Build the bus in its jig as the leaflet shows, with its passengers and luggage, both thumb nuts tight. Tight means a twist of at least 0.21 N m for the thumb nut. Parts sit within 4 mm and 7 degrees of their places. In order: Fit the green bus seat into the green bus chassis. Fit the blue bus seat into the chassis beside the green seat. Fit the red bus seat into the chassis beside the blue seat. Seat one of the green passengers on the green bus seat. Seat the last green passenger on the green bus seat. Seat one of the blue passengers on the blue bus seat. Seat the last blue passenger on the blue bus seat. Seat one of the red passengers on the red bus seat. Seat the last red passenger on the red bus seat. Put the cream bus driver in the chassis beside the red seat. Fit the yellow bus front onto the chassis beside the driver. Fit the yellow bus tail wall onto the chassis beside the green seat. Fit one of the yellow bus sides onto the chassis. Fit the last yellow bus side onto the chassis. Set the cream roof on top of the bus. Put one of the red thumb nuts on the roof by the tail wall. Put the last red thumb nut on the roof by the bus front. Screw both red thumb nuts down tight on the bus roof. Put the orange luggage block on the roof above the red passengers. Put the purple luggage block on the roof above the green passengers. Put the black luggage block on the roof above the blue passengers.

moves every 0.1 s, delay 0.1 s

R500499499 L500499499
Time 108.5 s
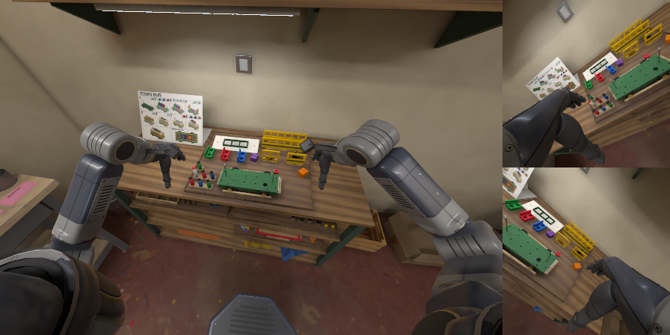C548 R557604344500600500510500600096t515488623i521606624m504606625r487607622l472604602e613591281 L441608347500600500491500400096t515512623i521394624m504394625r487393622l472396602e401608276

B503501500
B510504498
B520509497
B530514495
B538517494
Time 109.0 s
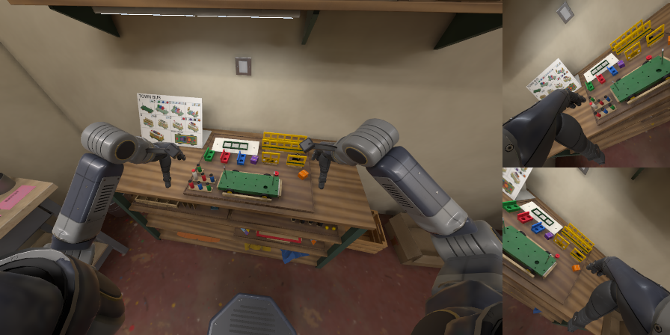C548 R557604345499600501510499600096t515488623i521606624m504606625r487607622l472604602e613591282 L441607348500600501491501400096t515512623i521394624m504394625r487393622l472396602e400608276

B545520493
B549522492
B552523491
B553523492
R501499497 B552522492
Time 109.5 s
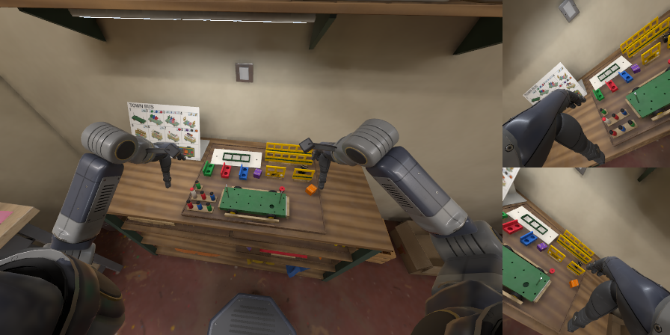C548 R557604344500600500510500600096t515488623i521606624m504606625r487607622l472604602e614591279 L441608347500600500491500400096t515512623i521394624m504394625r487393622l472396602e402608273

B548521492
B543519493
B537516494
B529513495
B520509497
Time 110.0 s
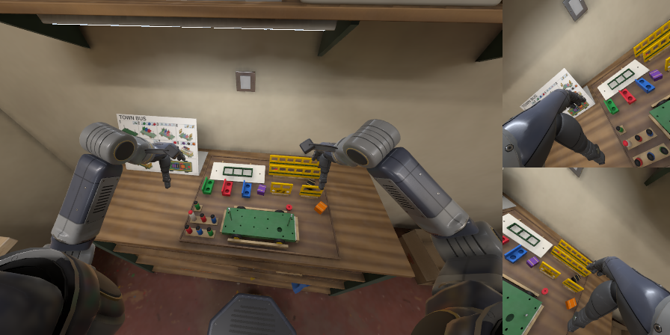C548 R557604343500600500510500600096t515488623i521606624m504606625r487607622l472604602e614591278 L441608346500600500491500400096t515512623i521394624m504394625r487393622l472396602e401608273

B510504499
hold
hold
hold
hold
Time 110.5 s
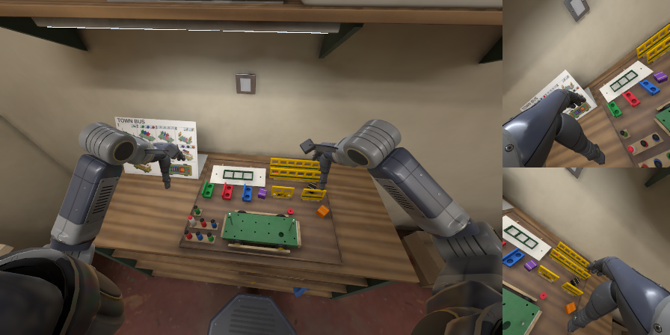C548 R557604343500600500510500600096t515488623i521606624m504606625r487607622l472604602e613591281 L441607347500600500491500400096t515512623i521394624m504394625r487393622l472396602e400608276

hold
hold
hold
hold
R501498497500499500500 L501500499
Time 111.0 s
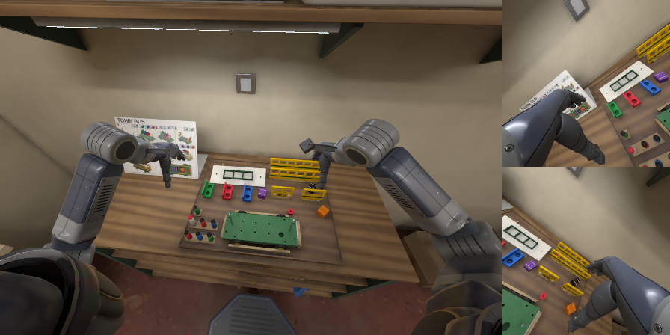C548 R557604344500600500510500600096t515488623i521606624m504606625r487607622l472604602e613591281 L441608347500600500491500400096t515512623i521394624m504394625r487393622l472396602e401608276

R502493497500496500500 L504504506500500503500
R504487497500492500500 L508510514501500507500
R508482493500487500500 L512518524501500509500
R513481488500484500500 L516524531501500509500
R517483484501483500500 L518527533502500510500
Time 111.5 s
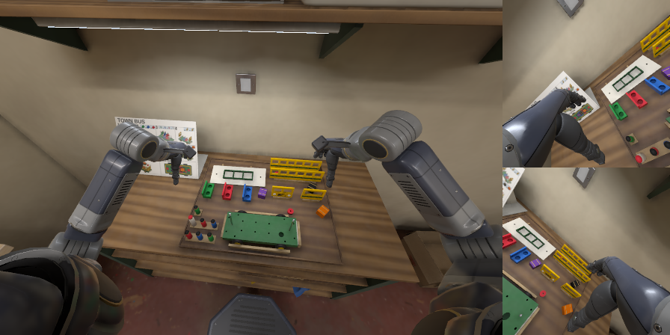C548 R559598342500600500494500600096t515488623i521606624m504606625r487607622l472604602e615589279 L445614355490599500491499400096t515512623i521394624m504394625r487393622l472396602e403607281

R519486482500482500500 L517528532502500510500e513496522
R520488481500482501500 L515527528502500508500e512496519
R520490481500482501500 L512525524502500507500
R520493481500482500500 L508521516501501506500
R520496481500482500500 L504516508501500504500
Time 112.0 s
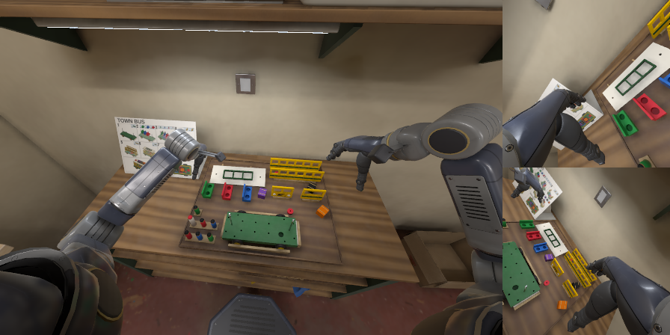C548 R570591332499600500461499592096t515488623i521606624m504606625r487607622l472604602e621591267 L452629371474596502491500400096t515512623i521394624m504394625r487393622l472396602e409605291

R520498481499483500500e505503481 L501508503501500502500
R520499481500483499500 L501502500
R519501482500482500500
R517505483500482500500e503501483
R514508486500484500500e505497482
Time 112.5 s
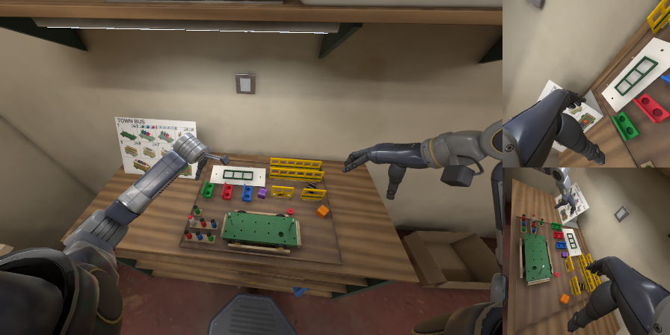C548 R581591323499600500433499574096t515488623i521606624m504606625r487607622l472604602e623594257 L452632373471596503490500400096t515512623i521394624m504394625r487393622l472396602e411606293

R511510489500486500500e503498487
R506511493500489499500e501501493
R502510497500492499500e500501496
R500506498e500500498
hold
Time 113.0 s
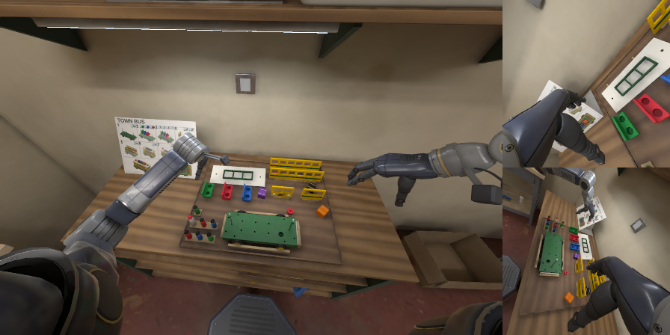C548 R585597319500600500418500558096t515488623i521606624m504606625r487607622l472604602e624594250 L452632373471596503490500400096t515512623i521394624m504394625r487393622l472396602e411606293

hold
R499499499500500500500
hold
hold
L499499498
R499499498
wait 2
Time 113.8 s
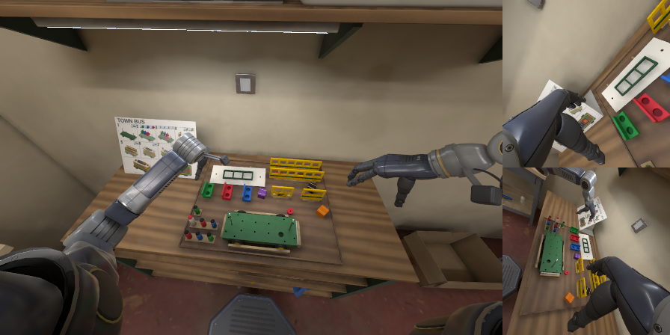C548 R585597319500600500418500558096t515488623i521606624m504606625r487607622l472604602e624594249 L452632373471596503490500400096t515512623i521394624m504394625r487393622l472396602e411606293

hold
Le495492503
Le487480507
Le483472509
Le483468509
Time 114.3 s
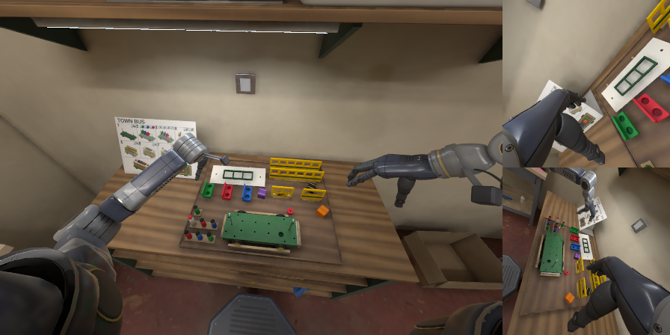C548 R585597319500600500418500558096t515488623i521606624m504606625r487607622l472604602e624594249 L452632373471596503490500400096t515512623i521394624m504394625r487393622l472396602e408602294

L499499499e485466509
Le488464510
Le491464510
Le494470508
hold
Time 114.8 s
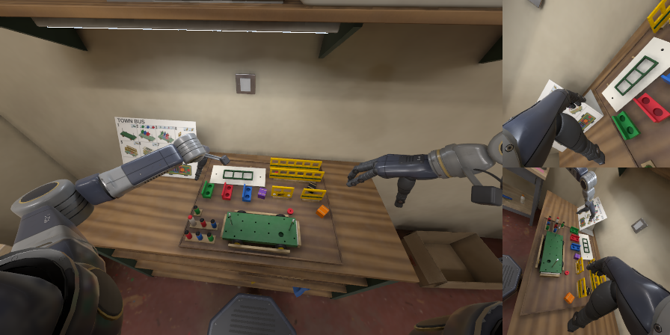C548 R585597319500600500418500558096t515488623i521606624m504606625r487607622l472604602e624594249 L452632373471596503490500400096t515512623i521394624m504394625r487393622l472396602e400583299

L500499499500500500500
hold
hold
R500501499 L499501499
R500505499e500505501 L499506499e500505501
R500512499e500512501 L500513499e500512501
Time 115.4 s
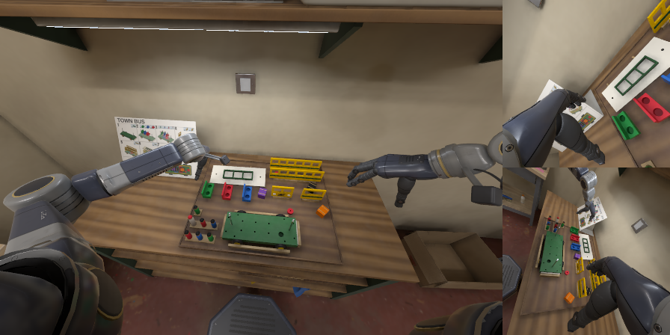C548 R585597319500600500418500558096t515488623i521606624m504606625r487607622l472604602e624594249 L452632373471596503490500400096t515512623i521394624m504394625r487393622l472396602e399579299

R499519499e500519501 L500519499e501519501
R499525499e499523500 L500524499e501523500
R500525499e499524499 L499525499e501524500
R500521498e499522501 L499521499e501522500
R499519498e500520502 L499519498e501520501
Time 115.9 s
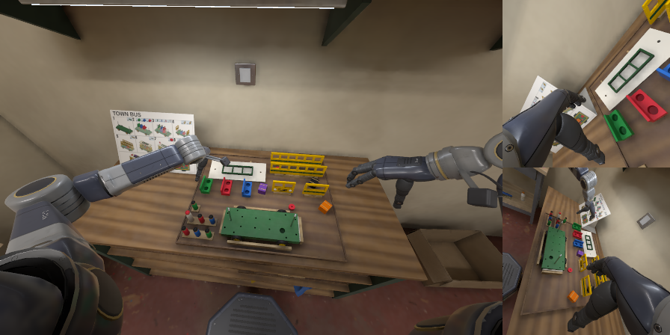C548 R585599319500600500418500558096t515488623i521606624m504606625r487607622l472604602e624594249 L452633373471596503490500400096t515512623i521394624m504394625r487393622l472396602e400579299

R499520499e500520502 L500519498e501520501
R499520499e500520501 L500520499e501521501
R500519499e500519501 L500520500e501521501
R500519499e500519501 L499519499e501520501
R500518499e500519502 L499518499e500519501
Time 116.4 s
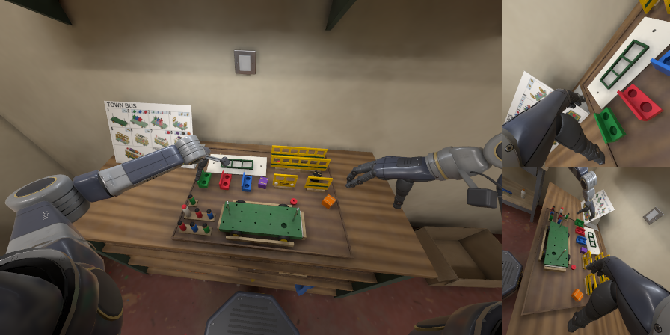C548 R585599319500600500418500558096t515488623i521606624m504606625r487607622l472604602e624594249 L452634373471596503490500400096t515512623i521394624m504394625r487393622l472396602e400579299

R499515499e502517503 L500515499e500518501
R499509499e502510503 L500509499e500512502
hold
hold
hold
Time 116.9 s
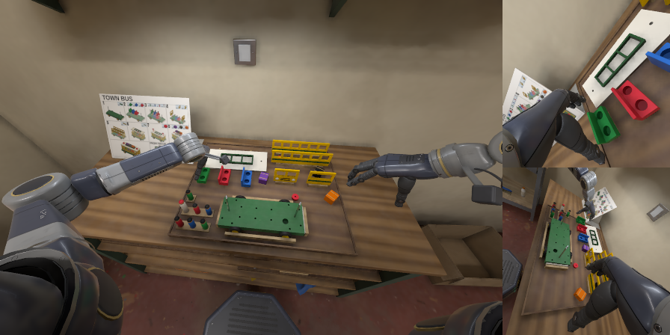C548 R585597319500600500418500558096t515488623i521606624m504606625r487607622l472604602e624594249 L452631373471596503490500400096t515512623i521394624m504394625r487393622l472396602e399579300

hold
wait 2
Li501500500r500507501l500501501
Li502500500m501500500r500533498l502518507
Lm502500500r502561474l505549500
Li502500500r502555453l507563474
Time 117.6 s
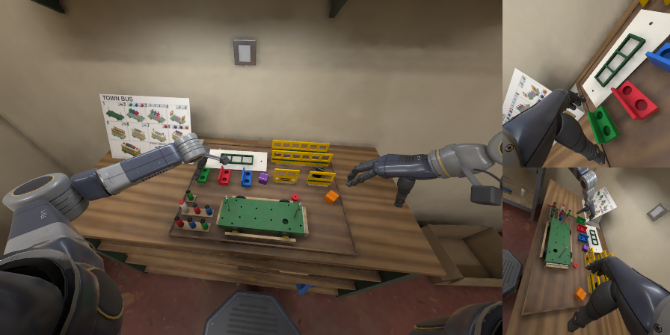C548 R585597319500600500418500558096t515488623i521606624m504606625r487607622l472604602e624594249 L452632373471596503490500400096t515512623i522395624m504394625r487405623l472400605e399579300

Lr504531452l505544454
Lr502506471l503515461
Lr500501491l501501482
Lr500500494l501500493
Ll501500496
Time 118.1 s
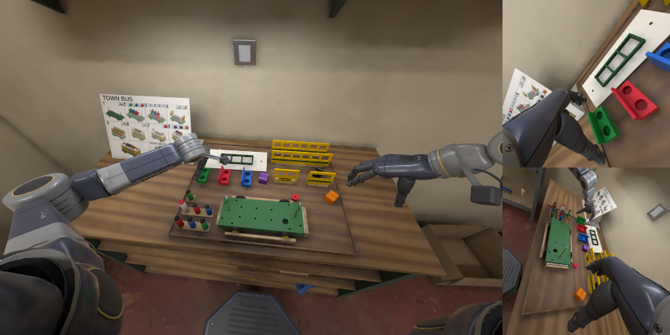C548 R585597319500600500418500558096t515488623i521606624m504606625r487607622l472604602e624594249 L452632373471596503490500400096t515512623i524395624m506394625r490459570l478461564e399579300

Ri501500500r500494501l500499500 Lr500500498
Ri502500500m501500500r500467498l502482507 Lr500500499
Rm502500500r502438474l505451500
Ri502500500r502445453l507438474
Rr503469452l505456455
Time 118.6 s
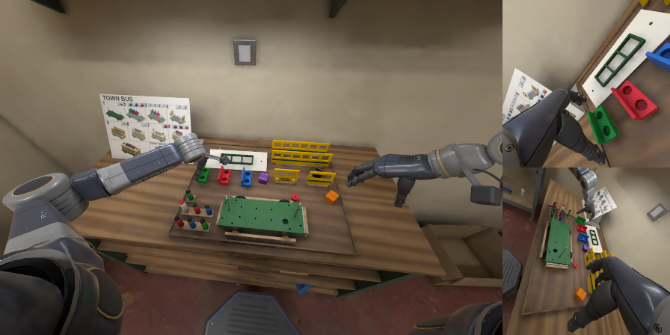C548 R585597319500600500418500558096t515488623i523605624m505606625r487570618l474583609e624594249 L452632373471596503490500400096t515512623i524395624m506394625r490460566l479461560e399579300

Rl503484459
Rr500499491l500499479
hold
Rr501500498l501500498 L500508499t500493501i500510501m500508500
L499525501t500488501i500515501m500512500
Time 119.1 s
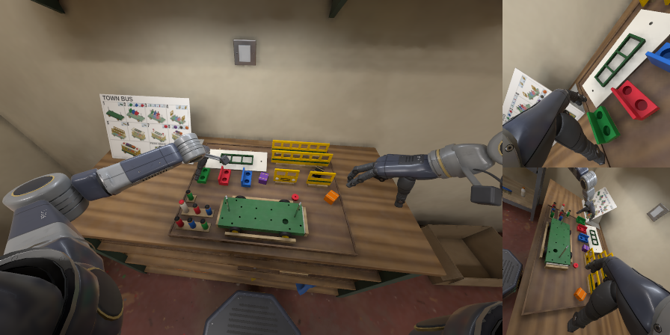C548 R585597319500600500418500558096t515488623i524605624m506606625r490540570l478539561e624594249 L452632373471596503490500400096t515512623i524395624m506394625r490460566l479461560e399579300

Rr500500498 L499534501t500488501i500514500m500512500
Rr500500498 L500527500t500487500i500504500m500512500
L500515499t500495500i500504500m500505500
Rr500500498 L500506499t500499500i500501500m500505500
L499502499t500492501i500505501m500503500l500500499
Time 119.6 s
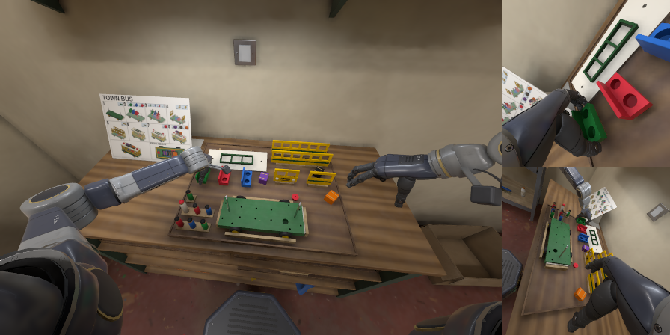C548 R585597319500600500418500558096t515488623i524605624m506606625r490540568l479539560e624594249 L452645373471596503490500400073t515497624i524409625m506409625r490460566l479461560e401586298

Lt501482500i499508500m500507499r500500497l500500497e500497502
Lt501473499i499512500m500511499l501500497
Li499512500r500500497
Li499513500m500511499r500500497l501499497
Lt502475498
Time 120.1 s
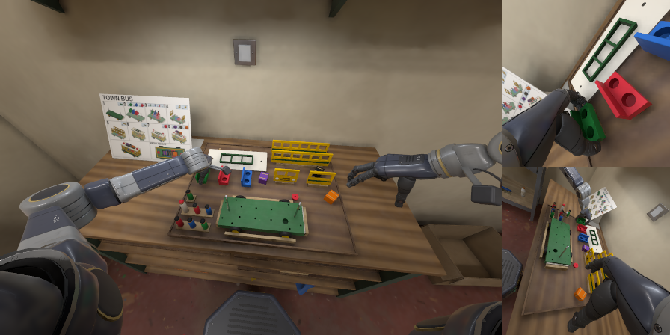C548 R585597319500600500418500558096t515488623i524605624m506606625r490540567l479539560e624594249 L452645374471596503490500400071t515496625i524411625m506410625r490460562l479461556e401585299

L500499499r500500497l500500498
L500495499r500500497l500500498
L500489499
L499482499r500499497l500499498
L504476497
L515473491
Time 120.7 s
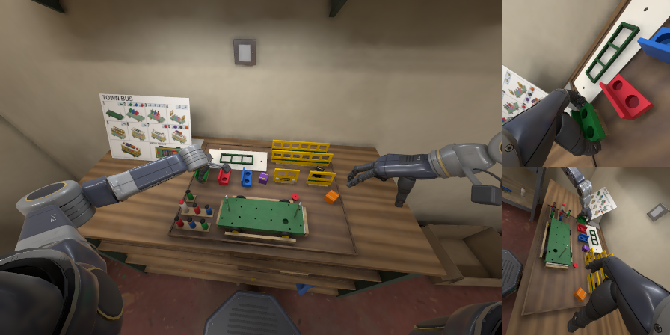C548 R585597319500600500418500558096t515488623i524605624m506606625r490540567l479539560e624594249 L452641373471596503490500400070t515496624i524411625m506410625r490460558l479460553e401584299

L526474485r499499499l500499499e509488514
L533474481e513488517
L536476478e518491519
L537478477r500498499l500499499e522493520
L537480475e525494520
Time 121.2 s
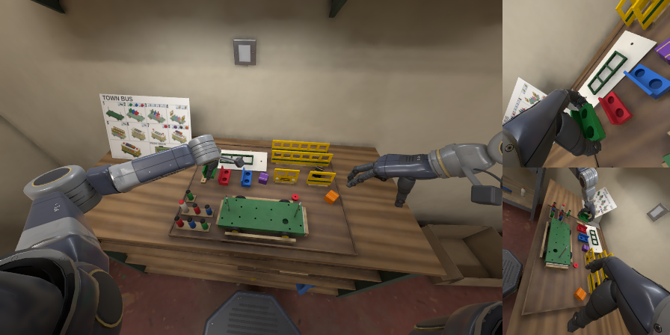C548 R585597319500600500418500558096t515488623i524605624m506606625r490540567l479539560e624594249 L466627366471596503490500400070t515496624i524411625m506410625r490459557l478459552e406578306

L537481473e528494520
L537484471e529496519
L536487469e533497518
L533491467e534498516
L530498463e533496514
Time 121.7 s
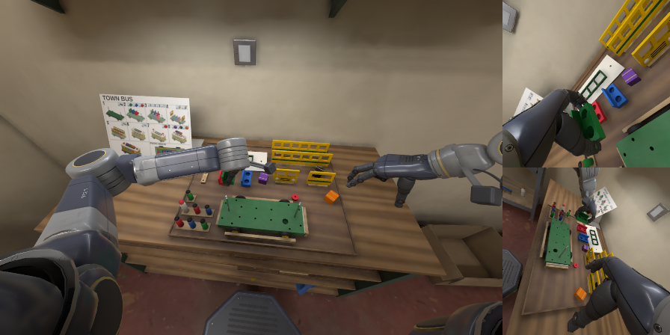C548 R585597319500600500418500558096t515488623i524605624m506606625r490540567l479539560e624594249 L487618351471596503490500400070t515496624i524410625m506410625r490457556l478458551e421576317

L523507461e527487512
L510518463e517481508
L498525468e508485504
L491525477e499498500
L490523486e495507498
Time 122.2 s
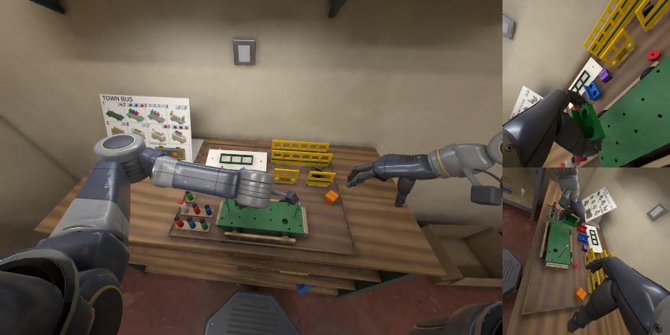C548 R585597319500600500418500558096t515488623i524605624m506606625r490540567l479539560e624594249 L496624332471596503490500400070t515496624i524410625m506410625r490457556l478458551e433569322

L494522494
L498518498
L499509499
hold
hold
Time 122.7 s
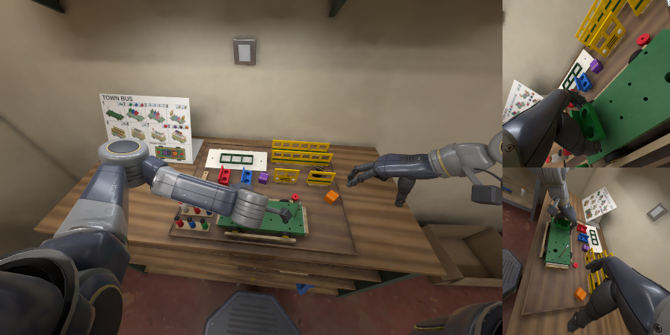C548 R585597319500600500418500558096t515488623i524605624m506606625r490540567l479539560e624594249 L494634328471596503490500400070t515496624i524410625m506410625r490457556l478458551e432573321

hold
L499500499
R499499499 L499502499501500501500
L499504499
L499504499500501501500
L499503499
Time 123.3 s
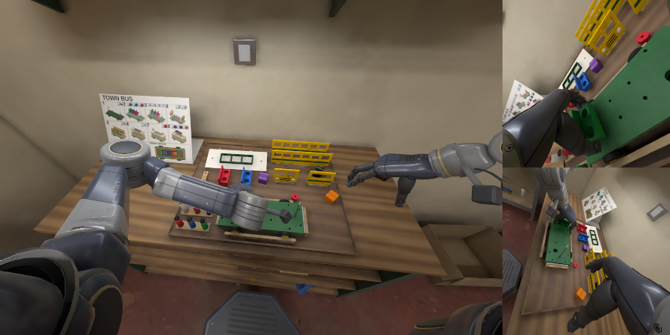C548 R585597319500600500418500558096t515488623i524605624m506606625r490540567l479539560e624594249 L494635328470595503490500400070t515496624i524410625m506410625r490457556l478458551e432574321

L499502499500500500500
L499502499
L499502499
L499503499
L499504499
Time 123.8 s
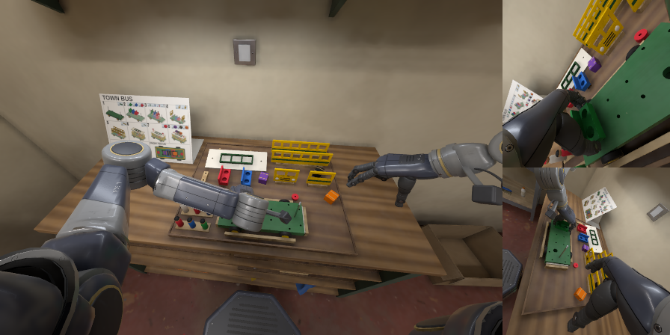C548 R585597319500600500418500558096t515488623i524605624m506606625r490540567l479539560e624594249 L494636328470595503490500401070t515496624i524410625m506410625r490457556l478458551e433574321

L499505499t500475498i500513500
L499505499
L499504499
hold
hold
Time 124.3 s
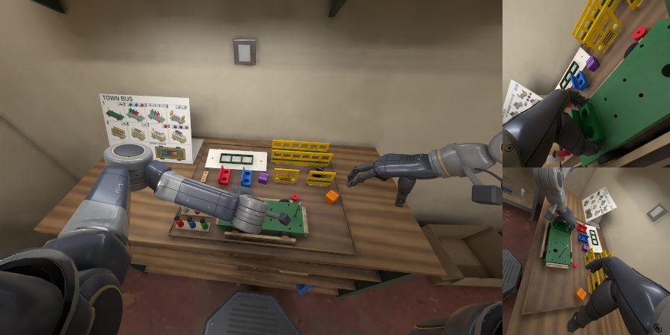C548 R585597319500600500418500558096t515488623i524605624m506606625r490540567l479539560e624594250 L494638328470595504490501401070t514496624i524411625m506410625r490457556l478458551e433576321

hold
L499500500500500500500
hold
hold
Lt502475498i499512500
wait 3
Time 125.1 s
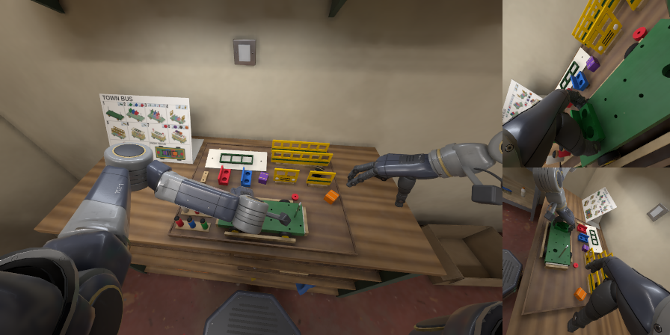C548 R585597319500600500418500558096t515488623i524605624m506606625r490540567l479539560e624594250 L494638328470595504490501401070t514496624i524411625m506410625r490457556l478458551e433576321

hold
Lt502482499i499509500m500508499
Lt500495500i500503500m500502500
Lt500501500i500499500m500499500
Lt500502500i500497500m500498500
Lt500503500i500496500m500496500
Lt500504500i500495500m500495500
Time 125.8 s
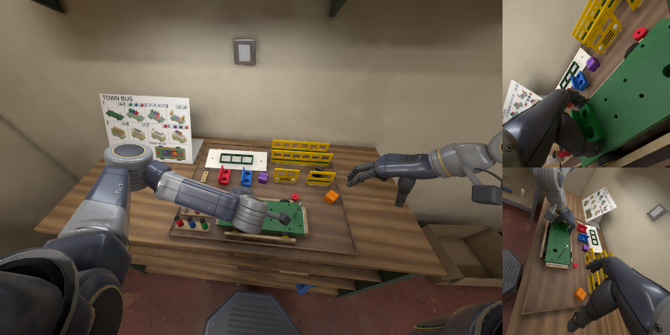C548 R585597319500600500418500558096t515488623i524605624m506606625r490540567l479539560e624594250 L494638328470595504490501401075t515499624i524409625m506409625r490457556l478458551e433576321

Lt500511499i500490500m500489500r500501502l500501501
Lt500509500i500493501r500502506l500502503
Li499495500r500502504l501502506
Li500498500r500503504l501501504
L499498499r500501505l501502503
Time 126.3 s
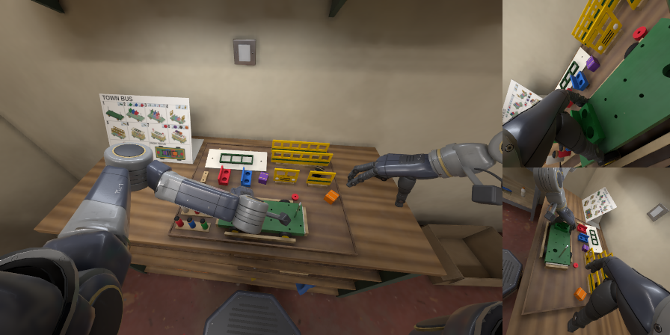C548 R585597319500600500418500558096t515488623i524605624m506606625r490540567l479539560e624594250 L494639328470595504490501401096t515510624i524398626m506397625r490459560l478460554e433576321

L500494498l501501503
L501488498
L503479499499500500500r500500502
L503473503499500499500r500500501l500500501e501481503
L502478516500500495500l500500501e490479500
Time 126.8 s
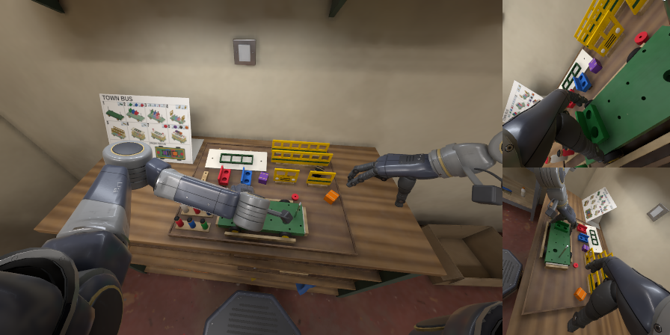C548 R585597319500600500418500558096t515488623i524605624m506606625r490540567l479539560e624594249 L495633328470595503490500401096t515509624i524399626m506397625r490460565l479461558e433574322

L502487530500500492500e481490495
L501496541499500491500e477497493
L501502547499500491500e480501493
L501505548499500491500e485507493
L502506547500499491500e490508495
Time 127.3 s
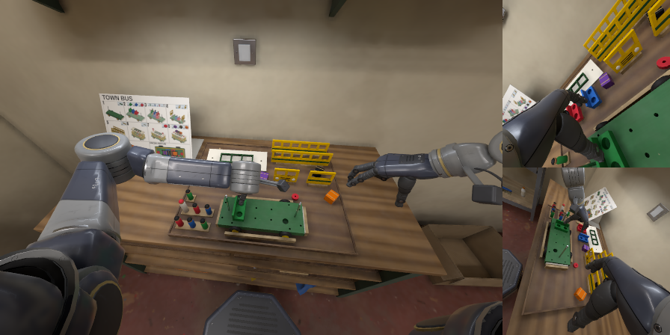C548 R585597319500600500418500558096t515488623i524605624m506606625r490540567l479539560e624594250 L497627345482598502490500401096t515509624i524399626m506397625r490460566l479461559e425568320

L502507542500499491500e493509496
L501506536500500492500e496508497
L500505526500500493500e496507497
L500504517500500494500
hold
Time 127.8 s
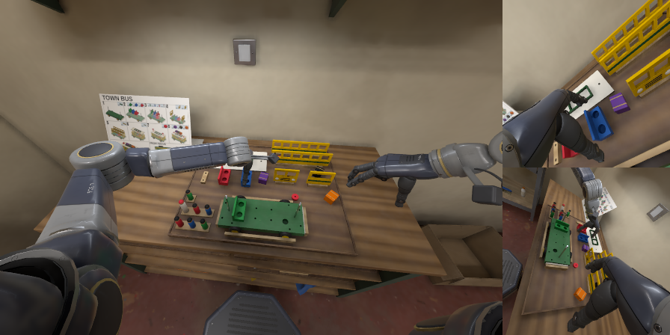C548 R585597319500600500418500558096t515488623i524605624m506606625r490540567l479539560e624594249 L499631367497600500491500400096t515509624i524399626m506397625r490460566l479461559e422572317

L499500501
hold
hold
L499518499t500494501i500502500m500505500
L499534499t500487501i500509500m500512500
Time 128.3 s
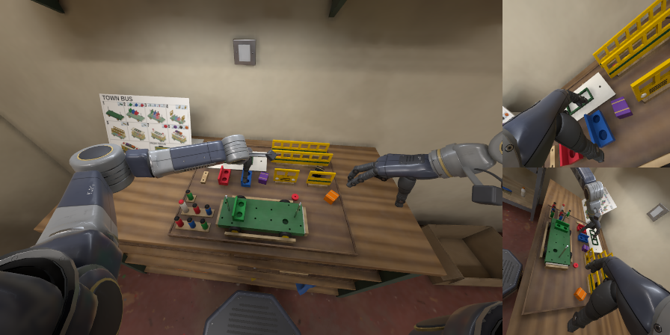C548 R585597319500600500418500558096t515488623i524605624m506606625r490540567l479539560e624594249 L499632369500600501491500400096t515509624i524399626m506397625r490460566l479461559e421573317

L500531498t500487500m500512500e503515498
L500519499t500490499m500511500e502507499
L499509499t500498499i500506499m500505500
L499503499t500496501i500499500m500502500
Lt501487501i499502501m500506500r500499498l500499498
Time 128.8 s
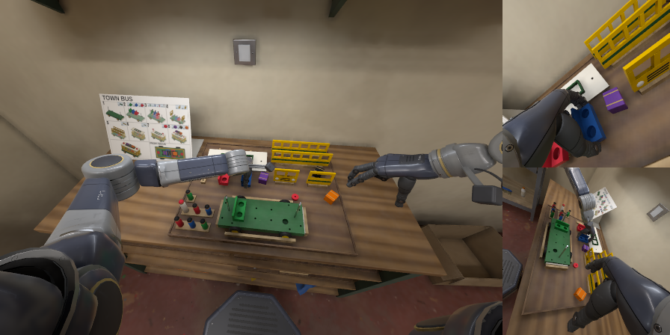C548 R585597319500600500418500558096t515488623i524605624m506606625r490540567l479539560e624594249 L499645369500600500491500400073t515498624i524409626m506409625r490460566l479461559e422580316

Lt501476500i499505501m500510499r500500497l501500497
Lt501476499i499509501m500511499l501500497
Li500509500m500513498r500500497l501499498
Lt501477498r500500497l500500498
Lm500513499l500500498
L499497499m500512499r500500497l500500498
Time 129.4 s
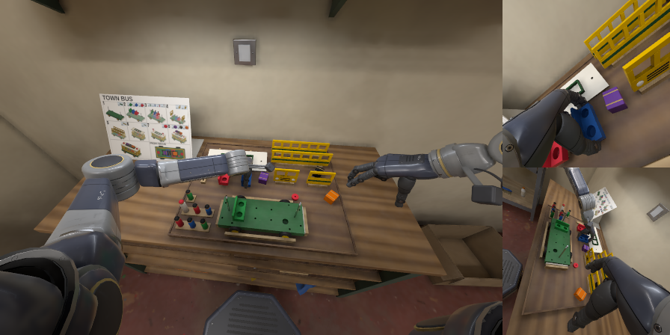C548 R585597319500600500418500558096t515488623i524605624m506606625r490540567l479539560e624594249 L499645369500600500491500400071t515495625i524409626m506410625r490460561l479460555e422580316

L499492499
L500484499r500499497l500499498
L500477499
L499467498e497482503
L499459496r500499498l500499499e496478503
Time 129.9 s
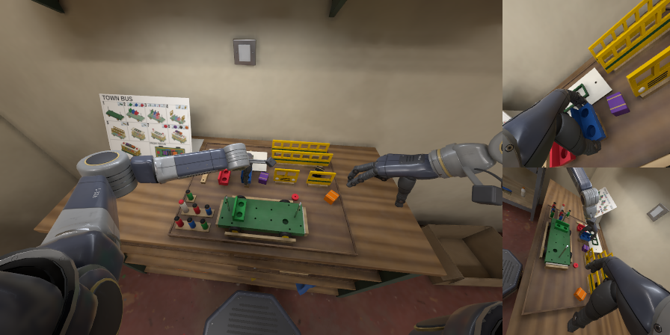C548 R585597319500600500418500558096t515488623i524605624m506606625r490540567l479539560e624594249 L499637369500600500491500400071t515495625i524409626m506409625r490459558l479459552e422578316

L500453493e497475503
L500451488e497475502
L500451482r499499499l500499499e498477501
Re500499501 L501453477e498477500
Re500500501 L501457472e498477500
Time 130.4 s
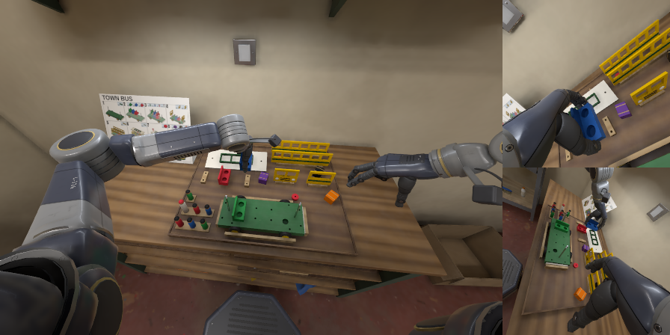C548 R585597319500600500418500558096t515488623i524605624m506606625r490540567l479539560e624594249 L499611363500600501491501400071t515495625i524409626m506409625r490458556l478458551e420564317

L501461467e498478499
L502466461e502482500
L503471457e505484501
L504479453e506485502
L504487450e510490504
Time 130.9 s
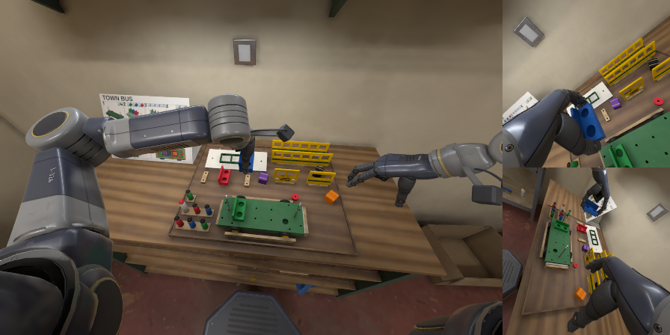C548 R585597319500600500418500558096t515488623i524605624m506606625r490540567l479539560e624594249 L501592343500600501491501400071t515495625i524409626m506409625r490458556l478458551e420553317

L505498449e513483503
L506510451e514481504
L507525460e519494507
L507538471e521510510
L506546487e515519509
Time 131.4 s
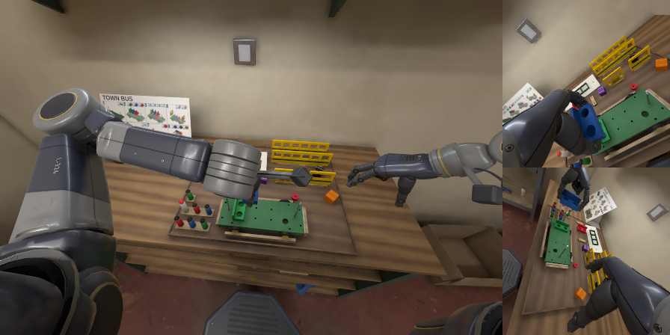C548 R585597319500600500418500558096t515488623i524605624m506606625r490540567l479539560e624594250 L504598319500600501491501400071t515495625i524409626m506409625r490458556l478458551e428545320

L505548502e508522506
L504547513500501499500e499524503
Re500499499 L503543519e495529501
Re501499500 L502536520e494526499
L501529518500500500500
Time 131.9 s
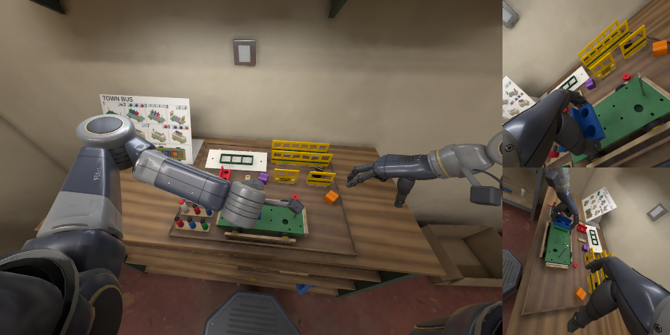C548 R585597319500600500418500558096t515488623i524605624m506606625r490540567l479539560e624594249 L507623323500600500490500401071t515495625i524409626m506409625r490458556l478458551e432558322

L500523511
L499520503
L499512499
hold
hold
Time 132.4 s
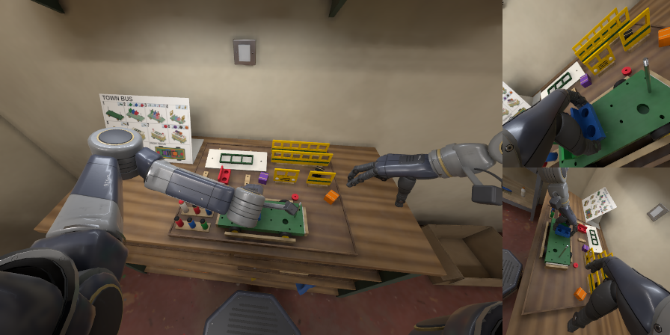C548 R585597319500600500418500558096t515488623i524605624m506606625r490540567l479539560e624593249 L507634327500600500490500401071t515495625i524409626m506409625r490458556l478458551e431566322

hold
L499500499
L499502498501501501500
L499503497501502502500
L499503498
L499503499
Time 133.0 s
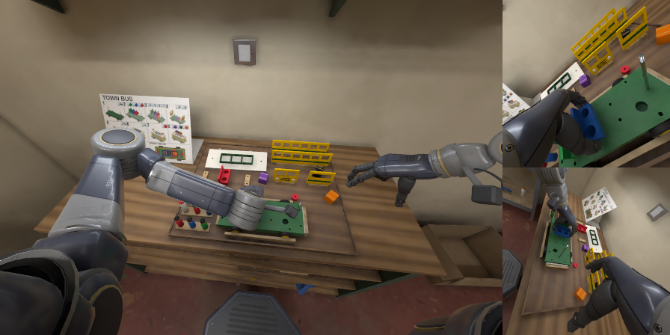C548 R585597319500600500418500558096t515488623i524605624m506606625r490540567l479539560e624593249 L507635326498600501488501401071t515495625i524409626m506409625r490458556l478458551e432566322

L499502499
L499502499
L499502499
L499503499t500478499r500499500
L499504499e502500500
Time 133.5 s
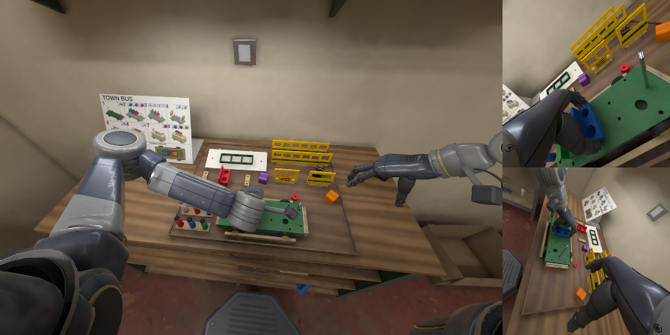C548 R585597319500600500418500558096t515488623i524605624m506606625r490540567l479539560e624593249 L507636326498600501488501401071t515495625i524409626m506409625r490458556l478458551e432567322

L499505499e503500500
L500505499
L499504499
hold
hold
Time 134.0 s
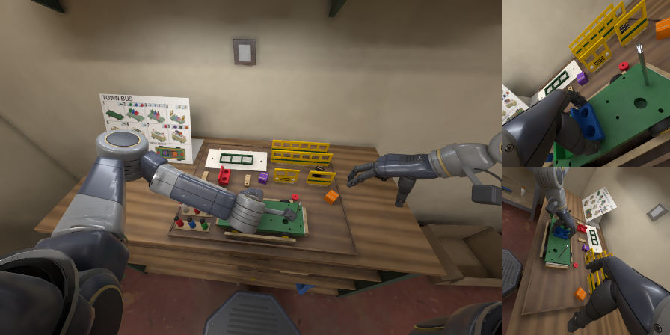C548 R585597319500600500418500558096t515488623i524605624m506606625r490540567l479539560e624593249 L507639326498600501488501401071t515495625i524409626m506409625r490457556l478458551e433568322

L499500499t500484499i500506500m500509499
L499499499t500495500i500502500m500503500
Lt500501500i500499500m500499500
L499496499t500502500i500498500m500498500
L499488499t500503500i500497500m500497500
L499478500t500505500i500495500m500496500
L497470503t500512499i500492500m500490500r500501502l500500503e494483499
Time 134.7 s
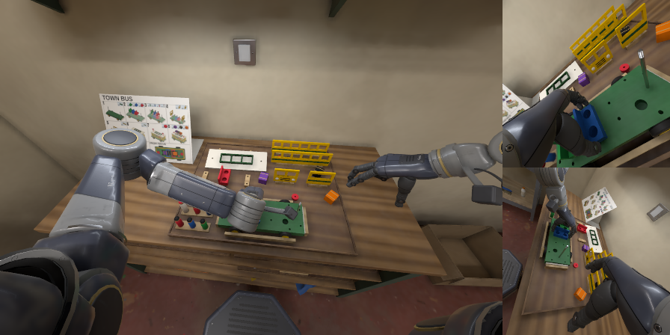C548 R585597319500600500418500558096t515488623i524605624m506606625r490540567l479539560e624593249 L507635326498600501488501401077t515498625i524406626m506406625r490457556l478458551e432567322

L492466508i500495500r500502506l500501504e487478497
L484469520i500496499r500501504l501503506e475478491
L477477530500499499500r500503504l501502503e466485486
L472489536r500502504l500500502e463492483
L471499539l500500502e467497483
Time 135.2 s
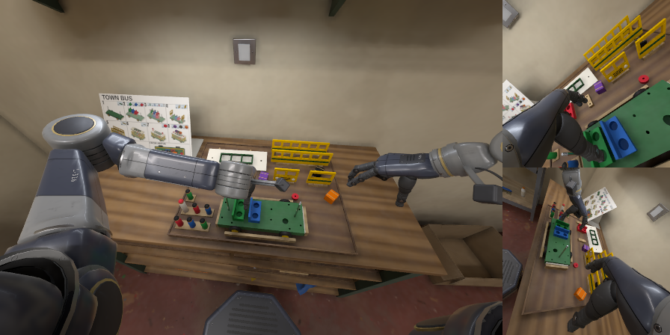C548 R585596319500600500418500558096t515488623i524605624m506606625r490540567l479539560e624593250 L500619337499600501489501401096t514510623i524398625m506397625r490460562l478460556e422556319

L471506540i500499500e474500485
L471511539500499499500r500499502
L471514538l501500501
L472515536
L475515533e492507494
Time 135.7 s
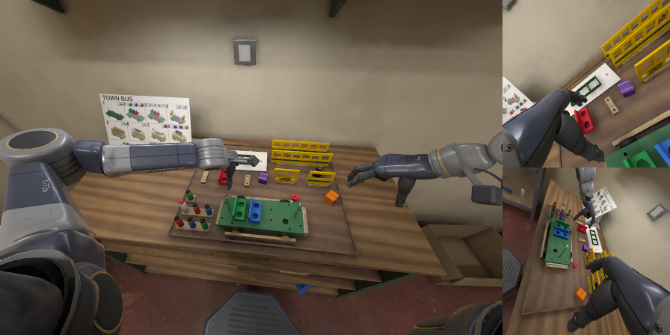C548 R585597319500600500418500558096t515488623i524605624m506606625r490540567l479539560e624593249 L484625359500600500490500401096t514509624i524397625m506397625r490460565l479460558e408558310

L479514528500499500500l500501501e496505497
L484511520e499505499
L489507513
L494503506
L498501501500500499500
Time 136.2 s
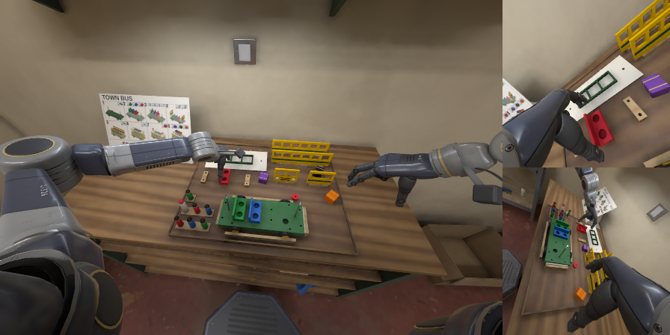C548 R585596319500600500418500558096t515488623i524605624m506606625r490540567l479539560e624593249 L475631371499600500491500400096t514509624i524397625m506397625r490460566l478461560e405561308

hold
L500499499
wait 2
L501517499t501489501i500510500m500509500
L501534498t501485501i500513500m500512500
L500531498t500486500i500512500m500512500e505519502
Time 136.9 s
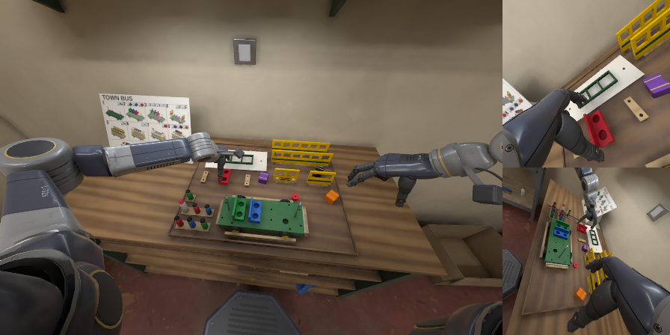C548 R585596319500600500418500558096t515488623i524605624m506606625r490540567l479539560e624593249 L475634371500600500491500400093t515507624i524399625m506399625r490460566l478461560e405564308

L499519499t500498500i499500500m500502500e504508502
L500509499t500493500i499504500m500505500r500500499l501500499e502504501
L499504499t501490501r500499498l501499498
Lt500489500i500506500m500506500r500500497l501500497
Lt500488500i500506501m500506500r500500497
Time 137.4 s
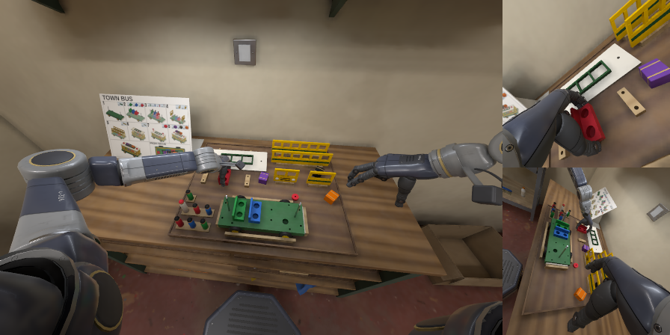C548 R585597319500600500418500558096t515488623i524605624m506606625r490540567l479539560e624593249 L476645371500600500490500400072t515496624i523409625m506409625r490460565l479461559e406569308

Lt500487500i500507501m500507500r500500497l500500498
Lt500486500l500499498
Lt500485500i500508500m500508499r500499498
L500499499t501483500r500499498l500499498
L500496499
L500492499t501481499i499509500m499509499r500499498l500499498
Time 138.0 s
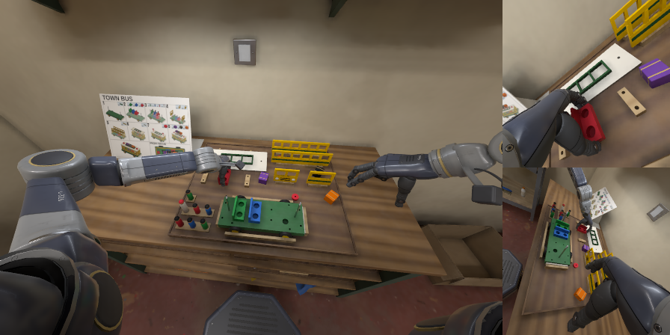C548 R585597319500600500418500558096t515488623i524605624m506606625r490540567l479539560e624593249 L475645371500600500491500400071t515496625i524410625m507410625r490459560l479460555e406569308

L499485499t501479499i499510500m499510499
L500477499
L501467498t501477498i499511500m500511499r500499498l500500499e498480500
Re500499500 L502458496e499474500
L506452492t501475498i499512500m500512499l500500499e499472499
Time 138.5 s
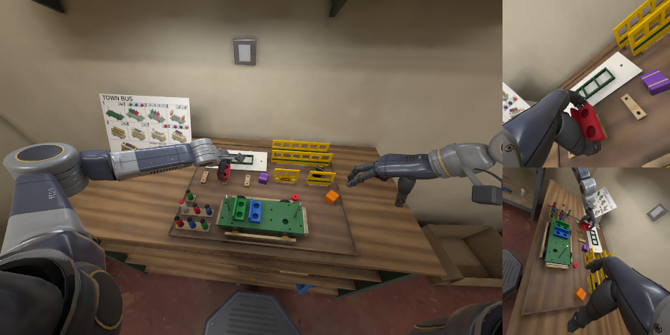C548 R585597319500600500418500558096t515488623i524605624m506606625r490540567l479539560e624594249 L476635371500600500491500400071t515495625i523410625m506410625r490458558l478459553e405564308

L509451488e503471500
L514452484
L519454480
L522459475r499499499l500499499
L525463471e516477506
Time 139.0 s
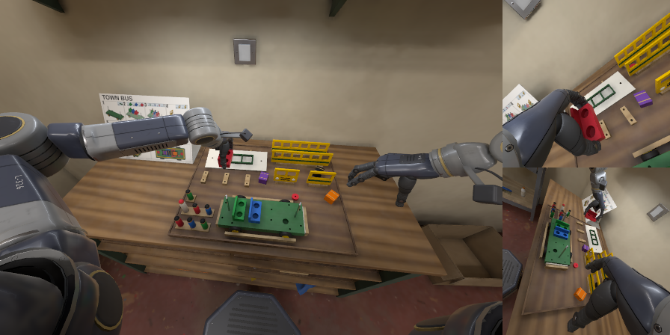C548 R585596319500600500418500558096t515488623i524605624m506606625r490540567l479539560e625593249 L482608364500600500491500400070t515495624i523410625m506410625r490458557l478459552e406548308

L529469468
L531474466e522493513
L532479464e528499516
L534484463e531492515
L535491461
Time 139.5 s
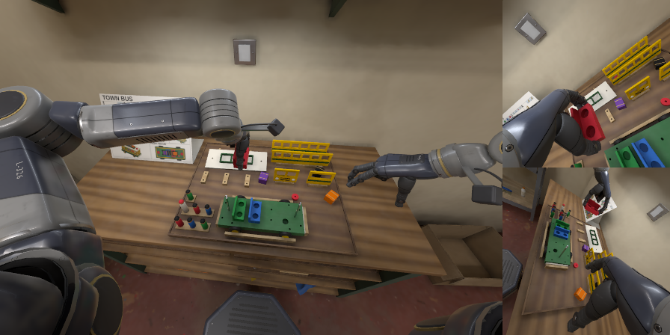C548 R585597319500600500418500558096t515488623i524605624m506606625r490540567l479539560e624593249 L498592347500600500491500400070t515495624i523410625m506410625r490457556l478458551e417541313

L535497461
L535504461
L534511463e546498511
L531522467e546503509
L526532472500501500500e541512508
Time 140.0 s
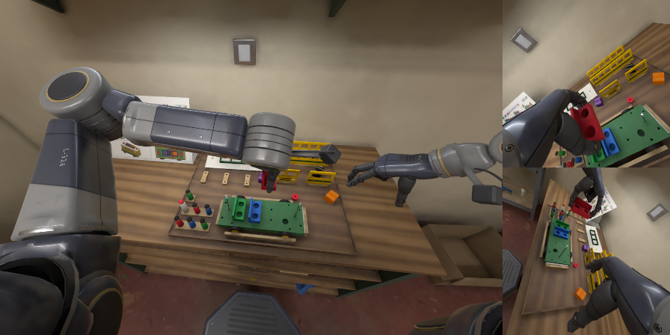C548 R585597319500600500418500558096t515488623i524605624m506606625r490540567l479539560e624593249 L518592326500600500491500400070t515495624i523410625m506410625r490457556l478458551e440537321

L516542483e530518506
L506548494
L496548505
L489545512e492523504
L487538515e489517502
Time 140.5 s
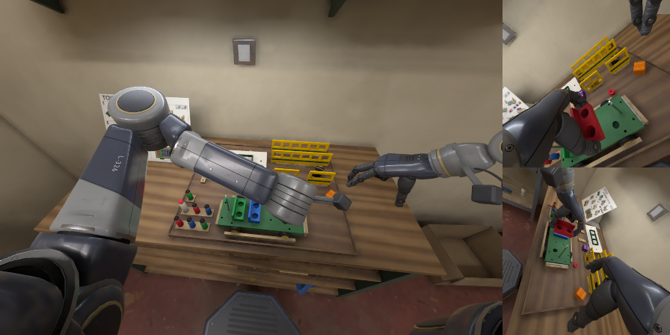C548 R585597319500600500418500558096t515488623i524605624m506606625r490540567l479539560e624593249 L526616320500600500490500401070t515495624i523410625m506410625r490457556l478458551e453548324

L487530514e488514501
L492524508e493512501
L497520502
L499512499
hold
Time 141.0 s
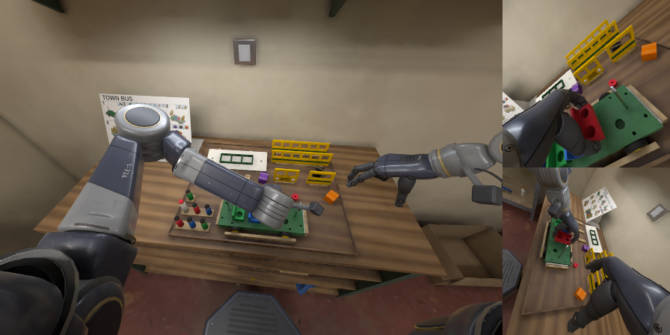C548 R585597319500600500418500558096t515488623i524605624m506606625r490540567l479539560e624593249 L521632325500600500490500401070t515495624i523410625m506410625r490457556l478458551e449556325

hold
hold
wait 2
L499501498501500500500
L499503498
L499503498
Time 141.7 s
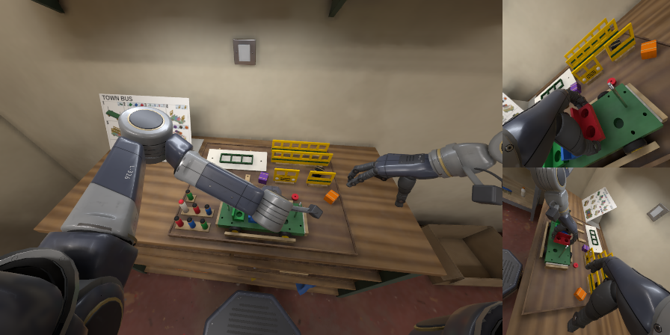C548 R585597319500600500418500558096t515488623i524605624m506606625r490540567l479539560e624593249 L521634325500600501490501401070t515495624i523410625m506410625r490457556l478458551e450556325

L499502499
L499502499
L499502499
L499503499
L499503499
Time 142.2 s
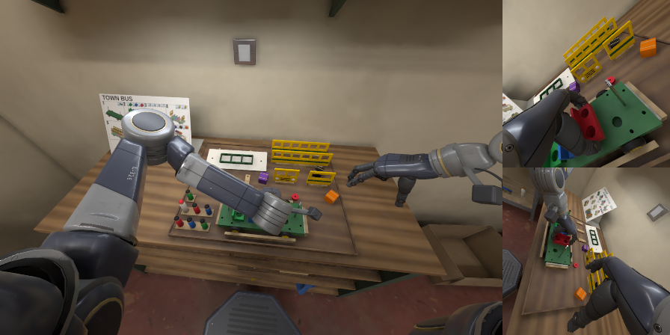C548 R585597319500600500418500558096t515488623i524605624m506606625r490540567l479539560e624593249 L521635325500600501490501401070t515495624i523410625m506410625r490457556l478458551e450558325

L499503499
L499504499
L499505499
L499505499
hold
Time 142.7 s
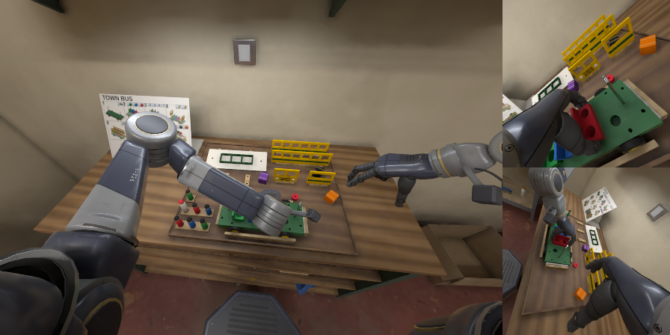C548 R585597319500600500418500558096t515488623i524605624m506606625r490540567l479539560e624593249 L521638325500600501490501401070t515495624i523410625m506410625r490457556l478458551e450559325

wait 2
Lt501483499i500509500m500509499
L499499499t500495500i500503500m500503500
L499498499t500501500i500499500m500499500
L499496499t500502500i500498500m500498500
L499488499t500503500i500496500m500497500e498490500
L499479499t500505500i500496500m500496500e498486499
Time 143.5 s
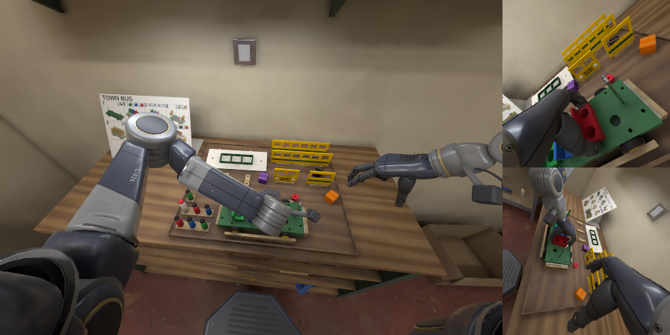C548 R585597319500600500418500558096t515488623i524605624m506606625r490540567l479539560e624593249 L521638325500600501490501401075t515498624i523408625m506408625r490457556l478458551e450560325

L499475499t500511500i500490500m500489500r500500503l500500503e496485499
L499477499i500492500m500492500r500502506l500501504e495487499
L499486499r501504505l501503506
L499495499r500502505l501502503
Lr500499503
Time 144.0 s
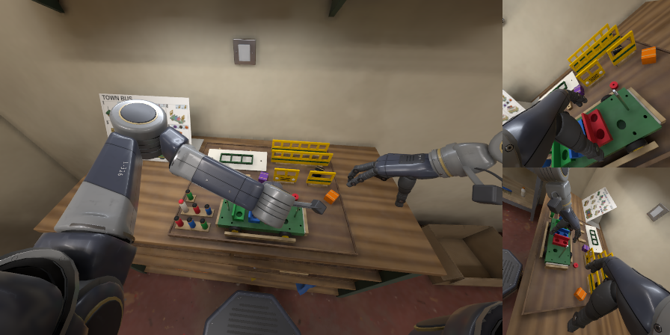C548 R585596319500600500418500558096t515488623i524605624m506606625r490540567l479539560e624593249 L521627325500600501490501401096t515509624i524397625m506398625r490459561l478459555e449552325

Lr500499503l500500502
L498499499t500495500i500505500m500504500r500500503l501501503
L491492498501500500500t500487500i500513500m500512500
L483483497501500501500t500487500i500512500m500512500
L471478495501500502500t500489500i500511500m500512500e474481495
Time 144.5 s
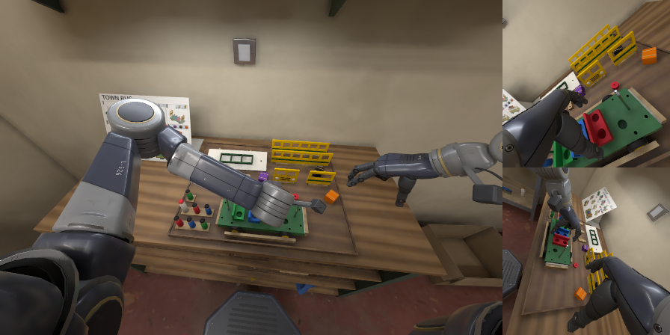C548 R585596319500600500418500558096t515488623i524605624m506606625r490540567l479539560e624593249 L520625325500600501490501401085t515503624i523404626m506403625r490459566l479461559e447551325

L460476494501500503500t500487500i500512500m500512500e465479491
L454478493501500503500t500486500i500512500m500512500e460479486
L453481493501499503500t500488500i500512500m500512500e456481483
L452485493501499503500t500497500i500501500m500502500e454482478
L450489493501500503500t501491499i500504500m500505499r500500498l500499498e447497474
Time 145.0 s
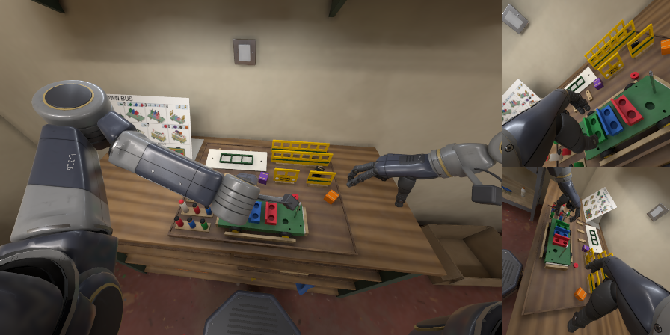C548 R585597319500600500418500558096t515488623i524605624m506606625r490540567l479539560e624593249 L499614322495600503490503401046t515483624i523423625m506422625r490460566l479461559e428541319

L449495492501500503500t500501500i500501500m500501500r500501500l500499500e443511470
L449503493501500503500t500494499i500506499m500506499r500500499l500500499e445523465
L453514494501499503500t500501500i500502500m500501500r500500501l500500501e451521463
L458524494501499503500t500493499i500504499m500503499r500500499e462514464
L470531495t500502501i500499501m500499501r500500501l500500501e478515476
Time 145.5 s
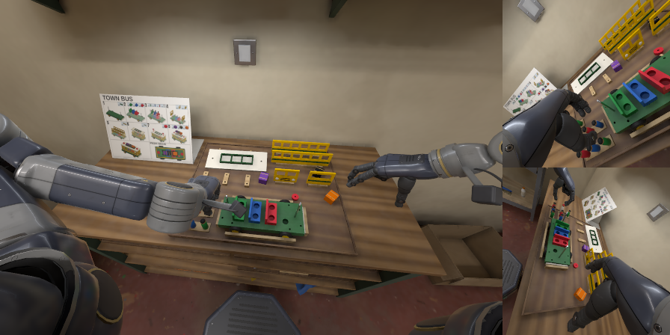C548 R585597319500600500418500558096t515488623i524605624m506606625r490540567l479539560e625593249 L472614318490599505491504401035t515478624i523428625m506428625r490460565l479461559e399546301

Re499501502 L483534497501500502500e490519492
L492530498e499519501
L497522499e503515504
L499511499e502508503
hold
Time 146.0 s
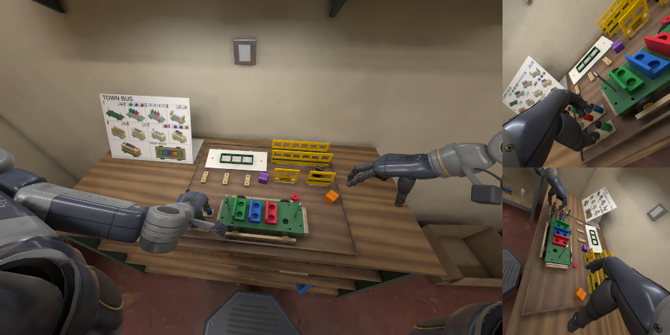C548 R585597319500600500418500558096t515488623i524605624m506606625r490540566l479539560e624594250 L463630317487599506491505401038t515479625i523427626m506427626r490460566l478461559e393555295

hold
hold
L499516500t500494500i500506500m500505500
L499531500t500487500i500514500m500513500
L500528499t500487500m500513500e506521506
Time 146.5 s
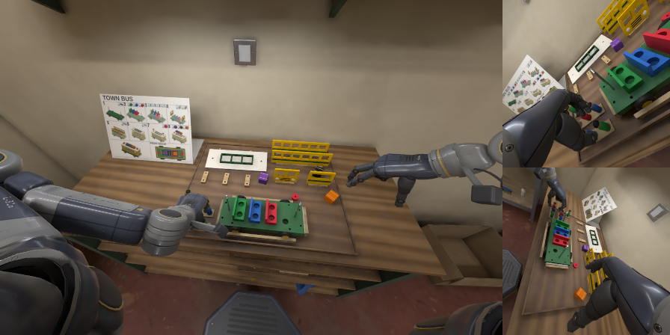C548 R585597319500600500418500558096t515488623i524605624m506606625r490540566l479539560e624594250 L463634317487599507491505401036t515479625i523428626m506427626r490460566l478461559e393558296

L500517498t500495499i500504499m500503499r500500499e505511505
L499508499t501489497i499506498m500505498r500500498l501500498
L499503499t502484495i499509497m499507497r500500497
Lt502482494i499511497m499509497r500500497l501500497
L499500499500499501500t502482494i498511496r500500497
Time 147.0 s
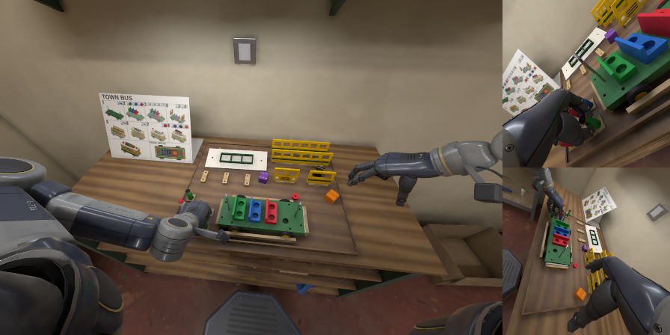C548 R585596319500600500418500558096t515488623i524605624m506606625r490540566l479539560e625593250 L463641317487599507490505401013t515467624i524439626m506439625r490460564l479461558e394563297

Lt501485495i498510497m500505498r500500497l501500498
Lt501488496i498509497m500504498r500500497l500500498
Lr500500497l500500498
Lt502487496l500500498
L500497499t501489497i498508498r500499497l500499498
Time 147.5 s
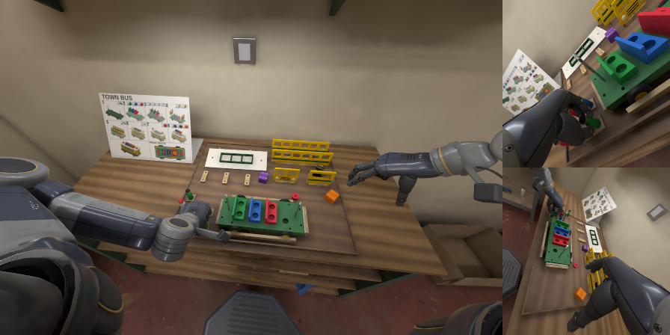C548 R585596319500600500418500558096t515488623i524605624m506606625r490540566l479539560e624593250 L463641317486599506491505401012t515466624i524439626m506440624r490460560l479461555e394564298

L500492499
L499485499
L500477499501501500500i499508497r500499499l500499498
L507468500501504500500m500503499e499476500
L514460502500506500500t501490497e504467504
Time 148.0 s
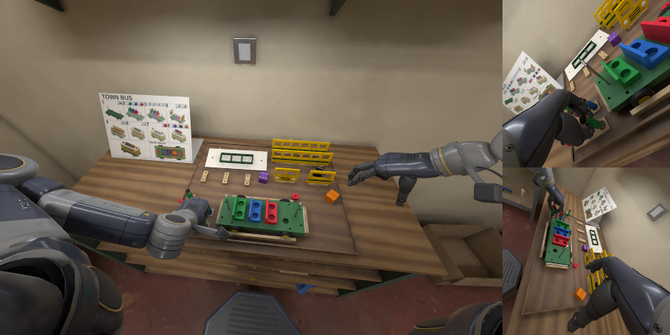C548 R585596319500600500418500558096t515488623i524605624m506606625r490540567l479539560e625593250 L463635317486599507491506401012t515467624i524439626m506440624r490459557l479459552e393560296

L521455504500507500500i499507498r499499499e508466507
L526454504500508500500t502489497l500499500
L530454504500509500500r499499499e511487511
L533458505500509499500t502488496i498508497m500504498r500499499e516493515
L538469506500510499500t502487496i498509497
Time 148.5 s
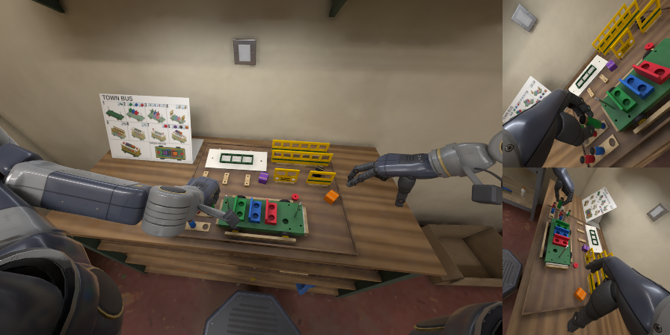C548 R585597319500600500418500558096t515488623i524605624m506606625r490540566l479539560e624593250 L475612320487599509477506403012t515467624i524439626m506440625r490458556l478458551e398546300

L541485506500512500500t502489497i498508498
L532513505500510500500t502490497m500503499
L520538503500507500500
L508543501500504499500t502488497e511524510
L501537499500503499500t502488496i498509497m500504498e504521504
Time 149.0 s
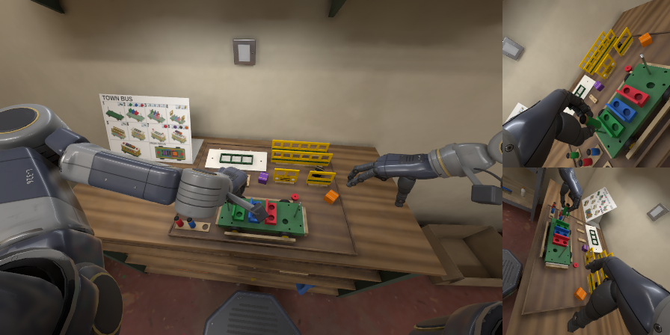C548 R585597319500600500418500558096t515488623i524605624m506606625r490540566l479539560e624594250 L492612323489599511460505409012t515467624i524439626m506440625r490457556l478458551e412550312

L499530498t502487496e501517503
L499523498t501490497i499508497
L499513499t501493498i499507497m501502499
hold
Lt501491498
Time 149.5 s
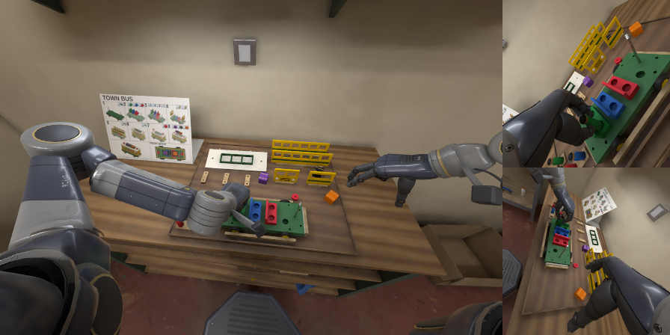C548 R585597319500600500418500558096t515488623i524605624m506606625r490540566l479539560e624594249 L493627323490599511457505410012t515467624i524439626m506440624r490457556l478458551e414558314

Lt502489497i499507498m500503499
Lt502487496i499508498m500504499
L499501499498500498500
L499503500496500496500t502488496
L498503500t502490497
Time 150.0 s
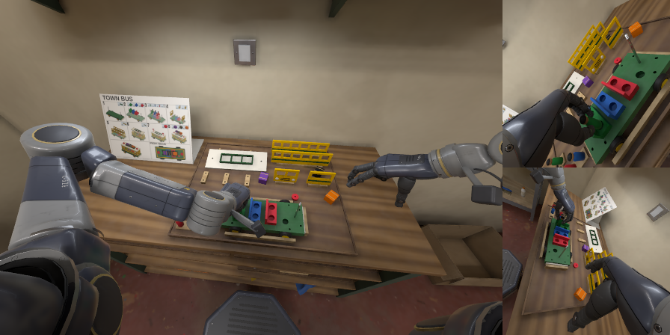C548 R585597319500600500418500558096t515488623i524605624m506606625r490540566l479539560e624594249 L493627323491599510457505410012t515467624i524439626m507440625r490457556l478458551e412558314

L499502500t502491497i498507497m499503498
L500502499t501491498i498507498
L500503499t501491498i498506498m500502499
L499503499t502489497i498507498m500503499
L499503499t502488497
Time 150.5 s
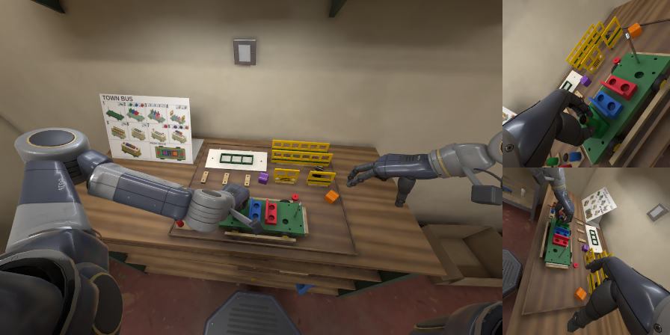C548 R585597319500600500418500558096t515488623i524605624m506606625r490540566l479539560e624594250 L493629323493599507458504410012t515467624i524439626m506440624r490457556l478458551e411560313

L499504499t502489497
L499506499t502488496i499508497
L498507499i499509497m500504498
L498505499t502487496
Lt502486496m500505498
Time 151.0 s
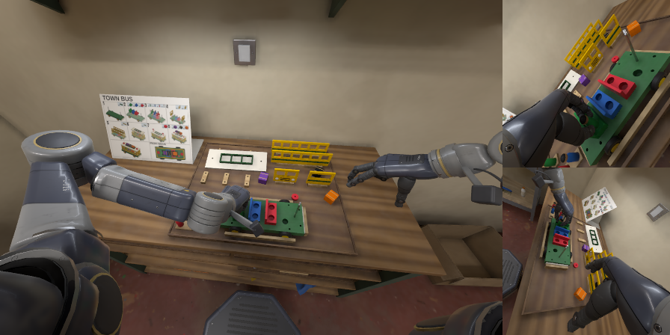C548 R585597319500600500418500558096t515488623i524605624m506606625r490540566l479539560e624594250 L493631323493599508457504410012t515467624i524439625m506440624r490457556l478458551e411562313

Lt502484495i498510497m500505498
Lt503483495m500506498
hold
Lt501492498i499505498m500503499
L498500500t500500499i500500499m500500499
Lt500501500i500498500m500498500
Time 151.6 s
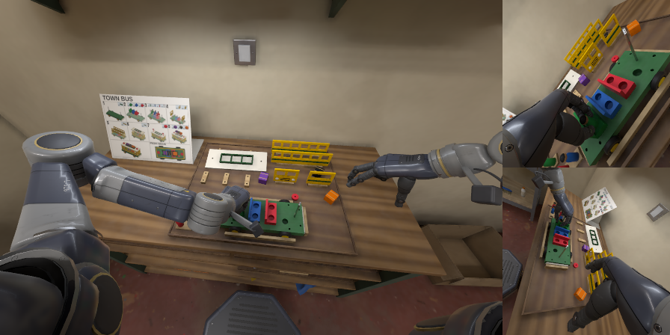C548 R585597319500600500418500558096t515488623i524605624m506606625r490540566l479539560e624594250 L493632323493599508457504410012t515467624i524440625m506440624r490457556l478458551e411562313

L499499499t500502500i500497500m500497500
L499493499t500503500i500496500m500496500
L499483499t500508500i500492500m500492500r500501502l500501502e498486498
L497472500t500510500i500490500m500490501r500503503l501502506e494477496
L494463501500500499500r500502506l500502504e487474489
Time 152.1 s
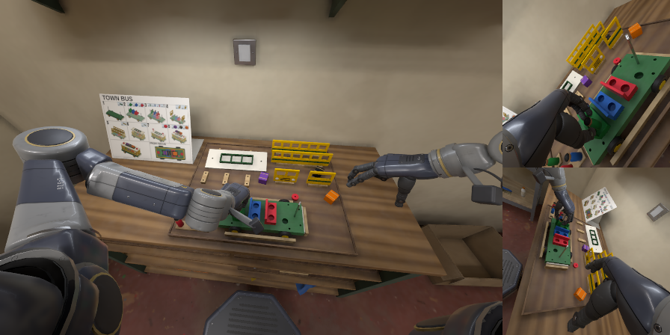C548 R585597319500600500418500558096t515488623i524605624m506606625r490540566l479539560e624594249 L493627323493599507457504410026t514474624i524432625m506433624r490458557l478458552e411559313

L485461505500501498500t501504500r500501504l501502505e475474476
L472466511499502498500m500498500e460481460
L461478517499502498500r500500502l501501503e451502449
L454495520499502498500m500499500r500500502e454517444
L451509522499501498500r500500502l500500502e462516444
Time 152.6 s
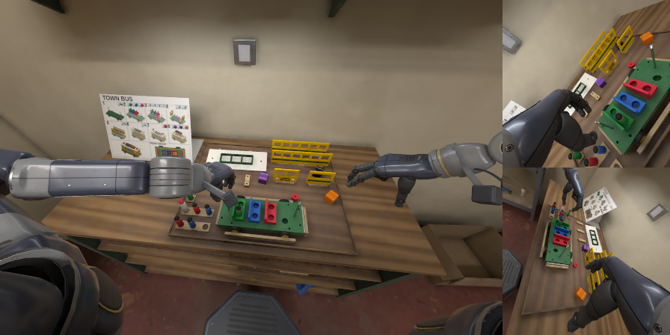C548 R585597319500600500418500558096t515488623i524605624m506606625r490540566l479539560e624594250 L480611329496600506455504411038t515480624i524427625m506427625r490460563l479461558e394550296

L452517522500501498500r500500502e473511449
L455522520500502498500r500500502e483509458
L456525519500502498500r500500502e489510466
L459525518500502498500e492507474
L463525517
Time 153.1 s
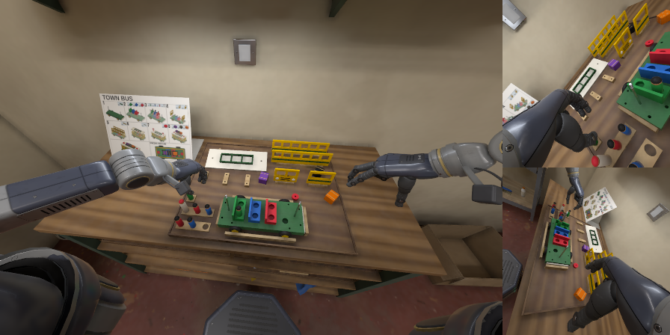C548 R585597319500600500418500558096t515488623i524605624m506606625r490540566l479539560e624594250 L455621341501600505453505412038t515480624i524427625m506427625r490460566l479461560e380556270

L470521513500501499500
L478516509500501499500
L487509505500501499500
hold
L500500499
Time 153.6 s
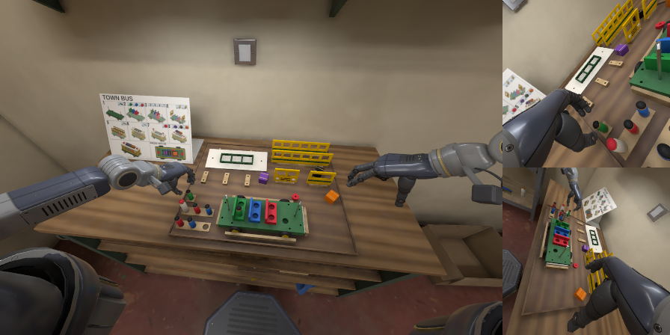C548 R585597319500600500418500558096t515488623i524605624m506606625r490540566l479539560e625594250 L443630347503600505452506413038t515480624i524427625m506427625r490460566l479461560e379560264

hold
hold
hold
L500516499t500496500i500504500m500504500
L501531500t500488500i500512500m500511500
L501529499t500488500i500512500m500511500e503517507
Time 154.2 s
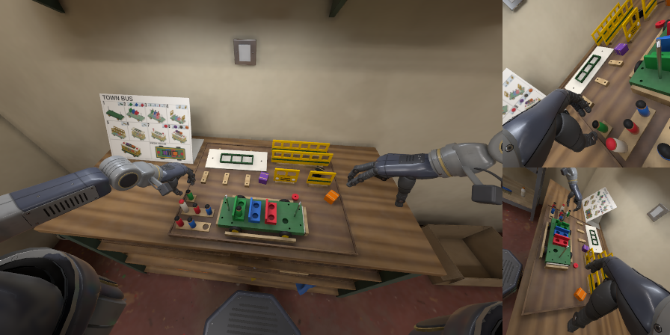C548 R585597319500600500418500558096t515488623i524605624m506606625r490540566l479539560e624594250 L443633347503600505452506413037t515479624i524427625m506427625r490460566l479461560e379562264

L500518499t500497500i500503500m500502500e502508505
L500508499t500495498i499503499m500502499r500500499l500500499e501505502
L500502499t501488496i499506498m500506498r500500497l501500497e500503500
Lt502481494i498510497m499510497e500501500
Lr500500497
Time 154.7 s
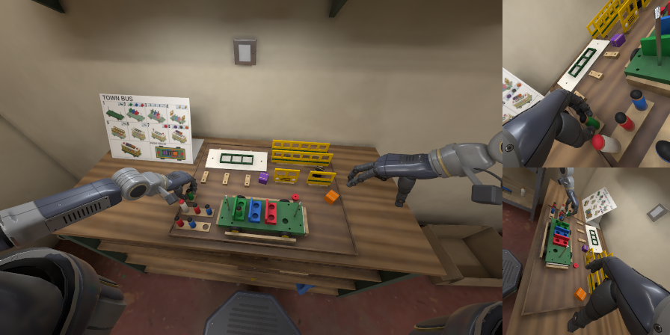C548 R585597319500600500418500558096t515488623i524605624m506606625r490540566l479539560e624594250 L443642347503600505452506413014t515467623i524437625m506437624r490460565l479461559e380568266

Lt501488497i499508498m500505499r500500497l501500497
Lt501491497i499507498m500503499
Lr500500497
L500499499r500500497l500500498
L500496499i499506498l500500498
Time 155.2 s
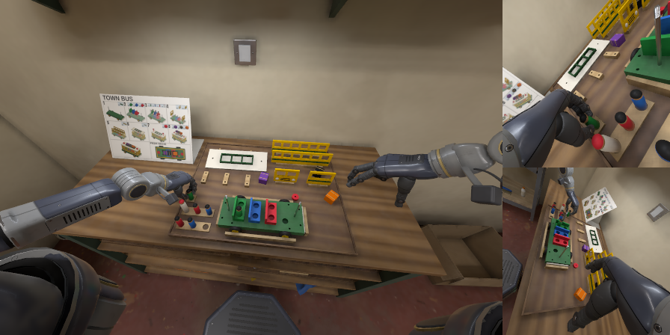C548 R585597319500600500418500558096t515488623i524605624m506606625r490540566l479539560e624594250 L443643347503600505452506413012t515466623i524438625m506439624r490460560l479461555e380568266

L500492499
L500485499r500499498l500499498
L500477499
L503469498
L506462497r499499499l500499499e501475501
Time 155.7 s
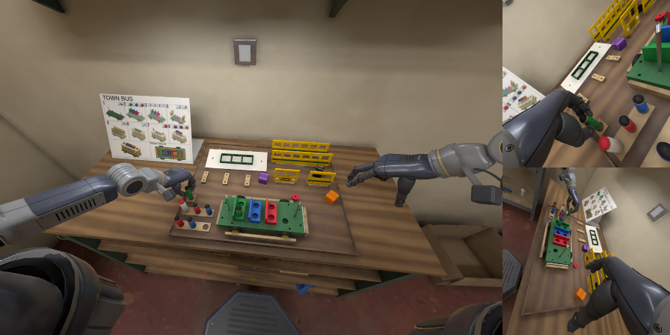C548 R585597319500600500418500558096t515488623i524605624m506606625r490540566l479539560e624594250 L443636347503600505452506413012t515466623i523438625m506439624r491460557l479460552e379564265

L513458496e502472504
L520457494e504473507
L525458492r500498500l500499500
L529461491t501490497i499507498
L533465490t500491497r500498499e508486518
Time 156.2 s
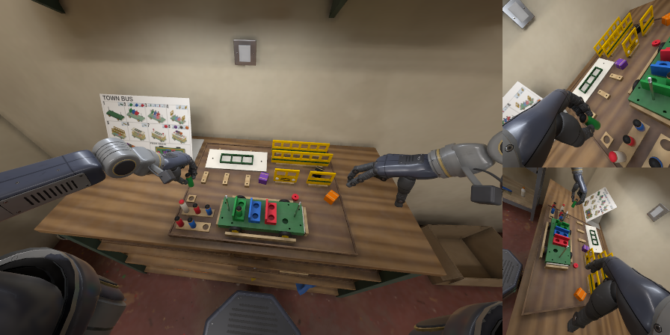C548 R585597319500600500418500558096t515488623i524605624m506606625r490540566l479539560e624594250 L451614345503600505452506413012t515466623i523438625m506439624r490458556l478459551e380550267

L537468489e509495524
L540473489t501490497e511504532
L542479488t501488496i499507498m500505498e514510539
L544489487t502486495i499508497e520509544
L545500487t502488497i499507498e526510547
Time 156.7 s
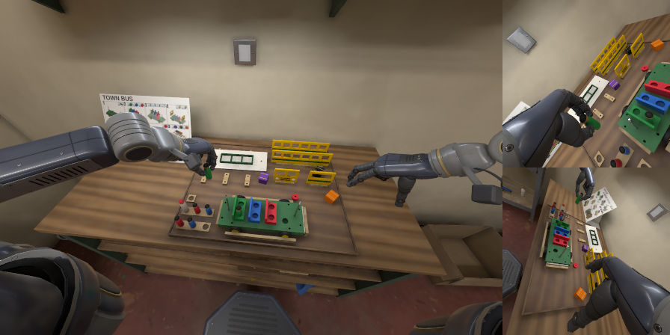C548 R585597319500600500418500558096t515488623i524605624m506606625r490540566l479539560e624594250 L472598339503600505452506413012t515466623i524438625m506439624r490457556l478458551e386548281

L541515488t501490497m500504498e529519545
L534529490t501491497i499506498m500503498
L523538492t501491497
L513541494500500500500t501490497
Re500499501 L506538496t502488497i498507498m500504499e508523508
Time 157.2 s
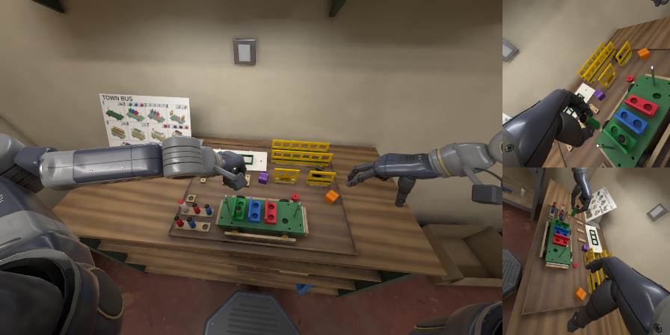C548 R585597319500600500418500558096t515488623i524605624m506606625r490540566l479539560e624594250 L492608334502600505452505413012t515466623i524438625m506439624r490457556l478458551e398557302

L502532498t502486495i498508497m500505498e504519503
L500527499t502488496e501517500
L500522499t501491497i499507498m500503499e502514500
L499512499
hold
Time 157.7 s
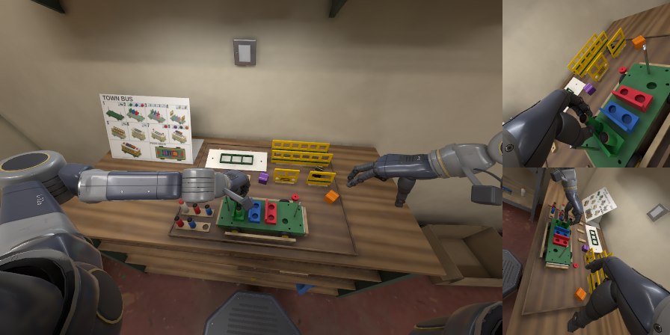C548 R585597319500600500418500558096t515488623i524605624m506606625r490540566l479539560e624594249 L494626333502600505452505413012t515466623i523438625m506439624r490457556l478458551e401568304

hold
hold
L499501499501500499500
L498503499501500498500
L498504498501500497500
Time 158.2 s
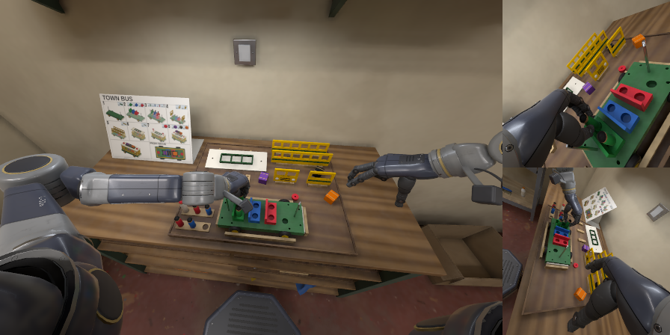C548 R585597319500600500418500558096t515488623i524605624m506606625r490540566l479539560e624594249 L494627333503600505452506413012t515466623i523438625m506439624r490457556l478458551e401569304

L498503498
L499503498
L500503499
L500502500
L500502500
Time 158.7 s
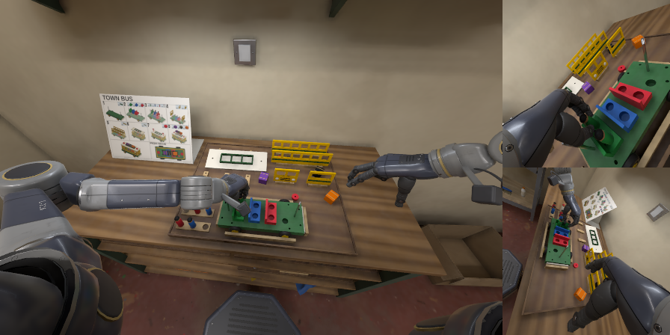C548 R585597319500600500418500558096t515488623i524605624m506606625r490540566l479539560e624594250 L494629333506600506452508413012t515466623i523438625m506439624r490457556l478458551e399571302

L499503499
L499504499
L499505499
L499505499
L500503499
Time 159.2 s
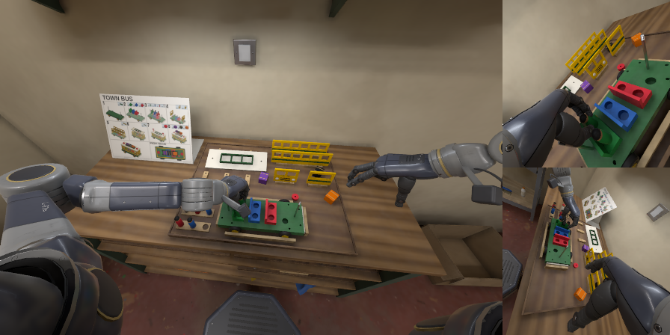C548 R585597319500600500418500558096t515488623i524605624m506606625r490540566l479539560e624594250 L494632333506600506452508413012t515466623i523438625m506439624r490457556l478458551e399573302

Lm500504498
L499501499t502488496i499508497m500505498
Lt502486496i499509497
Lt502488496i499508497
Lt501495498i499503499m500502499
L499500500t500501500i500499500m500499500
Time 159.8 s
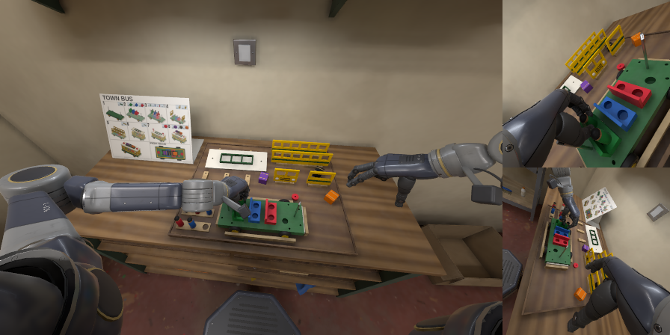C548 R585597319500600500418500558096t515488623i524605624m506606625r490540566l479539560e624594250 L494632333506600506452508413012t515466623i524438625m506440624r490457556l478458551e399574302

L499499500t500502500i500498500m500498500
L499498499t499503500i500497500m500497500
L499490499t499504500i500496500m500496500
L499480499t499511501i500491501m500491501r500502504l501502502
L498470498500499500500t500511501m500491501l501502503e497479502
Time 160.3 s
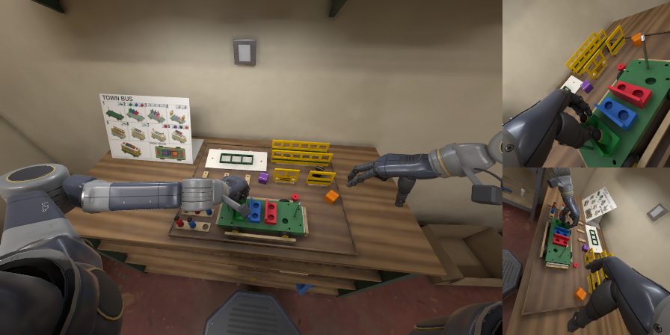C548 R585597319500600500418500558096t515488623i524605624m506606625r490540566l479539560e624594249 L494630333506600506452508413019t515469623i524435625m506436624r490457556l478458551e399572301

L496462497t500508501i500495500r500502507l501502506e498470501
L487459494500498500500r500500504
L476461491500496501500r500500504l500501503
L464474487500495501500l500500502
L456490484499495500500r500500502l500500502e468492450
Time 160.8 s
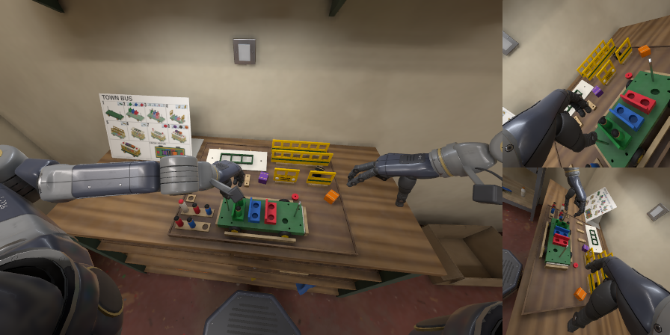C548 R585596319500600500418500558096t515488623i524605624m506606625r490540566l479539560e624593250 L488610331505600507455508411037t514480624i524427625m506427625r490459563l479461557e394558297

L453505484499495500500r500500502e469500441
L454516484499495501500e475507439
L458524485499495501500r500501501e480513439
Re500499500 L461529486500495501500r500501501e488514440
L466532488500496501500
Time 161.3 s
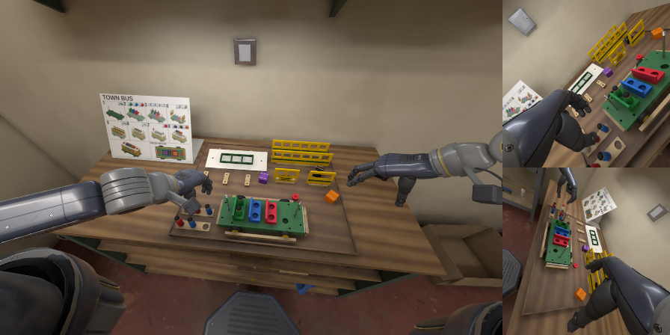C548 R585596319500600500418500558096t515488623i524605624m506606625r490540566l479539560e625593250 L464614323503600506464506407037t514480624i524427625m506427625r490459565l478461559e379560266

L473531491499496501500
L483526494
L491520496500498501500
L496512498
L499504499500499500500
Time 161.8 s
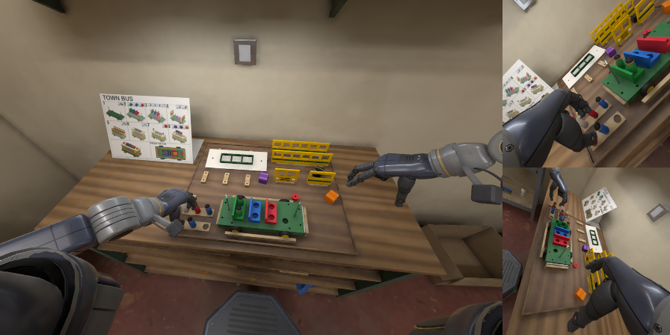C548 R585597319500600500418500558096t515488623i524605624m506606625r490540566l479539560e625593250 L452629318502600505470505405037t514480624i524427625m506427625r490460566l479461559e378568246

hold
hold
L500516499t501493500i500506500m500506500
L500531499t501488500i500511500m500511500
L501528499t500488500i500511500m500511500
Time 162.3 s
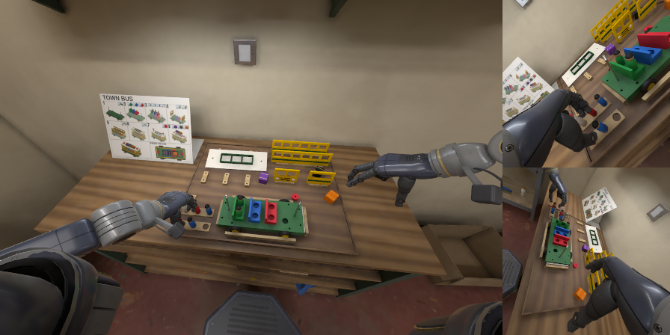C548 R585597319500600500418500558096t515488623i524605624m506606625r490540566l479539560e624593250 L451633318502600505471505405035t515478624i524428625m506428625r490460566l479461559e379572245

L500517499t500497499i499501500m500501500
L500508499t500492498i499503499m500503499r500500498l500500499
L500503499t500499500i500501500m500501500r499500500l500500501
Lt501492498i500506499m500505499r500500499l501500499
Lt501486496i499508498m500507498r500500497l501499497
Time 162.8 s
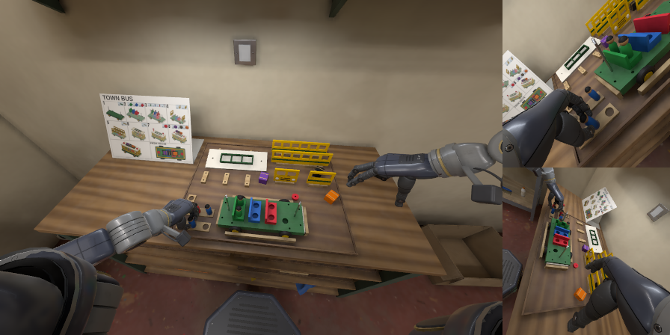C548 R585597319500600500418500558096t515488623i524605624m506606625r490540566l479539560e624593250 L452642318502600505471505405015t515467624i523437625m506438625r490460565l478461559e381580244

Lt502482494i498509497m500508497l501499497
Lr500500497l501500497
Lt502483494i499510497r500500497l500500498
Li499510497m500507497l500500498
L500496499r500500497l500500498
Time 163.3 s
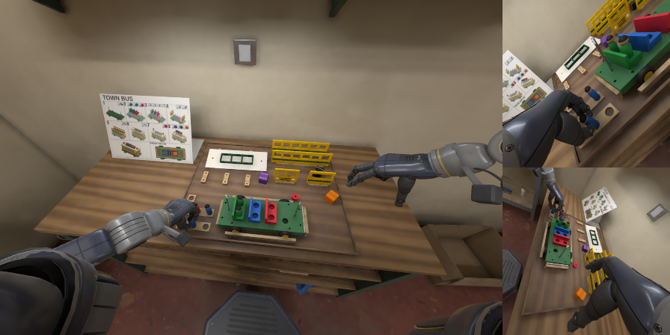C548 R585597319500600500418500558096t515488623i524605624m506606625r490540566l479539560e624593250 L452642318502600505471505405012t515466624i524438625m506440625r490460562l479460555e381580244

L500492499
L500485499r500499497l500499498
L500477500e495480507
L502469500e495473512
L507462500
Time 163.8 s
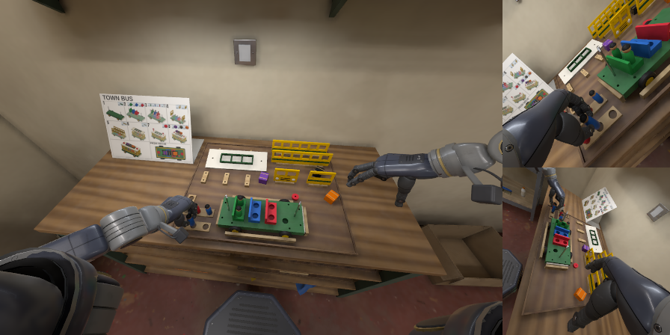C548 R585597319500600500418500558096t515488623i524605624m506606625r490540566l479539560e625593250 L452636319502600505471505405011t515466624i524438625m506440625r490459558l478459552e379574245

L515458500r500499499l500499499
L522457500
L527458500e503477548
Re500500500 L532461501r499499499e510474557
L536465502e518475564
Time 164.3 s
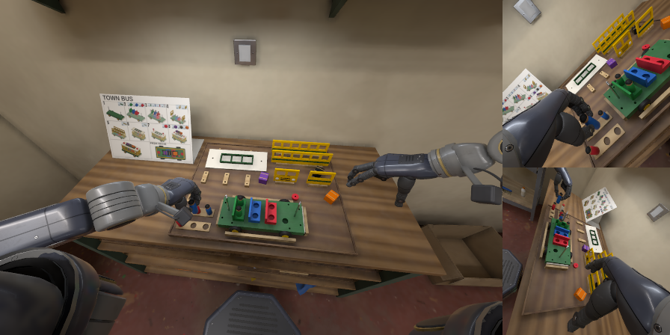C548 R585597319500600500418500558096t515488623i524605624m506606625r490540566l479539560e624594250 L461614319501600505471505405011t515465624i524438625m506440625r490458557l478458551e379561261

L539469502e527475566
L543473502e537477567
L546479502e546491567
L548489501e553495561
L548499501
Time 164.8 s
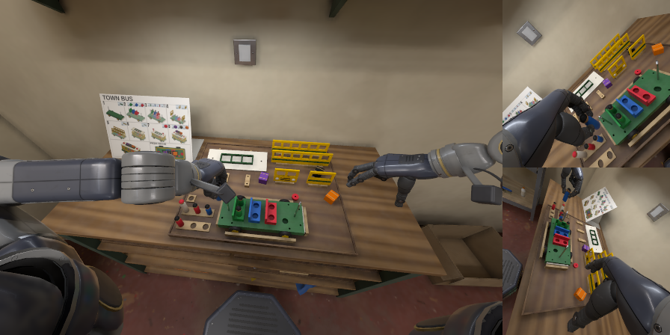C548 R585597319500600500418500558096t515488623i524605624m506606625r490540566l479539560e624593250 L483598321501600505471505405011t515465624i524438625m506440625r490458556l478458551e395549298

L544514502
L537528501
L526538500e532516521
L515542499e521520513
L507539499t503483494i498510497r500499500e513520507
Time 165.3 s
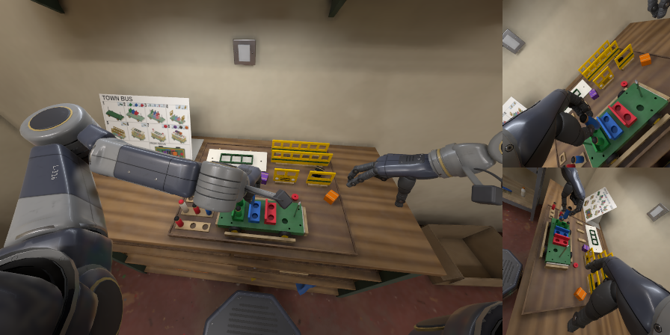C548 R585597319500600500418500558096t515488623i524605624m506606625r490540566l479539560e624594249 L504608322501600505471505404011t515465624i524438625m506440625r490458556l478458551e421552318

L502533499
L500527499
L499522499
L499512499
L499503499
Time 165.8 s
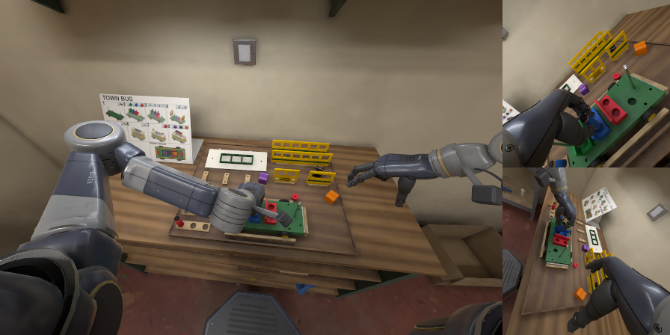C548 R585597319500600500418500558096t515488623i524605624m506606625r490540566l479539560e624594249 L507626322501600505471505405011t515466624i524438625m506440625r490457556l478458551e425562320

hold
hold
L498501499501500499500
L497503498501500497500
L497504497501500496500
L498503497
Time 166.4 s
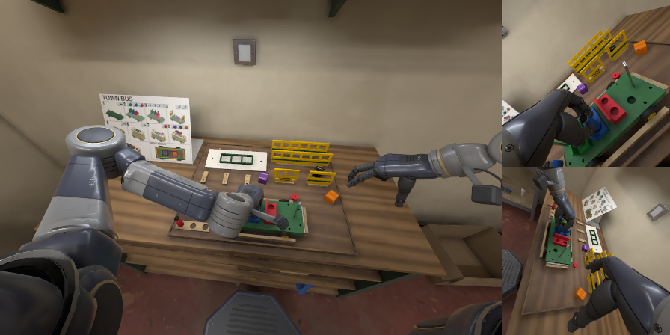C548 R585597319500600500418500558096t515488623i524605624m506606625r490540566l479539560e624594249 L506628322504600506471507405011t515466624i524438625m506440625r490457556l478458551e424563320

L499503498e500500500
L499503499e502499500
L499502500
L499502499
L499503499
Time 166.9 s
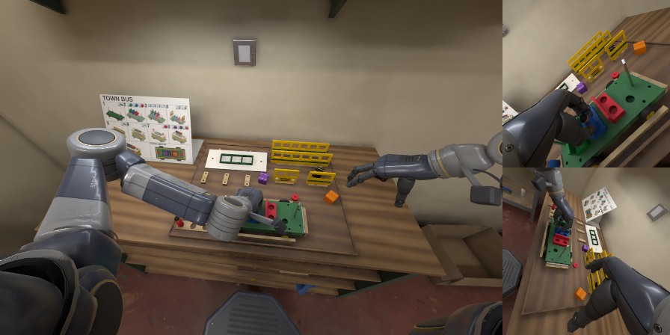C548 R585597319500600500418500558096t515488623i524605624m506606625r490540566l479539560e624594249 L506630321505600506471508405011t515466624i524438625m506440625r490457556l478458551e423565319

L499503499
L499504499
L499505499
L499505499
hold
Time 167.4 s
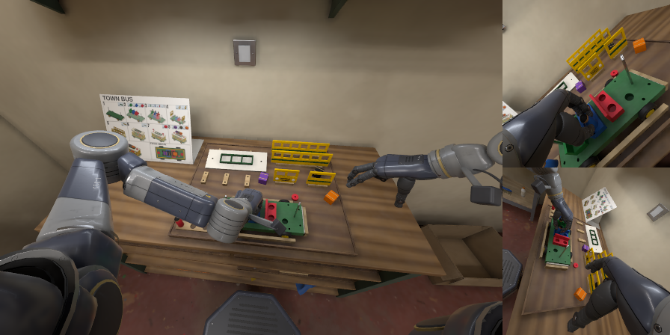C548 R585597319500600500418500558096t515488623i524605624m506606625r490540566l479539560e624594249 L506632321505600506471508405011t515465624i524438625m506440624r490457556l478458551e424566319

L499501499
L499500499
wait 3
Lt503483494i498511496m500506498
hold
Lt502491497i499506498m500503499
L499499499t499500500i500500501m499500500
L499498499t500501500i500498500m500499500
Lt500503500i500497500m500497500
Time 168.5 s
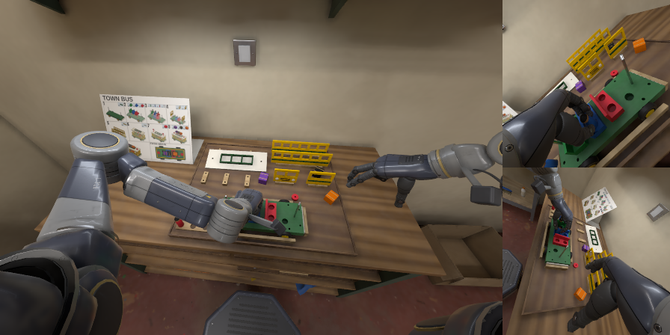C548 R585597319500600500418500558096t515488623i524605624m506606625r490540566l479539560e624594249 L506632321505600506471508405013t516466624i524438626m506439625r490457556l478458551e424566319

L500493499t500503500i500496500m500496500
L500483499t500508500i500493500m500492500r500501502l500501501
L497473500t500510500i499492499m500491500r500500504l500500503
Re500499501 L493464501500501500500i499494499m500493500r500501504l500501504e488476495
L486461502500503500500t500505500r500503504l501503504e476471488
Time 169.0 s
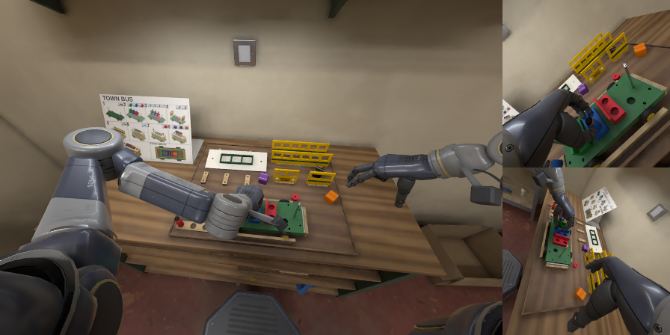C548 R585597319500600500418500558096t515488623i524605624m506606625r490540566l479539560e624594249 L506625321505600506471508405029t515474624i524430625m506431625r490458558l478459552e422563319

L474462504500505501500m500498500r500503504l501502505
L462469507499505501500r500502504
L454481509499505501500r500500502
L451494510500506501500r500500502l500500502e444497441
L451506510500506501500e451503437
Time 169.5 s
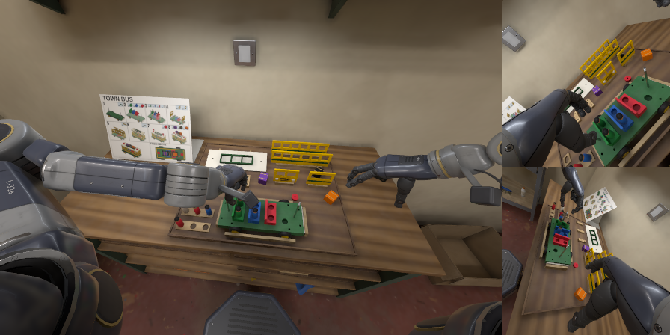C548 R585597319500600500418500558096t515488623i524605624m506606625r490540566l479539560e624594249 L490608325504600505463506407037t515479624i523427625m506427625r490461564l478461558e399551303

L454518510500505501500r500499502e462509441
L459529509500505501500e475513451
L467535507500504501500l501500500e485516465
L477537505500503501500
L486533502500503501500
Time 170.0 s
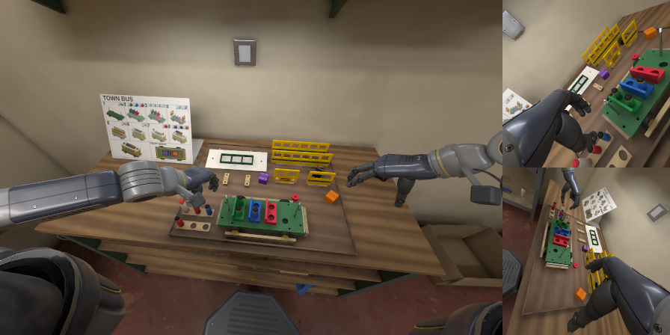C548 R585597319500600500418500558096t515488623i524605624m506606625r490540566l479539560e624594250 L468619330503600505454506411037t515479624i523427625m506427625r490460566l478461560e382556274

L494526500
L498516499
L500506499
hold
hold
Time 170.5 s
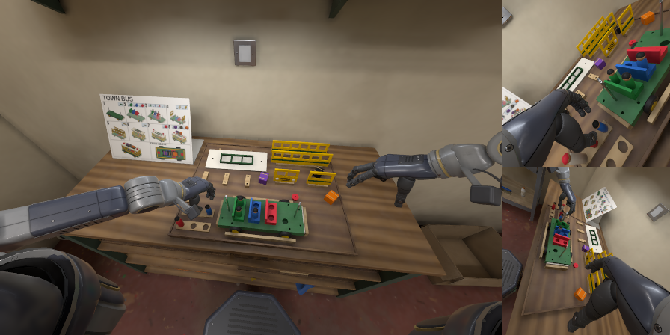C548 R585597319500600500418500558096t515488623i524605624m506606625r490540566l479539560e624594249 L464631331503600504452505413037t515479624i523427625m506427625r490460566l479461560e381565271

hold
L500516500t500497500i500503500m500503500
L500531500501501500500t500489500i500511500m500511500
L500528499m500511500
L499518499500500500500t500490500i500510500m500510500
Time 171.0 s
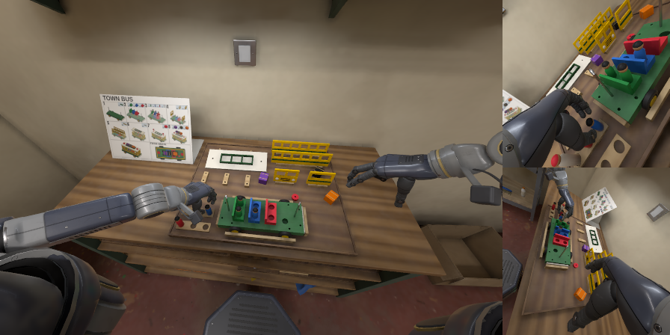C548 R585597319500600500418500558096t515488623i524605624m506606625r490540566l479539560e624594249 L464640331503600505451506413025t515473624i524433625m506433625r490460566l479461560e381571270

L500509499t500498500i500501500m500501500r500500499
Lt501492498i499503499m500503499r500500497l500500498
Lt501486495i499506498m500505497
Lr500500497l501500497
Lt501487496i499509498m500507498r500500497
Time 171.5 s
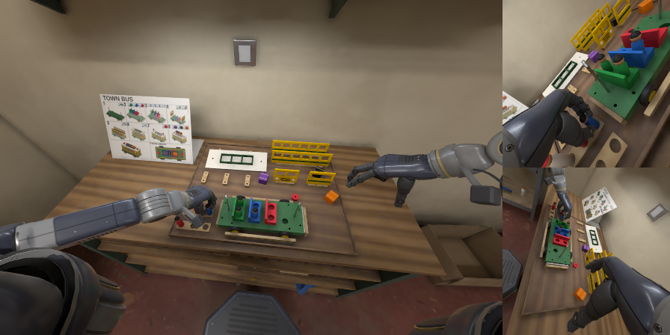C548 R585597319500600500418500558096t515488623i524605624m506606625r490540566l479539560e624594249 L464643331503600505451505413013t516466623i524438625m506439624r490460564l479461558e382575270

Lt501492498i499507498m500505499l501499497
Lr500500497
Lt501491497l500500498
L500496499t501490497r500499497l500500498
L500492499
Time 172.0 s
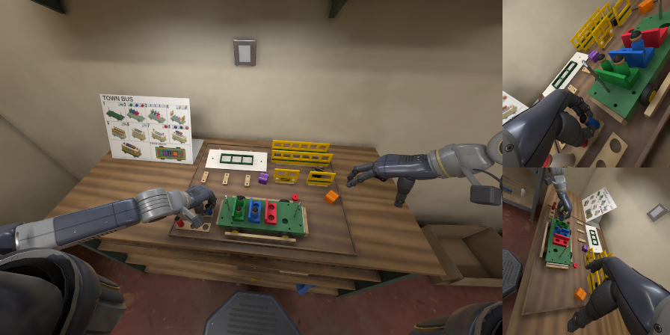C548 R585597319500600500418500558096t515488623i524605624m506606625r490540566l479539560e624594249 L464643331503600505451505413012t515467624i524439625m506440625r490460560l479460554e382575270

L500485499r500499497l500499498e499486504
L500478499e498478505
L502468499e498471506
L506460499r499499499l500499499e501469509
Re500499500 L513455499e504468514
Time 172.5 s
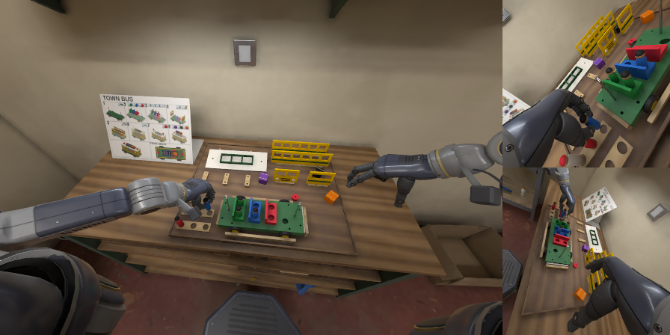C548 R585597319500600500418500558096t515488623i524605624m506606625r490540566l479539560e624594249 L465631331503600505451505413012t515467624i524439625m506440625r490459557l479459552e381566271

L519454499e508468520
L525455499t501489497r500499499e511471525
L530458500t501487496i499507498m500505498e517474531
L535462500t501489497i499506498m500504498e522485538
L539467500t501490497e527498544
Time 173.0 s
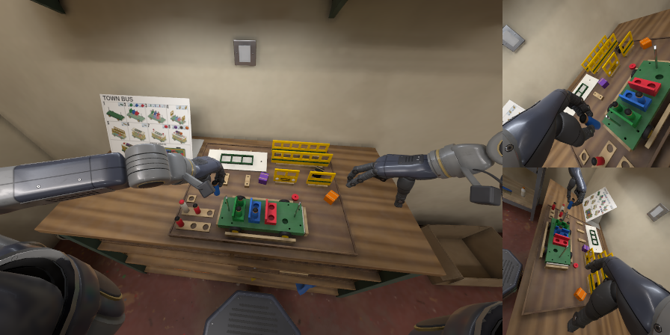C548 R585597319500600500418500558096t515488623i524605624m506606625r490540566l479539560e624594249 L478607331502600505451505413012t515467624i524439625m506440625r490457556l478458551e386549283

L543476500e534507549
L546488500e542505549
L544507500
L538525499
L526538498t501489497
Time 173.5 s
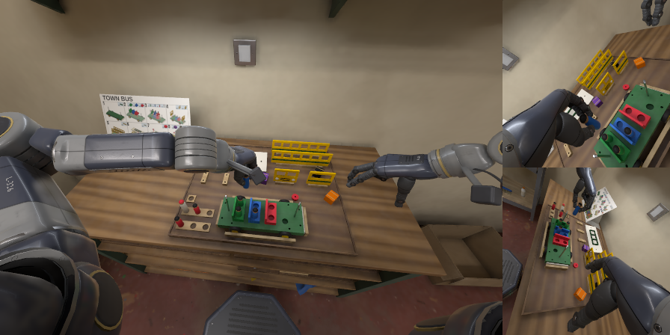C548 R585597319500600500418500558096t515488623i524605624m506606625r490540566l479539560e624594249 L501601332502600504451505413012t515467624i524439625m506440624r490457556l478458551e405550308

L514544499t501487496i499507498m499505498e516524513
L506541499t501485495i498508497m499506497e509524508
Re499499499 L502534499t502484495i498509497e504521503
L500528499i498510497m500507497e502517501
L499523498t502486496i499509498m500505499e500514500
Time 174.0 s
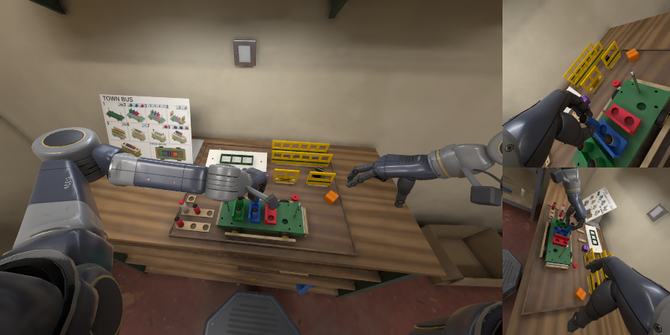C548 R585597319500600500418500558096t515488623i524605624m506606625r490540566l479539560e624594249 L508623332502600504451505413012t515466624i523439625m506440624r490457556l478458551e415561315

L499512499t501490497i499508498m500504499
hold
Lt501489497
hold
hold
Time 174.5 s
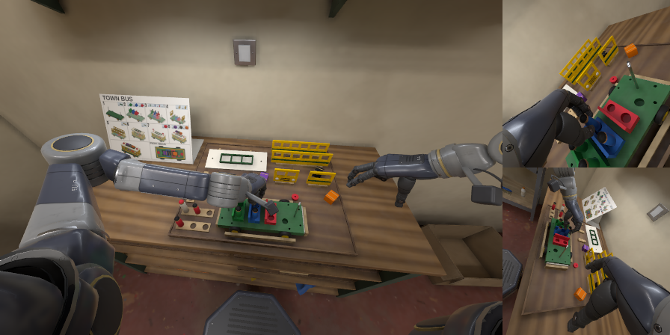C548 R585597319500600500418500558096t515488623i524605624m506606625r490540566l479539560e624593249 L508627332502600505451505413012t515467624i524439625m506440625r490457556l478458551e415565315

L499499499
L498500499501500499500
L498503498501500498500
L498505498501500497500
L498504499
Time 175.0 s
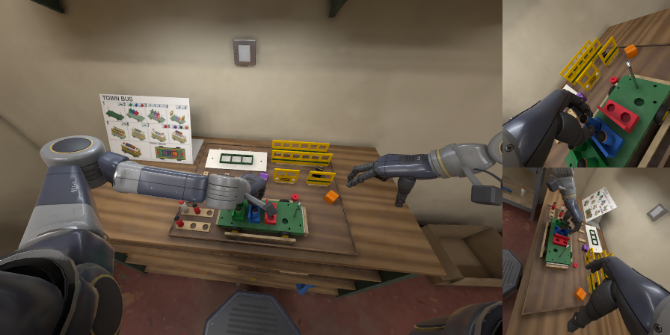C548 R585597319500600500418500558096t515488623i524605624m506606625r490540566l479539560e624593249 L507628332504600506451507413012t515467624i524439625m506440625r490457556l478458551e415566315

L499502499
L499502499t501490497i499507498
L499503499
L499502499
L499502499
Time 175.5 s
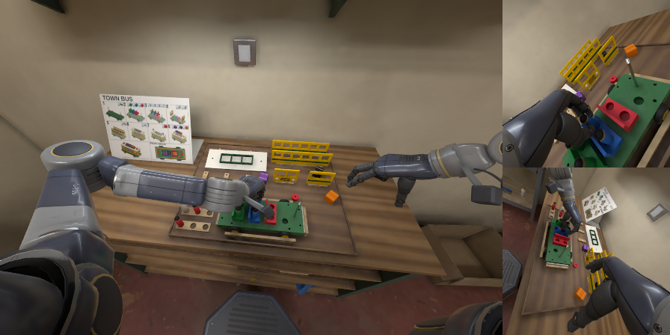C548 R585597319500600500418500558096t515488623i524605624m506606625r490540566l479539560e624593249 L507630332506600506451508413012t515467624i524439625m506440625r490457556l478458551e413568314

L499504499
L500505499m500503499
L499505499
L499504499
hold
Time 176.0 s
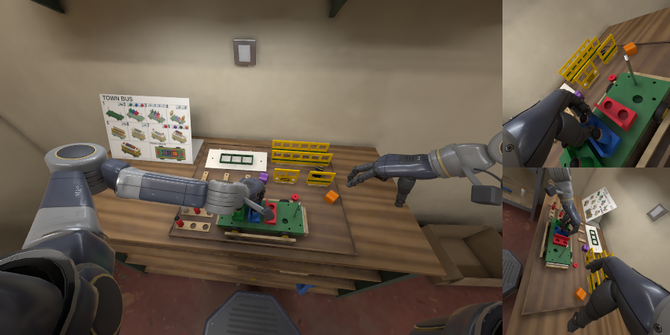C548 R585597319500600500418500558096t515488623i524605624m506606625r490540566l479539560e624593249 L507632331506600506451508413012t516466624i524439625m506440625r490457556l478458551e414570314

Lt501488496i498508497m500505498
Lt501486495i498510496m500506497
Lt501487496i498509497m500505498
L499500499t500495498i500504499m500502499
Lt500501500i500499500m500499500
L499499499t500502500i500498500m500498500
L499498499t500503500i500497500m500496500
L499490499t500504500i500496500m500496500
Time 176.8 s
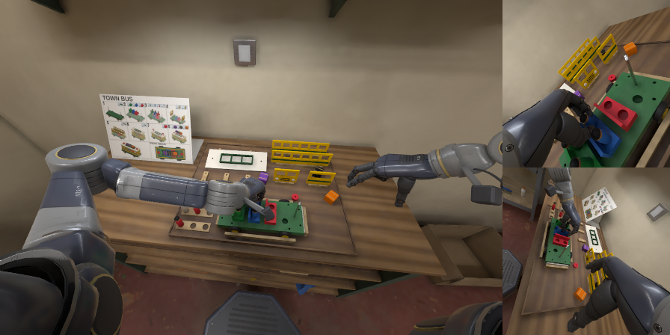C548 R585597319500600500418500558096t515488623i524605624m506606625r490540566l479539560e624593249 L507632331506600506451508413014t516468624i524437625m506439625r490457556l478458551e414570314

L499480499t500512500i500490500m500489500r500500503l500501502e497485501
L496469499r500501504l501502505e494477499
Re500499500 L492461498500501500500t499507501r500502507l500501504e489471495
L479461495500502500500m500497501
L465466492499503501500r500499503l500500502
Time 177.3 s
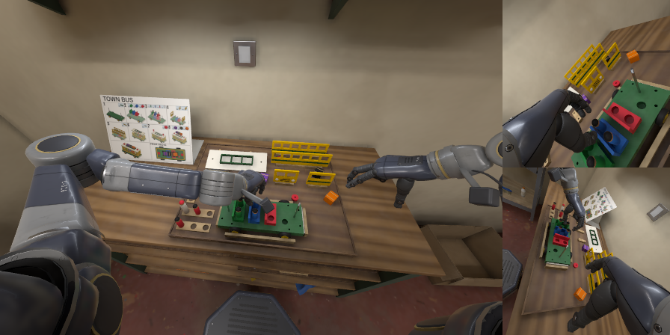C548 R585598319500600500418500558096t515488623i524605624m506606625r490540566l479539560e624594249 L506620331506600506451508413037t515479624i524427625m506428625r490459560l478460555e411562313

L453478491499503501500r500500502
L448491490500503500500r500500502e449490442
L446502490500503500500l500500502e455495434
L447509490r500500502e462499430
L448514490500502501500r500501501e471500428
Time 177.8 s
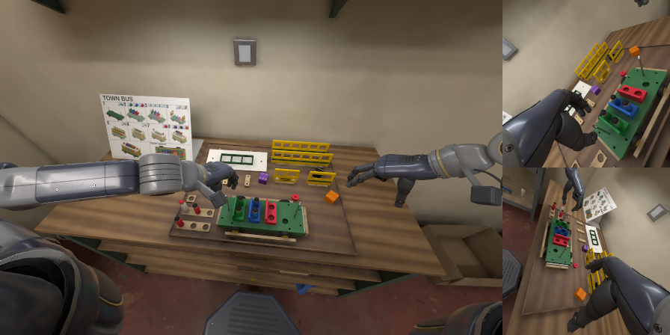C548 R585597319500600500418500558096t515488623i524605624m506606625r490540566l479539560e625593249 L481610327505600505446507416038t515479625i524426625m506426626r490459565l478460557e387553286

L449518491500503501500l501500501e480498429
L450521491e490495435
L451523491499502501500l501501501e496493444
L454525492499503501500e501496457
L460525493500503501500e501501465
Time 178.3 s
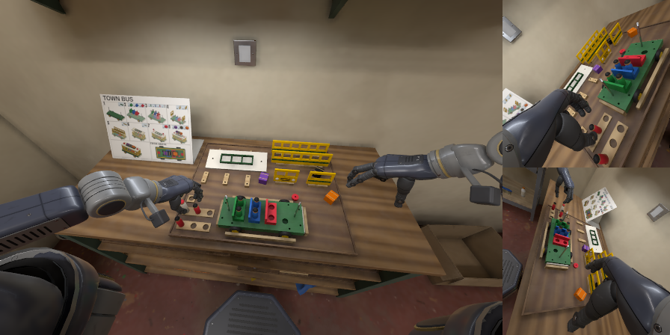C548 R585597319500600500418500558096t515488623i524605624m506606625r490540566l479539560e625594249 L454621322504600505443506418038t515479625i524426625m506426626r490460566l479460559e378551250

L471521494e502506478
L482517496500502501500
L491510498500502501500
hold
hold
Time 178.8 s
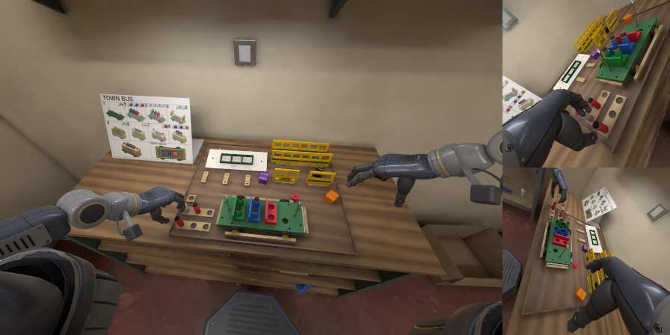C548 R585597319500600500418500558096t515488623i524605624m506606625r490540566l479539560e625593250 L440631320504600505440506420038t515479625i524426625m506426626r490460566l479461560e379554238

hold
hold
L500516499t500496500i500503500m500503500
L501531500t500488500i500511500m500512500
L501529500t500487500i500512500m500513500
L500518499t500497499i500504500m500503499
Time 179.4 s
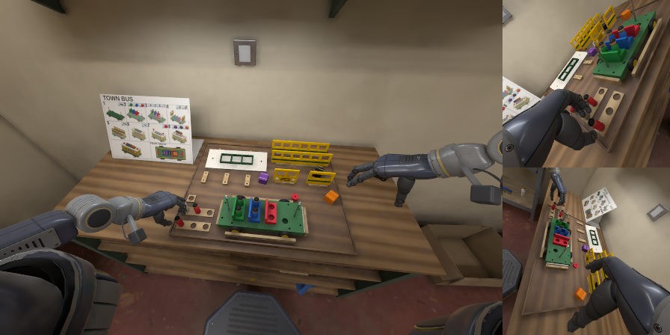C548 R585597319500600500418500558096t515488623i524605624m506606625r490540566l479539560e625593250 L440638320504600504440506420030t515475625i524430626m506430626r490460566l479461560e379559240

L500508498t501492498i499504499m500503498l500500499
L500502499t501486496i499507498m500506497r500500497l500500497
Lt502479494i498511497m500511497l501500497
Lr500500497
Lt502483494r500500497l501499497
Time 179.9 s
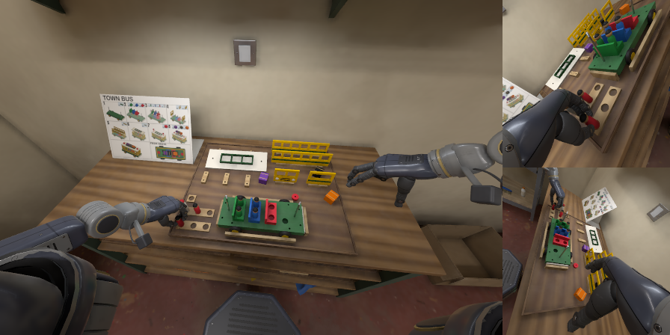C548 R585597319500600500418500558096t515488623i524605624m506606625r490540566l479539560e625593250 L440643320503600504440506420012t515465624i524438625m506439624r490460564l479461557e379562241

Lt501489496i499507498m500504498
L500500499r500500497
Lr500500497l500500498
L500496499l500500498
L500492499
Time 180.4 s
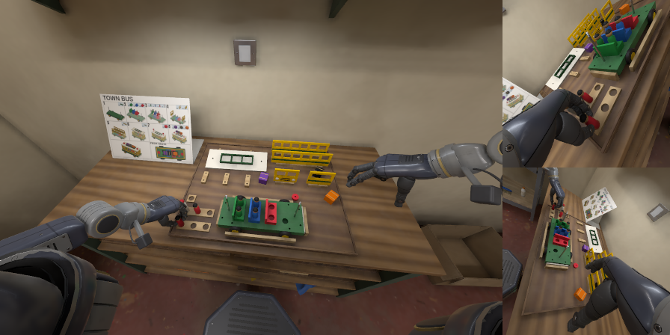C548 R585597319500600500418500558096t515488623i524605624m506606625r490540566l479539560e625593250 L440643320503600504440506420012t515466624i524438625m506439624r490460560l479460554e379562241

L500485499r500499498l500499498e500485500
L502478499
L512471499500498500500
L523466499500495500500r499498499l500499499
L532464500500494500500
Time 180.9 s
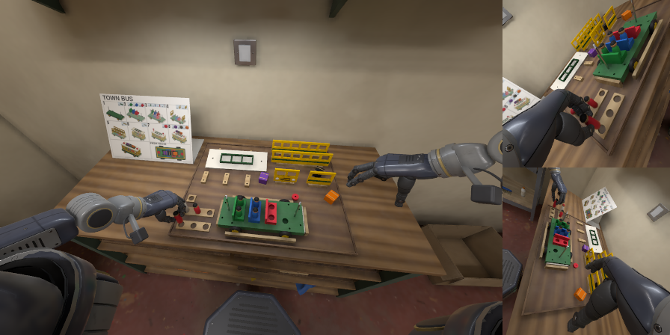C548 R585597319500600500418500558096t515488623i524605624m506606625r490540566l479539560e625593250 L442633320503600504441506420012t515465624i524438625m506439624r490460557l479459551e379555241

L538464500500495500500
L541465500500495500500t501486496i499508498m500506498r500498499
L542466499500495500500t502484495
L543467499500495499500t502483494i498510497m500507497
L545469499500495499500m499508497e519483569
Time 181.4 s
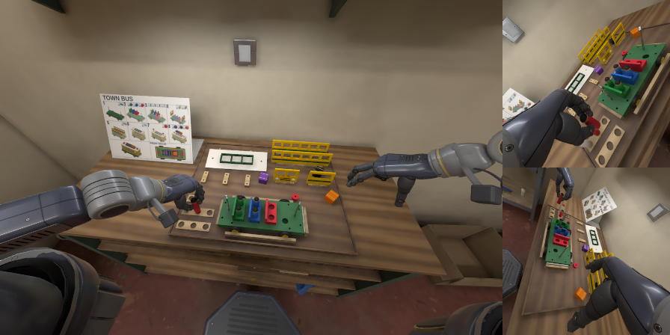C548 R585597319500600500418500558096t515488623i524605624m506606625r490540566l479539560e625593250 L463613320502600505448505414012t515465624i524438626m506439625r490457556l478458551e379553259

L546471500500495500500e530481575
L548474500500495500500e539494577
L550478499500495499500e551506575
L551482499500495499500e561498566
L552489498500494500500t502485494m500506497e568486555
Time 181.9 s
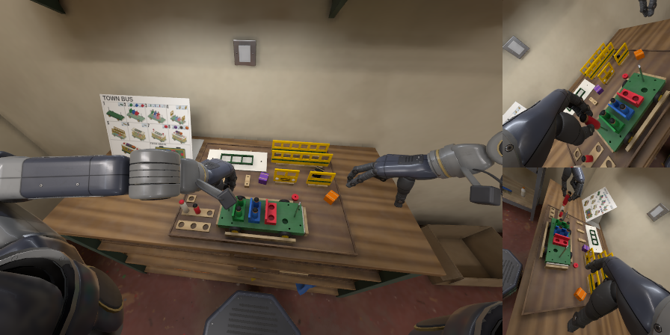C548 R585597319500600500418500558096t515488623i524605624m506606625r490540566l479539560e624593249 L489599321502600505457506410011t515465624i524438626m505440625r490457556l478458551e397549299

L552498498500494500500t501490497i499507498m500504499e570485543
L548513498500495500500e564496532
L541528498500495500500t501489497e557508524
L529541498500496500500t501487495i499508497m500505497e544519517
L517546499501497499500t501486495m500506497e531523510
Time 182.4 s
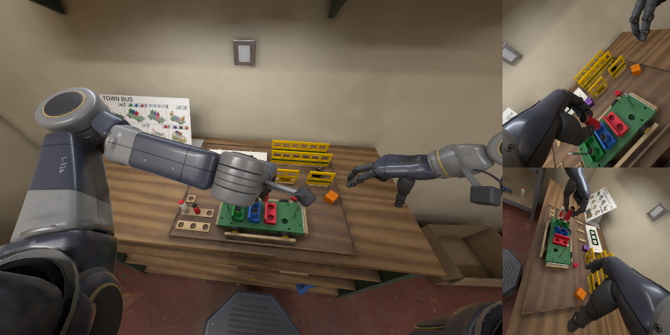C548 R585597319500600500418500558096t515488623i524605624m506606625r490540566l479539560e624594249 L515602321501600505467505406012t515466624i524438626m505440625r490457556l478458551e432546321

L507543499501498499500t502485495i498509497e517522506
L502536498t502483494i498510497m500507497e511520503
L500528499
L499522499t501488497i499508498m500505499
L499513499
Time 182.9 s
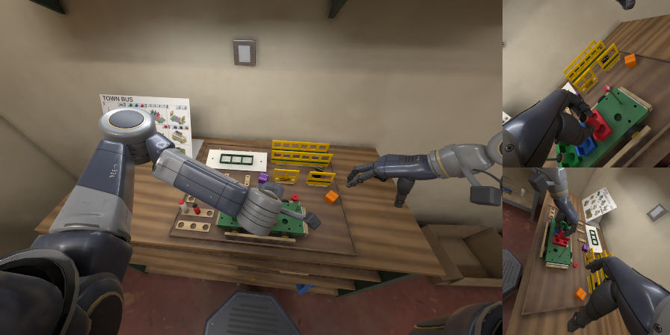C548 R585597319500600500418500558096t515488623i524605624m506606625r490540566l479539560e624594249 L520624321502600506470506405011t515465624i524438625m505440624r490457556l478458551e442557325

Lm500505498
Li498507498
L499499499500499500500t501490497i498506498m501504498
Lt501492497i499505498m501503498
L499499499500500500500t501493498m500502499
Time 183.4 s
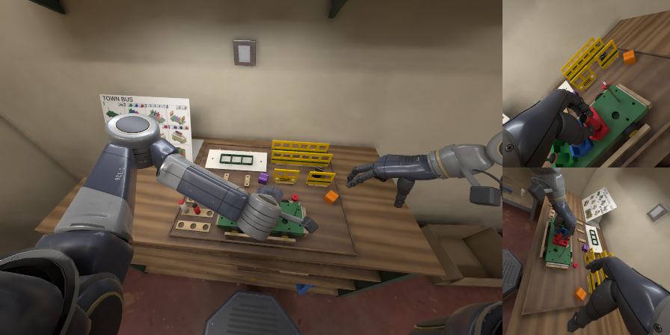C548 R585597319500600500418500558096t515488623i524605624m506606625r490540566l479539560e624594249 L520628321502600506470506405012t515466624i524438626m506440625r490457556l478458551e442560325

Lm500502499
L498501498500500499500t501489497m500504499
L497504497500500498500t501487496i499507498m500505498
L497504497
L498503499i498507498
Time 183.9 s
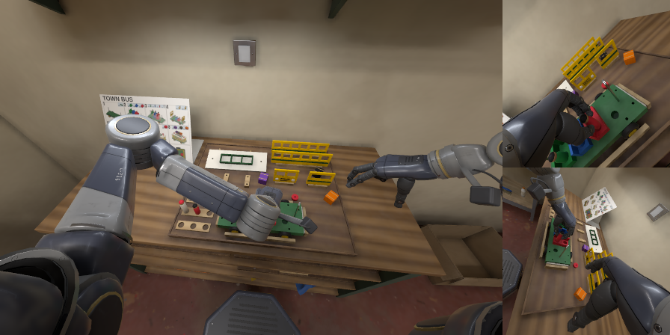C548 R585597319500600500418500558096t515488623i524605624m506606625r490540566l479539560e624594249 L520628320503600505471506405012t515466624i524438625m506440625r490457556l478458551e442561325

L499503499
L499502499
L499502499
L499502499
L499503499
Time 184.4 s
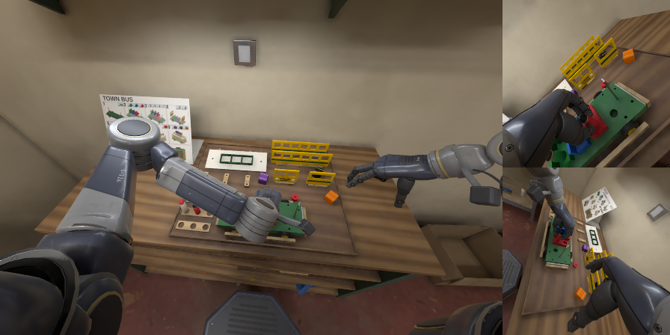C548 R585597319500600500418500558096t515488623i524605624m506606625r490540566l479539560e624594249 L520630320503600505471506405012t515466624i524438625m506440625r490457556l478458551e441562325

L499504499e502500500
L499505499e502500500
L499505500
hold
hold
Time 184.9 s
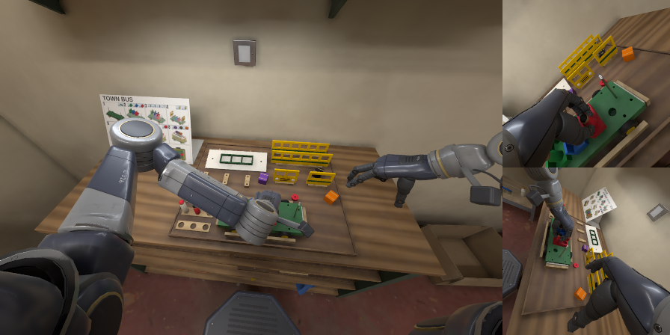C548 R585597319500600500418500558096t515488623i524605624m506606625r490540566l479539560e624594249 L520633320503600505471506405012t515466624i524438625m506440624r490457556l478458551e442563325

L499500499t502485495i499509498m500506498
hold
hold
Li498508497
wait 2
L498499499t501492498i499504499m500503499
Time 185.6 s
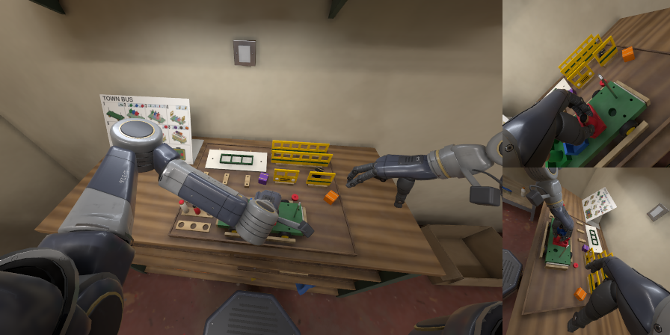C548 R585598319500600500418500558096t515488623i524605624m506606625r490540566l479539560e624594249 L520632320503600505471506405011t515466624i524438625m506440625r490457556l478458551e442563325

Lt500501500i501500500m500501500
L499498499t500502500i500499500m500499500
L499496499t500503500i500497500m500497500
L499488499t500503500i500496500m500496500
L498478500t500508500i500493500m500491500r500501502l500501501
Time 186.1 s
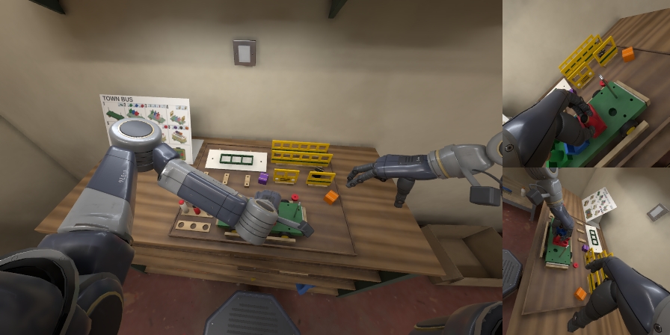C548 R585598319500600500418500558096t515488623i524605624m506606625r490540566l479539560e624594249 L520632320503600505470506405016t515468624i524436626m506439625r490457556l478458551e442562325

L493468501500501500500t500510500i500492500m500490500r500504504l501502505e488481497
L485462501500502500500r500501505l500501504e474474495
L470465504500504500500t500505500r500501503l501502504e458475486
L457472507500504500500r500499504l500501504e440479477
L449482508500504500500r500500504l501501504e432487467
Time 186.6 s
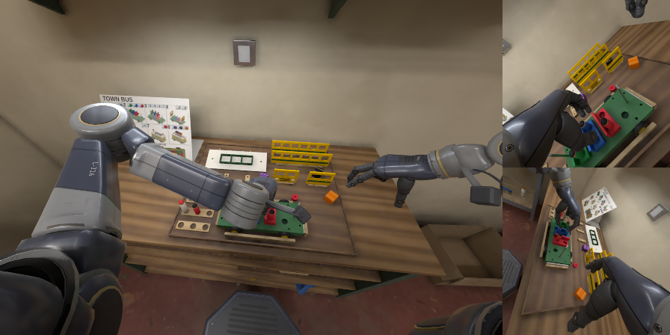C548 R585597319500600500418500558096t515488623i524605624m506606625r490540566l479539560e624594249 L513615321503600505467506406036t515479624i524427626m506428625r490459560l478460555e430552321

L446491508500504500500e432494457
L446499508500504501500r500500502e433497448
L446504509500504501500l500500501e441499440
L446509509500504500500r500501501e448501433
L446513509500504500500r500501501e459501432
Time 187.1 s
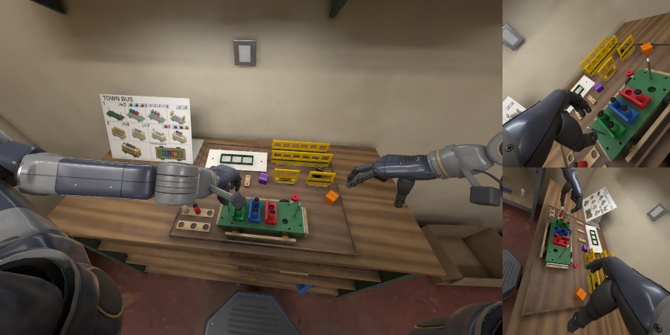C548 R585597319500600500418500558096t515488623i524605624m506606625r490540566l479539560e624594249 L485611326503600505460506409038t515480624i524427626m506427625r490459565l479461559e395547296

L448518508500503500500e472501439
L451523508500503501500r500500501
L459527507500504501500
L467529506500504500500
L480527503
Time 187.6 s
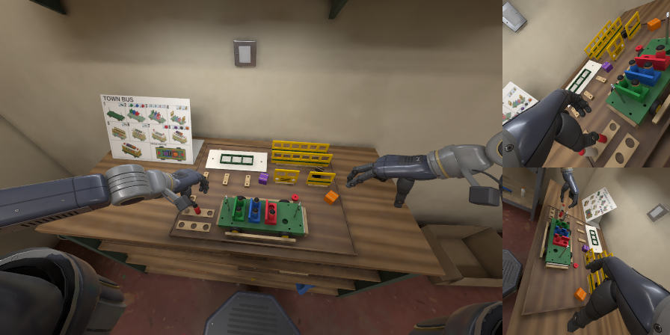C548 R585598319500600500418500558096t515488623i524605624m506606625r490540566l479539560e624594249 L458622331503600505454506412038t515480624i524427626m506427625r490460566l479461560e380549266

L491521501500502501500
L497511499
hold
hold
L500499499
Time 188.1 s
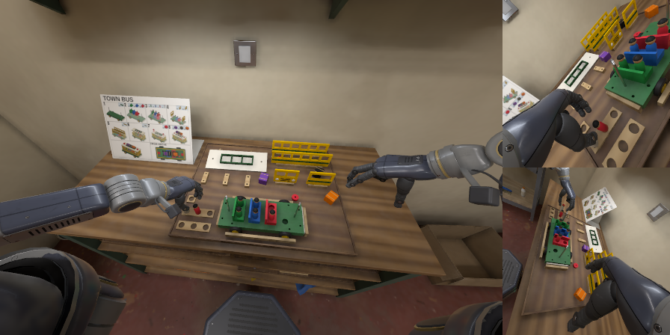C548 R585598319500600500418500558096t515488623i524605624m506606625r490540566l479539560e624594249 L452632332503600504451505413038t515480624i524427626m506427625r490460566l479461560e379553263

L500502499t500495500i500505500m500503501
L500516500t500488500i500513500m500511501
L501529500t500488500i500513500m500512500
L501527500t500497499i499502499m500502499
L500517499t501491498i499504499m500504498r500500498l500499499
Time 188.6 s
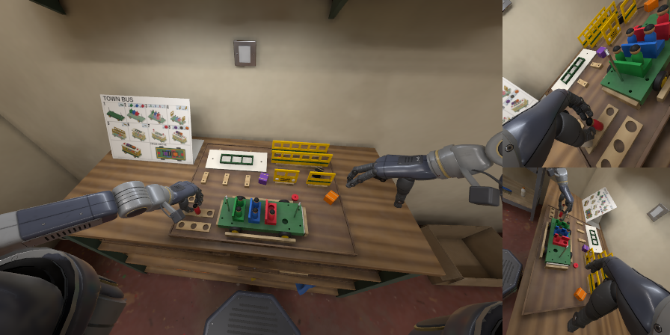C548 R585598319500600500418500558096t515488623i524605624m506606625r490540566l479539560e624594249 L453640332503600504451505413016t515469625i524439626m506438626r490460566l479461560e379561264

L499508498501499500500t500500499i500501500m500501500r500501500l501500500e500507499
L500503498t500493498i499507499m500506499r500500499l500500499e500504499
L500501499500500500500t501488496i499509497m500507498r500500497l501500497e500501501
Lt502485495i498510497
Lr500500497
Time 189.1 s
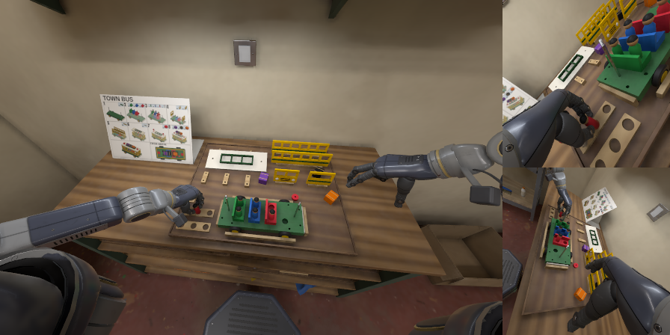C548 R585597319500600500418500558096t515488623i524605624m506606625r490540566l479539560e624594249 L453643332503600505451506413012t515467623i524440625m507440625r490460564l479461557e379565263

Lt502488497i499507498m499504498r500500497l501500498
Lt502489498l500500498
L500499499r500500497l500500498
L500496499r500500497l500500498
L500492499t502488496l500499498
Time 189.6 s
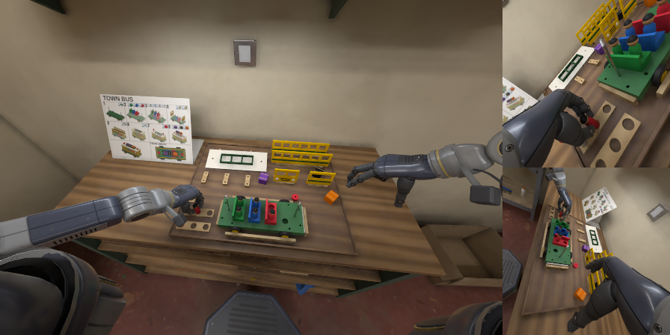C548 R585597319500600500418500558096t515488623i524605624m506606625r490540566l479539560e624594249 L453643332503600505451505413012t515467624i524440625m506440624r490460560l479461554e379565263

L500485499r500499498l500499498
L501478500
L508470499i498508497l500499499
L516464499r499499499
L524462499
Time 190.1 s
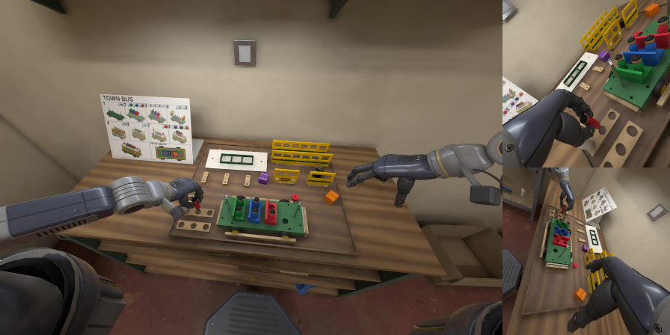C548 R585597319500600500418500558096t515488623i524605624m506606625r490540566l479539560e625594249 L455631332503600505451506413012t515467624i524439625m506440624r491459557l478459552e379557264

L530461498e509478524
L534462498r500498499l500499499e512478530
L537464498e516484535
L539466498e515501538
L539467498e519513542
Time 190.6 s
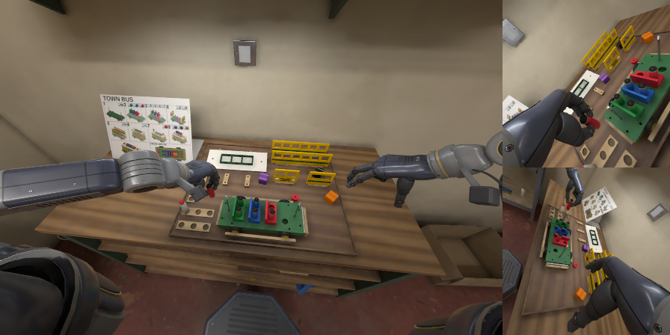C548 R585598319500600500418500558096t515488623i524605624m506606625r490540566l479539560e624594249 L473611332502600505451505413012t515467624i524439625m506440624r490457556l478458551e385546278

L541470498t502487496i498510497e526507546
L543473498e533503548
L545477498e540497546
L547483497
L548493498
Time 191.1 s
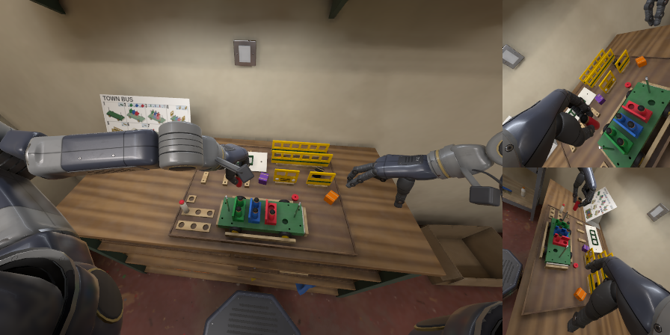C548 R585598319500600500418500558096t515488623i524605624m506606625r490540566l479539560e624594249 L497596331502600505451505413012t515466624i524439625m506440624r490457556l478458551e401548303

L548504498
L541520498e545505526
L532534498t502486495e537511519
L520543498t502484494i498511496m500505498e526519513
L511545498
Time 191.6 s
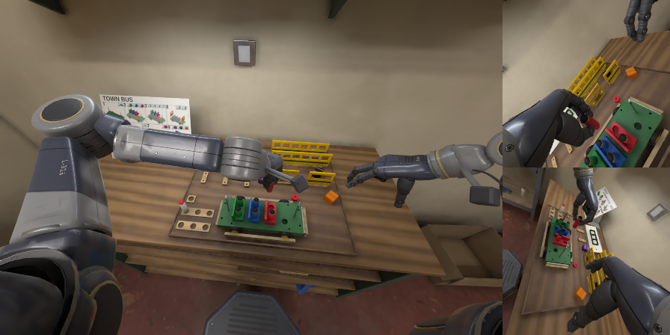C548 R585598319500600500418500558096t515488623i524605624m506606625r490540566l479539560e624594249 L519606331502600505451505413011t515466624i524439625m506440624r490457556l478458551e425548319

L504540498
L501533498
L500527499t502487496i498510496m501504499e503516502
L499522499t502490497i498509497m501502499e502512500
L499513499e501508500
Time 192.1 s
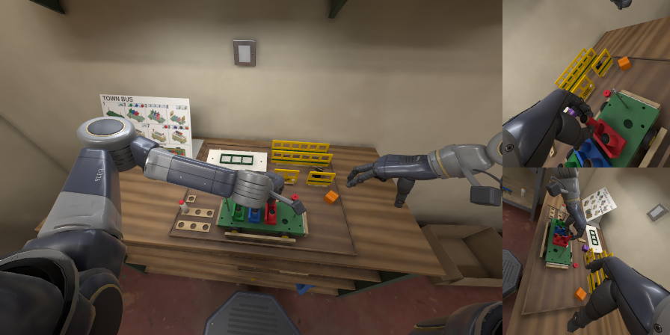C548 R585597319500600500418500558096t515488623i524605624m506606625r490540566l479539560e624594249 L522625330502600505451505413011t515466623i524439625m506440624r490457556l478458551e431560322

Le500503500
hold
hold
hold
L498501499498500497500
L497504499496500495500
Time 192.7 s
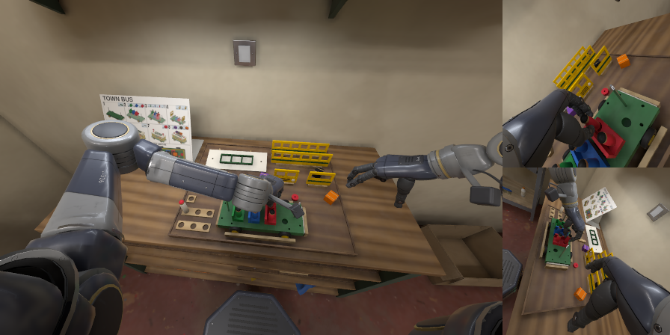C548 R585598319500600500418500558096t515488623i524605624m506606625r490540566l479539560e624594249 L521628330503600505451505413012t515467624i524439625m507440624r490457556l478458551e431562322

L497504499
L498503499
L499502499
L499502499
L499502499
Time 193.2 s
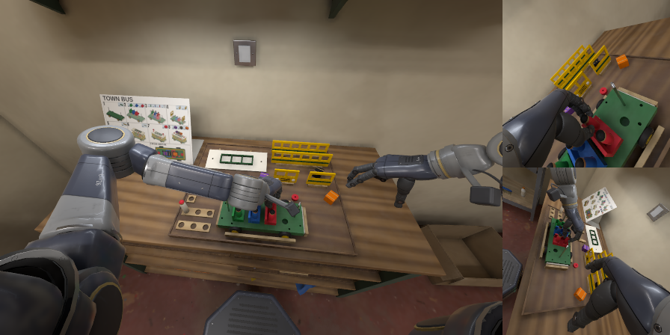C548 R585597319500600500418500558096t515488623i524605624m506606625r490540566l479539560e624594249 L521630330507600501451504413012t515467624i524439625m507440624r490457556l478458551e428564321

L499502499
L499503499
L499505499
L499505499
L499504499
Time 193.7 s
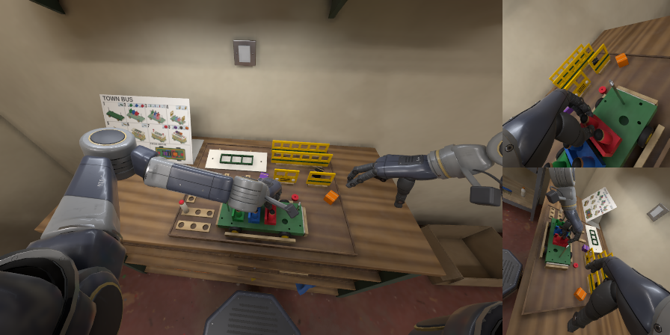C548 R585597319500600500418500558096t515488623i524605624m506606625r490540566l479539560e624594249 L521632330507600501451504413012t515467624i524439625m507440624r490457556l478458551e428566321

hold
Lt502488496i498510496
Lt503486495i498511496m500504499
Lt503484495i497512496m500505499
Lt502491497i498507498m500503499
Lt500499500i500501500m500500499
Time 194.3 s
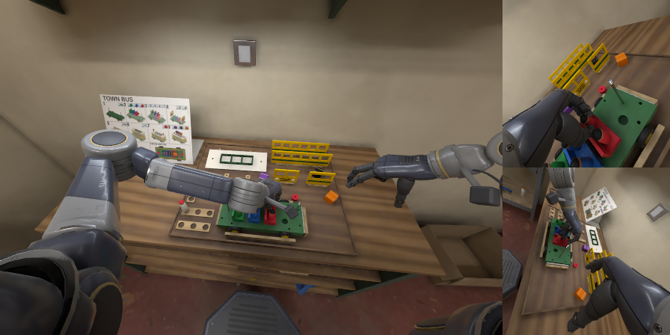C548 R585598319500600500418500558096t515488623i524605624m506606625r490540566l479539560e624594249 L521632330507600501451505413011t515466623i524440625m507440624r490457556l478458551e428567321

L499500500t500501500i501499500m500498500
L499499500t500503500i500497500m500497500
L499494499t500504500i500496500m500496500e500492501
L499485499t500508500i500492499m500492500r500501502l500501501
L496475499t500510501i500491500m500490501r500502504l500501503
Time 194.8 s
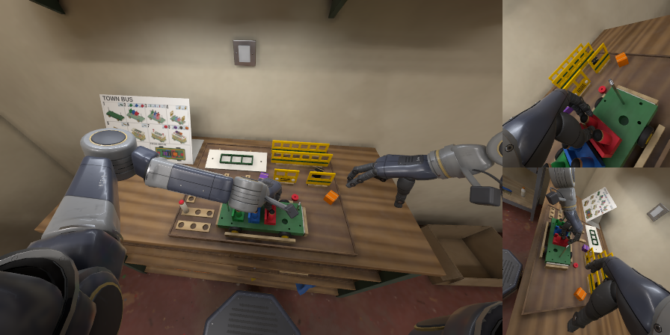C548 R585597319500600500418500558096t515488623i524605624m506606625r490540566l479539560e624594249 L521631330507600501451504413018t515469624i524436625m507437624r490457556l478458551e428565321

L490467499500499500500r500503505l501502506
L479465499500498500500r500501506l501501504e481476491
L466471500501498500500e466476484
L455480501501498501500r500499503l500500502e457484476
L450488501500498501500r500500502e451489468
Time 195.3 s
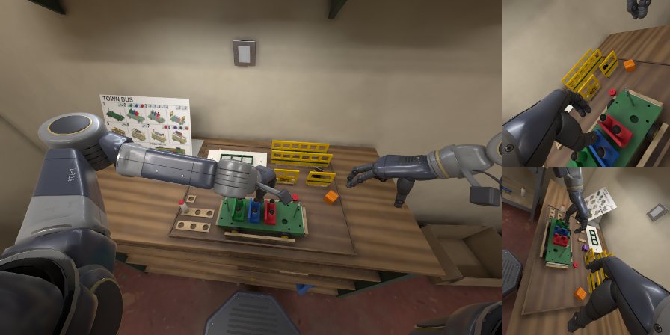C548 R585598319500600500418500558096t515488623i524605624m506606625r490540566l479539560e624594249 L512616331507600502454505412037t515479625i524427625m507427625r490459563l478460556e418555317

L449495501500498501500r500500502e451492462
L449499501501498501500l500500502e453496457
L449503501501498501500r500501501e458497453
L449506501500498501500r500501501e462497449
L449508501500498501500l501501501e468498447
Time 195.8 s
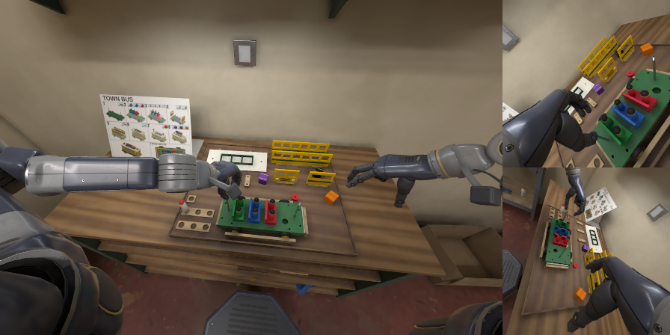C548 R585597319500600500418500558096t515488623i524605624m506606625r490540566l479539560e624594249 L485613331505600504457505410037t515480625i524427625m507427625r490459565l478460559e393551295

L450510501500498501500e474497447
L450511501501497500500e481496447
L450513501501497501500
L453514501500498501500
L459515501500498501500
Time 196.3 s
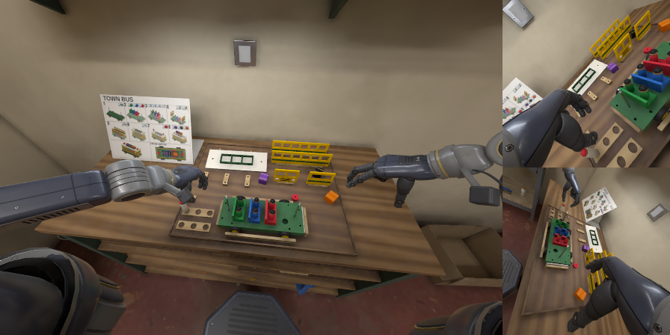C548 R585598319500600500418500558096t515488623i524605624m506606625r490540566l479539560e624594249 L457619332503600505461506408037t515480625i524427625m507427625r490460566l479461560e380549266

L467515501501498501500
L478513500501498501500
L487509499m500499500
L495504499
hold
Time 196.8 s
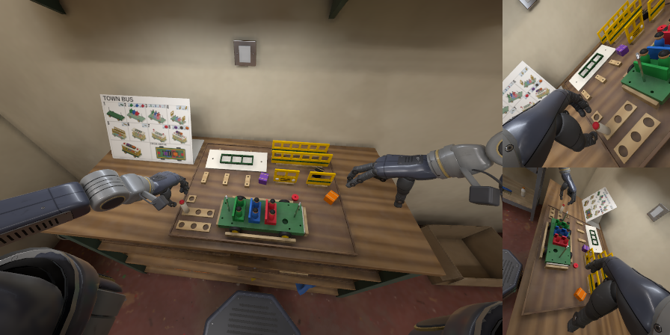C548 R585597319500600500418500558096t515488623i524605624m506606625r490540566l479539560e625594249 L442627333502600505464506407037t515480625i524427625m507427625r490460566l479461560e379550254

hold
hold
hold
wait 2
L501517500t500492500i500508500m500507500
L501533500t500487500i500512500m500511500e498532507
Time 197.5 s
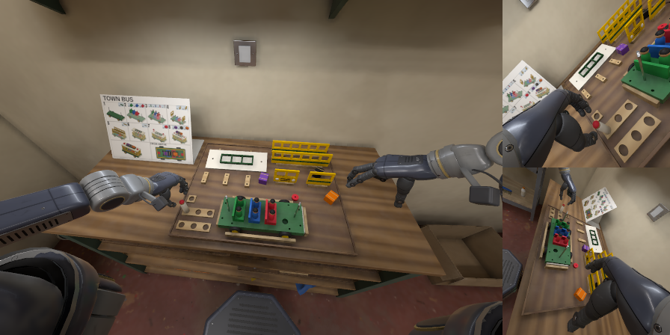C548 R585598319500600500418500558096t515488623i524605624m506606625r490540566l479539560e624594249 L441628333502600506464506407037t515479625i524428625m507427625r490460566l479461560e379550254

L501530499t500488500i500512500m500512500e499528505
L500518499500500500500t500495500i499506500m500505500e500519501
L500508499i499501500m500502500
L500503499t500493498i499503499m500502499r500500499l500500499
Lt501485495i499507497m499505497r500500497l500500497
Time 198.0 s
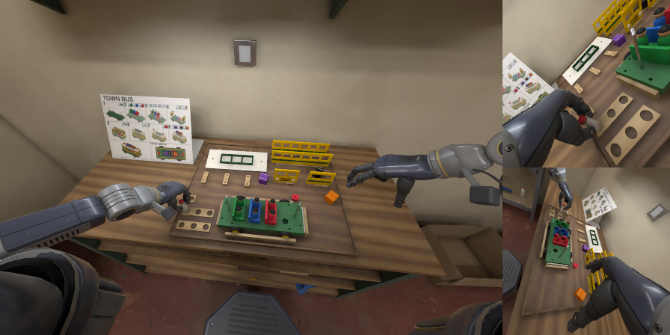C548 R585597319500600500418500558096t515488623i524605624m506606625r490540566l479539560e625594249 L442639333502600505464506407016t515469625i523439626m507437625r490460566l479461560e378562255

Lt502481493i499509497m499508497
Lm499508497r500500497l501500497
Lt501486495r500500497l501499498
Lt501490497i499507498m500507498r500500497l501499498
L500499499r500500497l500500498
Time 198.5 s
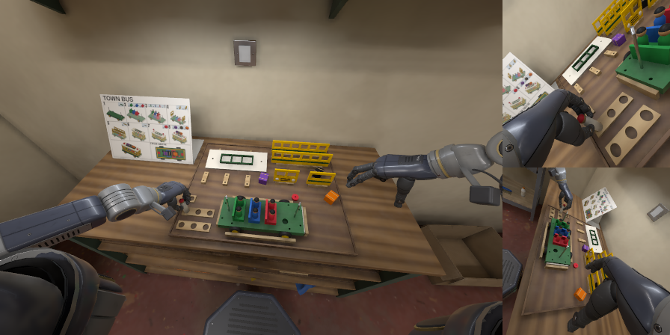C548 R585597319500600500418500558096t515488623i524605624m506606625r490540566l479539560e624594249 L442639333502600505464506407011t515466624i524440625m506438625r490460562l479460555e378562255

L500496499m500506498r500500497l500500498
L500492499l500500498
L500485499
L500477499i498506498r500499498l500499498
L503467498
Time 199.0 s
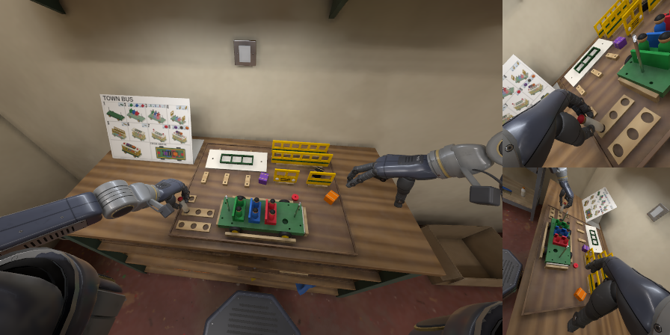C548 R585597319500600500418500558096t515488623i524605624m506606625r490540566l479539560e625594249 L442634333502600505464506407012t515466624i524441625m506438625r491460558l479460553e378559255

L509460497
L518458496r499499499l500499499e506465506
L527459495e505478512
L535463494e503496520
L541468493t500488496m500506497r500498500e503509532
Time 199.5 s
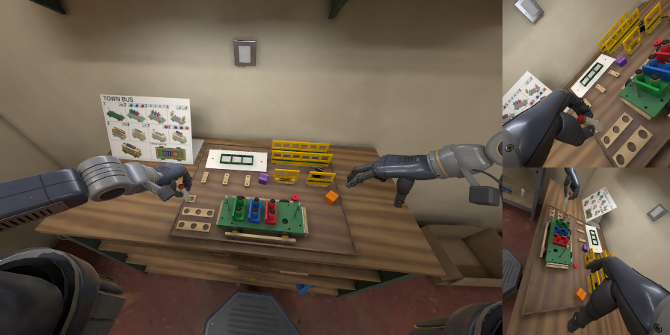C548 R585598319500600500418500558096t515488623i524605624m506606625r490540566l479539560e624594249 L451613332502600505464506407012t515466624i523441625m506438625r490459556l478458551e380543257

L544473493t500486496i499507498m500507497e508507544
L546478493t501484494i499508497m500508496r500498499e515506555
L549482492t501483494i499509497e522510563
L550486491e532518568
L551490491i498508497e541513567
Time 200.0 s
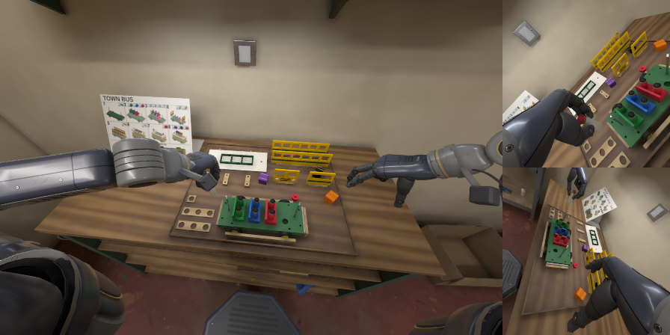C548 R585597319500600500418500558096t515488623i524605624m506606625r490540566l479539560e624594249 L477600328502600505464506407011t515466624i524441625m506438625r490457556l478458551e386547282

L551493491
L551497490
L552501490
L552506491e562495536
L550511491e562497527
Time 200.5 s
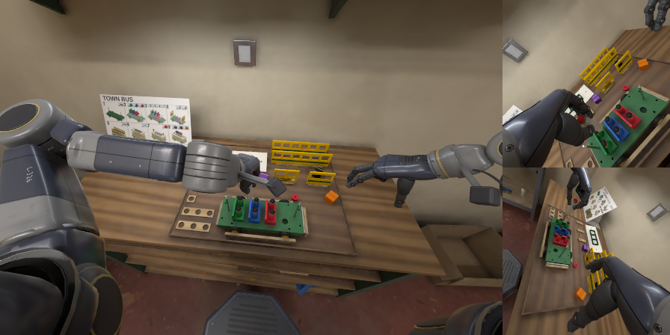C548 R585597319500600500418500558096t515488623i524605624m506606625r490540566l479539560e624594249 L505599324502600505464505407011t514466624i523441625m506438625r490457556l478458551e414547314

L547517491e560504520
L544523491e555511515
L537531492e546516510
L529537494e537522506
L517536496e524522503
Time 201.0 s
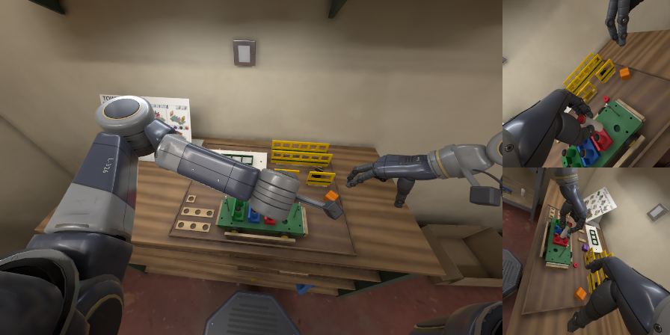C548 R585598319500600500418500558096t515488623i524605624m506606625r490540566l479539560e624594249 L529612320501600505464505407011t514466624i523441625m506438625r490457556l478458551e445550324

L507532498e513517501
L501527499
L499522499
L499512499
L499503499
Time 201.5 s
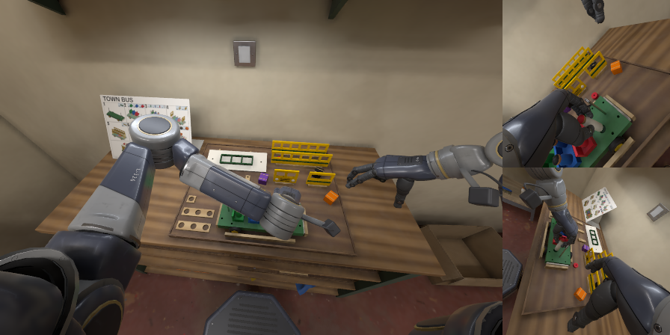C548 R585598319500600500418500558096t515488623i524605624m506606625r490540566l479539560e624594249 L533628319502600505464505407011t514466624i523441625m506438625r490457556l478458551e453561325

hold
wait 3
L498499500
hold
L498499499
hold
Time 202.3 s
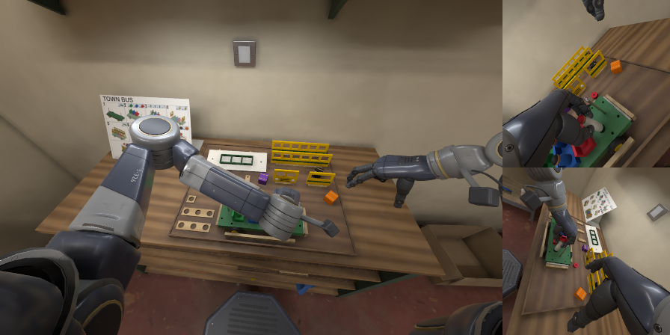C548 R585598319500600500418500558096t515488623i524605624m506606625r490540566l479539560e624594249 L532628320502600505464505407011t514466624i523441625m506438625r490457556l478458551e453561325

hold
L499500499
L500502498501500501500
L500504497502500501500
R499499499 L501504497503500501500
L500503497
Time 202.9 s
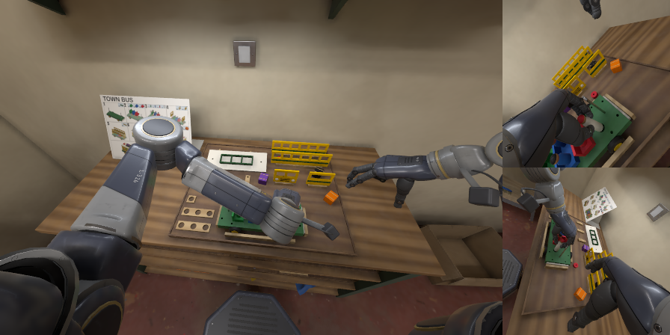C548 R585598319500600500418500558096t515488623i524605624m506606625r490540566l479539560e624594249 L533629319501600507464507407011t514466624i523441625m506438625r490457556l478458551e454562325

L499503498
L499502499
L499502500
L499502499
L499503499
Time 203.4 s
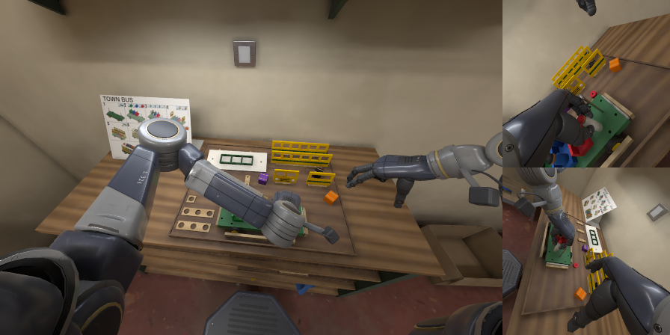C548 R585598319500600500418500558096t515488623i524605624m506606625r490540566l479539560e624594249 L533631319500600508464508407011t514466624i523441625m506438625r490457556l478458551e455563325

L499504499
L499504499
L499505499
L499505499e502499500
L499504499e502498500
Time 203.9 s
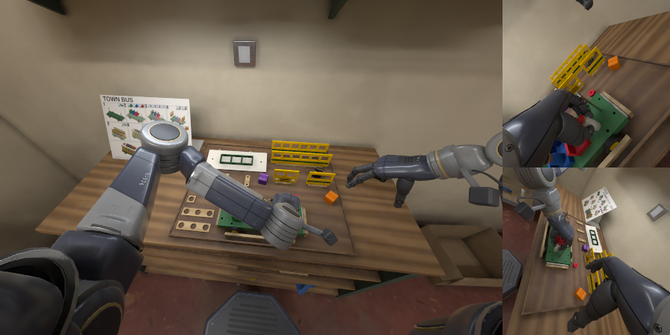C548 R585598319500600500418500558096t515488623i524605624m506606625r490540566l479539560e624594249 L533634319500600508464507407011t514466624i523441625m506438625r490457556l478458551e456564325

hold
L499499499
hold
L499500500
hold
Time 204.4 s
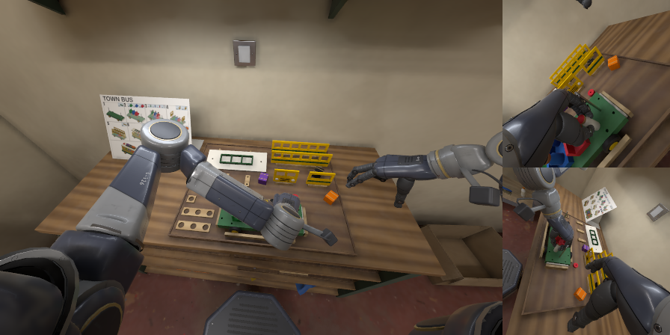C548 R585598319500600500418500558096t515488623i524605624m506606625r490540566l479539560e624594249 L533634319500600508464507407011t514466624i523441625m506438624r490457556l478458551e456563325

hold
hold
R492502506500507500500t500502501i500496501m500498500 L499499499t502486496i499507498
R484505514501515500500t500510501i500486501m500489500 Lt501494498i500503499m500503499
R474509522501518500500t500511501i500486501m500488500 L499498500t500501500i500499500m500499500
R466512529501519500500t500513501i500489500m500488500 L498496500t500502500i500498500m500498500
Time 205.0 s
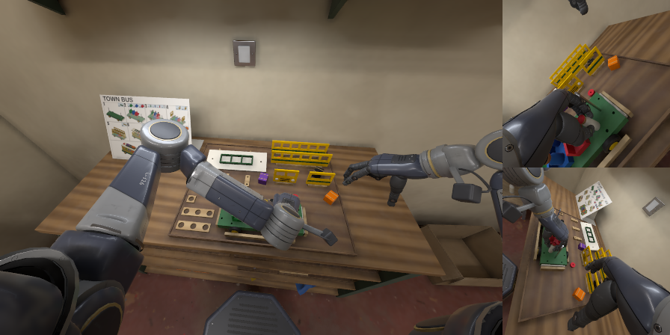C548 R582599322500600501425499566095t515491624i524600626m506603625r490540566l479539560e623595250 L533634319500600508464507407012t515466624i524441625m506438624r490457556l478458551e456563325

R462513534501519500500t500512500i500490500m500488500 L498488499t500503500i499497500m500497500
R462514535501519500500t500512500i500489500m500488500e492498532 L497479499500501500500t500503500i500496500m500496500
R462514534501518500500t500512500i500489500m500488500 L487474501499505500500t500506500i500493500m500494500r500502504l500501503
R462514533502517500500t500511500i500489500m500488500 L475473503499509501500i500493500m500496500r500501504
R461515534502517500500t500510500i500488500m501488500 L463475505499511501500r500502507l501502506e444476493
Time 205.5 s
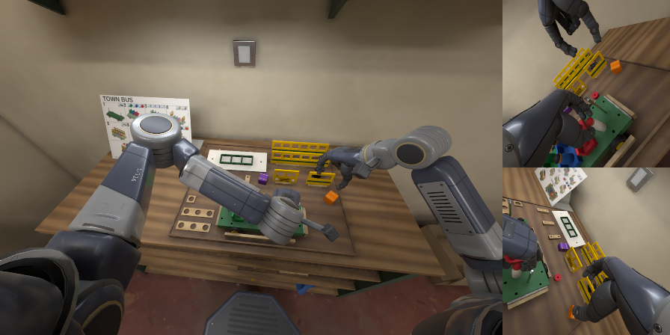C548 R563607340500600501453499588056t515510624i524580626m506583625r490540566l479539560e619595266 L530626319500600507461507408022t514471624i524436625m506433625r490457556l478459551e451559325

R461516534501518500500t500509500i500494500m501489500 L455478506499512500500t501502500r500500504l500501503e434476484
R462517534501518500500t500509500i500494500m500495500 L452481507499511500500r500500503e427481476
R464517534502518500500t500503500m500496500 L452483507499510500500r500500502l500500502e429482466
R468517530502518500500t500504500 L452485506499510500500r500500502e432485457
R472517526501518500500t500505499i499496499m500495499r500501499l500500499 L451486506499509501500r500500502e433499450
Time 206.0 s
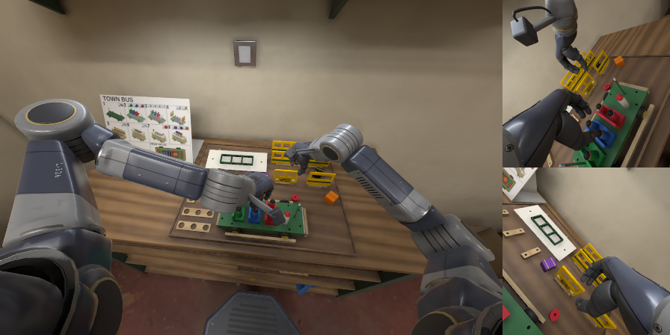C548 R543616359500600503484497599030t515524625i524568626m506570625r490540566l479539560e605594287 L508614323501600506443505418029t515475624i523431625m506431625r490459563l478460556e417547314

R480515518501516500500t500502500i500500499m500499500r500501500 L451486507499509501500r500500502l501500502e440513445
R488512510501512500500i500501500 L451487507499509500500r500501501e450516441
R496506504501507500500 L451487508499509500500r500501501e459508439
R500502500m500501500 L451488508499510501500e469506442
L452489507499510501500
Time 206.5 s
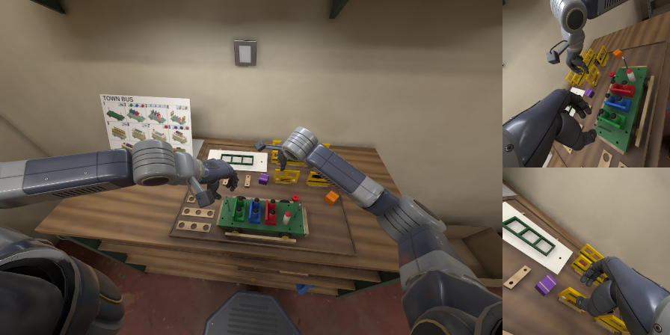C548 R533623368501600504509496599027t515526625i524568625m506567625r490541566l479539559e594595297 L481607327502600504429504429029t515475624i523431625m506431625r490459566l479460559e387550283

L452489507499510501500
L451489507499511501500
Re500500500 L452490506499511501500e495516475
L456491505499511501500e497511485
L463492505499511501500e499508494
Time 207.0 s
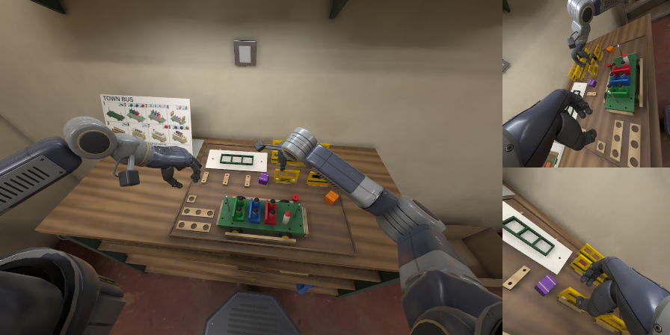C548 R533623369501600504509496599027t515526625i524568626m506568625r490541566l479539559e594595297 L454601331502600502417502444029t515475624i523431625m506431625r490460566l479460559e379559260

L473494504499510501500
L482496502499508501500
L492498501499505501500
L499499499500502501500
hold
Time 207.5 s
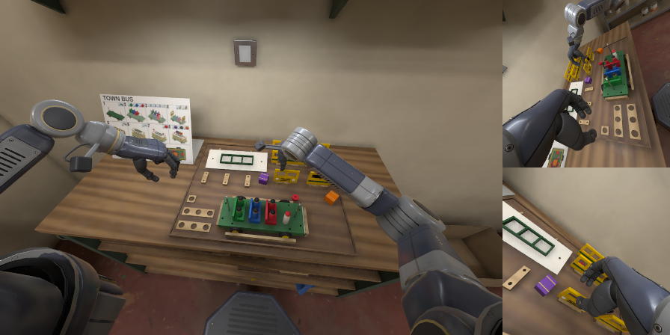C548 R533623368501600504509496599027t515526625i524568626m506568625r490541566l479539559e594595297 L440598333501600500409501458029t515475624i523431625m506431625r490460566l479460559e379562258

hold
hold
hold
L502500499
R502500499 L503500499
hold
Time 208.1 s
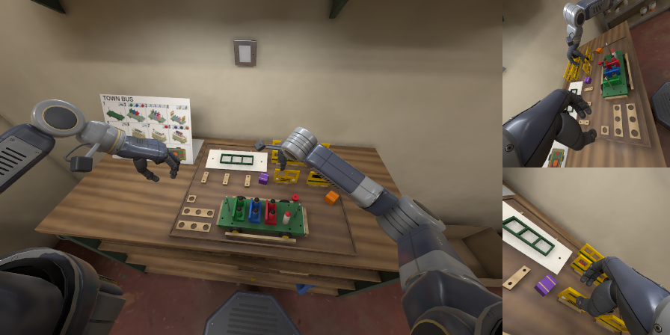C548 R533623368501600504509496599027t515526625i524568626m506568625r490541566l479539559e594595297 L440598333500600500409500458029t515475624i523431625m506431625r490460566l479460559e379562259

hold
hold
R501510499t500506500i500494500m500495500
R501520499
R501519499t500506500i500494500m500495500
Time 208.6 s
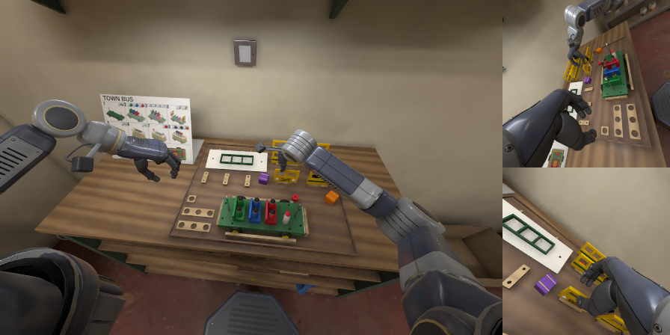C548 R534626369501600504509496599022t515528625i524565626m506565625r490541566l479539559e594596296 L441598333500600500409501458029t515475624i523431625m506431625r490460566l479460559e379562259

R501511499t500505500i500494500m500495500
R500505498t500505500i500494500m500495500
Rt500505500i500494500m500495500
R501500499t500505500i500494500m500495500
Rt500505500i500494500m500495500
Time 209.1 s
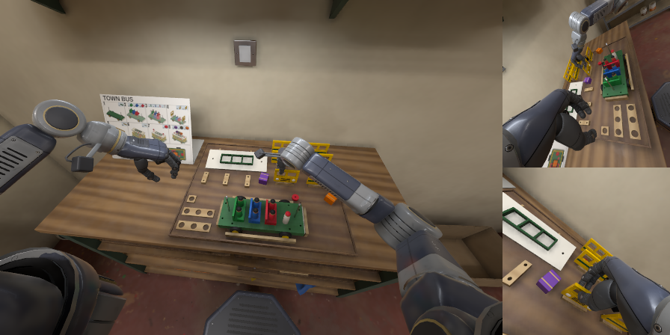C548 R534631368501600504509496599006t515536625i524556626m506558625r490541566l479539559e593599294 L441598333500600500409501458029t515475624i523431625m506431625r490460566l479460559e379562259

Rt500500499i500498500m500495500
Rt500505498i499496498m500498499
Rt501511496i498494497m499497498r500500498l500501499
Rt501518494i498492497m499496497r500500497l500500497
R500496499m499495497l501500497
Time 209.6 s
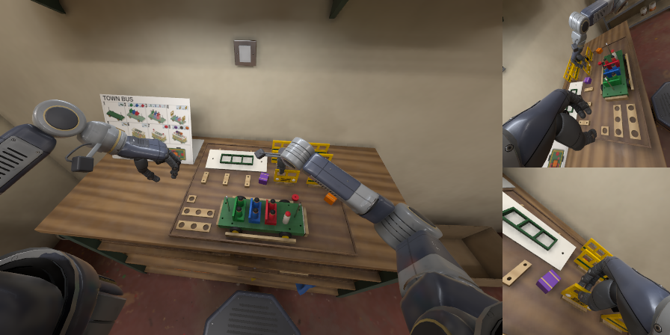C548 R534631369501600504509496599003t515537625i524554626m506555625r490541565l479539559e593599294 L441598333500600500409501458029t515475624i523431625m506431625r490460566l479460559e379562259

R500493499m500494497r500500497l501500497
R501489499i498491497r500500497
R501485499l500500498e502490505
R500482498r500500497l500500498
R501479498500499500500
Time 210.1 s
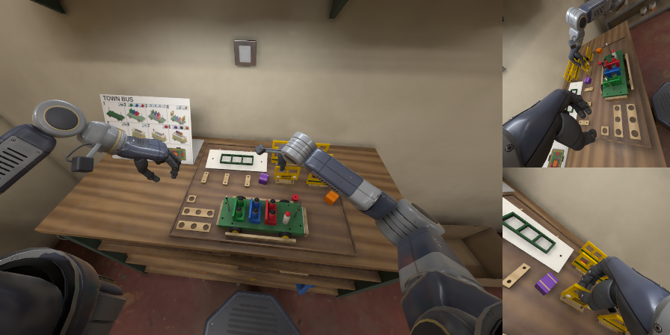C548 R534626369501600504509496599002t515537624i524554626m507555625r491540561l479539555e594597296 L441598333500600500409501458029t515475624i523431625m506431625r490460566l479460559e379562259

R501471496500494500500t502515495r500500497l500501498
R502463493500488500500
R504462487500483500500e515483499
R506463482500482500500t502516495r499501498l500501499
R506466479500482500500
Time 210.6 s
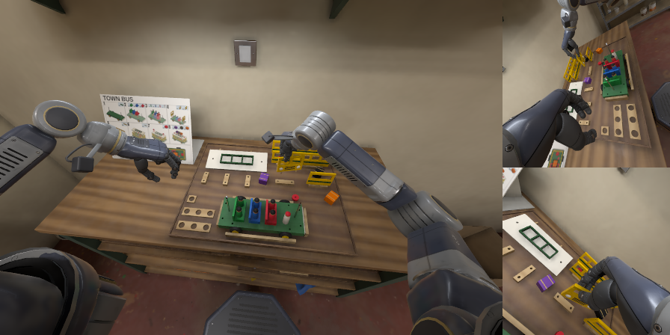C548 R535608365500600505490495599002t515537624i524554626m507555625r491540558l479540552e598590297 L441598333501600500409501458029t515475624i523431625m506431625r490460566l479460559e379562259

R506471477500481501500
R506475476499481501500
R507477475499482500500r500502499l500501499
R507480474500482500500e513495490
R507483473500482500500e512498489
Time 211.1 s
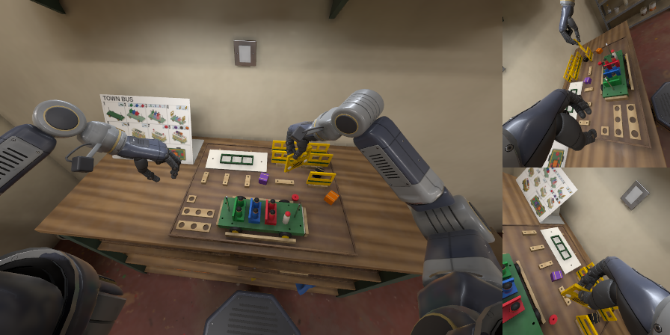C548 R538593352498600504456496590002t515538625i524554626m507555625r490542556l478542551e606586293 L441598333500600500409501458029t515475624i523431625m506431625r490460566l479460559e379562259

R507486473500482500500e511499489
R507489473499482500500
R506492473499481500500
R506496473500481500500
R507499474500482501500
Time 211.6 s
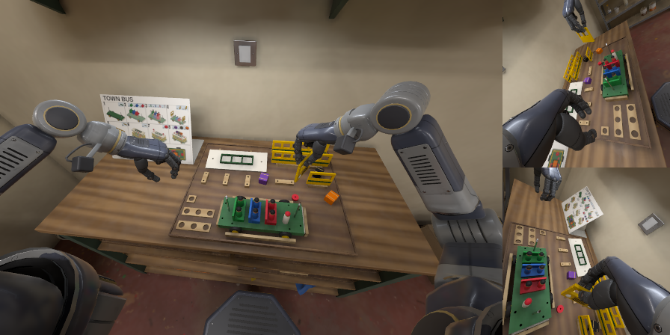C548 R541587338497600503427496569002t515538625i524554626m507555625r490543556l478542551e612586287 L441598333500600500409501458029t515475624i523431625m506431625r490460566l479460559e379562259

R507502474499482500500t503515494
R506507475499482500500
R506512475500482500500
R506519477500481500500e501518483
R505526479499482500500e500520481
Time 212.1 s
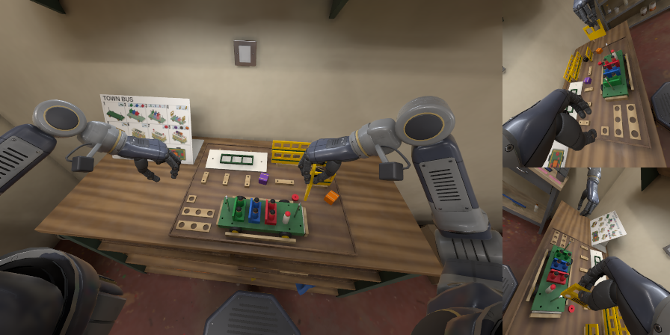C548 R544591324496600502408495540002t515538624i524554626m507555625r490543556l478542551e613593279 L441598333500600500409500458029t515475624i523431625m506431625r490460566l479460559e379562259

R504535482499483500500
R503542486500484500500
R502540491500487500500
R502534495500491500500
R501528498
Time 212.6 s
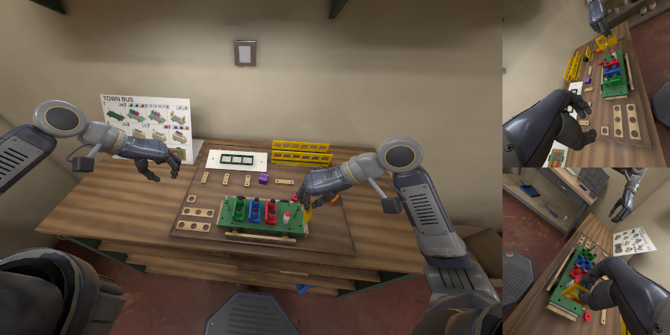C548 R546612317495600500401495512002t515538624i524554626m507555625r490543556l478542551e610607268 L441598333500600500409500458029t515475624i523431625m506431625r490460566l479460559e379562259

R501522499
R500512499
hold
hold
hold
hold
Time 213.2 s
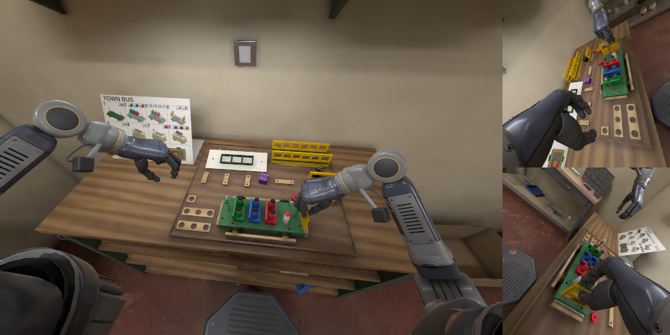C548 R546620317495600500401495510002t515538624i524554626m507555625r490543556l478542551e607612263 L441598333500600500409500458029t515475624i523431625m506431625r490460566l479460559e379562259

R501500499
R501501500501503502500
R501503501501506504500e498506489
R501502500501505503500
R501502499
hold
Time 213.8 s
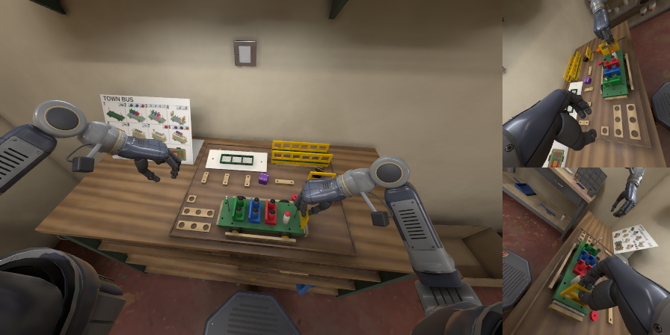C548 R546621317492600502402492516002t515538624i524554626m507555625r490543556l478542551e607614260 L441598333500600500409500458029t515475624i523431625m506431625r490460566l479460559e379562259

R500502499
R500502499
R501503499
R501503499
R500504499
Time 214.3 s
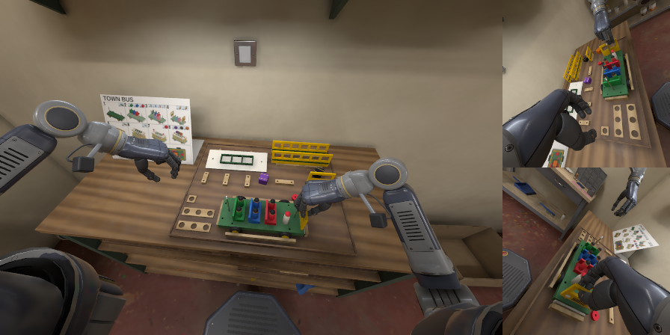C548 R546622317492600502402492516002t515538624i524554626m507555625r490543556l478542551e606615259 L441598333500600500409500458029t515475624i523431625m506431625r490460566l479460559e379562259

R500505499
R501505499
R501504499
R500503498t504515495i497491496m499493496
hold
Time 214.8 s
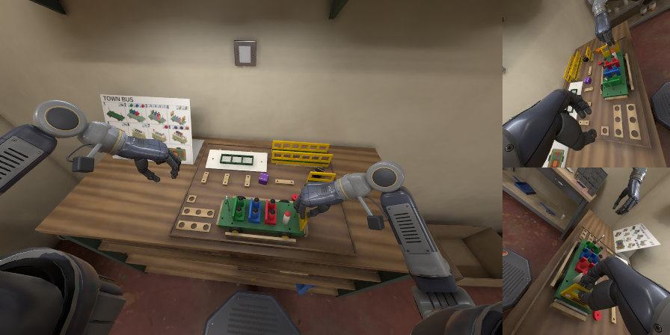C548 R546625317492600502402492516002t515538624i524554626m507555625r490543556l478542551e605616258 L441598333500600500409500458029t515475624i523431625m506431625r490460566l479460559e379562259

hold
R501500499t503512496i499493497m499495497
R501499499t501505499i500497499m500498499
R500498499t500499500i500501500m500501500
R500497499t500498500i499502500m500502500
R500493499t500497500i500503500m500503500
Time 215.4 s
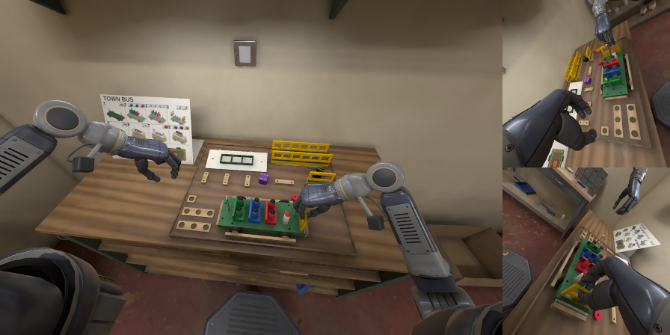C548 R546625317492600502402492516004t515536625i524555626m506556625r490543556l478542551e605616258 L441598333500600500409500458029t515475624i523431625m506431625r490460566l479460559e379562259

R500487499t500496500i500504500m500504500
R501474500500503500500t500490500i500512500m500511500r500499502l500499501
R501462501500506500500t500492500r500498506l501498505
R500454502500509500500m500506500r500499505l500498504e516474523
R501451504500512500500r500499503l501498506e517468524
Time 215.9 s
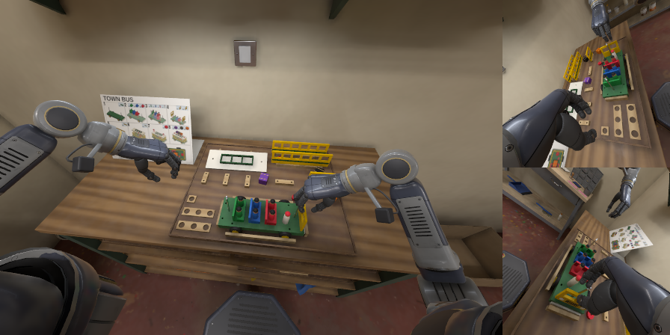C548 R546614318492600502402492520023t515527625i524565626m506566625r490542558l478541552e608611263 L441598333500600500409500458029t515475624i523431625m506431625r490460566l479460559e379562259

R502450509499516500500r500498503
R503453515499521500500r500498503l501499504
R505463523499527500500r500499503
R507475529500532499500
R510492534500534499500r500501502
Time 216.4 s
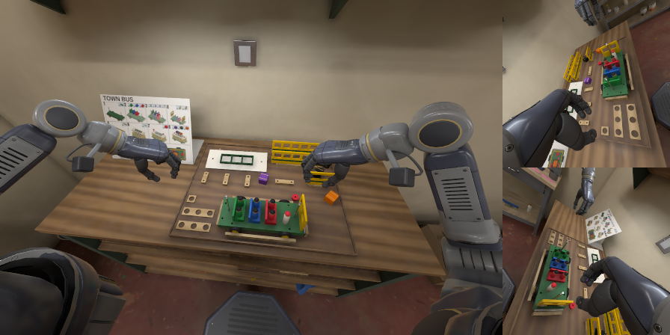C548 R547588325494600503416493553027t515526625i524568626m506568625r490539564l479539559e615593276 L441598333500600500409500458029t515475624i523431625m506431625r490460566l479460559e379562259

R512508536499534500500e501492504
R514521536499532500500
R516530536500530499500
R516536533500527499500
R517538531500524499500
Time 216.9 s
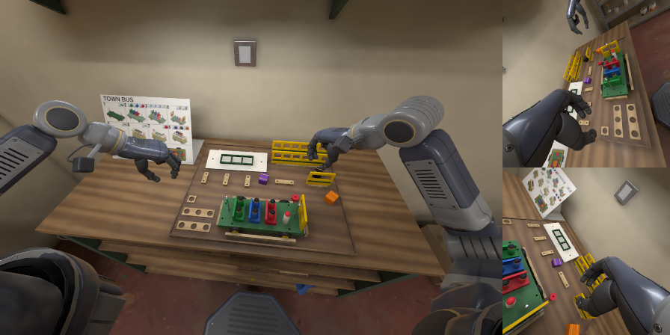C548 R554594345497600504462495592027t515526625i524568626m506568625r490540566l479539559e615590280 L441599333500600500409500458029t515475624i523431625m506431625r490460566l479460559e379562259

R518539528500521499500e493516497
R519540525500519500500e493515496
R519538521500516500500e493515496
R518534518500513499500e493514497
R514527513500509499500e495510497
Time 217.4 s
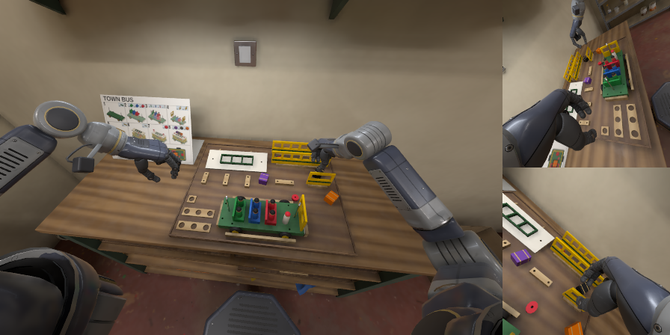C548 R564614361499600504500496600027t515526625i524568626m506568625r490540566l479539559e611598278 L441599333500600500409500458029t515475624i523431625m506431625r490460566l479460559e379562259

R510519508500505500500
R506509503
R502503499501501500500
hold
R500499499
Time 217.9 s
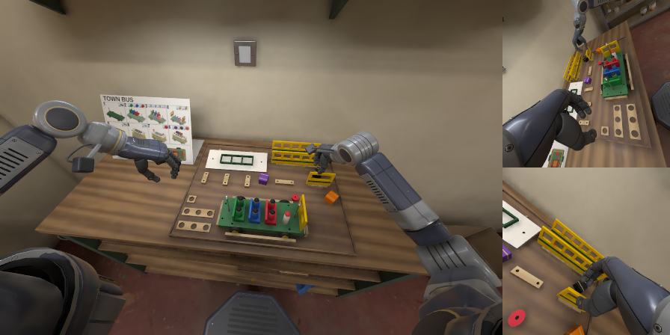C548 R568623365500600504509496599027t515526625i524568626m506568625r490540566l479539559e609601277 L441599333500600500409500458029t515475624i523431625m506431625r490460566l479460559e378562259

hold
hold
R500510499t500506500i500493500m500496501
R500520499
R501519499t500506500i500493500m500495500
R501511499t500505499i500493499m500494499
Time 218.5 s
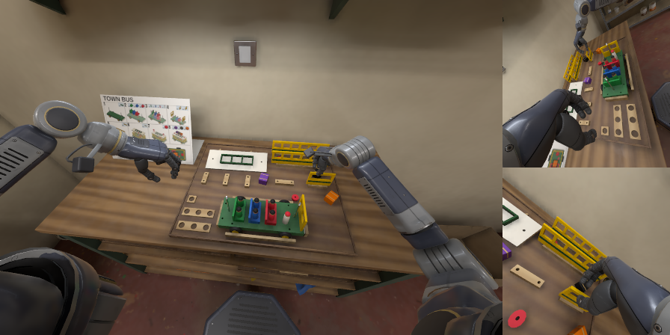C548 R568628365500600504509496599020t515530625i524563626m506565626r490540566l479539559e608604276 L441599333500600500409500458029t515475624i523431625m506431625r490460566l479460559e379562259

R500506498t500505500i500493500m500494500
R501502499t500505500i500494500m500495500
R501500499i500494500m500495500
Rt500503500m500494500
Rt500500499i500498499m500495500
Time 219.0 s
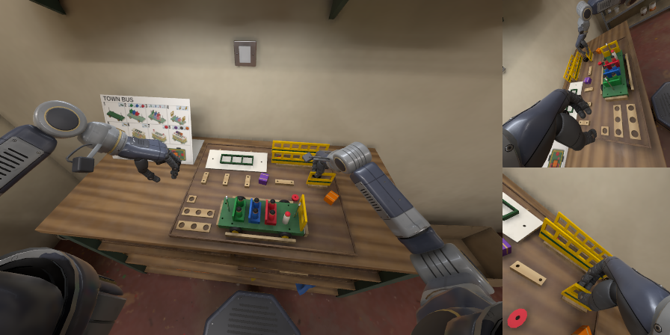C548 R568631365500600505509495599006t515535625i524555626m506557626r490540566l479539559e608605274 L441599333500600500409500458029t515475624i523431625m506431625r490460566l479460559e379562259

Rt500503499i499496499m500499499
Rt501510497i499495498m500498498r500500499l500501499
Rt501516495i498493497m500497497r500500497l500500498
R500497499t502517494i498491497m499494497l501500497
R500493499r500500497l501500497
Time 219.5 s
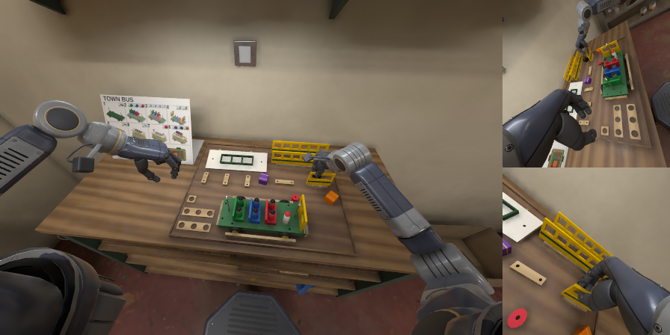C548 R568631365500600505509495599003t515536624i524553626m506554625r490540565l479539559e608605274 L441599333500600500409500458029t515475624i523431625m506431625r490460566l479460559e379562259

R500488499r500500497
R501485499t501515495i497490496m500494497r500500497l501500498
R500482499r500500497l500500498e505488508
R499480499499499500500
R494479498499493499500i498492497r500501497l500500498
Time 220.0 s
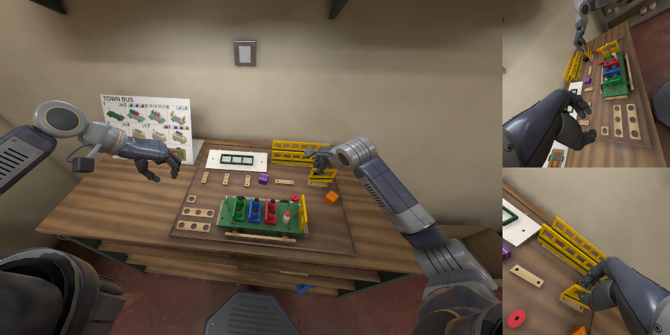C548 R568625365500600505509495599002t514536624i524552626m506555625r490540560l479539555e609602276 L441599333500600500409500458029t515475624i523431625m506431625r490460566l479460559e379562259

R487479496500487500500
R476478494500484500500
R466478493500482500500t503515495r499501499l500501499
R459478492500482500500
R456479490500482501500e493486519
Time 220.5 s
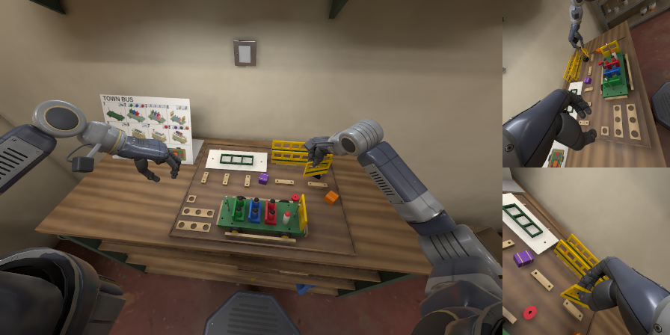C548 R558613363500600504486496599002t514537624i524553626m506555625r490541557l479539553e609596282 L441598333500600500409500458029t515475624i523431625m506431625r490460566l479460559e378562259

R453480489500482501500r500501499l500501499e491486520
R452482488500482500500e486488522
R452484487500482500500e483489522
R451485486500482501500e482489521
R451486486500482501500e480489521
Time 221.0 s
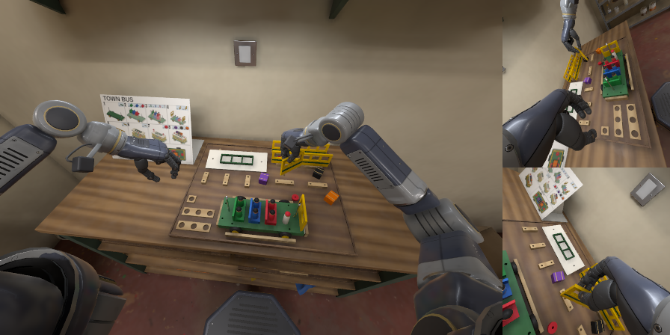C548 R532603358499600504453496588002t515536624i524553626m506555625r490542556l478541551e603589294 L441598333500600500409500458029t515475624i523431625m506431625r490460566l479460559e379562259

R451488485500482500500
R451490484500482500500
R452492483500482501500
R454495481500482501500
R456497480500482501500e474494513
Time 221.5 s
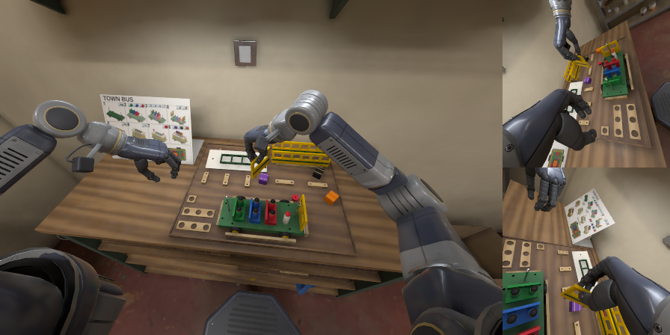C548 R504597349497600503426496567002t515536624i524553626m506555625r490542556l478541551e589583305 L441598333500600500409500458029t515475624i523431625m506431625r490460566l479460559e379562259

R459500479501482501500e476495511
R462504478501482501500
R467510475500481500500
R473516473500481500500
R482524471500482501500
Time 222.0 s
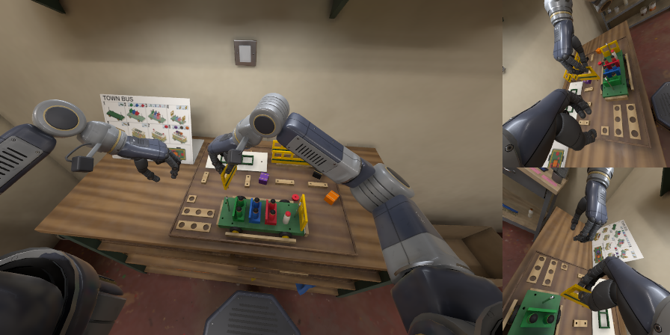C548 R482598338497600502407496536002t515536624i524553626m506555625r490542556l478541551e576582310 L441598333500600500409500458029t515475624i523431625m506431625r490460566l479460559e379562259

R492529470500484501500
R502529474500488500500e507519490
R508527480500492500500e511517489
R506524489500495500500
R503521495
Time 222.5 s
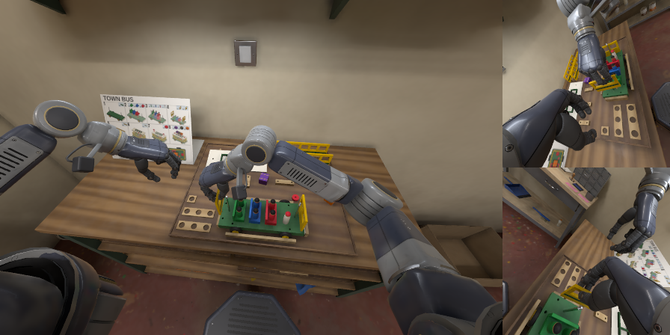C548 R478614324496600501401496511002t515536624i524553626m506555625r490542556l478541551e576592306 L441598333500600500409501458029t515475624i523431625m506431625r490460566l479460559e379562259

R501512499
R501504499
hold
R501499499
hold
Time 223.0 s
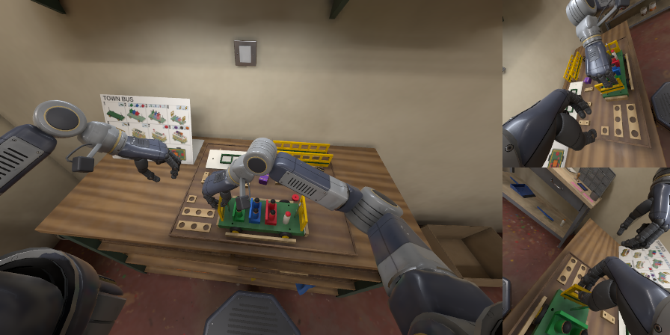C548 R479620323496600501400496509002t515536624i524553626m506555625r490542556l478541551e577596304 L441598333500600500409501458029t515475624i523431625m506431625r490460566l479460559e379562259

hold
R501500500500506502500t504515495r500501499l500501500
R501501501500510504500
R501500500500507503500
hold
hold
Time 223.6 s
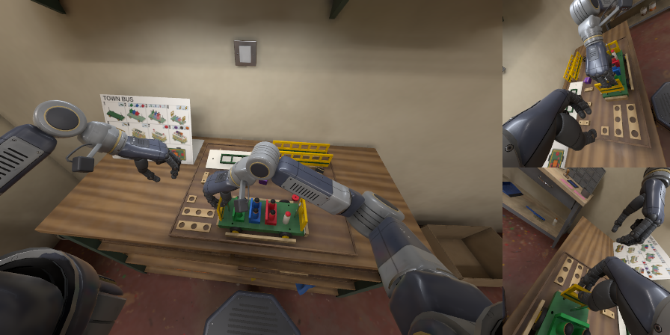C548 R478620324493600501402493518002t515536624i524553626m506555625r490543556l478542551e578598302 L441598333500600500409501458029t515475624i523431625m506431625r490460566l479460559e379562259

R500500499
hold
hold
R501500499
R501501499501499500500
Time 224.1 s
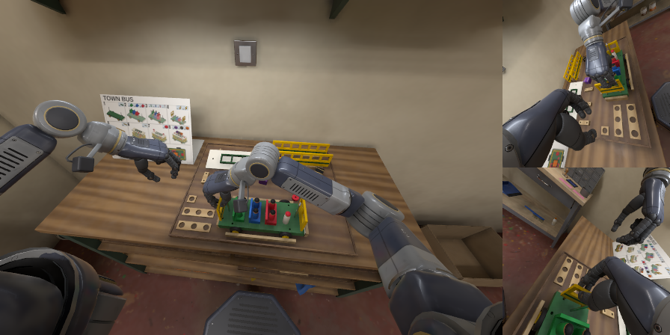C548 R478620324493600501402493519002t515536624i524553626m506555625r490543556l478542551e578598302 L441598333500600500409501458029t515475624i523431625m506431625r490460566l479460559e379562259

R501502499
hold
R500501499
R500502499
R501502499
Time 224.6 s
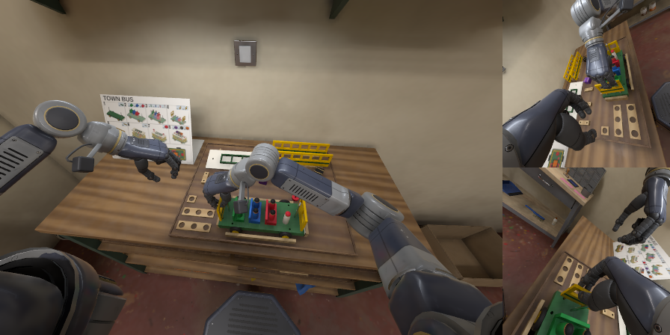C548 R478621324493600502402493518002t515536624i524553626m506555625r490543556l478542551e578599302 L441598333500600500409501458029t515475624i523431625m506431625r490460566l479460559e379562259

R502502499
R501504499
R501506499
R501499499
hold
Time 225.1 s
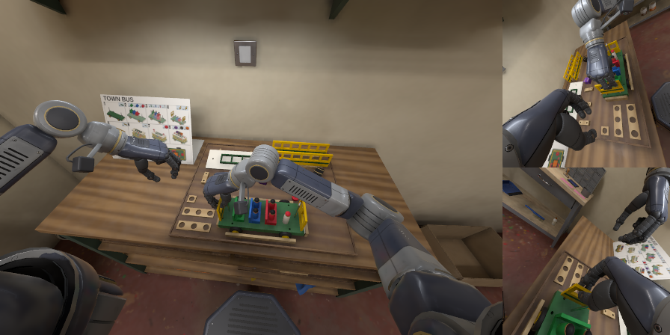C548 R478622324493600502402492518002t516536624i524553626m506554625r490543556l478542551e578599302 L441598333500600500409501458029t515475624i523431625m506431625r490460566l479460559e379562259

Rt502515495i497491496
hold
hold
hold
R501499498
R501499498501498500500
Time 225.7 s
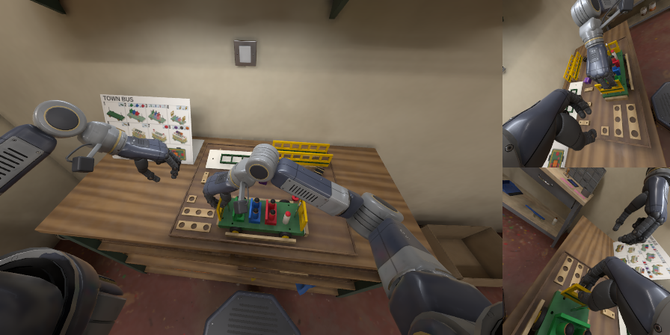C548 R478621324493600502402493518002t516536624i523553626m506554625r490543556l478542551e578599302 L441598333500600500409501458029t515475624i523431625m506431625r490460566l479460559e379562259

R501499498502498499500
R501500498502499499500
R501501498
R501501499
R501502499
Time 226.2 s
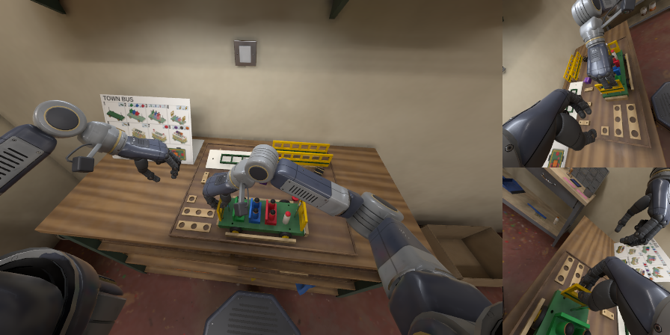C548 R478622323494600504401493515002t516536624i523553626m506554625r490543556l478542551e578599302 L441598333500600500409501458029t515475624i523431625m506431625r490460566l479460559e379562259

R501502499
R501502499
R501503499
R501504499
R501505499t501515495
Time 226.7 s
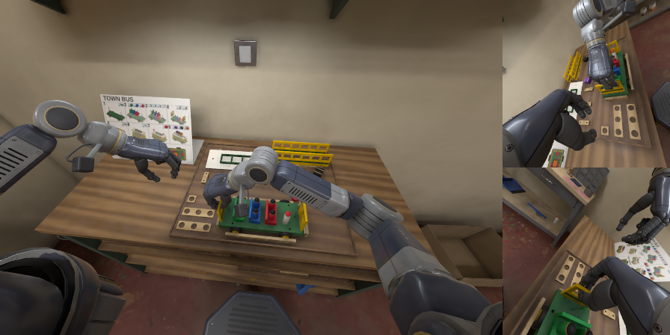C548 R478623323494600504401493515002t516536624i523553626m506554625r490543556l478542551e578600301 L441598333500600500409501458029t515475624i523431625m506431625r490460566l479460559e379562259

R501505499
R501504499
R501502499
hold
hold
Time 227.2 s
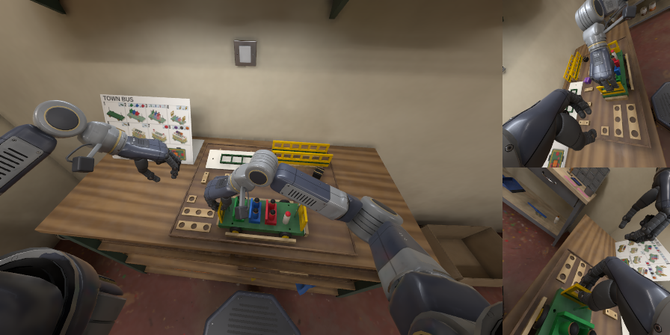C548 R478626324494600504401493516002t515537624i523553626m506554625r490543556l478542551e578601301 L441598333500600500409501458029t515475624i523431625m506431625r490460566l479460559e379562259

Rt501511497i499494498m500496498
R501499499t500503499i500498499m500499499
Rt500499500i500501500m500501500
R501497499t500498500i500502500m500502500
R501493499t500497500i500503500m500503500
R501486499500501500500t500496500i500505500m500504500r500500501
R505474502500506500500t500490500i499514500m500511500r500499502l500500503
R511463507500512500500t500493500i500511500r500498506l501498505e504482509
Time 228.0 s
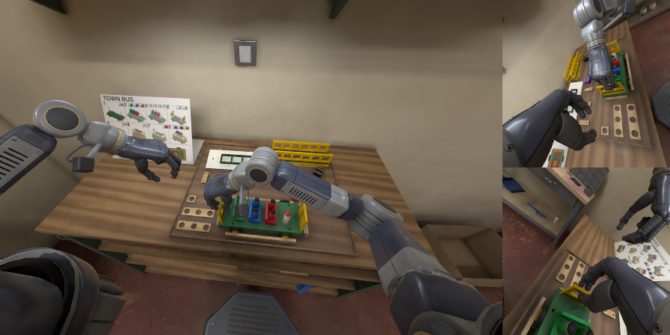C548 R479622324494600504402494516010t515533625i524557626m506558625r490543556l478542551e578600302 L441598333500600500409501458029t515475624i523431625m506431625r490460566l479460559e379562259

R522464517500517500500r500499504l501497504e512481507
R532471525500520500500r500497504l501498504
R539481530499520500500r500498504l500499504
R542489533499520500500l500500503
R543496534500519500500
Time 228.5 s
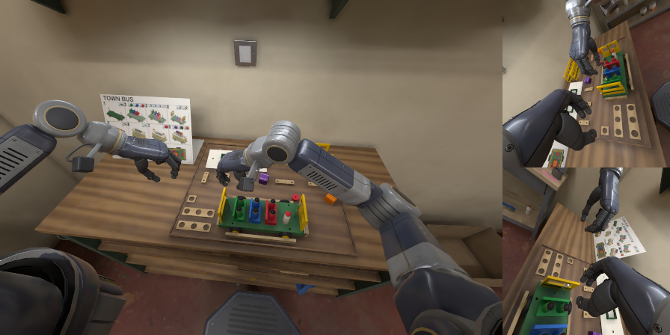C548 R492606335495600505411493546027t515526625i524568626m507568625r490539563l479539557e585592303 L441598333500600500409501458029t515475624i523431625m506431625r490460566l479460559e379562259

R543500534500518500500r500501501
R542504533500518500500r500501501e518500489
R542506533500518500500r500501501e516500490
R542508533500517500500e513502491
R542510533500517500500r500500501e510503492
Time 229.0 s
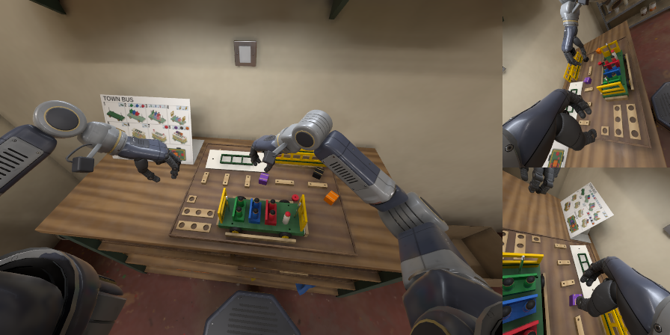C548 R515607354496600505433494574027t515526625i524568626m506568625r490540565l478539559e595593298 L441599333501600500409501458029t515475624i523431625m506431625r490460566l479460559e379562259

R542510533500517500500e508502493
R542511533500517500500e505501495
R541512532500517500500e503500497
R541513532500518500500e502499499
R541514532500519500500
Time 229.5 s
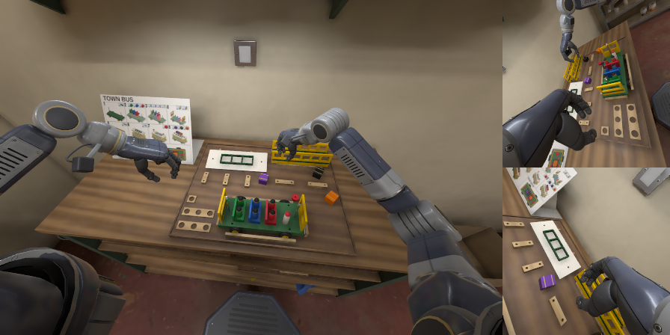C548 R537613373498600505460495592027t515526625i524568626m506568625r490540566l478539559e599594294 L441598333500600500409501458029t515475624i523431625m506431625r490460566l479460559e379562259

R540515532500519499500
R537514530500519499500
R532512526500520500500
R523509518501518500500
R513505510501514499500
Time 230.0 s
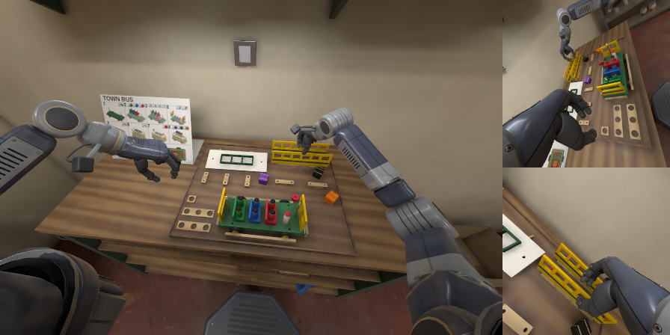C548 R558621390500600504496496600027t515526625i524568626m506568625r490540566l478539559e597593296 L441598333500600500409500458029t515475624i523431625m506431625r490460566l479460559e379562259

R505502503
R501500500500502500500
hold
hold
hold
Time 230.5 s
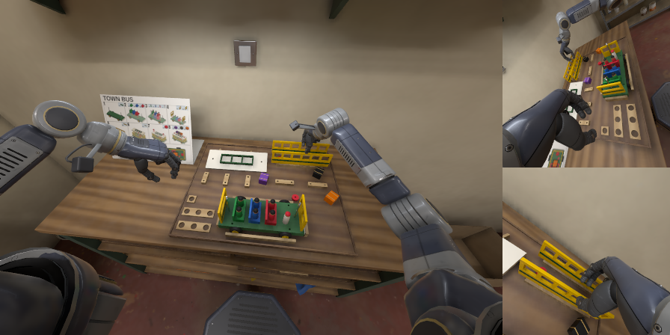C548 R562623393501600504510496599027t515526625i524568626m506568625r490540566l478539559e595592297 L441598333500600500409500458029t515475624i523431625m506431625r490460566l479460559e379562259

hold
hold
R500499498
hold
R500499499
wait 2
R501511499t500506500i500493500m500495501
R501521499e499507496
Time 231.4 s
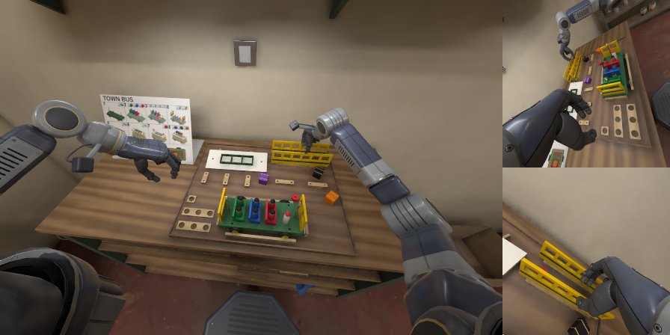C548 R562623393501600504509496599027t515526625i524568626m506568625r490540566l478539559e595592297 L441598333500600500409501458029t515475624i523431625m506431625r490460566l479460559e379562259

R501519498t500506500i500493500m500495500
R502511499t500505499i500493499m500494499
R501506499t500505500i500493500m500494500
Rt500504500i500493500m500495500
Rt500503500i500494500m500495500
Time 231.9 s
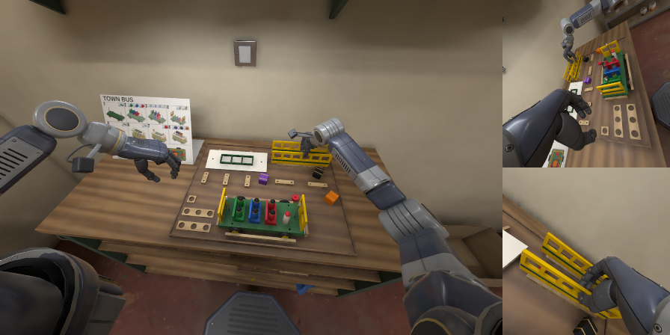C548 R562631393501600504509496599008t515535624i524556626m507558626r490540566l478539559e595595296 L441599333500600500409500458029t515475624i523431625m506431625r490460566l479460559e379562259

Rt500499500i500498499m500494500
Rm500494500
Rt500505499i499496499m500499499
Rt501512497i499494499m499499498r500501498l501500499
Rt502517494i498491497m499497496r500500497l501500497
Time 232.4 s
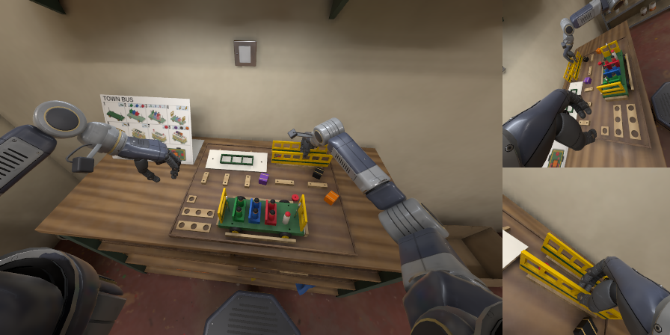C548 R562631393501600504509496599004t515534625i524553626m507554626r490540566l478539559e595595296 L441599333500600500409501458029t515475624i523431625m506431625r490460566l479460559e379562259

R501497499i497490496m499495497
R501493499t501515495i497489496m500494497r500500497
R500488499r500500497l501501498
R500485498m500495498l501501498
R501482498t501516495r500500497l500500498
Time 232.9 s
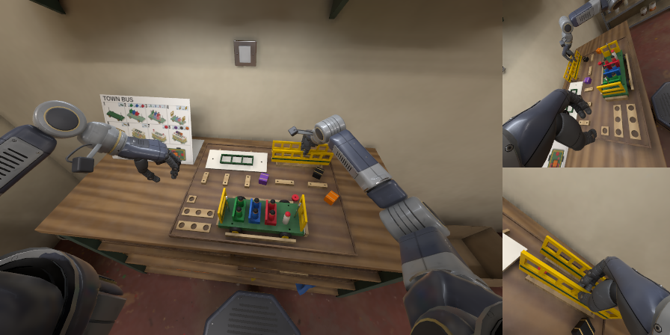C548 R562628393500600504510496599002t515535624i525552626m506553624r490540561l479540555e595594296 L441599333500600500409500458029t515475624i523431625m506431625r490460566l479460559e379562259

R500479497i497491496l500500498
R492475490
R484472481t503516495i497492497m499494497r500501498l500501498e504492502
R476474473e504494501
R470480466e500499501
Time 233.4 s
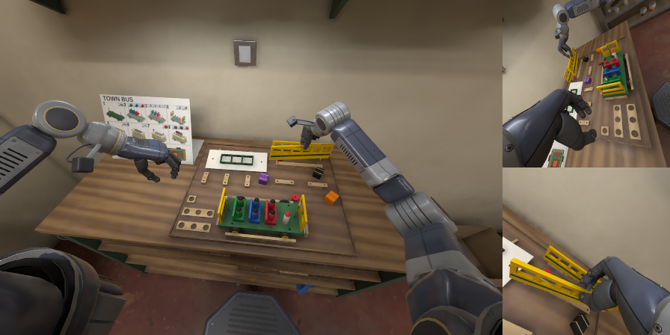C548 R557615388501600505510495599002t514536624i525552626m506554625r491541558l479540552e596591297 L441598333500600500409500458029t515475624i523431625m506431625r490460566l479460559e379562259

R467485463t504515495r499501498l500501499e497502501
R466488462e495502502
R465491462e491502504
R465494461t503516495i497490496r500502499e489504505
R465496461e487503507
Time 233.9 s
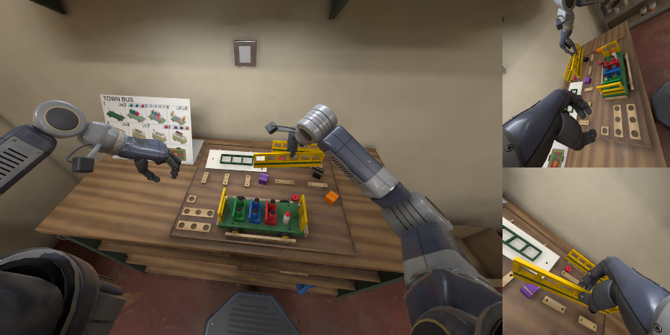C548 R538608368501600505510495599002t514536624i524552626m506554625r490542556l478542551e595591298 L441599333500600500409500458029t515475624i523431625m506431625r490460566l479460559e379562259

R465498461e484502508
R466502462e482503508
R468506465
R475512472
R484517481
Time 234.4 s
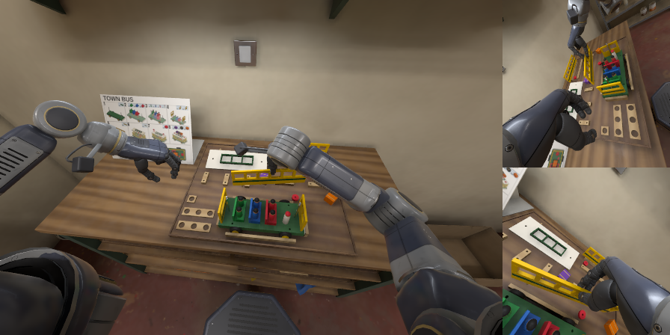C548 R520609348500600505509495599002t514536625i524551626m506554625r490543556l478542551e587594302 L441598333500600500409501458029t515475624i523431625m506431625r490460566l479460559e379562259

R493521490
R499520496
R501512499
R501504499
hold
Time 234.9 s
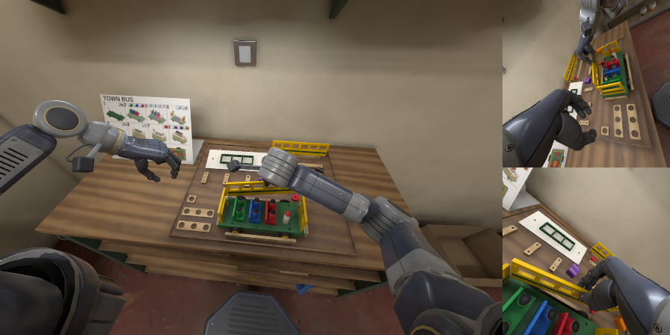C548 R517618345500600504509496599002t514536625i524551626m506554625r490543556l478542551e584599299 L441598333500600500409500458029t515475624i523431625m506431625r490460566l479460559e379562259

hold
R500501497501506500500t505516495i497490496m500495498
R499503495501511500500e491499505
R498503495501512501500
R499503495501512501500
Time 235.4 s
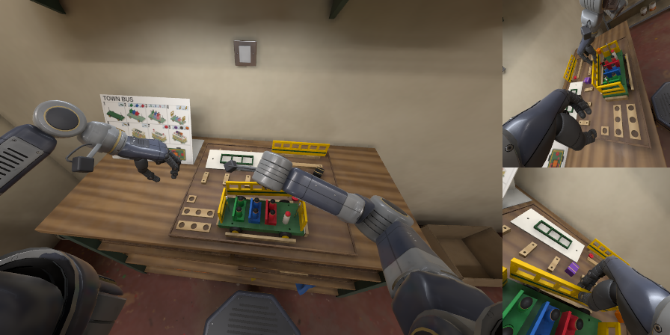C548 R516619344501600505520495598002t515536625i525551626m506555625r490543556l478542551e582600300 L441598333500600500409501458029t515475624i523431625m506431625r490460566l479460559e379562259

R500502493500508500500
R500500491500504500500
R501499492
R502499493500499500500
R502499494500498500500
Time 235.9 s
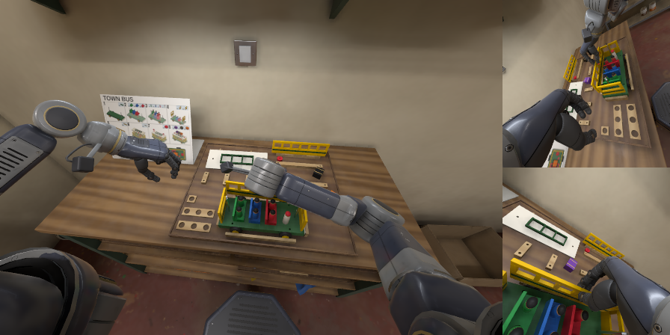C548 R516620340501600506530494595002t515536625i525551626m506555625r490543556l478542551e579601300 L441598333500600500409501458029t515475624i523431625m506431625r490460566l479460559e379562259

R502500495500497500500
R501500496500497500500
R500499496500497500500
hold
hold
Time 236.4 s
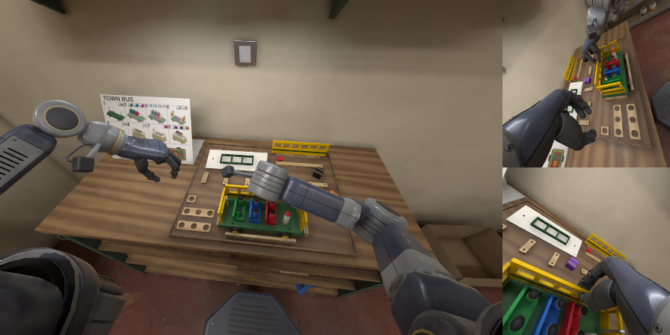C548 R516620338501600506525494597002t515536625i525551626m506555625r490543556l478542551e580602300 L441598333500600500409501458029t515475624i523431625m506431625r490460566l479460559e379562259

Ri496489495
hold
hold
R501500499500501499500
R501500499500501498500
R500501499
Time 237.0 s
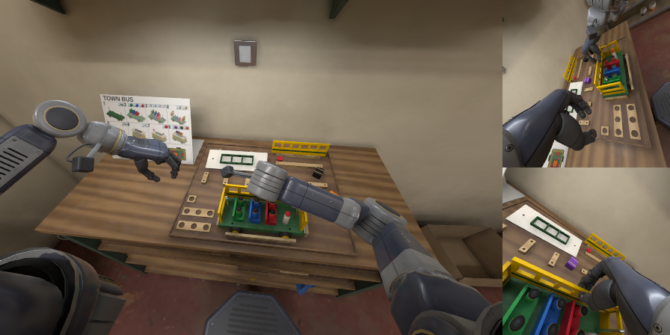C548 R516620338502600505526494596002t515536625i524551626m506554625r490543556l478542551e580601300 L441598333500600500409501458029t515475624i523431625m506431625r490460566l479460559e379562259

hold
R501501498
R502502498
R501502499
R501502499
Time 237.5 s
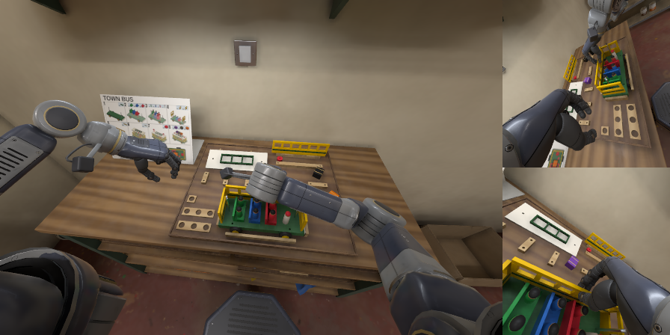C548 R516621338502600505526494596002t515536625i524551626m506554625r490543556l478542551e580602300 L441598333500600500409501458029t515475624i523431625m506431625r490460566l479460559e379562259

R500503499
R500505499
R501499499
R500498499
hold
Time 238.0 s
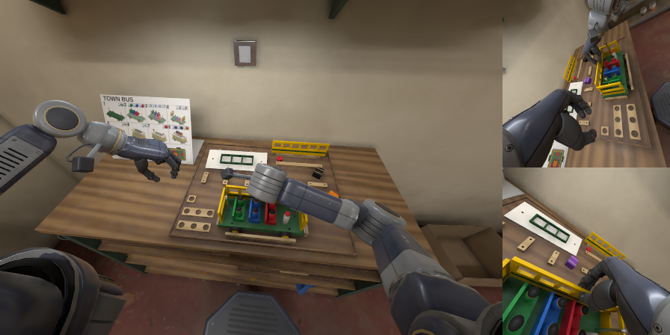C548 R516622339502600505526494596002t514536625i524551626m506555625r490543556l478542551e580602299 L441598333500600500409500458029t515475624i523431625m506431625r490460566l479460559e379562259

hold
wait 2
R500499499t506516494
R500496499
R500494499
R500495498
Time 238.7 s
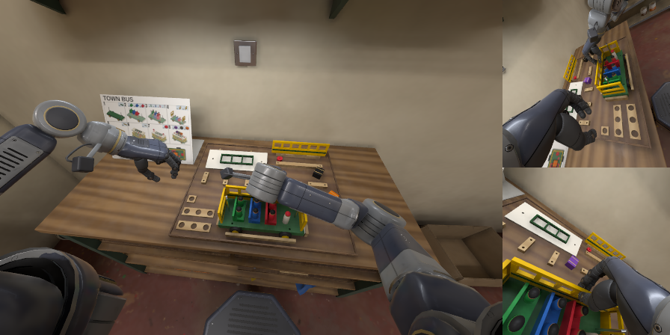C548 R516621338502600505526494596002t515536624i524551626m506555625r490543556l478542551e580602300 L441598333500600500409501458029t515475624i523431625m506431625r490460566l479460559e379562259

hold
R502499499
hold
hold
hold
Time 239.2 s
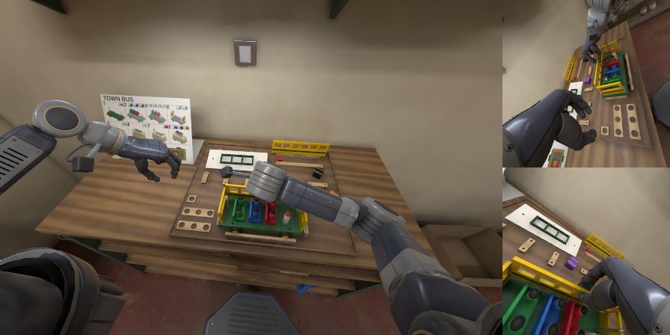C548 R516620338502600505526494596002t515536624i524551626m506554625r490543556l478542551e579601300 L441598333500600500409501458029t515475624i523431625m506431625r490460566l479460559e379562259

hold
R502499499
hold
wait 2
R500499499500499500500
R500499498501497500500
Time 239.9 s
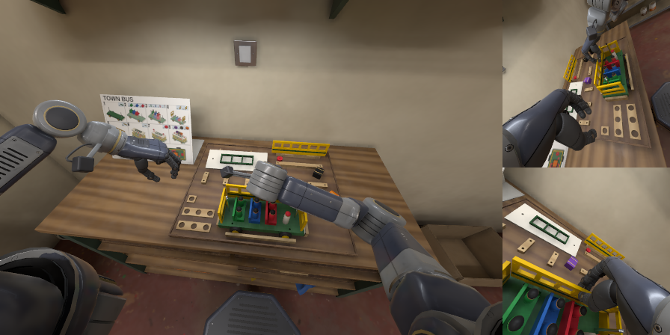C548 R516620338502600505526494597002t515536624i524551626m506554625r490543556l478542551e580601300 L441598333500600500409501458029t515475624i523431625m506431625r490460566l479460559e379562259

hold
hold
R500499499
hold
hold
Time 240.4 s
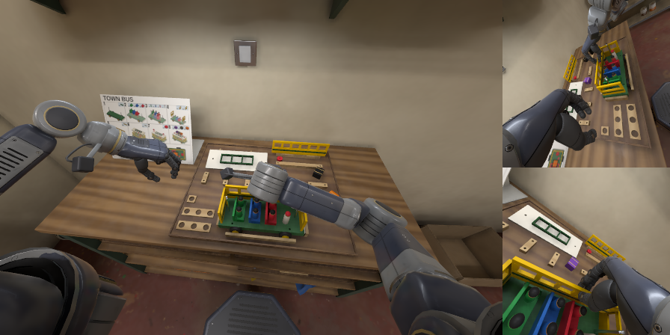C548 R516620338502600506523493597002t515536624i524551626m506554625r490543556l478542551e580602300 L441598333500600500409501458029t515475624i523431625m506431625r490460566l479460559e379562259

R501500499500500499500
R500501499
R500502499
R501502499
hold
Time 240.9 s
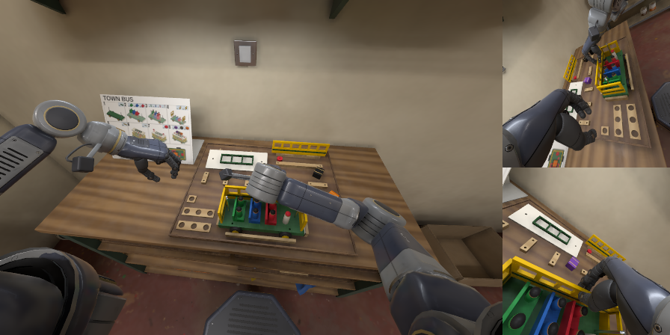C548 R516621338503600506523493597002t515536624i524551626m506554625r490543556l478542551e580602300 L441598333500600500409501458029t515475624i523431625m506431625r490460566l479460559e379562259

R501501499
R501502499
R501503499
R501503499
R501504499
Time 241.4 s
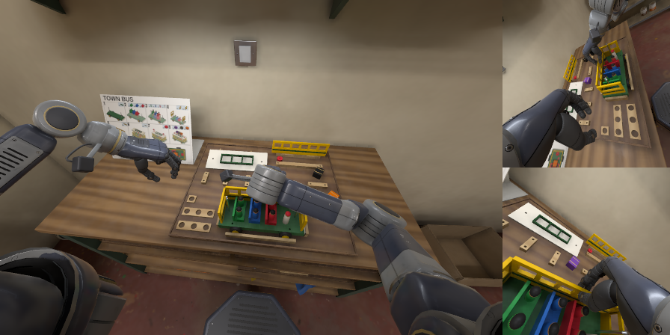C548 R516622338503600506523493597002t515536624i524551626m506554625r490543556l478542551e580602299 L441598333500600500409501458029t515475624i523431625m506431625r490460566l479460559e379562259

R501504499
R501504499
R501505499
hold
hold
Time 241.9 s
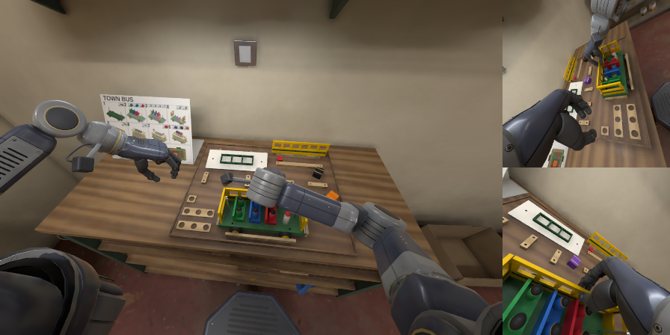C548 R516625339503600506523493597002t515536624i524551626m506554625r490543556l478542551e581604298 L441598333500600500409501458029t515475624i523431625m506431625r490460566l479460559e379562259

R501499499
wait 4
Rt505515495m500496498
Rt503508498i498494498m500498499
Rt500501500i500499500m499500500
R500498498t500498500i500501500m500501500
Rt500497500i500503500m500503500
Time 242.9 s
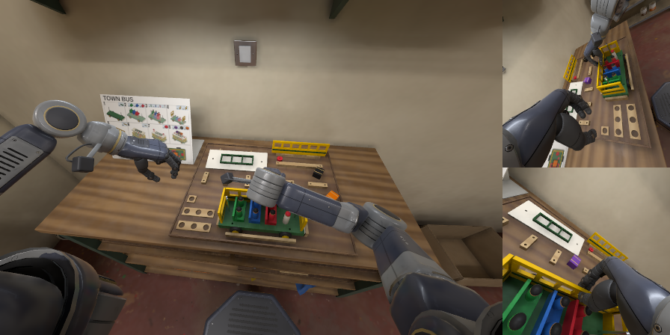C548 R516625339503600506523493597004t515535625i524552626m506555626r490543556l478542551e581604298 L441598333500600500409501458029t515475624i523431625m506431625r490460566l479460559e379562259

R501495499t501497500i500506501m500504500
R501490499t501493500i500512500m500508500r500499502l500499501
R502481501t500492500i500515501m500510500r500496503l500499504
R504470504t500495500i500511500r500499505l500499503
R509465512499499500500i500505499m500505500r500499503l501499505
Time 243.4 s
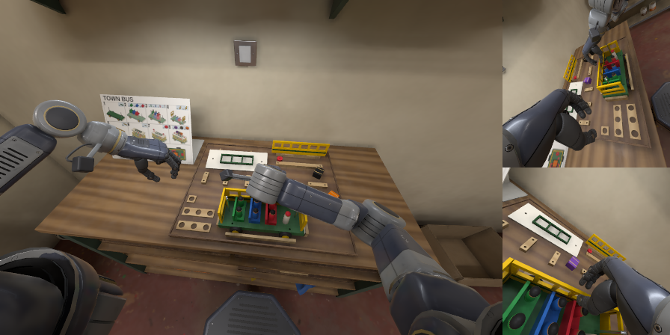C548 R516620339503600506523493597021t515528625i524563627m506563626r490542558l478541552e580602300 L441598333500600500409501458029t515475624i523431625m506431625r490460566l479460559e379562259

R517466523499498501500r500501505l500500503e510479509
R524474532500498501500l500500503e517481504
R527485537500498500500r500501503l500500502e518486500
R528494539500498500500r500500502
R528500540500498501500
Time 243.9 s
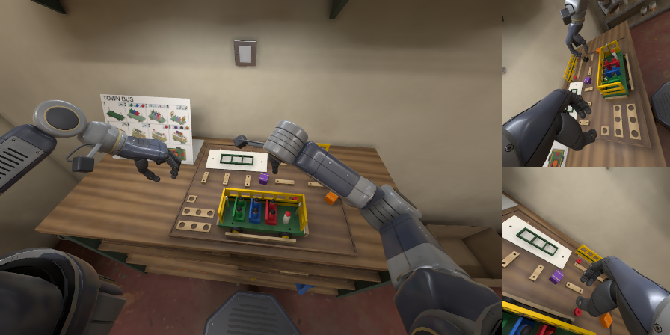C548 R525605353503600505520495598028t515526625i524568626m506568626r490541564l478540558e585592303 L441598333500600500409501458029t515475624i523431625m506431625r490460566l479460559e379562259

R528504540501498501500l501499501
R528507540501498500500r500499501
R529510540501498500500e508496498
R528512540e506496499
R528514539501498501500e502496501
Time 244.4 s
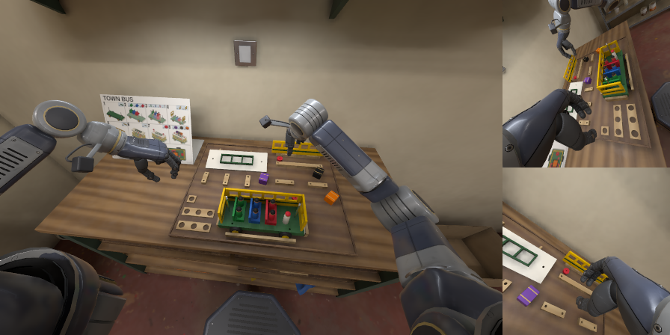C548 R540608376502600504516495599028t515526625i524568626m506568626r490540566l479539559e591590301 L441598333500600500409501458029t515475624i523431625m506431625r490460566l479460559e379562259

R527515538
R527516538501498500500
R525517538500498500500
R524517536500498500500
R522516532501498500500
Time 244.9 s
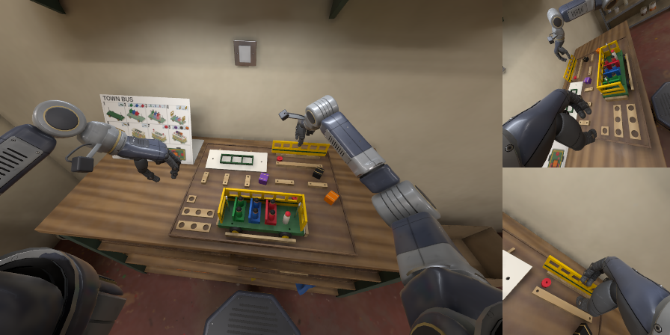C548 R555616398501600504513496599028t515526625i524568626m506568626r490540566l479539559e589587303 L441598333500600500409500458029t515475624i523431625m506431625r490460566l479460559e379562259

R518514525
R513510517501499500500
R507506510501498500500
hold
hold
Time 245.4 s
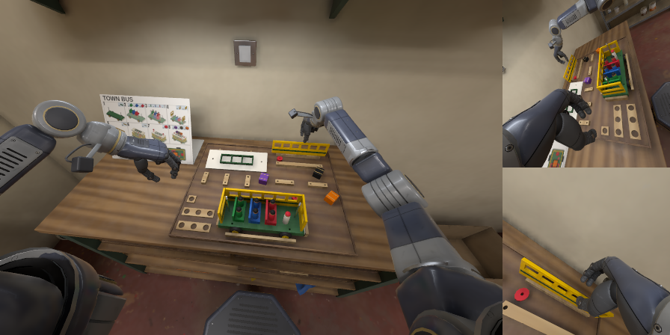C548 R564623410501600504510496599028t515526625i524568626m506568626r490540566l479539559e583584307 L441598333500600500409500458029t515475624i523431625m506431625r490460566l479460559e379562258

hold
hold
R501500499
R501501499t500506500i500495500m500495500
R501510499i500494500
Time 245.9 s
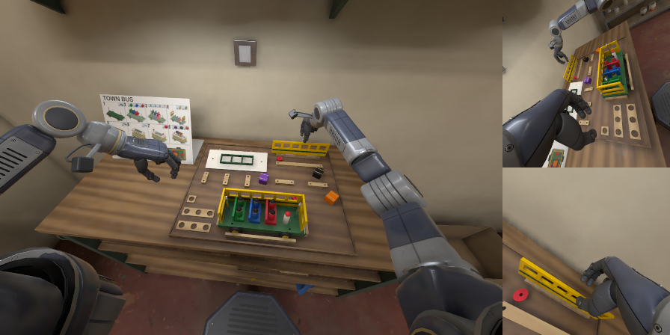C548 R564623411501600504509495599027t515526625i524568626m506568626r490540566l479539559e583584307 L441598333500600500409501458029t515475624i523431625m506431625r490460566l479460559e379562259

R501520498500500501500t500506500i500494500m500494500
R501519498t500506500i500494500m500494500
R501511499t500505500i500494500m500494500
R500505499t500505500i500494500m500494500
Rt500506500i500494500m500494500
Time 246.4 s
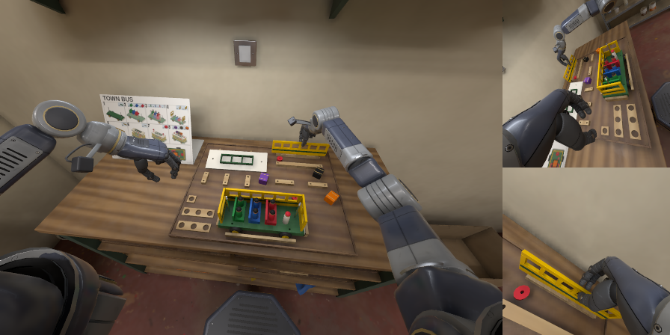C548 R564631411500600504509496599008t515535625i524558626m506558626r490540566l479539559e582587306 L441598333500600500409500458029t515475624i523431625m506431625r490460566l479460559e379562259

R501500498t500506500i500494500m500494500
Rt500503499i500497499m500498499
Rt501508497i499496498m500497498r500500499l500500499
Rt501514494i498495497m499495496r500500497l500500497
Rt502517493i498493497m499493496
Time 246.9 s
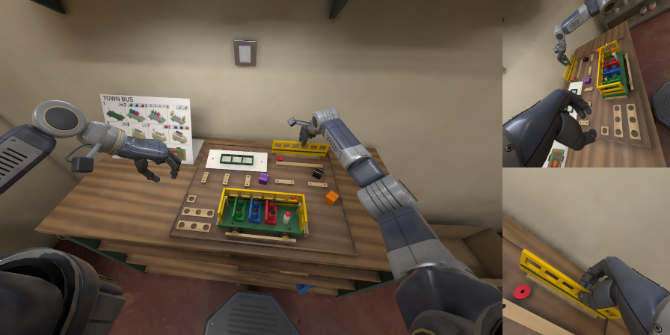C548 R564631411500600504509496599003t515537625i524555626m507555626r490540565l479539559e582587306 L441598333500600500409501458029t515475624i523431625m506431625r490460566l479460559e379562259

R500499499t502516494r500500497
R500496499i498492497r500500497l501501498
R500492498l501501498
R501488498r500500497l501501498e503492502
R501485499r500500497l500500498
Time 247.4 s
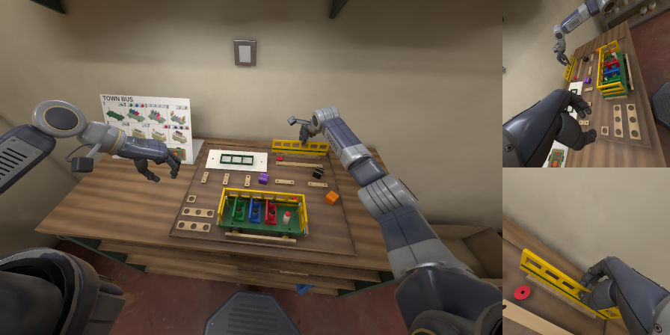C548 R563629411500600504509496599002t515538624i524555625m506555625r490540561l479540555e582587306 L441598333500600500409501458029t515475624i523431625m506431625r490460566l479460559e379562259

R501481499
R499479496r500501498l500500498
R494477485
R488474473
R484474464r499501499l500501499
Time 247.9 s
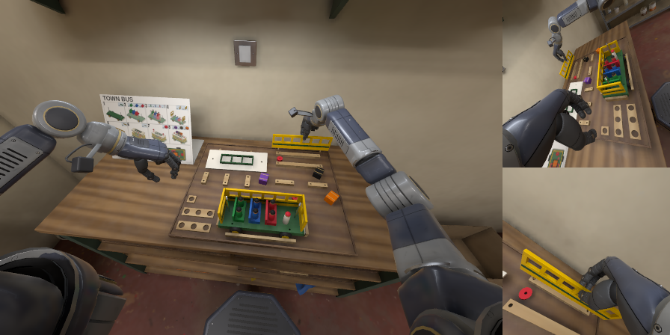C548 R562618407500600505509495599002t515538624i524555626m506555625r491541558l479540552e586584306 L441598333500600500409501458029t515475624i523431625m506431625r490460566l479460559e379562258

R481476459
R480477456e514504491
R479478455t501515495r500501499l500501499e511502493
R478479455499500500500e507502495
R478481455e504501497
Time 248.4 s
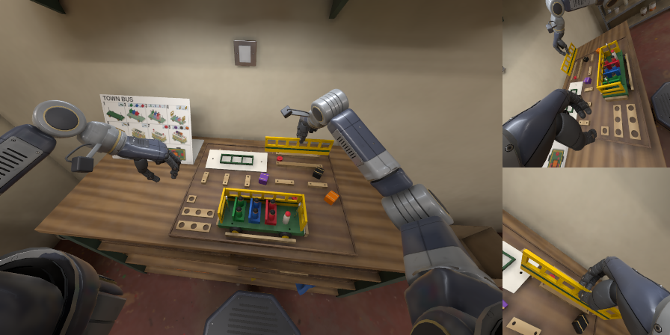C548 R551605384500600505510495599002t515538624i524555625m506555625r490542556l478541551e594587300 L441598333500600500409501458029t515475624i523431625m506431625r490460566l479460559e379562259

R479482454e502499499
R478483454e499499501
R478485454e498499502
R477486453
R477487453
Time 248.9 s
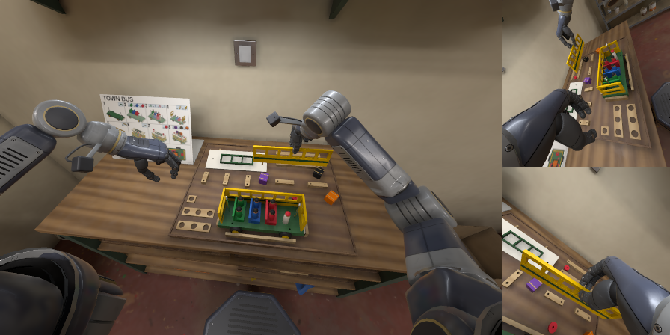C548 R539596360500600505510495599002t515538624i524555625m506555625r490542556l478542551e596588299 L441598333500600500409501458029t515475624i523431625m506431625r490460566l479460559e379562259

R477488453e496484509
R477491452e502469510
R477494452e499463512
R476498452e494463513
R476502452e489462513
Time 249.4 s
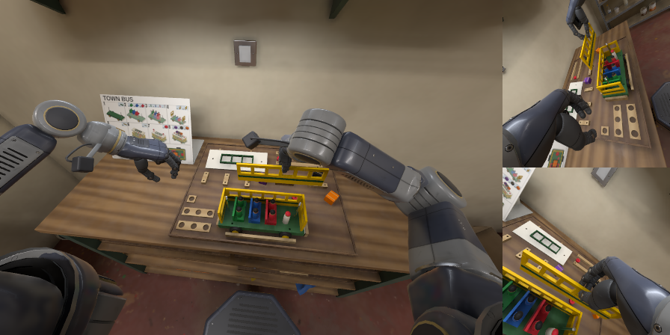C548 R526592334500600505510495599002t515538624i524555625m506555625r490542556l478542551e594577304 L441598333500600500409500458029t515475624i523431625m506431625r490460566l479460559e379562259

R477509453e484463512
R479518455e481466512
R483529463e480472509
R487536472e481475507
R492536483e485479504
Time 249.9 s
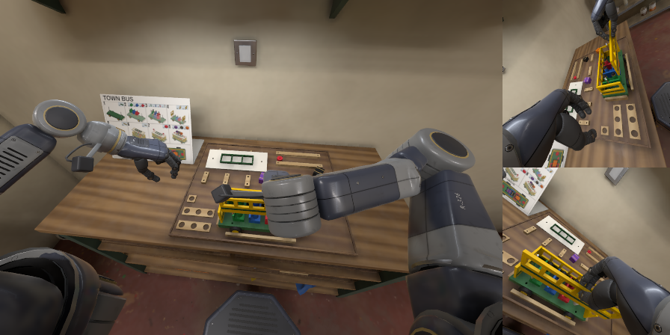C548 R515602312500600505510495599002t515538624i524555625m506555625r490542556l478542551e586559311 L441598333500600500409501458029t515475624i523431625m506431625r490460566l479460559e379562259

R498533491e489483501
R500527496e494488501
R501521498e496497501
R501512499
hold
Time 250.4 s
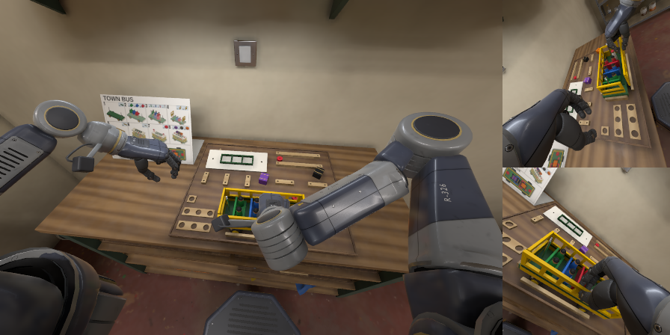C548 R514618309500600504510496599002t515538624i524555625m506555625r490542556l478542551e579551312 L441598333500600500409501458029t515475624i523431625m506431625r490460566l479460559e379562259

hold
hold
R500503503501498501500
R499507507502496502500
R500505508502497502500
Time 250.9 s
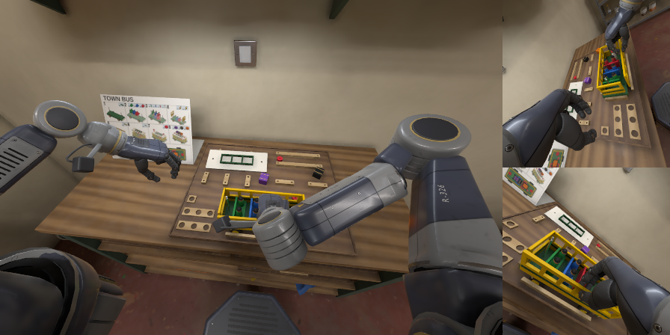C548 R513619310499600505507495600002t515538624i524555625m506555625r490542556l478542551e580552312 L441599333501600500409501458029t515475624i523431625m506431625r490460566l479460559e379562259

R501501507501498501500
R502499505
R503499504
R503499503501502500500
R502499503501503500500
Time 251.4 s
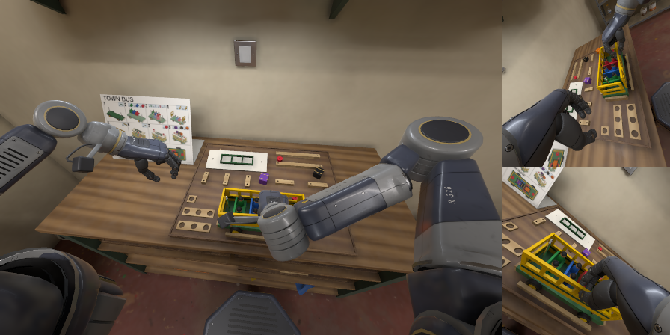C548 R514620314498600506505494600002t515538624i524555625m506555625r490542556l478542551e584553311 L441598333500600500409501458029t515475624i523431625m506431625r490460566l479460559e379562259

R501499502500503500500
R501499501
R501500500500501500500
R501500499500501500500
hold
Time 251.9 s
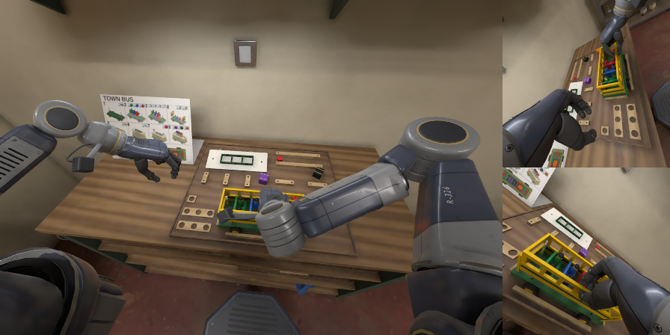C548 R514620315498600507509493599002t515538624i524555625m506555625r490542556l478542551e583553311 L441598333500600500409501458029t515475624i523431625m506431625r490460566l479460559e379562259

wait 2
R501500499
R501501499
hold
R500501499
R500501499
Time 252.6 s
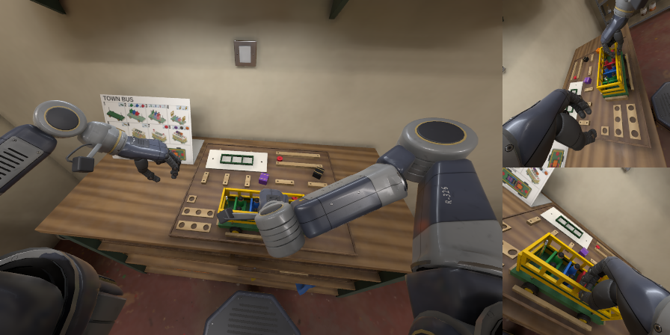C548 R514621315499600507509494599002t515538624i524555625m506555625r490542556l478542551e583553311 L441598333500600500409501458029t515475624i523431625m506431625r490460566l479460559e379562259

R501502499
R501502499
R501502499e500498500
R501503498
R501504498
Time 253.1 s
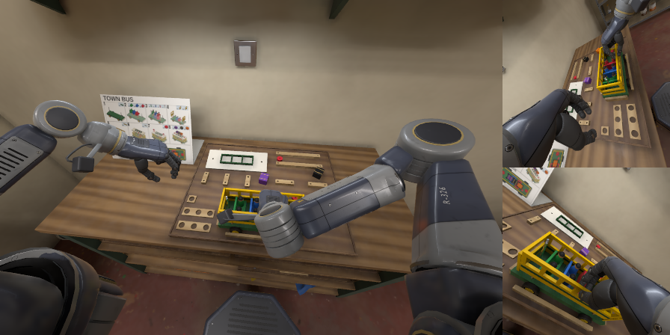C548 R514622315498600507509494599002t515538624i524555625m506555625r490542556l478542551e583554311 L441598333500600500409501458029t515475624i523431625m506431625r490460566l479460559e379562259

R501504499
R501505499
R501505499
R501503499
hold
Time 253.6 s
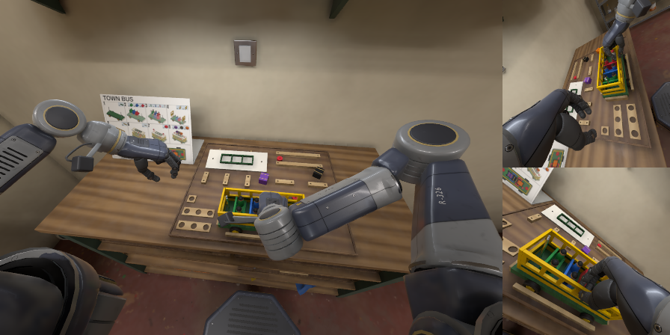C548 R514625315499600507509494599002t515538624i524555625m506555625r490542556l478542551e582555312 L441598333500600500409501458029t515475624i523431625m506431625r490460566l479460559e379562259

hold
Rt501508497i499495498m500496498 L506503506501493499500t500509500i500492500m500491500
R501499499t500501500i500499500m500499500 L513507515503486498500t500517500i500483500m500483500
R501498499t500499500i500501500m500501500 L520512526504484498500t500519500i500481500m500481500
R501496499t500498500i500503500m500503500 L525516533504483498500e506495527
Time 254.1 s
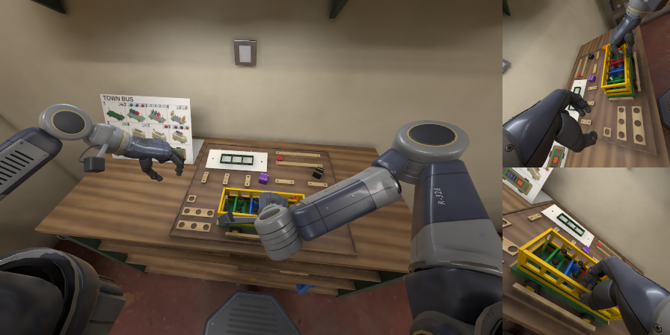C548 R514625315499600507509494599003t515537624i524555626m506555625r490542556l478542551e582555312 L443600337502600502414503449045t515483624i523423625m506423625r490460566l479460559e379562260

R501493499t500497500i500504500m500504500 L528519537503483498500i500495500e507491534
R502488499500499500500t500493500i500508500m500507500r500499502l500499501 L529519538503483498500
R510477499500494500500i500507500m500507500r500499504l500498504 L530519539504484498500
R519468500500487500500l500499503e544474476 L529519538504484498500
R531469500499483500500r500499506l501499505e562472458 L529519537504485499500
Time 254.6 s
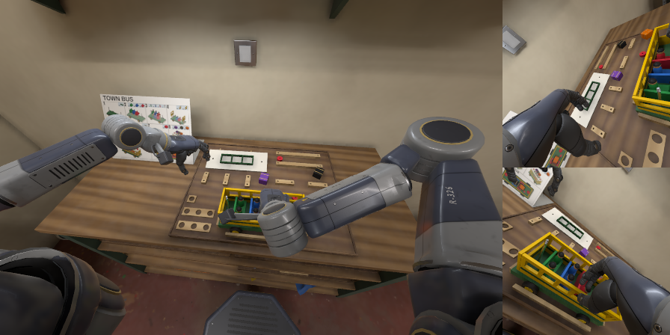C548 R516619315498600507506494600017t514530625i524563626m506563625r490541558l478541552e587551309 L458610357504600508434509425070t515496624i524411625m506410625r490460566l479460559e384560278

R541474501499482499500r500499505 L529519536504486499500
R546480501499483499500t501500500r500499505l500500503e573504428 L528519536504485498500
R547484502498483500500r500500502l500500502e565529420 L527520536504485498500
R549486502499483500500r500500502l500499502e550531414 L527521537504484498500
R551487503500482499500l501499502 L527522537504484499500
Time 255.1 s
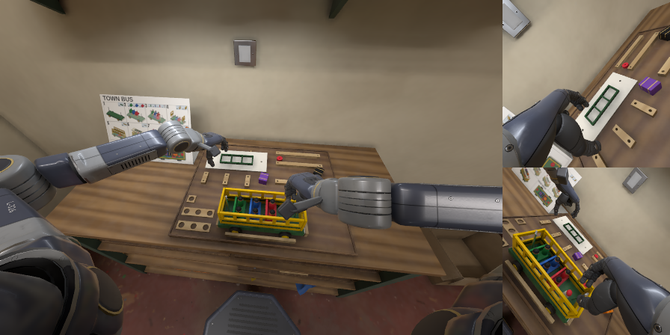C548 R536605316498600503473496596021t515529625i524565626m506565625r490540565l478540558e622548277 L473621378505599515458516411070t515496624i524411625m506410625r490460566l479460559e396565300

R552489503499482499500 L524522534504484499500
R552490503499482499500 L521522530503484498500
R552492502500482499500 L515519523503485498500
R551494502500481499500 L509515514503487499500
R547495501499480498500 L504508507502492499500e514506506
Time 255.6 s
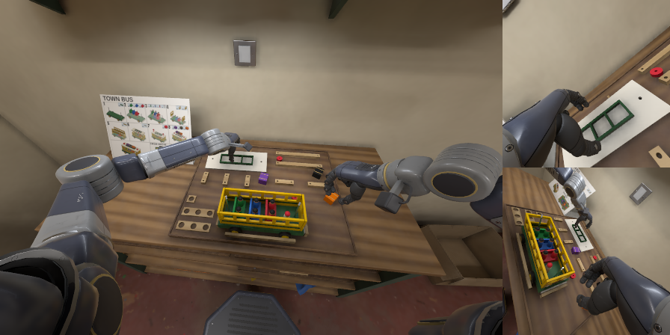C548 R564600318498600502444497583021t515529625i524565626m506565625r490540566l479539559e632560239 L485633396503598521485521403070t515496624i524411625m506410625r490460566l479460559e416579313

R541496501499480498500
R530497501499483499500e500506505 L498499499501499500500
R518498500500486499500
R508499499500491498500 L499500499
hold
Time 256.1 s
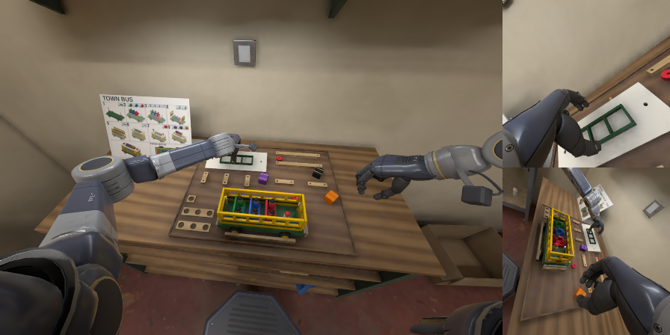C548 R584598319499600500420499560021t515529625i524565626m506565625r490540566l479539559e632567236 L486635398502597523493523403070t515496624i524411625m506410625r490460566l479460559e419580314

hold
R499499499
hold
L499499499
L498499499
R498499499 L497499499
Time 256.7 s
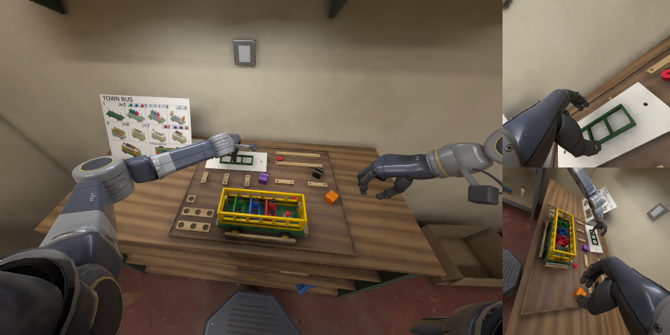C548 R585598319500600500418500558021t515529625i524565626m506565625r490540566l479539559e632567237 L486635398502597523493523403070t515496624i524411625m506410625r490460566l479460559e419580314

R497499499
L499499499
hold
hold
L500513499500501500500t500491500i500507500m500507500
L500525499t500486500i500512500m500512500
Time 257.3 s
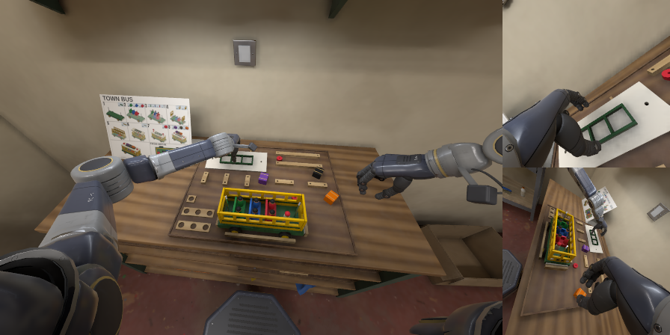C548 R584598319500600500418500558021t515529625i524565626m506565625r490540566l479539559e632567237 L485635398502597523493523403070t515496624i524411625m506410625r490460566l479460559e419580314

L499523499499501500500t500487500i500512500m500512500
L499514499t500495500
L499507499t500498500i500499500m500499500r500500499
Lt500495500i500500499m500499500r500500497l500500498
Lt501493500
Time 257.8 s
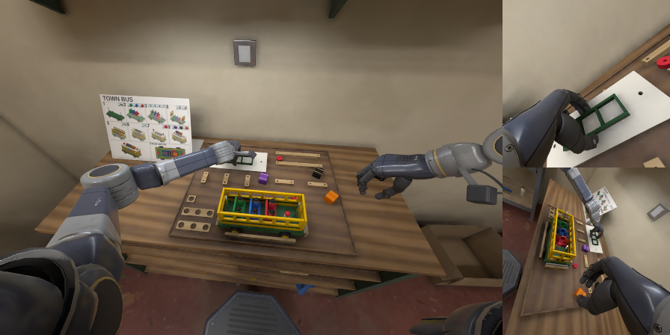C548 R584598320500600500418500558021t515529625i524565626m506565625r490540566l479539559e632567237 L486644398502597522491522403047t515485624i523423625m506422625r490460566l479460559e420585313

L499501500t501490499i500505500m500505500r500500497l500500497
Lt501489498i500507500m500506499r500500497
Lt501488498i499508500m500507499r500500497l501500498
Lt501486498i499508499m500507499r500500497l501499498
Lt501484498i499508499m500507499r500500497l500499498
L499497499t501483497i499509499m500507498l500500498
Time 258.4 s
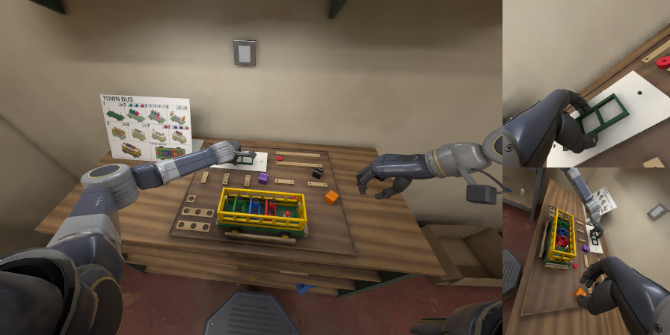C548 R584598320500600500418500558021t515529625i524565626m506565625r490540566l479539559e632567237 L486644398502597522491522403045t515483624i523423625m506423625r490460560l479460555e420585314

L499491499r500499498l500500498e499493502
L499482500e497489502
L500476497e496487502
L504473486499500500500r499499498l500499499e495486502
L509472474497500500500e494486501
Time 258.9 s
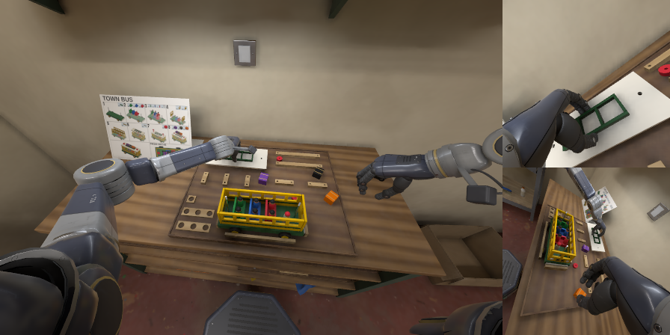C548 R584598319500600500418500558021t515529625i524565626m506565625r490540566l479539559e632567237 L486637397502598522491522403044t515482624i523423626m506423625r490459558l479460552e419582314

L512473465496500500500e494488500
L514475460497500500500r500498499l500499499e497489501
L516476457497500501500e499490502
L516477455496500501500e501490503
L516478455496500500500e503490504
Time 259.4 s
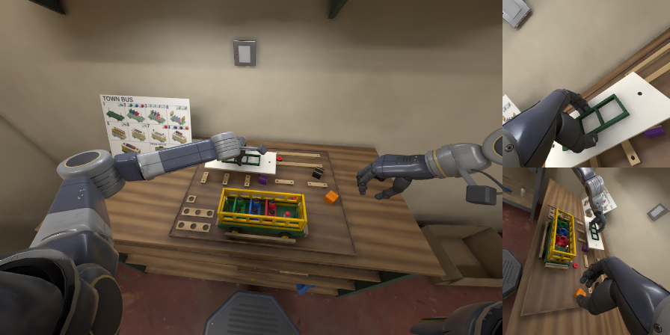C548 R584598319500600500418500558021t515529625i524565626m506565625r490540566l479539559e632567237 L494624377501599516491516402044t515482624i523423626m506423625r490457556l478458551e416575314

L516479455497500500500e508490506
L517480455497500501500e512491508
L517480455497500500500e513492508
L517480454497500500500e516493509
R499500499 L516481454496500501500e521491511
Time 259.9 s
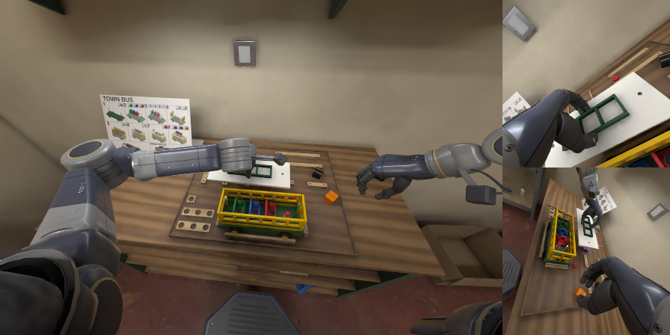C548 R584598320500600500418500558021t515529625i524565626m506565625r490540566l479539559e632567237 L503613352501599511491511401044t515482624i523423626m506423625r490457556l478458551e420571317

L516484455496501501500e524491511
L516486456496501500500e528494509
L514491462496500500500e526498508
L511498470496500500500e522492506
L505509483e510490503
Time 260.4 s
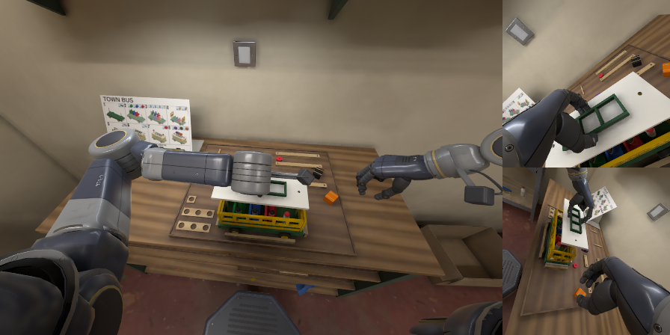C548 R584598320500600500418500558021t515529625i524565626m506565625r490540566l479539559e632567237 L511607330500600504490504401044t515482624i523423626m506423625r490457556l478458551e433567322

L501516495499500500500e500495501
L499512499e498501500
Le499501500
L499499499
hold
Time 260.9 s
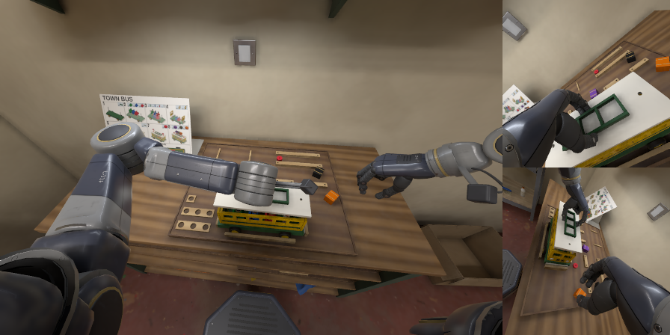C548 R584597320500600500418500558021t515529625i524565626m506565625r490540566l479539559e632566237 L512611327500600503490503400044t515482624i523423626m506423625r490457556l478458551e435564323

hold
L498500498499499499500
L498501497498498497500
L498501497
hold
hold
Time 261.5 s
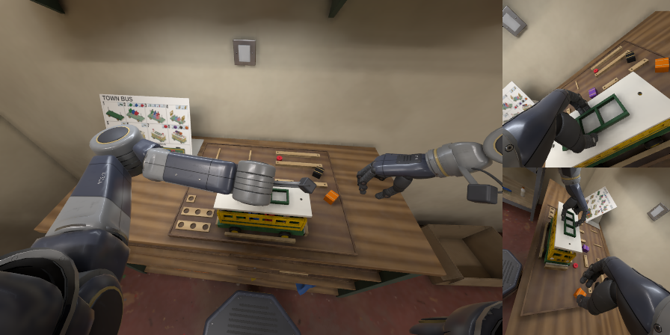C548 R584597320500600500418500558021t515529625i524565626m506565625r490540566l479539559e632567237 L512611326503600501492501400044t515482624i523423626m506423625r490457556l478458551e434565323

hold
hold
R499499499 L499501499
L499502499
L499502499
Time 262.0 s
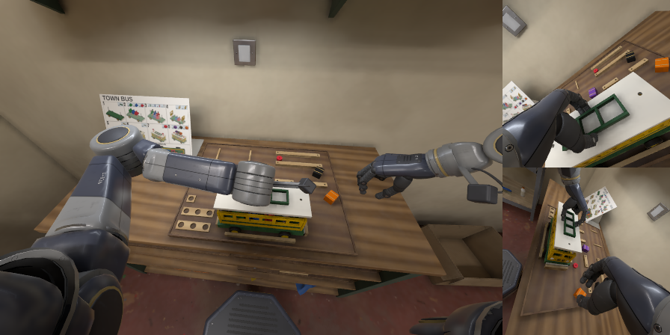C548 R584597320500600500418500558021t515529625i524565626m506565625r490540566l479539559e632567237 L512612326503600501492501400044t515482624i523423626m506423625r490457556l478458551e434565323

L499502499
L498502499
L498501499
L499501499
L499503499
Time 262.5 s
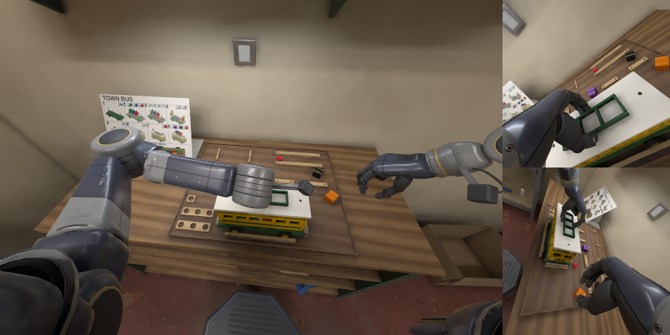C548 R585597320500600500418500558021t515529625i524565626m506565625r490540566l479539559e632566237 L512613326503600501492501400044t515482624i523423626m506423625r490457556l478458551e434566323

L499504499
L499504499
L499504499
L499505499
L499505499
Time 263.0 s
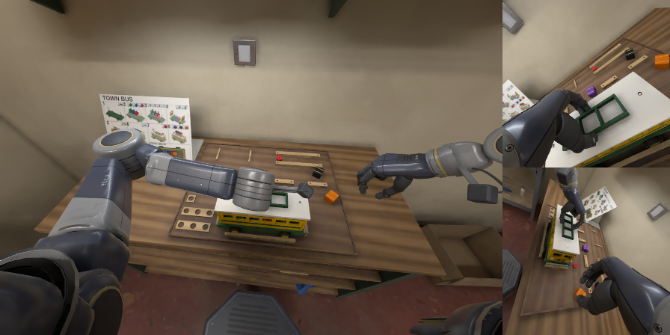C548 R585597320500600500418500558021t515529625i524565626m506565625r490540566l479539559e632566237 L512616326503600501492501400044t515482624i523423626m506423625r490457556l478458551e434568323

L499499499
hold
hold
hold
hold
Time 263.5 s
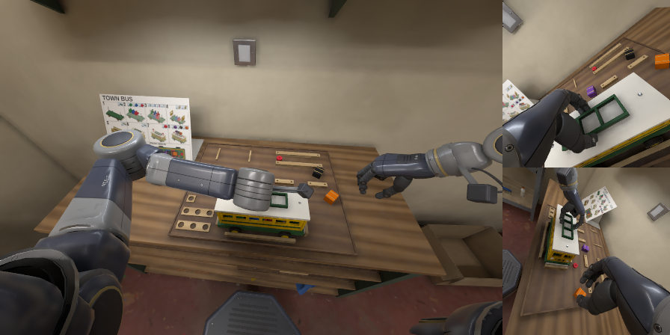C548 R585597320500600500418500558021t515529625i524565626m506565625r490540566l479539559e632567237 L512616326503600501492501400044t515482624i523423626m506423625r490457556l478458551e434568323

hold
L498500499
L498502499500500499500
L499504499500500498500
L499505499
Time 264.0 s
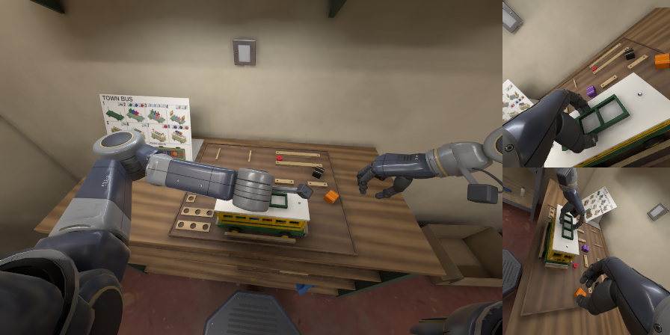C548 R584597320500600500418500558021t515529625i524565626m506565625r490540566l479539559e632566237 L512616326503600501492501400044t515482624i523423626m506423625r490457556l478458551e433568322

L499504499
hold
L499499499
hold
hold
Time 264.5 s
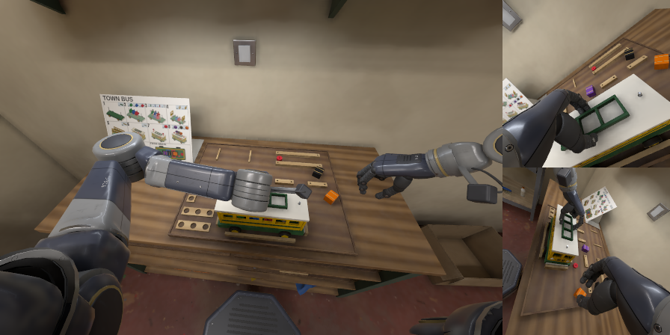C548 R585597320500600500418500558021t515529625i524565626m506565625r490540566l479539559e632567238 L512617327504600500492501400044t515482624i523423626m506423625r490457556l478458551e433569323

L499499499
hold
hold
hold
L499500499
L499502498
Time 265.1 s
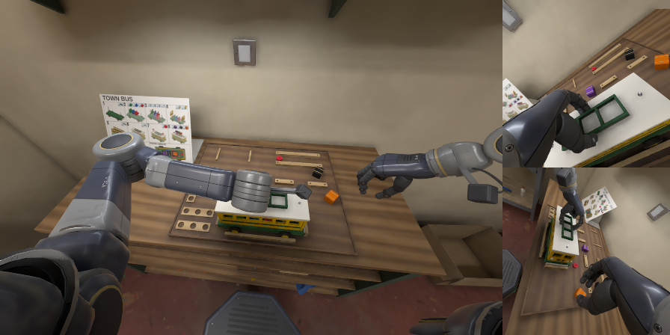C548 R585597320500600500418500558021t515529625i524565626m506565625r490540566l479539559e632566237 L512617327504600501492501400044t515482624i523423626m506423625r490457556l478458551e433569322

L499503498500500501500
hold
L499500499500500500500
hold
hold
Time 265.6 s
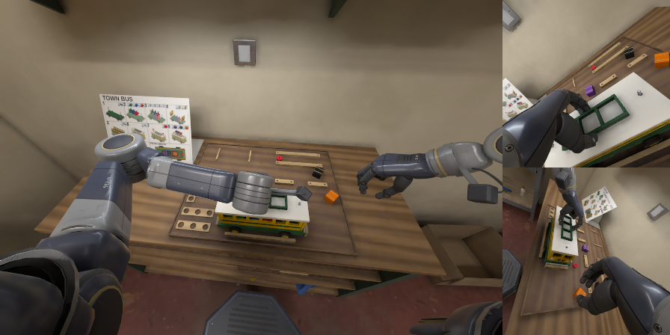C548 R585597320500600500418500558021t515529625i524565626m506565625r490540566l479539559e632567237 L512618326504600501492501400044t515482624i523423626m506423625r490457556l478458551e433570322

hold
hold
L499500499
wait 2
R492507504t500493500i500507500m500507500 Lt501491499i500505499m500504500
R485516510t500487500i500512500m500512500 Lt500499500i500501500m500501500
R478524516501500501500i500511500m500511500 L499499499t500501500i500499500m500499500
R473529520e498511524 L499497499t500503500i500497500m500497500
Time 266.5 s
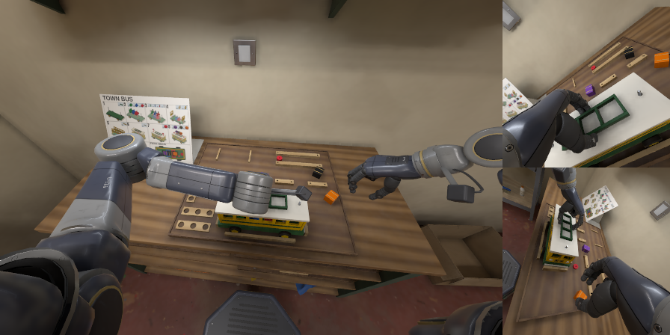C548 R580602323500600500418500558038t515521625i524573626m506573625r490540566l479539559e632568240 L512618326504600501492501400046t515483624i524422626m506422625r490457556l478458551e433570322

R470532521e497512527 L499491499t500503500i500496500m500496500
R470533521e495512530 L496484499500502500500t500508500i500493500m500493500r500501502l500501501
R470533522501500501500e493514530 L485482500500509500500m500496500r500502504l501502503
R470533522 L471482502501517500500m500497500r500504505l501502506
R469533522 L459484503501520500500r500502506l500501503
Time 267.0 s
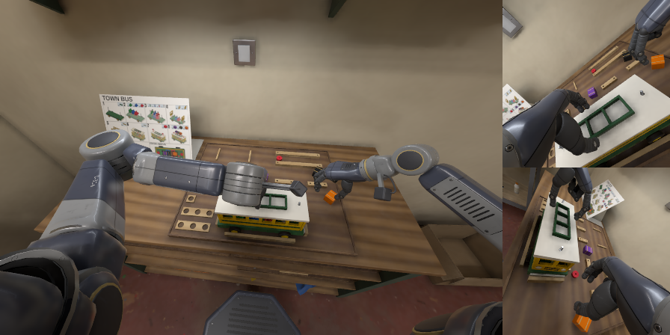C548 R564621335498600501418498558046t515516625i524577626m506577625r490540566l479539559e629575255 L508612326503600500483501401061t514491624i524415626m506415625r490458558l478459553e428567321

R469532521501500500500 L453486504500520501500r500500504l500500502e429497457
R473529519 L451488504500518501500r500499503l500500502e435499448
R477525516502500501500 L451489504500517500500r500500502e442504440
R483519512 L451489504500517500500r500500502
R489513508 L450490504500517501500r500500502l500500502
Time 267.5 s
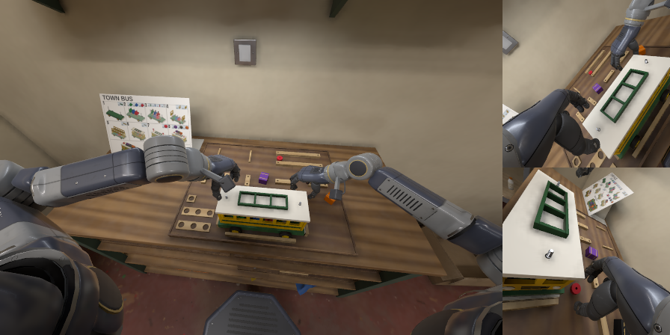C548 R550637346497600502418496557046t515516625i524577626m506577625r490540566l479539559e623584270 L483605329503600500450501414062t514492624i523415626m506415625r490460564l478460557e394566296

R495507504 L450491504500517501500
L451491504500517501500
L451492504501518501500l501501501e490511461
R500499499 L452493504501519501500
L456493503500519501500
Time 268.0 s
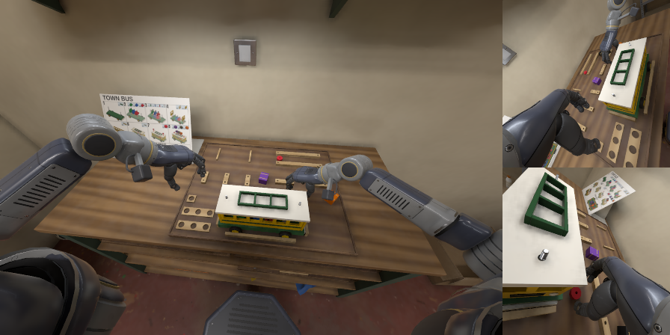C548 R548640348497600502418496558046t515516625i524577626m506577625r490540566l479539559e620586273 L456600332502600500425501434062t514492624i523415626m506415625r490459566l478461559e381573267

L463494502500518501500
L474496502500515502500
L485497501500512502500e500496505
L494498500500507501500
hold
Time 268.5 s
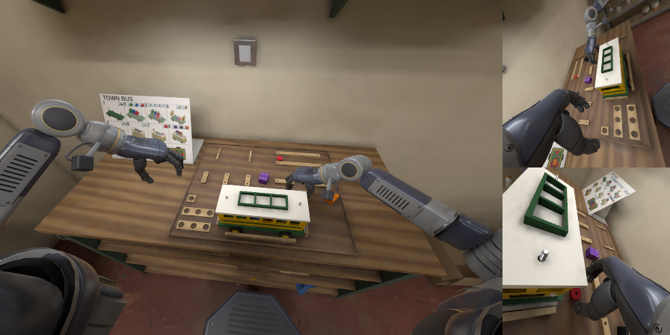C548 R548640348497600502418496558046t515516625i524577626m506577625r490540566l479539559e621586273 L440597333500600500410500457062t514492624i523415626m506415625r490460566l479461560e381576263

L500500498
hold
hold
hold
R501500499 L502499499
R502499499
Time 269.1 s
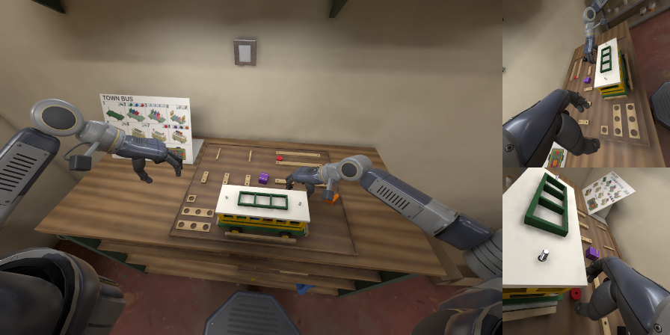C548 R548640348497600502418496557046t515516625i524577626m506577625r490540566l479539559e621586273 L440598333500600500409500458062t514492624i523415626m506415625r490460566l479461560e381576263

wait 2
R500500499
hold
R500507499t500510500i500491500m500491500
R500518500t500514500i500487500m500488500e497508500
R500522500t500513500i500487500m500488500e496509500 L501500499
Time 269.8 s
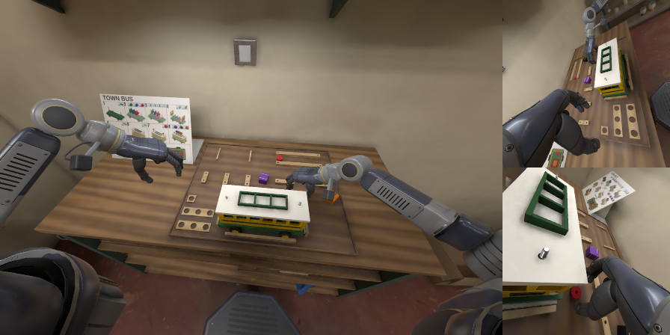C548 R549641348497600502418496558043t515518625i524575626m506576626r490540566l479539559e620587273 L440597333500600500409500458062t514492624i523415626m506415625r490460566l479461560e381576263

R500517499t500502499i500498499m500498499e497508499
R500509498t500506498i499496499m500496499r500500499l500500499e498505499
R501505499t501509498i499495499r500500497l500500498e499503499
Rm500495499l500500497e499502500
Rt501510498i499494499r500500497
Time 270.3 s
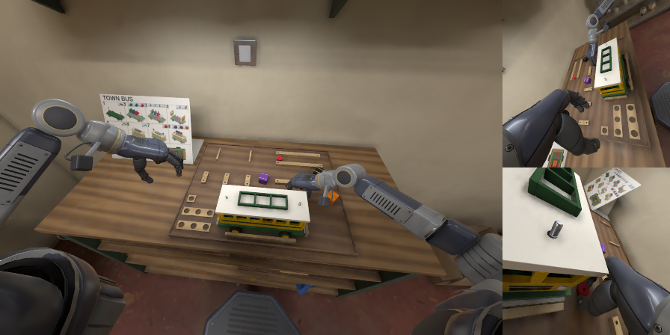C548 R548649348497600502418496558022t515528624i524565625m506565625r490540565l479539558e619590273 L441598333500600500409500458062t514492624i523415626m506415625r490460566l479461560e381576263

Rt501511497i499493498m500494498r500500497l501501497
Rt501512497r500500497
Rt501513497i499492498m500493498r500500497l501501498
Rt501514496r500500497l500500498
R500497499
R500492499r500501497l500500498
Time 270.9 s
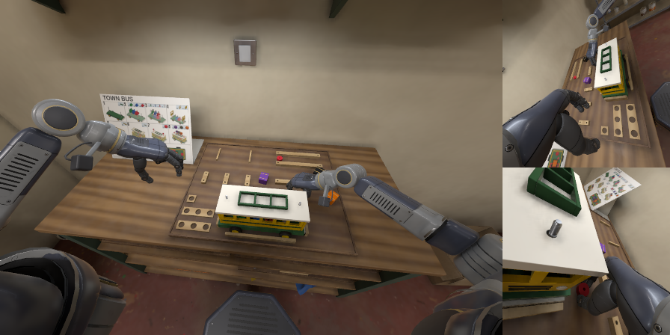C548 R549649348497600502418496558020t515529624i524564626m506564625r490540559l479540553e619590273 L441598333500600500409500458062t514492624i523415626m506415625r490460566l479461560e381576263

R500481499
R498468498e506483503
R494459497t502514496m499493497r499501499l500501499e506478506
R489455496e504476509
R483455494e501474513
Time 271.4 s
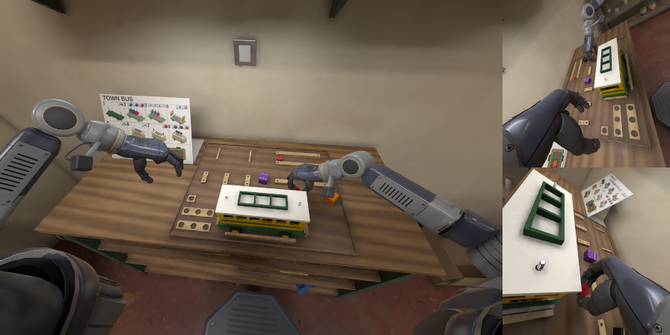C548 R547633348497600503418496558020t515529624i524564626m506564625r490541557l479541551e621584274 L440598333500600500409500458062t514492624i523415626m506415625r490460566l479461560e381576263

R477457492m500493497r500502499l500501499e498474516
R471462490
R465466489
R462471488
R459477487e484480525
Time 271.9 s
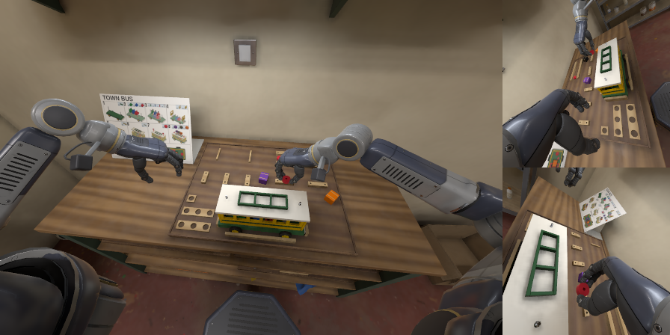C548 R531612343497600502418496558020t515529624i524564626m506564625r490543556l478542550e619570283 L441597333500600500409500458062t514492624i523415626m506415625r490460566l479461560e381576263

R456482486e480480527
R455486485
R454490485
R454494485
R454498485e466492526
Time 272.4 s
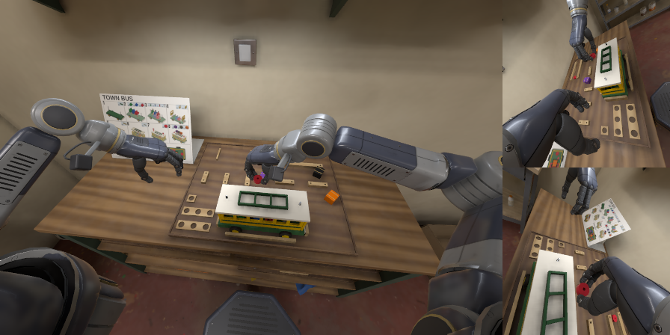C548 R506604336497600502418496557020t515529624i524564626m506564625r490543556l478542550e607561298 L441597333500600500409500458062t514492624i523415626m506415625r490460566l479461560e381575263

R455502486e464493524
R461506487e465498520
R470510490e472502514
R481515493
R493518496
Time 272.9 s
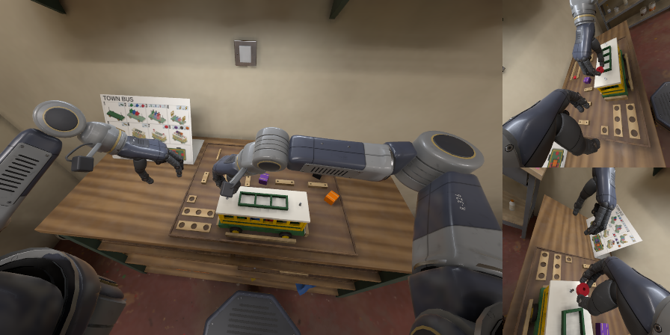C548 R485608329497600502418497557020t515529624i524564626m506564625r490543556l478542550e589559309 L441598333500600500409500458062t514492624i523415626m506415625r490460566l479461560e381575263

R500515498
R502508499
hold
hold
hold
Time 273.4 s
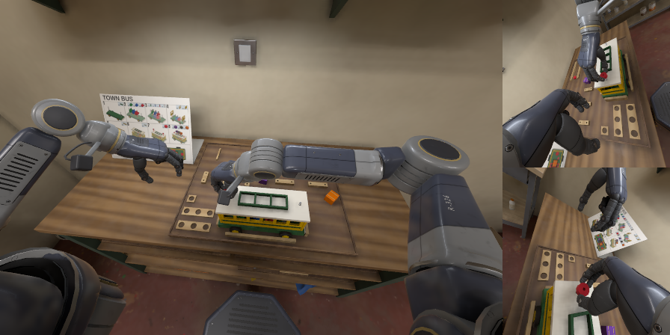C548 R484613329497600502418496557020t515529624i524564626m506564625r490543556l478542550e586562310 L441598333500600500409500458062t514492624i523415626m506415625r490460566l479461560e381576263

R501500499
R501502500499500501500
R501503501
R501502500
R501502499
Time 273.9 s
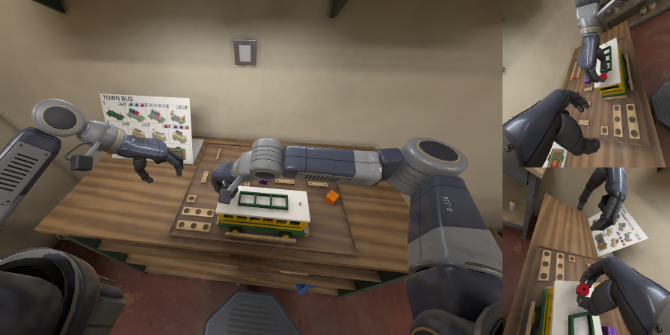C548 R484614330496600501418496558020t515529624i524564626m506564625r490543556l478542550e587563310 L441598333500600500409500458062t514492624i523415626m506415625r490460566l479461560e381576263

R501502498
R501502498
R501503499 L501499499
R501503499
R501503499
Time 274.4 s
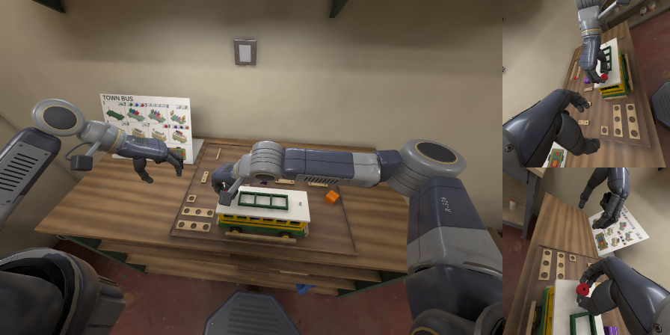C548 R484616329496600501418496558020t515529624i524564626m506564625r490543556l478542550e587564310 L441598333500600500409500458062t514492624i523415626m506415625r490460566l479461560e381576263

R501503499
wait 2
R501500499t500507499i499496499m500497499
Rt500499500i500499500m500499500
R501499499t500498500i500502500m500501500
R501497499t500498500i500503500m500503500
R501491499t500497500i500504500m500504500e501493500
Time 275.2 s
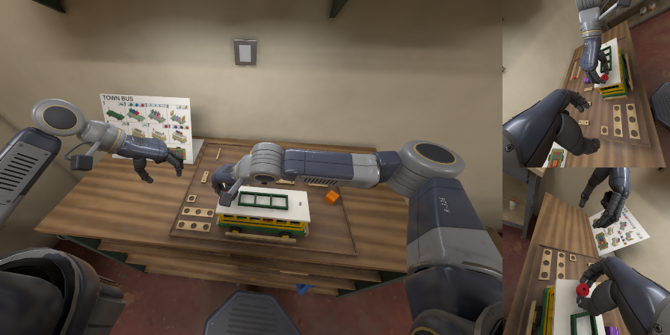C548 R484616329496600501418496558023t515527625i524565626m506565625r490543556l478542550e587565310 L441598333500600500409500458062t514492624i523415626m506415625r490460566l479461560e381576263

R503485501t500493500i500508500m500508500r500499502l500499501e501488500
R511486512502499499500t500490500i500510500m500510500r500496504l501498505
R520491525503498498500r500499505l500499504
R528499535503498498500r500499503l501498504
R532508540503498499500r500501504l500499504e517506491
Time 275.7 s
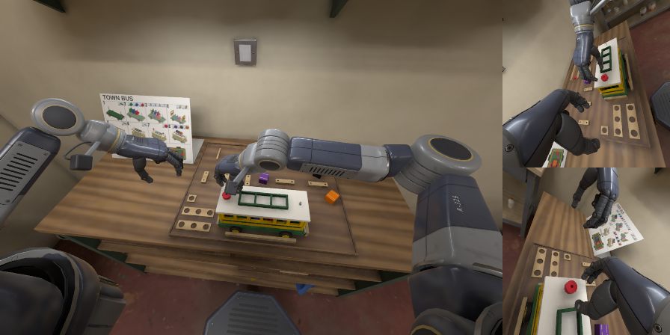C548 R489611336498600504417496556043t515518625i524576626m506576625r490540560l478540554e590561309 L441597333500600500409500458062t514492624i523415626m506415625r490460566l479461560e381575263

R532513541503498499500l501499504
R532515540503498498500r500501503
R531517540503498498500r500500502
R531518540503498499500l500500501e504515496
R531519540503498499500r500499501e500514498
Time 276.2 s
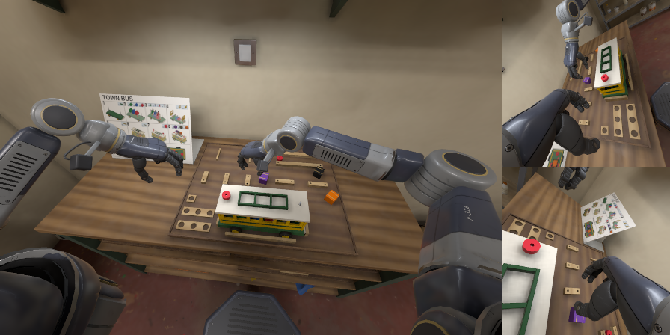C548 R506618359501600509415496553046t515516624i524577626m506577625r490542564l479539559e597567305 L441597333500600500409500458062t514492624i523415626m506415625r490460566l479461560e381575263

R532519540503499498500r500499501e497515499
R531519539504499498500e493517501
R530519539504498499500e490516503
R530519539503498499500e485515505
R530519539503498498500e479513508
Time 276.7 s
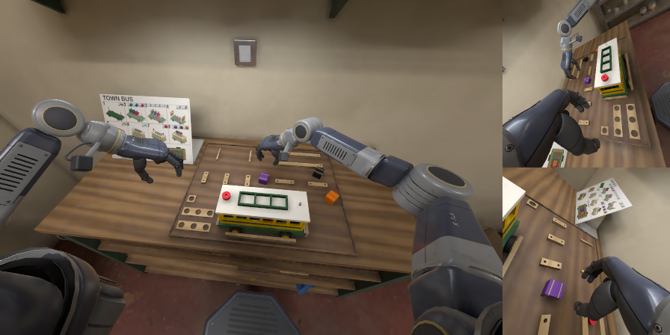C548 R522629382502599514414495550046t515516624i524577626m506577625r490540566l479539559e595576304 L441598333500600500409500458062t514492624i523415626m506415625r490460566l479461560e381576263

R528519536504498498500e476510510
R526517532504498498500
R520513524504498498500
R514509515503499498500
R508504507
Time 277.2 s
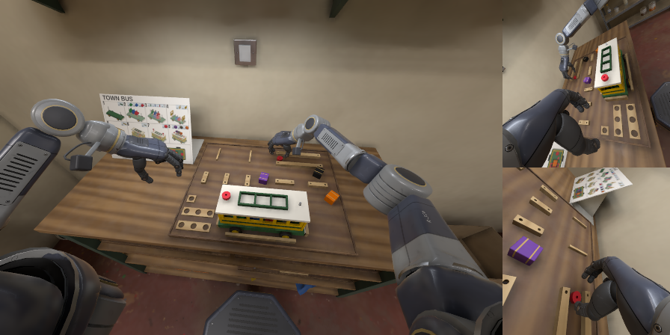C548 R536639400505598519412495546046t515516624i524577626m506577625r490540566l479539559e582581308 L441598333500600500409500458062t514492624i523415626m506415625r490460566l479461560e381576263

hold
hold
hold
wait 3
R501499497
hold
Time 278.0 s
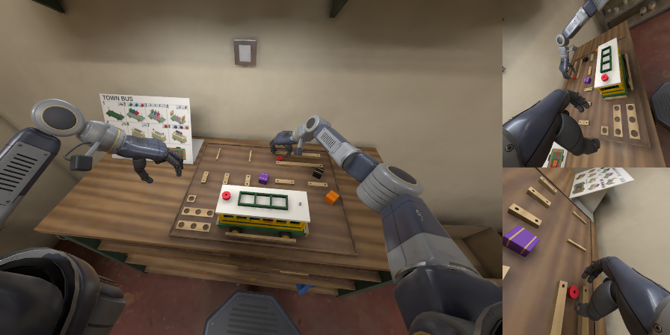C548 R538640403506598520412496546046t515516624i524577626m506577625r490540566l479539559e580581309 L441598333500600500409500458062t514492624i523415626m506415625r490460566l479461560e381576263

R501499498
hold
hold
R501511499500499500500t500509500i500490499m500492500 L506499498500496500500t501491500i500507500m500508500
R502522500t500512500i500486499m500488500 L514500498500492500500t501488500i500511500m500512500
R502521499t500512500i500487500m500488500 L527501497500488500500t500488500i500511500m500512500
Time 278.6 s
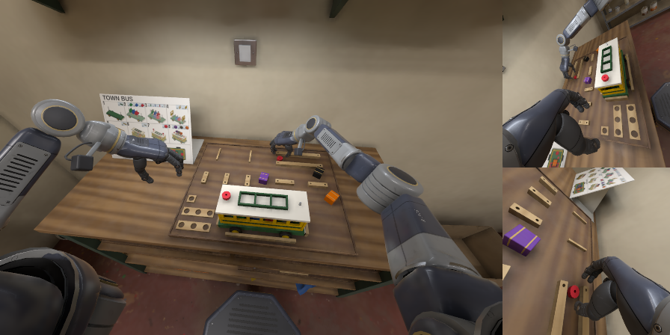C548 R538642403506598520411496546043t515518625i524576626m506575625r490540566l479539559e579582309 L442597333500600500410500456060t515491624i523416626m506416625r490460566l479461560e381576263

R502513499t500510500i500495500 L540502495500484500500t500498500i500501500m500501500e501489512
R502506499t500504500i500496500m500495500 L548503494501483501500t500493499i500503499m500503499r500500498l500500498e501484519
R501502498t500502499i499498499m500499499 L551505494501483500500t500501500i500502500m500501500r500501500l500499500e505482529
Rt501507497i499495498m500496498r500500498l500501498 L551508495500483499500t500496499i500505499m500504499r500500499l500500499
Rt502514496i499493498m500494497r500500497l501500497 L549512495500483500500t500500501i500502500m500501500r500500501l500500501
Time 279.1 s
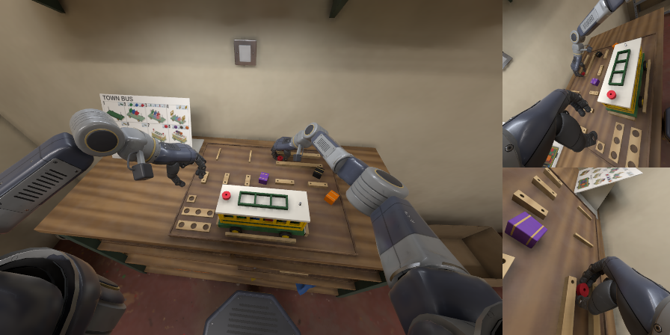C548 R539648403506598520411496546022t515527625i524564626m506565626r490540566l479539559e575584310 L463599331499600500426500433037t515478624i523426625m506427625r490460565l479461559e382569271

Rt502514496l501501497 L543515495500484500500t500496500m500501500
Rm500494498r500500497l501501497 L534517496501486499500t500501501i500499501m500499501
Ri498493498r500500497 L521517497501489499500t500501500
R500498498l500500498 L511515498500492500500
R500494498r500500497l500500498 L504509499500496500500i500501500
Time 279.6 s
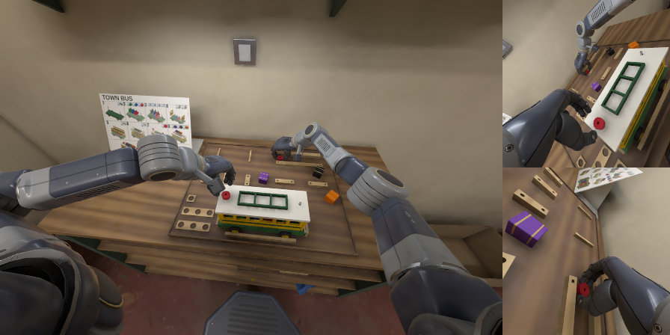C548 R538648403506598520411496546020t515529624i524563625m506564625r490540561l479540555e575584309 L483608329500600500446500416036t515478625i524427626m506427625r490460566l478461559e391565292

R500486498
R500475491r500501497l500501498e520490496
R501466483e533488490
R502465472e540489486
R502467463r499501499l500501499e543489481
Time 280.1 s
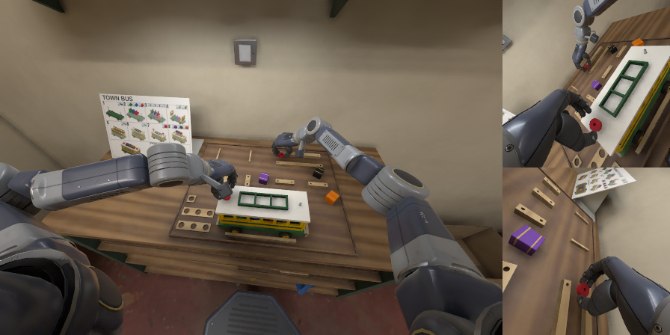C548 R539639400506598521411496546020t515529624i524564625m506564625r491541557l479541552e585581307 L484611329500600500449500414036t515479624i524428626m506427625r490460566l478461559e393566294

R502471457e541488478
R502473455e536487478 L500499499
R501475454t501513497r500501499e532488477
R501477454e528489477
R501479454e525489477
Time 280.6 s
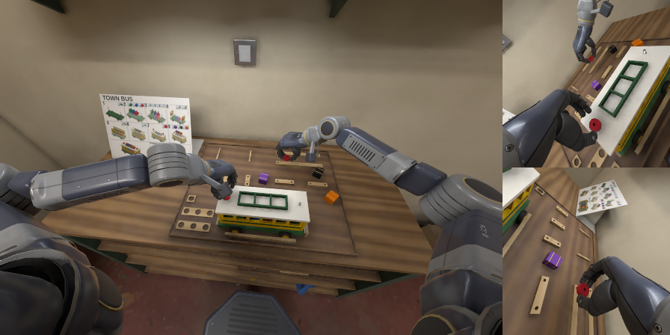C548 R540623378506598521411496546020t515529624i524564625m506564625r490542556l478542551e607574295 L484610329500600500449500414036t515479624i524428626m506427625r490460566l478461559e392566294

R502480453e523489476
R502482452e522490474
R502483451e519492474
R501484451e518491473
R501485452e516491473
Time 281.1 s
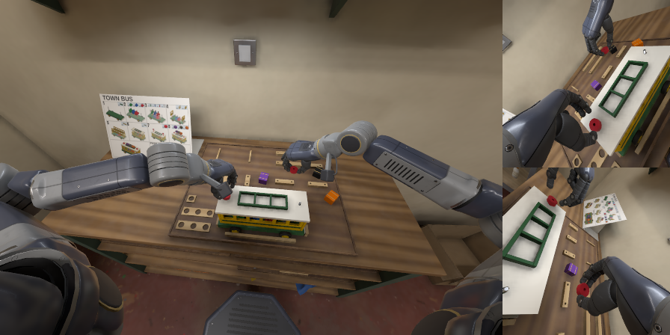C548 R541613352506598521411496546020t515529624i524564625m506564625r490542556l478542551e621568280 L484610329500600500449500414036t515479624i524428626m506427625r490460566l478461559e392566294

R502487452e514493472
R502489453e512495472
R501495461e511497475
R501502470e506501481
R500511483e503506489
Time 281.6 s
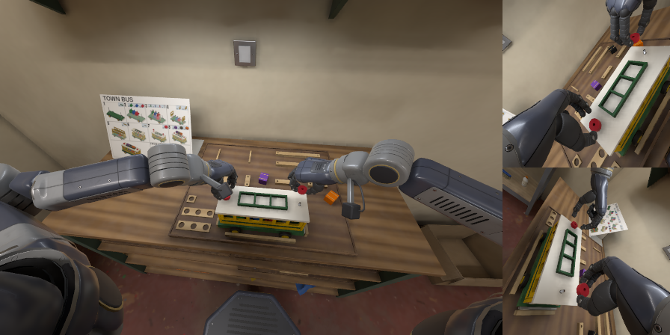C548 R542607327506598521411495546020t515529624i524564625m506564625r490542556l478542551e629565265 L484610330500600500449500414036t515479624i524428626m506427625r490460566l478461559e392566294

R499517495e500510497
R499513499e500507500
hold
hold
hold
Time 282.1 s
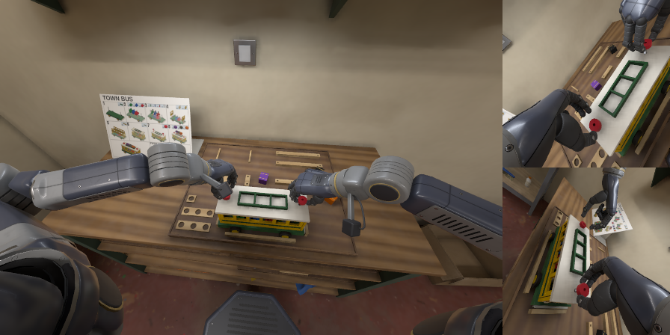C548 R542613323506598520411496546020t515529624i524564625m506564625r490542556l478542551e629568262 L484611330500600500449500414036t515479624i524428626m506427625r490460566l478461559e392566294

Rt500513496
hold
R500500500
R500500501
hold
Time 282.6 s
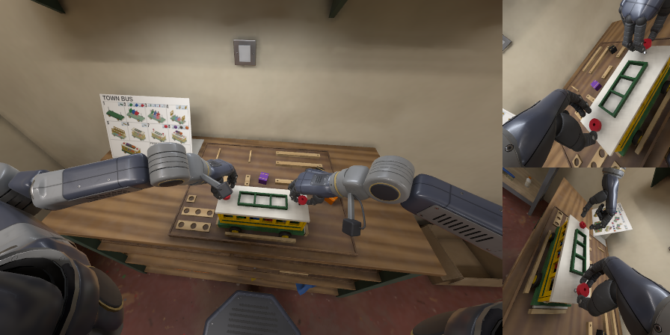C548 R542613323506598520411496546020t514529624i524564625m506564625r490542556l478542551e629568262 L484610330500600500449500414036t515479624i524428626m506427625r490460566l478461559e392566294

hold
hold
R499500499
R498502499498500501500
R498503500
R499503500499500501500
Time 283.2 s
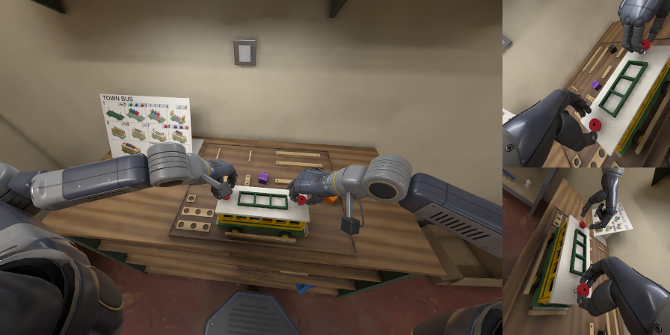C548 R542614323505598518411496546020t514529624i524564625m506564625r490542556l478542551e629568263 L484610330500600500449500414036t515479624i524428626m506427625r490460566l478461559e392566294

R500503499
R500502498
R500502499
R500503499
R500503499
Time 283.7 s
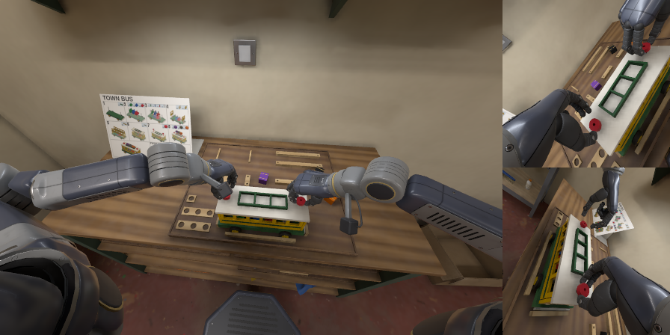C548 R542615324504598518411495546020t514529624i524564625m506564625r490542556l478542551e629569263 L484610330500600500449500414036t515479624i524428626m506427625r490460566l478461559e392566294

R500503499
R500503499
hold
hold
Rt501507499i500496499m500497499 L500501499t500497499i500503499m500501499
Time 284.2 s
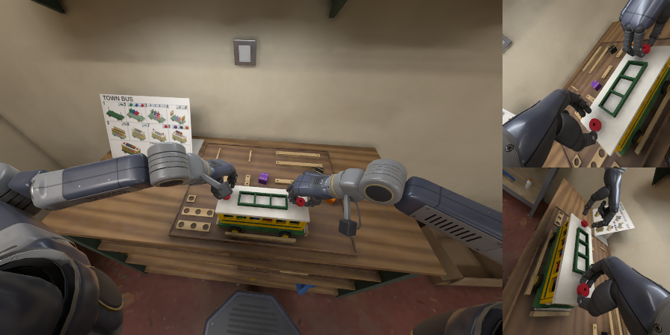C548 R542617324504598518411495546020t514529624i524563625m506564625r490542556l478542551e629570262 L484610330500600500449500414036t515479624i524428626m506427625r490460566l478461559e392566295

Rt501500500i500499500m500499500 L500503499t501489498i500507499m500505499r500500498l500500499
Rt500498500i500502500m500502500 L500505499t500496500i500503500m500502500r499500500l501500500
Rt500498500i500503500m500503500 L500505499t501489498i499506499m500506499r500500498l501500498
Rt500497500i500504500m500504500 L500505499t499504501i500498500m500500501r500500501l500500501
L500505499
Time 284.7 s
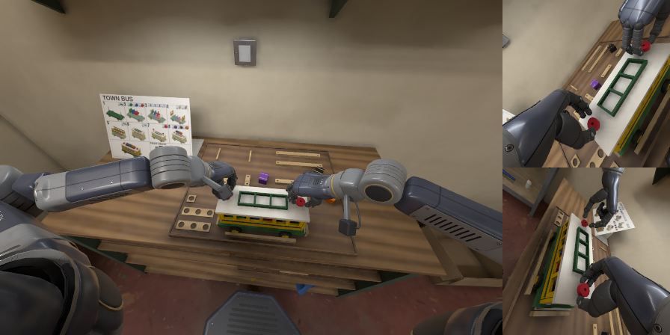C548 R542617324504598518411495546025t514526624i524566625m506566625r490542556l478542551e629570262 L484613330500600500449500414021t516469623i523434625m506432624r490460565l479461558e392567294

Rt500499500i500503500r500499502l500499501 L499505499m500498501
R500499499499499500500m500501500r500497503l500500503 L499505499
R500499500496496500500r500498506l500499504 L500505499
R501499501493494501500r500499504 L500505499
R501499501492493502500t501500500r500500503l501498505 L500505499
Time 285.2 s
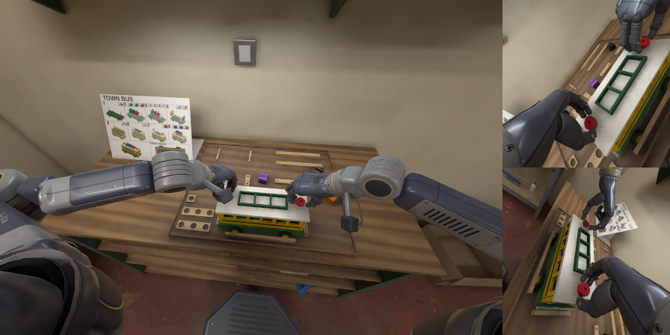C548 R542617324503599514410497542030t514525624i524569625m506569625r490540561l478541555e629570263 L484616330500600500449500414030t515476624i523431625m506431625r490460566l478461560e392569294

R501500501491492502500r500500502l501498503 L500503499
R501499501491486501500r500500502l501499503
R500499500494471500500r500500502e489504525
R499500499498456500500r500500502 Le500495501
R499499500500449500500r500500502l500500501
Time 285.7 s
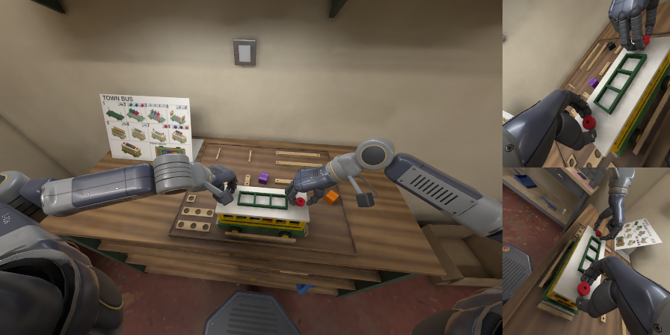C548 R542617324500600500400500508030t515525624i524569625m506569625r490540564l479539559e625572271 L484617330500600500449500414030t515476624i523431625m506431625r490460566l478461560e392570294

R499499500500447500500
R499500499500447500500e470494543
R500500499500447500500
R500499499500447500500e465481539
R500499499500450500500e466466534
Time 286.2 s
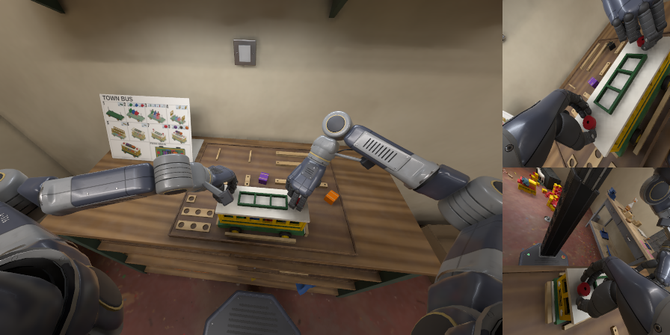C548 R542617324499600499440499420030t515525624i524569625m506569625r490540566l479539560e611572292 L484617329500600500449500414030t515476624i523431625m506431625r490460566l478461560e392569293

R500499499501469500500e480471519
R500500499501490500500
hold
hold
hold
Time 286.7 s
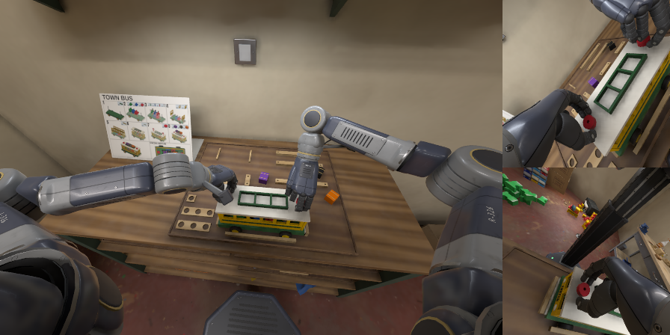C548 R542616324499600500474500403030t515525624i524569625m506569625r490540566l479539560e602561301 L484616329500600500449500414030t515476624i523431625m506431625r490460566l478461560e392569293

hold
R500500498
hold
hold
hold
R500500499500501500500t500504500i500495500m500495500 L500500499500501500500t500495500i500504500m500505500
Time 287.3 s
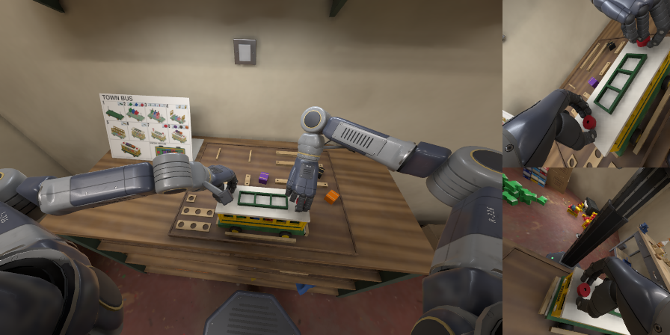C548 R542616324499600500473500404030t515525624i524569625m506569625r490540566l479539560e602561301 L484616329500600500449500414030t515476624i523431625m506431625r490460566l478461560e392569293

R500500499500504500500 L499499499500504500500
R500500498500514500500t500504500i500495500 L499499499500514500500t500495500i500504500m500505500
R500500498500527499500t500502500i500499500m501500500e518503485 L500500499500527500500t500499500i500499500m500501500e489486486
R501500499500535500500t501513496i499494498m500494497r500501499l500500499 L500500499500536500500t501486496i499506498m500506497r500500499l501500499
R501499499500538500500t503527490i498488496m500488495r500500497l500500497e526502475 L500499499500538499500t503473490i498513496m499512494r500500497l501500497
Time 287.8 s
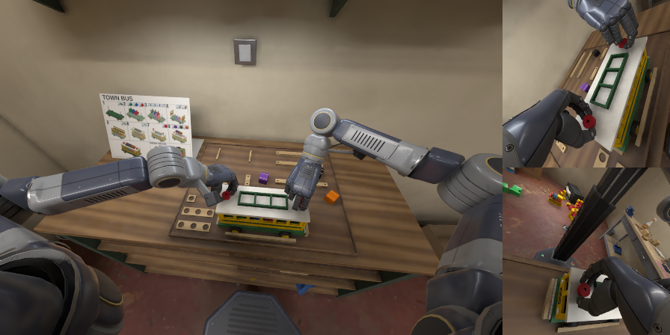C548 R542617324500600500447500415023t515527624i524565625m506566625r490540566l479539560e606563298 L483617329499600500427499432023t515472625i524433625m506435626r490460566l478461560e390567290

R501499498500539500500t505534485i497483494m499483492l501500497 L501499499500539499500t504467485i498518494m499516492
R500499498500541500500r500500497e527499467 L501499499500542500500t503468486r500500497l501500497
R500499498501544500500i497483494m499483493r500500497l501501498 L501498498500545500500t502472488m500512495r500500497l501500497
R500499498501546500500t504531487m499484493l501500498e523492464 L501499497500546499500t502477491i497516495m501507497
R500499498500546500500t504528489i498485495m499485494r500500497l500500498e519485467 L501499497500547499500t501482494i498513496m501505499r500500497l500500498
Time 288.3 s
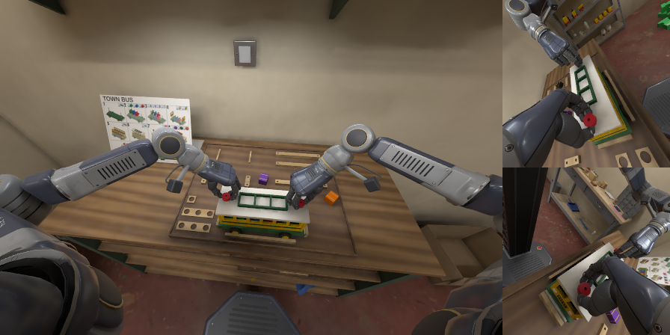C548 R542618323500600500402500479019t515530624i524564625m506564625r490540561l479540556e621563281 L483618330500600500400500504017t515468623i524434625m505440624r490460561l479461555e391571291

R500499499500544500500t503526490i498486495m499487495l500500498e514475471 L500499498500546500500t502484495i498512497m501504499r500500497l500500498
R500499499501542500500t503523492i498488496m500488496r500501497l500500498 L500499498500543500500t502485495l500500498
R500499499500539500500t502520493i498489496m500490496l500501498e502467485 L499498498500539500500t502486496i498511497r500499498l500499498e528491526
R500499499500535500500t502518494i498490497l500501498e501482493 L498499498501535501500i498512497
R500500498500532500500t502517494m500491496r499501499e502502497 L498499498501532501500t502484495i498512496m500506497r500499499l500499499
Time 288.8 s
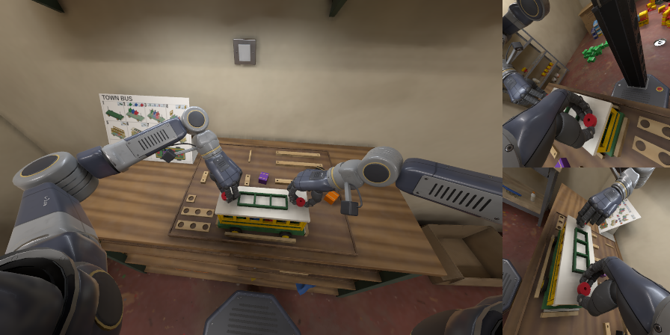C548 R542617323500600499416500554019t515530624i525564625m506565625r491541558l479540553e627549267 L484617329501600499433501575018t514469624i524433625m506438625r490460558l479460552e405572307

R500500498500533499500t502518494m500490496r499501499l500501499e502523503 L498499499500532501500t503483494i498513496r499499499l500499499
R500500499500536499500t502520494i498489497m500489496l500501499e500544510 L497499499500535501500t503484495e529487519
R500499500501536499500t503521493i497488496r500501499e495556516 L497499499501535501500t503483495i498512496r500499499l500499499e526473518
R501499501501523500500i497487496r500502499 L497499500501522501500t504482494i498513496m500507498r500498499
R501499501500509500500t502521493 L497499500501508501500t504481494
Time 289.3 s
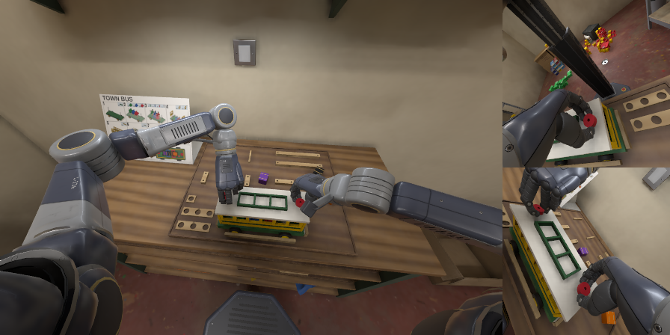C548 R541617323499600500463499593019t516530624i524564625m506564625r490542556l478542551e626565270 L484617329500600499489501599018t514469624i524434625m506438624r490458557l478459551e419564317

R500499500i498487496 L496499500e500495500
Lt503482494m500506497
Rt499520493i498488496m500491496
L499499499500500500500t503484495i497512496m500505498
hold
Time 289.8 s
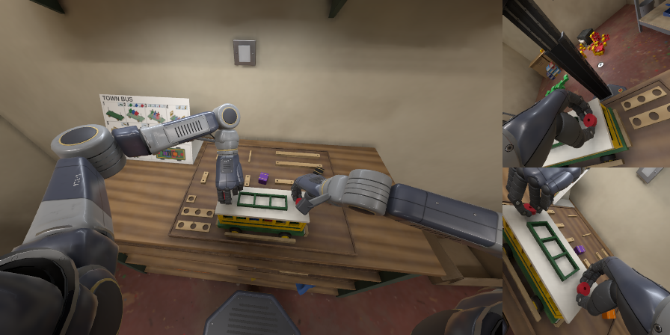C548 R542617323499600500466500594019t517530624i524565625m506564625r490543556l478542551e626567271 L484617329501600499493501600018t514469624i524434625m506438624r490457556l478458551e421562318

L499499499t503484495
Li498513496
Lt503486495i499512496m500504498
L499499499501499501500t503489497i499511497m500503499e499508499
Lt503488497e501520499
Lt503486496i498511497e503525499
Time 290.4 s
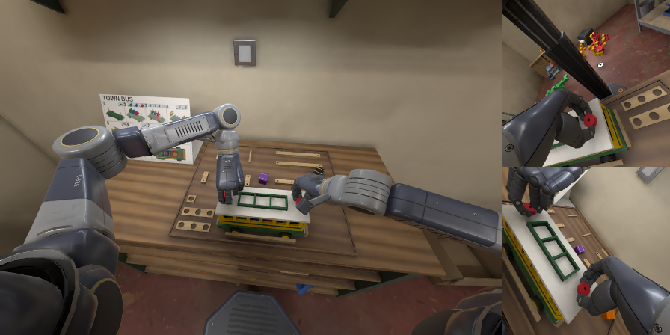C548 R542617323499600500466500594019t517530624i524564625m506564625r490543556l478542551e626567271 L484618329500600499492501600018t515469624i524434625m506438625r490457556l478458551e421564318

Lm500504499e504526498
R500499499500497499500t499511497i499493498m500495498 L498499499500497500500t502492498i499506498m500502499
R500499499500492499500t500501500i500499500m500499500 L497499500500492500500t500499500i500501500m500501500
R500500499500483500500t500499500i500501500m500501500e505490489 L496499500501484501500t500502500i500499500m500499500
R501500499500472500500t500498500i500502500m500503500 L496499500501473501500t501503500i500498500m500498500
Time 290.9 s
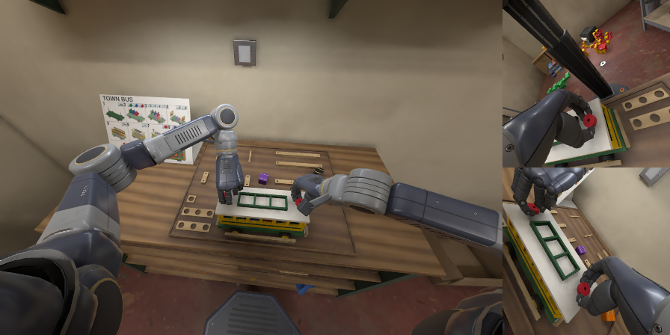C548 R542618323500600500461500592021t517529624i524565625m506564625r490543556l478542551e626567270 L484618329500600499486501599020t514470624i524433625m506437625r490457556l478458551e421574317

R500500499500466500500t499497500i500503500m500504500 L497500499500466500500t501504500i500497500m500497500e475509484
R499499499500463500500 L498500499500463499500i500497500m500498499
R499499500500462501500m500502500 L499500500500462500500i500499500e471506478
R499499500500462501500t500499500e495526509 L500500499500461500500i500501500
R499499500501457500500t500499500r500499502l500499501 L500499499500457500500
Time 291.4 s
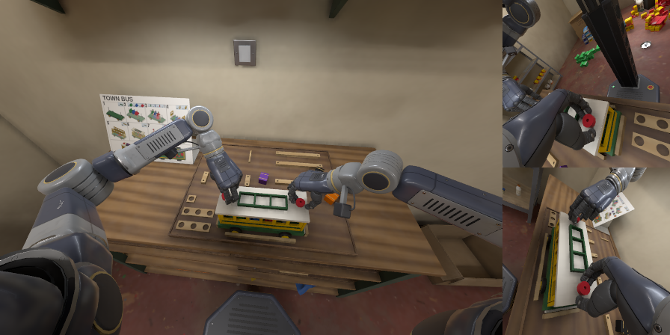C548 R542618323500600499415501553028t517526624i524569626m506569625r490543556l478542551e628564266 L483617330500600500432500573028t514474624i524429626m506432625r490457556l478458551e408578308

R500499499501451500500t499499500r500500504l501498505 L500499499501452500500m500499500r500500501l500500501
R499499499500448500500t499499500r500499504l500499504 L499499499501449500500t501501500r500503503l500501504e472502466
R499499499500448500500r500497504l500499503 L499500498500449499500m501498500r500502506l500501503
R499499500500450500500t499499500r500497504l501498503 L499500498500451499500i499500500r500501504l501502505e482493476
R500500499500453500500r500499504 L501500498500454499500r500500503l500500503e490500485
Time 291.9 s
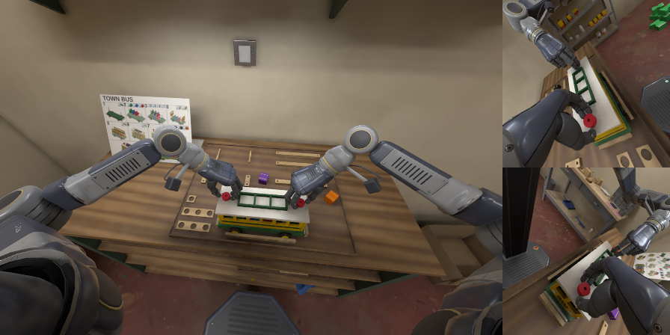C548 R542618323500600500406500466030t516525624i524569626m506569625r490542560l478540555e619574282 L483618330499600500400499491029t515475624i524431626m506432625r490459559l478459554e393580290

R501500499500455500500r500501504l501499503 L501499498500455500500r500500502l500500503e504525493
R500500499500453500500r500500502e469480534 L501499498500452500500m500500501r500500502l500500502e522550501
R500500500501455500500r500500502e470465530 L500499500500454500500r500500502e530548509
R500499500501473500500l500501501 L500499500500471500500t500501500r500500502
Lr500500502l501500501
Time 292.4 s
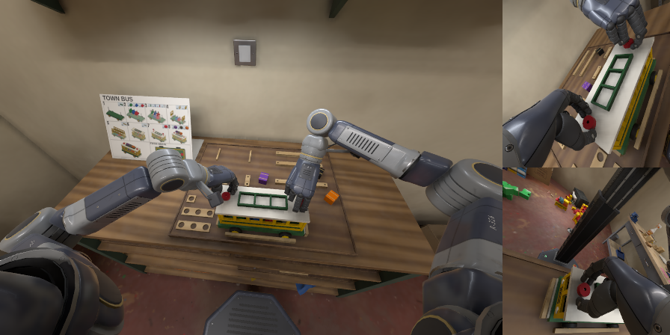C548 R542617324500600500467500406030t515524624i524569626m506569625r490540565l479538559e603565300 L483617329501600500442500418030t515475624i523431626m507430625r490459563l478460558e397595287

L500500499r500500502
hold
Rt500505500i500494500m500495500 Lt500496501i500506500m500506500l500501501
R500500498500503500500 L500500498500503500500
R500500498500509499500m500495500e505499496 L500500497500510500500t500495500i500506500m500506500
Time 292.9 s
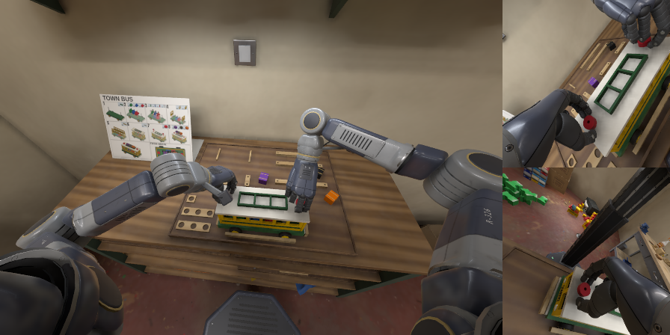C548 R542617324500600500474500404028t515525624i524568626m506568625r490540566l479539559e602563301 L483617329500600500450500414029t515476624i523432626m507432626r490459566l479460559e399596289

R501500498500525499500t500501500m501500500e515499488 L500500498500525501500t500495499i500502499m500502499
R501500498500540500500t501515496i499492497m500494497r500500498l500500499 L500501498500540501500t501486496i499507497m499506497r500500498l501500498e490495491
R501500498500546501500t503527490i498486495m499487494r500500497l501500497e532503469 L500500499500546500500t502479493i498512496m499510495r500500497
R501499499500546500500t504531487i497485494m499484493 L500499499500547499500i498513496l501500497
R500499499500546500500t505529488i497486495m499485494r500500497l501501497 L500499499500547499500t502476491i498515495m500511495r500500497l501500497
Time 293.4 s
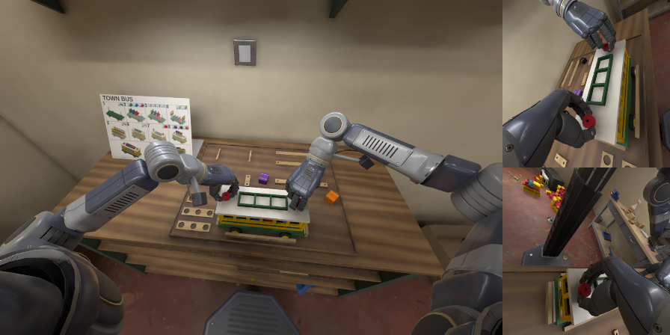C548 R542617323500600500428500430020t514529624i524562625m506565625r490540565l479539558e613563292 L483617329499600500413499451020t516471624i524435625m506437625r490459564l479461558e395593285

R500499499501547500500t505528489i497485495r500500497l501500497e526497462 L500499499500547499500m500511495r500500497
R500498499501547500500t505527489l500500498e522487464 L500499499500547500500r500500497l500500498
R500499499500546500500t504525490i498486495m500486494r500500497l500500498 L500499498500546500500r500500497l500500498
R500499499500544500500t504522492i498487496m501487495l500500498e512473473 L499498498500544500500t501479492l500500498
R500499499501541500500t504519494i498489497m501489496r500501497l500501498 L499498499500541500500t501480493i498514496m500510496r500499497l500499498
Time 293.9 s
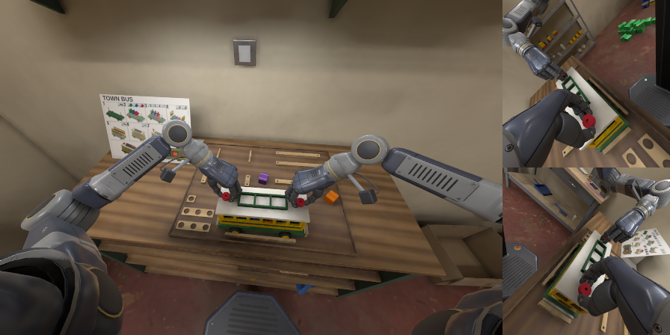C548 R542618323500600499401500511019t514530624i524563625m505565625r490540560l479539554e625559272 L483618329500600500407500537019t516470624i524435625m506437625r490460560l479461555e402589298

R500499498501537500500t503517495m500490496l500501498e500464489 L499498499500537500500t501481493i498513496l500499498e524486526
R500499498500533500500t503516495i498490497m499491497r500501498e499481495 L499499499500534500500e518476522
R500500498500531499500t503514496i498491497m500492497l500501499e501505500 L499499499501532500500t501482494m500509496r499499499l500499499e515465521
R501500498500533499500t503513496r499501499l500501499e502530506 L499498499501533500500t501483494i498512496r499499499e516457522
R501500499500536499500m500491497e499549513 L499499499501535500500l500499499e520453520
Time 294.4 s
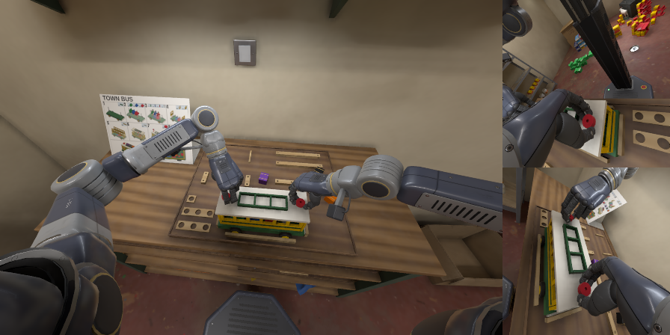C548 R542618323499600500430500572019t515530624i525563626m506565625r490541557l478541552e627548266 L484618329501600500452500588019t515470624i524435625m506437625r490459557l479460552e413578311

R501499500500532499500t502515496r500501499e494542517 L499499499500531500500r500499499l500499499e521460517
R501499500501518499500t502517495i498489497m499490496r500501499 L498498499500517501500t502482494
R501499500501506499500 Lt503480493i498512496m500509496r500499499
Lt503479493m500510496
R500499499t501516495i497490497m500492497
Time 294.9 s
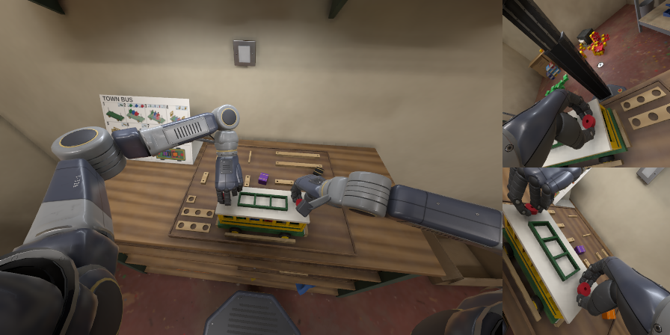C548 R542618323499600501466499594019t516530624i525563626m506564625r490542556l478541551e626564271 L484618329500600499492501600019t514471624i524436625m506437625r490457556l478458551e421563318

Rt501515495 L498499499
R501499499499498499500t501509497i498494498m500495498 L498499499501497500500t502487497i498508498m500506498
R501499499499492499500t500502500i500499500m500499500 L497499499501492500500t500498500i500501500m500501500
R501500499500484499500t500499500i501501500m500501500e505489490 L497499499501485501500t500501500i500499500m500499500e488500494
R501500498500474500500t499498500i501502500m500503500 L498498499501474501500t501502500i500497500m500498500
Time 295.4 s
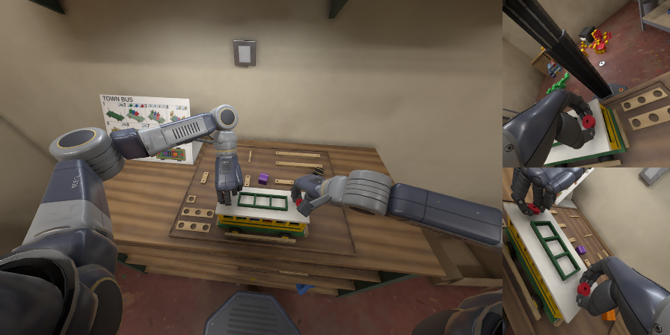C548 R542618323500600500462500592021t517529624i524565626m506565625r490542556l478541551e626564270 L483618329501600500487500599021t513471624i524435625m506436625r490457556l478458551e419564317

R501500498499467500500t499497500i500503500m500504500 L498499499500466500500t501503499i500496499m500497499e474502485
R500500499500464500500t499496500i500502500m500504500 L499500499500464500500i500497500
R499499500501464501500t500497500 L499500499501464500500i500499500
R499498501500464501500e496531507 L499500499501463499500t500501500e470500477
R499499500500460500500t500499500i499502499m500499500r500500503l500500503e490541517 L499500499500460500500m500499500r500502502l500501502
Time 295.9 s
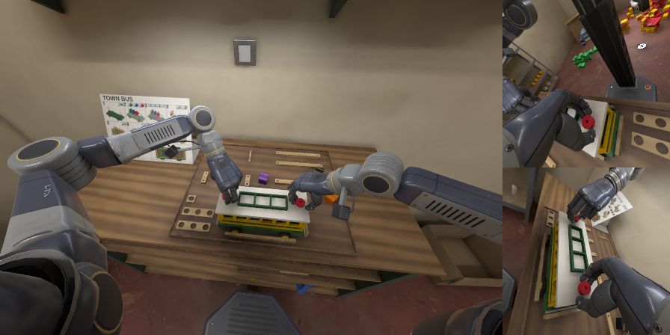C548 R542618323500600500417500556029t516525624i525569626m506570625r490542556l478541551e628561265 L483617329499600500434499575028t514475623i524431625m506432625r490457556l478458551e406564309

R500500499500453500500t499500500i499501499r500499504l500499503 L499500499500454500500t501501501i500499500r500502504l500501504
R500500500500449500500m501500500r500498507l501498506 L499500499500450500500r500501504e470490467
R499499500501450500500t499500500r500499504l500499504 L499499499500451499500r500500504l501501504e478478471
R499499499501454500500r500500503l500500503 L500499499501454499500r500500504l501502503
R500499499500461500500r500500502l500500502e478493533 L500499498501461500500r500500502l501501502
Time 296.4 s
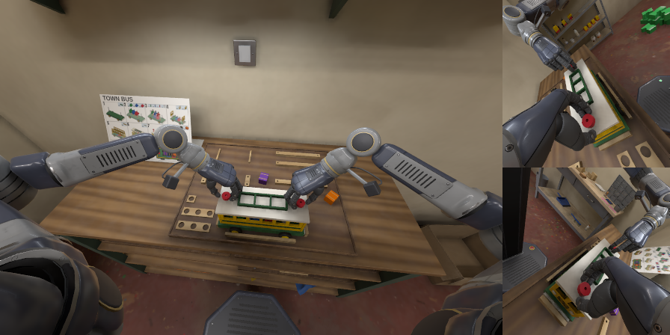C548 R542618323500600500404500473030t515524624i524570625m506570625r490541562l478540556e620574280 L483618329499600500400499499030t514476624i524431625m506431625r490459560l478460555e391558293

R501500499500466500500i499500500r500500502e480487528 L501499498500466500500r500500502l500500501e499475493
R501500499500469500500r500500502 L501500498500468500500e499495498
R500500500500468500500r500500502l501500501 L501500498500468500500l500500501e498515503
R499500500501467499500e477490523 L500499499500467499500r500501501e501533507
R499500499501467499500r500499501e477478522 L500499501500465499500r500501501l501500501e506544515
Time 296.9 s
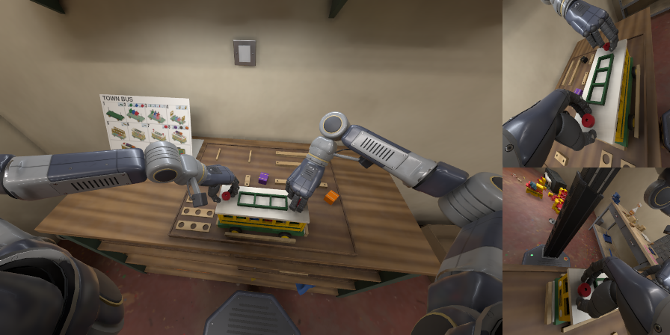C548 R542618323499600499442499419031t515524624i523570625m507570625r490541565l478540559e609570295 L483618328499600499422499437030t514476624i524430625m506431625r490459563l478461557e389550289

R500499499500475500500l500499501e483477516 L500499501501474500500e509536514
R500499499500489500500 L500498500501488500500r500500501
L501499499m500499500r500500501l500500501
Lr500500501
R501499499m500499500 Lt501499500r500500501l500500501
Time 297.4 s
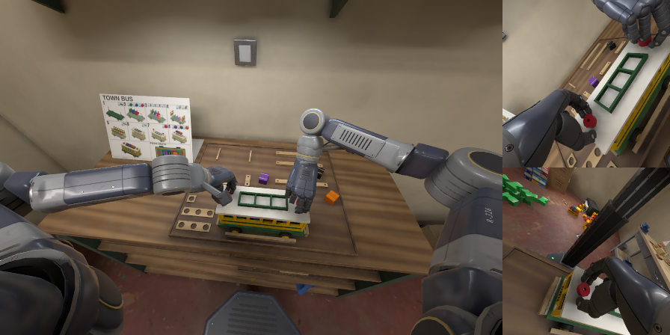C548 R542617323500600500474500403031t515524624i523570625m507570625r490540566l479539560e602562301 L483617329500600500450500413030t514476624i524430625m506431625r490460565l479461558e392563293

R501499499500502500500t500504500i500495500m500495500 L500500500500502501500t501495500i500504500m500504500
R501499499500505500500 L500499500500505500500
R501500499500514500500t500504500i500495500m500495500 L501499499500514500500t500496500i500504500e495491493
R501500499500526500500t500504500i500496500m500499500 L501500498500526500500t500501500i499504500m500504500e493468489
R501500498500533500500t501508498i500496499m500495498r500500499l500500499 L500500498500533500500t500493498i499503499m500502499e497455490
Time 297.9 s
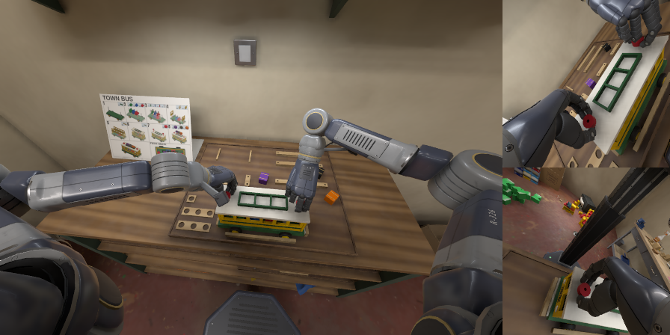C548 R542617323500600500464500407024t515527624i523566625m507566626r490540566l479539560e604563299 L483617329500600500441499419024t515473624i524433625m506434625r490460566l479461559e391562292

R501500499501534500500t502522493i499490497m499488495r500500497l501500498 L500499500500534500500t502480494i498510497m500508497r500500498l500500498
R500499499501533500500t504533486i498485494m499482492l501500497e522501477 L500499500500533499500t503468487i498516494m499514494r500500497
R500499499500533500500t504530487i498486495r500500497 L500499500500533499500t503466485i498518494m499515494l501500497
R500499499500537501500t503526490i498487496m499483493r500500497l501500497e522499471 L500499499500538500500t503466484i497519493m499515493r500500497
R500499500501542501500t502519494i498492498m499486495r500500497 L501499499500543500500t503467485r500500497l501499498
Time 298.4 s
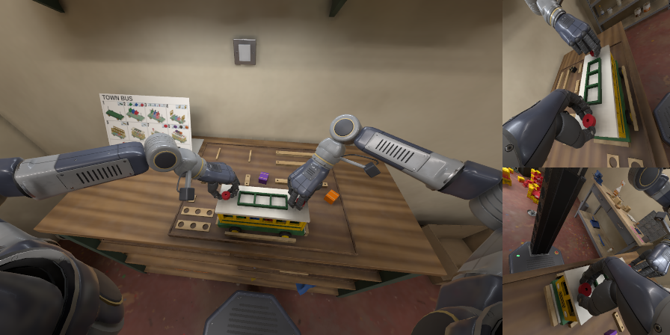C548 R543617323501600500416500446018t515531624i524562625m507566625r490540563l479539557e616563287 L483617329499600500405499469018t516469623i524434625m505437624r490460563l478461557e389555289

R500499499501545500500t501518494m499487495r500500497l501501498e521489466 L501499499500546499500t502469487i497518494m500514494l501499498
R501499499500546500500t501517494r500500497l500500498 L501499499500547499500t502471487m501513494r500500497l500500498
R501499499500544500500m500488495l500500498e512474473 L501499499500545500500t502473489i498516495m501512495l500500498e528508531
R501499499500542500500t501518494m500487495r500501497l500500498 L500499499501542500500t501476491i498515496m501511496r500499497l500500498
R501500499500538500500l500501498 L500499499501538500500t500478492i498514496m500510496l500499498e528498525
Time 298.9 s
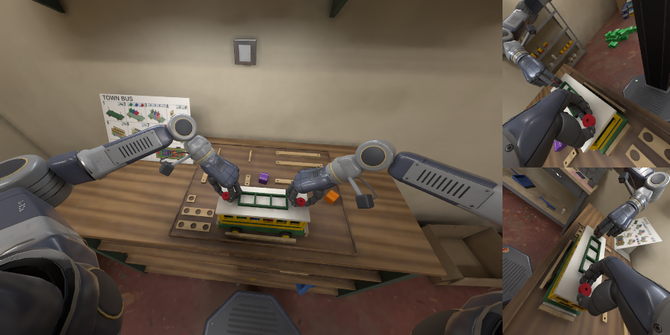C548 R542617323500600500403500526019t516531624i524563625m506566626r490540559l479539554e627556270 L483617329500600500413500550018t516469624i524434625m505436624r490460559l479460554e400567302

R501500499500534500500e497478496 L499499499500533501500t500481493i498513496m500509496l500499498
R501500498500531499500e501505499 L499499499500531501500t500483494i497511496m500508496r500499499
R501500498500533499500t500517495r499501499l500501499e503529504 L499499499501533501500t501484495i498510497l500499499
R502500499500536498500e500548512 L499499499501535500500t502483494i498511496m501509496r499499499e528492517
R502499501501533499500e495544517 L499499499500532500500t503478492i498513496m500511495r499499499e526482514
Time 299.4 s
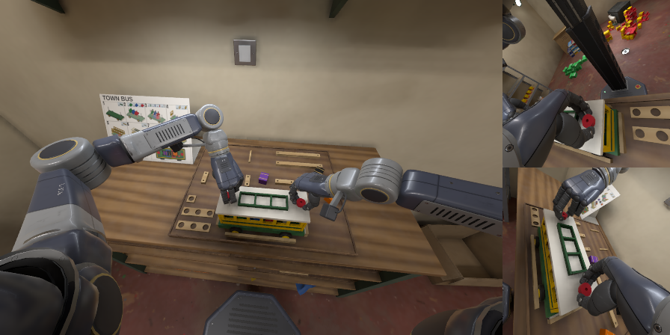C548 R542618322499600499439500579019t516531624i524563625m506566626r490541557l479540552e627552267 L484618329500600500463500593019t514469624i524434625m505435625r490459557l478459551e414566314

R502499501501520499500r500502499l500501500 L498499499500518501500t503475491i498515496m500513495
Lt504474490i498515495r500499499
hold
Rt499516495i498492498m500488496 Lt504475490i497514495
R500499499500500500500 L500499499500500500500t504475491i497513496m500512495
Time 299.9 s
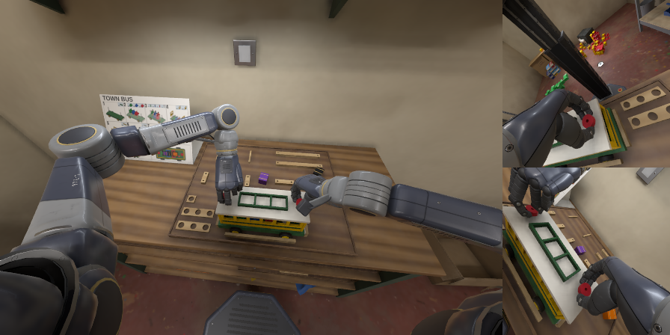C548 R541618323498600500466499594019t516530624i524563625m506566626r490543556l478542551e626563271 L484618329500600500492500600018t514469624i525436625m506436625r490457556l478458551e421562318

hold
L499499499
hold
R500500499500499499500t500512496i499494498m499491496 L499499499501499500500t503481494i498511497m500509497
R501500499500494498500t500504499i500498499m500497499 L498499499501494500500t501494498i499504499m500503499
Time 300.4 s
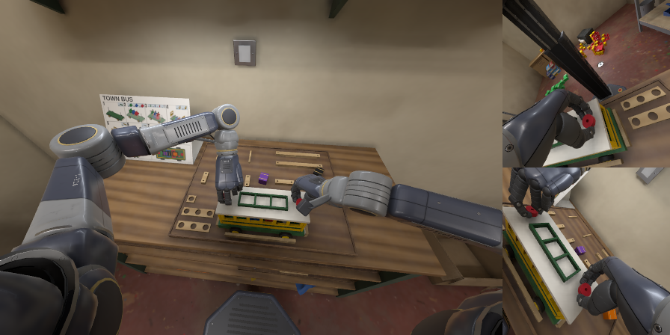C548 R541618323498600500466499594019t516530624i523563625m507566626r490543556l478542551e626564271 L484618329501600500492500600019t514469624i524435625m506436625r490457556l478458551e421562318

R503500499500488498500t500499500i500501500m500501500e503488493 L498499499500487500500t500501500i500499500m500499500
R503500499500478499500t499498500i500502500m501502500 L498499499500477500500t500502500i500498500m500498500
R502500499499469499500t499497500i499503500m500503500e505482486 L498499499500468501500t501503500i500497500m500497500e476502486
R501500499500465500500t499496500i499503500m500504500 L499500498500465500500t501503500i500497500m500498499
R500499500500464501500 L499500499500465500500e471501480
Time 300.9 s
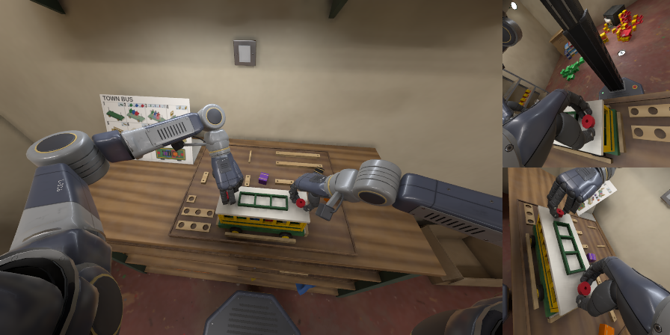C548 R542618323501600499433501574026t516527624i524568626m507569626r490543556l478542551e628558267 L483618329499600500454500589026t514472624i524432626m506431625r490457556l478458551e413563314

R499499500500464501500t500498500m500502500e499513506 L500499499500464500500
R499499500501463500500i500501500 L500499499501463500500t500502500r500502503l500500502
R500499500501457500500m500499500r500499502l500500503e490521522 L499500499501458500500m500500501r500503503l500500503e470495473
R500500499500451500500t499500500m500499499r500498506l500499504 L499500499500452499500r500502506l501502505
R499499499500450500500r500498505l501498506e479513538 L499499499500450499500t501501501l501503504e476480469
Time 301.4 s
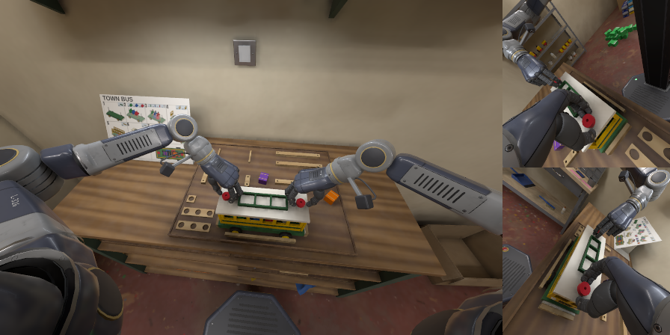C548 R543618323500600500400500509031t516525624i523570626m507571626r490542557l478542552e626564270 L483618329499600500406499534030t514475624i524430626m506431625r490460559l478458553e398562301

R499499499500452500500r500498504l501499503 L500499498500452500500i499500500m501500500r500500503l501502504
R500500499500458500500r500498503e476502535 L500499498500458500500r500500502l500501503
R500500499500464500500m500499500r500499503l500500502 L501499499501465499500r500500502e497475490
R501500499500468500500 L501499499500468500500r500500502l500500502e498492496
R500500499500468500500t500499500r500500502 L500500498500468500500r500500502e499510501
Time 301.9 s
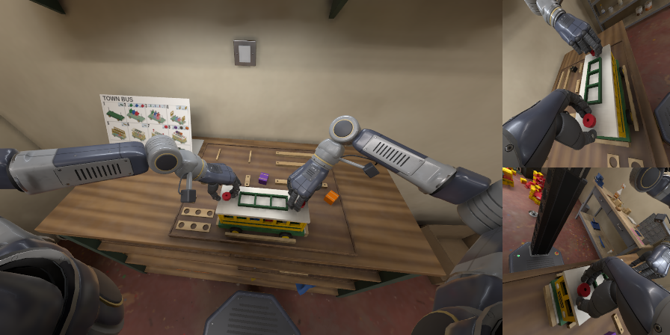C548 R542618323500600500425499434030t515525624i523570626m507570625r490539564l478540557e615568289 L483618329499600500410499456030t515476625i523430626m507431625r490460564l478461558e390547289

R500500499501467500500r500501502 L500500499500467500500e500529506
R499500499501466499500l500499501e476488523 L501499500500465500500r500500501e502544513
R499499499500471499500e478480520 L501499500501469500500e507542515
R500499500500484500500 L500499500501483500500
Rl501500501 L500499500501495500500
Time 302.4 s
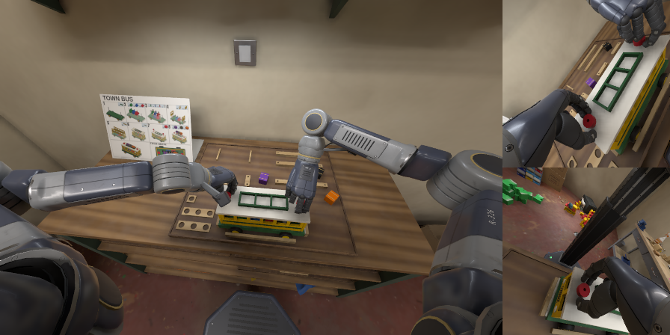C548 R542617323500600500472500404031t515524624i523570626m507569625r490540566l478539559e603563300 L484618329500600499448500415030t515476625i523430626m507431625r490460565l478461560e391562293

hold
hold
R500499499500501500500t500505500i501493499m500495500 L501500499500501500500t500494500i500506500m500505500
R500499499500504500500 L501500499500503500500
R501499500500511500500i500494500m500495500 L501499499499511500500t500494500i500506500m500505500
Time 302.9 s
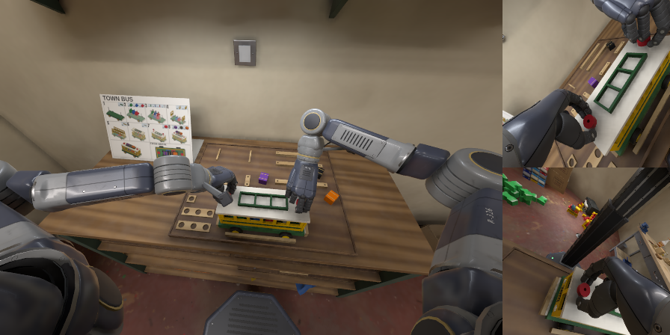C548 R542617323500600500473500404026t515526624i524566625m507567625r490540566l479539560e602562301 L484618329500600500449500414025t515474625i523433626m507433625r490460565l478461560e392563293

R501500499500523500500t500499500i499500500m500499500e515501488 L501500499499524501500t501493498i500503499m500502499e491486490
R501500499500533500500t501510497i499495498m499494497r500500499l500500499 L501500499500533500500t501483494i499508497m499506497r500499498l501500498
R501500499500537500500t503524492i498488496m499488495r500500497l500500497e525503476 L500499499500536499500t502479492i499510496m499508496r500500497
R501499499500536500500t504535485i497482493m499482492 L500499499500536499500t501482494i499509497m500506497l501500497
R501499499500536500500r500500497l501500497e524499472 L501499499501537500500t501482494i498510497m500507497r500500497
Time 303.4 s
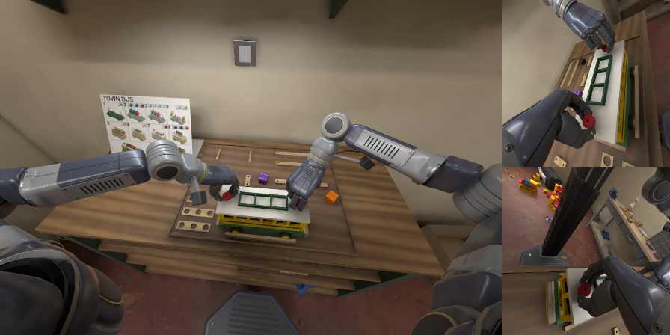C548 R543618323500600500428500431020t515529624i524564625m506565625r490540564l479539558e611564293 L483618329499600499413499451020t516470624i524434625m506436624r490460563l479461558e389560289

R501499499501540500500t504533485i497482493m499482492r500500497l501501498 L501498499501541500500t501480493i498511496m500508497r500500497l501500497
R501499499501543500500t504532486m499483492r500500497l501501498e524494465 L501498499500544500500
R501499499500545500500t503530488i498483494m500484493r500500497l500500498 L501499499500546500500i498512496r500500497l500500498
R500499499500546500500t503528489i499484495m501485494r500500497l500500498e516481469 L500498498500546500500t501479493l500500498
R501499499500544500500t502525490i499485495m501486494l500500498 L500498498500544500500t501478492i498513496m500509496r500499497l500500498
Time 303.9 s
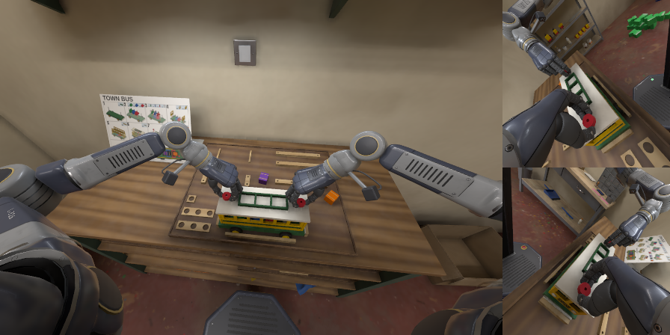C548 R543618323500600499400500503019t515530624i523564625m505564625r490540560l479540554e624561276 L484618329499600500404499528020t515470624i523434625m506436624r490460559l479461554e394569296

R501499499501541500500t502522492i498488496m500488495r500501497l500501498e504464482 L500499499500542500500l500499498
R500500498501537500500t502519494i497489497m500490496l500501498e500469489 L500499499500538500500t501479493e527497526
R501500498500533500500t501517495i497490497e500488494 L500498499500533500500m500508497r499499499e525489523
R501500498500531499500t501516495i498490497r499501499l500501499e501510500 L499498499500531500500
R501500498499534499500e503533505 L499498499501534500500t502480493i499512497r500499499l500499499
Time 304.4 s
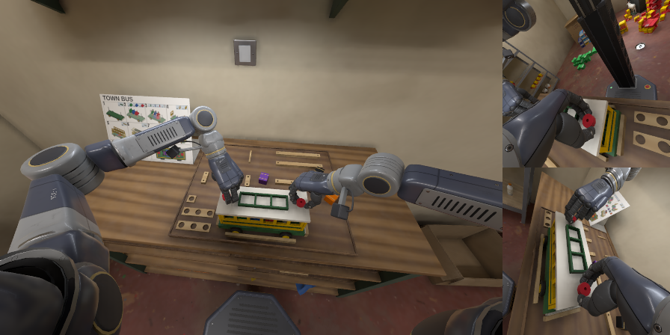C548 R542618323499600500426500568020t514530624i524564625m507565625r490541557l478541552e627547266 L484618329500600500447500585020t514469624i523434625m506435625r490459557l479460552e409568310

R501500499500537499500t502517495r499502499e497553514 L499499499501537501500m500510496r500498499e530488518
R501499500501532499500t502518495i498489497m499489496e494551516 L500499499500531501500l500499499e526481515
R501499500501517499500t502519494 L499498499500515500500t503478492i498513496
R501500500500505499500i498488496 L499498499500504500500t503481493i498511496
Ri498489496 Lt503482494
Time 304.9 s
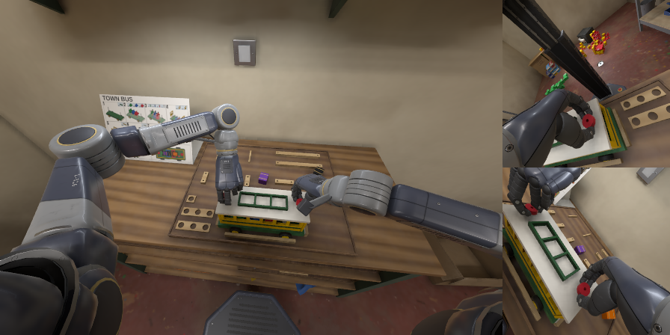C548 R542618323499600500466499594020t516529624i524564625m506564625r490543556l478542551e626567270 L484618329500600500492500600019t514469624i524435625m507435625r490457556l478459551e421562318

Rt500518494m500491496 Lt504479493i498512496
R501499499500497499500t500510497i499494498m500495498 L499499499500497500500t502488497i499506499m500506498
R501499499500492499500t500501500i500499500m500499500 L498499499500491500500t500499500i500501500m500501500
R501500499500483500500t500499500i500501500m500501500e506490488 L498499499501483500500t500501500i500499500m500499500e487499492
R501500499499472500500t499497500i500502500m500503500 L499499498501472500500t501502500i500497500m500498500
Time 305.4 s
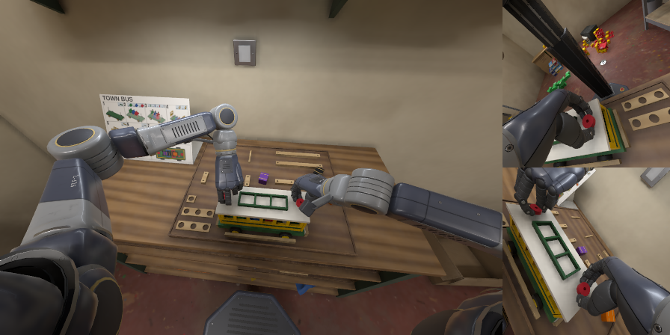C548 R542618323500600500459500591022t516529624i524565626m506565625r490543556l478542551e626567270 L484618329500600500484500599022t513471624i524434625m507434625r490457556l478459551e420563317

R501500498499466500500t499496500i500503500m500504500 L499499498500465500500t501503500i500496500m500497500e474503485
R500500499500463500500 L499500499500463500500
R499499500501463501500i499501500m500502500 L499499499500463500500i500499500e471501479
R499498500501463501500e495526508 L500499499500463499500t500502500r500501502l500501501
R500499500500459500500r500499502l500499501 L500500499500459500500t501502500r500503503l501503503
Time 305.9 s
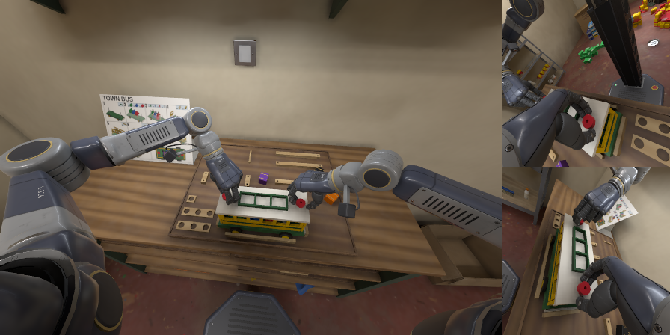C548 R543618323500600500412500548030t515525624i524569626m506569625r490543556l478542551e628565265 L483618329499600500427499568028t514474624i525430625m507431625r490457556l478459551e406563309

R500500500500452500500r501497503l500500503 L499500499500453500500i499500500r500502506l501502505e469491470
R499499500501449500500r500498506l501498505 L499499499501450500500r500501504
R499499499501451500500 L499499499501451500500r500500503l500500502e479475472
R500500499500455500500r500500503l500500503 L500499498500456499500r500500502l500499503e491464481
R500500499500462500500r500500502l500500502 L500499498500462499500r500500502e497469488
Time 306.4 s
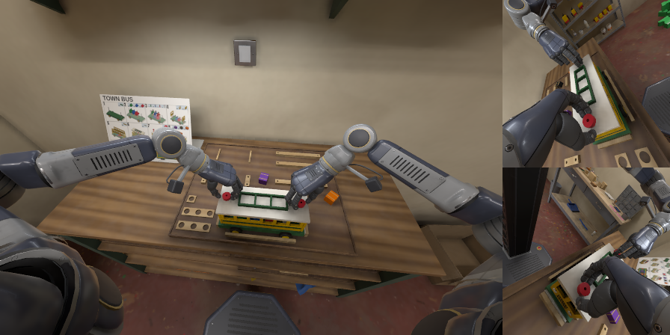C548 R543618323500600500408500462030t515524624i524569626m506570625r490540562l479540556e620574280 L483618329499600500401499486030t515476624i524431625m507431625r490460562l478461556e392556293

R500500499500467500500r500500502 L501500499500467500500r500500502e498485494
R501499500500469500500r500500502l500500501 L501500499500468500500r500500502l500500501e498503499
R500500500500467499500r500500502l500500501 L501500498500467500500r500500502e499521504
R499500499501466499500r500500502e477481524 L500499499500465500500r500500502l500501501e501537509
R499499499501467500500e479469521 L500498501501466500500e507547515
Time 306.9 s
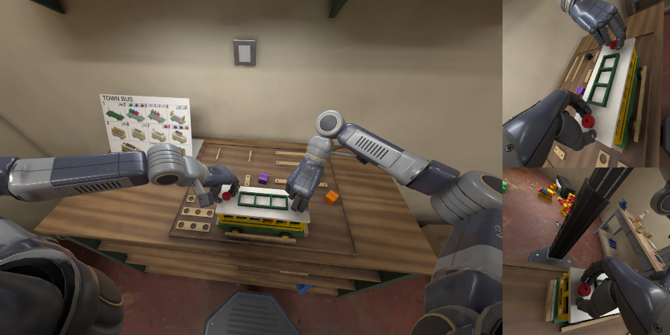C548 R542618323500600500450500413030t515524624i524569626m506570625r490540565l478540558e608571295 L483618328499600499428498430030t515476624i524430625m507431625r490460565l478460559e390551290

R500499499500479500500l501499501 L500498501501477500500l501500501
R501500499500492500500e494492505 L501499500501491500500
hold
hold
R500500498500501500500t500503500i500495500m500496500 Lt500497500i500503500m500504500
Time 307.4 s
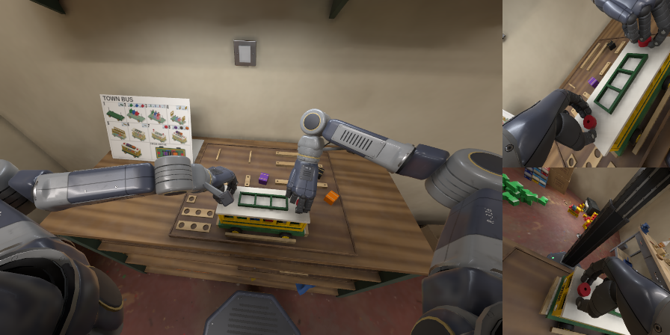C548 R543618323500600500474500403030t515524624i524569626m506570625r490540566l479539559e602562301 L484618329500600500450500413030t515476624i524430625m507431625r490460566l479461560e392563294

R499500499500503500500t500505500i500494500m500495500 L499500499500502500500t500496500i500505500m500505500
R500500499500507500500i500494500m500495500 L499500499500506500500t500496500i500505500m500505500
R501500499500518500500t500504500i500498500m500496500 L500500499499518500500t500496500i500505500m500504500e492491490
R501500499500530500500t501511497i499493498m500494498r500500499 L500500498499531500500t500495499i500503499m499503499
R500499499500536500500t502524491i498487495m500488494r500500497l500500498e524502478 L500500498500536500500t502481494i499510497m499509496r500500498l500500498
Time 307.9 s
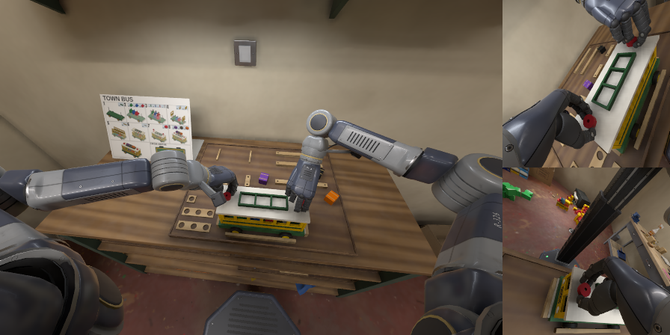C548 R543618323500600500455500411023t515528625i524565626m506566626r490540566l479539559e605563299 L484618329499600499434499425022t515472624i524434626m507436626r490460566l479461560e391561292

R500499499500536500500t503528489i498484494m499485493 L501500499501536499500t503470488i498516494m499514493r500500497
R500499498501536500500t503523492i498488496m499487495r500500497l501500497e524501473 L501499499500536499500t503473489m500513494l501500497
R500499498501539500500t504522492m500488495r500500497 L501499499500539500500t502478493i498514496m500509497r500500497
R501499499500542500500t503514496i498493498m501493497l501501498e523496468 L501499498500543500500t502482494i497513496m500507497r500500497l501500498
R501499499500544500500r500500497l500500498 L500499498500546500500t502483495i497512497m500506498l500500498e519518524
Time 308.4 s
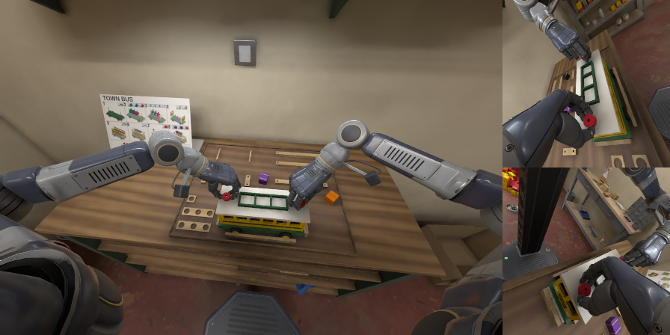C548 R543618323501600500407501463019t514530624i524563625m506565625r490540562l479539556e618564285 L483618329499600500401499486018t515470624i525435625m506438624r490460562l479461556e390564290

R501499499500546500500t503515495i498491497m500491496l500500498 L500499498500547500500t502485495i498511497m500506498r500500497l500500498
R501499499501545500500t503517495i498490497m499490496r500501497l500500498 L500499498500545500500t502484495i498512496l500500498e526505529
R501499498501542500500t503517494i498489496m499489495l500501498 L500499498500542500500t501488497i499511497m500505498r500499497l500499498
R501499498500539500500t503518494i498488496m499488495r500501498l500501498 L499499498500539500500l500499498e529497527
R501499498500535500500t503518494r500501498e499473493 L498499499500535500500t501489497i499510497r500499498l500499498e527490524
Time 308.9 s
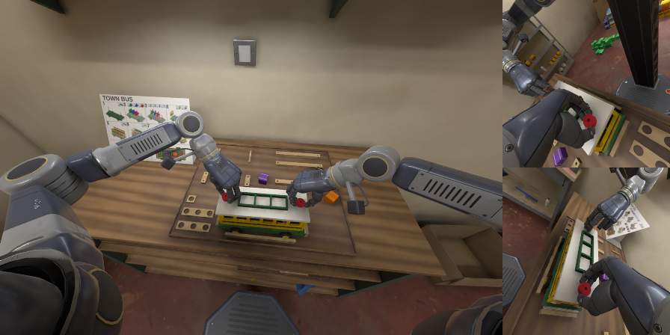C548 R542618323500600500410500543019t515531624i524564625m506566625r490541558l479540553e627554268 L484618329500600500423500564019t515470624i524434626m506438625r490459559l479460553e402570304

R501499498500532499500t504520493i498487496l500501499e500496498 L498499499501533500500t502487496i498510497r499499498
R501500498500532499500t503521493m500488495r499501499l500501499e502521502 L498499499501533501500t503486496i498511497m500507498l500499499e526490518
R501500499500535499500r499501499e502544508 L498499499501534501500t503484495i498512496m500507497r499499499l500499499
R502499500501535499500t503520493r500502499e496549516 L498499499500534501500r500498499e529483515
R502499501501524499500 L498499500500523501500
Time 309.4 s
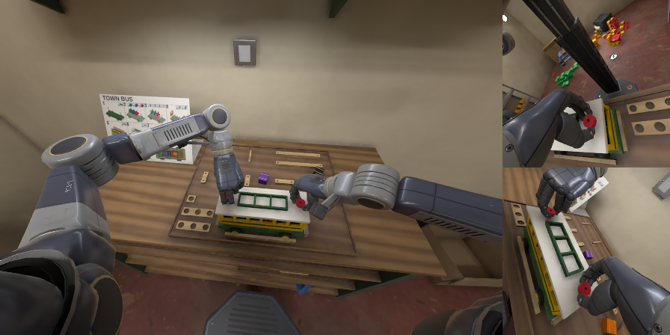C548 R542618322499600499453500588019t516531624i525564625m506565625r490542556l478542551e627557267 L484618329501600500478500597019t514470624i524434625m506438625r490458556l478458551e416566315

Rt502519494 Le509491505
R501499499500502498500t501518494m500490496
hold
Lt504483495
R500499499500500500500 L500499499500500500500
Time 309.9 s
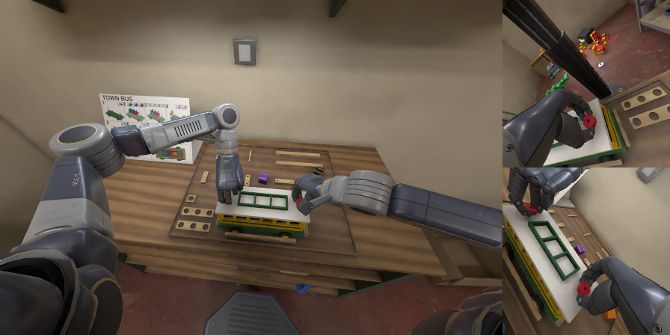C548 R542617323499600500466500594019t517530624i525564626m506565625r490543556l478542551e626564271 L484617329501600499492501600019t514470624i524435625m506438625r490457556l478458551e421561318

hold
R500499499 L499499499
hold
Rt501517494i497489496m500491496
Rt501511497i497491498m500494498 L499499499501500501500t503488497i498509498m500503499e499507499
Le500517499
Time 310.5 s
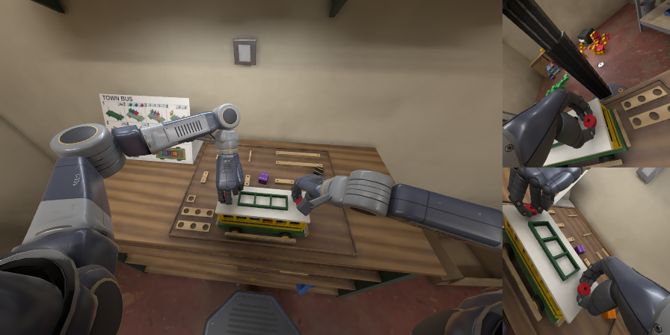C548 R542617323499600500466500594019t516530624i524564625m506565625r490543556l478542551e626564271 L484617329500600499492501600019t514470624i525435625m506438625r490457556l478458551e421562318

Rt501513496i498490497m500493498 Le502524499
Rt501516495i498489496m500492497 Lt503489497i498510497e503528498
R501499499500498499500t501509497i499494498m500495498 L499499498500497500500t502493498i499506498m500502499e501522497
R501499499500493499500t500502500i500499500m500499500 L497499499501492500500t500499500i500501500m500501500e494507496
R502500499500485499500t500499500i500501500m500501500e505487490 L497499499501485500500t500501500i500498500m500499500
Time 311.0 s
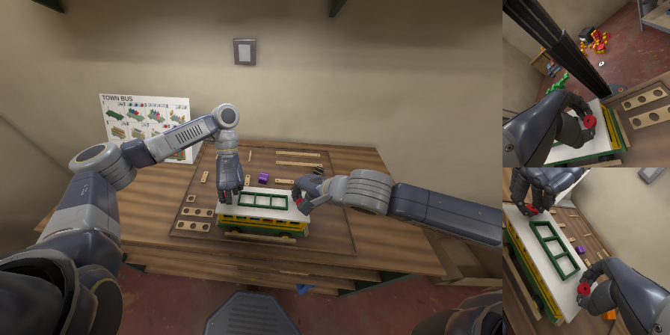C548 R542617323499600500464500593020t517529624i524564626m506565625r490543556l478542551e626564271 L484617329500600500488500599020t514471624i524435626m506437625r490457556l478458551e422573317

R502500499500474499500t499498500i500503500m500503500 L497499499500474500500t501502500i500497500m500498500
R501500499500467499500t499496500i499503500m500504500 L498500499500467500500t501503500i500496500m500497500e476507485
R499499499500465500500i499502500m500504500 L499500499500465500500t501503500i500496500m500497500
R499499500500464501500 L499500499500464500500m500498499e474507480
R500499500500463501500m500500499e497531506 L499499499500463500500
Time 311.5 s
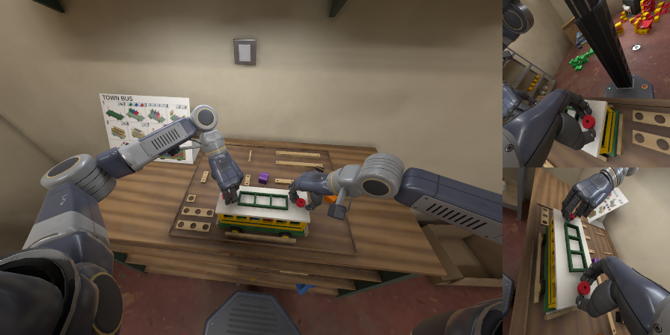C548 R543617323501600499421501562029t516525624i524570626m506570625r490543556l478542551e628559265 L484617329499600500439499579029t514475624i524430626m506433626r490457556l478458551e411576311

R500499500500460501500i500501500m500499500r500498504l500499504e491542515 L500499499500460500500m500499500r500501502l500501501
R500500499500453500500t499499500i500500499l500499503 L500500499500454500500i500501500m500499500r500502504l500501503
R499500499501448500500r500498507l501498505 L499500499500450500500r500501504l500501503e470503466
R499499499501448500500l501499504 L499499498501449499500t501500500m500499500r500503504l501502506
R499499499500450500500r500499504l501499504e474499541 L499499498501450499500r500501505
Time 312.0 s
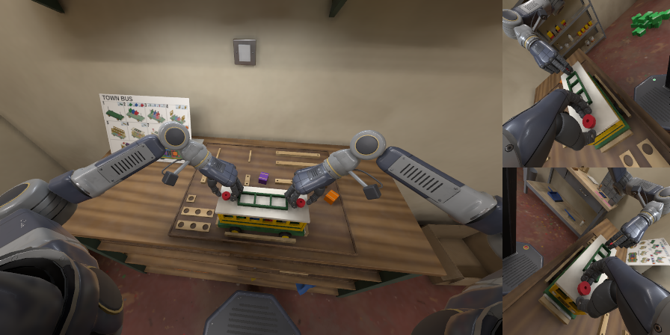C548 R543617323500600500402500481030t515524624i524570625m506569625r490541561l478540555e623573276 L483617329499600500400499506030t514476624i524430626m506431625r490458560l478459554e396579295

R500500499500453500500l500500502e473488540 L500499498500453500500r500501505l500500503e488494484
R501500500501455500500r500500502l500500502 L501500498499455500500l500500502e500515493
R501500500501453499500e469486534 L502500499500454500500r500500502e515544500
R499499499500452499500r500500502e467474533 L501499500501452500500e529552509
R499499499500467500500e478473521 L500498500501465500500r500500501l501500501
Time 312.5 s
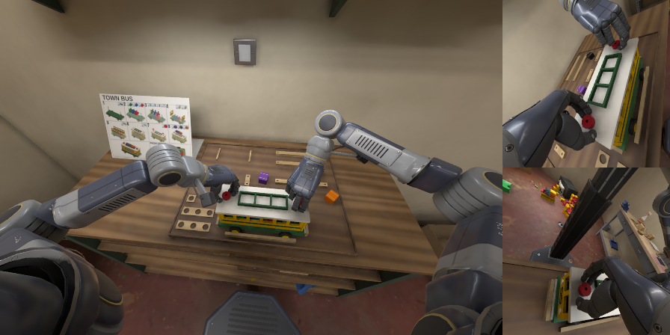C548 R543617323500600500455500411030t515524624i524570625m506569625r490540565l479539559e608569296 L484617329500600500432499426030t515476624i524430626m506431625r490460565l478461559e393586287

R500499499500487500500 L499499500500485500500
hold
hold
R501500499t500502500i500498500m500497500 Lt500498500i500504500m500502500
R500500499500503500500t500505500i500496500m500495500 L500500499500503500500t500495500i500506500m500504500
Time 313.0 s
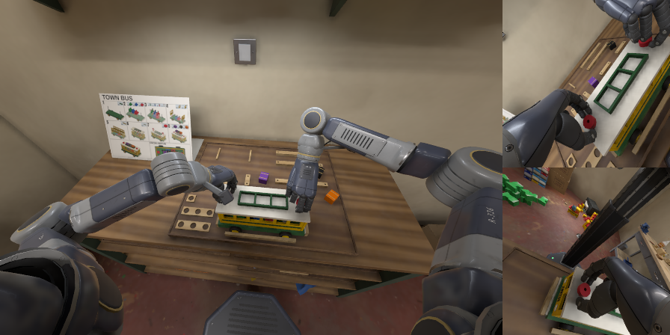C548 R542617323500600500474500403030t515524624i524570625m506569625r490540566l479539559e602562301 L483616329500600500450500413030t515476624i524430626m506431625r490460566l479461559e398593290

R500500499500507500500i500496500m500495500 L500500499500506500500i499506499
R500500499501520500500t500504500i500496500m500499500 L500500499500520500500t500496500m500504500
R500500499501536500500i500499500m500498499e524504479 L500500498500536501500t500496499i499504499m500501500
R501499499500545500500t502515495i499494498m500491496r500500498l500500499 L500500499500545500500t501482494i499511497m500507497r500500498l500500498e493494492
R501500499500546500500t503527490i498487496m499485494r500500497l500500497e530501468 L500500499500547499500t503470488i498518494m500513494r500500497
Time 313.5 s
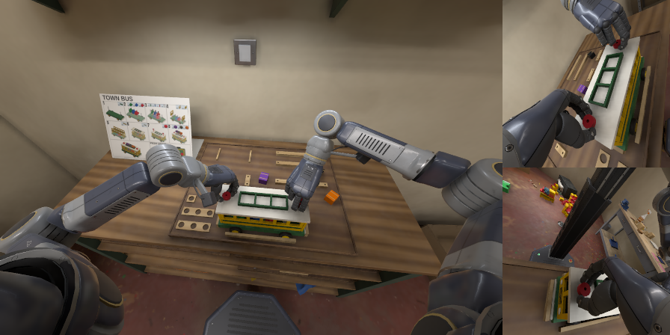C548 R542618323501600500438501421023t515528624i524566625m506566626r490540566l479539559e608564296 L484618329499600500421499439022t515472624i524434626m506435625r490460566l479461559e395592286

R500500499500546501500t504533485i498484494m499481491l501500497 L500499499500547499500t503467485i497520493m500515493l501500497
R500499499500547501500i498484494r500500497e527498462 L500499499500547500500t503468486r500500497
R500499499501547500500t504531486m500482492r500500497l501501498 L500499499500547500500t503473489i497518494m499513494r500500497l501499497
R500499499501546500500t503524491i497488496m500486494l501500498e518484467 L500499499500547499500t503472489m499514494r500500497
R500499499500544500500t503523492m500486495r500500497l500500498 L500499499500545499500t502477492i497515496m499511496r500500497l500500498
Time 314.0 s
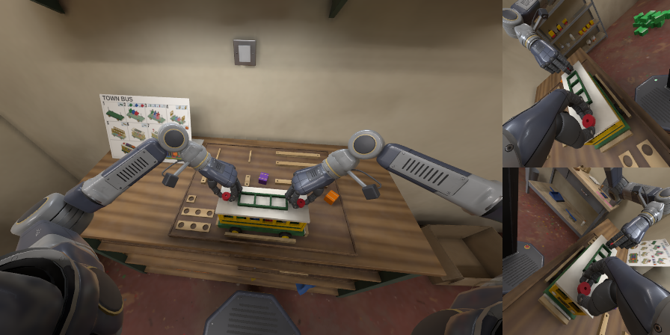C548 R542618323501600500400501498018t515531623i525564625m506565625r491540562l479540556e623563277 L483618329499600500403499523018t515469624i525435625m506436624r490460561l479460555e399589294

R500499499500542500500t503524491l500500498e507465479 L500499499501542500500t502485496i498511497m500507498r500500497l500500498
R501499499500539500500r499500497l500500498 L500499499501539500500t502487496i498509497m500506498l500500498
R501500498500535500500t502520493i498490497m500488495l500501498e499475493 L499499499500535500500t501489497i499508498m500505499r500499498l500499498e523486524
R500500498500532500500t502521493i498489497r500501498l500501498e501501498 L499499499500532500500t501490497m500504498e518473521
R500500498500532499500t502520493e503525504 L499499499501532501500t501489497i498509498m500505498r500499499l500499499e516461521
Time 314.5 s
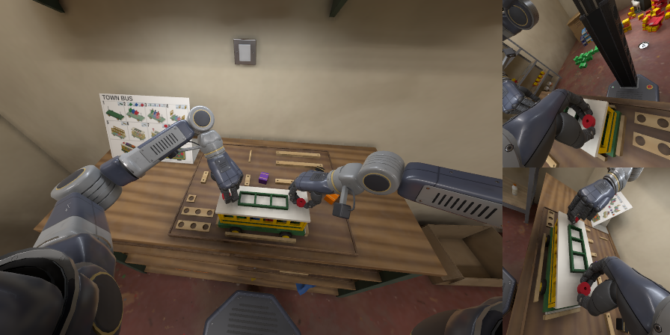C548 R542617323500600500424500565019t515531624i524565625m506565625r490540558l479540552e627546266 L484617329501600500444500583020t515470624i524435626m506435625r490460558l479460552e411583308

R500500499500535499500m499487495l500501499e500545511 L499499499501535501500t502487496i498510497m500506497r499499499l500499499e521455522
R500500500500535500500r499501499e495548517 L499499499500534500500t502485496i498511497m500507497e522458518
R501499500501523500500 L499499499500521500500t502484495r499499499e515473510
Rt501518494i499490497m500489495r499501499 Lt502483494i498511496m500508497r500499499
Rt500515495i499491497m500491496r500502499 Lr500498499
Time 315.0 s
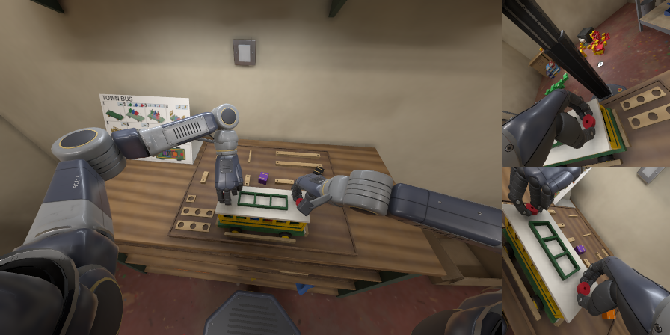C548 R542617323499600501466499594019t516531624i524565625m506564625r490541556l478542551e626564271 L484618329500600500492500600020t515470624i524436626m506436625r490458556l478458551e420564318

Rt500518494i498490497m500490496 Lt503483495m500507497
Rt500514496i498492498m500492497 L499499499500499500500t502486496i499508498m500506498r500499500
R500499500499495500500t500505499i499497499m500497499r500499500 L499498500500494500500t501495499i500503499m500502499r500501500
R500500500499487499500t500499500i500501500m500501500 L498498500500487500500t500501500i500499500m500499500
R500500499499477499500t500498500i500502500m500502500e505484488 L498499499501477500500t500502500i500498500m500498500e481502490
R500500499500468500500t499497500i500503500m500504500 L499499499501469500500t501503500i500497500m500497500
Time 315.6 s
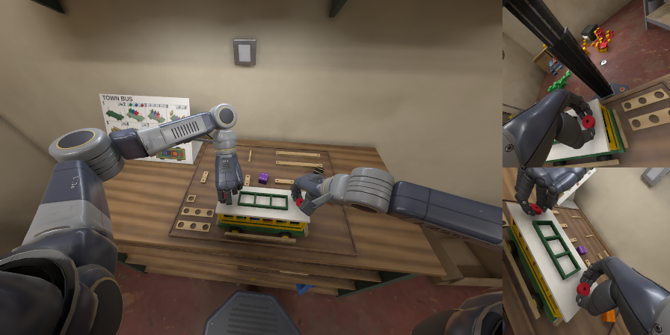C548 R542617323500600500458500591022t517529624i524566625m506565625r490542556l478542551e627563270 L483617329500600500483500599022t514471624i524435626m505435625r490458556l478458551e419564317

R500499499500465501500i500503500 L499499499500465500500t501503500i500497500e473504483
R500499499500464501500m500502500 L499500499500464500500
R500499500501463500500i500501500e498525505 L499500499500463500500e471501477
R499499500501461500500t499499500i500499500m500501500r500499502l500499501e493542512 L500500499500462499500
R499499500500455500500i500499500r500500504l501498503 L500500498500456500500i500499500r500501502l500501501
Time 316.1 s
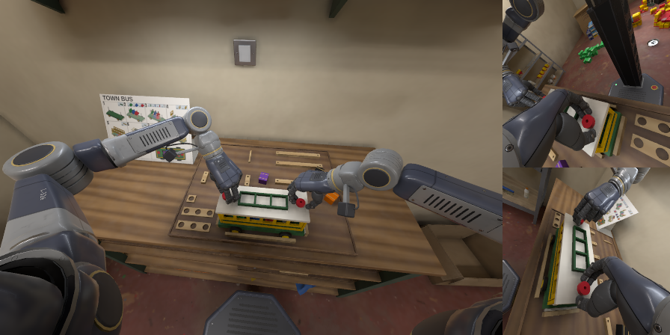C548 R543617323501600500412501548028t517526624i524570625m506569625r490542556l478542551e628564266 L483617330499600500427499568028t515475624i524431626m506432625r490458556l478458551e404565307

R499500499500450500500t499498500r500499503l501498505 L499499498500451500500l500501502e469489467
R499500499500450500500r500499506l500500504 L499499499501451499500m500499500r500501504l500501503
R499499499500453500500i500501500l500500503e476501538 L499499499501453500500t500501500m501499500e483472475
R500499499500459500500r500500504 L500499499500458500500r500501506l501502503e493460485
R501500499500465500500r500500502l500500502e480488529 L501500499500465499500l501502503e500463492
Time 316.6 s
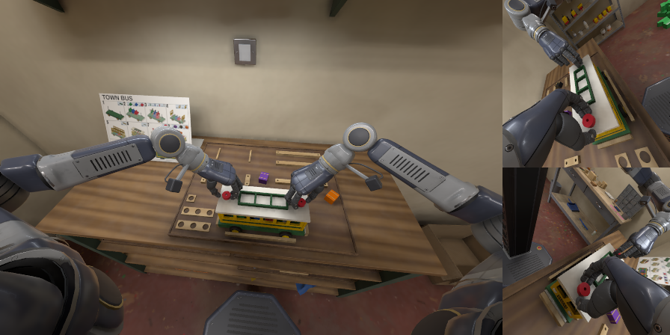C548 R542617323500600500408500462030t516524624i524569625m506570625r490540563l478540556e619574283 L483617329499600500401499487030t515475624i524430626m506431625r490459560l478460554e390556291

R501500500500468500500r500500502 L501500498500468499500r500500504e501482496
R500499500501468500500r500500502l500500502 L501499498500468500500l500500502e499507501
R499500499501467500500e478492523 L501499499500467500500e501528508
R500500499500466499500e477482522 L501499500500466500500r500500501l500500502e505543513
R500499499500472499500l501499501e480476518 L500499500501470500500r500500501e507541515
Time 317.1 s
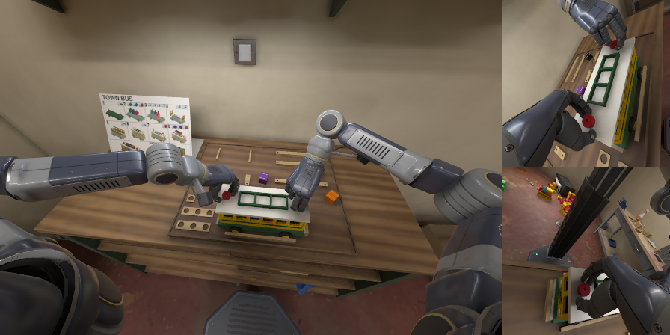C548 R542617323500600500449500414031t516524624i524570625m506570625r490540566l478540559e607569296 L483617329499600499428499431030t514476624i524430626m506431625r490460565l478461557e390552290

R500499499500485500500 L500499500501483500500
Ll500499501
hold
hold
R500500499500501500500t499504500i500495500m500495500 L500500500500501500500t501496501i500506500m500505500
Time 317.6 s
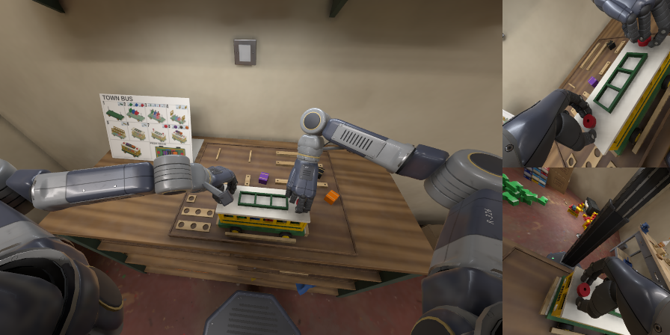C548 R542617323500600500474500403031t516524624i524570625m506570625r490540566l479539560e602563301 L483617329500600500450500414030t514476624i524430626m506431625r490460566l478461559e392563294

R500500499500504500500 L500500500500504500500
R501500499500511500500t500504500i500495500m500495500e507498495 L500499499500511500500t500496500i500506500m500505500
R501500499501523500500t500504500i500496500m500496500 L501500498500523500500t500497499i499503499m500501499e493477489
R501500499501532500500t501509498i499495499m500495498r500500499l500500499 L501500498500532500500t501485495i498509497m500506497r500500498l501500498e497453490
R501499499500534500500t503523492i498489496m499488494r500500497l500500498 L500499499500534500500t502475491i498514495m499511495r500500497e499465493
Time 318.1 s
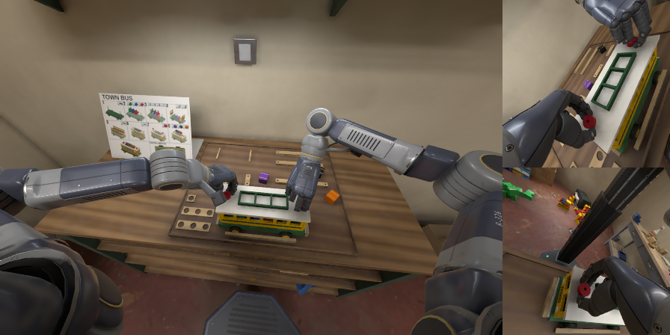C548 R543617323500600500456500410023t515527624i524565626m506566626r490540566l479539560e606562298 L484617329499600500434499425023t515473625i524434626m506435625r490460566l478461560e390558291

R501499499500533500500t504532487i497484494m499483492l501500497 L500498500500533499500t503468487i497518494m499515494l501500497
R500499499500533500500t504529489i497486495m499484493r500500497 L500498500500533499500t503468486i497519493m499515493r500500497e497528501
R500499499500536500500t504528489i497486495m500483493r500500497l501501497 L500498499500536499500i497519493r500500497l501500498
R500499499501541500500t503523492i498489496m500486494r500500497e524498466 L500499499500541500500t502471488i498518494m500513495l500500498
R500499499501544500500t502517495i499492498m500489496r500500497l500500498 L500499499501545500500t501474490i498517494m500512495r500500497l500500498
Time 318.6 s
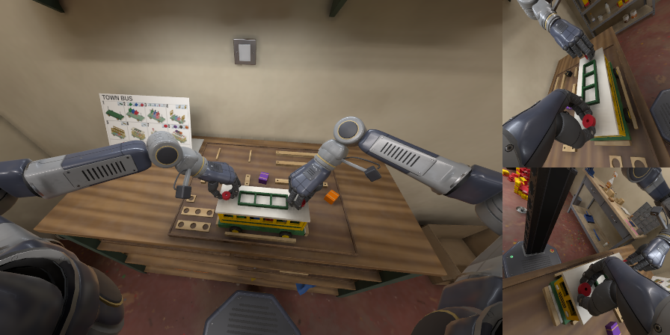C548 R543617323501600500410501456019t515530624i524563625m505565625r490540562l479539556e618564285 L483617329500600500402500479018t516469624i524435625m505437624r490460562l479461556e390559290

R501500498500545501500t502518494i499491497r500500497l500500498e519485467 L501499499501547500500t501476491i497516495m500511495l500500498
R501500499500545500500t502519493m500488495l500500498 L500499499500545500500t501479493i497513496m500510496r500499497l500499498
R501500499500543500500t502520493i498490497m500487495r500501497l500501498e508468478 L500498499500543500500t500482494i497512496m500509496l500499498e529503530
R501499499501539500500 L500499499500539500500t500484495m500508497l500499498
R501499498500534500500t501521493i498489497l500501498e498473493 L500499499500535500500t500485495i498511496m500507497r499499498
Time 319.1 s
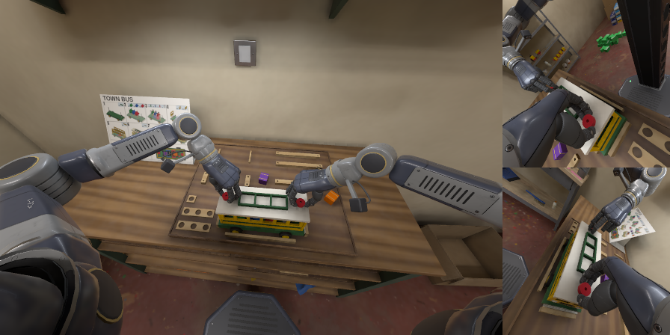C548 R542618323500600500407501537020t515530624i524564625m506565626r491540558l479540553e627554269 L484618329500600500419500559019t515470624i524435626m506436625r490459558l479460553e402568305

R501500498500532500500t501520493m500486494r499501499e500498498 L499499499500532500500t500483495i499511497m500508497l500499499e526495520
R501500498500533499500l500501499e502524503 L499498499501532501500t501481494i499512497m500509497r500499499
R501500498500536499500t502519494i498490497r499501499e502545509 L499498499501535501500t501480493i498513496m500510496r500498499
R502500500500536499500e495548517 L500499499500535500500e530484518
R502499500500523499500t502517495m499487495r500502499 L499499499500522500500t502482494i498512496
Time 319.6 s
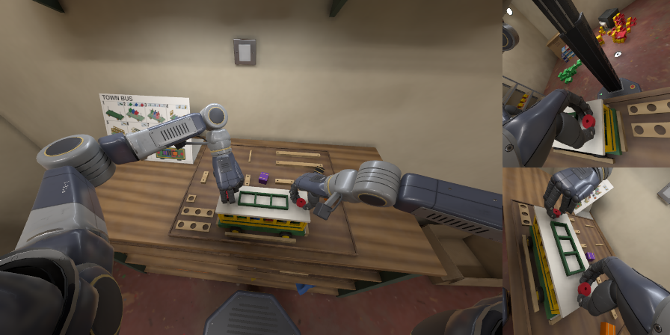C548 R542617323499600499448500585020t515530624i525564625m507566626r490542556l478541551e628557267 L484617329500600500472500596019t514470624i524436626m506436625r490458556l478458551e416565315

R502499500501509499500i498491497 Li498511496m500509496
Rm499488495 Lt502483495
Rt500517495m499489496 L499498499500500501500
Li498511497
Lt502481494
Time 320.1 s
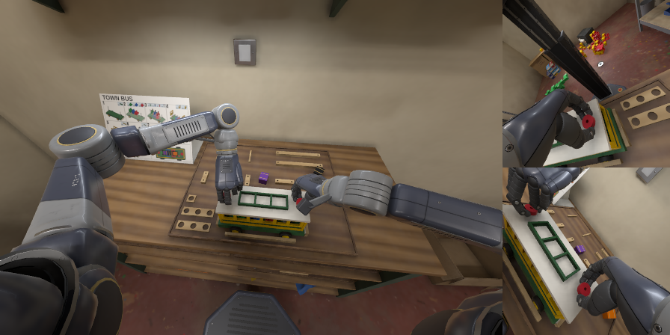C548 R542617323499600500467499594020t516529624i525564625m507565626r490543556l478542551e626564271 L484617329500600500492500600019t514470624i524436625m506436625r490457556l478458551e421562318

R500499499500500500500i498492498 L499499499
hold
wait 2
R500499499500500500500
hold
hold
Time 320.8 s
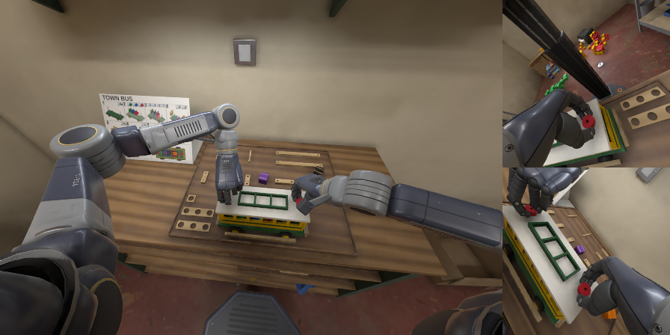C548 R542617323498600500467499594020t516529624i524564626m506565626r490543556l478542551e626564271 L484618329500600500492500600019t514470624i524436626m506436625r490457556l478458551e421562318

hold
Rt500516495 Lt502482494
R500499499500496499500t500508498i499496499m500495498 L499498499501497500500t501491498i499506499m500504499
R502500499500491498500t500499500i500501500m500501500 L499498499501491500500t500501500i500499500m500499500
R502500499499482498500t500498500i500502500m500502500e505484491 L499498499500482500500t500502500i500498500m500499500
R501500499499472499500t499497500i500502500m500503500 L499499499500472500500t501503500i500497500m500498500
R501500499500466500500t500496500i500503500m500504500 L499500499500466499500t501503500i500497500m500497500e473504484
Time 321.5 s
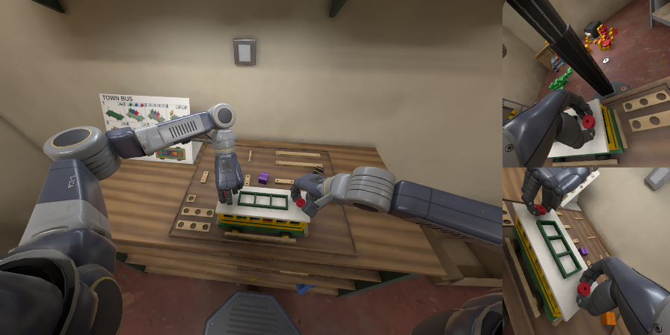C548 R542618323500600499453501588023t516528624i525566626m506567626r490543556l478542551e627561269 L483617330499600500477500597023t513472624i524434626m506434625r490457556l478458551e418563316

R500500499500464501500t500497500 L500500499500464499500i500497500m500498499
R499499500500464501500 L500499499500464500500t500502500e471499479
R499499500501463500500e495535509 L500499499500464500500r500502502l500501501
R500499499501458500500i499501500r500499502l500499501e489540518 L499499499500459500500r500501504l501503503
R500500498500451500500r500496503l501497503 L499500499501452500500t501501500r500502507l501502505
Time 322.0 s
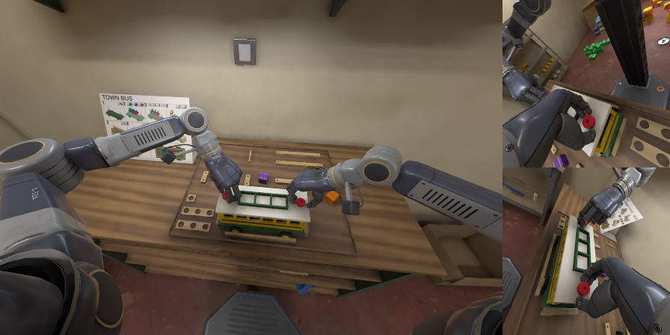C548 R543617323501600500409501541030t516525624i525569626m506570626r490543556l478542551e628566267 L484617330499600500421500562029t514475624i524430626m506431625r490457556l478459551e403562306

R499500499500449500500t499499500m500499499r500499505l500498505 L499500499501450500500l500501503e474485469
R499499499500451500500i500500499r500499503 L499499499500452499500r500500504l500500502
R500499499500456500500r500500503l501500503e477497536 L500499499500456499500r500500502l500500502
R500500499500462500500l501500502e479489532 L501499498500462500500r500500502e495471489
R500500500501466500500r500500502e480487528 L501499498500466500500r500500502e500487496
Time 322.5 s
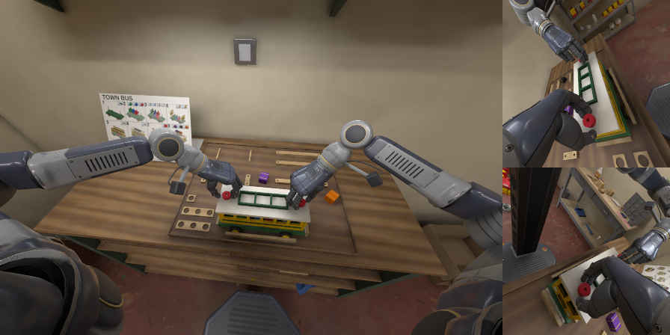C548 R543617323500600500411500454031t515524624i524570625m506569625r490541561l478539556e617573285 L483617330499600500403499478030t515476624i524430626m506431625r490459563l478461556e391551291

R500500500501467500500r500500502l500500502 L501500498500467500500r500500502l501500502e499505500
R500499499500467500500r500500502 L501500499500466500500r500501501e498524505
R500500499500466499500r500500502l500500502e477484524 L500499500501465500500r500501501e502540512
R500500499500468499500r500500502e478475521 L500499501501467500500l500500501e508543515
R500499499500481500500r500500502 L500499500501480500500
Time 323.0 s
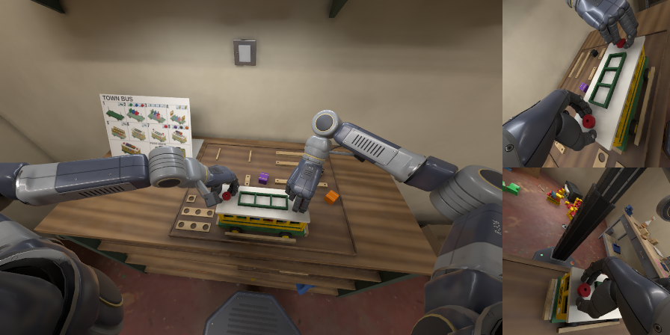C548 R543618323500600500458500409031t515524624i524570625m506569625r490541564l478539559e606567298 L483618329499600499435499424030t515476624i524430626m506431625r490460566l479461559e390558291

R500499499 L501499500500493500500
L501499499
hold
Rt500504500i500496500m500496500 L500500499501501500500t500496500i499507499m501504500
R500500500500503500500 L500500499501503500500
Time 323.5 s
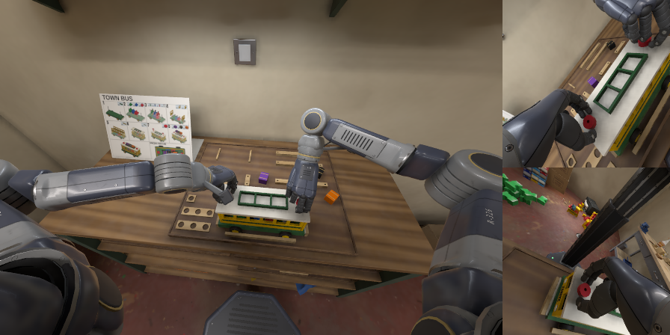C548 R542617323500600500473500404031t515524624i524570625m506569625r490541566l478539559e602563301 L484617329500600499450499413030t515476624i524430626m506431625r490460566l479461559e392564294

R500499500500509500500t500504500m500496500e504498497 L500499499500508500500m500504501
R501499499501521500500t500504500i500496500m500500501 L500500499500521501500t500499500i500501500m500504501
R501500499501532500500e522502481 L500500498500532500500t501489497i499506498m499504498r500500499l500500499e490488486
R501500499500536500500t501511497i499495499m500494498r500500499l501500499 L500499499500536499500t502476492i498512496m499509495r500500497l501500497
R501499499500536500500t503524492i498490497m499486494r500500497l501500497e523504476 L500499499500537499500t504466485i497519493m499514492
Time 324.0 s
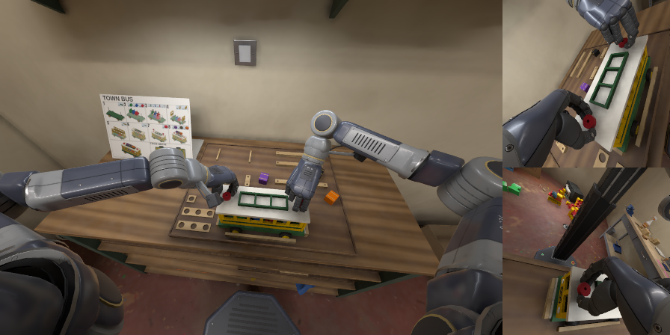C548 R543618324500600501446501416023t515528624i524565625m506567626r490541566l478539559e608564296 L484618329499600500427499432022t515473624i524435626m506436625r490460566l479461559e389561290

R500499499500536500500t505532486i497485494m499482491e523500474 L500498499500537500500t502475491i498515495m500509496r500500497l501499497
R500499499500539500500t504527489i498487495m499484493r500500497 L500498499500540500500t503473490i498517494m500509496r500500497l501500497
R500499499500543500500t502521493i498489497m500487496r500500497l501500497e523497467 L501498499500543500500t502477492i499516495m501507498r500500497l500500498
R500499499501545500500t502522492i498488496m500486495e522489465 L501499499500545500500t502479493r500500497l500500498
R501499498501545500500t502522492i498488497m500487495r500500497 L500499499500546499500t501480494i498514496m500506498r500500497l500500498
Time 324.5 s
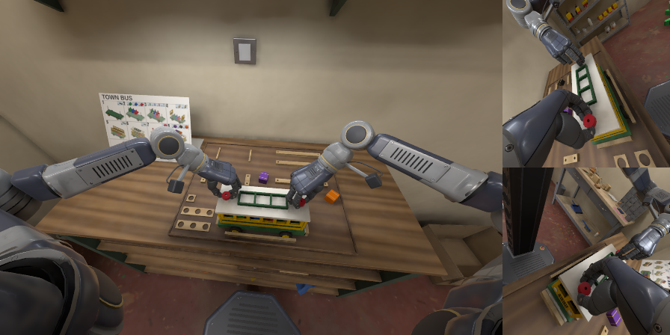C548 R543617323501600500403501474019t515531624i524565625m505565625r490540562l479539556e621563280 L483617329499600500400499499019t515470624i524435625m505438624r490460561l479461555e391567293

R501499498500544501500r500500497l500500498e513476471 L500498499500545499500t501482494i497513496m500505498l500499498
R501499499500542500500i498487496m500486494l500500498 L500499499501543500500t501484495i497513496r500499498l500499498
R501499499500538500500 L500499499501539500500t501486496i498512496m500504498e529492527
R500499499501534500500t501520493i498488496m500487495r500501498l500501499e499479494 L499499499500534501500t501487496r500499498l500499499e526486523
R500500499500532499500t501519493i498489496m500488495e501504500 L499499499500531501500r499499499
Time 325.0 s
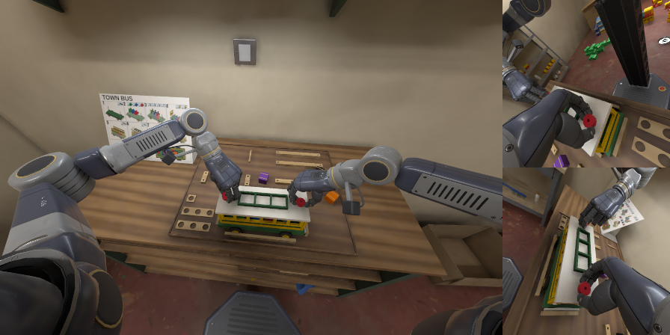C548 R542617323500600499414500552019t515531624i524565625m506565626r490540558l479539553e627548267 L484617330501600500431501572019t515470624i524434626m506437624r491460558l479460552e406570308

R501500498500533499500t501518494i498490497l500501499e504528503 L499499499500533500500t503486496l500499499
R501500499500536499500t501515495i498491497m500490496r499501499l500501499e500548512 L499499499501536500500r499499499e529490518
R501499500501534500500t501519494i498489497m500488495e495544517 L499499499501533501500t504483495i498513496m500507498r500498499e527481514
R502499501501521500500r499501499l500501499 L499498499500519501500t504480493i497515495m500508497
Rt500518494r500502499 Lt504477492i497516495m500509497
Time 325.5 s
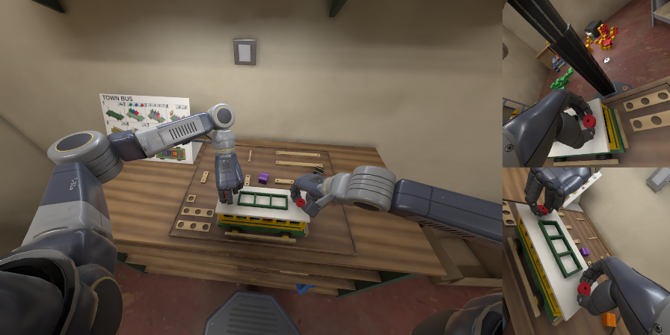C548 R542618323499600500461500592019t516531624i524565625m506565625r490542556l478541551e626562270 L484618330501600500487500599019t514470624i524435625m506437624r490458556l478458551e420564317

Rt501521493i497488496m500488495 L497499499
Rt500520493i497489496 Lt504478492m500508497
Lt504479493i498515495
R500499499500500500500i498489497 Lm500507497
hold
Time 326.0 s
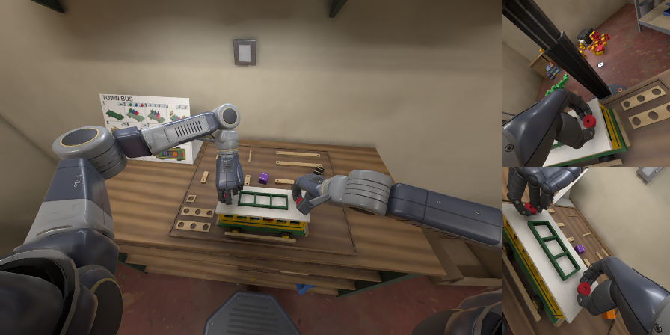C548 R542618323499600500466500594020t516531624i524565625m507565625r490543556l478541551e626564271 L484618329501600499492501600019t514470624i524435626m506437625r490457556l478458551e421563318

hold
hold
hold
Rt500518494m499489496 Lt504481493i498514495m500506497e501511500
Le500523498
Lt504482494m500506498e502526498
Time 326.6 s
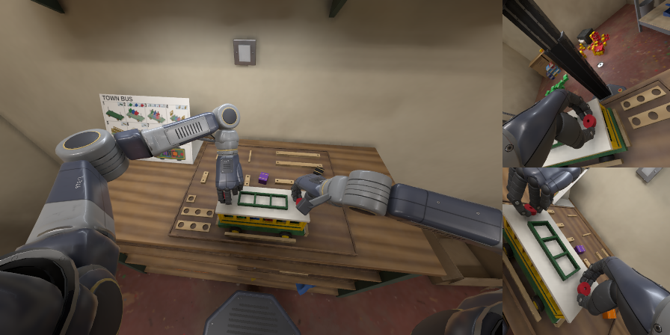C548 R542618323499600500467499594020t515531624i524565625m506565626r490543556l478541551e626564271 L484618329500600499492501600019t514470624i524435625m506437624r490457556l478458551e421565318

Rt500517495i498490497 Lt504483495i498513496e503527497
R501499499500496499500t500508498i499495499m500495498 L498499499501496501500t502492498i499506498m500503499
R502499500500491498500t500499500i500501500m500501500 L497499499501490501500t500501500i500499500m500500499
R502500499499482499500t500499500i500502500m500502500e504484490 L497499499501481500500t500501500i500498500m500498500e484501492
R501500499499471499500t499497500i500502500m500503500 L497499499501471500500t501503500i500497500m500498500
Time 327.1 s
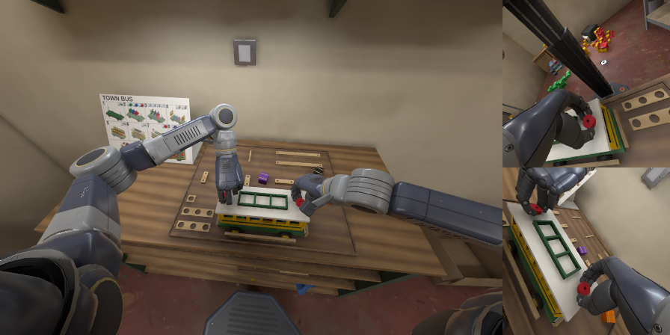C548 R542618323500600500458500591022t516529624i524567626m506566626r490543556l478541551e626563270 L484618329500600500483500598022t513472624i524434626m506435625r490457556l478458551e421575316

R500500499500466500500t499496500i500503500m500504500 L498499499501465500500t501503500i500497500m500497500
R500500499500464500500 L499500499500463500500e474509481
R500499500500463500500t500498500e499515503 L499500500500463500500
R499499501500463501500e495538509 L500500499500463500500
R499499500500458501500t500499500i500499500r500499502l500499501 L500500499500458500500
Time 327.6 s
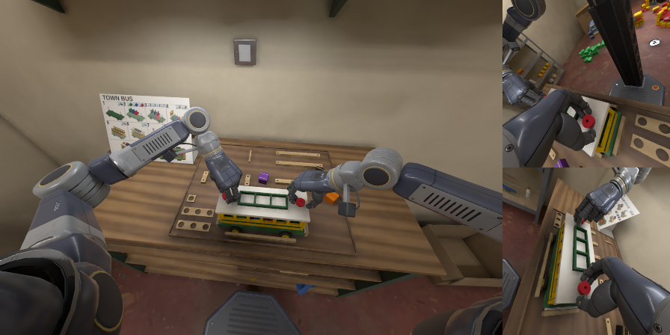C548 R543617324501600500411501547030t515526624i524570626m506571626r490543556l478541551e628561266 L483617330499600500426499567029t514475624i524431626m506432625r490457556l478458551e408578307

R500500499500451500500m500499500r500498504l500499503 L499500499500452500500r500501502l500501501e470506467
R500499499501447500500r500497505l501498506 L499499498500448500500t501501500m500499500r500500504l501502505
R499499499501447500500t500499500r500499506 L499499498501447500500r500501503
R499500499500449500500e472498542 L500499498501449499500r500503504l500501503
R500500500500451500500r500500503l500500502e471487540 L501499498500452499500m501499501r500503504l501501503e493507485
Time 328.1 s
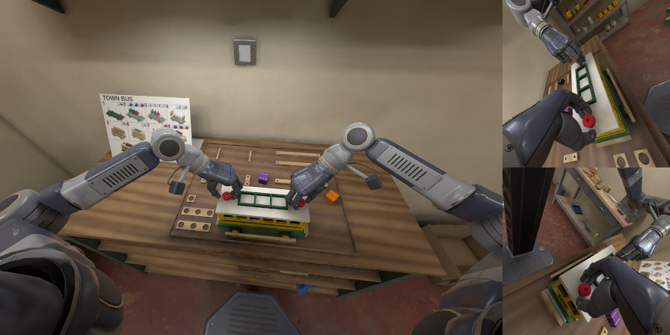C548 R543618323500600500410500456030t515525624i524569626m506570626r490541562l479539556e619574282 L483618330499600500402499480030t515476624i524431626m506431625r490458560l479460555e393581291

R500500500500452499500r500500502l500500502 L501500499500453500500e509533494
R500500499501450499500r500500502e467479535 L501500500500450500500r500500502l501501502e528554503
R500499499500458500500r500500502l500500502e472472527 L500498500500456500500r500500502l500500502e530543510
R501498500500478500500 L499498499500476500500
L500500499r500500502
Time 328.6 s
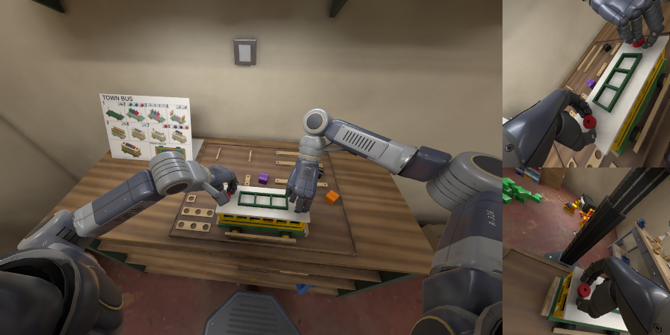C548 R542617324500600500472500404030t515524624i524569626m506570626r490541565l478539559e603564300 L484617329501600500448500414030t515476624i524431626m507430626r490461564l479462558e400597288

Lr500499501l500499501
R500500498 Lr500499501
hold
hold
L499500499
hold
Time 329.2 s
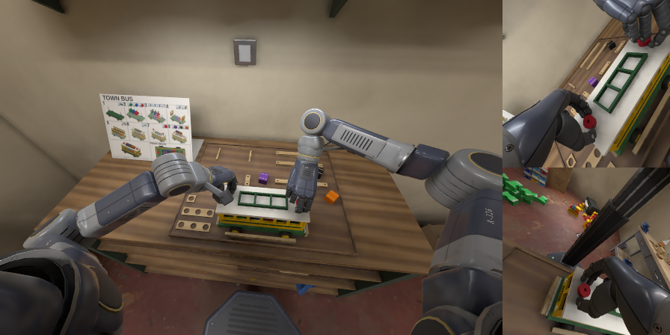C548 R543618324500600500473500404030t515524624i524569626m506570626r490541566l478539560e602563301 L483618329500600499450500413030t515476624i524431626m507430626r490460566l479461560e401598289

hold
Rt500503500i499495499m501496499 Lt500498501i500504500m500504500
R500500500500503500500t500504500i499493499m501494499 L501500499500503500500t500497501i500506500m500506500
R500500500500507500500t500504500i500494500 L501500499501507500500t500496501i500506500m500506500
R501500499500522500500t500504500i500499500m500499500e514500489 L500500499500521500500t500495500i500501500
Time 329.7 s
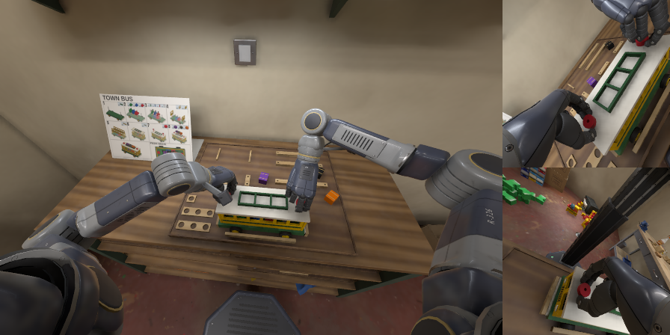C548 R542618324500600500470500405024t515527624i524565625m507566625r490541566l478539560e603563301 L483618329500600500447500415025t515474625i524434626m507435626r490460566l479461560e400598288

R501500499500538500500t500505499i499498499m499497499 L500500498499537500500t501492497i499504498m500503498r500500499
R501500499500545500500t502519494i498491497m499490496r500500498l501500498e530505471 L500500499500545500500t501485495i498509497m499506497r500500497l500500497
R501500499501546500500t504530488i498485495m499483493r500500497 L500500499500547499500t501488496l501500497
R501499499501546500500t505533486i498483494m499482492l501500497e530499463 L500499499500547499500t501481494i498512497m500508497r500500497
R501499499500546501500i497482494m499481492r500500497e526495463 L500499499500547500500t502471489i498517494m500513494r500500497l501499498
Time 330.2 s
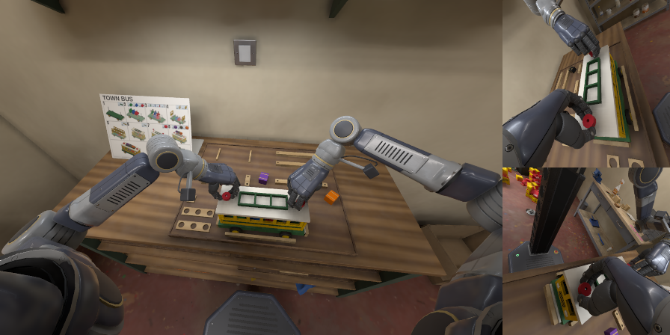C548 R543618324501600500414501449019t515531624i524564625m506565625r490541564l479539558e615564289 L483618329500600499404500472020t516471624i524434625m506437625r490460563l479461557e396594286

R501499499500547500500t504531487i497483494r500500497l501500497 L500499499501547500500t502470488i498518494m500514494l500500498e517492528
R501499500501547500500t504528488i497484494m500483493e518484467 L500499499501547499500i497519494r500500497l500500498
R501499500501544500500t503525490i498485495m501485494r500500497l500500498 L500499499500545500500t501473489i497518494r500500497l500500498
R501499500501542500500t502521492i498488496m501488495l500500498e506465480 L500499500500542500500t501476491i497517495m499513495l500499498
R501499499501538500500t501519493i498489496r500501497l500500498 L499499500500538500500t501479493i498514496m499511496r500499497l500499498
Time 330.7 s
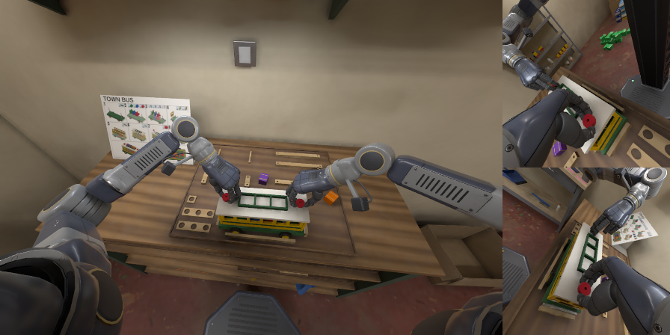C548 R542619324500600499405500532018t516531624i525564625m506565625r490540560l479539554e626558270 L484619330500600500417500555019t515469624i524435626m506437625r490460559l479460554e405590300

R501499499500534499500t501517495i497490497m500490496l500501498e498475494 L499499500501534500500t500482494i498512496m500509496l500499498e519480524
R501500499500531499500t501515495r499501498e500500499 L499499499501532500500t500485496i498511497m501508497e514466522
R501500499500532499500r499501498e503525503 L499499499501533501500t500488496i499510497m501507497r499499499l500499499e515457522
R501500499500535499500l500501499e501546510 L499499499500535501500t501489497m500506497l500499499e521453522
R502499500501534499500t501517494i498488496m500489495r500501499e496546516 L499499499500532500500t502489497i499509497r499498499e522457517
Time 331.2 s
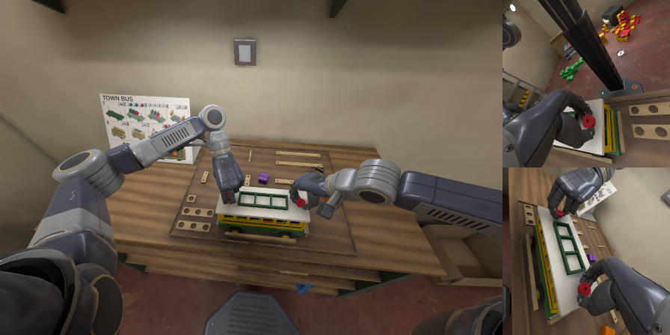C548 R542618323500600499443501582019t516530624i524564625m506565625r490542557l479540552e627552267 L484618329500600500468500595020t513470624i524435626m506436626r490459556l478458551e415575313

R502499500501521499500t501517495m500489496r500501499l500501499 L498499500501519500500t502488497m500507497
R501499500501508499500t501521493i498487496m499488495 Lt503486496i498509497m500508497
Rt501522493i497486496m499487495 Lt503484495i498510497
Rt501522492 L498499499500500501500t503483495i498511497m499509496
L498499499
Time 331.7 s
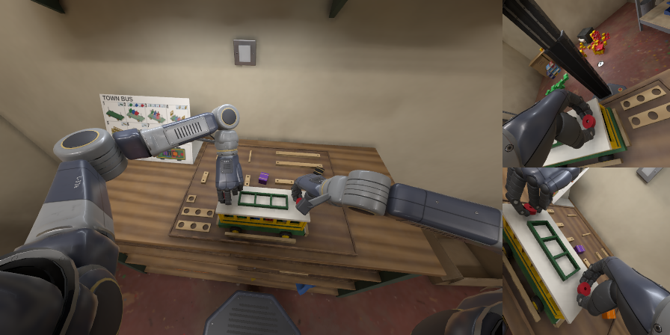C548 R542618323499600500467499594019t516530624i524564625m506564625r490543556l478541551e626564271 L484618330501600500492500600020t513471624i524436625m506436625r490457556l478458551e421564318

Rt501520493i498487495m500489495 Lt504483495
R500499499500500500500t500519494i498488496m500490496
hold
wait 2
R500499499500499499500t500516495i499491497m500492497 L498499499501499500500t503486496i498509497m500507497
R501499499500494499500t500506499i500497499m500497499 L497499500501494500500t501495499i499503499m500503499
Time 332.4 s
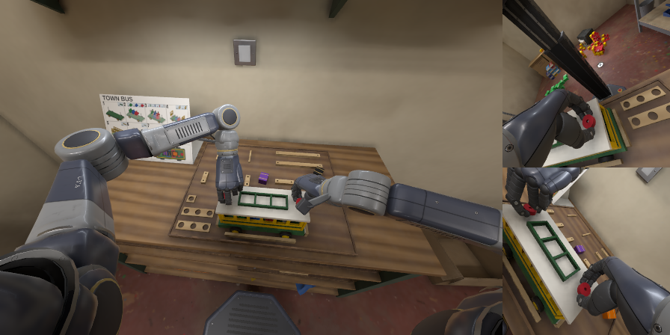C548 R542618323499600500467499594019t516530624i524564625m506564625r490543556l478541551e626564271 L484618329500600499492501600019t514471624i524436626m505437625r490457556l478458551e421564318

R502500499500488499500t500499500i500501500m500501500 L497499500501488500500t500501500i500499500m500499500
R502500499499478499500t500498500i499502500m500502500 L497499499501478501500t500502500i500498500m500498500
R501500499499469499500t499497500i499502500m500503500e505479488 L498500499501468501500t501504500i500498500m500498499e475502486
R500500499500465500500t499496500i499502500m500504500 L499500499500464500500t501504500i500497500m500498499
R500500499500464500500 L499500499500464500500e471503480
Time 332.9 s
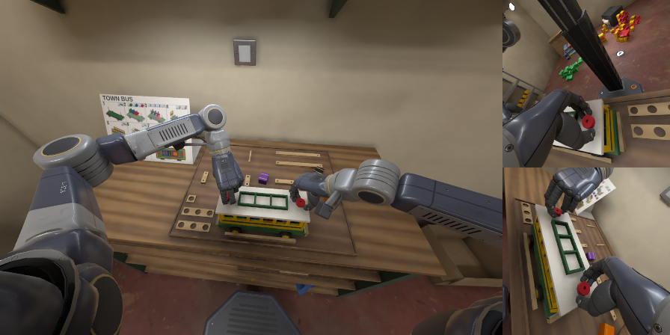C548 R543618323501600499435501576026t516527624i523568626m506567625r490543556l478541551e628559267 L483618330499600500455499590026t513473624i524432626m505432625r490457556l478458551e414565314

R499499500500463501500m500501500e499526503 L499500499500464500500m500499500
R499499500500462501500e494544510 L499500499501462500500
R500500499500456500500r500500501l500500501 L500500499501456500500
R500500499500450500500r500500503l500499504 L499500499500451500500i500499500r500500501l500500501e470494468
R499499500501448500500r500499504l500499503 L499500499500449499500r500501502e474483469
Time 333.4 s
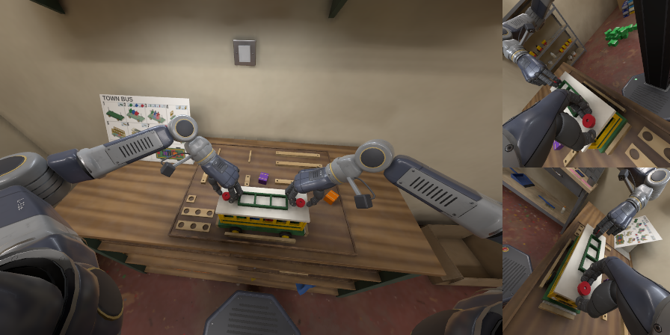C548 R543618324501600499400501509030t516524624i523569626m506569625r490542556l478541551e625572270 L483618330499600500406499533030t514476624i524431626m505431625r490457556l478458551e398566301

R499499500501449500500r500500503l500500502 L500499499501450499500e482466475
R500500499500456500500i501500500r500500503l500500502 L500499499501456500500l500501501e493456485
R501500499500464500500r500500502e479490530 L500500499500464500500
R501500499500468500500r500500502 L501500498500468499500e501484497
R500499500500468500500r500500502l501500502 L501500498500468499500l501500500e499510501
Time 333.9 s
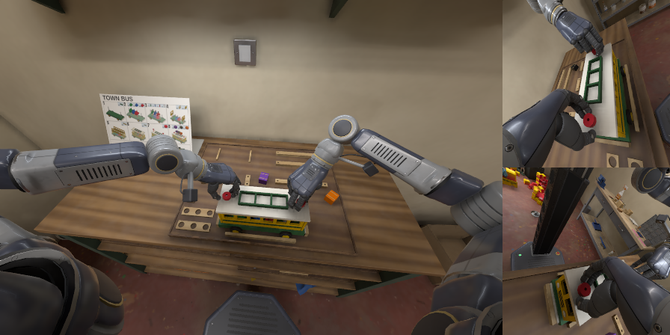C548 R543618324500600500426500433030t516524624i524569626m506569625r490542561l478541555e614571289 L483618330499600500411499454030t514476624i524430626m505431625r490458558l477459552e390548290

R499500500501467499500i500501500 L500500499500467500500e500531507
R499500499501466499500r500500502e477481522 L500500500500466500500r500500502l501500501e505544512
R500499499500473500500l500500502e482476517 L500499501500471500500e508541514
R501499499500487500500r500500502 L500499501501484500500
Rr500499501 Lt501500500m501500500r500501503l500500502
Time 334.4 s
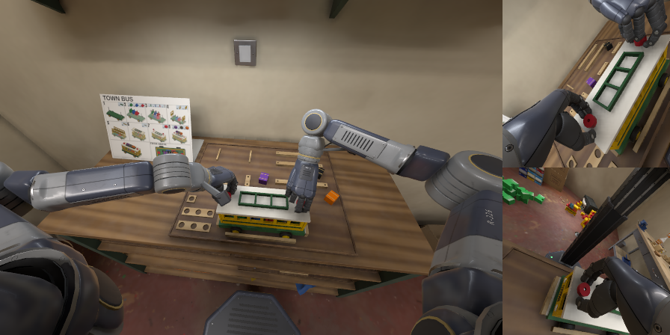C548 R543618324500600500473500404030t516524624i524570626m506569625r490542564l478540558e603563300 L483618329500600499449499414030t514476624i524430626m505431625r490458559l478459553e392563293

Rr500499501l500499501 Li500501500r500501504
R500500499500500500500 Lr500501505l501502503
Rr500499501l501499500 Lr500501503l501502503
Rl501499500 Lr500500502
R501500499500501500500t499505500i500494500m501495500 L501500499500501500500t500496500i500506499m500505500r500500502l500501503
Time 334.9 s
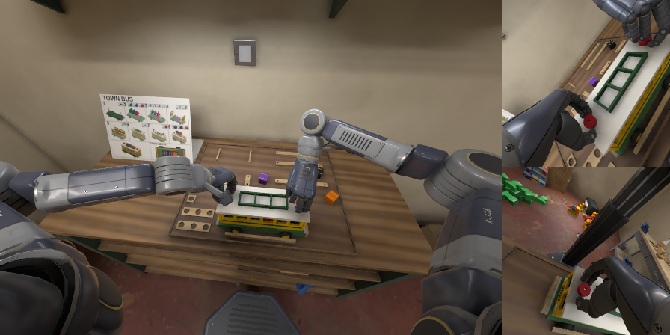C548 R543618324500600500474500404030t516524624i524570626m506569625r490541565l478539559e602563301 L483618329500600500450500413030t515476624i524431626m506431625r490460565l479461557e392564294

R501499499500504500500 L502499499500504500500l500500502
R501499499500512500500i500494500m500495500 L502499499500512500500t500496500i500506500m500505500
R501500499500524500500t500504499i499496499m500497499e516501487 L501500498500524500500t501496499i499501500m500501499e492484489
R501500499500533500500t502517495i498491497m499491496r500500498l500501498 L500500499500533500500t502481495i498507498m500507497r500500497l501500498
R501499499501536500500t504529489i497485495m499485493r500500497l501500497e524503477 L500499499500535500500t504469488i497515495m499513494
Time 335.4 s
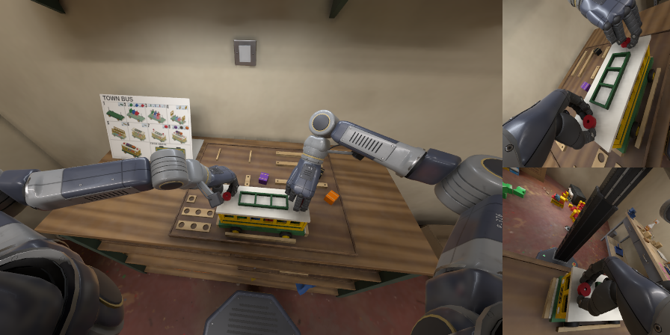C548 R543618324500600500449500414022t514528624i524564626m506566626r490540566l479539559e606563298 L484618329499600500429499429022t515473624i524434626m506436625r490460566l478461559e390561291

R501499500501536500500 L500499499500536500500t504466485i498519493m499515493r500500497l501500497
R501499500500536500500i498485495m500485494r500500497l501500497e524500472 L500499499500537500500t502471489i498518494m499514495r500500497l501500497
R501499499500540500500t503525491r500500497 L501499499500541500500t501479493i498515495m500508497r500500497
R501499499501543500500t503523491i498486495m500486494l500500498e524494465 L501499499500544500500t501481494i497514496m501506498r500500497l500500498
R501499499501545500500t503521493i497487496m499487495r500500497l500500498e521487466 L500499498500546500500t501483495i498511497m501505499r500500497l500500498
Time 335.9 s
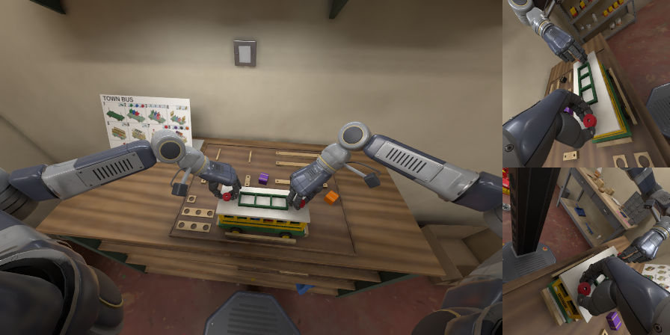C548 R543619324501600500405501469019t515530624i525564626m507565625r490540561l479539555e619565284 L484619330499600500400499494018t515470624i525435625m505439624r490460561l479461555e390565291

R501500499501546500500t503519494i497489497m499489496l500501498 L500499498500546500500t500486496i498510497m501504499l500500498
R501499500501544500500t502517495i498489497r500501497l500501498e512475473 L500499498500544500500t500488497i498511497m500504499r500499497l500499498
R502499500500541500500t502515495i498490497m500490496l500501498 L499500499500542500500t500491497i498509497m500503498
R501500500500537500500t501514496 L499500500500538500500t500492498m500503499l500499499e528496525
R501500499501533500500t500513496m500491497r499501499l500501499e498478495 L499500500500534500500t500491497r500499499l500499499e526489522
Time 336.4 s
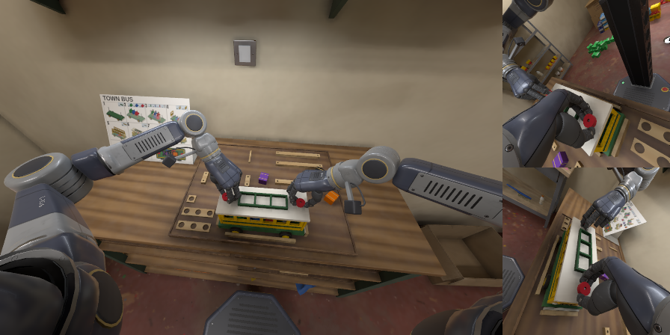C548 R542618324500600499412500548020t516530624i524565626m506565625r490541557l479540552e627552268 L484618330500600500428500569019t515470624i524434626m506437625r490459558l479460552e403571306

R501500499501532499500t500514496e502504498 L498499500501532501500t501488496i498512497m500505498
R501500499500533499500t500515496r500501499l500501499e504530503 L499499499501533501500t502482494i498514496m500509497r500499499l500499499
R502500499500536499500e500549511 L499500499500535501500t503479493i498516495m500510496r499499499e528488517
R502500500501532499500e495542516 L498499499500531501500e525481513
R502499501501518499500r500501499 L498499500501517501500t503480493i497514495r500499499
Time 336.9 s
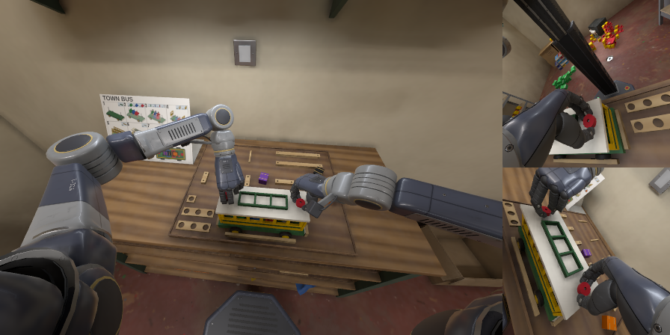C548 R542618323499600499457500590020t515530624i524565626m506565626r490542556l478542551e627558268 L484618330501600499483501599018t514470624i525435626m506438625r490458556l478459551e418565316

Lt503481494i497513496m500508497
Rt500514496i499491497 Lt503482494m500507497
R502500500t500513496m500492497 Lt503483495
R500499499500500500500 L500500499500500500500i498512496m500506498
Rt499513496 Lt504483495
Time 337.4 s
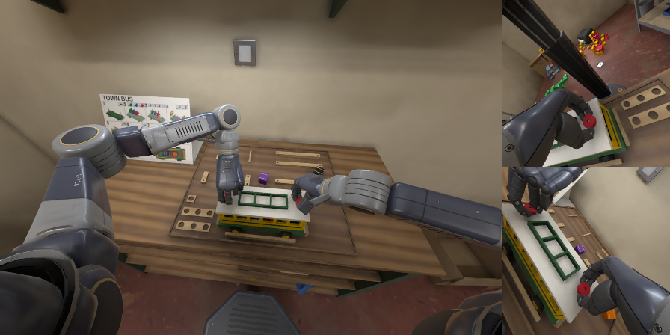C548 R542618324499600500466500594020t516529624i525564625m507565626r490543556l478542550e626563271 L484618330501600500493500600019t514470624i524435626m506438625r490457556l478458551e422562318

Rm499493497
R500499499 L499499499
Rt500515496 Lt502486496i497511496m500504498
L499499499501499501500t502490497i498509497m500503499e501511500
Rt500516495i498491498m500492497 Le501522499
Lt503489497i498510497e504527499
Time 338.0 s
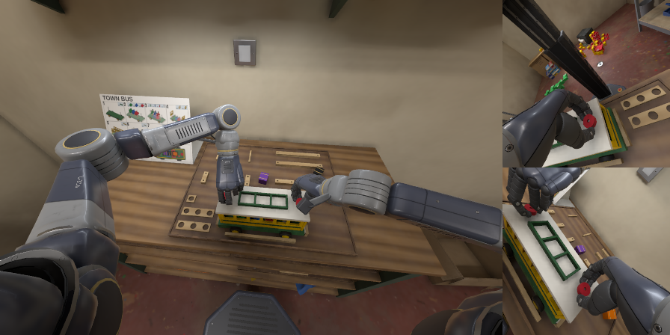C548 R542618323499600500466500594020t516529624i525564625m506565625r490543556l478542550e626563271 L484618330500600500492500600019t514470624i524435625m506438625r490457556l478458551e421564318

Rt500515495 Le503527497
R501500500500496499500t500507499i499496499m500496499 L499500500500496500500t501495499i499504499m500502499
R502500500500490499500t500499500i500500499m500501500 L498499500500490500500t500501500i501500500m500499500
R502500499500480499500t500498500i500502500m500502500e505483488 L497499500501481500500t500502500i500498500m500498500e486502493
R502500499500471499500t499497500i500503500m500503500 L498500499500471501500t501503500i500497500m500498500
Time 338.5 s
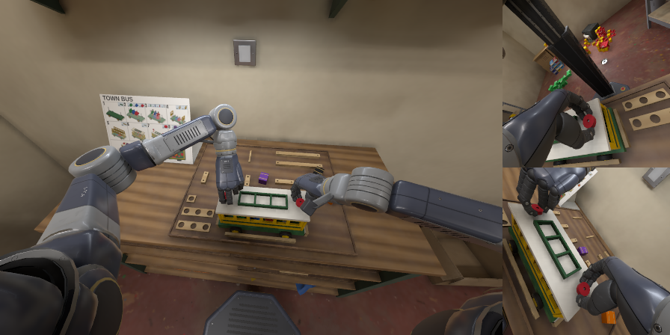C548 R542618324500600500456500590022t516528625i525566626m506565626r490543556l478542550e627563270 L484618330500600500481500598022t513471624i525434626m505436625r490457556l478458551e421575317

R501500499500466500500t499496500i500503500m500504500 L499500499500466500500t501504500i500497500m500498500e476505485
R500500499500464500500 L499500499500464500500t500503500i500498500
R499500498500464501500t500498500i500501499e500512503 L499499499500464500500
R498500498500464501500e496515511 L500499499500465499500m500500499
R499500500500459500500 L500500499501460500500m500499499r500500501e472506473
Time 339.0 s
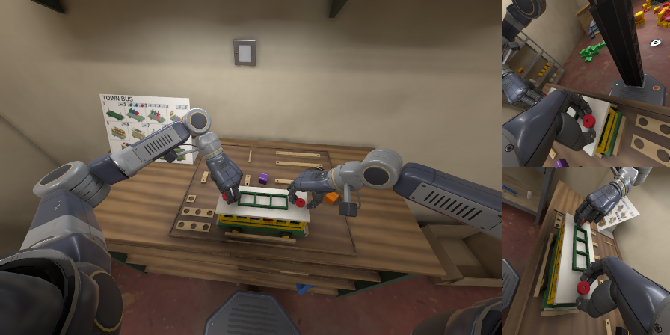C548 R543618324500600500411500546030t515524624i525570625m506569625r490543556l478542550e628560266 L484618330499600500426500567029t514475624i524430626m505433625r490457556l478458551e408578307

R500499500500452500500 L499500499500452500500t501500500m500498500r500503503l500501501
R499499499500448500500 L499500499500448500500e471502466
R499500499500448500500 L499500498500449500500m501498501r500502503l501502505
R500500499500451500500r500500501e473501540 L500500498500451500500
R500500499500454500500r500497503l500499501 L501500498500454500500i499500500r500500502e490501485
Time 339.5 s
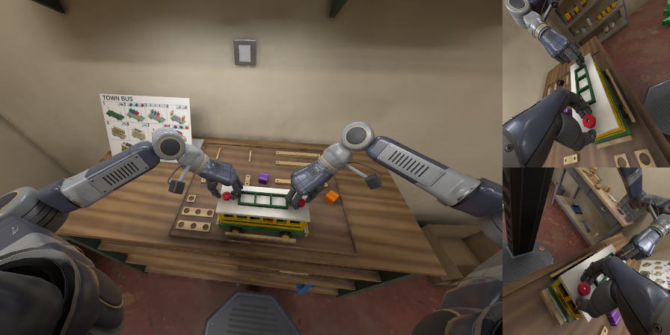C548 R543618324500600500410500457031t515524624i525570625m506570626r490543556l478542550e620569282 L483618330499600500402499482029t515475624i524431625m506431625r490460559l478460554e393580291

R500500499501454500500r500498506l501498505 L501500498500455500500e505527492
R500500499501451500500r500499504l500498504 L501500499500451500500r500499501e523553500
R500499500500455499500i499500501r500500506l501499506e468482529 L500500501501453500500m499500500r500499501e530548508
R500499500500474499500 L499499501501472500500
R500500499500492500500t499500500i499500500r500500504l501500504 Lr500500502l500500501
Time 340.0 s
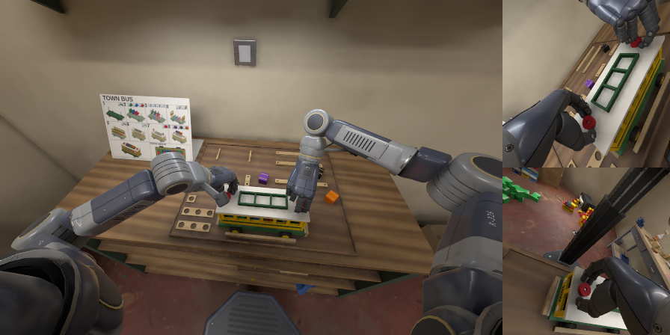C548 R543618324500600500471500404031t516524624i524570626m506570626r490540563l479539556e604564300 L484618329501600500447500415030t515475624i523431625m506430625r490460561l479461556e398596288

R501500498l500500502 L500500499500499501500
Lm501500500r500500502l500500502
Lt500501501r500500502
Rt500502500i500499500m500498500r500500501 Lt500500501i500501500m501502500r500500503l500500502
R500500499500502500500t500505500i500496500m500494500e499497501 L500500499500502500500t500496500i500505500m500505500
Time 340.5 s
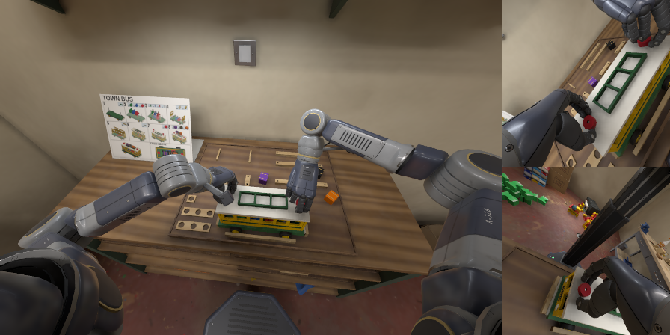C548 R543618324500600500474500403031t515524624i523570625m506570626r490541565l479539559e602563301 L484618330500600500450500414030t515476624i523431625m506430625r490460564l478461558e400597289

R500500499500506500500t500505500 L500500499500505500500t500494500m500505500
R500499499500519500500t500505500i500495500m500495500 L500500499500519500500t500494500i500505500m500505500
R501500500501535500500t500502500i500499500m500497499e523503481 L500500499499535501500t501494499i500502499m500502499
R501500500500544500500t502516495i499494498m500491496r500500498l500500499 L500500500500544500500t501481494i499509497m499508496r500500498l501500498
R501500500500546500500t503528489i498488496m499485493r500500497l500500497e530504468 L500500499500547499500t502470488i498515495m499513494r500500497
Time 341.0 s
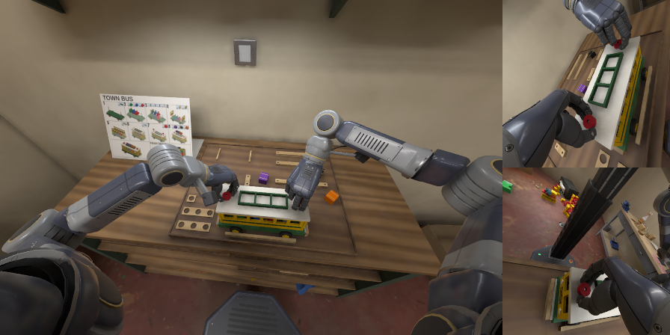C548 R543617324500600500440500420023t515528625i524566625m506566626r490541566l479539559e608562297 L484617330499600499422499438022t516472625i524434625m506436625r490460566l478461559e397594287

R501500500500547500500t504530487i498486495m499483492l501500497e529499465 L500500500500547499500i498515495l501500497e506494510
R501499499501547500500t503528489m499483493r500500497 L501500500500547500500i498517495m500513495r500500497
R501499499501547500500t503527489i498485495r500500497l501501498e524491463 L501499499500547500500t501474490i498516495m500512495r500500497l500500498
R501499500500546500500t502526490i498486496l500500498 L500499499500547500500t500478492i498514496m500510496l500500498
R501499500500545500500t502525490i498487496m500485494r499500497l500500498e513476472 L500499499501545500500t499482494i498510497m500508497r499500497l500499498
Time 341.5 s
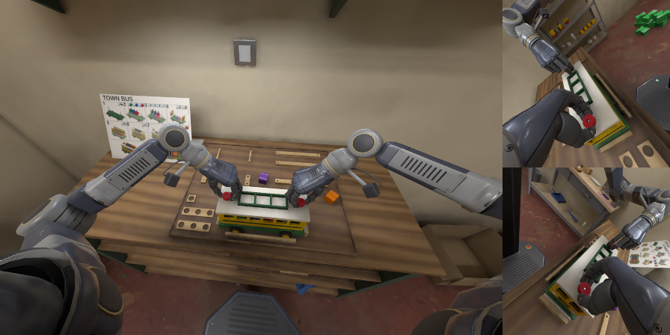C548 R543618324501600499400501496019t516531624i524565625m506565625r491540562l479540555e623561278 L484618330499600500402499521019t516470624i524435625m506437625r491460561l479461555e400590294

R501499500501543500500t501522491i498488496m500486494l500500498 L500499500501542500500t500484495m500507498l500499498
R501500499501539500500t501520493i498489497m500487495r500500497l500501498 L499500500500539500500t500485495r500499497l500499498
R501500499501534500500t501519493i498490497r500501497l500501498e500480492 L499500499500535500500t500486496i498509497l500499498e520482525
R501500500500532499500t501519494m499488495e501503497 L500499500500532500500t500487496r500499498l500499498e515469523
R501500500500533499500t501518494l500501499e502525502 L499499500500533500500t500484495i498511497m500508496e517460523
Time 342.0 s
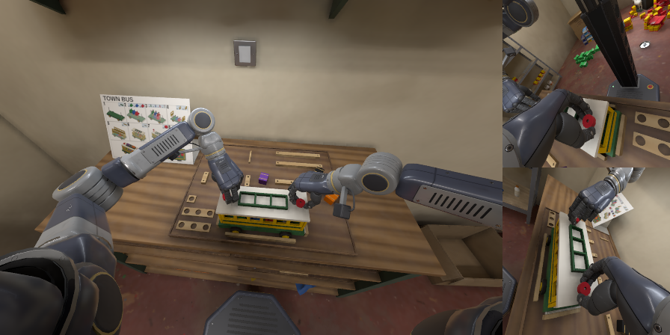C548 R543618324500600500423500564020t516531624i524565625m507565625r490541558l478541552e627548267 L484618330500600500443500582020t515470624i524435625m506436625r490459558l478459552e412584309

R501500500500536499500r500501499l500501499e500545509 L499500500501536500500t501482494m500509496r499499499l500499499e521454522
R501500500500536499500t501519494e495555515 L499499500501535500500i499512497e522455519
R501499501501523500500t501521493i499489497r500501499 L499499500501521501500t501480493i498513496m500510496r500499499e517470511
R501499501501509500500t500520493i499490497r500501499 L498499500501507501500t500481494r500499499
Rt500518494i499491497m500490496
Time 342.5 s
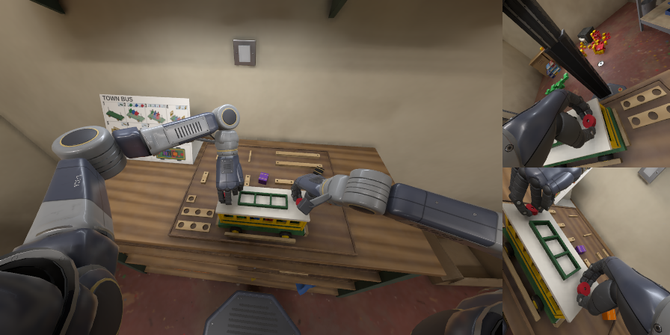C548 R542618324499600500466500594019t516530624i524565625m506565625r490542556l478542551e626567271 L484618330500600500491500600020t516470624i524435626m506436625r490458556l478458551e421563318

Rt500520493i498491497m500489496 L498500499500500500500
Rt501522493i498490497m500488496
R501499500500499499500t500517495i498492498m499491497 Lt500486496i499509498m500507498
R501500500500498499500t500506499i499497500m500497499 L498499500501498501500t500495499i500503499m500502499
R501500500500497499500t500499500i500501500m500501500 L498499500501496501500t500501500i500499500m500499500
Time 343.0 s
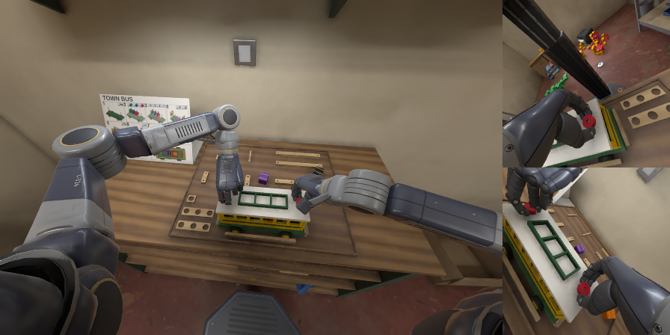C548 R542618324500600500466500594020t516530624i524565625m506565626r490543556l478542551e626567271 L484618330500600500492500600020t515471624i523435626m507436625r490457556l478458551e421563318

R502500500500493500500t500498500i500502500m500502500 L498500500501492500500t500502500i500498500m500498500
R501500500500487500500t499497499i500503499m500503499 L498500500501487500500t500503500i499497500m500497500
R500500499499477499500i500503500m500503500e505476490 L499500500500477500500t500504500e482501491
R500500498499469500500i500502500m500503500e504463491 L499500499500469500500t500503500i500498500m500499499e488500495
R500499499500466500500t500499500e501475494 L498500499500466500500
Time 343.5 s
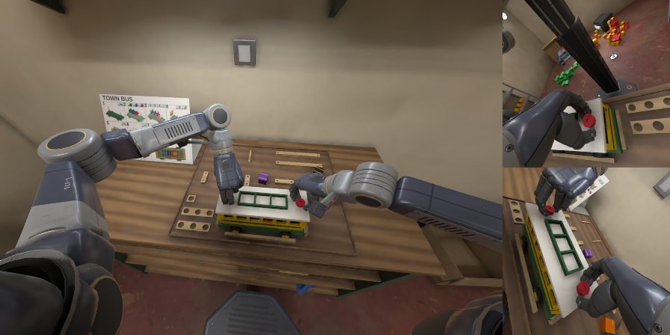C548 R543618324501600499442501582027t516526624i524569625m506568625r490543556l478542551e627562268 L484618330500600500465500594028t515474624i523430626m506432626r490457556l478458551e416563316

R500500500501466501500e500498499 L498500498501466499500
R499499500500466501500 L499499498501466499500i500501500
R500500500500465500500t500499500r500500501l500500501 L500500499500465500500
R499500499500458500500i500499500r500500503l500499504 L500501499500459500500r500500501l500500501
R499499499500452500500r500499504l500499503 L500500499500453500500r500501502l501502502e472492471
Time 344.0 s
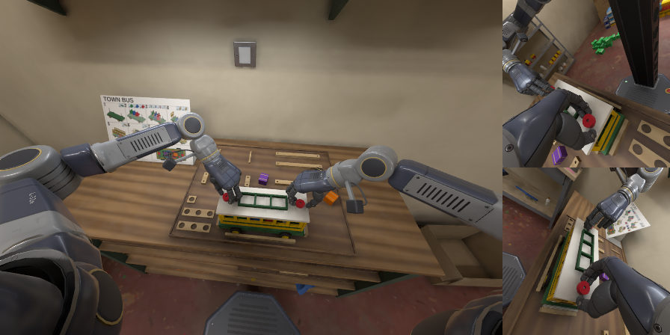C548 R543619324501600499404501529029t515525624i524570625m506569625r490542556l478542551e627563268 L484619330499600500414499551029t515475624i523431626m506431625r490457556l478458551e402565305

R499499499501450501500r500499502e480512537 L499500499500451500500m500499501
R500499500501451501500r500500502l500500502 L499500499501452500500r500500502l500500501
R500499500500458500500r500500502 L500500499501458500500i500499500r500500501l500500501e491465483
R500500499500465499500i499501500r499500503 L500500500500465500500r500500501
R500500499500468499500l500500502e479496526 L500500499500468500500e500481496
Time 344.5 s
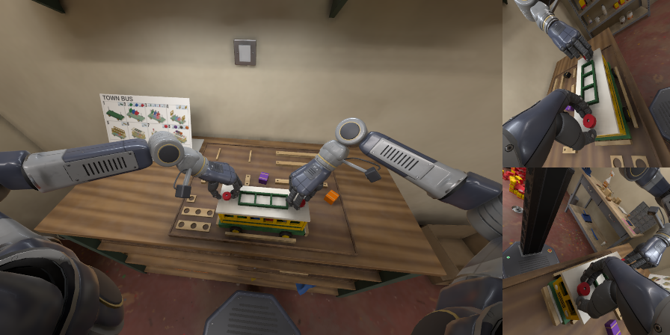C548 R543618324500600500416500446029t515525624i524568625m506569625r490542561l478541555e617569286 L483618330499600500405499469029t515475624i524431626m507431626r490458559l478459553e391552291

R500500500500468500500r500500502 L501500498500468500500e499505500
R500500500501468500500t500499501r500500502 L500500499500468500500e500525505
R500500499501468500500r500500502l501500501e478492521 L500500500500467500500m500500499e501541510
R500500499500475499500e482488516 L500500500501473500500e503538511
R500499499500488499500r500499501 L500500500501487500500
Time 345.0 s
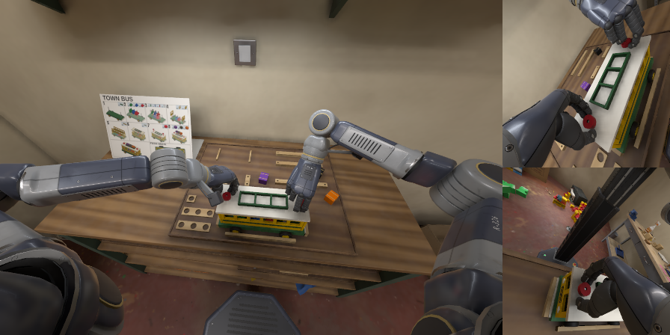C548 R543618324500600500462500408031t515524625i523569625m506569625r490542564l478541558e606566298 L484618329500600499438499421029t515475624i523431625m507431625r490458559l478459553e390557291

Rr500499501l500499501
hold
R500500499r500499501 Lm500500501
hold
Rt500505500i500497500m500496500l501499501 Lt500496500i500504500m500503501r500501507l501501506
Rt500506500i500496500m500495500 Lt500495500i500505500m500505500
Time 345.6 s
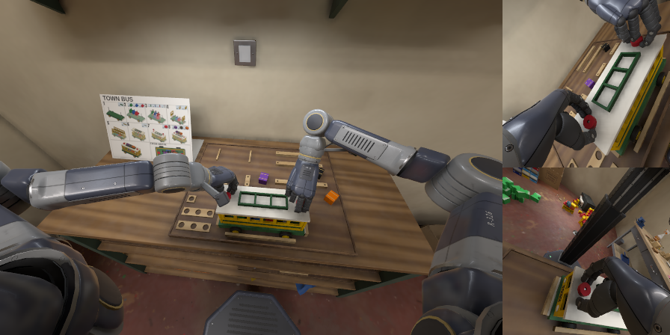C548 R543618324500600500467500406031t515524625i523569625m506569625r490540566l478540559e603564300 L484618330500600500443500418029t515475624i523431625m507431625r490458559l478459553e391561293

Rt500506500i500496500m500495500 L501500499i500506500m500506500
R501500499500501501500t500505500i500496500m500500499 Lt500499500i500501500m500501500
Rt500508498i500497499m500496498 L501500499500501500500t502486496i499506498m499505497r500500499l500500499
R501500499500501500500t502522492i499491497m500489495r500501498l500501498 Lt503473491i498512496m499510495r500500497l500500497
Rt504533486i498485495m499482493r500500497l501500497 L500500499500501500500t503473490m499511495
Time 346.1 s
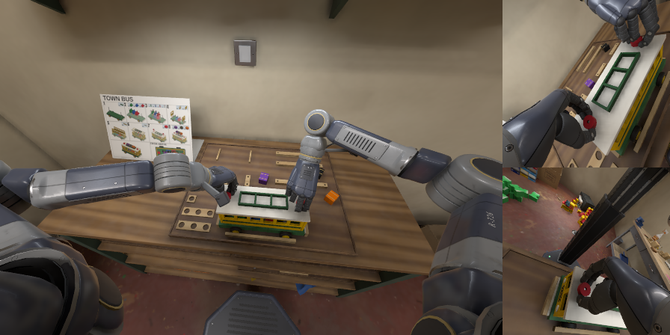C548 R543618324500600500466500406023t515529625i524566626m506567625r490540566l479539560e604565300 L484618330500600500443500418023t514473624i523435626m506436625r490459566l479461559e391561293

R500500499500502500500t504534484i498484494m499482492l501500497 L501499499500502500500t504473490i499513496r500500497l501500497
R500499499500503500500t504535484i497483494m499480492r500500497l501501497 L501499500500503500500t504470488i498515495m500510496r500500497
R500499498500504500500t502528489i498487496m500484494r500500497l501501498 L501499500500504500500t505467486i498517494m500511495l501499498
R500499498500508500500t502527489l500500498 L501499499500508500500t505466485i497517493m500511495r500500497l500500498
R500499499500518500500t503529487i498487496m499483493r500500497l500500498e512500490 L501500499500518500500t504468486l500500498
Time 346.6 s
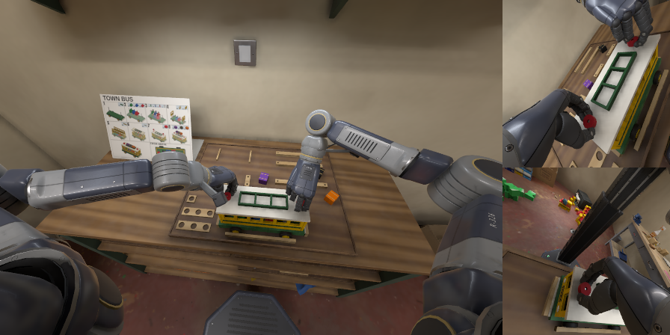C548 R543618324500600500462500408019t516531624i524564625m506566625r490540562l479540555e605565299 L484618330500600499439499421018t514471624i524436625m506439624r490460561l479460555e391561292

R500499499500529500500t502527489i497489497m499484494l500500498 L501500499500527500500t504470487i498516494m500509496r500499497l500500498
R500499499501534500500t501521492i498492497m499487495r500501497l500501498 L501499499500532500500t503471489m500508497l500499498
R500500499501532501500t501517494i498493498m499489496l500501498e521502477 L502499499500531499500t502473489r500499498
R500499500500520501500t501519493i498492497m499488495r500501498 L502499498500519499500t501473489l500499499
R500499500t502522492i498491497m499487495r500501498l500501499 L502499498500507499500t501474490i498515495m500507497r499499499l500499499
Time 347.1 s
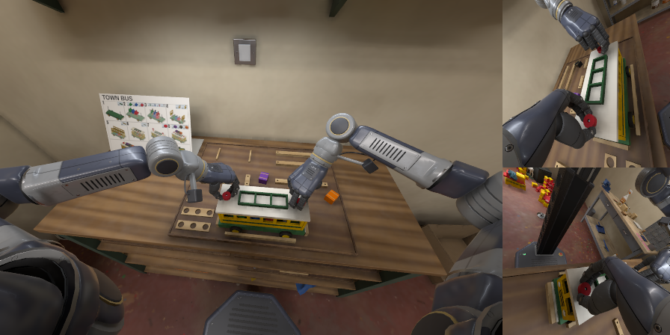C548 R543618324500600500422500437019t516531624i524564625m506566625r490541558l478541552e614566290 L483618330499600500410499456018t516470624i524435625m506439624r490459558l479459552e389560289

Rt502526490i498488496m500485494l500501499 Lt501475490
Rt502529488i498486496m500483493r500501499 Lm500507497
R500499500501503500500t502531487i498485495m500482493r499502499 L501499498500503500500t501476491i497514495m500506497r500499499
R500500500501522499500i497486495 L501499498500515500500t501475490
R500500500500539499500t501530488m499483493e521498471 L501499498500525500500t502474490i497515495m500507497e507512509
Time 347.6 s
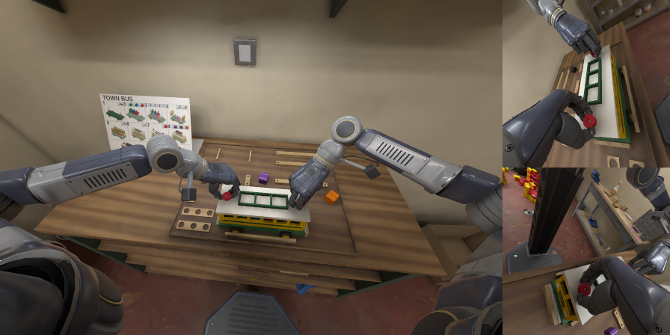C548 R543618324500600500417500444019t517531624i524564625m507566625r490542556l478542551e616566287 L484618330500600500407500463018t515470624i524435625m506439624r490458556l478458551e389562289

R501499500500529500500t501528488i497488496m498484493 L501499498501519500500t502472489i498517495m500508497
R501499501501511500500t502527489i498489496 Lt502469487i498519493m500509496
R500499501501502500500t503525491i498490497m499485494
Lt501470487i498519493
R501499501501502500500t503524491 L501499498500503501500t501471488m500508497
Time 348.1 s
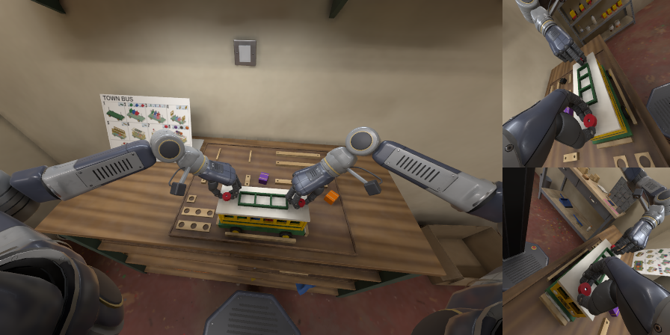C548 R543618323500600499402500479019t515531624i524563625m505566625r490543556l478542551e622566279 L484618330500600500401500487018t516470624i523435625m506439624r490457556l478458551e390566291

R501500501501515500500i498491497m500486494 L501499498500515501500
R501500501500526500500t503523491e510493482 L501499498500525500500
R501499501500519500500 L501499498500519500500t500471488i498518494m500507497
R501499502501507499500 Lt500472489i498517494m500506497
Rt503525491i498490497m499485494 Lt500473489
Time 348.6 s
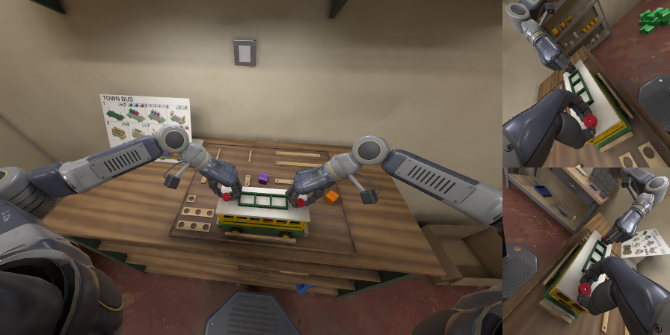C548 R543618323499600499400499504019t515531624i524564625m507566626r490543556l478542551e625564273 L484618330500600500401500512018t516470624i523435625m506440624r490457556l478458551e393569295

Rt503526490i498489497m499484494 Lt499474490m500505498
R500500499500500500500t503527489i498489496m499484493 Li498516494
hold
hold
hold
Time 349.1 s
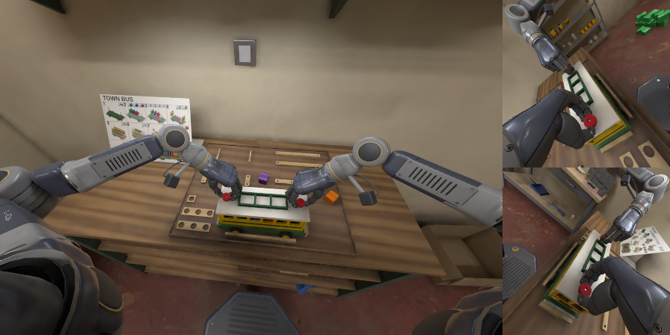C548 R542618323499600499400499506019t515531624i524563625m506566625r490543556l478542551e625564273 L484618330500600500401500512018t515470624i523434625m506440624r490457556l478458551e393569295

R500499499500500500500
hold
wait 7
Rt502516495i499495498m500491497 L500499499500507500500t499474490i498517495
R501499501501498500500t500501500i500499500m500499500 L500499499500520500500
R502499502501495499500t500499500i500501500m500501500 L500499499500524500500
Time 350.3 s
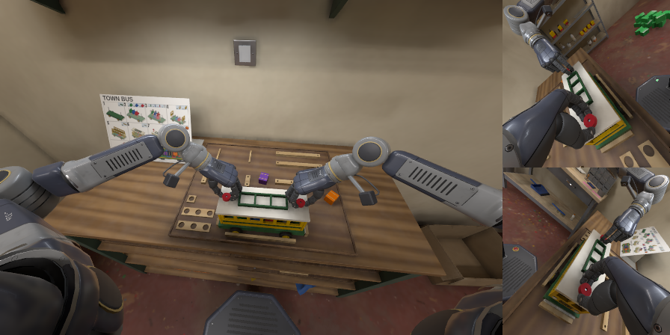C548 R542618323499600499400499505019t515531624i524563624m506566625r490543556l478542551e625564273 L484618330500600500401500516018t515470624i523434625m506439624r490457556l478458551e394570296

R502500502501491499500t500497500i500502500m500502500 L500499499500514500500
R501500501501481500500t499497500i499503500m500503500 Lt499473490i498521493m501508498
R500500500500465500500t499497500e483506529 Lt505478492m500506498
R500500499500453499500 Lt505480493m500505499
R500500499500449499500i500499499m500501500e469499542 L498500498500500501500t510487497i499515496m500502500
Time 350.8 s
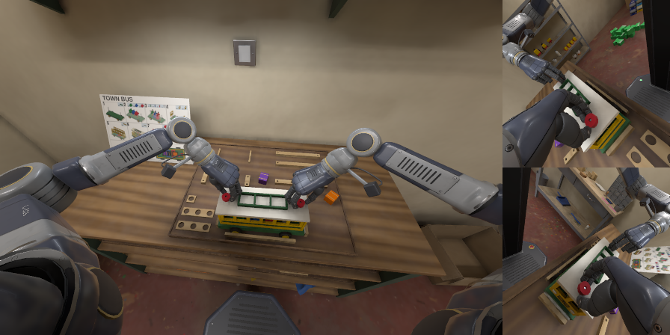C548 R543618324500600500404500473027t515527624i524569625m506569626r490543556l478542551e621566280 L484618330501600500407501537008t506462621i523435625m506443624r490457556l478458551e397572300

R499500499500449500500i500498499 Lt510493499i499513496m500498501e500495501
R499499498500449500500t500499500i500498499 L497499497t511496500i499511497m501496502
R499499498500459499500m500500499e470496527 Lt510499501i498509498m500495502
R499499499500480499500m500499500 Lt511501501i499508498m500499500
R500500498500495500500t500498500m500499500r500499501l500499501 Lt510501501i499507498m500500499r500500501l500500501
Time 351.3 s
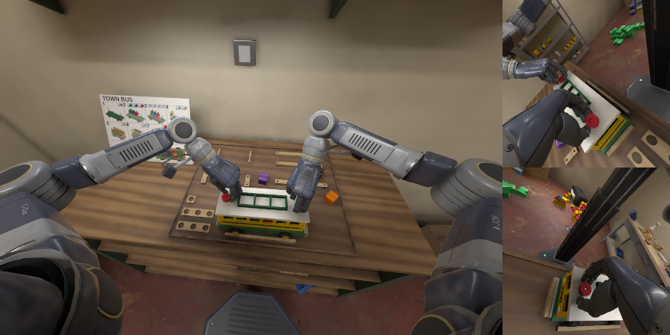C548 R543619324500600500463500407028t515526624i523567624m506570625r490543556l478542551e604566298 L484619330501600500407501538011t507464622i524435626m506441625r490457556l478458551e398571300

R500500498t500499500 Lt509501501i499506498m500500499r500501502l501501502
Ri500500501r500499502 Lt508500501i499505499m500499500r500501503l501501503
Rr500500501l501500501 Lt508500501r500501504l501501503
L499499499500500500500l500501503
Lr500501503
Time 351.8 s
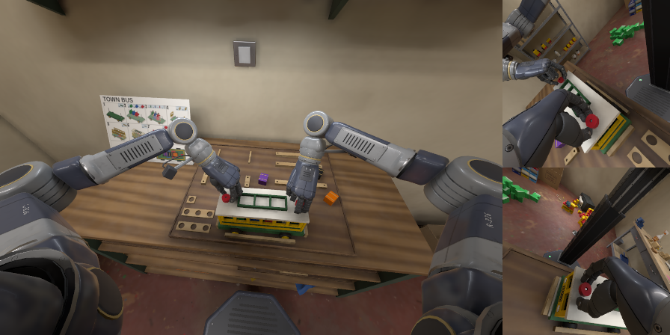C548 R543619324500600500467500406029t515525624i523568625m506570625r490542557l478541552e603566299 L484619330501600500408501538016t510469624i524435626m506440624r490458559l479459554e398571300

Rr500500502l500499502
Ri500501500r500498503l501498503
Rr500499506l501497503 L500499499500500500500
Rr500499505l501498503
Ri500501500r500500504l500500502
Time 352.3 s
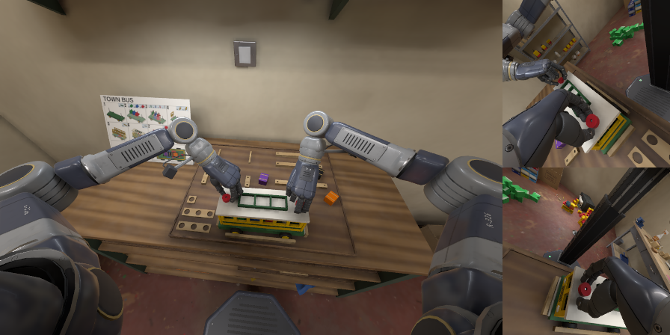C548 R543619324500600500467500406029t515525624i523568625m506570625r490540561l479539555e603566300 L485619330501600500408501539018t513471625i524435626m506440624r490459562l478460556e398571300

Rl500500502
Rr500500502 L499500498t502497499i499504499l501500501
Rl501500502 L498500497500498501500t501499500i500501500l500500501
L497501497500495502500t500501500i500499500m500499500l500500499
L497501497500491501500t500502500i500498500m500497500l500500499
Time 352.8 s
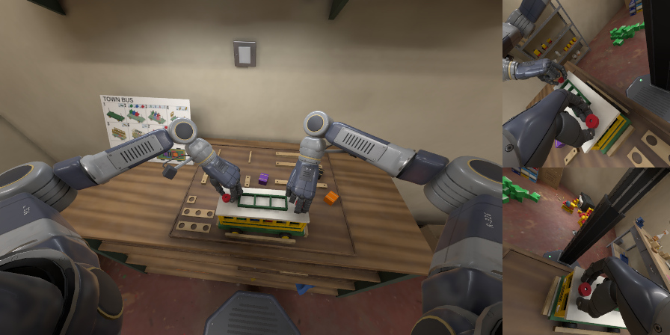C548 R543619324500600500467500406030t515525624i523569625m506570625r490540566l479538558e603566300 L484619330500600500407501537019t513472625i524435627m506440624r490459562l478460557e398571300

Rl500501501 L498501498500486500500t501503500i500497500m500496500
L499500499500475500500t501504500i500496500m500495500e488494486
L499500499500465501500t501504499i500495499m500493500r500500502l500500502
L500500499501460501500t501502500m500495501l501501502
L500500499501460500500r500500502l501501502e488477485
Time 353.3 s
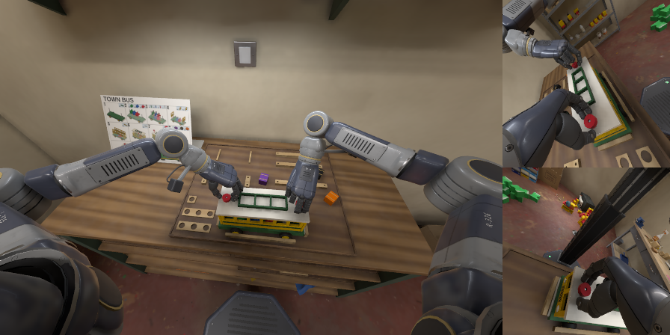C548 R543619324500600500467500406030t515525624i523569625m506570625r490540566l479539560e604566300 L484619330499600499400499492030t513476624i524430626m506432624r490460563l478460557e392568293

Re499500501 L501500499500462499500t501499500i500499499r500500502l500500502e494479492
Re499498501 L501500498500463500500i499501500l500500502e498504497
L501500498500462500500t502499500i500502500e504525503
L500500500500460500500
L500500501500472500500
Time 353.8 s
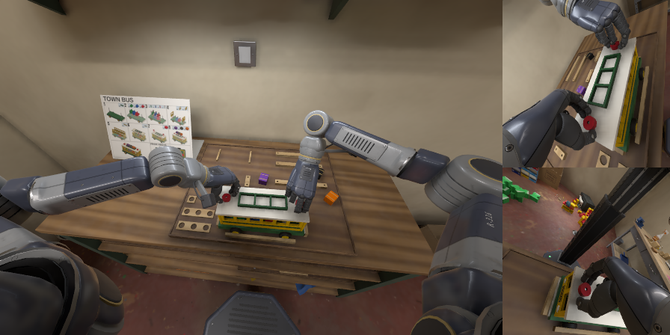C548 R543619324500600500467500406030t515525624i523569625m506570625r490540566l479539560e604565300 L484619329500600499430499428031t515476625i524430625m506431625r490460566l478461559e389566289

L500500500501489500500
hold
L501500499
Rt500502500i500498500m500497500 Lt501498499i500502500m500503500
Rt500505500i500496500m500495500 L500500499t501499500i500504500m500505500
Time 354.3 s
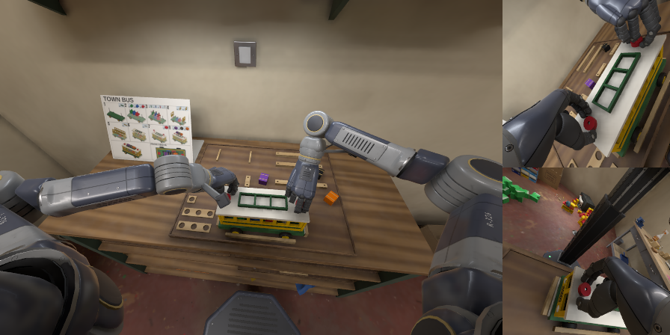C548 R543619324500600500467500406030t515525624i523569625m506569625r490540566l479539560e604565300 L484619330500600500444500417031t515477625i524431625m506431625r490460566l478461560e391569292

R499500499i500496500m500495500 L499500497i500504500m500505500
Rt500504500i500496500m500499500 Lt500499500i500504500m500505500
Ri500499500m500497499 Li500504500
Rt502517495i499493498m500491496r500500498l500500498 Lt501488497i499505499m500505498l501500499
Rt503527490i498488496m500486494r500500497 Lt502474492i498511497m499511495r500500497l501499498
Rt503525490l501500497 Lt504463485i497516494m499517492l501500497
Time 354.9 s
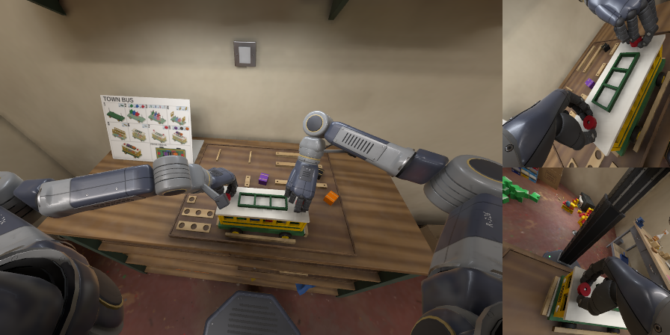C548 R542619324500600500467500406021t515529624i524565625m506566625r490540566l479539559e603565300 L484619329500600500444500417023t515475624i524436625m506437625r490460566l479461559e391569292

Rt503525491i498487496m499486495r500500497 Li497517493r500500497
Rr500500497l501501497 Lt505464485i497519493m500516493r500500497l500500498
Rt503526490i498486496m499485494 Lt504470488i498516494m500513494r500500497l501500498
R500499499500501500500t503529488i498486495m500485493r500500497l500500498 Lt503477492i499512496m500509496l501499498
Rt504531487i498485495m500484493l500500498 L501500499500501500500t503480494i499510497m499508497r500500497l500499498
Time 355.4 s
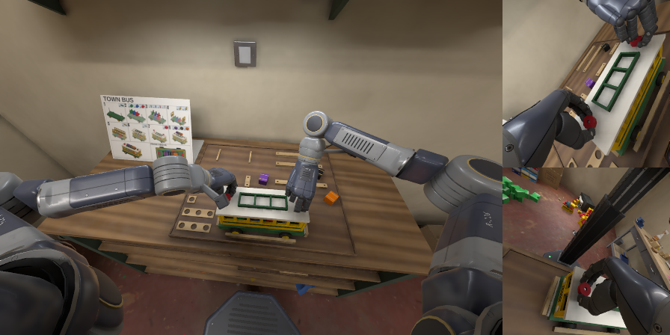C548 R543619324500600500467500406019t515530624i524564625m506565625r490540561l479540555e603565300 L483619329500600500444500417018t514472624i523437625m506440625r490460561l479461556e391569291

R500499499500507500500r500501497l500500498 L501500499500506500500t503483495i499509497m500506497l500500498
R500499499500514500500t503528488i498486495m499485493l500501498 L501500498500513500500t503482495i498509497m500507497r500499497l500500498
R500499499501517500500t503526490i498488496m499486494r500501498l500501498 L501500498500517500500t502481494i498510497l500499498
R500499499501517500500t505526490r500501498 L501500498499517500500t501478493i498512496m500508496
R500499499500512500500t507525491l500501499 L501500498500512500500t500475492i498513496m500509496r499499499
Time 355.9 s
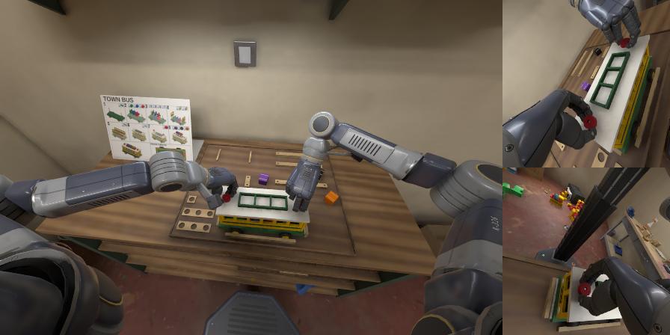C548 R543619324500600500451500413019t512531624i525563625m507566625r490541557l478541552e607567297 L483619329500600500431500427019t517472624i524436625m506440624r490459557l479460552e389568289

Rt508524491i497489496r500501499 Lt499472490i498515495m500510496l500499499
Rt509523492i497490497r499502499 Lr499499499
Lt498473490m499509496r500499499
Rt504519494i498492498m499488496r500501500 L501500497499501500500t497475491i498514495m499508496
R499499500501499500500t500508498i499497499m500495499r500499500 L501500497500505500500t497476492m500507497
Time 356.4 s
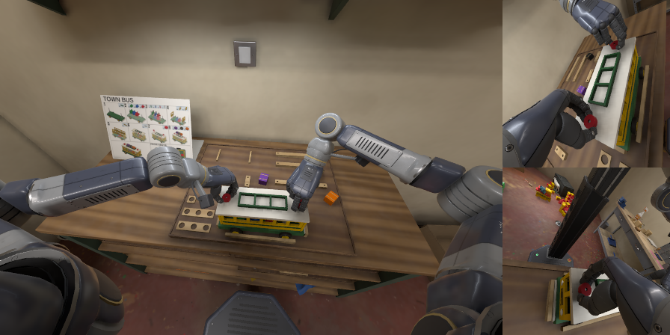C548 R543619324500600500443500418019t516531624i524563625m507566625r490543556l478542551e609568295 L483619329500600500424500435019t518472624i523436625m506441624r490458556l478458551e389567288

R499499500501497500500t498499500i500501500m500501500 L501500498500510500500t497477492i499514496r500499500
R498499500500494500500t499498500i500502500m500502500r500499500 L501500498500513500500e500498500
R499500500500489500500t499497500i500503500m500503500 L501500497500513500500t496477492
R499500500500485500500t499497500i500503500m500503500 L501500498500511500500t496478493i498512496m500507497
R500500499500483500500e487497511 L501500498499510500500t495480493m500506497
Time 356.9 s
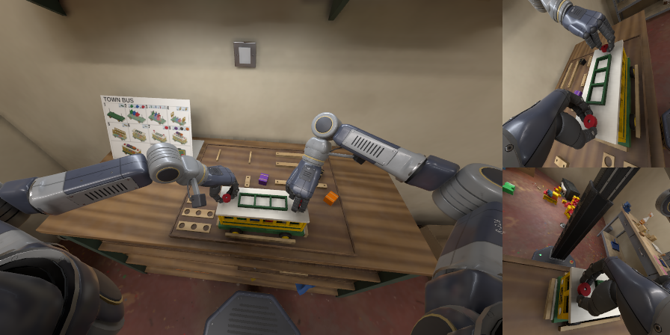C548 R543620324500600500451500413024t515528624i524566625m507569626r490542556l478542551e607567297 L483620329500600500415500448019t518472624i525436625m506440625r490457556l478458551e388567287

R500499499500487500500 L501500497499507500500t497481494i498511496m500505498
Lt502484495i498510497
Rt500499500m500499500 Li498512496
Lt503483495
R501500498t500499500r500500501l500500501 Li498513496
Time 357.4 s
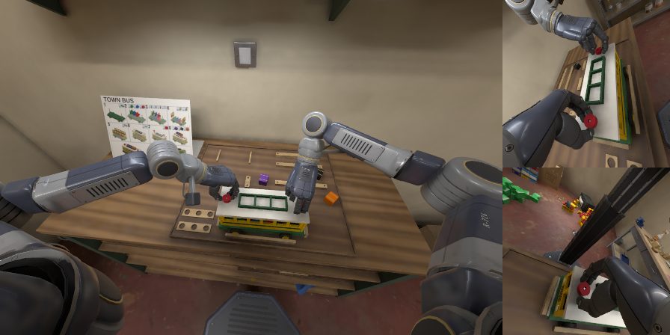C548 R542620324500600500467500406029t515526624i524568625m507570626r490542556l478542551e603567300 L483620329500600500410500456017t512470623i524436625m506441624r490457556l478458551e388568287

Rt500499500r500499504l501498504
Ri499501500r500499503l500499503
R501499498
Ri500501500m500500499r500500502l500500502
hold
R501500498 Lt504483495
Rr500500502l500500502
L501499498500500500500
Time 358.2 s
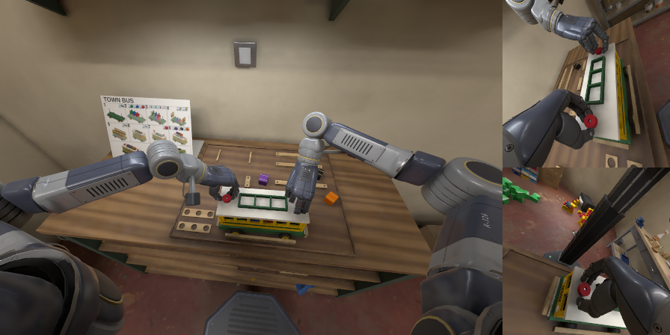C548 R543620324500600500467500406030t514525624i524569625m507570625r490541561l478540556e603567300 L483620329500600500410500456017t513470624i524436625m506441624r490457556l478458551e388568287

Rr500500502
Rr500500502l501500501
Rr500500502l501500501
Rr500500502 L501499499
Rl500500501 Lt505482495m500503499
Rr500499501l500499501
Rr500499501
Lt503486496i498511497m500502499
L501500497500498500500t501495499i499504499m500501500
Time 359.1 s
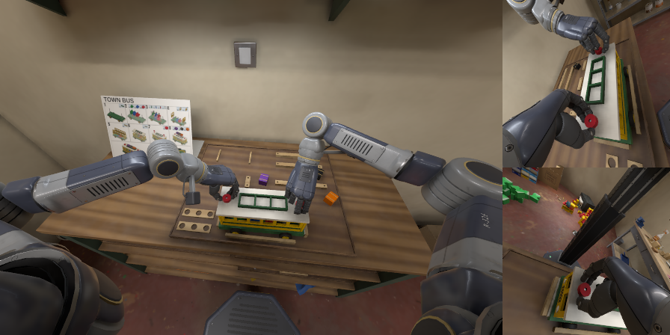C548 R543620324500600500467500406030t514525624i524569625m507570625r490540566l478539559e603567300 L483620330500600500410500456017t514471624i525436625m506442624r490457556l478458551e389568288

L501500496500497500500t500501500i500499500m500499500
L501500496500493500500t500502500i500498500m500498500
L501500496500487501500t501503500i500497500m500497500
Rt501499500 L501501496499476501500t501504500i500496500m500496500e504519503
L501501497500465501500t501504500i500495500m500492500r500500503l500501501e513547506
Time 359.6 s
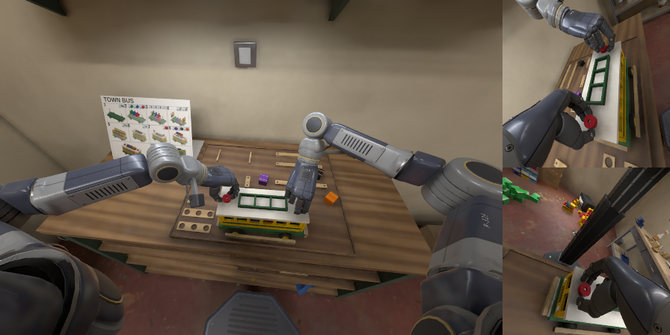C548 R543620324500600500467500406030t514525624i524569625m507570625r490540566l478539559e603567300 L483620329500600500416500446022t513473624i525434625m506439625r490457556l478458551e388567287

R500499499 L500500499501468500500t501502500i499495500m500492500r500502506l501502505e516547506
L499499501501483500500t501500500i499495500m500493500r500501504l500501504
L499499501500495500500i499498500m500498500r500502506l500501503
Lt501498500r500501505l500501505
Lt501492499i500504500m500504499r500501503l501501504
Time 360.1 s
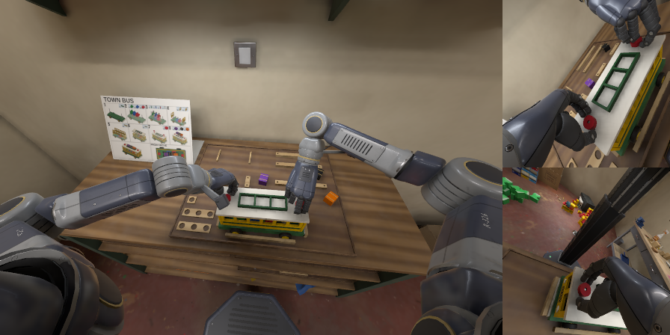C548 R543620324500600500467500406031t515524624i524569625m507570625r490540566l478539559e603567300 L483620329500600500444500417033t515476624i523428625m506429625r490458562l478460555e393582289

Rt500505500i500495500m500496500 L500500498t500496500i500507500m500504500r500500502l501500503
L501500498t500501500i500510500m500504500
R501499500i500495500m500496500 Li500504500m500503501
Rt500499500i499496500m500496500 L501500499500500501500i500499500m500504500
Rt500506499i499496499m499497499 Li500498500m500504500
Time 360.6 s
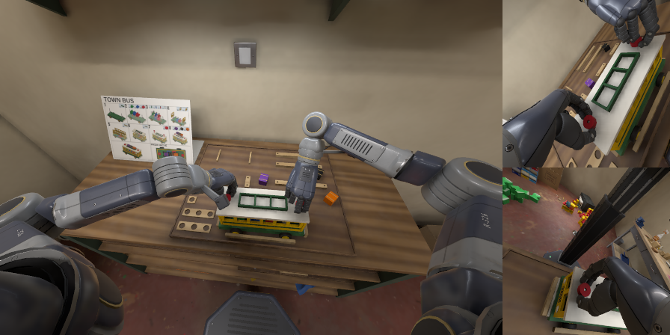C548 R543620324500600500467500406023t515528624i524565626m507567625r490540566l478539559e603567300 L484620329500600500444500417025t515475624i524435626m506434625r490459566l479461559e393583289

R500500499501500500500t502520493i498489496m499491496r500501498l501500498 Lt501488497i499507498m500505498r500500499l500500499
Rt503533487i497483494m499485493r500500497 Lt503474492i498515496m500510495r500500497l500500497
Rt504535485i497482493m499483493l501501497 Lt503469489i498517495m500513494
Rt504534485i497481493m499483493r500500497 Lt503476492i499513496m500509496r500500497
Rr500500497l501500498 Lt504473490i498515495m499510496r500500497l501499498
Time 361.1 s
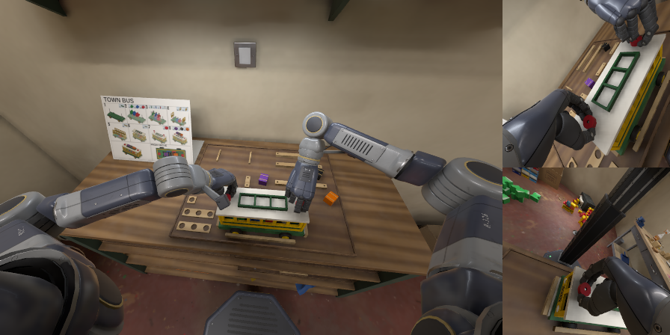C548 R543620324500600500467500406019t515531624i524563625m506565625r490540563l479539557e603567300 L483620329500600500444500417019t514472623i523436625m506438624r490459563l479461557e393582290

Rt505533485r500500497l500500498 Lt504470488i497517494m499511495l501499498
R500499499500501501500t504531486i497483493m501484493r500500497l500500498 Lt505467486i497519493m499513494r500500497l501499498
R500499499500505501500t504529488i497484494m501486494l500500498 L501500499500504500500t505469486i497518493m500512494l500500498
R500499499500511500500t504527489r500501497l500501498 L501500499500511500500t505470488m500511495r500499497l500500498
R500499499500516500500t504526490i498485495m500487495l500501498 L500500499500516500500t504472489i497517494m500509496l500500498
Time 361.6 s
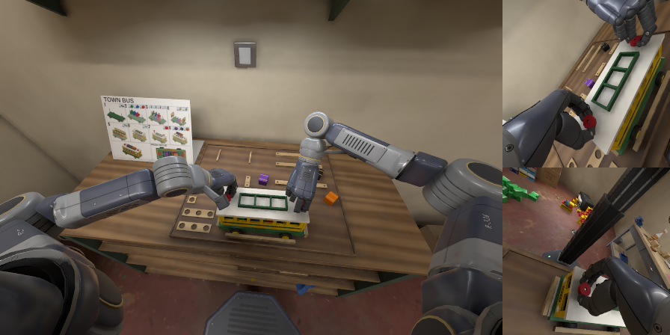C548 R543620324500600500464500407019t514531624i524563625m506565625r490540559l479540554e604567299 L484620329500600500442500418018t515471623i524436625m506439624r490459560l479460554e393582289

R499499499500518500500t504524491i498486495m500487495e511502490 L500500499500518500500t503473489i498517494r500499498l500499498
R499499499500514500500t505523492i498487496r499501499l500501499 L501500498500514500500m500508496r499499498
R499499500501507500500t505522492i497489496m499487495l500501499 L501500498500507500500t500474490i499517494m500506497
Rt504521493i497490497r499501499 Lt498474490i498516494r499499499l500499499
Rt504520493i497491497m499488495r500501499
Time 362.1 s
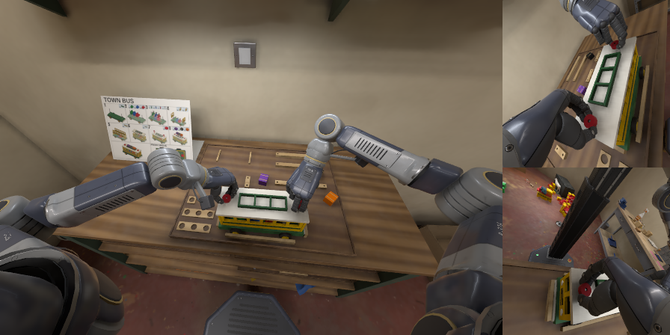C548 R543620324500600500443500418018t514531624i525561625m507566625r490542557l478542551e609569295 L483620329499600500425500434018t519471624i523435625m506440623r490458557l478459551e390581286

Rt504521493i498490497m499487495r500502499 Lt497475491m500505498
R499500501500504500500t504522492 L501500498500504500500m500506497
R499500500500509500500t504523492i498489496m499486494 L501500498500509500500t498473490i498517494m500507497
R499499500501512500500 L501500498500512500500i499518494
R499499501501513500500 L501500498499512500500t497472489
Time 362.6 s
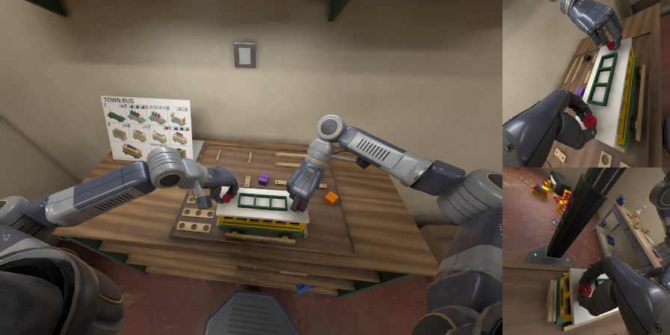C548 R543620324500600500438500421018t514531624i525561625m506566625r490543556l478542551e610569294 L483620329499600500421500439019t518471624i523435625m505440624r489457556l478458551e390580286

R498500501501512500500t505524491m499485494e507499493 L501499499500511500500
R498499501500511501500t506524491 L501499499500511500500t497473489
R498499501500508501500i497490496 L501499499500508499500t496474490i497516495
Rt505525491i497489496m500484494 L500499499500504499500
R499499501501502500500
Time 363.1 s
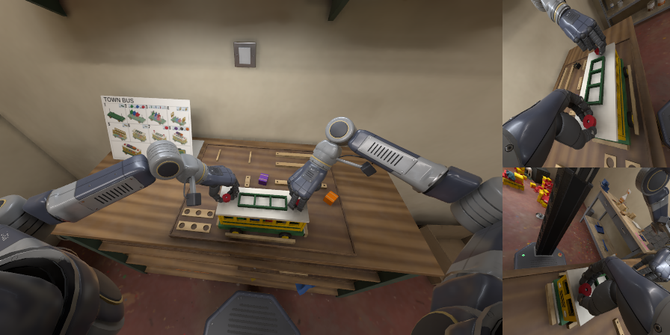C548 R543620324500600499425500434018t515531624i524561625m506567625r490543556l478542551e613569290 L483620329500600500411500455018t518471624i525437625m505439624r489457556l478458551e390580286

Lt496476491i497515495m501506497
Lt495477492i497514495
R500500499500500500500 Lt495478492m501506498
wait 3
R500500499500500500500
hold
hold
Lt494478492
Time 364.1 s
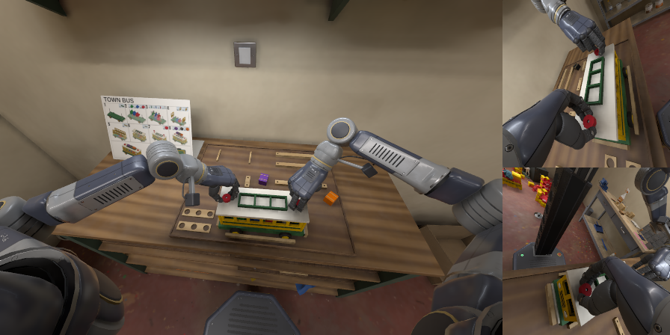C548 R543620323500600500424499435018t515531624i524561625m507567625r490543556l478542551e614570290 L483620329500600500410500456019t516471624i524436625m506438624r489457556l478458551e390580286

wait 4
Rt504519493i498492497m499487495 Lt496482494i498512496m500505498
R499499500t501508498i499497499m500495498 L500500499500499501500t498493498i499505499m500502499
R498499502501501500500t500499500i500501500m500501500 L500500499500497501500t500501500i500499500m500499500
Rt500498500i500502500m500502500 L500500499500493500500t500502500i500498500m500498500
Rt500497500i500502500m500503500 L500500499500487500500t500503500i500497500m500497500
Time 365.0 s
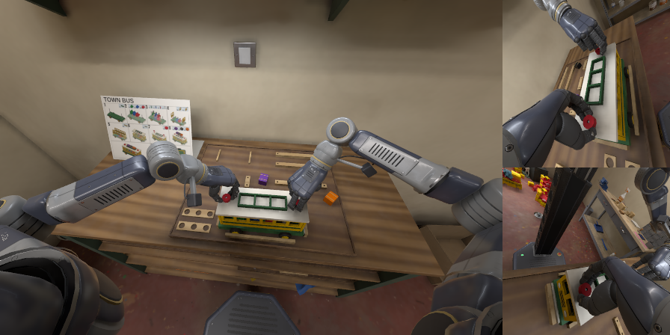C548 R543620324500600500424500435021t515530624i524563625m507568626r490543556l478542551e613570290 L483620329500600500412500452022t516473624i525435626m506437625r489457556l478458551e390580286

R499499501t500496500i500503500m500503500 L500501499500474500500t500503500i500496500m500496500e510525501
L500500499500462500500e520540505
R500499499t500498500i499501499m500499500 L500500500500469500500t500501500i500496500
Li500497500
L500500499t499500500m500499500r500501504l500501501
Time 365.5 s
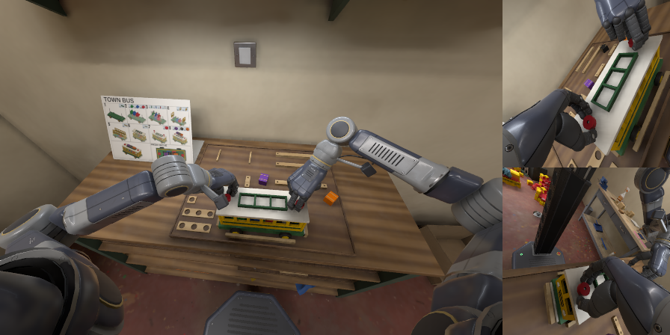C548 R543620324500600500424500435028t515526624i524567625m507571626r490543556l478542551e614569290 L484620329500600500443500417029t516476624i525431625m506433625r489457556l478458551e395591287

R500499499i500499500
L499499499500500500500t499498501i499502501m501501501r501502509l501503509
Lt499496500i499504500m501503500
L499500498i499506500m500504500r500501505
Ri500499500 Lt500499500i500506500m500505500
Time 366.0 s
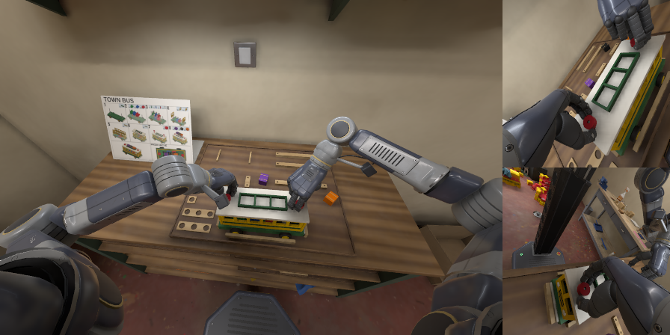C548 R543619324500600500424500435028t515526624i524567625m507570626r490543556l478542551e614569290 L483620329500600500444500417026t515474624i524433626m506434625r490460565l479461559e395591288

Lt501493498i500504499m500502499
Ri500498500 L500500499t502478493i499510496m500508496r500500498l500500498
Lt504466486i497516493m499513493r500500497l501500497
Lt504465485i497518493m499514493
Lt504467486i497518494m499514494r500500497l501499497
Lt505472489i498516495m500511496r500500497
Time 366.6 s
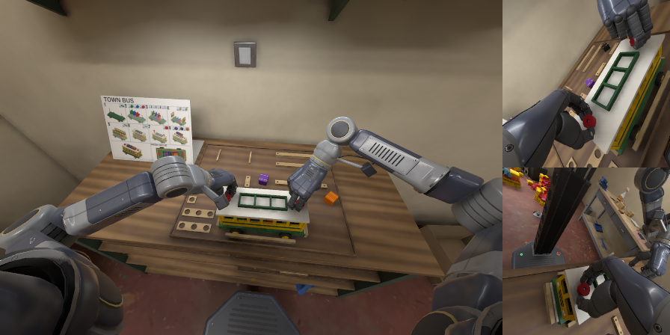C548 R543619324500600500424500435027t515526624i524567625m507570626r490543556l478542551e614569290 L483620329500600500444500417018t514470623i524435625m506438624r490460563l479461557e395591287

Lt505477492i498514496m500508497l500500498
Lr500500497l500500498
L501499499500501500500t505478493i498513496l500500498
L501499499500506500500t505479493m500507497r500499497l500499498
Ri499498499 L500499499500513500500i498512496l500499498
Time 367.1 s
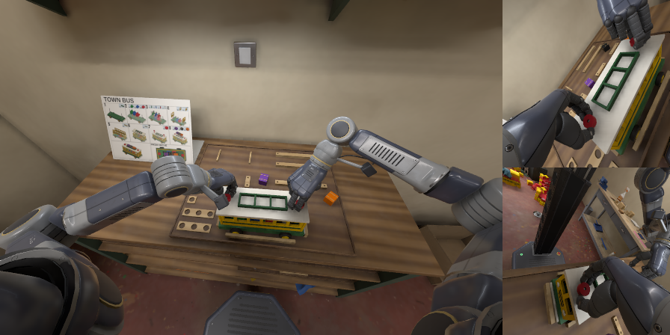C548 R543619324500600500424500435027t515526624i524567625m507570626r490543556l478542551e614569290 L483620329500600500443500418018t513470623i524436625m506438624r490460559l479460554e395591287

L500499499500517500500r500499498
L501499499501517500500t503480494m500506498r500499499l500499499
L501499498501511500500t501479493i498514496r500499499l500499499
L501499498t500475491i498516495m500507497r500499499
Lt500472489i497518494m500508496r499499499
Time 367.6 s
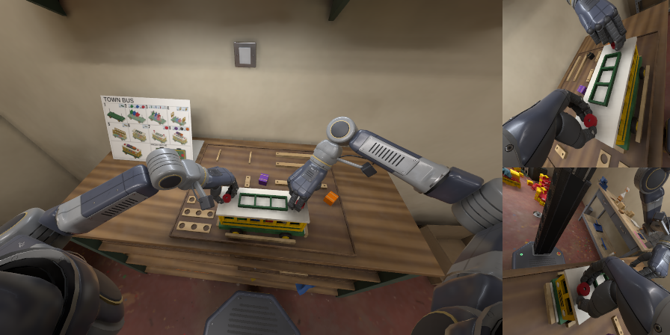C548 R543620324500600500424500435027t515526624i524566625m507570626r490543556l478542551e614569290 L483620329500600501425500434018t518470624i524434625m506439624r490459557l478459551e393590285

L501499498500501500500r499499499
Lt499473489
Lr500499500
Ri500499500
L502499498499505500500
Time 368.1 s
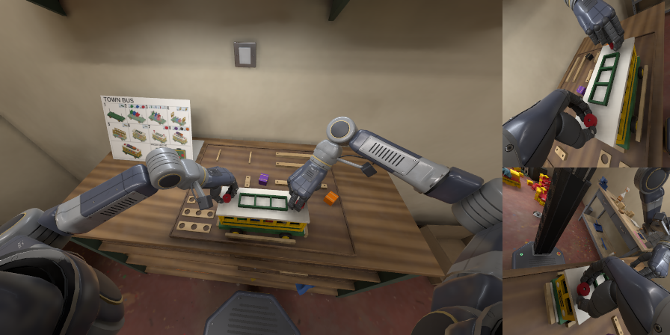C548 R543619324500600500424500435027t515526624i524566625m507570626r490543556l478542551e614569290 L483620329500600501424500435018t517470624i523434626m506440624r490457556l478458551e393589284

L502499497499510500500
Ri500498500 L502499497500513500500
L502499497500513500500t498474490m500507497
L502499497500511500500e500495503
L503499496500510500500
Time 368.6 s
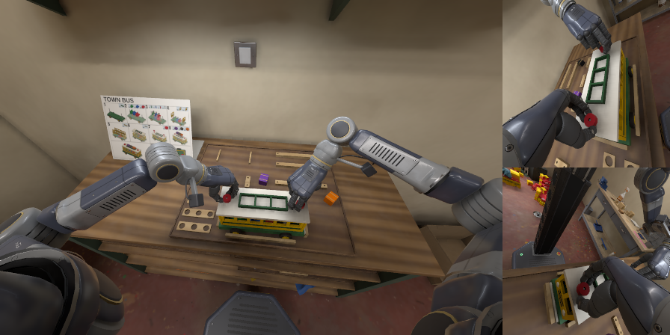C548 R543619324500600500424500435027t515526624i524567625m507570626r490543556l478542551e614569290 L483620329500600500413500450018t518470624i522433626m506441623r490457556l478458551e393589284

L503499496499507500500t497475490m500504498
Ri500498499 L503500495499504500500t504477492i499519494m500504499
Lt504479493i499518495
Lt504480493i499516495m500503499
L501499498500500500500t503482495i499515496m500501500
Lt503482494
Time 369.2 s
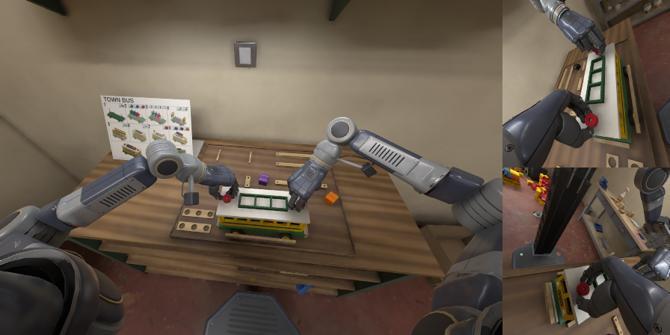C548 R543620324500600500424500435027t515526624i525567625m507570626r490543556l478542551e614569289 L483620330500600500410500457015t512468623i523434626m506443623r490457556l478458551e393588285

hold
Ri499498500
L501499499500500500500
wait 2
Lt503481494i498518495m500502500
hold
L501499499500500500500
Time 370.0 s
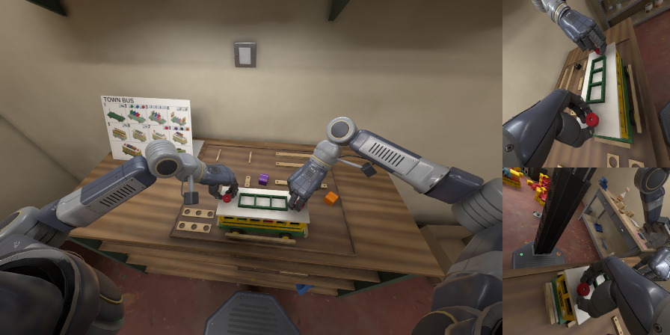C548 R543620324500600500424500435027t515526624i524566625m507570626r490543556l478542551e614570290 L483620330500600501410501456014t513467624i524434626m506443624r490457556l478458551e392588285

Lt504482494m500505497
Lt507484495i497518494m500505497
hold
Ri500498499 L501500496t505490497i498512497m500501500
L502500493499501501500t501498499i499503499m500498501
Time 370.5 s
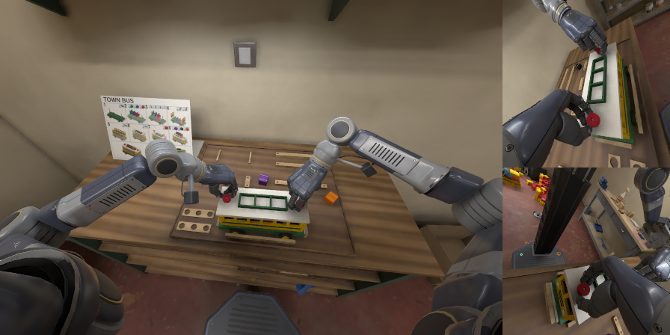C548 R543620324500600500424500435027t515526624i524566625m507570626r490543556l478542551e614569290 L483620331501600501410501456007t511464623i525435626m506449621r490457556l478458551e392588284

L503500491498502501500t500501500i500499500m500496501
Lt501502500i500498500m500495501
Lt502503500i500497499m500494501
Lt502506500i500496499m500490502r500500501l500500501
Lt504510501i499496499m501484504r500501502l501502503
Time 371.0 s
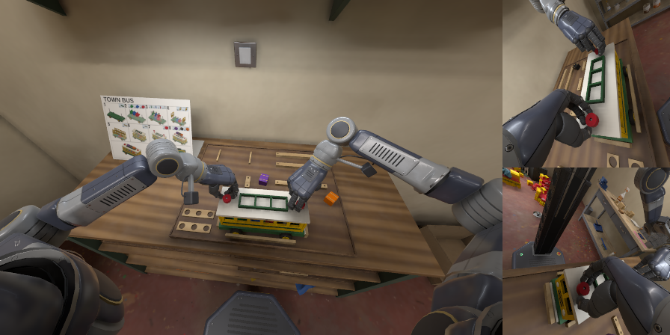C548 R543620324500600500424500435028t515526624i524567625m507570626r490543556l478542551e614569289 L483620330500600500410500457013t509466623i525431627m505447621r490457556l478458551e393588285

L503500494t504508501i499498499m501481504r500502506l501502505
Ri499498500 Li499501500m502485503r500501504l500501503
Lt502501501i500502500m501496501l500500502
Li500502500m500502500r500500502l500500502
Lm499505500
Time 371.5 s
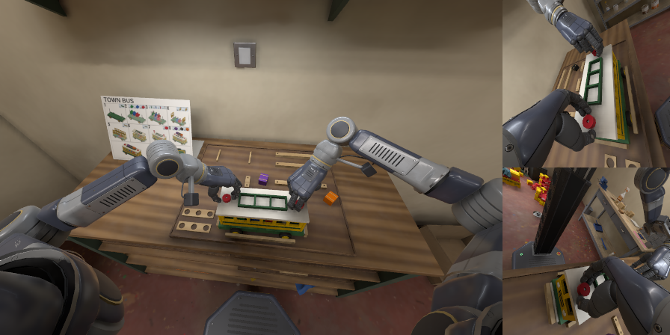C548 R543620324500600500424500435027t515526624i524566625m507570626r490543556l478542551e614570290 L483620329500600500409500458033t514476624i524429625m507425626r490459561l478460555e392588285

Li500501500r500500502
L501499499r500500502l500500502
L500498499r500500502
hold
Lr500501501l501500501
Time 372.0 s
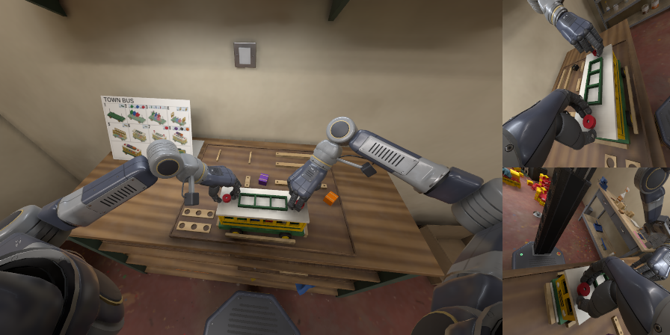C548 R543620324500600500424500435027t515526624i524566625m507570626r490543556l478542551e614570290 L483620329500600500409500458030t514475625i524431625m506430625r490459564l478460558e392588285

Lr500501501
hold
R500500499t500499500i500501500m500501500r500499502l500499501 L501500499500499500500t501501500r500500501
R499501499500499499500t500498500i500502500r500498506l500499503 L501500500500498500500
R499501499500496499500i500503500r500499504l500499504 L501501499501496500500
R500500499500491500500r500498506l501497504 L500500499501492500500
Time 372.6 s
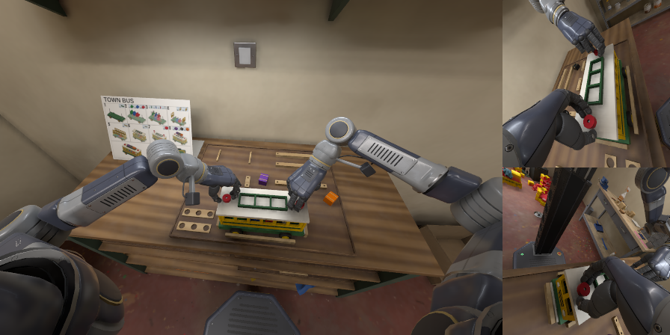C548 R542620324500600500425500434030t515525624i524568625m507570626r490542559l478541553e613569290 L483620329500600500410500455031t515476625i524431625m506430625r490460566l479460559e392588285

R500499499500483500500m499499500r500499505l501499505 L500500498500484500500e503508499
R499500499500468500500l501499504e477495523 L500500498500468500500e517531499
R499500499500460500500 L501499499500460500500e524535505
R500499499500474500500t500500501r500500501l500500502 L500499500500473500500i500499500
R500499499l500500501 L500499500501490500500
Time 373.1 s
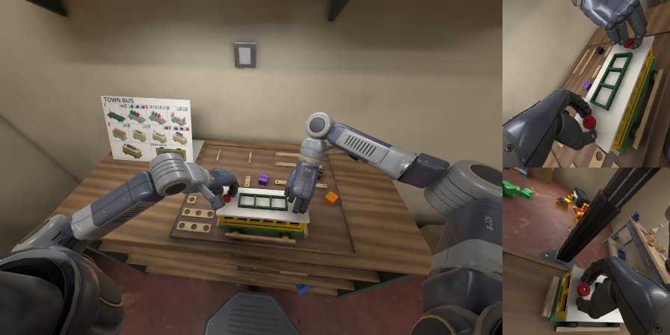C548 R542620324500600500464500407031t515524624i524569625m506570626r490541565l479539559e605568299 L484620329500600500441500419031t515476625i524431625m506430625r490460566l479460559e398598285

R500499499500499500500
hold
hold
R500500499 L500500499
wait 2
R500499499t500502500m500499500 Lt500498500i500501500m500501500
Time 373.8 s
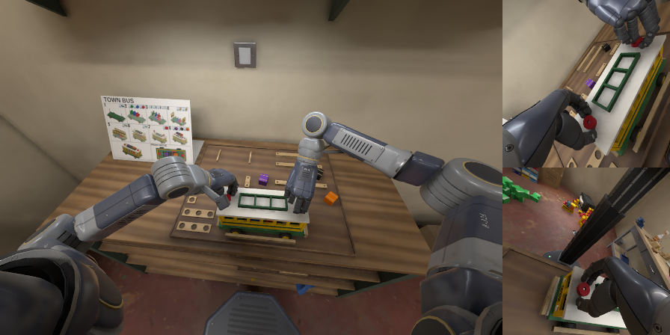C548 R542620324500600500467500406031t515524625i524569625m506569626r490541566l478539559e603567300 L484620329500600500444500417031t515476625i524430625m506430625r490460566l479460559e399599286

Rt500506500i500496501m500494500 Lt500494500i500505500m500505500
Rt500506500e499495501 L500500499m500505500
Rt500506500i500495500m500494500 Lt500497500i500505500m500505500
Rt500502499i500498499m500498499 L500500499i500501500m500501500
R501500500t501516494i499492497m500492496r500500499l500500499 Lt501486496i499505498m500505497r500500499l500500499
Rt503528489i498487496m500487494r500500497l501500497 Lt502473490i498512496m500511495r500500497l500500497
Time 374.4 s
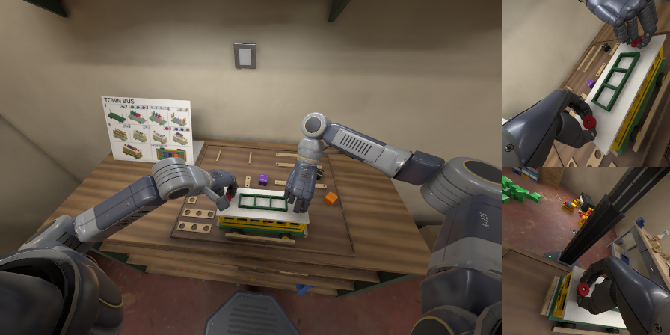C548 R542621324500600500467500406023t515528625i524566626m506565626r490541566l478539559e603567300 L484621329500600500444500417023t515473625i524435626m506436626r490460566l479460559e399599286

Rt503531487i498484495m500485493 Lt504463484i497517494m499516493
Rt504533485i497482494m499483492r500500497l501501497 L500499499500500500500i497518494m499515493r500500497
Rt502525490i498486495m499486494r500500497l501501497 L500499499t503465484i497519493m500516492r500500497l501499498
Rt502526490i498485495 Ll501499498
Rt502522492i498487496m500488495r500500497l500500498e500494501 Lt503467485m500515493r500500497l501499498
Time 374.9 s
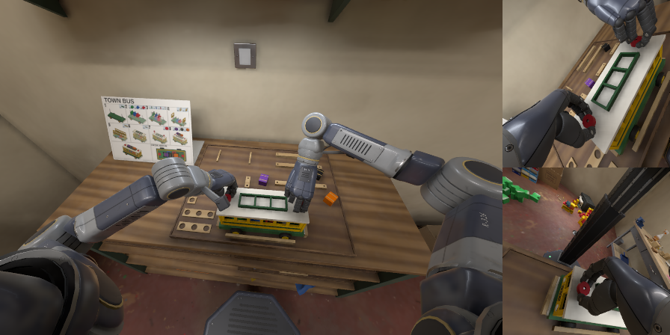C548 R542621324500600500467500406019t516531624i524566625m505564625r490541562l479540555e603567300 L483621329500600500444500417018t516470624i523435625m505437624r490460562l479460556e399599285

Ri498488496l500500498 Lt502469487i498517494m499514494r500500497l500500498
R500499499500505500500t501521493i498489497m500489496r500501497l500500498e504495497 L501499499500505500500t502471489i498516495m499513495l500500498
R500499499500512500500t501520493m501490496l500501498e507498494 L501499499500512500500t501473490i498515495m500512495r500499497l500500498
R500499499500516500500t501519494r500501498 L500499499500517500500t501475490i498514495m500511495l500499498
R500499499501517500500i498490497r500501498 L501500498500518500500t500476491i498514496m500510496
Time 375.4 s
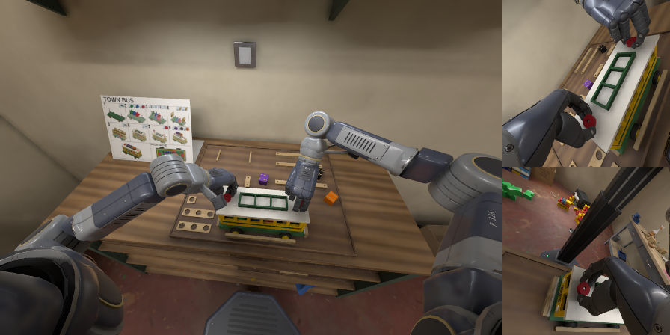C548 R542620324500600500459500409019t514531624i524565625m506565625r490541558l479540552e605564299 L483620329500600500438500422019t516470624i524435625m506437625r490460558l479459553e398599284

R500499499501513500500t504521493i498489497m499488495l500501499 L502499498500513500500t501478492i498513496m500508497r499499499l500499499
R500499499500506500500t506524491i497489496m499487494r499501499 L502499498500506500500i498514496
Rt508526490i497488496m499486494r499501499 Lt501477492r500499499
Rt508525491
Rt508526490m499486494
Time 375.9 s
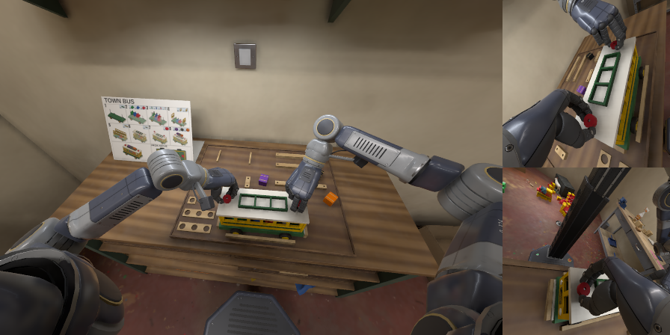C548 R543621324501600500443500418019t512531624i524564625m507565625r490542556l478542551e608566296 L483621329500600500424500434018t516470624i523434625m506439624r490458556l478458551e397597283

R500499500501504501500t508526490 L502499497500504500500
R500499500501510500500t509526490 L502499498500509500500t500478493i499513496m500506498r499499500
R500499499500512500500 L502499498499512500500
R500499499500512500500 L502499497499513500500m500505498
R500499500501512500500 L502500497500512500500t499479493m500504498
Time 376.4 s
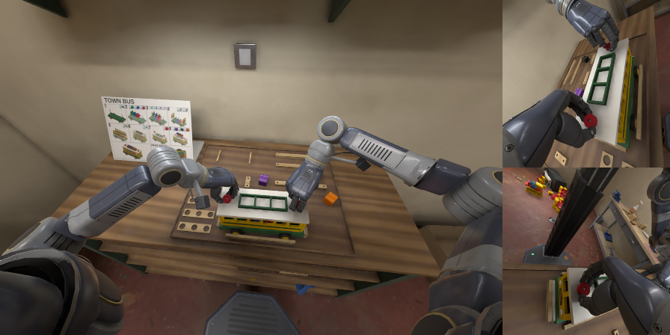C548 R543621324501600500435500424019t512531624i524564625m506565625r490543556l478542551e611567294 L483621330499600500418500443018t517470624i524434625m506440624r490457556l478458551e396597283

R500499499501511500500e507498493 L502499497500511499500t498480493i499513496m500503498
R500499499500508501500t509525491 L502499497500508499500t497481493i499512496
L502499497500504500500m500502499
L502499497t497480493i498513496m500503499
Lt497476491i498515495m500505498
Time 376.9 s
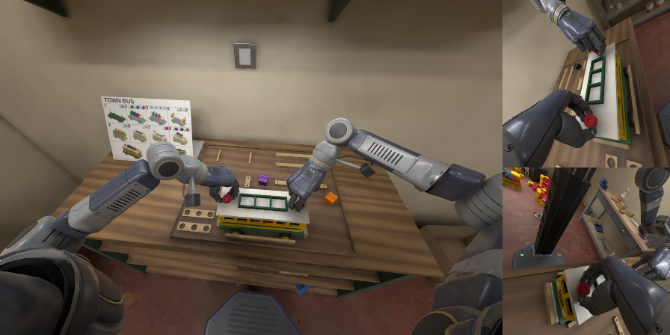C548 R543621324500600500424500435019t513531624i524564625m506565625r490543556l478542551e614567290 L483621330500600500410500455019t517471624i524434625m506440624r489457556l478458551e396596284

Rt510524491 Lt498472490i498516495m500507497
R500499500501504500500
R500499499501510500500m499487494
R500499499500513500500 Lt497474490m501506497
R500499499500513500500 Lt497476491i497515495m501505498
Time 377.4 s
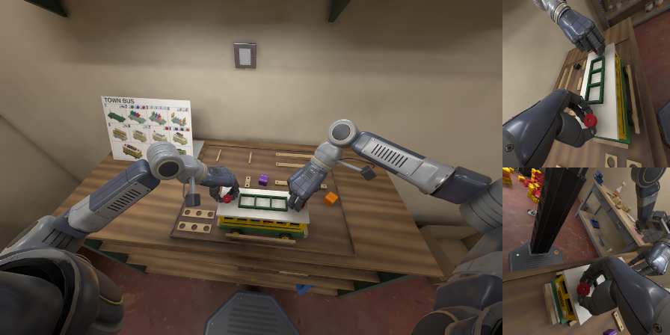C548 R543621324500600500418500442019t514530624i524564625m506565625r490543556l478542551e615567289 L483621329500600500410500456017t517470624i525434625m505440624r489457556l478458551e396596284

R499499500500511500500t510525490 Lt496478492i497514496m501504498
R499499500500510500500e505497494 Lt496479493m501503499
R499499499501508501500 Lt496480493i497513496
R500499499
R501500498500501500500t508527490i497484495m500491497 Lt504484495m500502499
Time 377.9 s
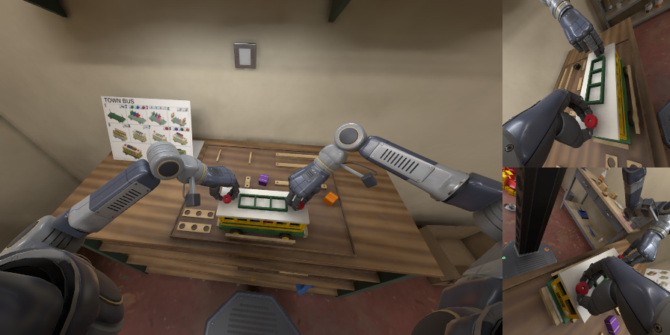C548 R542621324500600500410500457018t516531624i524566625m505561624r490543556l478542551e618567285 L483621329500600500410500456016t510468623i524435625m506440624r489457556l478458551e396596283

Lt506485496i498512496
Ri497483494 Lt507486496
Rt506526490
Rt506524491i498484495m500492497 L500499498500500500500m500501499
hold
L501499498t507485495
hold
L500499499
hold
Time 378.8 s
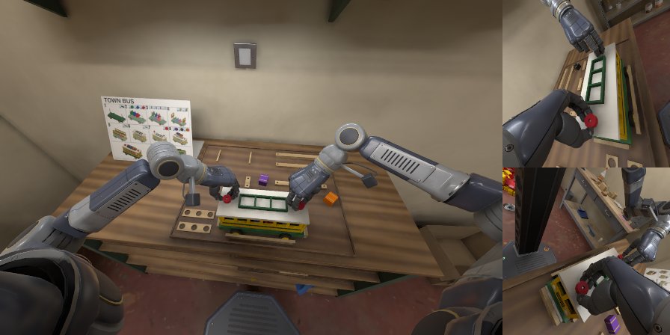C548 R542621324500600500410500457018t516531624i524566625m505561624r490543556l478542551e618567284 L483621330500600500410500456016t511469624i524434625m506440624r489457556l478458551e396596283

L501499498t508485496
hold
Rt505522492i497485495m500494497 Lt507486496m500501500
R501499497500499500500t502510497i499493498m500497499 L501499497t503494499i499505499
R501500496500498500500t500499500i500501500m500501500 L502499495t499500500i500499500m500499500
R501500496500494500500t500498500i500502500m500501500 Lt500502500i500498500m500498500
R501500496500489500500t501498500i500503500m500503500 Lt501502500i500497500m500497500
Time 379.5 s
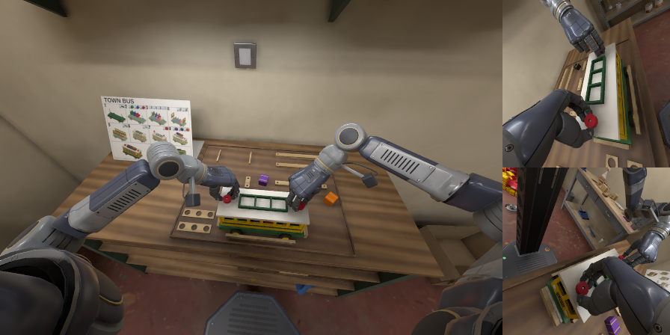C548 R542621324500600500411500455021t515529624i524567625m505562624r490543556l478542551e618567284 L484621329500600501410500456019t511470624i524433625m506439624r489457556l478458551e396596283

R501500497500478500500t501497500i500504500m500504500 L501499497t501503500i500496500m500496500
R500500498500465500500t501495500i500503500m501505500r500498502l500499501e476497528 Lt501503500i500497500
R500499500500458500500i499500500m501505500r500498506l501498505 L500499499i500499500m500497500
R499499500500457499500t499498500m501503501r500499505l500499504e469492530 Li500501500m500499500
R499499500500470499500r500500503l501498504 Lt501501500m500498500r500501501l500501501
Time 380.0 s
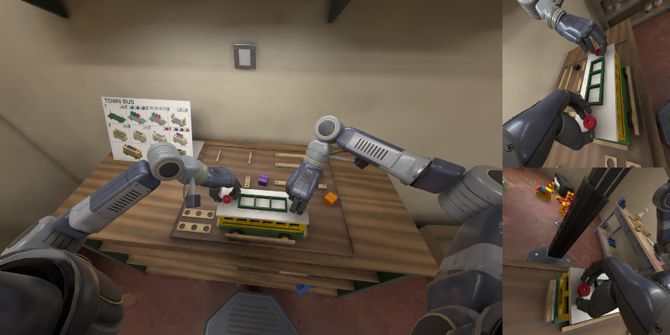C548 R542621324500600500450500414031t516524624i524571625m506569625r490541559l478540554e609567295 L484621329500600500410500456028t512474624i524429625m506434624r489457556l478458551e396596284

R500499499500488500500r500500505l501499504 Lt502501500m500498500r500502504l500500503
Rl501499504 Lm500497501r500501503l501502505
R501500498r500500504 Lt502501500r500501507l500501503
Ll501502505
Lr500501505
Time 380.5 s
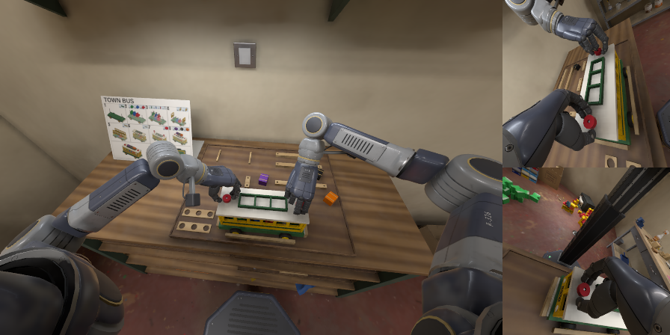C548 R542620324500600500467500406031t515524624i523570625m506570625r490541565l479539559e603565300 L484620329500600500410500456030t514475624i524430625m506431625r490459562l478460556e396596284

Rt500505500i500495500m500495500 Lr500500502
Lr500500501
Ri500495500m500495500 Lr500500501l500500501
Rt500504500i500499500m500495500
Rt501508498i500495498m500496498 Lm500499500
Rt502522492i499488496m500490495r500500498l500501498
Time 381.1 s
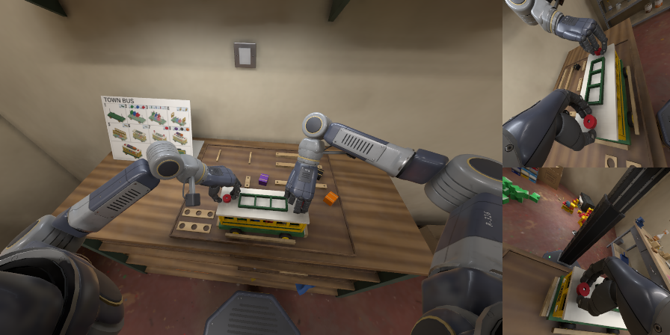C548 R542620324500600500467500406023t515528625i524566626m506565626r490541566l479539559e603565300 L484620329500600500410500456030t514476624i524430625m506431625r490460566l478461559e396596284

Rt504534486i498482494m499484492r500500497l501500497
Rt504534485i497482494m499483492l501500497
Rt504534484i496481493m499482492r500500497l501500498
Rt504533485r500500497l500500498
Rt504532486i497482494m500484493l500500498
Rt504530487i498483494m500485493r500500497l500500498
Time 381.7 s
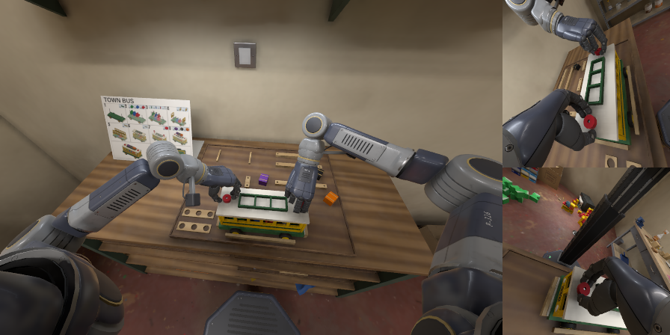C548 R542620324500600500467500406018t515531624i523564625m505564625r490541561l479539555e603565300 L484620329500600500410500456030t514476624i524430625m506430625r490460566l478461560e396596284

Rt503528489i498484495m500486494l500501498
Rt503526490i498486495m500487494r500501497l500501498
Rt503523491i498487496m501488495l500501498
Rt502522492m501489496r500501498
Rt502521493l500501499
Ri498488496r500501499
R501499499500503500500l500501499
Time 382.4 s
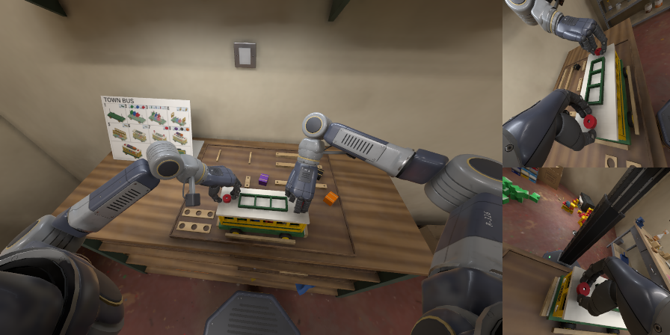C548 R542620324500600500467500406019t515530624i524564625m507564625r490541557l478541551e603565300 L484620329500600500410500456030t514476624i524430625m506430625r490460566l478461560e396596284

R501499499500509500500
R501499499501515500500t503524491i498487496m499488495r500501499
R500499499501517500500e511501490
R500499499500515500500
R500499499500509500500t507525491m499487494
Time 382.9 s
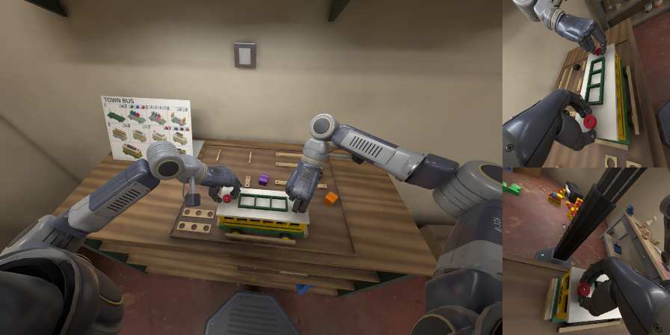C548 R542621323500600500449500414019t512530624i524563625m506564625r490543556l478542551e607566297 L484620329500600500410500456030t514476624i524430625m506430625r490460566l478461560e396596284

R499499500
Rt510524491
hold
Rt511524492i498489497
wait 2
Rt511523492m500488495
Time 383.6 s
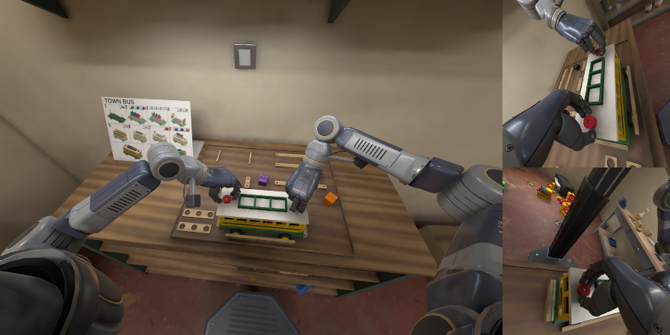C548 R542621324500600500443500418019t512530624i525563625m506564625r490543556l478542551e608567296 L484621329500600500410500456030t514476624i524430625m506430625r490460566l478461560e396596284

Rt511522492i497490496
Rt511521493m500489495
Rt511520494m500489496
Rt511522493
Rt511523492i497489496m500488495
hold
Rt511524491i497488496
Rt511525490m499486494
Rt511526490i497487496
hold
Rt512526490
hold
hold
Rt512525491
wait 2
Rt512524491i497488496m499487495
hold
Rt511523492
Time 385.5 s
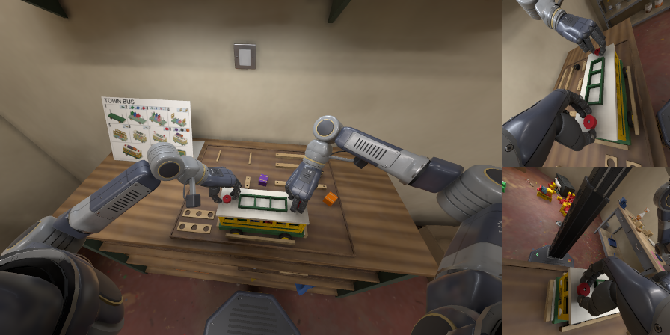C548 R542621324501600500443500418020t515529624i524564625m506565625r490543556l478542551e608567296 L484621329500600500410500456030t514476624i524430625m506430625r490460566l478461560e396596283

Rt500522492i498489496m499486494
Rt493515494i499489496
Rt490508498i500493498m500491497
Rt489505499i500495499m501492497 Lt501501501
R500500502501503500500t489501500i500497499m501494498
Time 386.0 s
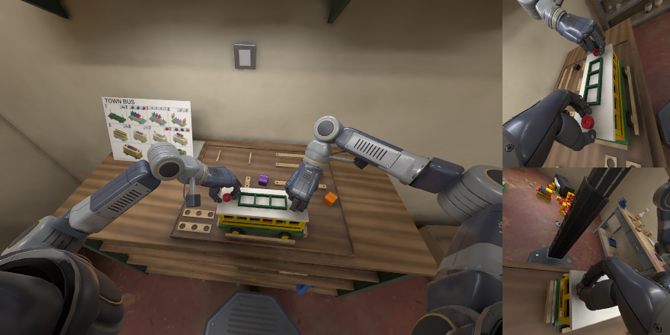C548 R542621323501600500443500418000t528546619i522556623m505559624r490543556l478542551e609567296 L484621329500600500410500456030t514475624i524430625m506430625r490460566l478461560e396596284

R500500502501509500500t489497502i500499500m500496499
R500500503500513500500t488494502i500501500m500497499e507501493
R500501503500513500500t489492503i500502501m500498499 Lt501502500
R500501503501511500500t489491503i501503501m500498499r500500501l501500501
R499501503501510500500t489490504m500498500r500499502l501499502
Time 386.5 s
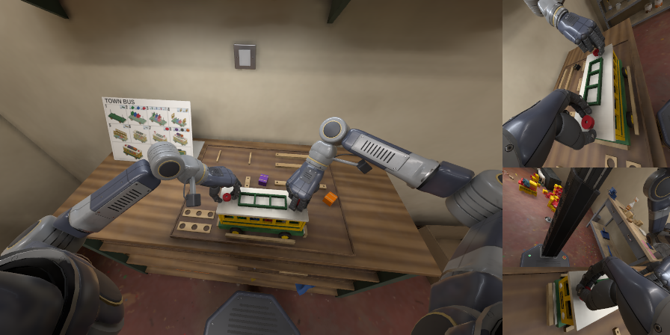C548 R542621323501600499431500428000t526545620i523557624m506561625r490543556l478542551e611568293 L484621330500600500410500456030t514475625i524430625m506430625r490460566l478461560e396596285

R499501503501508500500t489489504i501502501m500499500r500499503l501499503
Rr500499504l500499504
Rt490489503i500501500r500499504 Lt502502500
R500502504i500501500l500499503
Rr500499503
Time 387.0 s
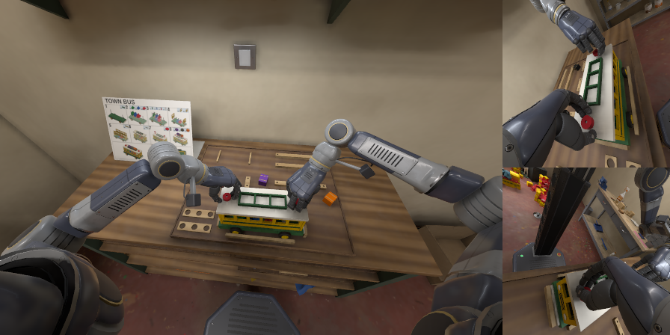C548 R542621323500600499423500436003t526543621i524560625m506562625r490541560l478540555e614568291 L484621330500600500410500456031t515476624i524430625m506430625r490460566l478461560e396596285

Rl501499502
R501502503t489488503e500496501
R501501502r500500501 Lt501502501
R502499502m500499500l500500501
R502498502r500500501 Lt501502501
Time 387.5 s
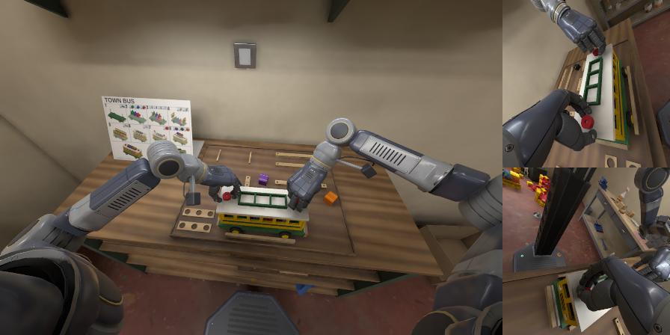C548 R543620323500600500423500436004t524542621i524561625m506562625r490540564l479539557e614566291 L484620330500600500410500456031t515476624i524430625m506430625r490460566l478461560e396596285

R502496501t491490503
R502494502
R501492501 L500501499500500500500
R500491500m500495498 Lt499500500
R500489499i500501500m500497498r500500502l500500502 Lt499499500
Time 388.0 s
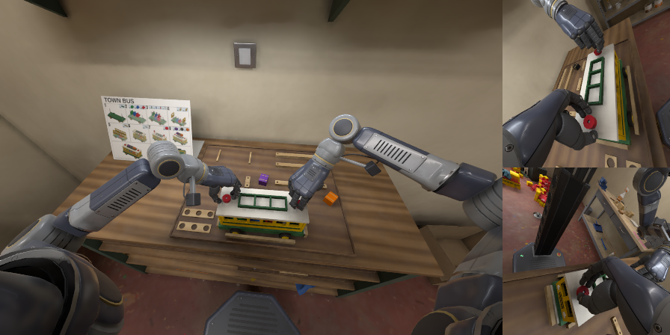C548 R543617323500600500423500436015t515532624i524561625m506564626r490540564l479539558e615565289 L484620329500600500410500456032t516478625i524430625m506430625r490460566l478461560e396596284

R500490498m500499499
Rl500500501
hold
hold
R504494501500508500500t500493500i500507500m500507500
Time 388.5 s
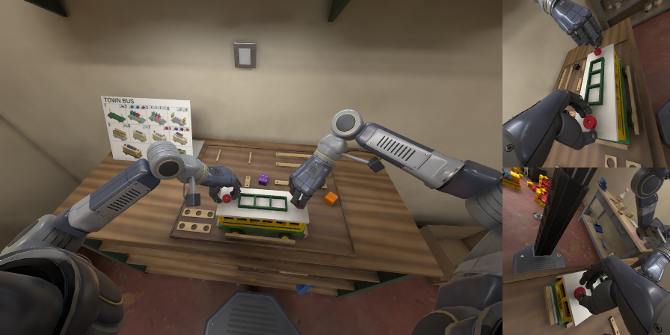C548 R543614323500600500423500436014t515532624i524562625m506561625r490540566l479539560e615564289 L484620329500600500410500456031t516477625i524430625m506430625r490460566l478461560e396596284

R509489504500518500500t500485500i500515500m500516500
R518492510500526500500t500480500i500520500m500521500e517496477
R528500516500532500500e518498473
R535508520500534500500e519502468
R538515522501535500500m500502500e516505469
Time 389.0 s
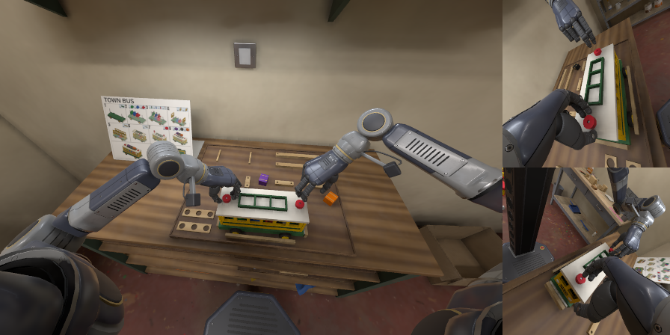C548 R553612329501600499403500474054t515513624i524582625m506582625r490540566l479539560e622562280 L484620329500600500410500456031t516477625i524430625m506430625r490460566l478461560e396595284

R539521523501535500500e513507471
R539524523500535500500
R539527522500535500500
R536530521501534500500e505510482
R531531518501532499500e503508487
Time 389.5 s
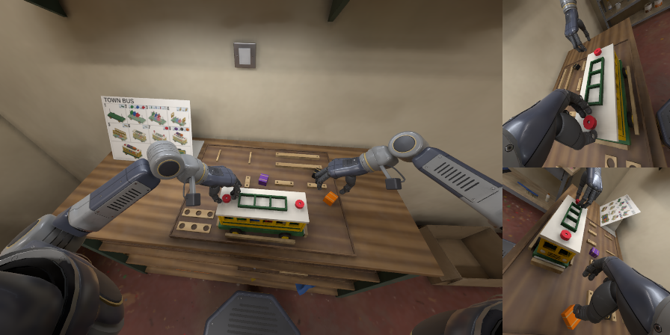C548 R574625342500600499409500541057t515511624i524583625m506583625r490540566l479539560e628567265 L484620329500600500410500456031t516477625i524430625m506430625r490460566l478461560e396596284

R524530514501529499500e502505491
R514524508501522500500
R506517503501515500500
R501509501
R499502499500502499500
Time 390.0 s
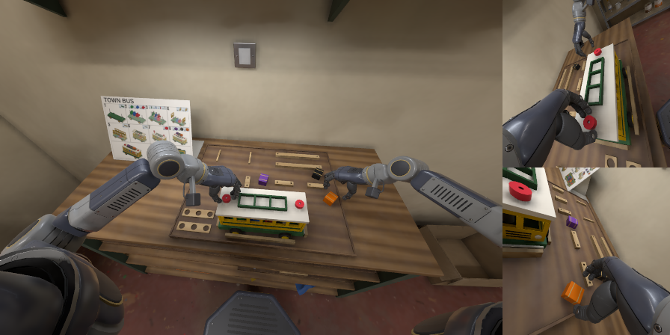C548 R584638347499600500434500575057t515511624i524583625m506583625r490540566l479539560e630570259 L484620329500600500410500456031t516477625i524430625m506430625r490460566l478461560e396596284

R499500499
hold
hold
hold
R499512499t500510500i500491500m500492500
R499524499t500513500i500488500m500488500
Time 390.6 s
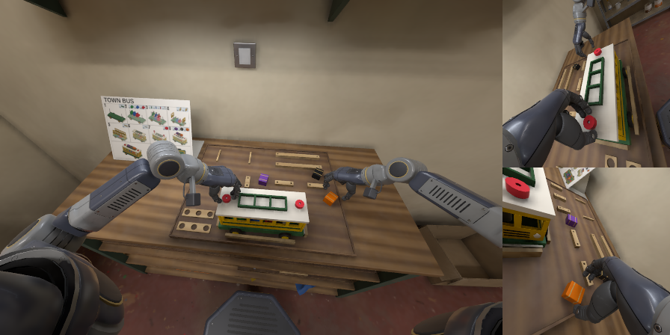C548 R584639348500600500434500575057t515511624i524583625m506583625r490540566l479539560e630570259 L484620329500600500410500456031t516477625i524430625m506430625r490460566l478461560e396596284

R499522499t500512500i500488500m500488500
R500513500t500503500i500496500m500496500e498507502
R500506499t501503500i500498500m500499500r500500499l500500499e499502502
Rt501508498i499496499m500497499r500500497l501500497e499502502
R500500499t501513497i499494498m500495498
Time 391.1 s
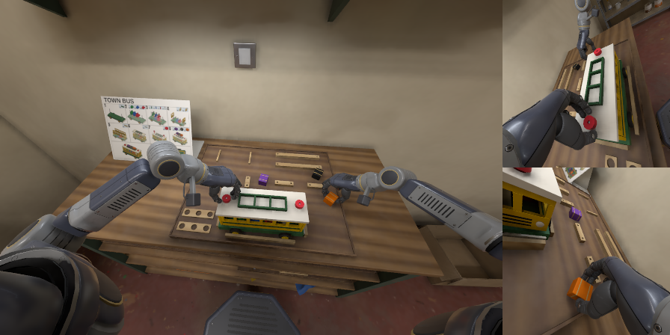C548 R584648348500600500434500575035t515522624i524571625m506572625r490540566l479539559e628575260 L484620329500600500410500456031t516477625i524430625m506430625r490460566l478461560e396596284

Rr500500497
Rt501512498i499492499m500493499r499500497l501500497
hold
Rr500500497
R499499499m500494498r500501497l500500498
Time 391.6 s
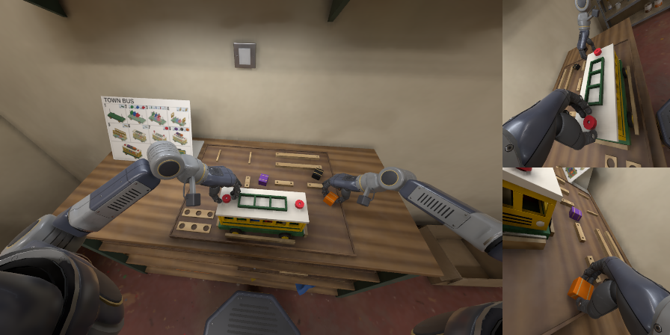C548 R584648348500600500434500575032t515524624i523570625m506571625r490540561l479539555e628576260 L484620329500600500410500456031t516477625i524430625m506430625r490460566l478461560e396596284

R499494499
R499486499
R496474497501503501500t501513497r500501498l500501498e504480498
R491463495501507502500
R483458492501510502500
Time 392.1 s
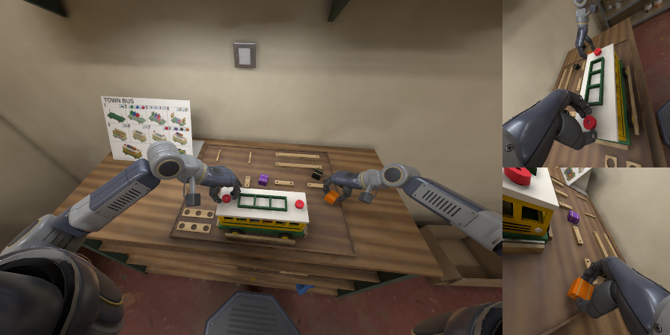C548 R583642347500600500435499576032t515523624i523570625m506570625r490541558l479539553e629571259 L484620329500600500410500456031t516477625i524430625m506430625r490460566l478461560e396596284

R474458489501512502500r499501499l500501499
R467462486502512502500
R463467485502513503500e495458505
R460471484501514503500e494464508
R458474483501514503500e496489511
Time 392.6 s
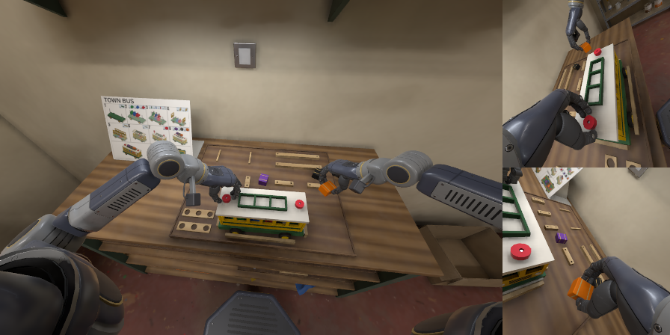C548 R569621342496600504453495588032t515524624i523570625m506570625r490542557l478541551e630550258 L484620329500600500410500456031t516477625i524430625m506430625r490460566l478461560e396596284

R456476482501514503500e497505517
R456479482502515503500e493504527
R456482482502515504500e485501537
R455484482502516504500e479499547
R455488482502516503500e469498557
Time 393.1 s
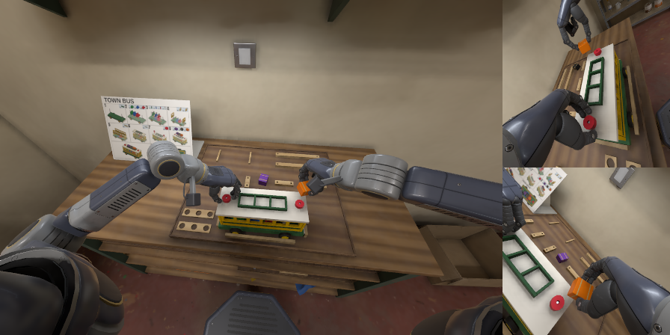C548 R545608332493599509479490597032t515524624i523570625m507570625r489542557l478541551e626548270 L484620329500600500410500456031t516477625i524430625m506430625r490460566l478461560e396596285

R459492483502516503500e461499558
R470498487502515503500e463500547
R482505492501512503500
R493513495500507501500
R499518497
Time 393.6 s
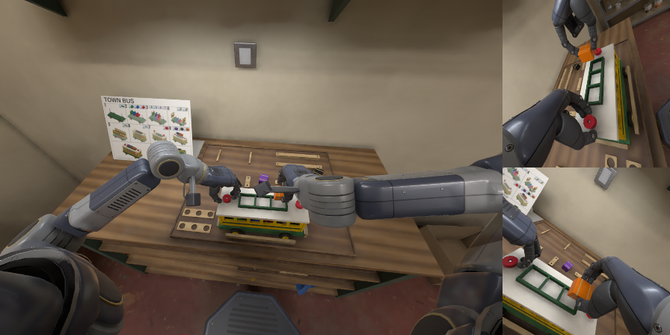C548 R526606325490598515506486599032t515524624i523570625m507570625r489542557l478541551e608548295 L484620329500600500410500456031t516477625i524430625m506430625r490460566l478461560e396596284

R501513499
hold
hold
hold
R500500499500500501500
R500503499501500503500
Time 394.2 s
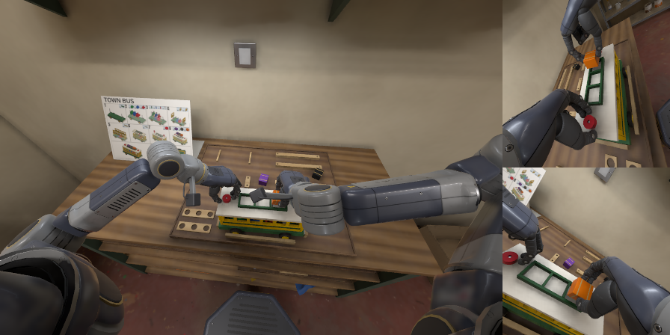C548 R526611325490598515508486599032t515524624i523570625m507570625r489542557l478541551e606551298 L484620329500600500410500456031t516477625i524430625m506430625r490460566l478461560e396596284

R500504499501500503500
R501504498
R502503497
R503502496
R503501496
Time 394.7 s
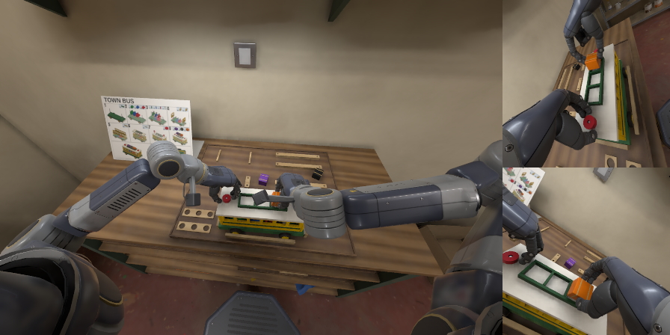C548 R526613324487598515509486599032t515524624i523570625m507570625r489542557l478541551e607554297 L484620329500600500410500456031t516477625i524430625m506430625r490460566l478461560e396596284

R502500496
R501501497499500500500t500513497i500494498m499495498r500501499l500501500e501497499
R500503498498500499500
R499504499496500497500
R499505501494501496500t499511497
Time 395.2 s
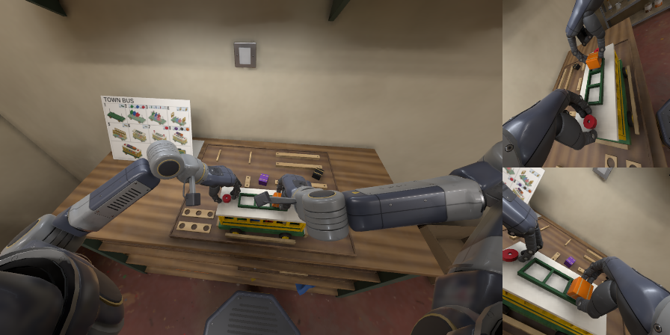C548 R527614324488598514509487599032t515525624i524571625m506571625r490543556l478542551e608553296 L484620329500600500410500456031t516477625i524430625m506430625r490460566l478461560e396595284

R498505502492501495500
R498504502493500495500
R497504503494500496500
R498502502496500497500
R499500500
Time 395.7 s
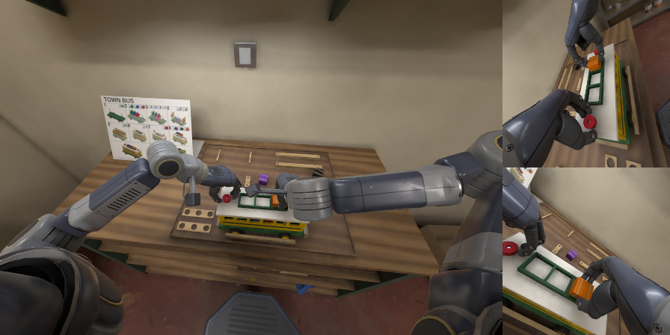C548 R526616325496600502509498600032t514524624i524571625m506571625r490543556l478542551e603552300 L484620329500600500410500456031t516477625i524430625m506430625r490460566l478461560e396595284

hold
R500500499500500500500
hold
Rt500506499i500497499m500497499 Lt499507499i499492500m500492500
R500499499t500499500i500499500m500499500 Lt499516499i499484500m500484500
R500498499t500498500i500502500m500502500 L501493499500499500500i500485500m500485500
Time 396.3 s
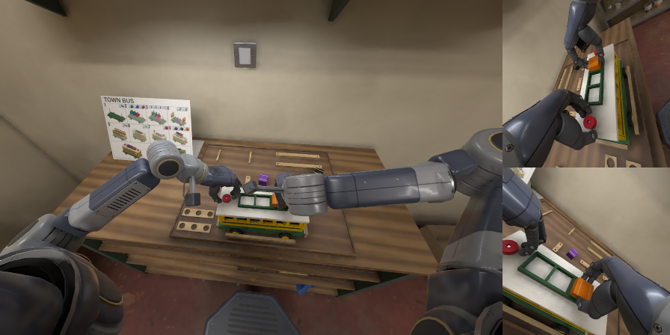C548 R525617325497600501509500600032t514524624i524570625m506571625r490543556l478542551e602552301 L484620329500600500410500456034t515478625i524429625m506428625r490460566l478461560e396595284

R500498499t500498500i500503500m500503500 L501482500500497500500t500510500
R501493499t500497500i500504500m500504500 L507473506500493500500i501492500
R501486499t500494500i500506500m500505500r500499502l500499501e503489497 L514468516500488500500i500497500
R508482498500494500500t501494500m500504500r500500504l501497503 L521477525500484500500i500499500
R520482497500485500500m500503500r500499504l500499504 L527496533500482500500i500501500
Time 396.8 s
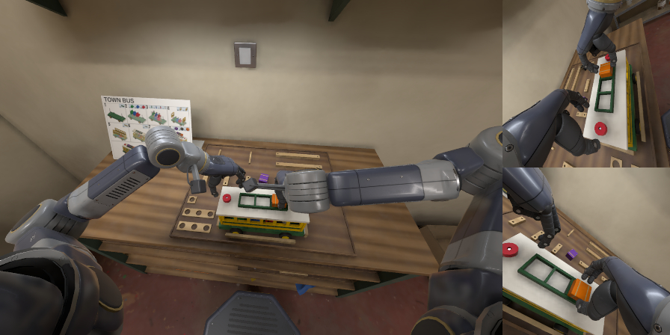C548 R526613325497600501509499600041t514519624i524575625m506576625r490543556l478542551e602549300 L487609333500600500416500446065t515493624i524413626m506414625r490460566l478461560e398589293

R533484496500479500500r501497504l501499503 L530513535500482500500e528494529
R543486494500478500500t501499501r500497504l501499505e553509432 L530522534501484500500
R548489493500479500500i500501501r500499504e547521424 L527527532501485500500
R548491493500479499500r500501504l500500504e535520424 L525530531501485500500
R548491494501479499500r500500502l500500502e522517428 L523532530501486500500
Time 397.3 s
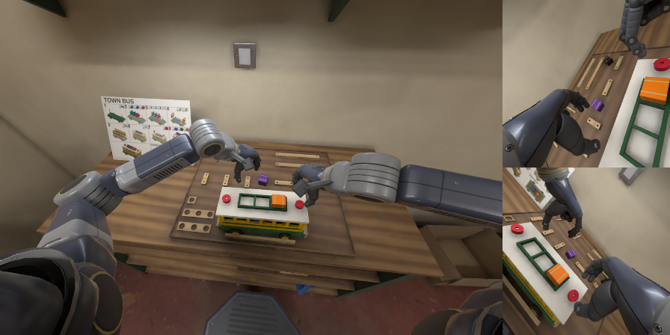C548 R543606323498600500474500597049t515515624i524578625m506578625r490540563l479539558e626551270 L501616352500600499437499423064t515493624i524414626m506413625r490460566l478461560e413587308

R548492495501480499500r500500502 L522535530501486500500
R548493495500480499500 L521534528501486500500
R548494494500479499500 L519531524501486500500
R545494494500478499500 L514526518500487500500
R540495494500479499500 L509518512501489500500
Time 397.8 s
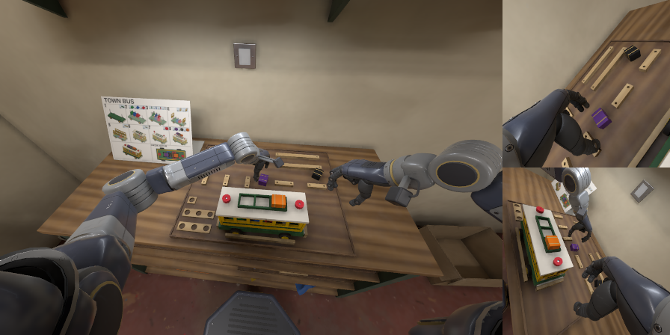C548 R570602321499600500440499580049t515515625i524579626m506578625r490540566l478539560e632562239 L514634368500600499460499409064t515493624i524414626m506413625r490460566l478461560e430592314

R529496495500482499500e499508499 L504510507501492500500
R517497497500485499500e500502505 L500504502
R508498498500490499500
R502499499500495499500
hold
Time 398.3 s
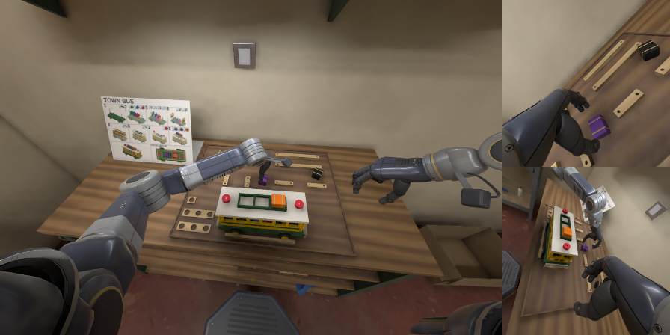C548 R585600319499600500419499558049t515515625i524579626m506578625r490540566l478539560e632568236 L516639372500600500471500404064t515493624i524414626m506413625r490460566l478461560e436594315

hold
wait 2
R498499499
L498499500
R498499499
hold
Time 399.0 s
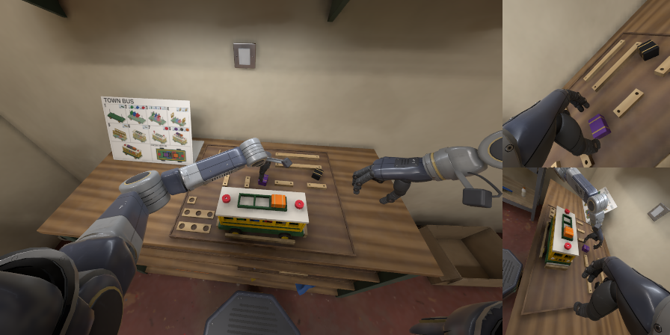C548 R585600319500600500418500557049t515515625i524579626m506578625r490540566l478539560e632568236 L516639372500600500471500404064t515493624i524414626m506413625r490460566l478461560e436594315

L499499499
hold
R498503503500502500500t500496500i500504500m501505501 L499506498t500491500i500508500m500508500
R498508512500504500500 L499519498500501500500t500488500i500512500m500512500e501505498
R497514522500506500500 L499524499t500488500i500512500m500512500
R496520532500506500500m500501500e500504525 L499518499t500490500i500505500
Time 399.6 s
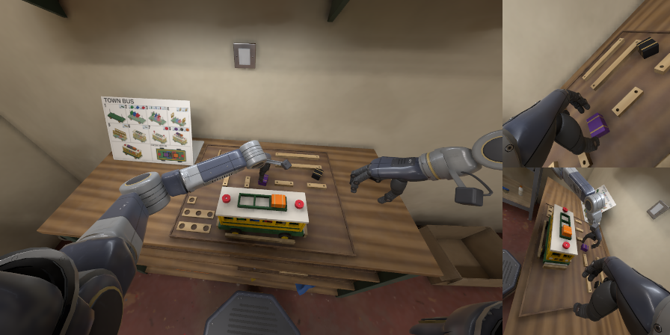C548 R585602322500600500420500560055t515512625i524582626m506582626r490540566l478539560e632568239 L516643372500600500470500405051t515486624i524420626m506420625r490460566l478461560e436595315

R496525538500506500500e498504532 L500510499t500498500i500506500m500505500
R496526540501506499500 L499504499i499502500m500501500
R496526540501506499500 L499501499t501494499i499505499m500503499r500500498l501500498
R495526540501506500500 Lt501487497i499506498m500505498r500500497
R495526540501506500500e490509534 Lt501486497m500506498l501499497
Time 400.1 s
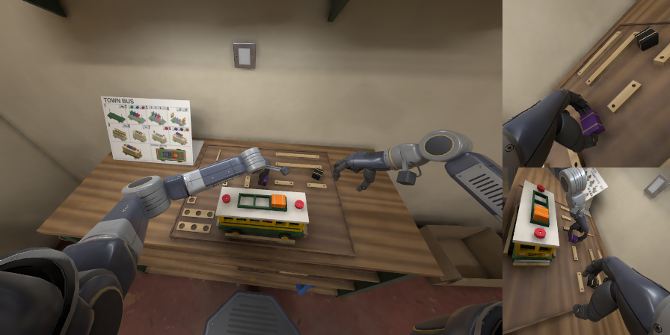C548 R583615342500600499427501569057t515511625i524583626m507583626r490540566l478539560e630572255 L516648372500600500470500405040t515482625i524427626m506426625r490460566l478461559e436597314

R496526540501506500500e488507534 Lt501485497i500508499m500507498r500500497
R496525540501506500500 Lr500500497l501499497
R496526540501506500500
R496525538501506499500 L499496499r500500497l500500498
R496521533501506499500 L499491499l500500498
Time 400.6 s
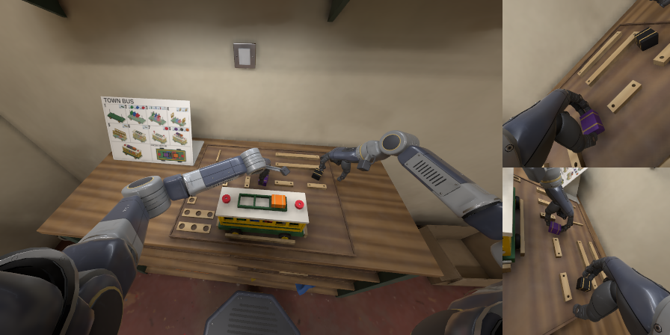C548 R581630365499600499435500576057t515511625i524583626m507583626r490540566l478539560e623578273 L516648371500600500470500405038t515481624i524428626m506427625r490460561l479460555e436597313

R497516526501506500500e485504523 L498481497501504500500
R498511518500505500500 L497471493502510500500r500499497l500499498
R498505510501504499500 L495464489502515500500
R498501503 L493463483502517500500e478485500
L491463479502518499500r500499499l500499499e476485498
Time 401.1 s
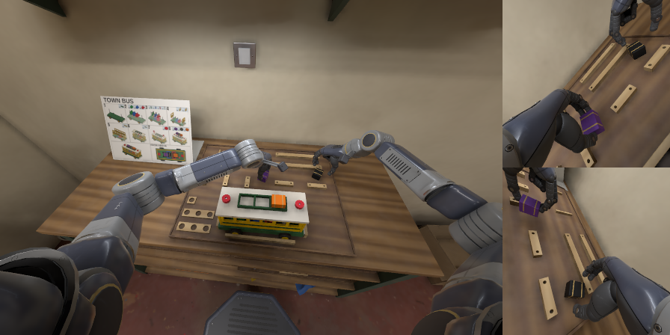C548 R580639378500600500443500582057t515511625i524583626m507583626r490540566l478539560e616580283 L516637369500600502457502410038t515481624i524428626m506427625r490459558l478459552e431593314

R500499499500500500500 L491465476502519499500e476487496
L490468475503519500500
L490470474503519500500r500499499
L489471473502519500500
L489473473502518499500
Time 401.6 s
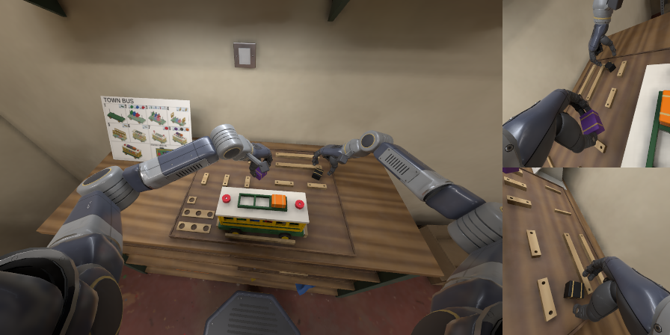C548 R580639378500600500443500582057t515511625i524583626m507583626r490540566l478539560e616580284 L511618357502600507428506430038t515481624i524428626m506427625r490458557l478458551e418586311

L489476473502518499500
L489478472502519500500e484491492
L489480473502519500500
L489482474502519500500
L490486474502519500500
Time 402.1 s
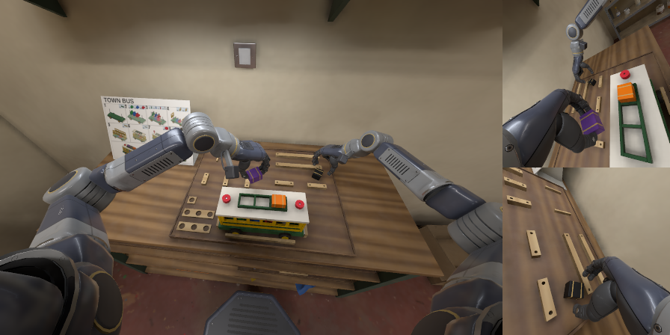C548 R580639378500600500443500582057t515511625i524583626m507583626r490540566l478539560e616580284 L505605342506599511409510460038t515481624i524428626m506427625r490458556l478458551e408583306

L491490475502518499500
L491496477502518499500t502486497
L492502480502518500500
L493508485502517500500e497507493
L496513490502514500500
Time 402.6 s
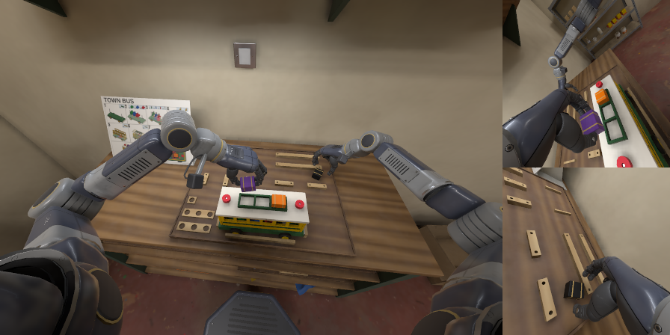C548 R580639379500600500443500582057t515511625i524583626m507583626r490540566l478539560e616580284 L501601330510599513401511495038t515481624i524428626m506427625r490458556l478458551e403586301

L497518494501509500500
L499521497500504500500
L500517499
L500508499
hold
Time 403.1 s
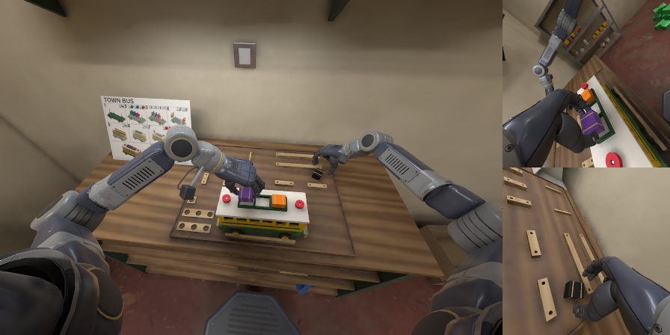C548 R580639379500600500443500582057t515511625i524583626m507583626r490540566l478539560e616580284 L500611327512598513401511510038t515481624i524428626m506427625r490458556l478458551e403592297

hold
hold
L499500500500501500500
L499503500499501498500
L500504500
L500504499499501499500
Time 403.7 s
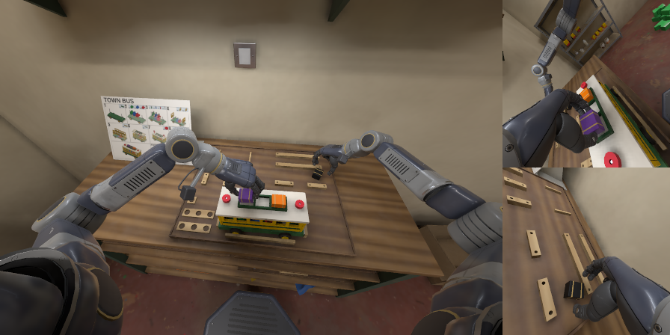C548 R580639379500600500443500582057t515511625i524583626m507583626r490540566l478539560e616580284 L500612327514598512401512510038t515481624i524428626m506427625r490458556l478458551e403593296

L498503497
L496502496
L496501496
L496501497
L497502498
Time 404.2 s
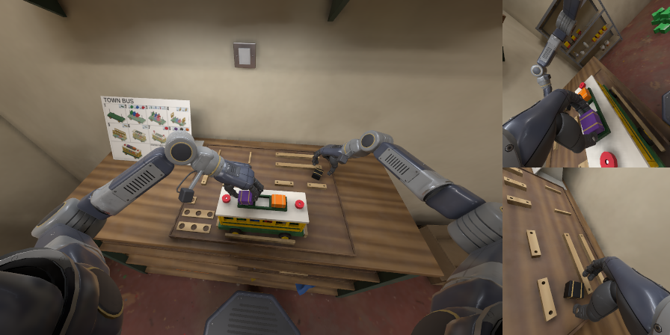C548 R580639379500600500443500582057t515511625i524583626m507583626r490540566l478539560e616580284 L499613326515598511402514511038t515480624i524427626m506427625r490458556l478458551e402595294

L498504499498500502500t502487498i499510498
L499505500497499504500
L500505500495499506500
L501506501494500507500
L501506501494500506500
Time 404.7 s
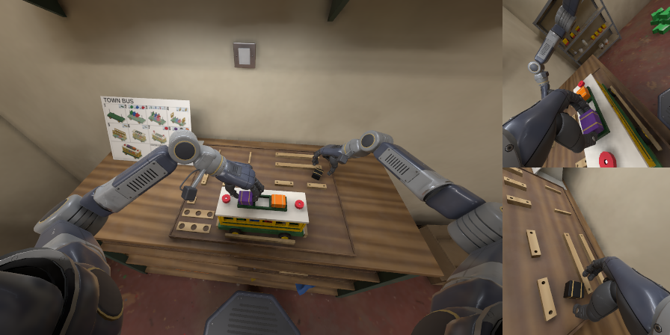C548 R580639379500600500443500582057t515511625i524583626m507583626r490540566l478539560e615580284 L499615327511599507401510509038t515480624i524427626m506426625r490458556l478458551e404593297

L501506501494500506500e507490513
L501504501496500504500
L500502500498500502500
L499500499
hold
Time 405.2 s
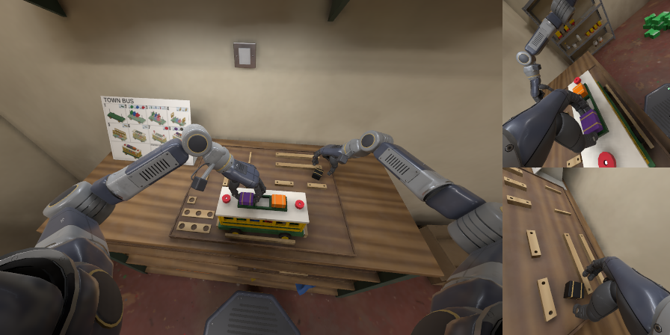C548 R580639378500600500443500582057t515511625i524583626m507583626r490540566l478539560e616580284 L500617327502600499400502509038t516480624i524427626m506427625r490458556l478458551e407589302

hold
R498504500500493500500t500508500i500492500m500491500 L499499499t500493499i499504499m500504499
R498508500500487500500t500512500i500489500m500488500 L499498499t499500500i500501500m500501500
R497510501500485500500t500512500i500488500m500487500 L499498499t500501500i500498500m500498500
R498509501500485500500t500510499m500494499 L499497499t500503500i500497500m500497500
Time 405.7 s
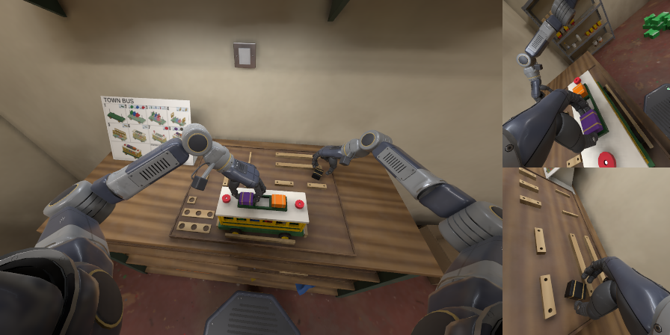C548 R580641379500600500433500575040t515519625i524574626m507574626r490540566l478539560e614582285 L500617327502600499400502509040t515482624i524426626m506426625r490458556l478458551e407589302

R498509501500484500500t500504500i500494500m500495500 L499490499t500503500i500496500m500496500
R498509501501485500500t500501500i499498500m500499500 L499481499t500507500i500492500m500493500r500501502l500501501
R498510500501491500500t500503499i499496499m500497499r500500499 L495471499500498500500r500503503l500500503
R500512498t501509498i499494498m500495499r500500497l501501498 L487464500500494500500t500504500r500502506l500501504e492479502
R501511497t501510497i500493498 L474465502500491501500r500501504l501503504e481480492
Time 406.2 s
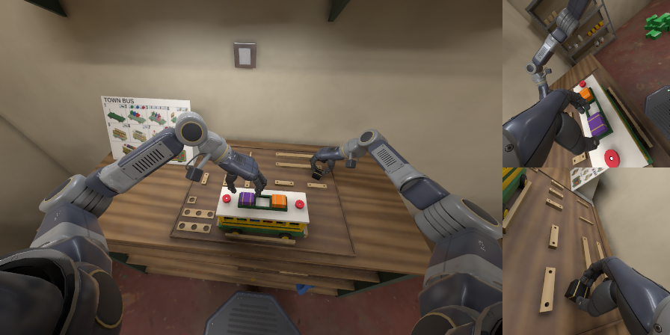C548 R579645381499600501418499557026t515525624i523567625m506565623r490540566l479539559e607585291 L499607328502600499400502506055t515488624i524418626m507419625r490460558l478459553e407586304

R501511497t500507499i500496500m500499502r500500497l501500497 L461471504500490501500m500499500r500500503l501502505e476487482
R501511498t501507499i500497500m500500502r500500497l500500498 L453481505500489501500r500500502e473496473
Rt501506499i499497500m500501501l500500498 L449490505500489501500r500500502e473501467
Rt501507498i499497499m500500501r500500497l500500498 L448497505500489501500r500500502l500500502e476505464
Rt501505499m500501501l500501498 L449501506500490501500r500500502e480507464
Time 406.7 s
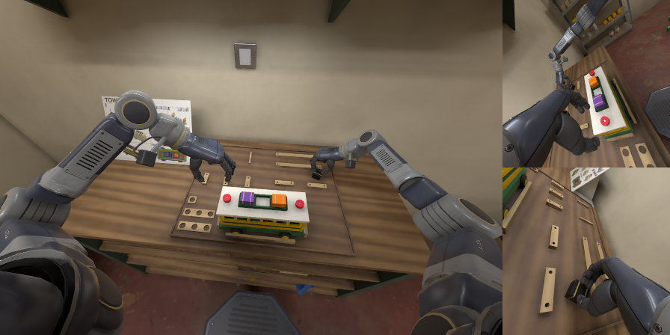C548 R579645381499600501418499557019t515529624i523564625m506561623r490540561l479540556e607585293 L475595330501600500401501486057t515489624i524417626m507417625r490460563l479461559e394580293

Rt501503500i500499500m500502502r500501497l500501498 L449504506499490501500r500500502e483508464
R502510498t501502500m500503502l500501498 L450506505499489501500e486508465
R502506498r500502499 L454508505500489501500e490508468
R501499497499501500500t501500500i500501500m500504502r500501501l500500501 L460508505500490501500e493507473
R495488493499506501500t500499500r500500502e513493490 L472506503500491501500e496504481
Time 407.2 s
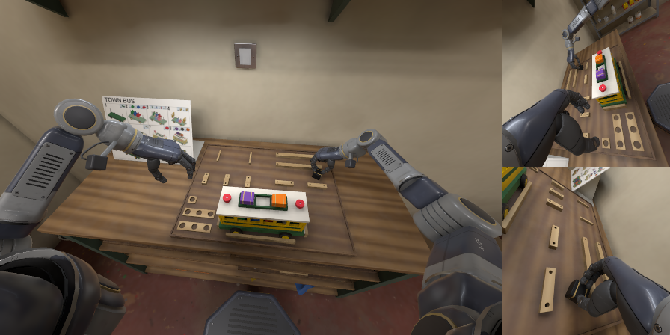C548 R579645381500600501418499557019t515529624i523564625m506561623r490542558l478541553e607585292 L447598333501600500406501466057t515489624i524417626m507417625r490460566l478461560e386585273

R488475487500512501500r500499503l501499502 L484503500500493501500
R481465480501514502500t500498501i500502501m500502501r500497504l501497504 L493500497
R476462476502513502500t500499501r500498504 L498499497501499501500
R478470480501510502500
R488486490m500501500r500500502l500500501
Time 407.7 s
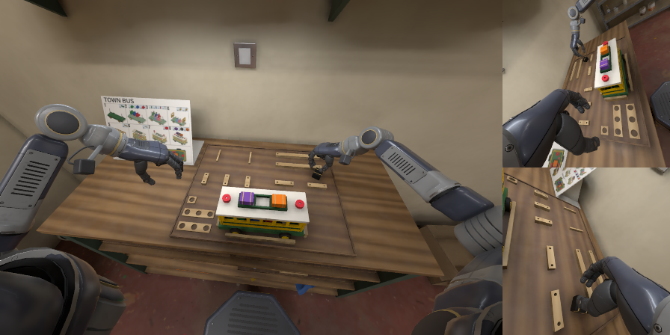C548 R570630372497600503432496573024t515527624i523566626m506566625r490539564l479538557e617579282 L440600333500600500409500458057t515489624i524417626m507417625r490460566l478461560e384586266

Rl500501501
Rr500501501
Rr500501501l500501501
hold
R502501500500499500500t500495500i500505500m500505500
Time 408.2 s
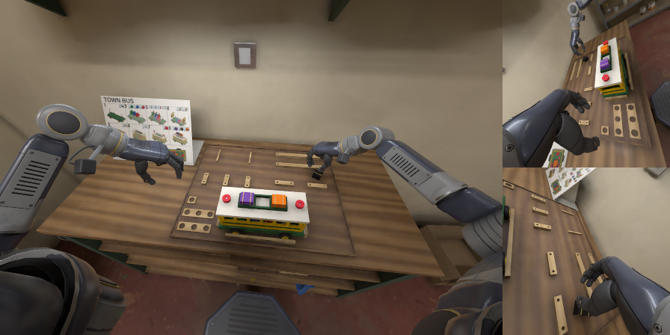C548 R568628371496600502433496575025t515527625i523566626m506567625r491540565l479539559e619578280 L440600333500600500409500458057t515489624i524417626m507417625r490460566l478461560e384586266

R508507506500495499500t500487500i500514500m500513500
R515513512499491498500t500484500i500516500m500515500
R520518516499489498500m500511500
R521520517500489499500
R517516513500490499500
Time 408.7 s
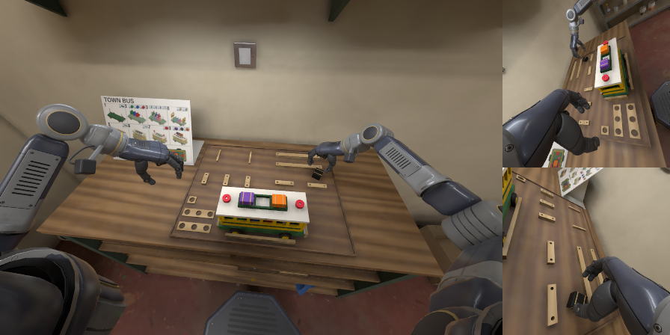C548 R575635377498600500424499565056t515511625i523582626m506582625r490540566l479539559e615580285 L440600333500600500409500458057t515489624i524417626m507417625r490460566l478461560e384586266

R511509508500492498500
R505504503
hold
R500499498500500500500
hold
hold
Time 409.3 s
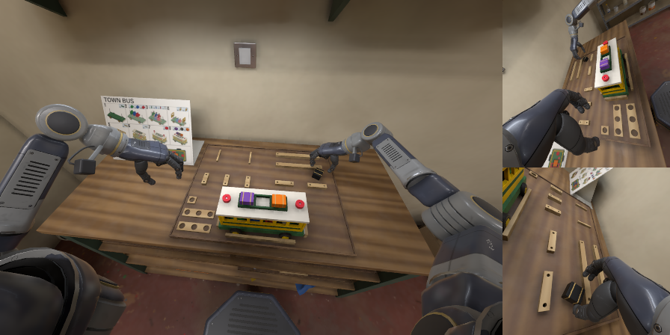C548 R579639380500600500418500557058t515510625i523583626m506583625r490540566l479539559e609582291 L440600333500600500409500458057t515489624i524417626m507417625r490460566l478461560e384586266

hold
hold
hold
R501499498
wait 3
R500513499t500507500i500495500m500494500
R500526499500499500500t500513500i500489500m500488500
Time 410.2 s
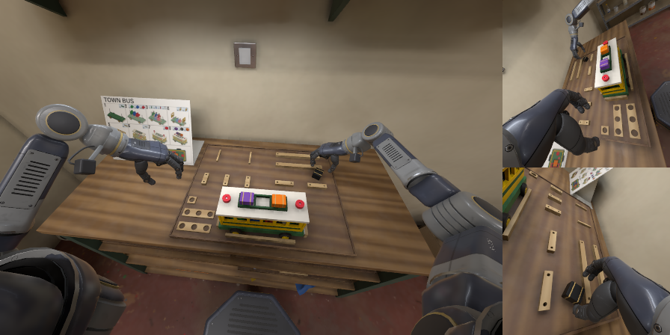C548 R579639380500600500418500557058t515510625i523583626m506583625r490540566l479539559e609582291 L440600333500600500409500458057t515489624i524417626m507417625r490460566l478461560e384586266

R500524499t500513500i500489500m500488500
R501514499t500511500i500488500m500489500e496503503
R500506499t500503499i500497499m500498499
Rt500508498i500496499m500497499r500500498l500501498
Rt501514496i499495498m500495497r500500497l501500497
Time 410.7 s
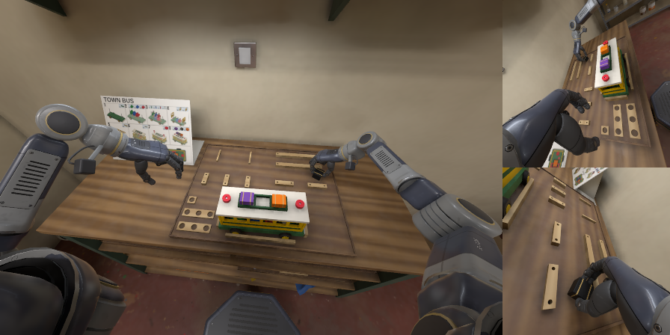C548 R579648380500600500418500557033t515522625i524571626m506570626r490540566l479539559e607585292 L440600333500600500409500458057t515489624i524417626m507417625r490460566l478461560e384586266

R501500499i499494499m500494498l501501497
Rt501513497i499492499m500492498r500500497l501501498
Rr500500497l500500498
Rl500500498
R500499499t501513497r499500497l500500498
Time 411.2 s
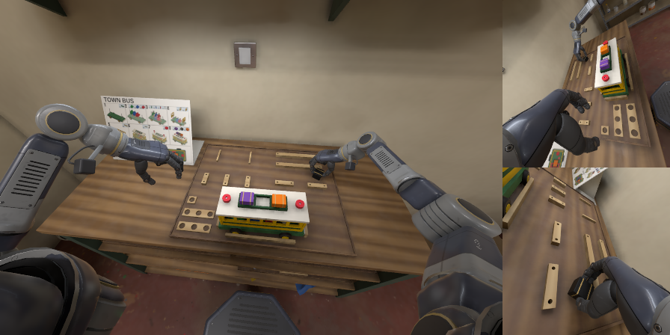C548 R580648380500600500418500557031t515524624i523570626m507570625r491540561l479540555e607585292 L440600333500600500409500458057t515489624i524417626m507417625r490460566l478461560e384586266

R500494499
R499487498500501500500r500501497l500501498
R494479493501506501500
R487473487501511502500
R481466482501513502500r499501499l500501499
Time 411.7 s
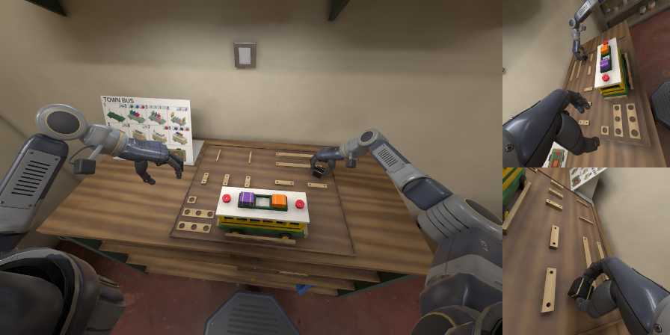C548 R578643379499600500420499560031t515524624i523570626m507570625r490541558l479541552e610584289 L440600333500600500409500458057t515489624i524417626m507417625r490460566l478461560e384586266

R475463478501513502500e521482481
R472463476501513502500e519478482
R471464475501512503500r500501499l500500499e515478486
R470465474500512503500
R469466474500512502500
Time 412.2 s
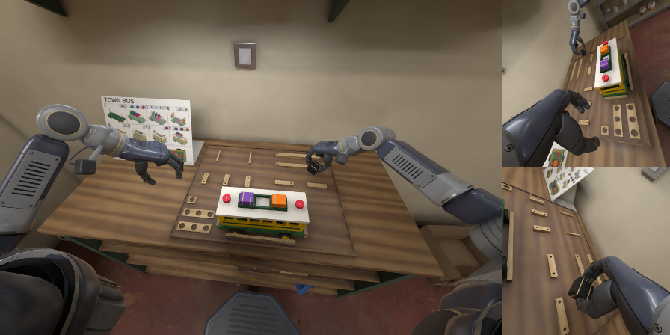C548 R565624368496600504437495577031t515524624i523570626m507570625r490542557l478542551e621575279 L440600333500600500409500458057t515489624i524417626m507417625r490460566l478461560e384586266

R469466474501511502500
R469467474501511503500
R468469473500512503500e499474504
R468470472500512502500e497472507
R467471472500512502500e491475513
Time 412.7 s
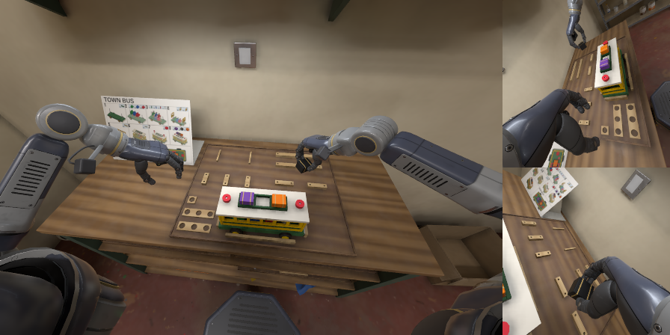C548 R548606354493600506456491589031t515524624i523570626m507570625r490542556l478542551e624561277 L440600333500600500409500458057t515489624i524417626m507417625r490460566l478461560e384586266

R466473471501513503500e488477516
R465476470501513503500e482477521
R464479469501514503500e477475526
R462488468500516503500e467477534
R463498469500516503500e459480537
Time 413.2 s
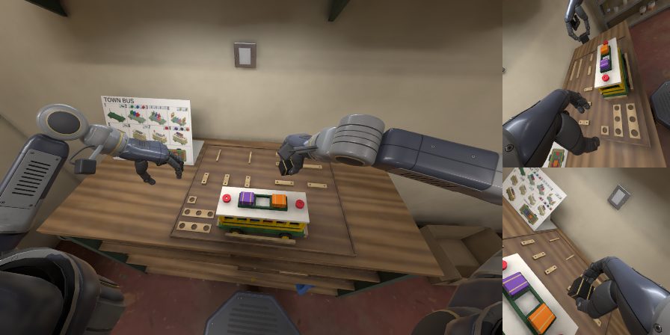C548 R529592338491599511479488597031t515524624i523570626m507570625r490542556l478542551e616547286 L440600333500600500409500458057t515489624i524417626m507417625r490460566l478461560e384586266

R469514473501516503500
R476529479501514503500
R486534487500510502500
R495532494500507501500e481515516
R500527497e490512508
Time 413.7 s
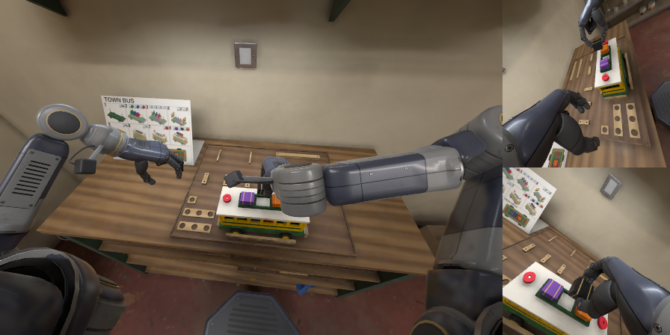C548 R514602326490598514505486599031t515524624i523570626m507570625r490542556l478542551e595545304 L441600333500600500409500458057t515489624i524417626m507417625r490460566l478461560e385586266

R501522498e496510504
R501513499
hold
hold
Rt502513497i500493498m499493498r500501500
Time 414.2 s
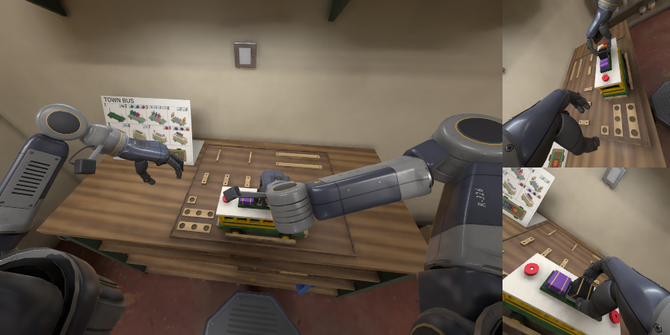C548 R513611326490598515508486599031t515524624i523570626m507570625r490542556l478542551e592549307 L440600333500600500409500458057t515489624i524417626m507417625r490460566l478461560e385586266

hold
hold
R502499499
hold
hold
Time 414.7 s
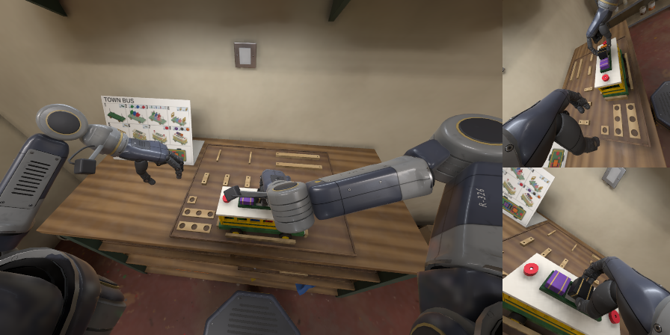C548 R514611326490598515508486599031t516523624i524570625m506569625r490543556l478542551e592549307 L440600333500600500409500458057t515489624i524417626m507417625r490460566l478461560e385586266

hold
R501501499501499500500
R500503499502496498500
R499504498502496498500
R500504498
R502503498
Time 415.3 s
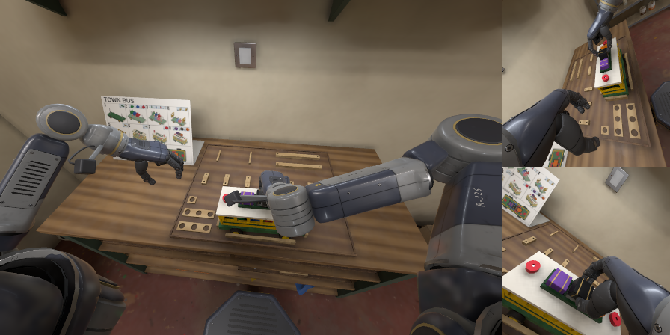C548 R513613326491598516504484599031t516523624i524570625m506569625r490543556l478542551e592549307 L440600333500600500409500458057t515489624i524417626m507417625r490460566l478461560e384586266

R504501496
R504500495
R503501496
R502502497
R501503498498500498500
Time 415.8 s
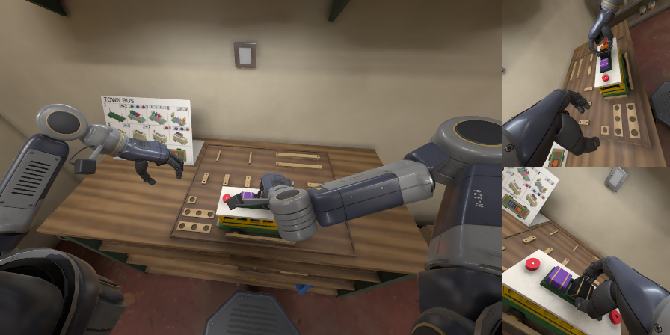C548 R514613325491598517504483599031t516524624i524571625m506570625r490543556l478542551e592550306 L440600333500600500409500458057t515489624i524417626m507417625r490460566l478461560e385586266

R500505499495500497500
R500505500493500496500
R499505501492500495500
R499505501493501495500e492497504
R499505502494501496500t500512498i498491498m500492497e492496503
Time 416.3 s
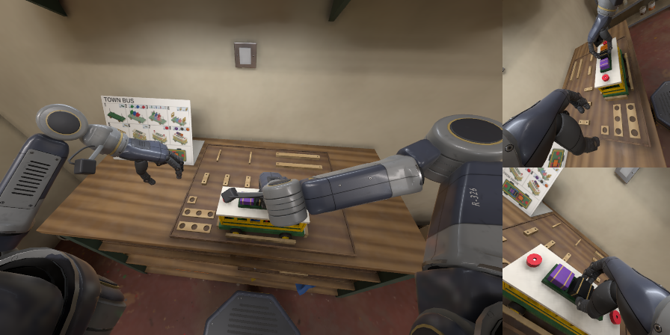C548 R514616326498600507503493600031t516524624i524571625m506570625r490543556l478542551e590550308 L441600333500600500409500458057t515489624i524417626m507417625r490460566l478461560e385586266

R499504501495500497500e495498502
Re498501501
R500499499
hold
Rt500514497i500493499m500494498
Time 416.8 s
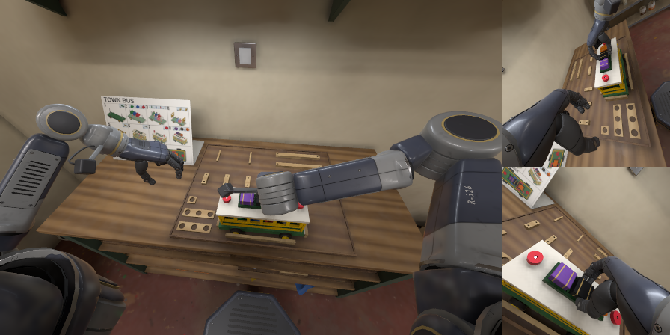C548 R513617326502600501503499600031t516523624i523570625m506569625r490543556l478542551e588549309 L441600333500600500409500458057t515489624i524417626m507417625r490460566l478461560e384586266

hold
hold
R500500498
hold
hold
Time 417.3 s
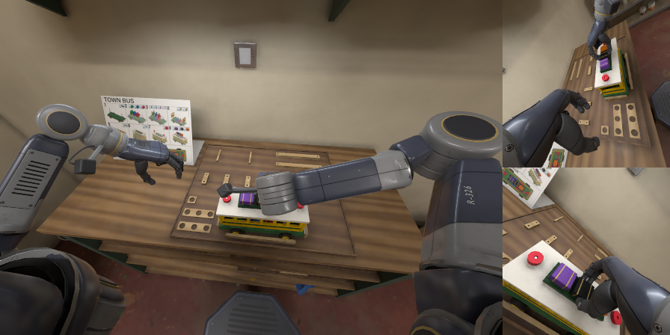C548 R513617326502600502503498600031t515524624i524570626m506570625r490543556l478542551e588549309 L440600333500600500409500458057t515489624i524417626m507417625r490460566l478461560e384586266

Rt501507499i499496499m500496499
R500499498t500499500i500499500m500499500
R500498498t500498500i500501500m500501500
R501496499t500497500i500503500m500503500
R501490499t500497500i500504500m500504500
R503483499500499500500t500493500i500507500m500508500r500499502l500499501
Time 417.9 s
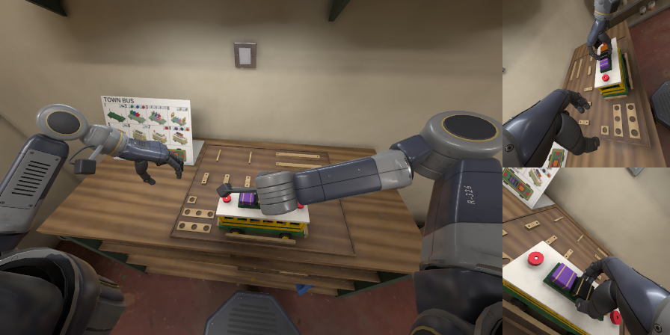C548 R513616326502600501503499600036t515521624i524572626m506572625r490543556l478542551e588549309 L440600333500600500409500458057t515489624i524417626m507417625r490460566l478461560e384586266

R515480497500492500500m500506500r500500504l501498505
R529481496500484500500r500499504l500499504e548488469
R541484495500481501500r500498506l501498504e561492453
R547486494500482501500r500498505l501499504e564500441
R549487494499483501500r500499504l501499504e558518435
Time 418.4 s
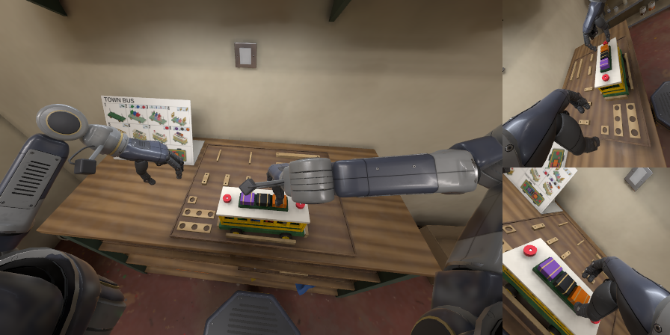C548 R524607325501600502484499599049t515515624i524579626m506579625r490542561l478540555e606544296 L441600333500600500409500458057t515489624i524417626m507417625r490460566l478461560e385586266

R549489494499484500500e549526432
R550490495500484500500r500500502e537518428
R550491495500484500500e526516430
R550492494500484500500l500500501e515520439
R550493494500484500500e509523448 Le500499501
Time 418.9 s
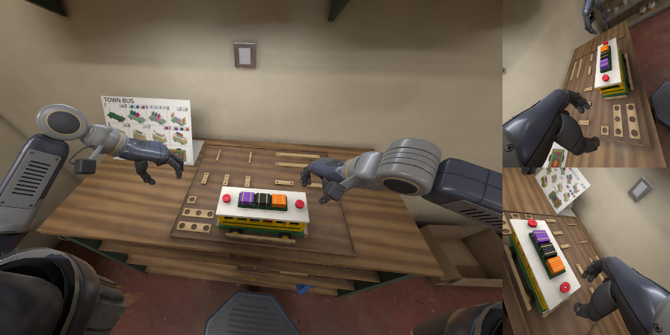C548 R550601323500600501454499589050t515514624i524579626m506579625r490540566l479539559e630553258 L440600333500600500409500458057t515489624i524417626m507417625r490460566l478461560e384586266

R550494494500483499500e504524458
R549496494499483499500e500523472
R544498495499483500500e499518482
R537500495500483500500e498514491
R527503496500485499500
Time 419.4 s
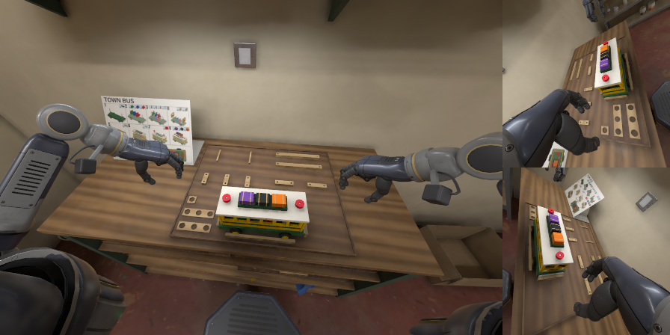C548 R577598320499600500430499571050t515514624i524579626m506579625r490540566l479539560e632565237 L440600333500600500409500458057t515489624i524417626m507417625r490460566l478461560e384586267

R516505497500488499500
R507504498
R502501499500498499500
hold
R499499499
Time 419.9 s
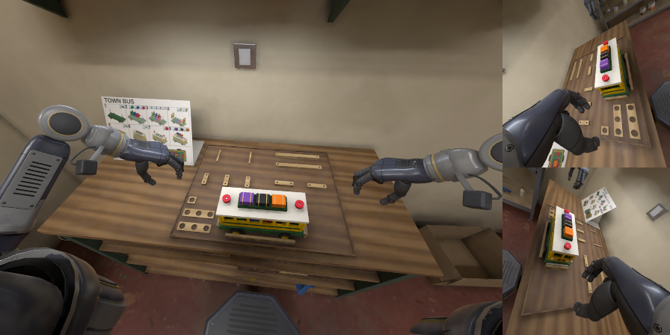C548 R585600319500600500418499558050t515514624i524579626m506579625r490540566l479539560e632570236 L440600333500600500409500458057t515489624i524417626m507417625r490460566l478461560e384586266

hold
hold
hold
hold
hold
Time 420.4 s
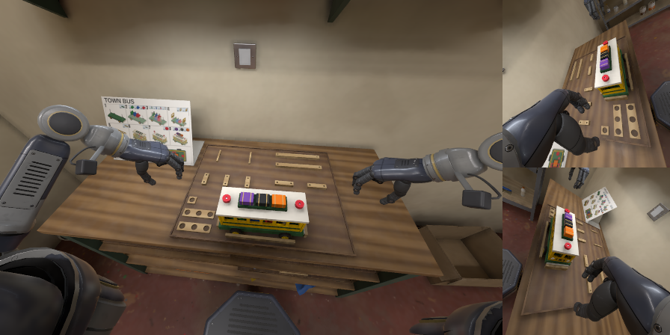C548 R585600319500600500418500558050t515514624i524579626m506579625r490540566l479539560e632570237 L440600333500600500409500458057t515489624i524417626m507417625r490460566l478461560e384586266

hold
hold
hold
hold
hold
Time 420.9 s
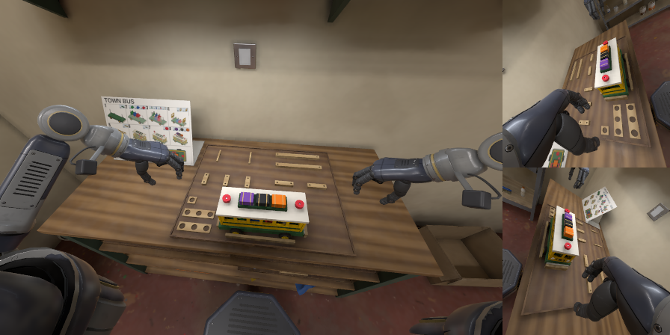C548 R585600319500600500418500558050t515514624i524579626m506579625r490540566l479539560e632570237 L440600333500600500409500458057t515489624i524417626m507417625r490460566l478461560e384586266

done
